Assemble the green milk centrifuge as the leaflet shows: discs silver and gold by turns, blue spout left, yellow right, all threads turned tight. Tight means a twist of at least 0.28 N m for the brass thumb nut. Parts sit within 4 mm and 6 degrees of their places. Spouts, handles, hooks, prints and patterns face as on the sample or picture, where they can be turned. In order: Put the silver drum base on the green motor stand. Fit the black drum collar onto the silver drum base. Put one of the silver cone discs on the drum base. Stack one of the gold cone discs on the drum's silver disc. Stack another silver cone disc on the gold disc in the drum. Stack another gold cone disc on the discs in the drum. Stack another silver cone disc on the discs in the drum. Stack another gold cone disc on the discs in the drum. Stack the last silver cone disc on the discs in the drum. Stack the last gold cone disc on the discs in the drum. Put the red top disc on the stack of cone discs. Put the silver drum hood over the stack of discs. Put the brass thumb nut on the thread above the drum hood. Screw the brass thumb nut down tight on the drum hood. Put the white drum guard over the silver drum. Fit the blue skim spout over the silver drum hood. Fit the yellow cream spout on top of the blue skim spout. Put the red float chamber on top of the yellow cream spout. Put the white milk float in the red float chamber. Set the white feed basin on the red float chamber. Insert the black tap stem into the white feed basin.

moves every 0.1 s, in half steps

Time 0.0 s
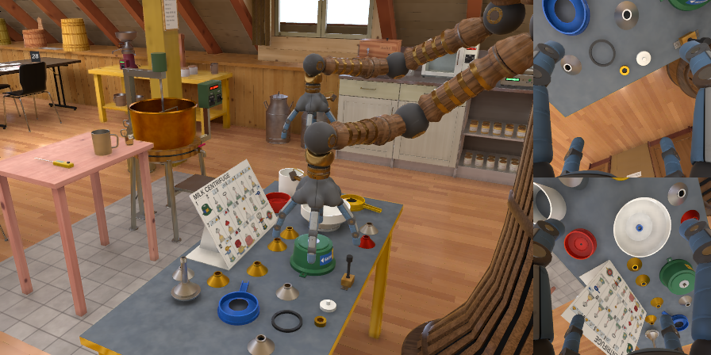C522 R545634681500600500481500402195t500390679i609500679m500609679r391500679e639570729 L536656520500600500519500598195t500610679i610500679m500390679r390500679e615592588

R501498498 L501498498
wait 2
L501500498
L501500496498502501500
hold
L501498496496504501500
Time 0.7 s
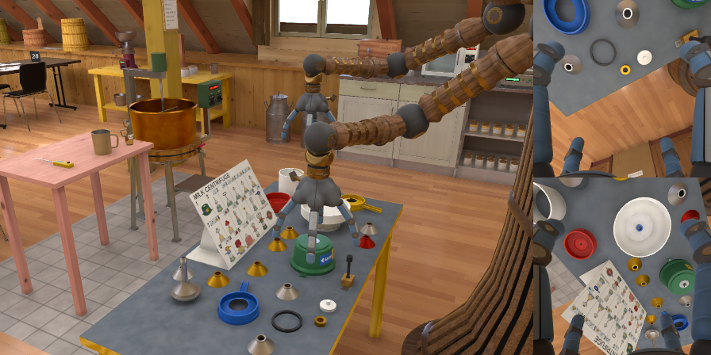C522 R545634681500600500481500402195t500390679i609500679m500609679r391500679e639570729 L536657520500600498521501598195t500610679i610500679m500390679r390500679e615593588

L498498494495504503500e506510492
L498500492495504503500
L500500492494504502500
L498500492494506502500e505512488
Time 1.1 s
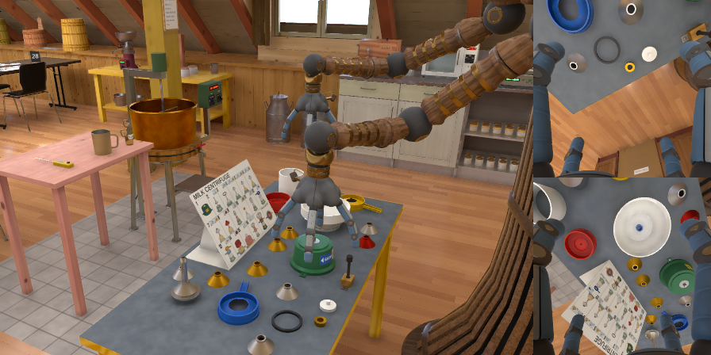C522 R546634681500600500481500402195t500390679i609500679m500609679r391500679e639570729 L535656519498600494524506597195t500610679i610500679m500390679r390500679e617595587

L498500492494506502500e507516486
L498500492494506502500e507516488
L496498493492508502500e510514489
L496500493490510503500e511514489
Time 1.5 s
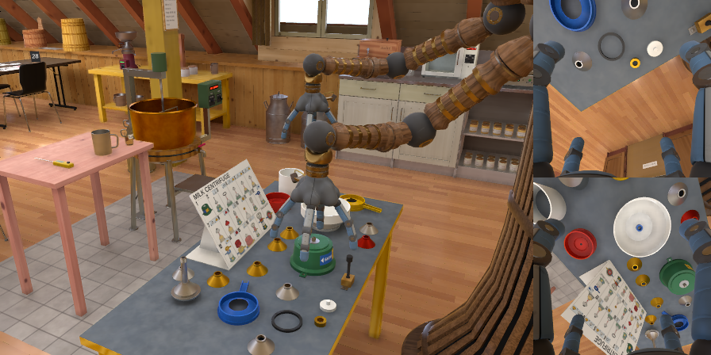C522 R545634681500600500481500402195t500390679i609500679m500609679r391500679e639570729 L533657517497599488529512595195t500610679i610500679m500390679r390500679e620599585

L496500493490510503500e513516488
L495500495491510505500e515518486
L495500495491510505500
L493500496490512503500e517520485
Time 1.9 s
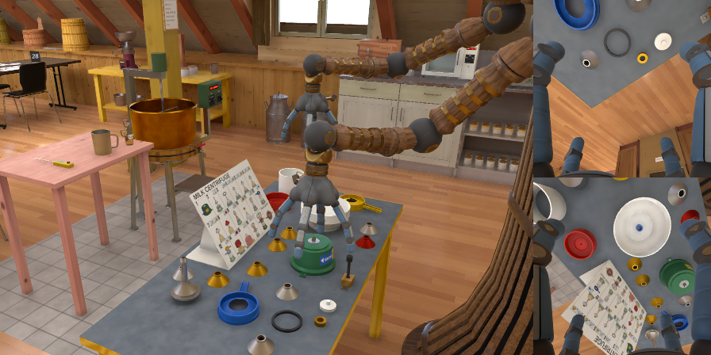C522 R545634681500600500481500402195t500390679i609500679m500609679r391500679e639570729 L531657516493598482536520591195t500610679i610500679m500390679r390500679e624603583

L493502498488512503500
L493502498488514503500e520522480
L494500500488514503500
L494502502488514503500e523524477
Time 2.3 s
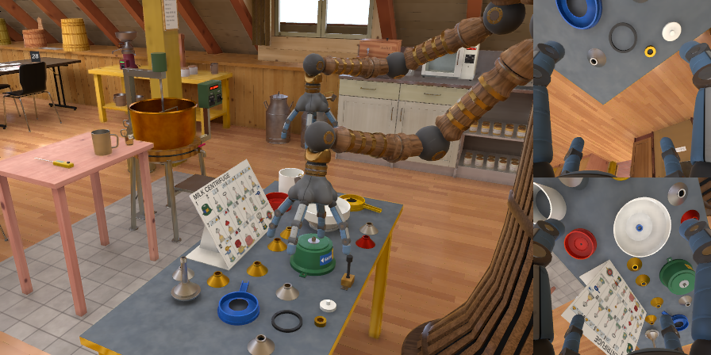C522 R545634681500600500481500402195t500390679i609500679m500609679r391500679e639570729 L529657516489596473545529585195t500610679i610500679m500390679r390500679e629608579

L493502506489516505500
L493504506488518503500e524524475
L492504508488520503500e523522471
L494508510488520503500e523522471
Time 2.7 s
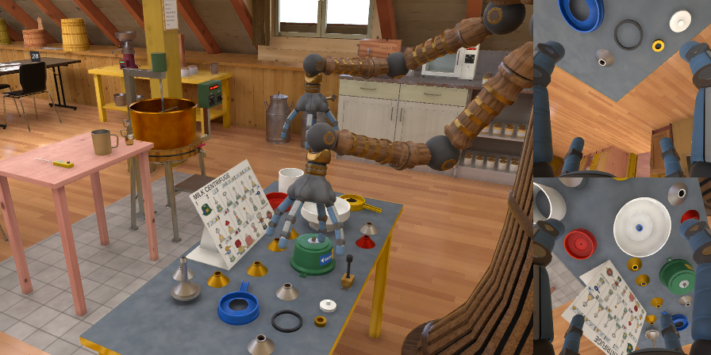C522 R545634681500600500481500402195t500390679i609500679m500609679r391500679e639570729 L527658518483593467556537574195t500610679i610500679m500390679r390500679e636614573

L493508512490520503500e523522471
L493508514491522505500e522522465
L493508514495522503500e521520461
L492506510497522503500e514516461
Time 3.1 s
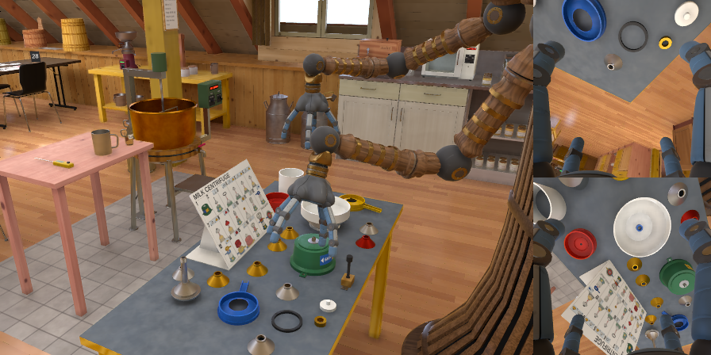C522 R545634681500600500481500402195t500390679i609500679m500609679r391500679e638570729 L525660521475590464566543562195t500610679i610500679m500390679r390500679e642619566

L493506506501520502500e507512463
L494504502504516501500e499508465
L495500497506512500500e494506471
L494498493509508502500e491502473
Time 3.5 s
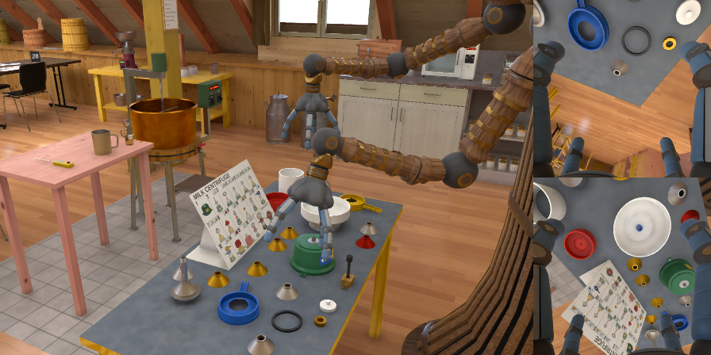C522 R545634681500600500481500402195t500390679i609500679m500609679r391500679e638570729 L523660522471591469572541555195t500610679i610500679m500390679r390500679e644622558

L494496491509508502500e489500476
L495494491508508500500e487500476
L497494490510508499500e487500476
L499494490511506501500e489500476
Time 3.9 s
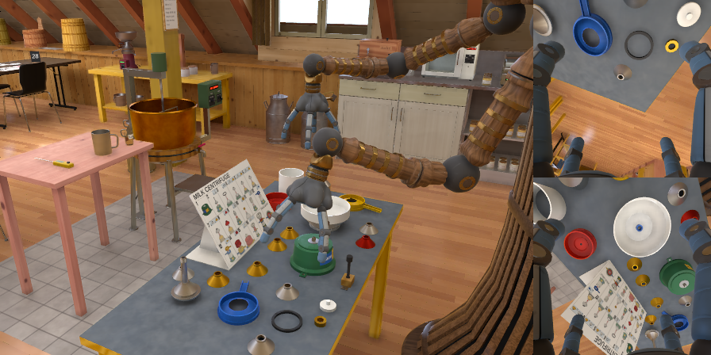C522 R545634681500600500481500402195t500390679i609500679m500609679r391500679e638570729 L522660521470593477575538554195t500610679i610500679m500390679r390500679e643622552

L499496490511508501500e492500477
L500496492508508500500e489500476
L502496491508508500500e491498475
L504498493510510499500e493498475
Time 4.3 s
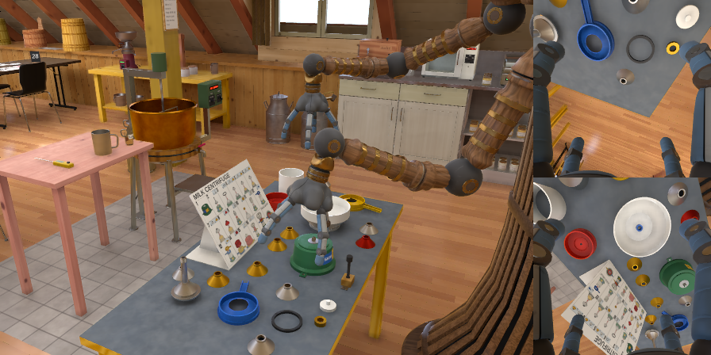C522 R545634681500600500481500402195t500390679i609500679m500609679r391500679e638570729 L521659520469594485579534551195t500610679i610500679m500390679r390500679e642623546

R504498499 L507500494510510499500e493500475
L507500494510508499500e496502476
L509498495510510499500e496500476
L512498497510510499500e498500476
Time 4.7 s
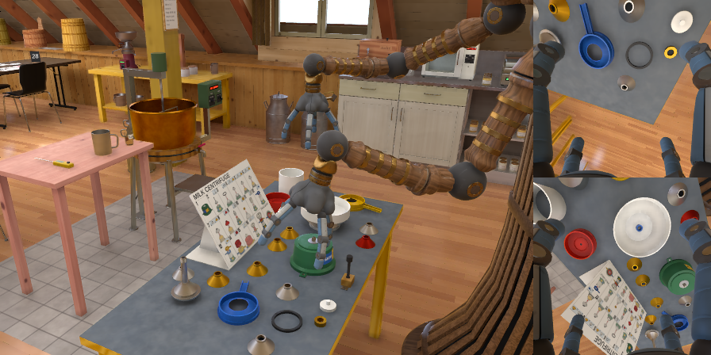C522 R546634681500600500481500402195t500390679i609500679m500609679r391500679e639570729 L523659519469595494583530548195t500610679i610500679m500390679r390500679e643624541

L512500497512510499500e500500475
L514500498512512499500e500500475
L516500498510512499500e501500475
L517502502510510497500e502500477
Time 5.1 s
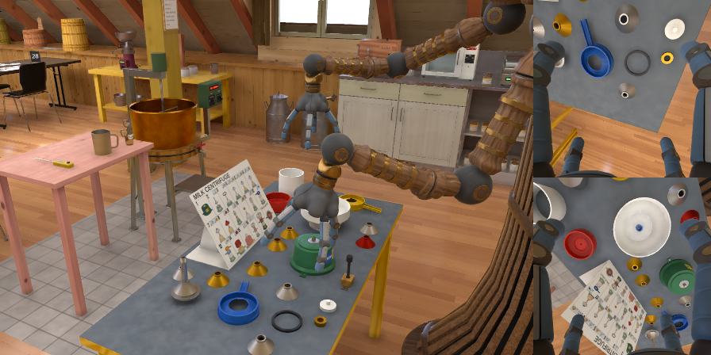C522 R546634681500600500481500402195t500390679i609500679m500609679r391500679e639570729 L525660519470595504587525543195t500610679i610500679m500390679r390500679e644624535

L518502504512510497500e502500477
L519502503512512499500e503500479
L521502503512512499500e506502478
L524502506514512498500e506502478
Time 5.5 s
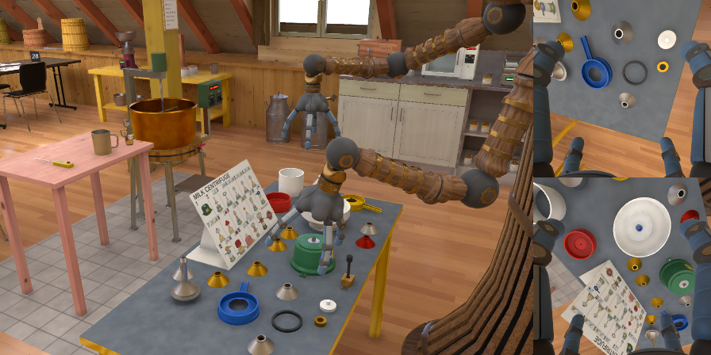C522 R546634681500600500481500402195t500390679i609500679m500609679r391500679e639570729 L530660521472595515591520537195t500610679i610500679m500390679r390500679e647625530

L525502508514512498500e507500479
L525500510514512498500e507500481
L527500509512512499500e507500481
L528500511512512499500e508502483
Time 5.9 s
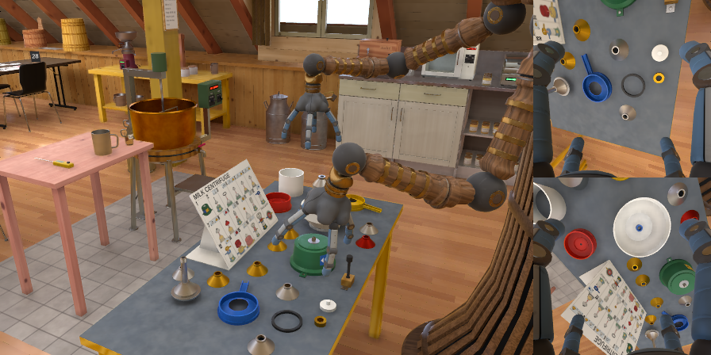C522 R546634681500600500481500402195t500390679i609500679m500609679r391500679e639570729 L535661524475593526594516530195t500610679i610500679m500390679r390500679e650625526

L528500513514514498500e508502483
L528500513514514498500e508500483
L530498513514512498500e510500485
L531496516516512500500e511500487
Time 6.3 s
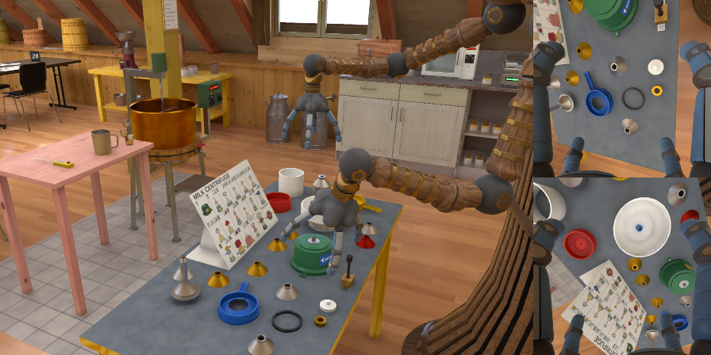C522 R546634681500600500481500402195t500390679i609500679m500609679r391500679e639570729 L541661527479590538597513522195t500610679i610500679m500390679r390500679e653626524

L528494519516512500500e508502485
L524488518515514502500e506500484
L517478518512516505500e501498481
L508466523510516508500e493494475
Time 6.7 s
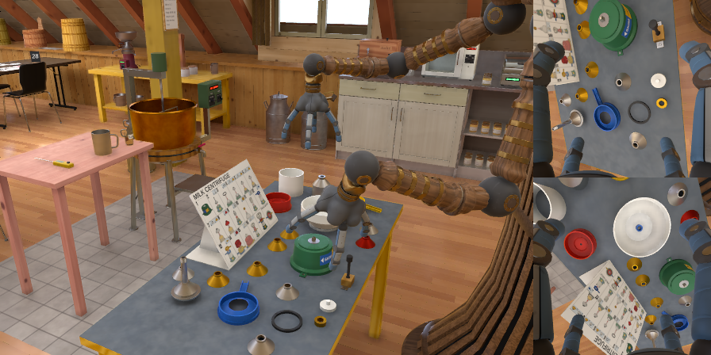C522 R546634681500600500481500402195t500390679i609500679m500609679r391500679e639570729 L546657532482585549598514513195t500610679i610500679m500390679r390500679e656627521

L492448525507518511500e482490465
L478432527502522516500e469484453
L468422527496524518500e460478443
L465422524493522519500e455472440
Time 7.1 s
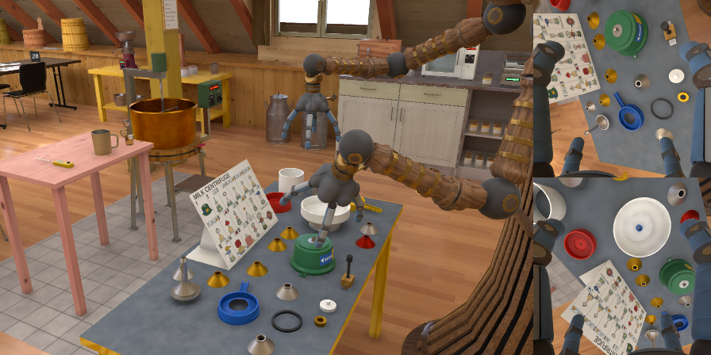C522 R546634681500600500481500402195t500390679i609500679m500609679r391500679e639570729 L540642538480584551597525497195t500610679i610500679m500390679r390500679e651624512

L467426523492522517500e455468440
L474432526490520517500e456468444
L478438527490518515500e461468446
L484446525490518515500e461466446
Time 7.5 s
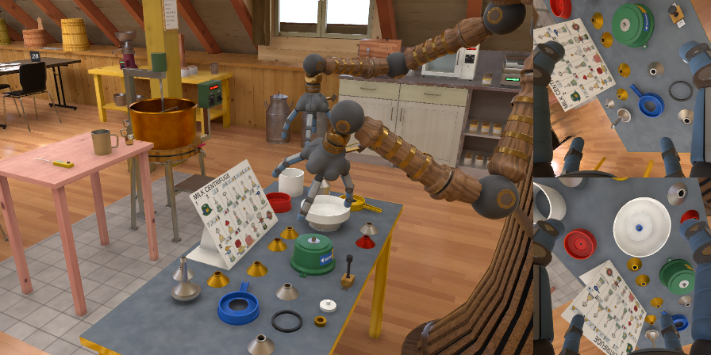C522 R546634681500600500481500402195t500390679i609500679m500609679r391500679e639570729 L534628544478585547591535480195t500610679i610500679m500390679r390500679e643617500

L490450525489518513500e463464448
L496458524489518511500e466462451
L500464523488518509500e467460453
L504470522488516509500e469460453
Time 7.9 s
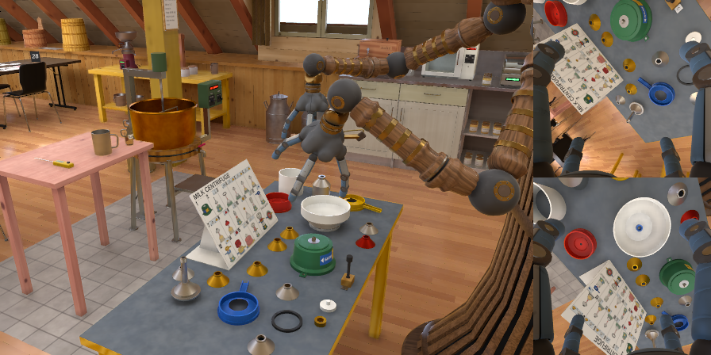C522 R546634681500600500481500402195t500390679i609500679m500609679r391500679e639570729 L532620549477588541585539464195t500610679i610500679m500390679r390500679e636609489

L508474521489516507500e471460454
L512480520489516505500e472458458
L515486517489516505500e475458459
L520490513488516503500e479458460
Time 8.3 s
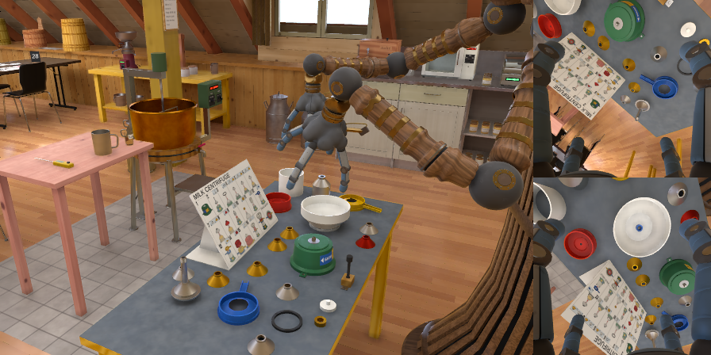C522 R546634681500600500481500402195t500390679i609500679m500609679r391500679e639570729 L535617553477591536578539451195t500610679i610500679m500390679r390500679e631601479

L522494511488514503500e479458460
L523498508490514501500e479456462
L526502505490514501500e480458466
L525504501489514499500e481458468
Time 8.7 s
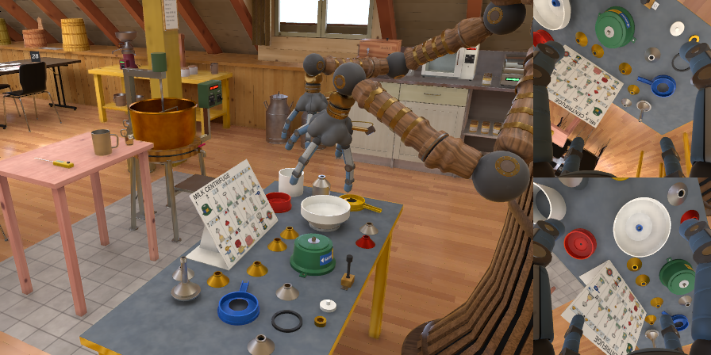C522 R546634681500600500481500402195t500390679i609500679m500609679r391500679e639570729 L540617554480593530572535440195t500610679i610500679m500390679r390500679e628592470

L527506501489512499500e481458470
L529508499489512499500e484458471
L529510494489510497500e486458473
L531512492491510496500e487460476
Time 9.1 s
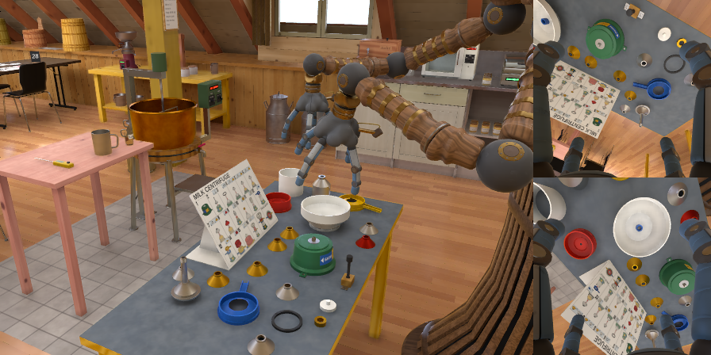C522 R546634681500600500481500402195t500390679i609500679m500609679r391500679e639570729 L545619553483596523567528431195t500610679i610500679m500390679r390500679e625583463

L531512492491510496500e488462478
L530514490491508496500e488462478
L530514488490508494500e488462480
L531514485490508494500e489464482
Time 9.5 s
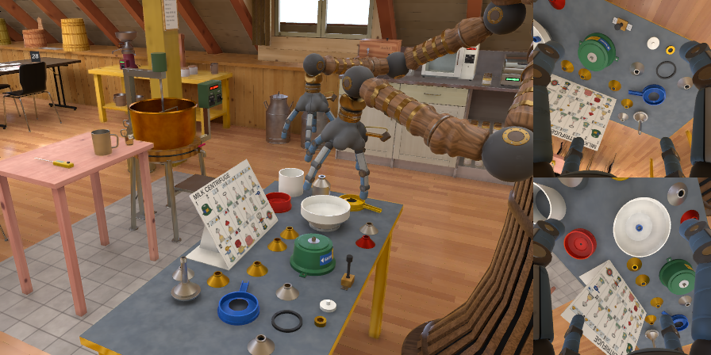C522 R546634681500600500481500402195t500390679i609500679m500609679r391500679e639570729 L552623550488598517563521425195t500610679i610500679m500390679r390500679e624575458

L531512483491508496500e493466481
L529512484493506496500e491468484
L529512484492504494500e490468486
L528514482492504494500e492470488
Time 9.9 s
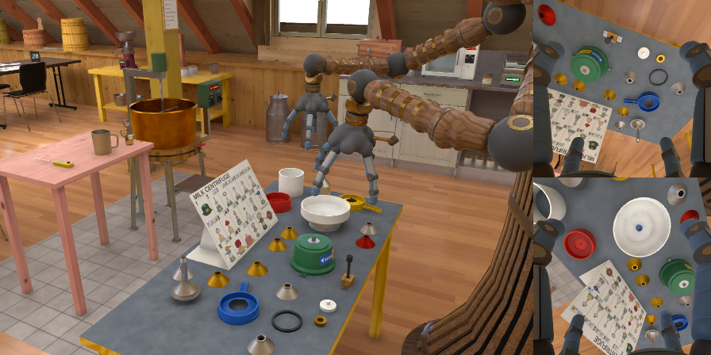C522 R546634681500600500481500402195t500390679i609500679m500609679r391500679e639570729 L558626546491599511560514421195t500610679i610500679m500390679r390500679e624568453

L526512483493506496500e493472489
L526510483493504496500e494474491
L526510483493504496500e494474491
L524510483495504495500e494476493
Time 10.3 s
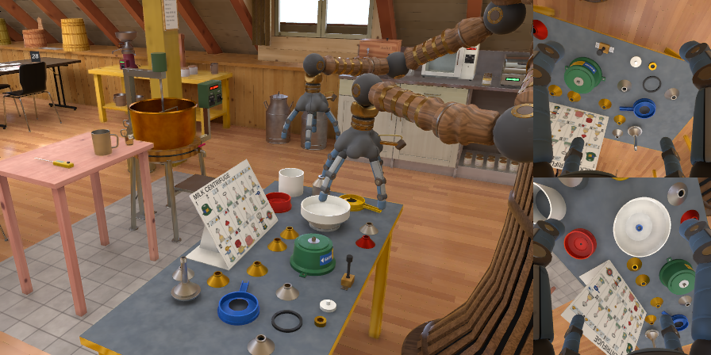C522 R546634681500600500481500402195t500390679i609500679m500609679r391500679e639570729 L563629542494600506558508419195t500610679i610500679m500390679r390500679e624562450

L521508484495502495500e494480493
L521506486495502495500e493482496
L519506487495502495500e493482496
L517506487e495484497
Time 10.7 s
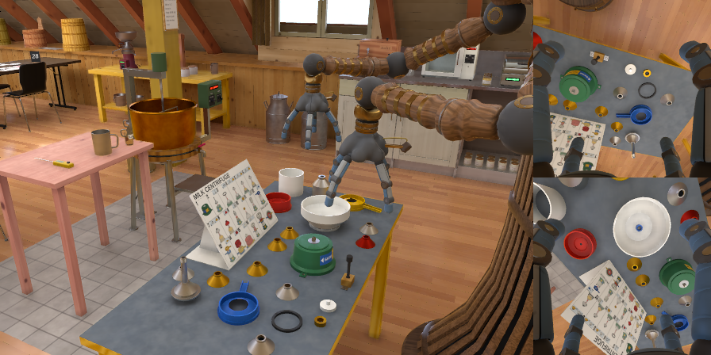C522 R546634681500600500481500402195t500390679i609500679m500609679r391500679e639570729 L567631538498600503557504418195t500610679i610500679m500390679r390500679e624557448

L516506490497502497500e495488497
L514504492497502497500e494490500
L513502494e494488500
L511502495498500499500e494492502
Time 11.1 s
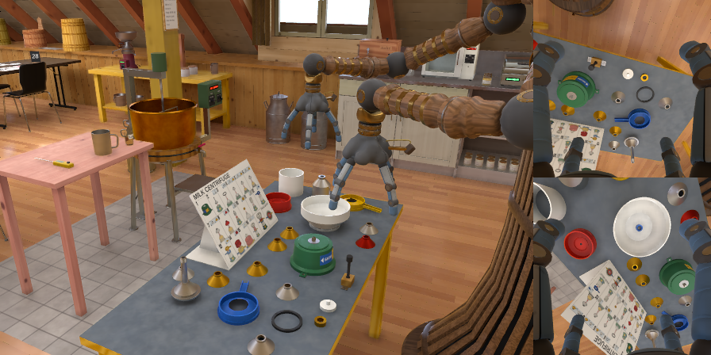C522 R546634681500600500481500402195t500390679i609500679m500609679r391500679e639570729 L570633536499600501556501417195t500610679i610500679m500390679r390500679e624555446

L509500495e494496502
hold
L504498499
hold
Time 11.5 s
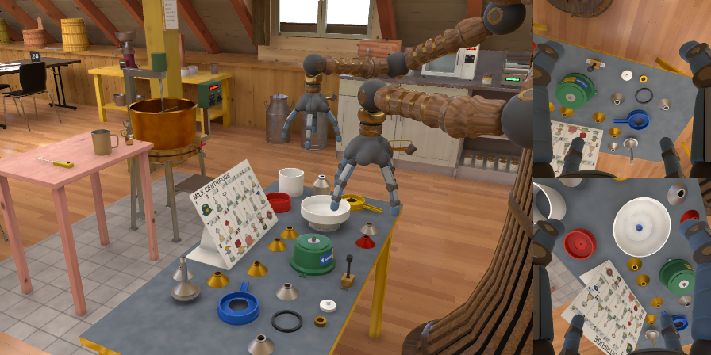C522 R546634681500600500481500402195t500390679i609500679m500609679r391500679e639570729 L570633535500600500556500417195t500610679i610500679m500390679r390500679e625554446

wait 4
L505498503
hold
L504498501
hold
hold
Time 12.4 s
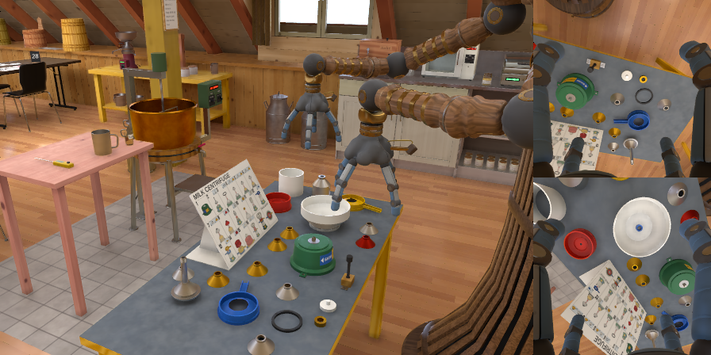C522 R546634681500600500481500402195t500390679i609500679m500609679r391500679e639570729 L571633536500600500556500417195t500610679i610500679m500390679r390500679e625554446

B501501499
B505506496
B511514492
B518524486
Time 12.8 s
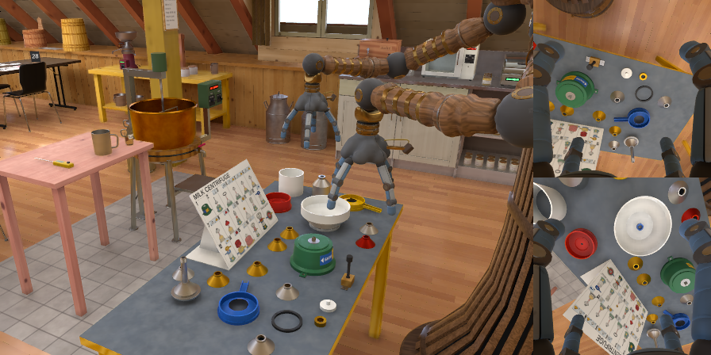C522 R544633681500600500479500402195t500390679i609500679m500609679r391500679e637570727 L567632536499600500555500416195t500610679i610500679m500390679r390500679e620554445

B524532481
B530539477
B535545475
B538549472
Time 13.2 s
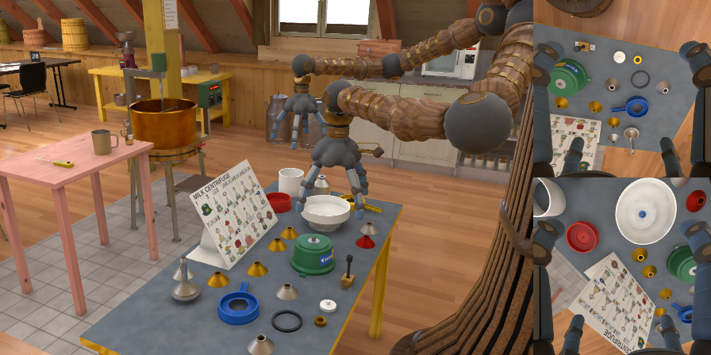C522 R533634678500600500472500404195t500390679i609500679m500609679r391500679e631570718 L545633531500600500548500413195t500610679i610500679m500390679r390500679e595554438

B539550470
B540550469
B540550469
B538548471
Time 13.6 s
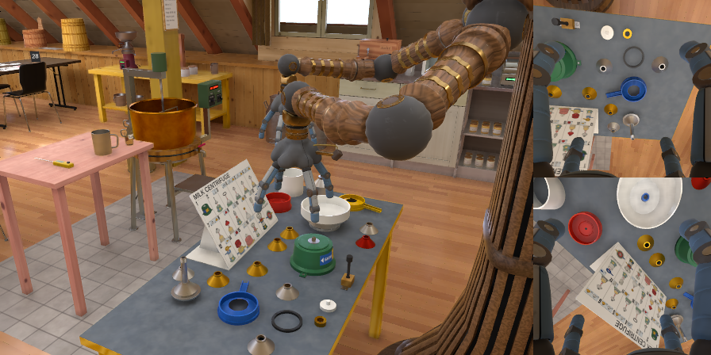C522 R520634676500600500463500407195t500390679i609500679m500609679r391500679e621570708 L518633529500600501540501408195t500610679i610500679m500390679r390500679e559554431

B534544474
B530539477
B525532481
B519524485
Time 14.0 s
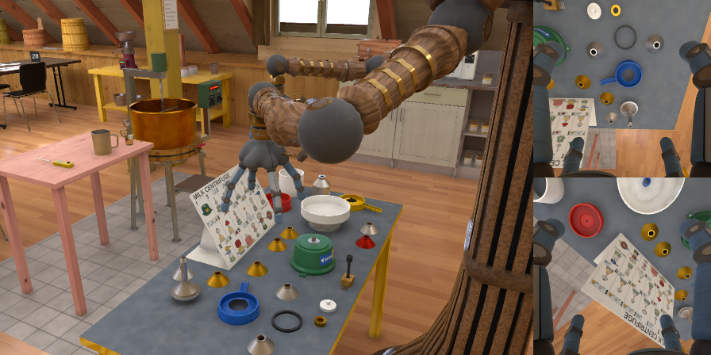C522 R510634675500600500457500410195t500390679i609500679m500609679r391500679e614570700 L499633528500600501534500406195t500610679i610500679m500390679r390500679e531554429

B512515491
B505507496
hold
hold
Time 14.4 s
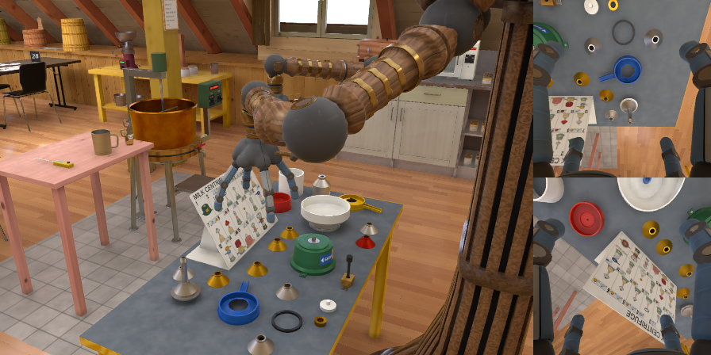C522 R509634676500600500456500410195t500390679i609500679m500609679r391500679e612570698 L496632529500600500533500405195t500610679i610500679m500390679r390500679e525554428

hold
hold
hold
R500498500 L500500500
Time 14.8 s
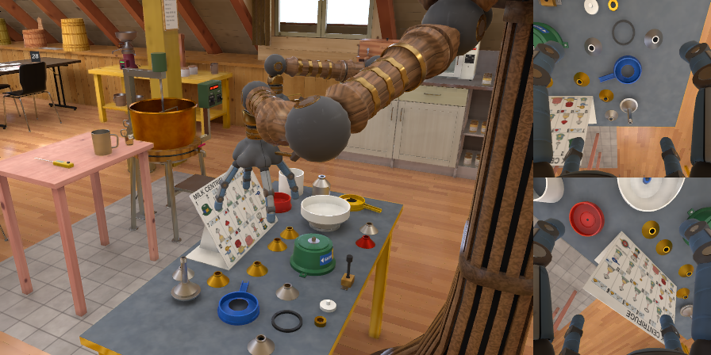C522 R509634676500600500456500410195t500390679i609500679m500609679r391500679e611570698 L496633529500600500533500406195t500610679i610500679m500390679r390500679e525554428

hold
Re496504500 L505494501e495506503
Re494510501 Le493510504
Re492512502 Le490512503
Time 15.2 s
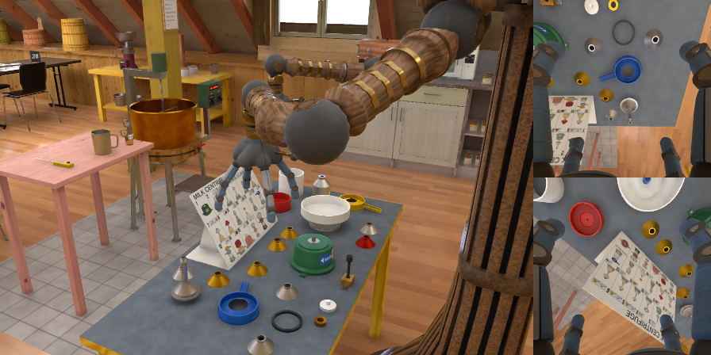C522 R509633676500600500456500410195t500390679i609500679m500609679r391500679e611571698 L496632529500600501533501406195t500610679i610500679m500390679r390500679e525555428

Re490512503 Le490512503
Re490516503 Le490516503
Re490518503 Le490518503
Re490520503 Le490518503
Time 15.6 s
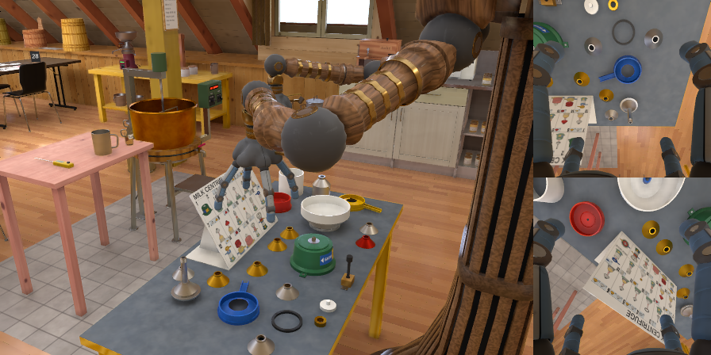C522 R509634676500600500456500410195t500390679i609500679m500609679r391500679e611575700 L496632529500600500533500405195t500610679i610500679m500390679r390500679e523558428

Re489520504 Le490518503
Re489520504 Le490520503
Re489520504 Le490520503
Re489520504 Le490520503
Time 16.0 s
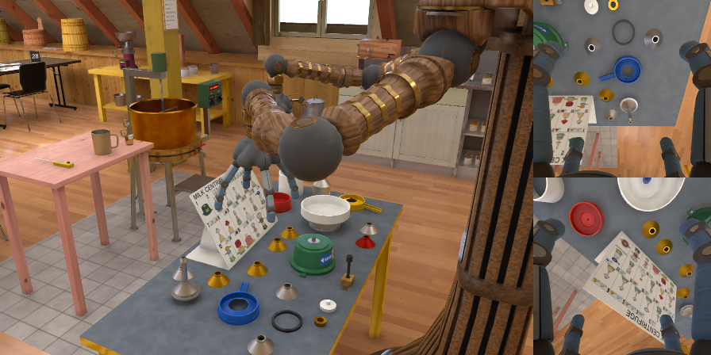C522 R509633676500600500456500410195t500390679i609500679m500609679r391500679e609580701 L496632529500600501533501406195t500610679i610500679m500390679r390500679e522562427

Re489520504 Le490520503
Re489520504 Le490520503
Re488520503 Le490520503
Re488520503 Le491520505
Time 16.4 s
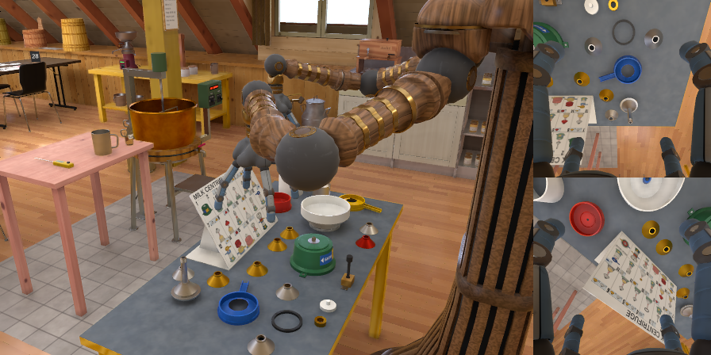C522 R509633676500600500456500410195t500390679i609500679m500609679r391500679e608585702 L496632529500600501533501406195t500610679i610500679m500390679r390500679e521567427

Re488518503 Le491518505
Re488518503 Le491518505
Re489516502 Le491516505
Re491512501 L503500501e493512504
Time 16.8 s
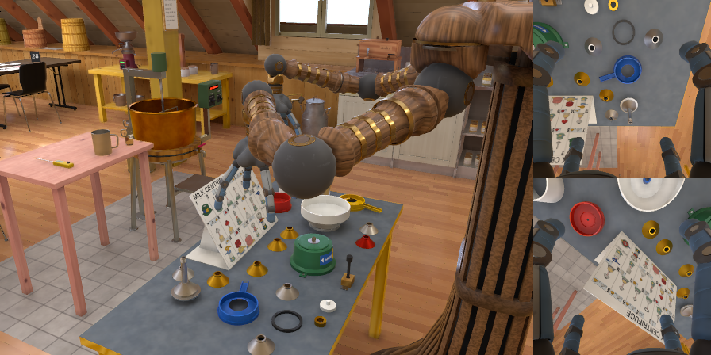C522 R509633676500600500456500410195t500390679i609500679m500609679r391500679e607589703 L496632529500600501533501405195t500610679i610500679m500390679r390500679e520570427

Re491508501 Le493510504
hold
R503502501
R503500501
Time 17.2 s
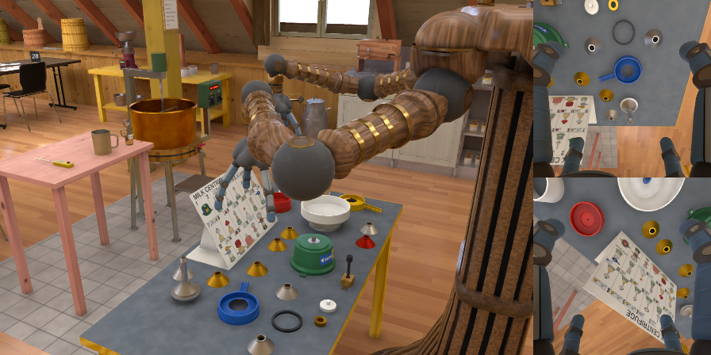C522 R509633676500600500456500410195t500390679i609500679m500609679r391500679e606590704 L496632529500600500533500406195t500610679i610500679m500390679r390500679e519571427

hold
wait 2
Ri505500498r495500498
Ri515500494r485500494
Ri526500487r474500487
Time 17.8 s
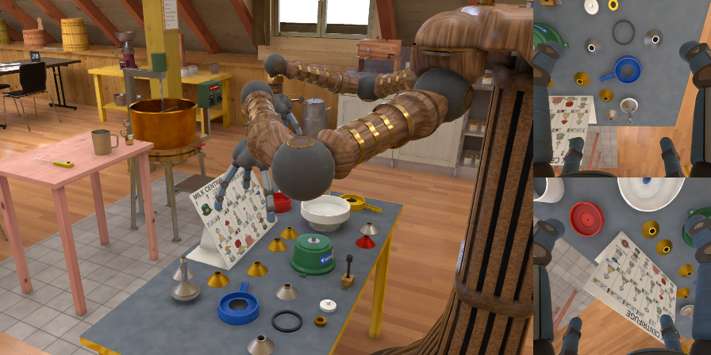C522 R509633676500600500456500410195t500390679i620500675m500609679r380500675e606590704 L496632529500600500533500406195t500610679i610500679m500390679r390500679e519571427

Ri528500482r472500482
Ri521500485r479500485
hold
Ri505500496r495500496
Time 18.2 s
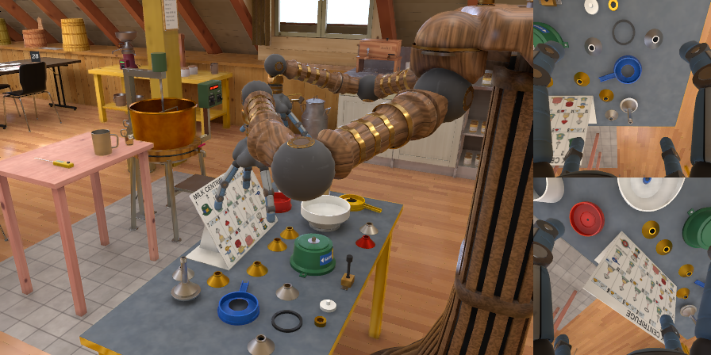C522 R509633676500600500456500410195t500390679i646500658m500609679r354500658e606590704 L496632529500600500533500406195t500610679i610500679m500390679r390500679e519571427

hold
R504500500t500502500m500499500 Lt500498500i498500500m500502500r502500500
R517508497500502500500t500507500m500493500e508498507 L498504501t500493500i493500500m500507500r507500500
R532518495500506500500t500512500m500488500e526490517 L490510503t500488500i488500500m500512500r512500500
R553530492500510500500t500511500m500489500e548478530 L481518507t500489500i489500500m500511500r511500500
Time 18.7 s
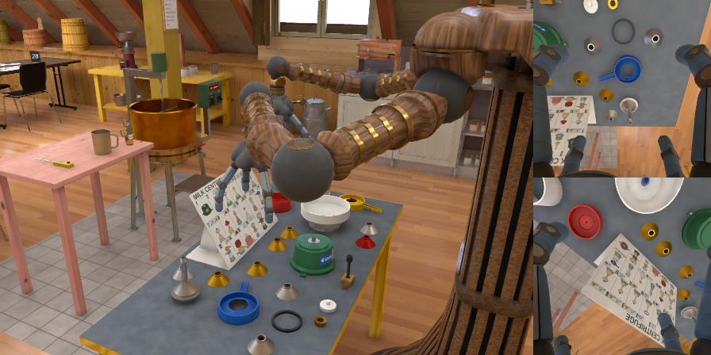C522 R512636675500600500454500411184t500398679i646500658m500602679r354500658e609589706 L494634529500600500533500406184t500602679i602500679m500398679r398500679e519572428

R574540487500512500500t500508500m500489500e563466537 L474524511t500492500i489500500m500511500r511500500
R587550487498514501500t500505500m500489500e571488531 L467532515t500495500i489500500m500511500r511500500
R590552487498514501500t500505500m500489500e576522519 L458536515t500495500i489500500m500511500r511500500
R590556485497514499500t500506500m500489500e574544508 L453540515t500494500i489500500m500511500r511500500
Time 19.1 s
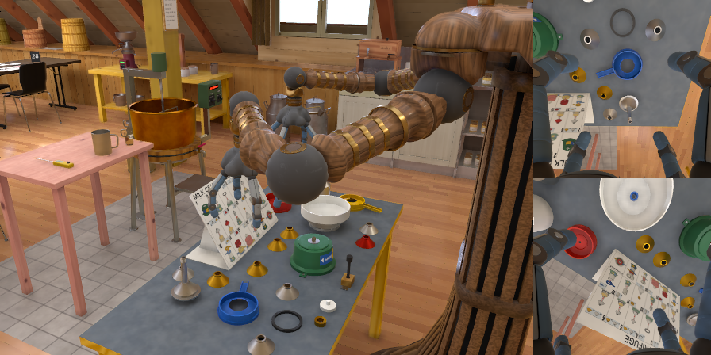C522 R529646672499600501445500416160t500408679i646500658m500588679r354500658e626587712 L487641532501600500533500405160t500592679i588500679m500412679r412500679e516575432

R590556485499516498500t500507500m500489500 L453540515t500493500i489500500m500511500r511500500
R590554485499516498500t500508500m500489500 L453540515t500492500i489500500m500511500r511500500
R589554483499514498500t500508500m500489500 L453540515t500491500i488500500m500512500r512500500
R589554483499514498500t500508500m500489500 L453540515t500491500i488500500m500512500r512500500
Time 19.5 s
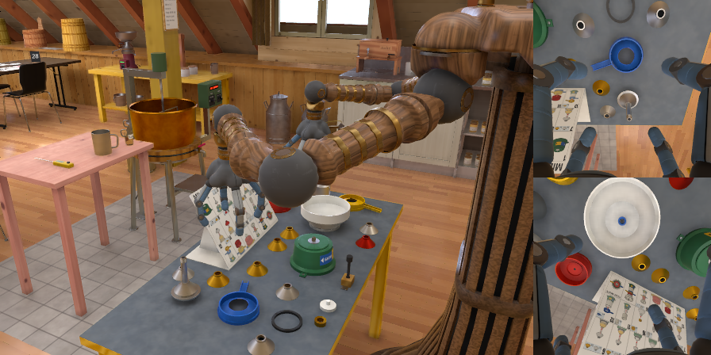C522 R549658669499600500436500423137t500418679i646500658m500574679r354500658e644598712 L476650535501600500533500406137t500582679i574500679m500426679r426500679e513580438

R589554483499516498500t500508500m500488500e579538489 L453542515t500491500i488500500m500512500r512500500
R590554485499516498500t500508500m500488500e583532487 L452542514t500491500i488500500m500512500r512500500
R590554485499514498500t500508500m500488500e582532482 L453540515t500491500i488500500m500512500r512500500
R590552485499514498500t500509500m500487500e585530479 L453540515t500489500i488500500m500512500r512500500
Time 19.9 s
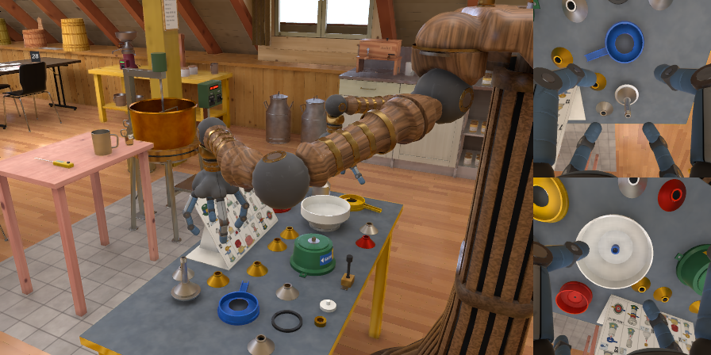C522 R568671665499600500427500431112t500428679i646500658m500560679r354500658e663606709 L465659539501600500533500405110t500570679i559500679m500441679r441500679e510584444

R588554484499516498500t500511500m500487500 L453540515t500488500i487500500m500513500r513500500
R588554484500516500500t500512500m500487496 L452540516t500488500i487500500m500513500r513500500e482510541
R588556484500516500500t500512500m500487490 L453540515t500487500i487500500m500513500r513500500
R583562484499514498500t500513499m500489488 L453540515t500487500i487500500m500513500r513500500
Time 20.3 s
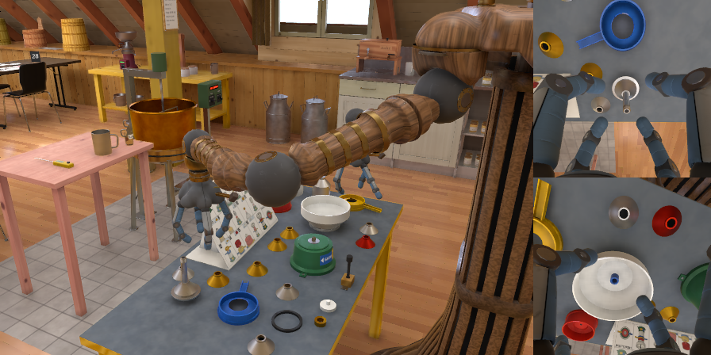C522 R587683662499600500419499441080t500443679i646500658m500543675r354500658e684611702 L454669543501600500533500405079t500555679i544500679m500456679r456500679e506587453

R580568486501514497500t500513498m500488488 L452540514t500487500i487500500m500513500r513500500
R571574487501516497500t500513493m500489493 L453538515t500487499i487500499m500513499r513500499
R560580488500516500500t500511490m500496496e540492486 L455536514t500487499i487500499m500513499r513500499
R545584490500514500500t500510488m500497499e513476511 L463532512t500488500i494500500m500506500r506500500
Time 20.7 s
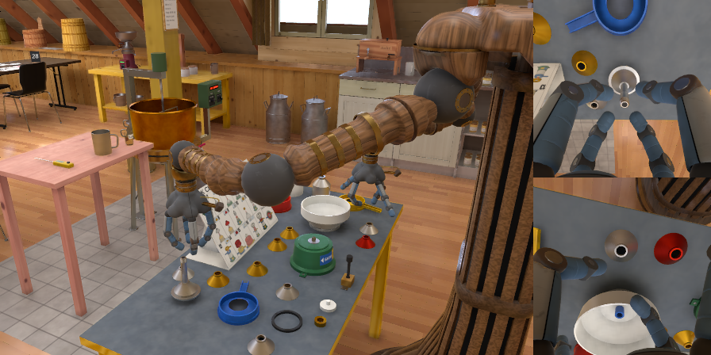C522 R602700659499600500413500451051t500460672i646500658m500530663r354500658e699612695 L443678546501600500533500405046t500537679i528500679m500472679r472500679e503590462

R532582495499512498500t500512491m500498500e492480518 L471526510t500489500i495500500m500505500r505500500
R519564496497510499500t500509497i499500501m500494497r501500501e491498505 L481516507t500492500i499500500m500501500r501500500
R509540499500506500500t500495504i500500499m500499500r500500499 L488508503t500495497i488500495m500512495r512500495
R505520497500504500500t500497500 L496502500t500499500i498500500m500502500r502500500
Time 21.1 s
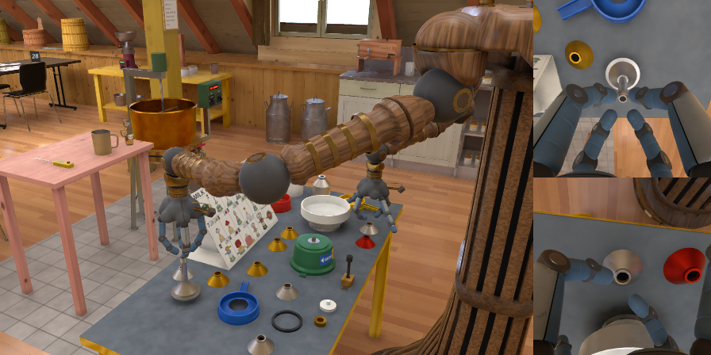C522 R607714658500600500409500457038t500469666i645500658m500527662r355500658e698611696 L438682548500600500533500406028t500526678i522500678m500478678r478500678e502592467

R503506498t500501497i501500499r499500499 L499500498t500499500i499500499m500501499r501500499
Rt500505496r497500497 Lt500490496i488500493m500512493r512500493
Rt500504498 Lt500498501i502500501m500498501r498500501
Rt500503499r495500496 Lt500499499i498500499m500502499r502500499
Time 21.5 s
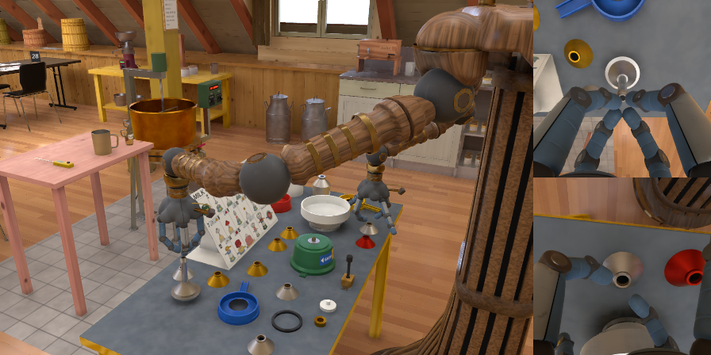C522 R607715658500600500409500458038t500470663i644500660m500528663r358500661e698612696 L438683548500600500533500405014t500520676i514500674m500486674r486500674e502592467

Ri503500497r497500497 Lt500492496i489500494m500511494r511500494
Rr497500497 Lt500501502i505500503m500495503r495500503
R503498498 Li509500505
Lm500490505
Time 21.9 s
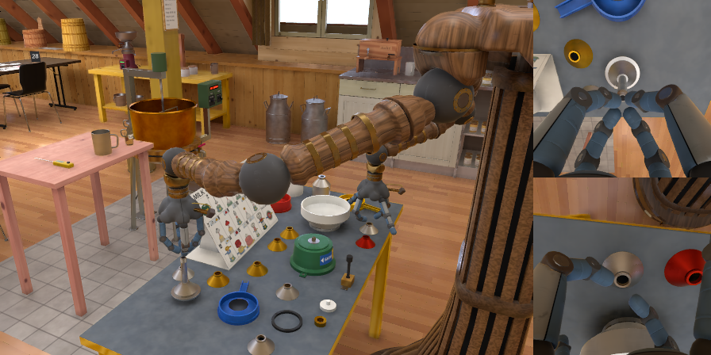C522 R607715658500600500409500458036t500472663i644500660m500528663r354500658e699611696 L438683548500600500533500406019t500521678i518500677m500482677r482500677e502592467

Lt500502501
hold
Lr499500500
L502504499
L500518500
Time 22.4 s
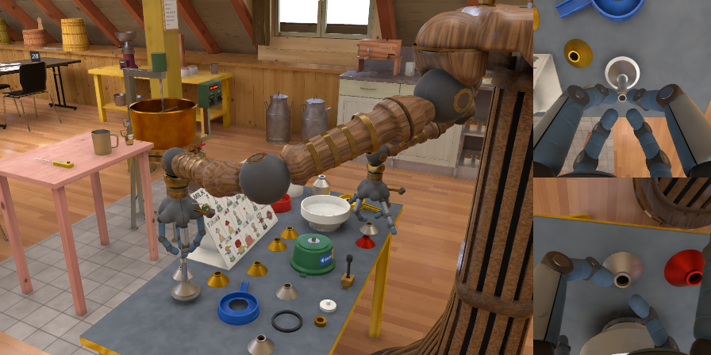C522 R607715658500600500409500458036t500472663i643500660m500528663r354500658e699611696 L438683548500600500533500406025t500523679i522500679m500478679r478500679e502592467

L500536500
L502556499e500520521
L502568499
L502562499
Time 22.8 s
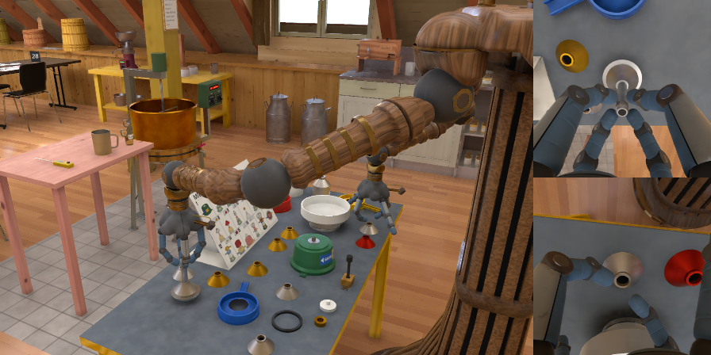C522 R607715658500600500409500458036t500472663i643500660m500528663r354500658e699612696 L437694548500600500533500406025t500523679i522500679m500478679r477500679e503597470

L502550499t500495500i495500500m500505500r504500500
L501534497t500494500r505500500
L502520499t500494500i494500500m500505500r505500500
Lt500494500i494500500m500506500r506500500
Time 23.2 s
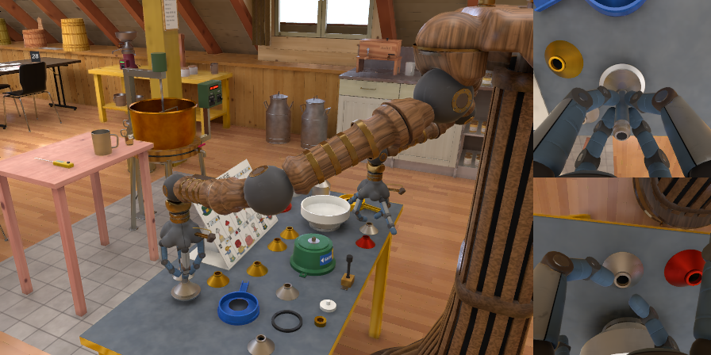C522 R607715658500600500409500458036t500472663i643500660m500528663r354500658e699611696 L437703548500600500533500406016t500517679i518500679m500482679r481500679e504601473

Lt500500499i499500500m500501500r503500500
Lt500494496i492500495m500509495r508500495
R500498500 Lt500488492i483500489m500517489r517500489
Lt500482490i476500485m500524485r523500485
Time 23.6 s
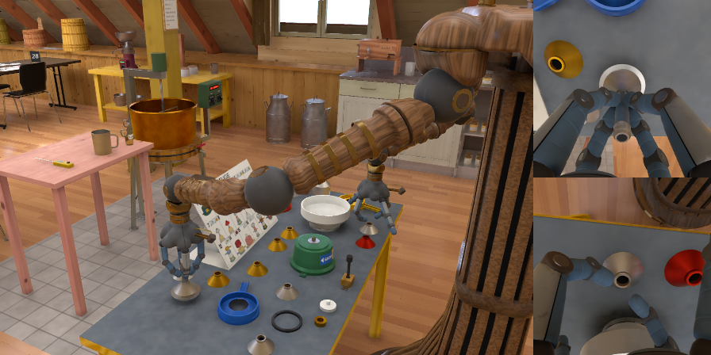C522 R607715658500600500409500458036t500472663i643500660m500528663r354500658e699611696 L437703548500600500533500406013t500516679i516500679m500483679r483500679e504602473

hold
L502494499t500484491i478500486m500522486
L502490499
L502484499
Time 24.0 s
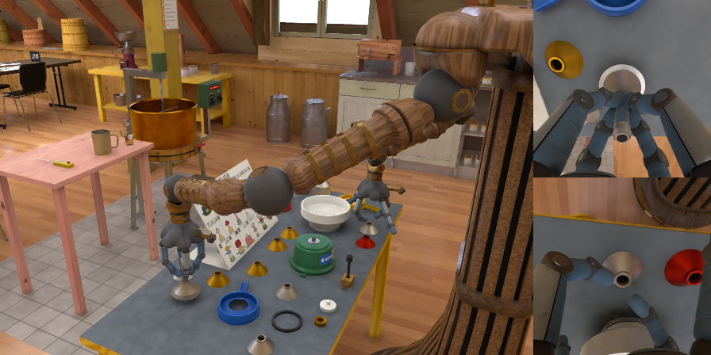C522 R607715658500600500409500458036t500472663i643500660m500528663r354500658e699611696 L438703548500600500533500405012t500516679i516500678m500484679r484500678e504602473

L502478499
L501474497
L502474499
L502482499
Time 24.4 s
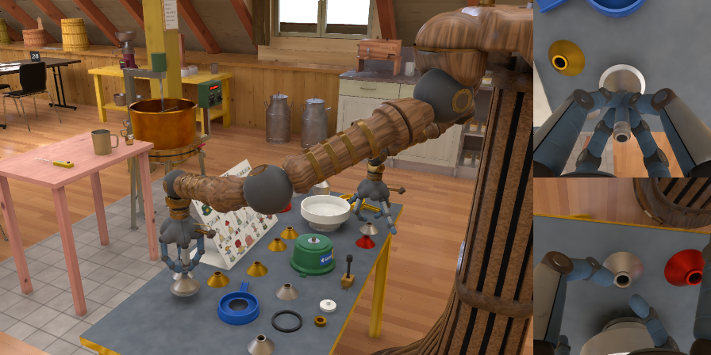C522 R607715658500600500409500458036t500472663i643500660m500528663r354500658e699611696 L437699548500600500533500406012t500516679i516500678m500484679r484500678e504600471

hold
hold
hold
L518488508
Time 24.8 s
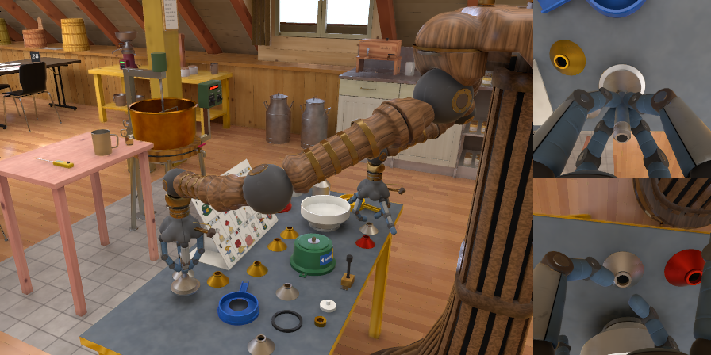C522 R607715658500600500409500458036t500472663i643500660m500528663r354500658e699611696 L437698548500600500533500406012t500516679i516500678m500484679r484500678e504600471

L540482516e498490492
L562474527
L577466534
L589464538
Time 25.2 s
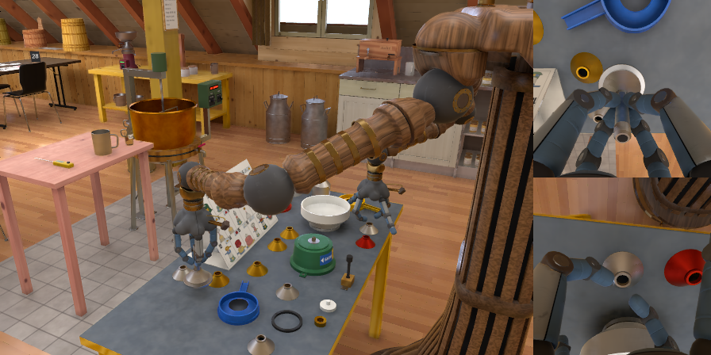C522 R607715658500600500409500458036t500472663i643500660m500528663r354500658e699611696 L449694553499600500533501406012t500516679i516500678m499484679r484500678e505599467

L591464542499500498500
L592464544e498498504
L594464543e497498506
L593464541e496500509
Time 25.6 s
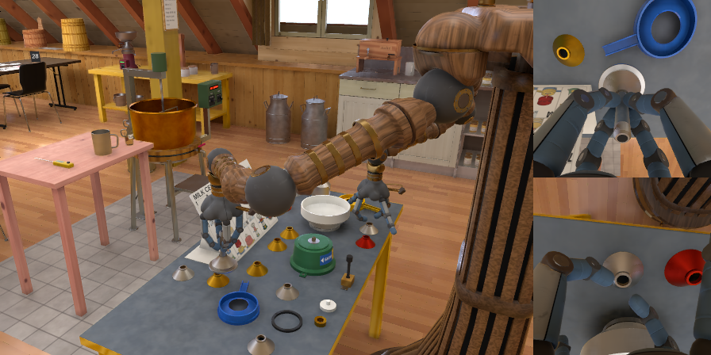C522 R607715658500600500409500458036t500472663i643500660m500528663r354500658e699611696 L469687563499600500533500406012t500516679i516500678m499484679r484500678e505599466

L593464541i478502487m502523486r522499486e496502514
L593462541e494502522
L594464543e493502527
L592464544e491504533
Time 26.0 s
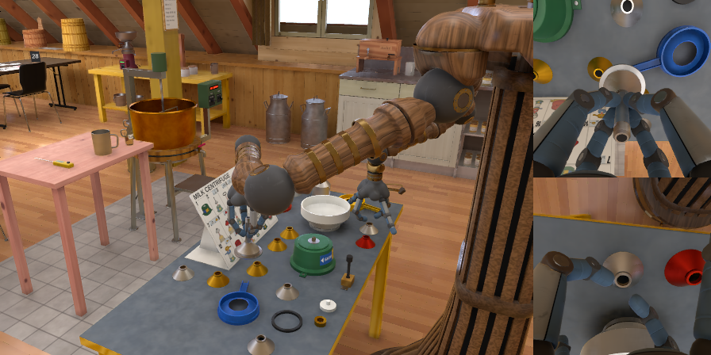C522 R607715658500600500409500458036t500472663i643500660m500528663r354500658e699611696 L490679572499600500533500406012t500516679i516500679m500484679r484500678e504599469

L591464542e491506536
L593464541e491506540
L593464541e490506547
L591464542e492506553
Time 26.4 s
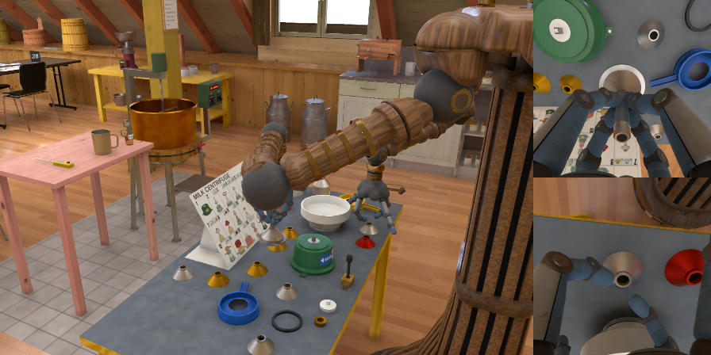C522 R607715658500600500409500458036t500472663i643500660m500528663r354500658e699611696 L510672581499600500533500406012t500516679i516500679m500484679r484500678e502600477

L593466541e492508558
L593468541e493510564
L593474541e496512569
L592488539e502516571
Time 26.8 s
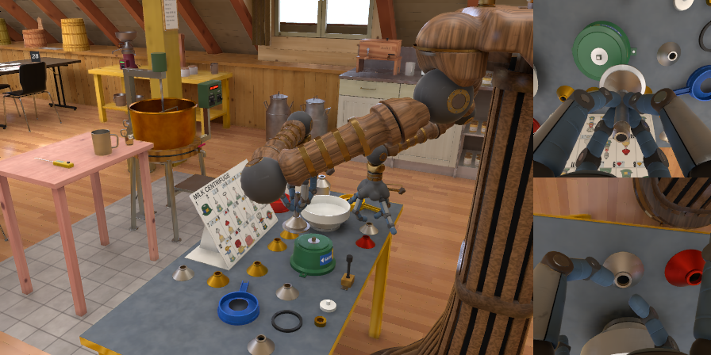C522 R607715658500600500409500458036t500472663i643500660m500528663r354500658e699612696 L530666591500600500533500406012t500516679i516500679m500484679r484500678e501603491

L586506536e508522565
L561526525e512526544
L532540511e514526520
L513538502e511520503
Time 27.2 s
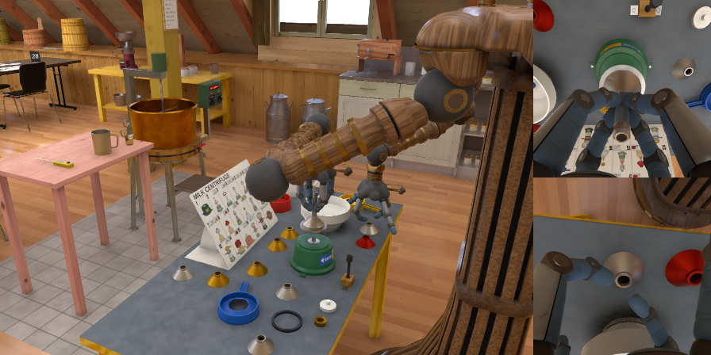C522 R607715659500600500409500458036t500472663i643500660m500528663r354500658e699611696 L543671597500600499533499406012t500516679i516500679m500484679r484500678e503608501

L503526498e506512499
L500510496
hold
hold
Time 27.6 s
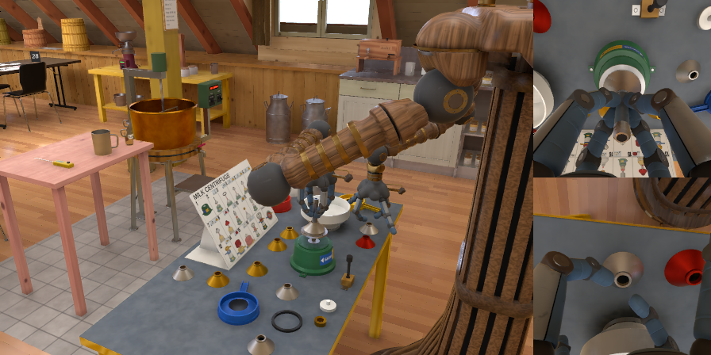C522 R607715658500600500409500458036t500472663i643500660m500528663r354500658e699612696 L544675597500600500533500406012t500516679i516500679m500484679r484500678e504610501

hold
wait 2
L498496497
hold
L500496496
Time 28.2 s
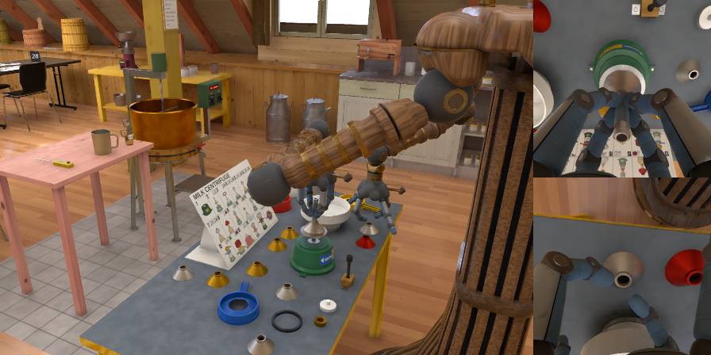C522 R607715659500600500409500458036t500472663i643500660m500528663r354500658e699612696 L543675597500600500533500406012t500516679i516500679m500484679r484500678e504610501

hold
hold
hold
L502500499
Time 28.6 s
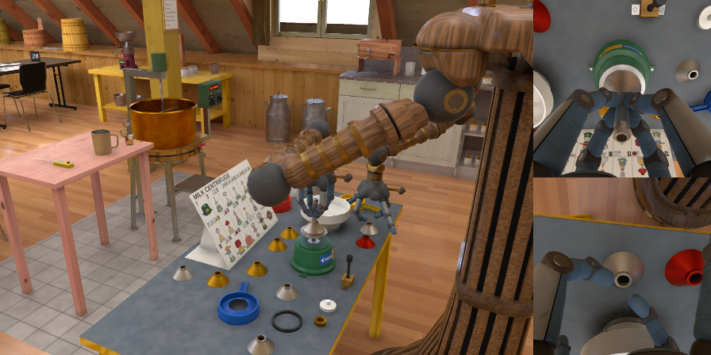C522 R607715659500600500409500458036t500472663i643500660m500528663r354500658e699612696 L543675597500600500533500406012t500516679i516500679m500484679r484500678e504610500

L502504499
L502506499
L502506499i478502485m501523485
L502502496
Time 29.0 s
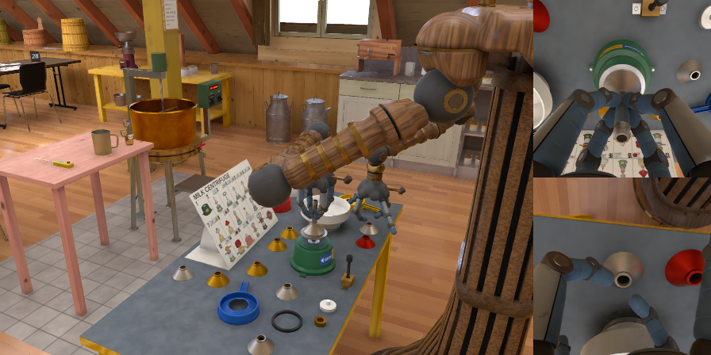C522 R607715659500600500409500458036t500472663i643500660m500528663r354500658e699612696 L543677597500600500533500406012t500516679i516500678m500484678r484500678e505610501

L502500496
hold
hold
L501500497500524500500
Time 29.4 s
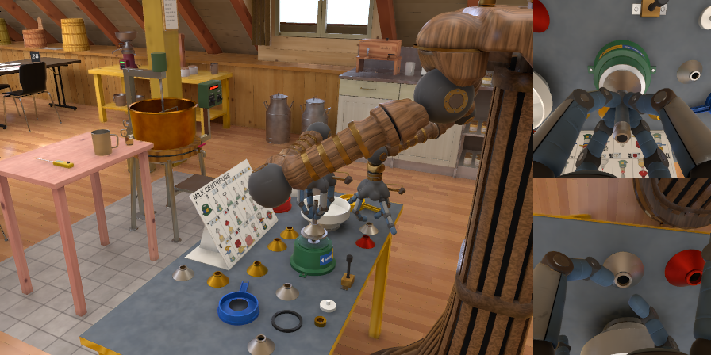C522 R607715658500600500409500458036t500472663i643500660m500528663r354500658e699612696 L544677597500600500531500405012t500516679i516500678m500484678r484500678e505610501

L501500497500544500500
L501500497501532502500
L501500497
hold
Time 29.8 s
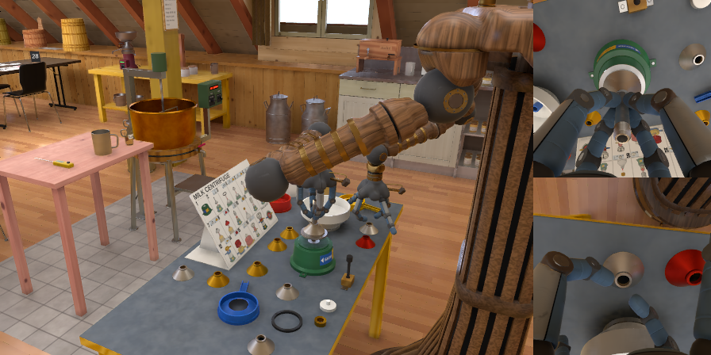C522 R607715659500600500409500458036t500472663i643500660m500528663r354500658e698612696 L544677597499600500512500401012t500516679i516500678m500484678r484500678e503607501

hold
L501500497500544500500i478503487e485470506
L499500498500582500500
L499502498500562500500
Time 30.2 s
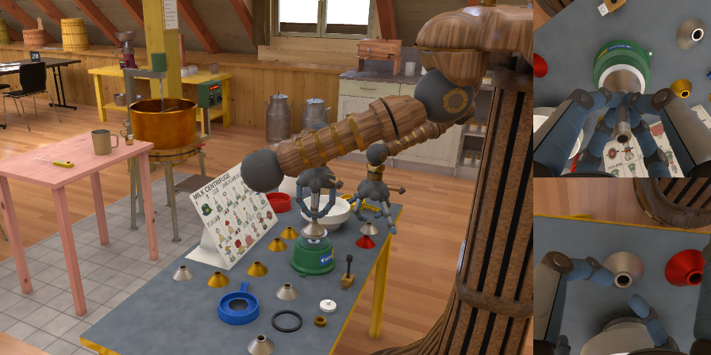C522 R607715659500600500409500458036t500472663i643500660m500528663r354500658e698611696 L543677597499600500476500403012t500516679i516500678m500484678r484500678e500601503

L501502497500524500500
hold
hold
L500502496502542499500e490472506
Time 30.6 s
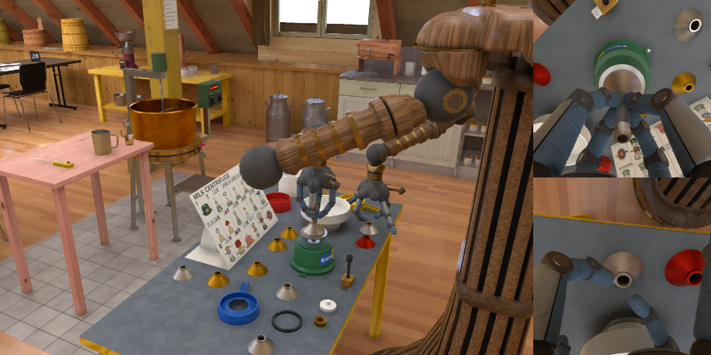C522 R607715658500600500409500458036t500472663i643500660m500528663r354500658e698612696 L544677597500600500467500406012t500516679i516500678m500484678r484500678e499600503

L500502496502580499500
L501500497500562500500
hold
L501500497
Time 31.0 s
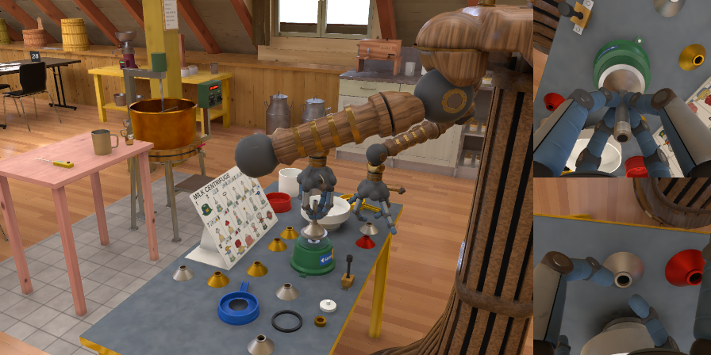C522 R607715659500600500409500458036t500472663i643500660m500528663r354500658e698612696 L543677597500600500436500423012t500516679i516500678m500484678r484500678e497593505

hold
L501500497500498500500
L502500499500480500500
L502500499500460500500
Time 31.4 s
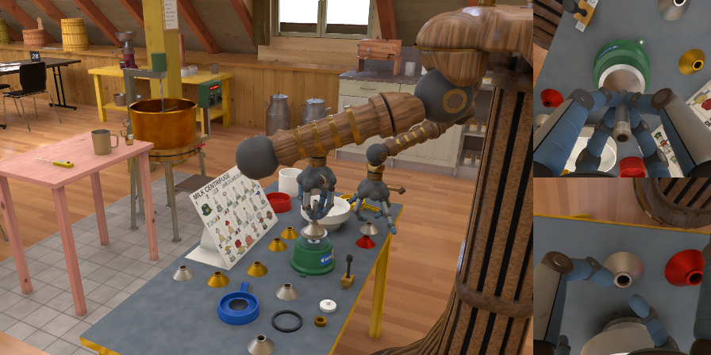C522 R607715658500600500409500458036t500472663i643500660m500528663r354500658e699611696 L543677597500600500444500417012t500516679i516501678m501484678r484500678e497594505

L501500497500466500500
Li478501486r521501487
hold
hold
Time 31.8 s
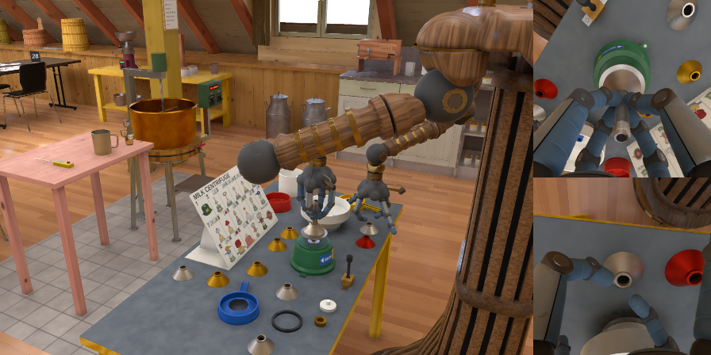C522 R607715658500600500409500458036t500472663i643500660m500528663r354500658e699611696 L543677597500600500453500412012t500516679i516502678m502484678r484499678e498596504

L501500497502524499500i477499486m498522486r521502487
L501500497502542499500e490472506
L499500498501530502500
hold
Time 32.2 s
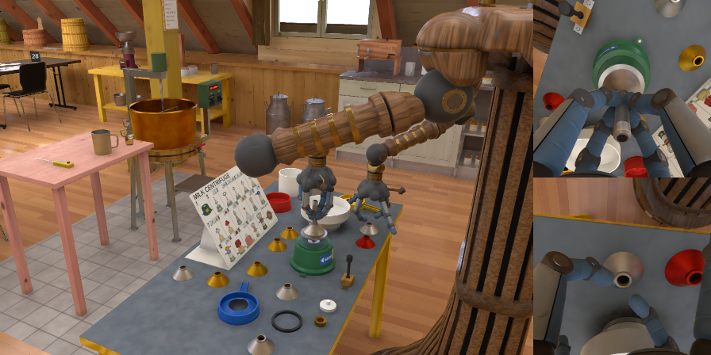C522 R607715658500600500409500458036t500472663i643500660m500528663r354500658e699612696 L543677597499600500436500423012t500516679i516502678m501484678r484499678e497592505

L502498496500502500500
hold
L501498497
L501498497502496499500i477499486m498523486r521503487
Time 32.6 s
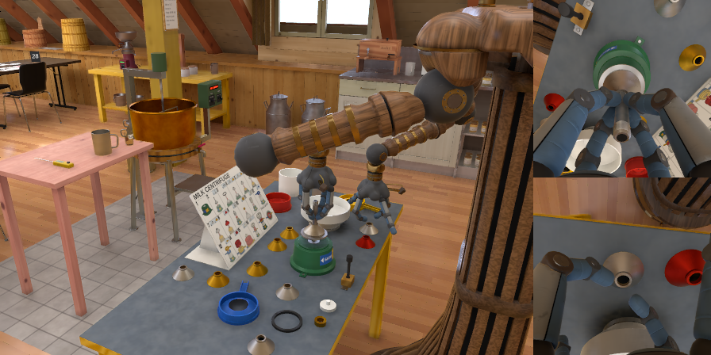C522 R607715658500600500409500458036t500472663i643500660m500528663r354500658e699612696 L543677597500600500436500423012t500516679i516501678m501484678r484499678e497592505

L502502499502484499500
L501508497500474500500
L501512497500480500500
L501514497i477496486m495523486r520505488
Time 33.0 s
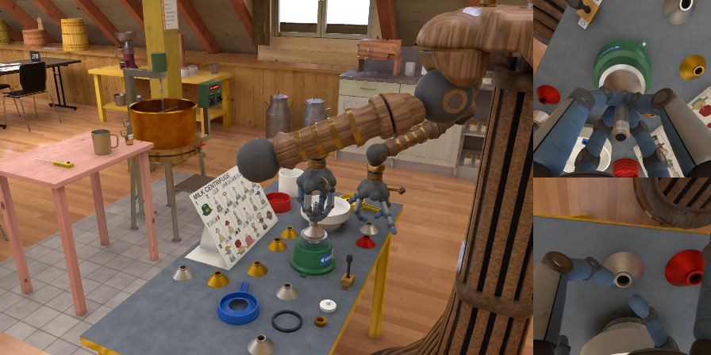C522 R607715658500600500409500458036t500472663i643500660m500528663r354500658e699612696 L543679597500600500447500416012t500516679i517503679m503484678r485498678e498595504

L501506497
hold
hold
Li477495486m494523486r520507488
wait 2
L501498497t500492495i488497493m497512493r510504494
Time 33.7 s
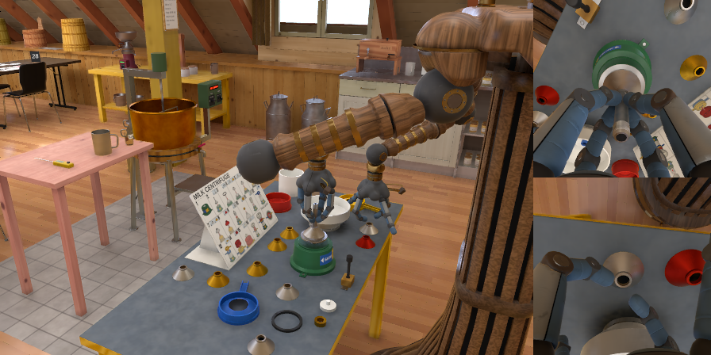C522 R607715659500600500409500458036t500472663i643500660m500528663r354500658e699612696 L543680597500600500446500416012t500516679i516502679m503484678r485499678e498596504

Lt500499500i499500500m500501500r501500500
Lt500501500i501500500m500499500r499500500
Lt500501500i501500500m500499500r499500500
L502498496t500502499i502500499m500499499r498501499
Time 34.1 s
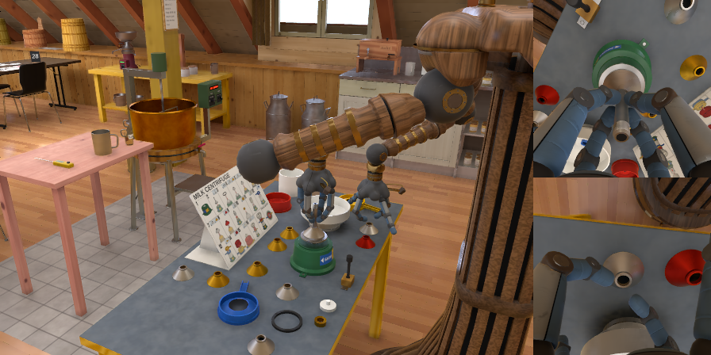C522 R607715659500600500409500458036t500472663i643500660m500528663r354500658e699612696 L543680597500600500447500415017t500518679i518503679m503481679r482498679e498596504

Lt500503499i502500499m500498499r498501499
L501498497t500505500i505499500m499495500r495501500
Li504498500m498496500
Lr497501500
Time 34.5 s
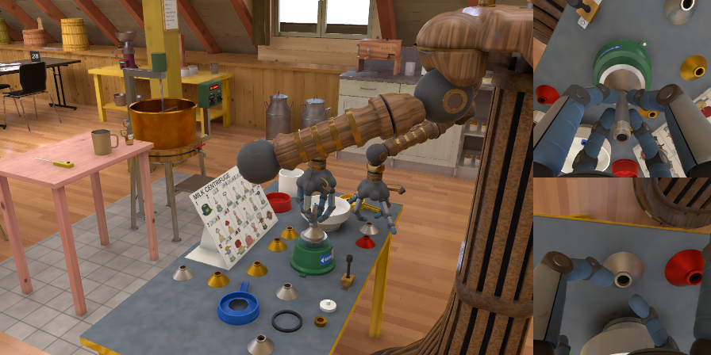C522 R607715658500600500409500458036t500472663i643500660m500528663r354500658e699612696 L543680597500600500447500415025t500522679i522502679m502478679r478499679e498596504

Lm498499500r499501500
hold
hold
L501486497
L501468497
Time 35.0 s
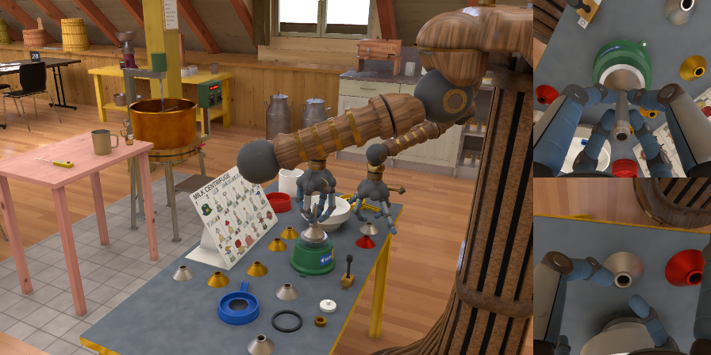C522 R607715659500600500409500458036t500472663i643500660m500528663r354500658e699612696 L543679597500600500447500415027t500523679i523501678m500477679r477500678e498596504

L501444497
L501418497
L498414489500494500500e486454499
L494428473500486500500
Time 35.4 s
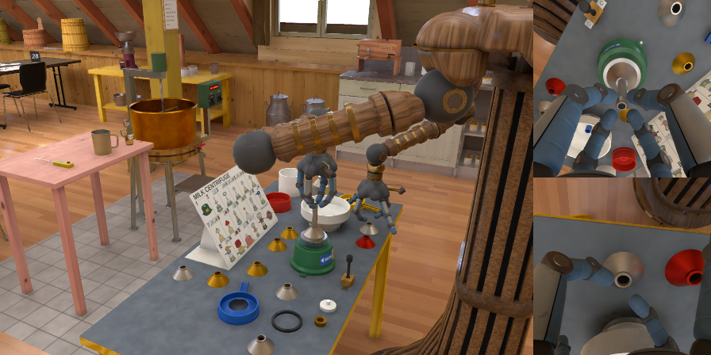C522 R607715659500600500409500458036t500472663i643500660m500528663r354500658e699612696 L543664596500600501448501414027t500523679i523501678m500477679r477500678e495588503

L483454447498480501500t500506500i506499500m500494500r494500500
L475486420500476500500t500511500i511499500m500488500r488500500
L469512402500474500500t500516500i516500500m500484500r484500500
L469528398499474498500t500517500i518500501m500482501r482500501
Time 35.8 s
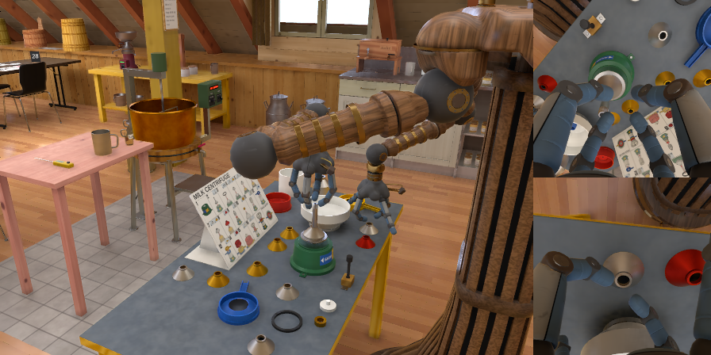C522 R607715658500600500409500458036t500472663i643500660m500528663r354500658e699612696 L538659581500600501464501407048t500534679i533500678m500467678r467500678e496587485

L470534400499472498500t500517500i519500501m500482501r482500501e529508386
L472540403498472501500t500517500i518500500m500482500r482500500
L471540406498472501500t500514500i516500500m500484500r484500500
L470542404500472500500t500509500i510500500
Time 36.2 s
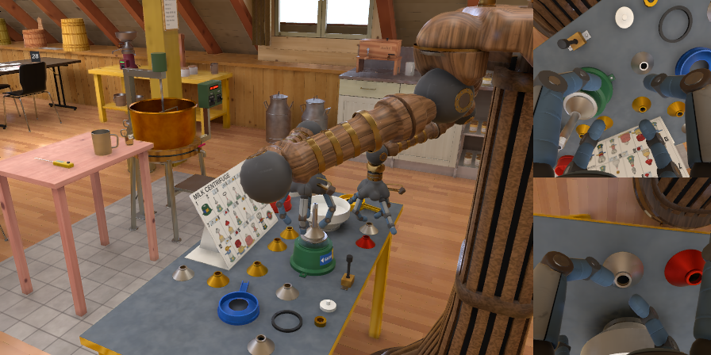C522 R607715658500600500409500458036t500472663i643500660m500528663r354500658e699611696 L531668560500600500484500401091t500556679i555500679m500445679r445500679e504590459

L470542404500472500500m500495500r495500500
L472542403498472501500
L471544406498472501500
L471552410498474501500e561500418
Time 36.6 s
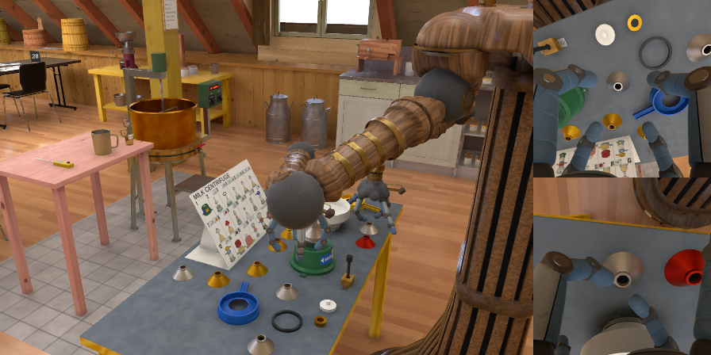C522 R607715658500600500409500458036t500472663i643500660m500528663r354500658e699611696 L524678539500600500506500400100t500560679i560500679m500440679r440500679e518591436

L474562418500474500500e560506433
L478570425500472500500
L482580437498472501500
L484590449498472501500
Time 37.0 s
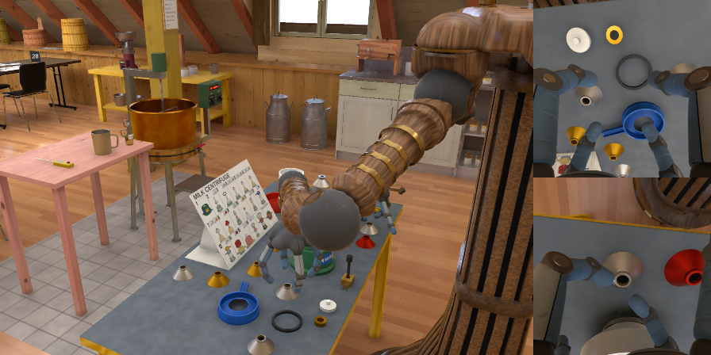C522 R607715658500600500409500458036t500472663i643500660m500528663r354500658e699612696 L519693523500600500526500404100t500560679i560500679m500440679r440500679e532595423

L489594465500474500500
L494592478500476500500
L499576487499480503500
L501552495499486503500
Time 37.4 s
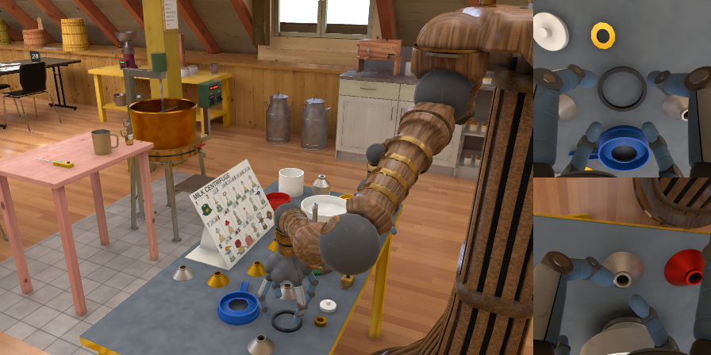C522 R607715658500600500409500458036t500472663i643500660m500528663r354500658e698612696 L517713517500600500543500410100t500560679i560500679m500440679r440500679e540606422

L501528497501492502500
L502510499500496500500
hold
hold
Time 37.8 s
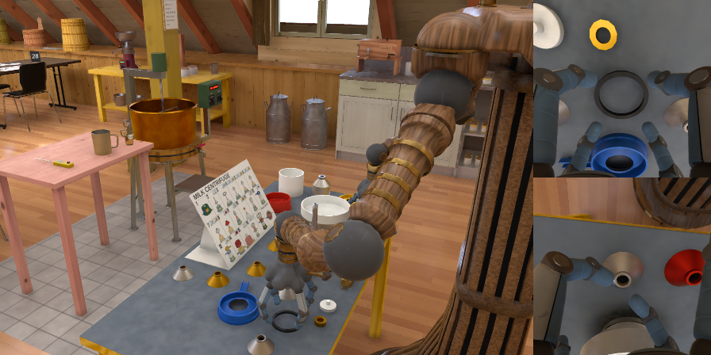C522 R607715658500600500409500458036t500472663i643500660m500528663r354500658e698612696 L517717517500600500547500412100t500560679i560500679m500440679r440500679e542609423

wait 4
L501498502
hold
hold
hold
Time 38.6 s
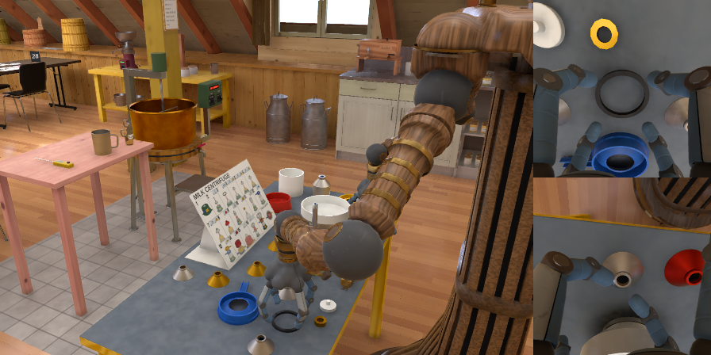C522 R607715658500600500409500458036t500472663i643500660m500528663r354500658e698612696 L517717517500600500547500412100t500560679i560500679m500440679r440500679e542609423

L502510499
L502520499t500497500i497500500m500503500r503500500
L502522499t500491500i491500500m500509500r509500500
L502516499t500488500i488500500m500512500r512500500
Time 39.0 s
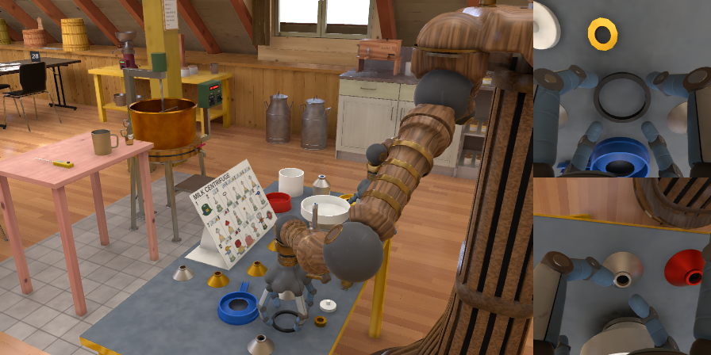C522 R607715658500600500409500458036t500472663i643500660m500528663r354500658e698612696 L517720517500600500547500412093t500556679i556500679m500443679r443500679e542611424

L502510499t500487500i488500500m500512500r512500500
Lt500488500i488500500m500513500r512500500
Lt500496499i494500499m500506499r506500499
Lt500491497i486500496m500514496r514500496
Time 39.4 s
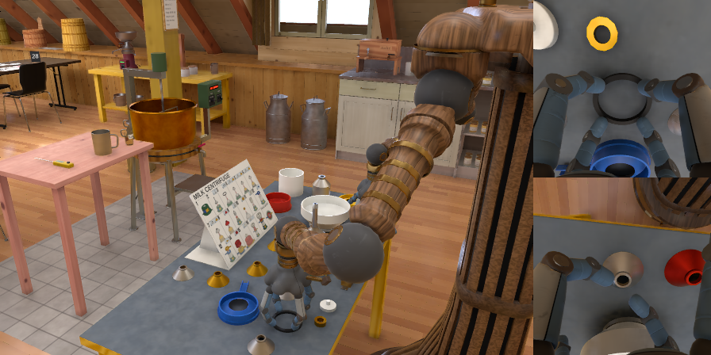C522 R607715658500600500409500458036t500472663i643500660m500528663r354500658e698612696 L517721517500600500547500412070t500544679i546500680m500454680r453500680e542611424

L502500496t500487495i480500493m500520493r521500493
L501496497i479499492m500521492r521500492
L502490499
L503482501
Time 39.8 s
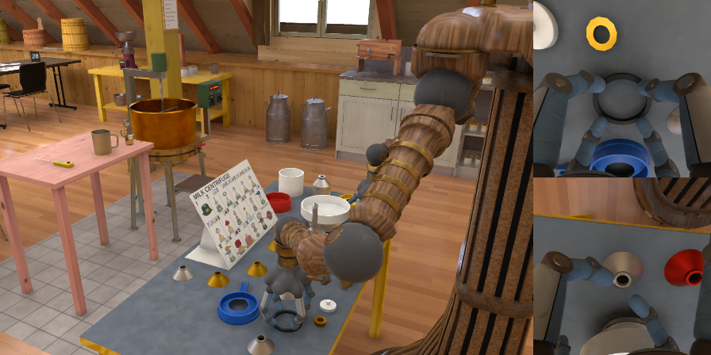C522 R607715658500600500409500458036t500472663i643500660m500528663r354500658e698612696 L517721517500600500547500412070t500544679i547501680m501454679r454499679e542611424

L502478499
L502478499
L502486499
hold
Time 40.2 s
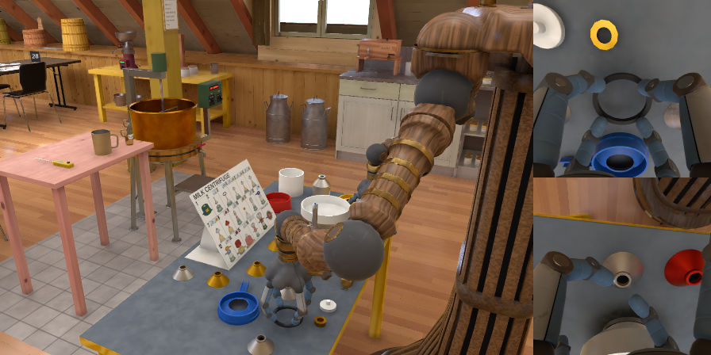C522 R607715658500600500409500458036t500472663i643500660m500528663r354500658e698612696 L517717517500600500547500412070t500544679i547501680m501454679r454499679e542609423

hold
L501480502
L505458504
L513436515
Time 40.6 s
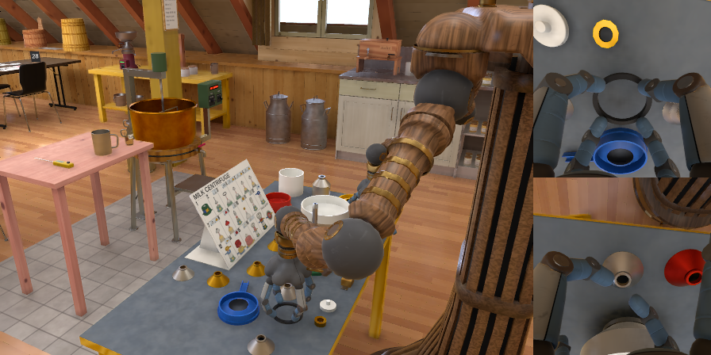C522 R607715658500600500409500458036t500472663i643500660m500528663r354500658e698612696 L517712518500600500547500412070t500544679i547501680m501454679r454499679e541607422

L522424531
L533422548
L542430561
L547436570
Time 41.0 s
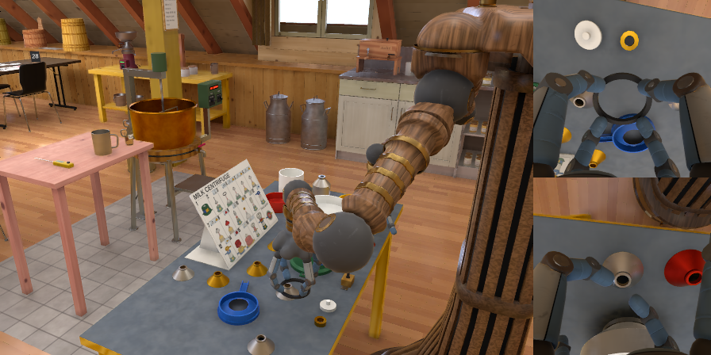C522 R607715658500600500409500458036t500472663i643500660m500528663r354500658e698612696 L524696527500600500547500412070t500544679i547501680m501454679r454499679e536606426

L547440572
L546442575
L542442577
L538440577e448520586
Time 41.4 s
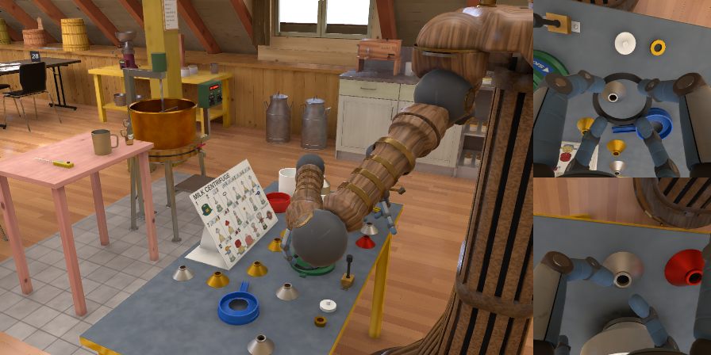C522 R607715658500600500409500458036t500472663i643500660m500528663r354500658e698612696 L533683544500600500547500412070t500544679i547501680m501454679r454499679e527612440

L533440578
L531440581
L526442582
L522442582e443486609
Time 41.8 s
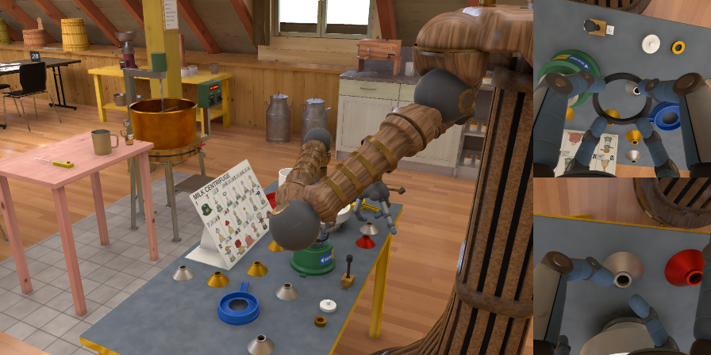C522 R607715658500600500409500458036t500472663i643500660m500528663r354500658e698612696 L540670561500600500547500412070t500544679i547501680m501454679r454499679e516616461

L518442582e419432612
L512440585e411394614
L510442585e431404609
L508450581e462442598
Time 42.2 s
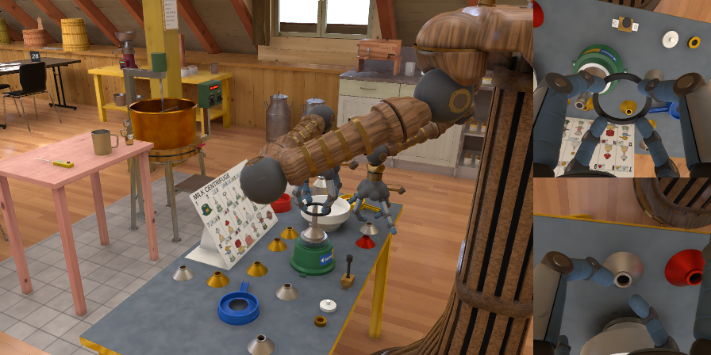C522 R607715659500600500409500458036t500472663i643500660m500528663r354500658e698612696 L543657580500600499547499412070t500544679i547501680m501454679r454499679e500598487

L505466576
L502502563
L500542548
L501574530
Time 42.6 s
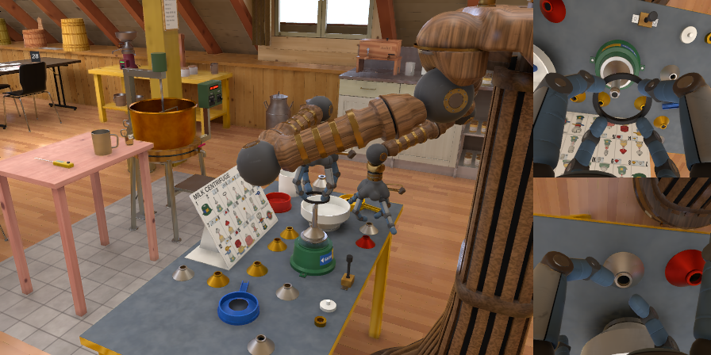C522 R607715659500600500409500458036t500472663i643500660m500528663r354500658e698611696 L543657595500600499547499412070t500544679i547501680m501454679r454499679e498597502

L500594516e516540504
L500602504e518540494
L502600499e520542491
L501586497e519536489
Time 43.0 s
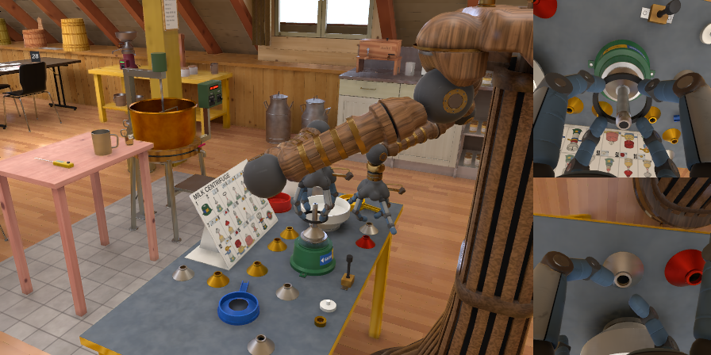C522 R607715658500600500409500458036t500472663i643500660m500528663r354500658e699612696 L543679598500600499547499412070t500544679i547501680m501454679r454499679e502606502

L501568495e515528494
L500546496
L501530497
L501512497501500502500
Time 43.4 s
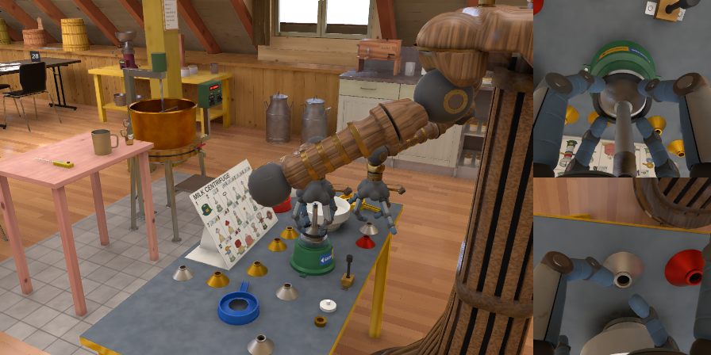C522 R607715658500600500409500458036t500472663i643500660m500528663r354500658e699612696 L543690598500600500547499412070t500544679i547501680m501454679r454499679e505611501

hold
hold
hold
hold
L500500496
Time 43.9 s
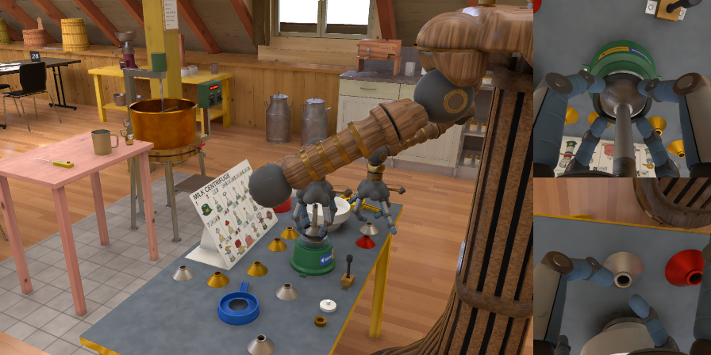C522 R607715659500600500409500458036t500472663i643500660m500528663r354500658e699612696 L543690597500600500547500412070t500544679i547501680m501454679r454499679e505611501

hold
hold
hold
R498512497 L501502497
R495526496t500502500i503500498m500497500 L501506497
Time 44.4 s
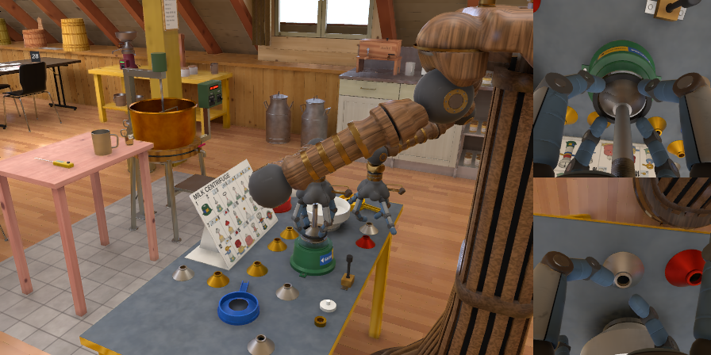C522 R607716658500600500409500458036t500472663i643500660m500528663r354500658e698612696 L543691597500600500547500412070t500544679i547501680m501454679r454499679e505611501

R495526496t500505500m500495500 L501508497
R498520497m500495500 L501508497
Rt500504500m500495500
Rt500504500m500495500
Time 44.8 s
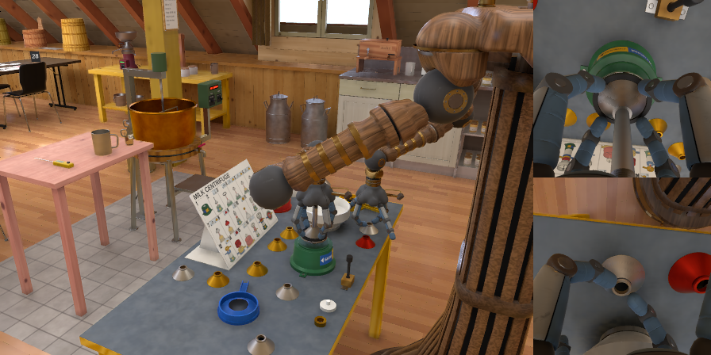C522 R606721658500600500409500458026t500477663i646500658m500523663r354500658e697614695 L543693597500600500547500412070t500544679i547501680m501454679r454499679e505612501

Rt500502500m500499499
Rt500502499i499500501m500496498r501500501 L501500497
R501496497t500502500i501500500m500498500r499500500
R501494497t500502499i499500501m500497498r501500501
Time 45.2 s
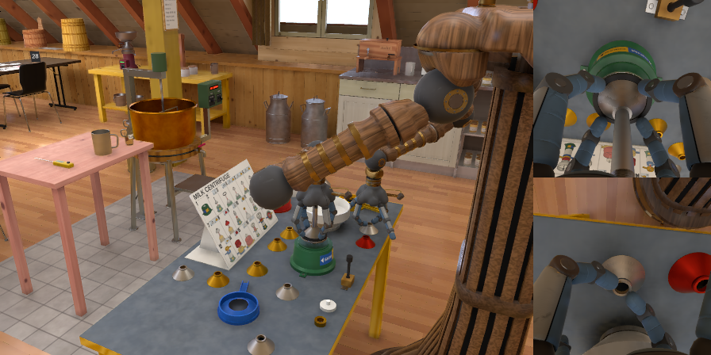C522 R606720658500600500409500458021t500479663i646500657m500520663r354500657e697614695 L543693597500600500547500412070t500544679i547502680m502454679r454499679e505612501

R499488498t500505497i494500505m500493495r505500504
R500482500t500507494i492500507m500488491r508500507
R502478499i492500506m501489493r508500507
R501478497t500508495i494500504m501488493r506500505
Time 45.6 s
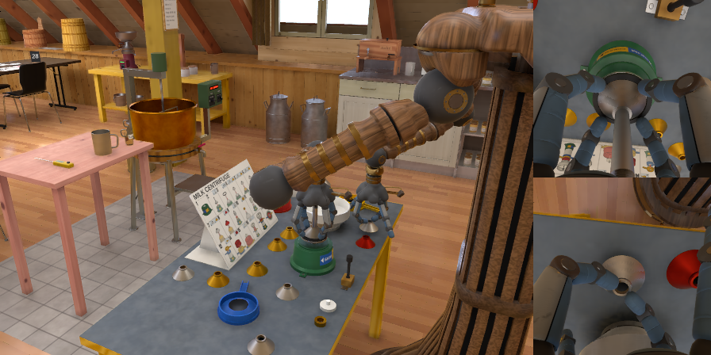C522 R606717658500600500409500458020t500480662i637500666m500520662r363500665e697613696 L543693597500600500547500412070t500544679i547502680m502454679r454499679e506612501

R501486497i494500504r506500504
Ri492500505m501488492r505500503
Rt500507495i492500505r503500502
Ri492500504m501489493
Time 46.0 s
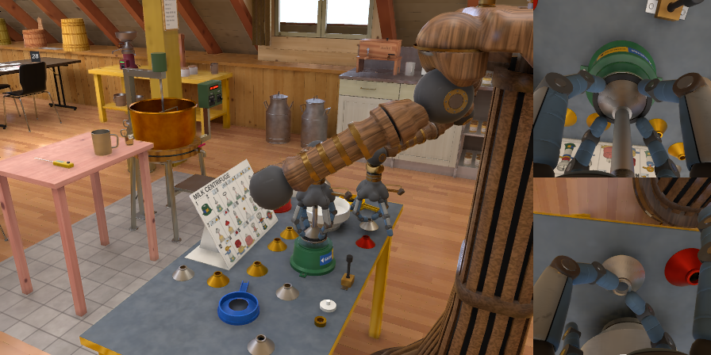C522 R606716658500600500409500458020t500480663i627500672m500520663r374500673e697612696 L543693597500600500547500412070t500544679i547502680m502454679r454499679e505612501

Rt500506495i494500503m501490493 Li486498496m498520493r514501496
Ri494500503 Lt500498500i497498500m498509498r503501500
Ri494500503 Lt500522506i527498506m498482505r472501507
Lt500546505i577498494m499464505r423501494
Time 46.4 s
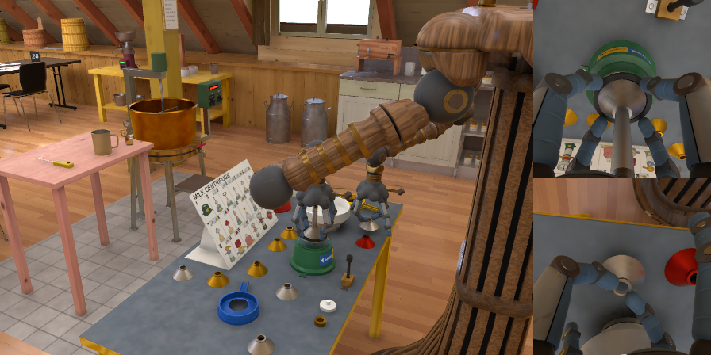C522 R606716658500600500409500458020t500480663i618500676m500520663r374500673e697612696 L543693597500600500547500412090t500556683i562500685m500447683r438500685e505612501

Lt500553501i590499480m500449501r409500479
Lt500538496i558500480m500460497r442500479
R501498497 Lt500522495i524500486m500469494r477500486
Li513500490r486500489
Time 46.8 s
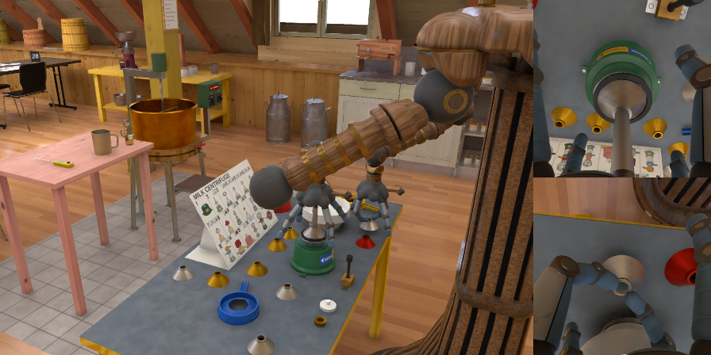C522 R606716658500600500409500458020t500480663i617500677m500520663r374500673e697612696 L543693597500600500547500412191t500606681i637500665m500396681r364500665e506612501

Lt500506498i510500492
R501496497 L502498499t500501499i507500494m500502499
R500482496501498502500t500506496i498500500 L502482499t500497499
R498464497501496502500 L501460497t500496500
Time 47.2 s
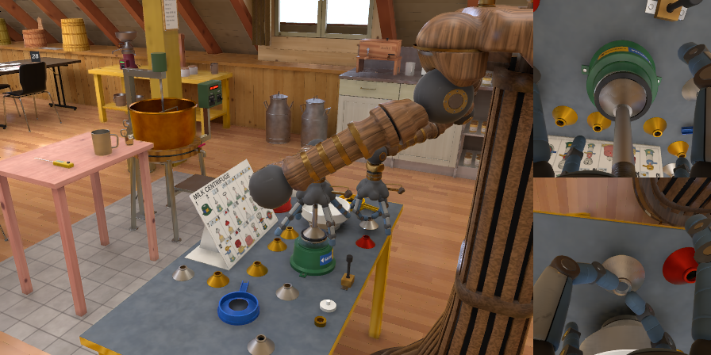C522 R606713658499600500410499457020t500480663i615500677m500520663r374500673e698612697 L543690597500600500547500412192t500607679i644500659m500395679r354500658e505611501

R492440491500494500500m501491493 L501432497t500497500i502500498e485472502
R484420479499492498500 L501410497e480462505
R470414469500490500500 L501404497e480460509
R460416459500490500500 L498412497i502500498m500501500e482462508
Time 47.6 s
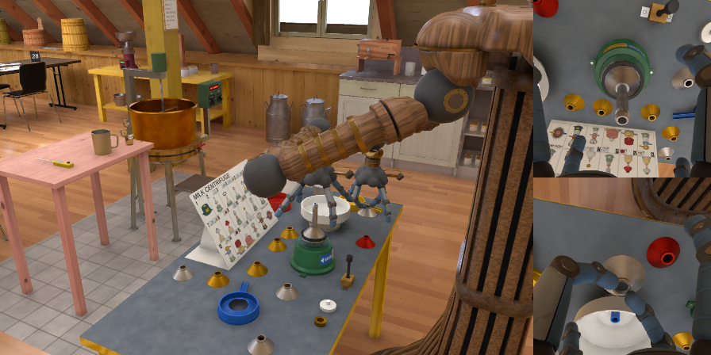C522 R601696653499600500413499451020t500480663i615500677m500520662r374500673e693607701 L543671597499600500547500412189t500605679i644500659m500396679r354500658e502604502

R453420451502490499500 L478434490499498498500t500494500m500507500e484466493
R447428445502490499500 L451458480499494498500t500489500m500511500
R441436437500490500500 L423482471500492500500t500490500m500511500
R437440435500490500500 L406496465500490500500t500493500m500511500
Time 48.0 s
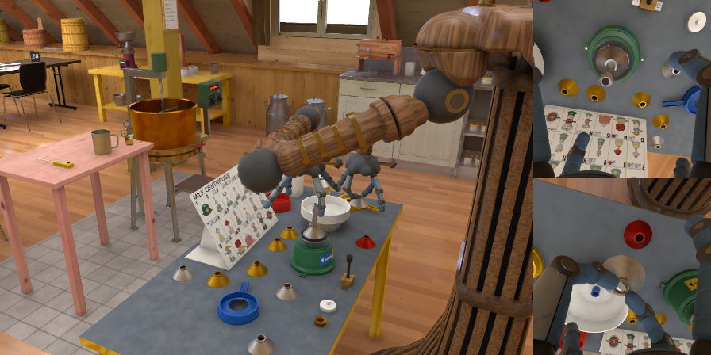C522 R589681642500600500416500445020t500480663i615500677m500520662r374500673e675611705 L530664593500600500551500414166t500593679i643500660m500408679r354500658e499598495

R436442433500490500500 L399504461500490500500t500495500m500511500
R437444435500490500500 L399508461500490500500t500495500m500511500e500484444
R437446435500490500500 L399510461501490502500t500494500m500511500e500482449
R437446435500490500500 L397512462501490502500t500493500m500511500
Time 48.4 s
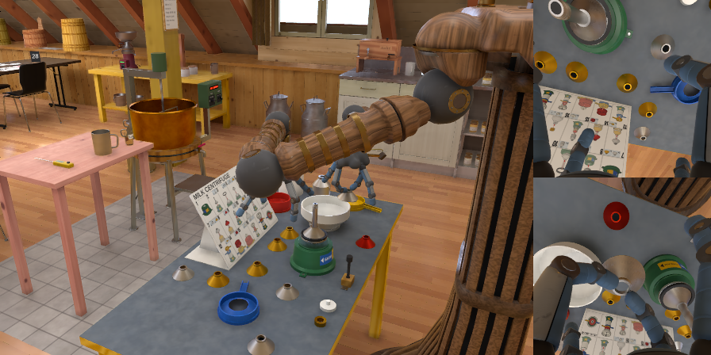C522 R575669628500600500421500439020t500480663i615500677m500520662r374500673e648616703 L508666585500600500557500418145t500586679i643500660m500421679r354500658e499595482

R437446435500488500500 L399512461501490502500t500492500m500511500
R437446435500488500500e372486479 L400512463501490502500t500492500m500512500
R437448435498490501500e364438493 L400518463499490503500t500492500m500512500
R437450435499490503500e359394503 L403524464499490503500t500492500m500512500
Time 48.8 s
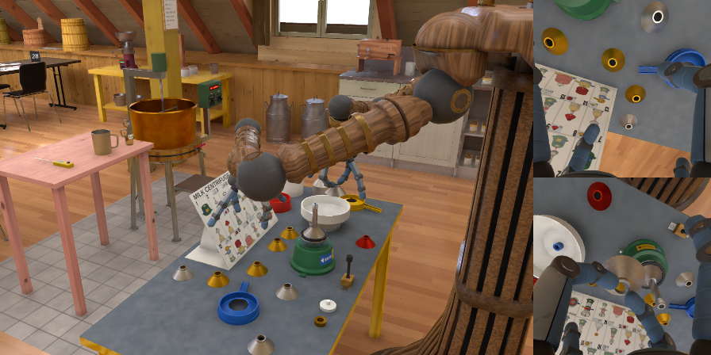C522 R561658614500600500426501432020t500480663i615500677m500520662r374500673e619611700 L485670577500600500563500422120t500576679i643500660m500436679r354500658e500594474

R434458434498490501500e358372494 L408538465501490502500t500492500m500512500
R433468432498490501500e375390480 L415554468501490502500t500491500m500512500
R440494440498490501500e411446466 L430572476499490503500t500489500m500513500
R451524452498492501500e446496462 L447586480499492503500t500488499m500513495
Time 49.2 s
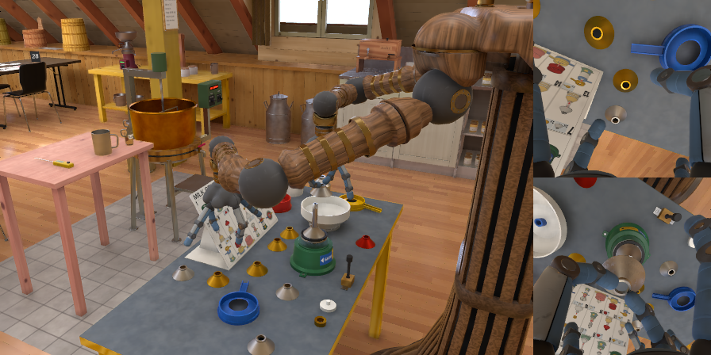C522 R547654600501600501432501427020t500480663i615500677m500520662r374500673e592590695 L467684570501600500569499427093t500563679i643500660m500451679r354500658e502597473

R471548470498494501500 L462596487499492503500t500487499m500513490
R489558488499494503500 L474600492499490503500t500487500m500511488e515544526
R499550498 L486600496501490502500t500488499m500511489e516544528
R502534503 L492594498502492503500t500488493m500510493e516544528
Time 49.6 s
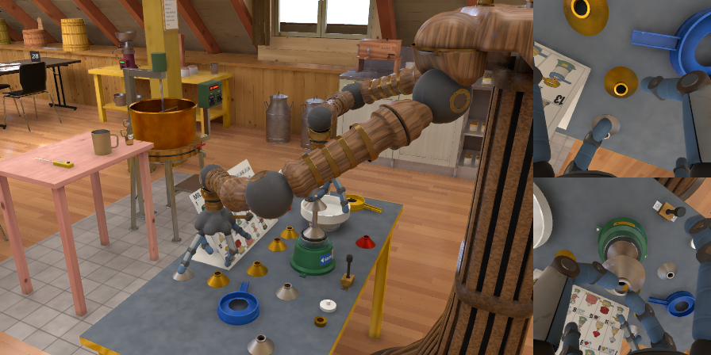C522 R544665597500600501434501425020t500480663i615500677m500520662r374500673e589594690 L461705568501600500574499432061t500547678i643500660m500466665r354500658e505606477

R502518503498500501500t500507495m502491494 L500574500500494504500t500488488m500504496e512536525
L504550502499496503500t500489487m500503499
L504524502t500488491m500502500
Lt500495500i502500498m500503499r501500500
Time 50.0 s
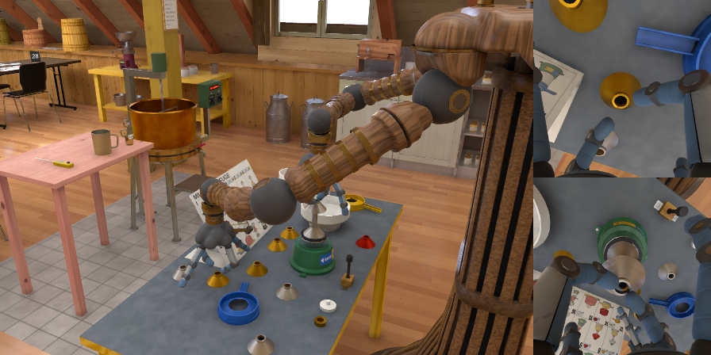C522 R544666597500600500434500425020t500480663i615500677m500520662r374500673e590596690 L461715568500600500575500434040t500531664i643500660m500471663r354500658e507611481

Lt500505504i503500497m500501500r499500500
Lt500503499i503500497m500501500
Lt500498496
Lt500495496
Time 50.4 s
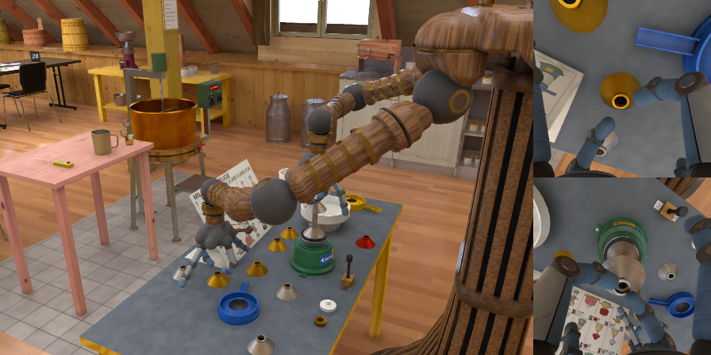C522 R544666597500600500434500425020t500480663i615500677m500520662r374500673e590596690 L461715568500600500575500434040t500532663i643500661m500472663r354500657e507611480

L504498502t500496499
L505498504m500501500
Lt500498500i505500496m500500501
Lm500499500
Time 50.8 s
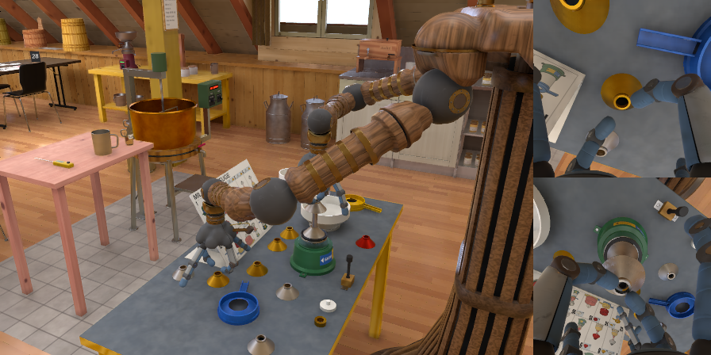C522 R544666597500600500434500425020t500480663i615500677m500520662r374500673e590596690 L461715569500600500575500434037t500529663i645500659m500472663r354500657e507611481

Li503500497
hold
L503502501
R502498499 L500514500
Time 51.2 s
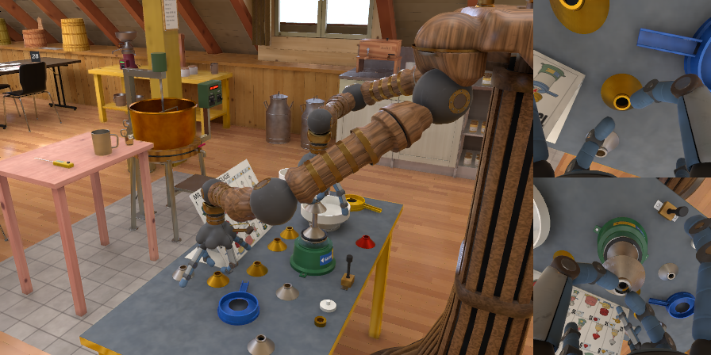C522 R544666597500600500434500425020t500480663i615500677m500520662r374500673e590596690 L461716569500600500575500434037t500528663i646500657m500472663r354500657e507611481

R500500500 L500524500t500496500m500504500
R500504500 L503524501t500495500m500505500
R502506499 L503516501t500495500m500505500
R503508498 L502506499t500495500m500505500
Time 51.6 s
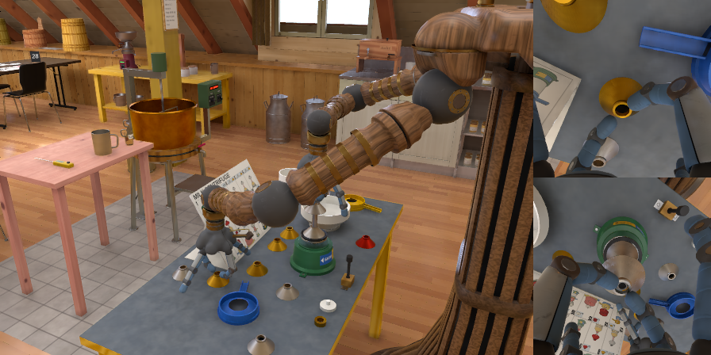C522 R543667597500600500434500425020t500480663i615500677m500520662r373500673e590596690 L461721569500600500575500434027t500523663i646500657m500476663r354500657e509614483

R503512501 Lt500495500m500505500
R503522501 Lt500499499i499500501m500502499r501500501
R503538501 Lt500497498i496500503m500505497r503500503
R503558501 L503494501t500494496i493500506m500510494r507500506
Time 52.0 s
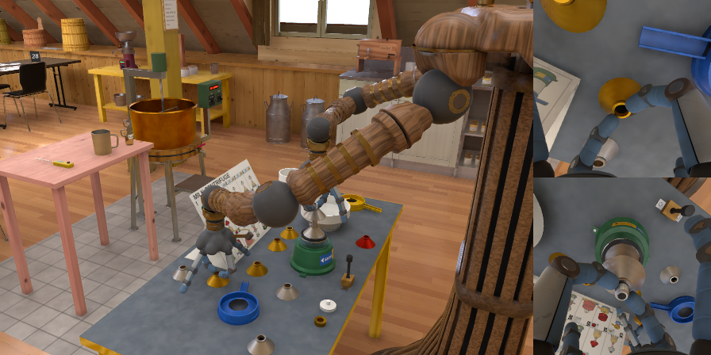C522 R543674597500600500434500425020t500480663i615500677m500520663r373500673e591599690 L461720569500600500575500434020t500520662i644500659m500480662r355500659e509614483

R503566501e510526494 L503490501t500492495i492500506m500512492r508500506
R504562500 L503486501i492500506r508500506
R504550500t500504497m501495497r498500499 L503482501i492500506r508500506
R503534501t500501499m500499499r499500500 L502478499i492500505m500512492r508500505
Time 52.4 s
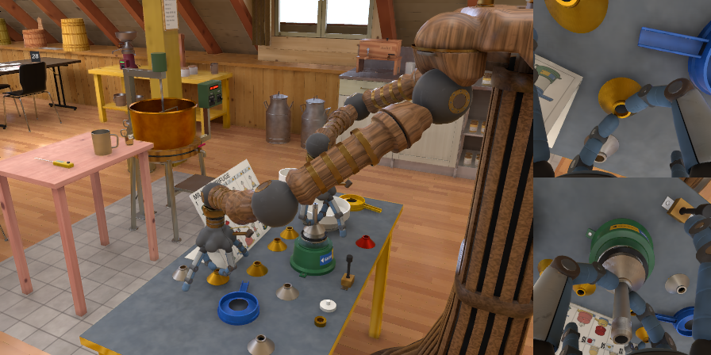C522 R544687597500600500434500425020t500480663i615500677m500520663r373500672e593605688 L461718569500600500575500434020t500520663i634500667m500480663r366500667e508613482

R503520501t500499500m500501500 L502478499i492500505r508500505
Rt500498500m500502500r501500501 L503486501i492500505r508500505
Rt500497500 Li492500505r508500505
Rt500494500i512500495m500506500r493500495 Li491500505r509500505
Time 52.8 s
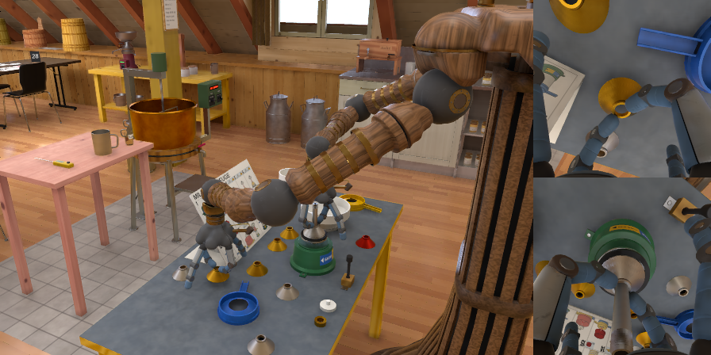C522 R544689597500600500434500425024t500478663i615500677m500522663r374500673e593606687 L461716569500600500575500434020t500520663i624500673m500480663r376500673e508612481

Rt500493500i520500489m500507500r490500493 Li491500504r509500504
Rr490500493 Li493500503r507500503
Ri516500489r490500492
R503492501i512500492r492500493 L503490501e494492506
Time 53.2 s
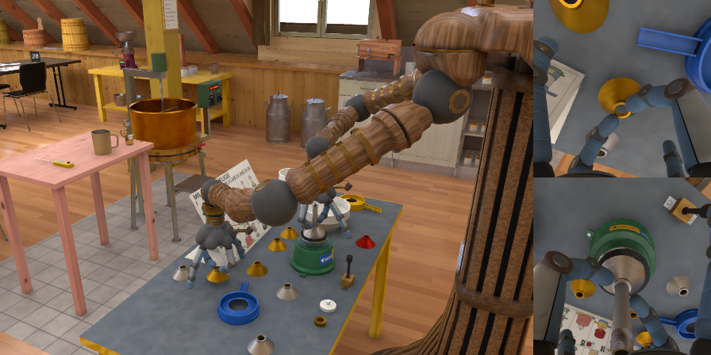C522 R544689597500600500434500425037t500472663i638500664m500528663r362500664e593606687 L461715569500600500575500434020t500520663i616500676m500480663r384500676e508612481

R503472501i509500493r495500496 L503472501500506500500e490482499
R503448501i505500496r491500492 L505448501500512500500e487474494
R503422501i503500497 L514424504500518500500e485464486
R504408502r495500496 L522406506500522500500e481456483
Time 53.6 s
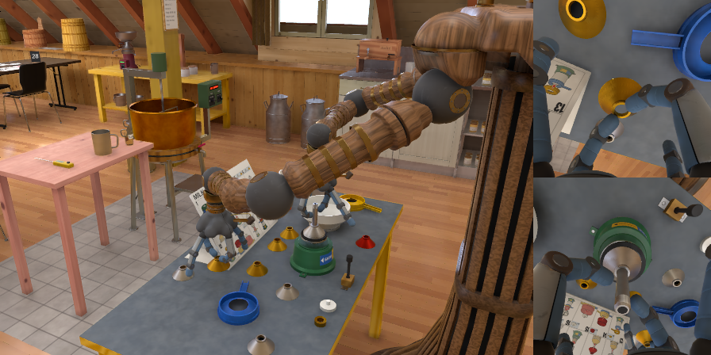C522 R544676597500600500434500425037t500471663i645500659m500528663r356500660e592601689 L462703569499600500568500427020t500520663i616500676m500480663r384500676e505606478

R504408507r497500497 L534402510500524500500e482456485
R503422521t500501500 L544404516499524498500e482456489
R505450553i503500497r499500499 L558410520499526498500e484460496
R508482581i503500497 L570420524499526498500e487468501
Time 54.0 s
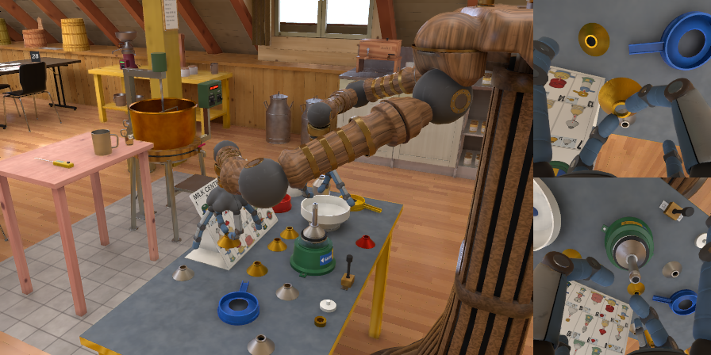C522 R544662605500600500434500425036t500472663i641500662m500528663r354500657e593593694 L473683572499600500553501415020t500520663i616500676m500480663r384500676e502597473

R510506598i503500497m500499500 L580430530499526498500e486472508
R512524604i503500497 L585438532499526498500e487476517
R509534603i506500495 L591446533499526498500e488480519
R507538600 L592450532499524498500e487482526
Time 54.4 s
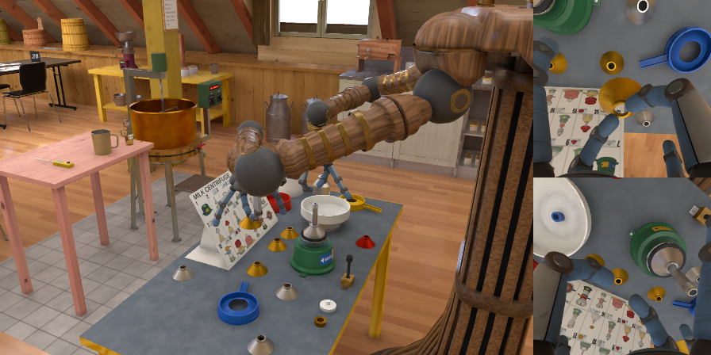C522 R546668627500600499434500425036t500472663i642500662m500528663r354500657e611591706 L491670579499600500535500406020t500520663i616500676m500480663r384500676e499591475

R508544597i505500496 L592452532501524497500e488486535
R508546594i503500497 L592452532501526497500e487484538
R509552592 L594454531499526498500
R509560583 L594454531499526498500
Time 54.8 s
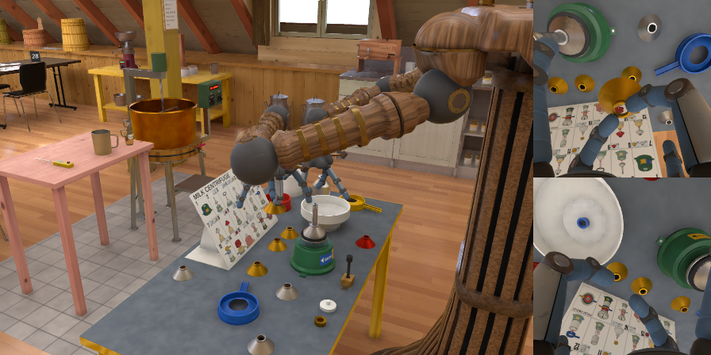C522 R547679648500600499434500425035t500472663i646500658m500528663r354500657e627591711 L511660586499600500517500401020t500520663i616500676m500480663r384500676e497587481

R505566569e535512505 L593454534499526498500
R505564548 L594458531499526498500
R503550526 L597468532502524499500
R501530506 L593486529502524499500e497500567
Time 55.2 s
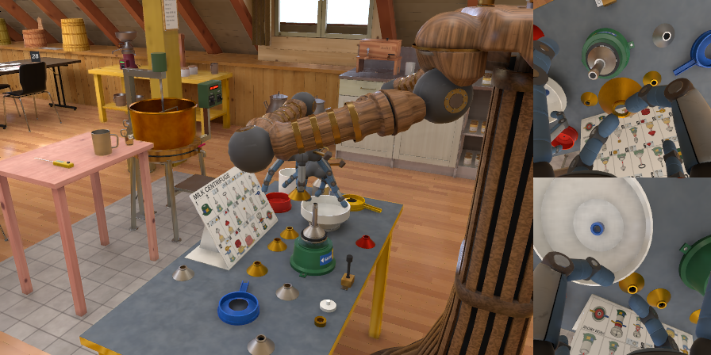C522 R548692657500600499434500425035t500472663i646500657m500528663r354500657e633595712 L532652594499600501498501400020t500520663i616500676m500480663r384500676e494585494

R502512499 L581516525499524498500e501510562
L562540520499520498500e506522547
L537556511501518497500e510528525
L516556500502514499500
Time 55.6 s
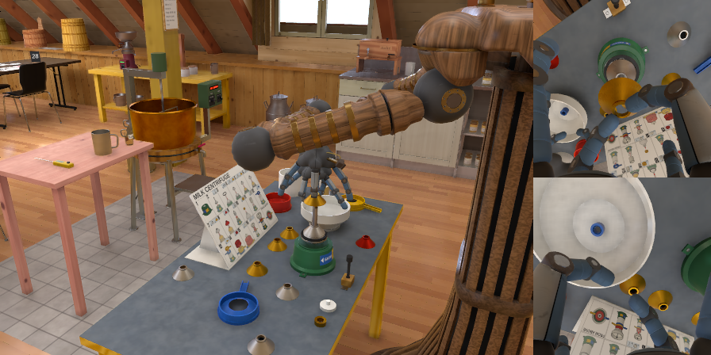C522 R548693658500600500434500425035t500472663i646500657m500528663r354500657e633596711 L543661598500600500482500402020t500520663i616500676m500480663r384500676e495588505

L505542497
L501524497
L501510497
L502502496500500500500
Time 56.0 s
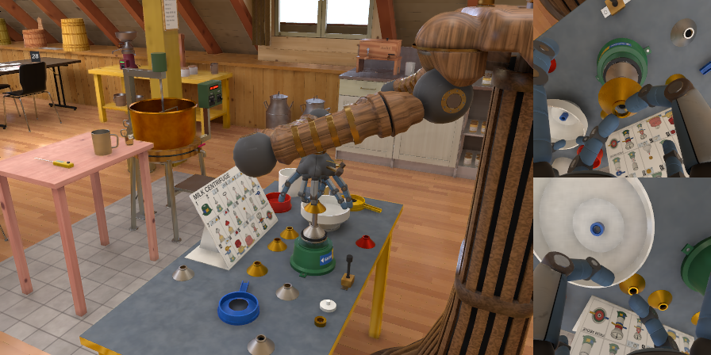C522 R548693657500600500434500425035t500472663i646500657m500528663r354500657e633596711 L543666597500600500481500402020t500520663i616500676m500480663r384500676e496592505

hold
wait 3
R500498496 L500498496
L499498494
R500498496
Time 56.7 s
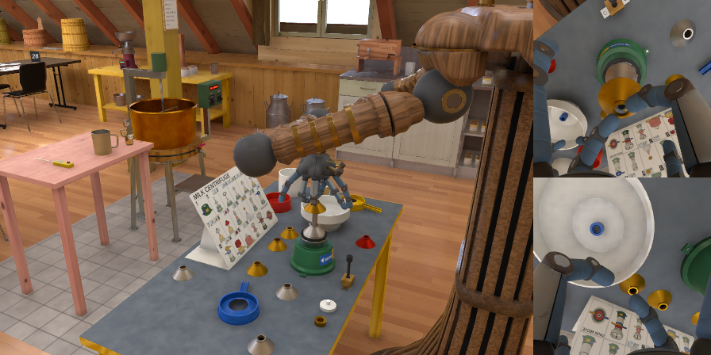C522 R548693657500600500434500425035t500472663i646500657m500528663r354500657e633596711 L543666597500600500481500402020t500520663i616500676m500480663r384500676e496592504

hold
hold
L502502499
L502506499
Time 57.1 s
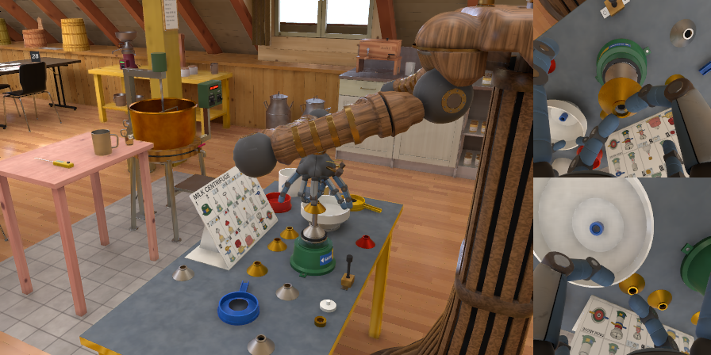C522 R547693657500600500434500425035t500472663i646500657m500528663r354500657e633596711 L543667597500600500481500402020t500520663i616500676m500480663r384500676e496592504

L502508499
L501510497
L501520497
L501530497
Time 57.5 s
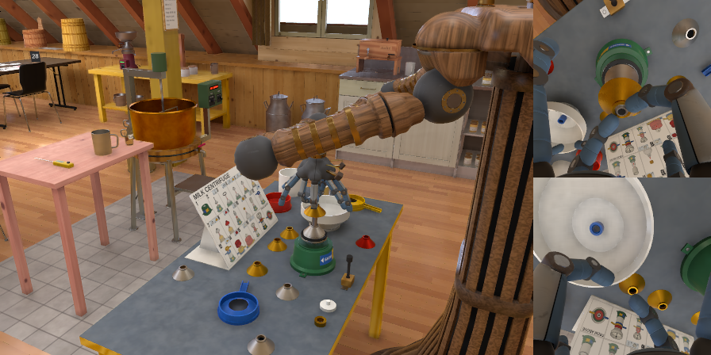C522 R547693657500600500434500425035t500472663i646500657m500528663r354500657e633596711 L543671597500600500481500402020t500520663i616500676m500480663r384500676e497593504

L501546497
L501560497
L502560496e511524498
L502550496t500494496m500509495e506516499
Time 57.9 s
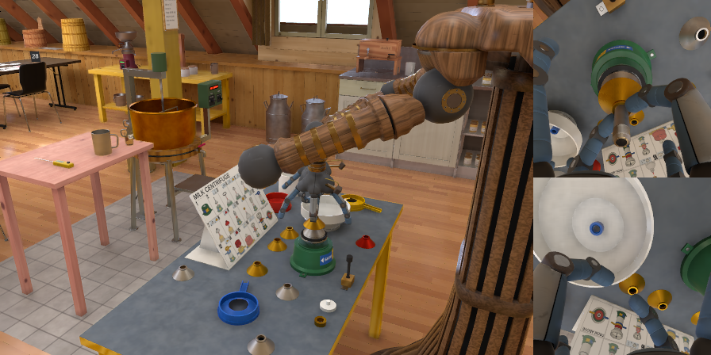C522 R547692657500600500434500425035t500472663i646500657m500528663r354500657e633596711 L543683597500600500481500402020t500520663i616500676m500480663r384500676e499599504

L501536497t500498498m500503498
L501522497t500501500m500499500
L501508497t500502500
Lt500503500m500497500
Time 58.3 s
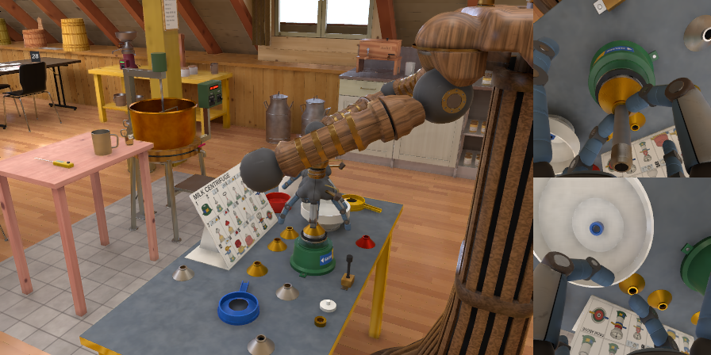C522 R547692657500600500434500425035t500472663i646500657m500528663r354500657e633596711 L543687597500600500481500402022t500521663i616500676m500479663r384500676e500601504

Lt500506500i510500495m500494500r490500495
Lt500507500i520500489m500493500r480500489
Li520500488r480500488
Li517500488r483500488
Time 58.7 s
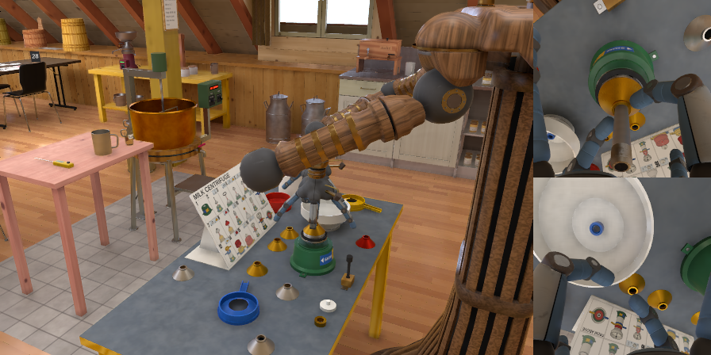C522 R547693657500600500434500425035t500472663i646500657m500528663r354500657e633596711 L543687597500600500481500402036t500528663i635500666m500472663r365500666e500601503

L501496497i511500492r489500492
L501480497i508500494r492500494
L502460499
L502434499i502500498
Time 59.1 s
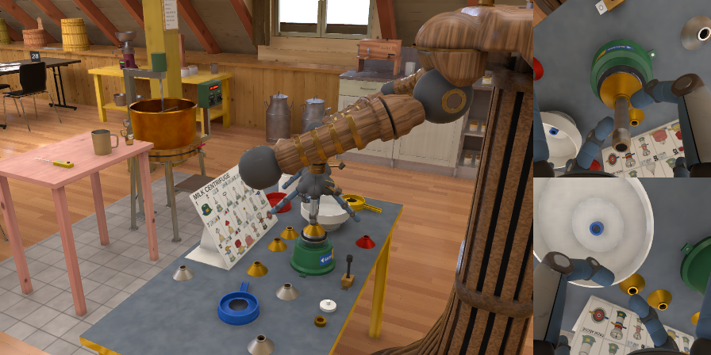C522 R547693657500600500434500425035t500472663i646500657m500528663r354500657e633596711 L543681597500600500481500402037t500528662i645500659m500472663r355500658e499600503

L501416497500502500500r499500499
L498408497500508500500e481450504
L493414495500512500500e480444502
L479440491499516498500t500499500e485456490
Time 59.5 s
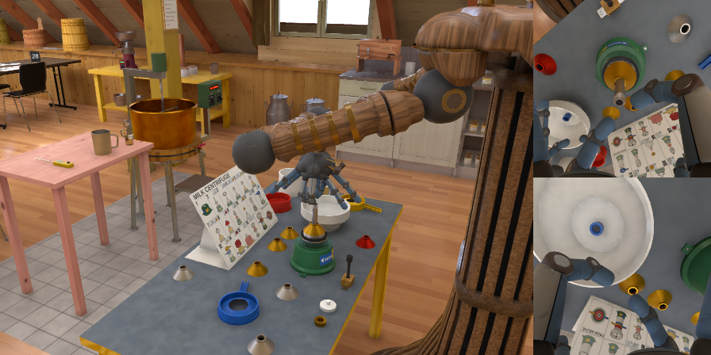C522 R547693657500600500434500425035t500472663i646500657m500528663r354500657e633596711 L542663597500600501475500403037t500528662i646500657m500472663r354500658e496590504

L460474486499520498500
L441514481500524500500
L431544477500530500500
L430560471500532500500
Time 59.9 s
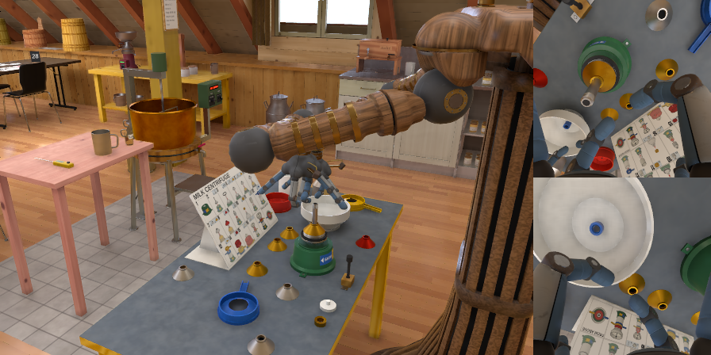C522 R547693657500600500434500425035t500472663i646500657m500528663r354500657e633596711 L529668593501600500455500411036t500527662i646500657m500472663r354500658e495586496

L433566465500532500500
L441570458501534502500e505502458
L451574452501534502500
L463574445501532502500
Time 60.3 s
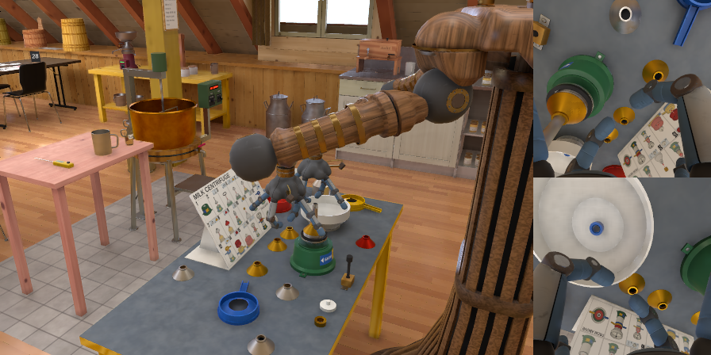C522 R547692657500600500434500425035t500472663i646500657m500528663r354500657e633596711 L516684584501600500434500425036t500527662i646500657m500472663r354500658e496587486

L476576438501532502500
L488574431501534502500
L497570428500534500500e512506456
L508568426500532500500e511502459
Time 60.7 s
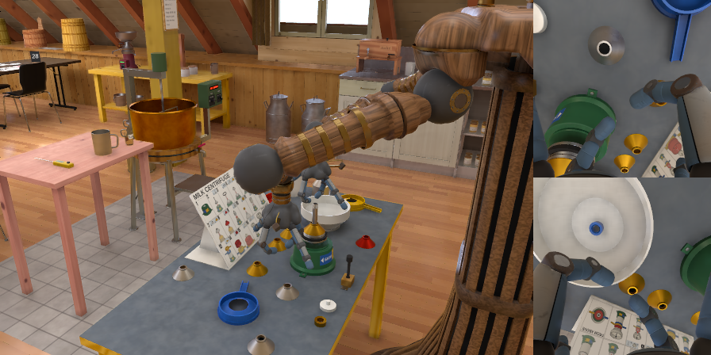C522 R547692657500600500434500425035t500472663i646500657m500528663r354500657e633596711 L514700569501600500417501444036t500527662i646500657m500472663r354500658e499590475

R502498499 L517564425500532500500
L522558430500530500500
L521550437500526500500
L517536453498520501500
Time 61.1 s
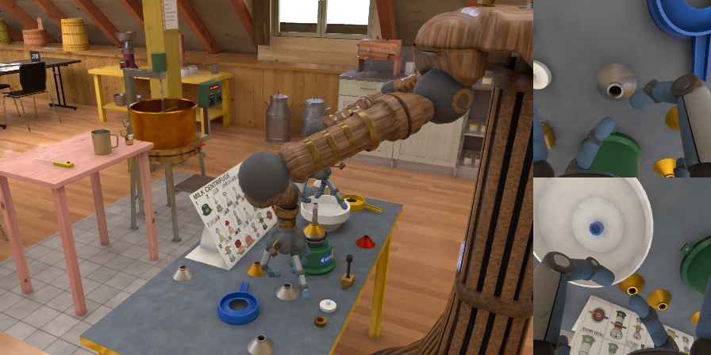C522 R547692657500600500434500425035t500472663i646500657m500528663r354500657e633596711 L518713555501600500407501464036t500527662i646500657m500472663r354500658e502591466

L512522470498512501500
L507510484500506500500
hold
hold
hold
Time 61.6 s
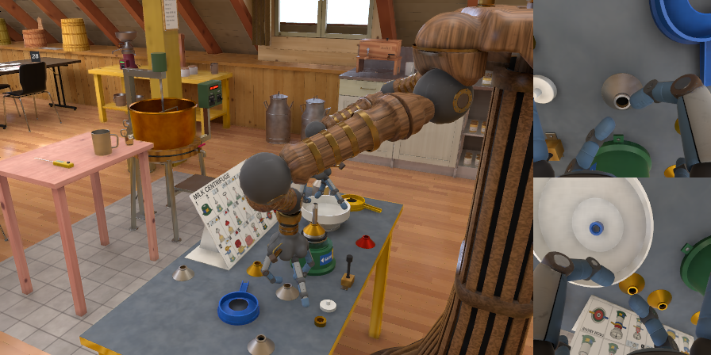C522 R547692657500600500434500425035t500472663i646500657m500528663r354500657e633596711 L519715552500600500405500468036t500527662i646500657m500472663r354500658e503591464

hold
hold
L501500502
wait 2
L502498499
hold
L502500499
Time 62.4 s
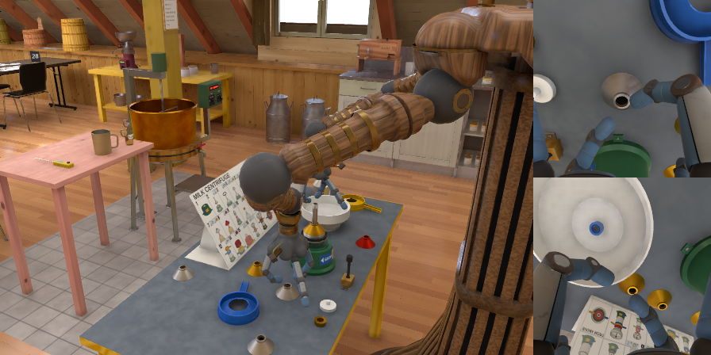C522 R547692657500600500434500425035t500472663i646500657m500528663r354500657e633596711 L519715552500600500405500468036t500527662i646500657m500472663r354500658e503591464

L502512499
L501524497t500498500m500503500
L502524496t500496500m500505500
L502520499t500496500m500505500
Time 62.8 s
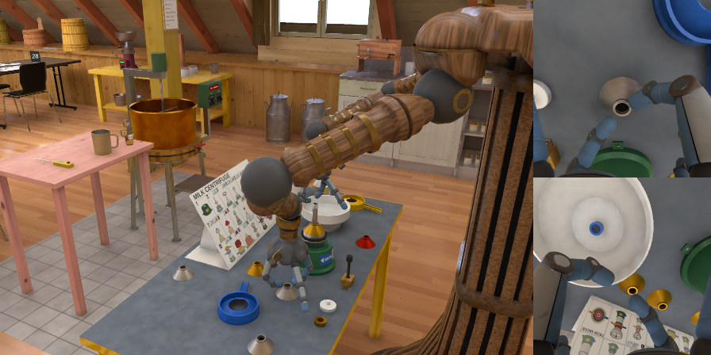C522 R547692657500600500434500425035t500472663i646500657m500528663r354500657e633596711 L519720552501600500405501468030t500525662i646500657m500475663r354500658e503593465

Lt500496500m500505500
L502502499t500496500m500505500
Lt500496500m500504500
Lt500499499i499500501m500503498r501500501
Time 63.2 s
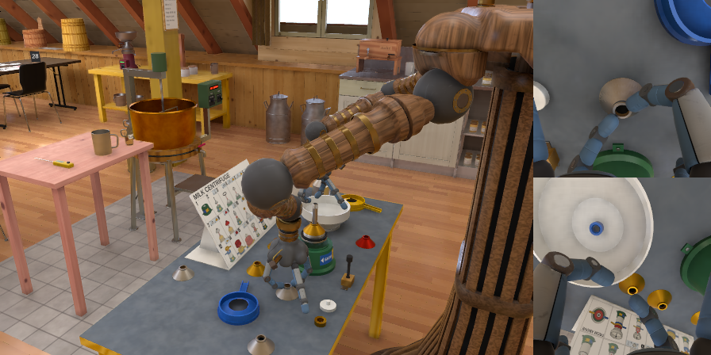C522 R547692657500600500434500425035t500472663i646500657m500528663r354500657e633596711 L519720552501600500405500468022t500521663i646500657m500479664r354500658e504594465

L502496499t500496497i494500505m500507495r505500504
L502492499t500493495i492500506m500511492r507500506
L500488500i492500506m500512492r508500506
L500484500t500492495i492500506r508500506
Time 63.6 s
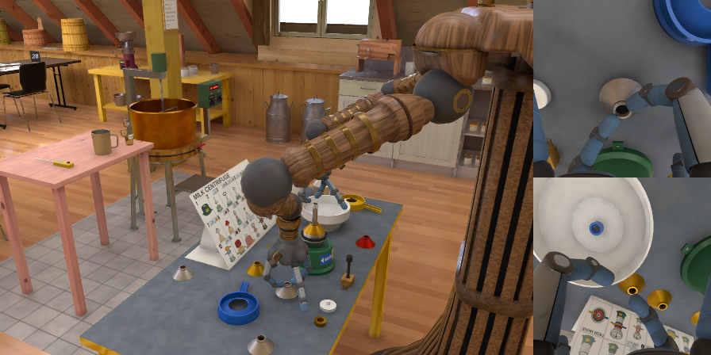C522 R547692657500600500434500425035t500472663i646500657m500528663r354500657e633596711 L519719552500600500405500468022t500521663i638500664m499480663r362500664e503593465

L502480499i492500505r508500506
L503478498i492500505m501512492r508500505
L502486499t500492494i492500505r508500505
Li493500504r508500505
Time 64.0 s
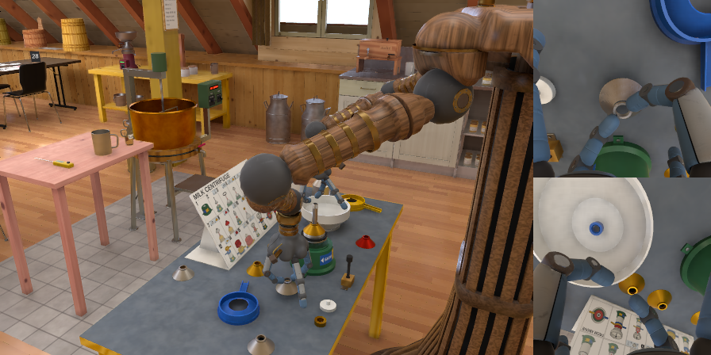C522 R547692657500600500434500425035t500472663i646500657m500528663r354500657e633596711 L519715552500600500405500468022t500521663i628500670m499480663r372500670e503591464

Li493500504r508500505
Li493500504r509500505
L502496499
L502478499500496500500i494500503r505500502
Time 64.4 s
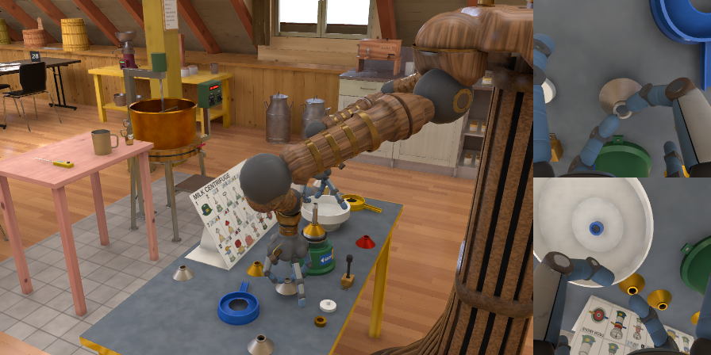C522 R547692657500600500434500425035t500472663i646500657m500528663r354500657e633596711 L519715552501600500405500467022t500521663i620500675m499480663r381500676e503591464

L503458501500494500500i495500503r503500501
L504434502501490502500
L507414508500486500500
L509402511500486500500
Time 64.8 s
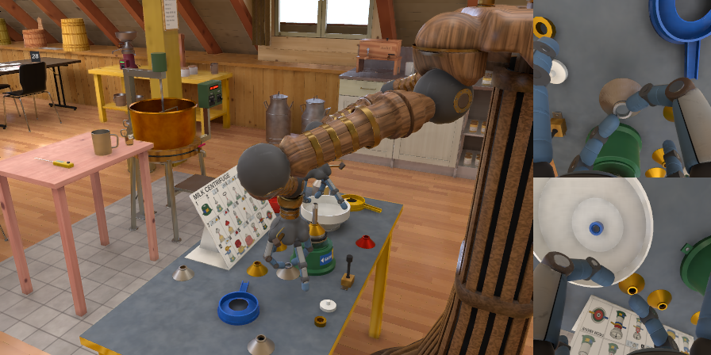C522 R547692657500600500434500425035t500472663i646500657m500528663r354500657e633596711 L519699553500600500409500459022t500521663i616500677m499480663r384500677e502585461

L513398518500486500500
L515400526499484498500e484456516
L520404535499484498500e481460527
L525408543500484500500e481468539
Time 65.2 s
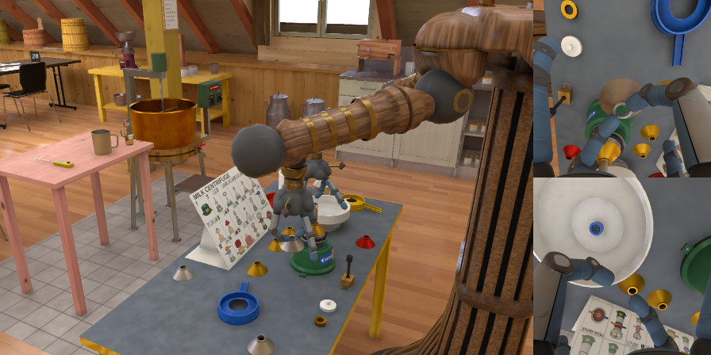C522 R547692657500600500434500425035t500472663i646500657m500528663r354500657e633596711 L523678559500600500414500449022t500521663i616500677m499480663r384500677e499575462

L529412550500484500500
L534418559499484498500m502511493r501500500
L538426566499484498500
L542436573500486500500
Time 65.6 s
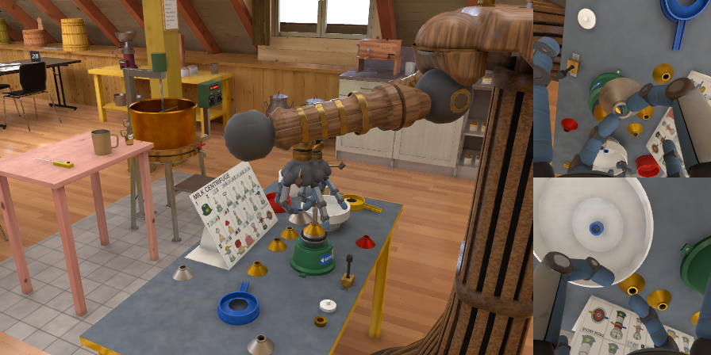C522 R547692657500600500434500425035t500472663i646500657m500528663r354500657e633596711 L530661573500600500421500439022t500521663i616500677m500479663r385500677e495571475

L545446578500486500500e481492599
L548456583500484500500e485496606
L548470583500484500500e491504604
L543500570500486500500e499518591
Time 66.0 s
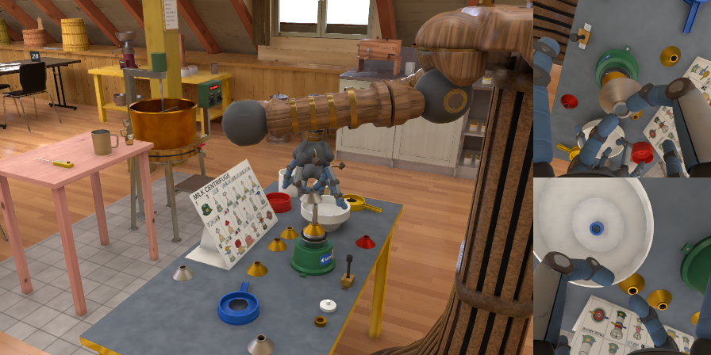C522 R547692657500600500434500425035t500472663i646500657m500528663r354500657e633596711 L540653591500600499429499430022t500521663i616500677m501479663r385500677e491570497

L534530554502488499500e505530569
L521548532502490499500e508542537
L509554511502492499500e509540516
L503544501
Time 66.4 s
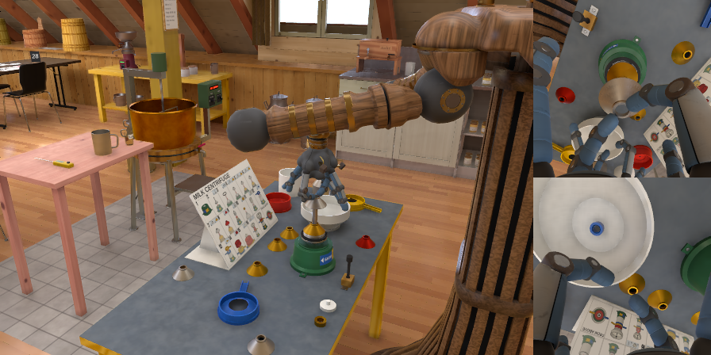C522 R547692657500600500434500425035t500472663i646500657m500528663r354500657e633596711 L544663597500600499434500425022t500521663i616500677m501479663r385500677e493577508

L501530497503498501500
L502514496
hold
Lm499512493
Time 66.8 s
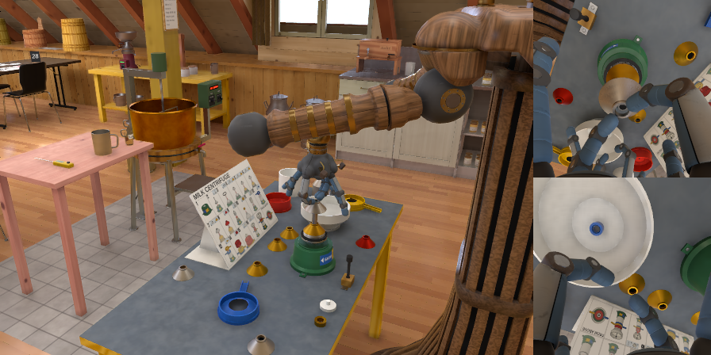C522 R548692657500600500434500425035t500472663i646500657m500528663r354500657e633596711 L544666597500600500434500425022t500521663i616500677m501479663r385500677e493580507

hold
hold
hold
hold
L500498496
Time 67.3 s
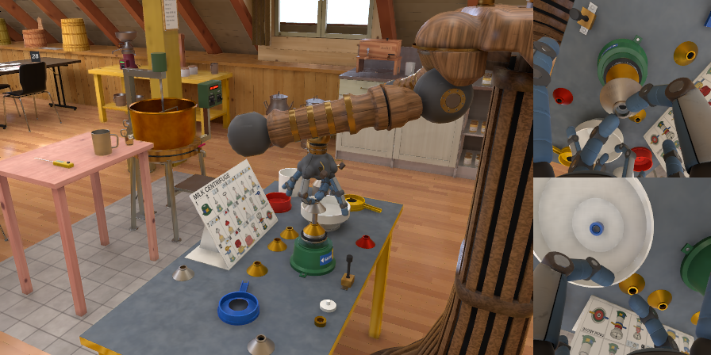C522 R547692657500600500434500425035t500472663i646500657m500528663r354500657e633596711 L544666597500600500434500425022t500521663i616500677m499479664r385500677e493580507

hold
hold
hold
L502502499
L502506499
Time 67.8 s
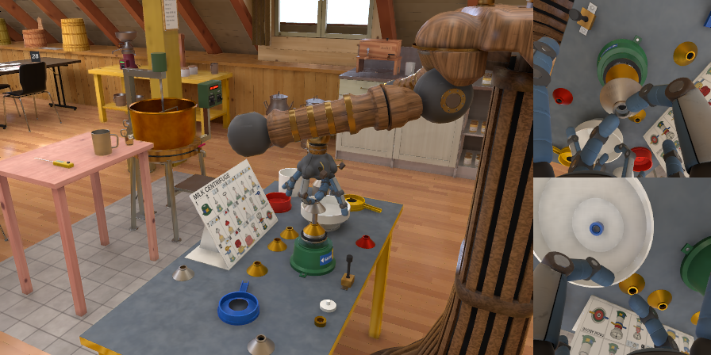C522 R547692657500600500434500425035t500472663i646500657m500528663r354500657e633596711 L543666597500600500434500425022t500521663i616500677m499479664r385500677e493580507

L501508497
L501512497m502512491
L502526496
L502542496
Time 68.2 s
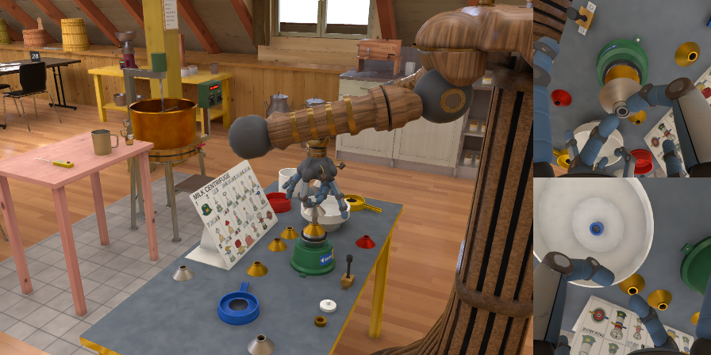C522 R547692657500600500434500425035t500472663i646500657m500528663r354500657e633596711 L544670597500600500434500425022t500521663i616500677m500479664r385500677e494582507

L501560497
L501570497t500494496m500509494e510534506
L501556497t500498499m500503498
L501534497t500501500m500499500
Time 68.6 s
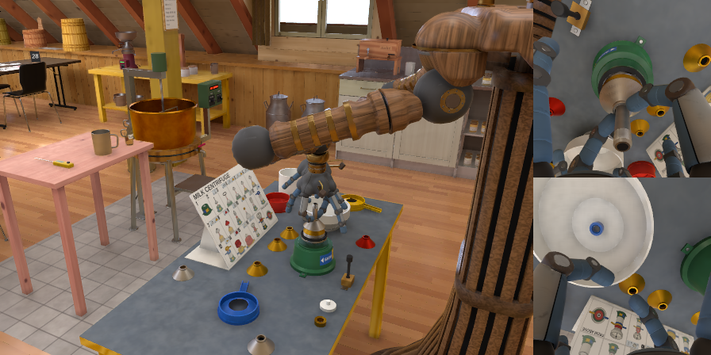C522 R547693657500600500434500425035t500472663i646500657m500528663r354500657e633596711 L544684597500600500434500425022t500521663i616500677m500479664r385500677e496589508

L501514497t500502500m500498500
Lt500503500m500497500
Lt500505500i509500496m500495500r491500496
Lt500505500i517500491m500493500r484500491
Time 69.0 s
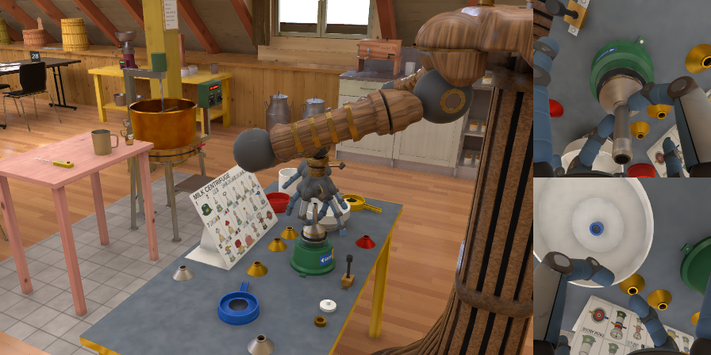C522 R548692657500600500434500425035t500472663i646500657m500528663r354500657e633596711 L543686597500600500434500425028t500524663i618500676m500476664r383500676e496590507

Lt500504500i521500487m500495499r483500490
Li518500487r484500490
R498498497 L501496497i512500490r489500492
R487496494500504500500 L501480497i508500493r491500493
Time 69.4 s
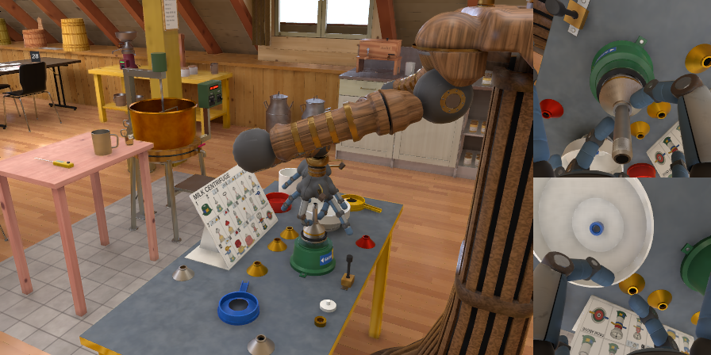C522 R547692657500600500434500425035t500472663i646500657m500528663r354500657e633596711 L543685597500600500434500425037t500528663i641500662m500472663r362500664e496590507

R471494489500510500500 L501458497i505500496r492500494
R452490484500516500500 L502432499r495500497
R437488479500522500500 L500412496r497500498e487448501
R426486469500526500500 L496412489500502500500
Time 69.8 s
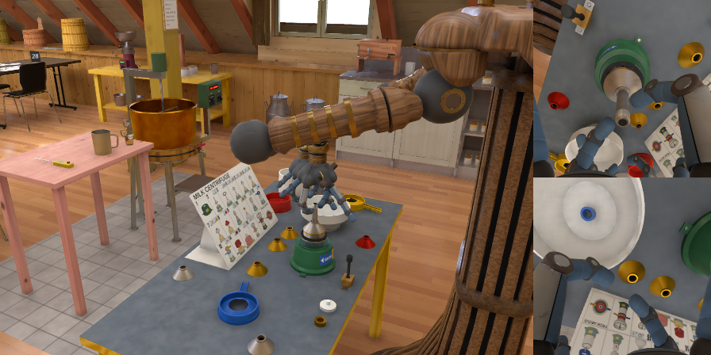C522 R537691654500600499426500433035t500472663i646500657m500527663r354500657e624598708 L543672597500600500434500425037t500528663i646500658m500472663r354500658e494583507

R425484458501528502500 L490424475500504500500
R430484446501528502500e422510462 L474450448499506498500m500501500
R437484439503528501500e423508459 L462478423499508498500
R447484432501528502500e429512458 L455502410500508500500
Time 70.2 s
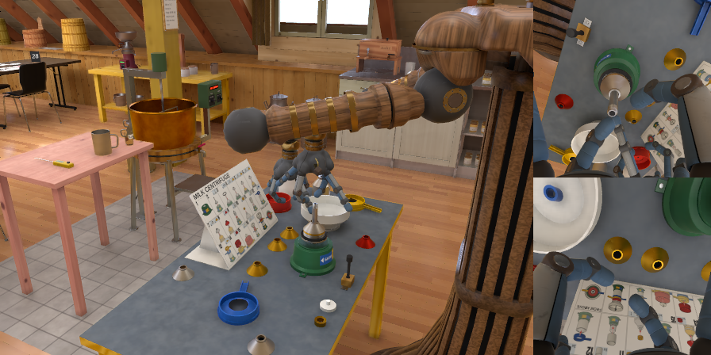C522 R521688644501600500413500451035t500472663i646500657m500528663r354500657e608601700 L538660587500600500431500428037t500528663i646500658m500472663r354500658e492574494

R458486427501526502500e438514457 L453516407500508500500
R470496436501522502500e452514461 L453524407498508501500
R479510448499518503500 L453530411498508501500
R488534463498520501500 L449534416498508501500
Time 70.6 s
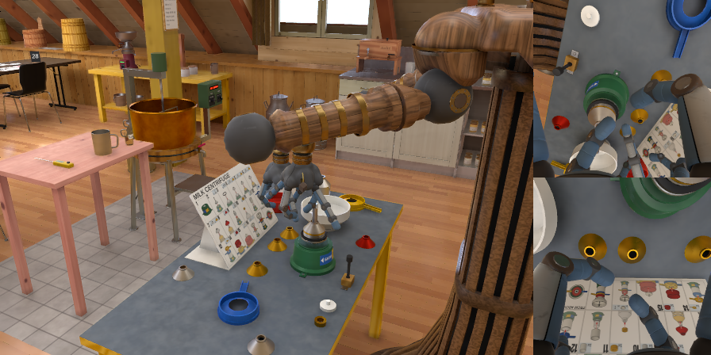C522 R514687630500600500406500467035t500472663i646500657m500528663r354500657e597604691 L527666567500600500426500432036t500528663i646500658m500472663r354500658e496572470

R491560473500524500500 L445534421500508500500
R494578482501526502500 L440536424500508500500e529486426
R497582488499526503500e501544469 L437538428498508501500
R501576495499524503500 L431540436498508501500
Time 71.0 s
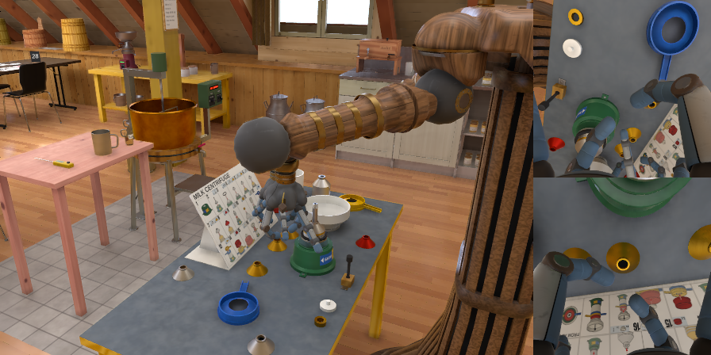C522 R512703625501600500401501486035t500472663i646500657m500528663r354500657e596613684 L514674550500600500422500437036t500528663i646500658m500472663r354500658e502569452

R502564499501520502500 L425542446498508501500
R504548500500514500500 L420544458498508501500
R503528501498510501500 L415546468500508500500
R501512502 L412546484501508502500
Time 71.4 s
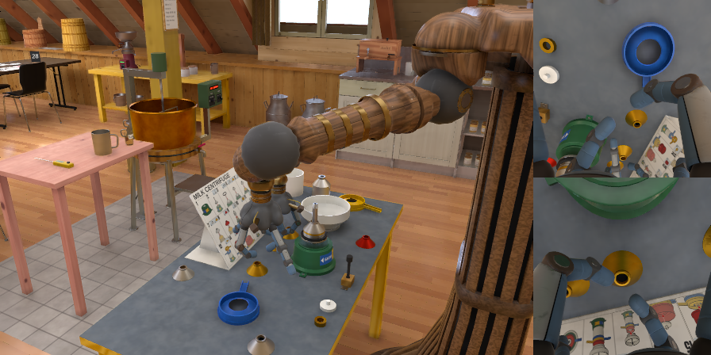C522 R512714625501600500400501498035t500472663i646500657m500528663r354500657e597620680 L496684540501600500418501443036t500528663i646500658m500472663r354500658e506570446

R503502501 L411544498499506503500
L411542514499508503500e479520547
L411542526501508502500
L413540537501508502500
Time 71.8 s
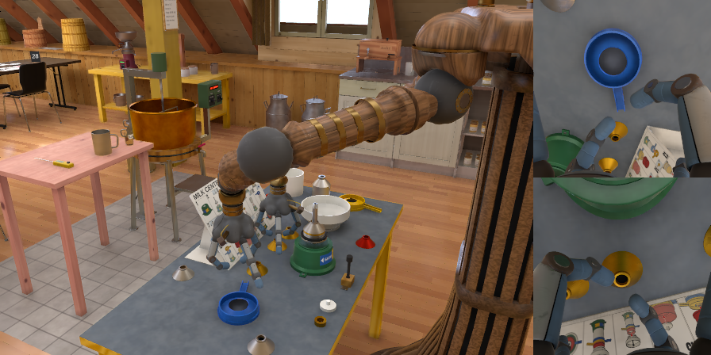C522 R512715625500600500400500498035t500472663i646500657m500528663r354500657e598620680 L475695542501600500415501448036t500528663i646500658m500472663r354500658e502574454

L416538546499508503500
L420534553500508504500e476534586
L424532560502508503500e479534591
L425530566501508502500e483538598
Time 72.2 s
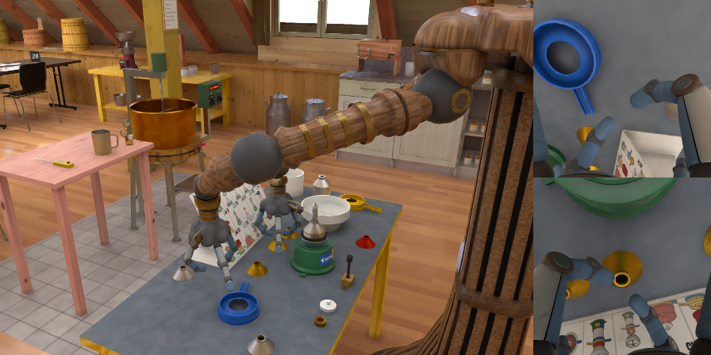C522 R512715625500600500400500498035t500472663i646500657m500528663r354500657e598620680 L457703552501600500412501453036t500528663i646500658m500472663r354500658e498582470

L429530569499508503500e486538607
L431530572500508504500e492540613
L431528572500508504500e500544620
L439526566499506503500e509542620
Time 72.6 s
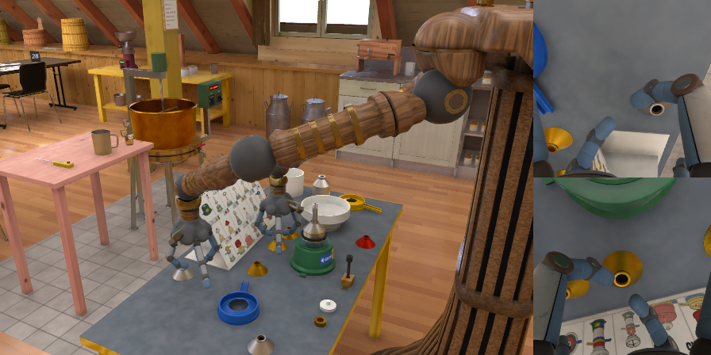C522 R512715625500600500400500498035t500472663i646500657m500528663r354500657e598620680 L440710567501600500409501459036t500528663i646500658m500472663r354500658e496590494

L444522560501506502500e515538621
L460516546502506503500e516530599
L477510532
L488502516
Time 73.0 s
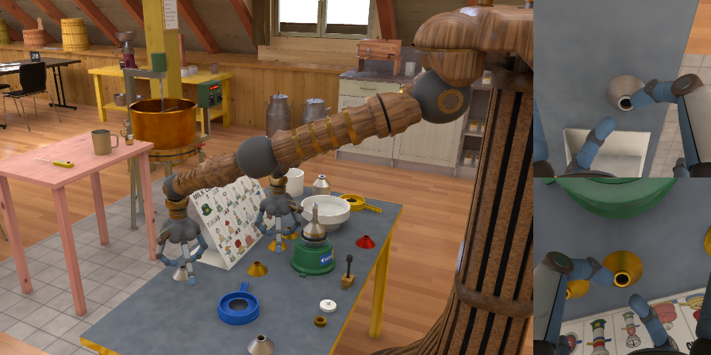C522 R512715625500600500400500498035t500472663i646500657m500528663r354500657e598620680 L430715577501600500407501463036t500528663i646500658m500472663r354500658e499596513

hold
hold
L504498500
hold
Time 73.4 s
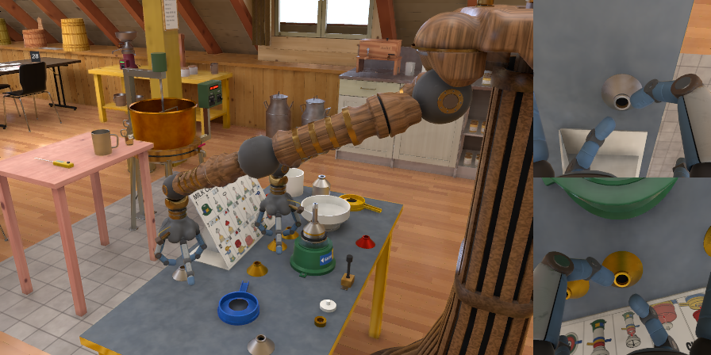C522 R512715625500600500400500498035t500472663i646500657m500528663r354500657e598620680 L430715577500600500407500463036t500528663i646500658m500472663r354500658e499596514

hold
L505496501
R504500502 L506496503
hold
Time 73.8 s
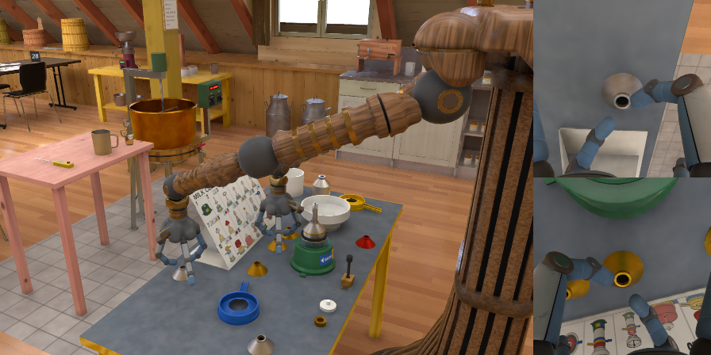C522 R512715626500600500400500498035t500472663i646500657m500528663r354500657e598620680 L430715578500600500407500463036t500528663i646500658m500472663r354500658e499596514

hold
hold
R500512500
R499524498t500503500m500497500
R499526498t500505500m500495500e490504487
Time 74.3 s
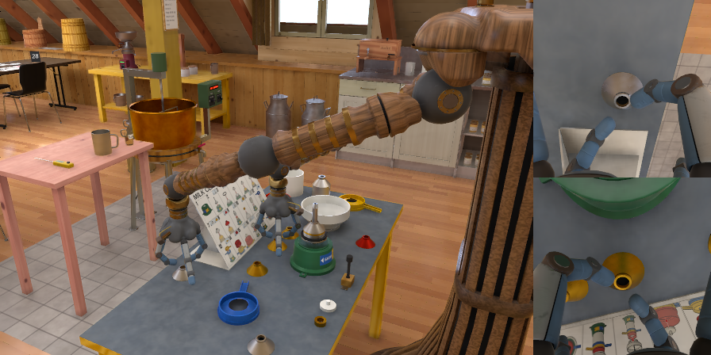C522 R512718625500600499400500498034t500473663i646500657m500527663r354500657e598621679 L430715578500600500407500463036t500528663i646500658m500472663r354500658e499596514

R500518500501500502500t500505500m500495500
R501508502t500505500m500495500
Rt500502500m500498500
R503498501t500502499i498500502m500496498r502500502
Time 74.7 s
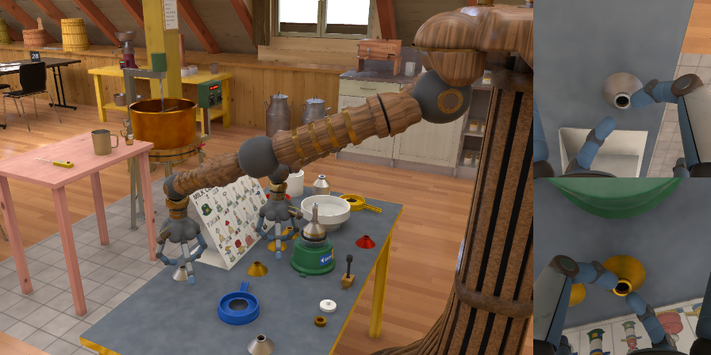C522 R511721626500600500400500498022t500479663i646500657m500521663r354500657e597621678 L430715578500600500407500463036t500528663i646500658m500472663r354500658e499596514

Rt500502500i500500501m500498500r501500500
R502496499t500502499i499500501m500496498r501500501
R502492499t500505497i496500503m500492495r505500504
R503488501t500508494i492500506m500488491r508500506
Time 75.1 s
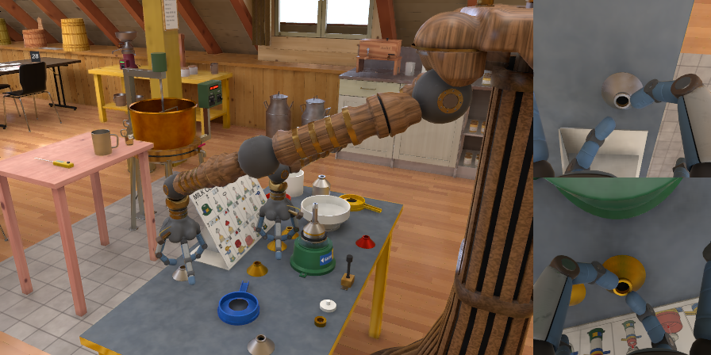C522 R512720625500600500400500498022t500480663i643500661m500521663r356500659e598621679 L430715578500600500407500463036t500528663i646500658m500472663r354500658e499596514

R503484501i492500506r508500506
R502478499i494500504m499487491r508500506
R502476499i498500502r508500505
Ri501500500m498487492r508500505
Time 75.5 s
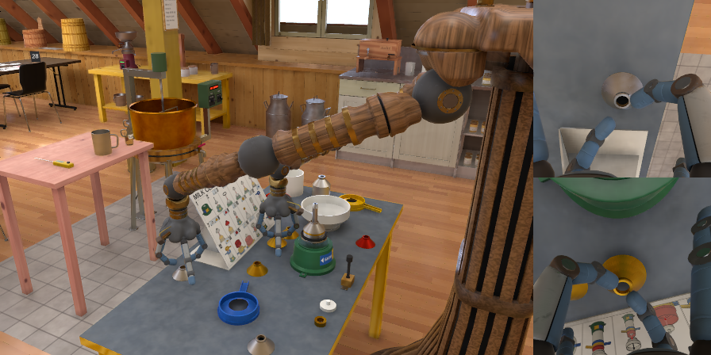C522 R512716626500600500400500498022t500480663i628500672m501521663r367500667e598620680 L430715578500600500407500463036t500528663i646500658m500472663r354500658e499596514

Ri501500499r508500505
R502498499r508500505
Rr508500505
R503494501r509500504
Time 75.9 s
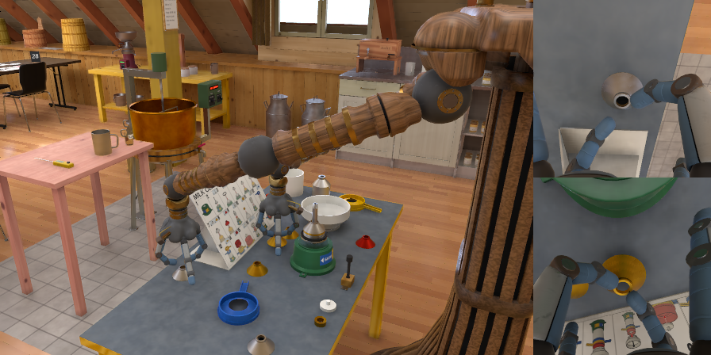C522 R511715626500600500400500498021t500480663i625500674m501521663r377500673e598620680 L430715578500600500407500463036t500528663i646500658m500472663r354500658e499596514

R504478500500496500500r508500504
R505458497500492500500
R509430492500486500500e488466519
R515410489500482500500e487456526
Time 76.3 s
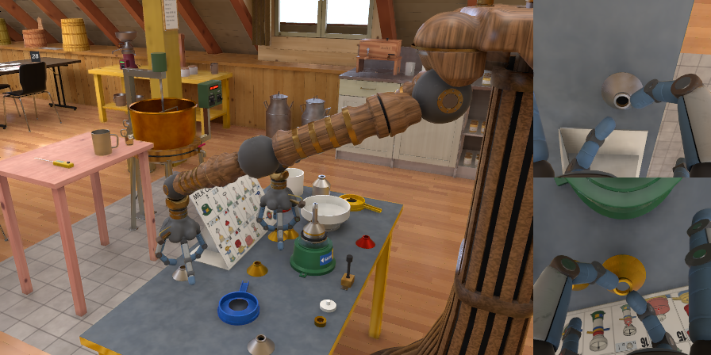C522 R512707625500600500400500492021t500480663i624500674m501521663r384500677e597616683 L430715578500600500407500463036t500528663i646500658m500472663r354500658e499596514

R521400484500480500500m497488492e488454528
R530398476499478498500
R534398471501478497500
R539402468501478497500
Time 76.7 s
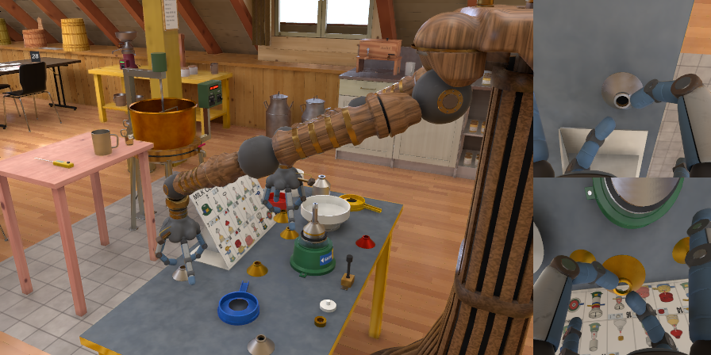C522 R518685620499600500403499476022t500480663i624500674m500521664r384500677e596607689 L430715578500600500407500463036t500528663i646500658m500472663r354500658e499596514

R543406463499478498500e486458515
R545408462500478500500t500508495m499488492e484456512
R547410461499478498500e481460507
R548410459499478498500e479462503
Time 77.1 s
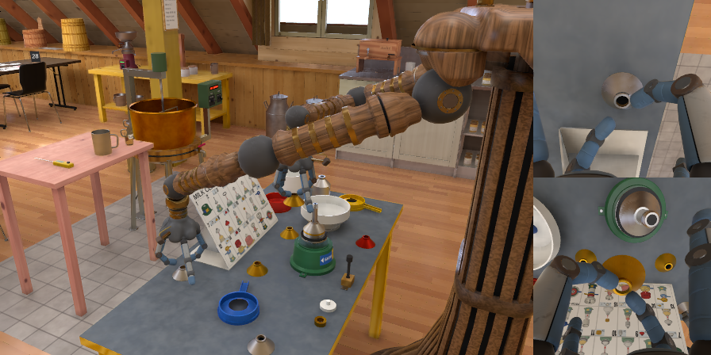C522 R527665612499600500408499460022t500480663i624500674m500521664r384500677e594598692 L430715578500600500407500463036t500528663i646500658m500472663r354500658e499596514

R549412458501478497500t500507495m499489492e477466500
R550418455501480497500e475468496
R550444455499482498500m499490493e477476492
R546474460499484498500e479470496
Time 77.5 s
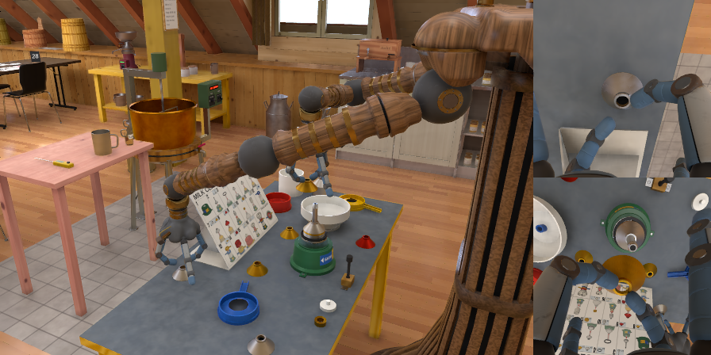C522 R538649603499600500415499447022t500480663i624500674m500521664r384500677e589591692 L430715578500600500407500463036t500528663i646500658m500472663r354500658e499596514

R538520469499484498500e484468500
R527558480499484498500e496498498
R516570488499486498500e506526494
R509566495499488498500e509530495
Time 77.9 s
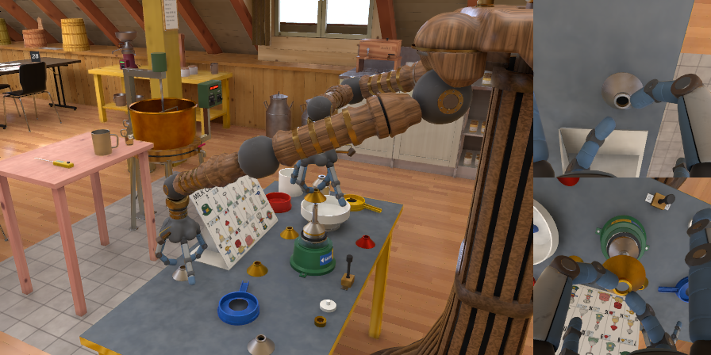C522 R543658598500600500422500438022t500480663i624500674m500521664r384500677e588590691 L430715578500600500407500463036t500528663i646500658m500472663r354500658e499596514

R504548500500492500500
R503530501
hold
R502502499
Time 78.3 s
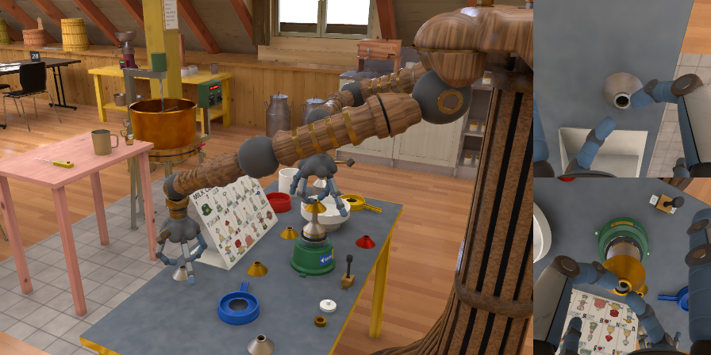C522 R544666598500600500424500435022t500480663i624500674m500521664r384500677e589593691 L430715578500600500407500463036t500528663i646500658m500472663r354500658e499596514

hold
hold
R502498499 L504510500
R501498497 L503524498t500497500m500502500
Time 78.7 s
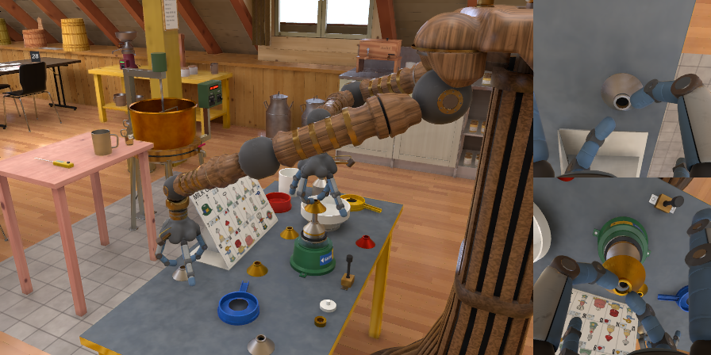C522 R543666597500600500424500435022t500480663i624500674m500521664r384500677e589593691 L430717578500600500407500463036t500528663i646500658m500472663r354500658e499597515

R501502497 L503526498t500495500m500505500
R502506499 L502518499t500495500
R503508501 L504508500t500495500m500505500
R503510501 Lt500495500m500505500
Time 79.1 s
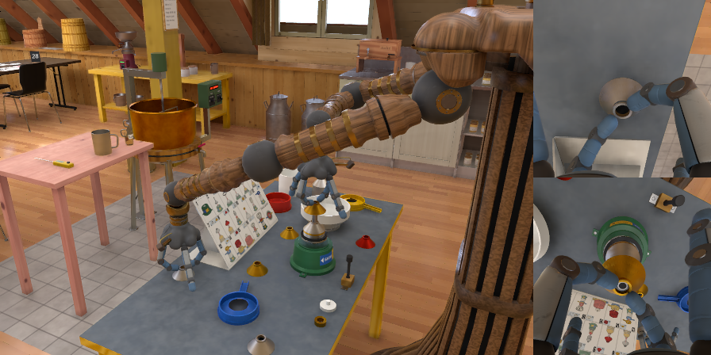C522 R543668597500600500424500435022t500480663i624500674m500521664r384500677e589594690 L430721578500600500407500463024t500522663i646500658m500478663r354500658e501601518

R504524500 Lt500499499m500502499
R503540498 Lt500497498i497500503m500505497r502500502
R502556499 L502494499i493500505m500505496r504500504
R503562501t500505496i504500498m500492495 L502490499t500496498i493500506m500506497r506500505
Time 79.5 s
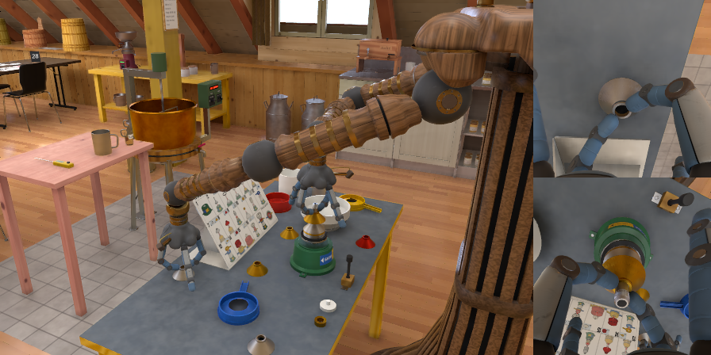C522 R543678597500600500424501435022t500480663i624500674m500521664r384500677e590599689 L430720578500600500407500463022t500521663i640500662m501479662r357500660e501600518

R503550501t500502499i501500499m500497499e510518497 L504486500t500496497i493500505m499507496r506500505
R503532498t500499500i499500500m500501500 L504482500t500495497i492500506r506500505
R502512499t500498500i499500501m500502500 L503476498t500494496i492500506m499508495r507500505
R503502501t500497500i496500502m500503500 L505476497i492500505m499509494
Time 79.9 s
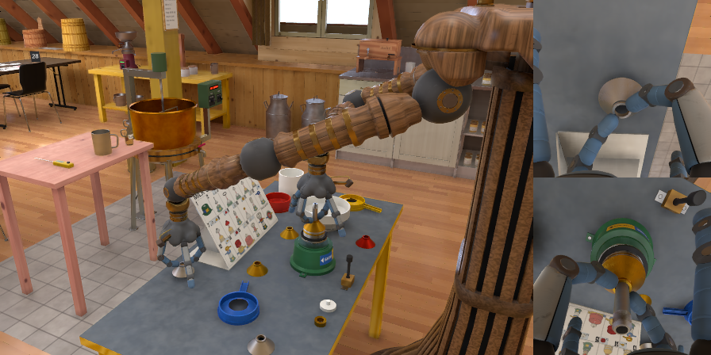C522 R543684597500600500424500435024t500478663i625500674m500522664r384500677e591602688 L430717578500600500407500463021t500520663i632500669m501479663r365500667e500598516

Rt500496500i503500499m500504500r493500497 L503484498t500493496i493500504m499510494r504500503
Rt500494500i514500491m500506500r483500491 Lt500493495i494500503m498511493r507500504
Ri519500487m500505499r481500489 Lt500492495i493500504m498512493r507500505
Ri516500488r484500489 Li492500504m497512492r506500504
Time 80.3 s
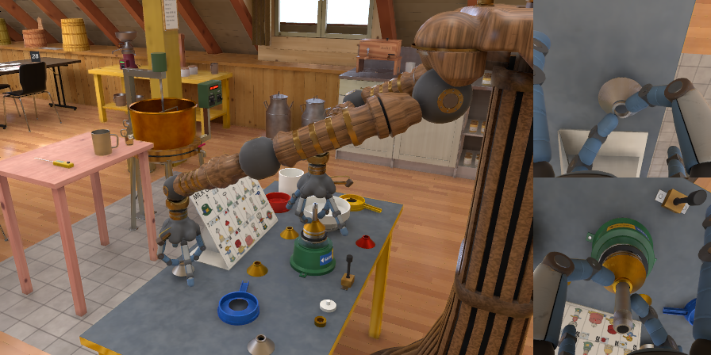C522 R543684597500600500424500435036t500472664i638500665m500528663r367500668e591602688 L430716578500600500407500463021t500520663i623500673m502480663r372500671e500597515

R502496499t500499499r486500490 L504492500i492500504r506500503
R502480499i505500495r490500492 L504476500r502500501
R503460498i503500497r493500494 L503454498500498500500i497500502r502500501e488472491
R504436500i503500497 L503426498500494500500i498500501r504500502e481454479
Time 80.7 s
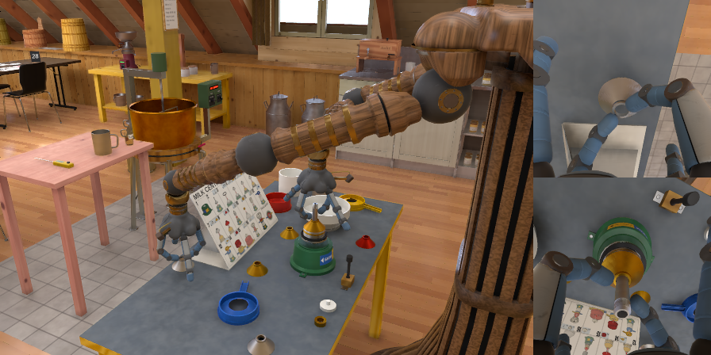C522 R543678597500600500424500435037t500472663i642500661m500528663r355500659e591600689 L430709578500600500408500461021t500520663i617500677m501480663r376500674e498594512

R503420501i503500497 L507406500500492500500t500493495m497511493r503500502e479446471
R501422509 L510394501500492500500r503500501e479442471
R499436522i504500496m500499500 L513390502499492498500e484442472
R497466546 L517388502499492498500e487442473
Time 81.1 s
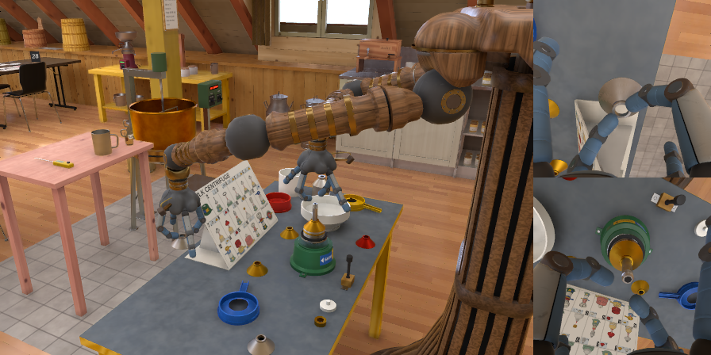C522 R543663600500600500424500435037t500472663i641500662m500528663r354500658e590592692 L432687578499600500410499456021t500520663i616500677m501479663r380500675e493580502

R492496570i505500496 L523390503501492497500r503500501e489440474
R490522587 L529392506501492497500e491440480
R490538591i505500496 L535394508499492498500m497510493r504500501e495442480
R489546589 L544398509499492498500e495446484
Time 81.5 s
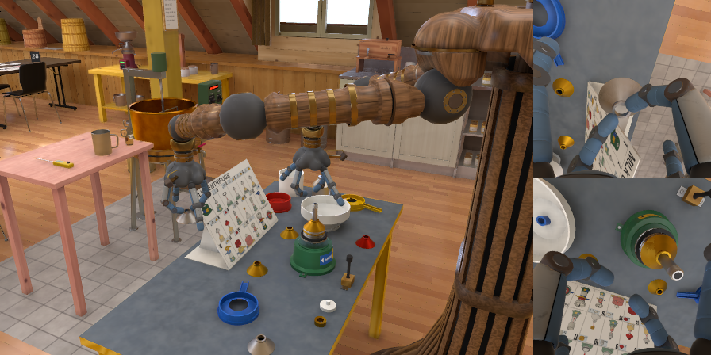C522 R540669619500600500424500435036t500472663i645500659m500528663r354500658e601591701 L438664579499600500413499450021t500520663i616500677m501479663r384500677e491565493

R489550585 L557406511499492498500e499446482
R489552585 L572420512501492497500e499452482
R489552585 L584434514501492497500
R488552583e539506515 L597458516499492498500
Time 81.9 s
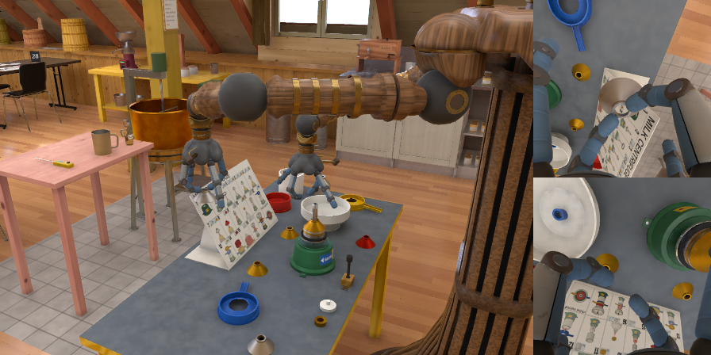C522 R537681638500600500424500435036t500472663i646500658m500528663r354500658e613592706 L454648582499600500417499445021t500520663i616500677m500479663r385500677e491553487

R490550582e535504512 L605476518499492498500
R491546577e528506509 L609488520501492497500
R492542567e522510506 L610494519501492497500
R494530550e513508502 L609494518501492497500
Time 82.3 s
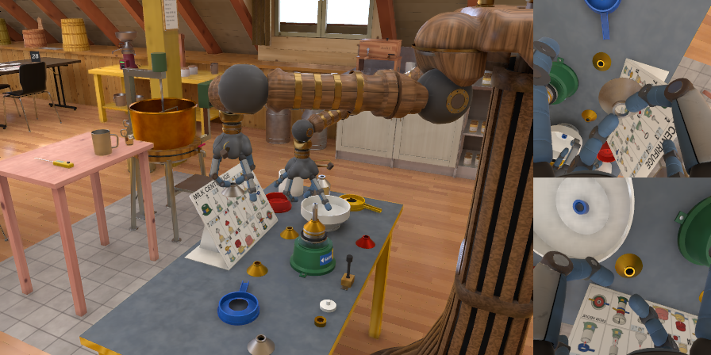C522 R535691654500600500424500435036t500472663i646500658m500528663r354500658e619593708 L477646586499600500420499440021t500520663i616500677m500479663r385500677e492549485

R496518530e504504500 L609494518499492498500
R498506513501500502500 L609494518499492498500
L609496518501492497500
L609496518501492497500e496506530
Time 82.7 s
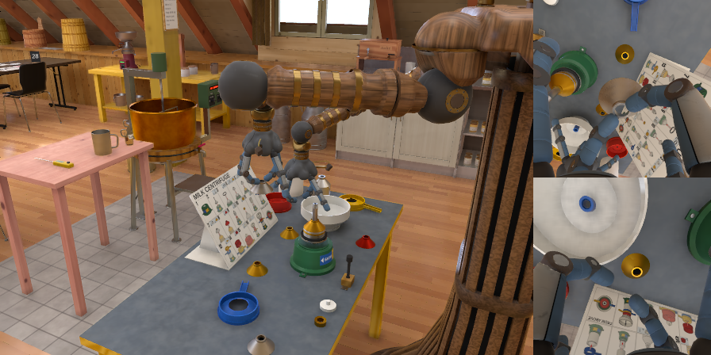C522 R534692657500600500424500435036t500472663i646500658m500528663r354500658e621594709 L501645590499600500424499435021t500520663i616500677m500479663r385500677e491547488

L609494518501492497500e497498539
L607496517499492498500e497500546
L607500517499492498500e497508550
R502500499 L607510517501492497500e498516552
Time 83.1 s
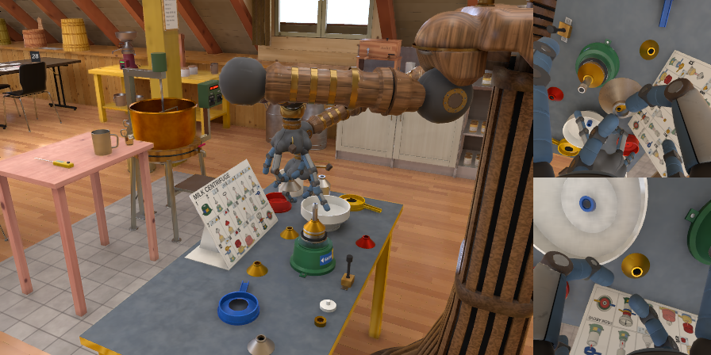C522 R534692657500600500424500435036t500472663i646500658m500528663r354500658e621594708 L524645594499600500429499430021t500520663i616500677m500479663r385500677e491547498

L604524516501492497500e499528558
L591546514499494498500e499540563
Re496500498 L575564510499494498500e503552556
Re497506499 L547572505502494499500e502554536
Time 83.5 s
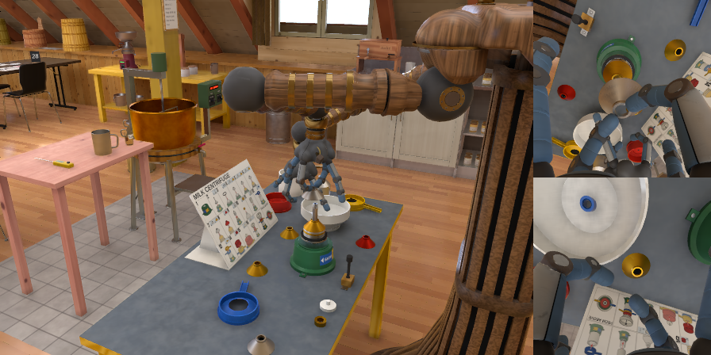C522 R534693657500600500424500435036t500472663i646500658m500528663r354500658e621593708 L542657597500600499433499426021t500520663i616500677m500479663r385500677e491554511

L521566500502494499500
L505544497
L504530495
L501512497
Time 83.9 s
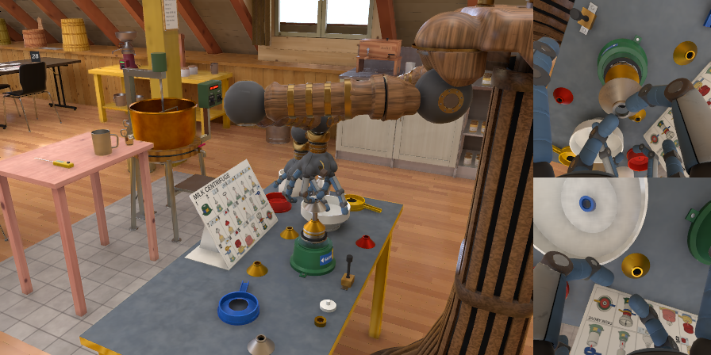C522 R534692657500600500424500435036t500472663i646500658m500528663r354500658e621594708 L544666597500600500434500425021t500520663i616500677m500479663r385500677e491562514

hold
L501500497
hold
hold
hold
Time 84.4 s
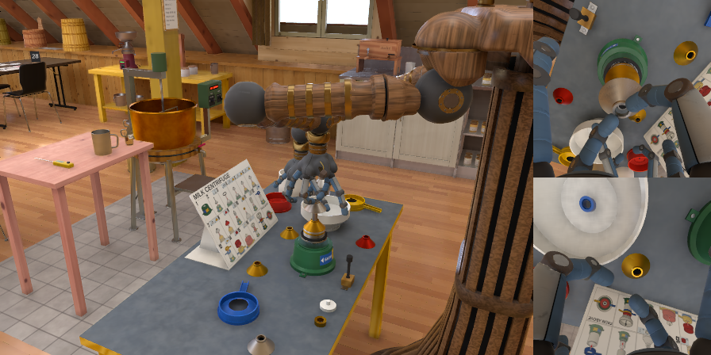C522 R534693657500600500424500435036t500472663i646500658m500528663r354500658e621594708 L544666597500600500434500425021t500520663i616500677m500479663r385500677e491563513

L500498496
R501498495 L499498494
hold
hold
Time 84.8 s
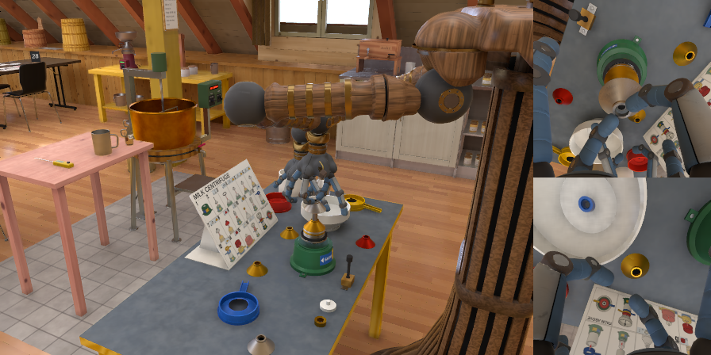C522 R534693656500600500424500435036t500472663i646500658m500528663r354500658e621594708 L543666597500600500434500425021t500520663i616500677m500479663r385500677e491563513

hold
L502502499
L500506500
L502510499
L501512497
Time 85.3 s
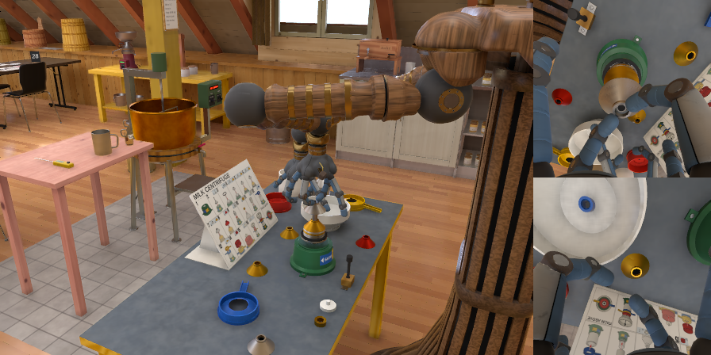C522 R534693656500600500424500435036t500472663i646500658m500528663r354500658e621594708 L543668597500600500434500425021t500520663i616500677m500479663r385500677e491564513

L501522497
L501534497e503516510
L501550497e505530509
L501556497t500495497m498508495e506538506
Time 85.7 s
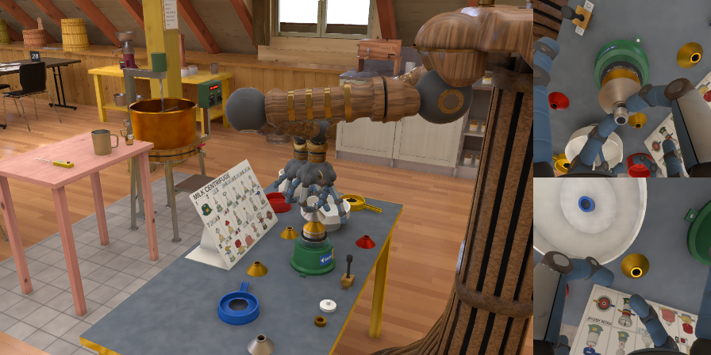C522 R534692656500600500424500435036t500472663i646500658m500528663r354500658e621594708 L543675597500600500434500425021t500520663i616500677m500479663r385500677e492568514

L502546496t500498499m499503498
L502528499t500501500m500499500
L501512497t500502500m500498500
Lt500503500m500497500
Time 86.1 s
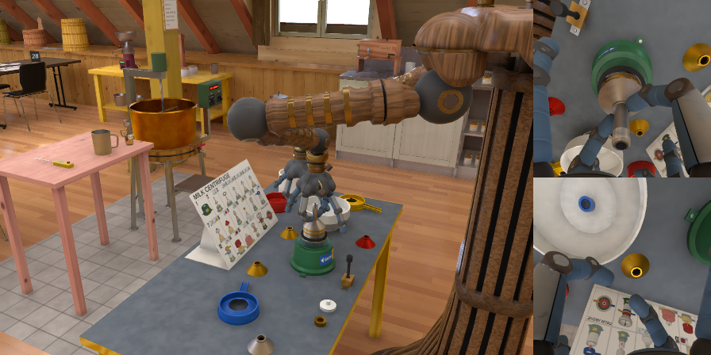C522 R534693656500600500424500435036t500472663i646500658m500528663r354500658e621594708 L543683597500600500434500425023t500521663i616500677m500479663r385500677e493573515

Lt500503500m500497500
Lt500505500i509500496m500495500r491500496
Lt500505500i517500491m500495500r480500490
L502498499i517500490r482500490
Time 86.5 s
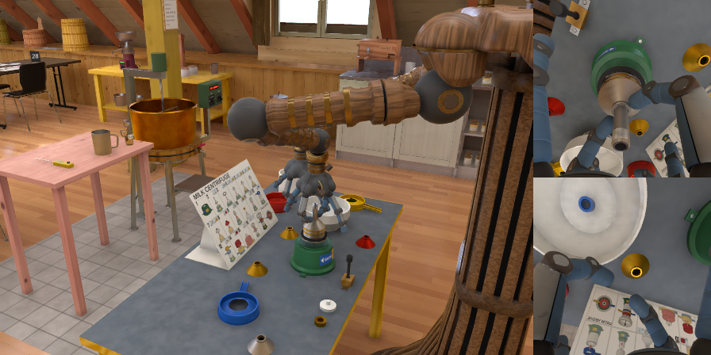C522 R534693656500600500424500435036t500472663i646500658m500528663r354500658e621594708 L543683597500600500434500425033t500527664i624500673m500474663r375500673e493573515

Li516500489r484500489
Li514500489r487500490
R497502495500508500500 L501486497i511500492r490500492
R489510488500520500500 L501466497r494500495
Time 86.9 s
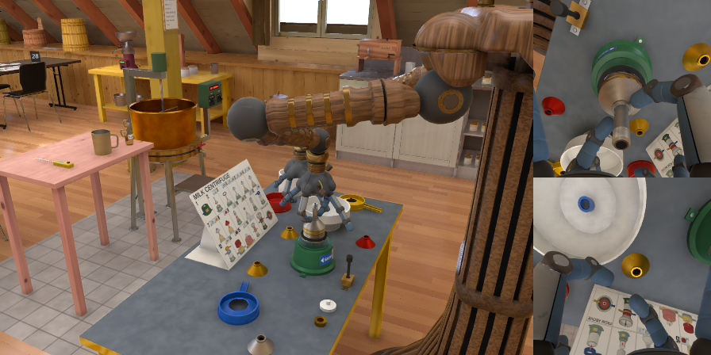C522 R534693656500600500423500436036t500472663i646500658m500528663r354500658e621595708 L543681597500600500434500425036t500528663i643500660m500472663r357500660e492572515

R480518481500530500500 L501442497i503500497
R478520478500534500500 L502416496e494448494
R478522478500534500500 L499412487500498500500e495440487
R480522481501534502500 L495428468500496500500
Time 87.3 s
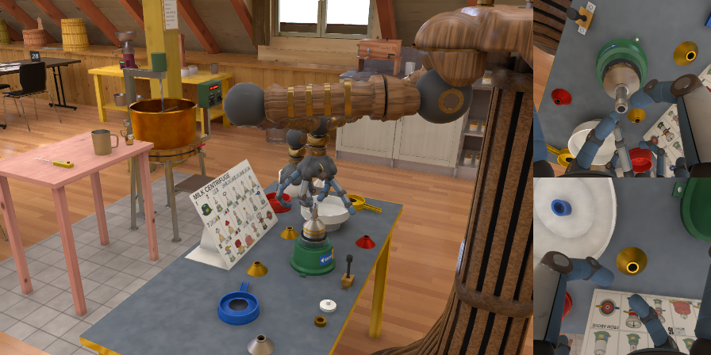C522 R529698653500600499410500457036t500472663i646500658m500528663r354500658e617601704 L543666596500600500435500424037t500528663i645500658m500472663r355500658e491562512

R483526482501534502500 L490462443500496500500
R486528483501534502500e484530477 L487500417500496500500
R488530486500536500500e487528477 L483528403499494498500
R491532489500536500500 L480544398499494498500
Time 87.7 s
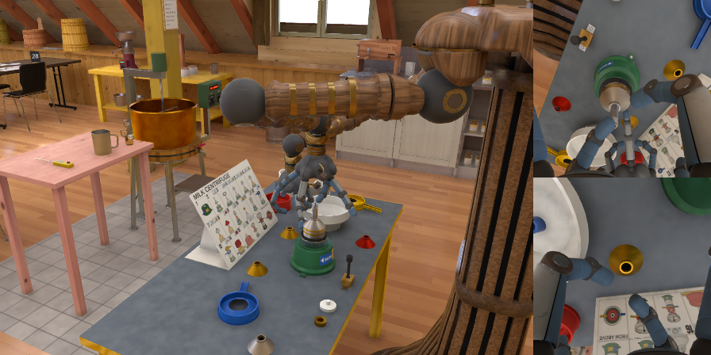C522 R526704649500600499401500483036t500472663i646500658m500528663r354500658e614608699 L540664581500600500437500422037t500528663i646500657m500472663r355500658e490559495

R493534492501534502500 L480550401498494501500e509514404
R497536495501534502500 L479550404498492501500e515512410
R501534497500532500500 L475548406t500500499e519508406
R502528499500528500500 L473550405500494500500e525504403
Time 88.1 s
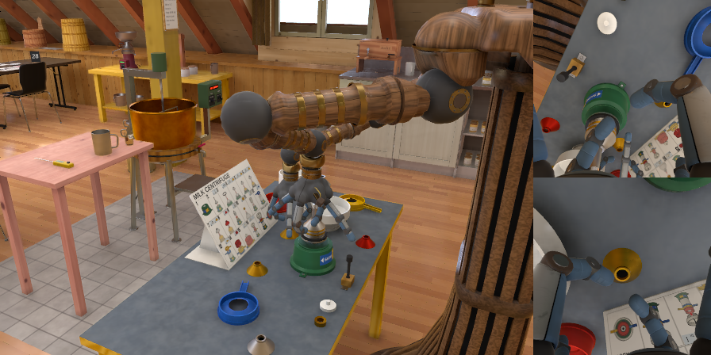C522 R524712648500600500400500509036t500472663i646500658m500528663r354500658e615615694 L535675559500600500441500419037t500528663i646500657m500472663r355500658e494562474

R502520499501520502500 L469550407500492500500
L467550406498494501500
R502500499 L465550407498494501500
L461548409498492501500
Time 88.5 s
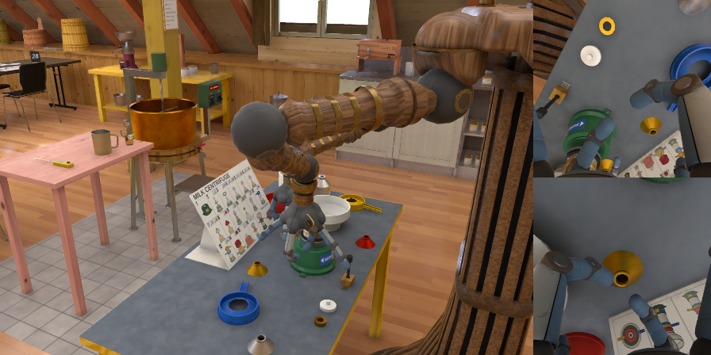C522 R524715648500600500402500518036t500472663i646500658m500528663r354500658e615618693 L527686539500600500445500416037t500528663i646500657m500472663r355500658e501563453

L459548413500492500500
L457550414500494500500
L454550413498494501500e549522425
L453548414498494501500e565546416
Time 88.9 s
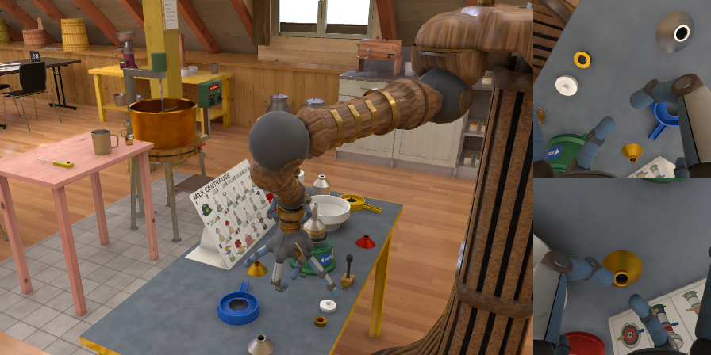C522 R524715648500600500402500518036t500472663i646500658m500528663r354500658e615618693 L517698520500600500449500414037t500528663i646500657m500472663r355500658e511564436

L450548418500494500500e567550424
L448548419501494502500e569554435
L449548423499494503500e569562444
L451544427498494501500e558554460
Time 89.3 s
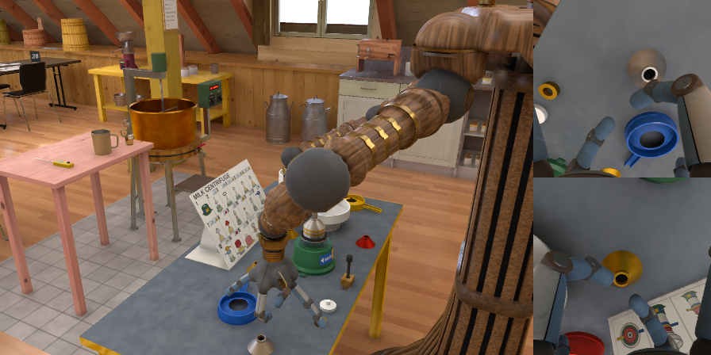C522 R524715648500600500402500518036t500472663i646500658m500528663r354500658e615618693 L505709502501600500453501412037t500528663i646500657m500472663r355500658e527576420

L459536441498494501500
L471524461499496503500
L486512480
L498502492
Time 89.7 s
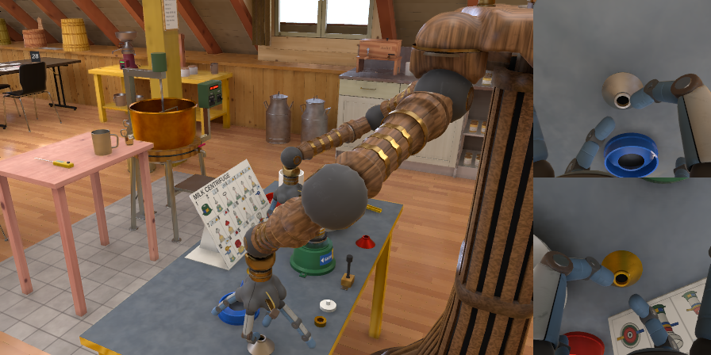C522 R524715648500600500402500518036t500472663i646500658m500528663r354500658e615618693 L498715492501600500455500411037t500528663i646500657m500472663r355500658e532579417

hold
hold
hold
hold
hold
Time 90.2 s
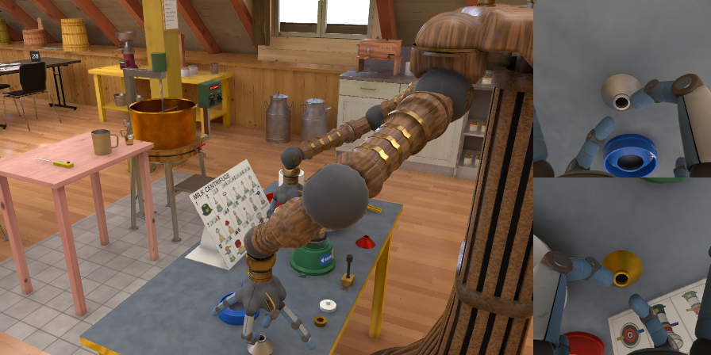C522 R524715648500600500402500518036t500472663i646500658m500528663r354500658e615618693 L498715492500600500455500410037t500528663i646500657m500472663r355500658e532579417

R502500503 L503498505
hold
R504498502
hold
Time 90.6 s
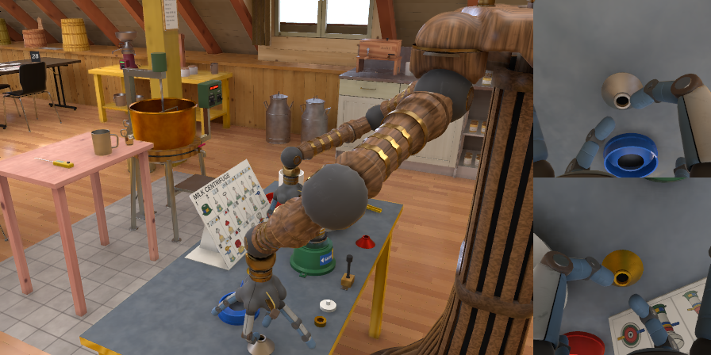C522 R524715649500600500402500518036t500472663i646500658m500528663r354500658e616618693 L498715492500600500455500410037t500528663i646500657m500472663r355500658e532580417

hold
R502514499
R500526500t500502500m500497500
R500528500t500508500m500495500
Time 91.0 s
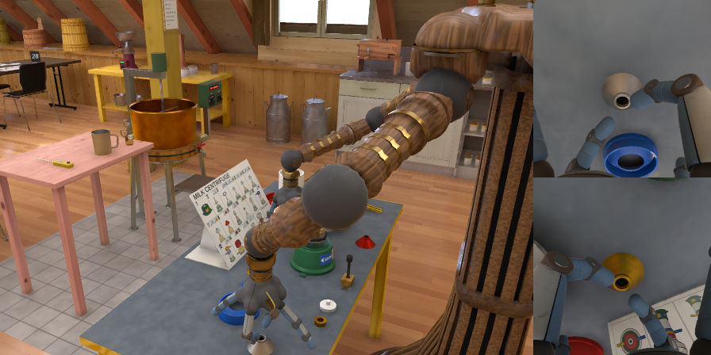C522 R524718649500600500402500518034t500473663i646500658m500526663r354500658e615619692 L498715492500600500455500410037t500528663i646500657m500472663r355500658e532580417

R501520502t500505500m500495500
R504510500t500504500m500495500
Rt500504500m500495500
R503500501t500502499i499500501m500497498r501500501
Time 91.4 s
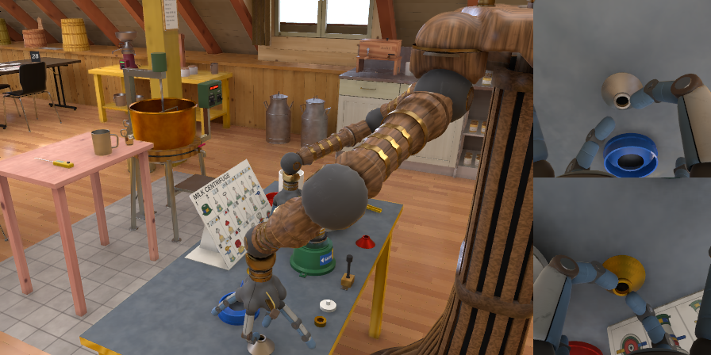C522 R524721648500600500402500518022t500479663i646500658m500521663r354500658e615620691 L498715492500600500455500410037t500528663i646500657m500472663r355500658e532580417

Rt500500499i500500499m500499500r499500500
R503498501t500503498i499500501m500494496r502500502
R503492501t500506496i494500505m500490494r507500506
R503488501t500508495i492500506m500488492r509500508
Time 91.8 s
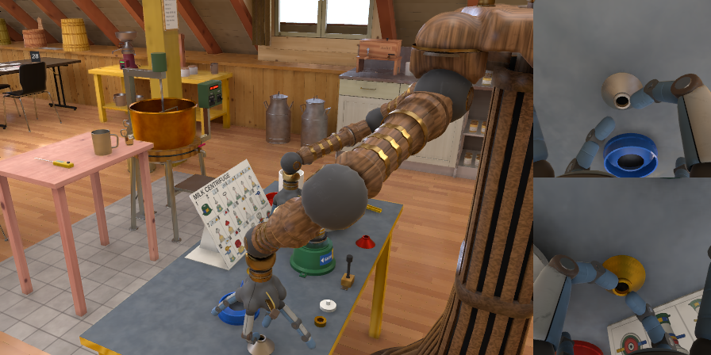C522 R524720649500600500402500518022t500479663i642500661m500521663r361500663e615620691 L498715492500600500455500410037t500528663i646500657m500472663r355500658e532580417

R503484501i492500506r508500506
R503480501i492500506r506500505
R501478502i492500505r506500504e491486508
R501484502i492500505m501488492r507500504
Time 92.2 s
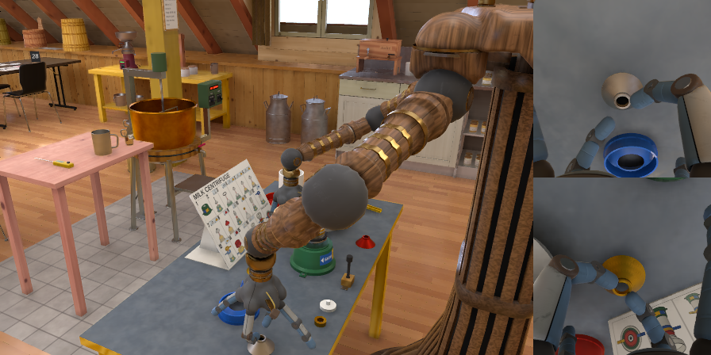C522 R524716649500600500402499518022t500479663i631500668m499521663r369500669e615618693 L498715492500600500455500410037t500528663i646500657m500472663r355500658e532580417

Ri492500505r506500504
Ri492500505r506500504
Ri492500505r506500503
R502496499i491500504r502500501
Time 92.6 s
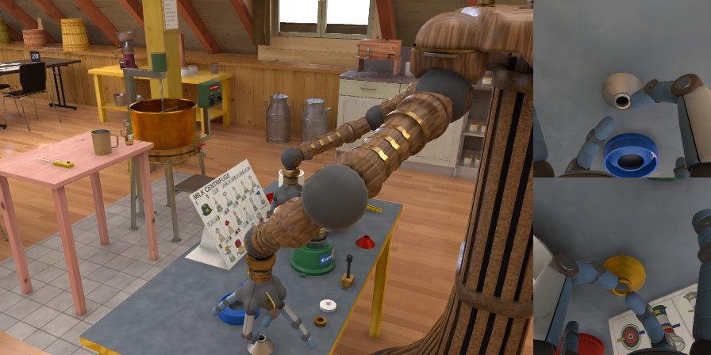C522 R524716649500600500402500518022t500479663i622500674m500521663r377500674e615618693 L498715492500600500455500410037t500528663i646500657m500472663r355500658e532580417

R502480499500496500500i493500503r501500500
R503458498500492500500i495500502r503500501
R503432494500486500500
R500414488500480500500r504500502e483456522
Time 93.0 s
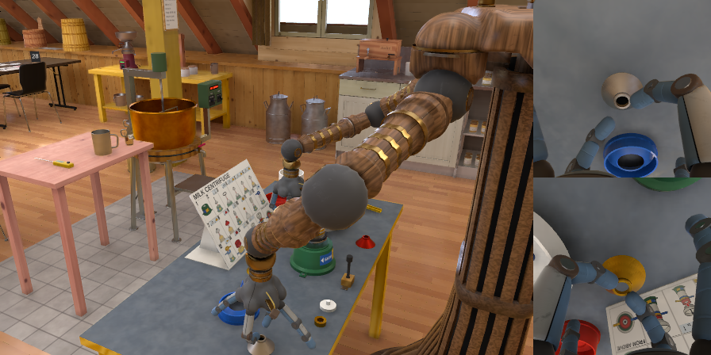C522 R524705647499600500400499510022t500479663i616500676m500521663r380500675e615614695 L498715492500600500455500410037t500528663i646500657m500472663r355500658e532580417

R499406475499478498500r504500502e473452518
R499408459499478498500e467456510
R499416443500478500500
R501424430500476500500
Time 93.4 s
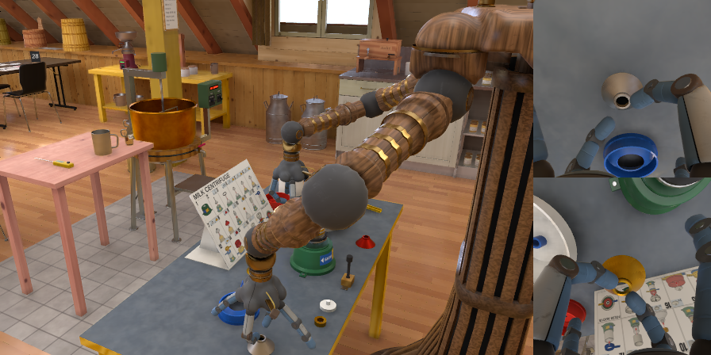C522 R524686637499600500400499492022t500479663i616500677m500521663r383500677e609605698 L498715492500600500455500410037t500528663i646500657m500472663r355500658e532580417

R505428425499476498500
R512430424499478498500e451468487
R518428427500478500500
R526428429500478500500
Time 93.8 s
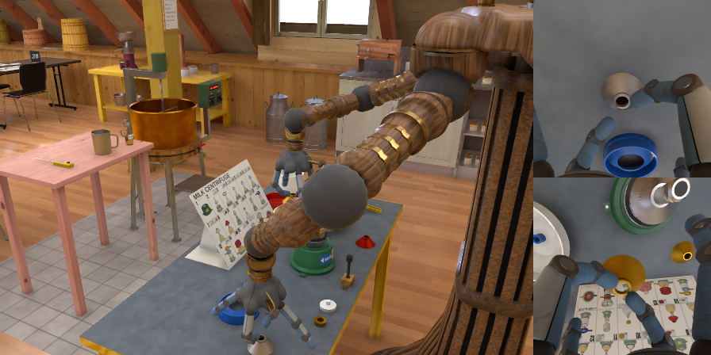C522 R526670621499600501403500475022t500479663i616500677m500521663r383500677e600598696 L498715492500600500455500410037t500528663i646500657m500472663r355500658e532579417

R533428433499478498500
R539428436499476498500
R544428440499476498500e464466491
R548434442499478498500e466468490
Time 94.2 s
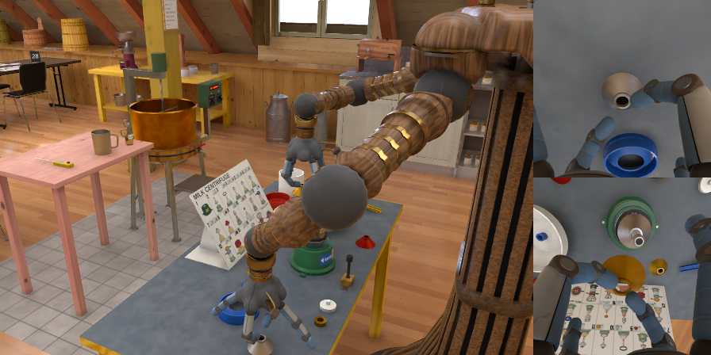C522 R535654607500600501409500458022t500479663i616500677m500521663r383500677e592592694 L498715492500600500455500410037t500528663i646500657m500472663r355500658e532580417

R547452450500482500500e472478488
R543476459499484498500
R534516471499484498500
R524550482499484498500
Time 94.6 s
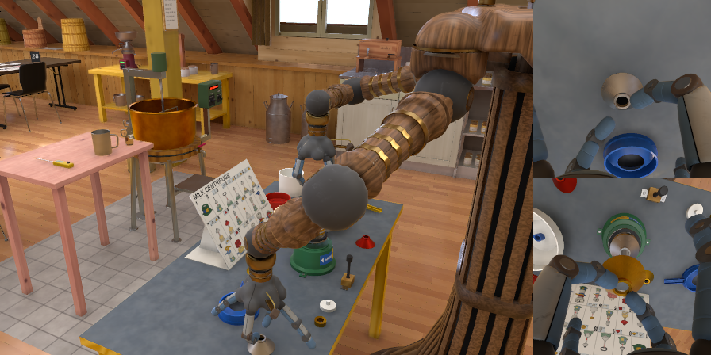C522 R543653598500600501415500447022t500479663i616500677m500521663r383500677e588590692 L498715492500600500455500410037t500528663i646500657m500472663r355500658e532580417

R515564489497486499500
R508562498498488501500
R504546500500492500500
R503528501
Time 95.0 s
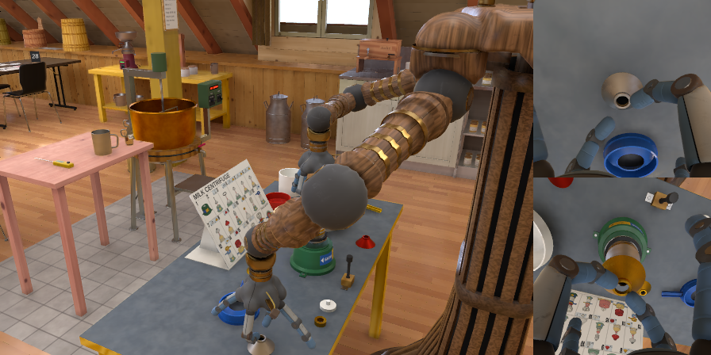C522 R544665597501600500419501441022t500479663i616500677m500521663r383500677e590596690 L498715492500600500455500410037t500528663i646500657m500472663r355500658e532580417

R503512501
R503502501
hold
hold
R503502501 L503512501e512528497
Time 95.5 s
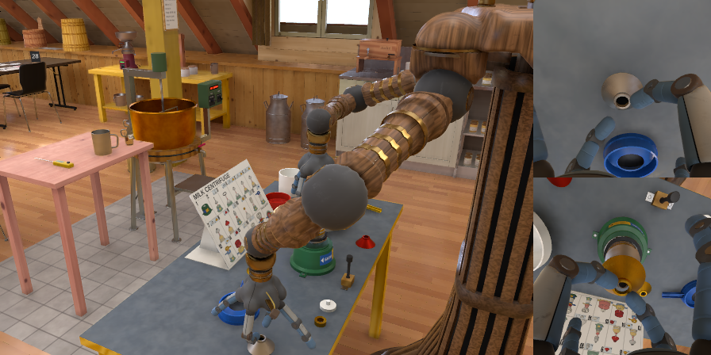C522 R543666597500600500419500441022t500479663i616500677m500521663r383500677e590597690 L498715492500600500455500411037t500528663i646500657m500472663r355500658e532580417

R503506501e497496499 L503524501t500498500m500503499e526552497
R502508499 L502524499t500495500m500506499e519544501
R503510501 L502518499m500505500
R503520501 L503512501t500496500m500505500
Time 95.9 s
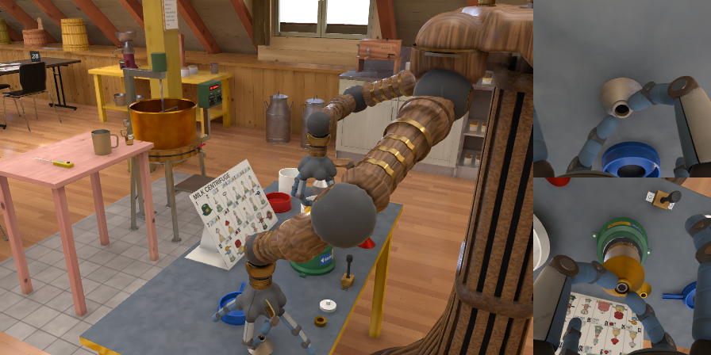C522 R543669597500600500419500441022t500479663i616500677m500521663r383500677e590597690 L498721492500600500456500410027t500523663i646500657m500477663r355500658e536588417

R503532501 Lt500496500m500505500
R503544501 Lt500498500m500501500
R504548502t500506496m500491495r501500500 L503496501t500498499i499500502m500503498r501500501
R504538502t500502498m500497498 L503494501t500498498i497500503m500505497r505500504
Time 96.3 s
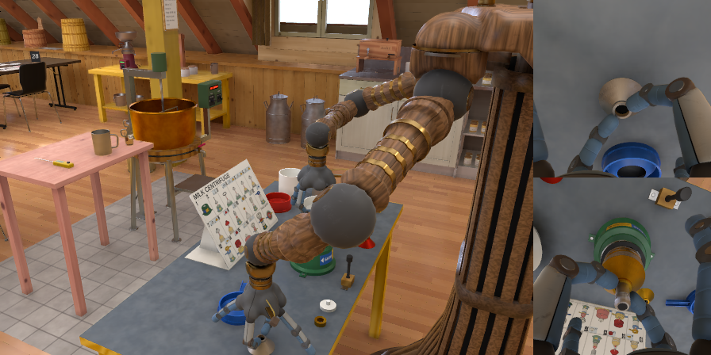C522 R543678597501600500419501441022t500479663i616500677m500521663r384500677e592602689 L498721492500600500455500410022t500521663i646500658m500479663r355500658e536588417

R503526501t500499500m500501500r499500500 L503492501t500497498i494500505m500506497r507500506
Rt500498500r499500500 L502486499i492500506r507500506
Rt500497500m500502500 L502482499t500496497i492500506m501507496r508500506
Rt500494500i511500494m500506500r489500494 L503480501t500495497i493500505m501508495r508500506
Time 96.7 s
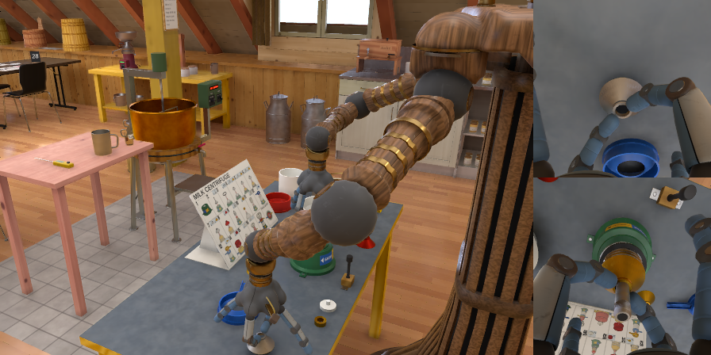C522 R543681597500600500419500441026t500476663i616500676m500522663r383500677e593604688 L498718492500600500455500410022t500521663i637500665m500480663r365500666e536586416

Ri520500489m500507500r483500490 L504478502t500494497i493500505r507500505
Rt500496500i520500488r479500487 Lt500494496i492500505m501509494r507500505
Ri514500491r484500489 L501494502t500493495i492500505m501510493r506500503
R503500501i511500492r489500491 Lt500492495i492500505m501511493r505500503
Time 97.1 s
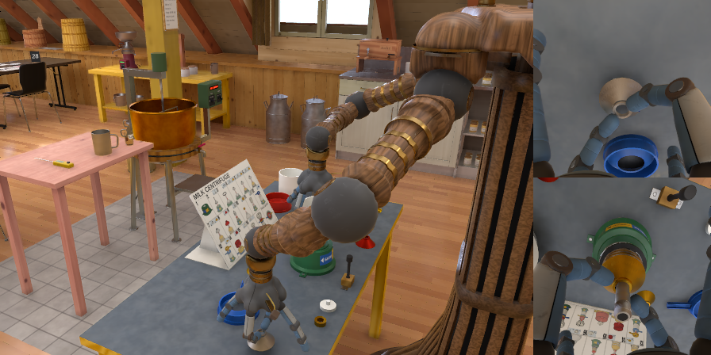C522 R543681597500600500419500441037t500472663i639500664m500528663r360500663e593604689 L498716492500600500455500410022t500521663i627500671m499480663r373500672e536585416

Ri508500494r494500495 Li493500504m501512492r505500503
R503496501i505500496 L504496502t500492494i492500504r507500504
R503478501i502500498 L509486516i493500503r505500503
R503454501r497500497e490476506 L516474532
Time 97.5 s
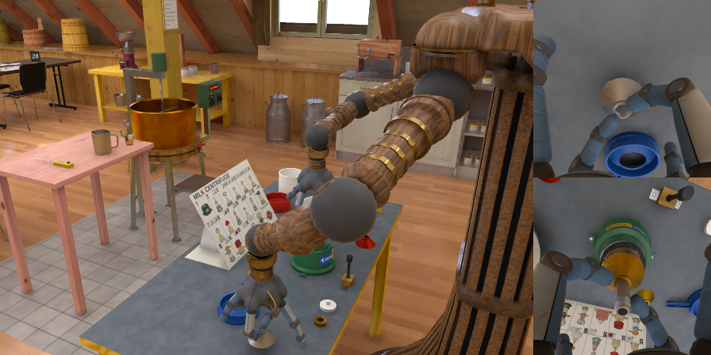C522 R543678597500600500419500441037t500471663i645500659m500528663r356500659e593603689 L499714494500600500456500410022t500521663i618500675m499480663r379500675e535584416

R503426501501498502500i501500499e484464509 L525460555i497500502r503500501
R506410503500494500500i502500498m500499499r498500498e484456512 L533450573
R520416511500488500500t500501500i504500497m500499500r496500496e495456519 L538444582
R535438521500482500500e512462528 L537440585t500492494r503500501
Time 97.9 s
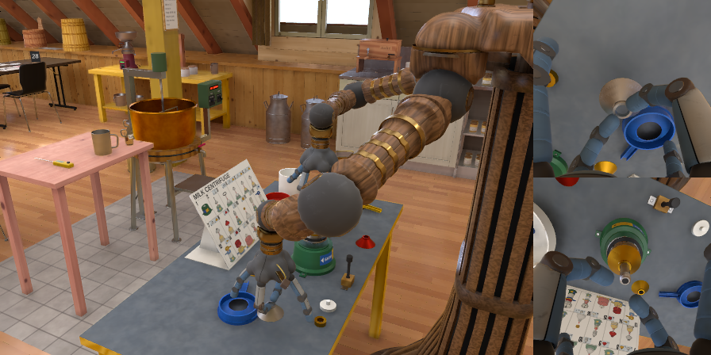C522 R546660599499600500424500436036t500472663i645500659m500528663r357500660e591594692 L506703510500600500456500410021t500521663i616500677m499480663r382500676e530584420

R554478533500480500500i502500498e538480538 L539440584
R572516544499478498500e563496545 L538442586
R578544547499476498500r497500497e573506543 L538442586
R576560548500476500500e579508540 L540442585
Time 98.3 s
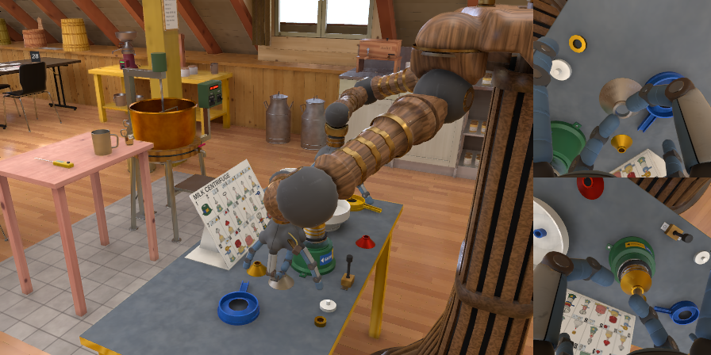C522 R561665608499600500436499423036t500472663i646500657m500528663r357500661e603592701 L514690529500600500456499410021t500521663i616500677m499480663r384500677e521585429

R575568546500476500500 L539442584
R574568545500476500500r497500497 L537442585
R573570546502474499500 L537442585
R573570546502474499500 L537442585
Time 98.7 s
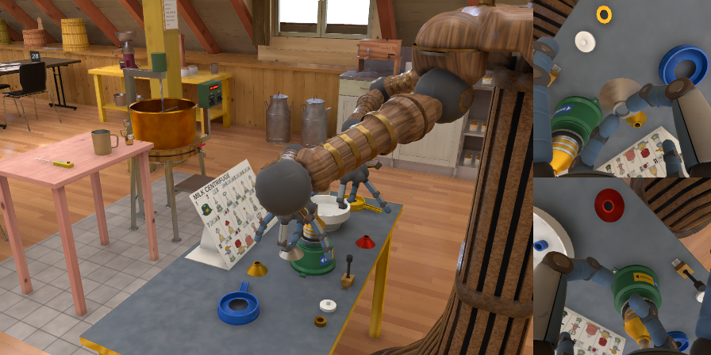C522 R576681618499600500452500412036t500472663i646500657m500528663r359500662e621593709 L522677547500600500456500410021t500521663i616500677m499480663r384500677e511587444

R572570544499476498500r497500497 L537442585
R571572542499476498500 L539442584i499500500m503512492e455500593
R567578540500476500500r497500497 L539442584e457494597
R560580537500476500500r497500497 L536442583e462494598
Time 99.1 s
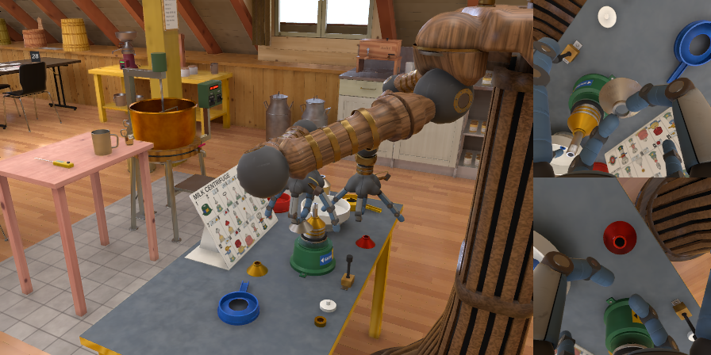C522 R591698627500600499470499405036t500472663i646500657m500528663r360500663e635591713 L530665566500600500456499410022t500521663i615500677m500480663r384500677e501587464

R550582531500476500500r497500497 L536442583e467492602
R538578522502478499500r493500494 L537444585
R521560513502484499500 L538452586
R509540504500492500500r492500493 L539466588
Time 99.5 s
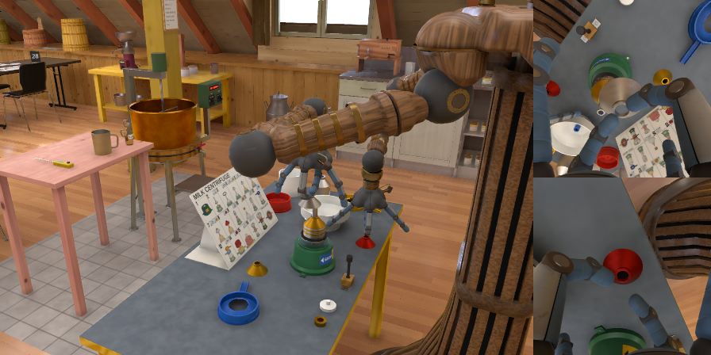C522 R598713632500600500484500401036t500472663i646500657m500528663r355500659e639593713 L538654585500600499456499410022t500521663i615500677m500480663r384500677e495585488

R504518500500496500500r497500497 L536494578
R503504498 L530524564e504516574
L518548536e507522540
L509558516
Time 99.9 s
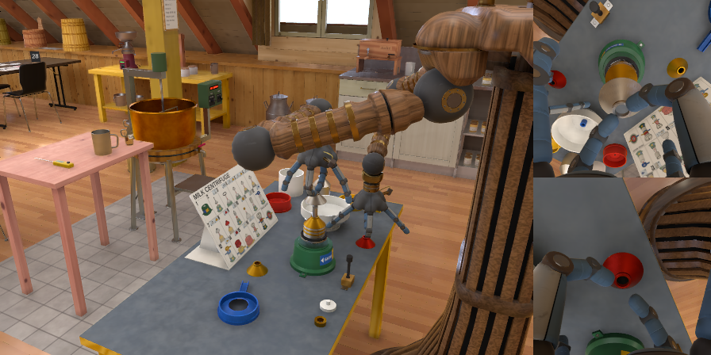C522 R598715632500600500485500401036t500472663i646500657m500528663r354500657e639594713 L544660597500600499455499410022t500521663i615500677m500480663r384500677e495588505

L503548501
L501530497
L502514496
L502504496
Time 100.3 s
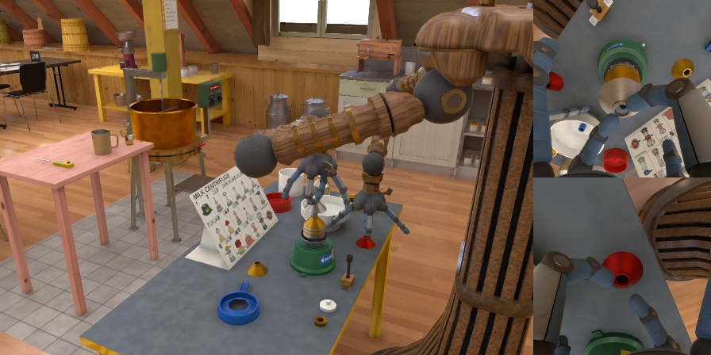C522 R598715632500600500485500401036t500472663i646500657m500528663r354500657e639594713 L544666597500600500455500410022t500521663i615500677m500480663r384500677e497592505

hold
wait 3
R498498497 L500498496
R499498494 L499498494
hold
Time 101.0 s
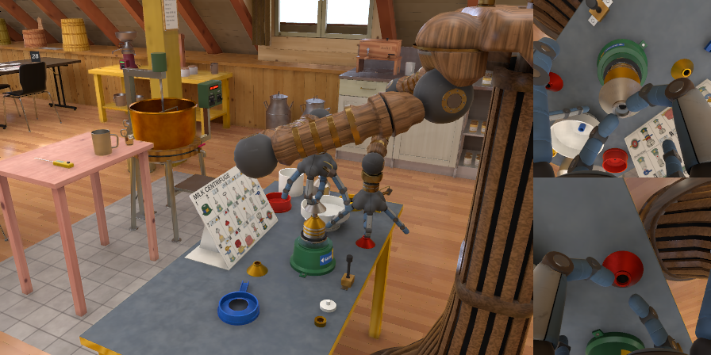C522 R598715631500600500485500401036t500472663i646500657m500528663r354500657e639594713 L543666597500600500455500410022t500521663i615500677m500480663r384500677e497592504

hold
hold
L501502497
L501506497
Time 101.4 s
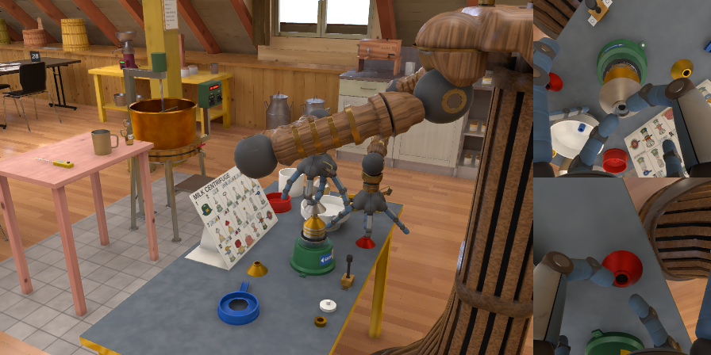C522 R598715631500600500485500401036t500472663i646500657m500528663r354500657e639595713 L543667597500600500455500410022t500521663i615500677m500480663r384500677e497593504

L501508497
L501512497
L501520497
L501528497
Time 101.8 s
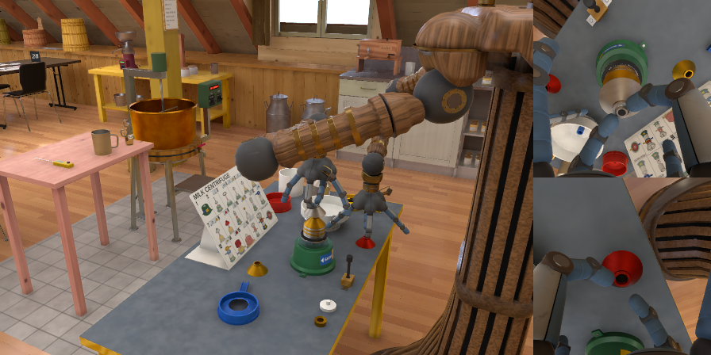C522 R598715631500600500485500401036t500472663i646500657m500528663r354500657e639595713 L543670597500600500455500410022t500521663i615500677m500480663r384500677e497594504

L501536497
L502542496t500494495m501510494
L502534496t500498498m500503498
L501522497t500501500m500499500
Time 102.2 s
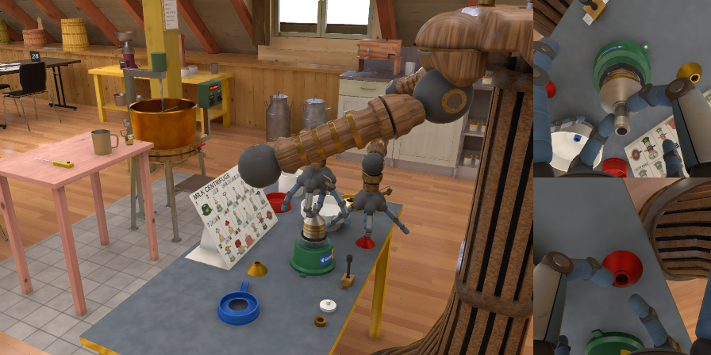C522 R598715631500600500485500401036t500472663i646500657m500528663r354500657e639595713 L543678597500600500455500410022t500521663i615500677m500479663r384500677e499598503

Le500500500
Lt500503500m500498500
Lt500503500i502500499m500496500r498500499
Lt500506500i515500492m500493500r485500492
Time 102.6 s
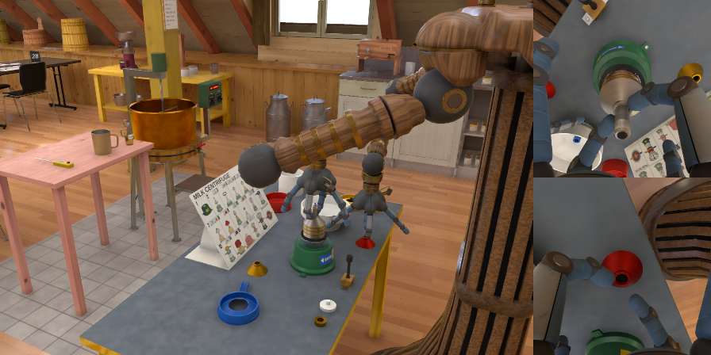C522 R598715631500600500485500401036t500472663i646500657m500528663r354500657e639595713 L543679597500600500455500410028t500524663i617500676m500477663r383500676e499598503

Lt500505500i517500491r483500491
Li517500490r483500490
L501496497i515500490r485500489
L501480497i513500490r487500490
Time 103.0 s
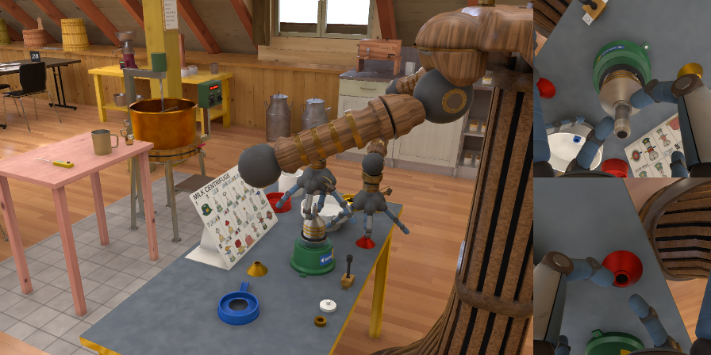C522 R598715631500600500485500401036t500472663i646500657m500528663r354500657e639595713 L543679597500600500455500410037t500528663i639500664m500472663r361500663e499598503

L501458497i509500493
L499434498500504500500i505500496r495500496
L497420499500510500500i502500498e483454507
L488432500500514500500e484454505
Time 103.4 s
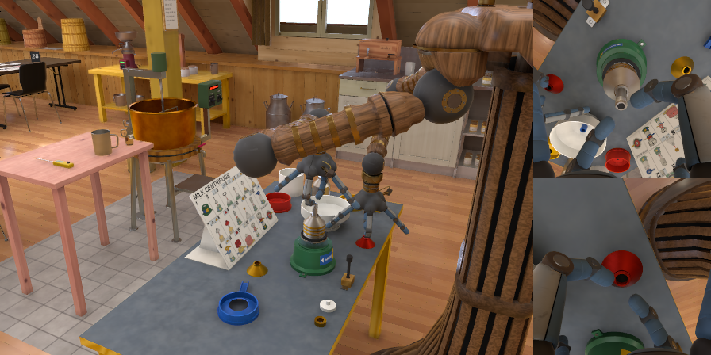C522 R598715631500600500485500401036t500472663i646500657m500528663r354500657e639595713 L543664597500600500451500413037t500528663i644500659m500472663r354500658e496592504

L474460503500520500500i501500499e488464500
L457500506500526500500i504500496
L445536509500528500500
L437558507500532500500
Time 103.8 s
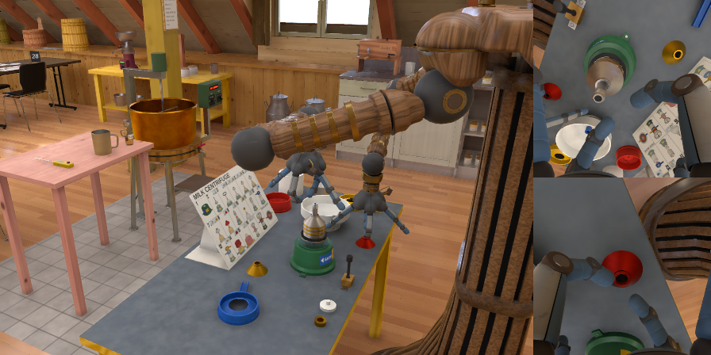C522 R598715631500600500485500401036t500472663i646500657m500528663r354500657e639595713 L533667599500600500435500424037t500528663i644500660m500472663r354500658e495587503

L437566502500534500500
L438570497500536500500e502506487
L439572494503536501500e502506487
L440570488503534501500
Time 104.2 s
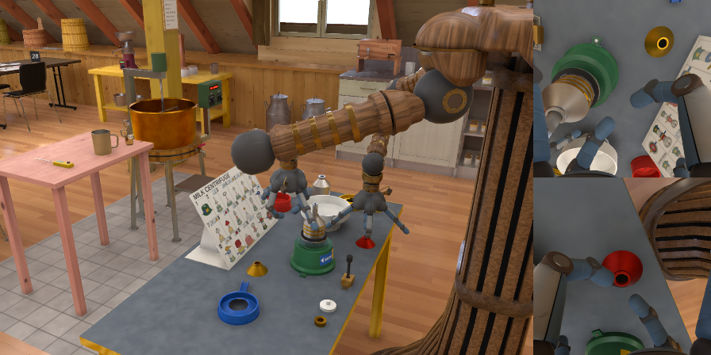C522 R598715631500600500485500401036t500472663i646500657m500528663r354500657e639595713 L519683599501600499417500445037t500528663i643500660m500472663r354500658e495589500

L441570481501534502500
L442570476501536502500
L445570472503536501500
L446570467503536501500e504510484
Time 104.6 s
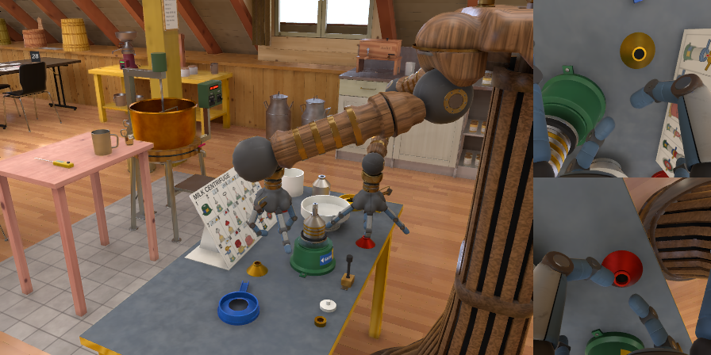C522 R598715631500600500485500401036t500472663i646500657m500528663r354500657e639595713 L506698594501600500405501470037t500528663i643500660m500472663r354500658e496592497

L447568461501534502500
L451564459501532502500
L457558462501530502500
L469544470501524502500
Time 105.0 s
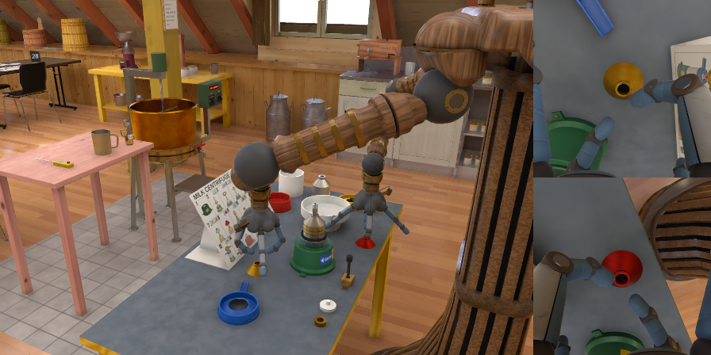C522 R598715631500600500485500401036t500472663i646500657m500528663r354500657e639595713 L495712586501600500400501494037t500528663i643500660m500472663r354500658e498594493

L481528479501516502500
L491510489
L498500497
L502498499
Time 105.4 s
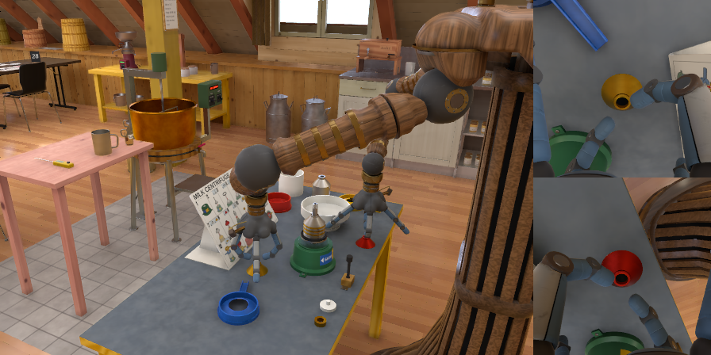C522 R598715631500600500485500401036t500472663i646500657m500528663r354500657e639595713 L493715584500600500400500498037t500528663i643500660m500472663r354500658e498595492

hold
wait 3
L503498501
hold
hold
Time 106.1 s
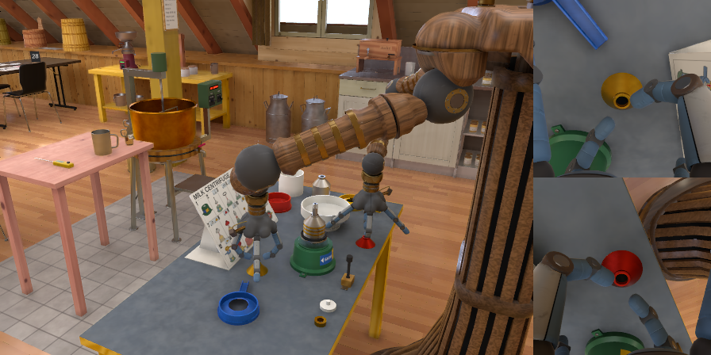C522 R598715631500600500485500401036t500472663i646500657m500528663r354500657e639595713 L494715585500600500400500498037t500528663i643500660m500472663r354500658e498595492

hold
L501514497
L501526497t500497500i503500498m500503500
L502526499t500495500m500506500
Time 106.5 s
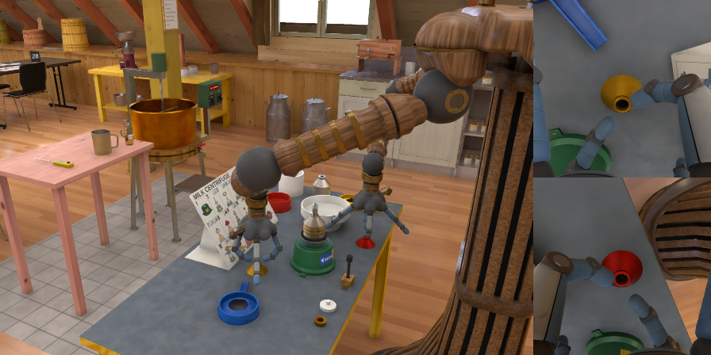C522 R598715631500600500485500401036t500472663i646500657m500528663r354500657e639595713 L493718584500600500400500498036t500528663i644500659m500472663r354500658e499597493

L502520499t500495500e503508512
L502512499t500495500m500506499
Lt500495500m500505499
Lt500499500m500502499
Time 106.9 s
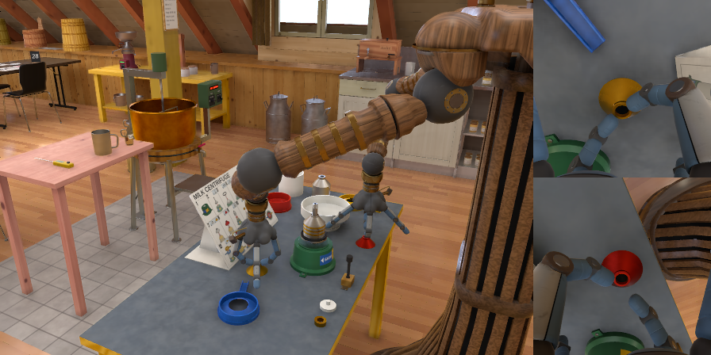C522 R598715631500600500485500401036t500472663i646500657m500528663r354500657e639595713 L493721585500600500400500498023t500521663i646500658m500479663r354500658e499598494

Lt500498498i497500503m500506497r503500502
L501496497i493500506m500505496r505500504
L501492497t500497498i492500506m500506497r507500506
L502486499t500496498i494500505r507500505
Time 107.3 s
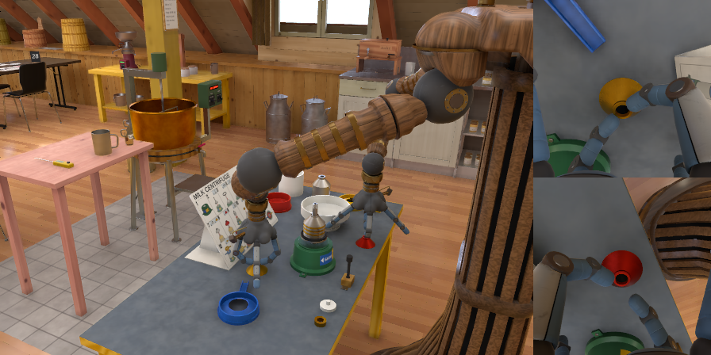C522 R598715631500600500485500401036t500472663i646500657m500528663r354500657e639595713 L493720584500600500400500498022t500521663i640500663m499480662r359500661e499598494

L502484499t500495497i492500505m501506496r508500506
L502480499i492500506m501507495r508500506
L501478497t500494496i492500505m501509494r508500505
L501484497i492500505r508500505
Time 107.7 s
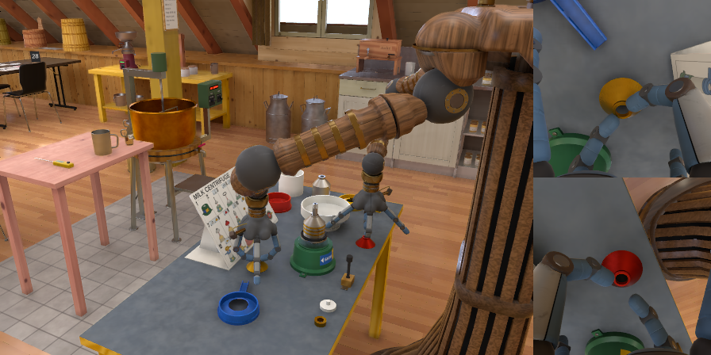C522 R598715631500600500485500401036t500472663i646500657m500528663r354500657e639595713 L494716585500600500400500498021t500521663i631500669m499480663r369500669e498596492

Lt500493495i493500504m501510493r507500504
Li493500504m502511493r507500504
Lt500492495i493500503r507500504
L502496499i494500503m502512492r507500503
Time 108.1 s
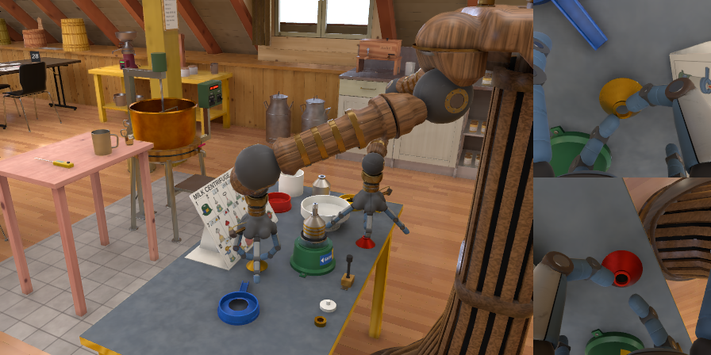C522 R598715631500600500485500401036t500472663i646500657m500528663r354500657e639595713 L494716584500600500400500498021t500521663i622500674m499480663r378500674e498595492

L502480499500496500500i495500502r506500503
L502458499500492500500
L504432500500486500500t500492494i497500501r502500501
L510412501500480500500e487458489
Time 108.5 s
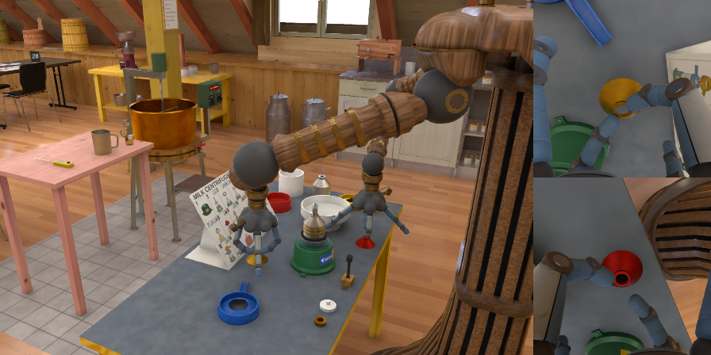C522 R598715631500600500485500401036t500472663i646500657m500528663r354500657e639595713 L494707585500600500400500492021t500521663i617500676m499480663r383500677e497592490

L515402503500478500500e487454489
L523398503499478498500e488454491
L531400505499478498500e490458494
L539402507499476498500e490458499
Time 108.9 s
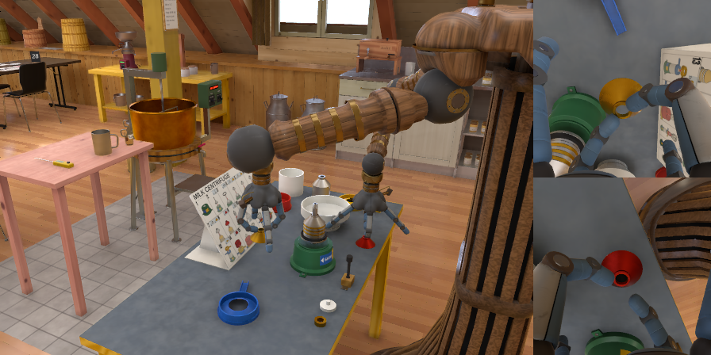C522 R598715631500600500485500401036t500472663i646500657m500528663r354500657e639595713 L498685586500600500403500475021t500521663i616500676m499480663r384500677e494581487

L548406511499476498500
L556412514499478498500
L567420517500478500500
L577428518499476498500
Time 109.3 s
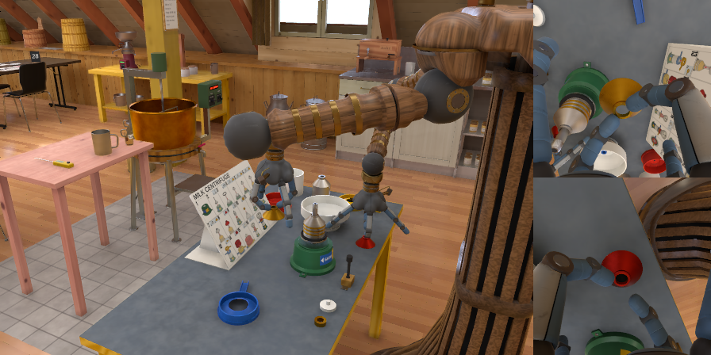C522 R598715631500600500485500401036t500472663i646500657m500528663r354500657e639595713 L510666588499600500409499458021t500521663i616500676m499480663r384500677e493574488

L583436519499476498500e493482536
L588444521499478498500e494484545
L594456522499478498500e496496553
L594472522499478498500e499508558
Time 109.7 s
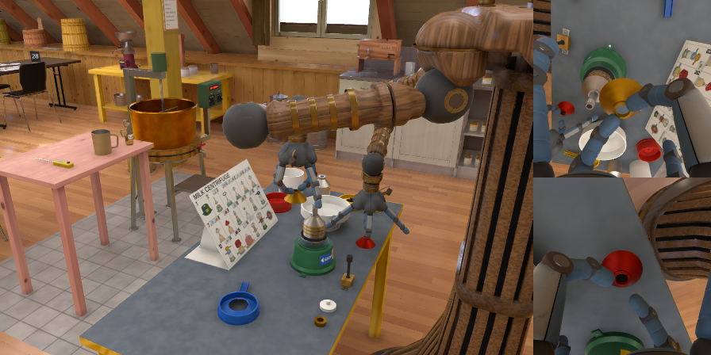C522 R598715631500600500485500401036t500472663i646500657m500528663r354500657e639595713 L529654593499600500418499442021t500521663i616500676m499480663r384500677e491571497

L583500519500480500500i499500501m504512492r501500500e502524552
L565528513500482500500e506534543
L541550506501484497500e509538527
L520556502501488497500e508538509
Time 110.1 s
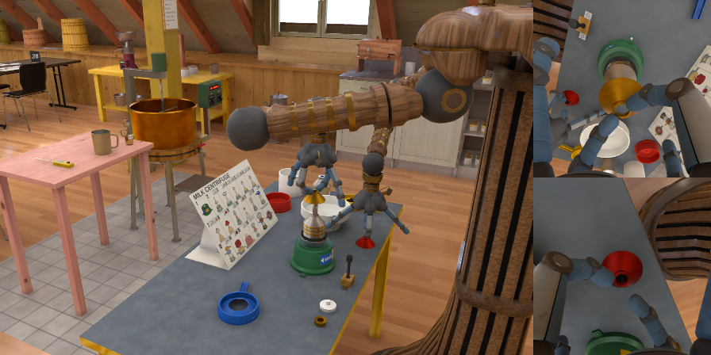C522 R598715631500600500485500401036t500472663i646500657m500528663r354500657e638595713 L543659597500600500427500431021t500521663i615500677m501480663r385500677e493577507

L505544497e507532500
L501528497
L501512497
L501502497
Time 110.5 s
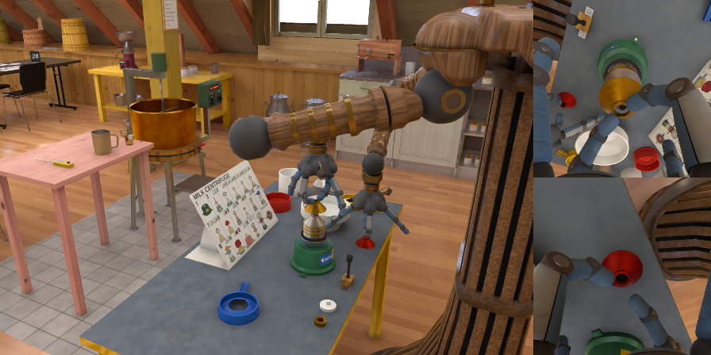C522 R598715631500600500485500401036t500472663i646500657m500528663r354500657e639595713 L544666597500600500429500429022t500521663i615500677m501480663r385500677e494582507

Lm501512492
hold
R499502498
R500512500 L501502497
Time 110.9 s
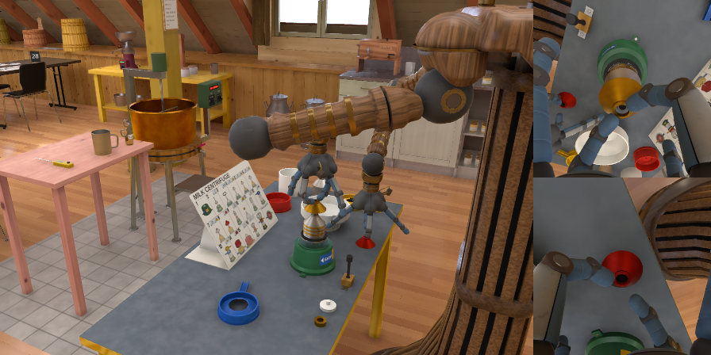C522 R598715631500600500485500401036t500472663i646500657m500528663r354500657e639595713 L544666597500600500429500430021t500521663i615500677m500480663r385500677e494582507

R500524500t500502500m500497500 L501506497501498502500
R502526499t500505500m500495500 L501508497
R502520499m500495500 L501510497500500500500
R502510499t500504500m500495500 L501518497
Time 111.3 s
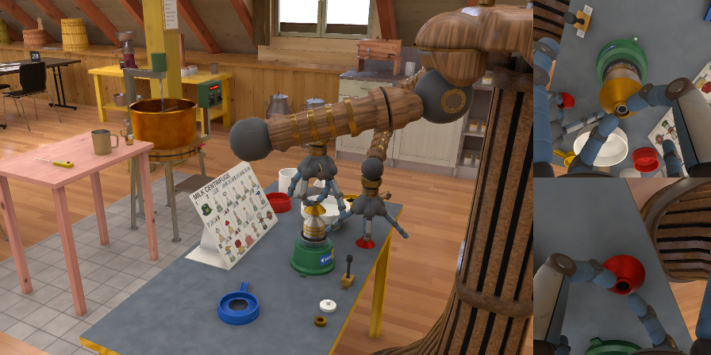C522 R598720632500600500485500401027t500476663i646500657m500524663r354500657e638598712 L543668597500600500430500429021t500521663i615500677m500480663r385500677e494583507

Rt500504500m500495500 L501526497
Rt500501500m500498499 L501532497
Rt500503498i496500503m500495496r504500503 L501534497t500494496m501509494
R502498499i493500506m500494495r507500506 L501528497t500498499m500503498
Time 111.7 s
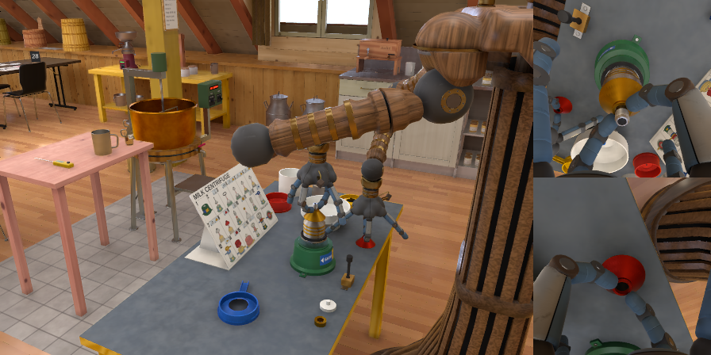C522 R598721632500600500485500401022t500479663i645500658m500521663r355500658e639598712 L543675597500600500429500429021t500521663i615500677m500480663r385500677e495587507

R501494497t500504497i492500506m500493496r508500506 L501518497t500501500m500499500
R501488497t500505497i492500506r508500506 Lt500502500m500498500
R501482497t500506496i492500506m500492495r508500506 Lt500503500m500497500
R502480499i492500505m500491495r507500505 Lt500506500i513500494m500493500r487500494
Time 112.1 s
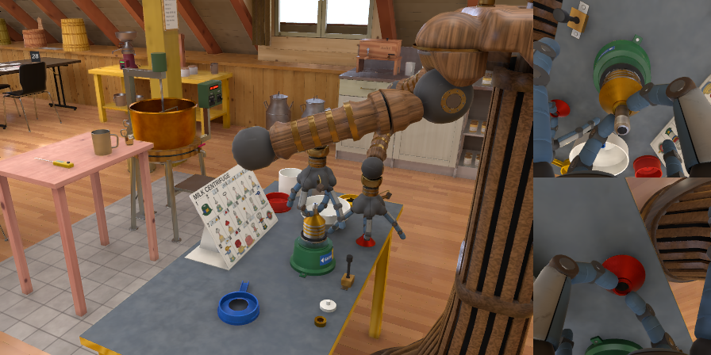C522 R598718632500600500485500401022t500479663i635500666m500521663r365500666e639596712 L543678597500600500429500429025t500523663i615500677m500478663r385500677e495588507

R502480499t500507496i492500505m500490494r508500505 Lt500506500i520500489m500493500r479500489
R501486497t500507495i492500505m500489493r508500505 Li523500486m500495500r483500490
Rt500508495i493500504m500488492r508500505 Li515500489r484500489
R499498498t500508494i492500504r508500504 Li511500491r488500491
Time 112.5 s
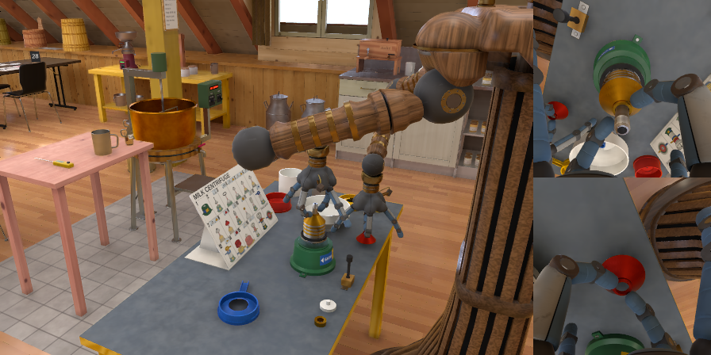C522 R598716632500600500485500401022t500479663i626500672m500521663r374500672e639595713 L543677597500600500429500429037t500529663i640500663m500472663r364500665e495588506

Ri492500504m501487492r508500504 Lr491500493
Li503500497
Ri495500503r504500502 Lt500510507i498500501m500490507r503500502
Lt500530516i488500508m500465518r515500511
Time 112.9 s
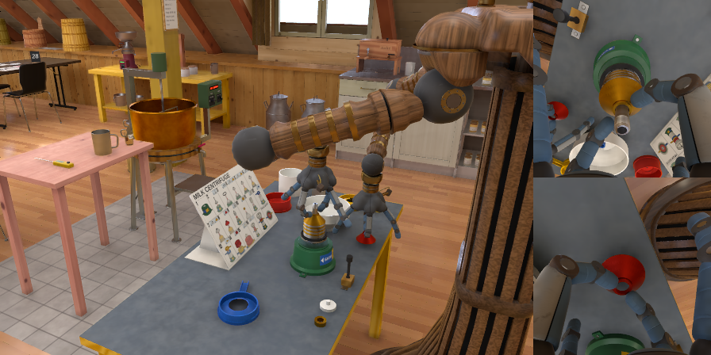C522 R598716632500600500485500401022t500479663i618500676m500520664r382500676e639595713 L543677597500600500430500429042t500531665i637500665m500469665r356500660e495588506

Lt500555517i479500511m500444517r527500516
Lt500564508i479500510m500434507r529500516
Lt500543500i484500506m500453499
Lt500525496i493500502m500474496r510500504
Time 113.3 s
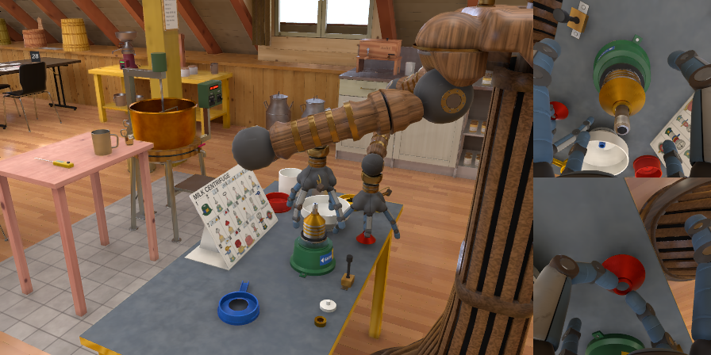C522 R598716632500600500485500401022t500479663i616500677m500520664r383500676e639595713 L543677597500600500429500429181t500600681i612500678m500399681r386500678e495588506

hold
hold
R501484497m499487491r502500501 L501478497t500499500i497500500m500501500r503500500
R498468497 L501456497m500502500e492472502
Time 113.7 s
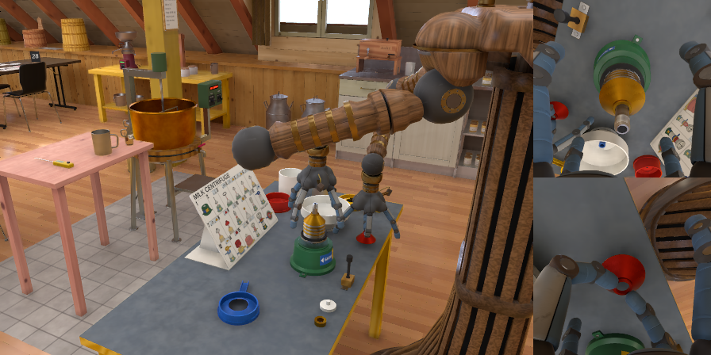C522 R598715632500600500485500401022t500479663i616500677m500520664r383500676e639594713 L543676597500600500429500429195t500609679i609500679m500391679r391500679e495588506

R493450495 L502436499t500498500e489462502
R485438495 L504428495500498500500t500498500i499500500r502500500e490462499
R472432491500502500500 L507444480500490500500t500493500i494500500m500506500r507500500
R459432489 L512474461500484500500t500489500i489500500m500511500r512500500
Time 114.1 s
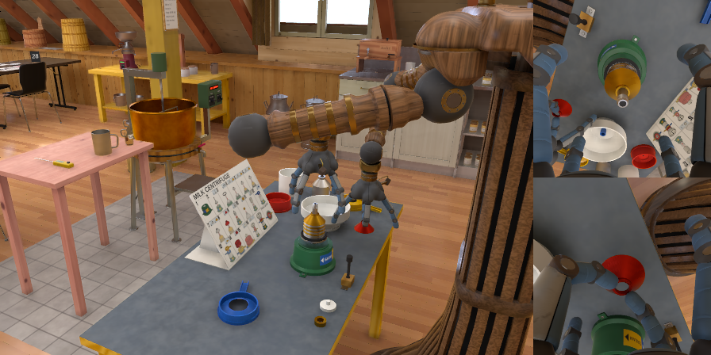C522 R594702631500600500484500401022t500479663i616500677m499520664r385500677e636587715 L544662596500600500432500427190t500605679i604500680m500395680r396500679e493580505

R448434486 L515512438500476500500t500490499i490500499m500510499r511500499
R442438483 L519540422500468500500t500493499i490500499m500510499r511500499
R440442479 L523554415499464498500t500495500i489500500m500510500r512500500
R441444478500502500500 L522558414499464498500t500494500i488500500m500512500r513500500
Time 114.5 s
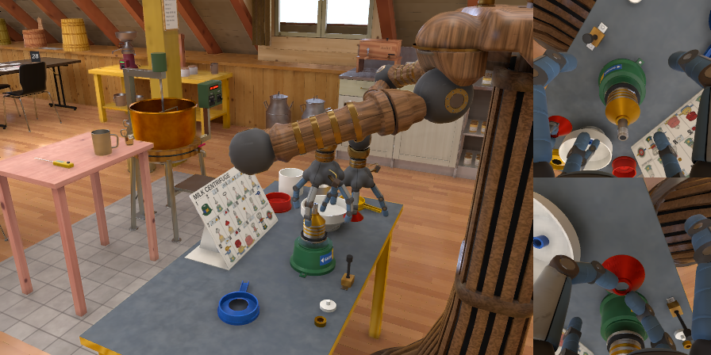C522 R581688628500600500484500401022t500479663i616500677m499520664r385500677e625580714 L548669580500600500450500413164t500593679i590500679m500409679r412500678e495587491

R443444477 L518560411500464500500t500493500i488500500m500512500r513500500e526540413
R444442475 L513560411500464500500t500492500i488500500m500511500r512500500
R445442469e442474483 L507560413500464500500t500492500i488500500m500512500r513500500
R447442468e440470479 L504560412498464501500t500491500i488500500m500512500r512500500
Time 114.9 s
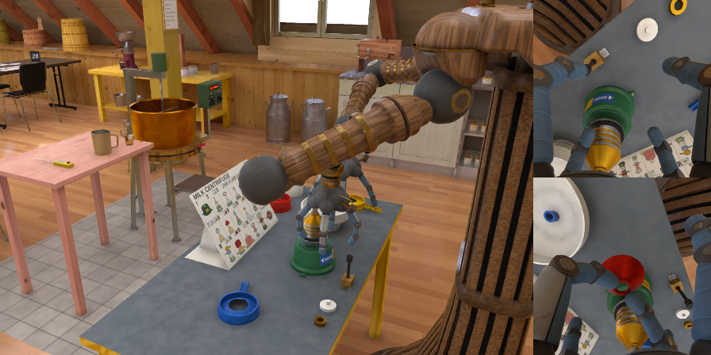C522 R569676623500600500483500401022t500479663i616500677m499520664r385500677e613575711 L550683561500600501476501403140t500583679i575500679m500424679r428500679e503596470

R449442465 L500560412498464501500t500491500i488500500m500512500r512500500
R452442461500502500500 L496560412500464500500t500490500i488500500m500512500r512500500
R454444460 L491560413500464500500t500491500i488500500m500512500r512500500
R456444456 L487560413498464501500t500489500i488500500m500512500r512500500
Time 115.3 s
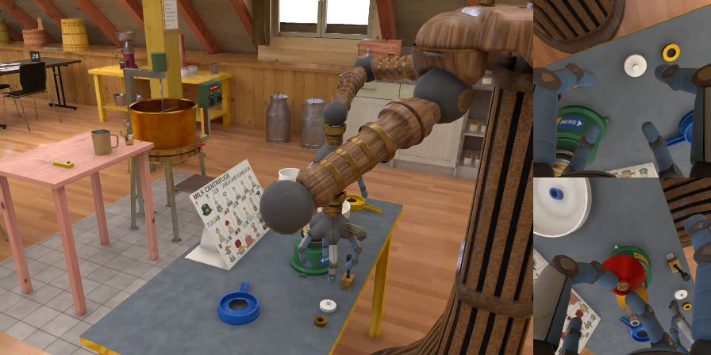C522 R558663614500600500482500402022t500479663i616500677m499520664r385500677e601570706 L549696542500600501504501400113t500571679i560500679m500439679r442500679e515600447

R460444454 L480560414497464499500t500488500i488500500m500512500r512500500
R461444453e444472468 L480558417499464498500t500488500i488500500m500512500r512500500
R462452455 L477554421500466500500t500488500i488500500m500512500r512500500
R468464456 L480548429500468500500t500488500i488500500m500513500r512500500
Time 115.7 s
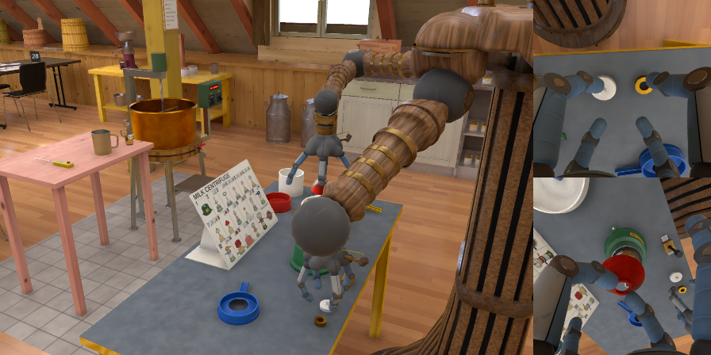C522 R549652604500600500482500402022t500479663i616500677m499520664r385500677e588564698 L544710524500600500531500405083t500556679i546500679m500453679r457500679e530600428

R474492462498502501500 L486536448498476501500t500488500i487500500m500513500r511500500
R481520472 L491522468498486501500t500488500i494500500m500511500r505500500
R488544484 L497508488t500488500i494500500m500506500r504500500
R495558491501500502500 Lt500488500m500504500
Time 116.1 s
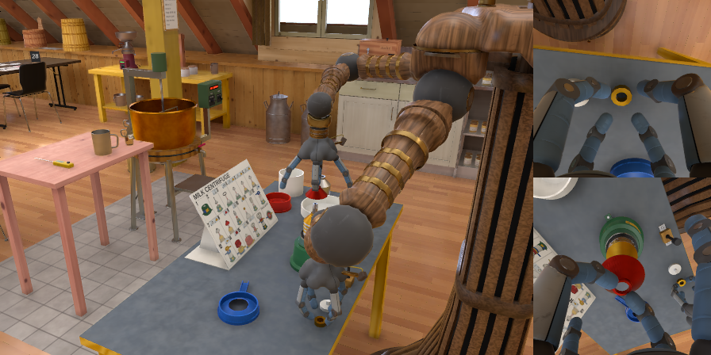C522 R543655597501600500481500402022t500479663i616500677m499520664r385500677e582568693 L542715516500600500542500409054t500540679i535500679m500466679r466500679e537600422

R500554496e491526489 L503498501t500498499i493500498m500506498r506500498
R501542497 Lt500499500i498500500m500501500r501500500
R502528499 L502498499501498502500t500498499i498500499m500502499r502500499
R505518501 Lt500492498i493500497m500507497r507500497
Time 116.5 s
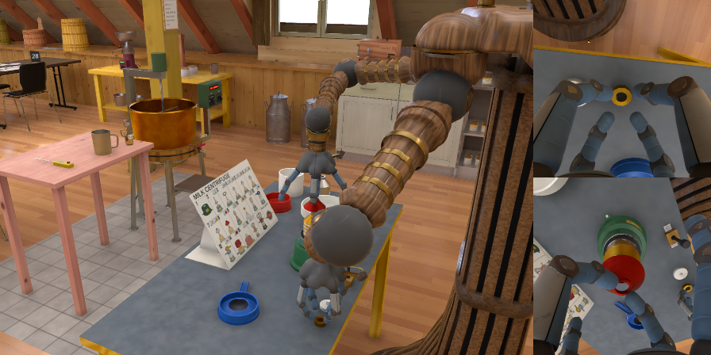C522 R543665596500600500481500402022t500479663i616500677m499520664r385500677e581573691 L541715516500600500543500409046t500535678i531500679m500470679r470500678e537600422

R505508501 L503498501500500500500t500497500i501500500m500498500r499500500
Lt500499500i497500499m500503499r503500499
R501500502m502487491 L501500502t500502502i505500502m500495502r495500502
Lt500501501
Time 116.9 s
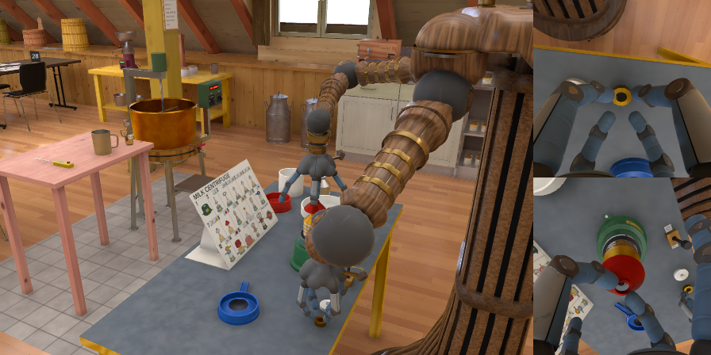C522 R543666597500600500481500402022t500479663i616500677m500520664r385500677e581574691 L542715516500600500543500409040t500531678i528500678m500472678r472500677e537601422

hold
hold
R504498502
R505498504m498487491 L504498502
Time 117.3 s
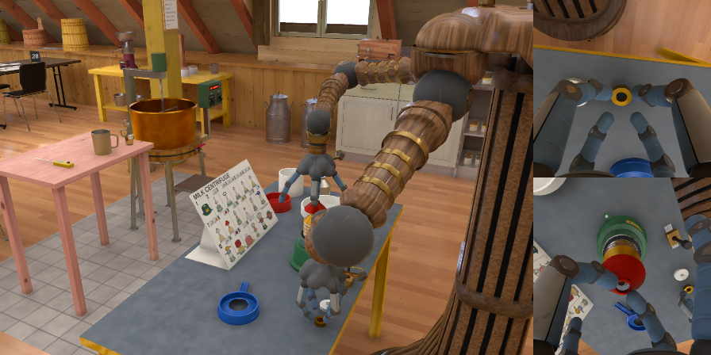C522 R543666597500600500481500402022t500479663i616500677m502520664r385500677e581574691 L541715516500600500543500409044t500532679i532500679m500468679r468500679e537601422

hold
hold
hold
R503502501
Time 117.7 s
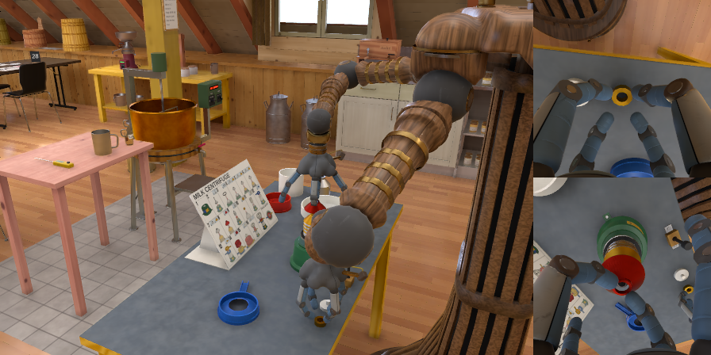C522 R543666597500600500481500402022t500479663i616500677m499520664r385500677e581574691 L542715516500600500543500409044t500532679i532500679m500468679r468500679e537601422

R503506501
R503508501
R503512501
R503524501
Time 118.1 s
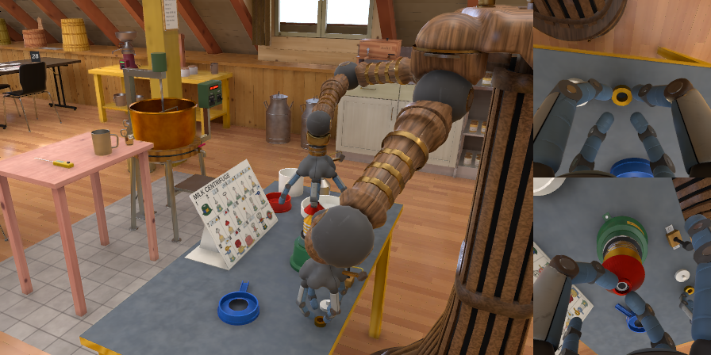C522 R543668597500600500481500402022t500479663i616500677m499520664r385500677e581575691 L542715516500600500543500409044t500532679i532500679m500468679r468500679e537601422

R503534501t500506496m501490493
R503534501t500502499m500496498
R504528502t500499500m500501500
R503514501t500498500m500502500
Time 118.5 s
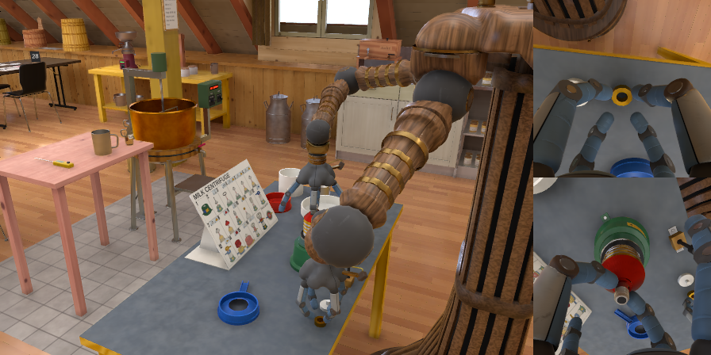C522 R543676597500600500481500402022t500479663i616500677m499520664r385500677e582580690 L542715516500600500543500409044t500532679i532500679m500468679r468500679e537601422

R503502501t500498500m500503500
Rt500496500i506500497m500505500r494500497
Rt500494500i517500491m500507500r484500491
Ri522500486r483500491
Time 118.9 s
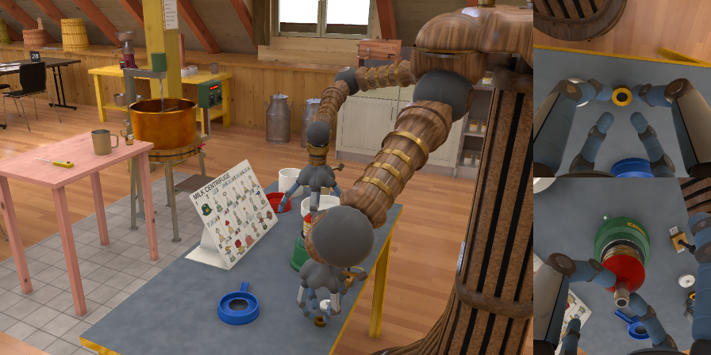C522 R543676597500600500481500402032t500474663i623500674m499525663r378500674e582580690 L542715516500600500543500409044t500532679i532500679m500468679r468500679e537601422

Ri517500489m500503500r484500490
Ri511500492r486500490
Rt500490507i502500499m500510507r494500496
Rt500471515i488500508m500535517r509500506
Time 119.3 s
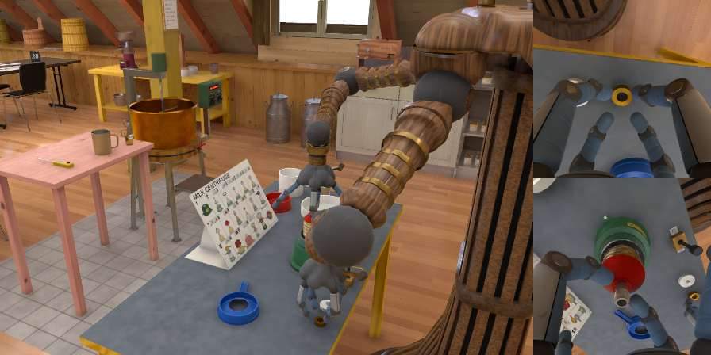C522 R543676597500600500481500402042t500469665i640500663m499530665r360500662e582580690 L542715516500600500543500409044t500532679i532500679m500468679r468500679e537601422

Rt500439517i476500514m501556517r524500514
Rt500436508i474500513m501566507r527500514
Rt500454499i482500508m500547498
Rt500478497m500526496
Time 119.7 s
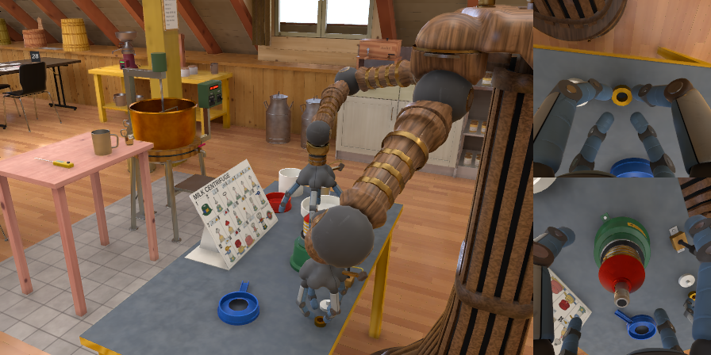C522 R543676597500600500481500402182t500398681i613500677m500600681r387500678e582580690 L542715516500600500543500409044t500532679i532500679m500468679r468500679e537601422

Rt500492498
hold
R503496501t500502500i497500501m500498500r503500501
R503478501t500502500i497500500r503500500e500486504
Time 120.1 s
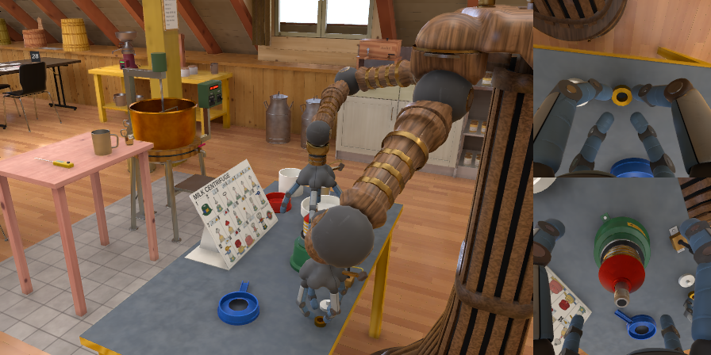C522 R543676597500600500481500402195t500391679i610500679m500609679r390500679e582580690 L542715516500600500543500409044t500532679i532500679m500468679r468500679e537601422

R503456501e499474505
R502432503500502500500e498460508
R505420509500506500500t500502500i498500500m500498500r502500500e504456514
R507430533500510500500t500507500i492500500m500493500r508500500e524458530
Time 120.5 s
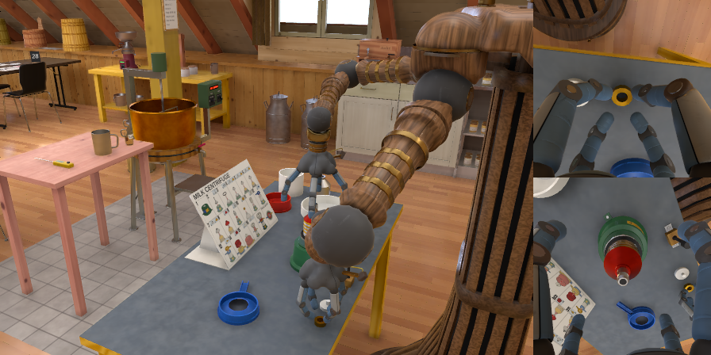C522 R543662598500600500479500402193t500393679i607500679m500606679r393500679e582572692 L542716516500600500542500409044t500532679i532500679m500468679r468500679e537601422

R512452560500514500500t500511500i488500500m500489500r512500500e548464546
R516478588499518498500t500510500i489500500m500489500r512500500
R520500602499520498500t500507500i489500500m500490500r511500500
R520516606500522500500t500505500i488500500m500490500r512500500
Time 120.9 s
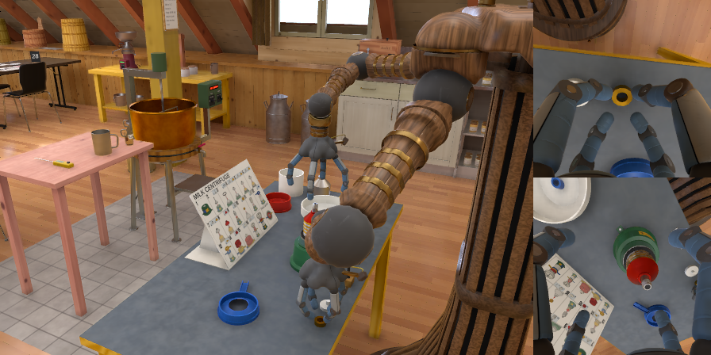C522 R546657615500600500467500406167t500406679i592500679m500593679r408500679e597567704 L542715516500600500543500409044t500532679i532500679m500468679r468500679e537601422

R519524605500522500500t500505500i488500500m500490500r512500500e588496548
R518526603500520500500t500507500i488500500m500490500r512500500
R518526603502520499500t500508500i488500500m500490500r512500500
R521528604502520499500t500508500i488500500m500489500r512500500
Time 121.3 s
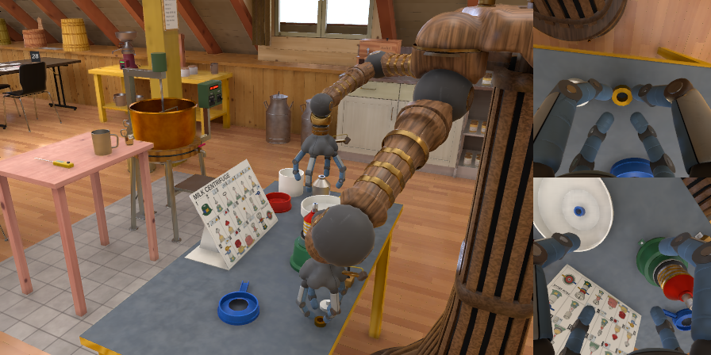C522 R550662638500600499452500412147t500414679i577500679m500580679r423500679e617568714 L542715516500600500543500409044t500532679i532500679m500468679r468500679e537601422

R519530605501520502500t500509500i488500500m500489500r512500500
R518528603501522502500t500509500i488500500m500489500r512500500e577502520
R520528602502522499500t500509500i488500500m500489500r512500500e567496517
R520528602502520499500t500509500i495500500m500488500r505500500e565500513
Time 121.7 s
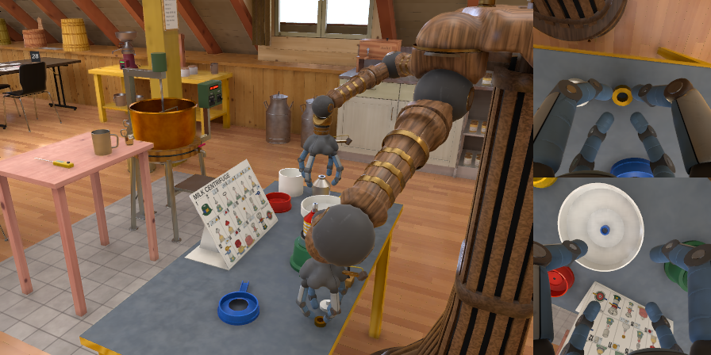C522 R553669660500600499439499421122t500426679i562500679m500567679r438500679e635568719 L542715516500600500543500409044t500532679i532500679m500468679r468500679e537601422

R518528603503520501500t500511500i495500500m500495500r505500500e563506510
R518528603501522502500t500512500m500494500e556510505
R518528603500522500500t500501499m500497499e550510503
R519528600500520500500t500503499i492500499m500490498r508500499e542510501
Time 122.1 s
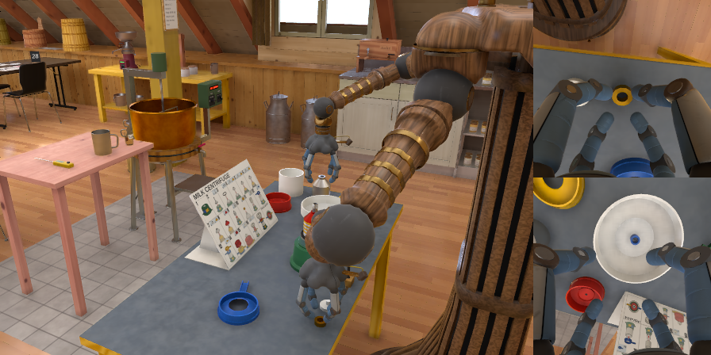C522 R557676683500600499427499432102t500437679i558500679m500559679r442500679e648570720 L542715516500600500543500409044t500532679i532500679m500468679r468500679e537600422

R519528600503520501500t500503500i499500500m500498500r501500500e535508501
R518526603503520501500t500505500i501500500
R518526603503520501500t500501500i502500500
R520526602503522501500t500503500i502500500
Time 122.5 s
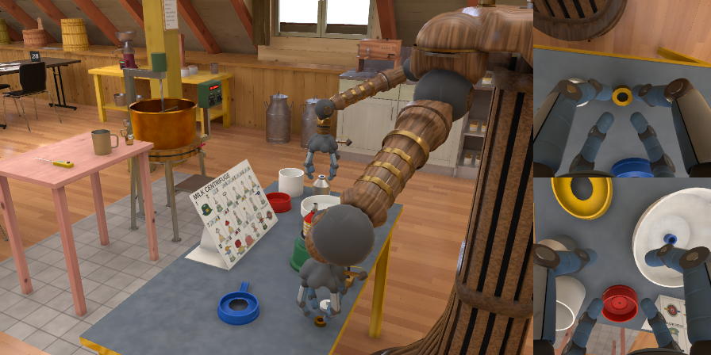C522 R561682706500600499417500444096t500440679i556500679m500556679r444500679e657572720 L542715516500600500543500409044t500532679i532500679m500468679r468500679e537601422

R519528600500522500500t500502500e512514497
R517528601500520500500e505514497
R516526599503520501500e502518496
R517526594503520501500e498520497
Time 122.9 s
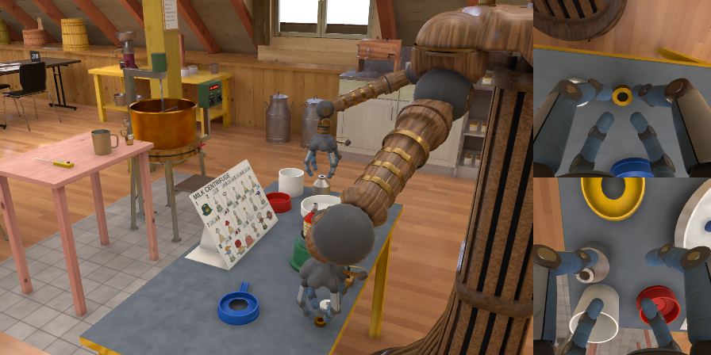C522 R564689729500600499409500458095t500442679i557500679m500557679r443500679e660576719 L542715516500600500543500409044t500532679i532500679m500468679r468500679e537600422

R517522585503518501500e494518497
R511516563503512501500
R506508538503508501500
R503502517
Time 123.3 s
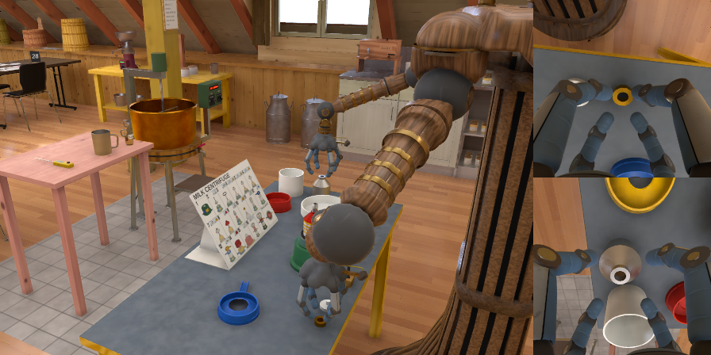C522 R567693743500600499405500467095t500442679i557500679m500557679r443500679e659579719 L542715516500600500543500409044t500532679i532500679m500468679r468500679e537600422

hold
hold
hold
R501498497
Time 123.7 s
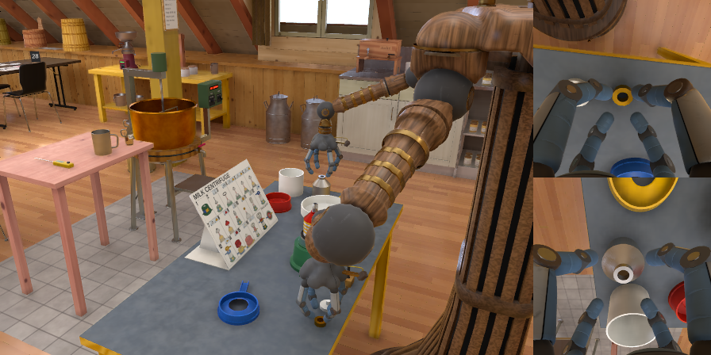C522 R567693744500600500405500468095t500442679i557500679m500557679r443500679e659579719 L542715516500600500543500409044t500532679i532500679m500468679r468500679e537600422

hold
R500498496
hold
R500498496
hold
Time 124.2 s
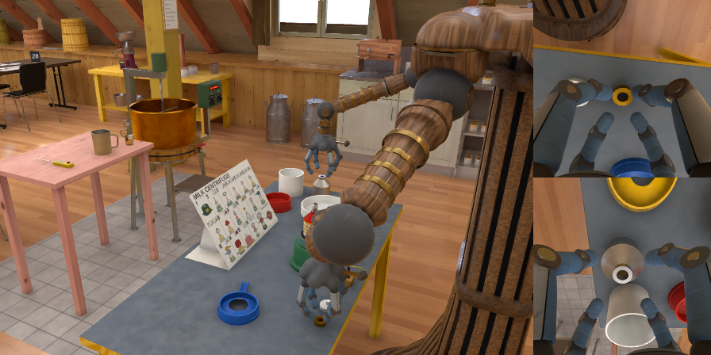C522 R567693744500600500405500468095t500442679i557500679m500557679r443500679e659579719 L542715516500600500543500409044t500532679i532500679m500468679r468500679e537600422

hold
hold
R500512500
R500528500
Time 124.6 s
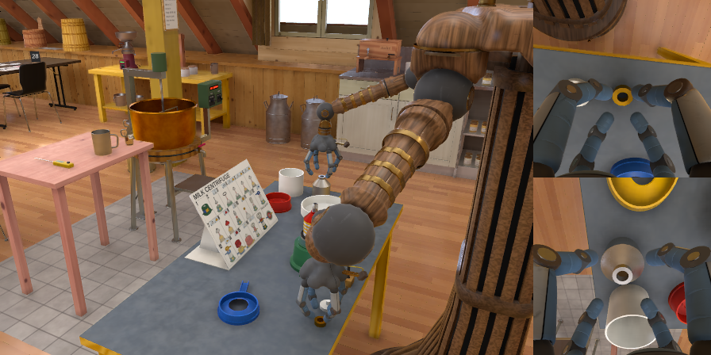C522 R566695744500600500405500468095t500442679i557500679m500557679r443500679e658580718 L542715516500600500543500409044t500532679i532500679m500468679r468500679e537600422

R499546498
R500558500e479532491
R502558499
R502548499t500503500i497500500m500497500r503500500
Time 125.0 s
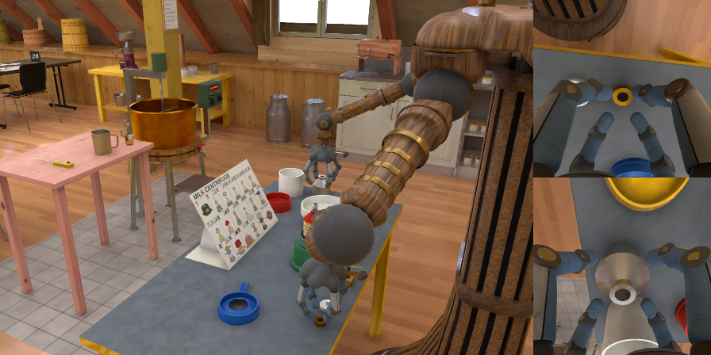C522 R566707744500600500405500468095t500442679i557500679m500557679r443500679e655587717 L542715516500600500543500409044t500532679i532500679m500468679r468500679e537601422

R501534497t500508500i492500500m500491500r509500500
R501522497t500512500i488500500m500489500r511500500
R502508499t500503499i496500499m500495499r504500499
R502502496t500506498i490500497m500490497r509500497
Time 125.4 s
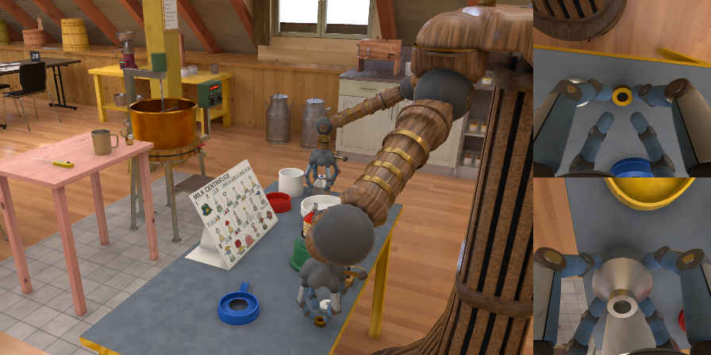C522 R566711744500600500405500468082t500449679i551500679m500550679r449500679e654591715 L542715516500600500543500409044t500532679i532500679m500468679r468500679e537600422

Rt500511496i483500494m500482493r518500494
Rt500514496i480500494m501479493r520500493
R502498499
R502494499
R502488499
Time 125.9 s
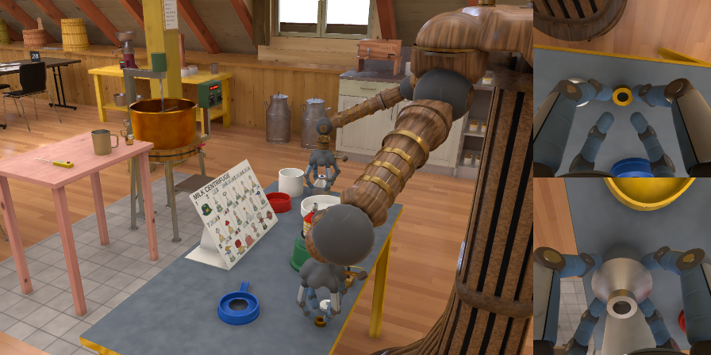C522 R566711744500600500405500468080t500450678i550500678m500549678r451500678e654591715 L542715516500600500543500409044t500532679i532500679m500468679r468500679e537601422

R502482499
R502476499
R501476497
R501482497
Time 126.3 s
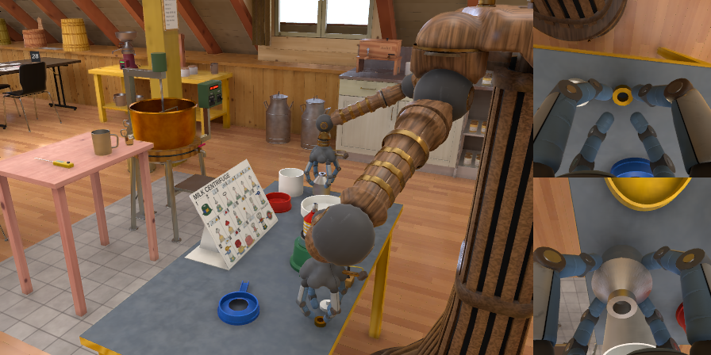C522 R566707744500600500405500468080t500450678i550500678m500549678r451500678e655589716 L542715516500600500543500409044t500532679i532500679m500468679r468500679e537601422

R501490497
hold
hold
R501478495e494484506
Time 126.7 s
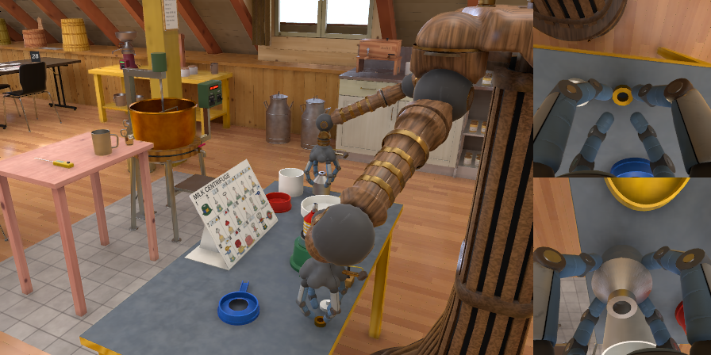C522 R566707744500600500405500468080t500450678i550500678m500549678r451500678e655588716 L542715516500600500543500409044t500532679i532500679m500468679r468500679e537601422

R499456487e501472509
R496436465e510464510
R493428444e515460510
R489430425e509464508
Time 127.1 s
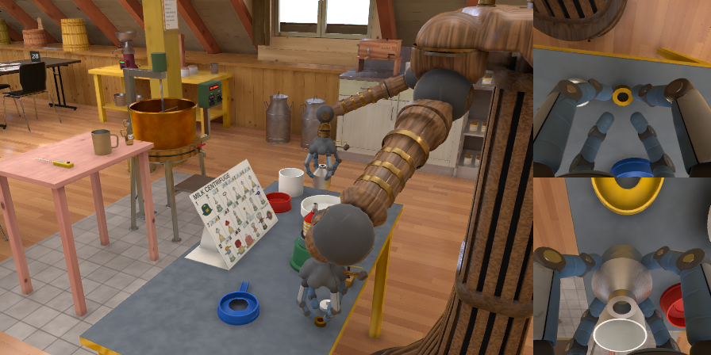C522 R565693735499600501405500468080t500450678i550500678m500549678r451500678e659580718 L542715516500600500543500409044t500532679i532500679m500468679r468500679e537601422

R487438413e500466507
R487446406e494472506
R485452402e489478504
R487456401e486482504
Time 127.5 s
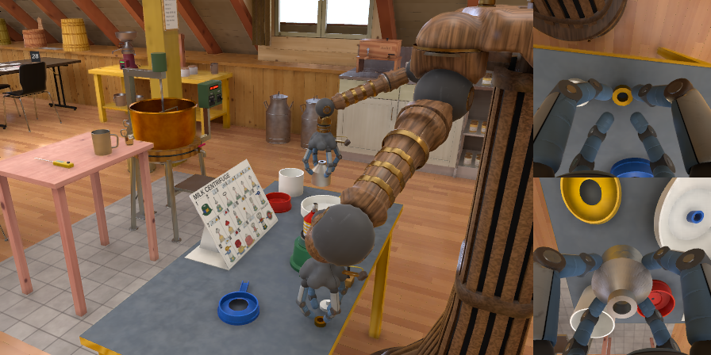C522 R562682715500600501405500468080t500450678i550500678m500549678r451500678e659573720 L542715516500600500543500409044t500532679i532500679m500468679r468500679e537601422

R486456400e479484503
R486456400e473490502
R484456401i481499494m501481494r519501494e469488502
R485458402e462486501
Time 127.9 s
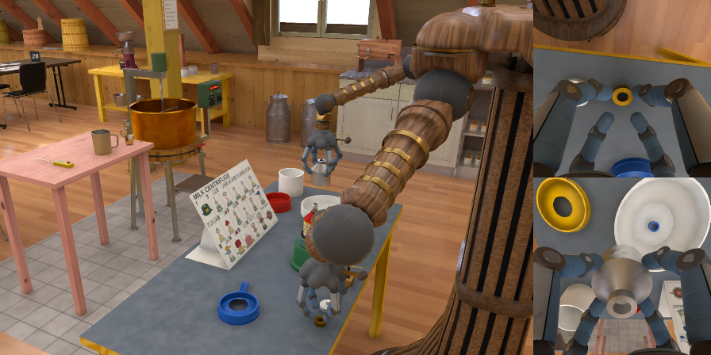C522 R558673693500600501405500468080t500450678i550500678m500549678r451500678e655570720 L542715516500600500543500409044t500532679i532500679m500468679r468500679e537601422

R484458401e456490500
R487458401e452494498
R487458401e450494497
R487458401e444494495
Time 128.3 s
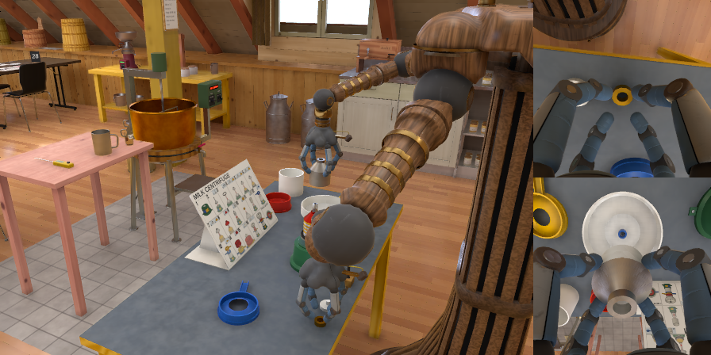C522 R555664672500600501405500468080t500450678i550500678m500549678r451500678e645568720 L542715516500600500543500409044t500532679i532500679m500468679r468500679e537600422

R487458401e435494491
R485458402e431498489
R485458402e427494486
R487458401e426492485
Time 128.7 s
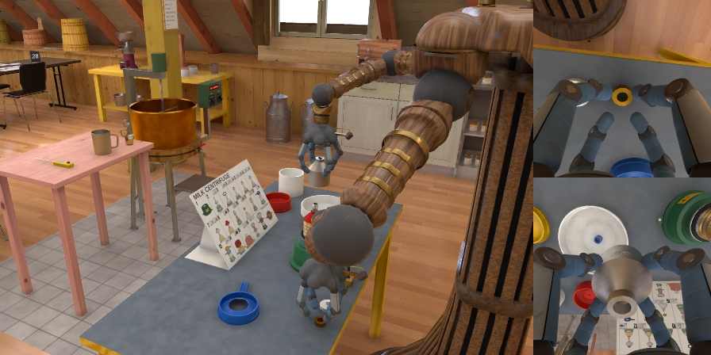C522 R551655650500600501405500468080t500450678i550500678m500549678r451500678e631566718 L542715516500600500543500409044t500532679i532500679m500468679r468500679e537601422

R488458403e421492479
R487458401e419496475
R487458401e416496470
R485458402e412492463
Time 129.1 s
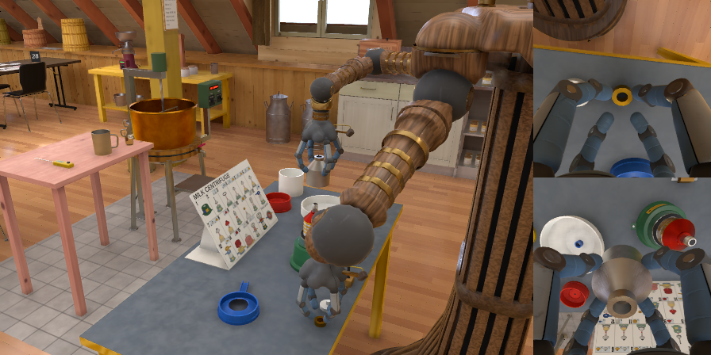C522 R548646629500600501405500468080t500450678i550500678m500549678r451500678e612564712 L542715516500600500543500409044t500532679i532500679m500468679r468500679e537601422

R487462401e411492459
R486468400e408496449
R487480401e413506446
R488504408e422518446
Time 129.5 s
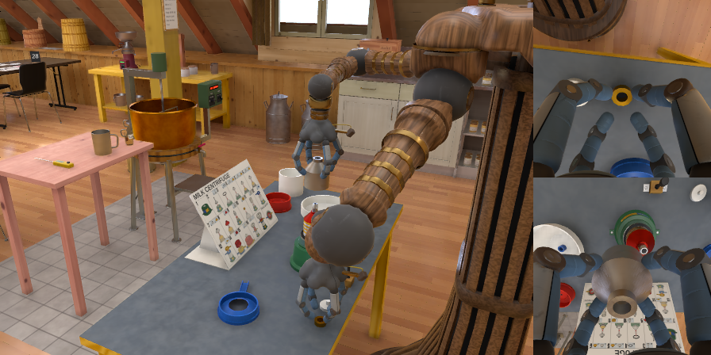C522 R544641607500600501405500468080t500450678i550500678m500549678r451500678e592563701 L542715516500600500543500409044t500532679i532500679m500468679r468500679e537600422

R492532422e436530449
R496566449e460542463
R499586475e485554478
R502588492e499550491
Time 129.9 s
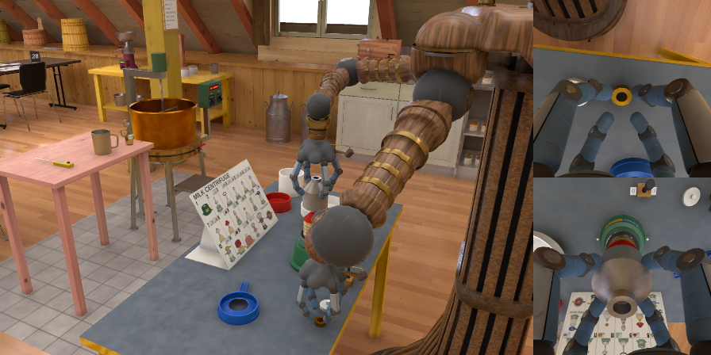C522 R543657597501600501405501468080t500450678i550500678m500549678r451500678e582572692 L542715516500600500543500409044t500532679i532500679m500468679r468500679e537600422

R505578501
R504556502
R503538501
R503530501
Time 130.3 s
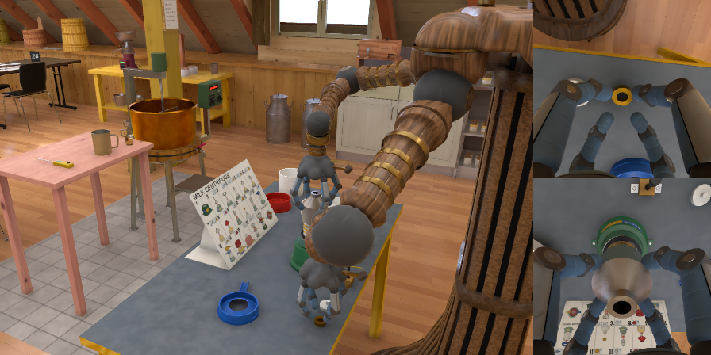C522 R543669597500600500405500468080t500450678i550500678m500549678r451500678e583579691 L542715516500600500543500409044t500532679i532500679m500468679r468500679e537601422

R503528501
R502524503
R504520502 L501498502
R503512501
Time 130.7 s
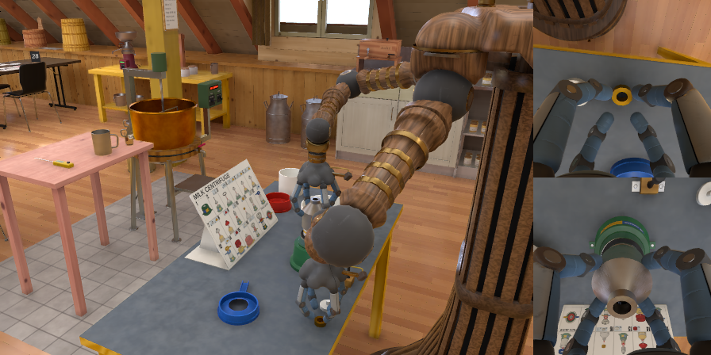C522 R543674597500600500405500468080t500450678i550500678m500549678r451500678e584583691 L541715516500600500543500409044t500532679i532500679m500468679r468500679e537601422

Ri480500494r519499494
hold
hold
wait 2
R505498504
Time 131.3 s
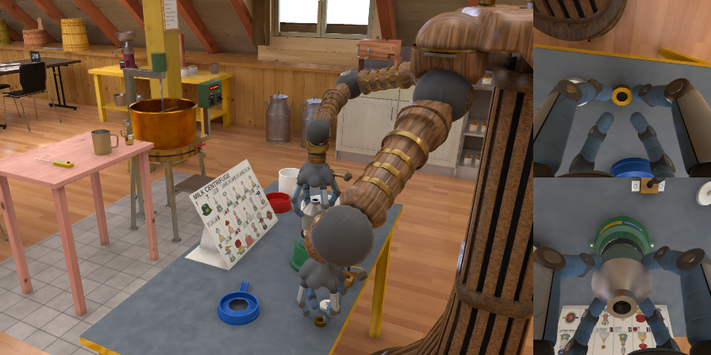C522 R543674597500600500405500468080t500450678i550500678m500549678r451500678e584584690 L541715516500600500543500409044t500532679i532500679m500468679r468500679e537601422

hold
hold
hold
R503500501 L503516501
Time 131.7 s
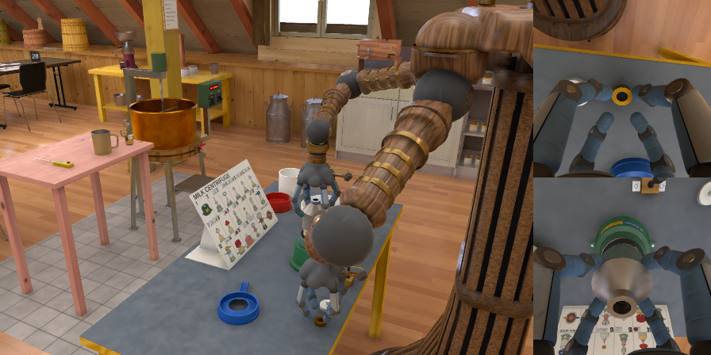C522 R543674597500600500405500468080t500450678i550500678m500549678r451500678e584584691 L541716516500600500543500409044t500532679i532500679m500468679r468500679e537601422

R503504501e497496499 L504532500t500497500i497500500m500503500r502500500
R503508501 L504534500t500491500i492500500m500508500r508500500
R503508501 L503526501t500488500i488500500m500512500r511500500
R503504501 L504512502t500498499i497500499m500503499r502500499
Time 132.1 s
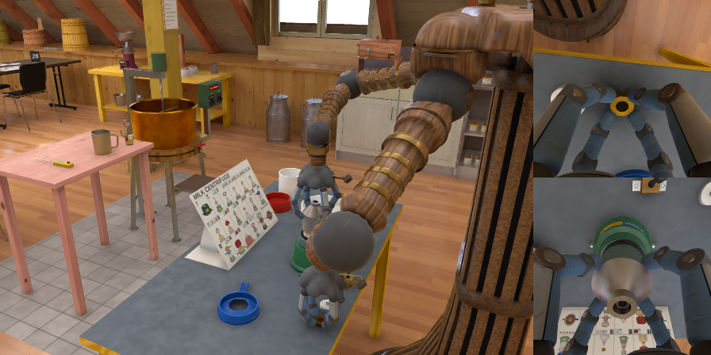C522 R543676597500600500405500468080t500450678i550500678m500549678r451500678e584584690 L542722516500600500543500409031t500525680i525500680m500474680r474500680e538604423

L503504501t500495496i492500495m500509495r508500495
Lt500489493i485500491m501516491r516500491
Lt500486493i481500490m501520489r519500490
L503498501t500487494m500519490
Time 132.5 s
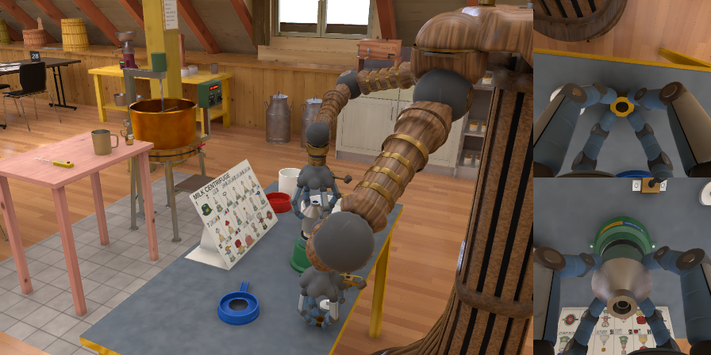C522 R543676597500600500405500468080t500450678i550500678m500549678r451500678e584584690 L542723516500600500542500409029t500524678i524500678m500475678r475500677e538605423

L503494501r517500491
L502488499
L502482499
L503478501
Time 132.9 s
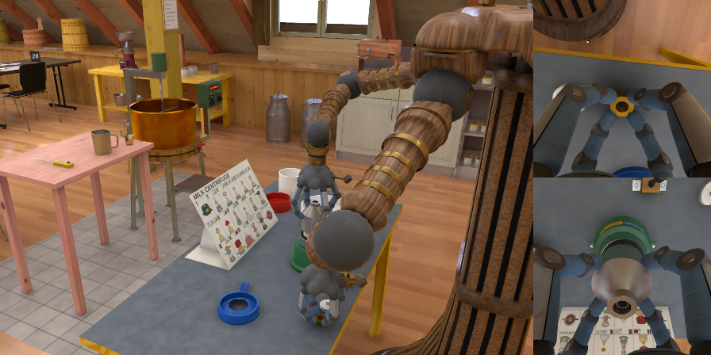C522 R543676597500600500405500468080t500450678i550500678m500549678r451500678e584584690 L542720516500600500543500409029t500524678i524500678m500475678r475500677e538603423

L504478502
L503486501
hold
hold
hold
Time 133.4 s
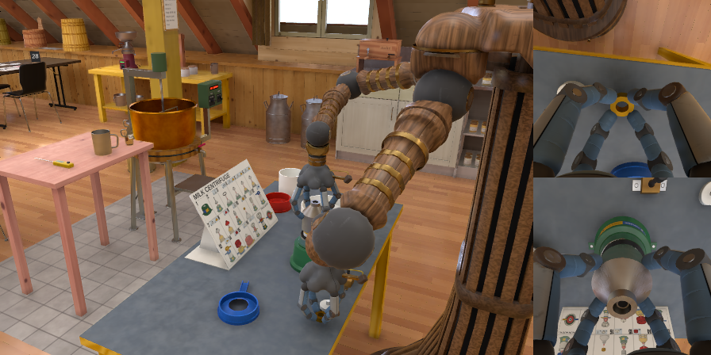C522 R543676597500600500405500468080t500450678i550500678m500549678r451500678e584584690 L542718516500600500543500409029t500524678i524500678m500475678r475500677e537602422

R503508501 L502484515500492500500
R503520501t500510497i485499496m501486496r514500496 L502470531500482500500
R503520501t500504499i495500499m500495499r505500499 L504458546498474501500
R503514501t500499500i501500500m500501500r499500500 L504450558498468501500
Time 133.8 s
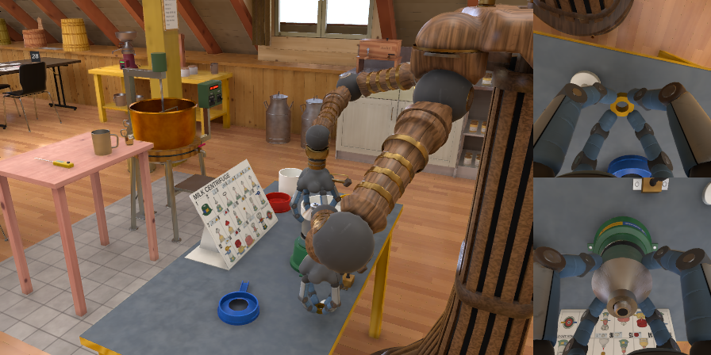C522 R543680597500600500405500468080t500449678i551500678m500549678r451500678e584586690 L542712522500600500553500415029t500524678i524500678m500475678r475500677e538606424

Rt500499500i501500500m500501500r499500500 L504446562500466500500
R503498501t500498500i501500500m500501500r499500500 L504446562500464500500m499519490r517501491
R503478501t500498500i502500500m500502500r498500500 L504446562500464500500
R503454501t500495500i505500500m500506500r494500500 L504446562501466502500
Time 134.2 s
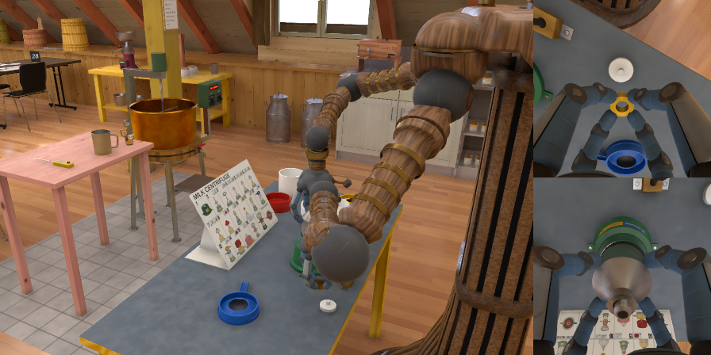C522 R543679597500600500405500468085t500447679i553500679m500552679r448500679e584586690 L542701535501600500574499433029t500524678i524500678m500475678r475500677e538617432

R503426501t500496500i505500500m500506500e494458510 L504448562499466503500
R502410503e494444513 L506448561498464501500
R503412517t500499500r498500500 L504446562500464500500e483540567
R500428537t500497500i503500500m500503500r497500500 L503446561501466502500e455510570
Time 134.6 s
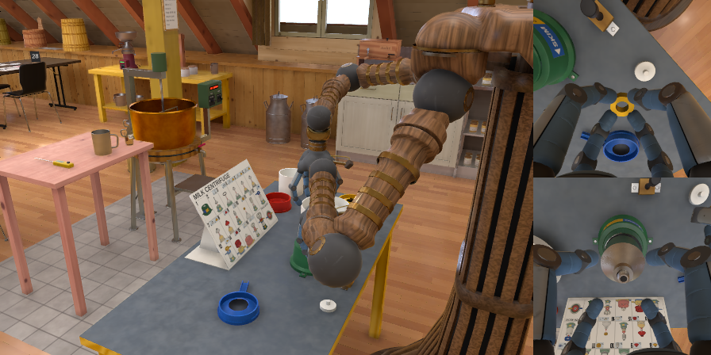C522 R543662599500600500405500468095t500443679i558500679m500557679r443500679e584575693 L542689549501600500589499455029t500524678i524500678m500475678r475500677e537627445

R496456569t500492500i508500500m500508500r491500500 L504446562500466500500e436492574
R493484596t500487500i513500500m500513500r486500500 L504446562500466500500e431480577
R494504610t500487500i514500500m500514500r486500500 L504446562500464500500e431470581
R494516610t500491500 L504446562501464502500e432462579
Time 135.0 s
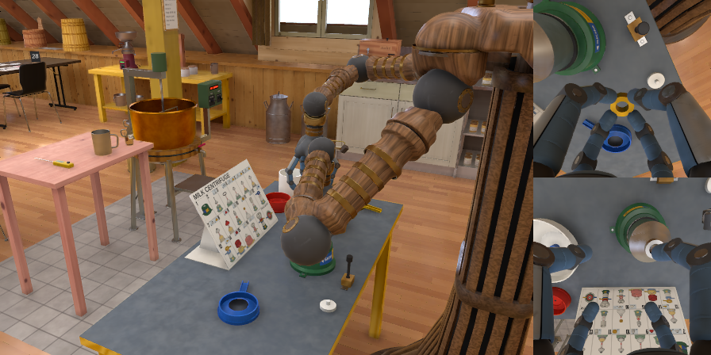C522 R541657617500600500405500468120t500430679i570500679m500569679r430500679e597569704 L543677562501600500598499480029t500524678i524500678m500475678r475500677e523624462

R495522607 L503446561501466502500e433456580
R496526604 L503446561500466500500e436448581
R494526605 L503448561500464500500e439442579
R494526605 L503448561502464499500e444432579
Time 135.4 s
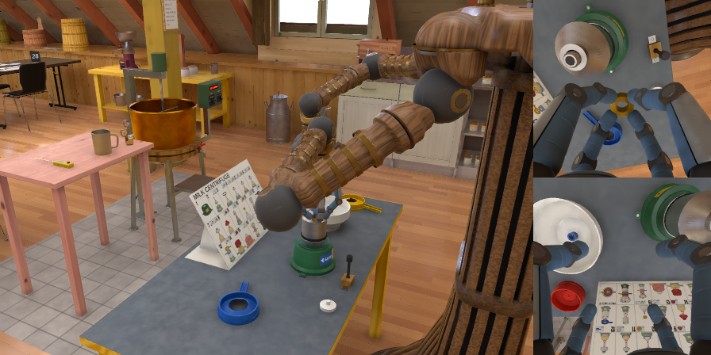C522 R540662641500600500405500467128t500426679i574500679m500574679r426500679e613569712 L543666576500600499600500507029t500524678i524500678m500475678r475500677e508613480

R494526605 L504450562502466499500e447428577
R493526603 L503454565503466501500e453424575
R493526603 L503464565501466502500e465436576
R495526602 L503480561500468500500e485472566
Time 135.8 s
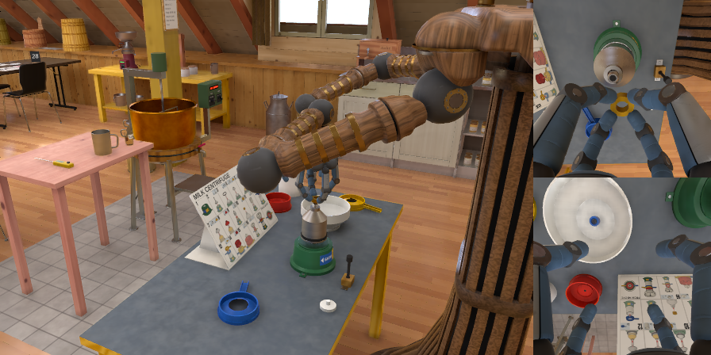C522 R538669665500600500405500467128t500426679i574500679m500574679r426500679e624569716 L543656591500600499594501533029t500524678i524500678m500475678r475500677e498597498

R495526602 L502508543502474499500t500487493i483499491r517502492e504510539
R494524601 L501530522502480499500e511524515
R491524600 L501534506503488501500
R492524602 L499526498
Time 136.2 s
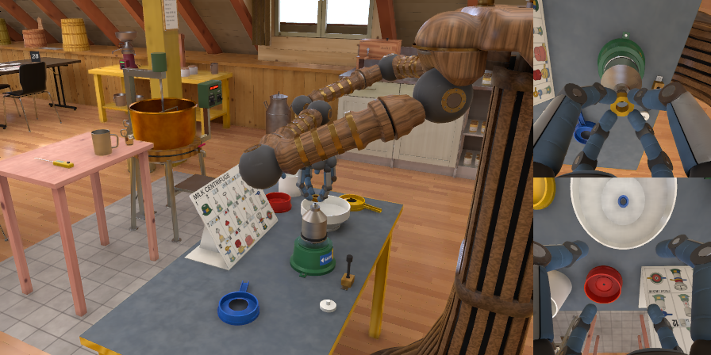C522 R536675688500600499405500467128t500426679i574500679m500574679r426500679e631571717 L544661598500600499588500547029t500524678i524500678m500475678r475501678e500600504

R493524603 L500514496
R493524603e499512498
R493526603e491514496
R493524603e490518494
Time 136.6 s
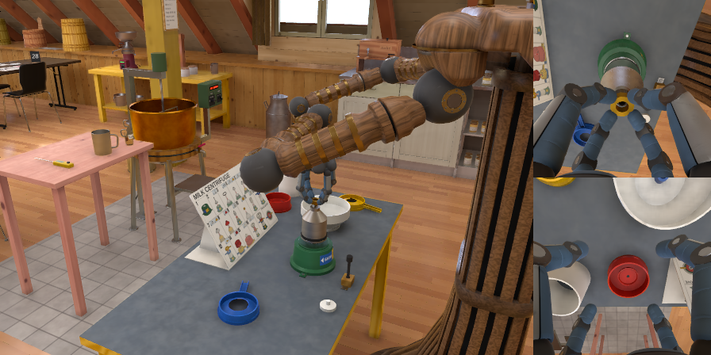C522 R534681711500600499405500468128t500426679i574500679m500574679r426500679e632574717 L544663598500600500588500548029t500524678i524500678m500475678r475501678e500601503

R492524602e482520492 L501498497
R492524602e475524489
R492526602e464528486
R494526601e458528483
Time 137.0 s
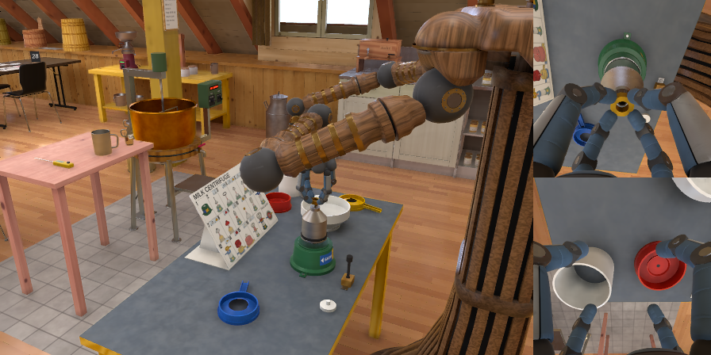C522 R532687735500600499405500468128t500426679i574500679m500574679r426500679e628579715 L543663598500600500588500547029t500524678i524500678m500475678r475501678e500601503

R493522596e450528481
R493520585e448528477
R494514561e453522479
R496508537
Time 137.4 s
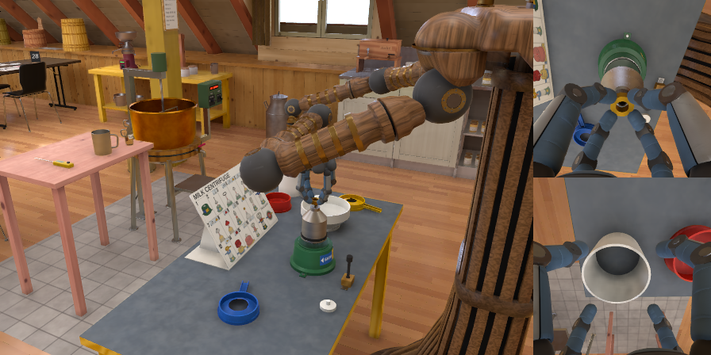C522 R531692754500600499405500468128t500426679i574500679m500574679r426500679e620584712 L543663598500600500588500547029t500524678i524500678m500475678r475501678e500601503

R497502515
R501496502 Li483500492r518501491
hold
R501496497
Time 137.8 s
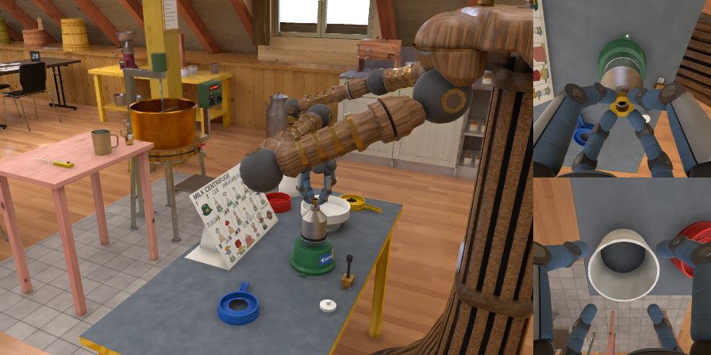C522 R531693756500600500405500468128t500426679i574500679m500574679r426500679e618584711 L544663598500600500588500547029t500524678i524500678m500476678r475501678e500601503

hold
hold
R499496494
R498496492 L500500496
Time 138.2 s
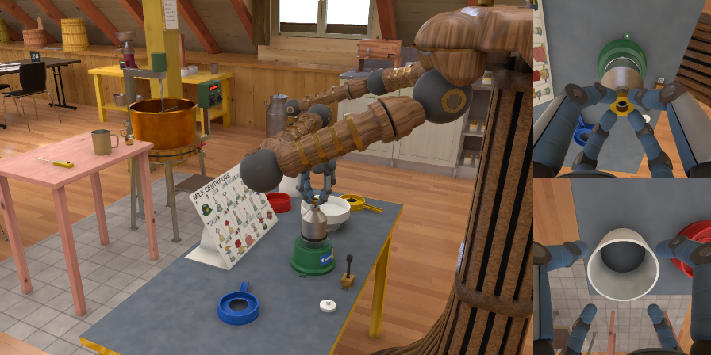C522 R530693756500600500405500468128t500426679i574500679m500574679r426500679e618584711 L543663598500600500588500547029t500524678i524500678m500476678r475501678e500601503

hold
L500498496
hold
hold
L502504496
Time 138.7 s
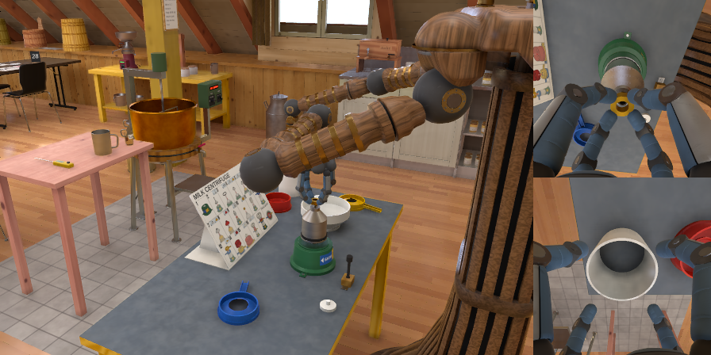C522 R530693756500600500405500468128t500426679i574500679m500574679r426500679e618584711 L543663597500600500588500547029t500524678i524500678m500476678r475501678e500601503

L502508496
L502512496
L501512497i483501491m500518491
L501508497
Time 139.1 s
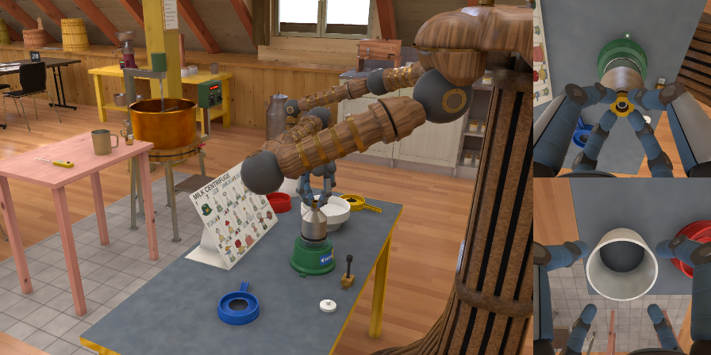C522 R530693756500600500405500468128t500426679i574500679m500574679r426500679e618584711 L543665597500600500588500548029t500524678i524500678m500475678r475501678e501603502

hold
hold
L501506497500542500500e490474506
L501504497500586500500t500489494i485501492m500516492r515500492
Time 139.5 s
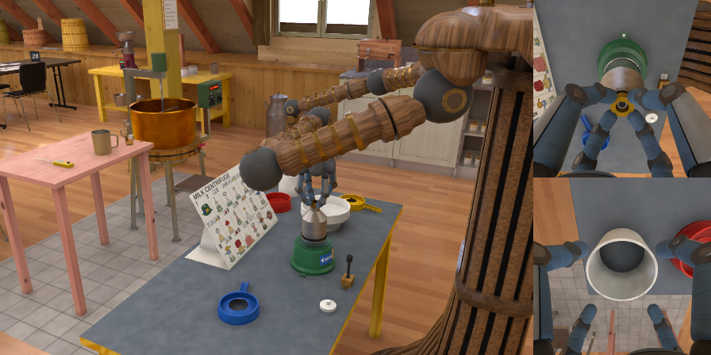C522 R530693756500600500405500468128t500426679i574500679m500574679r426500679e618584711 L543665597500600500596500528029t500524678i524500678m500476678r475501678e500600503

L501504497500602500500i486501493m500515493e479446512
L501504497500604500500t500490495i487500494m500514494r514501493
L501502497500602500500e484452512
L501502497500600500500i488500494m500513494r513501494
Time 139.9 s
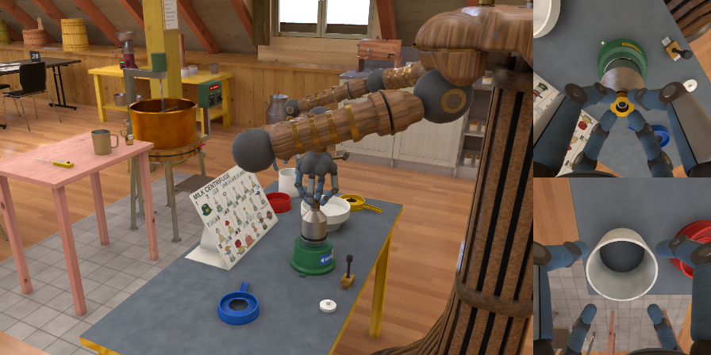C522 R530693756500600500405500468128t500426679i574500679m500574679r426500679e618584711 L543665597500600500588500453029t500524678i524500678m500475678r475501678e496589505

L501502497499600498500e487452514
L501502497500600500500t500490495
L501502497500598500500e490454515
L501502497500598500500
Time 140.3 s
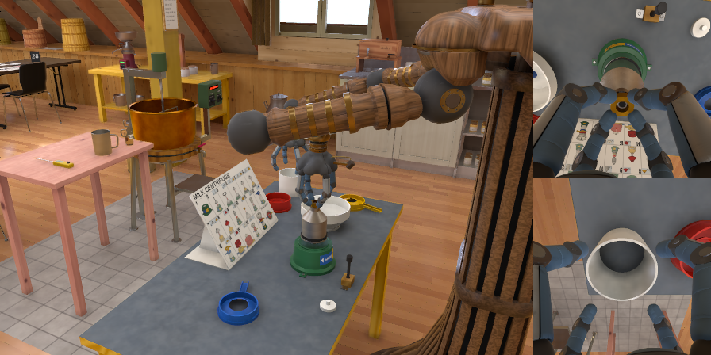C522 R530693756500600500405500468128t500426679i574500679m500574679r426500679e618584711 L543665597500600500534500406029t500524678i524500678m500475678r475501678e493579507

L501502497500600500500
L501502497500600500500e495460515
L501502497500598500500
L501502497500598500500
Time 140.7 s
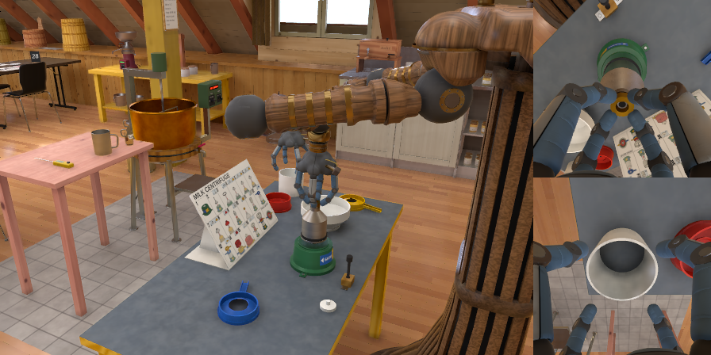C522 R530693756500600500405500468128t500426679i574500679m500574679r426500679e618584711 L543665597500600500461500408029t500524678i524500678m500475678r475501678e492570510

L501502497500598500500e497464515
L501502497500598500500
L501502497500600500500
L501502497500600500500e501468518
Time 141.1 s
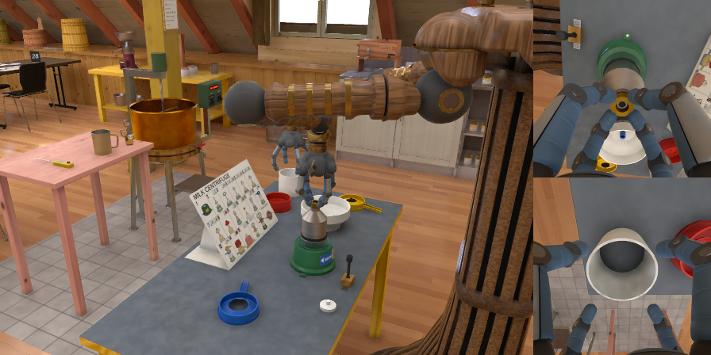C522 R530693756500600500405500468128t500426679i574500679m500574679r426500679e618584711 L543665597500600500409500459029t500524678i524500678m500475678r475501678e491563513

L501502497500598500500
L501502497500598500500e501472513
L501502497500598500500
L501502497500600500500e502470515
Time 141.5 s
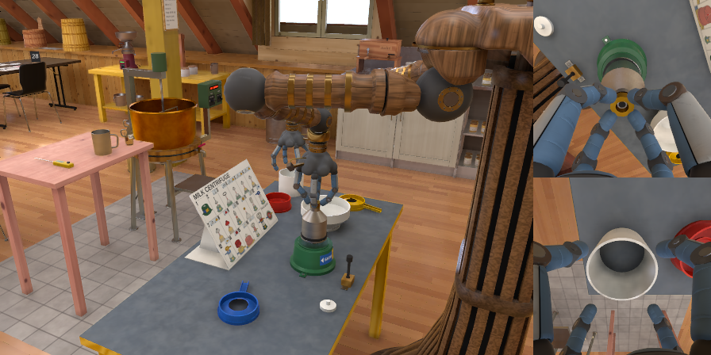C522 R530693756500600500405500468128t500426679i574500679m500574679r426500679e618584710 L543665597500600500405500531029t500524678i524500678m500475678r475501678e491555515

L501502497500600500500
L501502497500598500500e504472519
L502502496500598500500
L502502496500598500500
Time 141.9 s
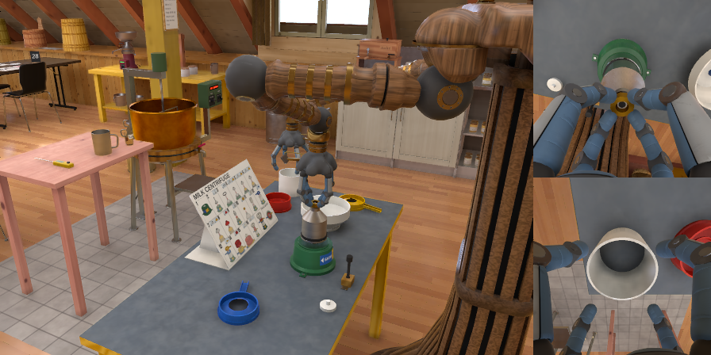C522 R530693756500600500405500468128t500426679i574500679m500574679r426500679e617583710 L543665597500600500451500587029t500524678i524500678m500475678r475501678e492548519

L501502497500598500500t500493496i491501495m500510495r510500495
L501502497500598500500t500497498i496500498m500504498r504500498e504480511
L501502497500594500500t500501500i501500500m500499500r499500500
L502502496500564500500t500501500m500499500r499500500e503486510
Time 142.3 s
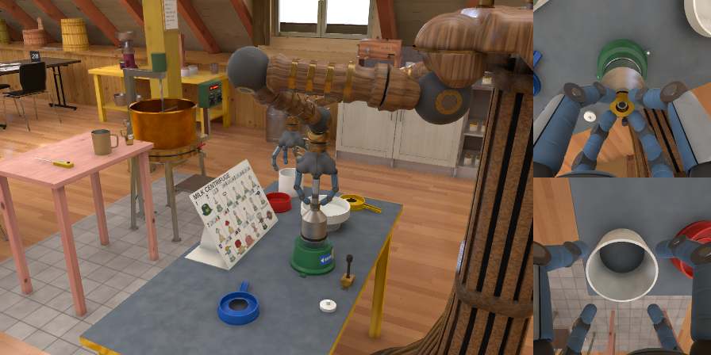C522 R530693756500600500405500468128t500426679i574500679m500574679r426500679e618585711 L543665597500600500519500598032t500526678i526500678m500474678r474501678e493544521

L501502497500526500500t500502500i502500500m500498500r498500500
Lt500502500i502500500m500498500r498500500
Lt500504500i504500500m500496500r496500500
Lt500503500
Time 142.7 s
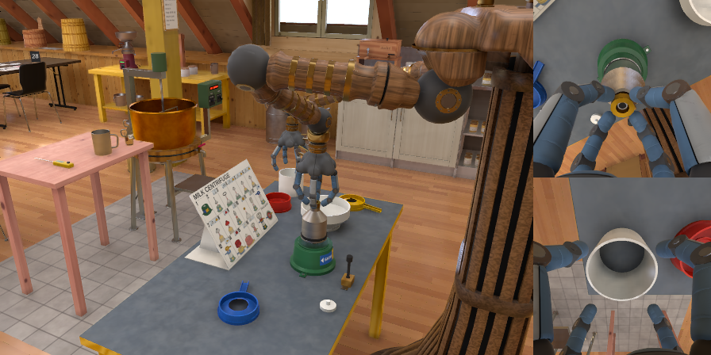C522 R530693756500600500405500468128t500426679i574500679m500574679r426500679e618584711 L543665597500600500524500597039t500529678i529500678m500471678r471501678e493543522

L502498496i503500500m500497500
Lt500501501r499500501
R502496496 L504498495t500501501i502500501r499500501
Lt500501501
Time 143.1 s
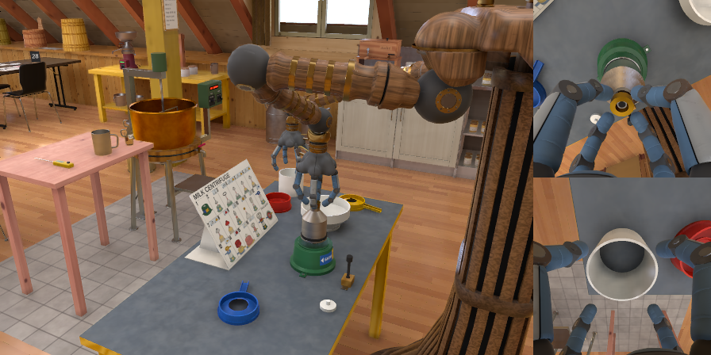C522 R530693756500600500405500468128t500426679i574500679m500574679r426500679e618584711 L544665597500600500524500597042t500531679i531500679m500469678r469501679e493543522

Lt500501500
L501498497m500499501
hold
L501498497500486500500
L501500497502450499500r499499500
L501500497502418499500e497522490
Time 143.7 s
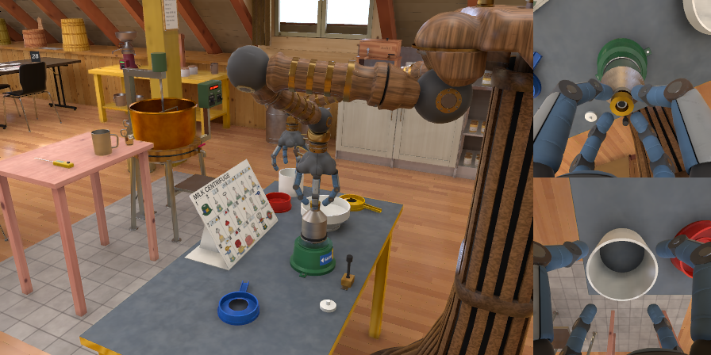C522 R530693756500600500405500468128t500426679i574500679m500574679r426500679e618584711 L544665597500600500507500600044t500532679i532500679m500468679r469500679e493544521

L501500497500406500500
L501498497500406500500
L502500496500406500500e498526492
L501500497500406500500
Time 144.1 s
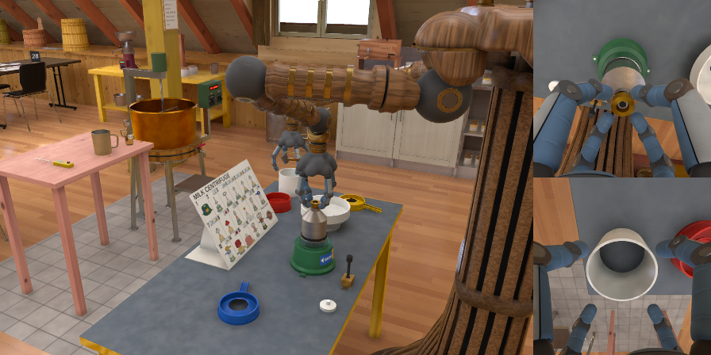C522 R530693756500600500405500468128t500426679i574500679m500574679r426500679e618584711 L543665597500600500440500580044t500532679i532500679m500468679r468500679e492549518

L502500499500406500500
L501500497500406500500e497532490
L501500497500406500500
L501498497501408502500e498528489
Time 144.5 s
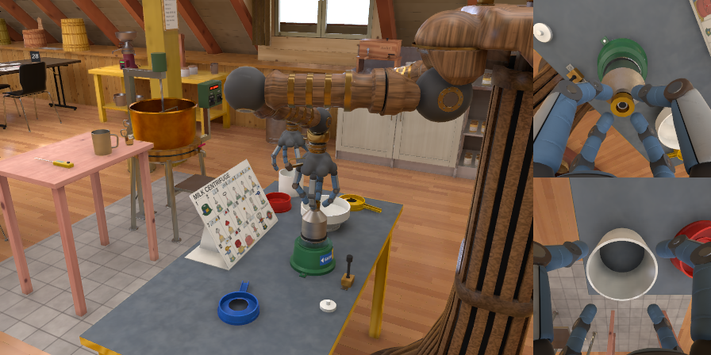C522 R530693756500600500405500468128t500426679i574500679m500574679r426500679e618584711 L543665597501600500402500521044t500532679i532500679m500468679r468500679e491556515

L502500496500406500500
L501500497500404500500e501530495
L501500497500402500500
L502498499500402500500
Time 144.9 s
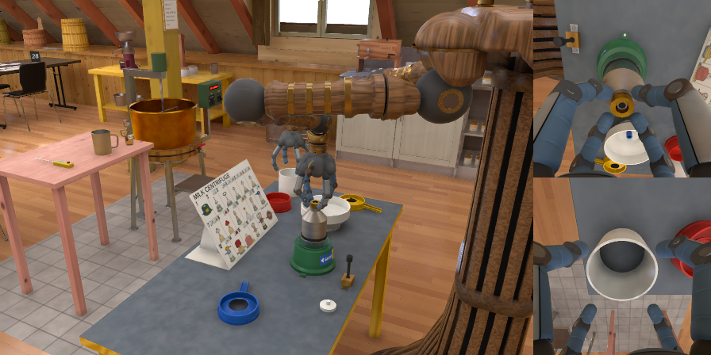C522 R530693756500600500405500468128t500426679i574500679m500574679r426500679e618584711 L543665597500600500413500450044t500532679i532500679m500468679r468500679e491562513

L501500497500402500500e503534494
L501500497500402500500
L501500497500402500500
L501500497500402500500e506542490
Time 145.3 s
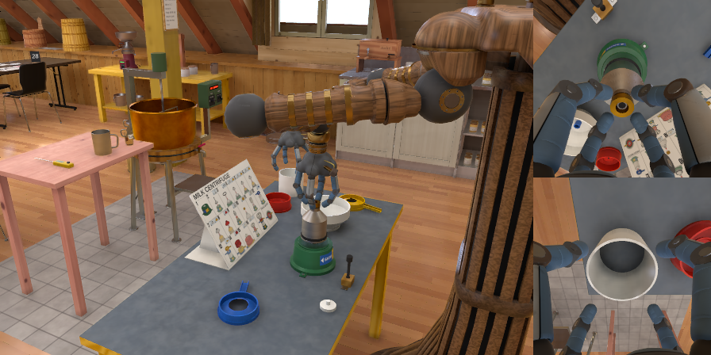C522 R530693756500600500405500468128t500426679i574500679m500574679r426500679e618584711 L543666597500600500471500404044t500532679i532500679m500468679r468500679e492571510

L501500497500402500500
L502500496500402500500e507538492
L502500496500402500500
L502498499500402500500
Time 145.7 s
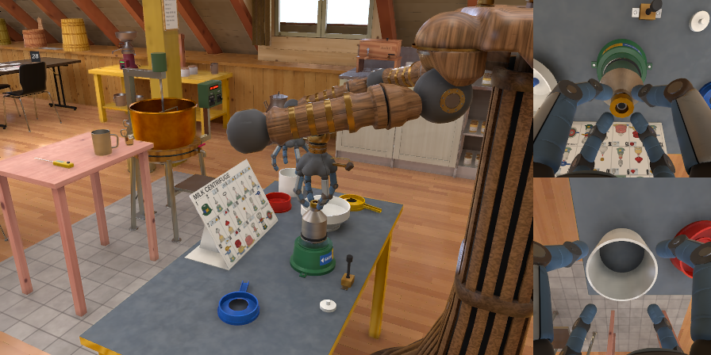C522 R530693756500600500405500468128t500426679i574500679m500574679r426500679e618584711 L543666597500600500544500410044t500532679i532500679m500468679r468500679e493579507

L501500497500402500500e511544491
L501500497501402502500
L501500497501402502500
L501500497500402500500e517550493
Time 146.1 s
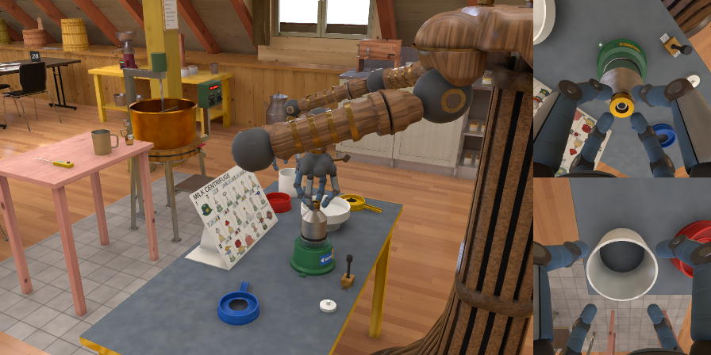C522 R530693756500600500405500468128t500426679i574500679m500574679r426500679e618584711 L543666597500600500593500464044t500532679i532500679m500468679r468500679e496590504

L501500497500402500500
L501498497500400500500t500495500i494500500m500506500r506500500e518546494
L501498497500398500500t500489500i488500500m500512500r511500500
L501500497501444502500t500491501i491500500m500509500r509500500
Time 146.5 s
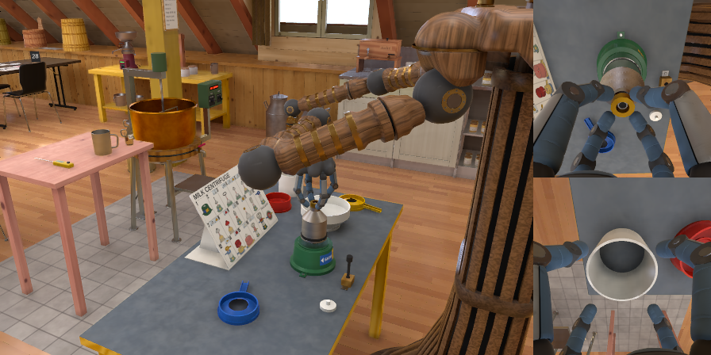C522 R530693756500600500405500468128t500426679i574500679m500574679r426500679e618584711 L543666597501600500592499539034t500527679i527500679m500473680r473500679e500601502

L503502498501528502500t500498498i495500497m500505497r505500497e492482507
L501502497498586501500t500496495i491500493m500509493r508501494
L501502497500602500500t500492494i486501491m501514491r513500492e480446514
L501500497500602500500i487501493m501513493r512500494
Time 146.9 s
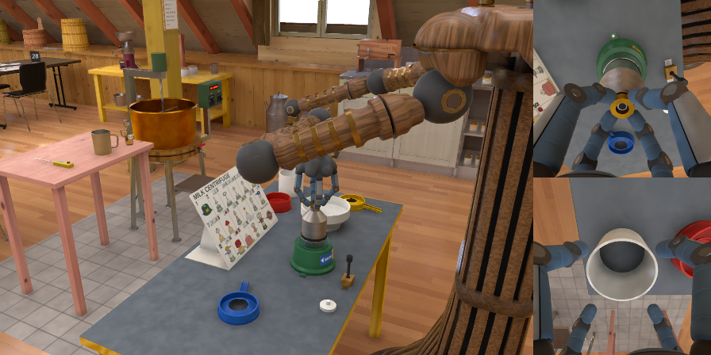C522 R530693756500600500405500468128t500426679i574500679m500574679r426500679e618584711 L543666597500600500600500495030t500525677i524499678m499476678r475500678e497594504

L501498497500600500500i488501494m501512494e483450510
L501498497500600500500
L501498497500598500500e486452512
L501498497500598500500
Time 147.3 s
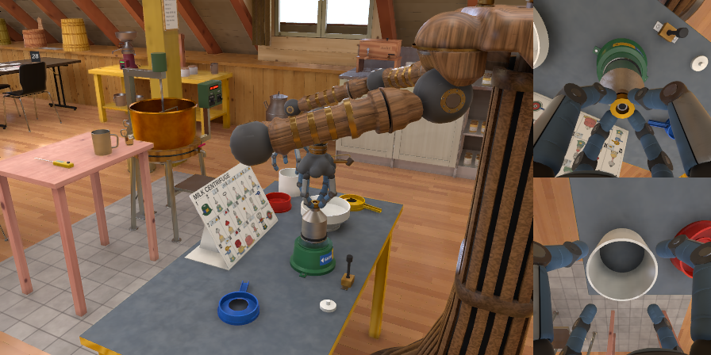C522 R530693756500600500405500468128t500426679i574500679m500574679r426500679e618584711 L543666597500600500569500428029t500525677i524500678m499476678r475500678e494584507

L501498497500598500500e489452513
L501498497500596500500
L501498497500596500500
L501498497499598498500e494460513
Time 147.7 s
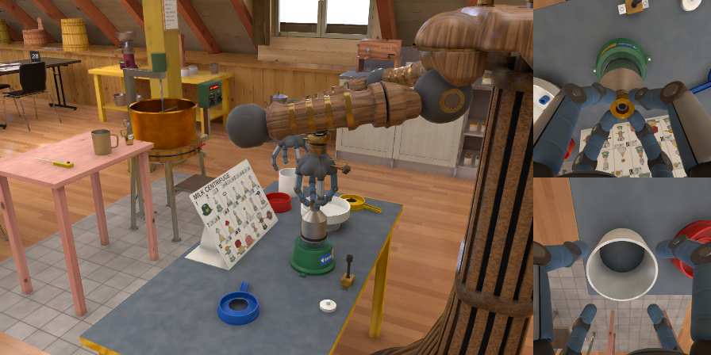C522 R530693756500600500405500468128t500426679i574500679m500574679r426500679e618584711 L543666597499600500503500400029t500525677i524500678m499476678r475500678e492574509

L501498497499598498500
L501498497500598500500e495462512
L501498497502598499500i488502494m502511494r511499494
L501498497500598500500e497466511
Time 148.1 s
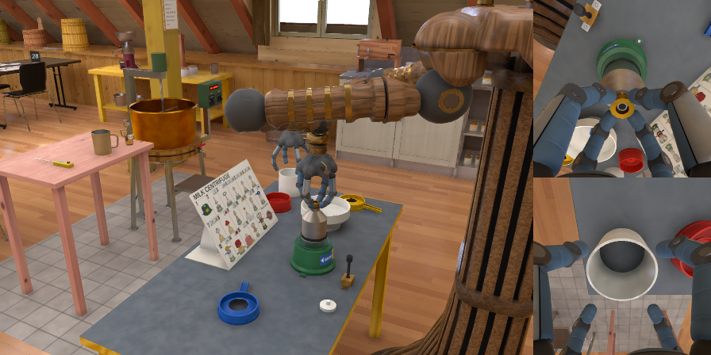C522 R530693756500600500405500468128t500426679i574500679m500574679r426500679e618584711 L543666597500600500434500425029t500525677i524500678m499476678r475500677e491566512

L501498497500596500500e498460517
L501498497500596500500
L501498497500598500500
L501498497500598500500e501470513
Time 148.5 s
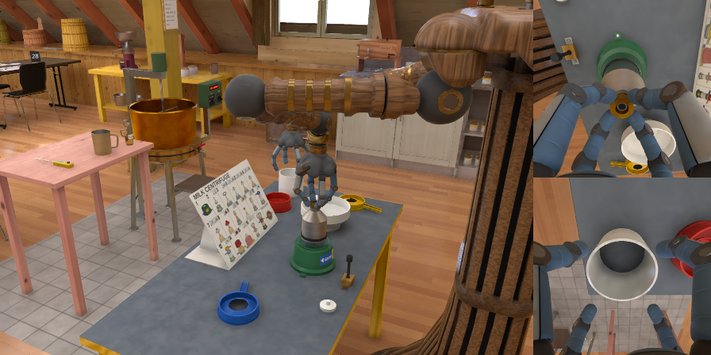C522 R530693756500600500405500468128t500426679i574500679m500574679r426500679e618584711 L543666597500600500401500489029t500525677i525500678m500476678r476500677e491558515

L501498497502598499500
L501498497502598499500e503470512
L501498497500598500500
L501498497500598500500
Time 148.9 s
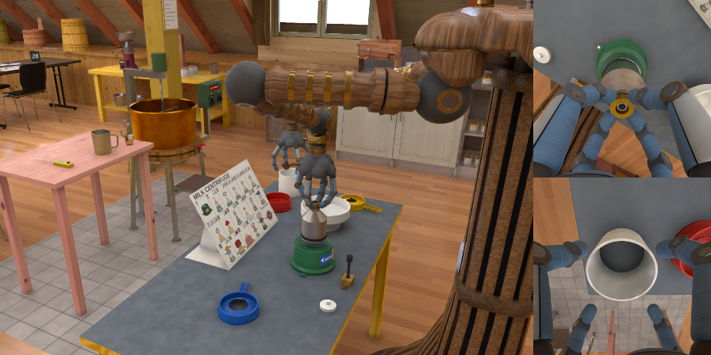C522 R530693755500600500405500468128t500426679i574500679m500574679r426500679e618584711 L543666597500600500420500560029t500525677i525500678m500476677r476500677e492551518

L501498497500596500500e504474514
L501498497500596500500
L501498497500598500500m500511495r511501495
L501498497500598500500t500495498i491501496m500508497r508501497e503478510
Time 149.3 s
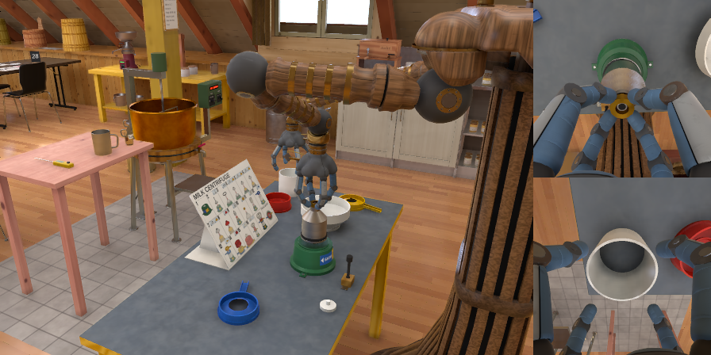C522 R530693756500600500405500468128t500426679i574500679m500574679r426500679e618584711 L543666597500600500481500598029t500525677i525500678m500476678r476500677e492546521

L501498497500596500500t500498499i497500499m500502499r502500499e506474518
L501498497500592500500t500501500i501500500m501500500r500499500
L501498497500560500500t500501500i501500500m501499500r499500500
L501498497500522500500t500502499i502501499m501498499r499500499
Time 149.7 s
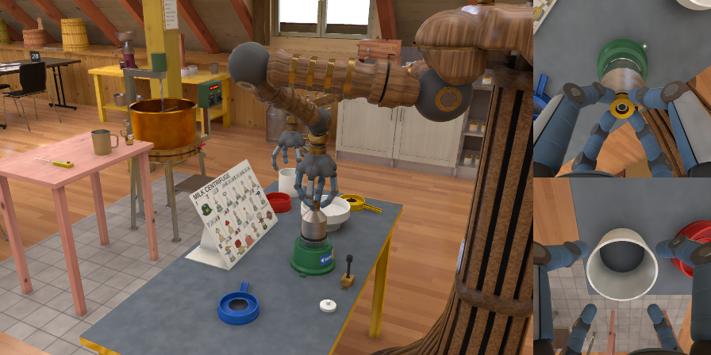C522 R530693756500600500405500468128t500426679i574500679m500574679r426500679e618584711 L543666597500600500542500591033t500526678i526499678m500474678r474500678e493541524

Lt500503499i502501499m501498499r498500499
Lt500502500i502501500m501498499r498500499
L502500496500500500500
Lt500501501i502500501m500498501
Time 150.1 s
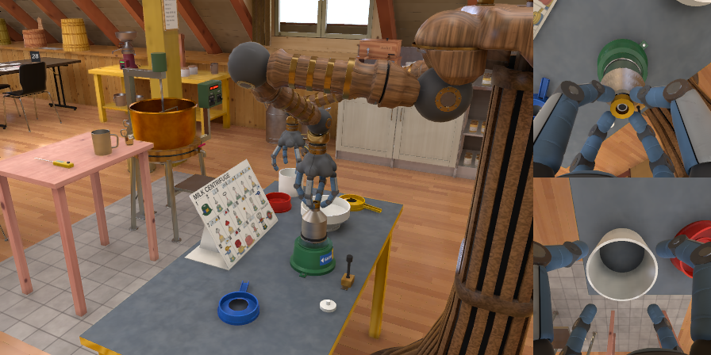C522 R530693756500600500405500468128t500426679i574500679m500574679r426500679e618584711 L543666597500600500544500590038t500529677i528500678m501472677r472500677e493541524

L501498497500486500500t500502501i503500501m500498501r498500501
L501498497502448499500t500502501m500497501r497500502e499510494
L501500497502418499500t500502501
L502498496500406500500i502500501
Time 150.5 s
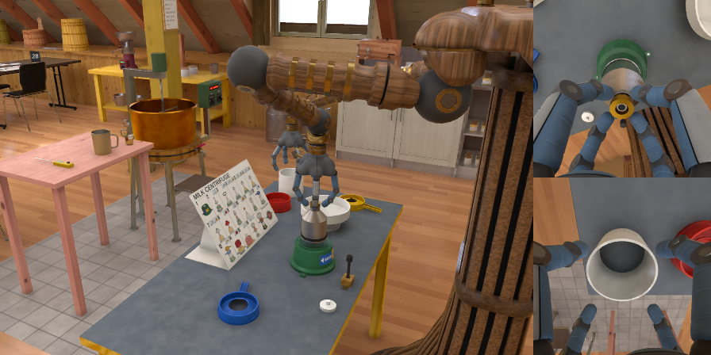C522 R530693756500600500405500468128t500426679i574500679m500574679r426500679e618584711 L543666597500600500501500600043t500531679i531500679m501469678r469500679e493544522

L502498496500404500500i501500500e495528487
L501500497500404500500
L501500497500402500500e497524490
L501498497500402500500
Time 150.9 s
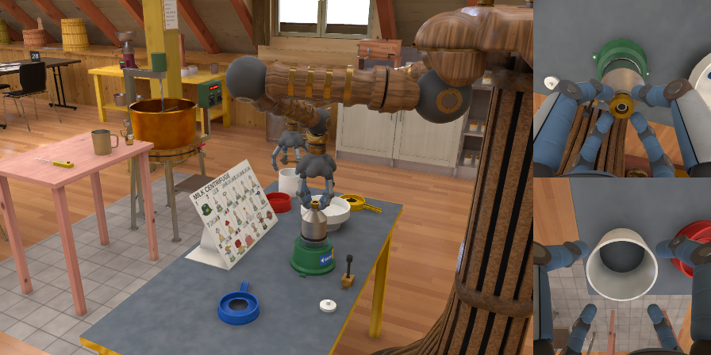C522 R530693756500600500405500468128t500426679i574500679m500574679r426500679e618584711 L543666597500600500433500575043t500531679i531500679m501468678r469500679e492549519

L502498496500404500500
L502500496500404500500e496532489
L501500497500402500500
L501500497499402503500e498528492
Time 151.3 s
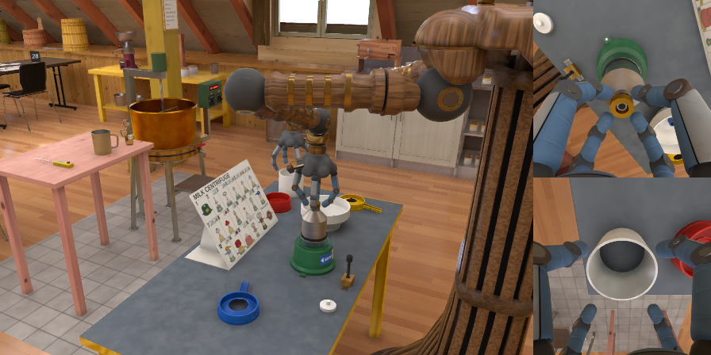C522 R530693756500600500405500468128t500426679i574500679m500574679r426500679e618584711 L543666597500600500400500510043t500531679i531500679m501468678r469500679e491556516

L502500496498402501500
L502498499500404500500e500530493
L501498497500404500500
L502498496500402500500
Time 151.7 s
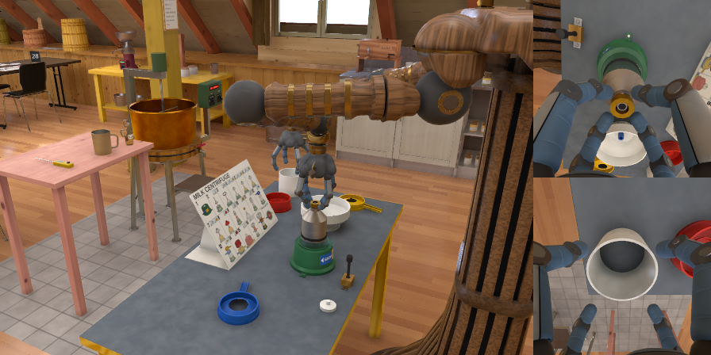C522 R530693756500600500405500468128t500426679i574500679m500574679r426500679e618584711 L543666597500600500420500440043t500531679i531500679m501468678r469500679e491562513

L501498497501402502500e502538487
L501500497501404502500
L502500499500404500500e504536491
L502500496500402500500
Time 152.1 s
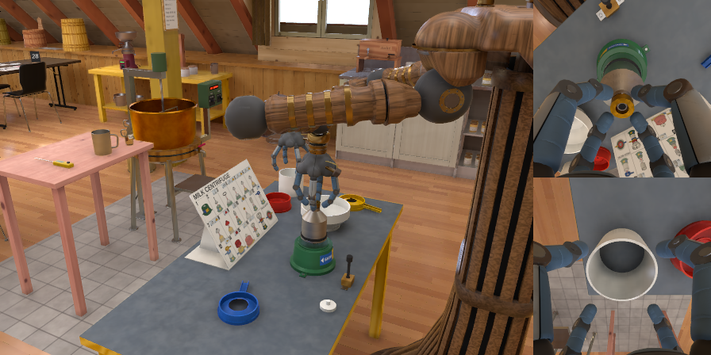C522 R530693756500600500405500468128t500426679i574500679m500574679r426500679e618584711 L543666597500600500481500402043t500531679i531500679m501468678r469500679e492570510

L501500497500402500500e505538488
L501500497500402500500
L501498497500404500500
L502498496501404502500e509544488
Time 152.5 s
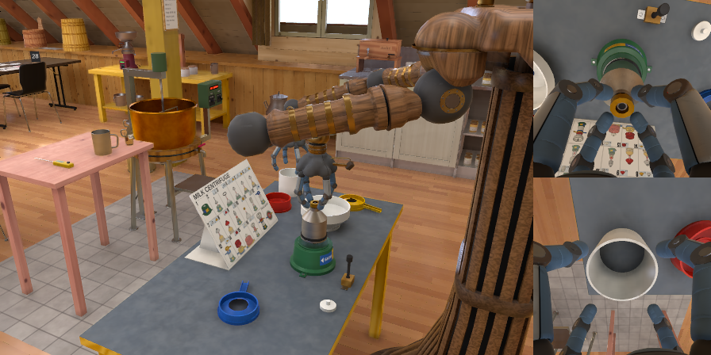C522 R530693756500600500405500468128t500426679i574500679m500574679r426500679e618584711 L543666597500600500553499415043t500531679i531500679m501468678r469500679e493580507

L502500496501402502500
L502500499500402500500e511542491
L501500497500404500500
L501498497501402502500e516548491
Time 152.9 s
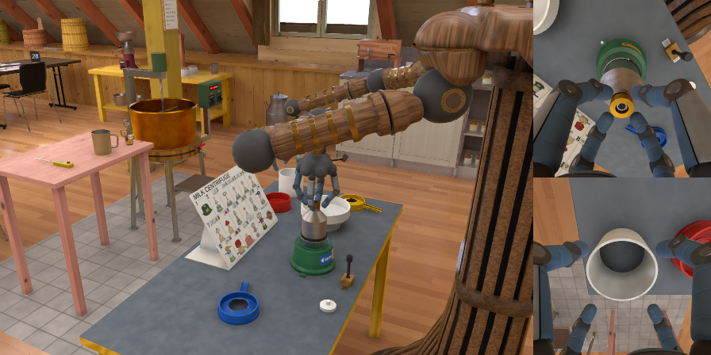C522 R530693756500600500405500468128t500426679i574500679m500574679r426500679e618584711 L543666597500600500596500473043t500531679i531500679m501468678r469500679e496589505

L502500496501400502500t500499500r501500500e517550490
L502500496500398500500t500493500i494500500m499506500r506500500
L501498497500398500500t500488500i489500500m499511500r512500500e521552492
L501500497500452500500t500493500i489500500m500511500
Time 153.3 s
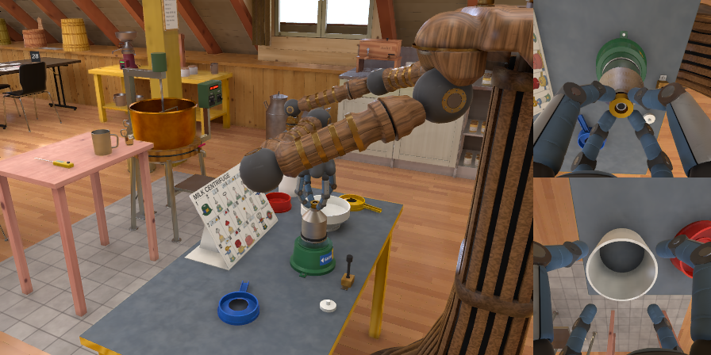C522 R530693755500600500405500468128t500426679i574500679m500574679r426500679e618584711 L543666597501600500590499544032t500525680i527501680m500473680r475500680e500601502

L501500497501536502500t500498498i495499498m500504498r504500498
L501502497501588502500t500494495i490499493m500509494r508500494e479450512
L501504497500604500500t500490493i486500490m501513491r513499491
L501500497500604500500t500491495i487500492e482448513
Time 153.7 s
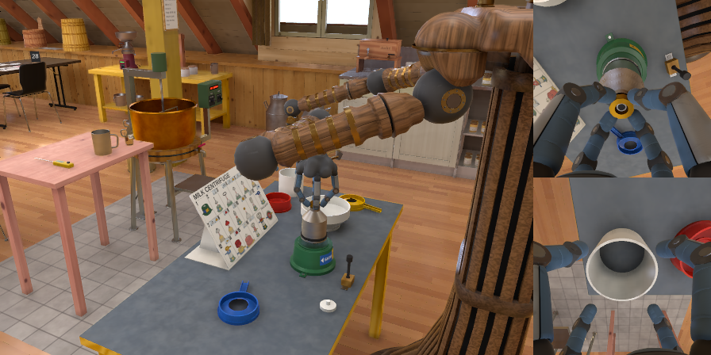C522 R530693756500600500405500468128t500426679i574500679m500574679r426500679e618584711 L543667597500600500599500483030t500524678i525500678m499475678r476501678e497594504

L501498497500600500500i488501494m503512494r512498494
L501498497500598500500e486448515
L502498499499598498500
L502498499499598498500e489456513
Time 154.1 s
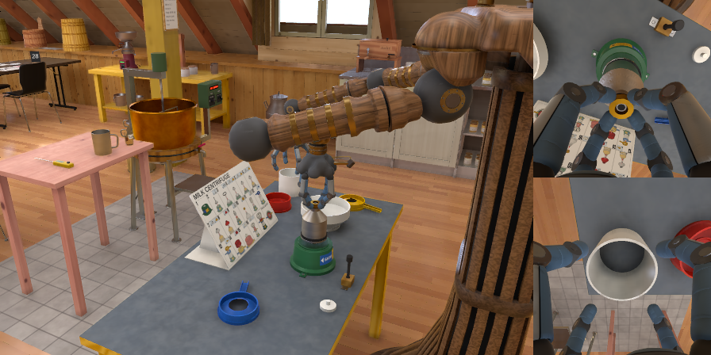C522 R530693756500600500405500468128t500426679i574500679m500574679r426500679e618584711 L543667597500600499560500420030t500524678i526500678m499474678r476501678e494583507

L501498497502598499500
L502498496500598500500e491456512
L502498496500596500500
L502498499500596500500e494460513
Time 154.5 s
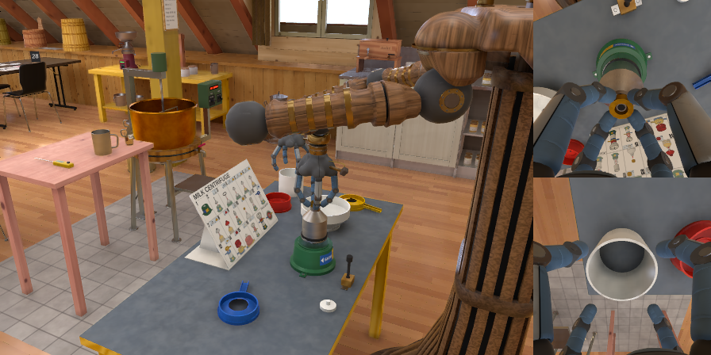C522 R530693756500600500405500468128t500426679i574500679m500574679r426500679e618584711 L543667597500600500491500400030t500524678i526500678m499474678r476500678e492574509

L501498497500598500500
L502498496500598500500e496462514
L502498496500598500500
L501498497500598500500e499462519
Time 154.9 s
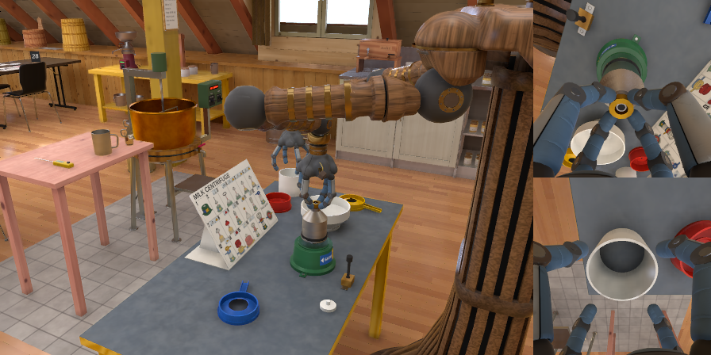C522 R530693756500600500405500468128t500426679i574500679m500574679r426500679e618584711 L543667597500600500426500433030t500524678i526500678m499474678r476500678e491565512

L501498497500598500500
L501498497500598500500
L502498496500596500500e500466516
L501498495500596500500i487502494m504512494r512498494
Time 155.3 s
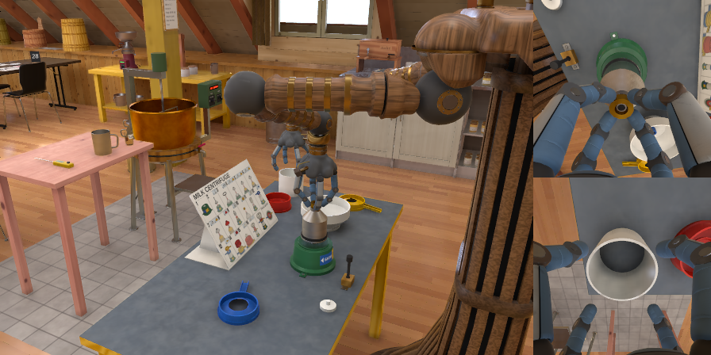C522 R530693756500600500405500468128t500426679i574500679m500574679r426500679e618584711 L543667597500600500400500501030t500524678i526500678m499474678r476500678e491557516

L501498495500598500500
L501498497500598500500e504470519
L501498497500598500500
L501498497500598500500
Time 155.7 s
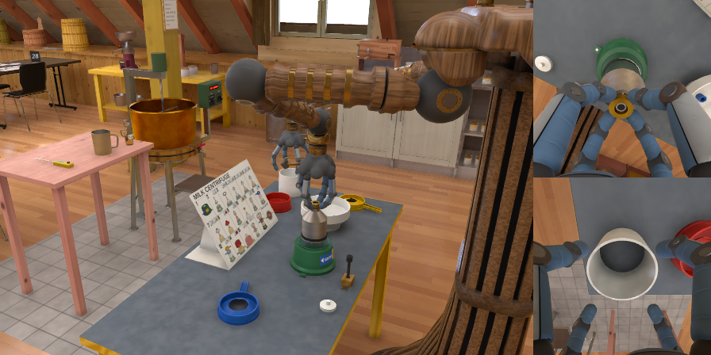C522 R530693756500600500405500468128t500426679i574500679m500574679r426500679e618584711 L544667597500600500427500569030t500524678i526501678m501474678r476500678e492551519

L501498497500596500500e504476514
L501498497500596500500
L500498496500598500500e505474516
L500498496500598500500t500495498i491500496m501508496r507499497
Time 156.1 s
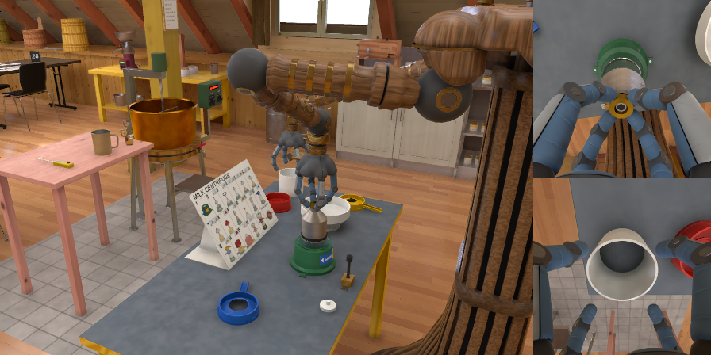C522 R530693756500600500405500468128t500426679i574500679m500574679r426500679e618584711 L543667597500600500493500600030t500524678i526501678m501474678r476500678e493545522

L501498497500596500500t500499499i498500499m500502499r502500499
L501498497500590500500t500501500i501500500m500499500r499500500e505480513
L501498497500558500500t500501500i501500500m501499500r499500500
L501498497t500502500i502500500m501498500r498499500
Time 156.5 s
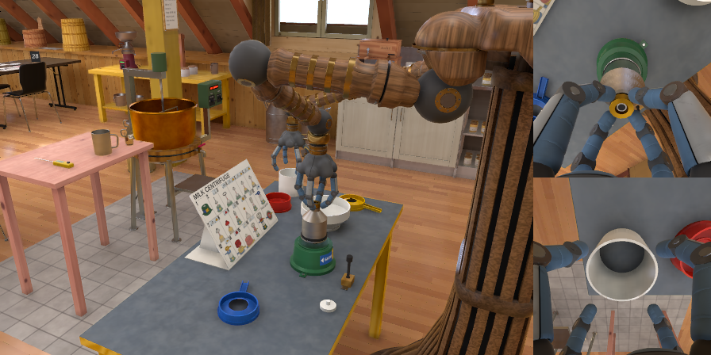C522 R530693756500600500405500468128t500426679i574500679m500574679r426500679e618584711 L544667597500600500544500590034t500526678i528501678m500473678r474501678e494540524

Lt500502500i503500500m501498500
Lt500503500m500497500r497499500
Lm500499500
Li501500500m500499500
Lt500502500i501500500m500499500r498500500
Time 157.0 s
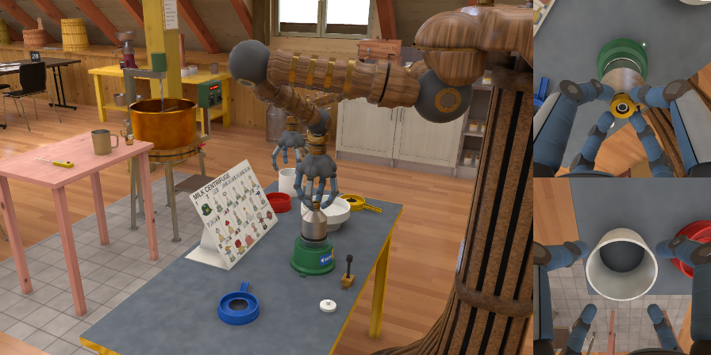C522 R530693756500600500405500468128t500426679i574500679m500574679r426500679e618584711 L543667597500600500544500590039t500529678i530501678m501470678r471500678e494540524

L502500499m500498500r498500500
Li501499500
Lt500501501m499499501
Lr499500501
hold
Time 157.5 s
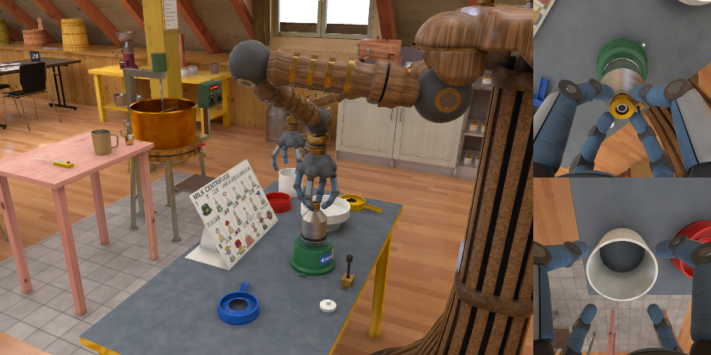C522 R530693756500600500405500468128t500426679i574500679m500574679r426500679e618584711 L543667597500600500544500590044t500532679i531500678m500468679r469500679e494541525

L501498497500482500500r499500500
L501498497500444500500
L501500497502414499500e496520489
L501500497503404501500
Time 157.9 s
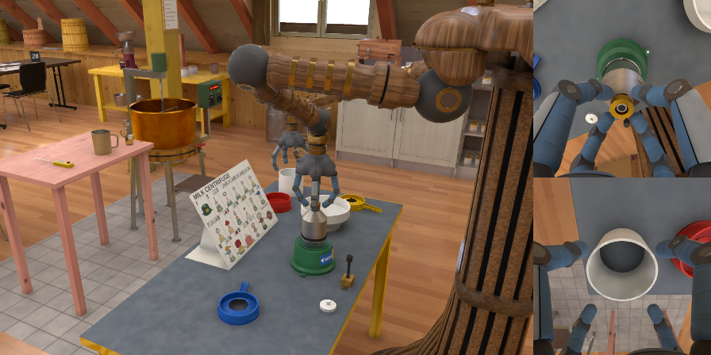C522 R530693756500600500405500468128t500426679i574500679m500574679r426500679e618584711 L543667597501600500508500600044t500532679i531500678m500468679r468500679e493543523

L501498497500402500500
L502498496500402500500e497528490
L502500496500402500500
L501498497500402500500
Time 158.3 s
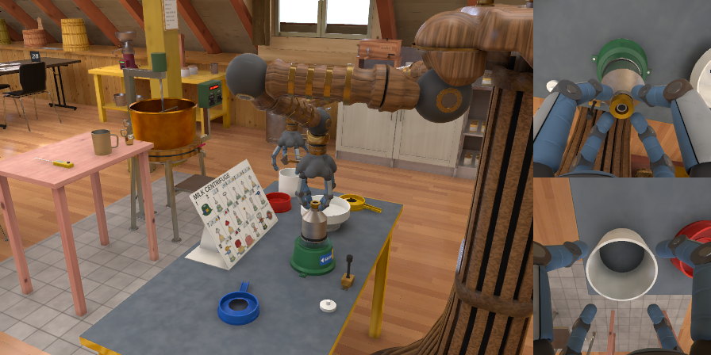C522 R530693756500600500405500468128t500426679i574500679m500574679r426500679e618584711 L543667597500600500438500578044t500532679i531500679m500468679r468500679e492549519

L501498497500402500500e497528488
L502500496500404500500
L502498496500404500500
L501498497500402500500e499530491
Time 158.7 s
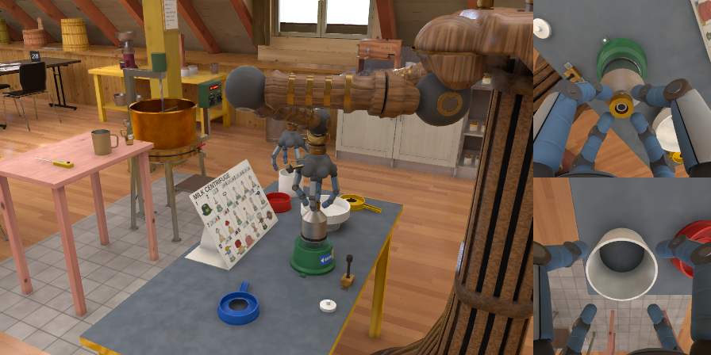C522 R530693756500600500405500468128t500426679i574500679m500574679r426500679e619585711 L543667597500600501401500516044t500532679i531500678m500468679r468500679e491555516

L501500497498402501500
L502500499500404500500
L501500497500404500500e501534490
L501498497500402500500
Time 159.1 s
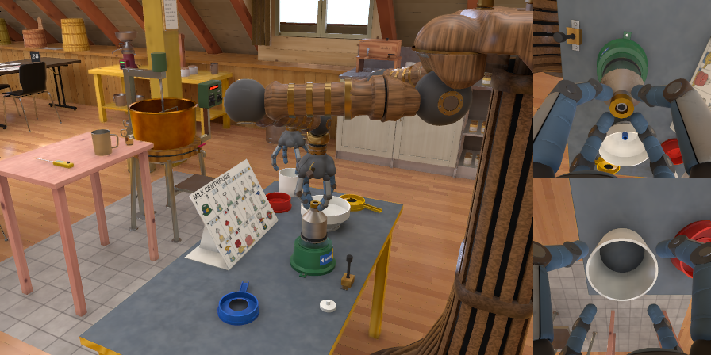C522 R530693756500600500405500468128t500426679i574500679m500574679r426500679e618584711 L543667597500600500416500445044t500532679i531500679m500468679r468500679e491562513

L501498497501402502500
L502502496500402500500e503538489
L502500496500404500500
L501498497500404500500
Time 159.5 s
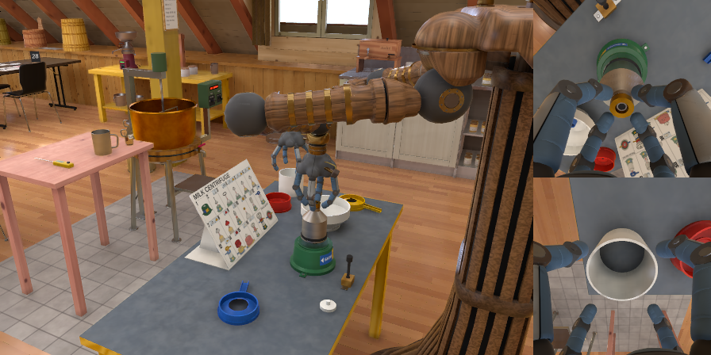C522 R530693756500600500405500468128t500426679i574500679m500574679r426500679e618584711 L543667597500600500476500403044t500532679i531500678m500468679r468500679e492570510

L501498497500402500500e506540490
L501498497500402500500
L501500497500404500500
L502500496500404500500e509540492
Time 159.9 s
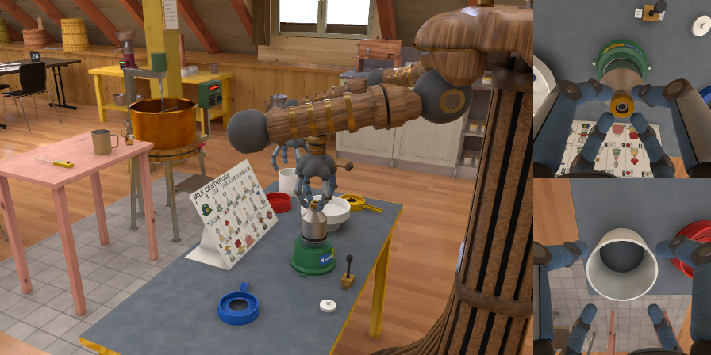C522 R530693756500600500405500468128t500426679i574500679m500574679r426500679e618584711 L543667597500600500548500412044t500532679i531500678m500468679r468500679e493580507

L501498497501402502500
L501498497501402502500
L502500496500402500500e514548492
L501500497500402500500
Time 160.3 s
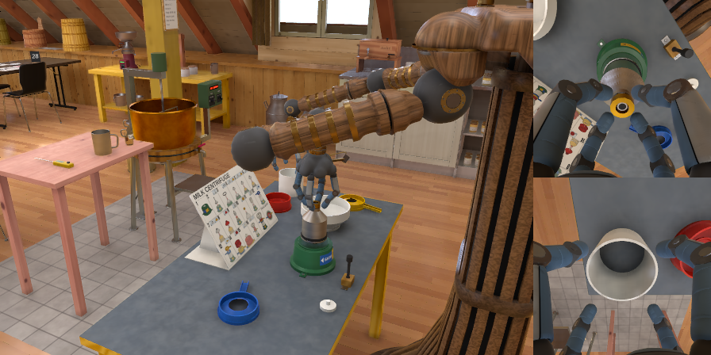C522 R530693756500600500405500468128t500426679i574500679m500574679r426500679e618584711 L543667597500600500595500468044t500532679i531500678m500468679r468500679e496589505

L502498499500400500500t500497500i499500500m500503500r502500500e517548493
L502498496500398500500t500491500i493500501m500508500r507500501
L501500497501404502500t500488499i489500500m500512499r511500500e519548493
L501500497501468502500t500494500i490500500m500506500r511500500
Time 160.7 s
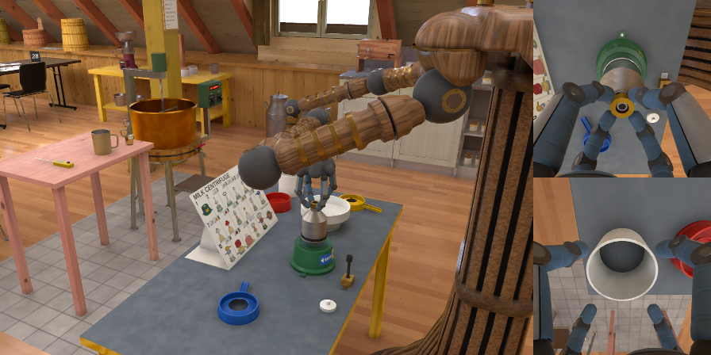C522 R530693756500600500405500468128t500426679i574500679m500574679r426500679e618584711 L543667597501600500591499542031t500525680i526500680m500474680r474500680e500600502

L499500498501550502500t500501499i498500499m500501499r507500499
L501502497500594500500t500494497i494501496m501507496r506500496e480448514
L501502497500604500500t500490495i488501493m501513493r511499493
L499500498500604500500t500487494i483501492m501517492r515499491e483446514
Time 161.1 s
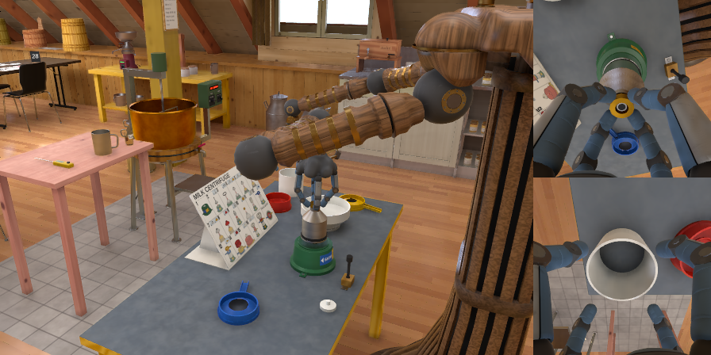C522 R530693756500600500405500468128t500426679i574500679m500574679r426500679e618584711 L543667597500600500599500489030t500524679i525500679m500475679r476500679e497592504

L499500498500600500500
L501500497500600500500e486448515
L501500497500600500500
L501500497500598500500
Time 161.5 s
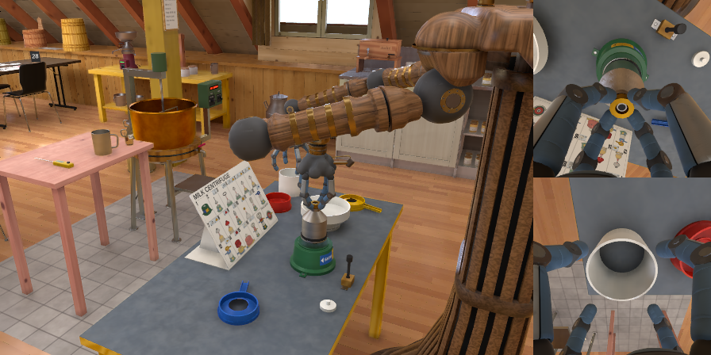C522 R530693755500600500405500468128t500426679i574500679m500574679r426500679e618584711 L543667597500600500565500424029t500524679i525500679m500476679r476500679e494581507

L501500497500596500500e492458514
L501500497500598500500
L501500497500598500500e493454516
L501500497500598500500
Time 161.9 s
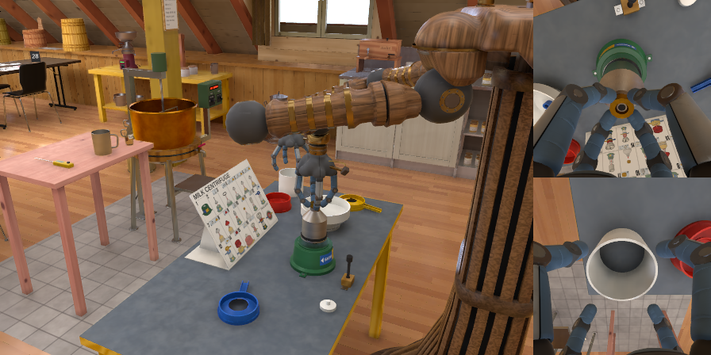C522 R530693756500600500405500468128t500426679i574500679m500574679r426500679e618584711 L543667597500600500496500400029t500524679i525500679m500476679r476500679e492572510

L501500497500598500500
L501500497500598500500e497464515
L501500497500596500500
L501500497500596500500
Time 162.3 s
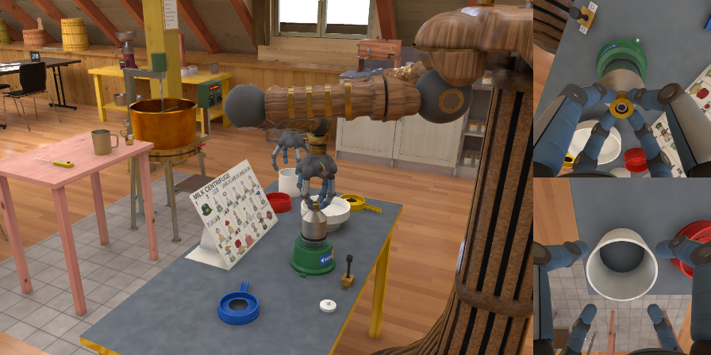C522 R530693756500600500405500468128t500426679i574500679m500574679r426500679e618584711 L543667597500600500430500429029t500524679i525500679m500475679r476500679e491564513

L501500497500598500500e499466514
L501500497500598500500
L501500497500598500500e500466516
L501500497500598500500
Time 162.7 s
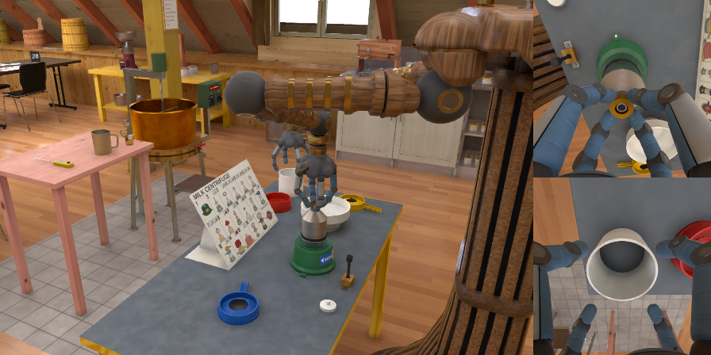C522 R530693756500600500405500468128t500426679i574500679m500574679r426500679e618584711 L543667597500600500400500496029t500524679i525500679m500475679r476500679e491556516

L501500497500598500500e502470515
L501500497502596499500
L501500497502596499500
L501500497500598500500e504476514
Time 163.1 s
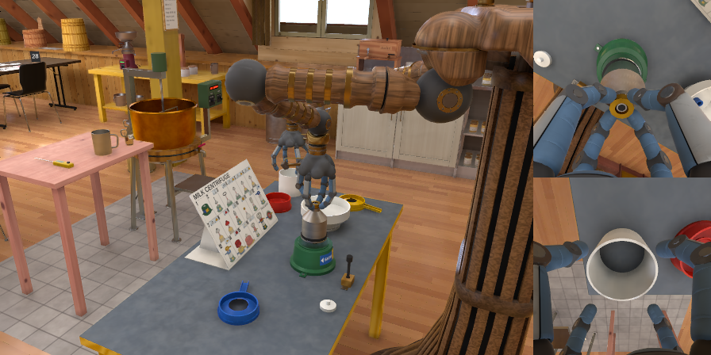C522 R530693756500600500405500468128t500426679i574500679m500574679r426500679e618584711 L543667597500600500423500564029t500524679i525500679m500475679r476500679e492550519

L501500497500598500500
L501498497500598500500e505474516
L501500497500598500500
L501500497500596500500t500494497i491501496m501509496r508500496e504478514
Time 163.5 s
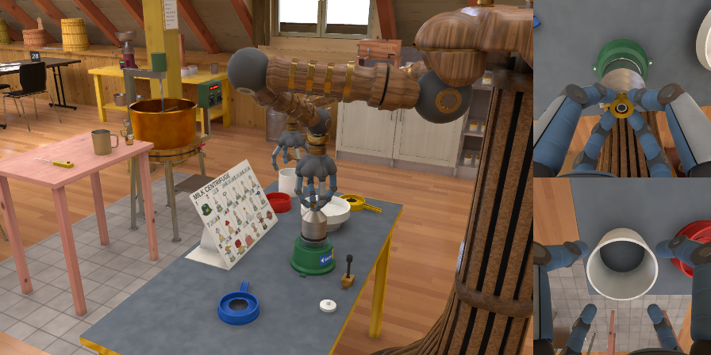C522 R530693756500600500405500468128t500426679i574500679m500574679r426500679e618584711 L543667597500600499487501599029t500524679i525500679m500475679r476500679e493544523

L501498497502594499500t500499500i499500500m500501500r501500500
L501500497502584499500t500501500i501500500m500499500r499500500e504482511
L501500497500550500500t500502500i502500500m500499500r499500500
Lt500502499i502500499m500498499r498500499
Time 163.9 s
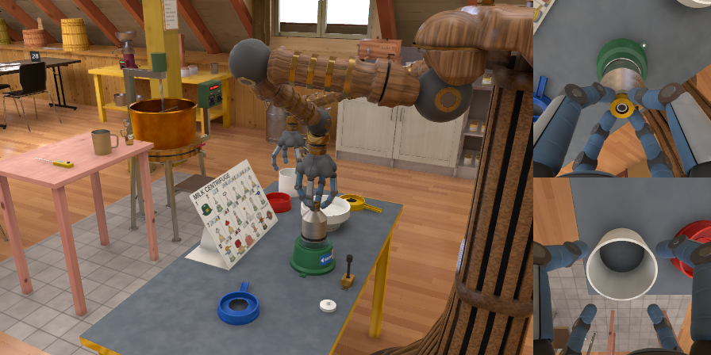C522 R530693756500600500405500468128t500426679i574500679m500574679r426500679e618584711 L543667597500600500543500590033t500526679i526499680m499474680r474500679e494540525

L501500497500502500500t500502499i503500499m501498499r498499499
Lt500506500i506501500m501493500r494500500
Li505501500m501495500
L501498497r497500500
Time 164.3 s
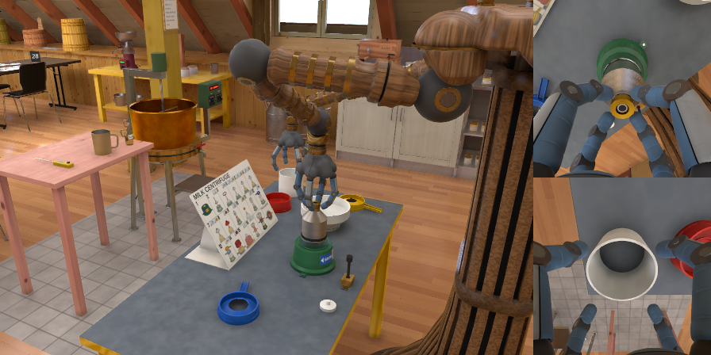C522 R530693756500600500405500468128t500426679i574500679m500574679r426500679e618584711 L543667597500600499544500590043t500531679i531500679m500468679r469500679e494540525

L501498497500476500500i501500500
L501498497500438500500
L501500497501414502500e494526485
L501500497501406502500e495526487
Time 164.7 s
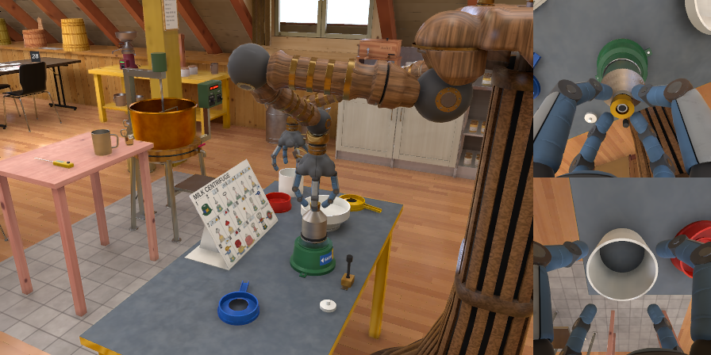C522 R530693756500600500405500468128t500426679i574500679m500574679r426500679e618584711 L543667597500600500506500600045t500532679i532500679m500468679r468500679e493543523

L502498496500406500500e495526487
L502498496500404500500e495524487
L502500496500404500500
L502500499500404500500e496528489
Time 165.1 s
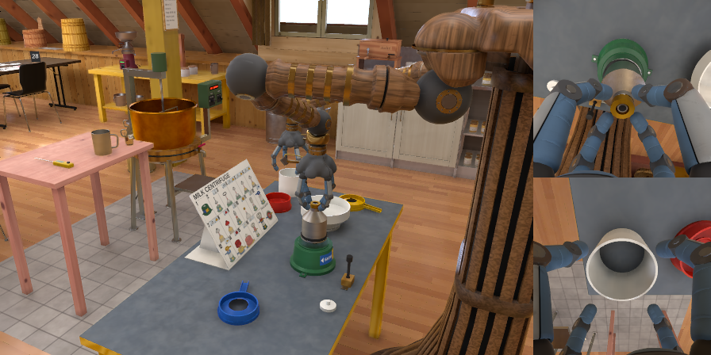C522 R530693756500600500405500468128t500426679i574500679m500574679r426500679e618584711 L543667597500600500438500579045t500532679i532500679m500468679r468500679e492549520

L501498497501402502500
L502500496501402502500e496530489
L502500496500402500500
L501498497500402500500e497528488
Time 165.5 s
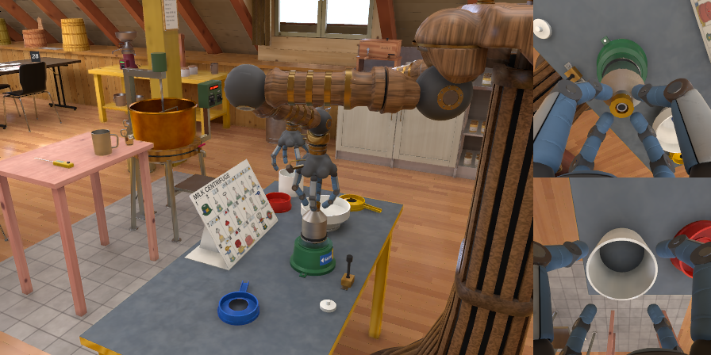C522 R530692756500600500405500468128t500426679i574500679m500574679r426500679e618583710 L543667597500600500401500516045t500532679i532500679m500468679r468500679e491555517

L501500497500404500500
L502498499500404500500e499528491
L502498499500402500500
L502500496500402500500
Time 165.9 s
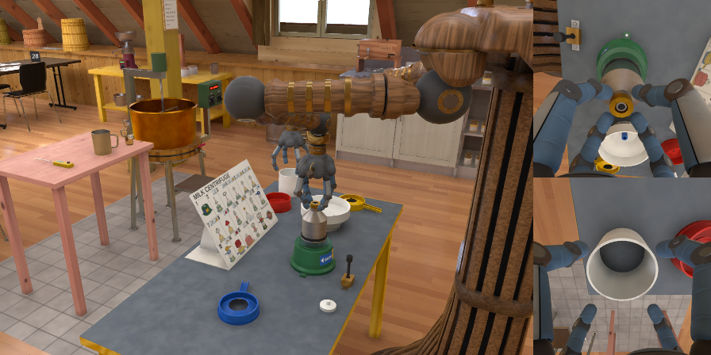C522 R530693756500600500405500468128t500426679i574500679m500574679r426500679e618584711 L543667597500600500417500445045t500532679i532500679m500468679r468500679e491561514

L500498496500404500500e502536487
L500498496500404500500
L501500497501402502500
L503500498500402500500e505538493
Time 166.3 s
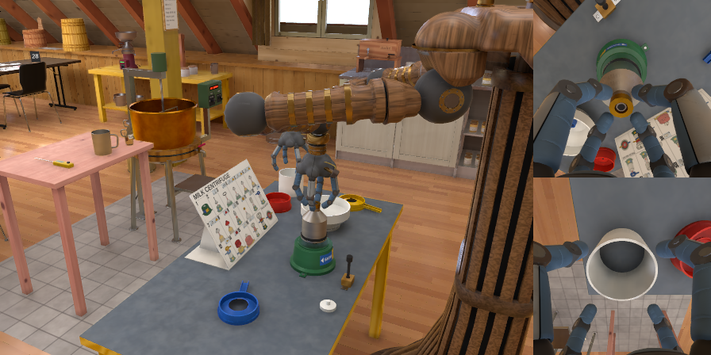C522 R530693756500600500405500468128t500426679i574500679m500574679r426500679e618584711 L543667597500600500476500403045t500532679i532500679m500468679r468500679e492570510

L503500498500402500500
L501498497500402500500
L501500497500404500500e507542489
L501500497500404500500
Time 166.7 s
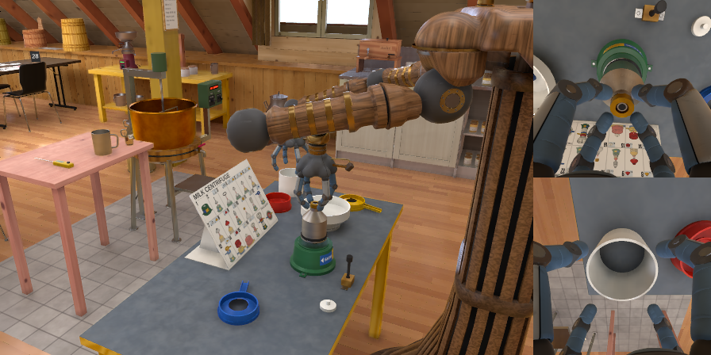C522 R530693756500600500405500468128t500426679i574500679m500574679r426500679e618584711 L543667597500600500548499412045t500532679i532500679m500468679r468500679e493578508

L501498497501402502500e510544490
L501498497501402502500
L501498497500404500500e512544489
L502500496500404500500
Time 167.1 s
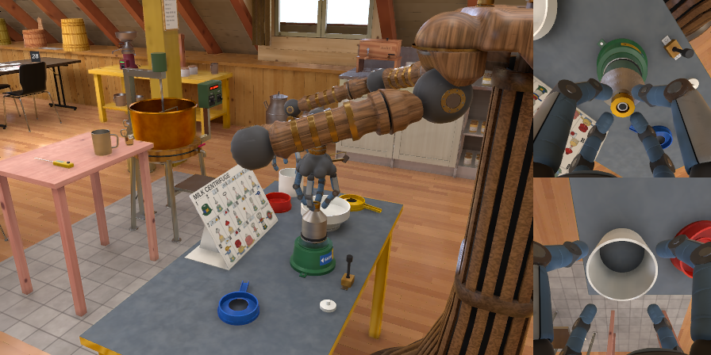C522 R530693756500600500405500468128t500426679i574500679m500574679r426500679e618584711 L543667597500600500595500468045t500532679i532500679m500468679r468500679e495588505

L502500496500402500500t500498500i498500500m500502500r501500500e516544495
L501500497500400500500t500492500i493500500m500507500r507500500
L499498498501402502500t500488500i488500500m500512500r512500500
L502500496501460502500t500498499i497500499m500503499r502500499e507516500
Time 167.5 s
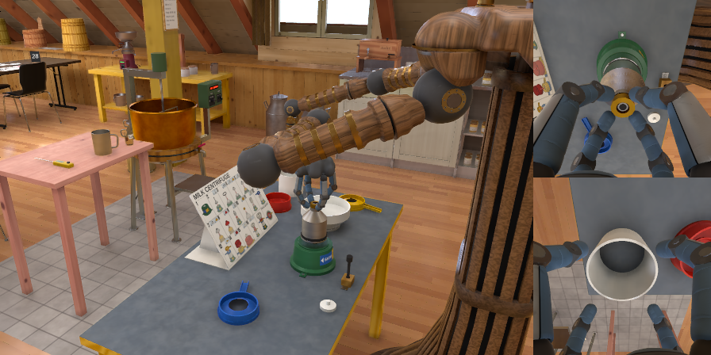C522 R530693756500600500405500468128t500426679i574500679m500574679r426500679e618584711 L543667597501600500591499541033t500526680i527500679m500473679r474500679e500600502

L502500496500544500500t500497497i494500496m500506496r505500496
L501502497500590500500t500493494i489500493m500510493r510500493
L502500499500600500500t500490495i486501493m500512494r513500494e481448515
L501498497500600500500i488501494m501511495r511500495
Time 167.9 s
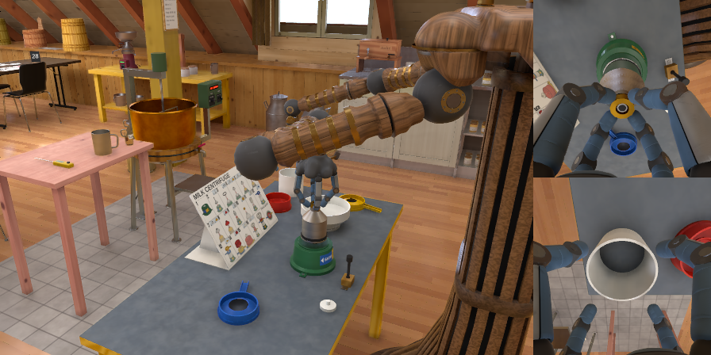C522 R530693756500600500405500468128t500426679i574500679m500574679r426500679e618584711 L543667597500600500600500492030t500525678i525499678m499475677r475500677e496592504

L501498497500598500500e485450513
L501498497500596500500i489502495r511499495
L501498497500598500500m502511495e487450514
L501498497500598500500
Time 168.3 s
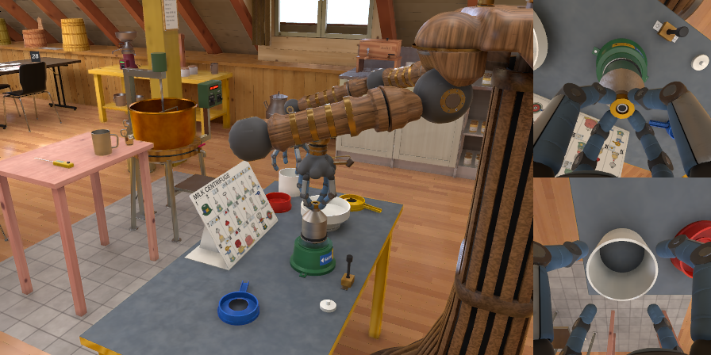C522 R530693756500600500405500468128t500426679i574500679m500574679r426500679e618584711 L543667597500600500568500426030t500525678i525499678m499475678r475500677e493581507

L501498497500598500500
L501498497500598500500e493460511
L501498497500596500500
L501498497499596498500e496460516
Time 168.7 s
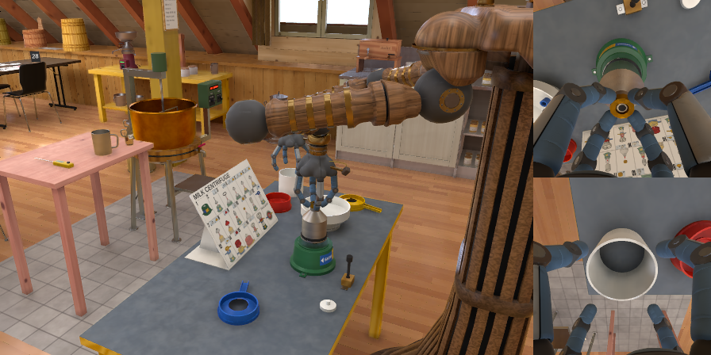C522 R530693756500600500405500468128t500426679i574500679m500574679r426500679e618584711 L543667597499600500500500400030t500525678i525500678m500475678r475500677e492572510

L501498497499598498500
L501498497500598500500t500492496i488503494e496462514
L501498497500598500500
L501498497500598500500e498466513
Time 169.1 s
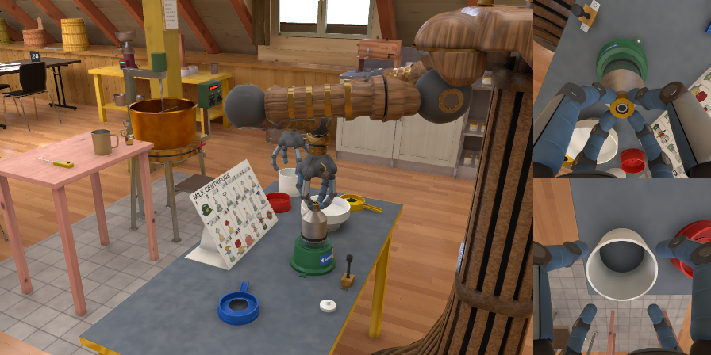C522 R530693756500600500405500468128t500426679i574500679m500574679r426500679e618584711 L543667597500600500432500426030t500525678i525500678m500475678r475500677e491564513

L499498498502598499500
L501498497500596500500e499464514
L500498496500596500500
L501498497500598500500e502470515
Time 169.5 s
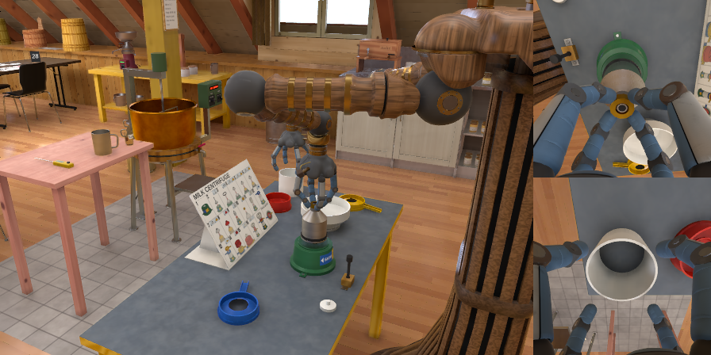C522 R530693755500600500405500468128t500426679i574500679m500574679r426500679e618585711 L543667597500600500400500491030t500525678i525500678m500475678r475500677e491556516

L501498497500598500500
L501498497500598500500e503470517
L501498497500598500500
L501498497500598500500e503476512
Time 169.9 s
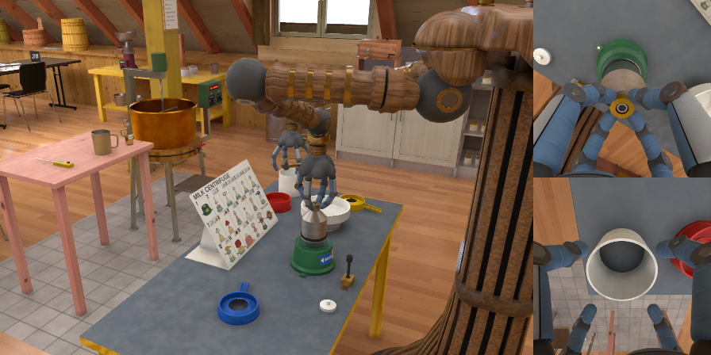C522 R530693756500600500405500468128t500426679i574500679m500574679r426500679e618584711 L543667597500600500421500561030t500525678i525500678m500475678r475500677e492550520

L501498497502596499500e504476511
L501498497500596500500
L501498497500598500500e506476518
L501498497500598500500t500495498i492502496m501507497r507500497
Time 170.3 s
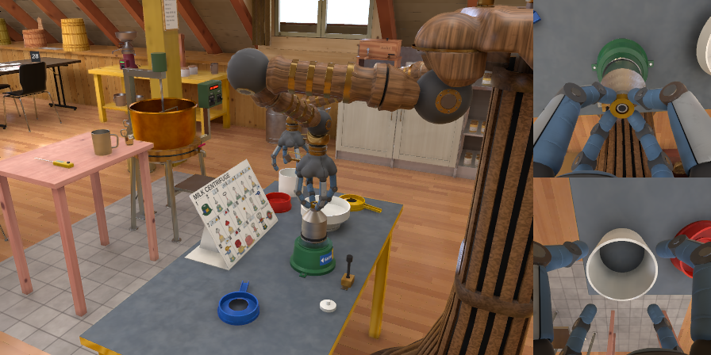C522 R530693756500600500405500468128t500426679i574500679m500574679r426500679e618584711 L543667597500600500483500599030t500525678i525500678m500475678r475500677e493544523

L501498497502596499500t500499499i498500499m500502499r502500499e506478515
L501498497500590500500t500501500i501500500m500499500r499500500
L501498497500558500500t500501500i501500500m500499500r499500500
Lt500502500i502500500m500498500r498500500
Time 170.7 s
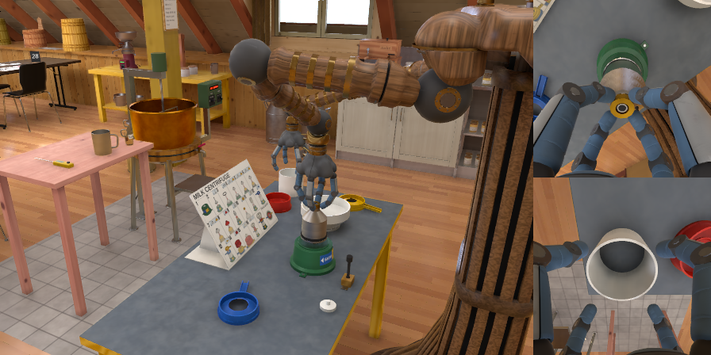C522 R530693756500600500405500468128t500426679i574500679m500574679r426500679e618584711 L543667597500600499543500590034t500527678i527499678m499474678r473500678e494540525

Lt500502500i502501500m501498500r498500500
Lt500502500i502501500m501498500r498500500
R501498497 L501498497500496500500t500502500i503500500m500497500r498500500
R502508496 L501498497500464500500t500502500r497500500
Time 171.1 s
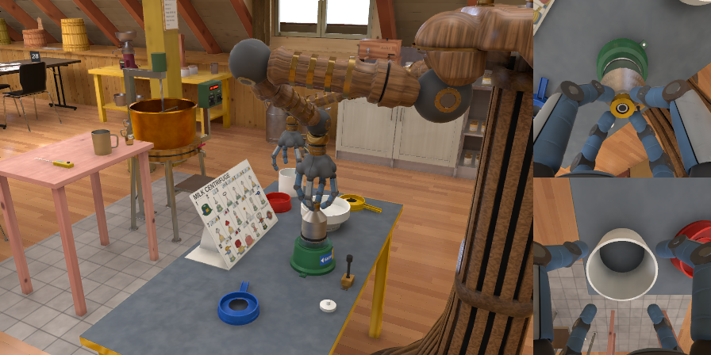C522 R530693756500600500405500468128t500426679i574500679m500574679r426500679e618584711 L543667597500600499543500590038t500529678i529500678m500471678r471500678e494540525

R502520496 L502500499501426502500t500502501i503500501m500497501r497500501e495520491
R502532496 L501500497501408502500
R502538496 L501500497500406500500e495526487
R502534496t500506500i494500500m500494500r506500500 L502500496500406500500t500501500
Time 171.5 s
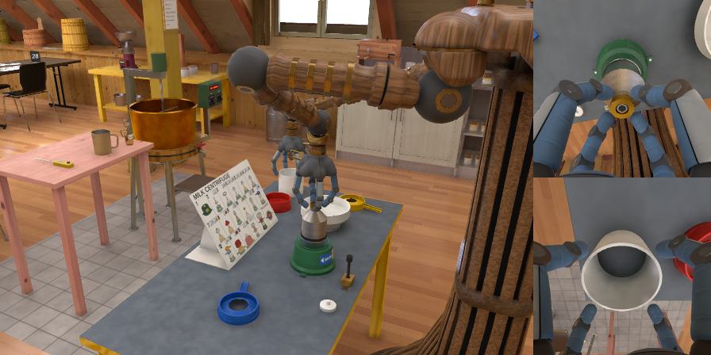C522 R530700756500600500405500468128t500426679i574500679m500574679r426500679e616589709 L543667597500600500481500598043t500531679i531500679m500469679r469500679e493544522

R502522496t500511500i489500500m500489500r511500500 L502498496500406500500e495524487
R502512496t500502500i497500500m500497500r503500500 L502498496500406500500
R502504496t500505499i492500499m500492499r508500499 L502500496501406502500e496526489
Rt500511499i484500498m500484498r516500498 L501500497501406502500
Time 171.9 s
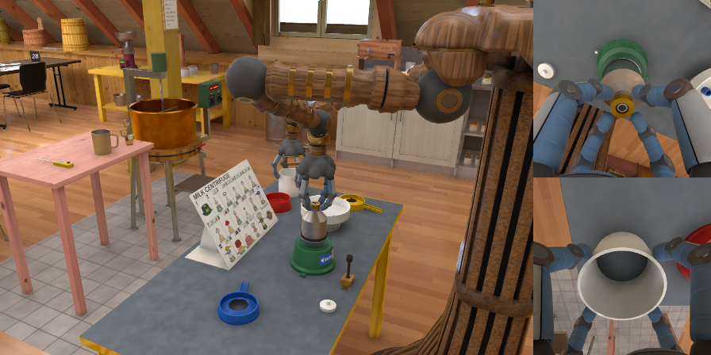C522 R531703755500600500405500468117t500431678i568500678m500568679r432500678e614591707 L543667597500600500421500562044t500532679i531500679m500469679r469500679e492550519

Rt500515498i479500497m500478497r522500497 L502498499500406500500e498526492
L502498499500406500500
R501500497i480500497 L502500499500406500500e496530486
R502496496m500480497 L501502497500404500500
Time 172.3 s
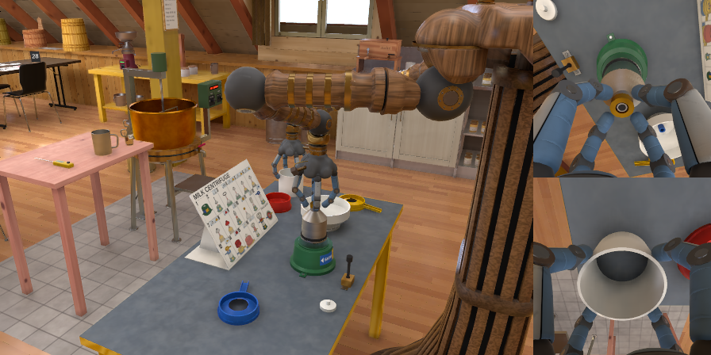C522 R530703756500600500405500468114t500433678i567500678m500567678r433500678e614591707 L543667597500600500400500495044t500532679i532500679m500469679r469500679e491556516

R502490496 L501498497500406500500e500534488
R502486499 L501496497500406500500
R501478497 L502500496500404500500e500532488
R501474495 L502500496501402502500
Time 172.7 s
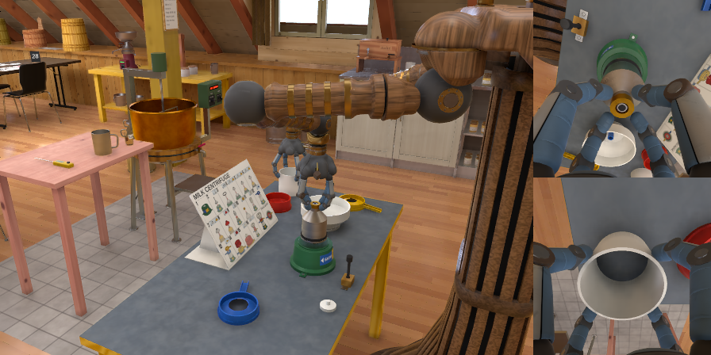C522 R530702756500600500405500468114t500433679i567500678m500567679r433500679e615590708 L543667597500600500429500429044t500532679i532500679m500469679r469500679e491563513

R502476496 L501498497501402502500e503538489
R502486496 L501498497500402500500
L501500497500402500500e504536491
L501500497500402500500
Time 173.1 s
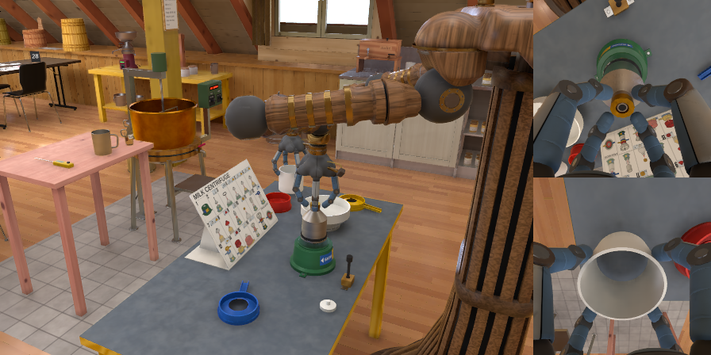C522 R530699755500600500405500468114t500433679i567500678m500567679r433500679e616588709 L543667597500600500496500400044t500532679i532500679m500469679r469500679e492571510

L501500497500402500500
L502500496500400500500e506542487
L502500496501400502500
L501498497501402502500
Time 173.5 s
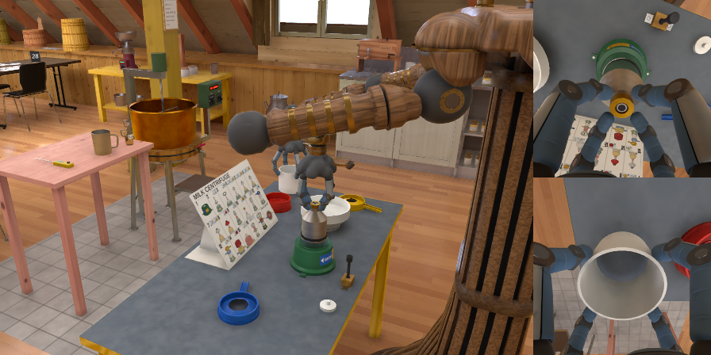C522 R530699755500600500405500468114t500433679i567500678m500567679r433500679e616588709 L543667597500600500566500425044t500532679i532500679m500469679r469500679e493581507

L502498499500402500500t500497500i497500500m500503500r502500500e511544491
L501500497500402500500t500491500i491500500m500508500r508500500
L501500497501410502500t500488500i488500500m500512500r512500500e513542490
L502500496501478502500t500496498i494500498m500506498r505500498
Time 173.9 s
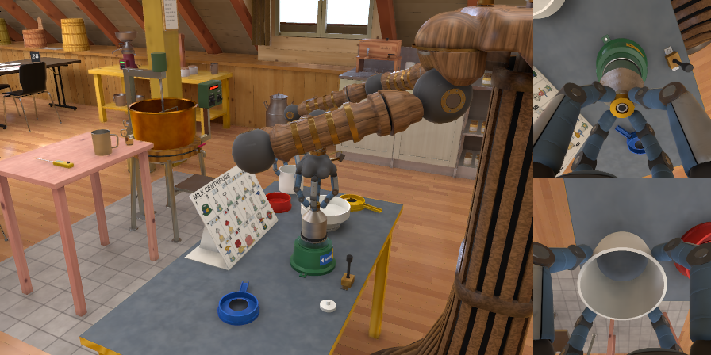C522 R531699755500600500405500468114t500433679i567500678m500567679r433500679e616588709 L543667597500600500599500488031t500525680i526500680m500474680r474500679e496591505

L501500497500556500500t500494495i489500493m500511493r510500494
L501502497500594500500t500488492i482500488m500518488r517499489e486450515
L502500499500602500500i481500489m500519489r518499490
L501496497500600500500r517499491
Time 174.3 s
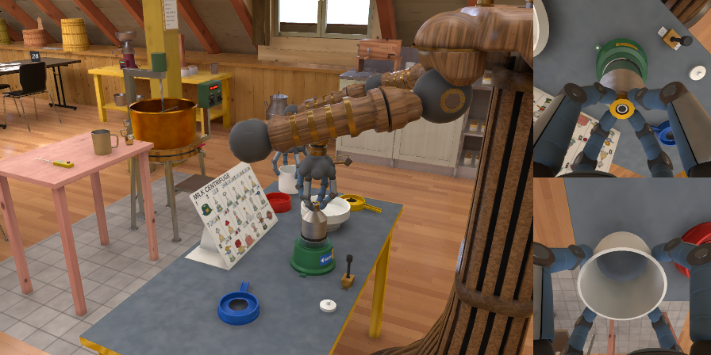C522 R530699755500600500405500468114t500433679i567500678m500567679r433500679e616588709 L543668597500600499577500436029t500525678i524500678m500476678r476501678e494583507

L501496497500598500500m501517491e491458512
L501496497500598500500e491456512
L501496497500596500500e492454514
L501496497500596500500
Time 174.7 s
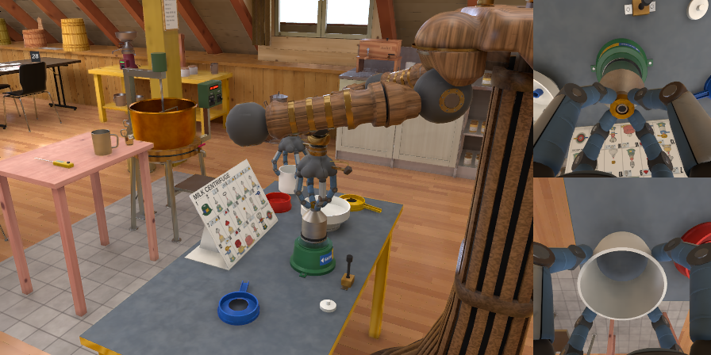C522 R530699755500600500405500468114t500433679i567500678m500567679r433500679e616588709 L543668597499600500514500401029t500525678i524500678m500476678r476501678e492573510

L501496497500596500500e496464514
Rm499480497r520499497 L501496497499596498500e496462514
L501496497500596500500
L501496497500596500500e498466513
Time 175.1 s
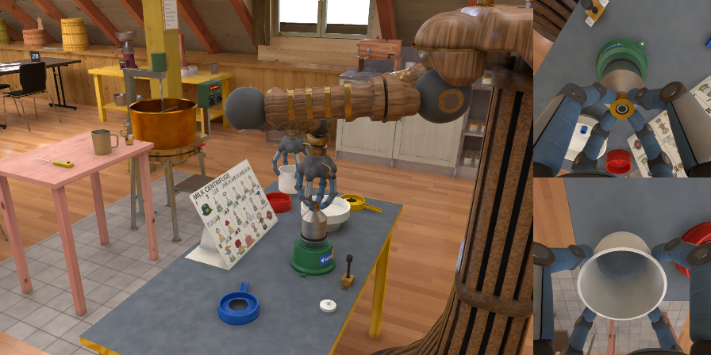C522 R530699755500600500405500468114t500433679i567500678m500567679r433500679e616588709 L543668597499600500444500417029t500525678i524500678m500476678r476501678e491565513

L502498496500596500500e498464513
L501496497500596500500
L501496497500598500500e500464516
Re485502495 L501496497500598500500
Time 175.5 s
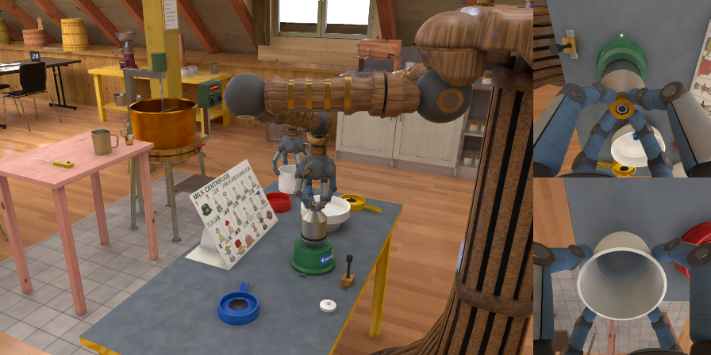C522 R530699755500600500405500468114t500433679i567500678m500567679r433499679e617589709 L543668597500600500403500477029t500525678i524500678m500476678r476501678e491557516

L501496497500596500500
R502492499 L501498497500596500500
L501496497500580500500i482501491
L501496497500544500500
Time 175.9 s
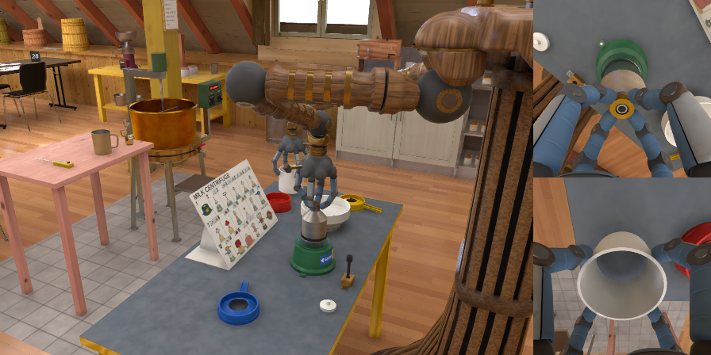C522 R531699755500600500405500468114t500433679i567500678m500567679r433499679e616588709 L543668597500600500410500544029t500524678i524500678m500476678r476500678e492552519

hold
Lt500492496i487501493m501513494r512500494
Li486501493m501514493
Li487501493m501513493
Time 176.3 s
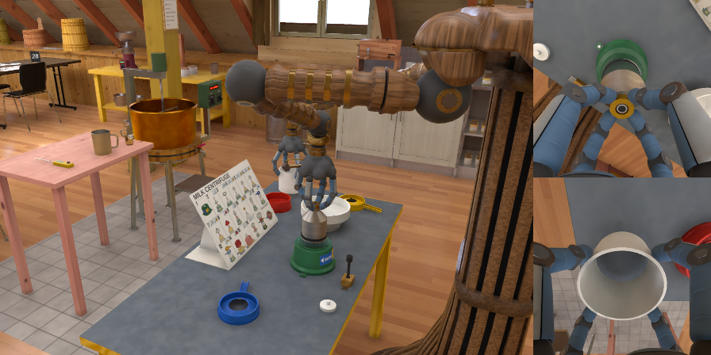C522 R531699756500600500405500468114t500433679i567500678m500567679r433499679e616588709 L543668597500600500413500549030t500525678i525500678m500475678r476500678e492551519

Lt500493496i488501494m501512494r510500495
R502494496
Lt500492496i487501493m500513493r511500494
L500494496
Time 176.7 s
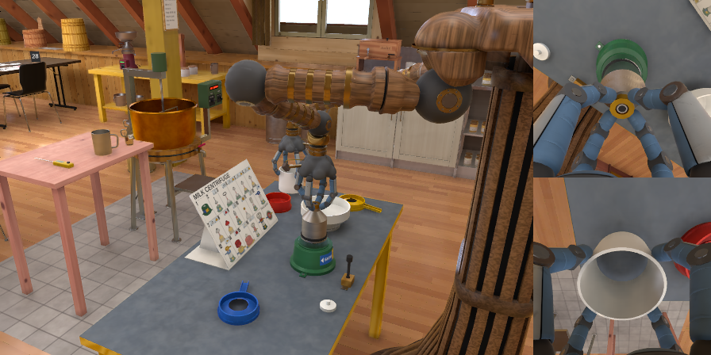C522 R531699755500600500405500468114t500433679i567500678m500567679r433499679e617588709 L543668597500600500413500548030t500525678i525501678m500476678r476501678e492551519

Li488500494m500512495r511500495
L501496497i487500493m501513494r512500494
Lt500490495i485501492m501514492r513500493e501492506
L501496497500512500500t500486493i479501488m501520488r519500489
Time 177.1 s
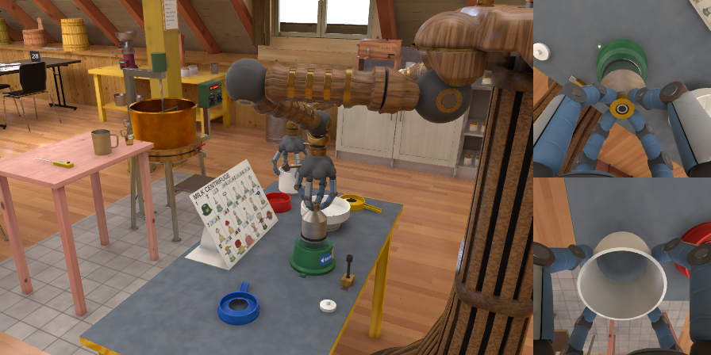C522 R531699756500600500405500468114t500433679i567500678m500567679r433499679e617588709 L543668597500600500413500549030t500525678i525500678m500476678r476501677e492551519

L501496497500524500500i478501488m501521488r520500489
R502496496 L501496497500530500500t500486492
L501498497500532500500
L501498497500522500500t500485492i477501487m501522487r522499488
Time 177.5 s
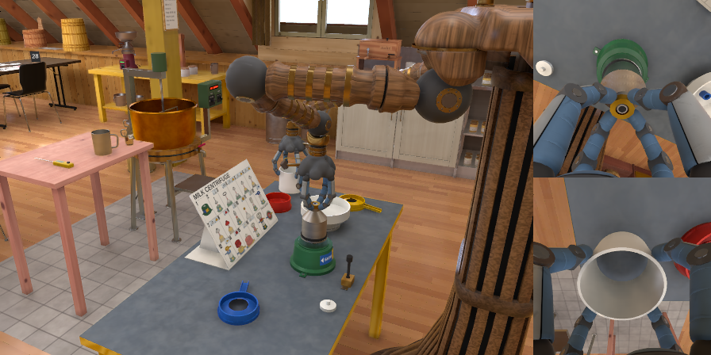C522 R531699755500600500405500468114t500433679i567500678m500567679r433499679e617588709 L543668597500600500426500567029t500524677i524500678m500476678r476501677e492549520

hold
Lt500484492i475501486m502524486r523499487
Lt500482490i472501483m502527483r526499484
L501496497500502500500t500479488i470501481m502530481r529499482
L501496497500522500500
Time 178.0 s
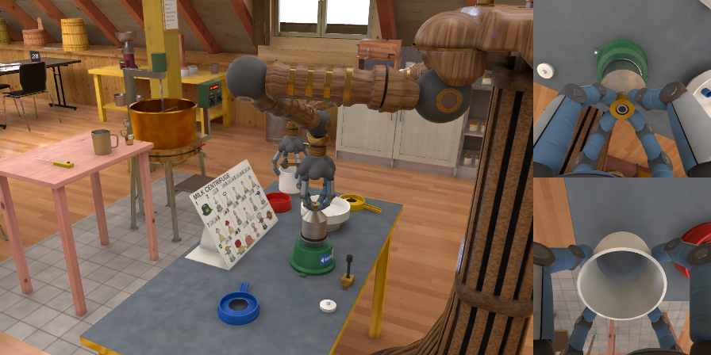C522 R531699755500600500405500468114t500433679i567500678m500567679r433499679e617588709 L543668597500600500427500568028t500524677i524500678m500476677r476501677e492549520

L501496497500546500500t500480488e502488508
Ri480499497 L501496497500540500500t500481489i471502482m502529482r527499483
L501496497500518500500t500487493i479502488m502521488r520499489
Lt500484492i476502486m502524486r523499487
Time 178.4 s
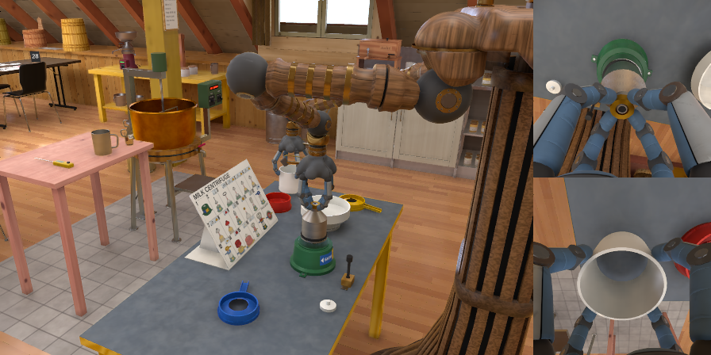C522 R531699756500600500405500468114t500433679i567500678m500566679r433499679e617588709 L543668597500600500445501584029t500524677i524500678m499476677r476501677e492547521

Lt500482489i473502483m502527483r526499484
L501498497503502501500t500479488i470502481m502530481r529499482
L501498497502522499500
L501496497500546500500t500480488m503530481e502486508
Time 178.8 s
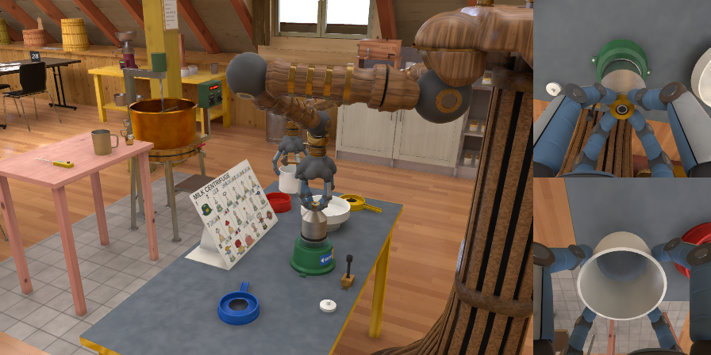C522 R531699755500600500405500468114t500433679i567500678m500566679r433499679e617588709 L543668597501600500451500587028t500524677i524500677m499476677r476501677e492547521

L501496497500540500500r529498482
L502496496500518500500
hold
L501496497
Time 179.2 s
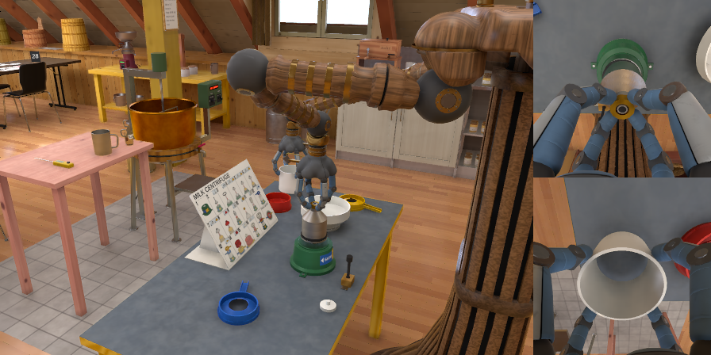C522 R531699756500600500405500468114t500433679i567500678m500566679r433499679e617588709 L543668597500600500467500594028t500524677i524499677m499476677r476502677e493545522

L501496497500504500500i470504481m504530481r529497482
L501496497500524500500
L501496497500548500500e503488510
L501496497500540500500
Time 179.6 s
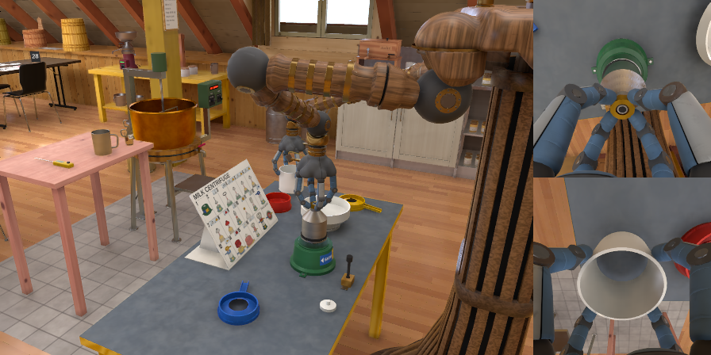C522 R531699756500600500405500468114t500433679i567500678m500566679r433499679e617588709 L543668597501600500487500599029t500524677i523498677m498476677r476502677e493544523

L502496496501518502500i470505481m506530481r530496482
hold
Li471507481m508530481r530494482
L501498497500504500500
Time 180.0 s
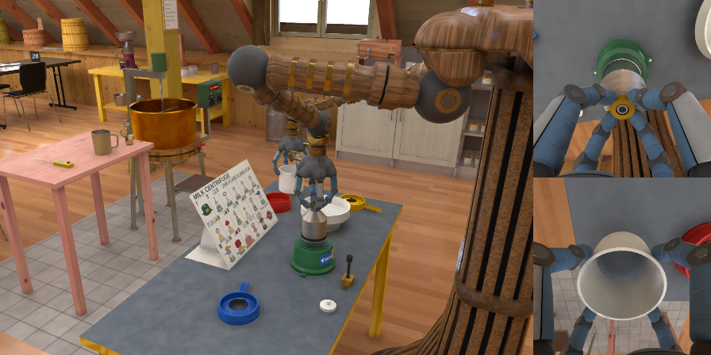C522 R531699755500600500405500468114t500433679i567500678m500566679r433499679e617588709 L543668597500600500490500600029t500524677i523498677m497476677r476503677e493543523

L501498497500524500500
L501496497500548500500i470508481r530493482
L501498497500542500500e503488510
L501498497500520500500m509530480r530492481
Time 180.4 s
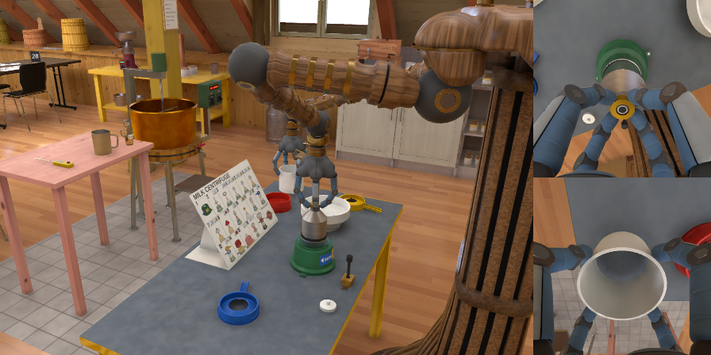C522 R531699756500600500405500468114t500433679i567500678m500566679r433499679e617588709 L543668597500600500514500599029t500524677i523498677m496476677r475504677e493542524

Li470510480m511531480r530490481
hold
L502496496500506500500
L502496496500526500500i470511480m512531480r530488481
L501498497500550500500
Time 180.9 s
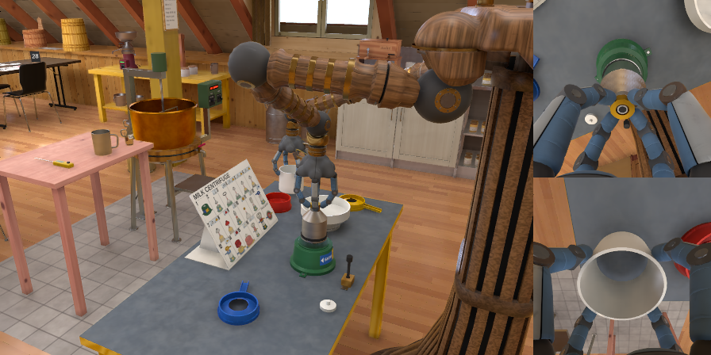C522 R531699755500600500405500468114t500433679i567500678m500566679r433499679e617588709 L543668597501600500521500598029t500524677i523498677m496476677r475504677e494541524

L501498497500542500500
L502496496501520502500t499480488i470512480m513531480r530487481
hold
Lt499480488i470514480m514530480r530485481
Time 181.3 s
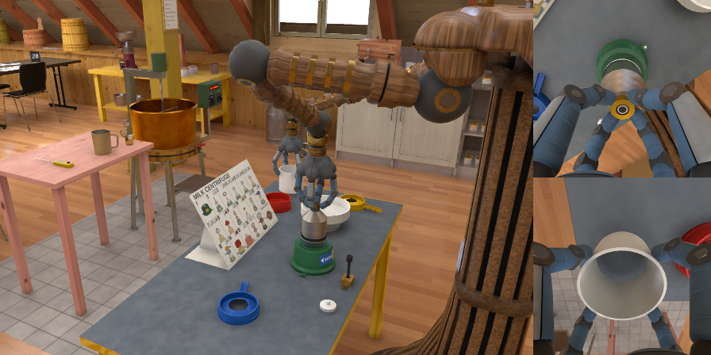C522 R531699756500600500405500468114t500433679i567500678m500566679r433499679e617588709 L543668597500600500537500593028t500524677i523497677m496476677r475505677e494541525

L501498497500504500500
R503480494 L501498497500494500500t499480488i470515480r530484481
R502458487 L502496496500482500500t499483490i474513483m512527483r526486484e500504500
R504438467r521498496 L502496496500486500500t500493496i488504494m504512494r511496494
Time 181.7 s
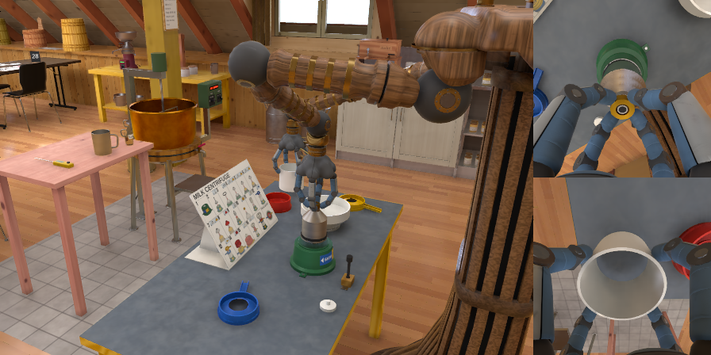C522 R531695755500600500405500468114t500433679i567500678m500566679r433499679e619585711 L543668597501600500529500596029t500524677i524499677m497476677r475503677e494541524

R505428441 L501496497500496500500t500500499i500499500m499500500r500501500
R508426422e534452522 Lt500501500i500499500m499499500r499501500
R509434407e531456517 L502494496t500501500i501500500m500499500r499500500
R507444401e523466512 L502480496t500501499i501501499m501499499r498499499
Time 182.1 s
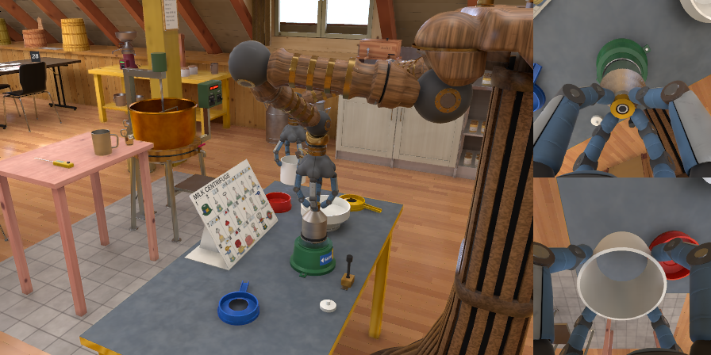C522 R532681739500600501405500468114t500433679i567500678m500566679r433499679e629575716 L543668597501600500527500596034t500527678i526497678m495474678r473505678e494541524

R508450398e517470509 L501462497501498502500t500500499i500501499m501500499r500499499
R507452397e510474506 L493454488501484502500t500506500i507501499m501493500r494499500
R508454394e502478503 L484454477500470500500t500513501i514501501m502486501r487497501
R507456392e497478502 L472468468500464500500t500518501i519502501m503482501r482497501
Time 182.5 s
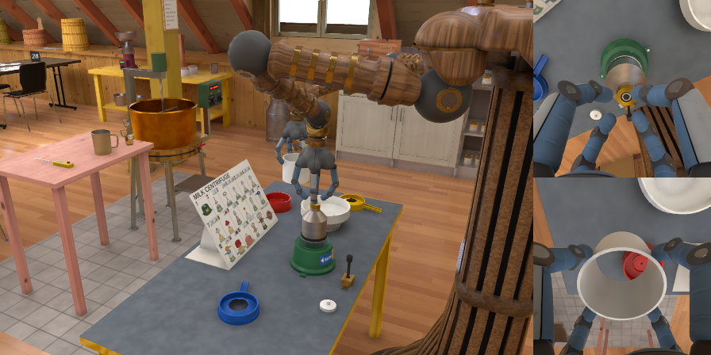C522 R534671718500600501405500468114t500433679i567500678m500566679r433499679e634567719 L541659595500600500516500599046t500534678i532498677m497468678r467503678e494534519

R507456392e491482501 L464488458499464498500t500519501i520501501m503480501r480497501
R506456395e490486499 L460502454500464500500t500518501i519501501m502481501r481498501
R508456394e485486497 L461510453500462500500t500518501i519501501m501481501r481499501
R508456394e477478497 L462514455500462500500t500517500i518501500m500481500r482500500
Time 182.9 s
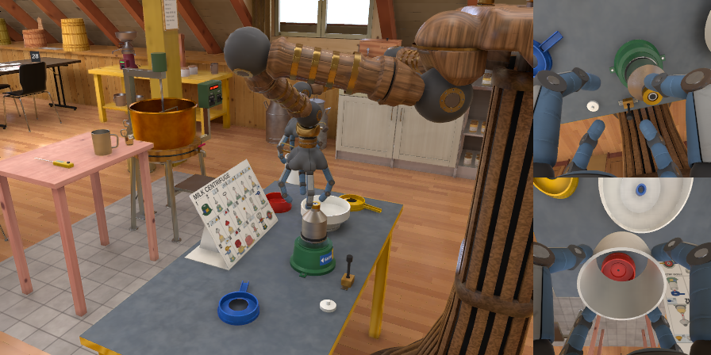C522 R536661695499600501405500468114t500433679i567500678m500566679r433499679e634562719 L533658586500600500487500599094t500558679i556500679m500444679r444500679e493532507

R509458396e475482496 L462518455500464500500t500517500i518500500m500482500r482500500
R508456394e468488493 L463520457500464500500t500511500
R508456394e463486492 L463522457500462500500t500505500
R508456394e457480490 L463524457498462501500
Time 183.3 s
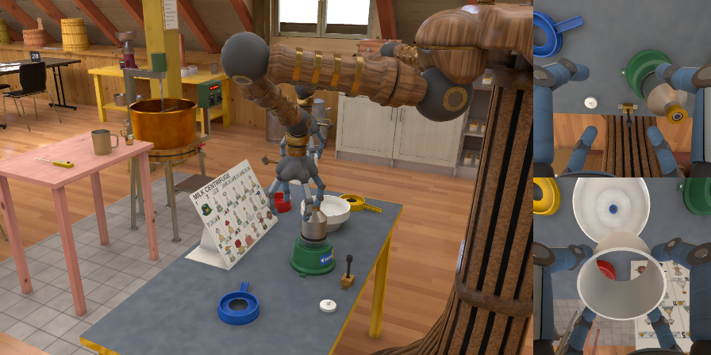C522 R537652673499600501405500468114t500433679i567500678m500566679r433499679e628557718 L524663577501600500460500591127t500574679i573500679m500427679r427500679e492535495

R509458396e453488486 L465524456498464501500
R507454397e450484485 L463520457501464502500
R509458396e442486480 L463524457501464502500
R508456394e442488480 L464524458500464500500
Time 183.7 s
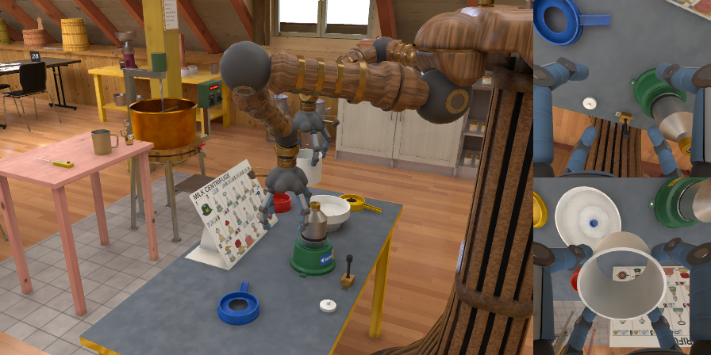C522 R539644650500600501405500468114t500433679i567500678m500566679r433499679e618553715 L516668568500600500436500577128t500574679i574500679m500426679r426500679e493538485

R509456396e437486474 L464522458500462500500
R510456397e436484473 L464522458501462502500
R509458396e430486467 L464524458501464502500
R509462396e428490463 L466524457498464501500
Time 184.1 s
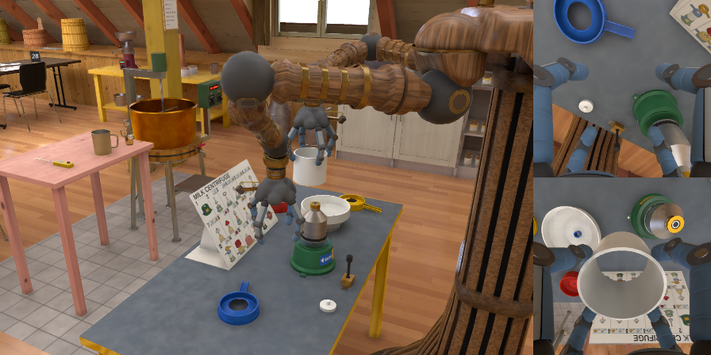C522 R541634628500600501405500468114t500433679i567500678m500566679r433499679e604549709 L508674559500600501417500555128t500574679i574500679m500426679r426500679e494542475

R511470395i480498497m501481497r521499496e423490455 L464522458498464501500
R509492396e420502449 L464522458500464500500
R509518400e424518449 L465522460500464500500
R510552421e437540455 L465524460501462502500
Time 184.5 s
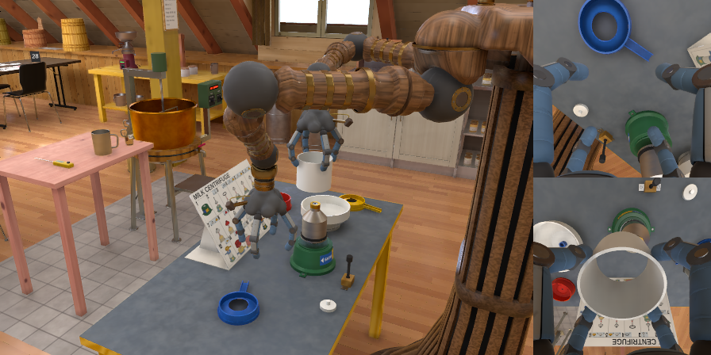C522 R542633605500600501405500468114t500433679i567499678m501566679r434499678e587549698 L500679550501600500405501530128t500574679i574500679m500426679r426500679e496546466

R507582445e457560465 L466526462501462502500
R505598472e476564479 L467526463498464501500
R507608492e492570491 L469530462498464501500
R504606500e499564494 L468528465499464503500
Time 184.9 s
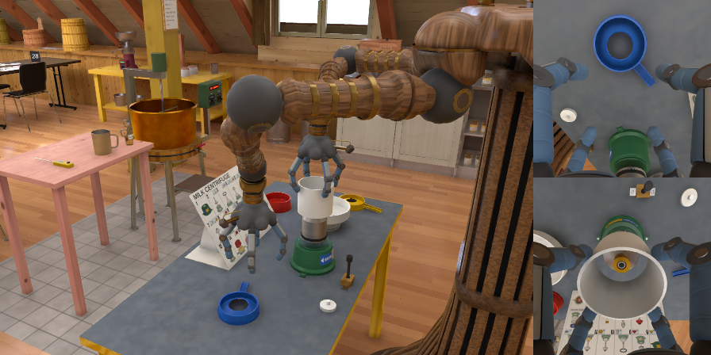C522 R543654597500600501405500468114t500433679i567499678m501566679r434500678e580562691 L491685541500600500400500501128t500574679i574500679m500426679r426500679e499551459

R504606500e500566493 L471534466500462500500
R503592501e502558492 L472538468500462500500
R503576501i480500497m499481497r520498496e503548494 L475542468500464500500
R504554502e502530496 L478544474499464503500
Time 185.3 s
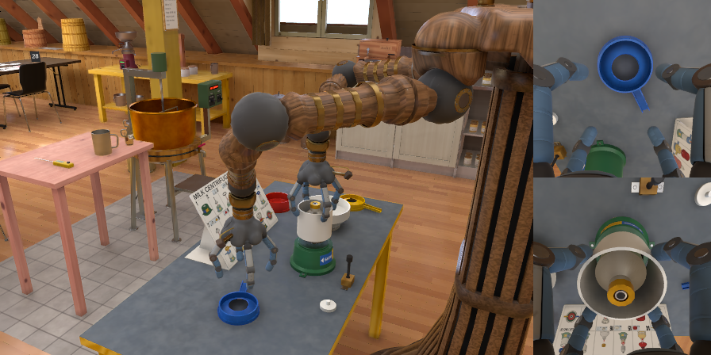C522 R543675597500600500405500468114t500433679i567499678m501566679r434499678e580575689 L485694534501600500404501473128t500574679i574500679m500426679r426500679e501558453

R504534502 L483548478499464503500
R502514503 L486552483501464502500
R503504501 L490554487500464500500
L496546493498468501500e518572487
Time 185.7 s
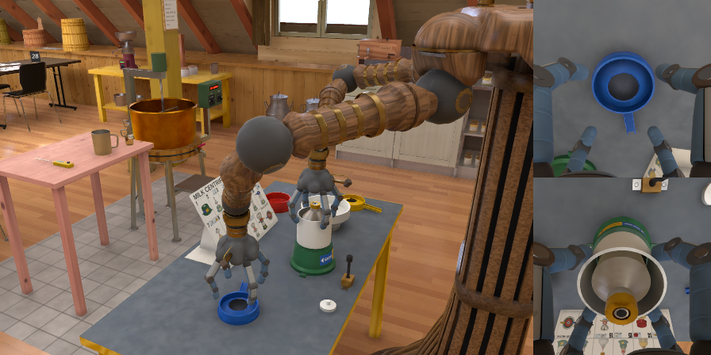C522 R543680597500600500405500468114t500433679i567499678m500566679r434499678e580577689 L481706530501600500415501447128t500574679i574500679m500426679r426500679e503569451

L499536498499476503500e519570489
L502522499501486502500e510538497
hold
L503498501
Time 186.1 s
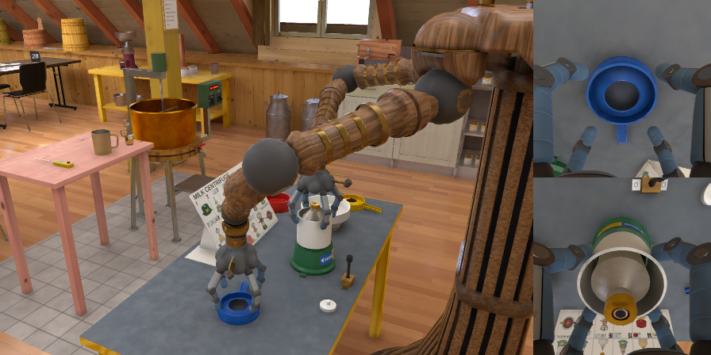C522 R543680597500600500405500468114t500433679i567499678m500566679r434499678e580577689 L480711529500600501422501437128t500574679i574500679m500426679r426500679e506578449

hold
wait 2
R503498501
R504500502 L504498502
L503498505
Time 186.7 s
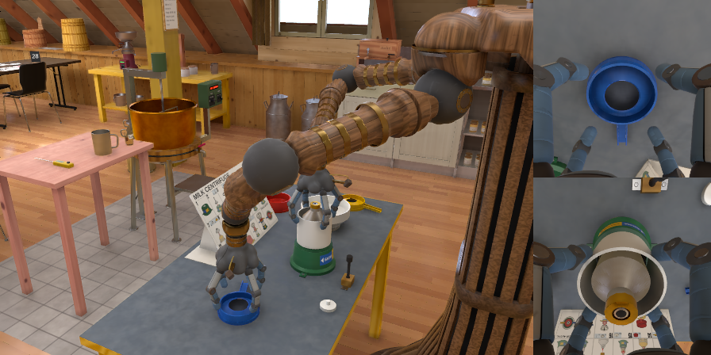C522 R543680597500600500405500468114t500433679i567499678m500566679r434499678e580577689 L481711529500600501422500438128t500574679i574500679m500426679r426500679e506578449

R504498502
L503498501
hold
R503500501t500519496i473500495m499474495r527498494 L503502501
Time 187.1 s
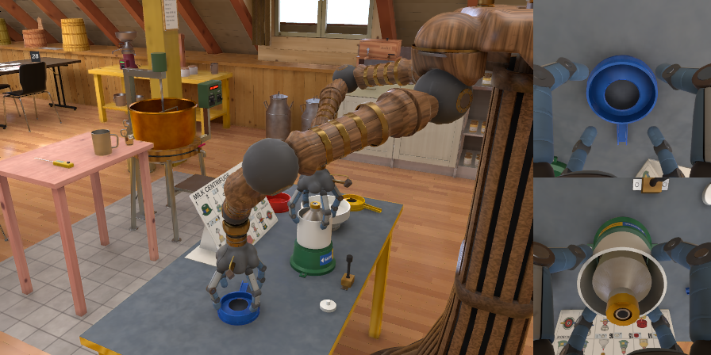C522 R543680597500600500405500468114t500433679i567499678m500566679r434499678e580577689 L481712529500600501422500438128t500574679i574500679m500426679r426500679e506578449

R500504500t500521496i471500494m499472494r529498493 L503512501
R500506500m499471494 L503524501
R503508501i471499494r530498493 L503530501
R503508501 L503530501t500496500i496500500m500504500r504500500
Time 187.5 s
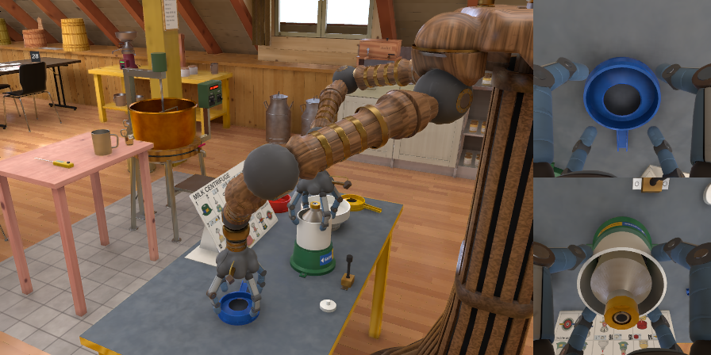C522 R543682597500600500405500468113t500433678i567499678m500566678r434499678e580579689 L481716529500600500422500438128t500574679i574500679m500426679r426500679e506582450

L503522501t500495500i495500500m500505500r505500500
L503514501t500495500i495500500m500505500r505500500
Lt500495500i495500500m500505500r505500500
Li495500500m500505500r505500500
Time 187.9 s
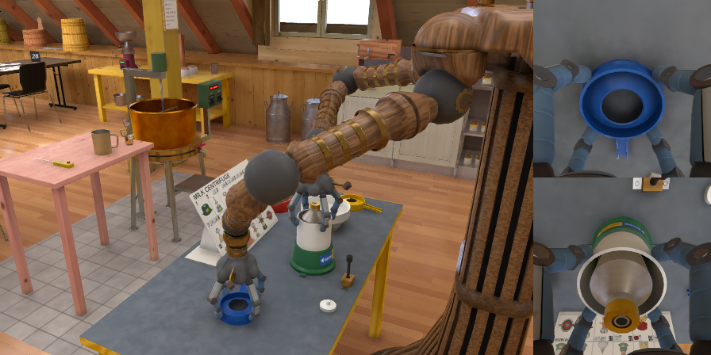C522 R543682597500600500405500468113t500433678i567499678m500566678r434499678e580579689 L481720530500600501422500438118t500569679i569500679m500431679r431500679e506585451

Lt500489499i484500498m500516498r516500498
L503496501t500481496i473500494m500528494r527500494
L503494501t500479495i470500493m500530493r530500493
L503490501t500483497i475500495m500526495r525500495
L503486501t500486497i479500496m500521496r521500496
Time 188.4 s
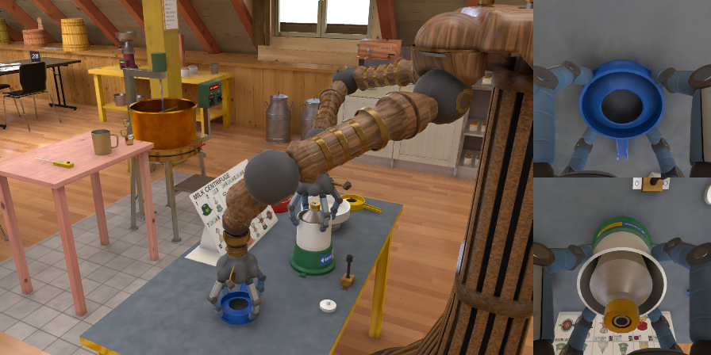C522 R543682597500600500405500468113t500433678i567499678m500566678r434499678e580579689 L481719530500600500422500438114t500566679i567500679m500433679r433500679e506584451

L503480501t500489498i482500497m500518497r518500497
L503476501t500490499i484500498m500516498r516500498
L503480501i485500498m500515498r515500498
L503488501
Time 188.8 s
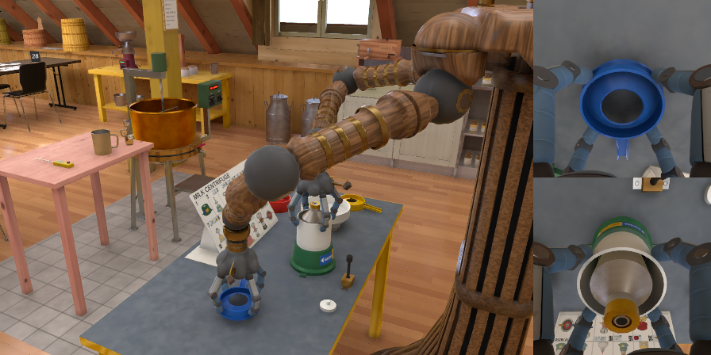C522 R543682597500600500405500468113t500433678i567499678m500566678r434499678e580579689 L481715529500600500422500438115t500567679i567500679m500433679r433500679e506582450

Lt500489498i484500497m500516497r516499497
hold
hold
R503500501t500513498i482500497m499483497r518499497 L505478504498488501500
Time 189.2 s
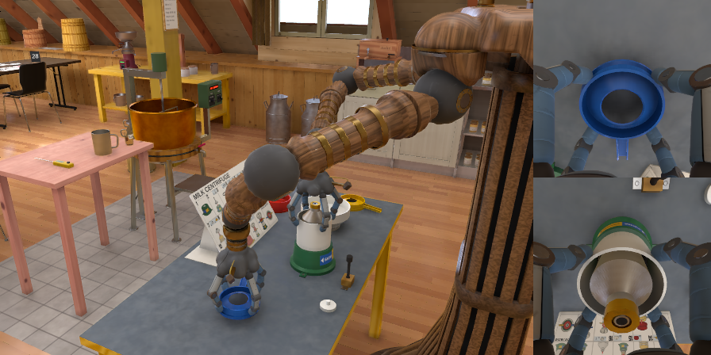C522 R543682597500600500405500468113t500433678i567499678m500566678r434499678e580579689 L481715530500600500423500437115t500567679i567500678m500433679r433500679e506581450

Rt500502500i497500500m500497500r503500500 L508458507498474501500e498484497
R504498502t500499500i501500500m500501500r499500500 L512448514500468500500t500489498i483500497m500518497r517500497e499482494
R504494502t500499500i501500500m500501500r499500500 L520448519500466500500e498484497
R503478501t500498500i501500500m500501500r499500500 L526448524500464500500
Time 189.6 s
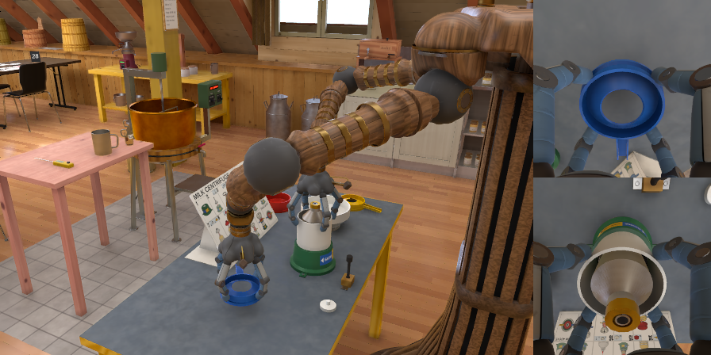C522 R543681597500600500405500468118t500431679i569499679m500568679r431499679e580579689 L484704533499600500441500419115t500567678i567500678m500433679r433500678e506577448

R502456499t500498500i502500500m500502500r498500500 L528450528500462500500
R503430501t500494500i506500500m500507500r494500500e499458510 L530454531500464500500
R504416502t500496500e500450512 L531456533499464498500
R507424508m500504500r496501500e506456515 L532458535500464500500
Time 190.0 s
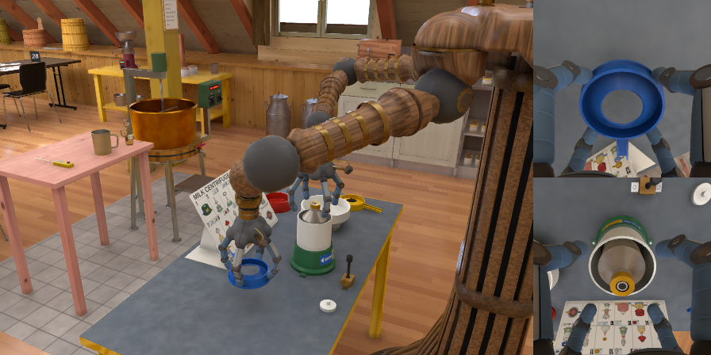C522 R543666597499600500405500468129t500426679i574499679m500574679r426499679e580571691 L490694539500600500466500406115t500567678i567500678m500433679r433500678e506576448

R512446521i501501500r499501500e517468522 L534460536500464500500
R524474549499502498500e541476539 L534460536500464500500
R537498576e567484556 L535462537500464500500
R546514591500502500500e584494562 L538464538500464500500
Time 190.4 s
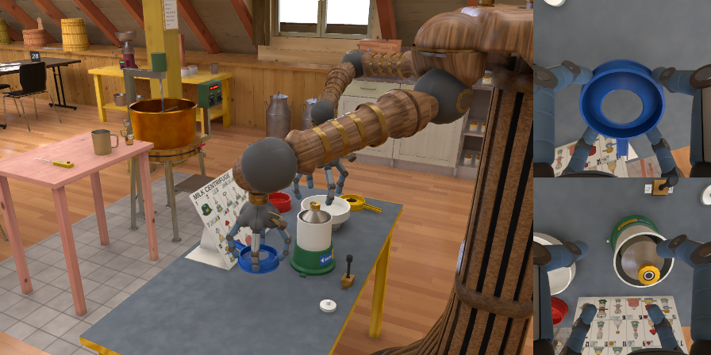C522 R549662610500600500405500469129t500426679i575500679m500574679r426500679e589565699 L497686547499600500493500400115t500567678i567500678m500433679r433500678e505578450

R548522595500502500500e590494559 L538464538502464499500
R546528596500504500500e594496554 L535464537502464499500
R545530594e595494549 L535464537499464498500
R545532594500502500500e592492539 L535464537499464498500
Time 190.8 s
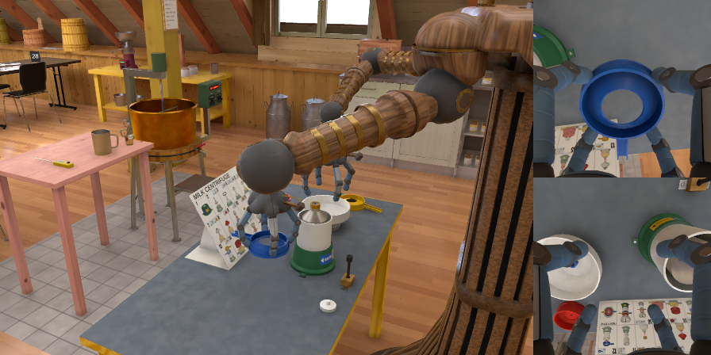C522 R558668631500600499404499470129t500426679i575500679m500574679r426500679e610564711 L505678555500600500522500402115t500567678i567500678m500433679r433500678e504580454

R545532594502502499500 L537466536500464500500
R545532594502504499500 L537466536500462500500
R545530594 L535464537500462500500
R547530593500504500500e588488521 L535464537500464500500e487508538
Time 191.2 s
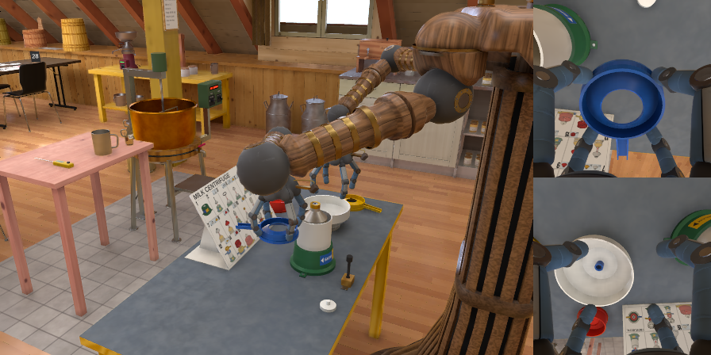C522 R568676651500600499404500472129t500426679i575500679m500574679r426500679e632562719 L512670564500600500549500413115t500567678i567500678m500433679r433500678e502584460

R545530594e585484515 L536464535500464500500
R545532594e579490510 L536464535500464500500
R544532592502502499500e574488508 L534466536500464500500
R544530592503504501500e566490503 L534466536500464500500
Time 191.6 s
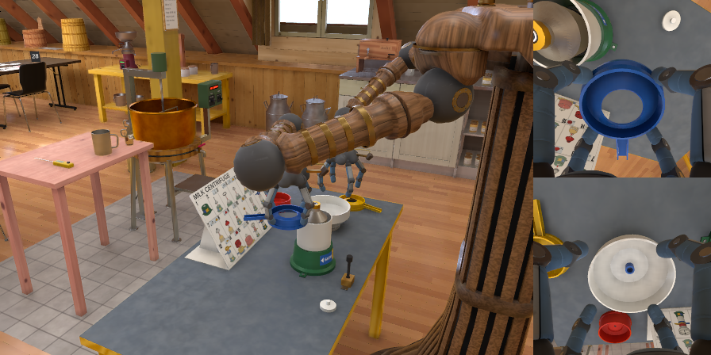C522 R578683672500600499403500474129t500426679i575500679m500574679r426500679e651559721 L520663572500600499571500429115t500567678i567500678m500433679r433500678e499585469

R544530592e560492500 L534466536500464500500
R544530592500504500500e559496498 L536464535502464499500
R543530591e549496497 L535464533502464499500
R545532590 L536468535500464500500
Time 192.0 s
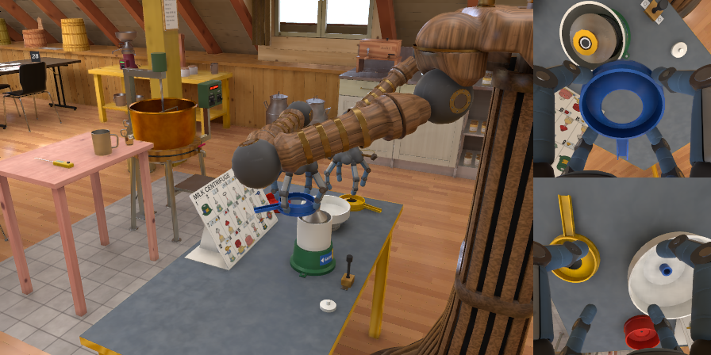C522 R587690693500600499403500476129t500426679i575500679m500574679r426500679e665557721 L527655580500600500588500452115t500567678i567500678m500433679r433500678e497588479

R543534591503502501500 L537468536500464500500
R542542589503504501500e551534492 L538472538500464500500
R540548581502504499500e551554489 L538480538500464500500
R535558568e535560489 L539492540500464500500
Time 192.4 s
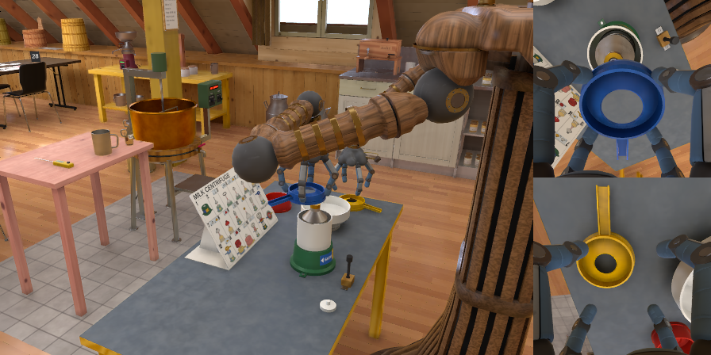C522 R596701712500600499402500478129t500426679i575500679m500574679r426500679e677563719 L536650589500600499598500478115t500567678i567500678m500433679r433500678e496590492

R526564552503502501500e530576485 L538506538500462500500
R514552529503502501500e522570485 L532524532501462502500
R506534510 L527540523503464501500
R502516499 L520552514502464499500
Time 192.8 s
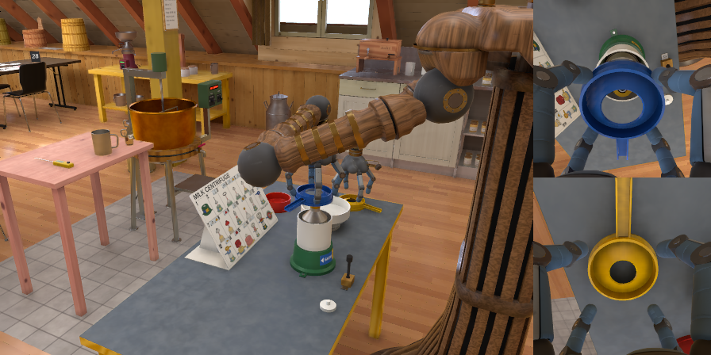C522 R599711719500600499402500479129t500426679i575500679m500574679r426500679e681576716 L542657596500600499600500507115t500567678i567500678m500433679r433500678e499598502

L511556507502464499500
R500498496 L506556503500466500500e518540499
L504552500501470502500e517532497
L503542498501482502500e513524495
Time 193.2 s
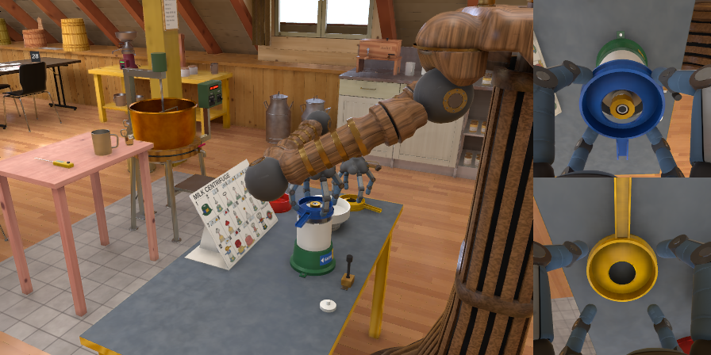C522 R599711718500600500402500479129t500426679i575500679m500574679r426500679e681576716 L543669597500600499595500531115t500567678i567500678m500433679r433500678e503607502

L502528499e507516496
L501512497e502506499
L501502497
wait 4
R500498496 L500498496
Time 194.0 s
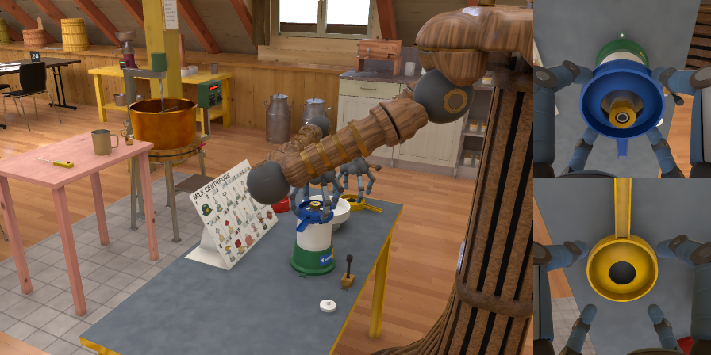C522 R599711718500600500402500479129t500426679i575500679m500574679r426500679e681576716 L543672597500600500595500532115t500567678i567500678m500433679r433500678e504609501

hold
L500498496
hold
hold
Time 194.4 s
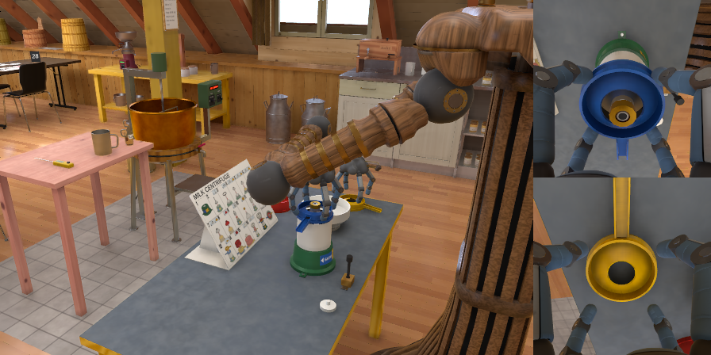C522 R599712718500600500402500479129t500426679i575500679m500574679r426500679e681577716 L543672597500600500595500532115t500567678i567500678m500433679r433500678e504609501

R499508498 L502504496
R499520498 L502510496
R502528499 L501512497
R502530499t500503500i497500500m500497500r503500500 L501512497
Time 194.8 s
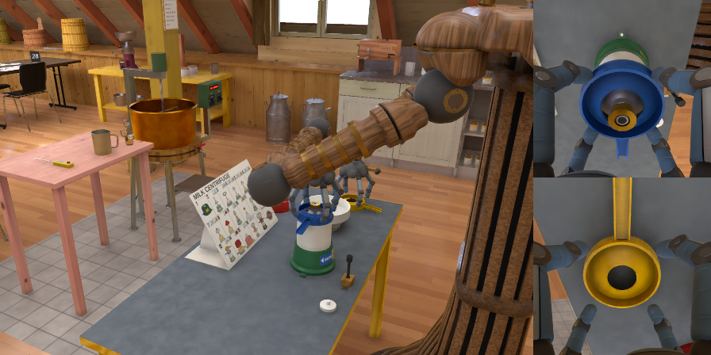C522 R599717718500600500402500479129t500426679i574500679m500574679r426500679e680580716 L543674597500600500595500532115t500567678i567500678m500433679r433500678e504610500

R501526497t500505500i495500500m500495500r505500500 L501508497
R501516497t500505500i495500500m500495500r505500500e500528493 Lt500488498i482501497r518500497
R501506497t500505500i495500500m500495500r505500500e503522494
Rt500501500i499500500m500499500r501500500
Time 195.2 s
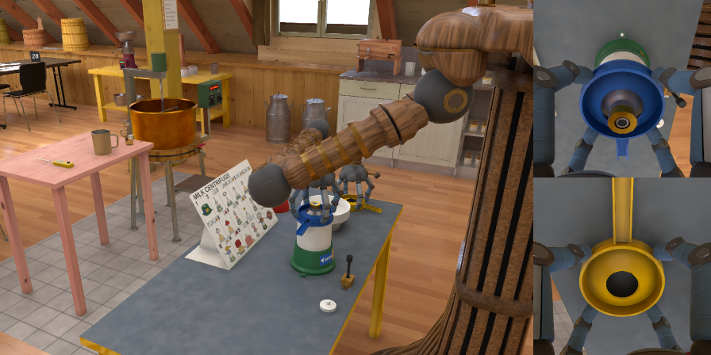C522 R599720718500600500402500479118t500431679i569500679m500569679r431500679e681585714 L543675597500600500595500532114t500567678i567500678m500433679r433500678e505610500

Rt500508499i488500499m500488499r512500499
Rt500516497i477500496m500476496r524500496
R501494497t500522496i469500493m500468493r532500493e502510496
R501490497t500520496i471500494m500471494r530500494e508514493
R502486499t500517497i475500495m500475495r526500495
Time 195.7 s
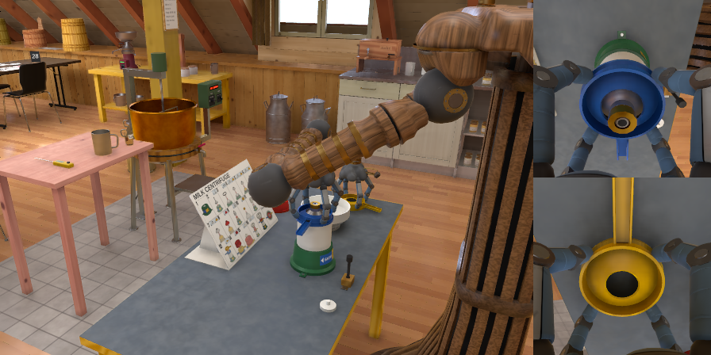C522 R598719718500600500402500479114t500433678i567500678m500567679r433500679e682586714 L543675597500600500595500532114t500567678i567500678m500433679r433500678e505610500

R502484499t500515498i478500497m500478496r522500496
R499480498t500513498i481500497m500481497r520500497
R500476496t500512498i483500497m500482497r518500497
Rt500511499i483500498m500483498r517500498
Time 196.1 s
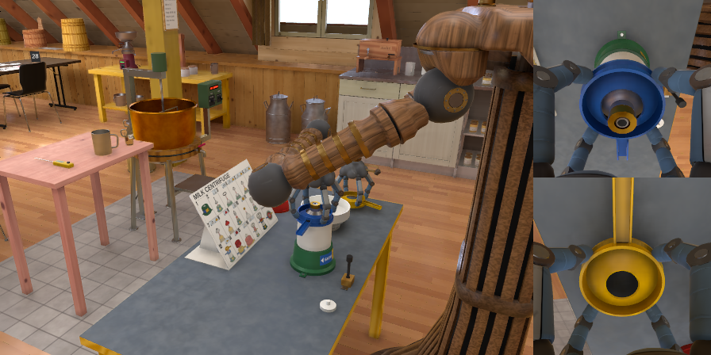C522 R598716718500600500402500479114t500433678i567500678m500567679r433500679e683584714 L543675597500600500595500532114t500567678i567500678m500433679r433501678e505610500

Ri484500498
hold
hold
R500476496500496500500 Lt500491499i486500498m500514498r514500498
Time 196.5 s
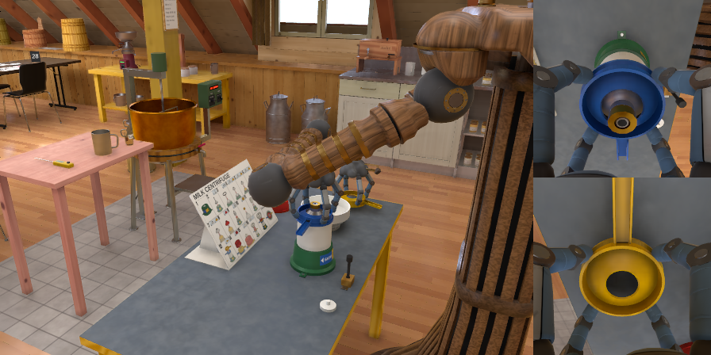C522 R599715718500600500402500479114t500433679i567500679m500567679r433500679e683584714 L543675597500600500595500532115t500567678i567500678m500433679r433501678e505610500

R498452492500488500500 L501498497t500497500i495500500m500505500r505500500
R493430481500480500500 Lt500501500i501500500m500499500r499500500
R487418466500472500500 L501494497t500501500i501500500m500499500r499500500
R477414449500470500500e481440515 L501480497t500501500i502500500m500498500r498500500
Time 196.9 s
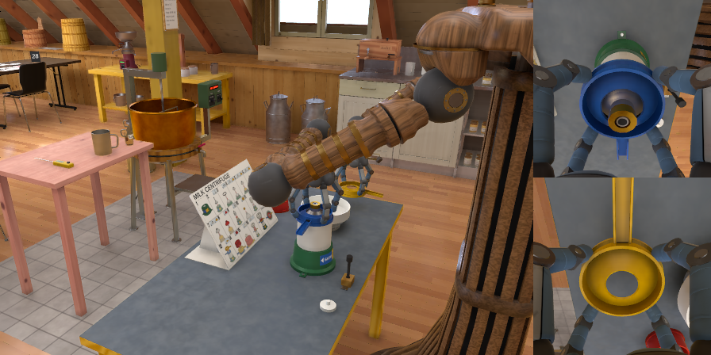C522 R596699713499600500407500463114t500433679i567500679m500567679r433500679e685574716 L543674597500600500595500532118t500569679i569500679m500431679r431501679e505610500

R470422432499468498500e468446516 L502460496t500502500i502500500m500498500r498500500
R466434421499468498500e460462514 L501434497500504500500t500506500i505500500m500494500r495500500
R463442415498468501500e454470513 L501416495500508500500t500497500i497500500m500503500r503499500e475454510
R461452412498468501500e444478511 L504420479500514500500t500489500i490500500m500510500r510499500e465424499
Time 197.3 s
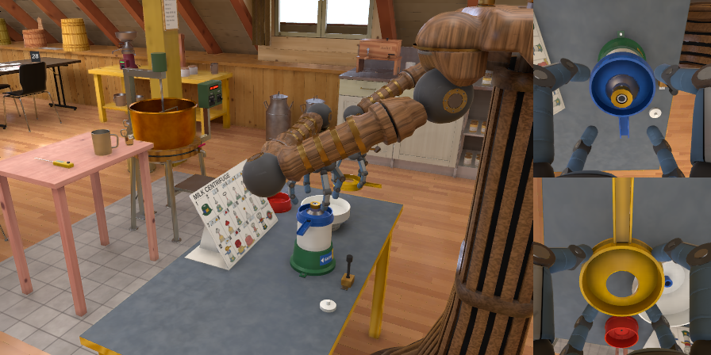C522 R588685696500600500419500441114t500433679i567500679m500567679r433500679e678564719 L543659596500600500596500527120t500570679i570500679m500430679r430500679e501604502

R460458407499468498500 L505434458500522500500t500488500i488500500m500512500r512500500e466420478
R459458406499468498500 L507466431500526500500t500488500i488500500m500512500r512500500e482454446
R459458406500468500500 L509498412499528498500t500488500i488500500m500512500r512500500e498484420
R459460406500468500500 L511526403499528498500t500488500i488500500m500512500r512500500e508498410
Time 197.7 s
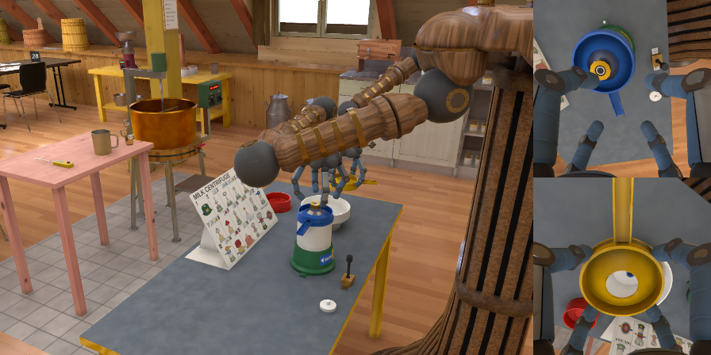C522 R579677676500600501436500423114t500433679i567500679m500567679r433500679e663560721 L545654581500600500600500508088t500553679i554500679m500446679r445500679e497593491

R458460407498468501500 L509540404499528498500t500488500i488500500m500512500r512500500e515502406
R460460407498470501500 L510548409499530498500t500488500i488500500m500512500r512500500e519500406
R460460407500470500500 L509552412500530500500t500488500i488500500m500512500r512500500e523494408
R460460407499468498500 L505556414498528501500t500488500i488500500m500512500r512500500e525492412
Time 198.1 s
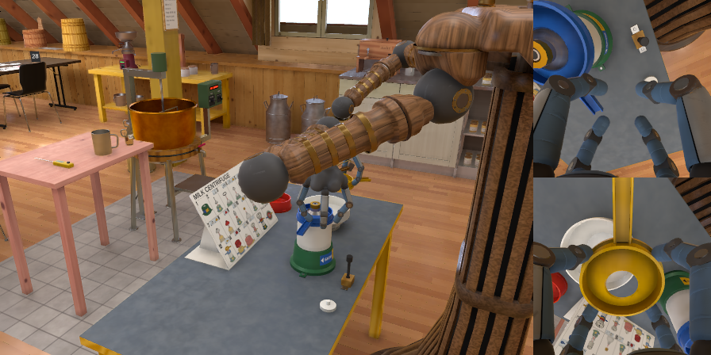C522 R570668656500600500456500410114t500433679i567500679m500567679r433500679e644558721 L547666561500600501599500485058t500537679i540500679m500460679r460500679e501593470

R458460407499468498500 L504560415497528499500t500488500i488500500m500512500r512500500e535504408
R460460407500468500500 L505564421499530498500t500488500i488500500m500513500r512500500e539506412
R459460406498468501500 L508570426500530500500t500489500i488500500m500513500r513500500e534496427
R460460407498468501500 L510574434500530500500t500495500i494500500m500506500r506500500e525490444
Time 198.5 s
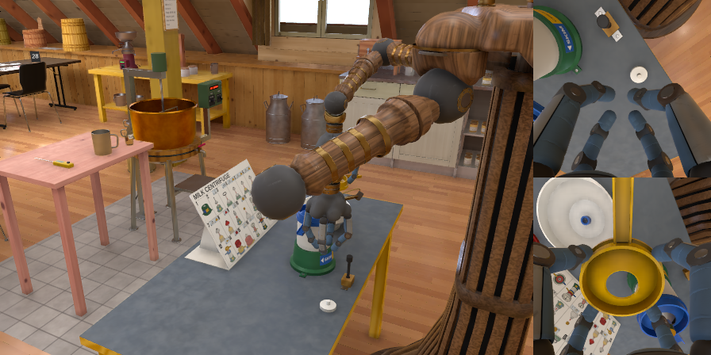C522 R561660636500600500479500402114t500433679i567500679m500567679r433500679e621555716 L548681545500600500593500463028t500523679i526500679m500475680r474500680e509593451

R460462407498468501500 L512580440500528500500t500497499i494500499m500506499r506500499e521492460
R459462408500468500500 L511586452500528500500t500495498i493500497m500508497r507500497e513498479
R459464408500470500500 L507590464500530500500t500489494i484500491m500517491r517500491
R459472406498470501500 L505588476500528500500t500499500i498500499m500502499r502500499
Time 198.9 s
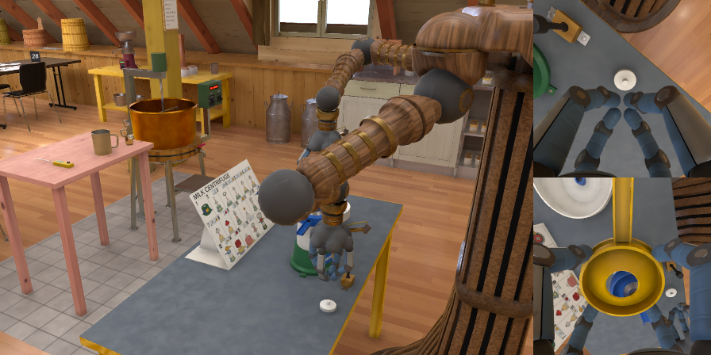C522 R551652615500600500503500400114t500433679i567500679m500567679r433500679e599553706 L549700535500600500582500443008t500515675i514500674m500487674r486500674e513593445

R460486407498468501500i484499498m500484498r517499498e409504439 L504580486500524500500t500497498i494500497m500506497r506500497
R465514416500468500500e416514438 L503558494500518500500t500494497i490500495m500510495r510500495e497512511
R472540431500472500500e432530442 L503536498500510500500t500504502i506500503m500495503r495500503e496510516
R482556457498476501500e460542463 L503516501t500507504i509500505m500490505r491500505
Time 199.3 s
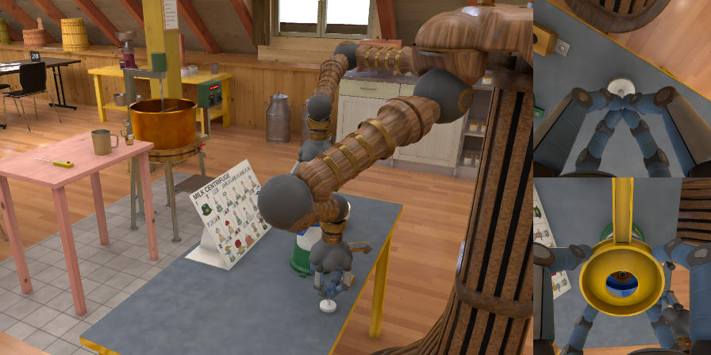C522 R543657598501600501526500403115t500433679i567500679m500567679r433500679e580556692 L549712534500600500575500434011t500516676i515500675m500486676r485500675e513596448

R494560482498480501500e483542482 Li508499505
R503548498e494528494 L504496502500500500500
R505530501
R503512501499500503500
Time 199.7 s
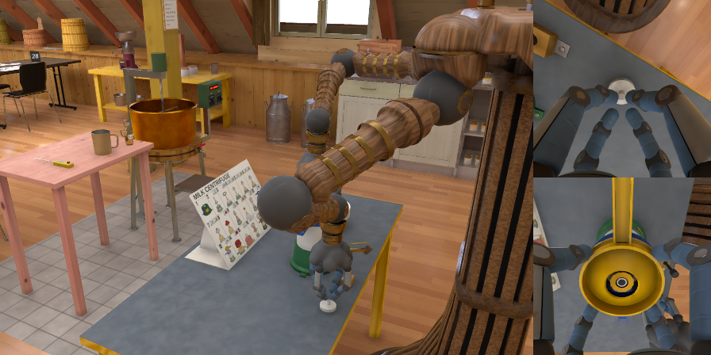C522 R543666597501600500532500405115t500433679i567500679m500567679r433500679e577563689 L549712534500600500575500434022t500520679i521500679m500479678r480500678e512597448

hold
hold
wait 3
R504498502
R505498504 L502500503
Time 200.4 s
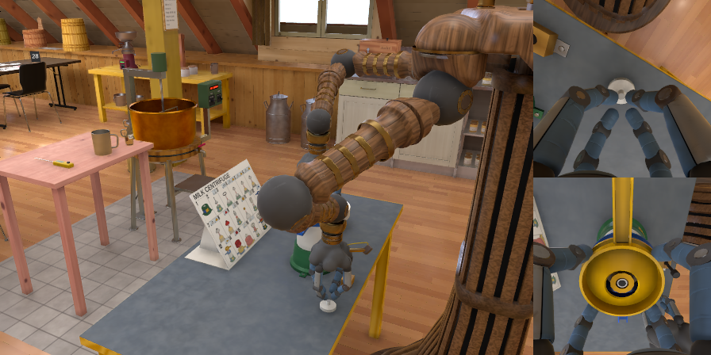C522 R543666597500600500532500405115t500433679i567500679m500567679r433500679e577563689 L549712534500600500575500434022t500521679i521500679m500479679r479500678e512597448

hold
L504498502
hold
hold
R503504501
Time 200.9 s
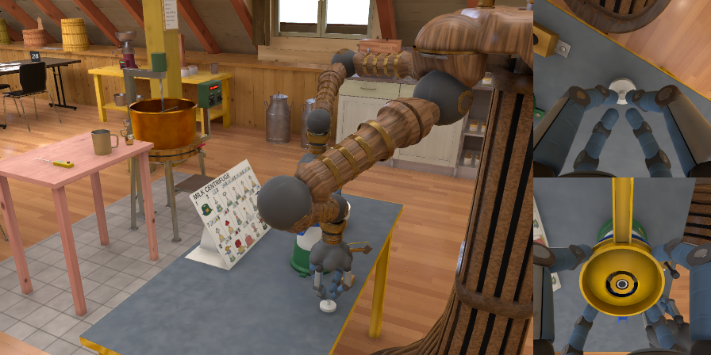C522 R543666597500600500532500405115t500433679i567500679m500567679r433500679e578563690 L549712534500600500575500434022t500521679i521500679m500479679r479500678e512597448

R501510502
R503512501
R503512501
hold
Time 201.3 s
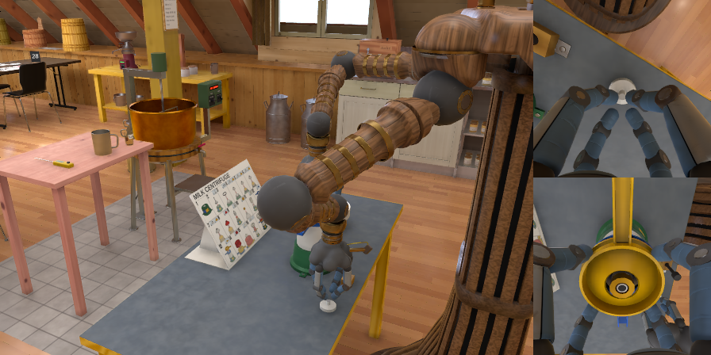C522 R543669597500600500532500405114t500433679i567500679m500567679r433500679e578565689 L549712534500600500575500434022t500521679i521500679m500479679r479500678e512597448

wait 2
Rt500509499i488500499m499488498r513499498
Rt500503500i496500500m500496500r504500500
Rt500499500i501500500m500501500r499500500
Rt500499500i501500500m500501500r499500500
Rt500498500i502500500m500502500r498500500
Rt500498500i502500500m500502500r498500500
Rt500494500i506500500m500506500r495500500
Rt500495500i505500500r495500500
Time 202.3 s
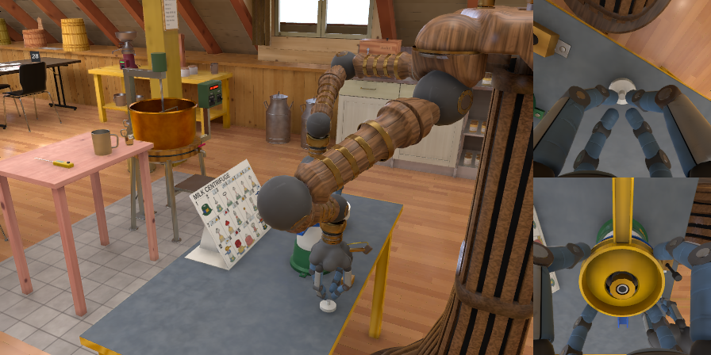C522 R543669597500600500532500405123t500428679i571500679m500571679r429500679e578565689 L549712534500600500575500434022t500521679i521500679m500479679r479500678e512597448

Rt500497500
hold
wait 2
R503494501
R503478501
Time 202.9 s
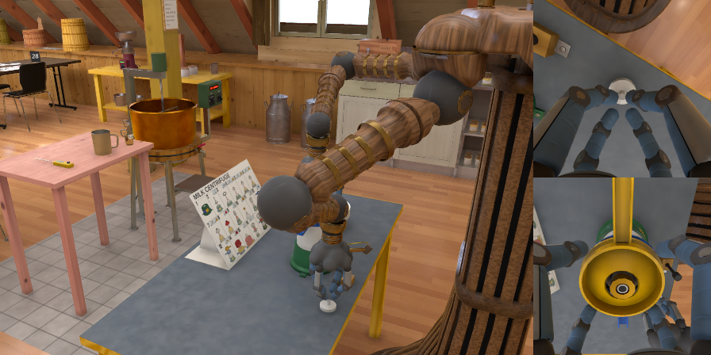C522 R543669597500600500532500405130t500425679i574500679m500575679r426500679e578565689 L549712534500600500575500434022t500521679i521500679m500479679r479500678e512597448

R502458503500502500500
R504440514500510500500
R504432530500520500500m500499500r501500500e528458528
R500450560500526500500e546460543
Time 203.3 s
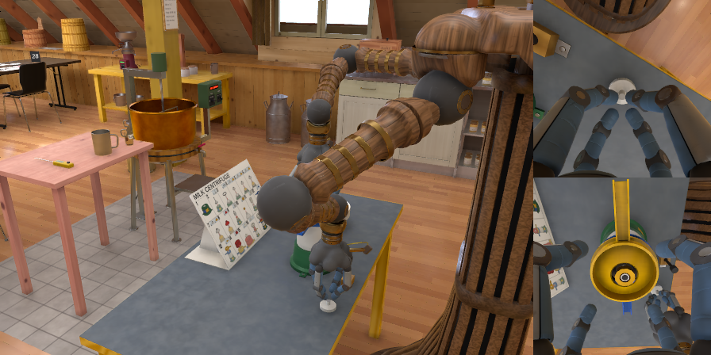C522 R543657600500600500525500403130t500425679i574500679m500575679r426500679e581558693 L549712534500600500575500434022t500521679i521500679m500479679r479500678e512597448

R498478589499528498500e565478552
R497502603499530498500e574498556
R495514607500532500500e574502552
R494522605500532500500e569504543
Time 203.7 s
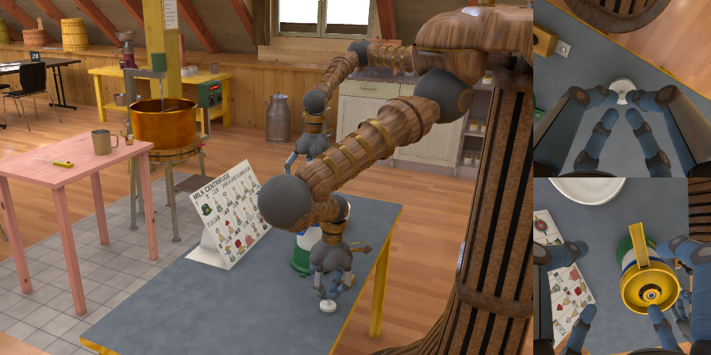C522 R542656621500600499502499400129t500425679i574500679m500574679r426500679e597555705 L549712534500600500575500434022t500521679i521500679m500479679r479500678e512597448

R491522604500532500500
R489522605503532501500
R487520605503532501500
R483520602500532500500e546510520
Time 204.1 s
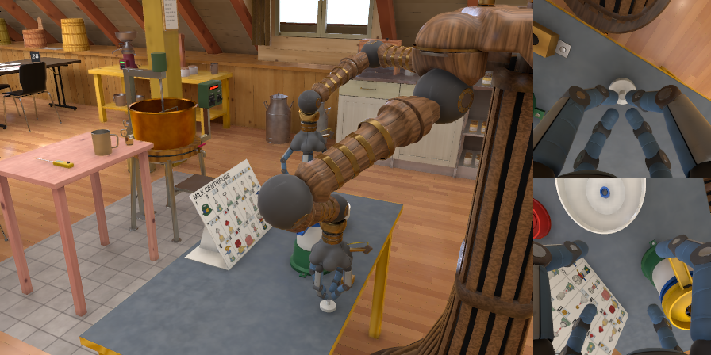C522 R539661644500600500478500403129t500425679i574500679m500574679r426500679e611557712 L550712534500600500575500434022t500521679i521500679m500479679r479500678e512597448

R478522603500532500500e540508516
R476522602503532501500e529514511
R475522600503530501500e523518508
R472520599501530502500e514518504 L502500499
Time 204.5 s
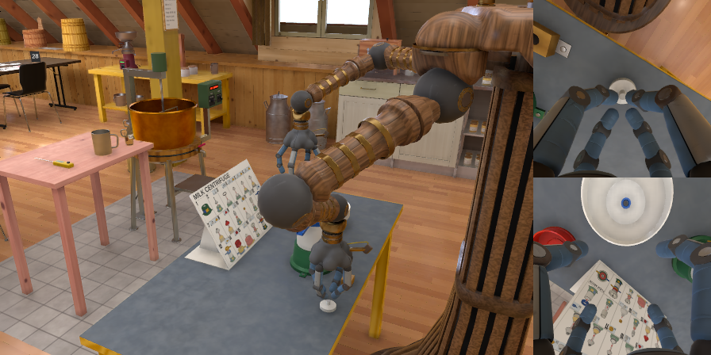C522 R533666667501600499455500411129t500425679i574500679m500574679r426500679e619560715 L549712534500600500575500434022t500521679i521500679m500479679r479500678e512596448

R468520600501532502500e508516502
R464520597501532502500
R463522595503532501500
R459522593503532501500
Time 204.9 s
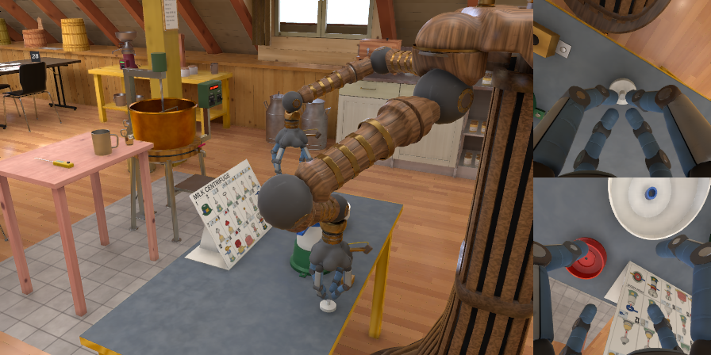C522 R525671689501600499435500424129t500425679i574500679m500574679r426500679e620564715 L550712534500600500575500434022t500521679i521500679m500479679r479500678e512597448

R458526591503532501500e474526487
R460542583501532502500e462534483
R465560571501532502500e462546478
R474580552504530502500e463560475
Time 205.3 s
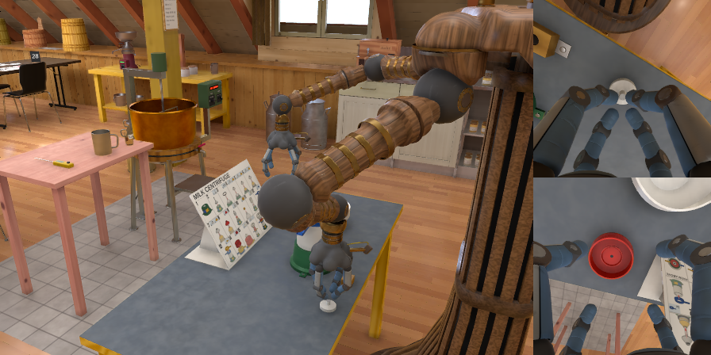C522 R517681708501600498418500443129t500425679i574500679m500574679r426500679e614572712 L550712534500600500575500434022t500521679i521500679m500479679r479500678e512597448

R483592535504530502500e465568472
R490596519503530501500e466564469
R493588508503526501500
R498566501504520502500
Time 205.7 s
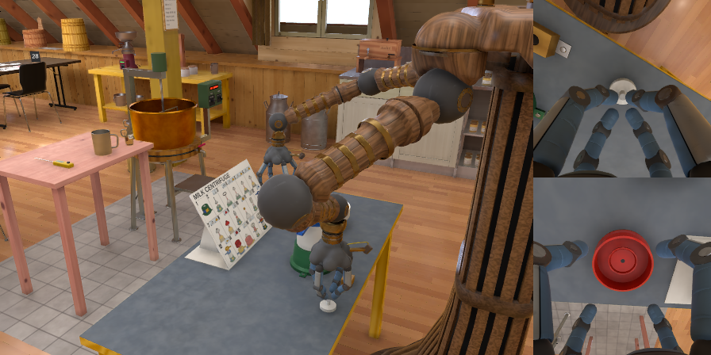C522 R514701714501600499408500462129t500425679i574500679m500574679r426500679e607585706 L550712534500600500575500434022t500521679i521500679m500479679r479500678e512597448

R501542497504512502500
R502520496501506502500
hold
hold
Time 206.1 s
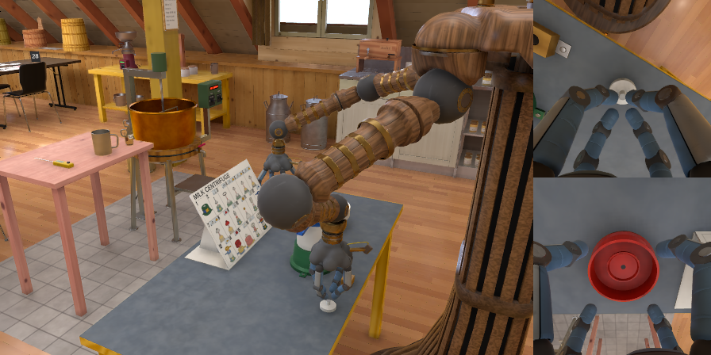C522 R514707714500600499405500468129t500425679i574500679m500574679r426500679e607589704 L550712534500600500575500434022t500521679i521500679m500479679r479500678e512597448

hold
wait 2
R501496497
R500496496
hold
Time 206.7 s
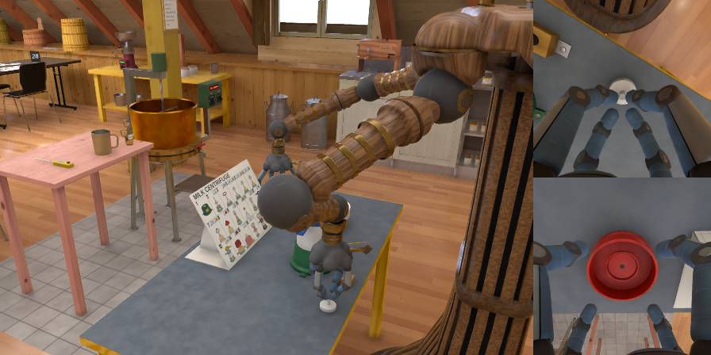C522 R513707713500600500405500468129t500425679i574500679m500574679r426500679e607589704 L550712534500600500575500434022t500521679i521500679m500479679r479500678e512597448

hold
hold
R502514499
R502530499
R501540497
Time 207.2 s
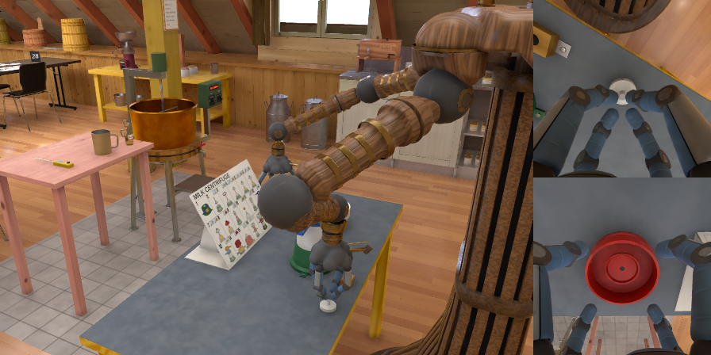C522 R513710713500600499405500468129t500425679i574500679m500574679r426500679e606592703 L550712534500600500575500434022t500521679i521500679m500479679r479500678e512597448

R501542497t500503500i497500500m500497500r503500500e478526478
R502536499t500508500i491500500m500492500r508500500
R502522499t500512500i488500500m500488500r512500500
R502508499t500502500i497500500m500496500r504500500
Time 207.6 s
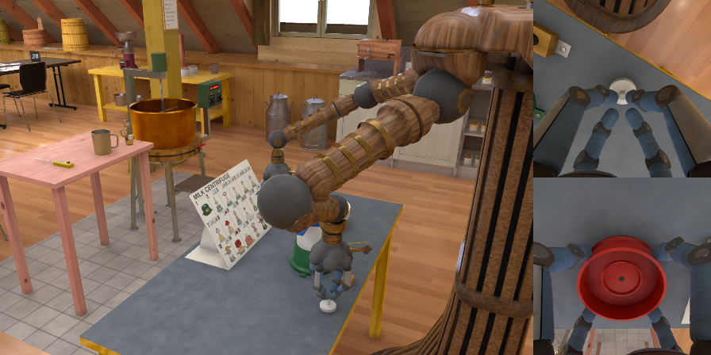C522 R513718713500600499405500468116t500432679i568500679m500568679r432500679e604596700 L549712534500600500575500434022t500521679i521500679m500479679r479500678e512597448

Rt500505499i492500499m500492499r508500499
R503502498t500510499i485500498m500485498r516500498
Rt500512498i482500497m500482497r519500497
R502498499
R502494499
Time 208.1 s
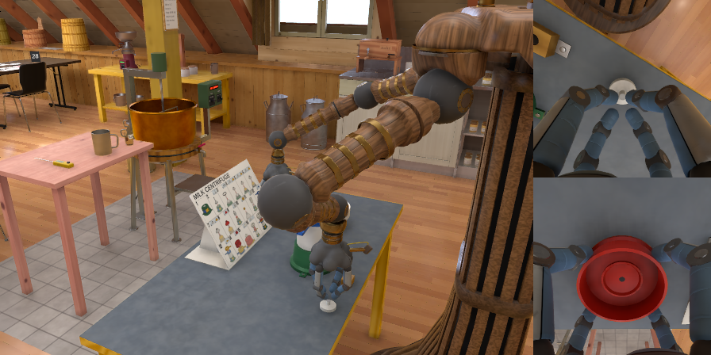C522 R513718713500600500405500468113t500433679i567500678m500566679r434500679e604596700 L549712534500600500575500434022t500521679i521500679m500479679r479500678e512597448

R502488499
R502482499
R502476499
R502476499
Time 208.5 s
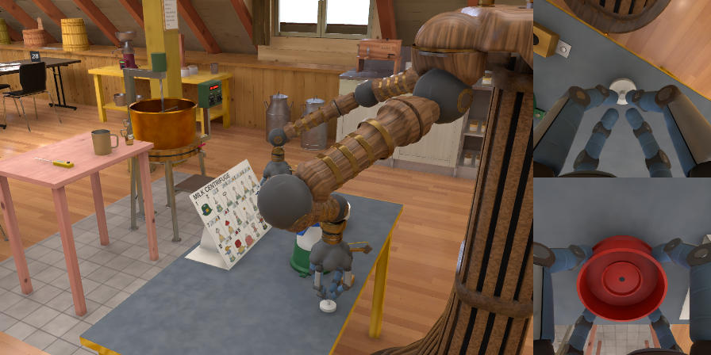C522 R513715713500600500405500468113t500433679i567500678m500566679r434500679e605594701 L550712534500600500575500434022t500521679i521500679m500479679r479500678e512597448

R502482499
hold
hold
hold
R503476498
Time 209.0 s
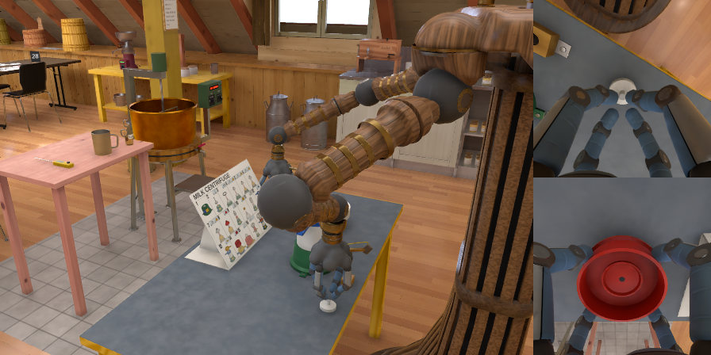C522 R513713713500600500405500468113t500433679i567500678m500566679r434500679e605593702 L549712534500600500575500434022t500521679i521500679m500479679r479500678e512597448

R505452497e501470513
R506424494r517499497
R507404484
R513394474e520438527
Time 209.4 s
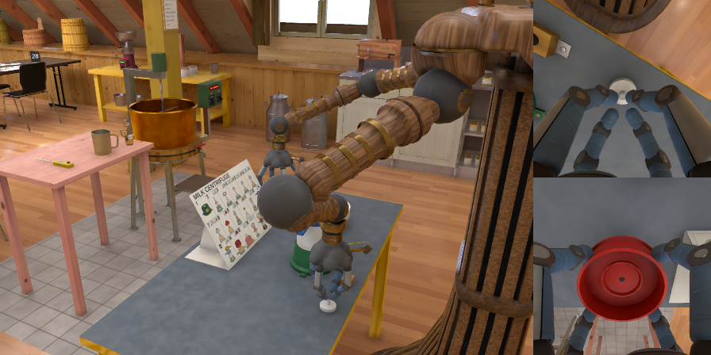C522 R514699712499600500405500468113t500433679i567500678m500566679r434500679e610584707 L550712534500600500575500434022t500521679i521500679m500479679r479500678e512597448

R519398461e524436525
R528410445e522444522
R536426426
R542442413
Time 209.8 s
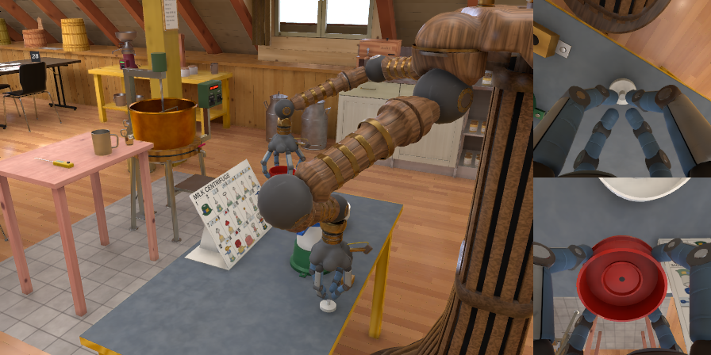C522 R520680700499600500405499468113t500433679i567500678m500566679r434500679e617570713 L550712534500600500575500434022t500521679i521500679m500479679r479500678e512597448

R544456405
R542462402e505476504
R541464400e499474503
R538464397e493478500
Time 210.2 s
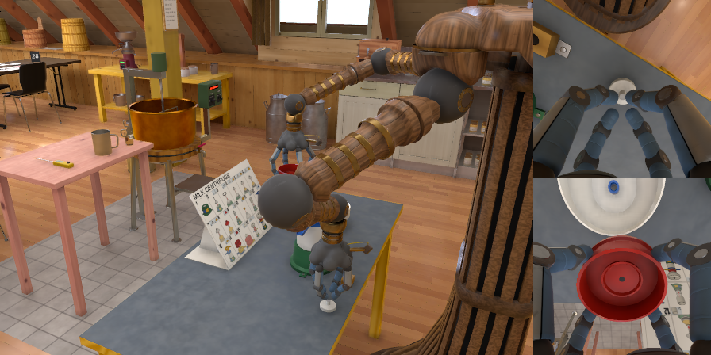C522 R529671680499600500405499468113t500433679i567500678m500566679r434500679e621564715 L550712534500600500575500434022t500521679i521500679m500479679r479500678e512597448

R535464397
R532462396
R530464397
R526462397e461490485
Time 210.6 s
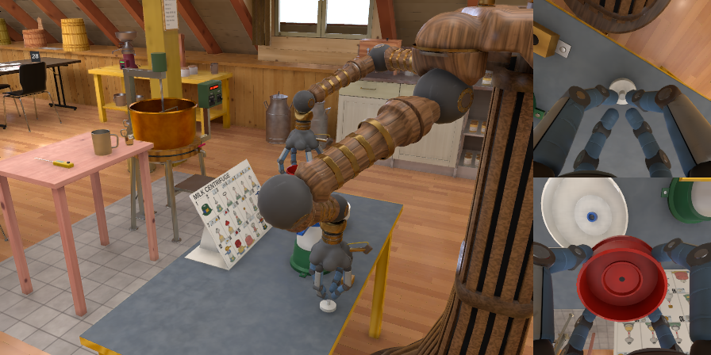C522 R536663658499600500405499468113t500433679i567500678m500566679r434500679e618561715 L550712534500600500575500434022t500521679i521500679m500479679r479500678e512597448

R523462396e452484481
R522464395
R520464394i483499497r517498497
R515462394
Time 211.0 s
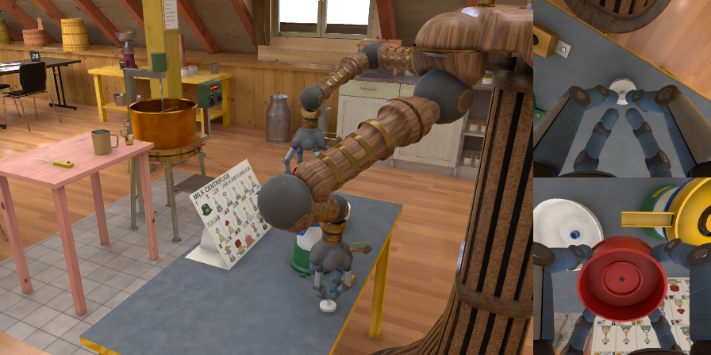C522 R540655635499600500405499468113t500433679i567500678m500566679r434500679e607558710 L549712534500600500575500434022t500521679i521500679m500479679r479500678e512597448

R513464395e429494460
R511466395e423488455
R508470394
R508486398
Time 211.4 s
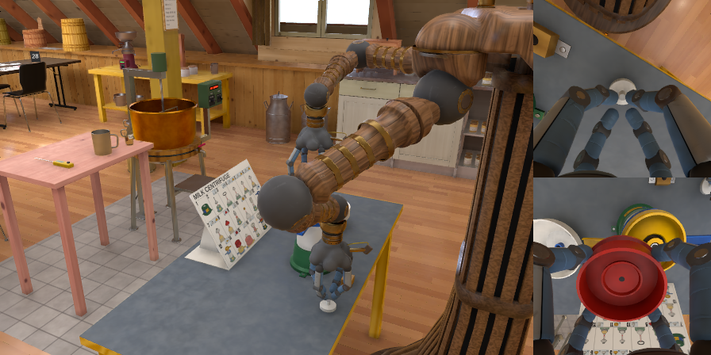C522 R542648612500600500405500468113t500433679i567500678m500566679r434499679e591556701 L550712534500600500575500434022t500521679i521500679m500479679r479500678e512597448

R506504411
R506532439
R505550469e475536473
R506544490e490526487
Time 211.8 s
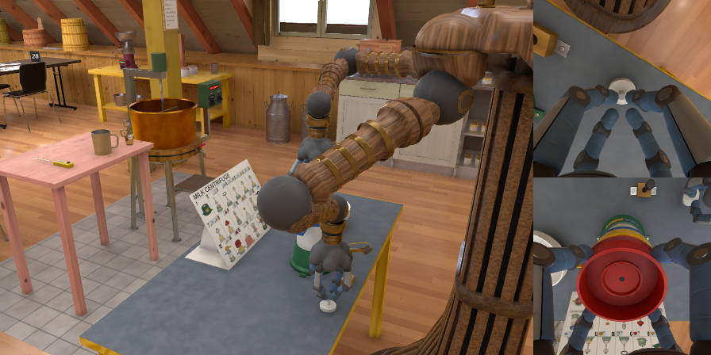C522 R543654597500600500405500468113t500433679i567500678m500566679r434499679e580562692 L549712534500600500575500434022t500521679i521500679m500479679r479500678e512596448

R505530497
R504514502
hold
R503498501
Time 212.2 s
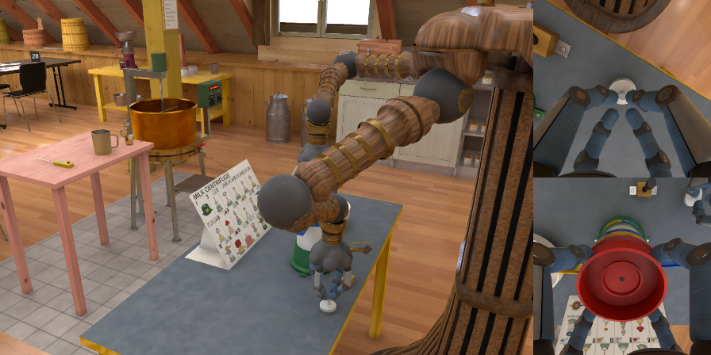C522 R543658597500600500405500468113t500433679i567500678m500566679r434499679e580565692 L549712534500600500575500434022t500521679i521500679m500479679r479500678e512596448

hold
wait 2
R504498502
R505500504
hold
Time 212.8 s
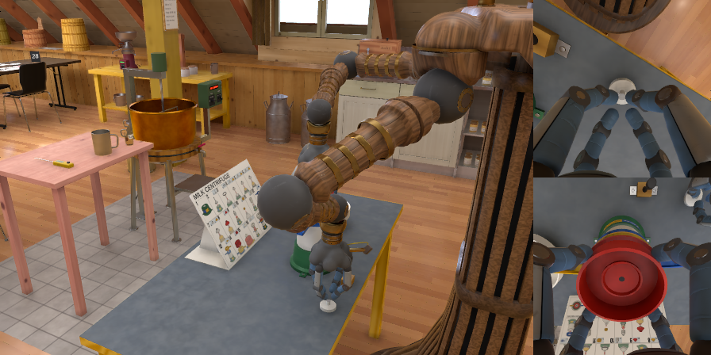C522 R543659597500600500405500468113t500433679i567500678m500566679r434499679e580565692 L549712534500600500575500434022t500521679i521500679m500479679r479500678e512597448

R503498501
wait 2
R503502501 L503516501
R503508501 L503534501t500497500i497500500m500502500r502500500
R503512501 L503534501t500495500i495500500m500504500r504500500
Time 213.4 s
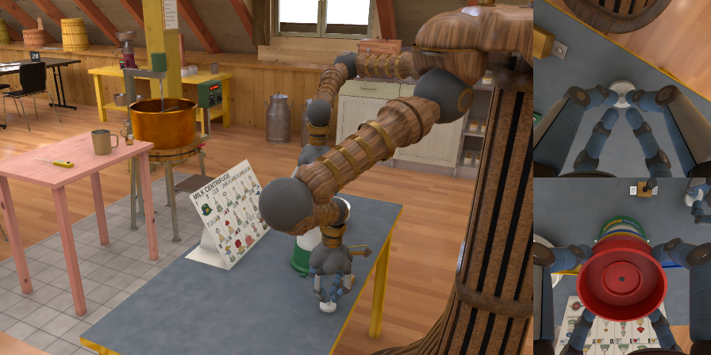C522 R543660597500600500405500468113t500433679i567500678m500566679r434499679e580566692 L550716534500600500575500434021t500520679i520500679m500479679r480500678e513599449

R501512502 L503526501t500495500i495500500m500505500
L504514500t500495500i495500500m500505500r504500500
R503500501 Lt500495500i495500500m500505500r504500500
L502500499t500497500i495500500m500505500r504500500
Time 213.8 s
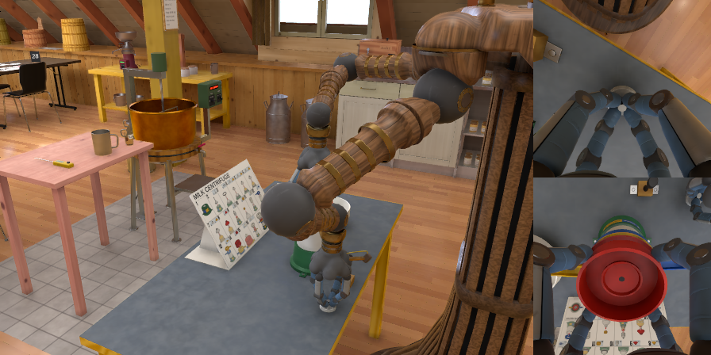C522 R543661597500600500405500468113t500433679i567500678m500566679r434499679e580567692 L550720534500600500575500434010t500514679i514500679m500484679r484500679e514601449

Lt500499499i498500499m500502499r501500499
L500498500t500494496i492500495m500508495r507500495
L502496499t500489494i486500491m500514491r514500492
L503488501t500487493i483500489m500518489r517500490
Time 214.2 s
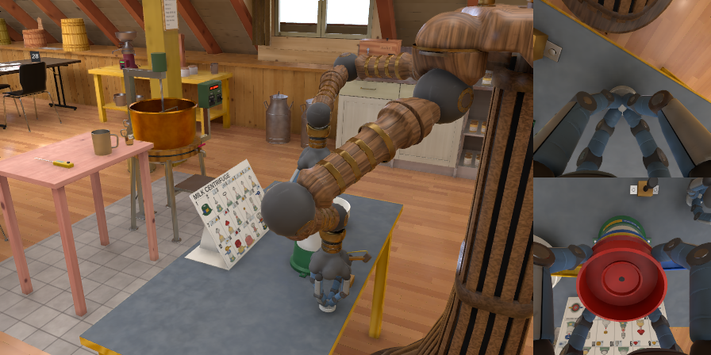C522 R543661597500600500405500468113t500433679i567500678m500566678r434499679e580567692 L550719534500600500575500434008t500513679i513500679m500486679r485500678e514601449

L503482501t500488493
L503480501
L503480501
L503486501
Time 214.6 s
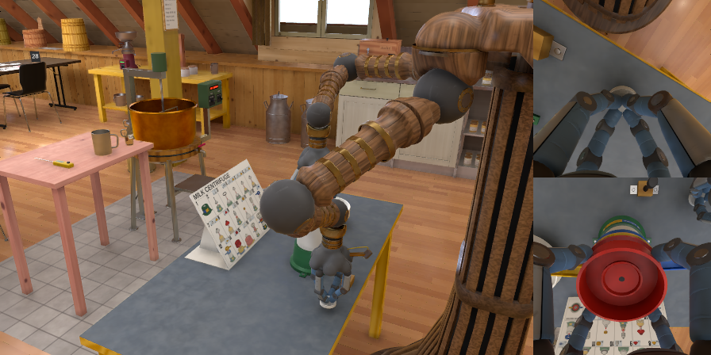C522 R543661597500600500405500468113t500433679i567500678m500566679r434499679e580567692 L550715534500600500575500434007t500512679i512500678m500486678r485500678e514599448

hold
L501498502
hold
Rt500509499i487499499m499488498r513498498 L503494501
Rt500503500i496500500m500496500r505499500 L503478501
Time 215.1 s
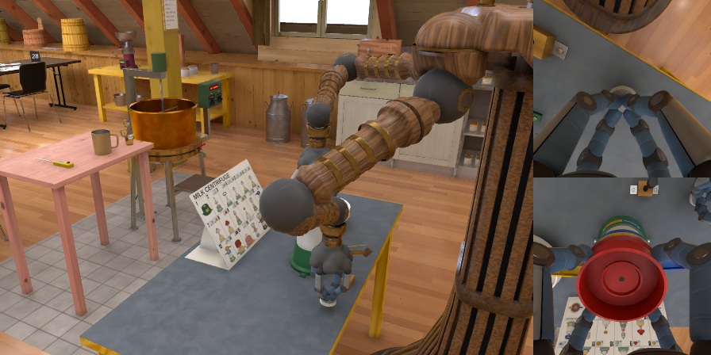C522 R543661597500600500405500468114t500432679i567500678m500566679r433499679e580567692 L550714534500600500575500434007t500512679i512500678m500486678r485500678e513598448

Rt500499500i501500500m500501500r499500500 L501456502
R503498501t500499500i501500500m500501500r499500500 L502426503e481456499
R503494501t500498500i502500500m500502500r498500500 L501406506e476444502
R503478501t500498500i502500500m500502500r498500500 L497396515e475442505
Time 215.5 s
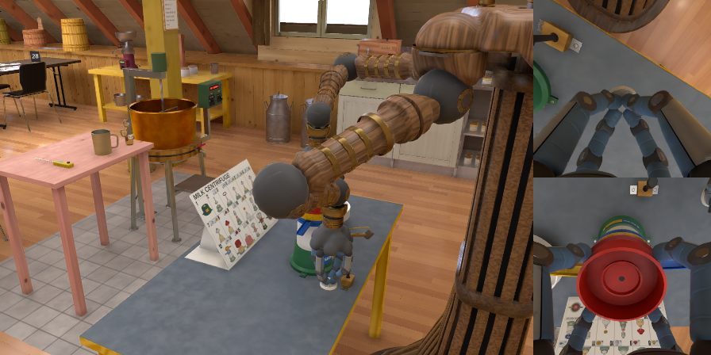C522 R543660597500600500405500468118t500430679i569500679m500568679r431499679e580567692 L549697535500600500575500434007t500512679i512500678m500486678r485500678e510590447

R504458502t500495500i505500500m500506500r494500500 L494394522e475442512
R504434507i505500500m500506500 L484396532e470440524
R507420517t500504500i496500500m500496500r504501500 L475402545
R513430543t500511500i489500500m500488500r512501500e534450531 L474406554
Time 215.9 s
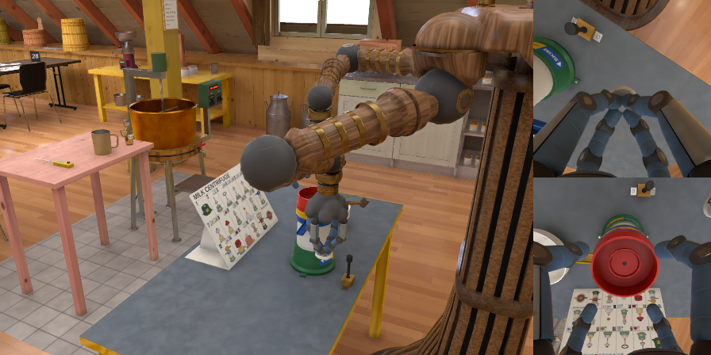C522 R543646600500600500405499468121t500430679i570500679m500570679r430500679e582559694 L545675543500600500575500434007t500512679i512500678m500486678r485500678e504577451

R522452570502500499500t500512500i488500500m500488500 L479408560
R528482588t500512500i488500500m500488500r512500500 L492410567
R528508597t500512500i488500500m500488500r512500500e589496557 L506412570e466462577
R528526600t500512500i488500500m500488500r512500500e590502552 L516418576e466468589
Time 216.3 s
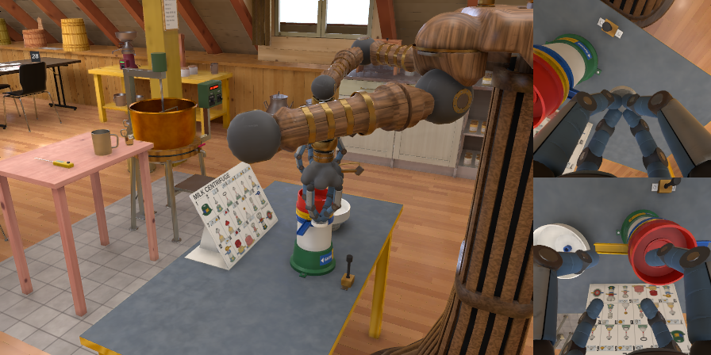C522 R549644619500600500405500468089t500446679i555500679m500554679r445500679e598553706 L543656557500600500575500434007t500512679i512500678m500486678r485500678e497568464

R528534597t500512500i488500500m500488500r512500500e589508546 L522426582e470472603
R528538592t500512500i488500500m500488500r512500500e586514540 L517436589
R528540592t500512500i488500500m500488500r512500500e585512534 L507448595
R526540593t500512500i488500500m500488500r513500500e581508527 L499462602
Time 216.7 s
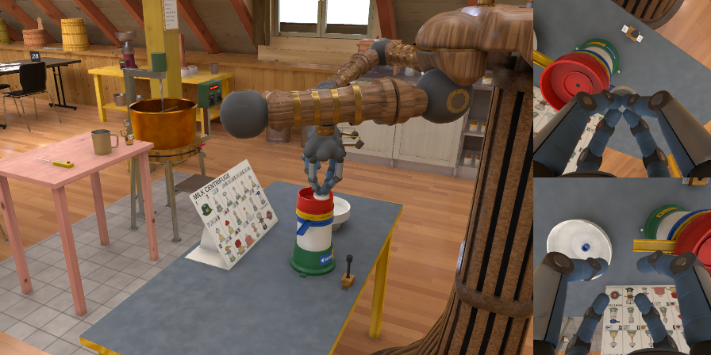C522 R554653640500600500405500467059t500461679i540500679m500540679r460500679e618555715 L546643577500600500575500434007t500512679i512500678m500486678r485500678e491562487

R525540592t500512500i488500500m500488500r513500500e579506524 L494476605
R525546587t500505500i489500500m500493500r511500500 L492506595
R524556581t500505500i495500500m500494500 L495536575i484501491
R520566571t500502499i499500499m500498499r502500499 L497556543
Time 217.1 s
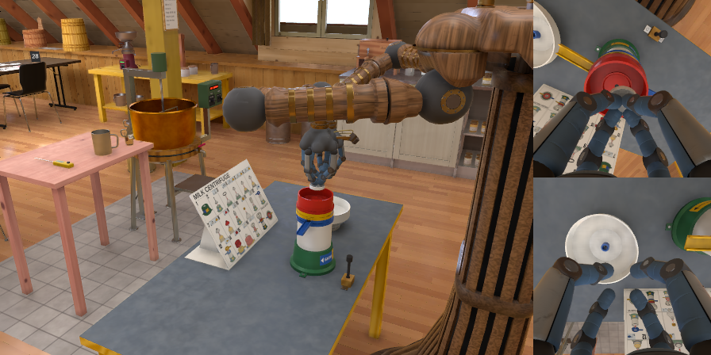C522 R559664660500600500405500468040t500471679i530500679m500530679r471500679e636558719 L544646596500600499575499434007t500512679i512500678m500486678r485500678e491564507

R517574562t500506498i495500497m500493497r506500497e537534504 L498564517e506536518
R515584549t500501500i498500500m500498500r501500500e523540500 L498552501
R511590540t500502499i495500498m500495498r505500498e515548498 L501534497
R509590523t500506497i490500496m500490496r510500495e504554495 L502516496
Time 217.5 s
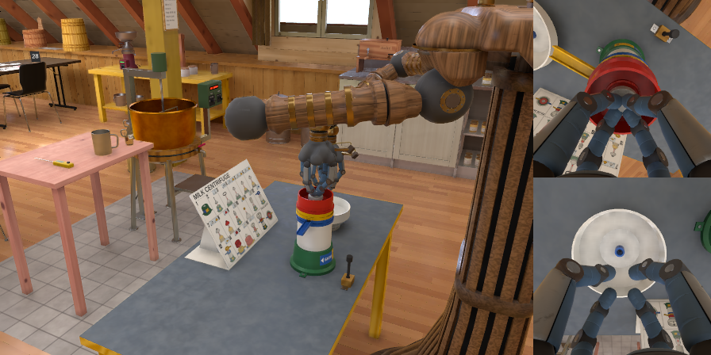C522 R562684671500600500405500468031t500474678i525500677m500525677r476500677e643567720 L544656598500600500575499434007t500512679i512500678m500486678r485500678e492570509

R505582513t500499501i501500501m500501501r498500501
R503560505
R502536499
R501516497
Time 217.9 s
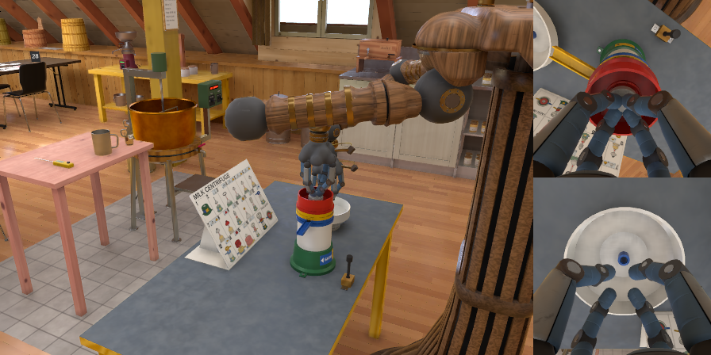C522 R563696672500600500405500468034t500473679i527500678m500527679r473500679e642576719 L544656598500600500575500434007t500512679i512500678m500486678r485500678e492571509

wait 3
R501498497
hold
R499498494 L499500494
hold
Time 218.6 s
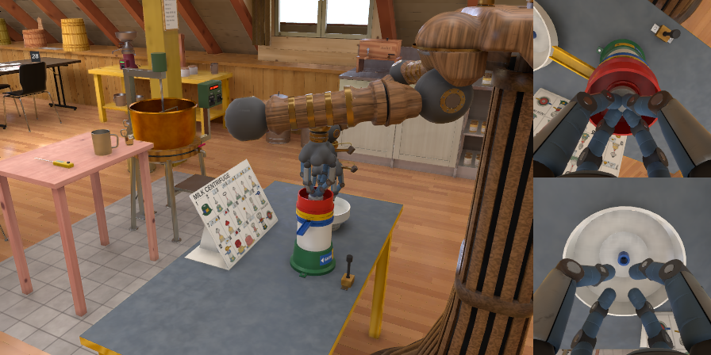C522 R562696672500600500405500468035t500473679i527500679m500527679r473500679e642577718 L544657598500600500575500434007t500512679i512500678m500486678r485500678e492571509

hold
L502498496
hold
R502498496
R501510495 L502502499
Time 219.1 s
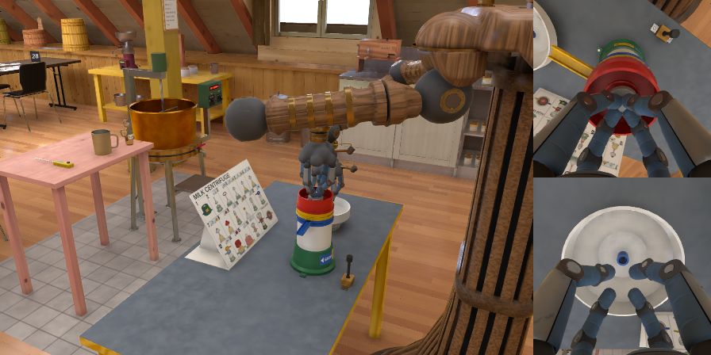C522 R562696672500600500405500468035t500473679i527500679m500527679r473500679e642577718 L544657597500600500575500434007t500512679i512500678m500486678r485500678e492571508

R501530495 L502506499
R500554496e485534490 L501508497
R501572497e483544487 L501508497
R502574499 L501506497
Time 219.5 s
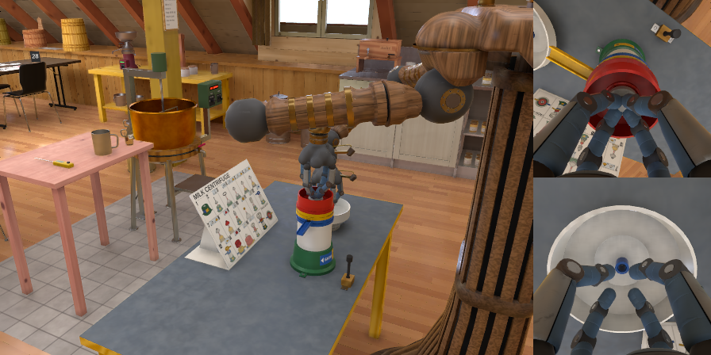C522 R562707671500600500405500468035t500473679i527500679m500527679r473500679e640584716 L544658597500600500575500434007t500512679i512500678m500486678r485500678e492572509

R502566496t500502500i499500500m500499500r502500500
R501548497t500508500i493500500m500493500r507500500
R501530497t500512500i489500500m500488500r512500500
R501514497t500503500i494500500m500494500r506500500
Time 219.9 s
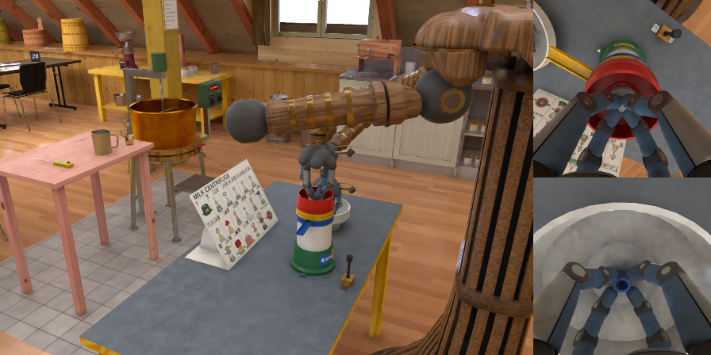C522 R562719671500600500405500468022t500480679i522500679m500522679r478500679e639592714 L544659598500600500575500434007t500512679i512500678m500486678r485500678e492572509

Rt500503498i495500497m500495497r506500497
R503502498t500507494i490500493m500489492r511500492 L501500497
Rt500511493i485501491m500484490r516500490
Rr515500491
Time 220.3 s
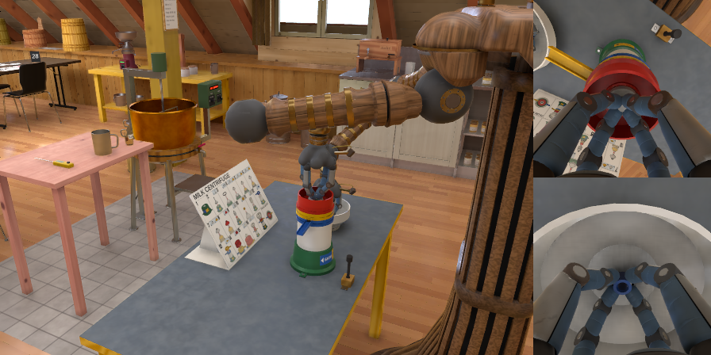C522 R562720671500600500405500468019t500481677i520500677m500520678r481500678e639592714 L544659597500600500575500434007t500512679i512500678m500486678r485500678e492572509

Ri487500492m500485492r514500492
R501494497t500509495
R501492497
R499488498
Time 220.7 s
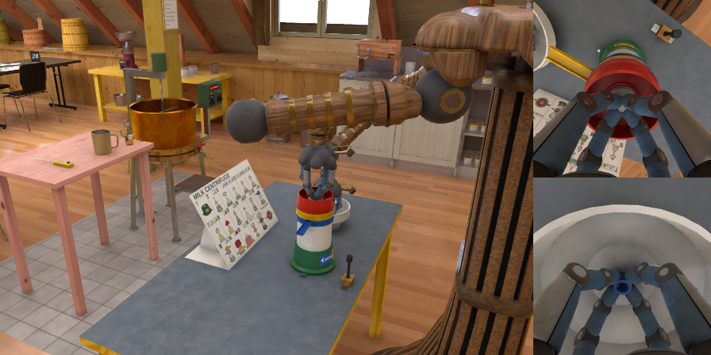C522 R562719671500600500405500468019t500481677i520500677m500520678r481500678e639592714 L544659597500600500575500434007t500512679i512500678m500486678r485500678e492572509

R499482498
R501478497
R501476497
R501482497
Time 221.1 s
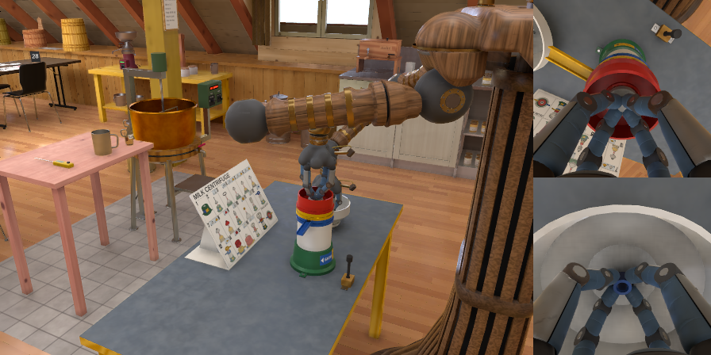C522 R562715671500600500405500468019t500481677i520500677m500520678r481500678e640590715 L544659597500600500575500434007t500512679i512500678m500486678r485500678e492572509

R502490499
hold
R501498497
Lt499490494i487501492m501515491r513500492
Lt500496498i494501497m500506497r506500497
L501498497t500501500i501500500m500499500r499500500
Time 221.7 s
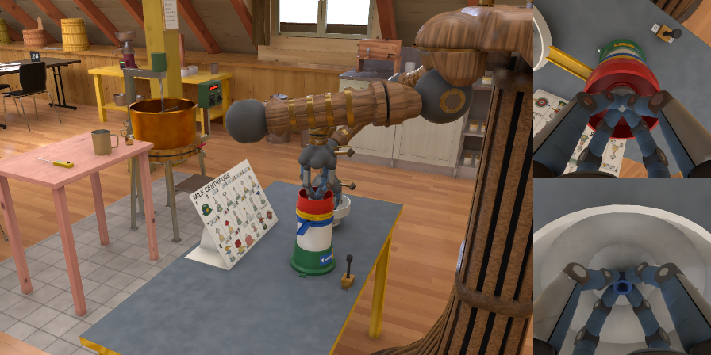C522 R562714671500600500405500468019t500481677i520500677m500520678r481500678e640589715 L544659597500600500575500434009t500514679i513500679m500485679r484500678e492572509

Lt500501500i501500500m500499500r499500500
Lt500501500i502500500m500498500r498500500
Lt500502500i502500500m500498500r498500500
Lt500505500i505500500m500496500r496500500
Lt500506500i506500500m500495500r495500500
Lm500497500r497500500
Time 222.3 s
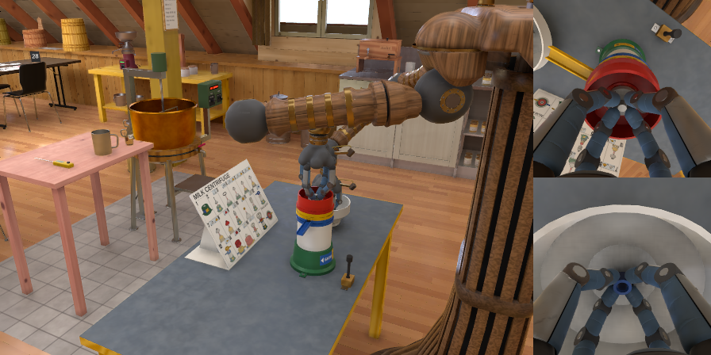C522 R562714671500600500405500468019t500481677i520500677m500520678r481500678e640589715 L544659597500600500575500434019t500519679i518500679m500481679r480500678e492572509

Lm500498500
hold
hold
L502496496
L502480496
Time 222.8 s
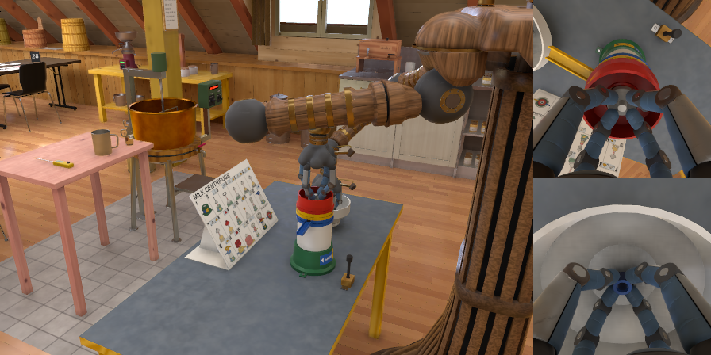C522 R562714671500600500405500468019t500481677i520500677m500520678r481500678e640589715 L544658597500600500575500434023t500521679i521500679m500479679r479500678e492572509

L502460496500502500500t500502500i502500500m500499500r498500501
L507434492500508500500t500504500i504500500m500497500r497500501
L514414480500514500500t500503500e495444496
Re491494501 L531414461500516500500
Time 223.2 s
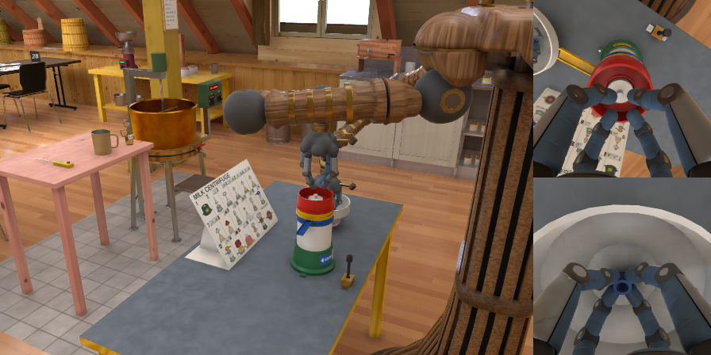C522 R562715671500600500405500468019t500481677i520500677m500520678r481500678e640590715 L545645596500600500571500430028t500524679i524500679m500477679r477500679e491564508

L548428442500516500500
L558456429500516500500
L563486425498516501500
L554522438497514499500
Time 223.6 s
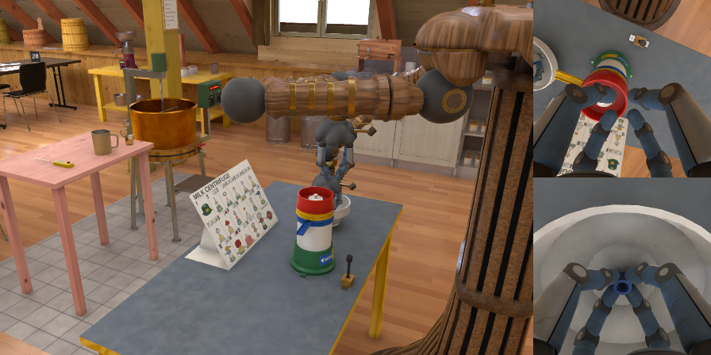C522 R562714671500600500405500468019t500481677i520500677m500520678r481500678e639589715 L557635582499600501562501422029t500524679i525500679m500476679r476500679e490558503

Ri488500494 L541558460499514498500
L533584469499516498500e504552500
L527598471499518498500e506552499
L524602470500518500500e506556494
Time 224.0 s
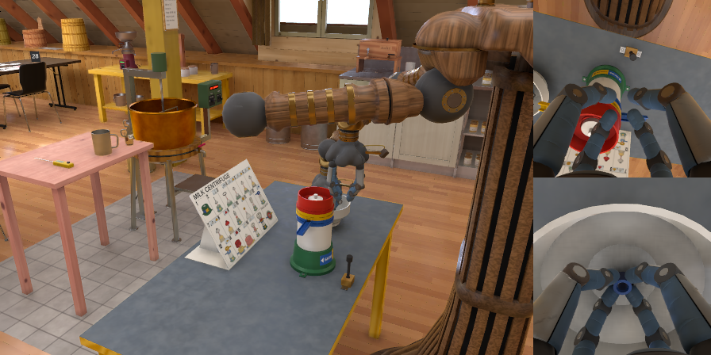C522 R562715671500600500405500468019t500481677i520500677m500520678r481500678e639589715 L564652575500600500552500415029t500524679i525500679m500476679r476500679e491568503

L524600465500516500500e508558491
L523600464500516500500e509556488
L521602465500516500500e511554487
L514598473500516500500e511548491
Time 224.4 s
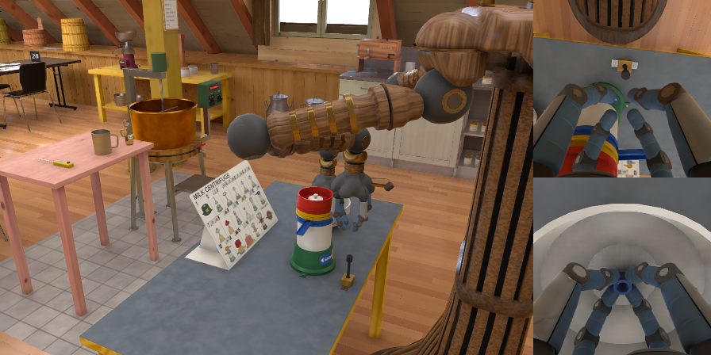C522 R562714671500600500405500468019t500481677i520500677m500520678r481500678e639589715 L569675568500600499541499409029t500524679i525500679m500476679r476500679e493581502

L508592486502516499500e512542497
L503572494500512500500e508532502
L501546495500508500500e505518501
L501522497e502506499
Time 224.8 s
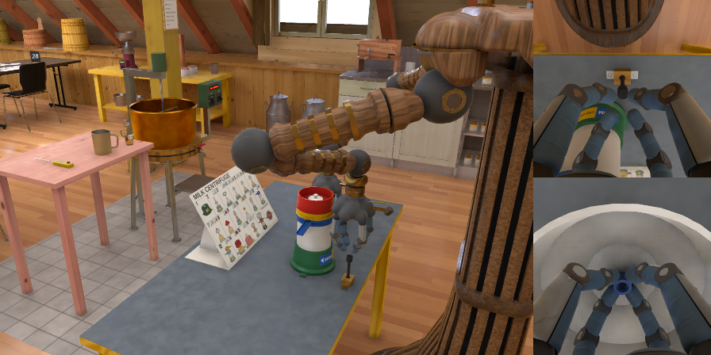C522 R562714671500600500405500468019t500481677i520500677m500520678r481500678e639589715 L570691566500600499532499405029t500524679i525500679m500476679r476500679e495589502

hold
hold
hold
hold
L501512497
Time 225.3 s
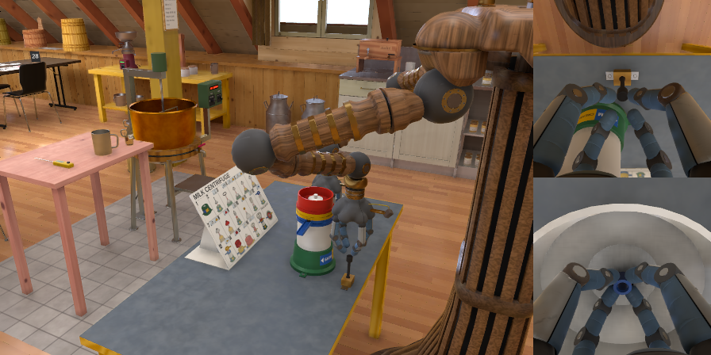C522 R562714671500600500405500468019t500481677i520500677m500520678r481500678e639589715 L570692566500600500532500405029t500524679i525500679m500476679r476500679e496589502

L501524497
L501532497
L500534496t500497500i497500500m500502500r504500500
L500528496t500491500i492500500m500508500r510500500
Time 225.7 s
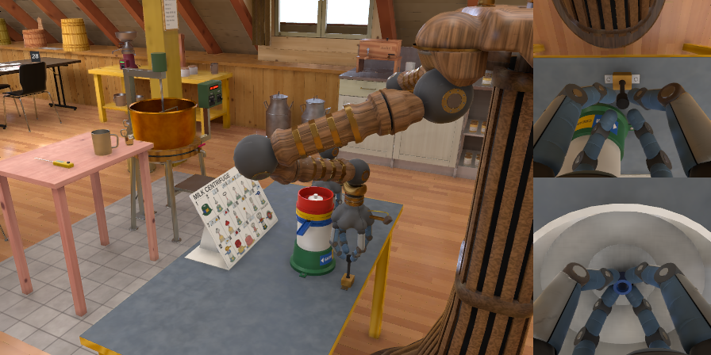C522 R562714671500600500405500468019t500481677i520500677m500520678r481500678e639589715 L570699566500600499532499405028t500524679i524500679m500476679r477500679e497593502

Rm499484491 L501518497t500488500i488500500m500512500r509500499
L501508497t500494500i494500500m500505500r507500499
Lt500497498i496500497m500504497r505500497
Lt500492494i489500492m501512492r514500492
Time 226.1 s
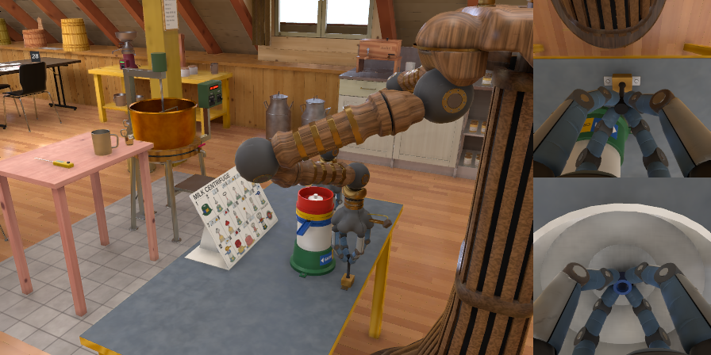C522 R562714671500600500405500468019t500481677i520500677m500520678r481500678e639589715 L570701566500600500532500405016t500517680i519500680m500481680r483500680e497594501

Lt500487492i481500488m500519488r520500488
L501498497t500486491i479500487m500521487r522500487
L502492499t500486492i479500488m500521488
L502484499
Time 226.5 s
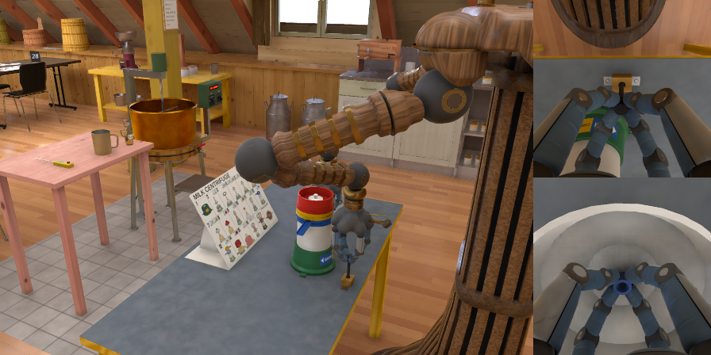C522 R562715671500600500405500468019t500481677i520500677m500520678r481500678e639589715 L570700566500600500532500405014t500516678i518500678m500482678r484500679e497594501

L501478497e494482501
L501472497e492478502
L501468497e494480501
L501468497e495482499
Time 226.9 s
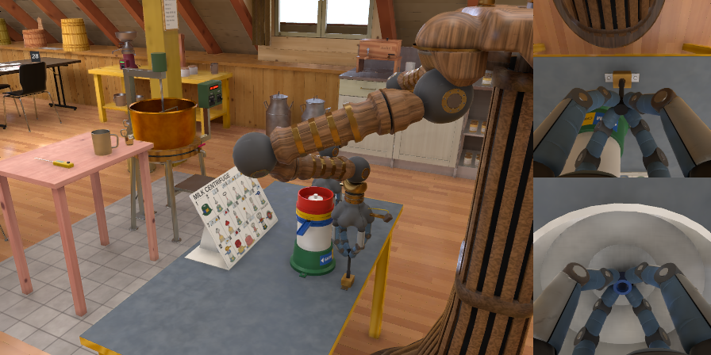C522 R562715671500600500405500468019t500481677i520500677m500520678r481500678e639589715 L570695566500600500532500405014t500516678i518500678m500482678r484500679e496591502

L501474497e495484499
L502486496e497490499
hold
L502498499
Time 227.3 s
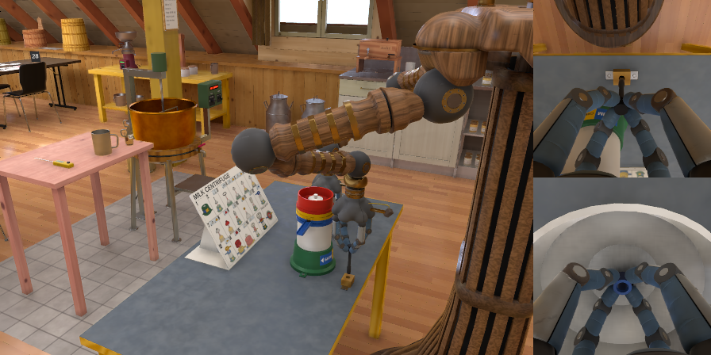C522 R562714671500600500405500468019t500481677i520500677m500520678r481500678e639589715 L570691566500600500532500405014t500516678i518500678m500482678r484500679e495588502

hold
R501494497 L498498497
R501476497 L488490491
R501454497 L475478485
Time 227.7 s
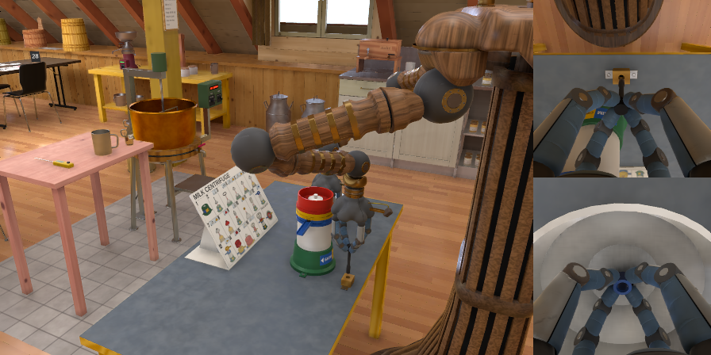C522 R562713671500600500405500468019t500481677i520500677m500520678r481500678e639588715 L569690566500600500532499405014t500516678i518500678m500482678r484500679e495587500

R500426496 L456462477
R500404493 L443452469
R499392491e502432515 L433444465e489412430
R497390488i487499493e498430513 L430442467e494408430
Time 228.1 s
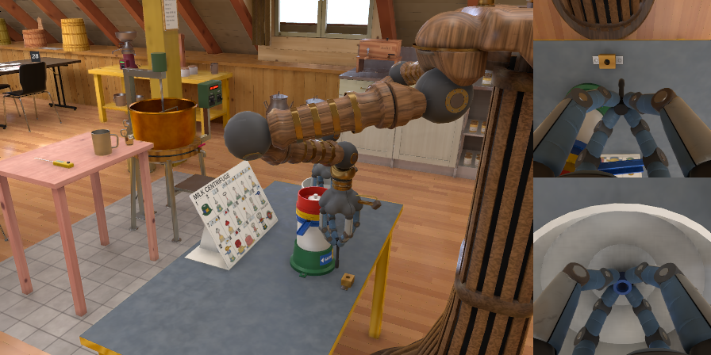C522 R562694670500600501405500468019t500481677i520500677m500520678r481500678e642576718 L557680560500600500532500405014t500516678i518500678m500482678r484500679e492573487

R497392483e496434509 L429442465e500406428
R497392479e495436507 L429442465e509408428
R494392473e489438504 L429442465e515408429
R492396466e482442501 L429442465
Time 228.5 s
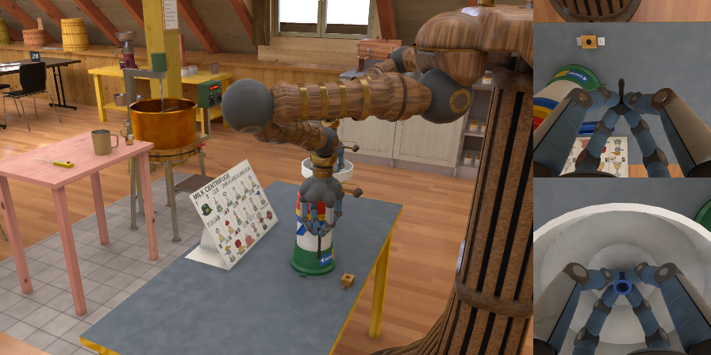C522 R561670666500600500405500468019t500481677i520499677m500520678r481500678e642561720 L541668553500600500532500405014t500516678i518500678m500482678r484500679e494552471

R490400455e472448500 L430442462
R487406445 L430442462
R483420431e448464491 L436446465
R480434417e428474484 L445452472
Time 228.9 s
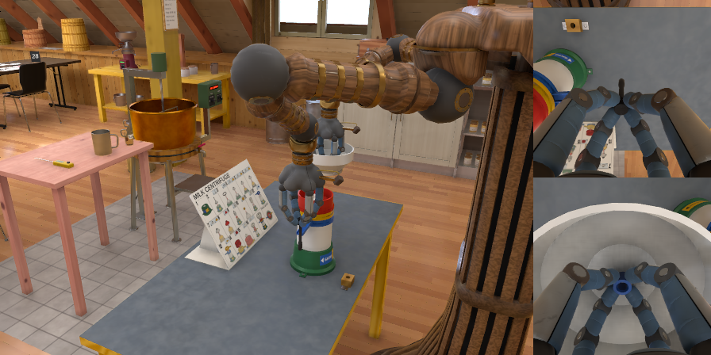C522 R558650654500600501405500468019t500481677i520499677m500520677r481500678e634551719 L526655545500600500532500405014t500516678i518500678m500482678r484500679e501535457

R475456406e415488480 L460466479
R474474399e403498473 L473478486
R474486395e397508465 L489490493
R474488395e394508457
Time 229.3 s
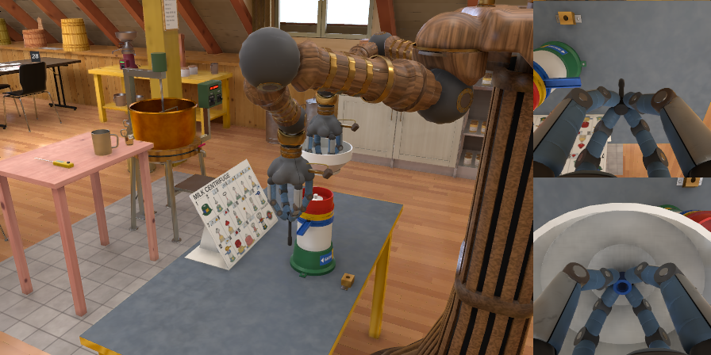C522 R552643633500600501405500468019t500481677i520499677m500520677r481500678e614549713 L519650542500600500532500405014t500516678i518500678m500482678r484500679e505529452

R476490394e395512450
R476492394e398516443 L503500501501500502500
R477500396e402518439 L504500500
R477504400m500485491r515499491e413518437
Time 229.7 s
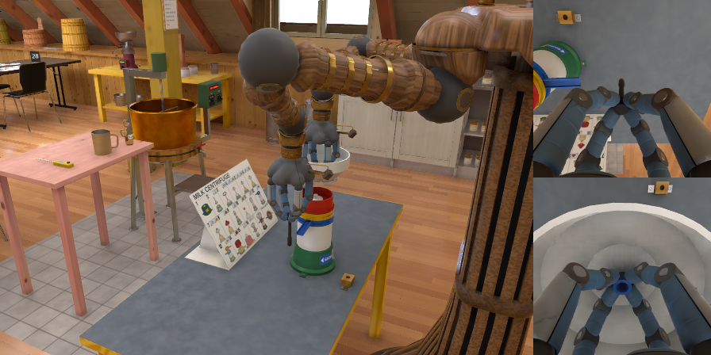C522 R546643610500600501405501468019t500481677i520499677m500520677r481500678e591552701 L519650542500600500532500405014t500516678i518500678m500482678r484500679e505529452

R483516422e431522448
R490528446e456530463
R495524475e478518483
R504524495
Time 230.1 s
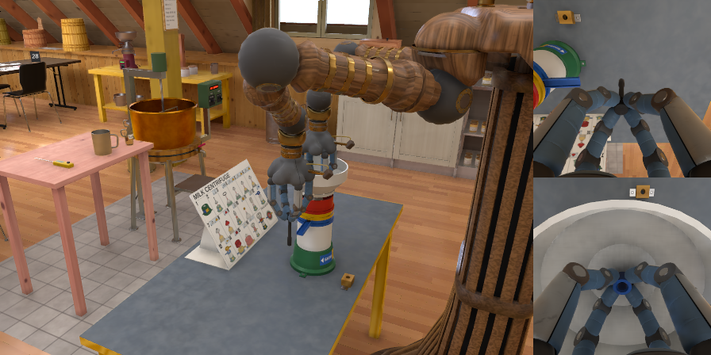C522 R543648597500600501405501468019t500481678i520499677m500519677r481499677e579556691 L519650542500600500532500405014t500516678i518500678m500482678r484500679e505529452

R505512504 Li480501489r520499488
R504502502498500501500
hold
hold
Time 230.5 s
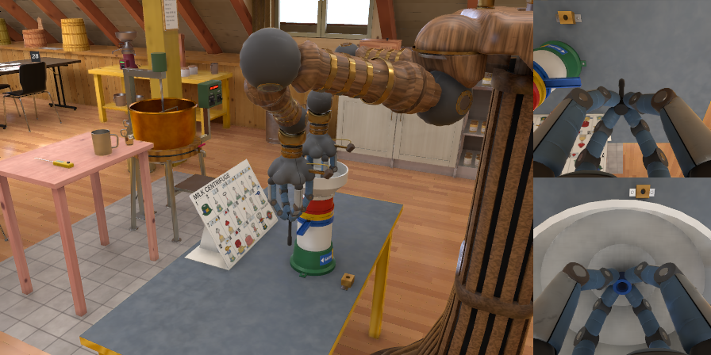C522 R543650597500600500405500468019t500481678i520499677m500519677r481499677e580557692 L519650542500600500532500405014t500516678i518500679m500482678r484500679e505529452

hold
hold
R505498504 L505498504
hold
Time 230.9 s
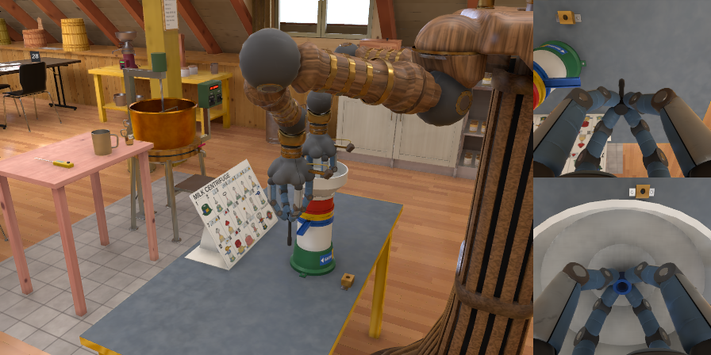C522 R543650597500600500405500468019t500481678i520499677m500519677r481499677e580557692 L519650542500600500532500405014t500516678i518500679m500482678r484500679e505529452

hold
R503498501
hold
Rt501509495m500486492r514500492
R503502501
R501508502
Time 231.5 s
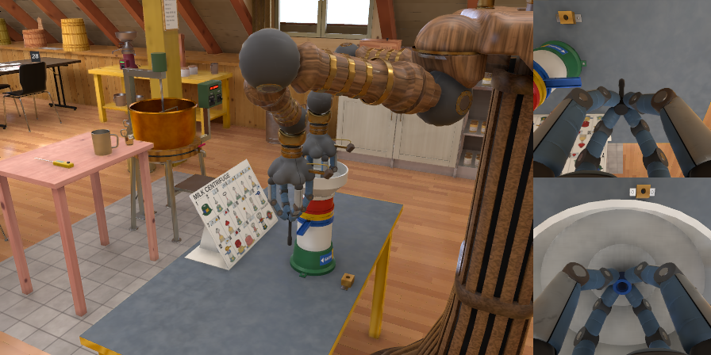C522 R543650597500600500405500468019t500481678i520499677m500519677r481499677e580558692 L519650542500600500532500405014t500516678i518500679m500482678r484500679e505529452

R501514502
R503514501
R505508501
R505502501
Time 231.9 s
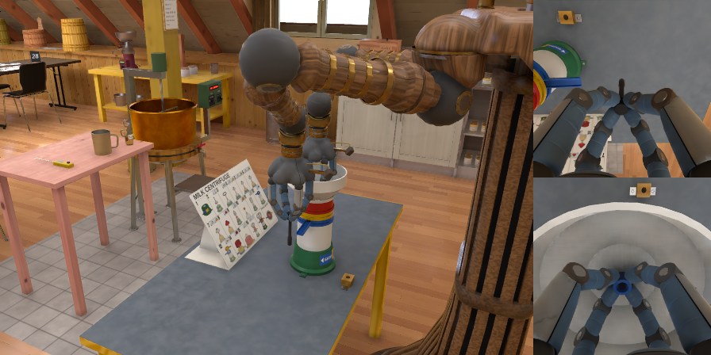C522 R543653597500600500405500468019t500481677i520499677m500519677r481500677e580560692 L519650542500600500532500405014t500516678i518500679m500482678r484500679e505529452

hold
R503502501
Rt501508496i490500495m499489494r511500494
Rt500503499i496500498m500496498r504500498 L504484502
Rt500499500i501500500m500501500r499500500 L504466502
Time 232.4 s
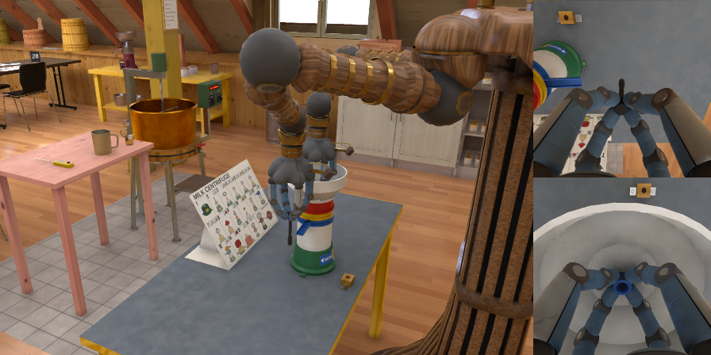C522 R543653597500600500405500468019t500481678i520499677m500520677r481500678e580560692 L519649542500600500532500405014t500516678i518500679m500482678r484500679e505528452

Rt500499500i501500500r499500500 L505444504
R504498502t500498500i502500500m500501500r499500500 L505424509e515486482
R504482502t500497500i502500500m500502500r498500500 L508414514e514492480
R503460501t500496500i504500500m500504500r496500500 L511410519e506506487
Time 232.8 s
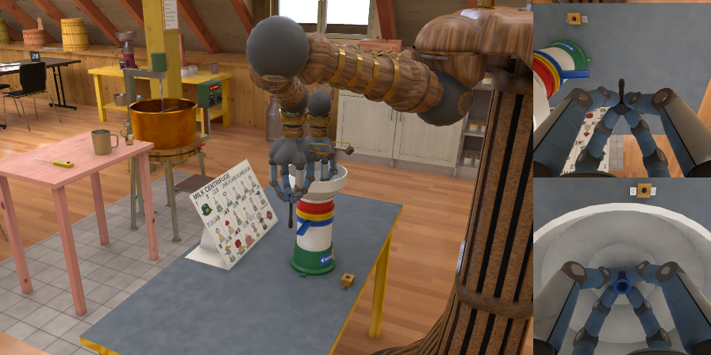C522 R543651598500600500405500468024t500478678i522499677m500522678r479500678e580559692 L520634544499600500532500405014t500516678i518500679m500482678r484500679e509523448

R503430501i503500500m500503500 L514410529e498500504
R503410501t500497501i503500501m500503501r496500501 L519414537e492484523
R501414509t500497501i502501501m500503501r497500501 L526422552e477504541
R496430525t500496501i504501501m500504501r496500501 L530432564e469510557
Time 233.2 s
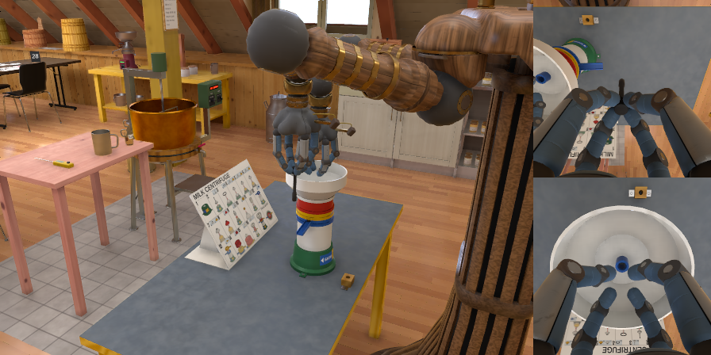C522 R543634598499600500405500468032t500474678i526499678m500526678r474500678e582549693 L523615552499600500532500405014t500516678i518500679m500482678r484500679e508522451

R483448554t500491501i509501501m500509501r491500501 L532444572e468492576
R471462582t500487500i514500500m500513500r486500500 L536454578e470478589
R467472598t500484500i517500500m500517500r483500500 L540470585e464504597
R465478603t500485500i516500500m500516500r484500500 L541480587e460532602
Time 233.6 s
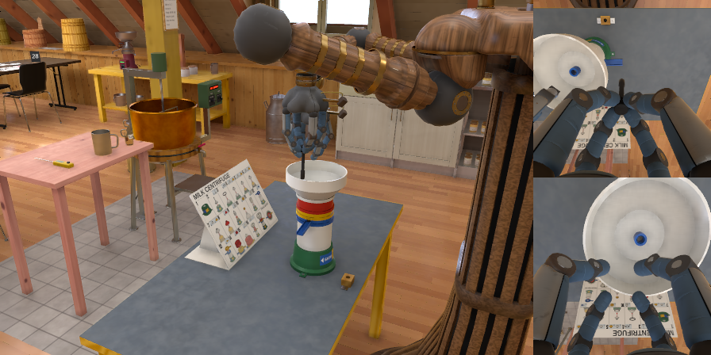C522 R537625614500600500405500468059t500460679i539500678m500538678r461500679e593544701 L530606568499600500532500405014t500516678i518500679m500482678r484500679e501520470

R464484602 L540490585
R463492600m500506500 L540498585
R463506600e538506522 L538512582
R466524596e532514519 L537530576
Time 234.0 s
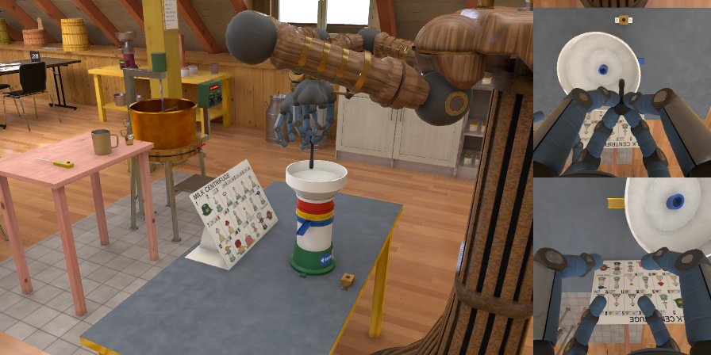C522 R528624636500600499405500467079t500450679i549500679m500549679r451500679e604544708 L538606587500600499532499405014t500516678i518500679m500482678r484500679e496523494

R470550584e519530512 L530552559
R475572568e509546508 L520568539i480500488m499521487r520500488
R483586542e499552503 L510566517
R490588522e496552500 L504554502
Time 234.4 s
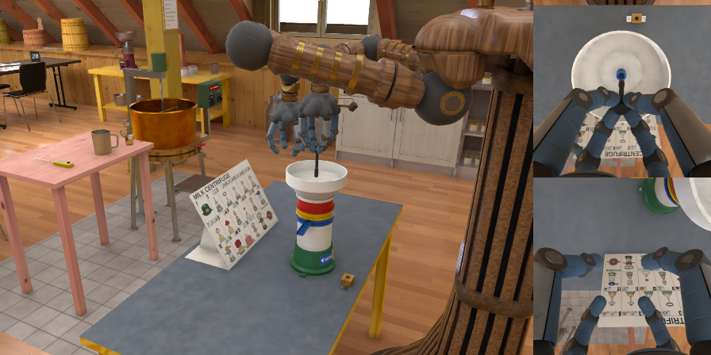C522 R522639652501600499405500468080t500450679i549500679m500550679r451500679e607552710 L543619598500600499532499405014t500516678i518499678m500482678r484500679e494529508

R497570506e494542497 L501538495e496520500
R501546497 L501526495e496520500
R502520496 L502510496e495512496
R502506496 L502504496
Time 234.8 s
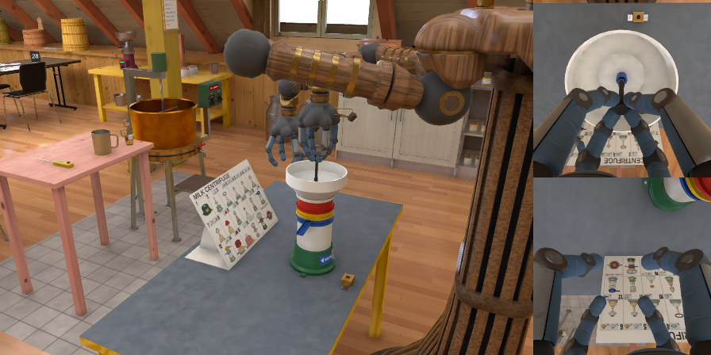C522 R522650654500600500405500468080t500450679i549500679m500550679r451500679e607558710 L543625597500600500532500405014t500516678i518499678m499482678r484500679e493533509

hold
hold
hold
hold
R501498495 L501498497
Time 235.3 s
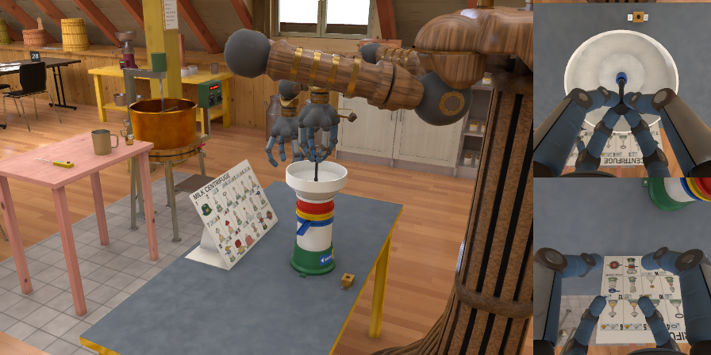C522 R522650654500600500405500468080t500450679i549500679m500550679r451500679e607558710 L543625597500600500532500405014t500516678i518499678m499482678r484500679e493533509

R500498493 L500498496
hold
hold
L502498496
hold
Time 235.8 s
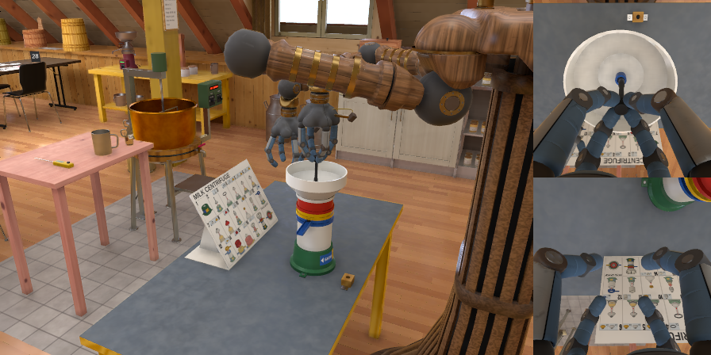C522 R521650653500600500405500468080t500450679i549500679m500550679r451500679e607558710 L543625597500600500532500405014t500516678i518499678m499482678r484500679e493533508

hold
L502500499
L502502499
L503506498
L503508498
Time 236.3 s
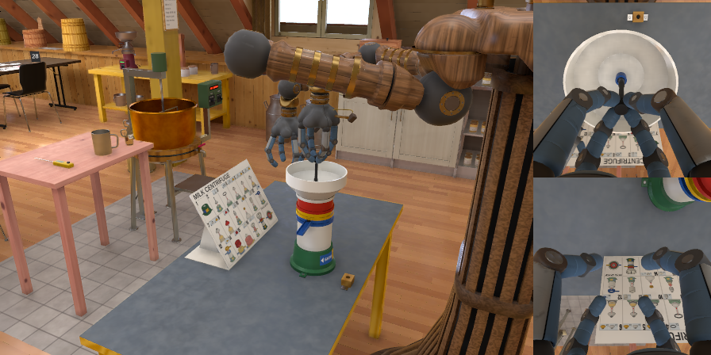C522 R522650653500600500405500468080t500450679i549500679m500550679r451500679e607558710 L543626597500600500532500405014t500516678i518499678m499482678r484500679e493533509

L503510498
L502512499
L501514497
L501516497
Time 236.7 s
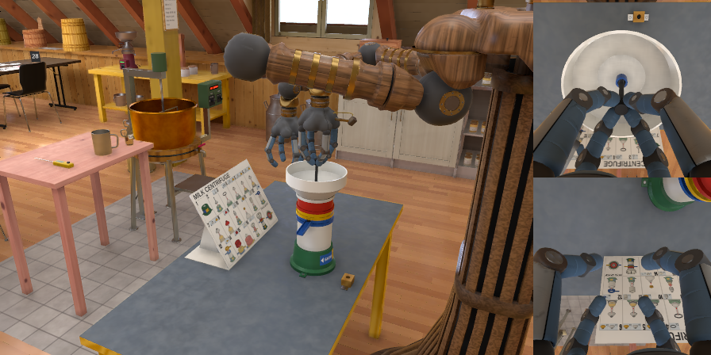C522 R522650653500600500405500468080t500450679i549500679m500550679r451500679e607558710 L543628597500600500532500405014t500516678i518499678m499482678r484500679e493535509

L503518498
L503516498
L502510499
hold
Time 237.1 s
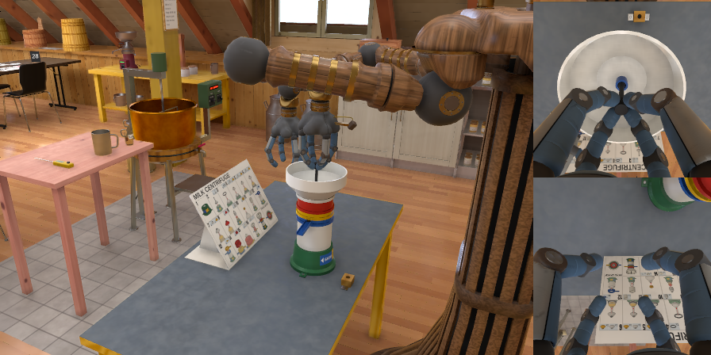C522 R521650653500600500405500468080t500450679i549500679m500550679r451500679e607559710 L543632597500600500532500405014t500516678i518499678m499482678r484500679e492537510

hold
L501506497
L501514497t500480487i471501481m501530480r529499481
L501518497t500476484i466501476m501535475r534499476
L502522496t500476484i465500475r536500474
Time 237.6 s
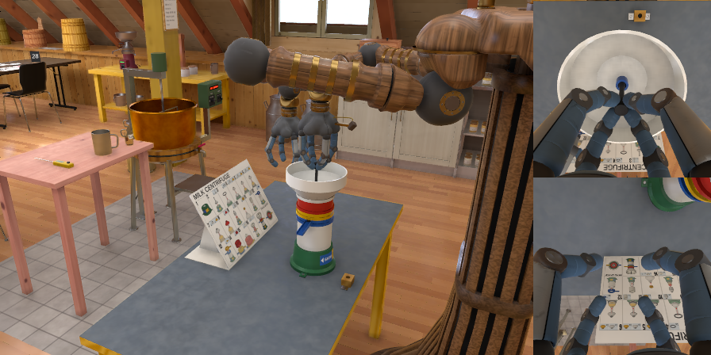C522 R522650653500600500405500468080t500450679i549500679m500550679r451500679e607558710 L543632597499600500532500405013t500515678i517499678m500483678r484500678e492538510

hold
L501522497499500498500
hold
hold
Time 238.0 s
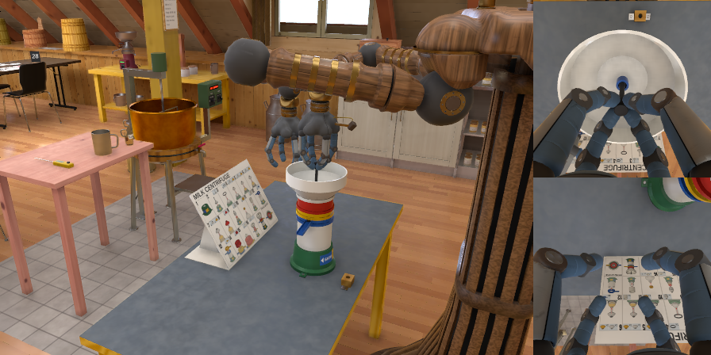C522 R522650653500600500405500468080t500450679i549500679m500550679r451500679e606559710 L543632598500600500532500405013t500515678i517499678m500483678r485500678e492538510

L501512495
L501502495t500482489i473501483m500527483r528500482e500498496
L502502496t500494497i490500495m500510495r510500495
L502502496t500501500i500499500m500499500r500500499
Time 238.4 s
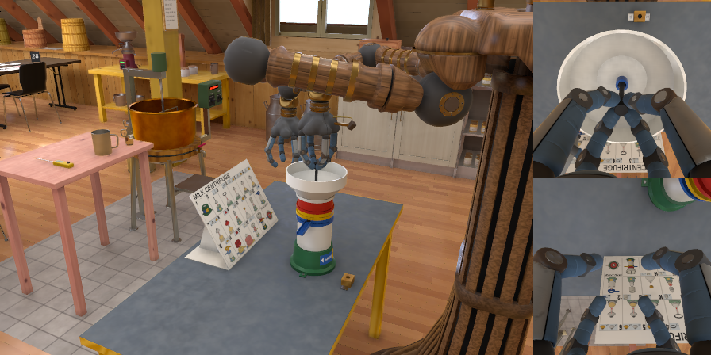C522 R521650653500600500405500468080t500450679i549500679m500550679r451500679e607559710 L543632597500600500532500405014t500516678i518499678m500482678r484500679e492537510

L502502496i501500500r499500500
Lt500501499i501500499m500499499r499500499
Lt500502499i502500499m500498499r499500499
Lt500506500i505500500m500495500r493500500
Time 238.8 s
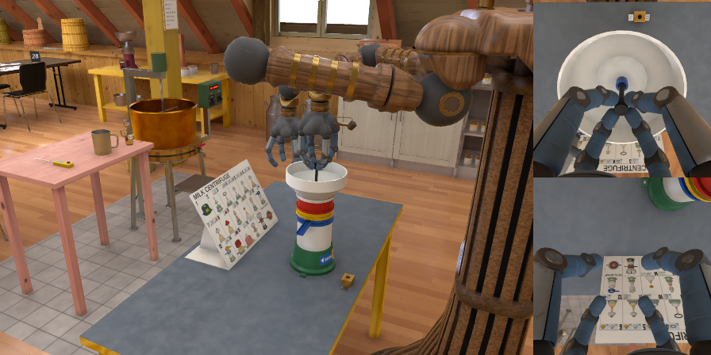C522 R522650653500600500405500468080t500450679i549500679m500550679r451500679e607559710 L543632597500600500532500405019t500518678i520499678m499480678r482500678e492537510

Lt500507501i507500501m500493501r492500501
Li505501501m500495501
Li502501500m500499500r498500500
Lm500501500
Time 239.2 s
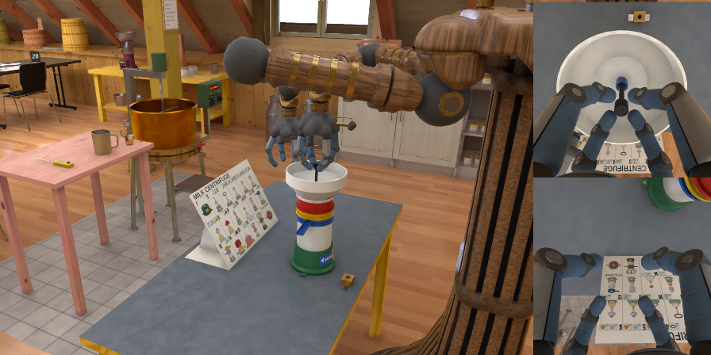C522 R522650653500600500405500468080t500450679i549500679m500550679r451500679e607559710 L543632597500600500532500405031t500525679i525500678m499475678r475500679e492537510

Li499500500
L501494497
L501480497
L500464496
L493460483
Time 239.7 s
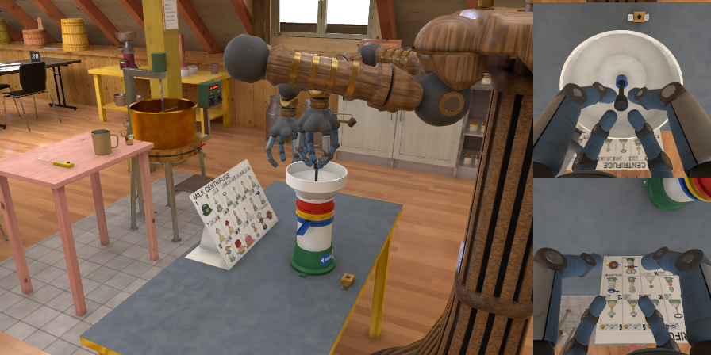C522 R521650653500600500405500468080t500450679i549500679m500550679r451500679e607559710 L543628597500600500532500405030t500525679i525500679m499475678r475500678e493535509

L481468467t500503500i503500500m500497500r497500500e502480455
L463482445t500509500i509500500m501491500r491500500e501486426
L449498428t500514500i514500500m501486500r486500500e501496402
L443508417t500516500i517500500m500483500r483500500
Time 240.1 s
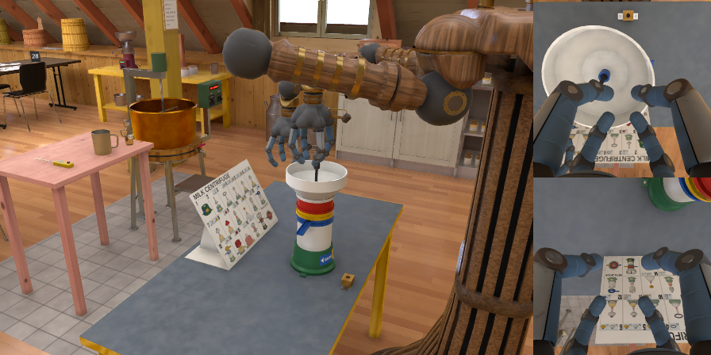C522 R522650653500600500405500468080t500450679i549500679m500550679r451500679e607558710 L535624587500600500532500405047t500534679i532500678m500468678r468500678e493532494

R501498497 L442514416t500516500i517500501m500483501r483500501
L442518416e516514396
L443520417i507500500e522510402
L444520419m500497500e526510404
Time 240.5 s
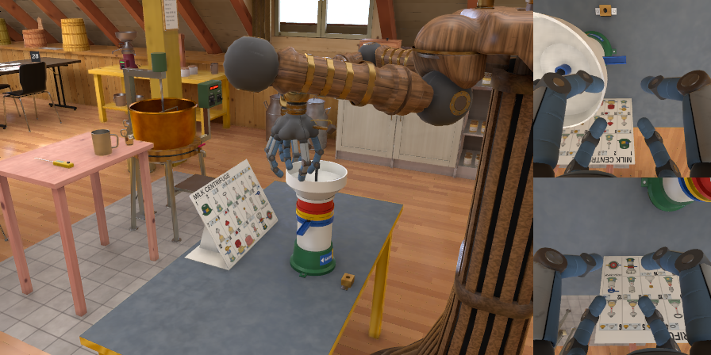C522 R521650653500600500405500468080t500450679i549500679m500550679r451500679e607558710 L522628568500600500532500405078t500549679i549500679m500452679r452500679e497534470

L444520419e530510411
L443520417e533510416
L444518419e535510417
L444518419e538510425
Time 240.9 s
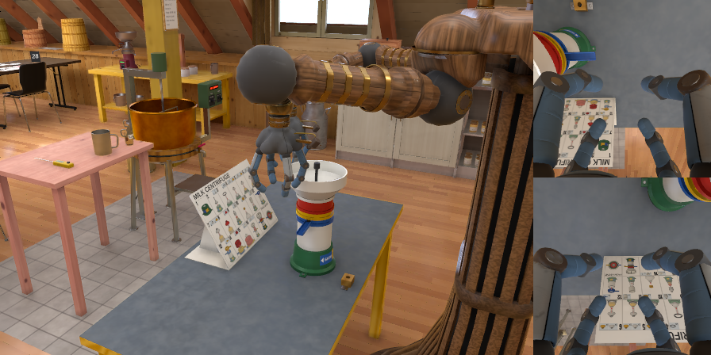C522 R521650653500600500405500468080t500450679i549500679m500550679r451500679e607558710 L509632551500600501532500405080t500550679i550500679m500450679r451500679e505536449

L445520421e537512432
L448518426e535512441
L455516434e531506454
L467510452
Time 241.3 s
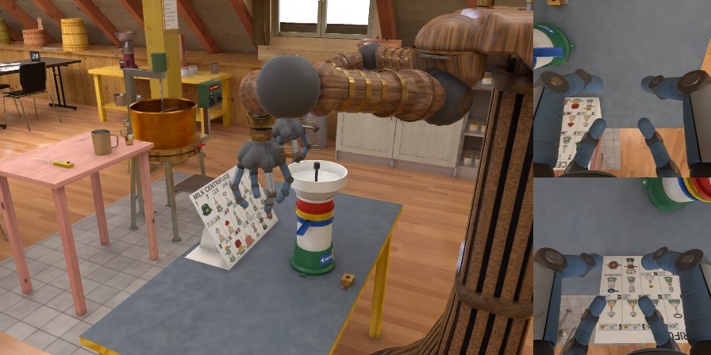C522 R521650653500600500405500468080t500450679i549500679m500550679r451500679e607559710 L497637534501600501532500405080t500550679i550500679m500450679r451500679e514538435

L481504472
L491502489
hold
L503498501
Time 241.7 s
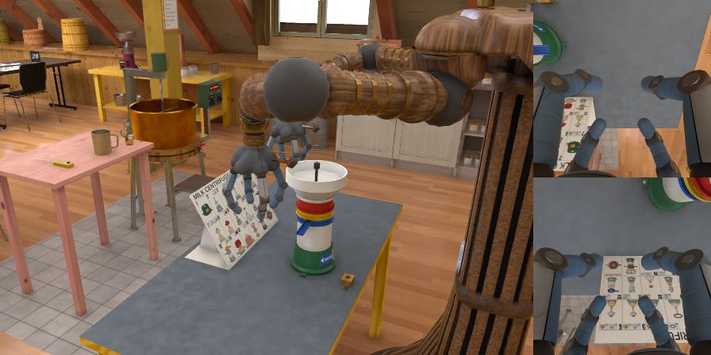C522 R521650653500600500405500468080t500450679i549500679m500550679r451500679e607559710 L494638530500600500532500405080t500550679i550500679m500450679r451500679e516539432

hold
hold
hold
L504498502
L505498504
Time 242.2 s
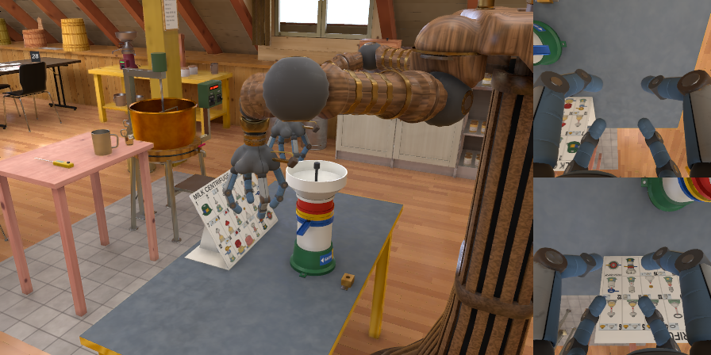C522 R521650653500600500405500468080t500450679i549500679m500550679r451500679e607559710 L494638530500600500532500405080t500550679i550500679m500450679r451500679e516538432

hold
hold
hold
hold
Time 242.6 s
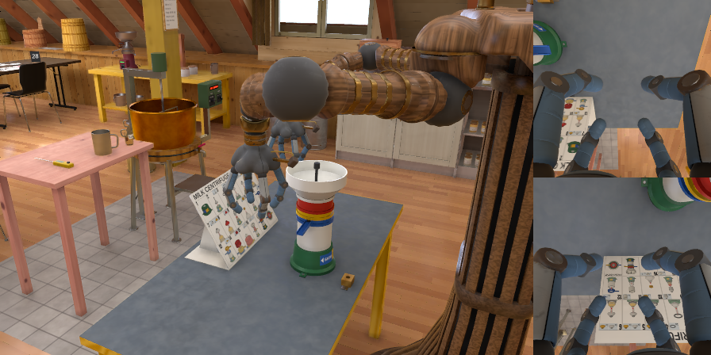C522 R521650653500600500405500468080t500450679i549500679m500550679r451500679e607559710 L495638531500600500532500405080t500550679i550500679m500450679r451500679e516538432

hold
hold
hold
hold
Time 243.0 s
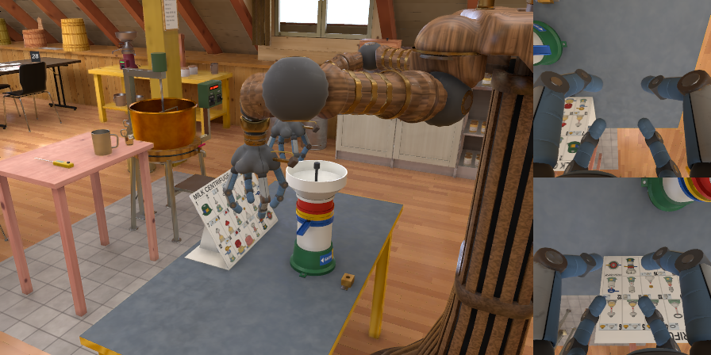C522 R521650653500600500405500468080t500450679i549500679m500550679r451500679e607559710 L495638531500600500532500405080t500550679i550500679m500450679r451500679e516538432

done
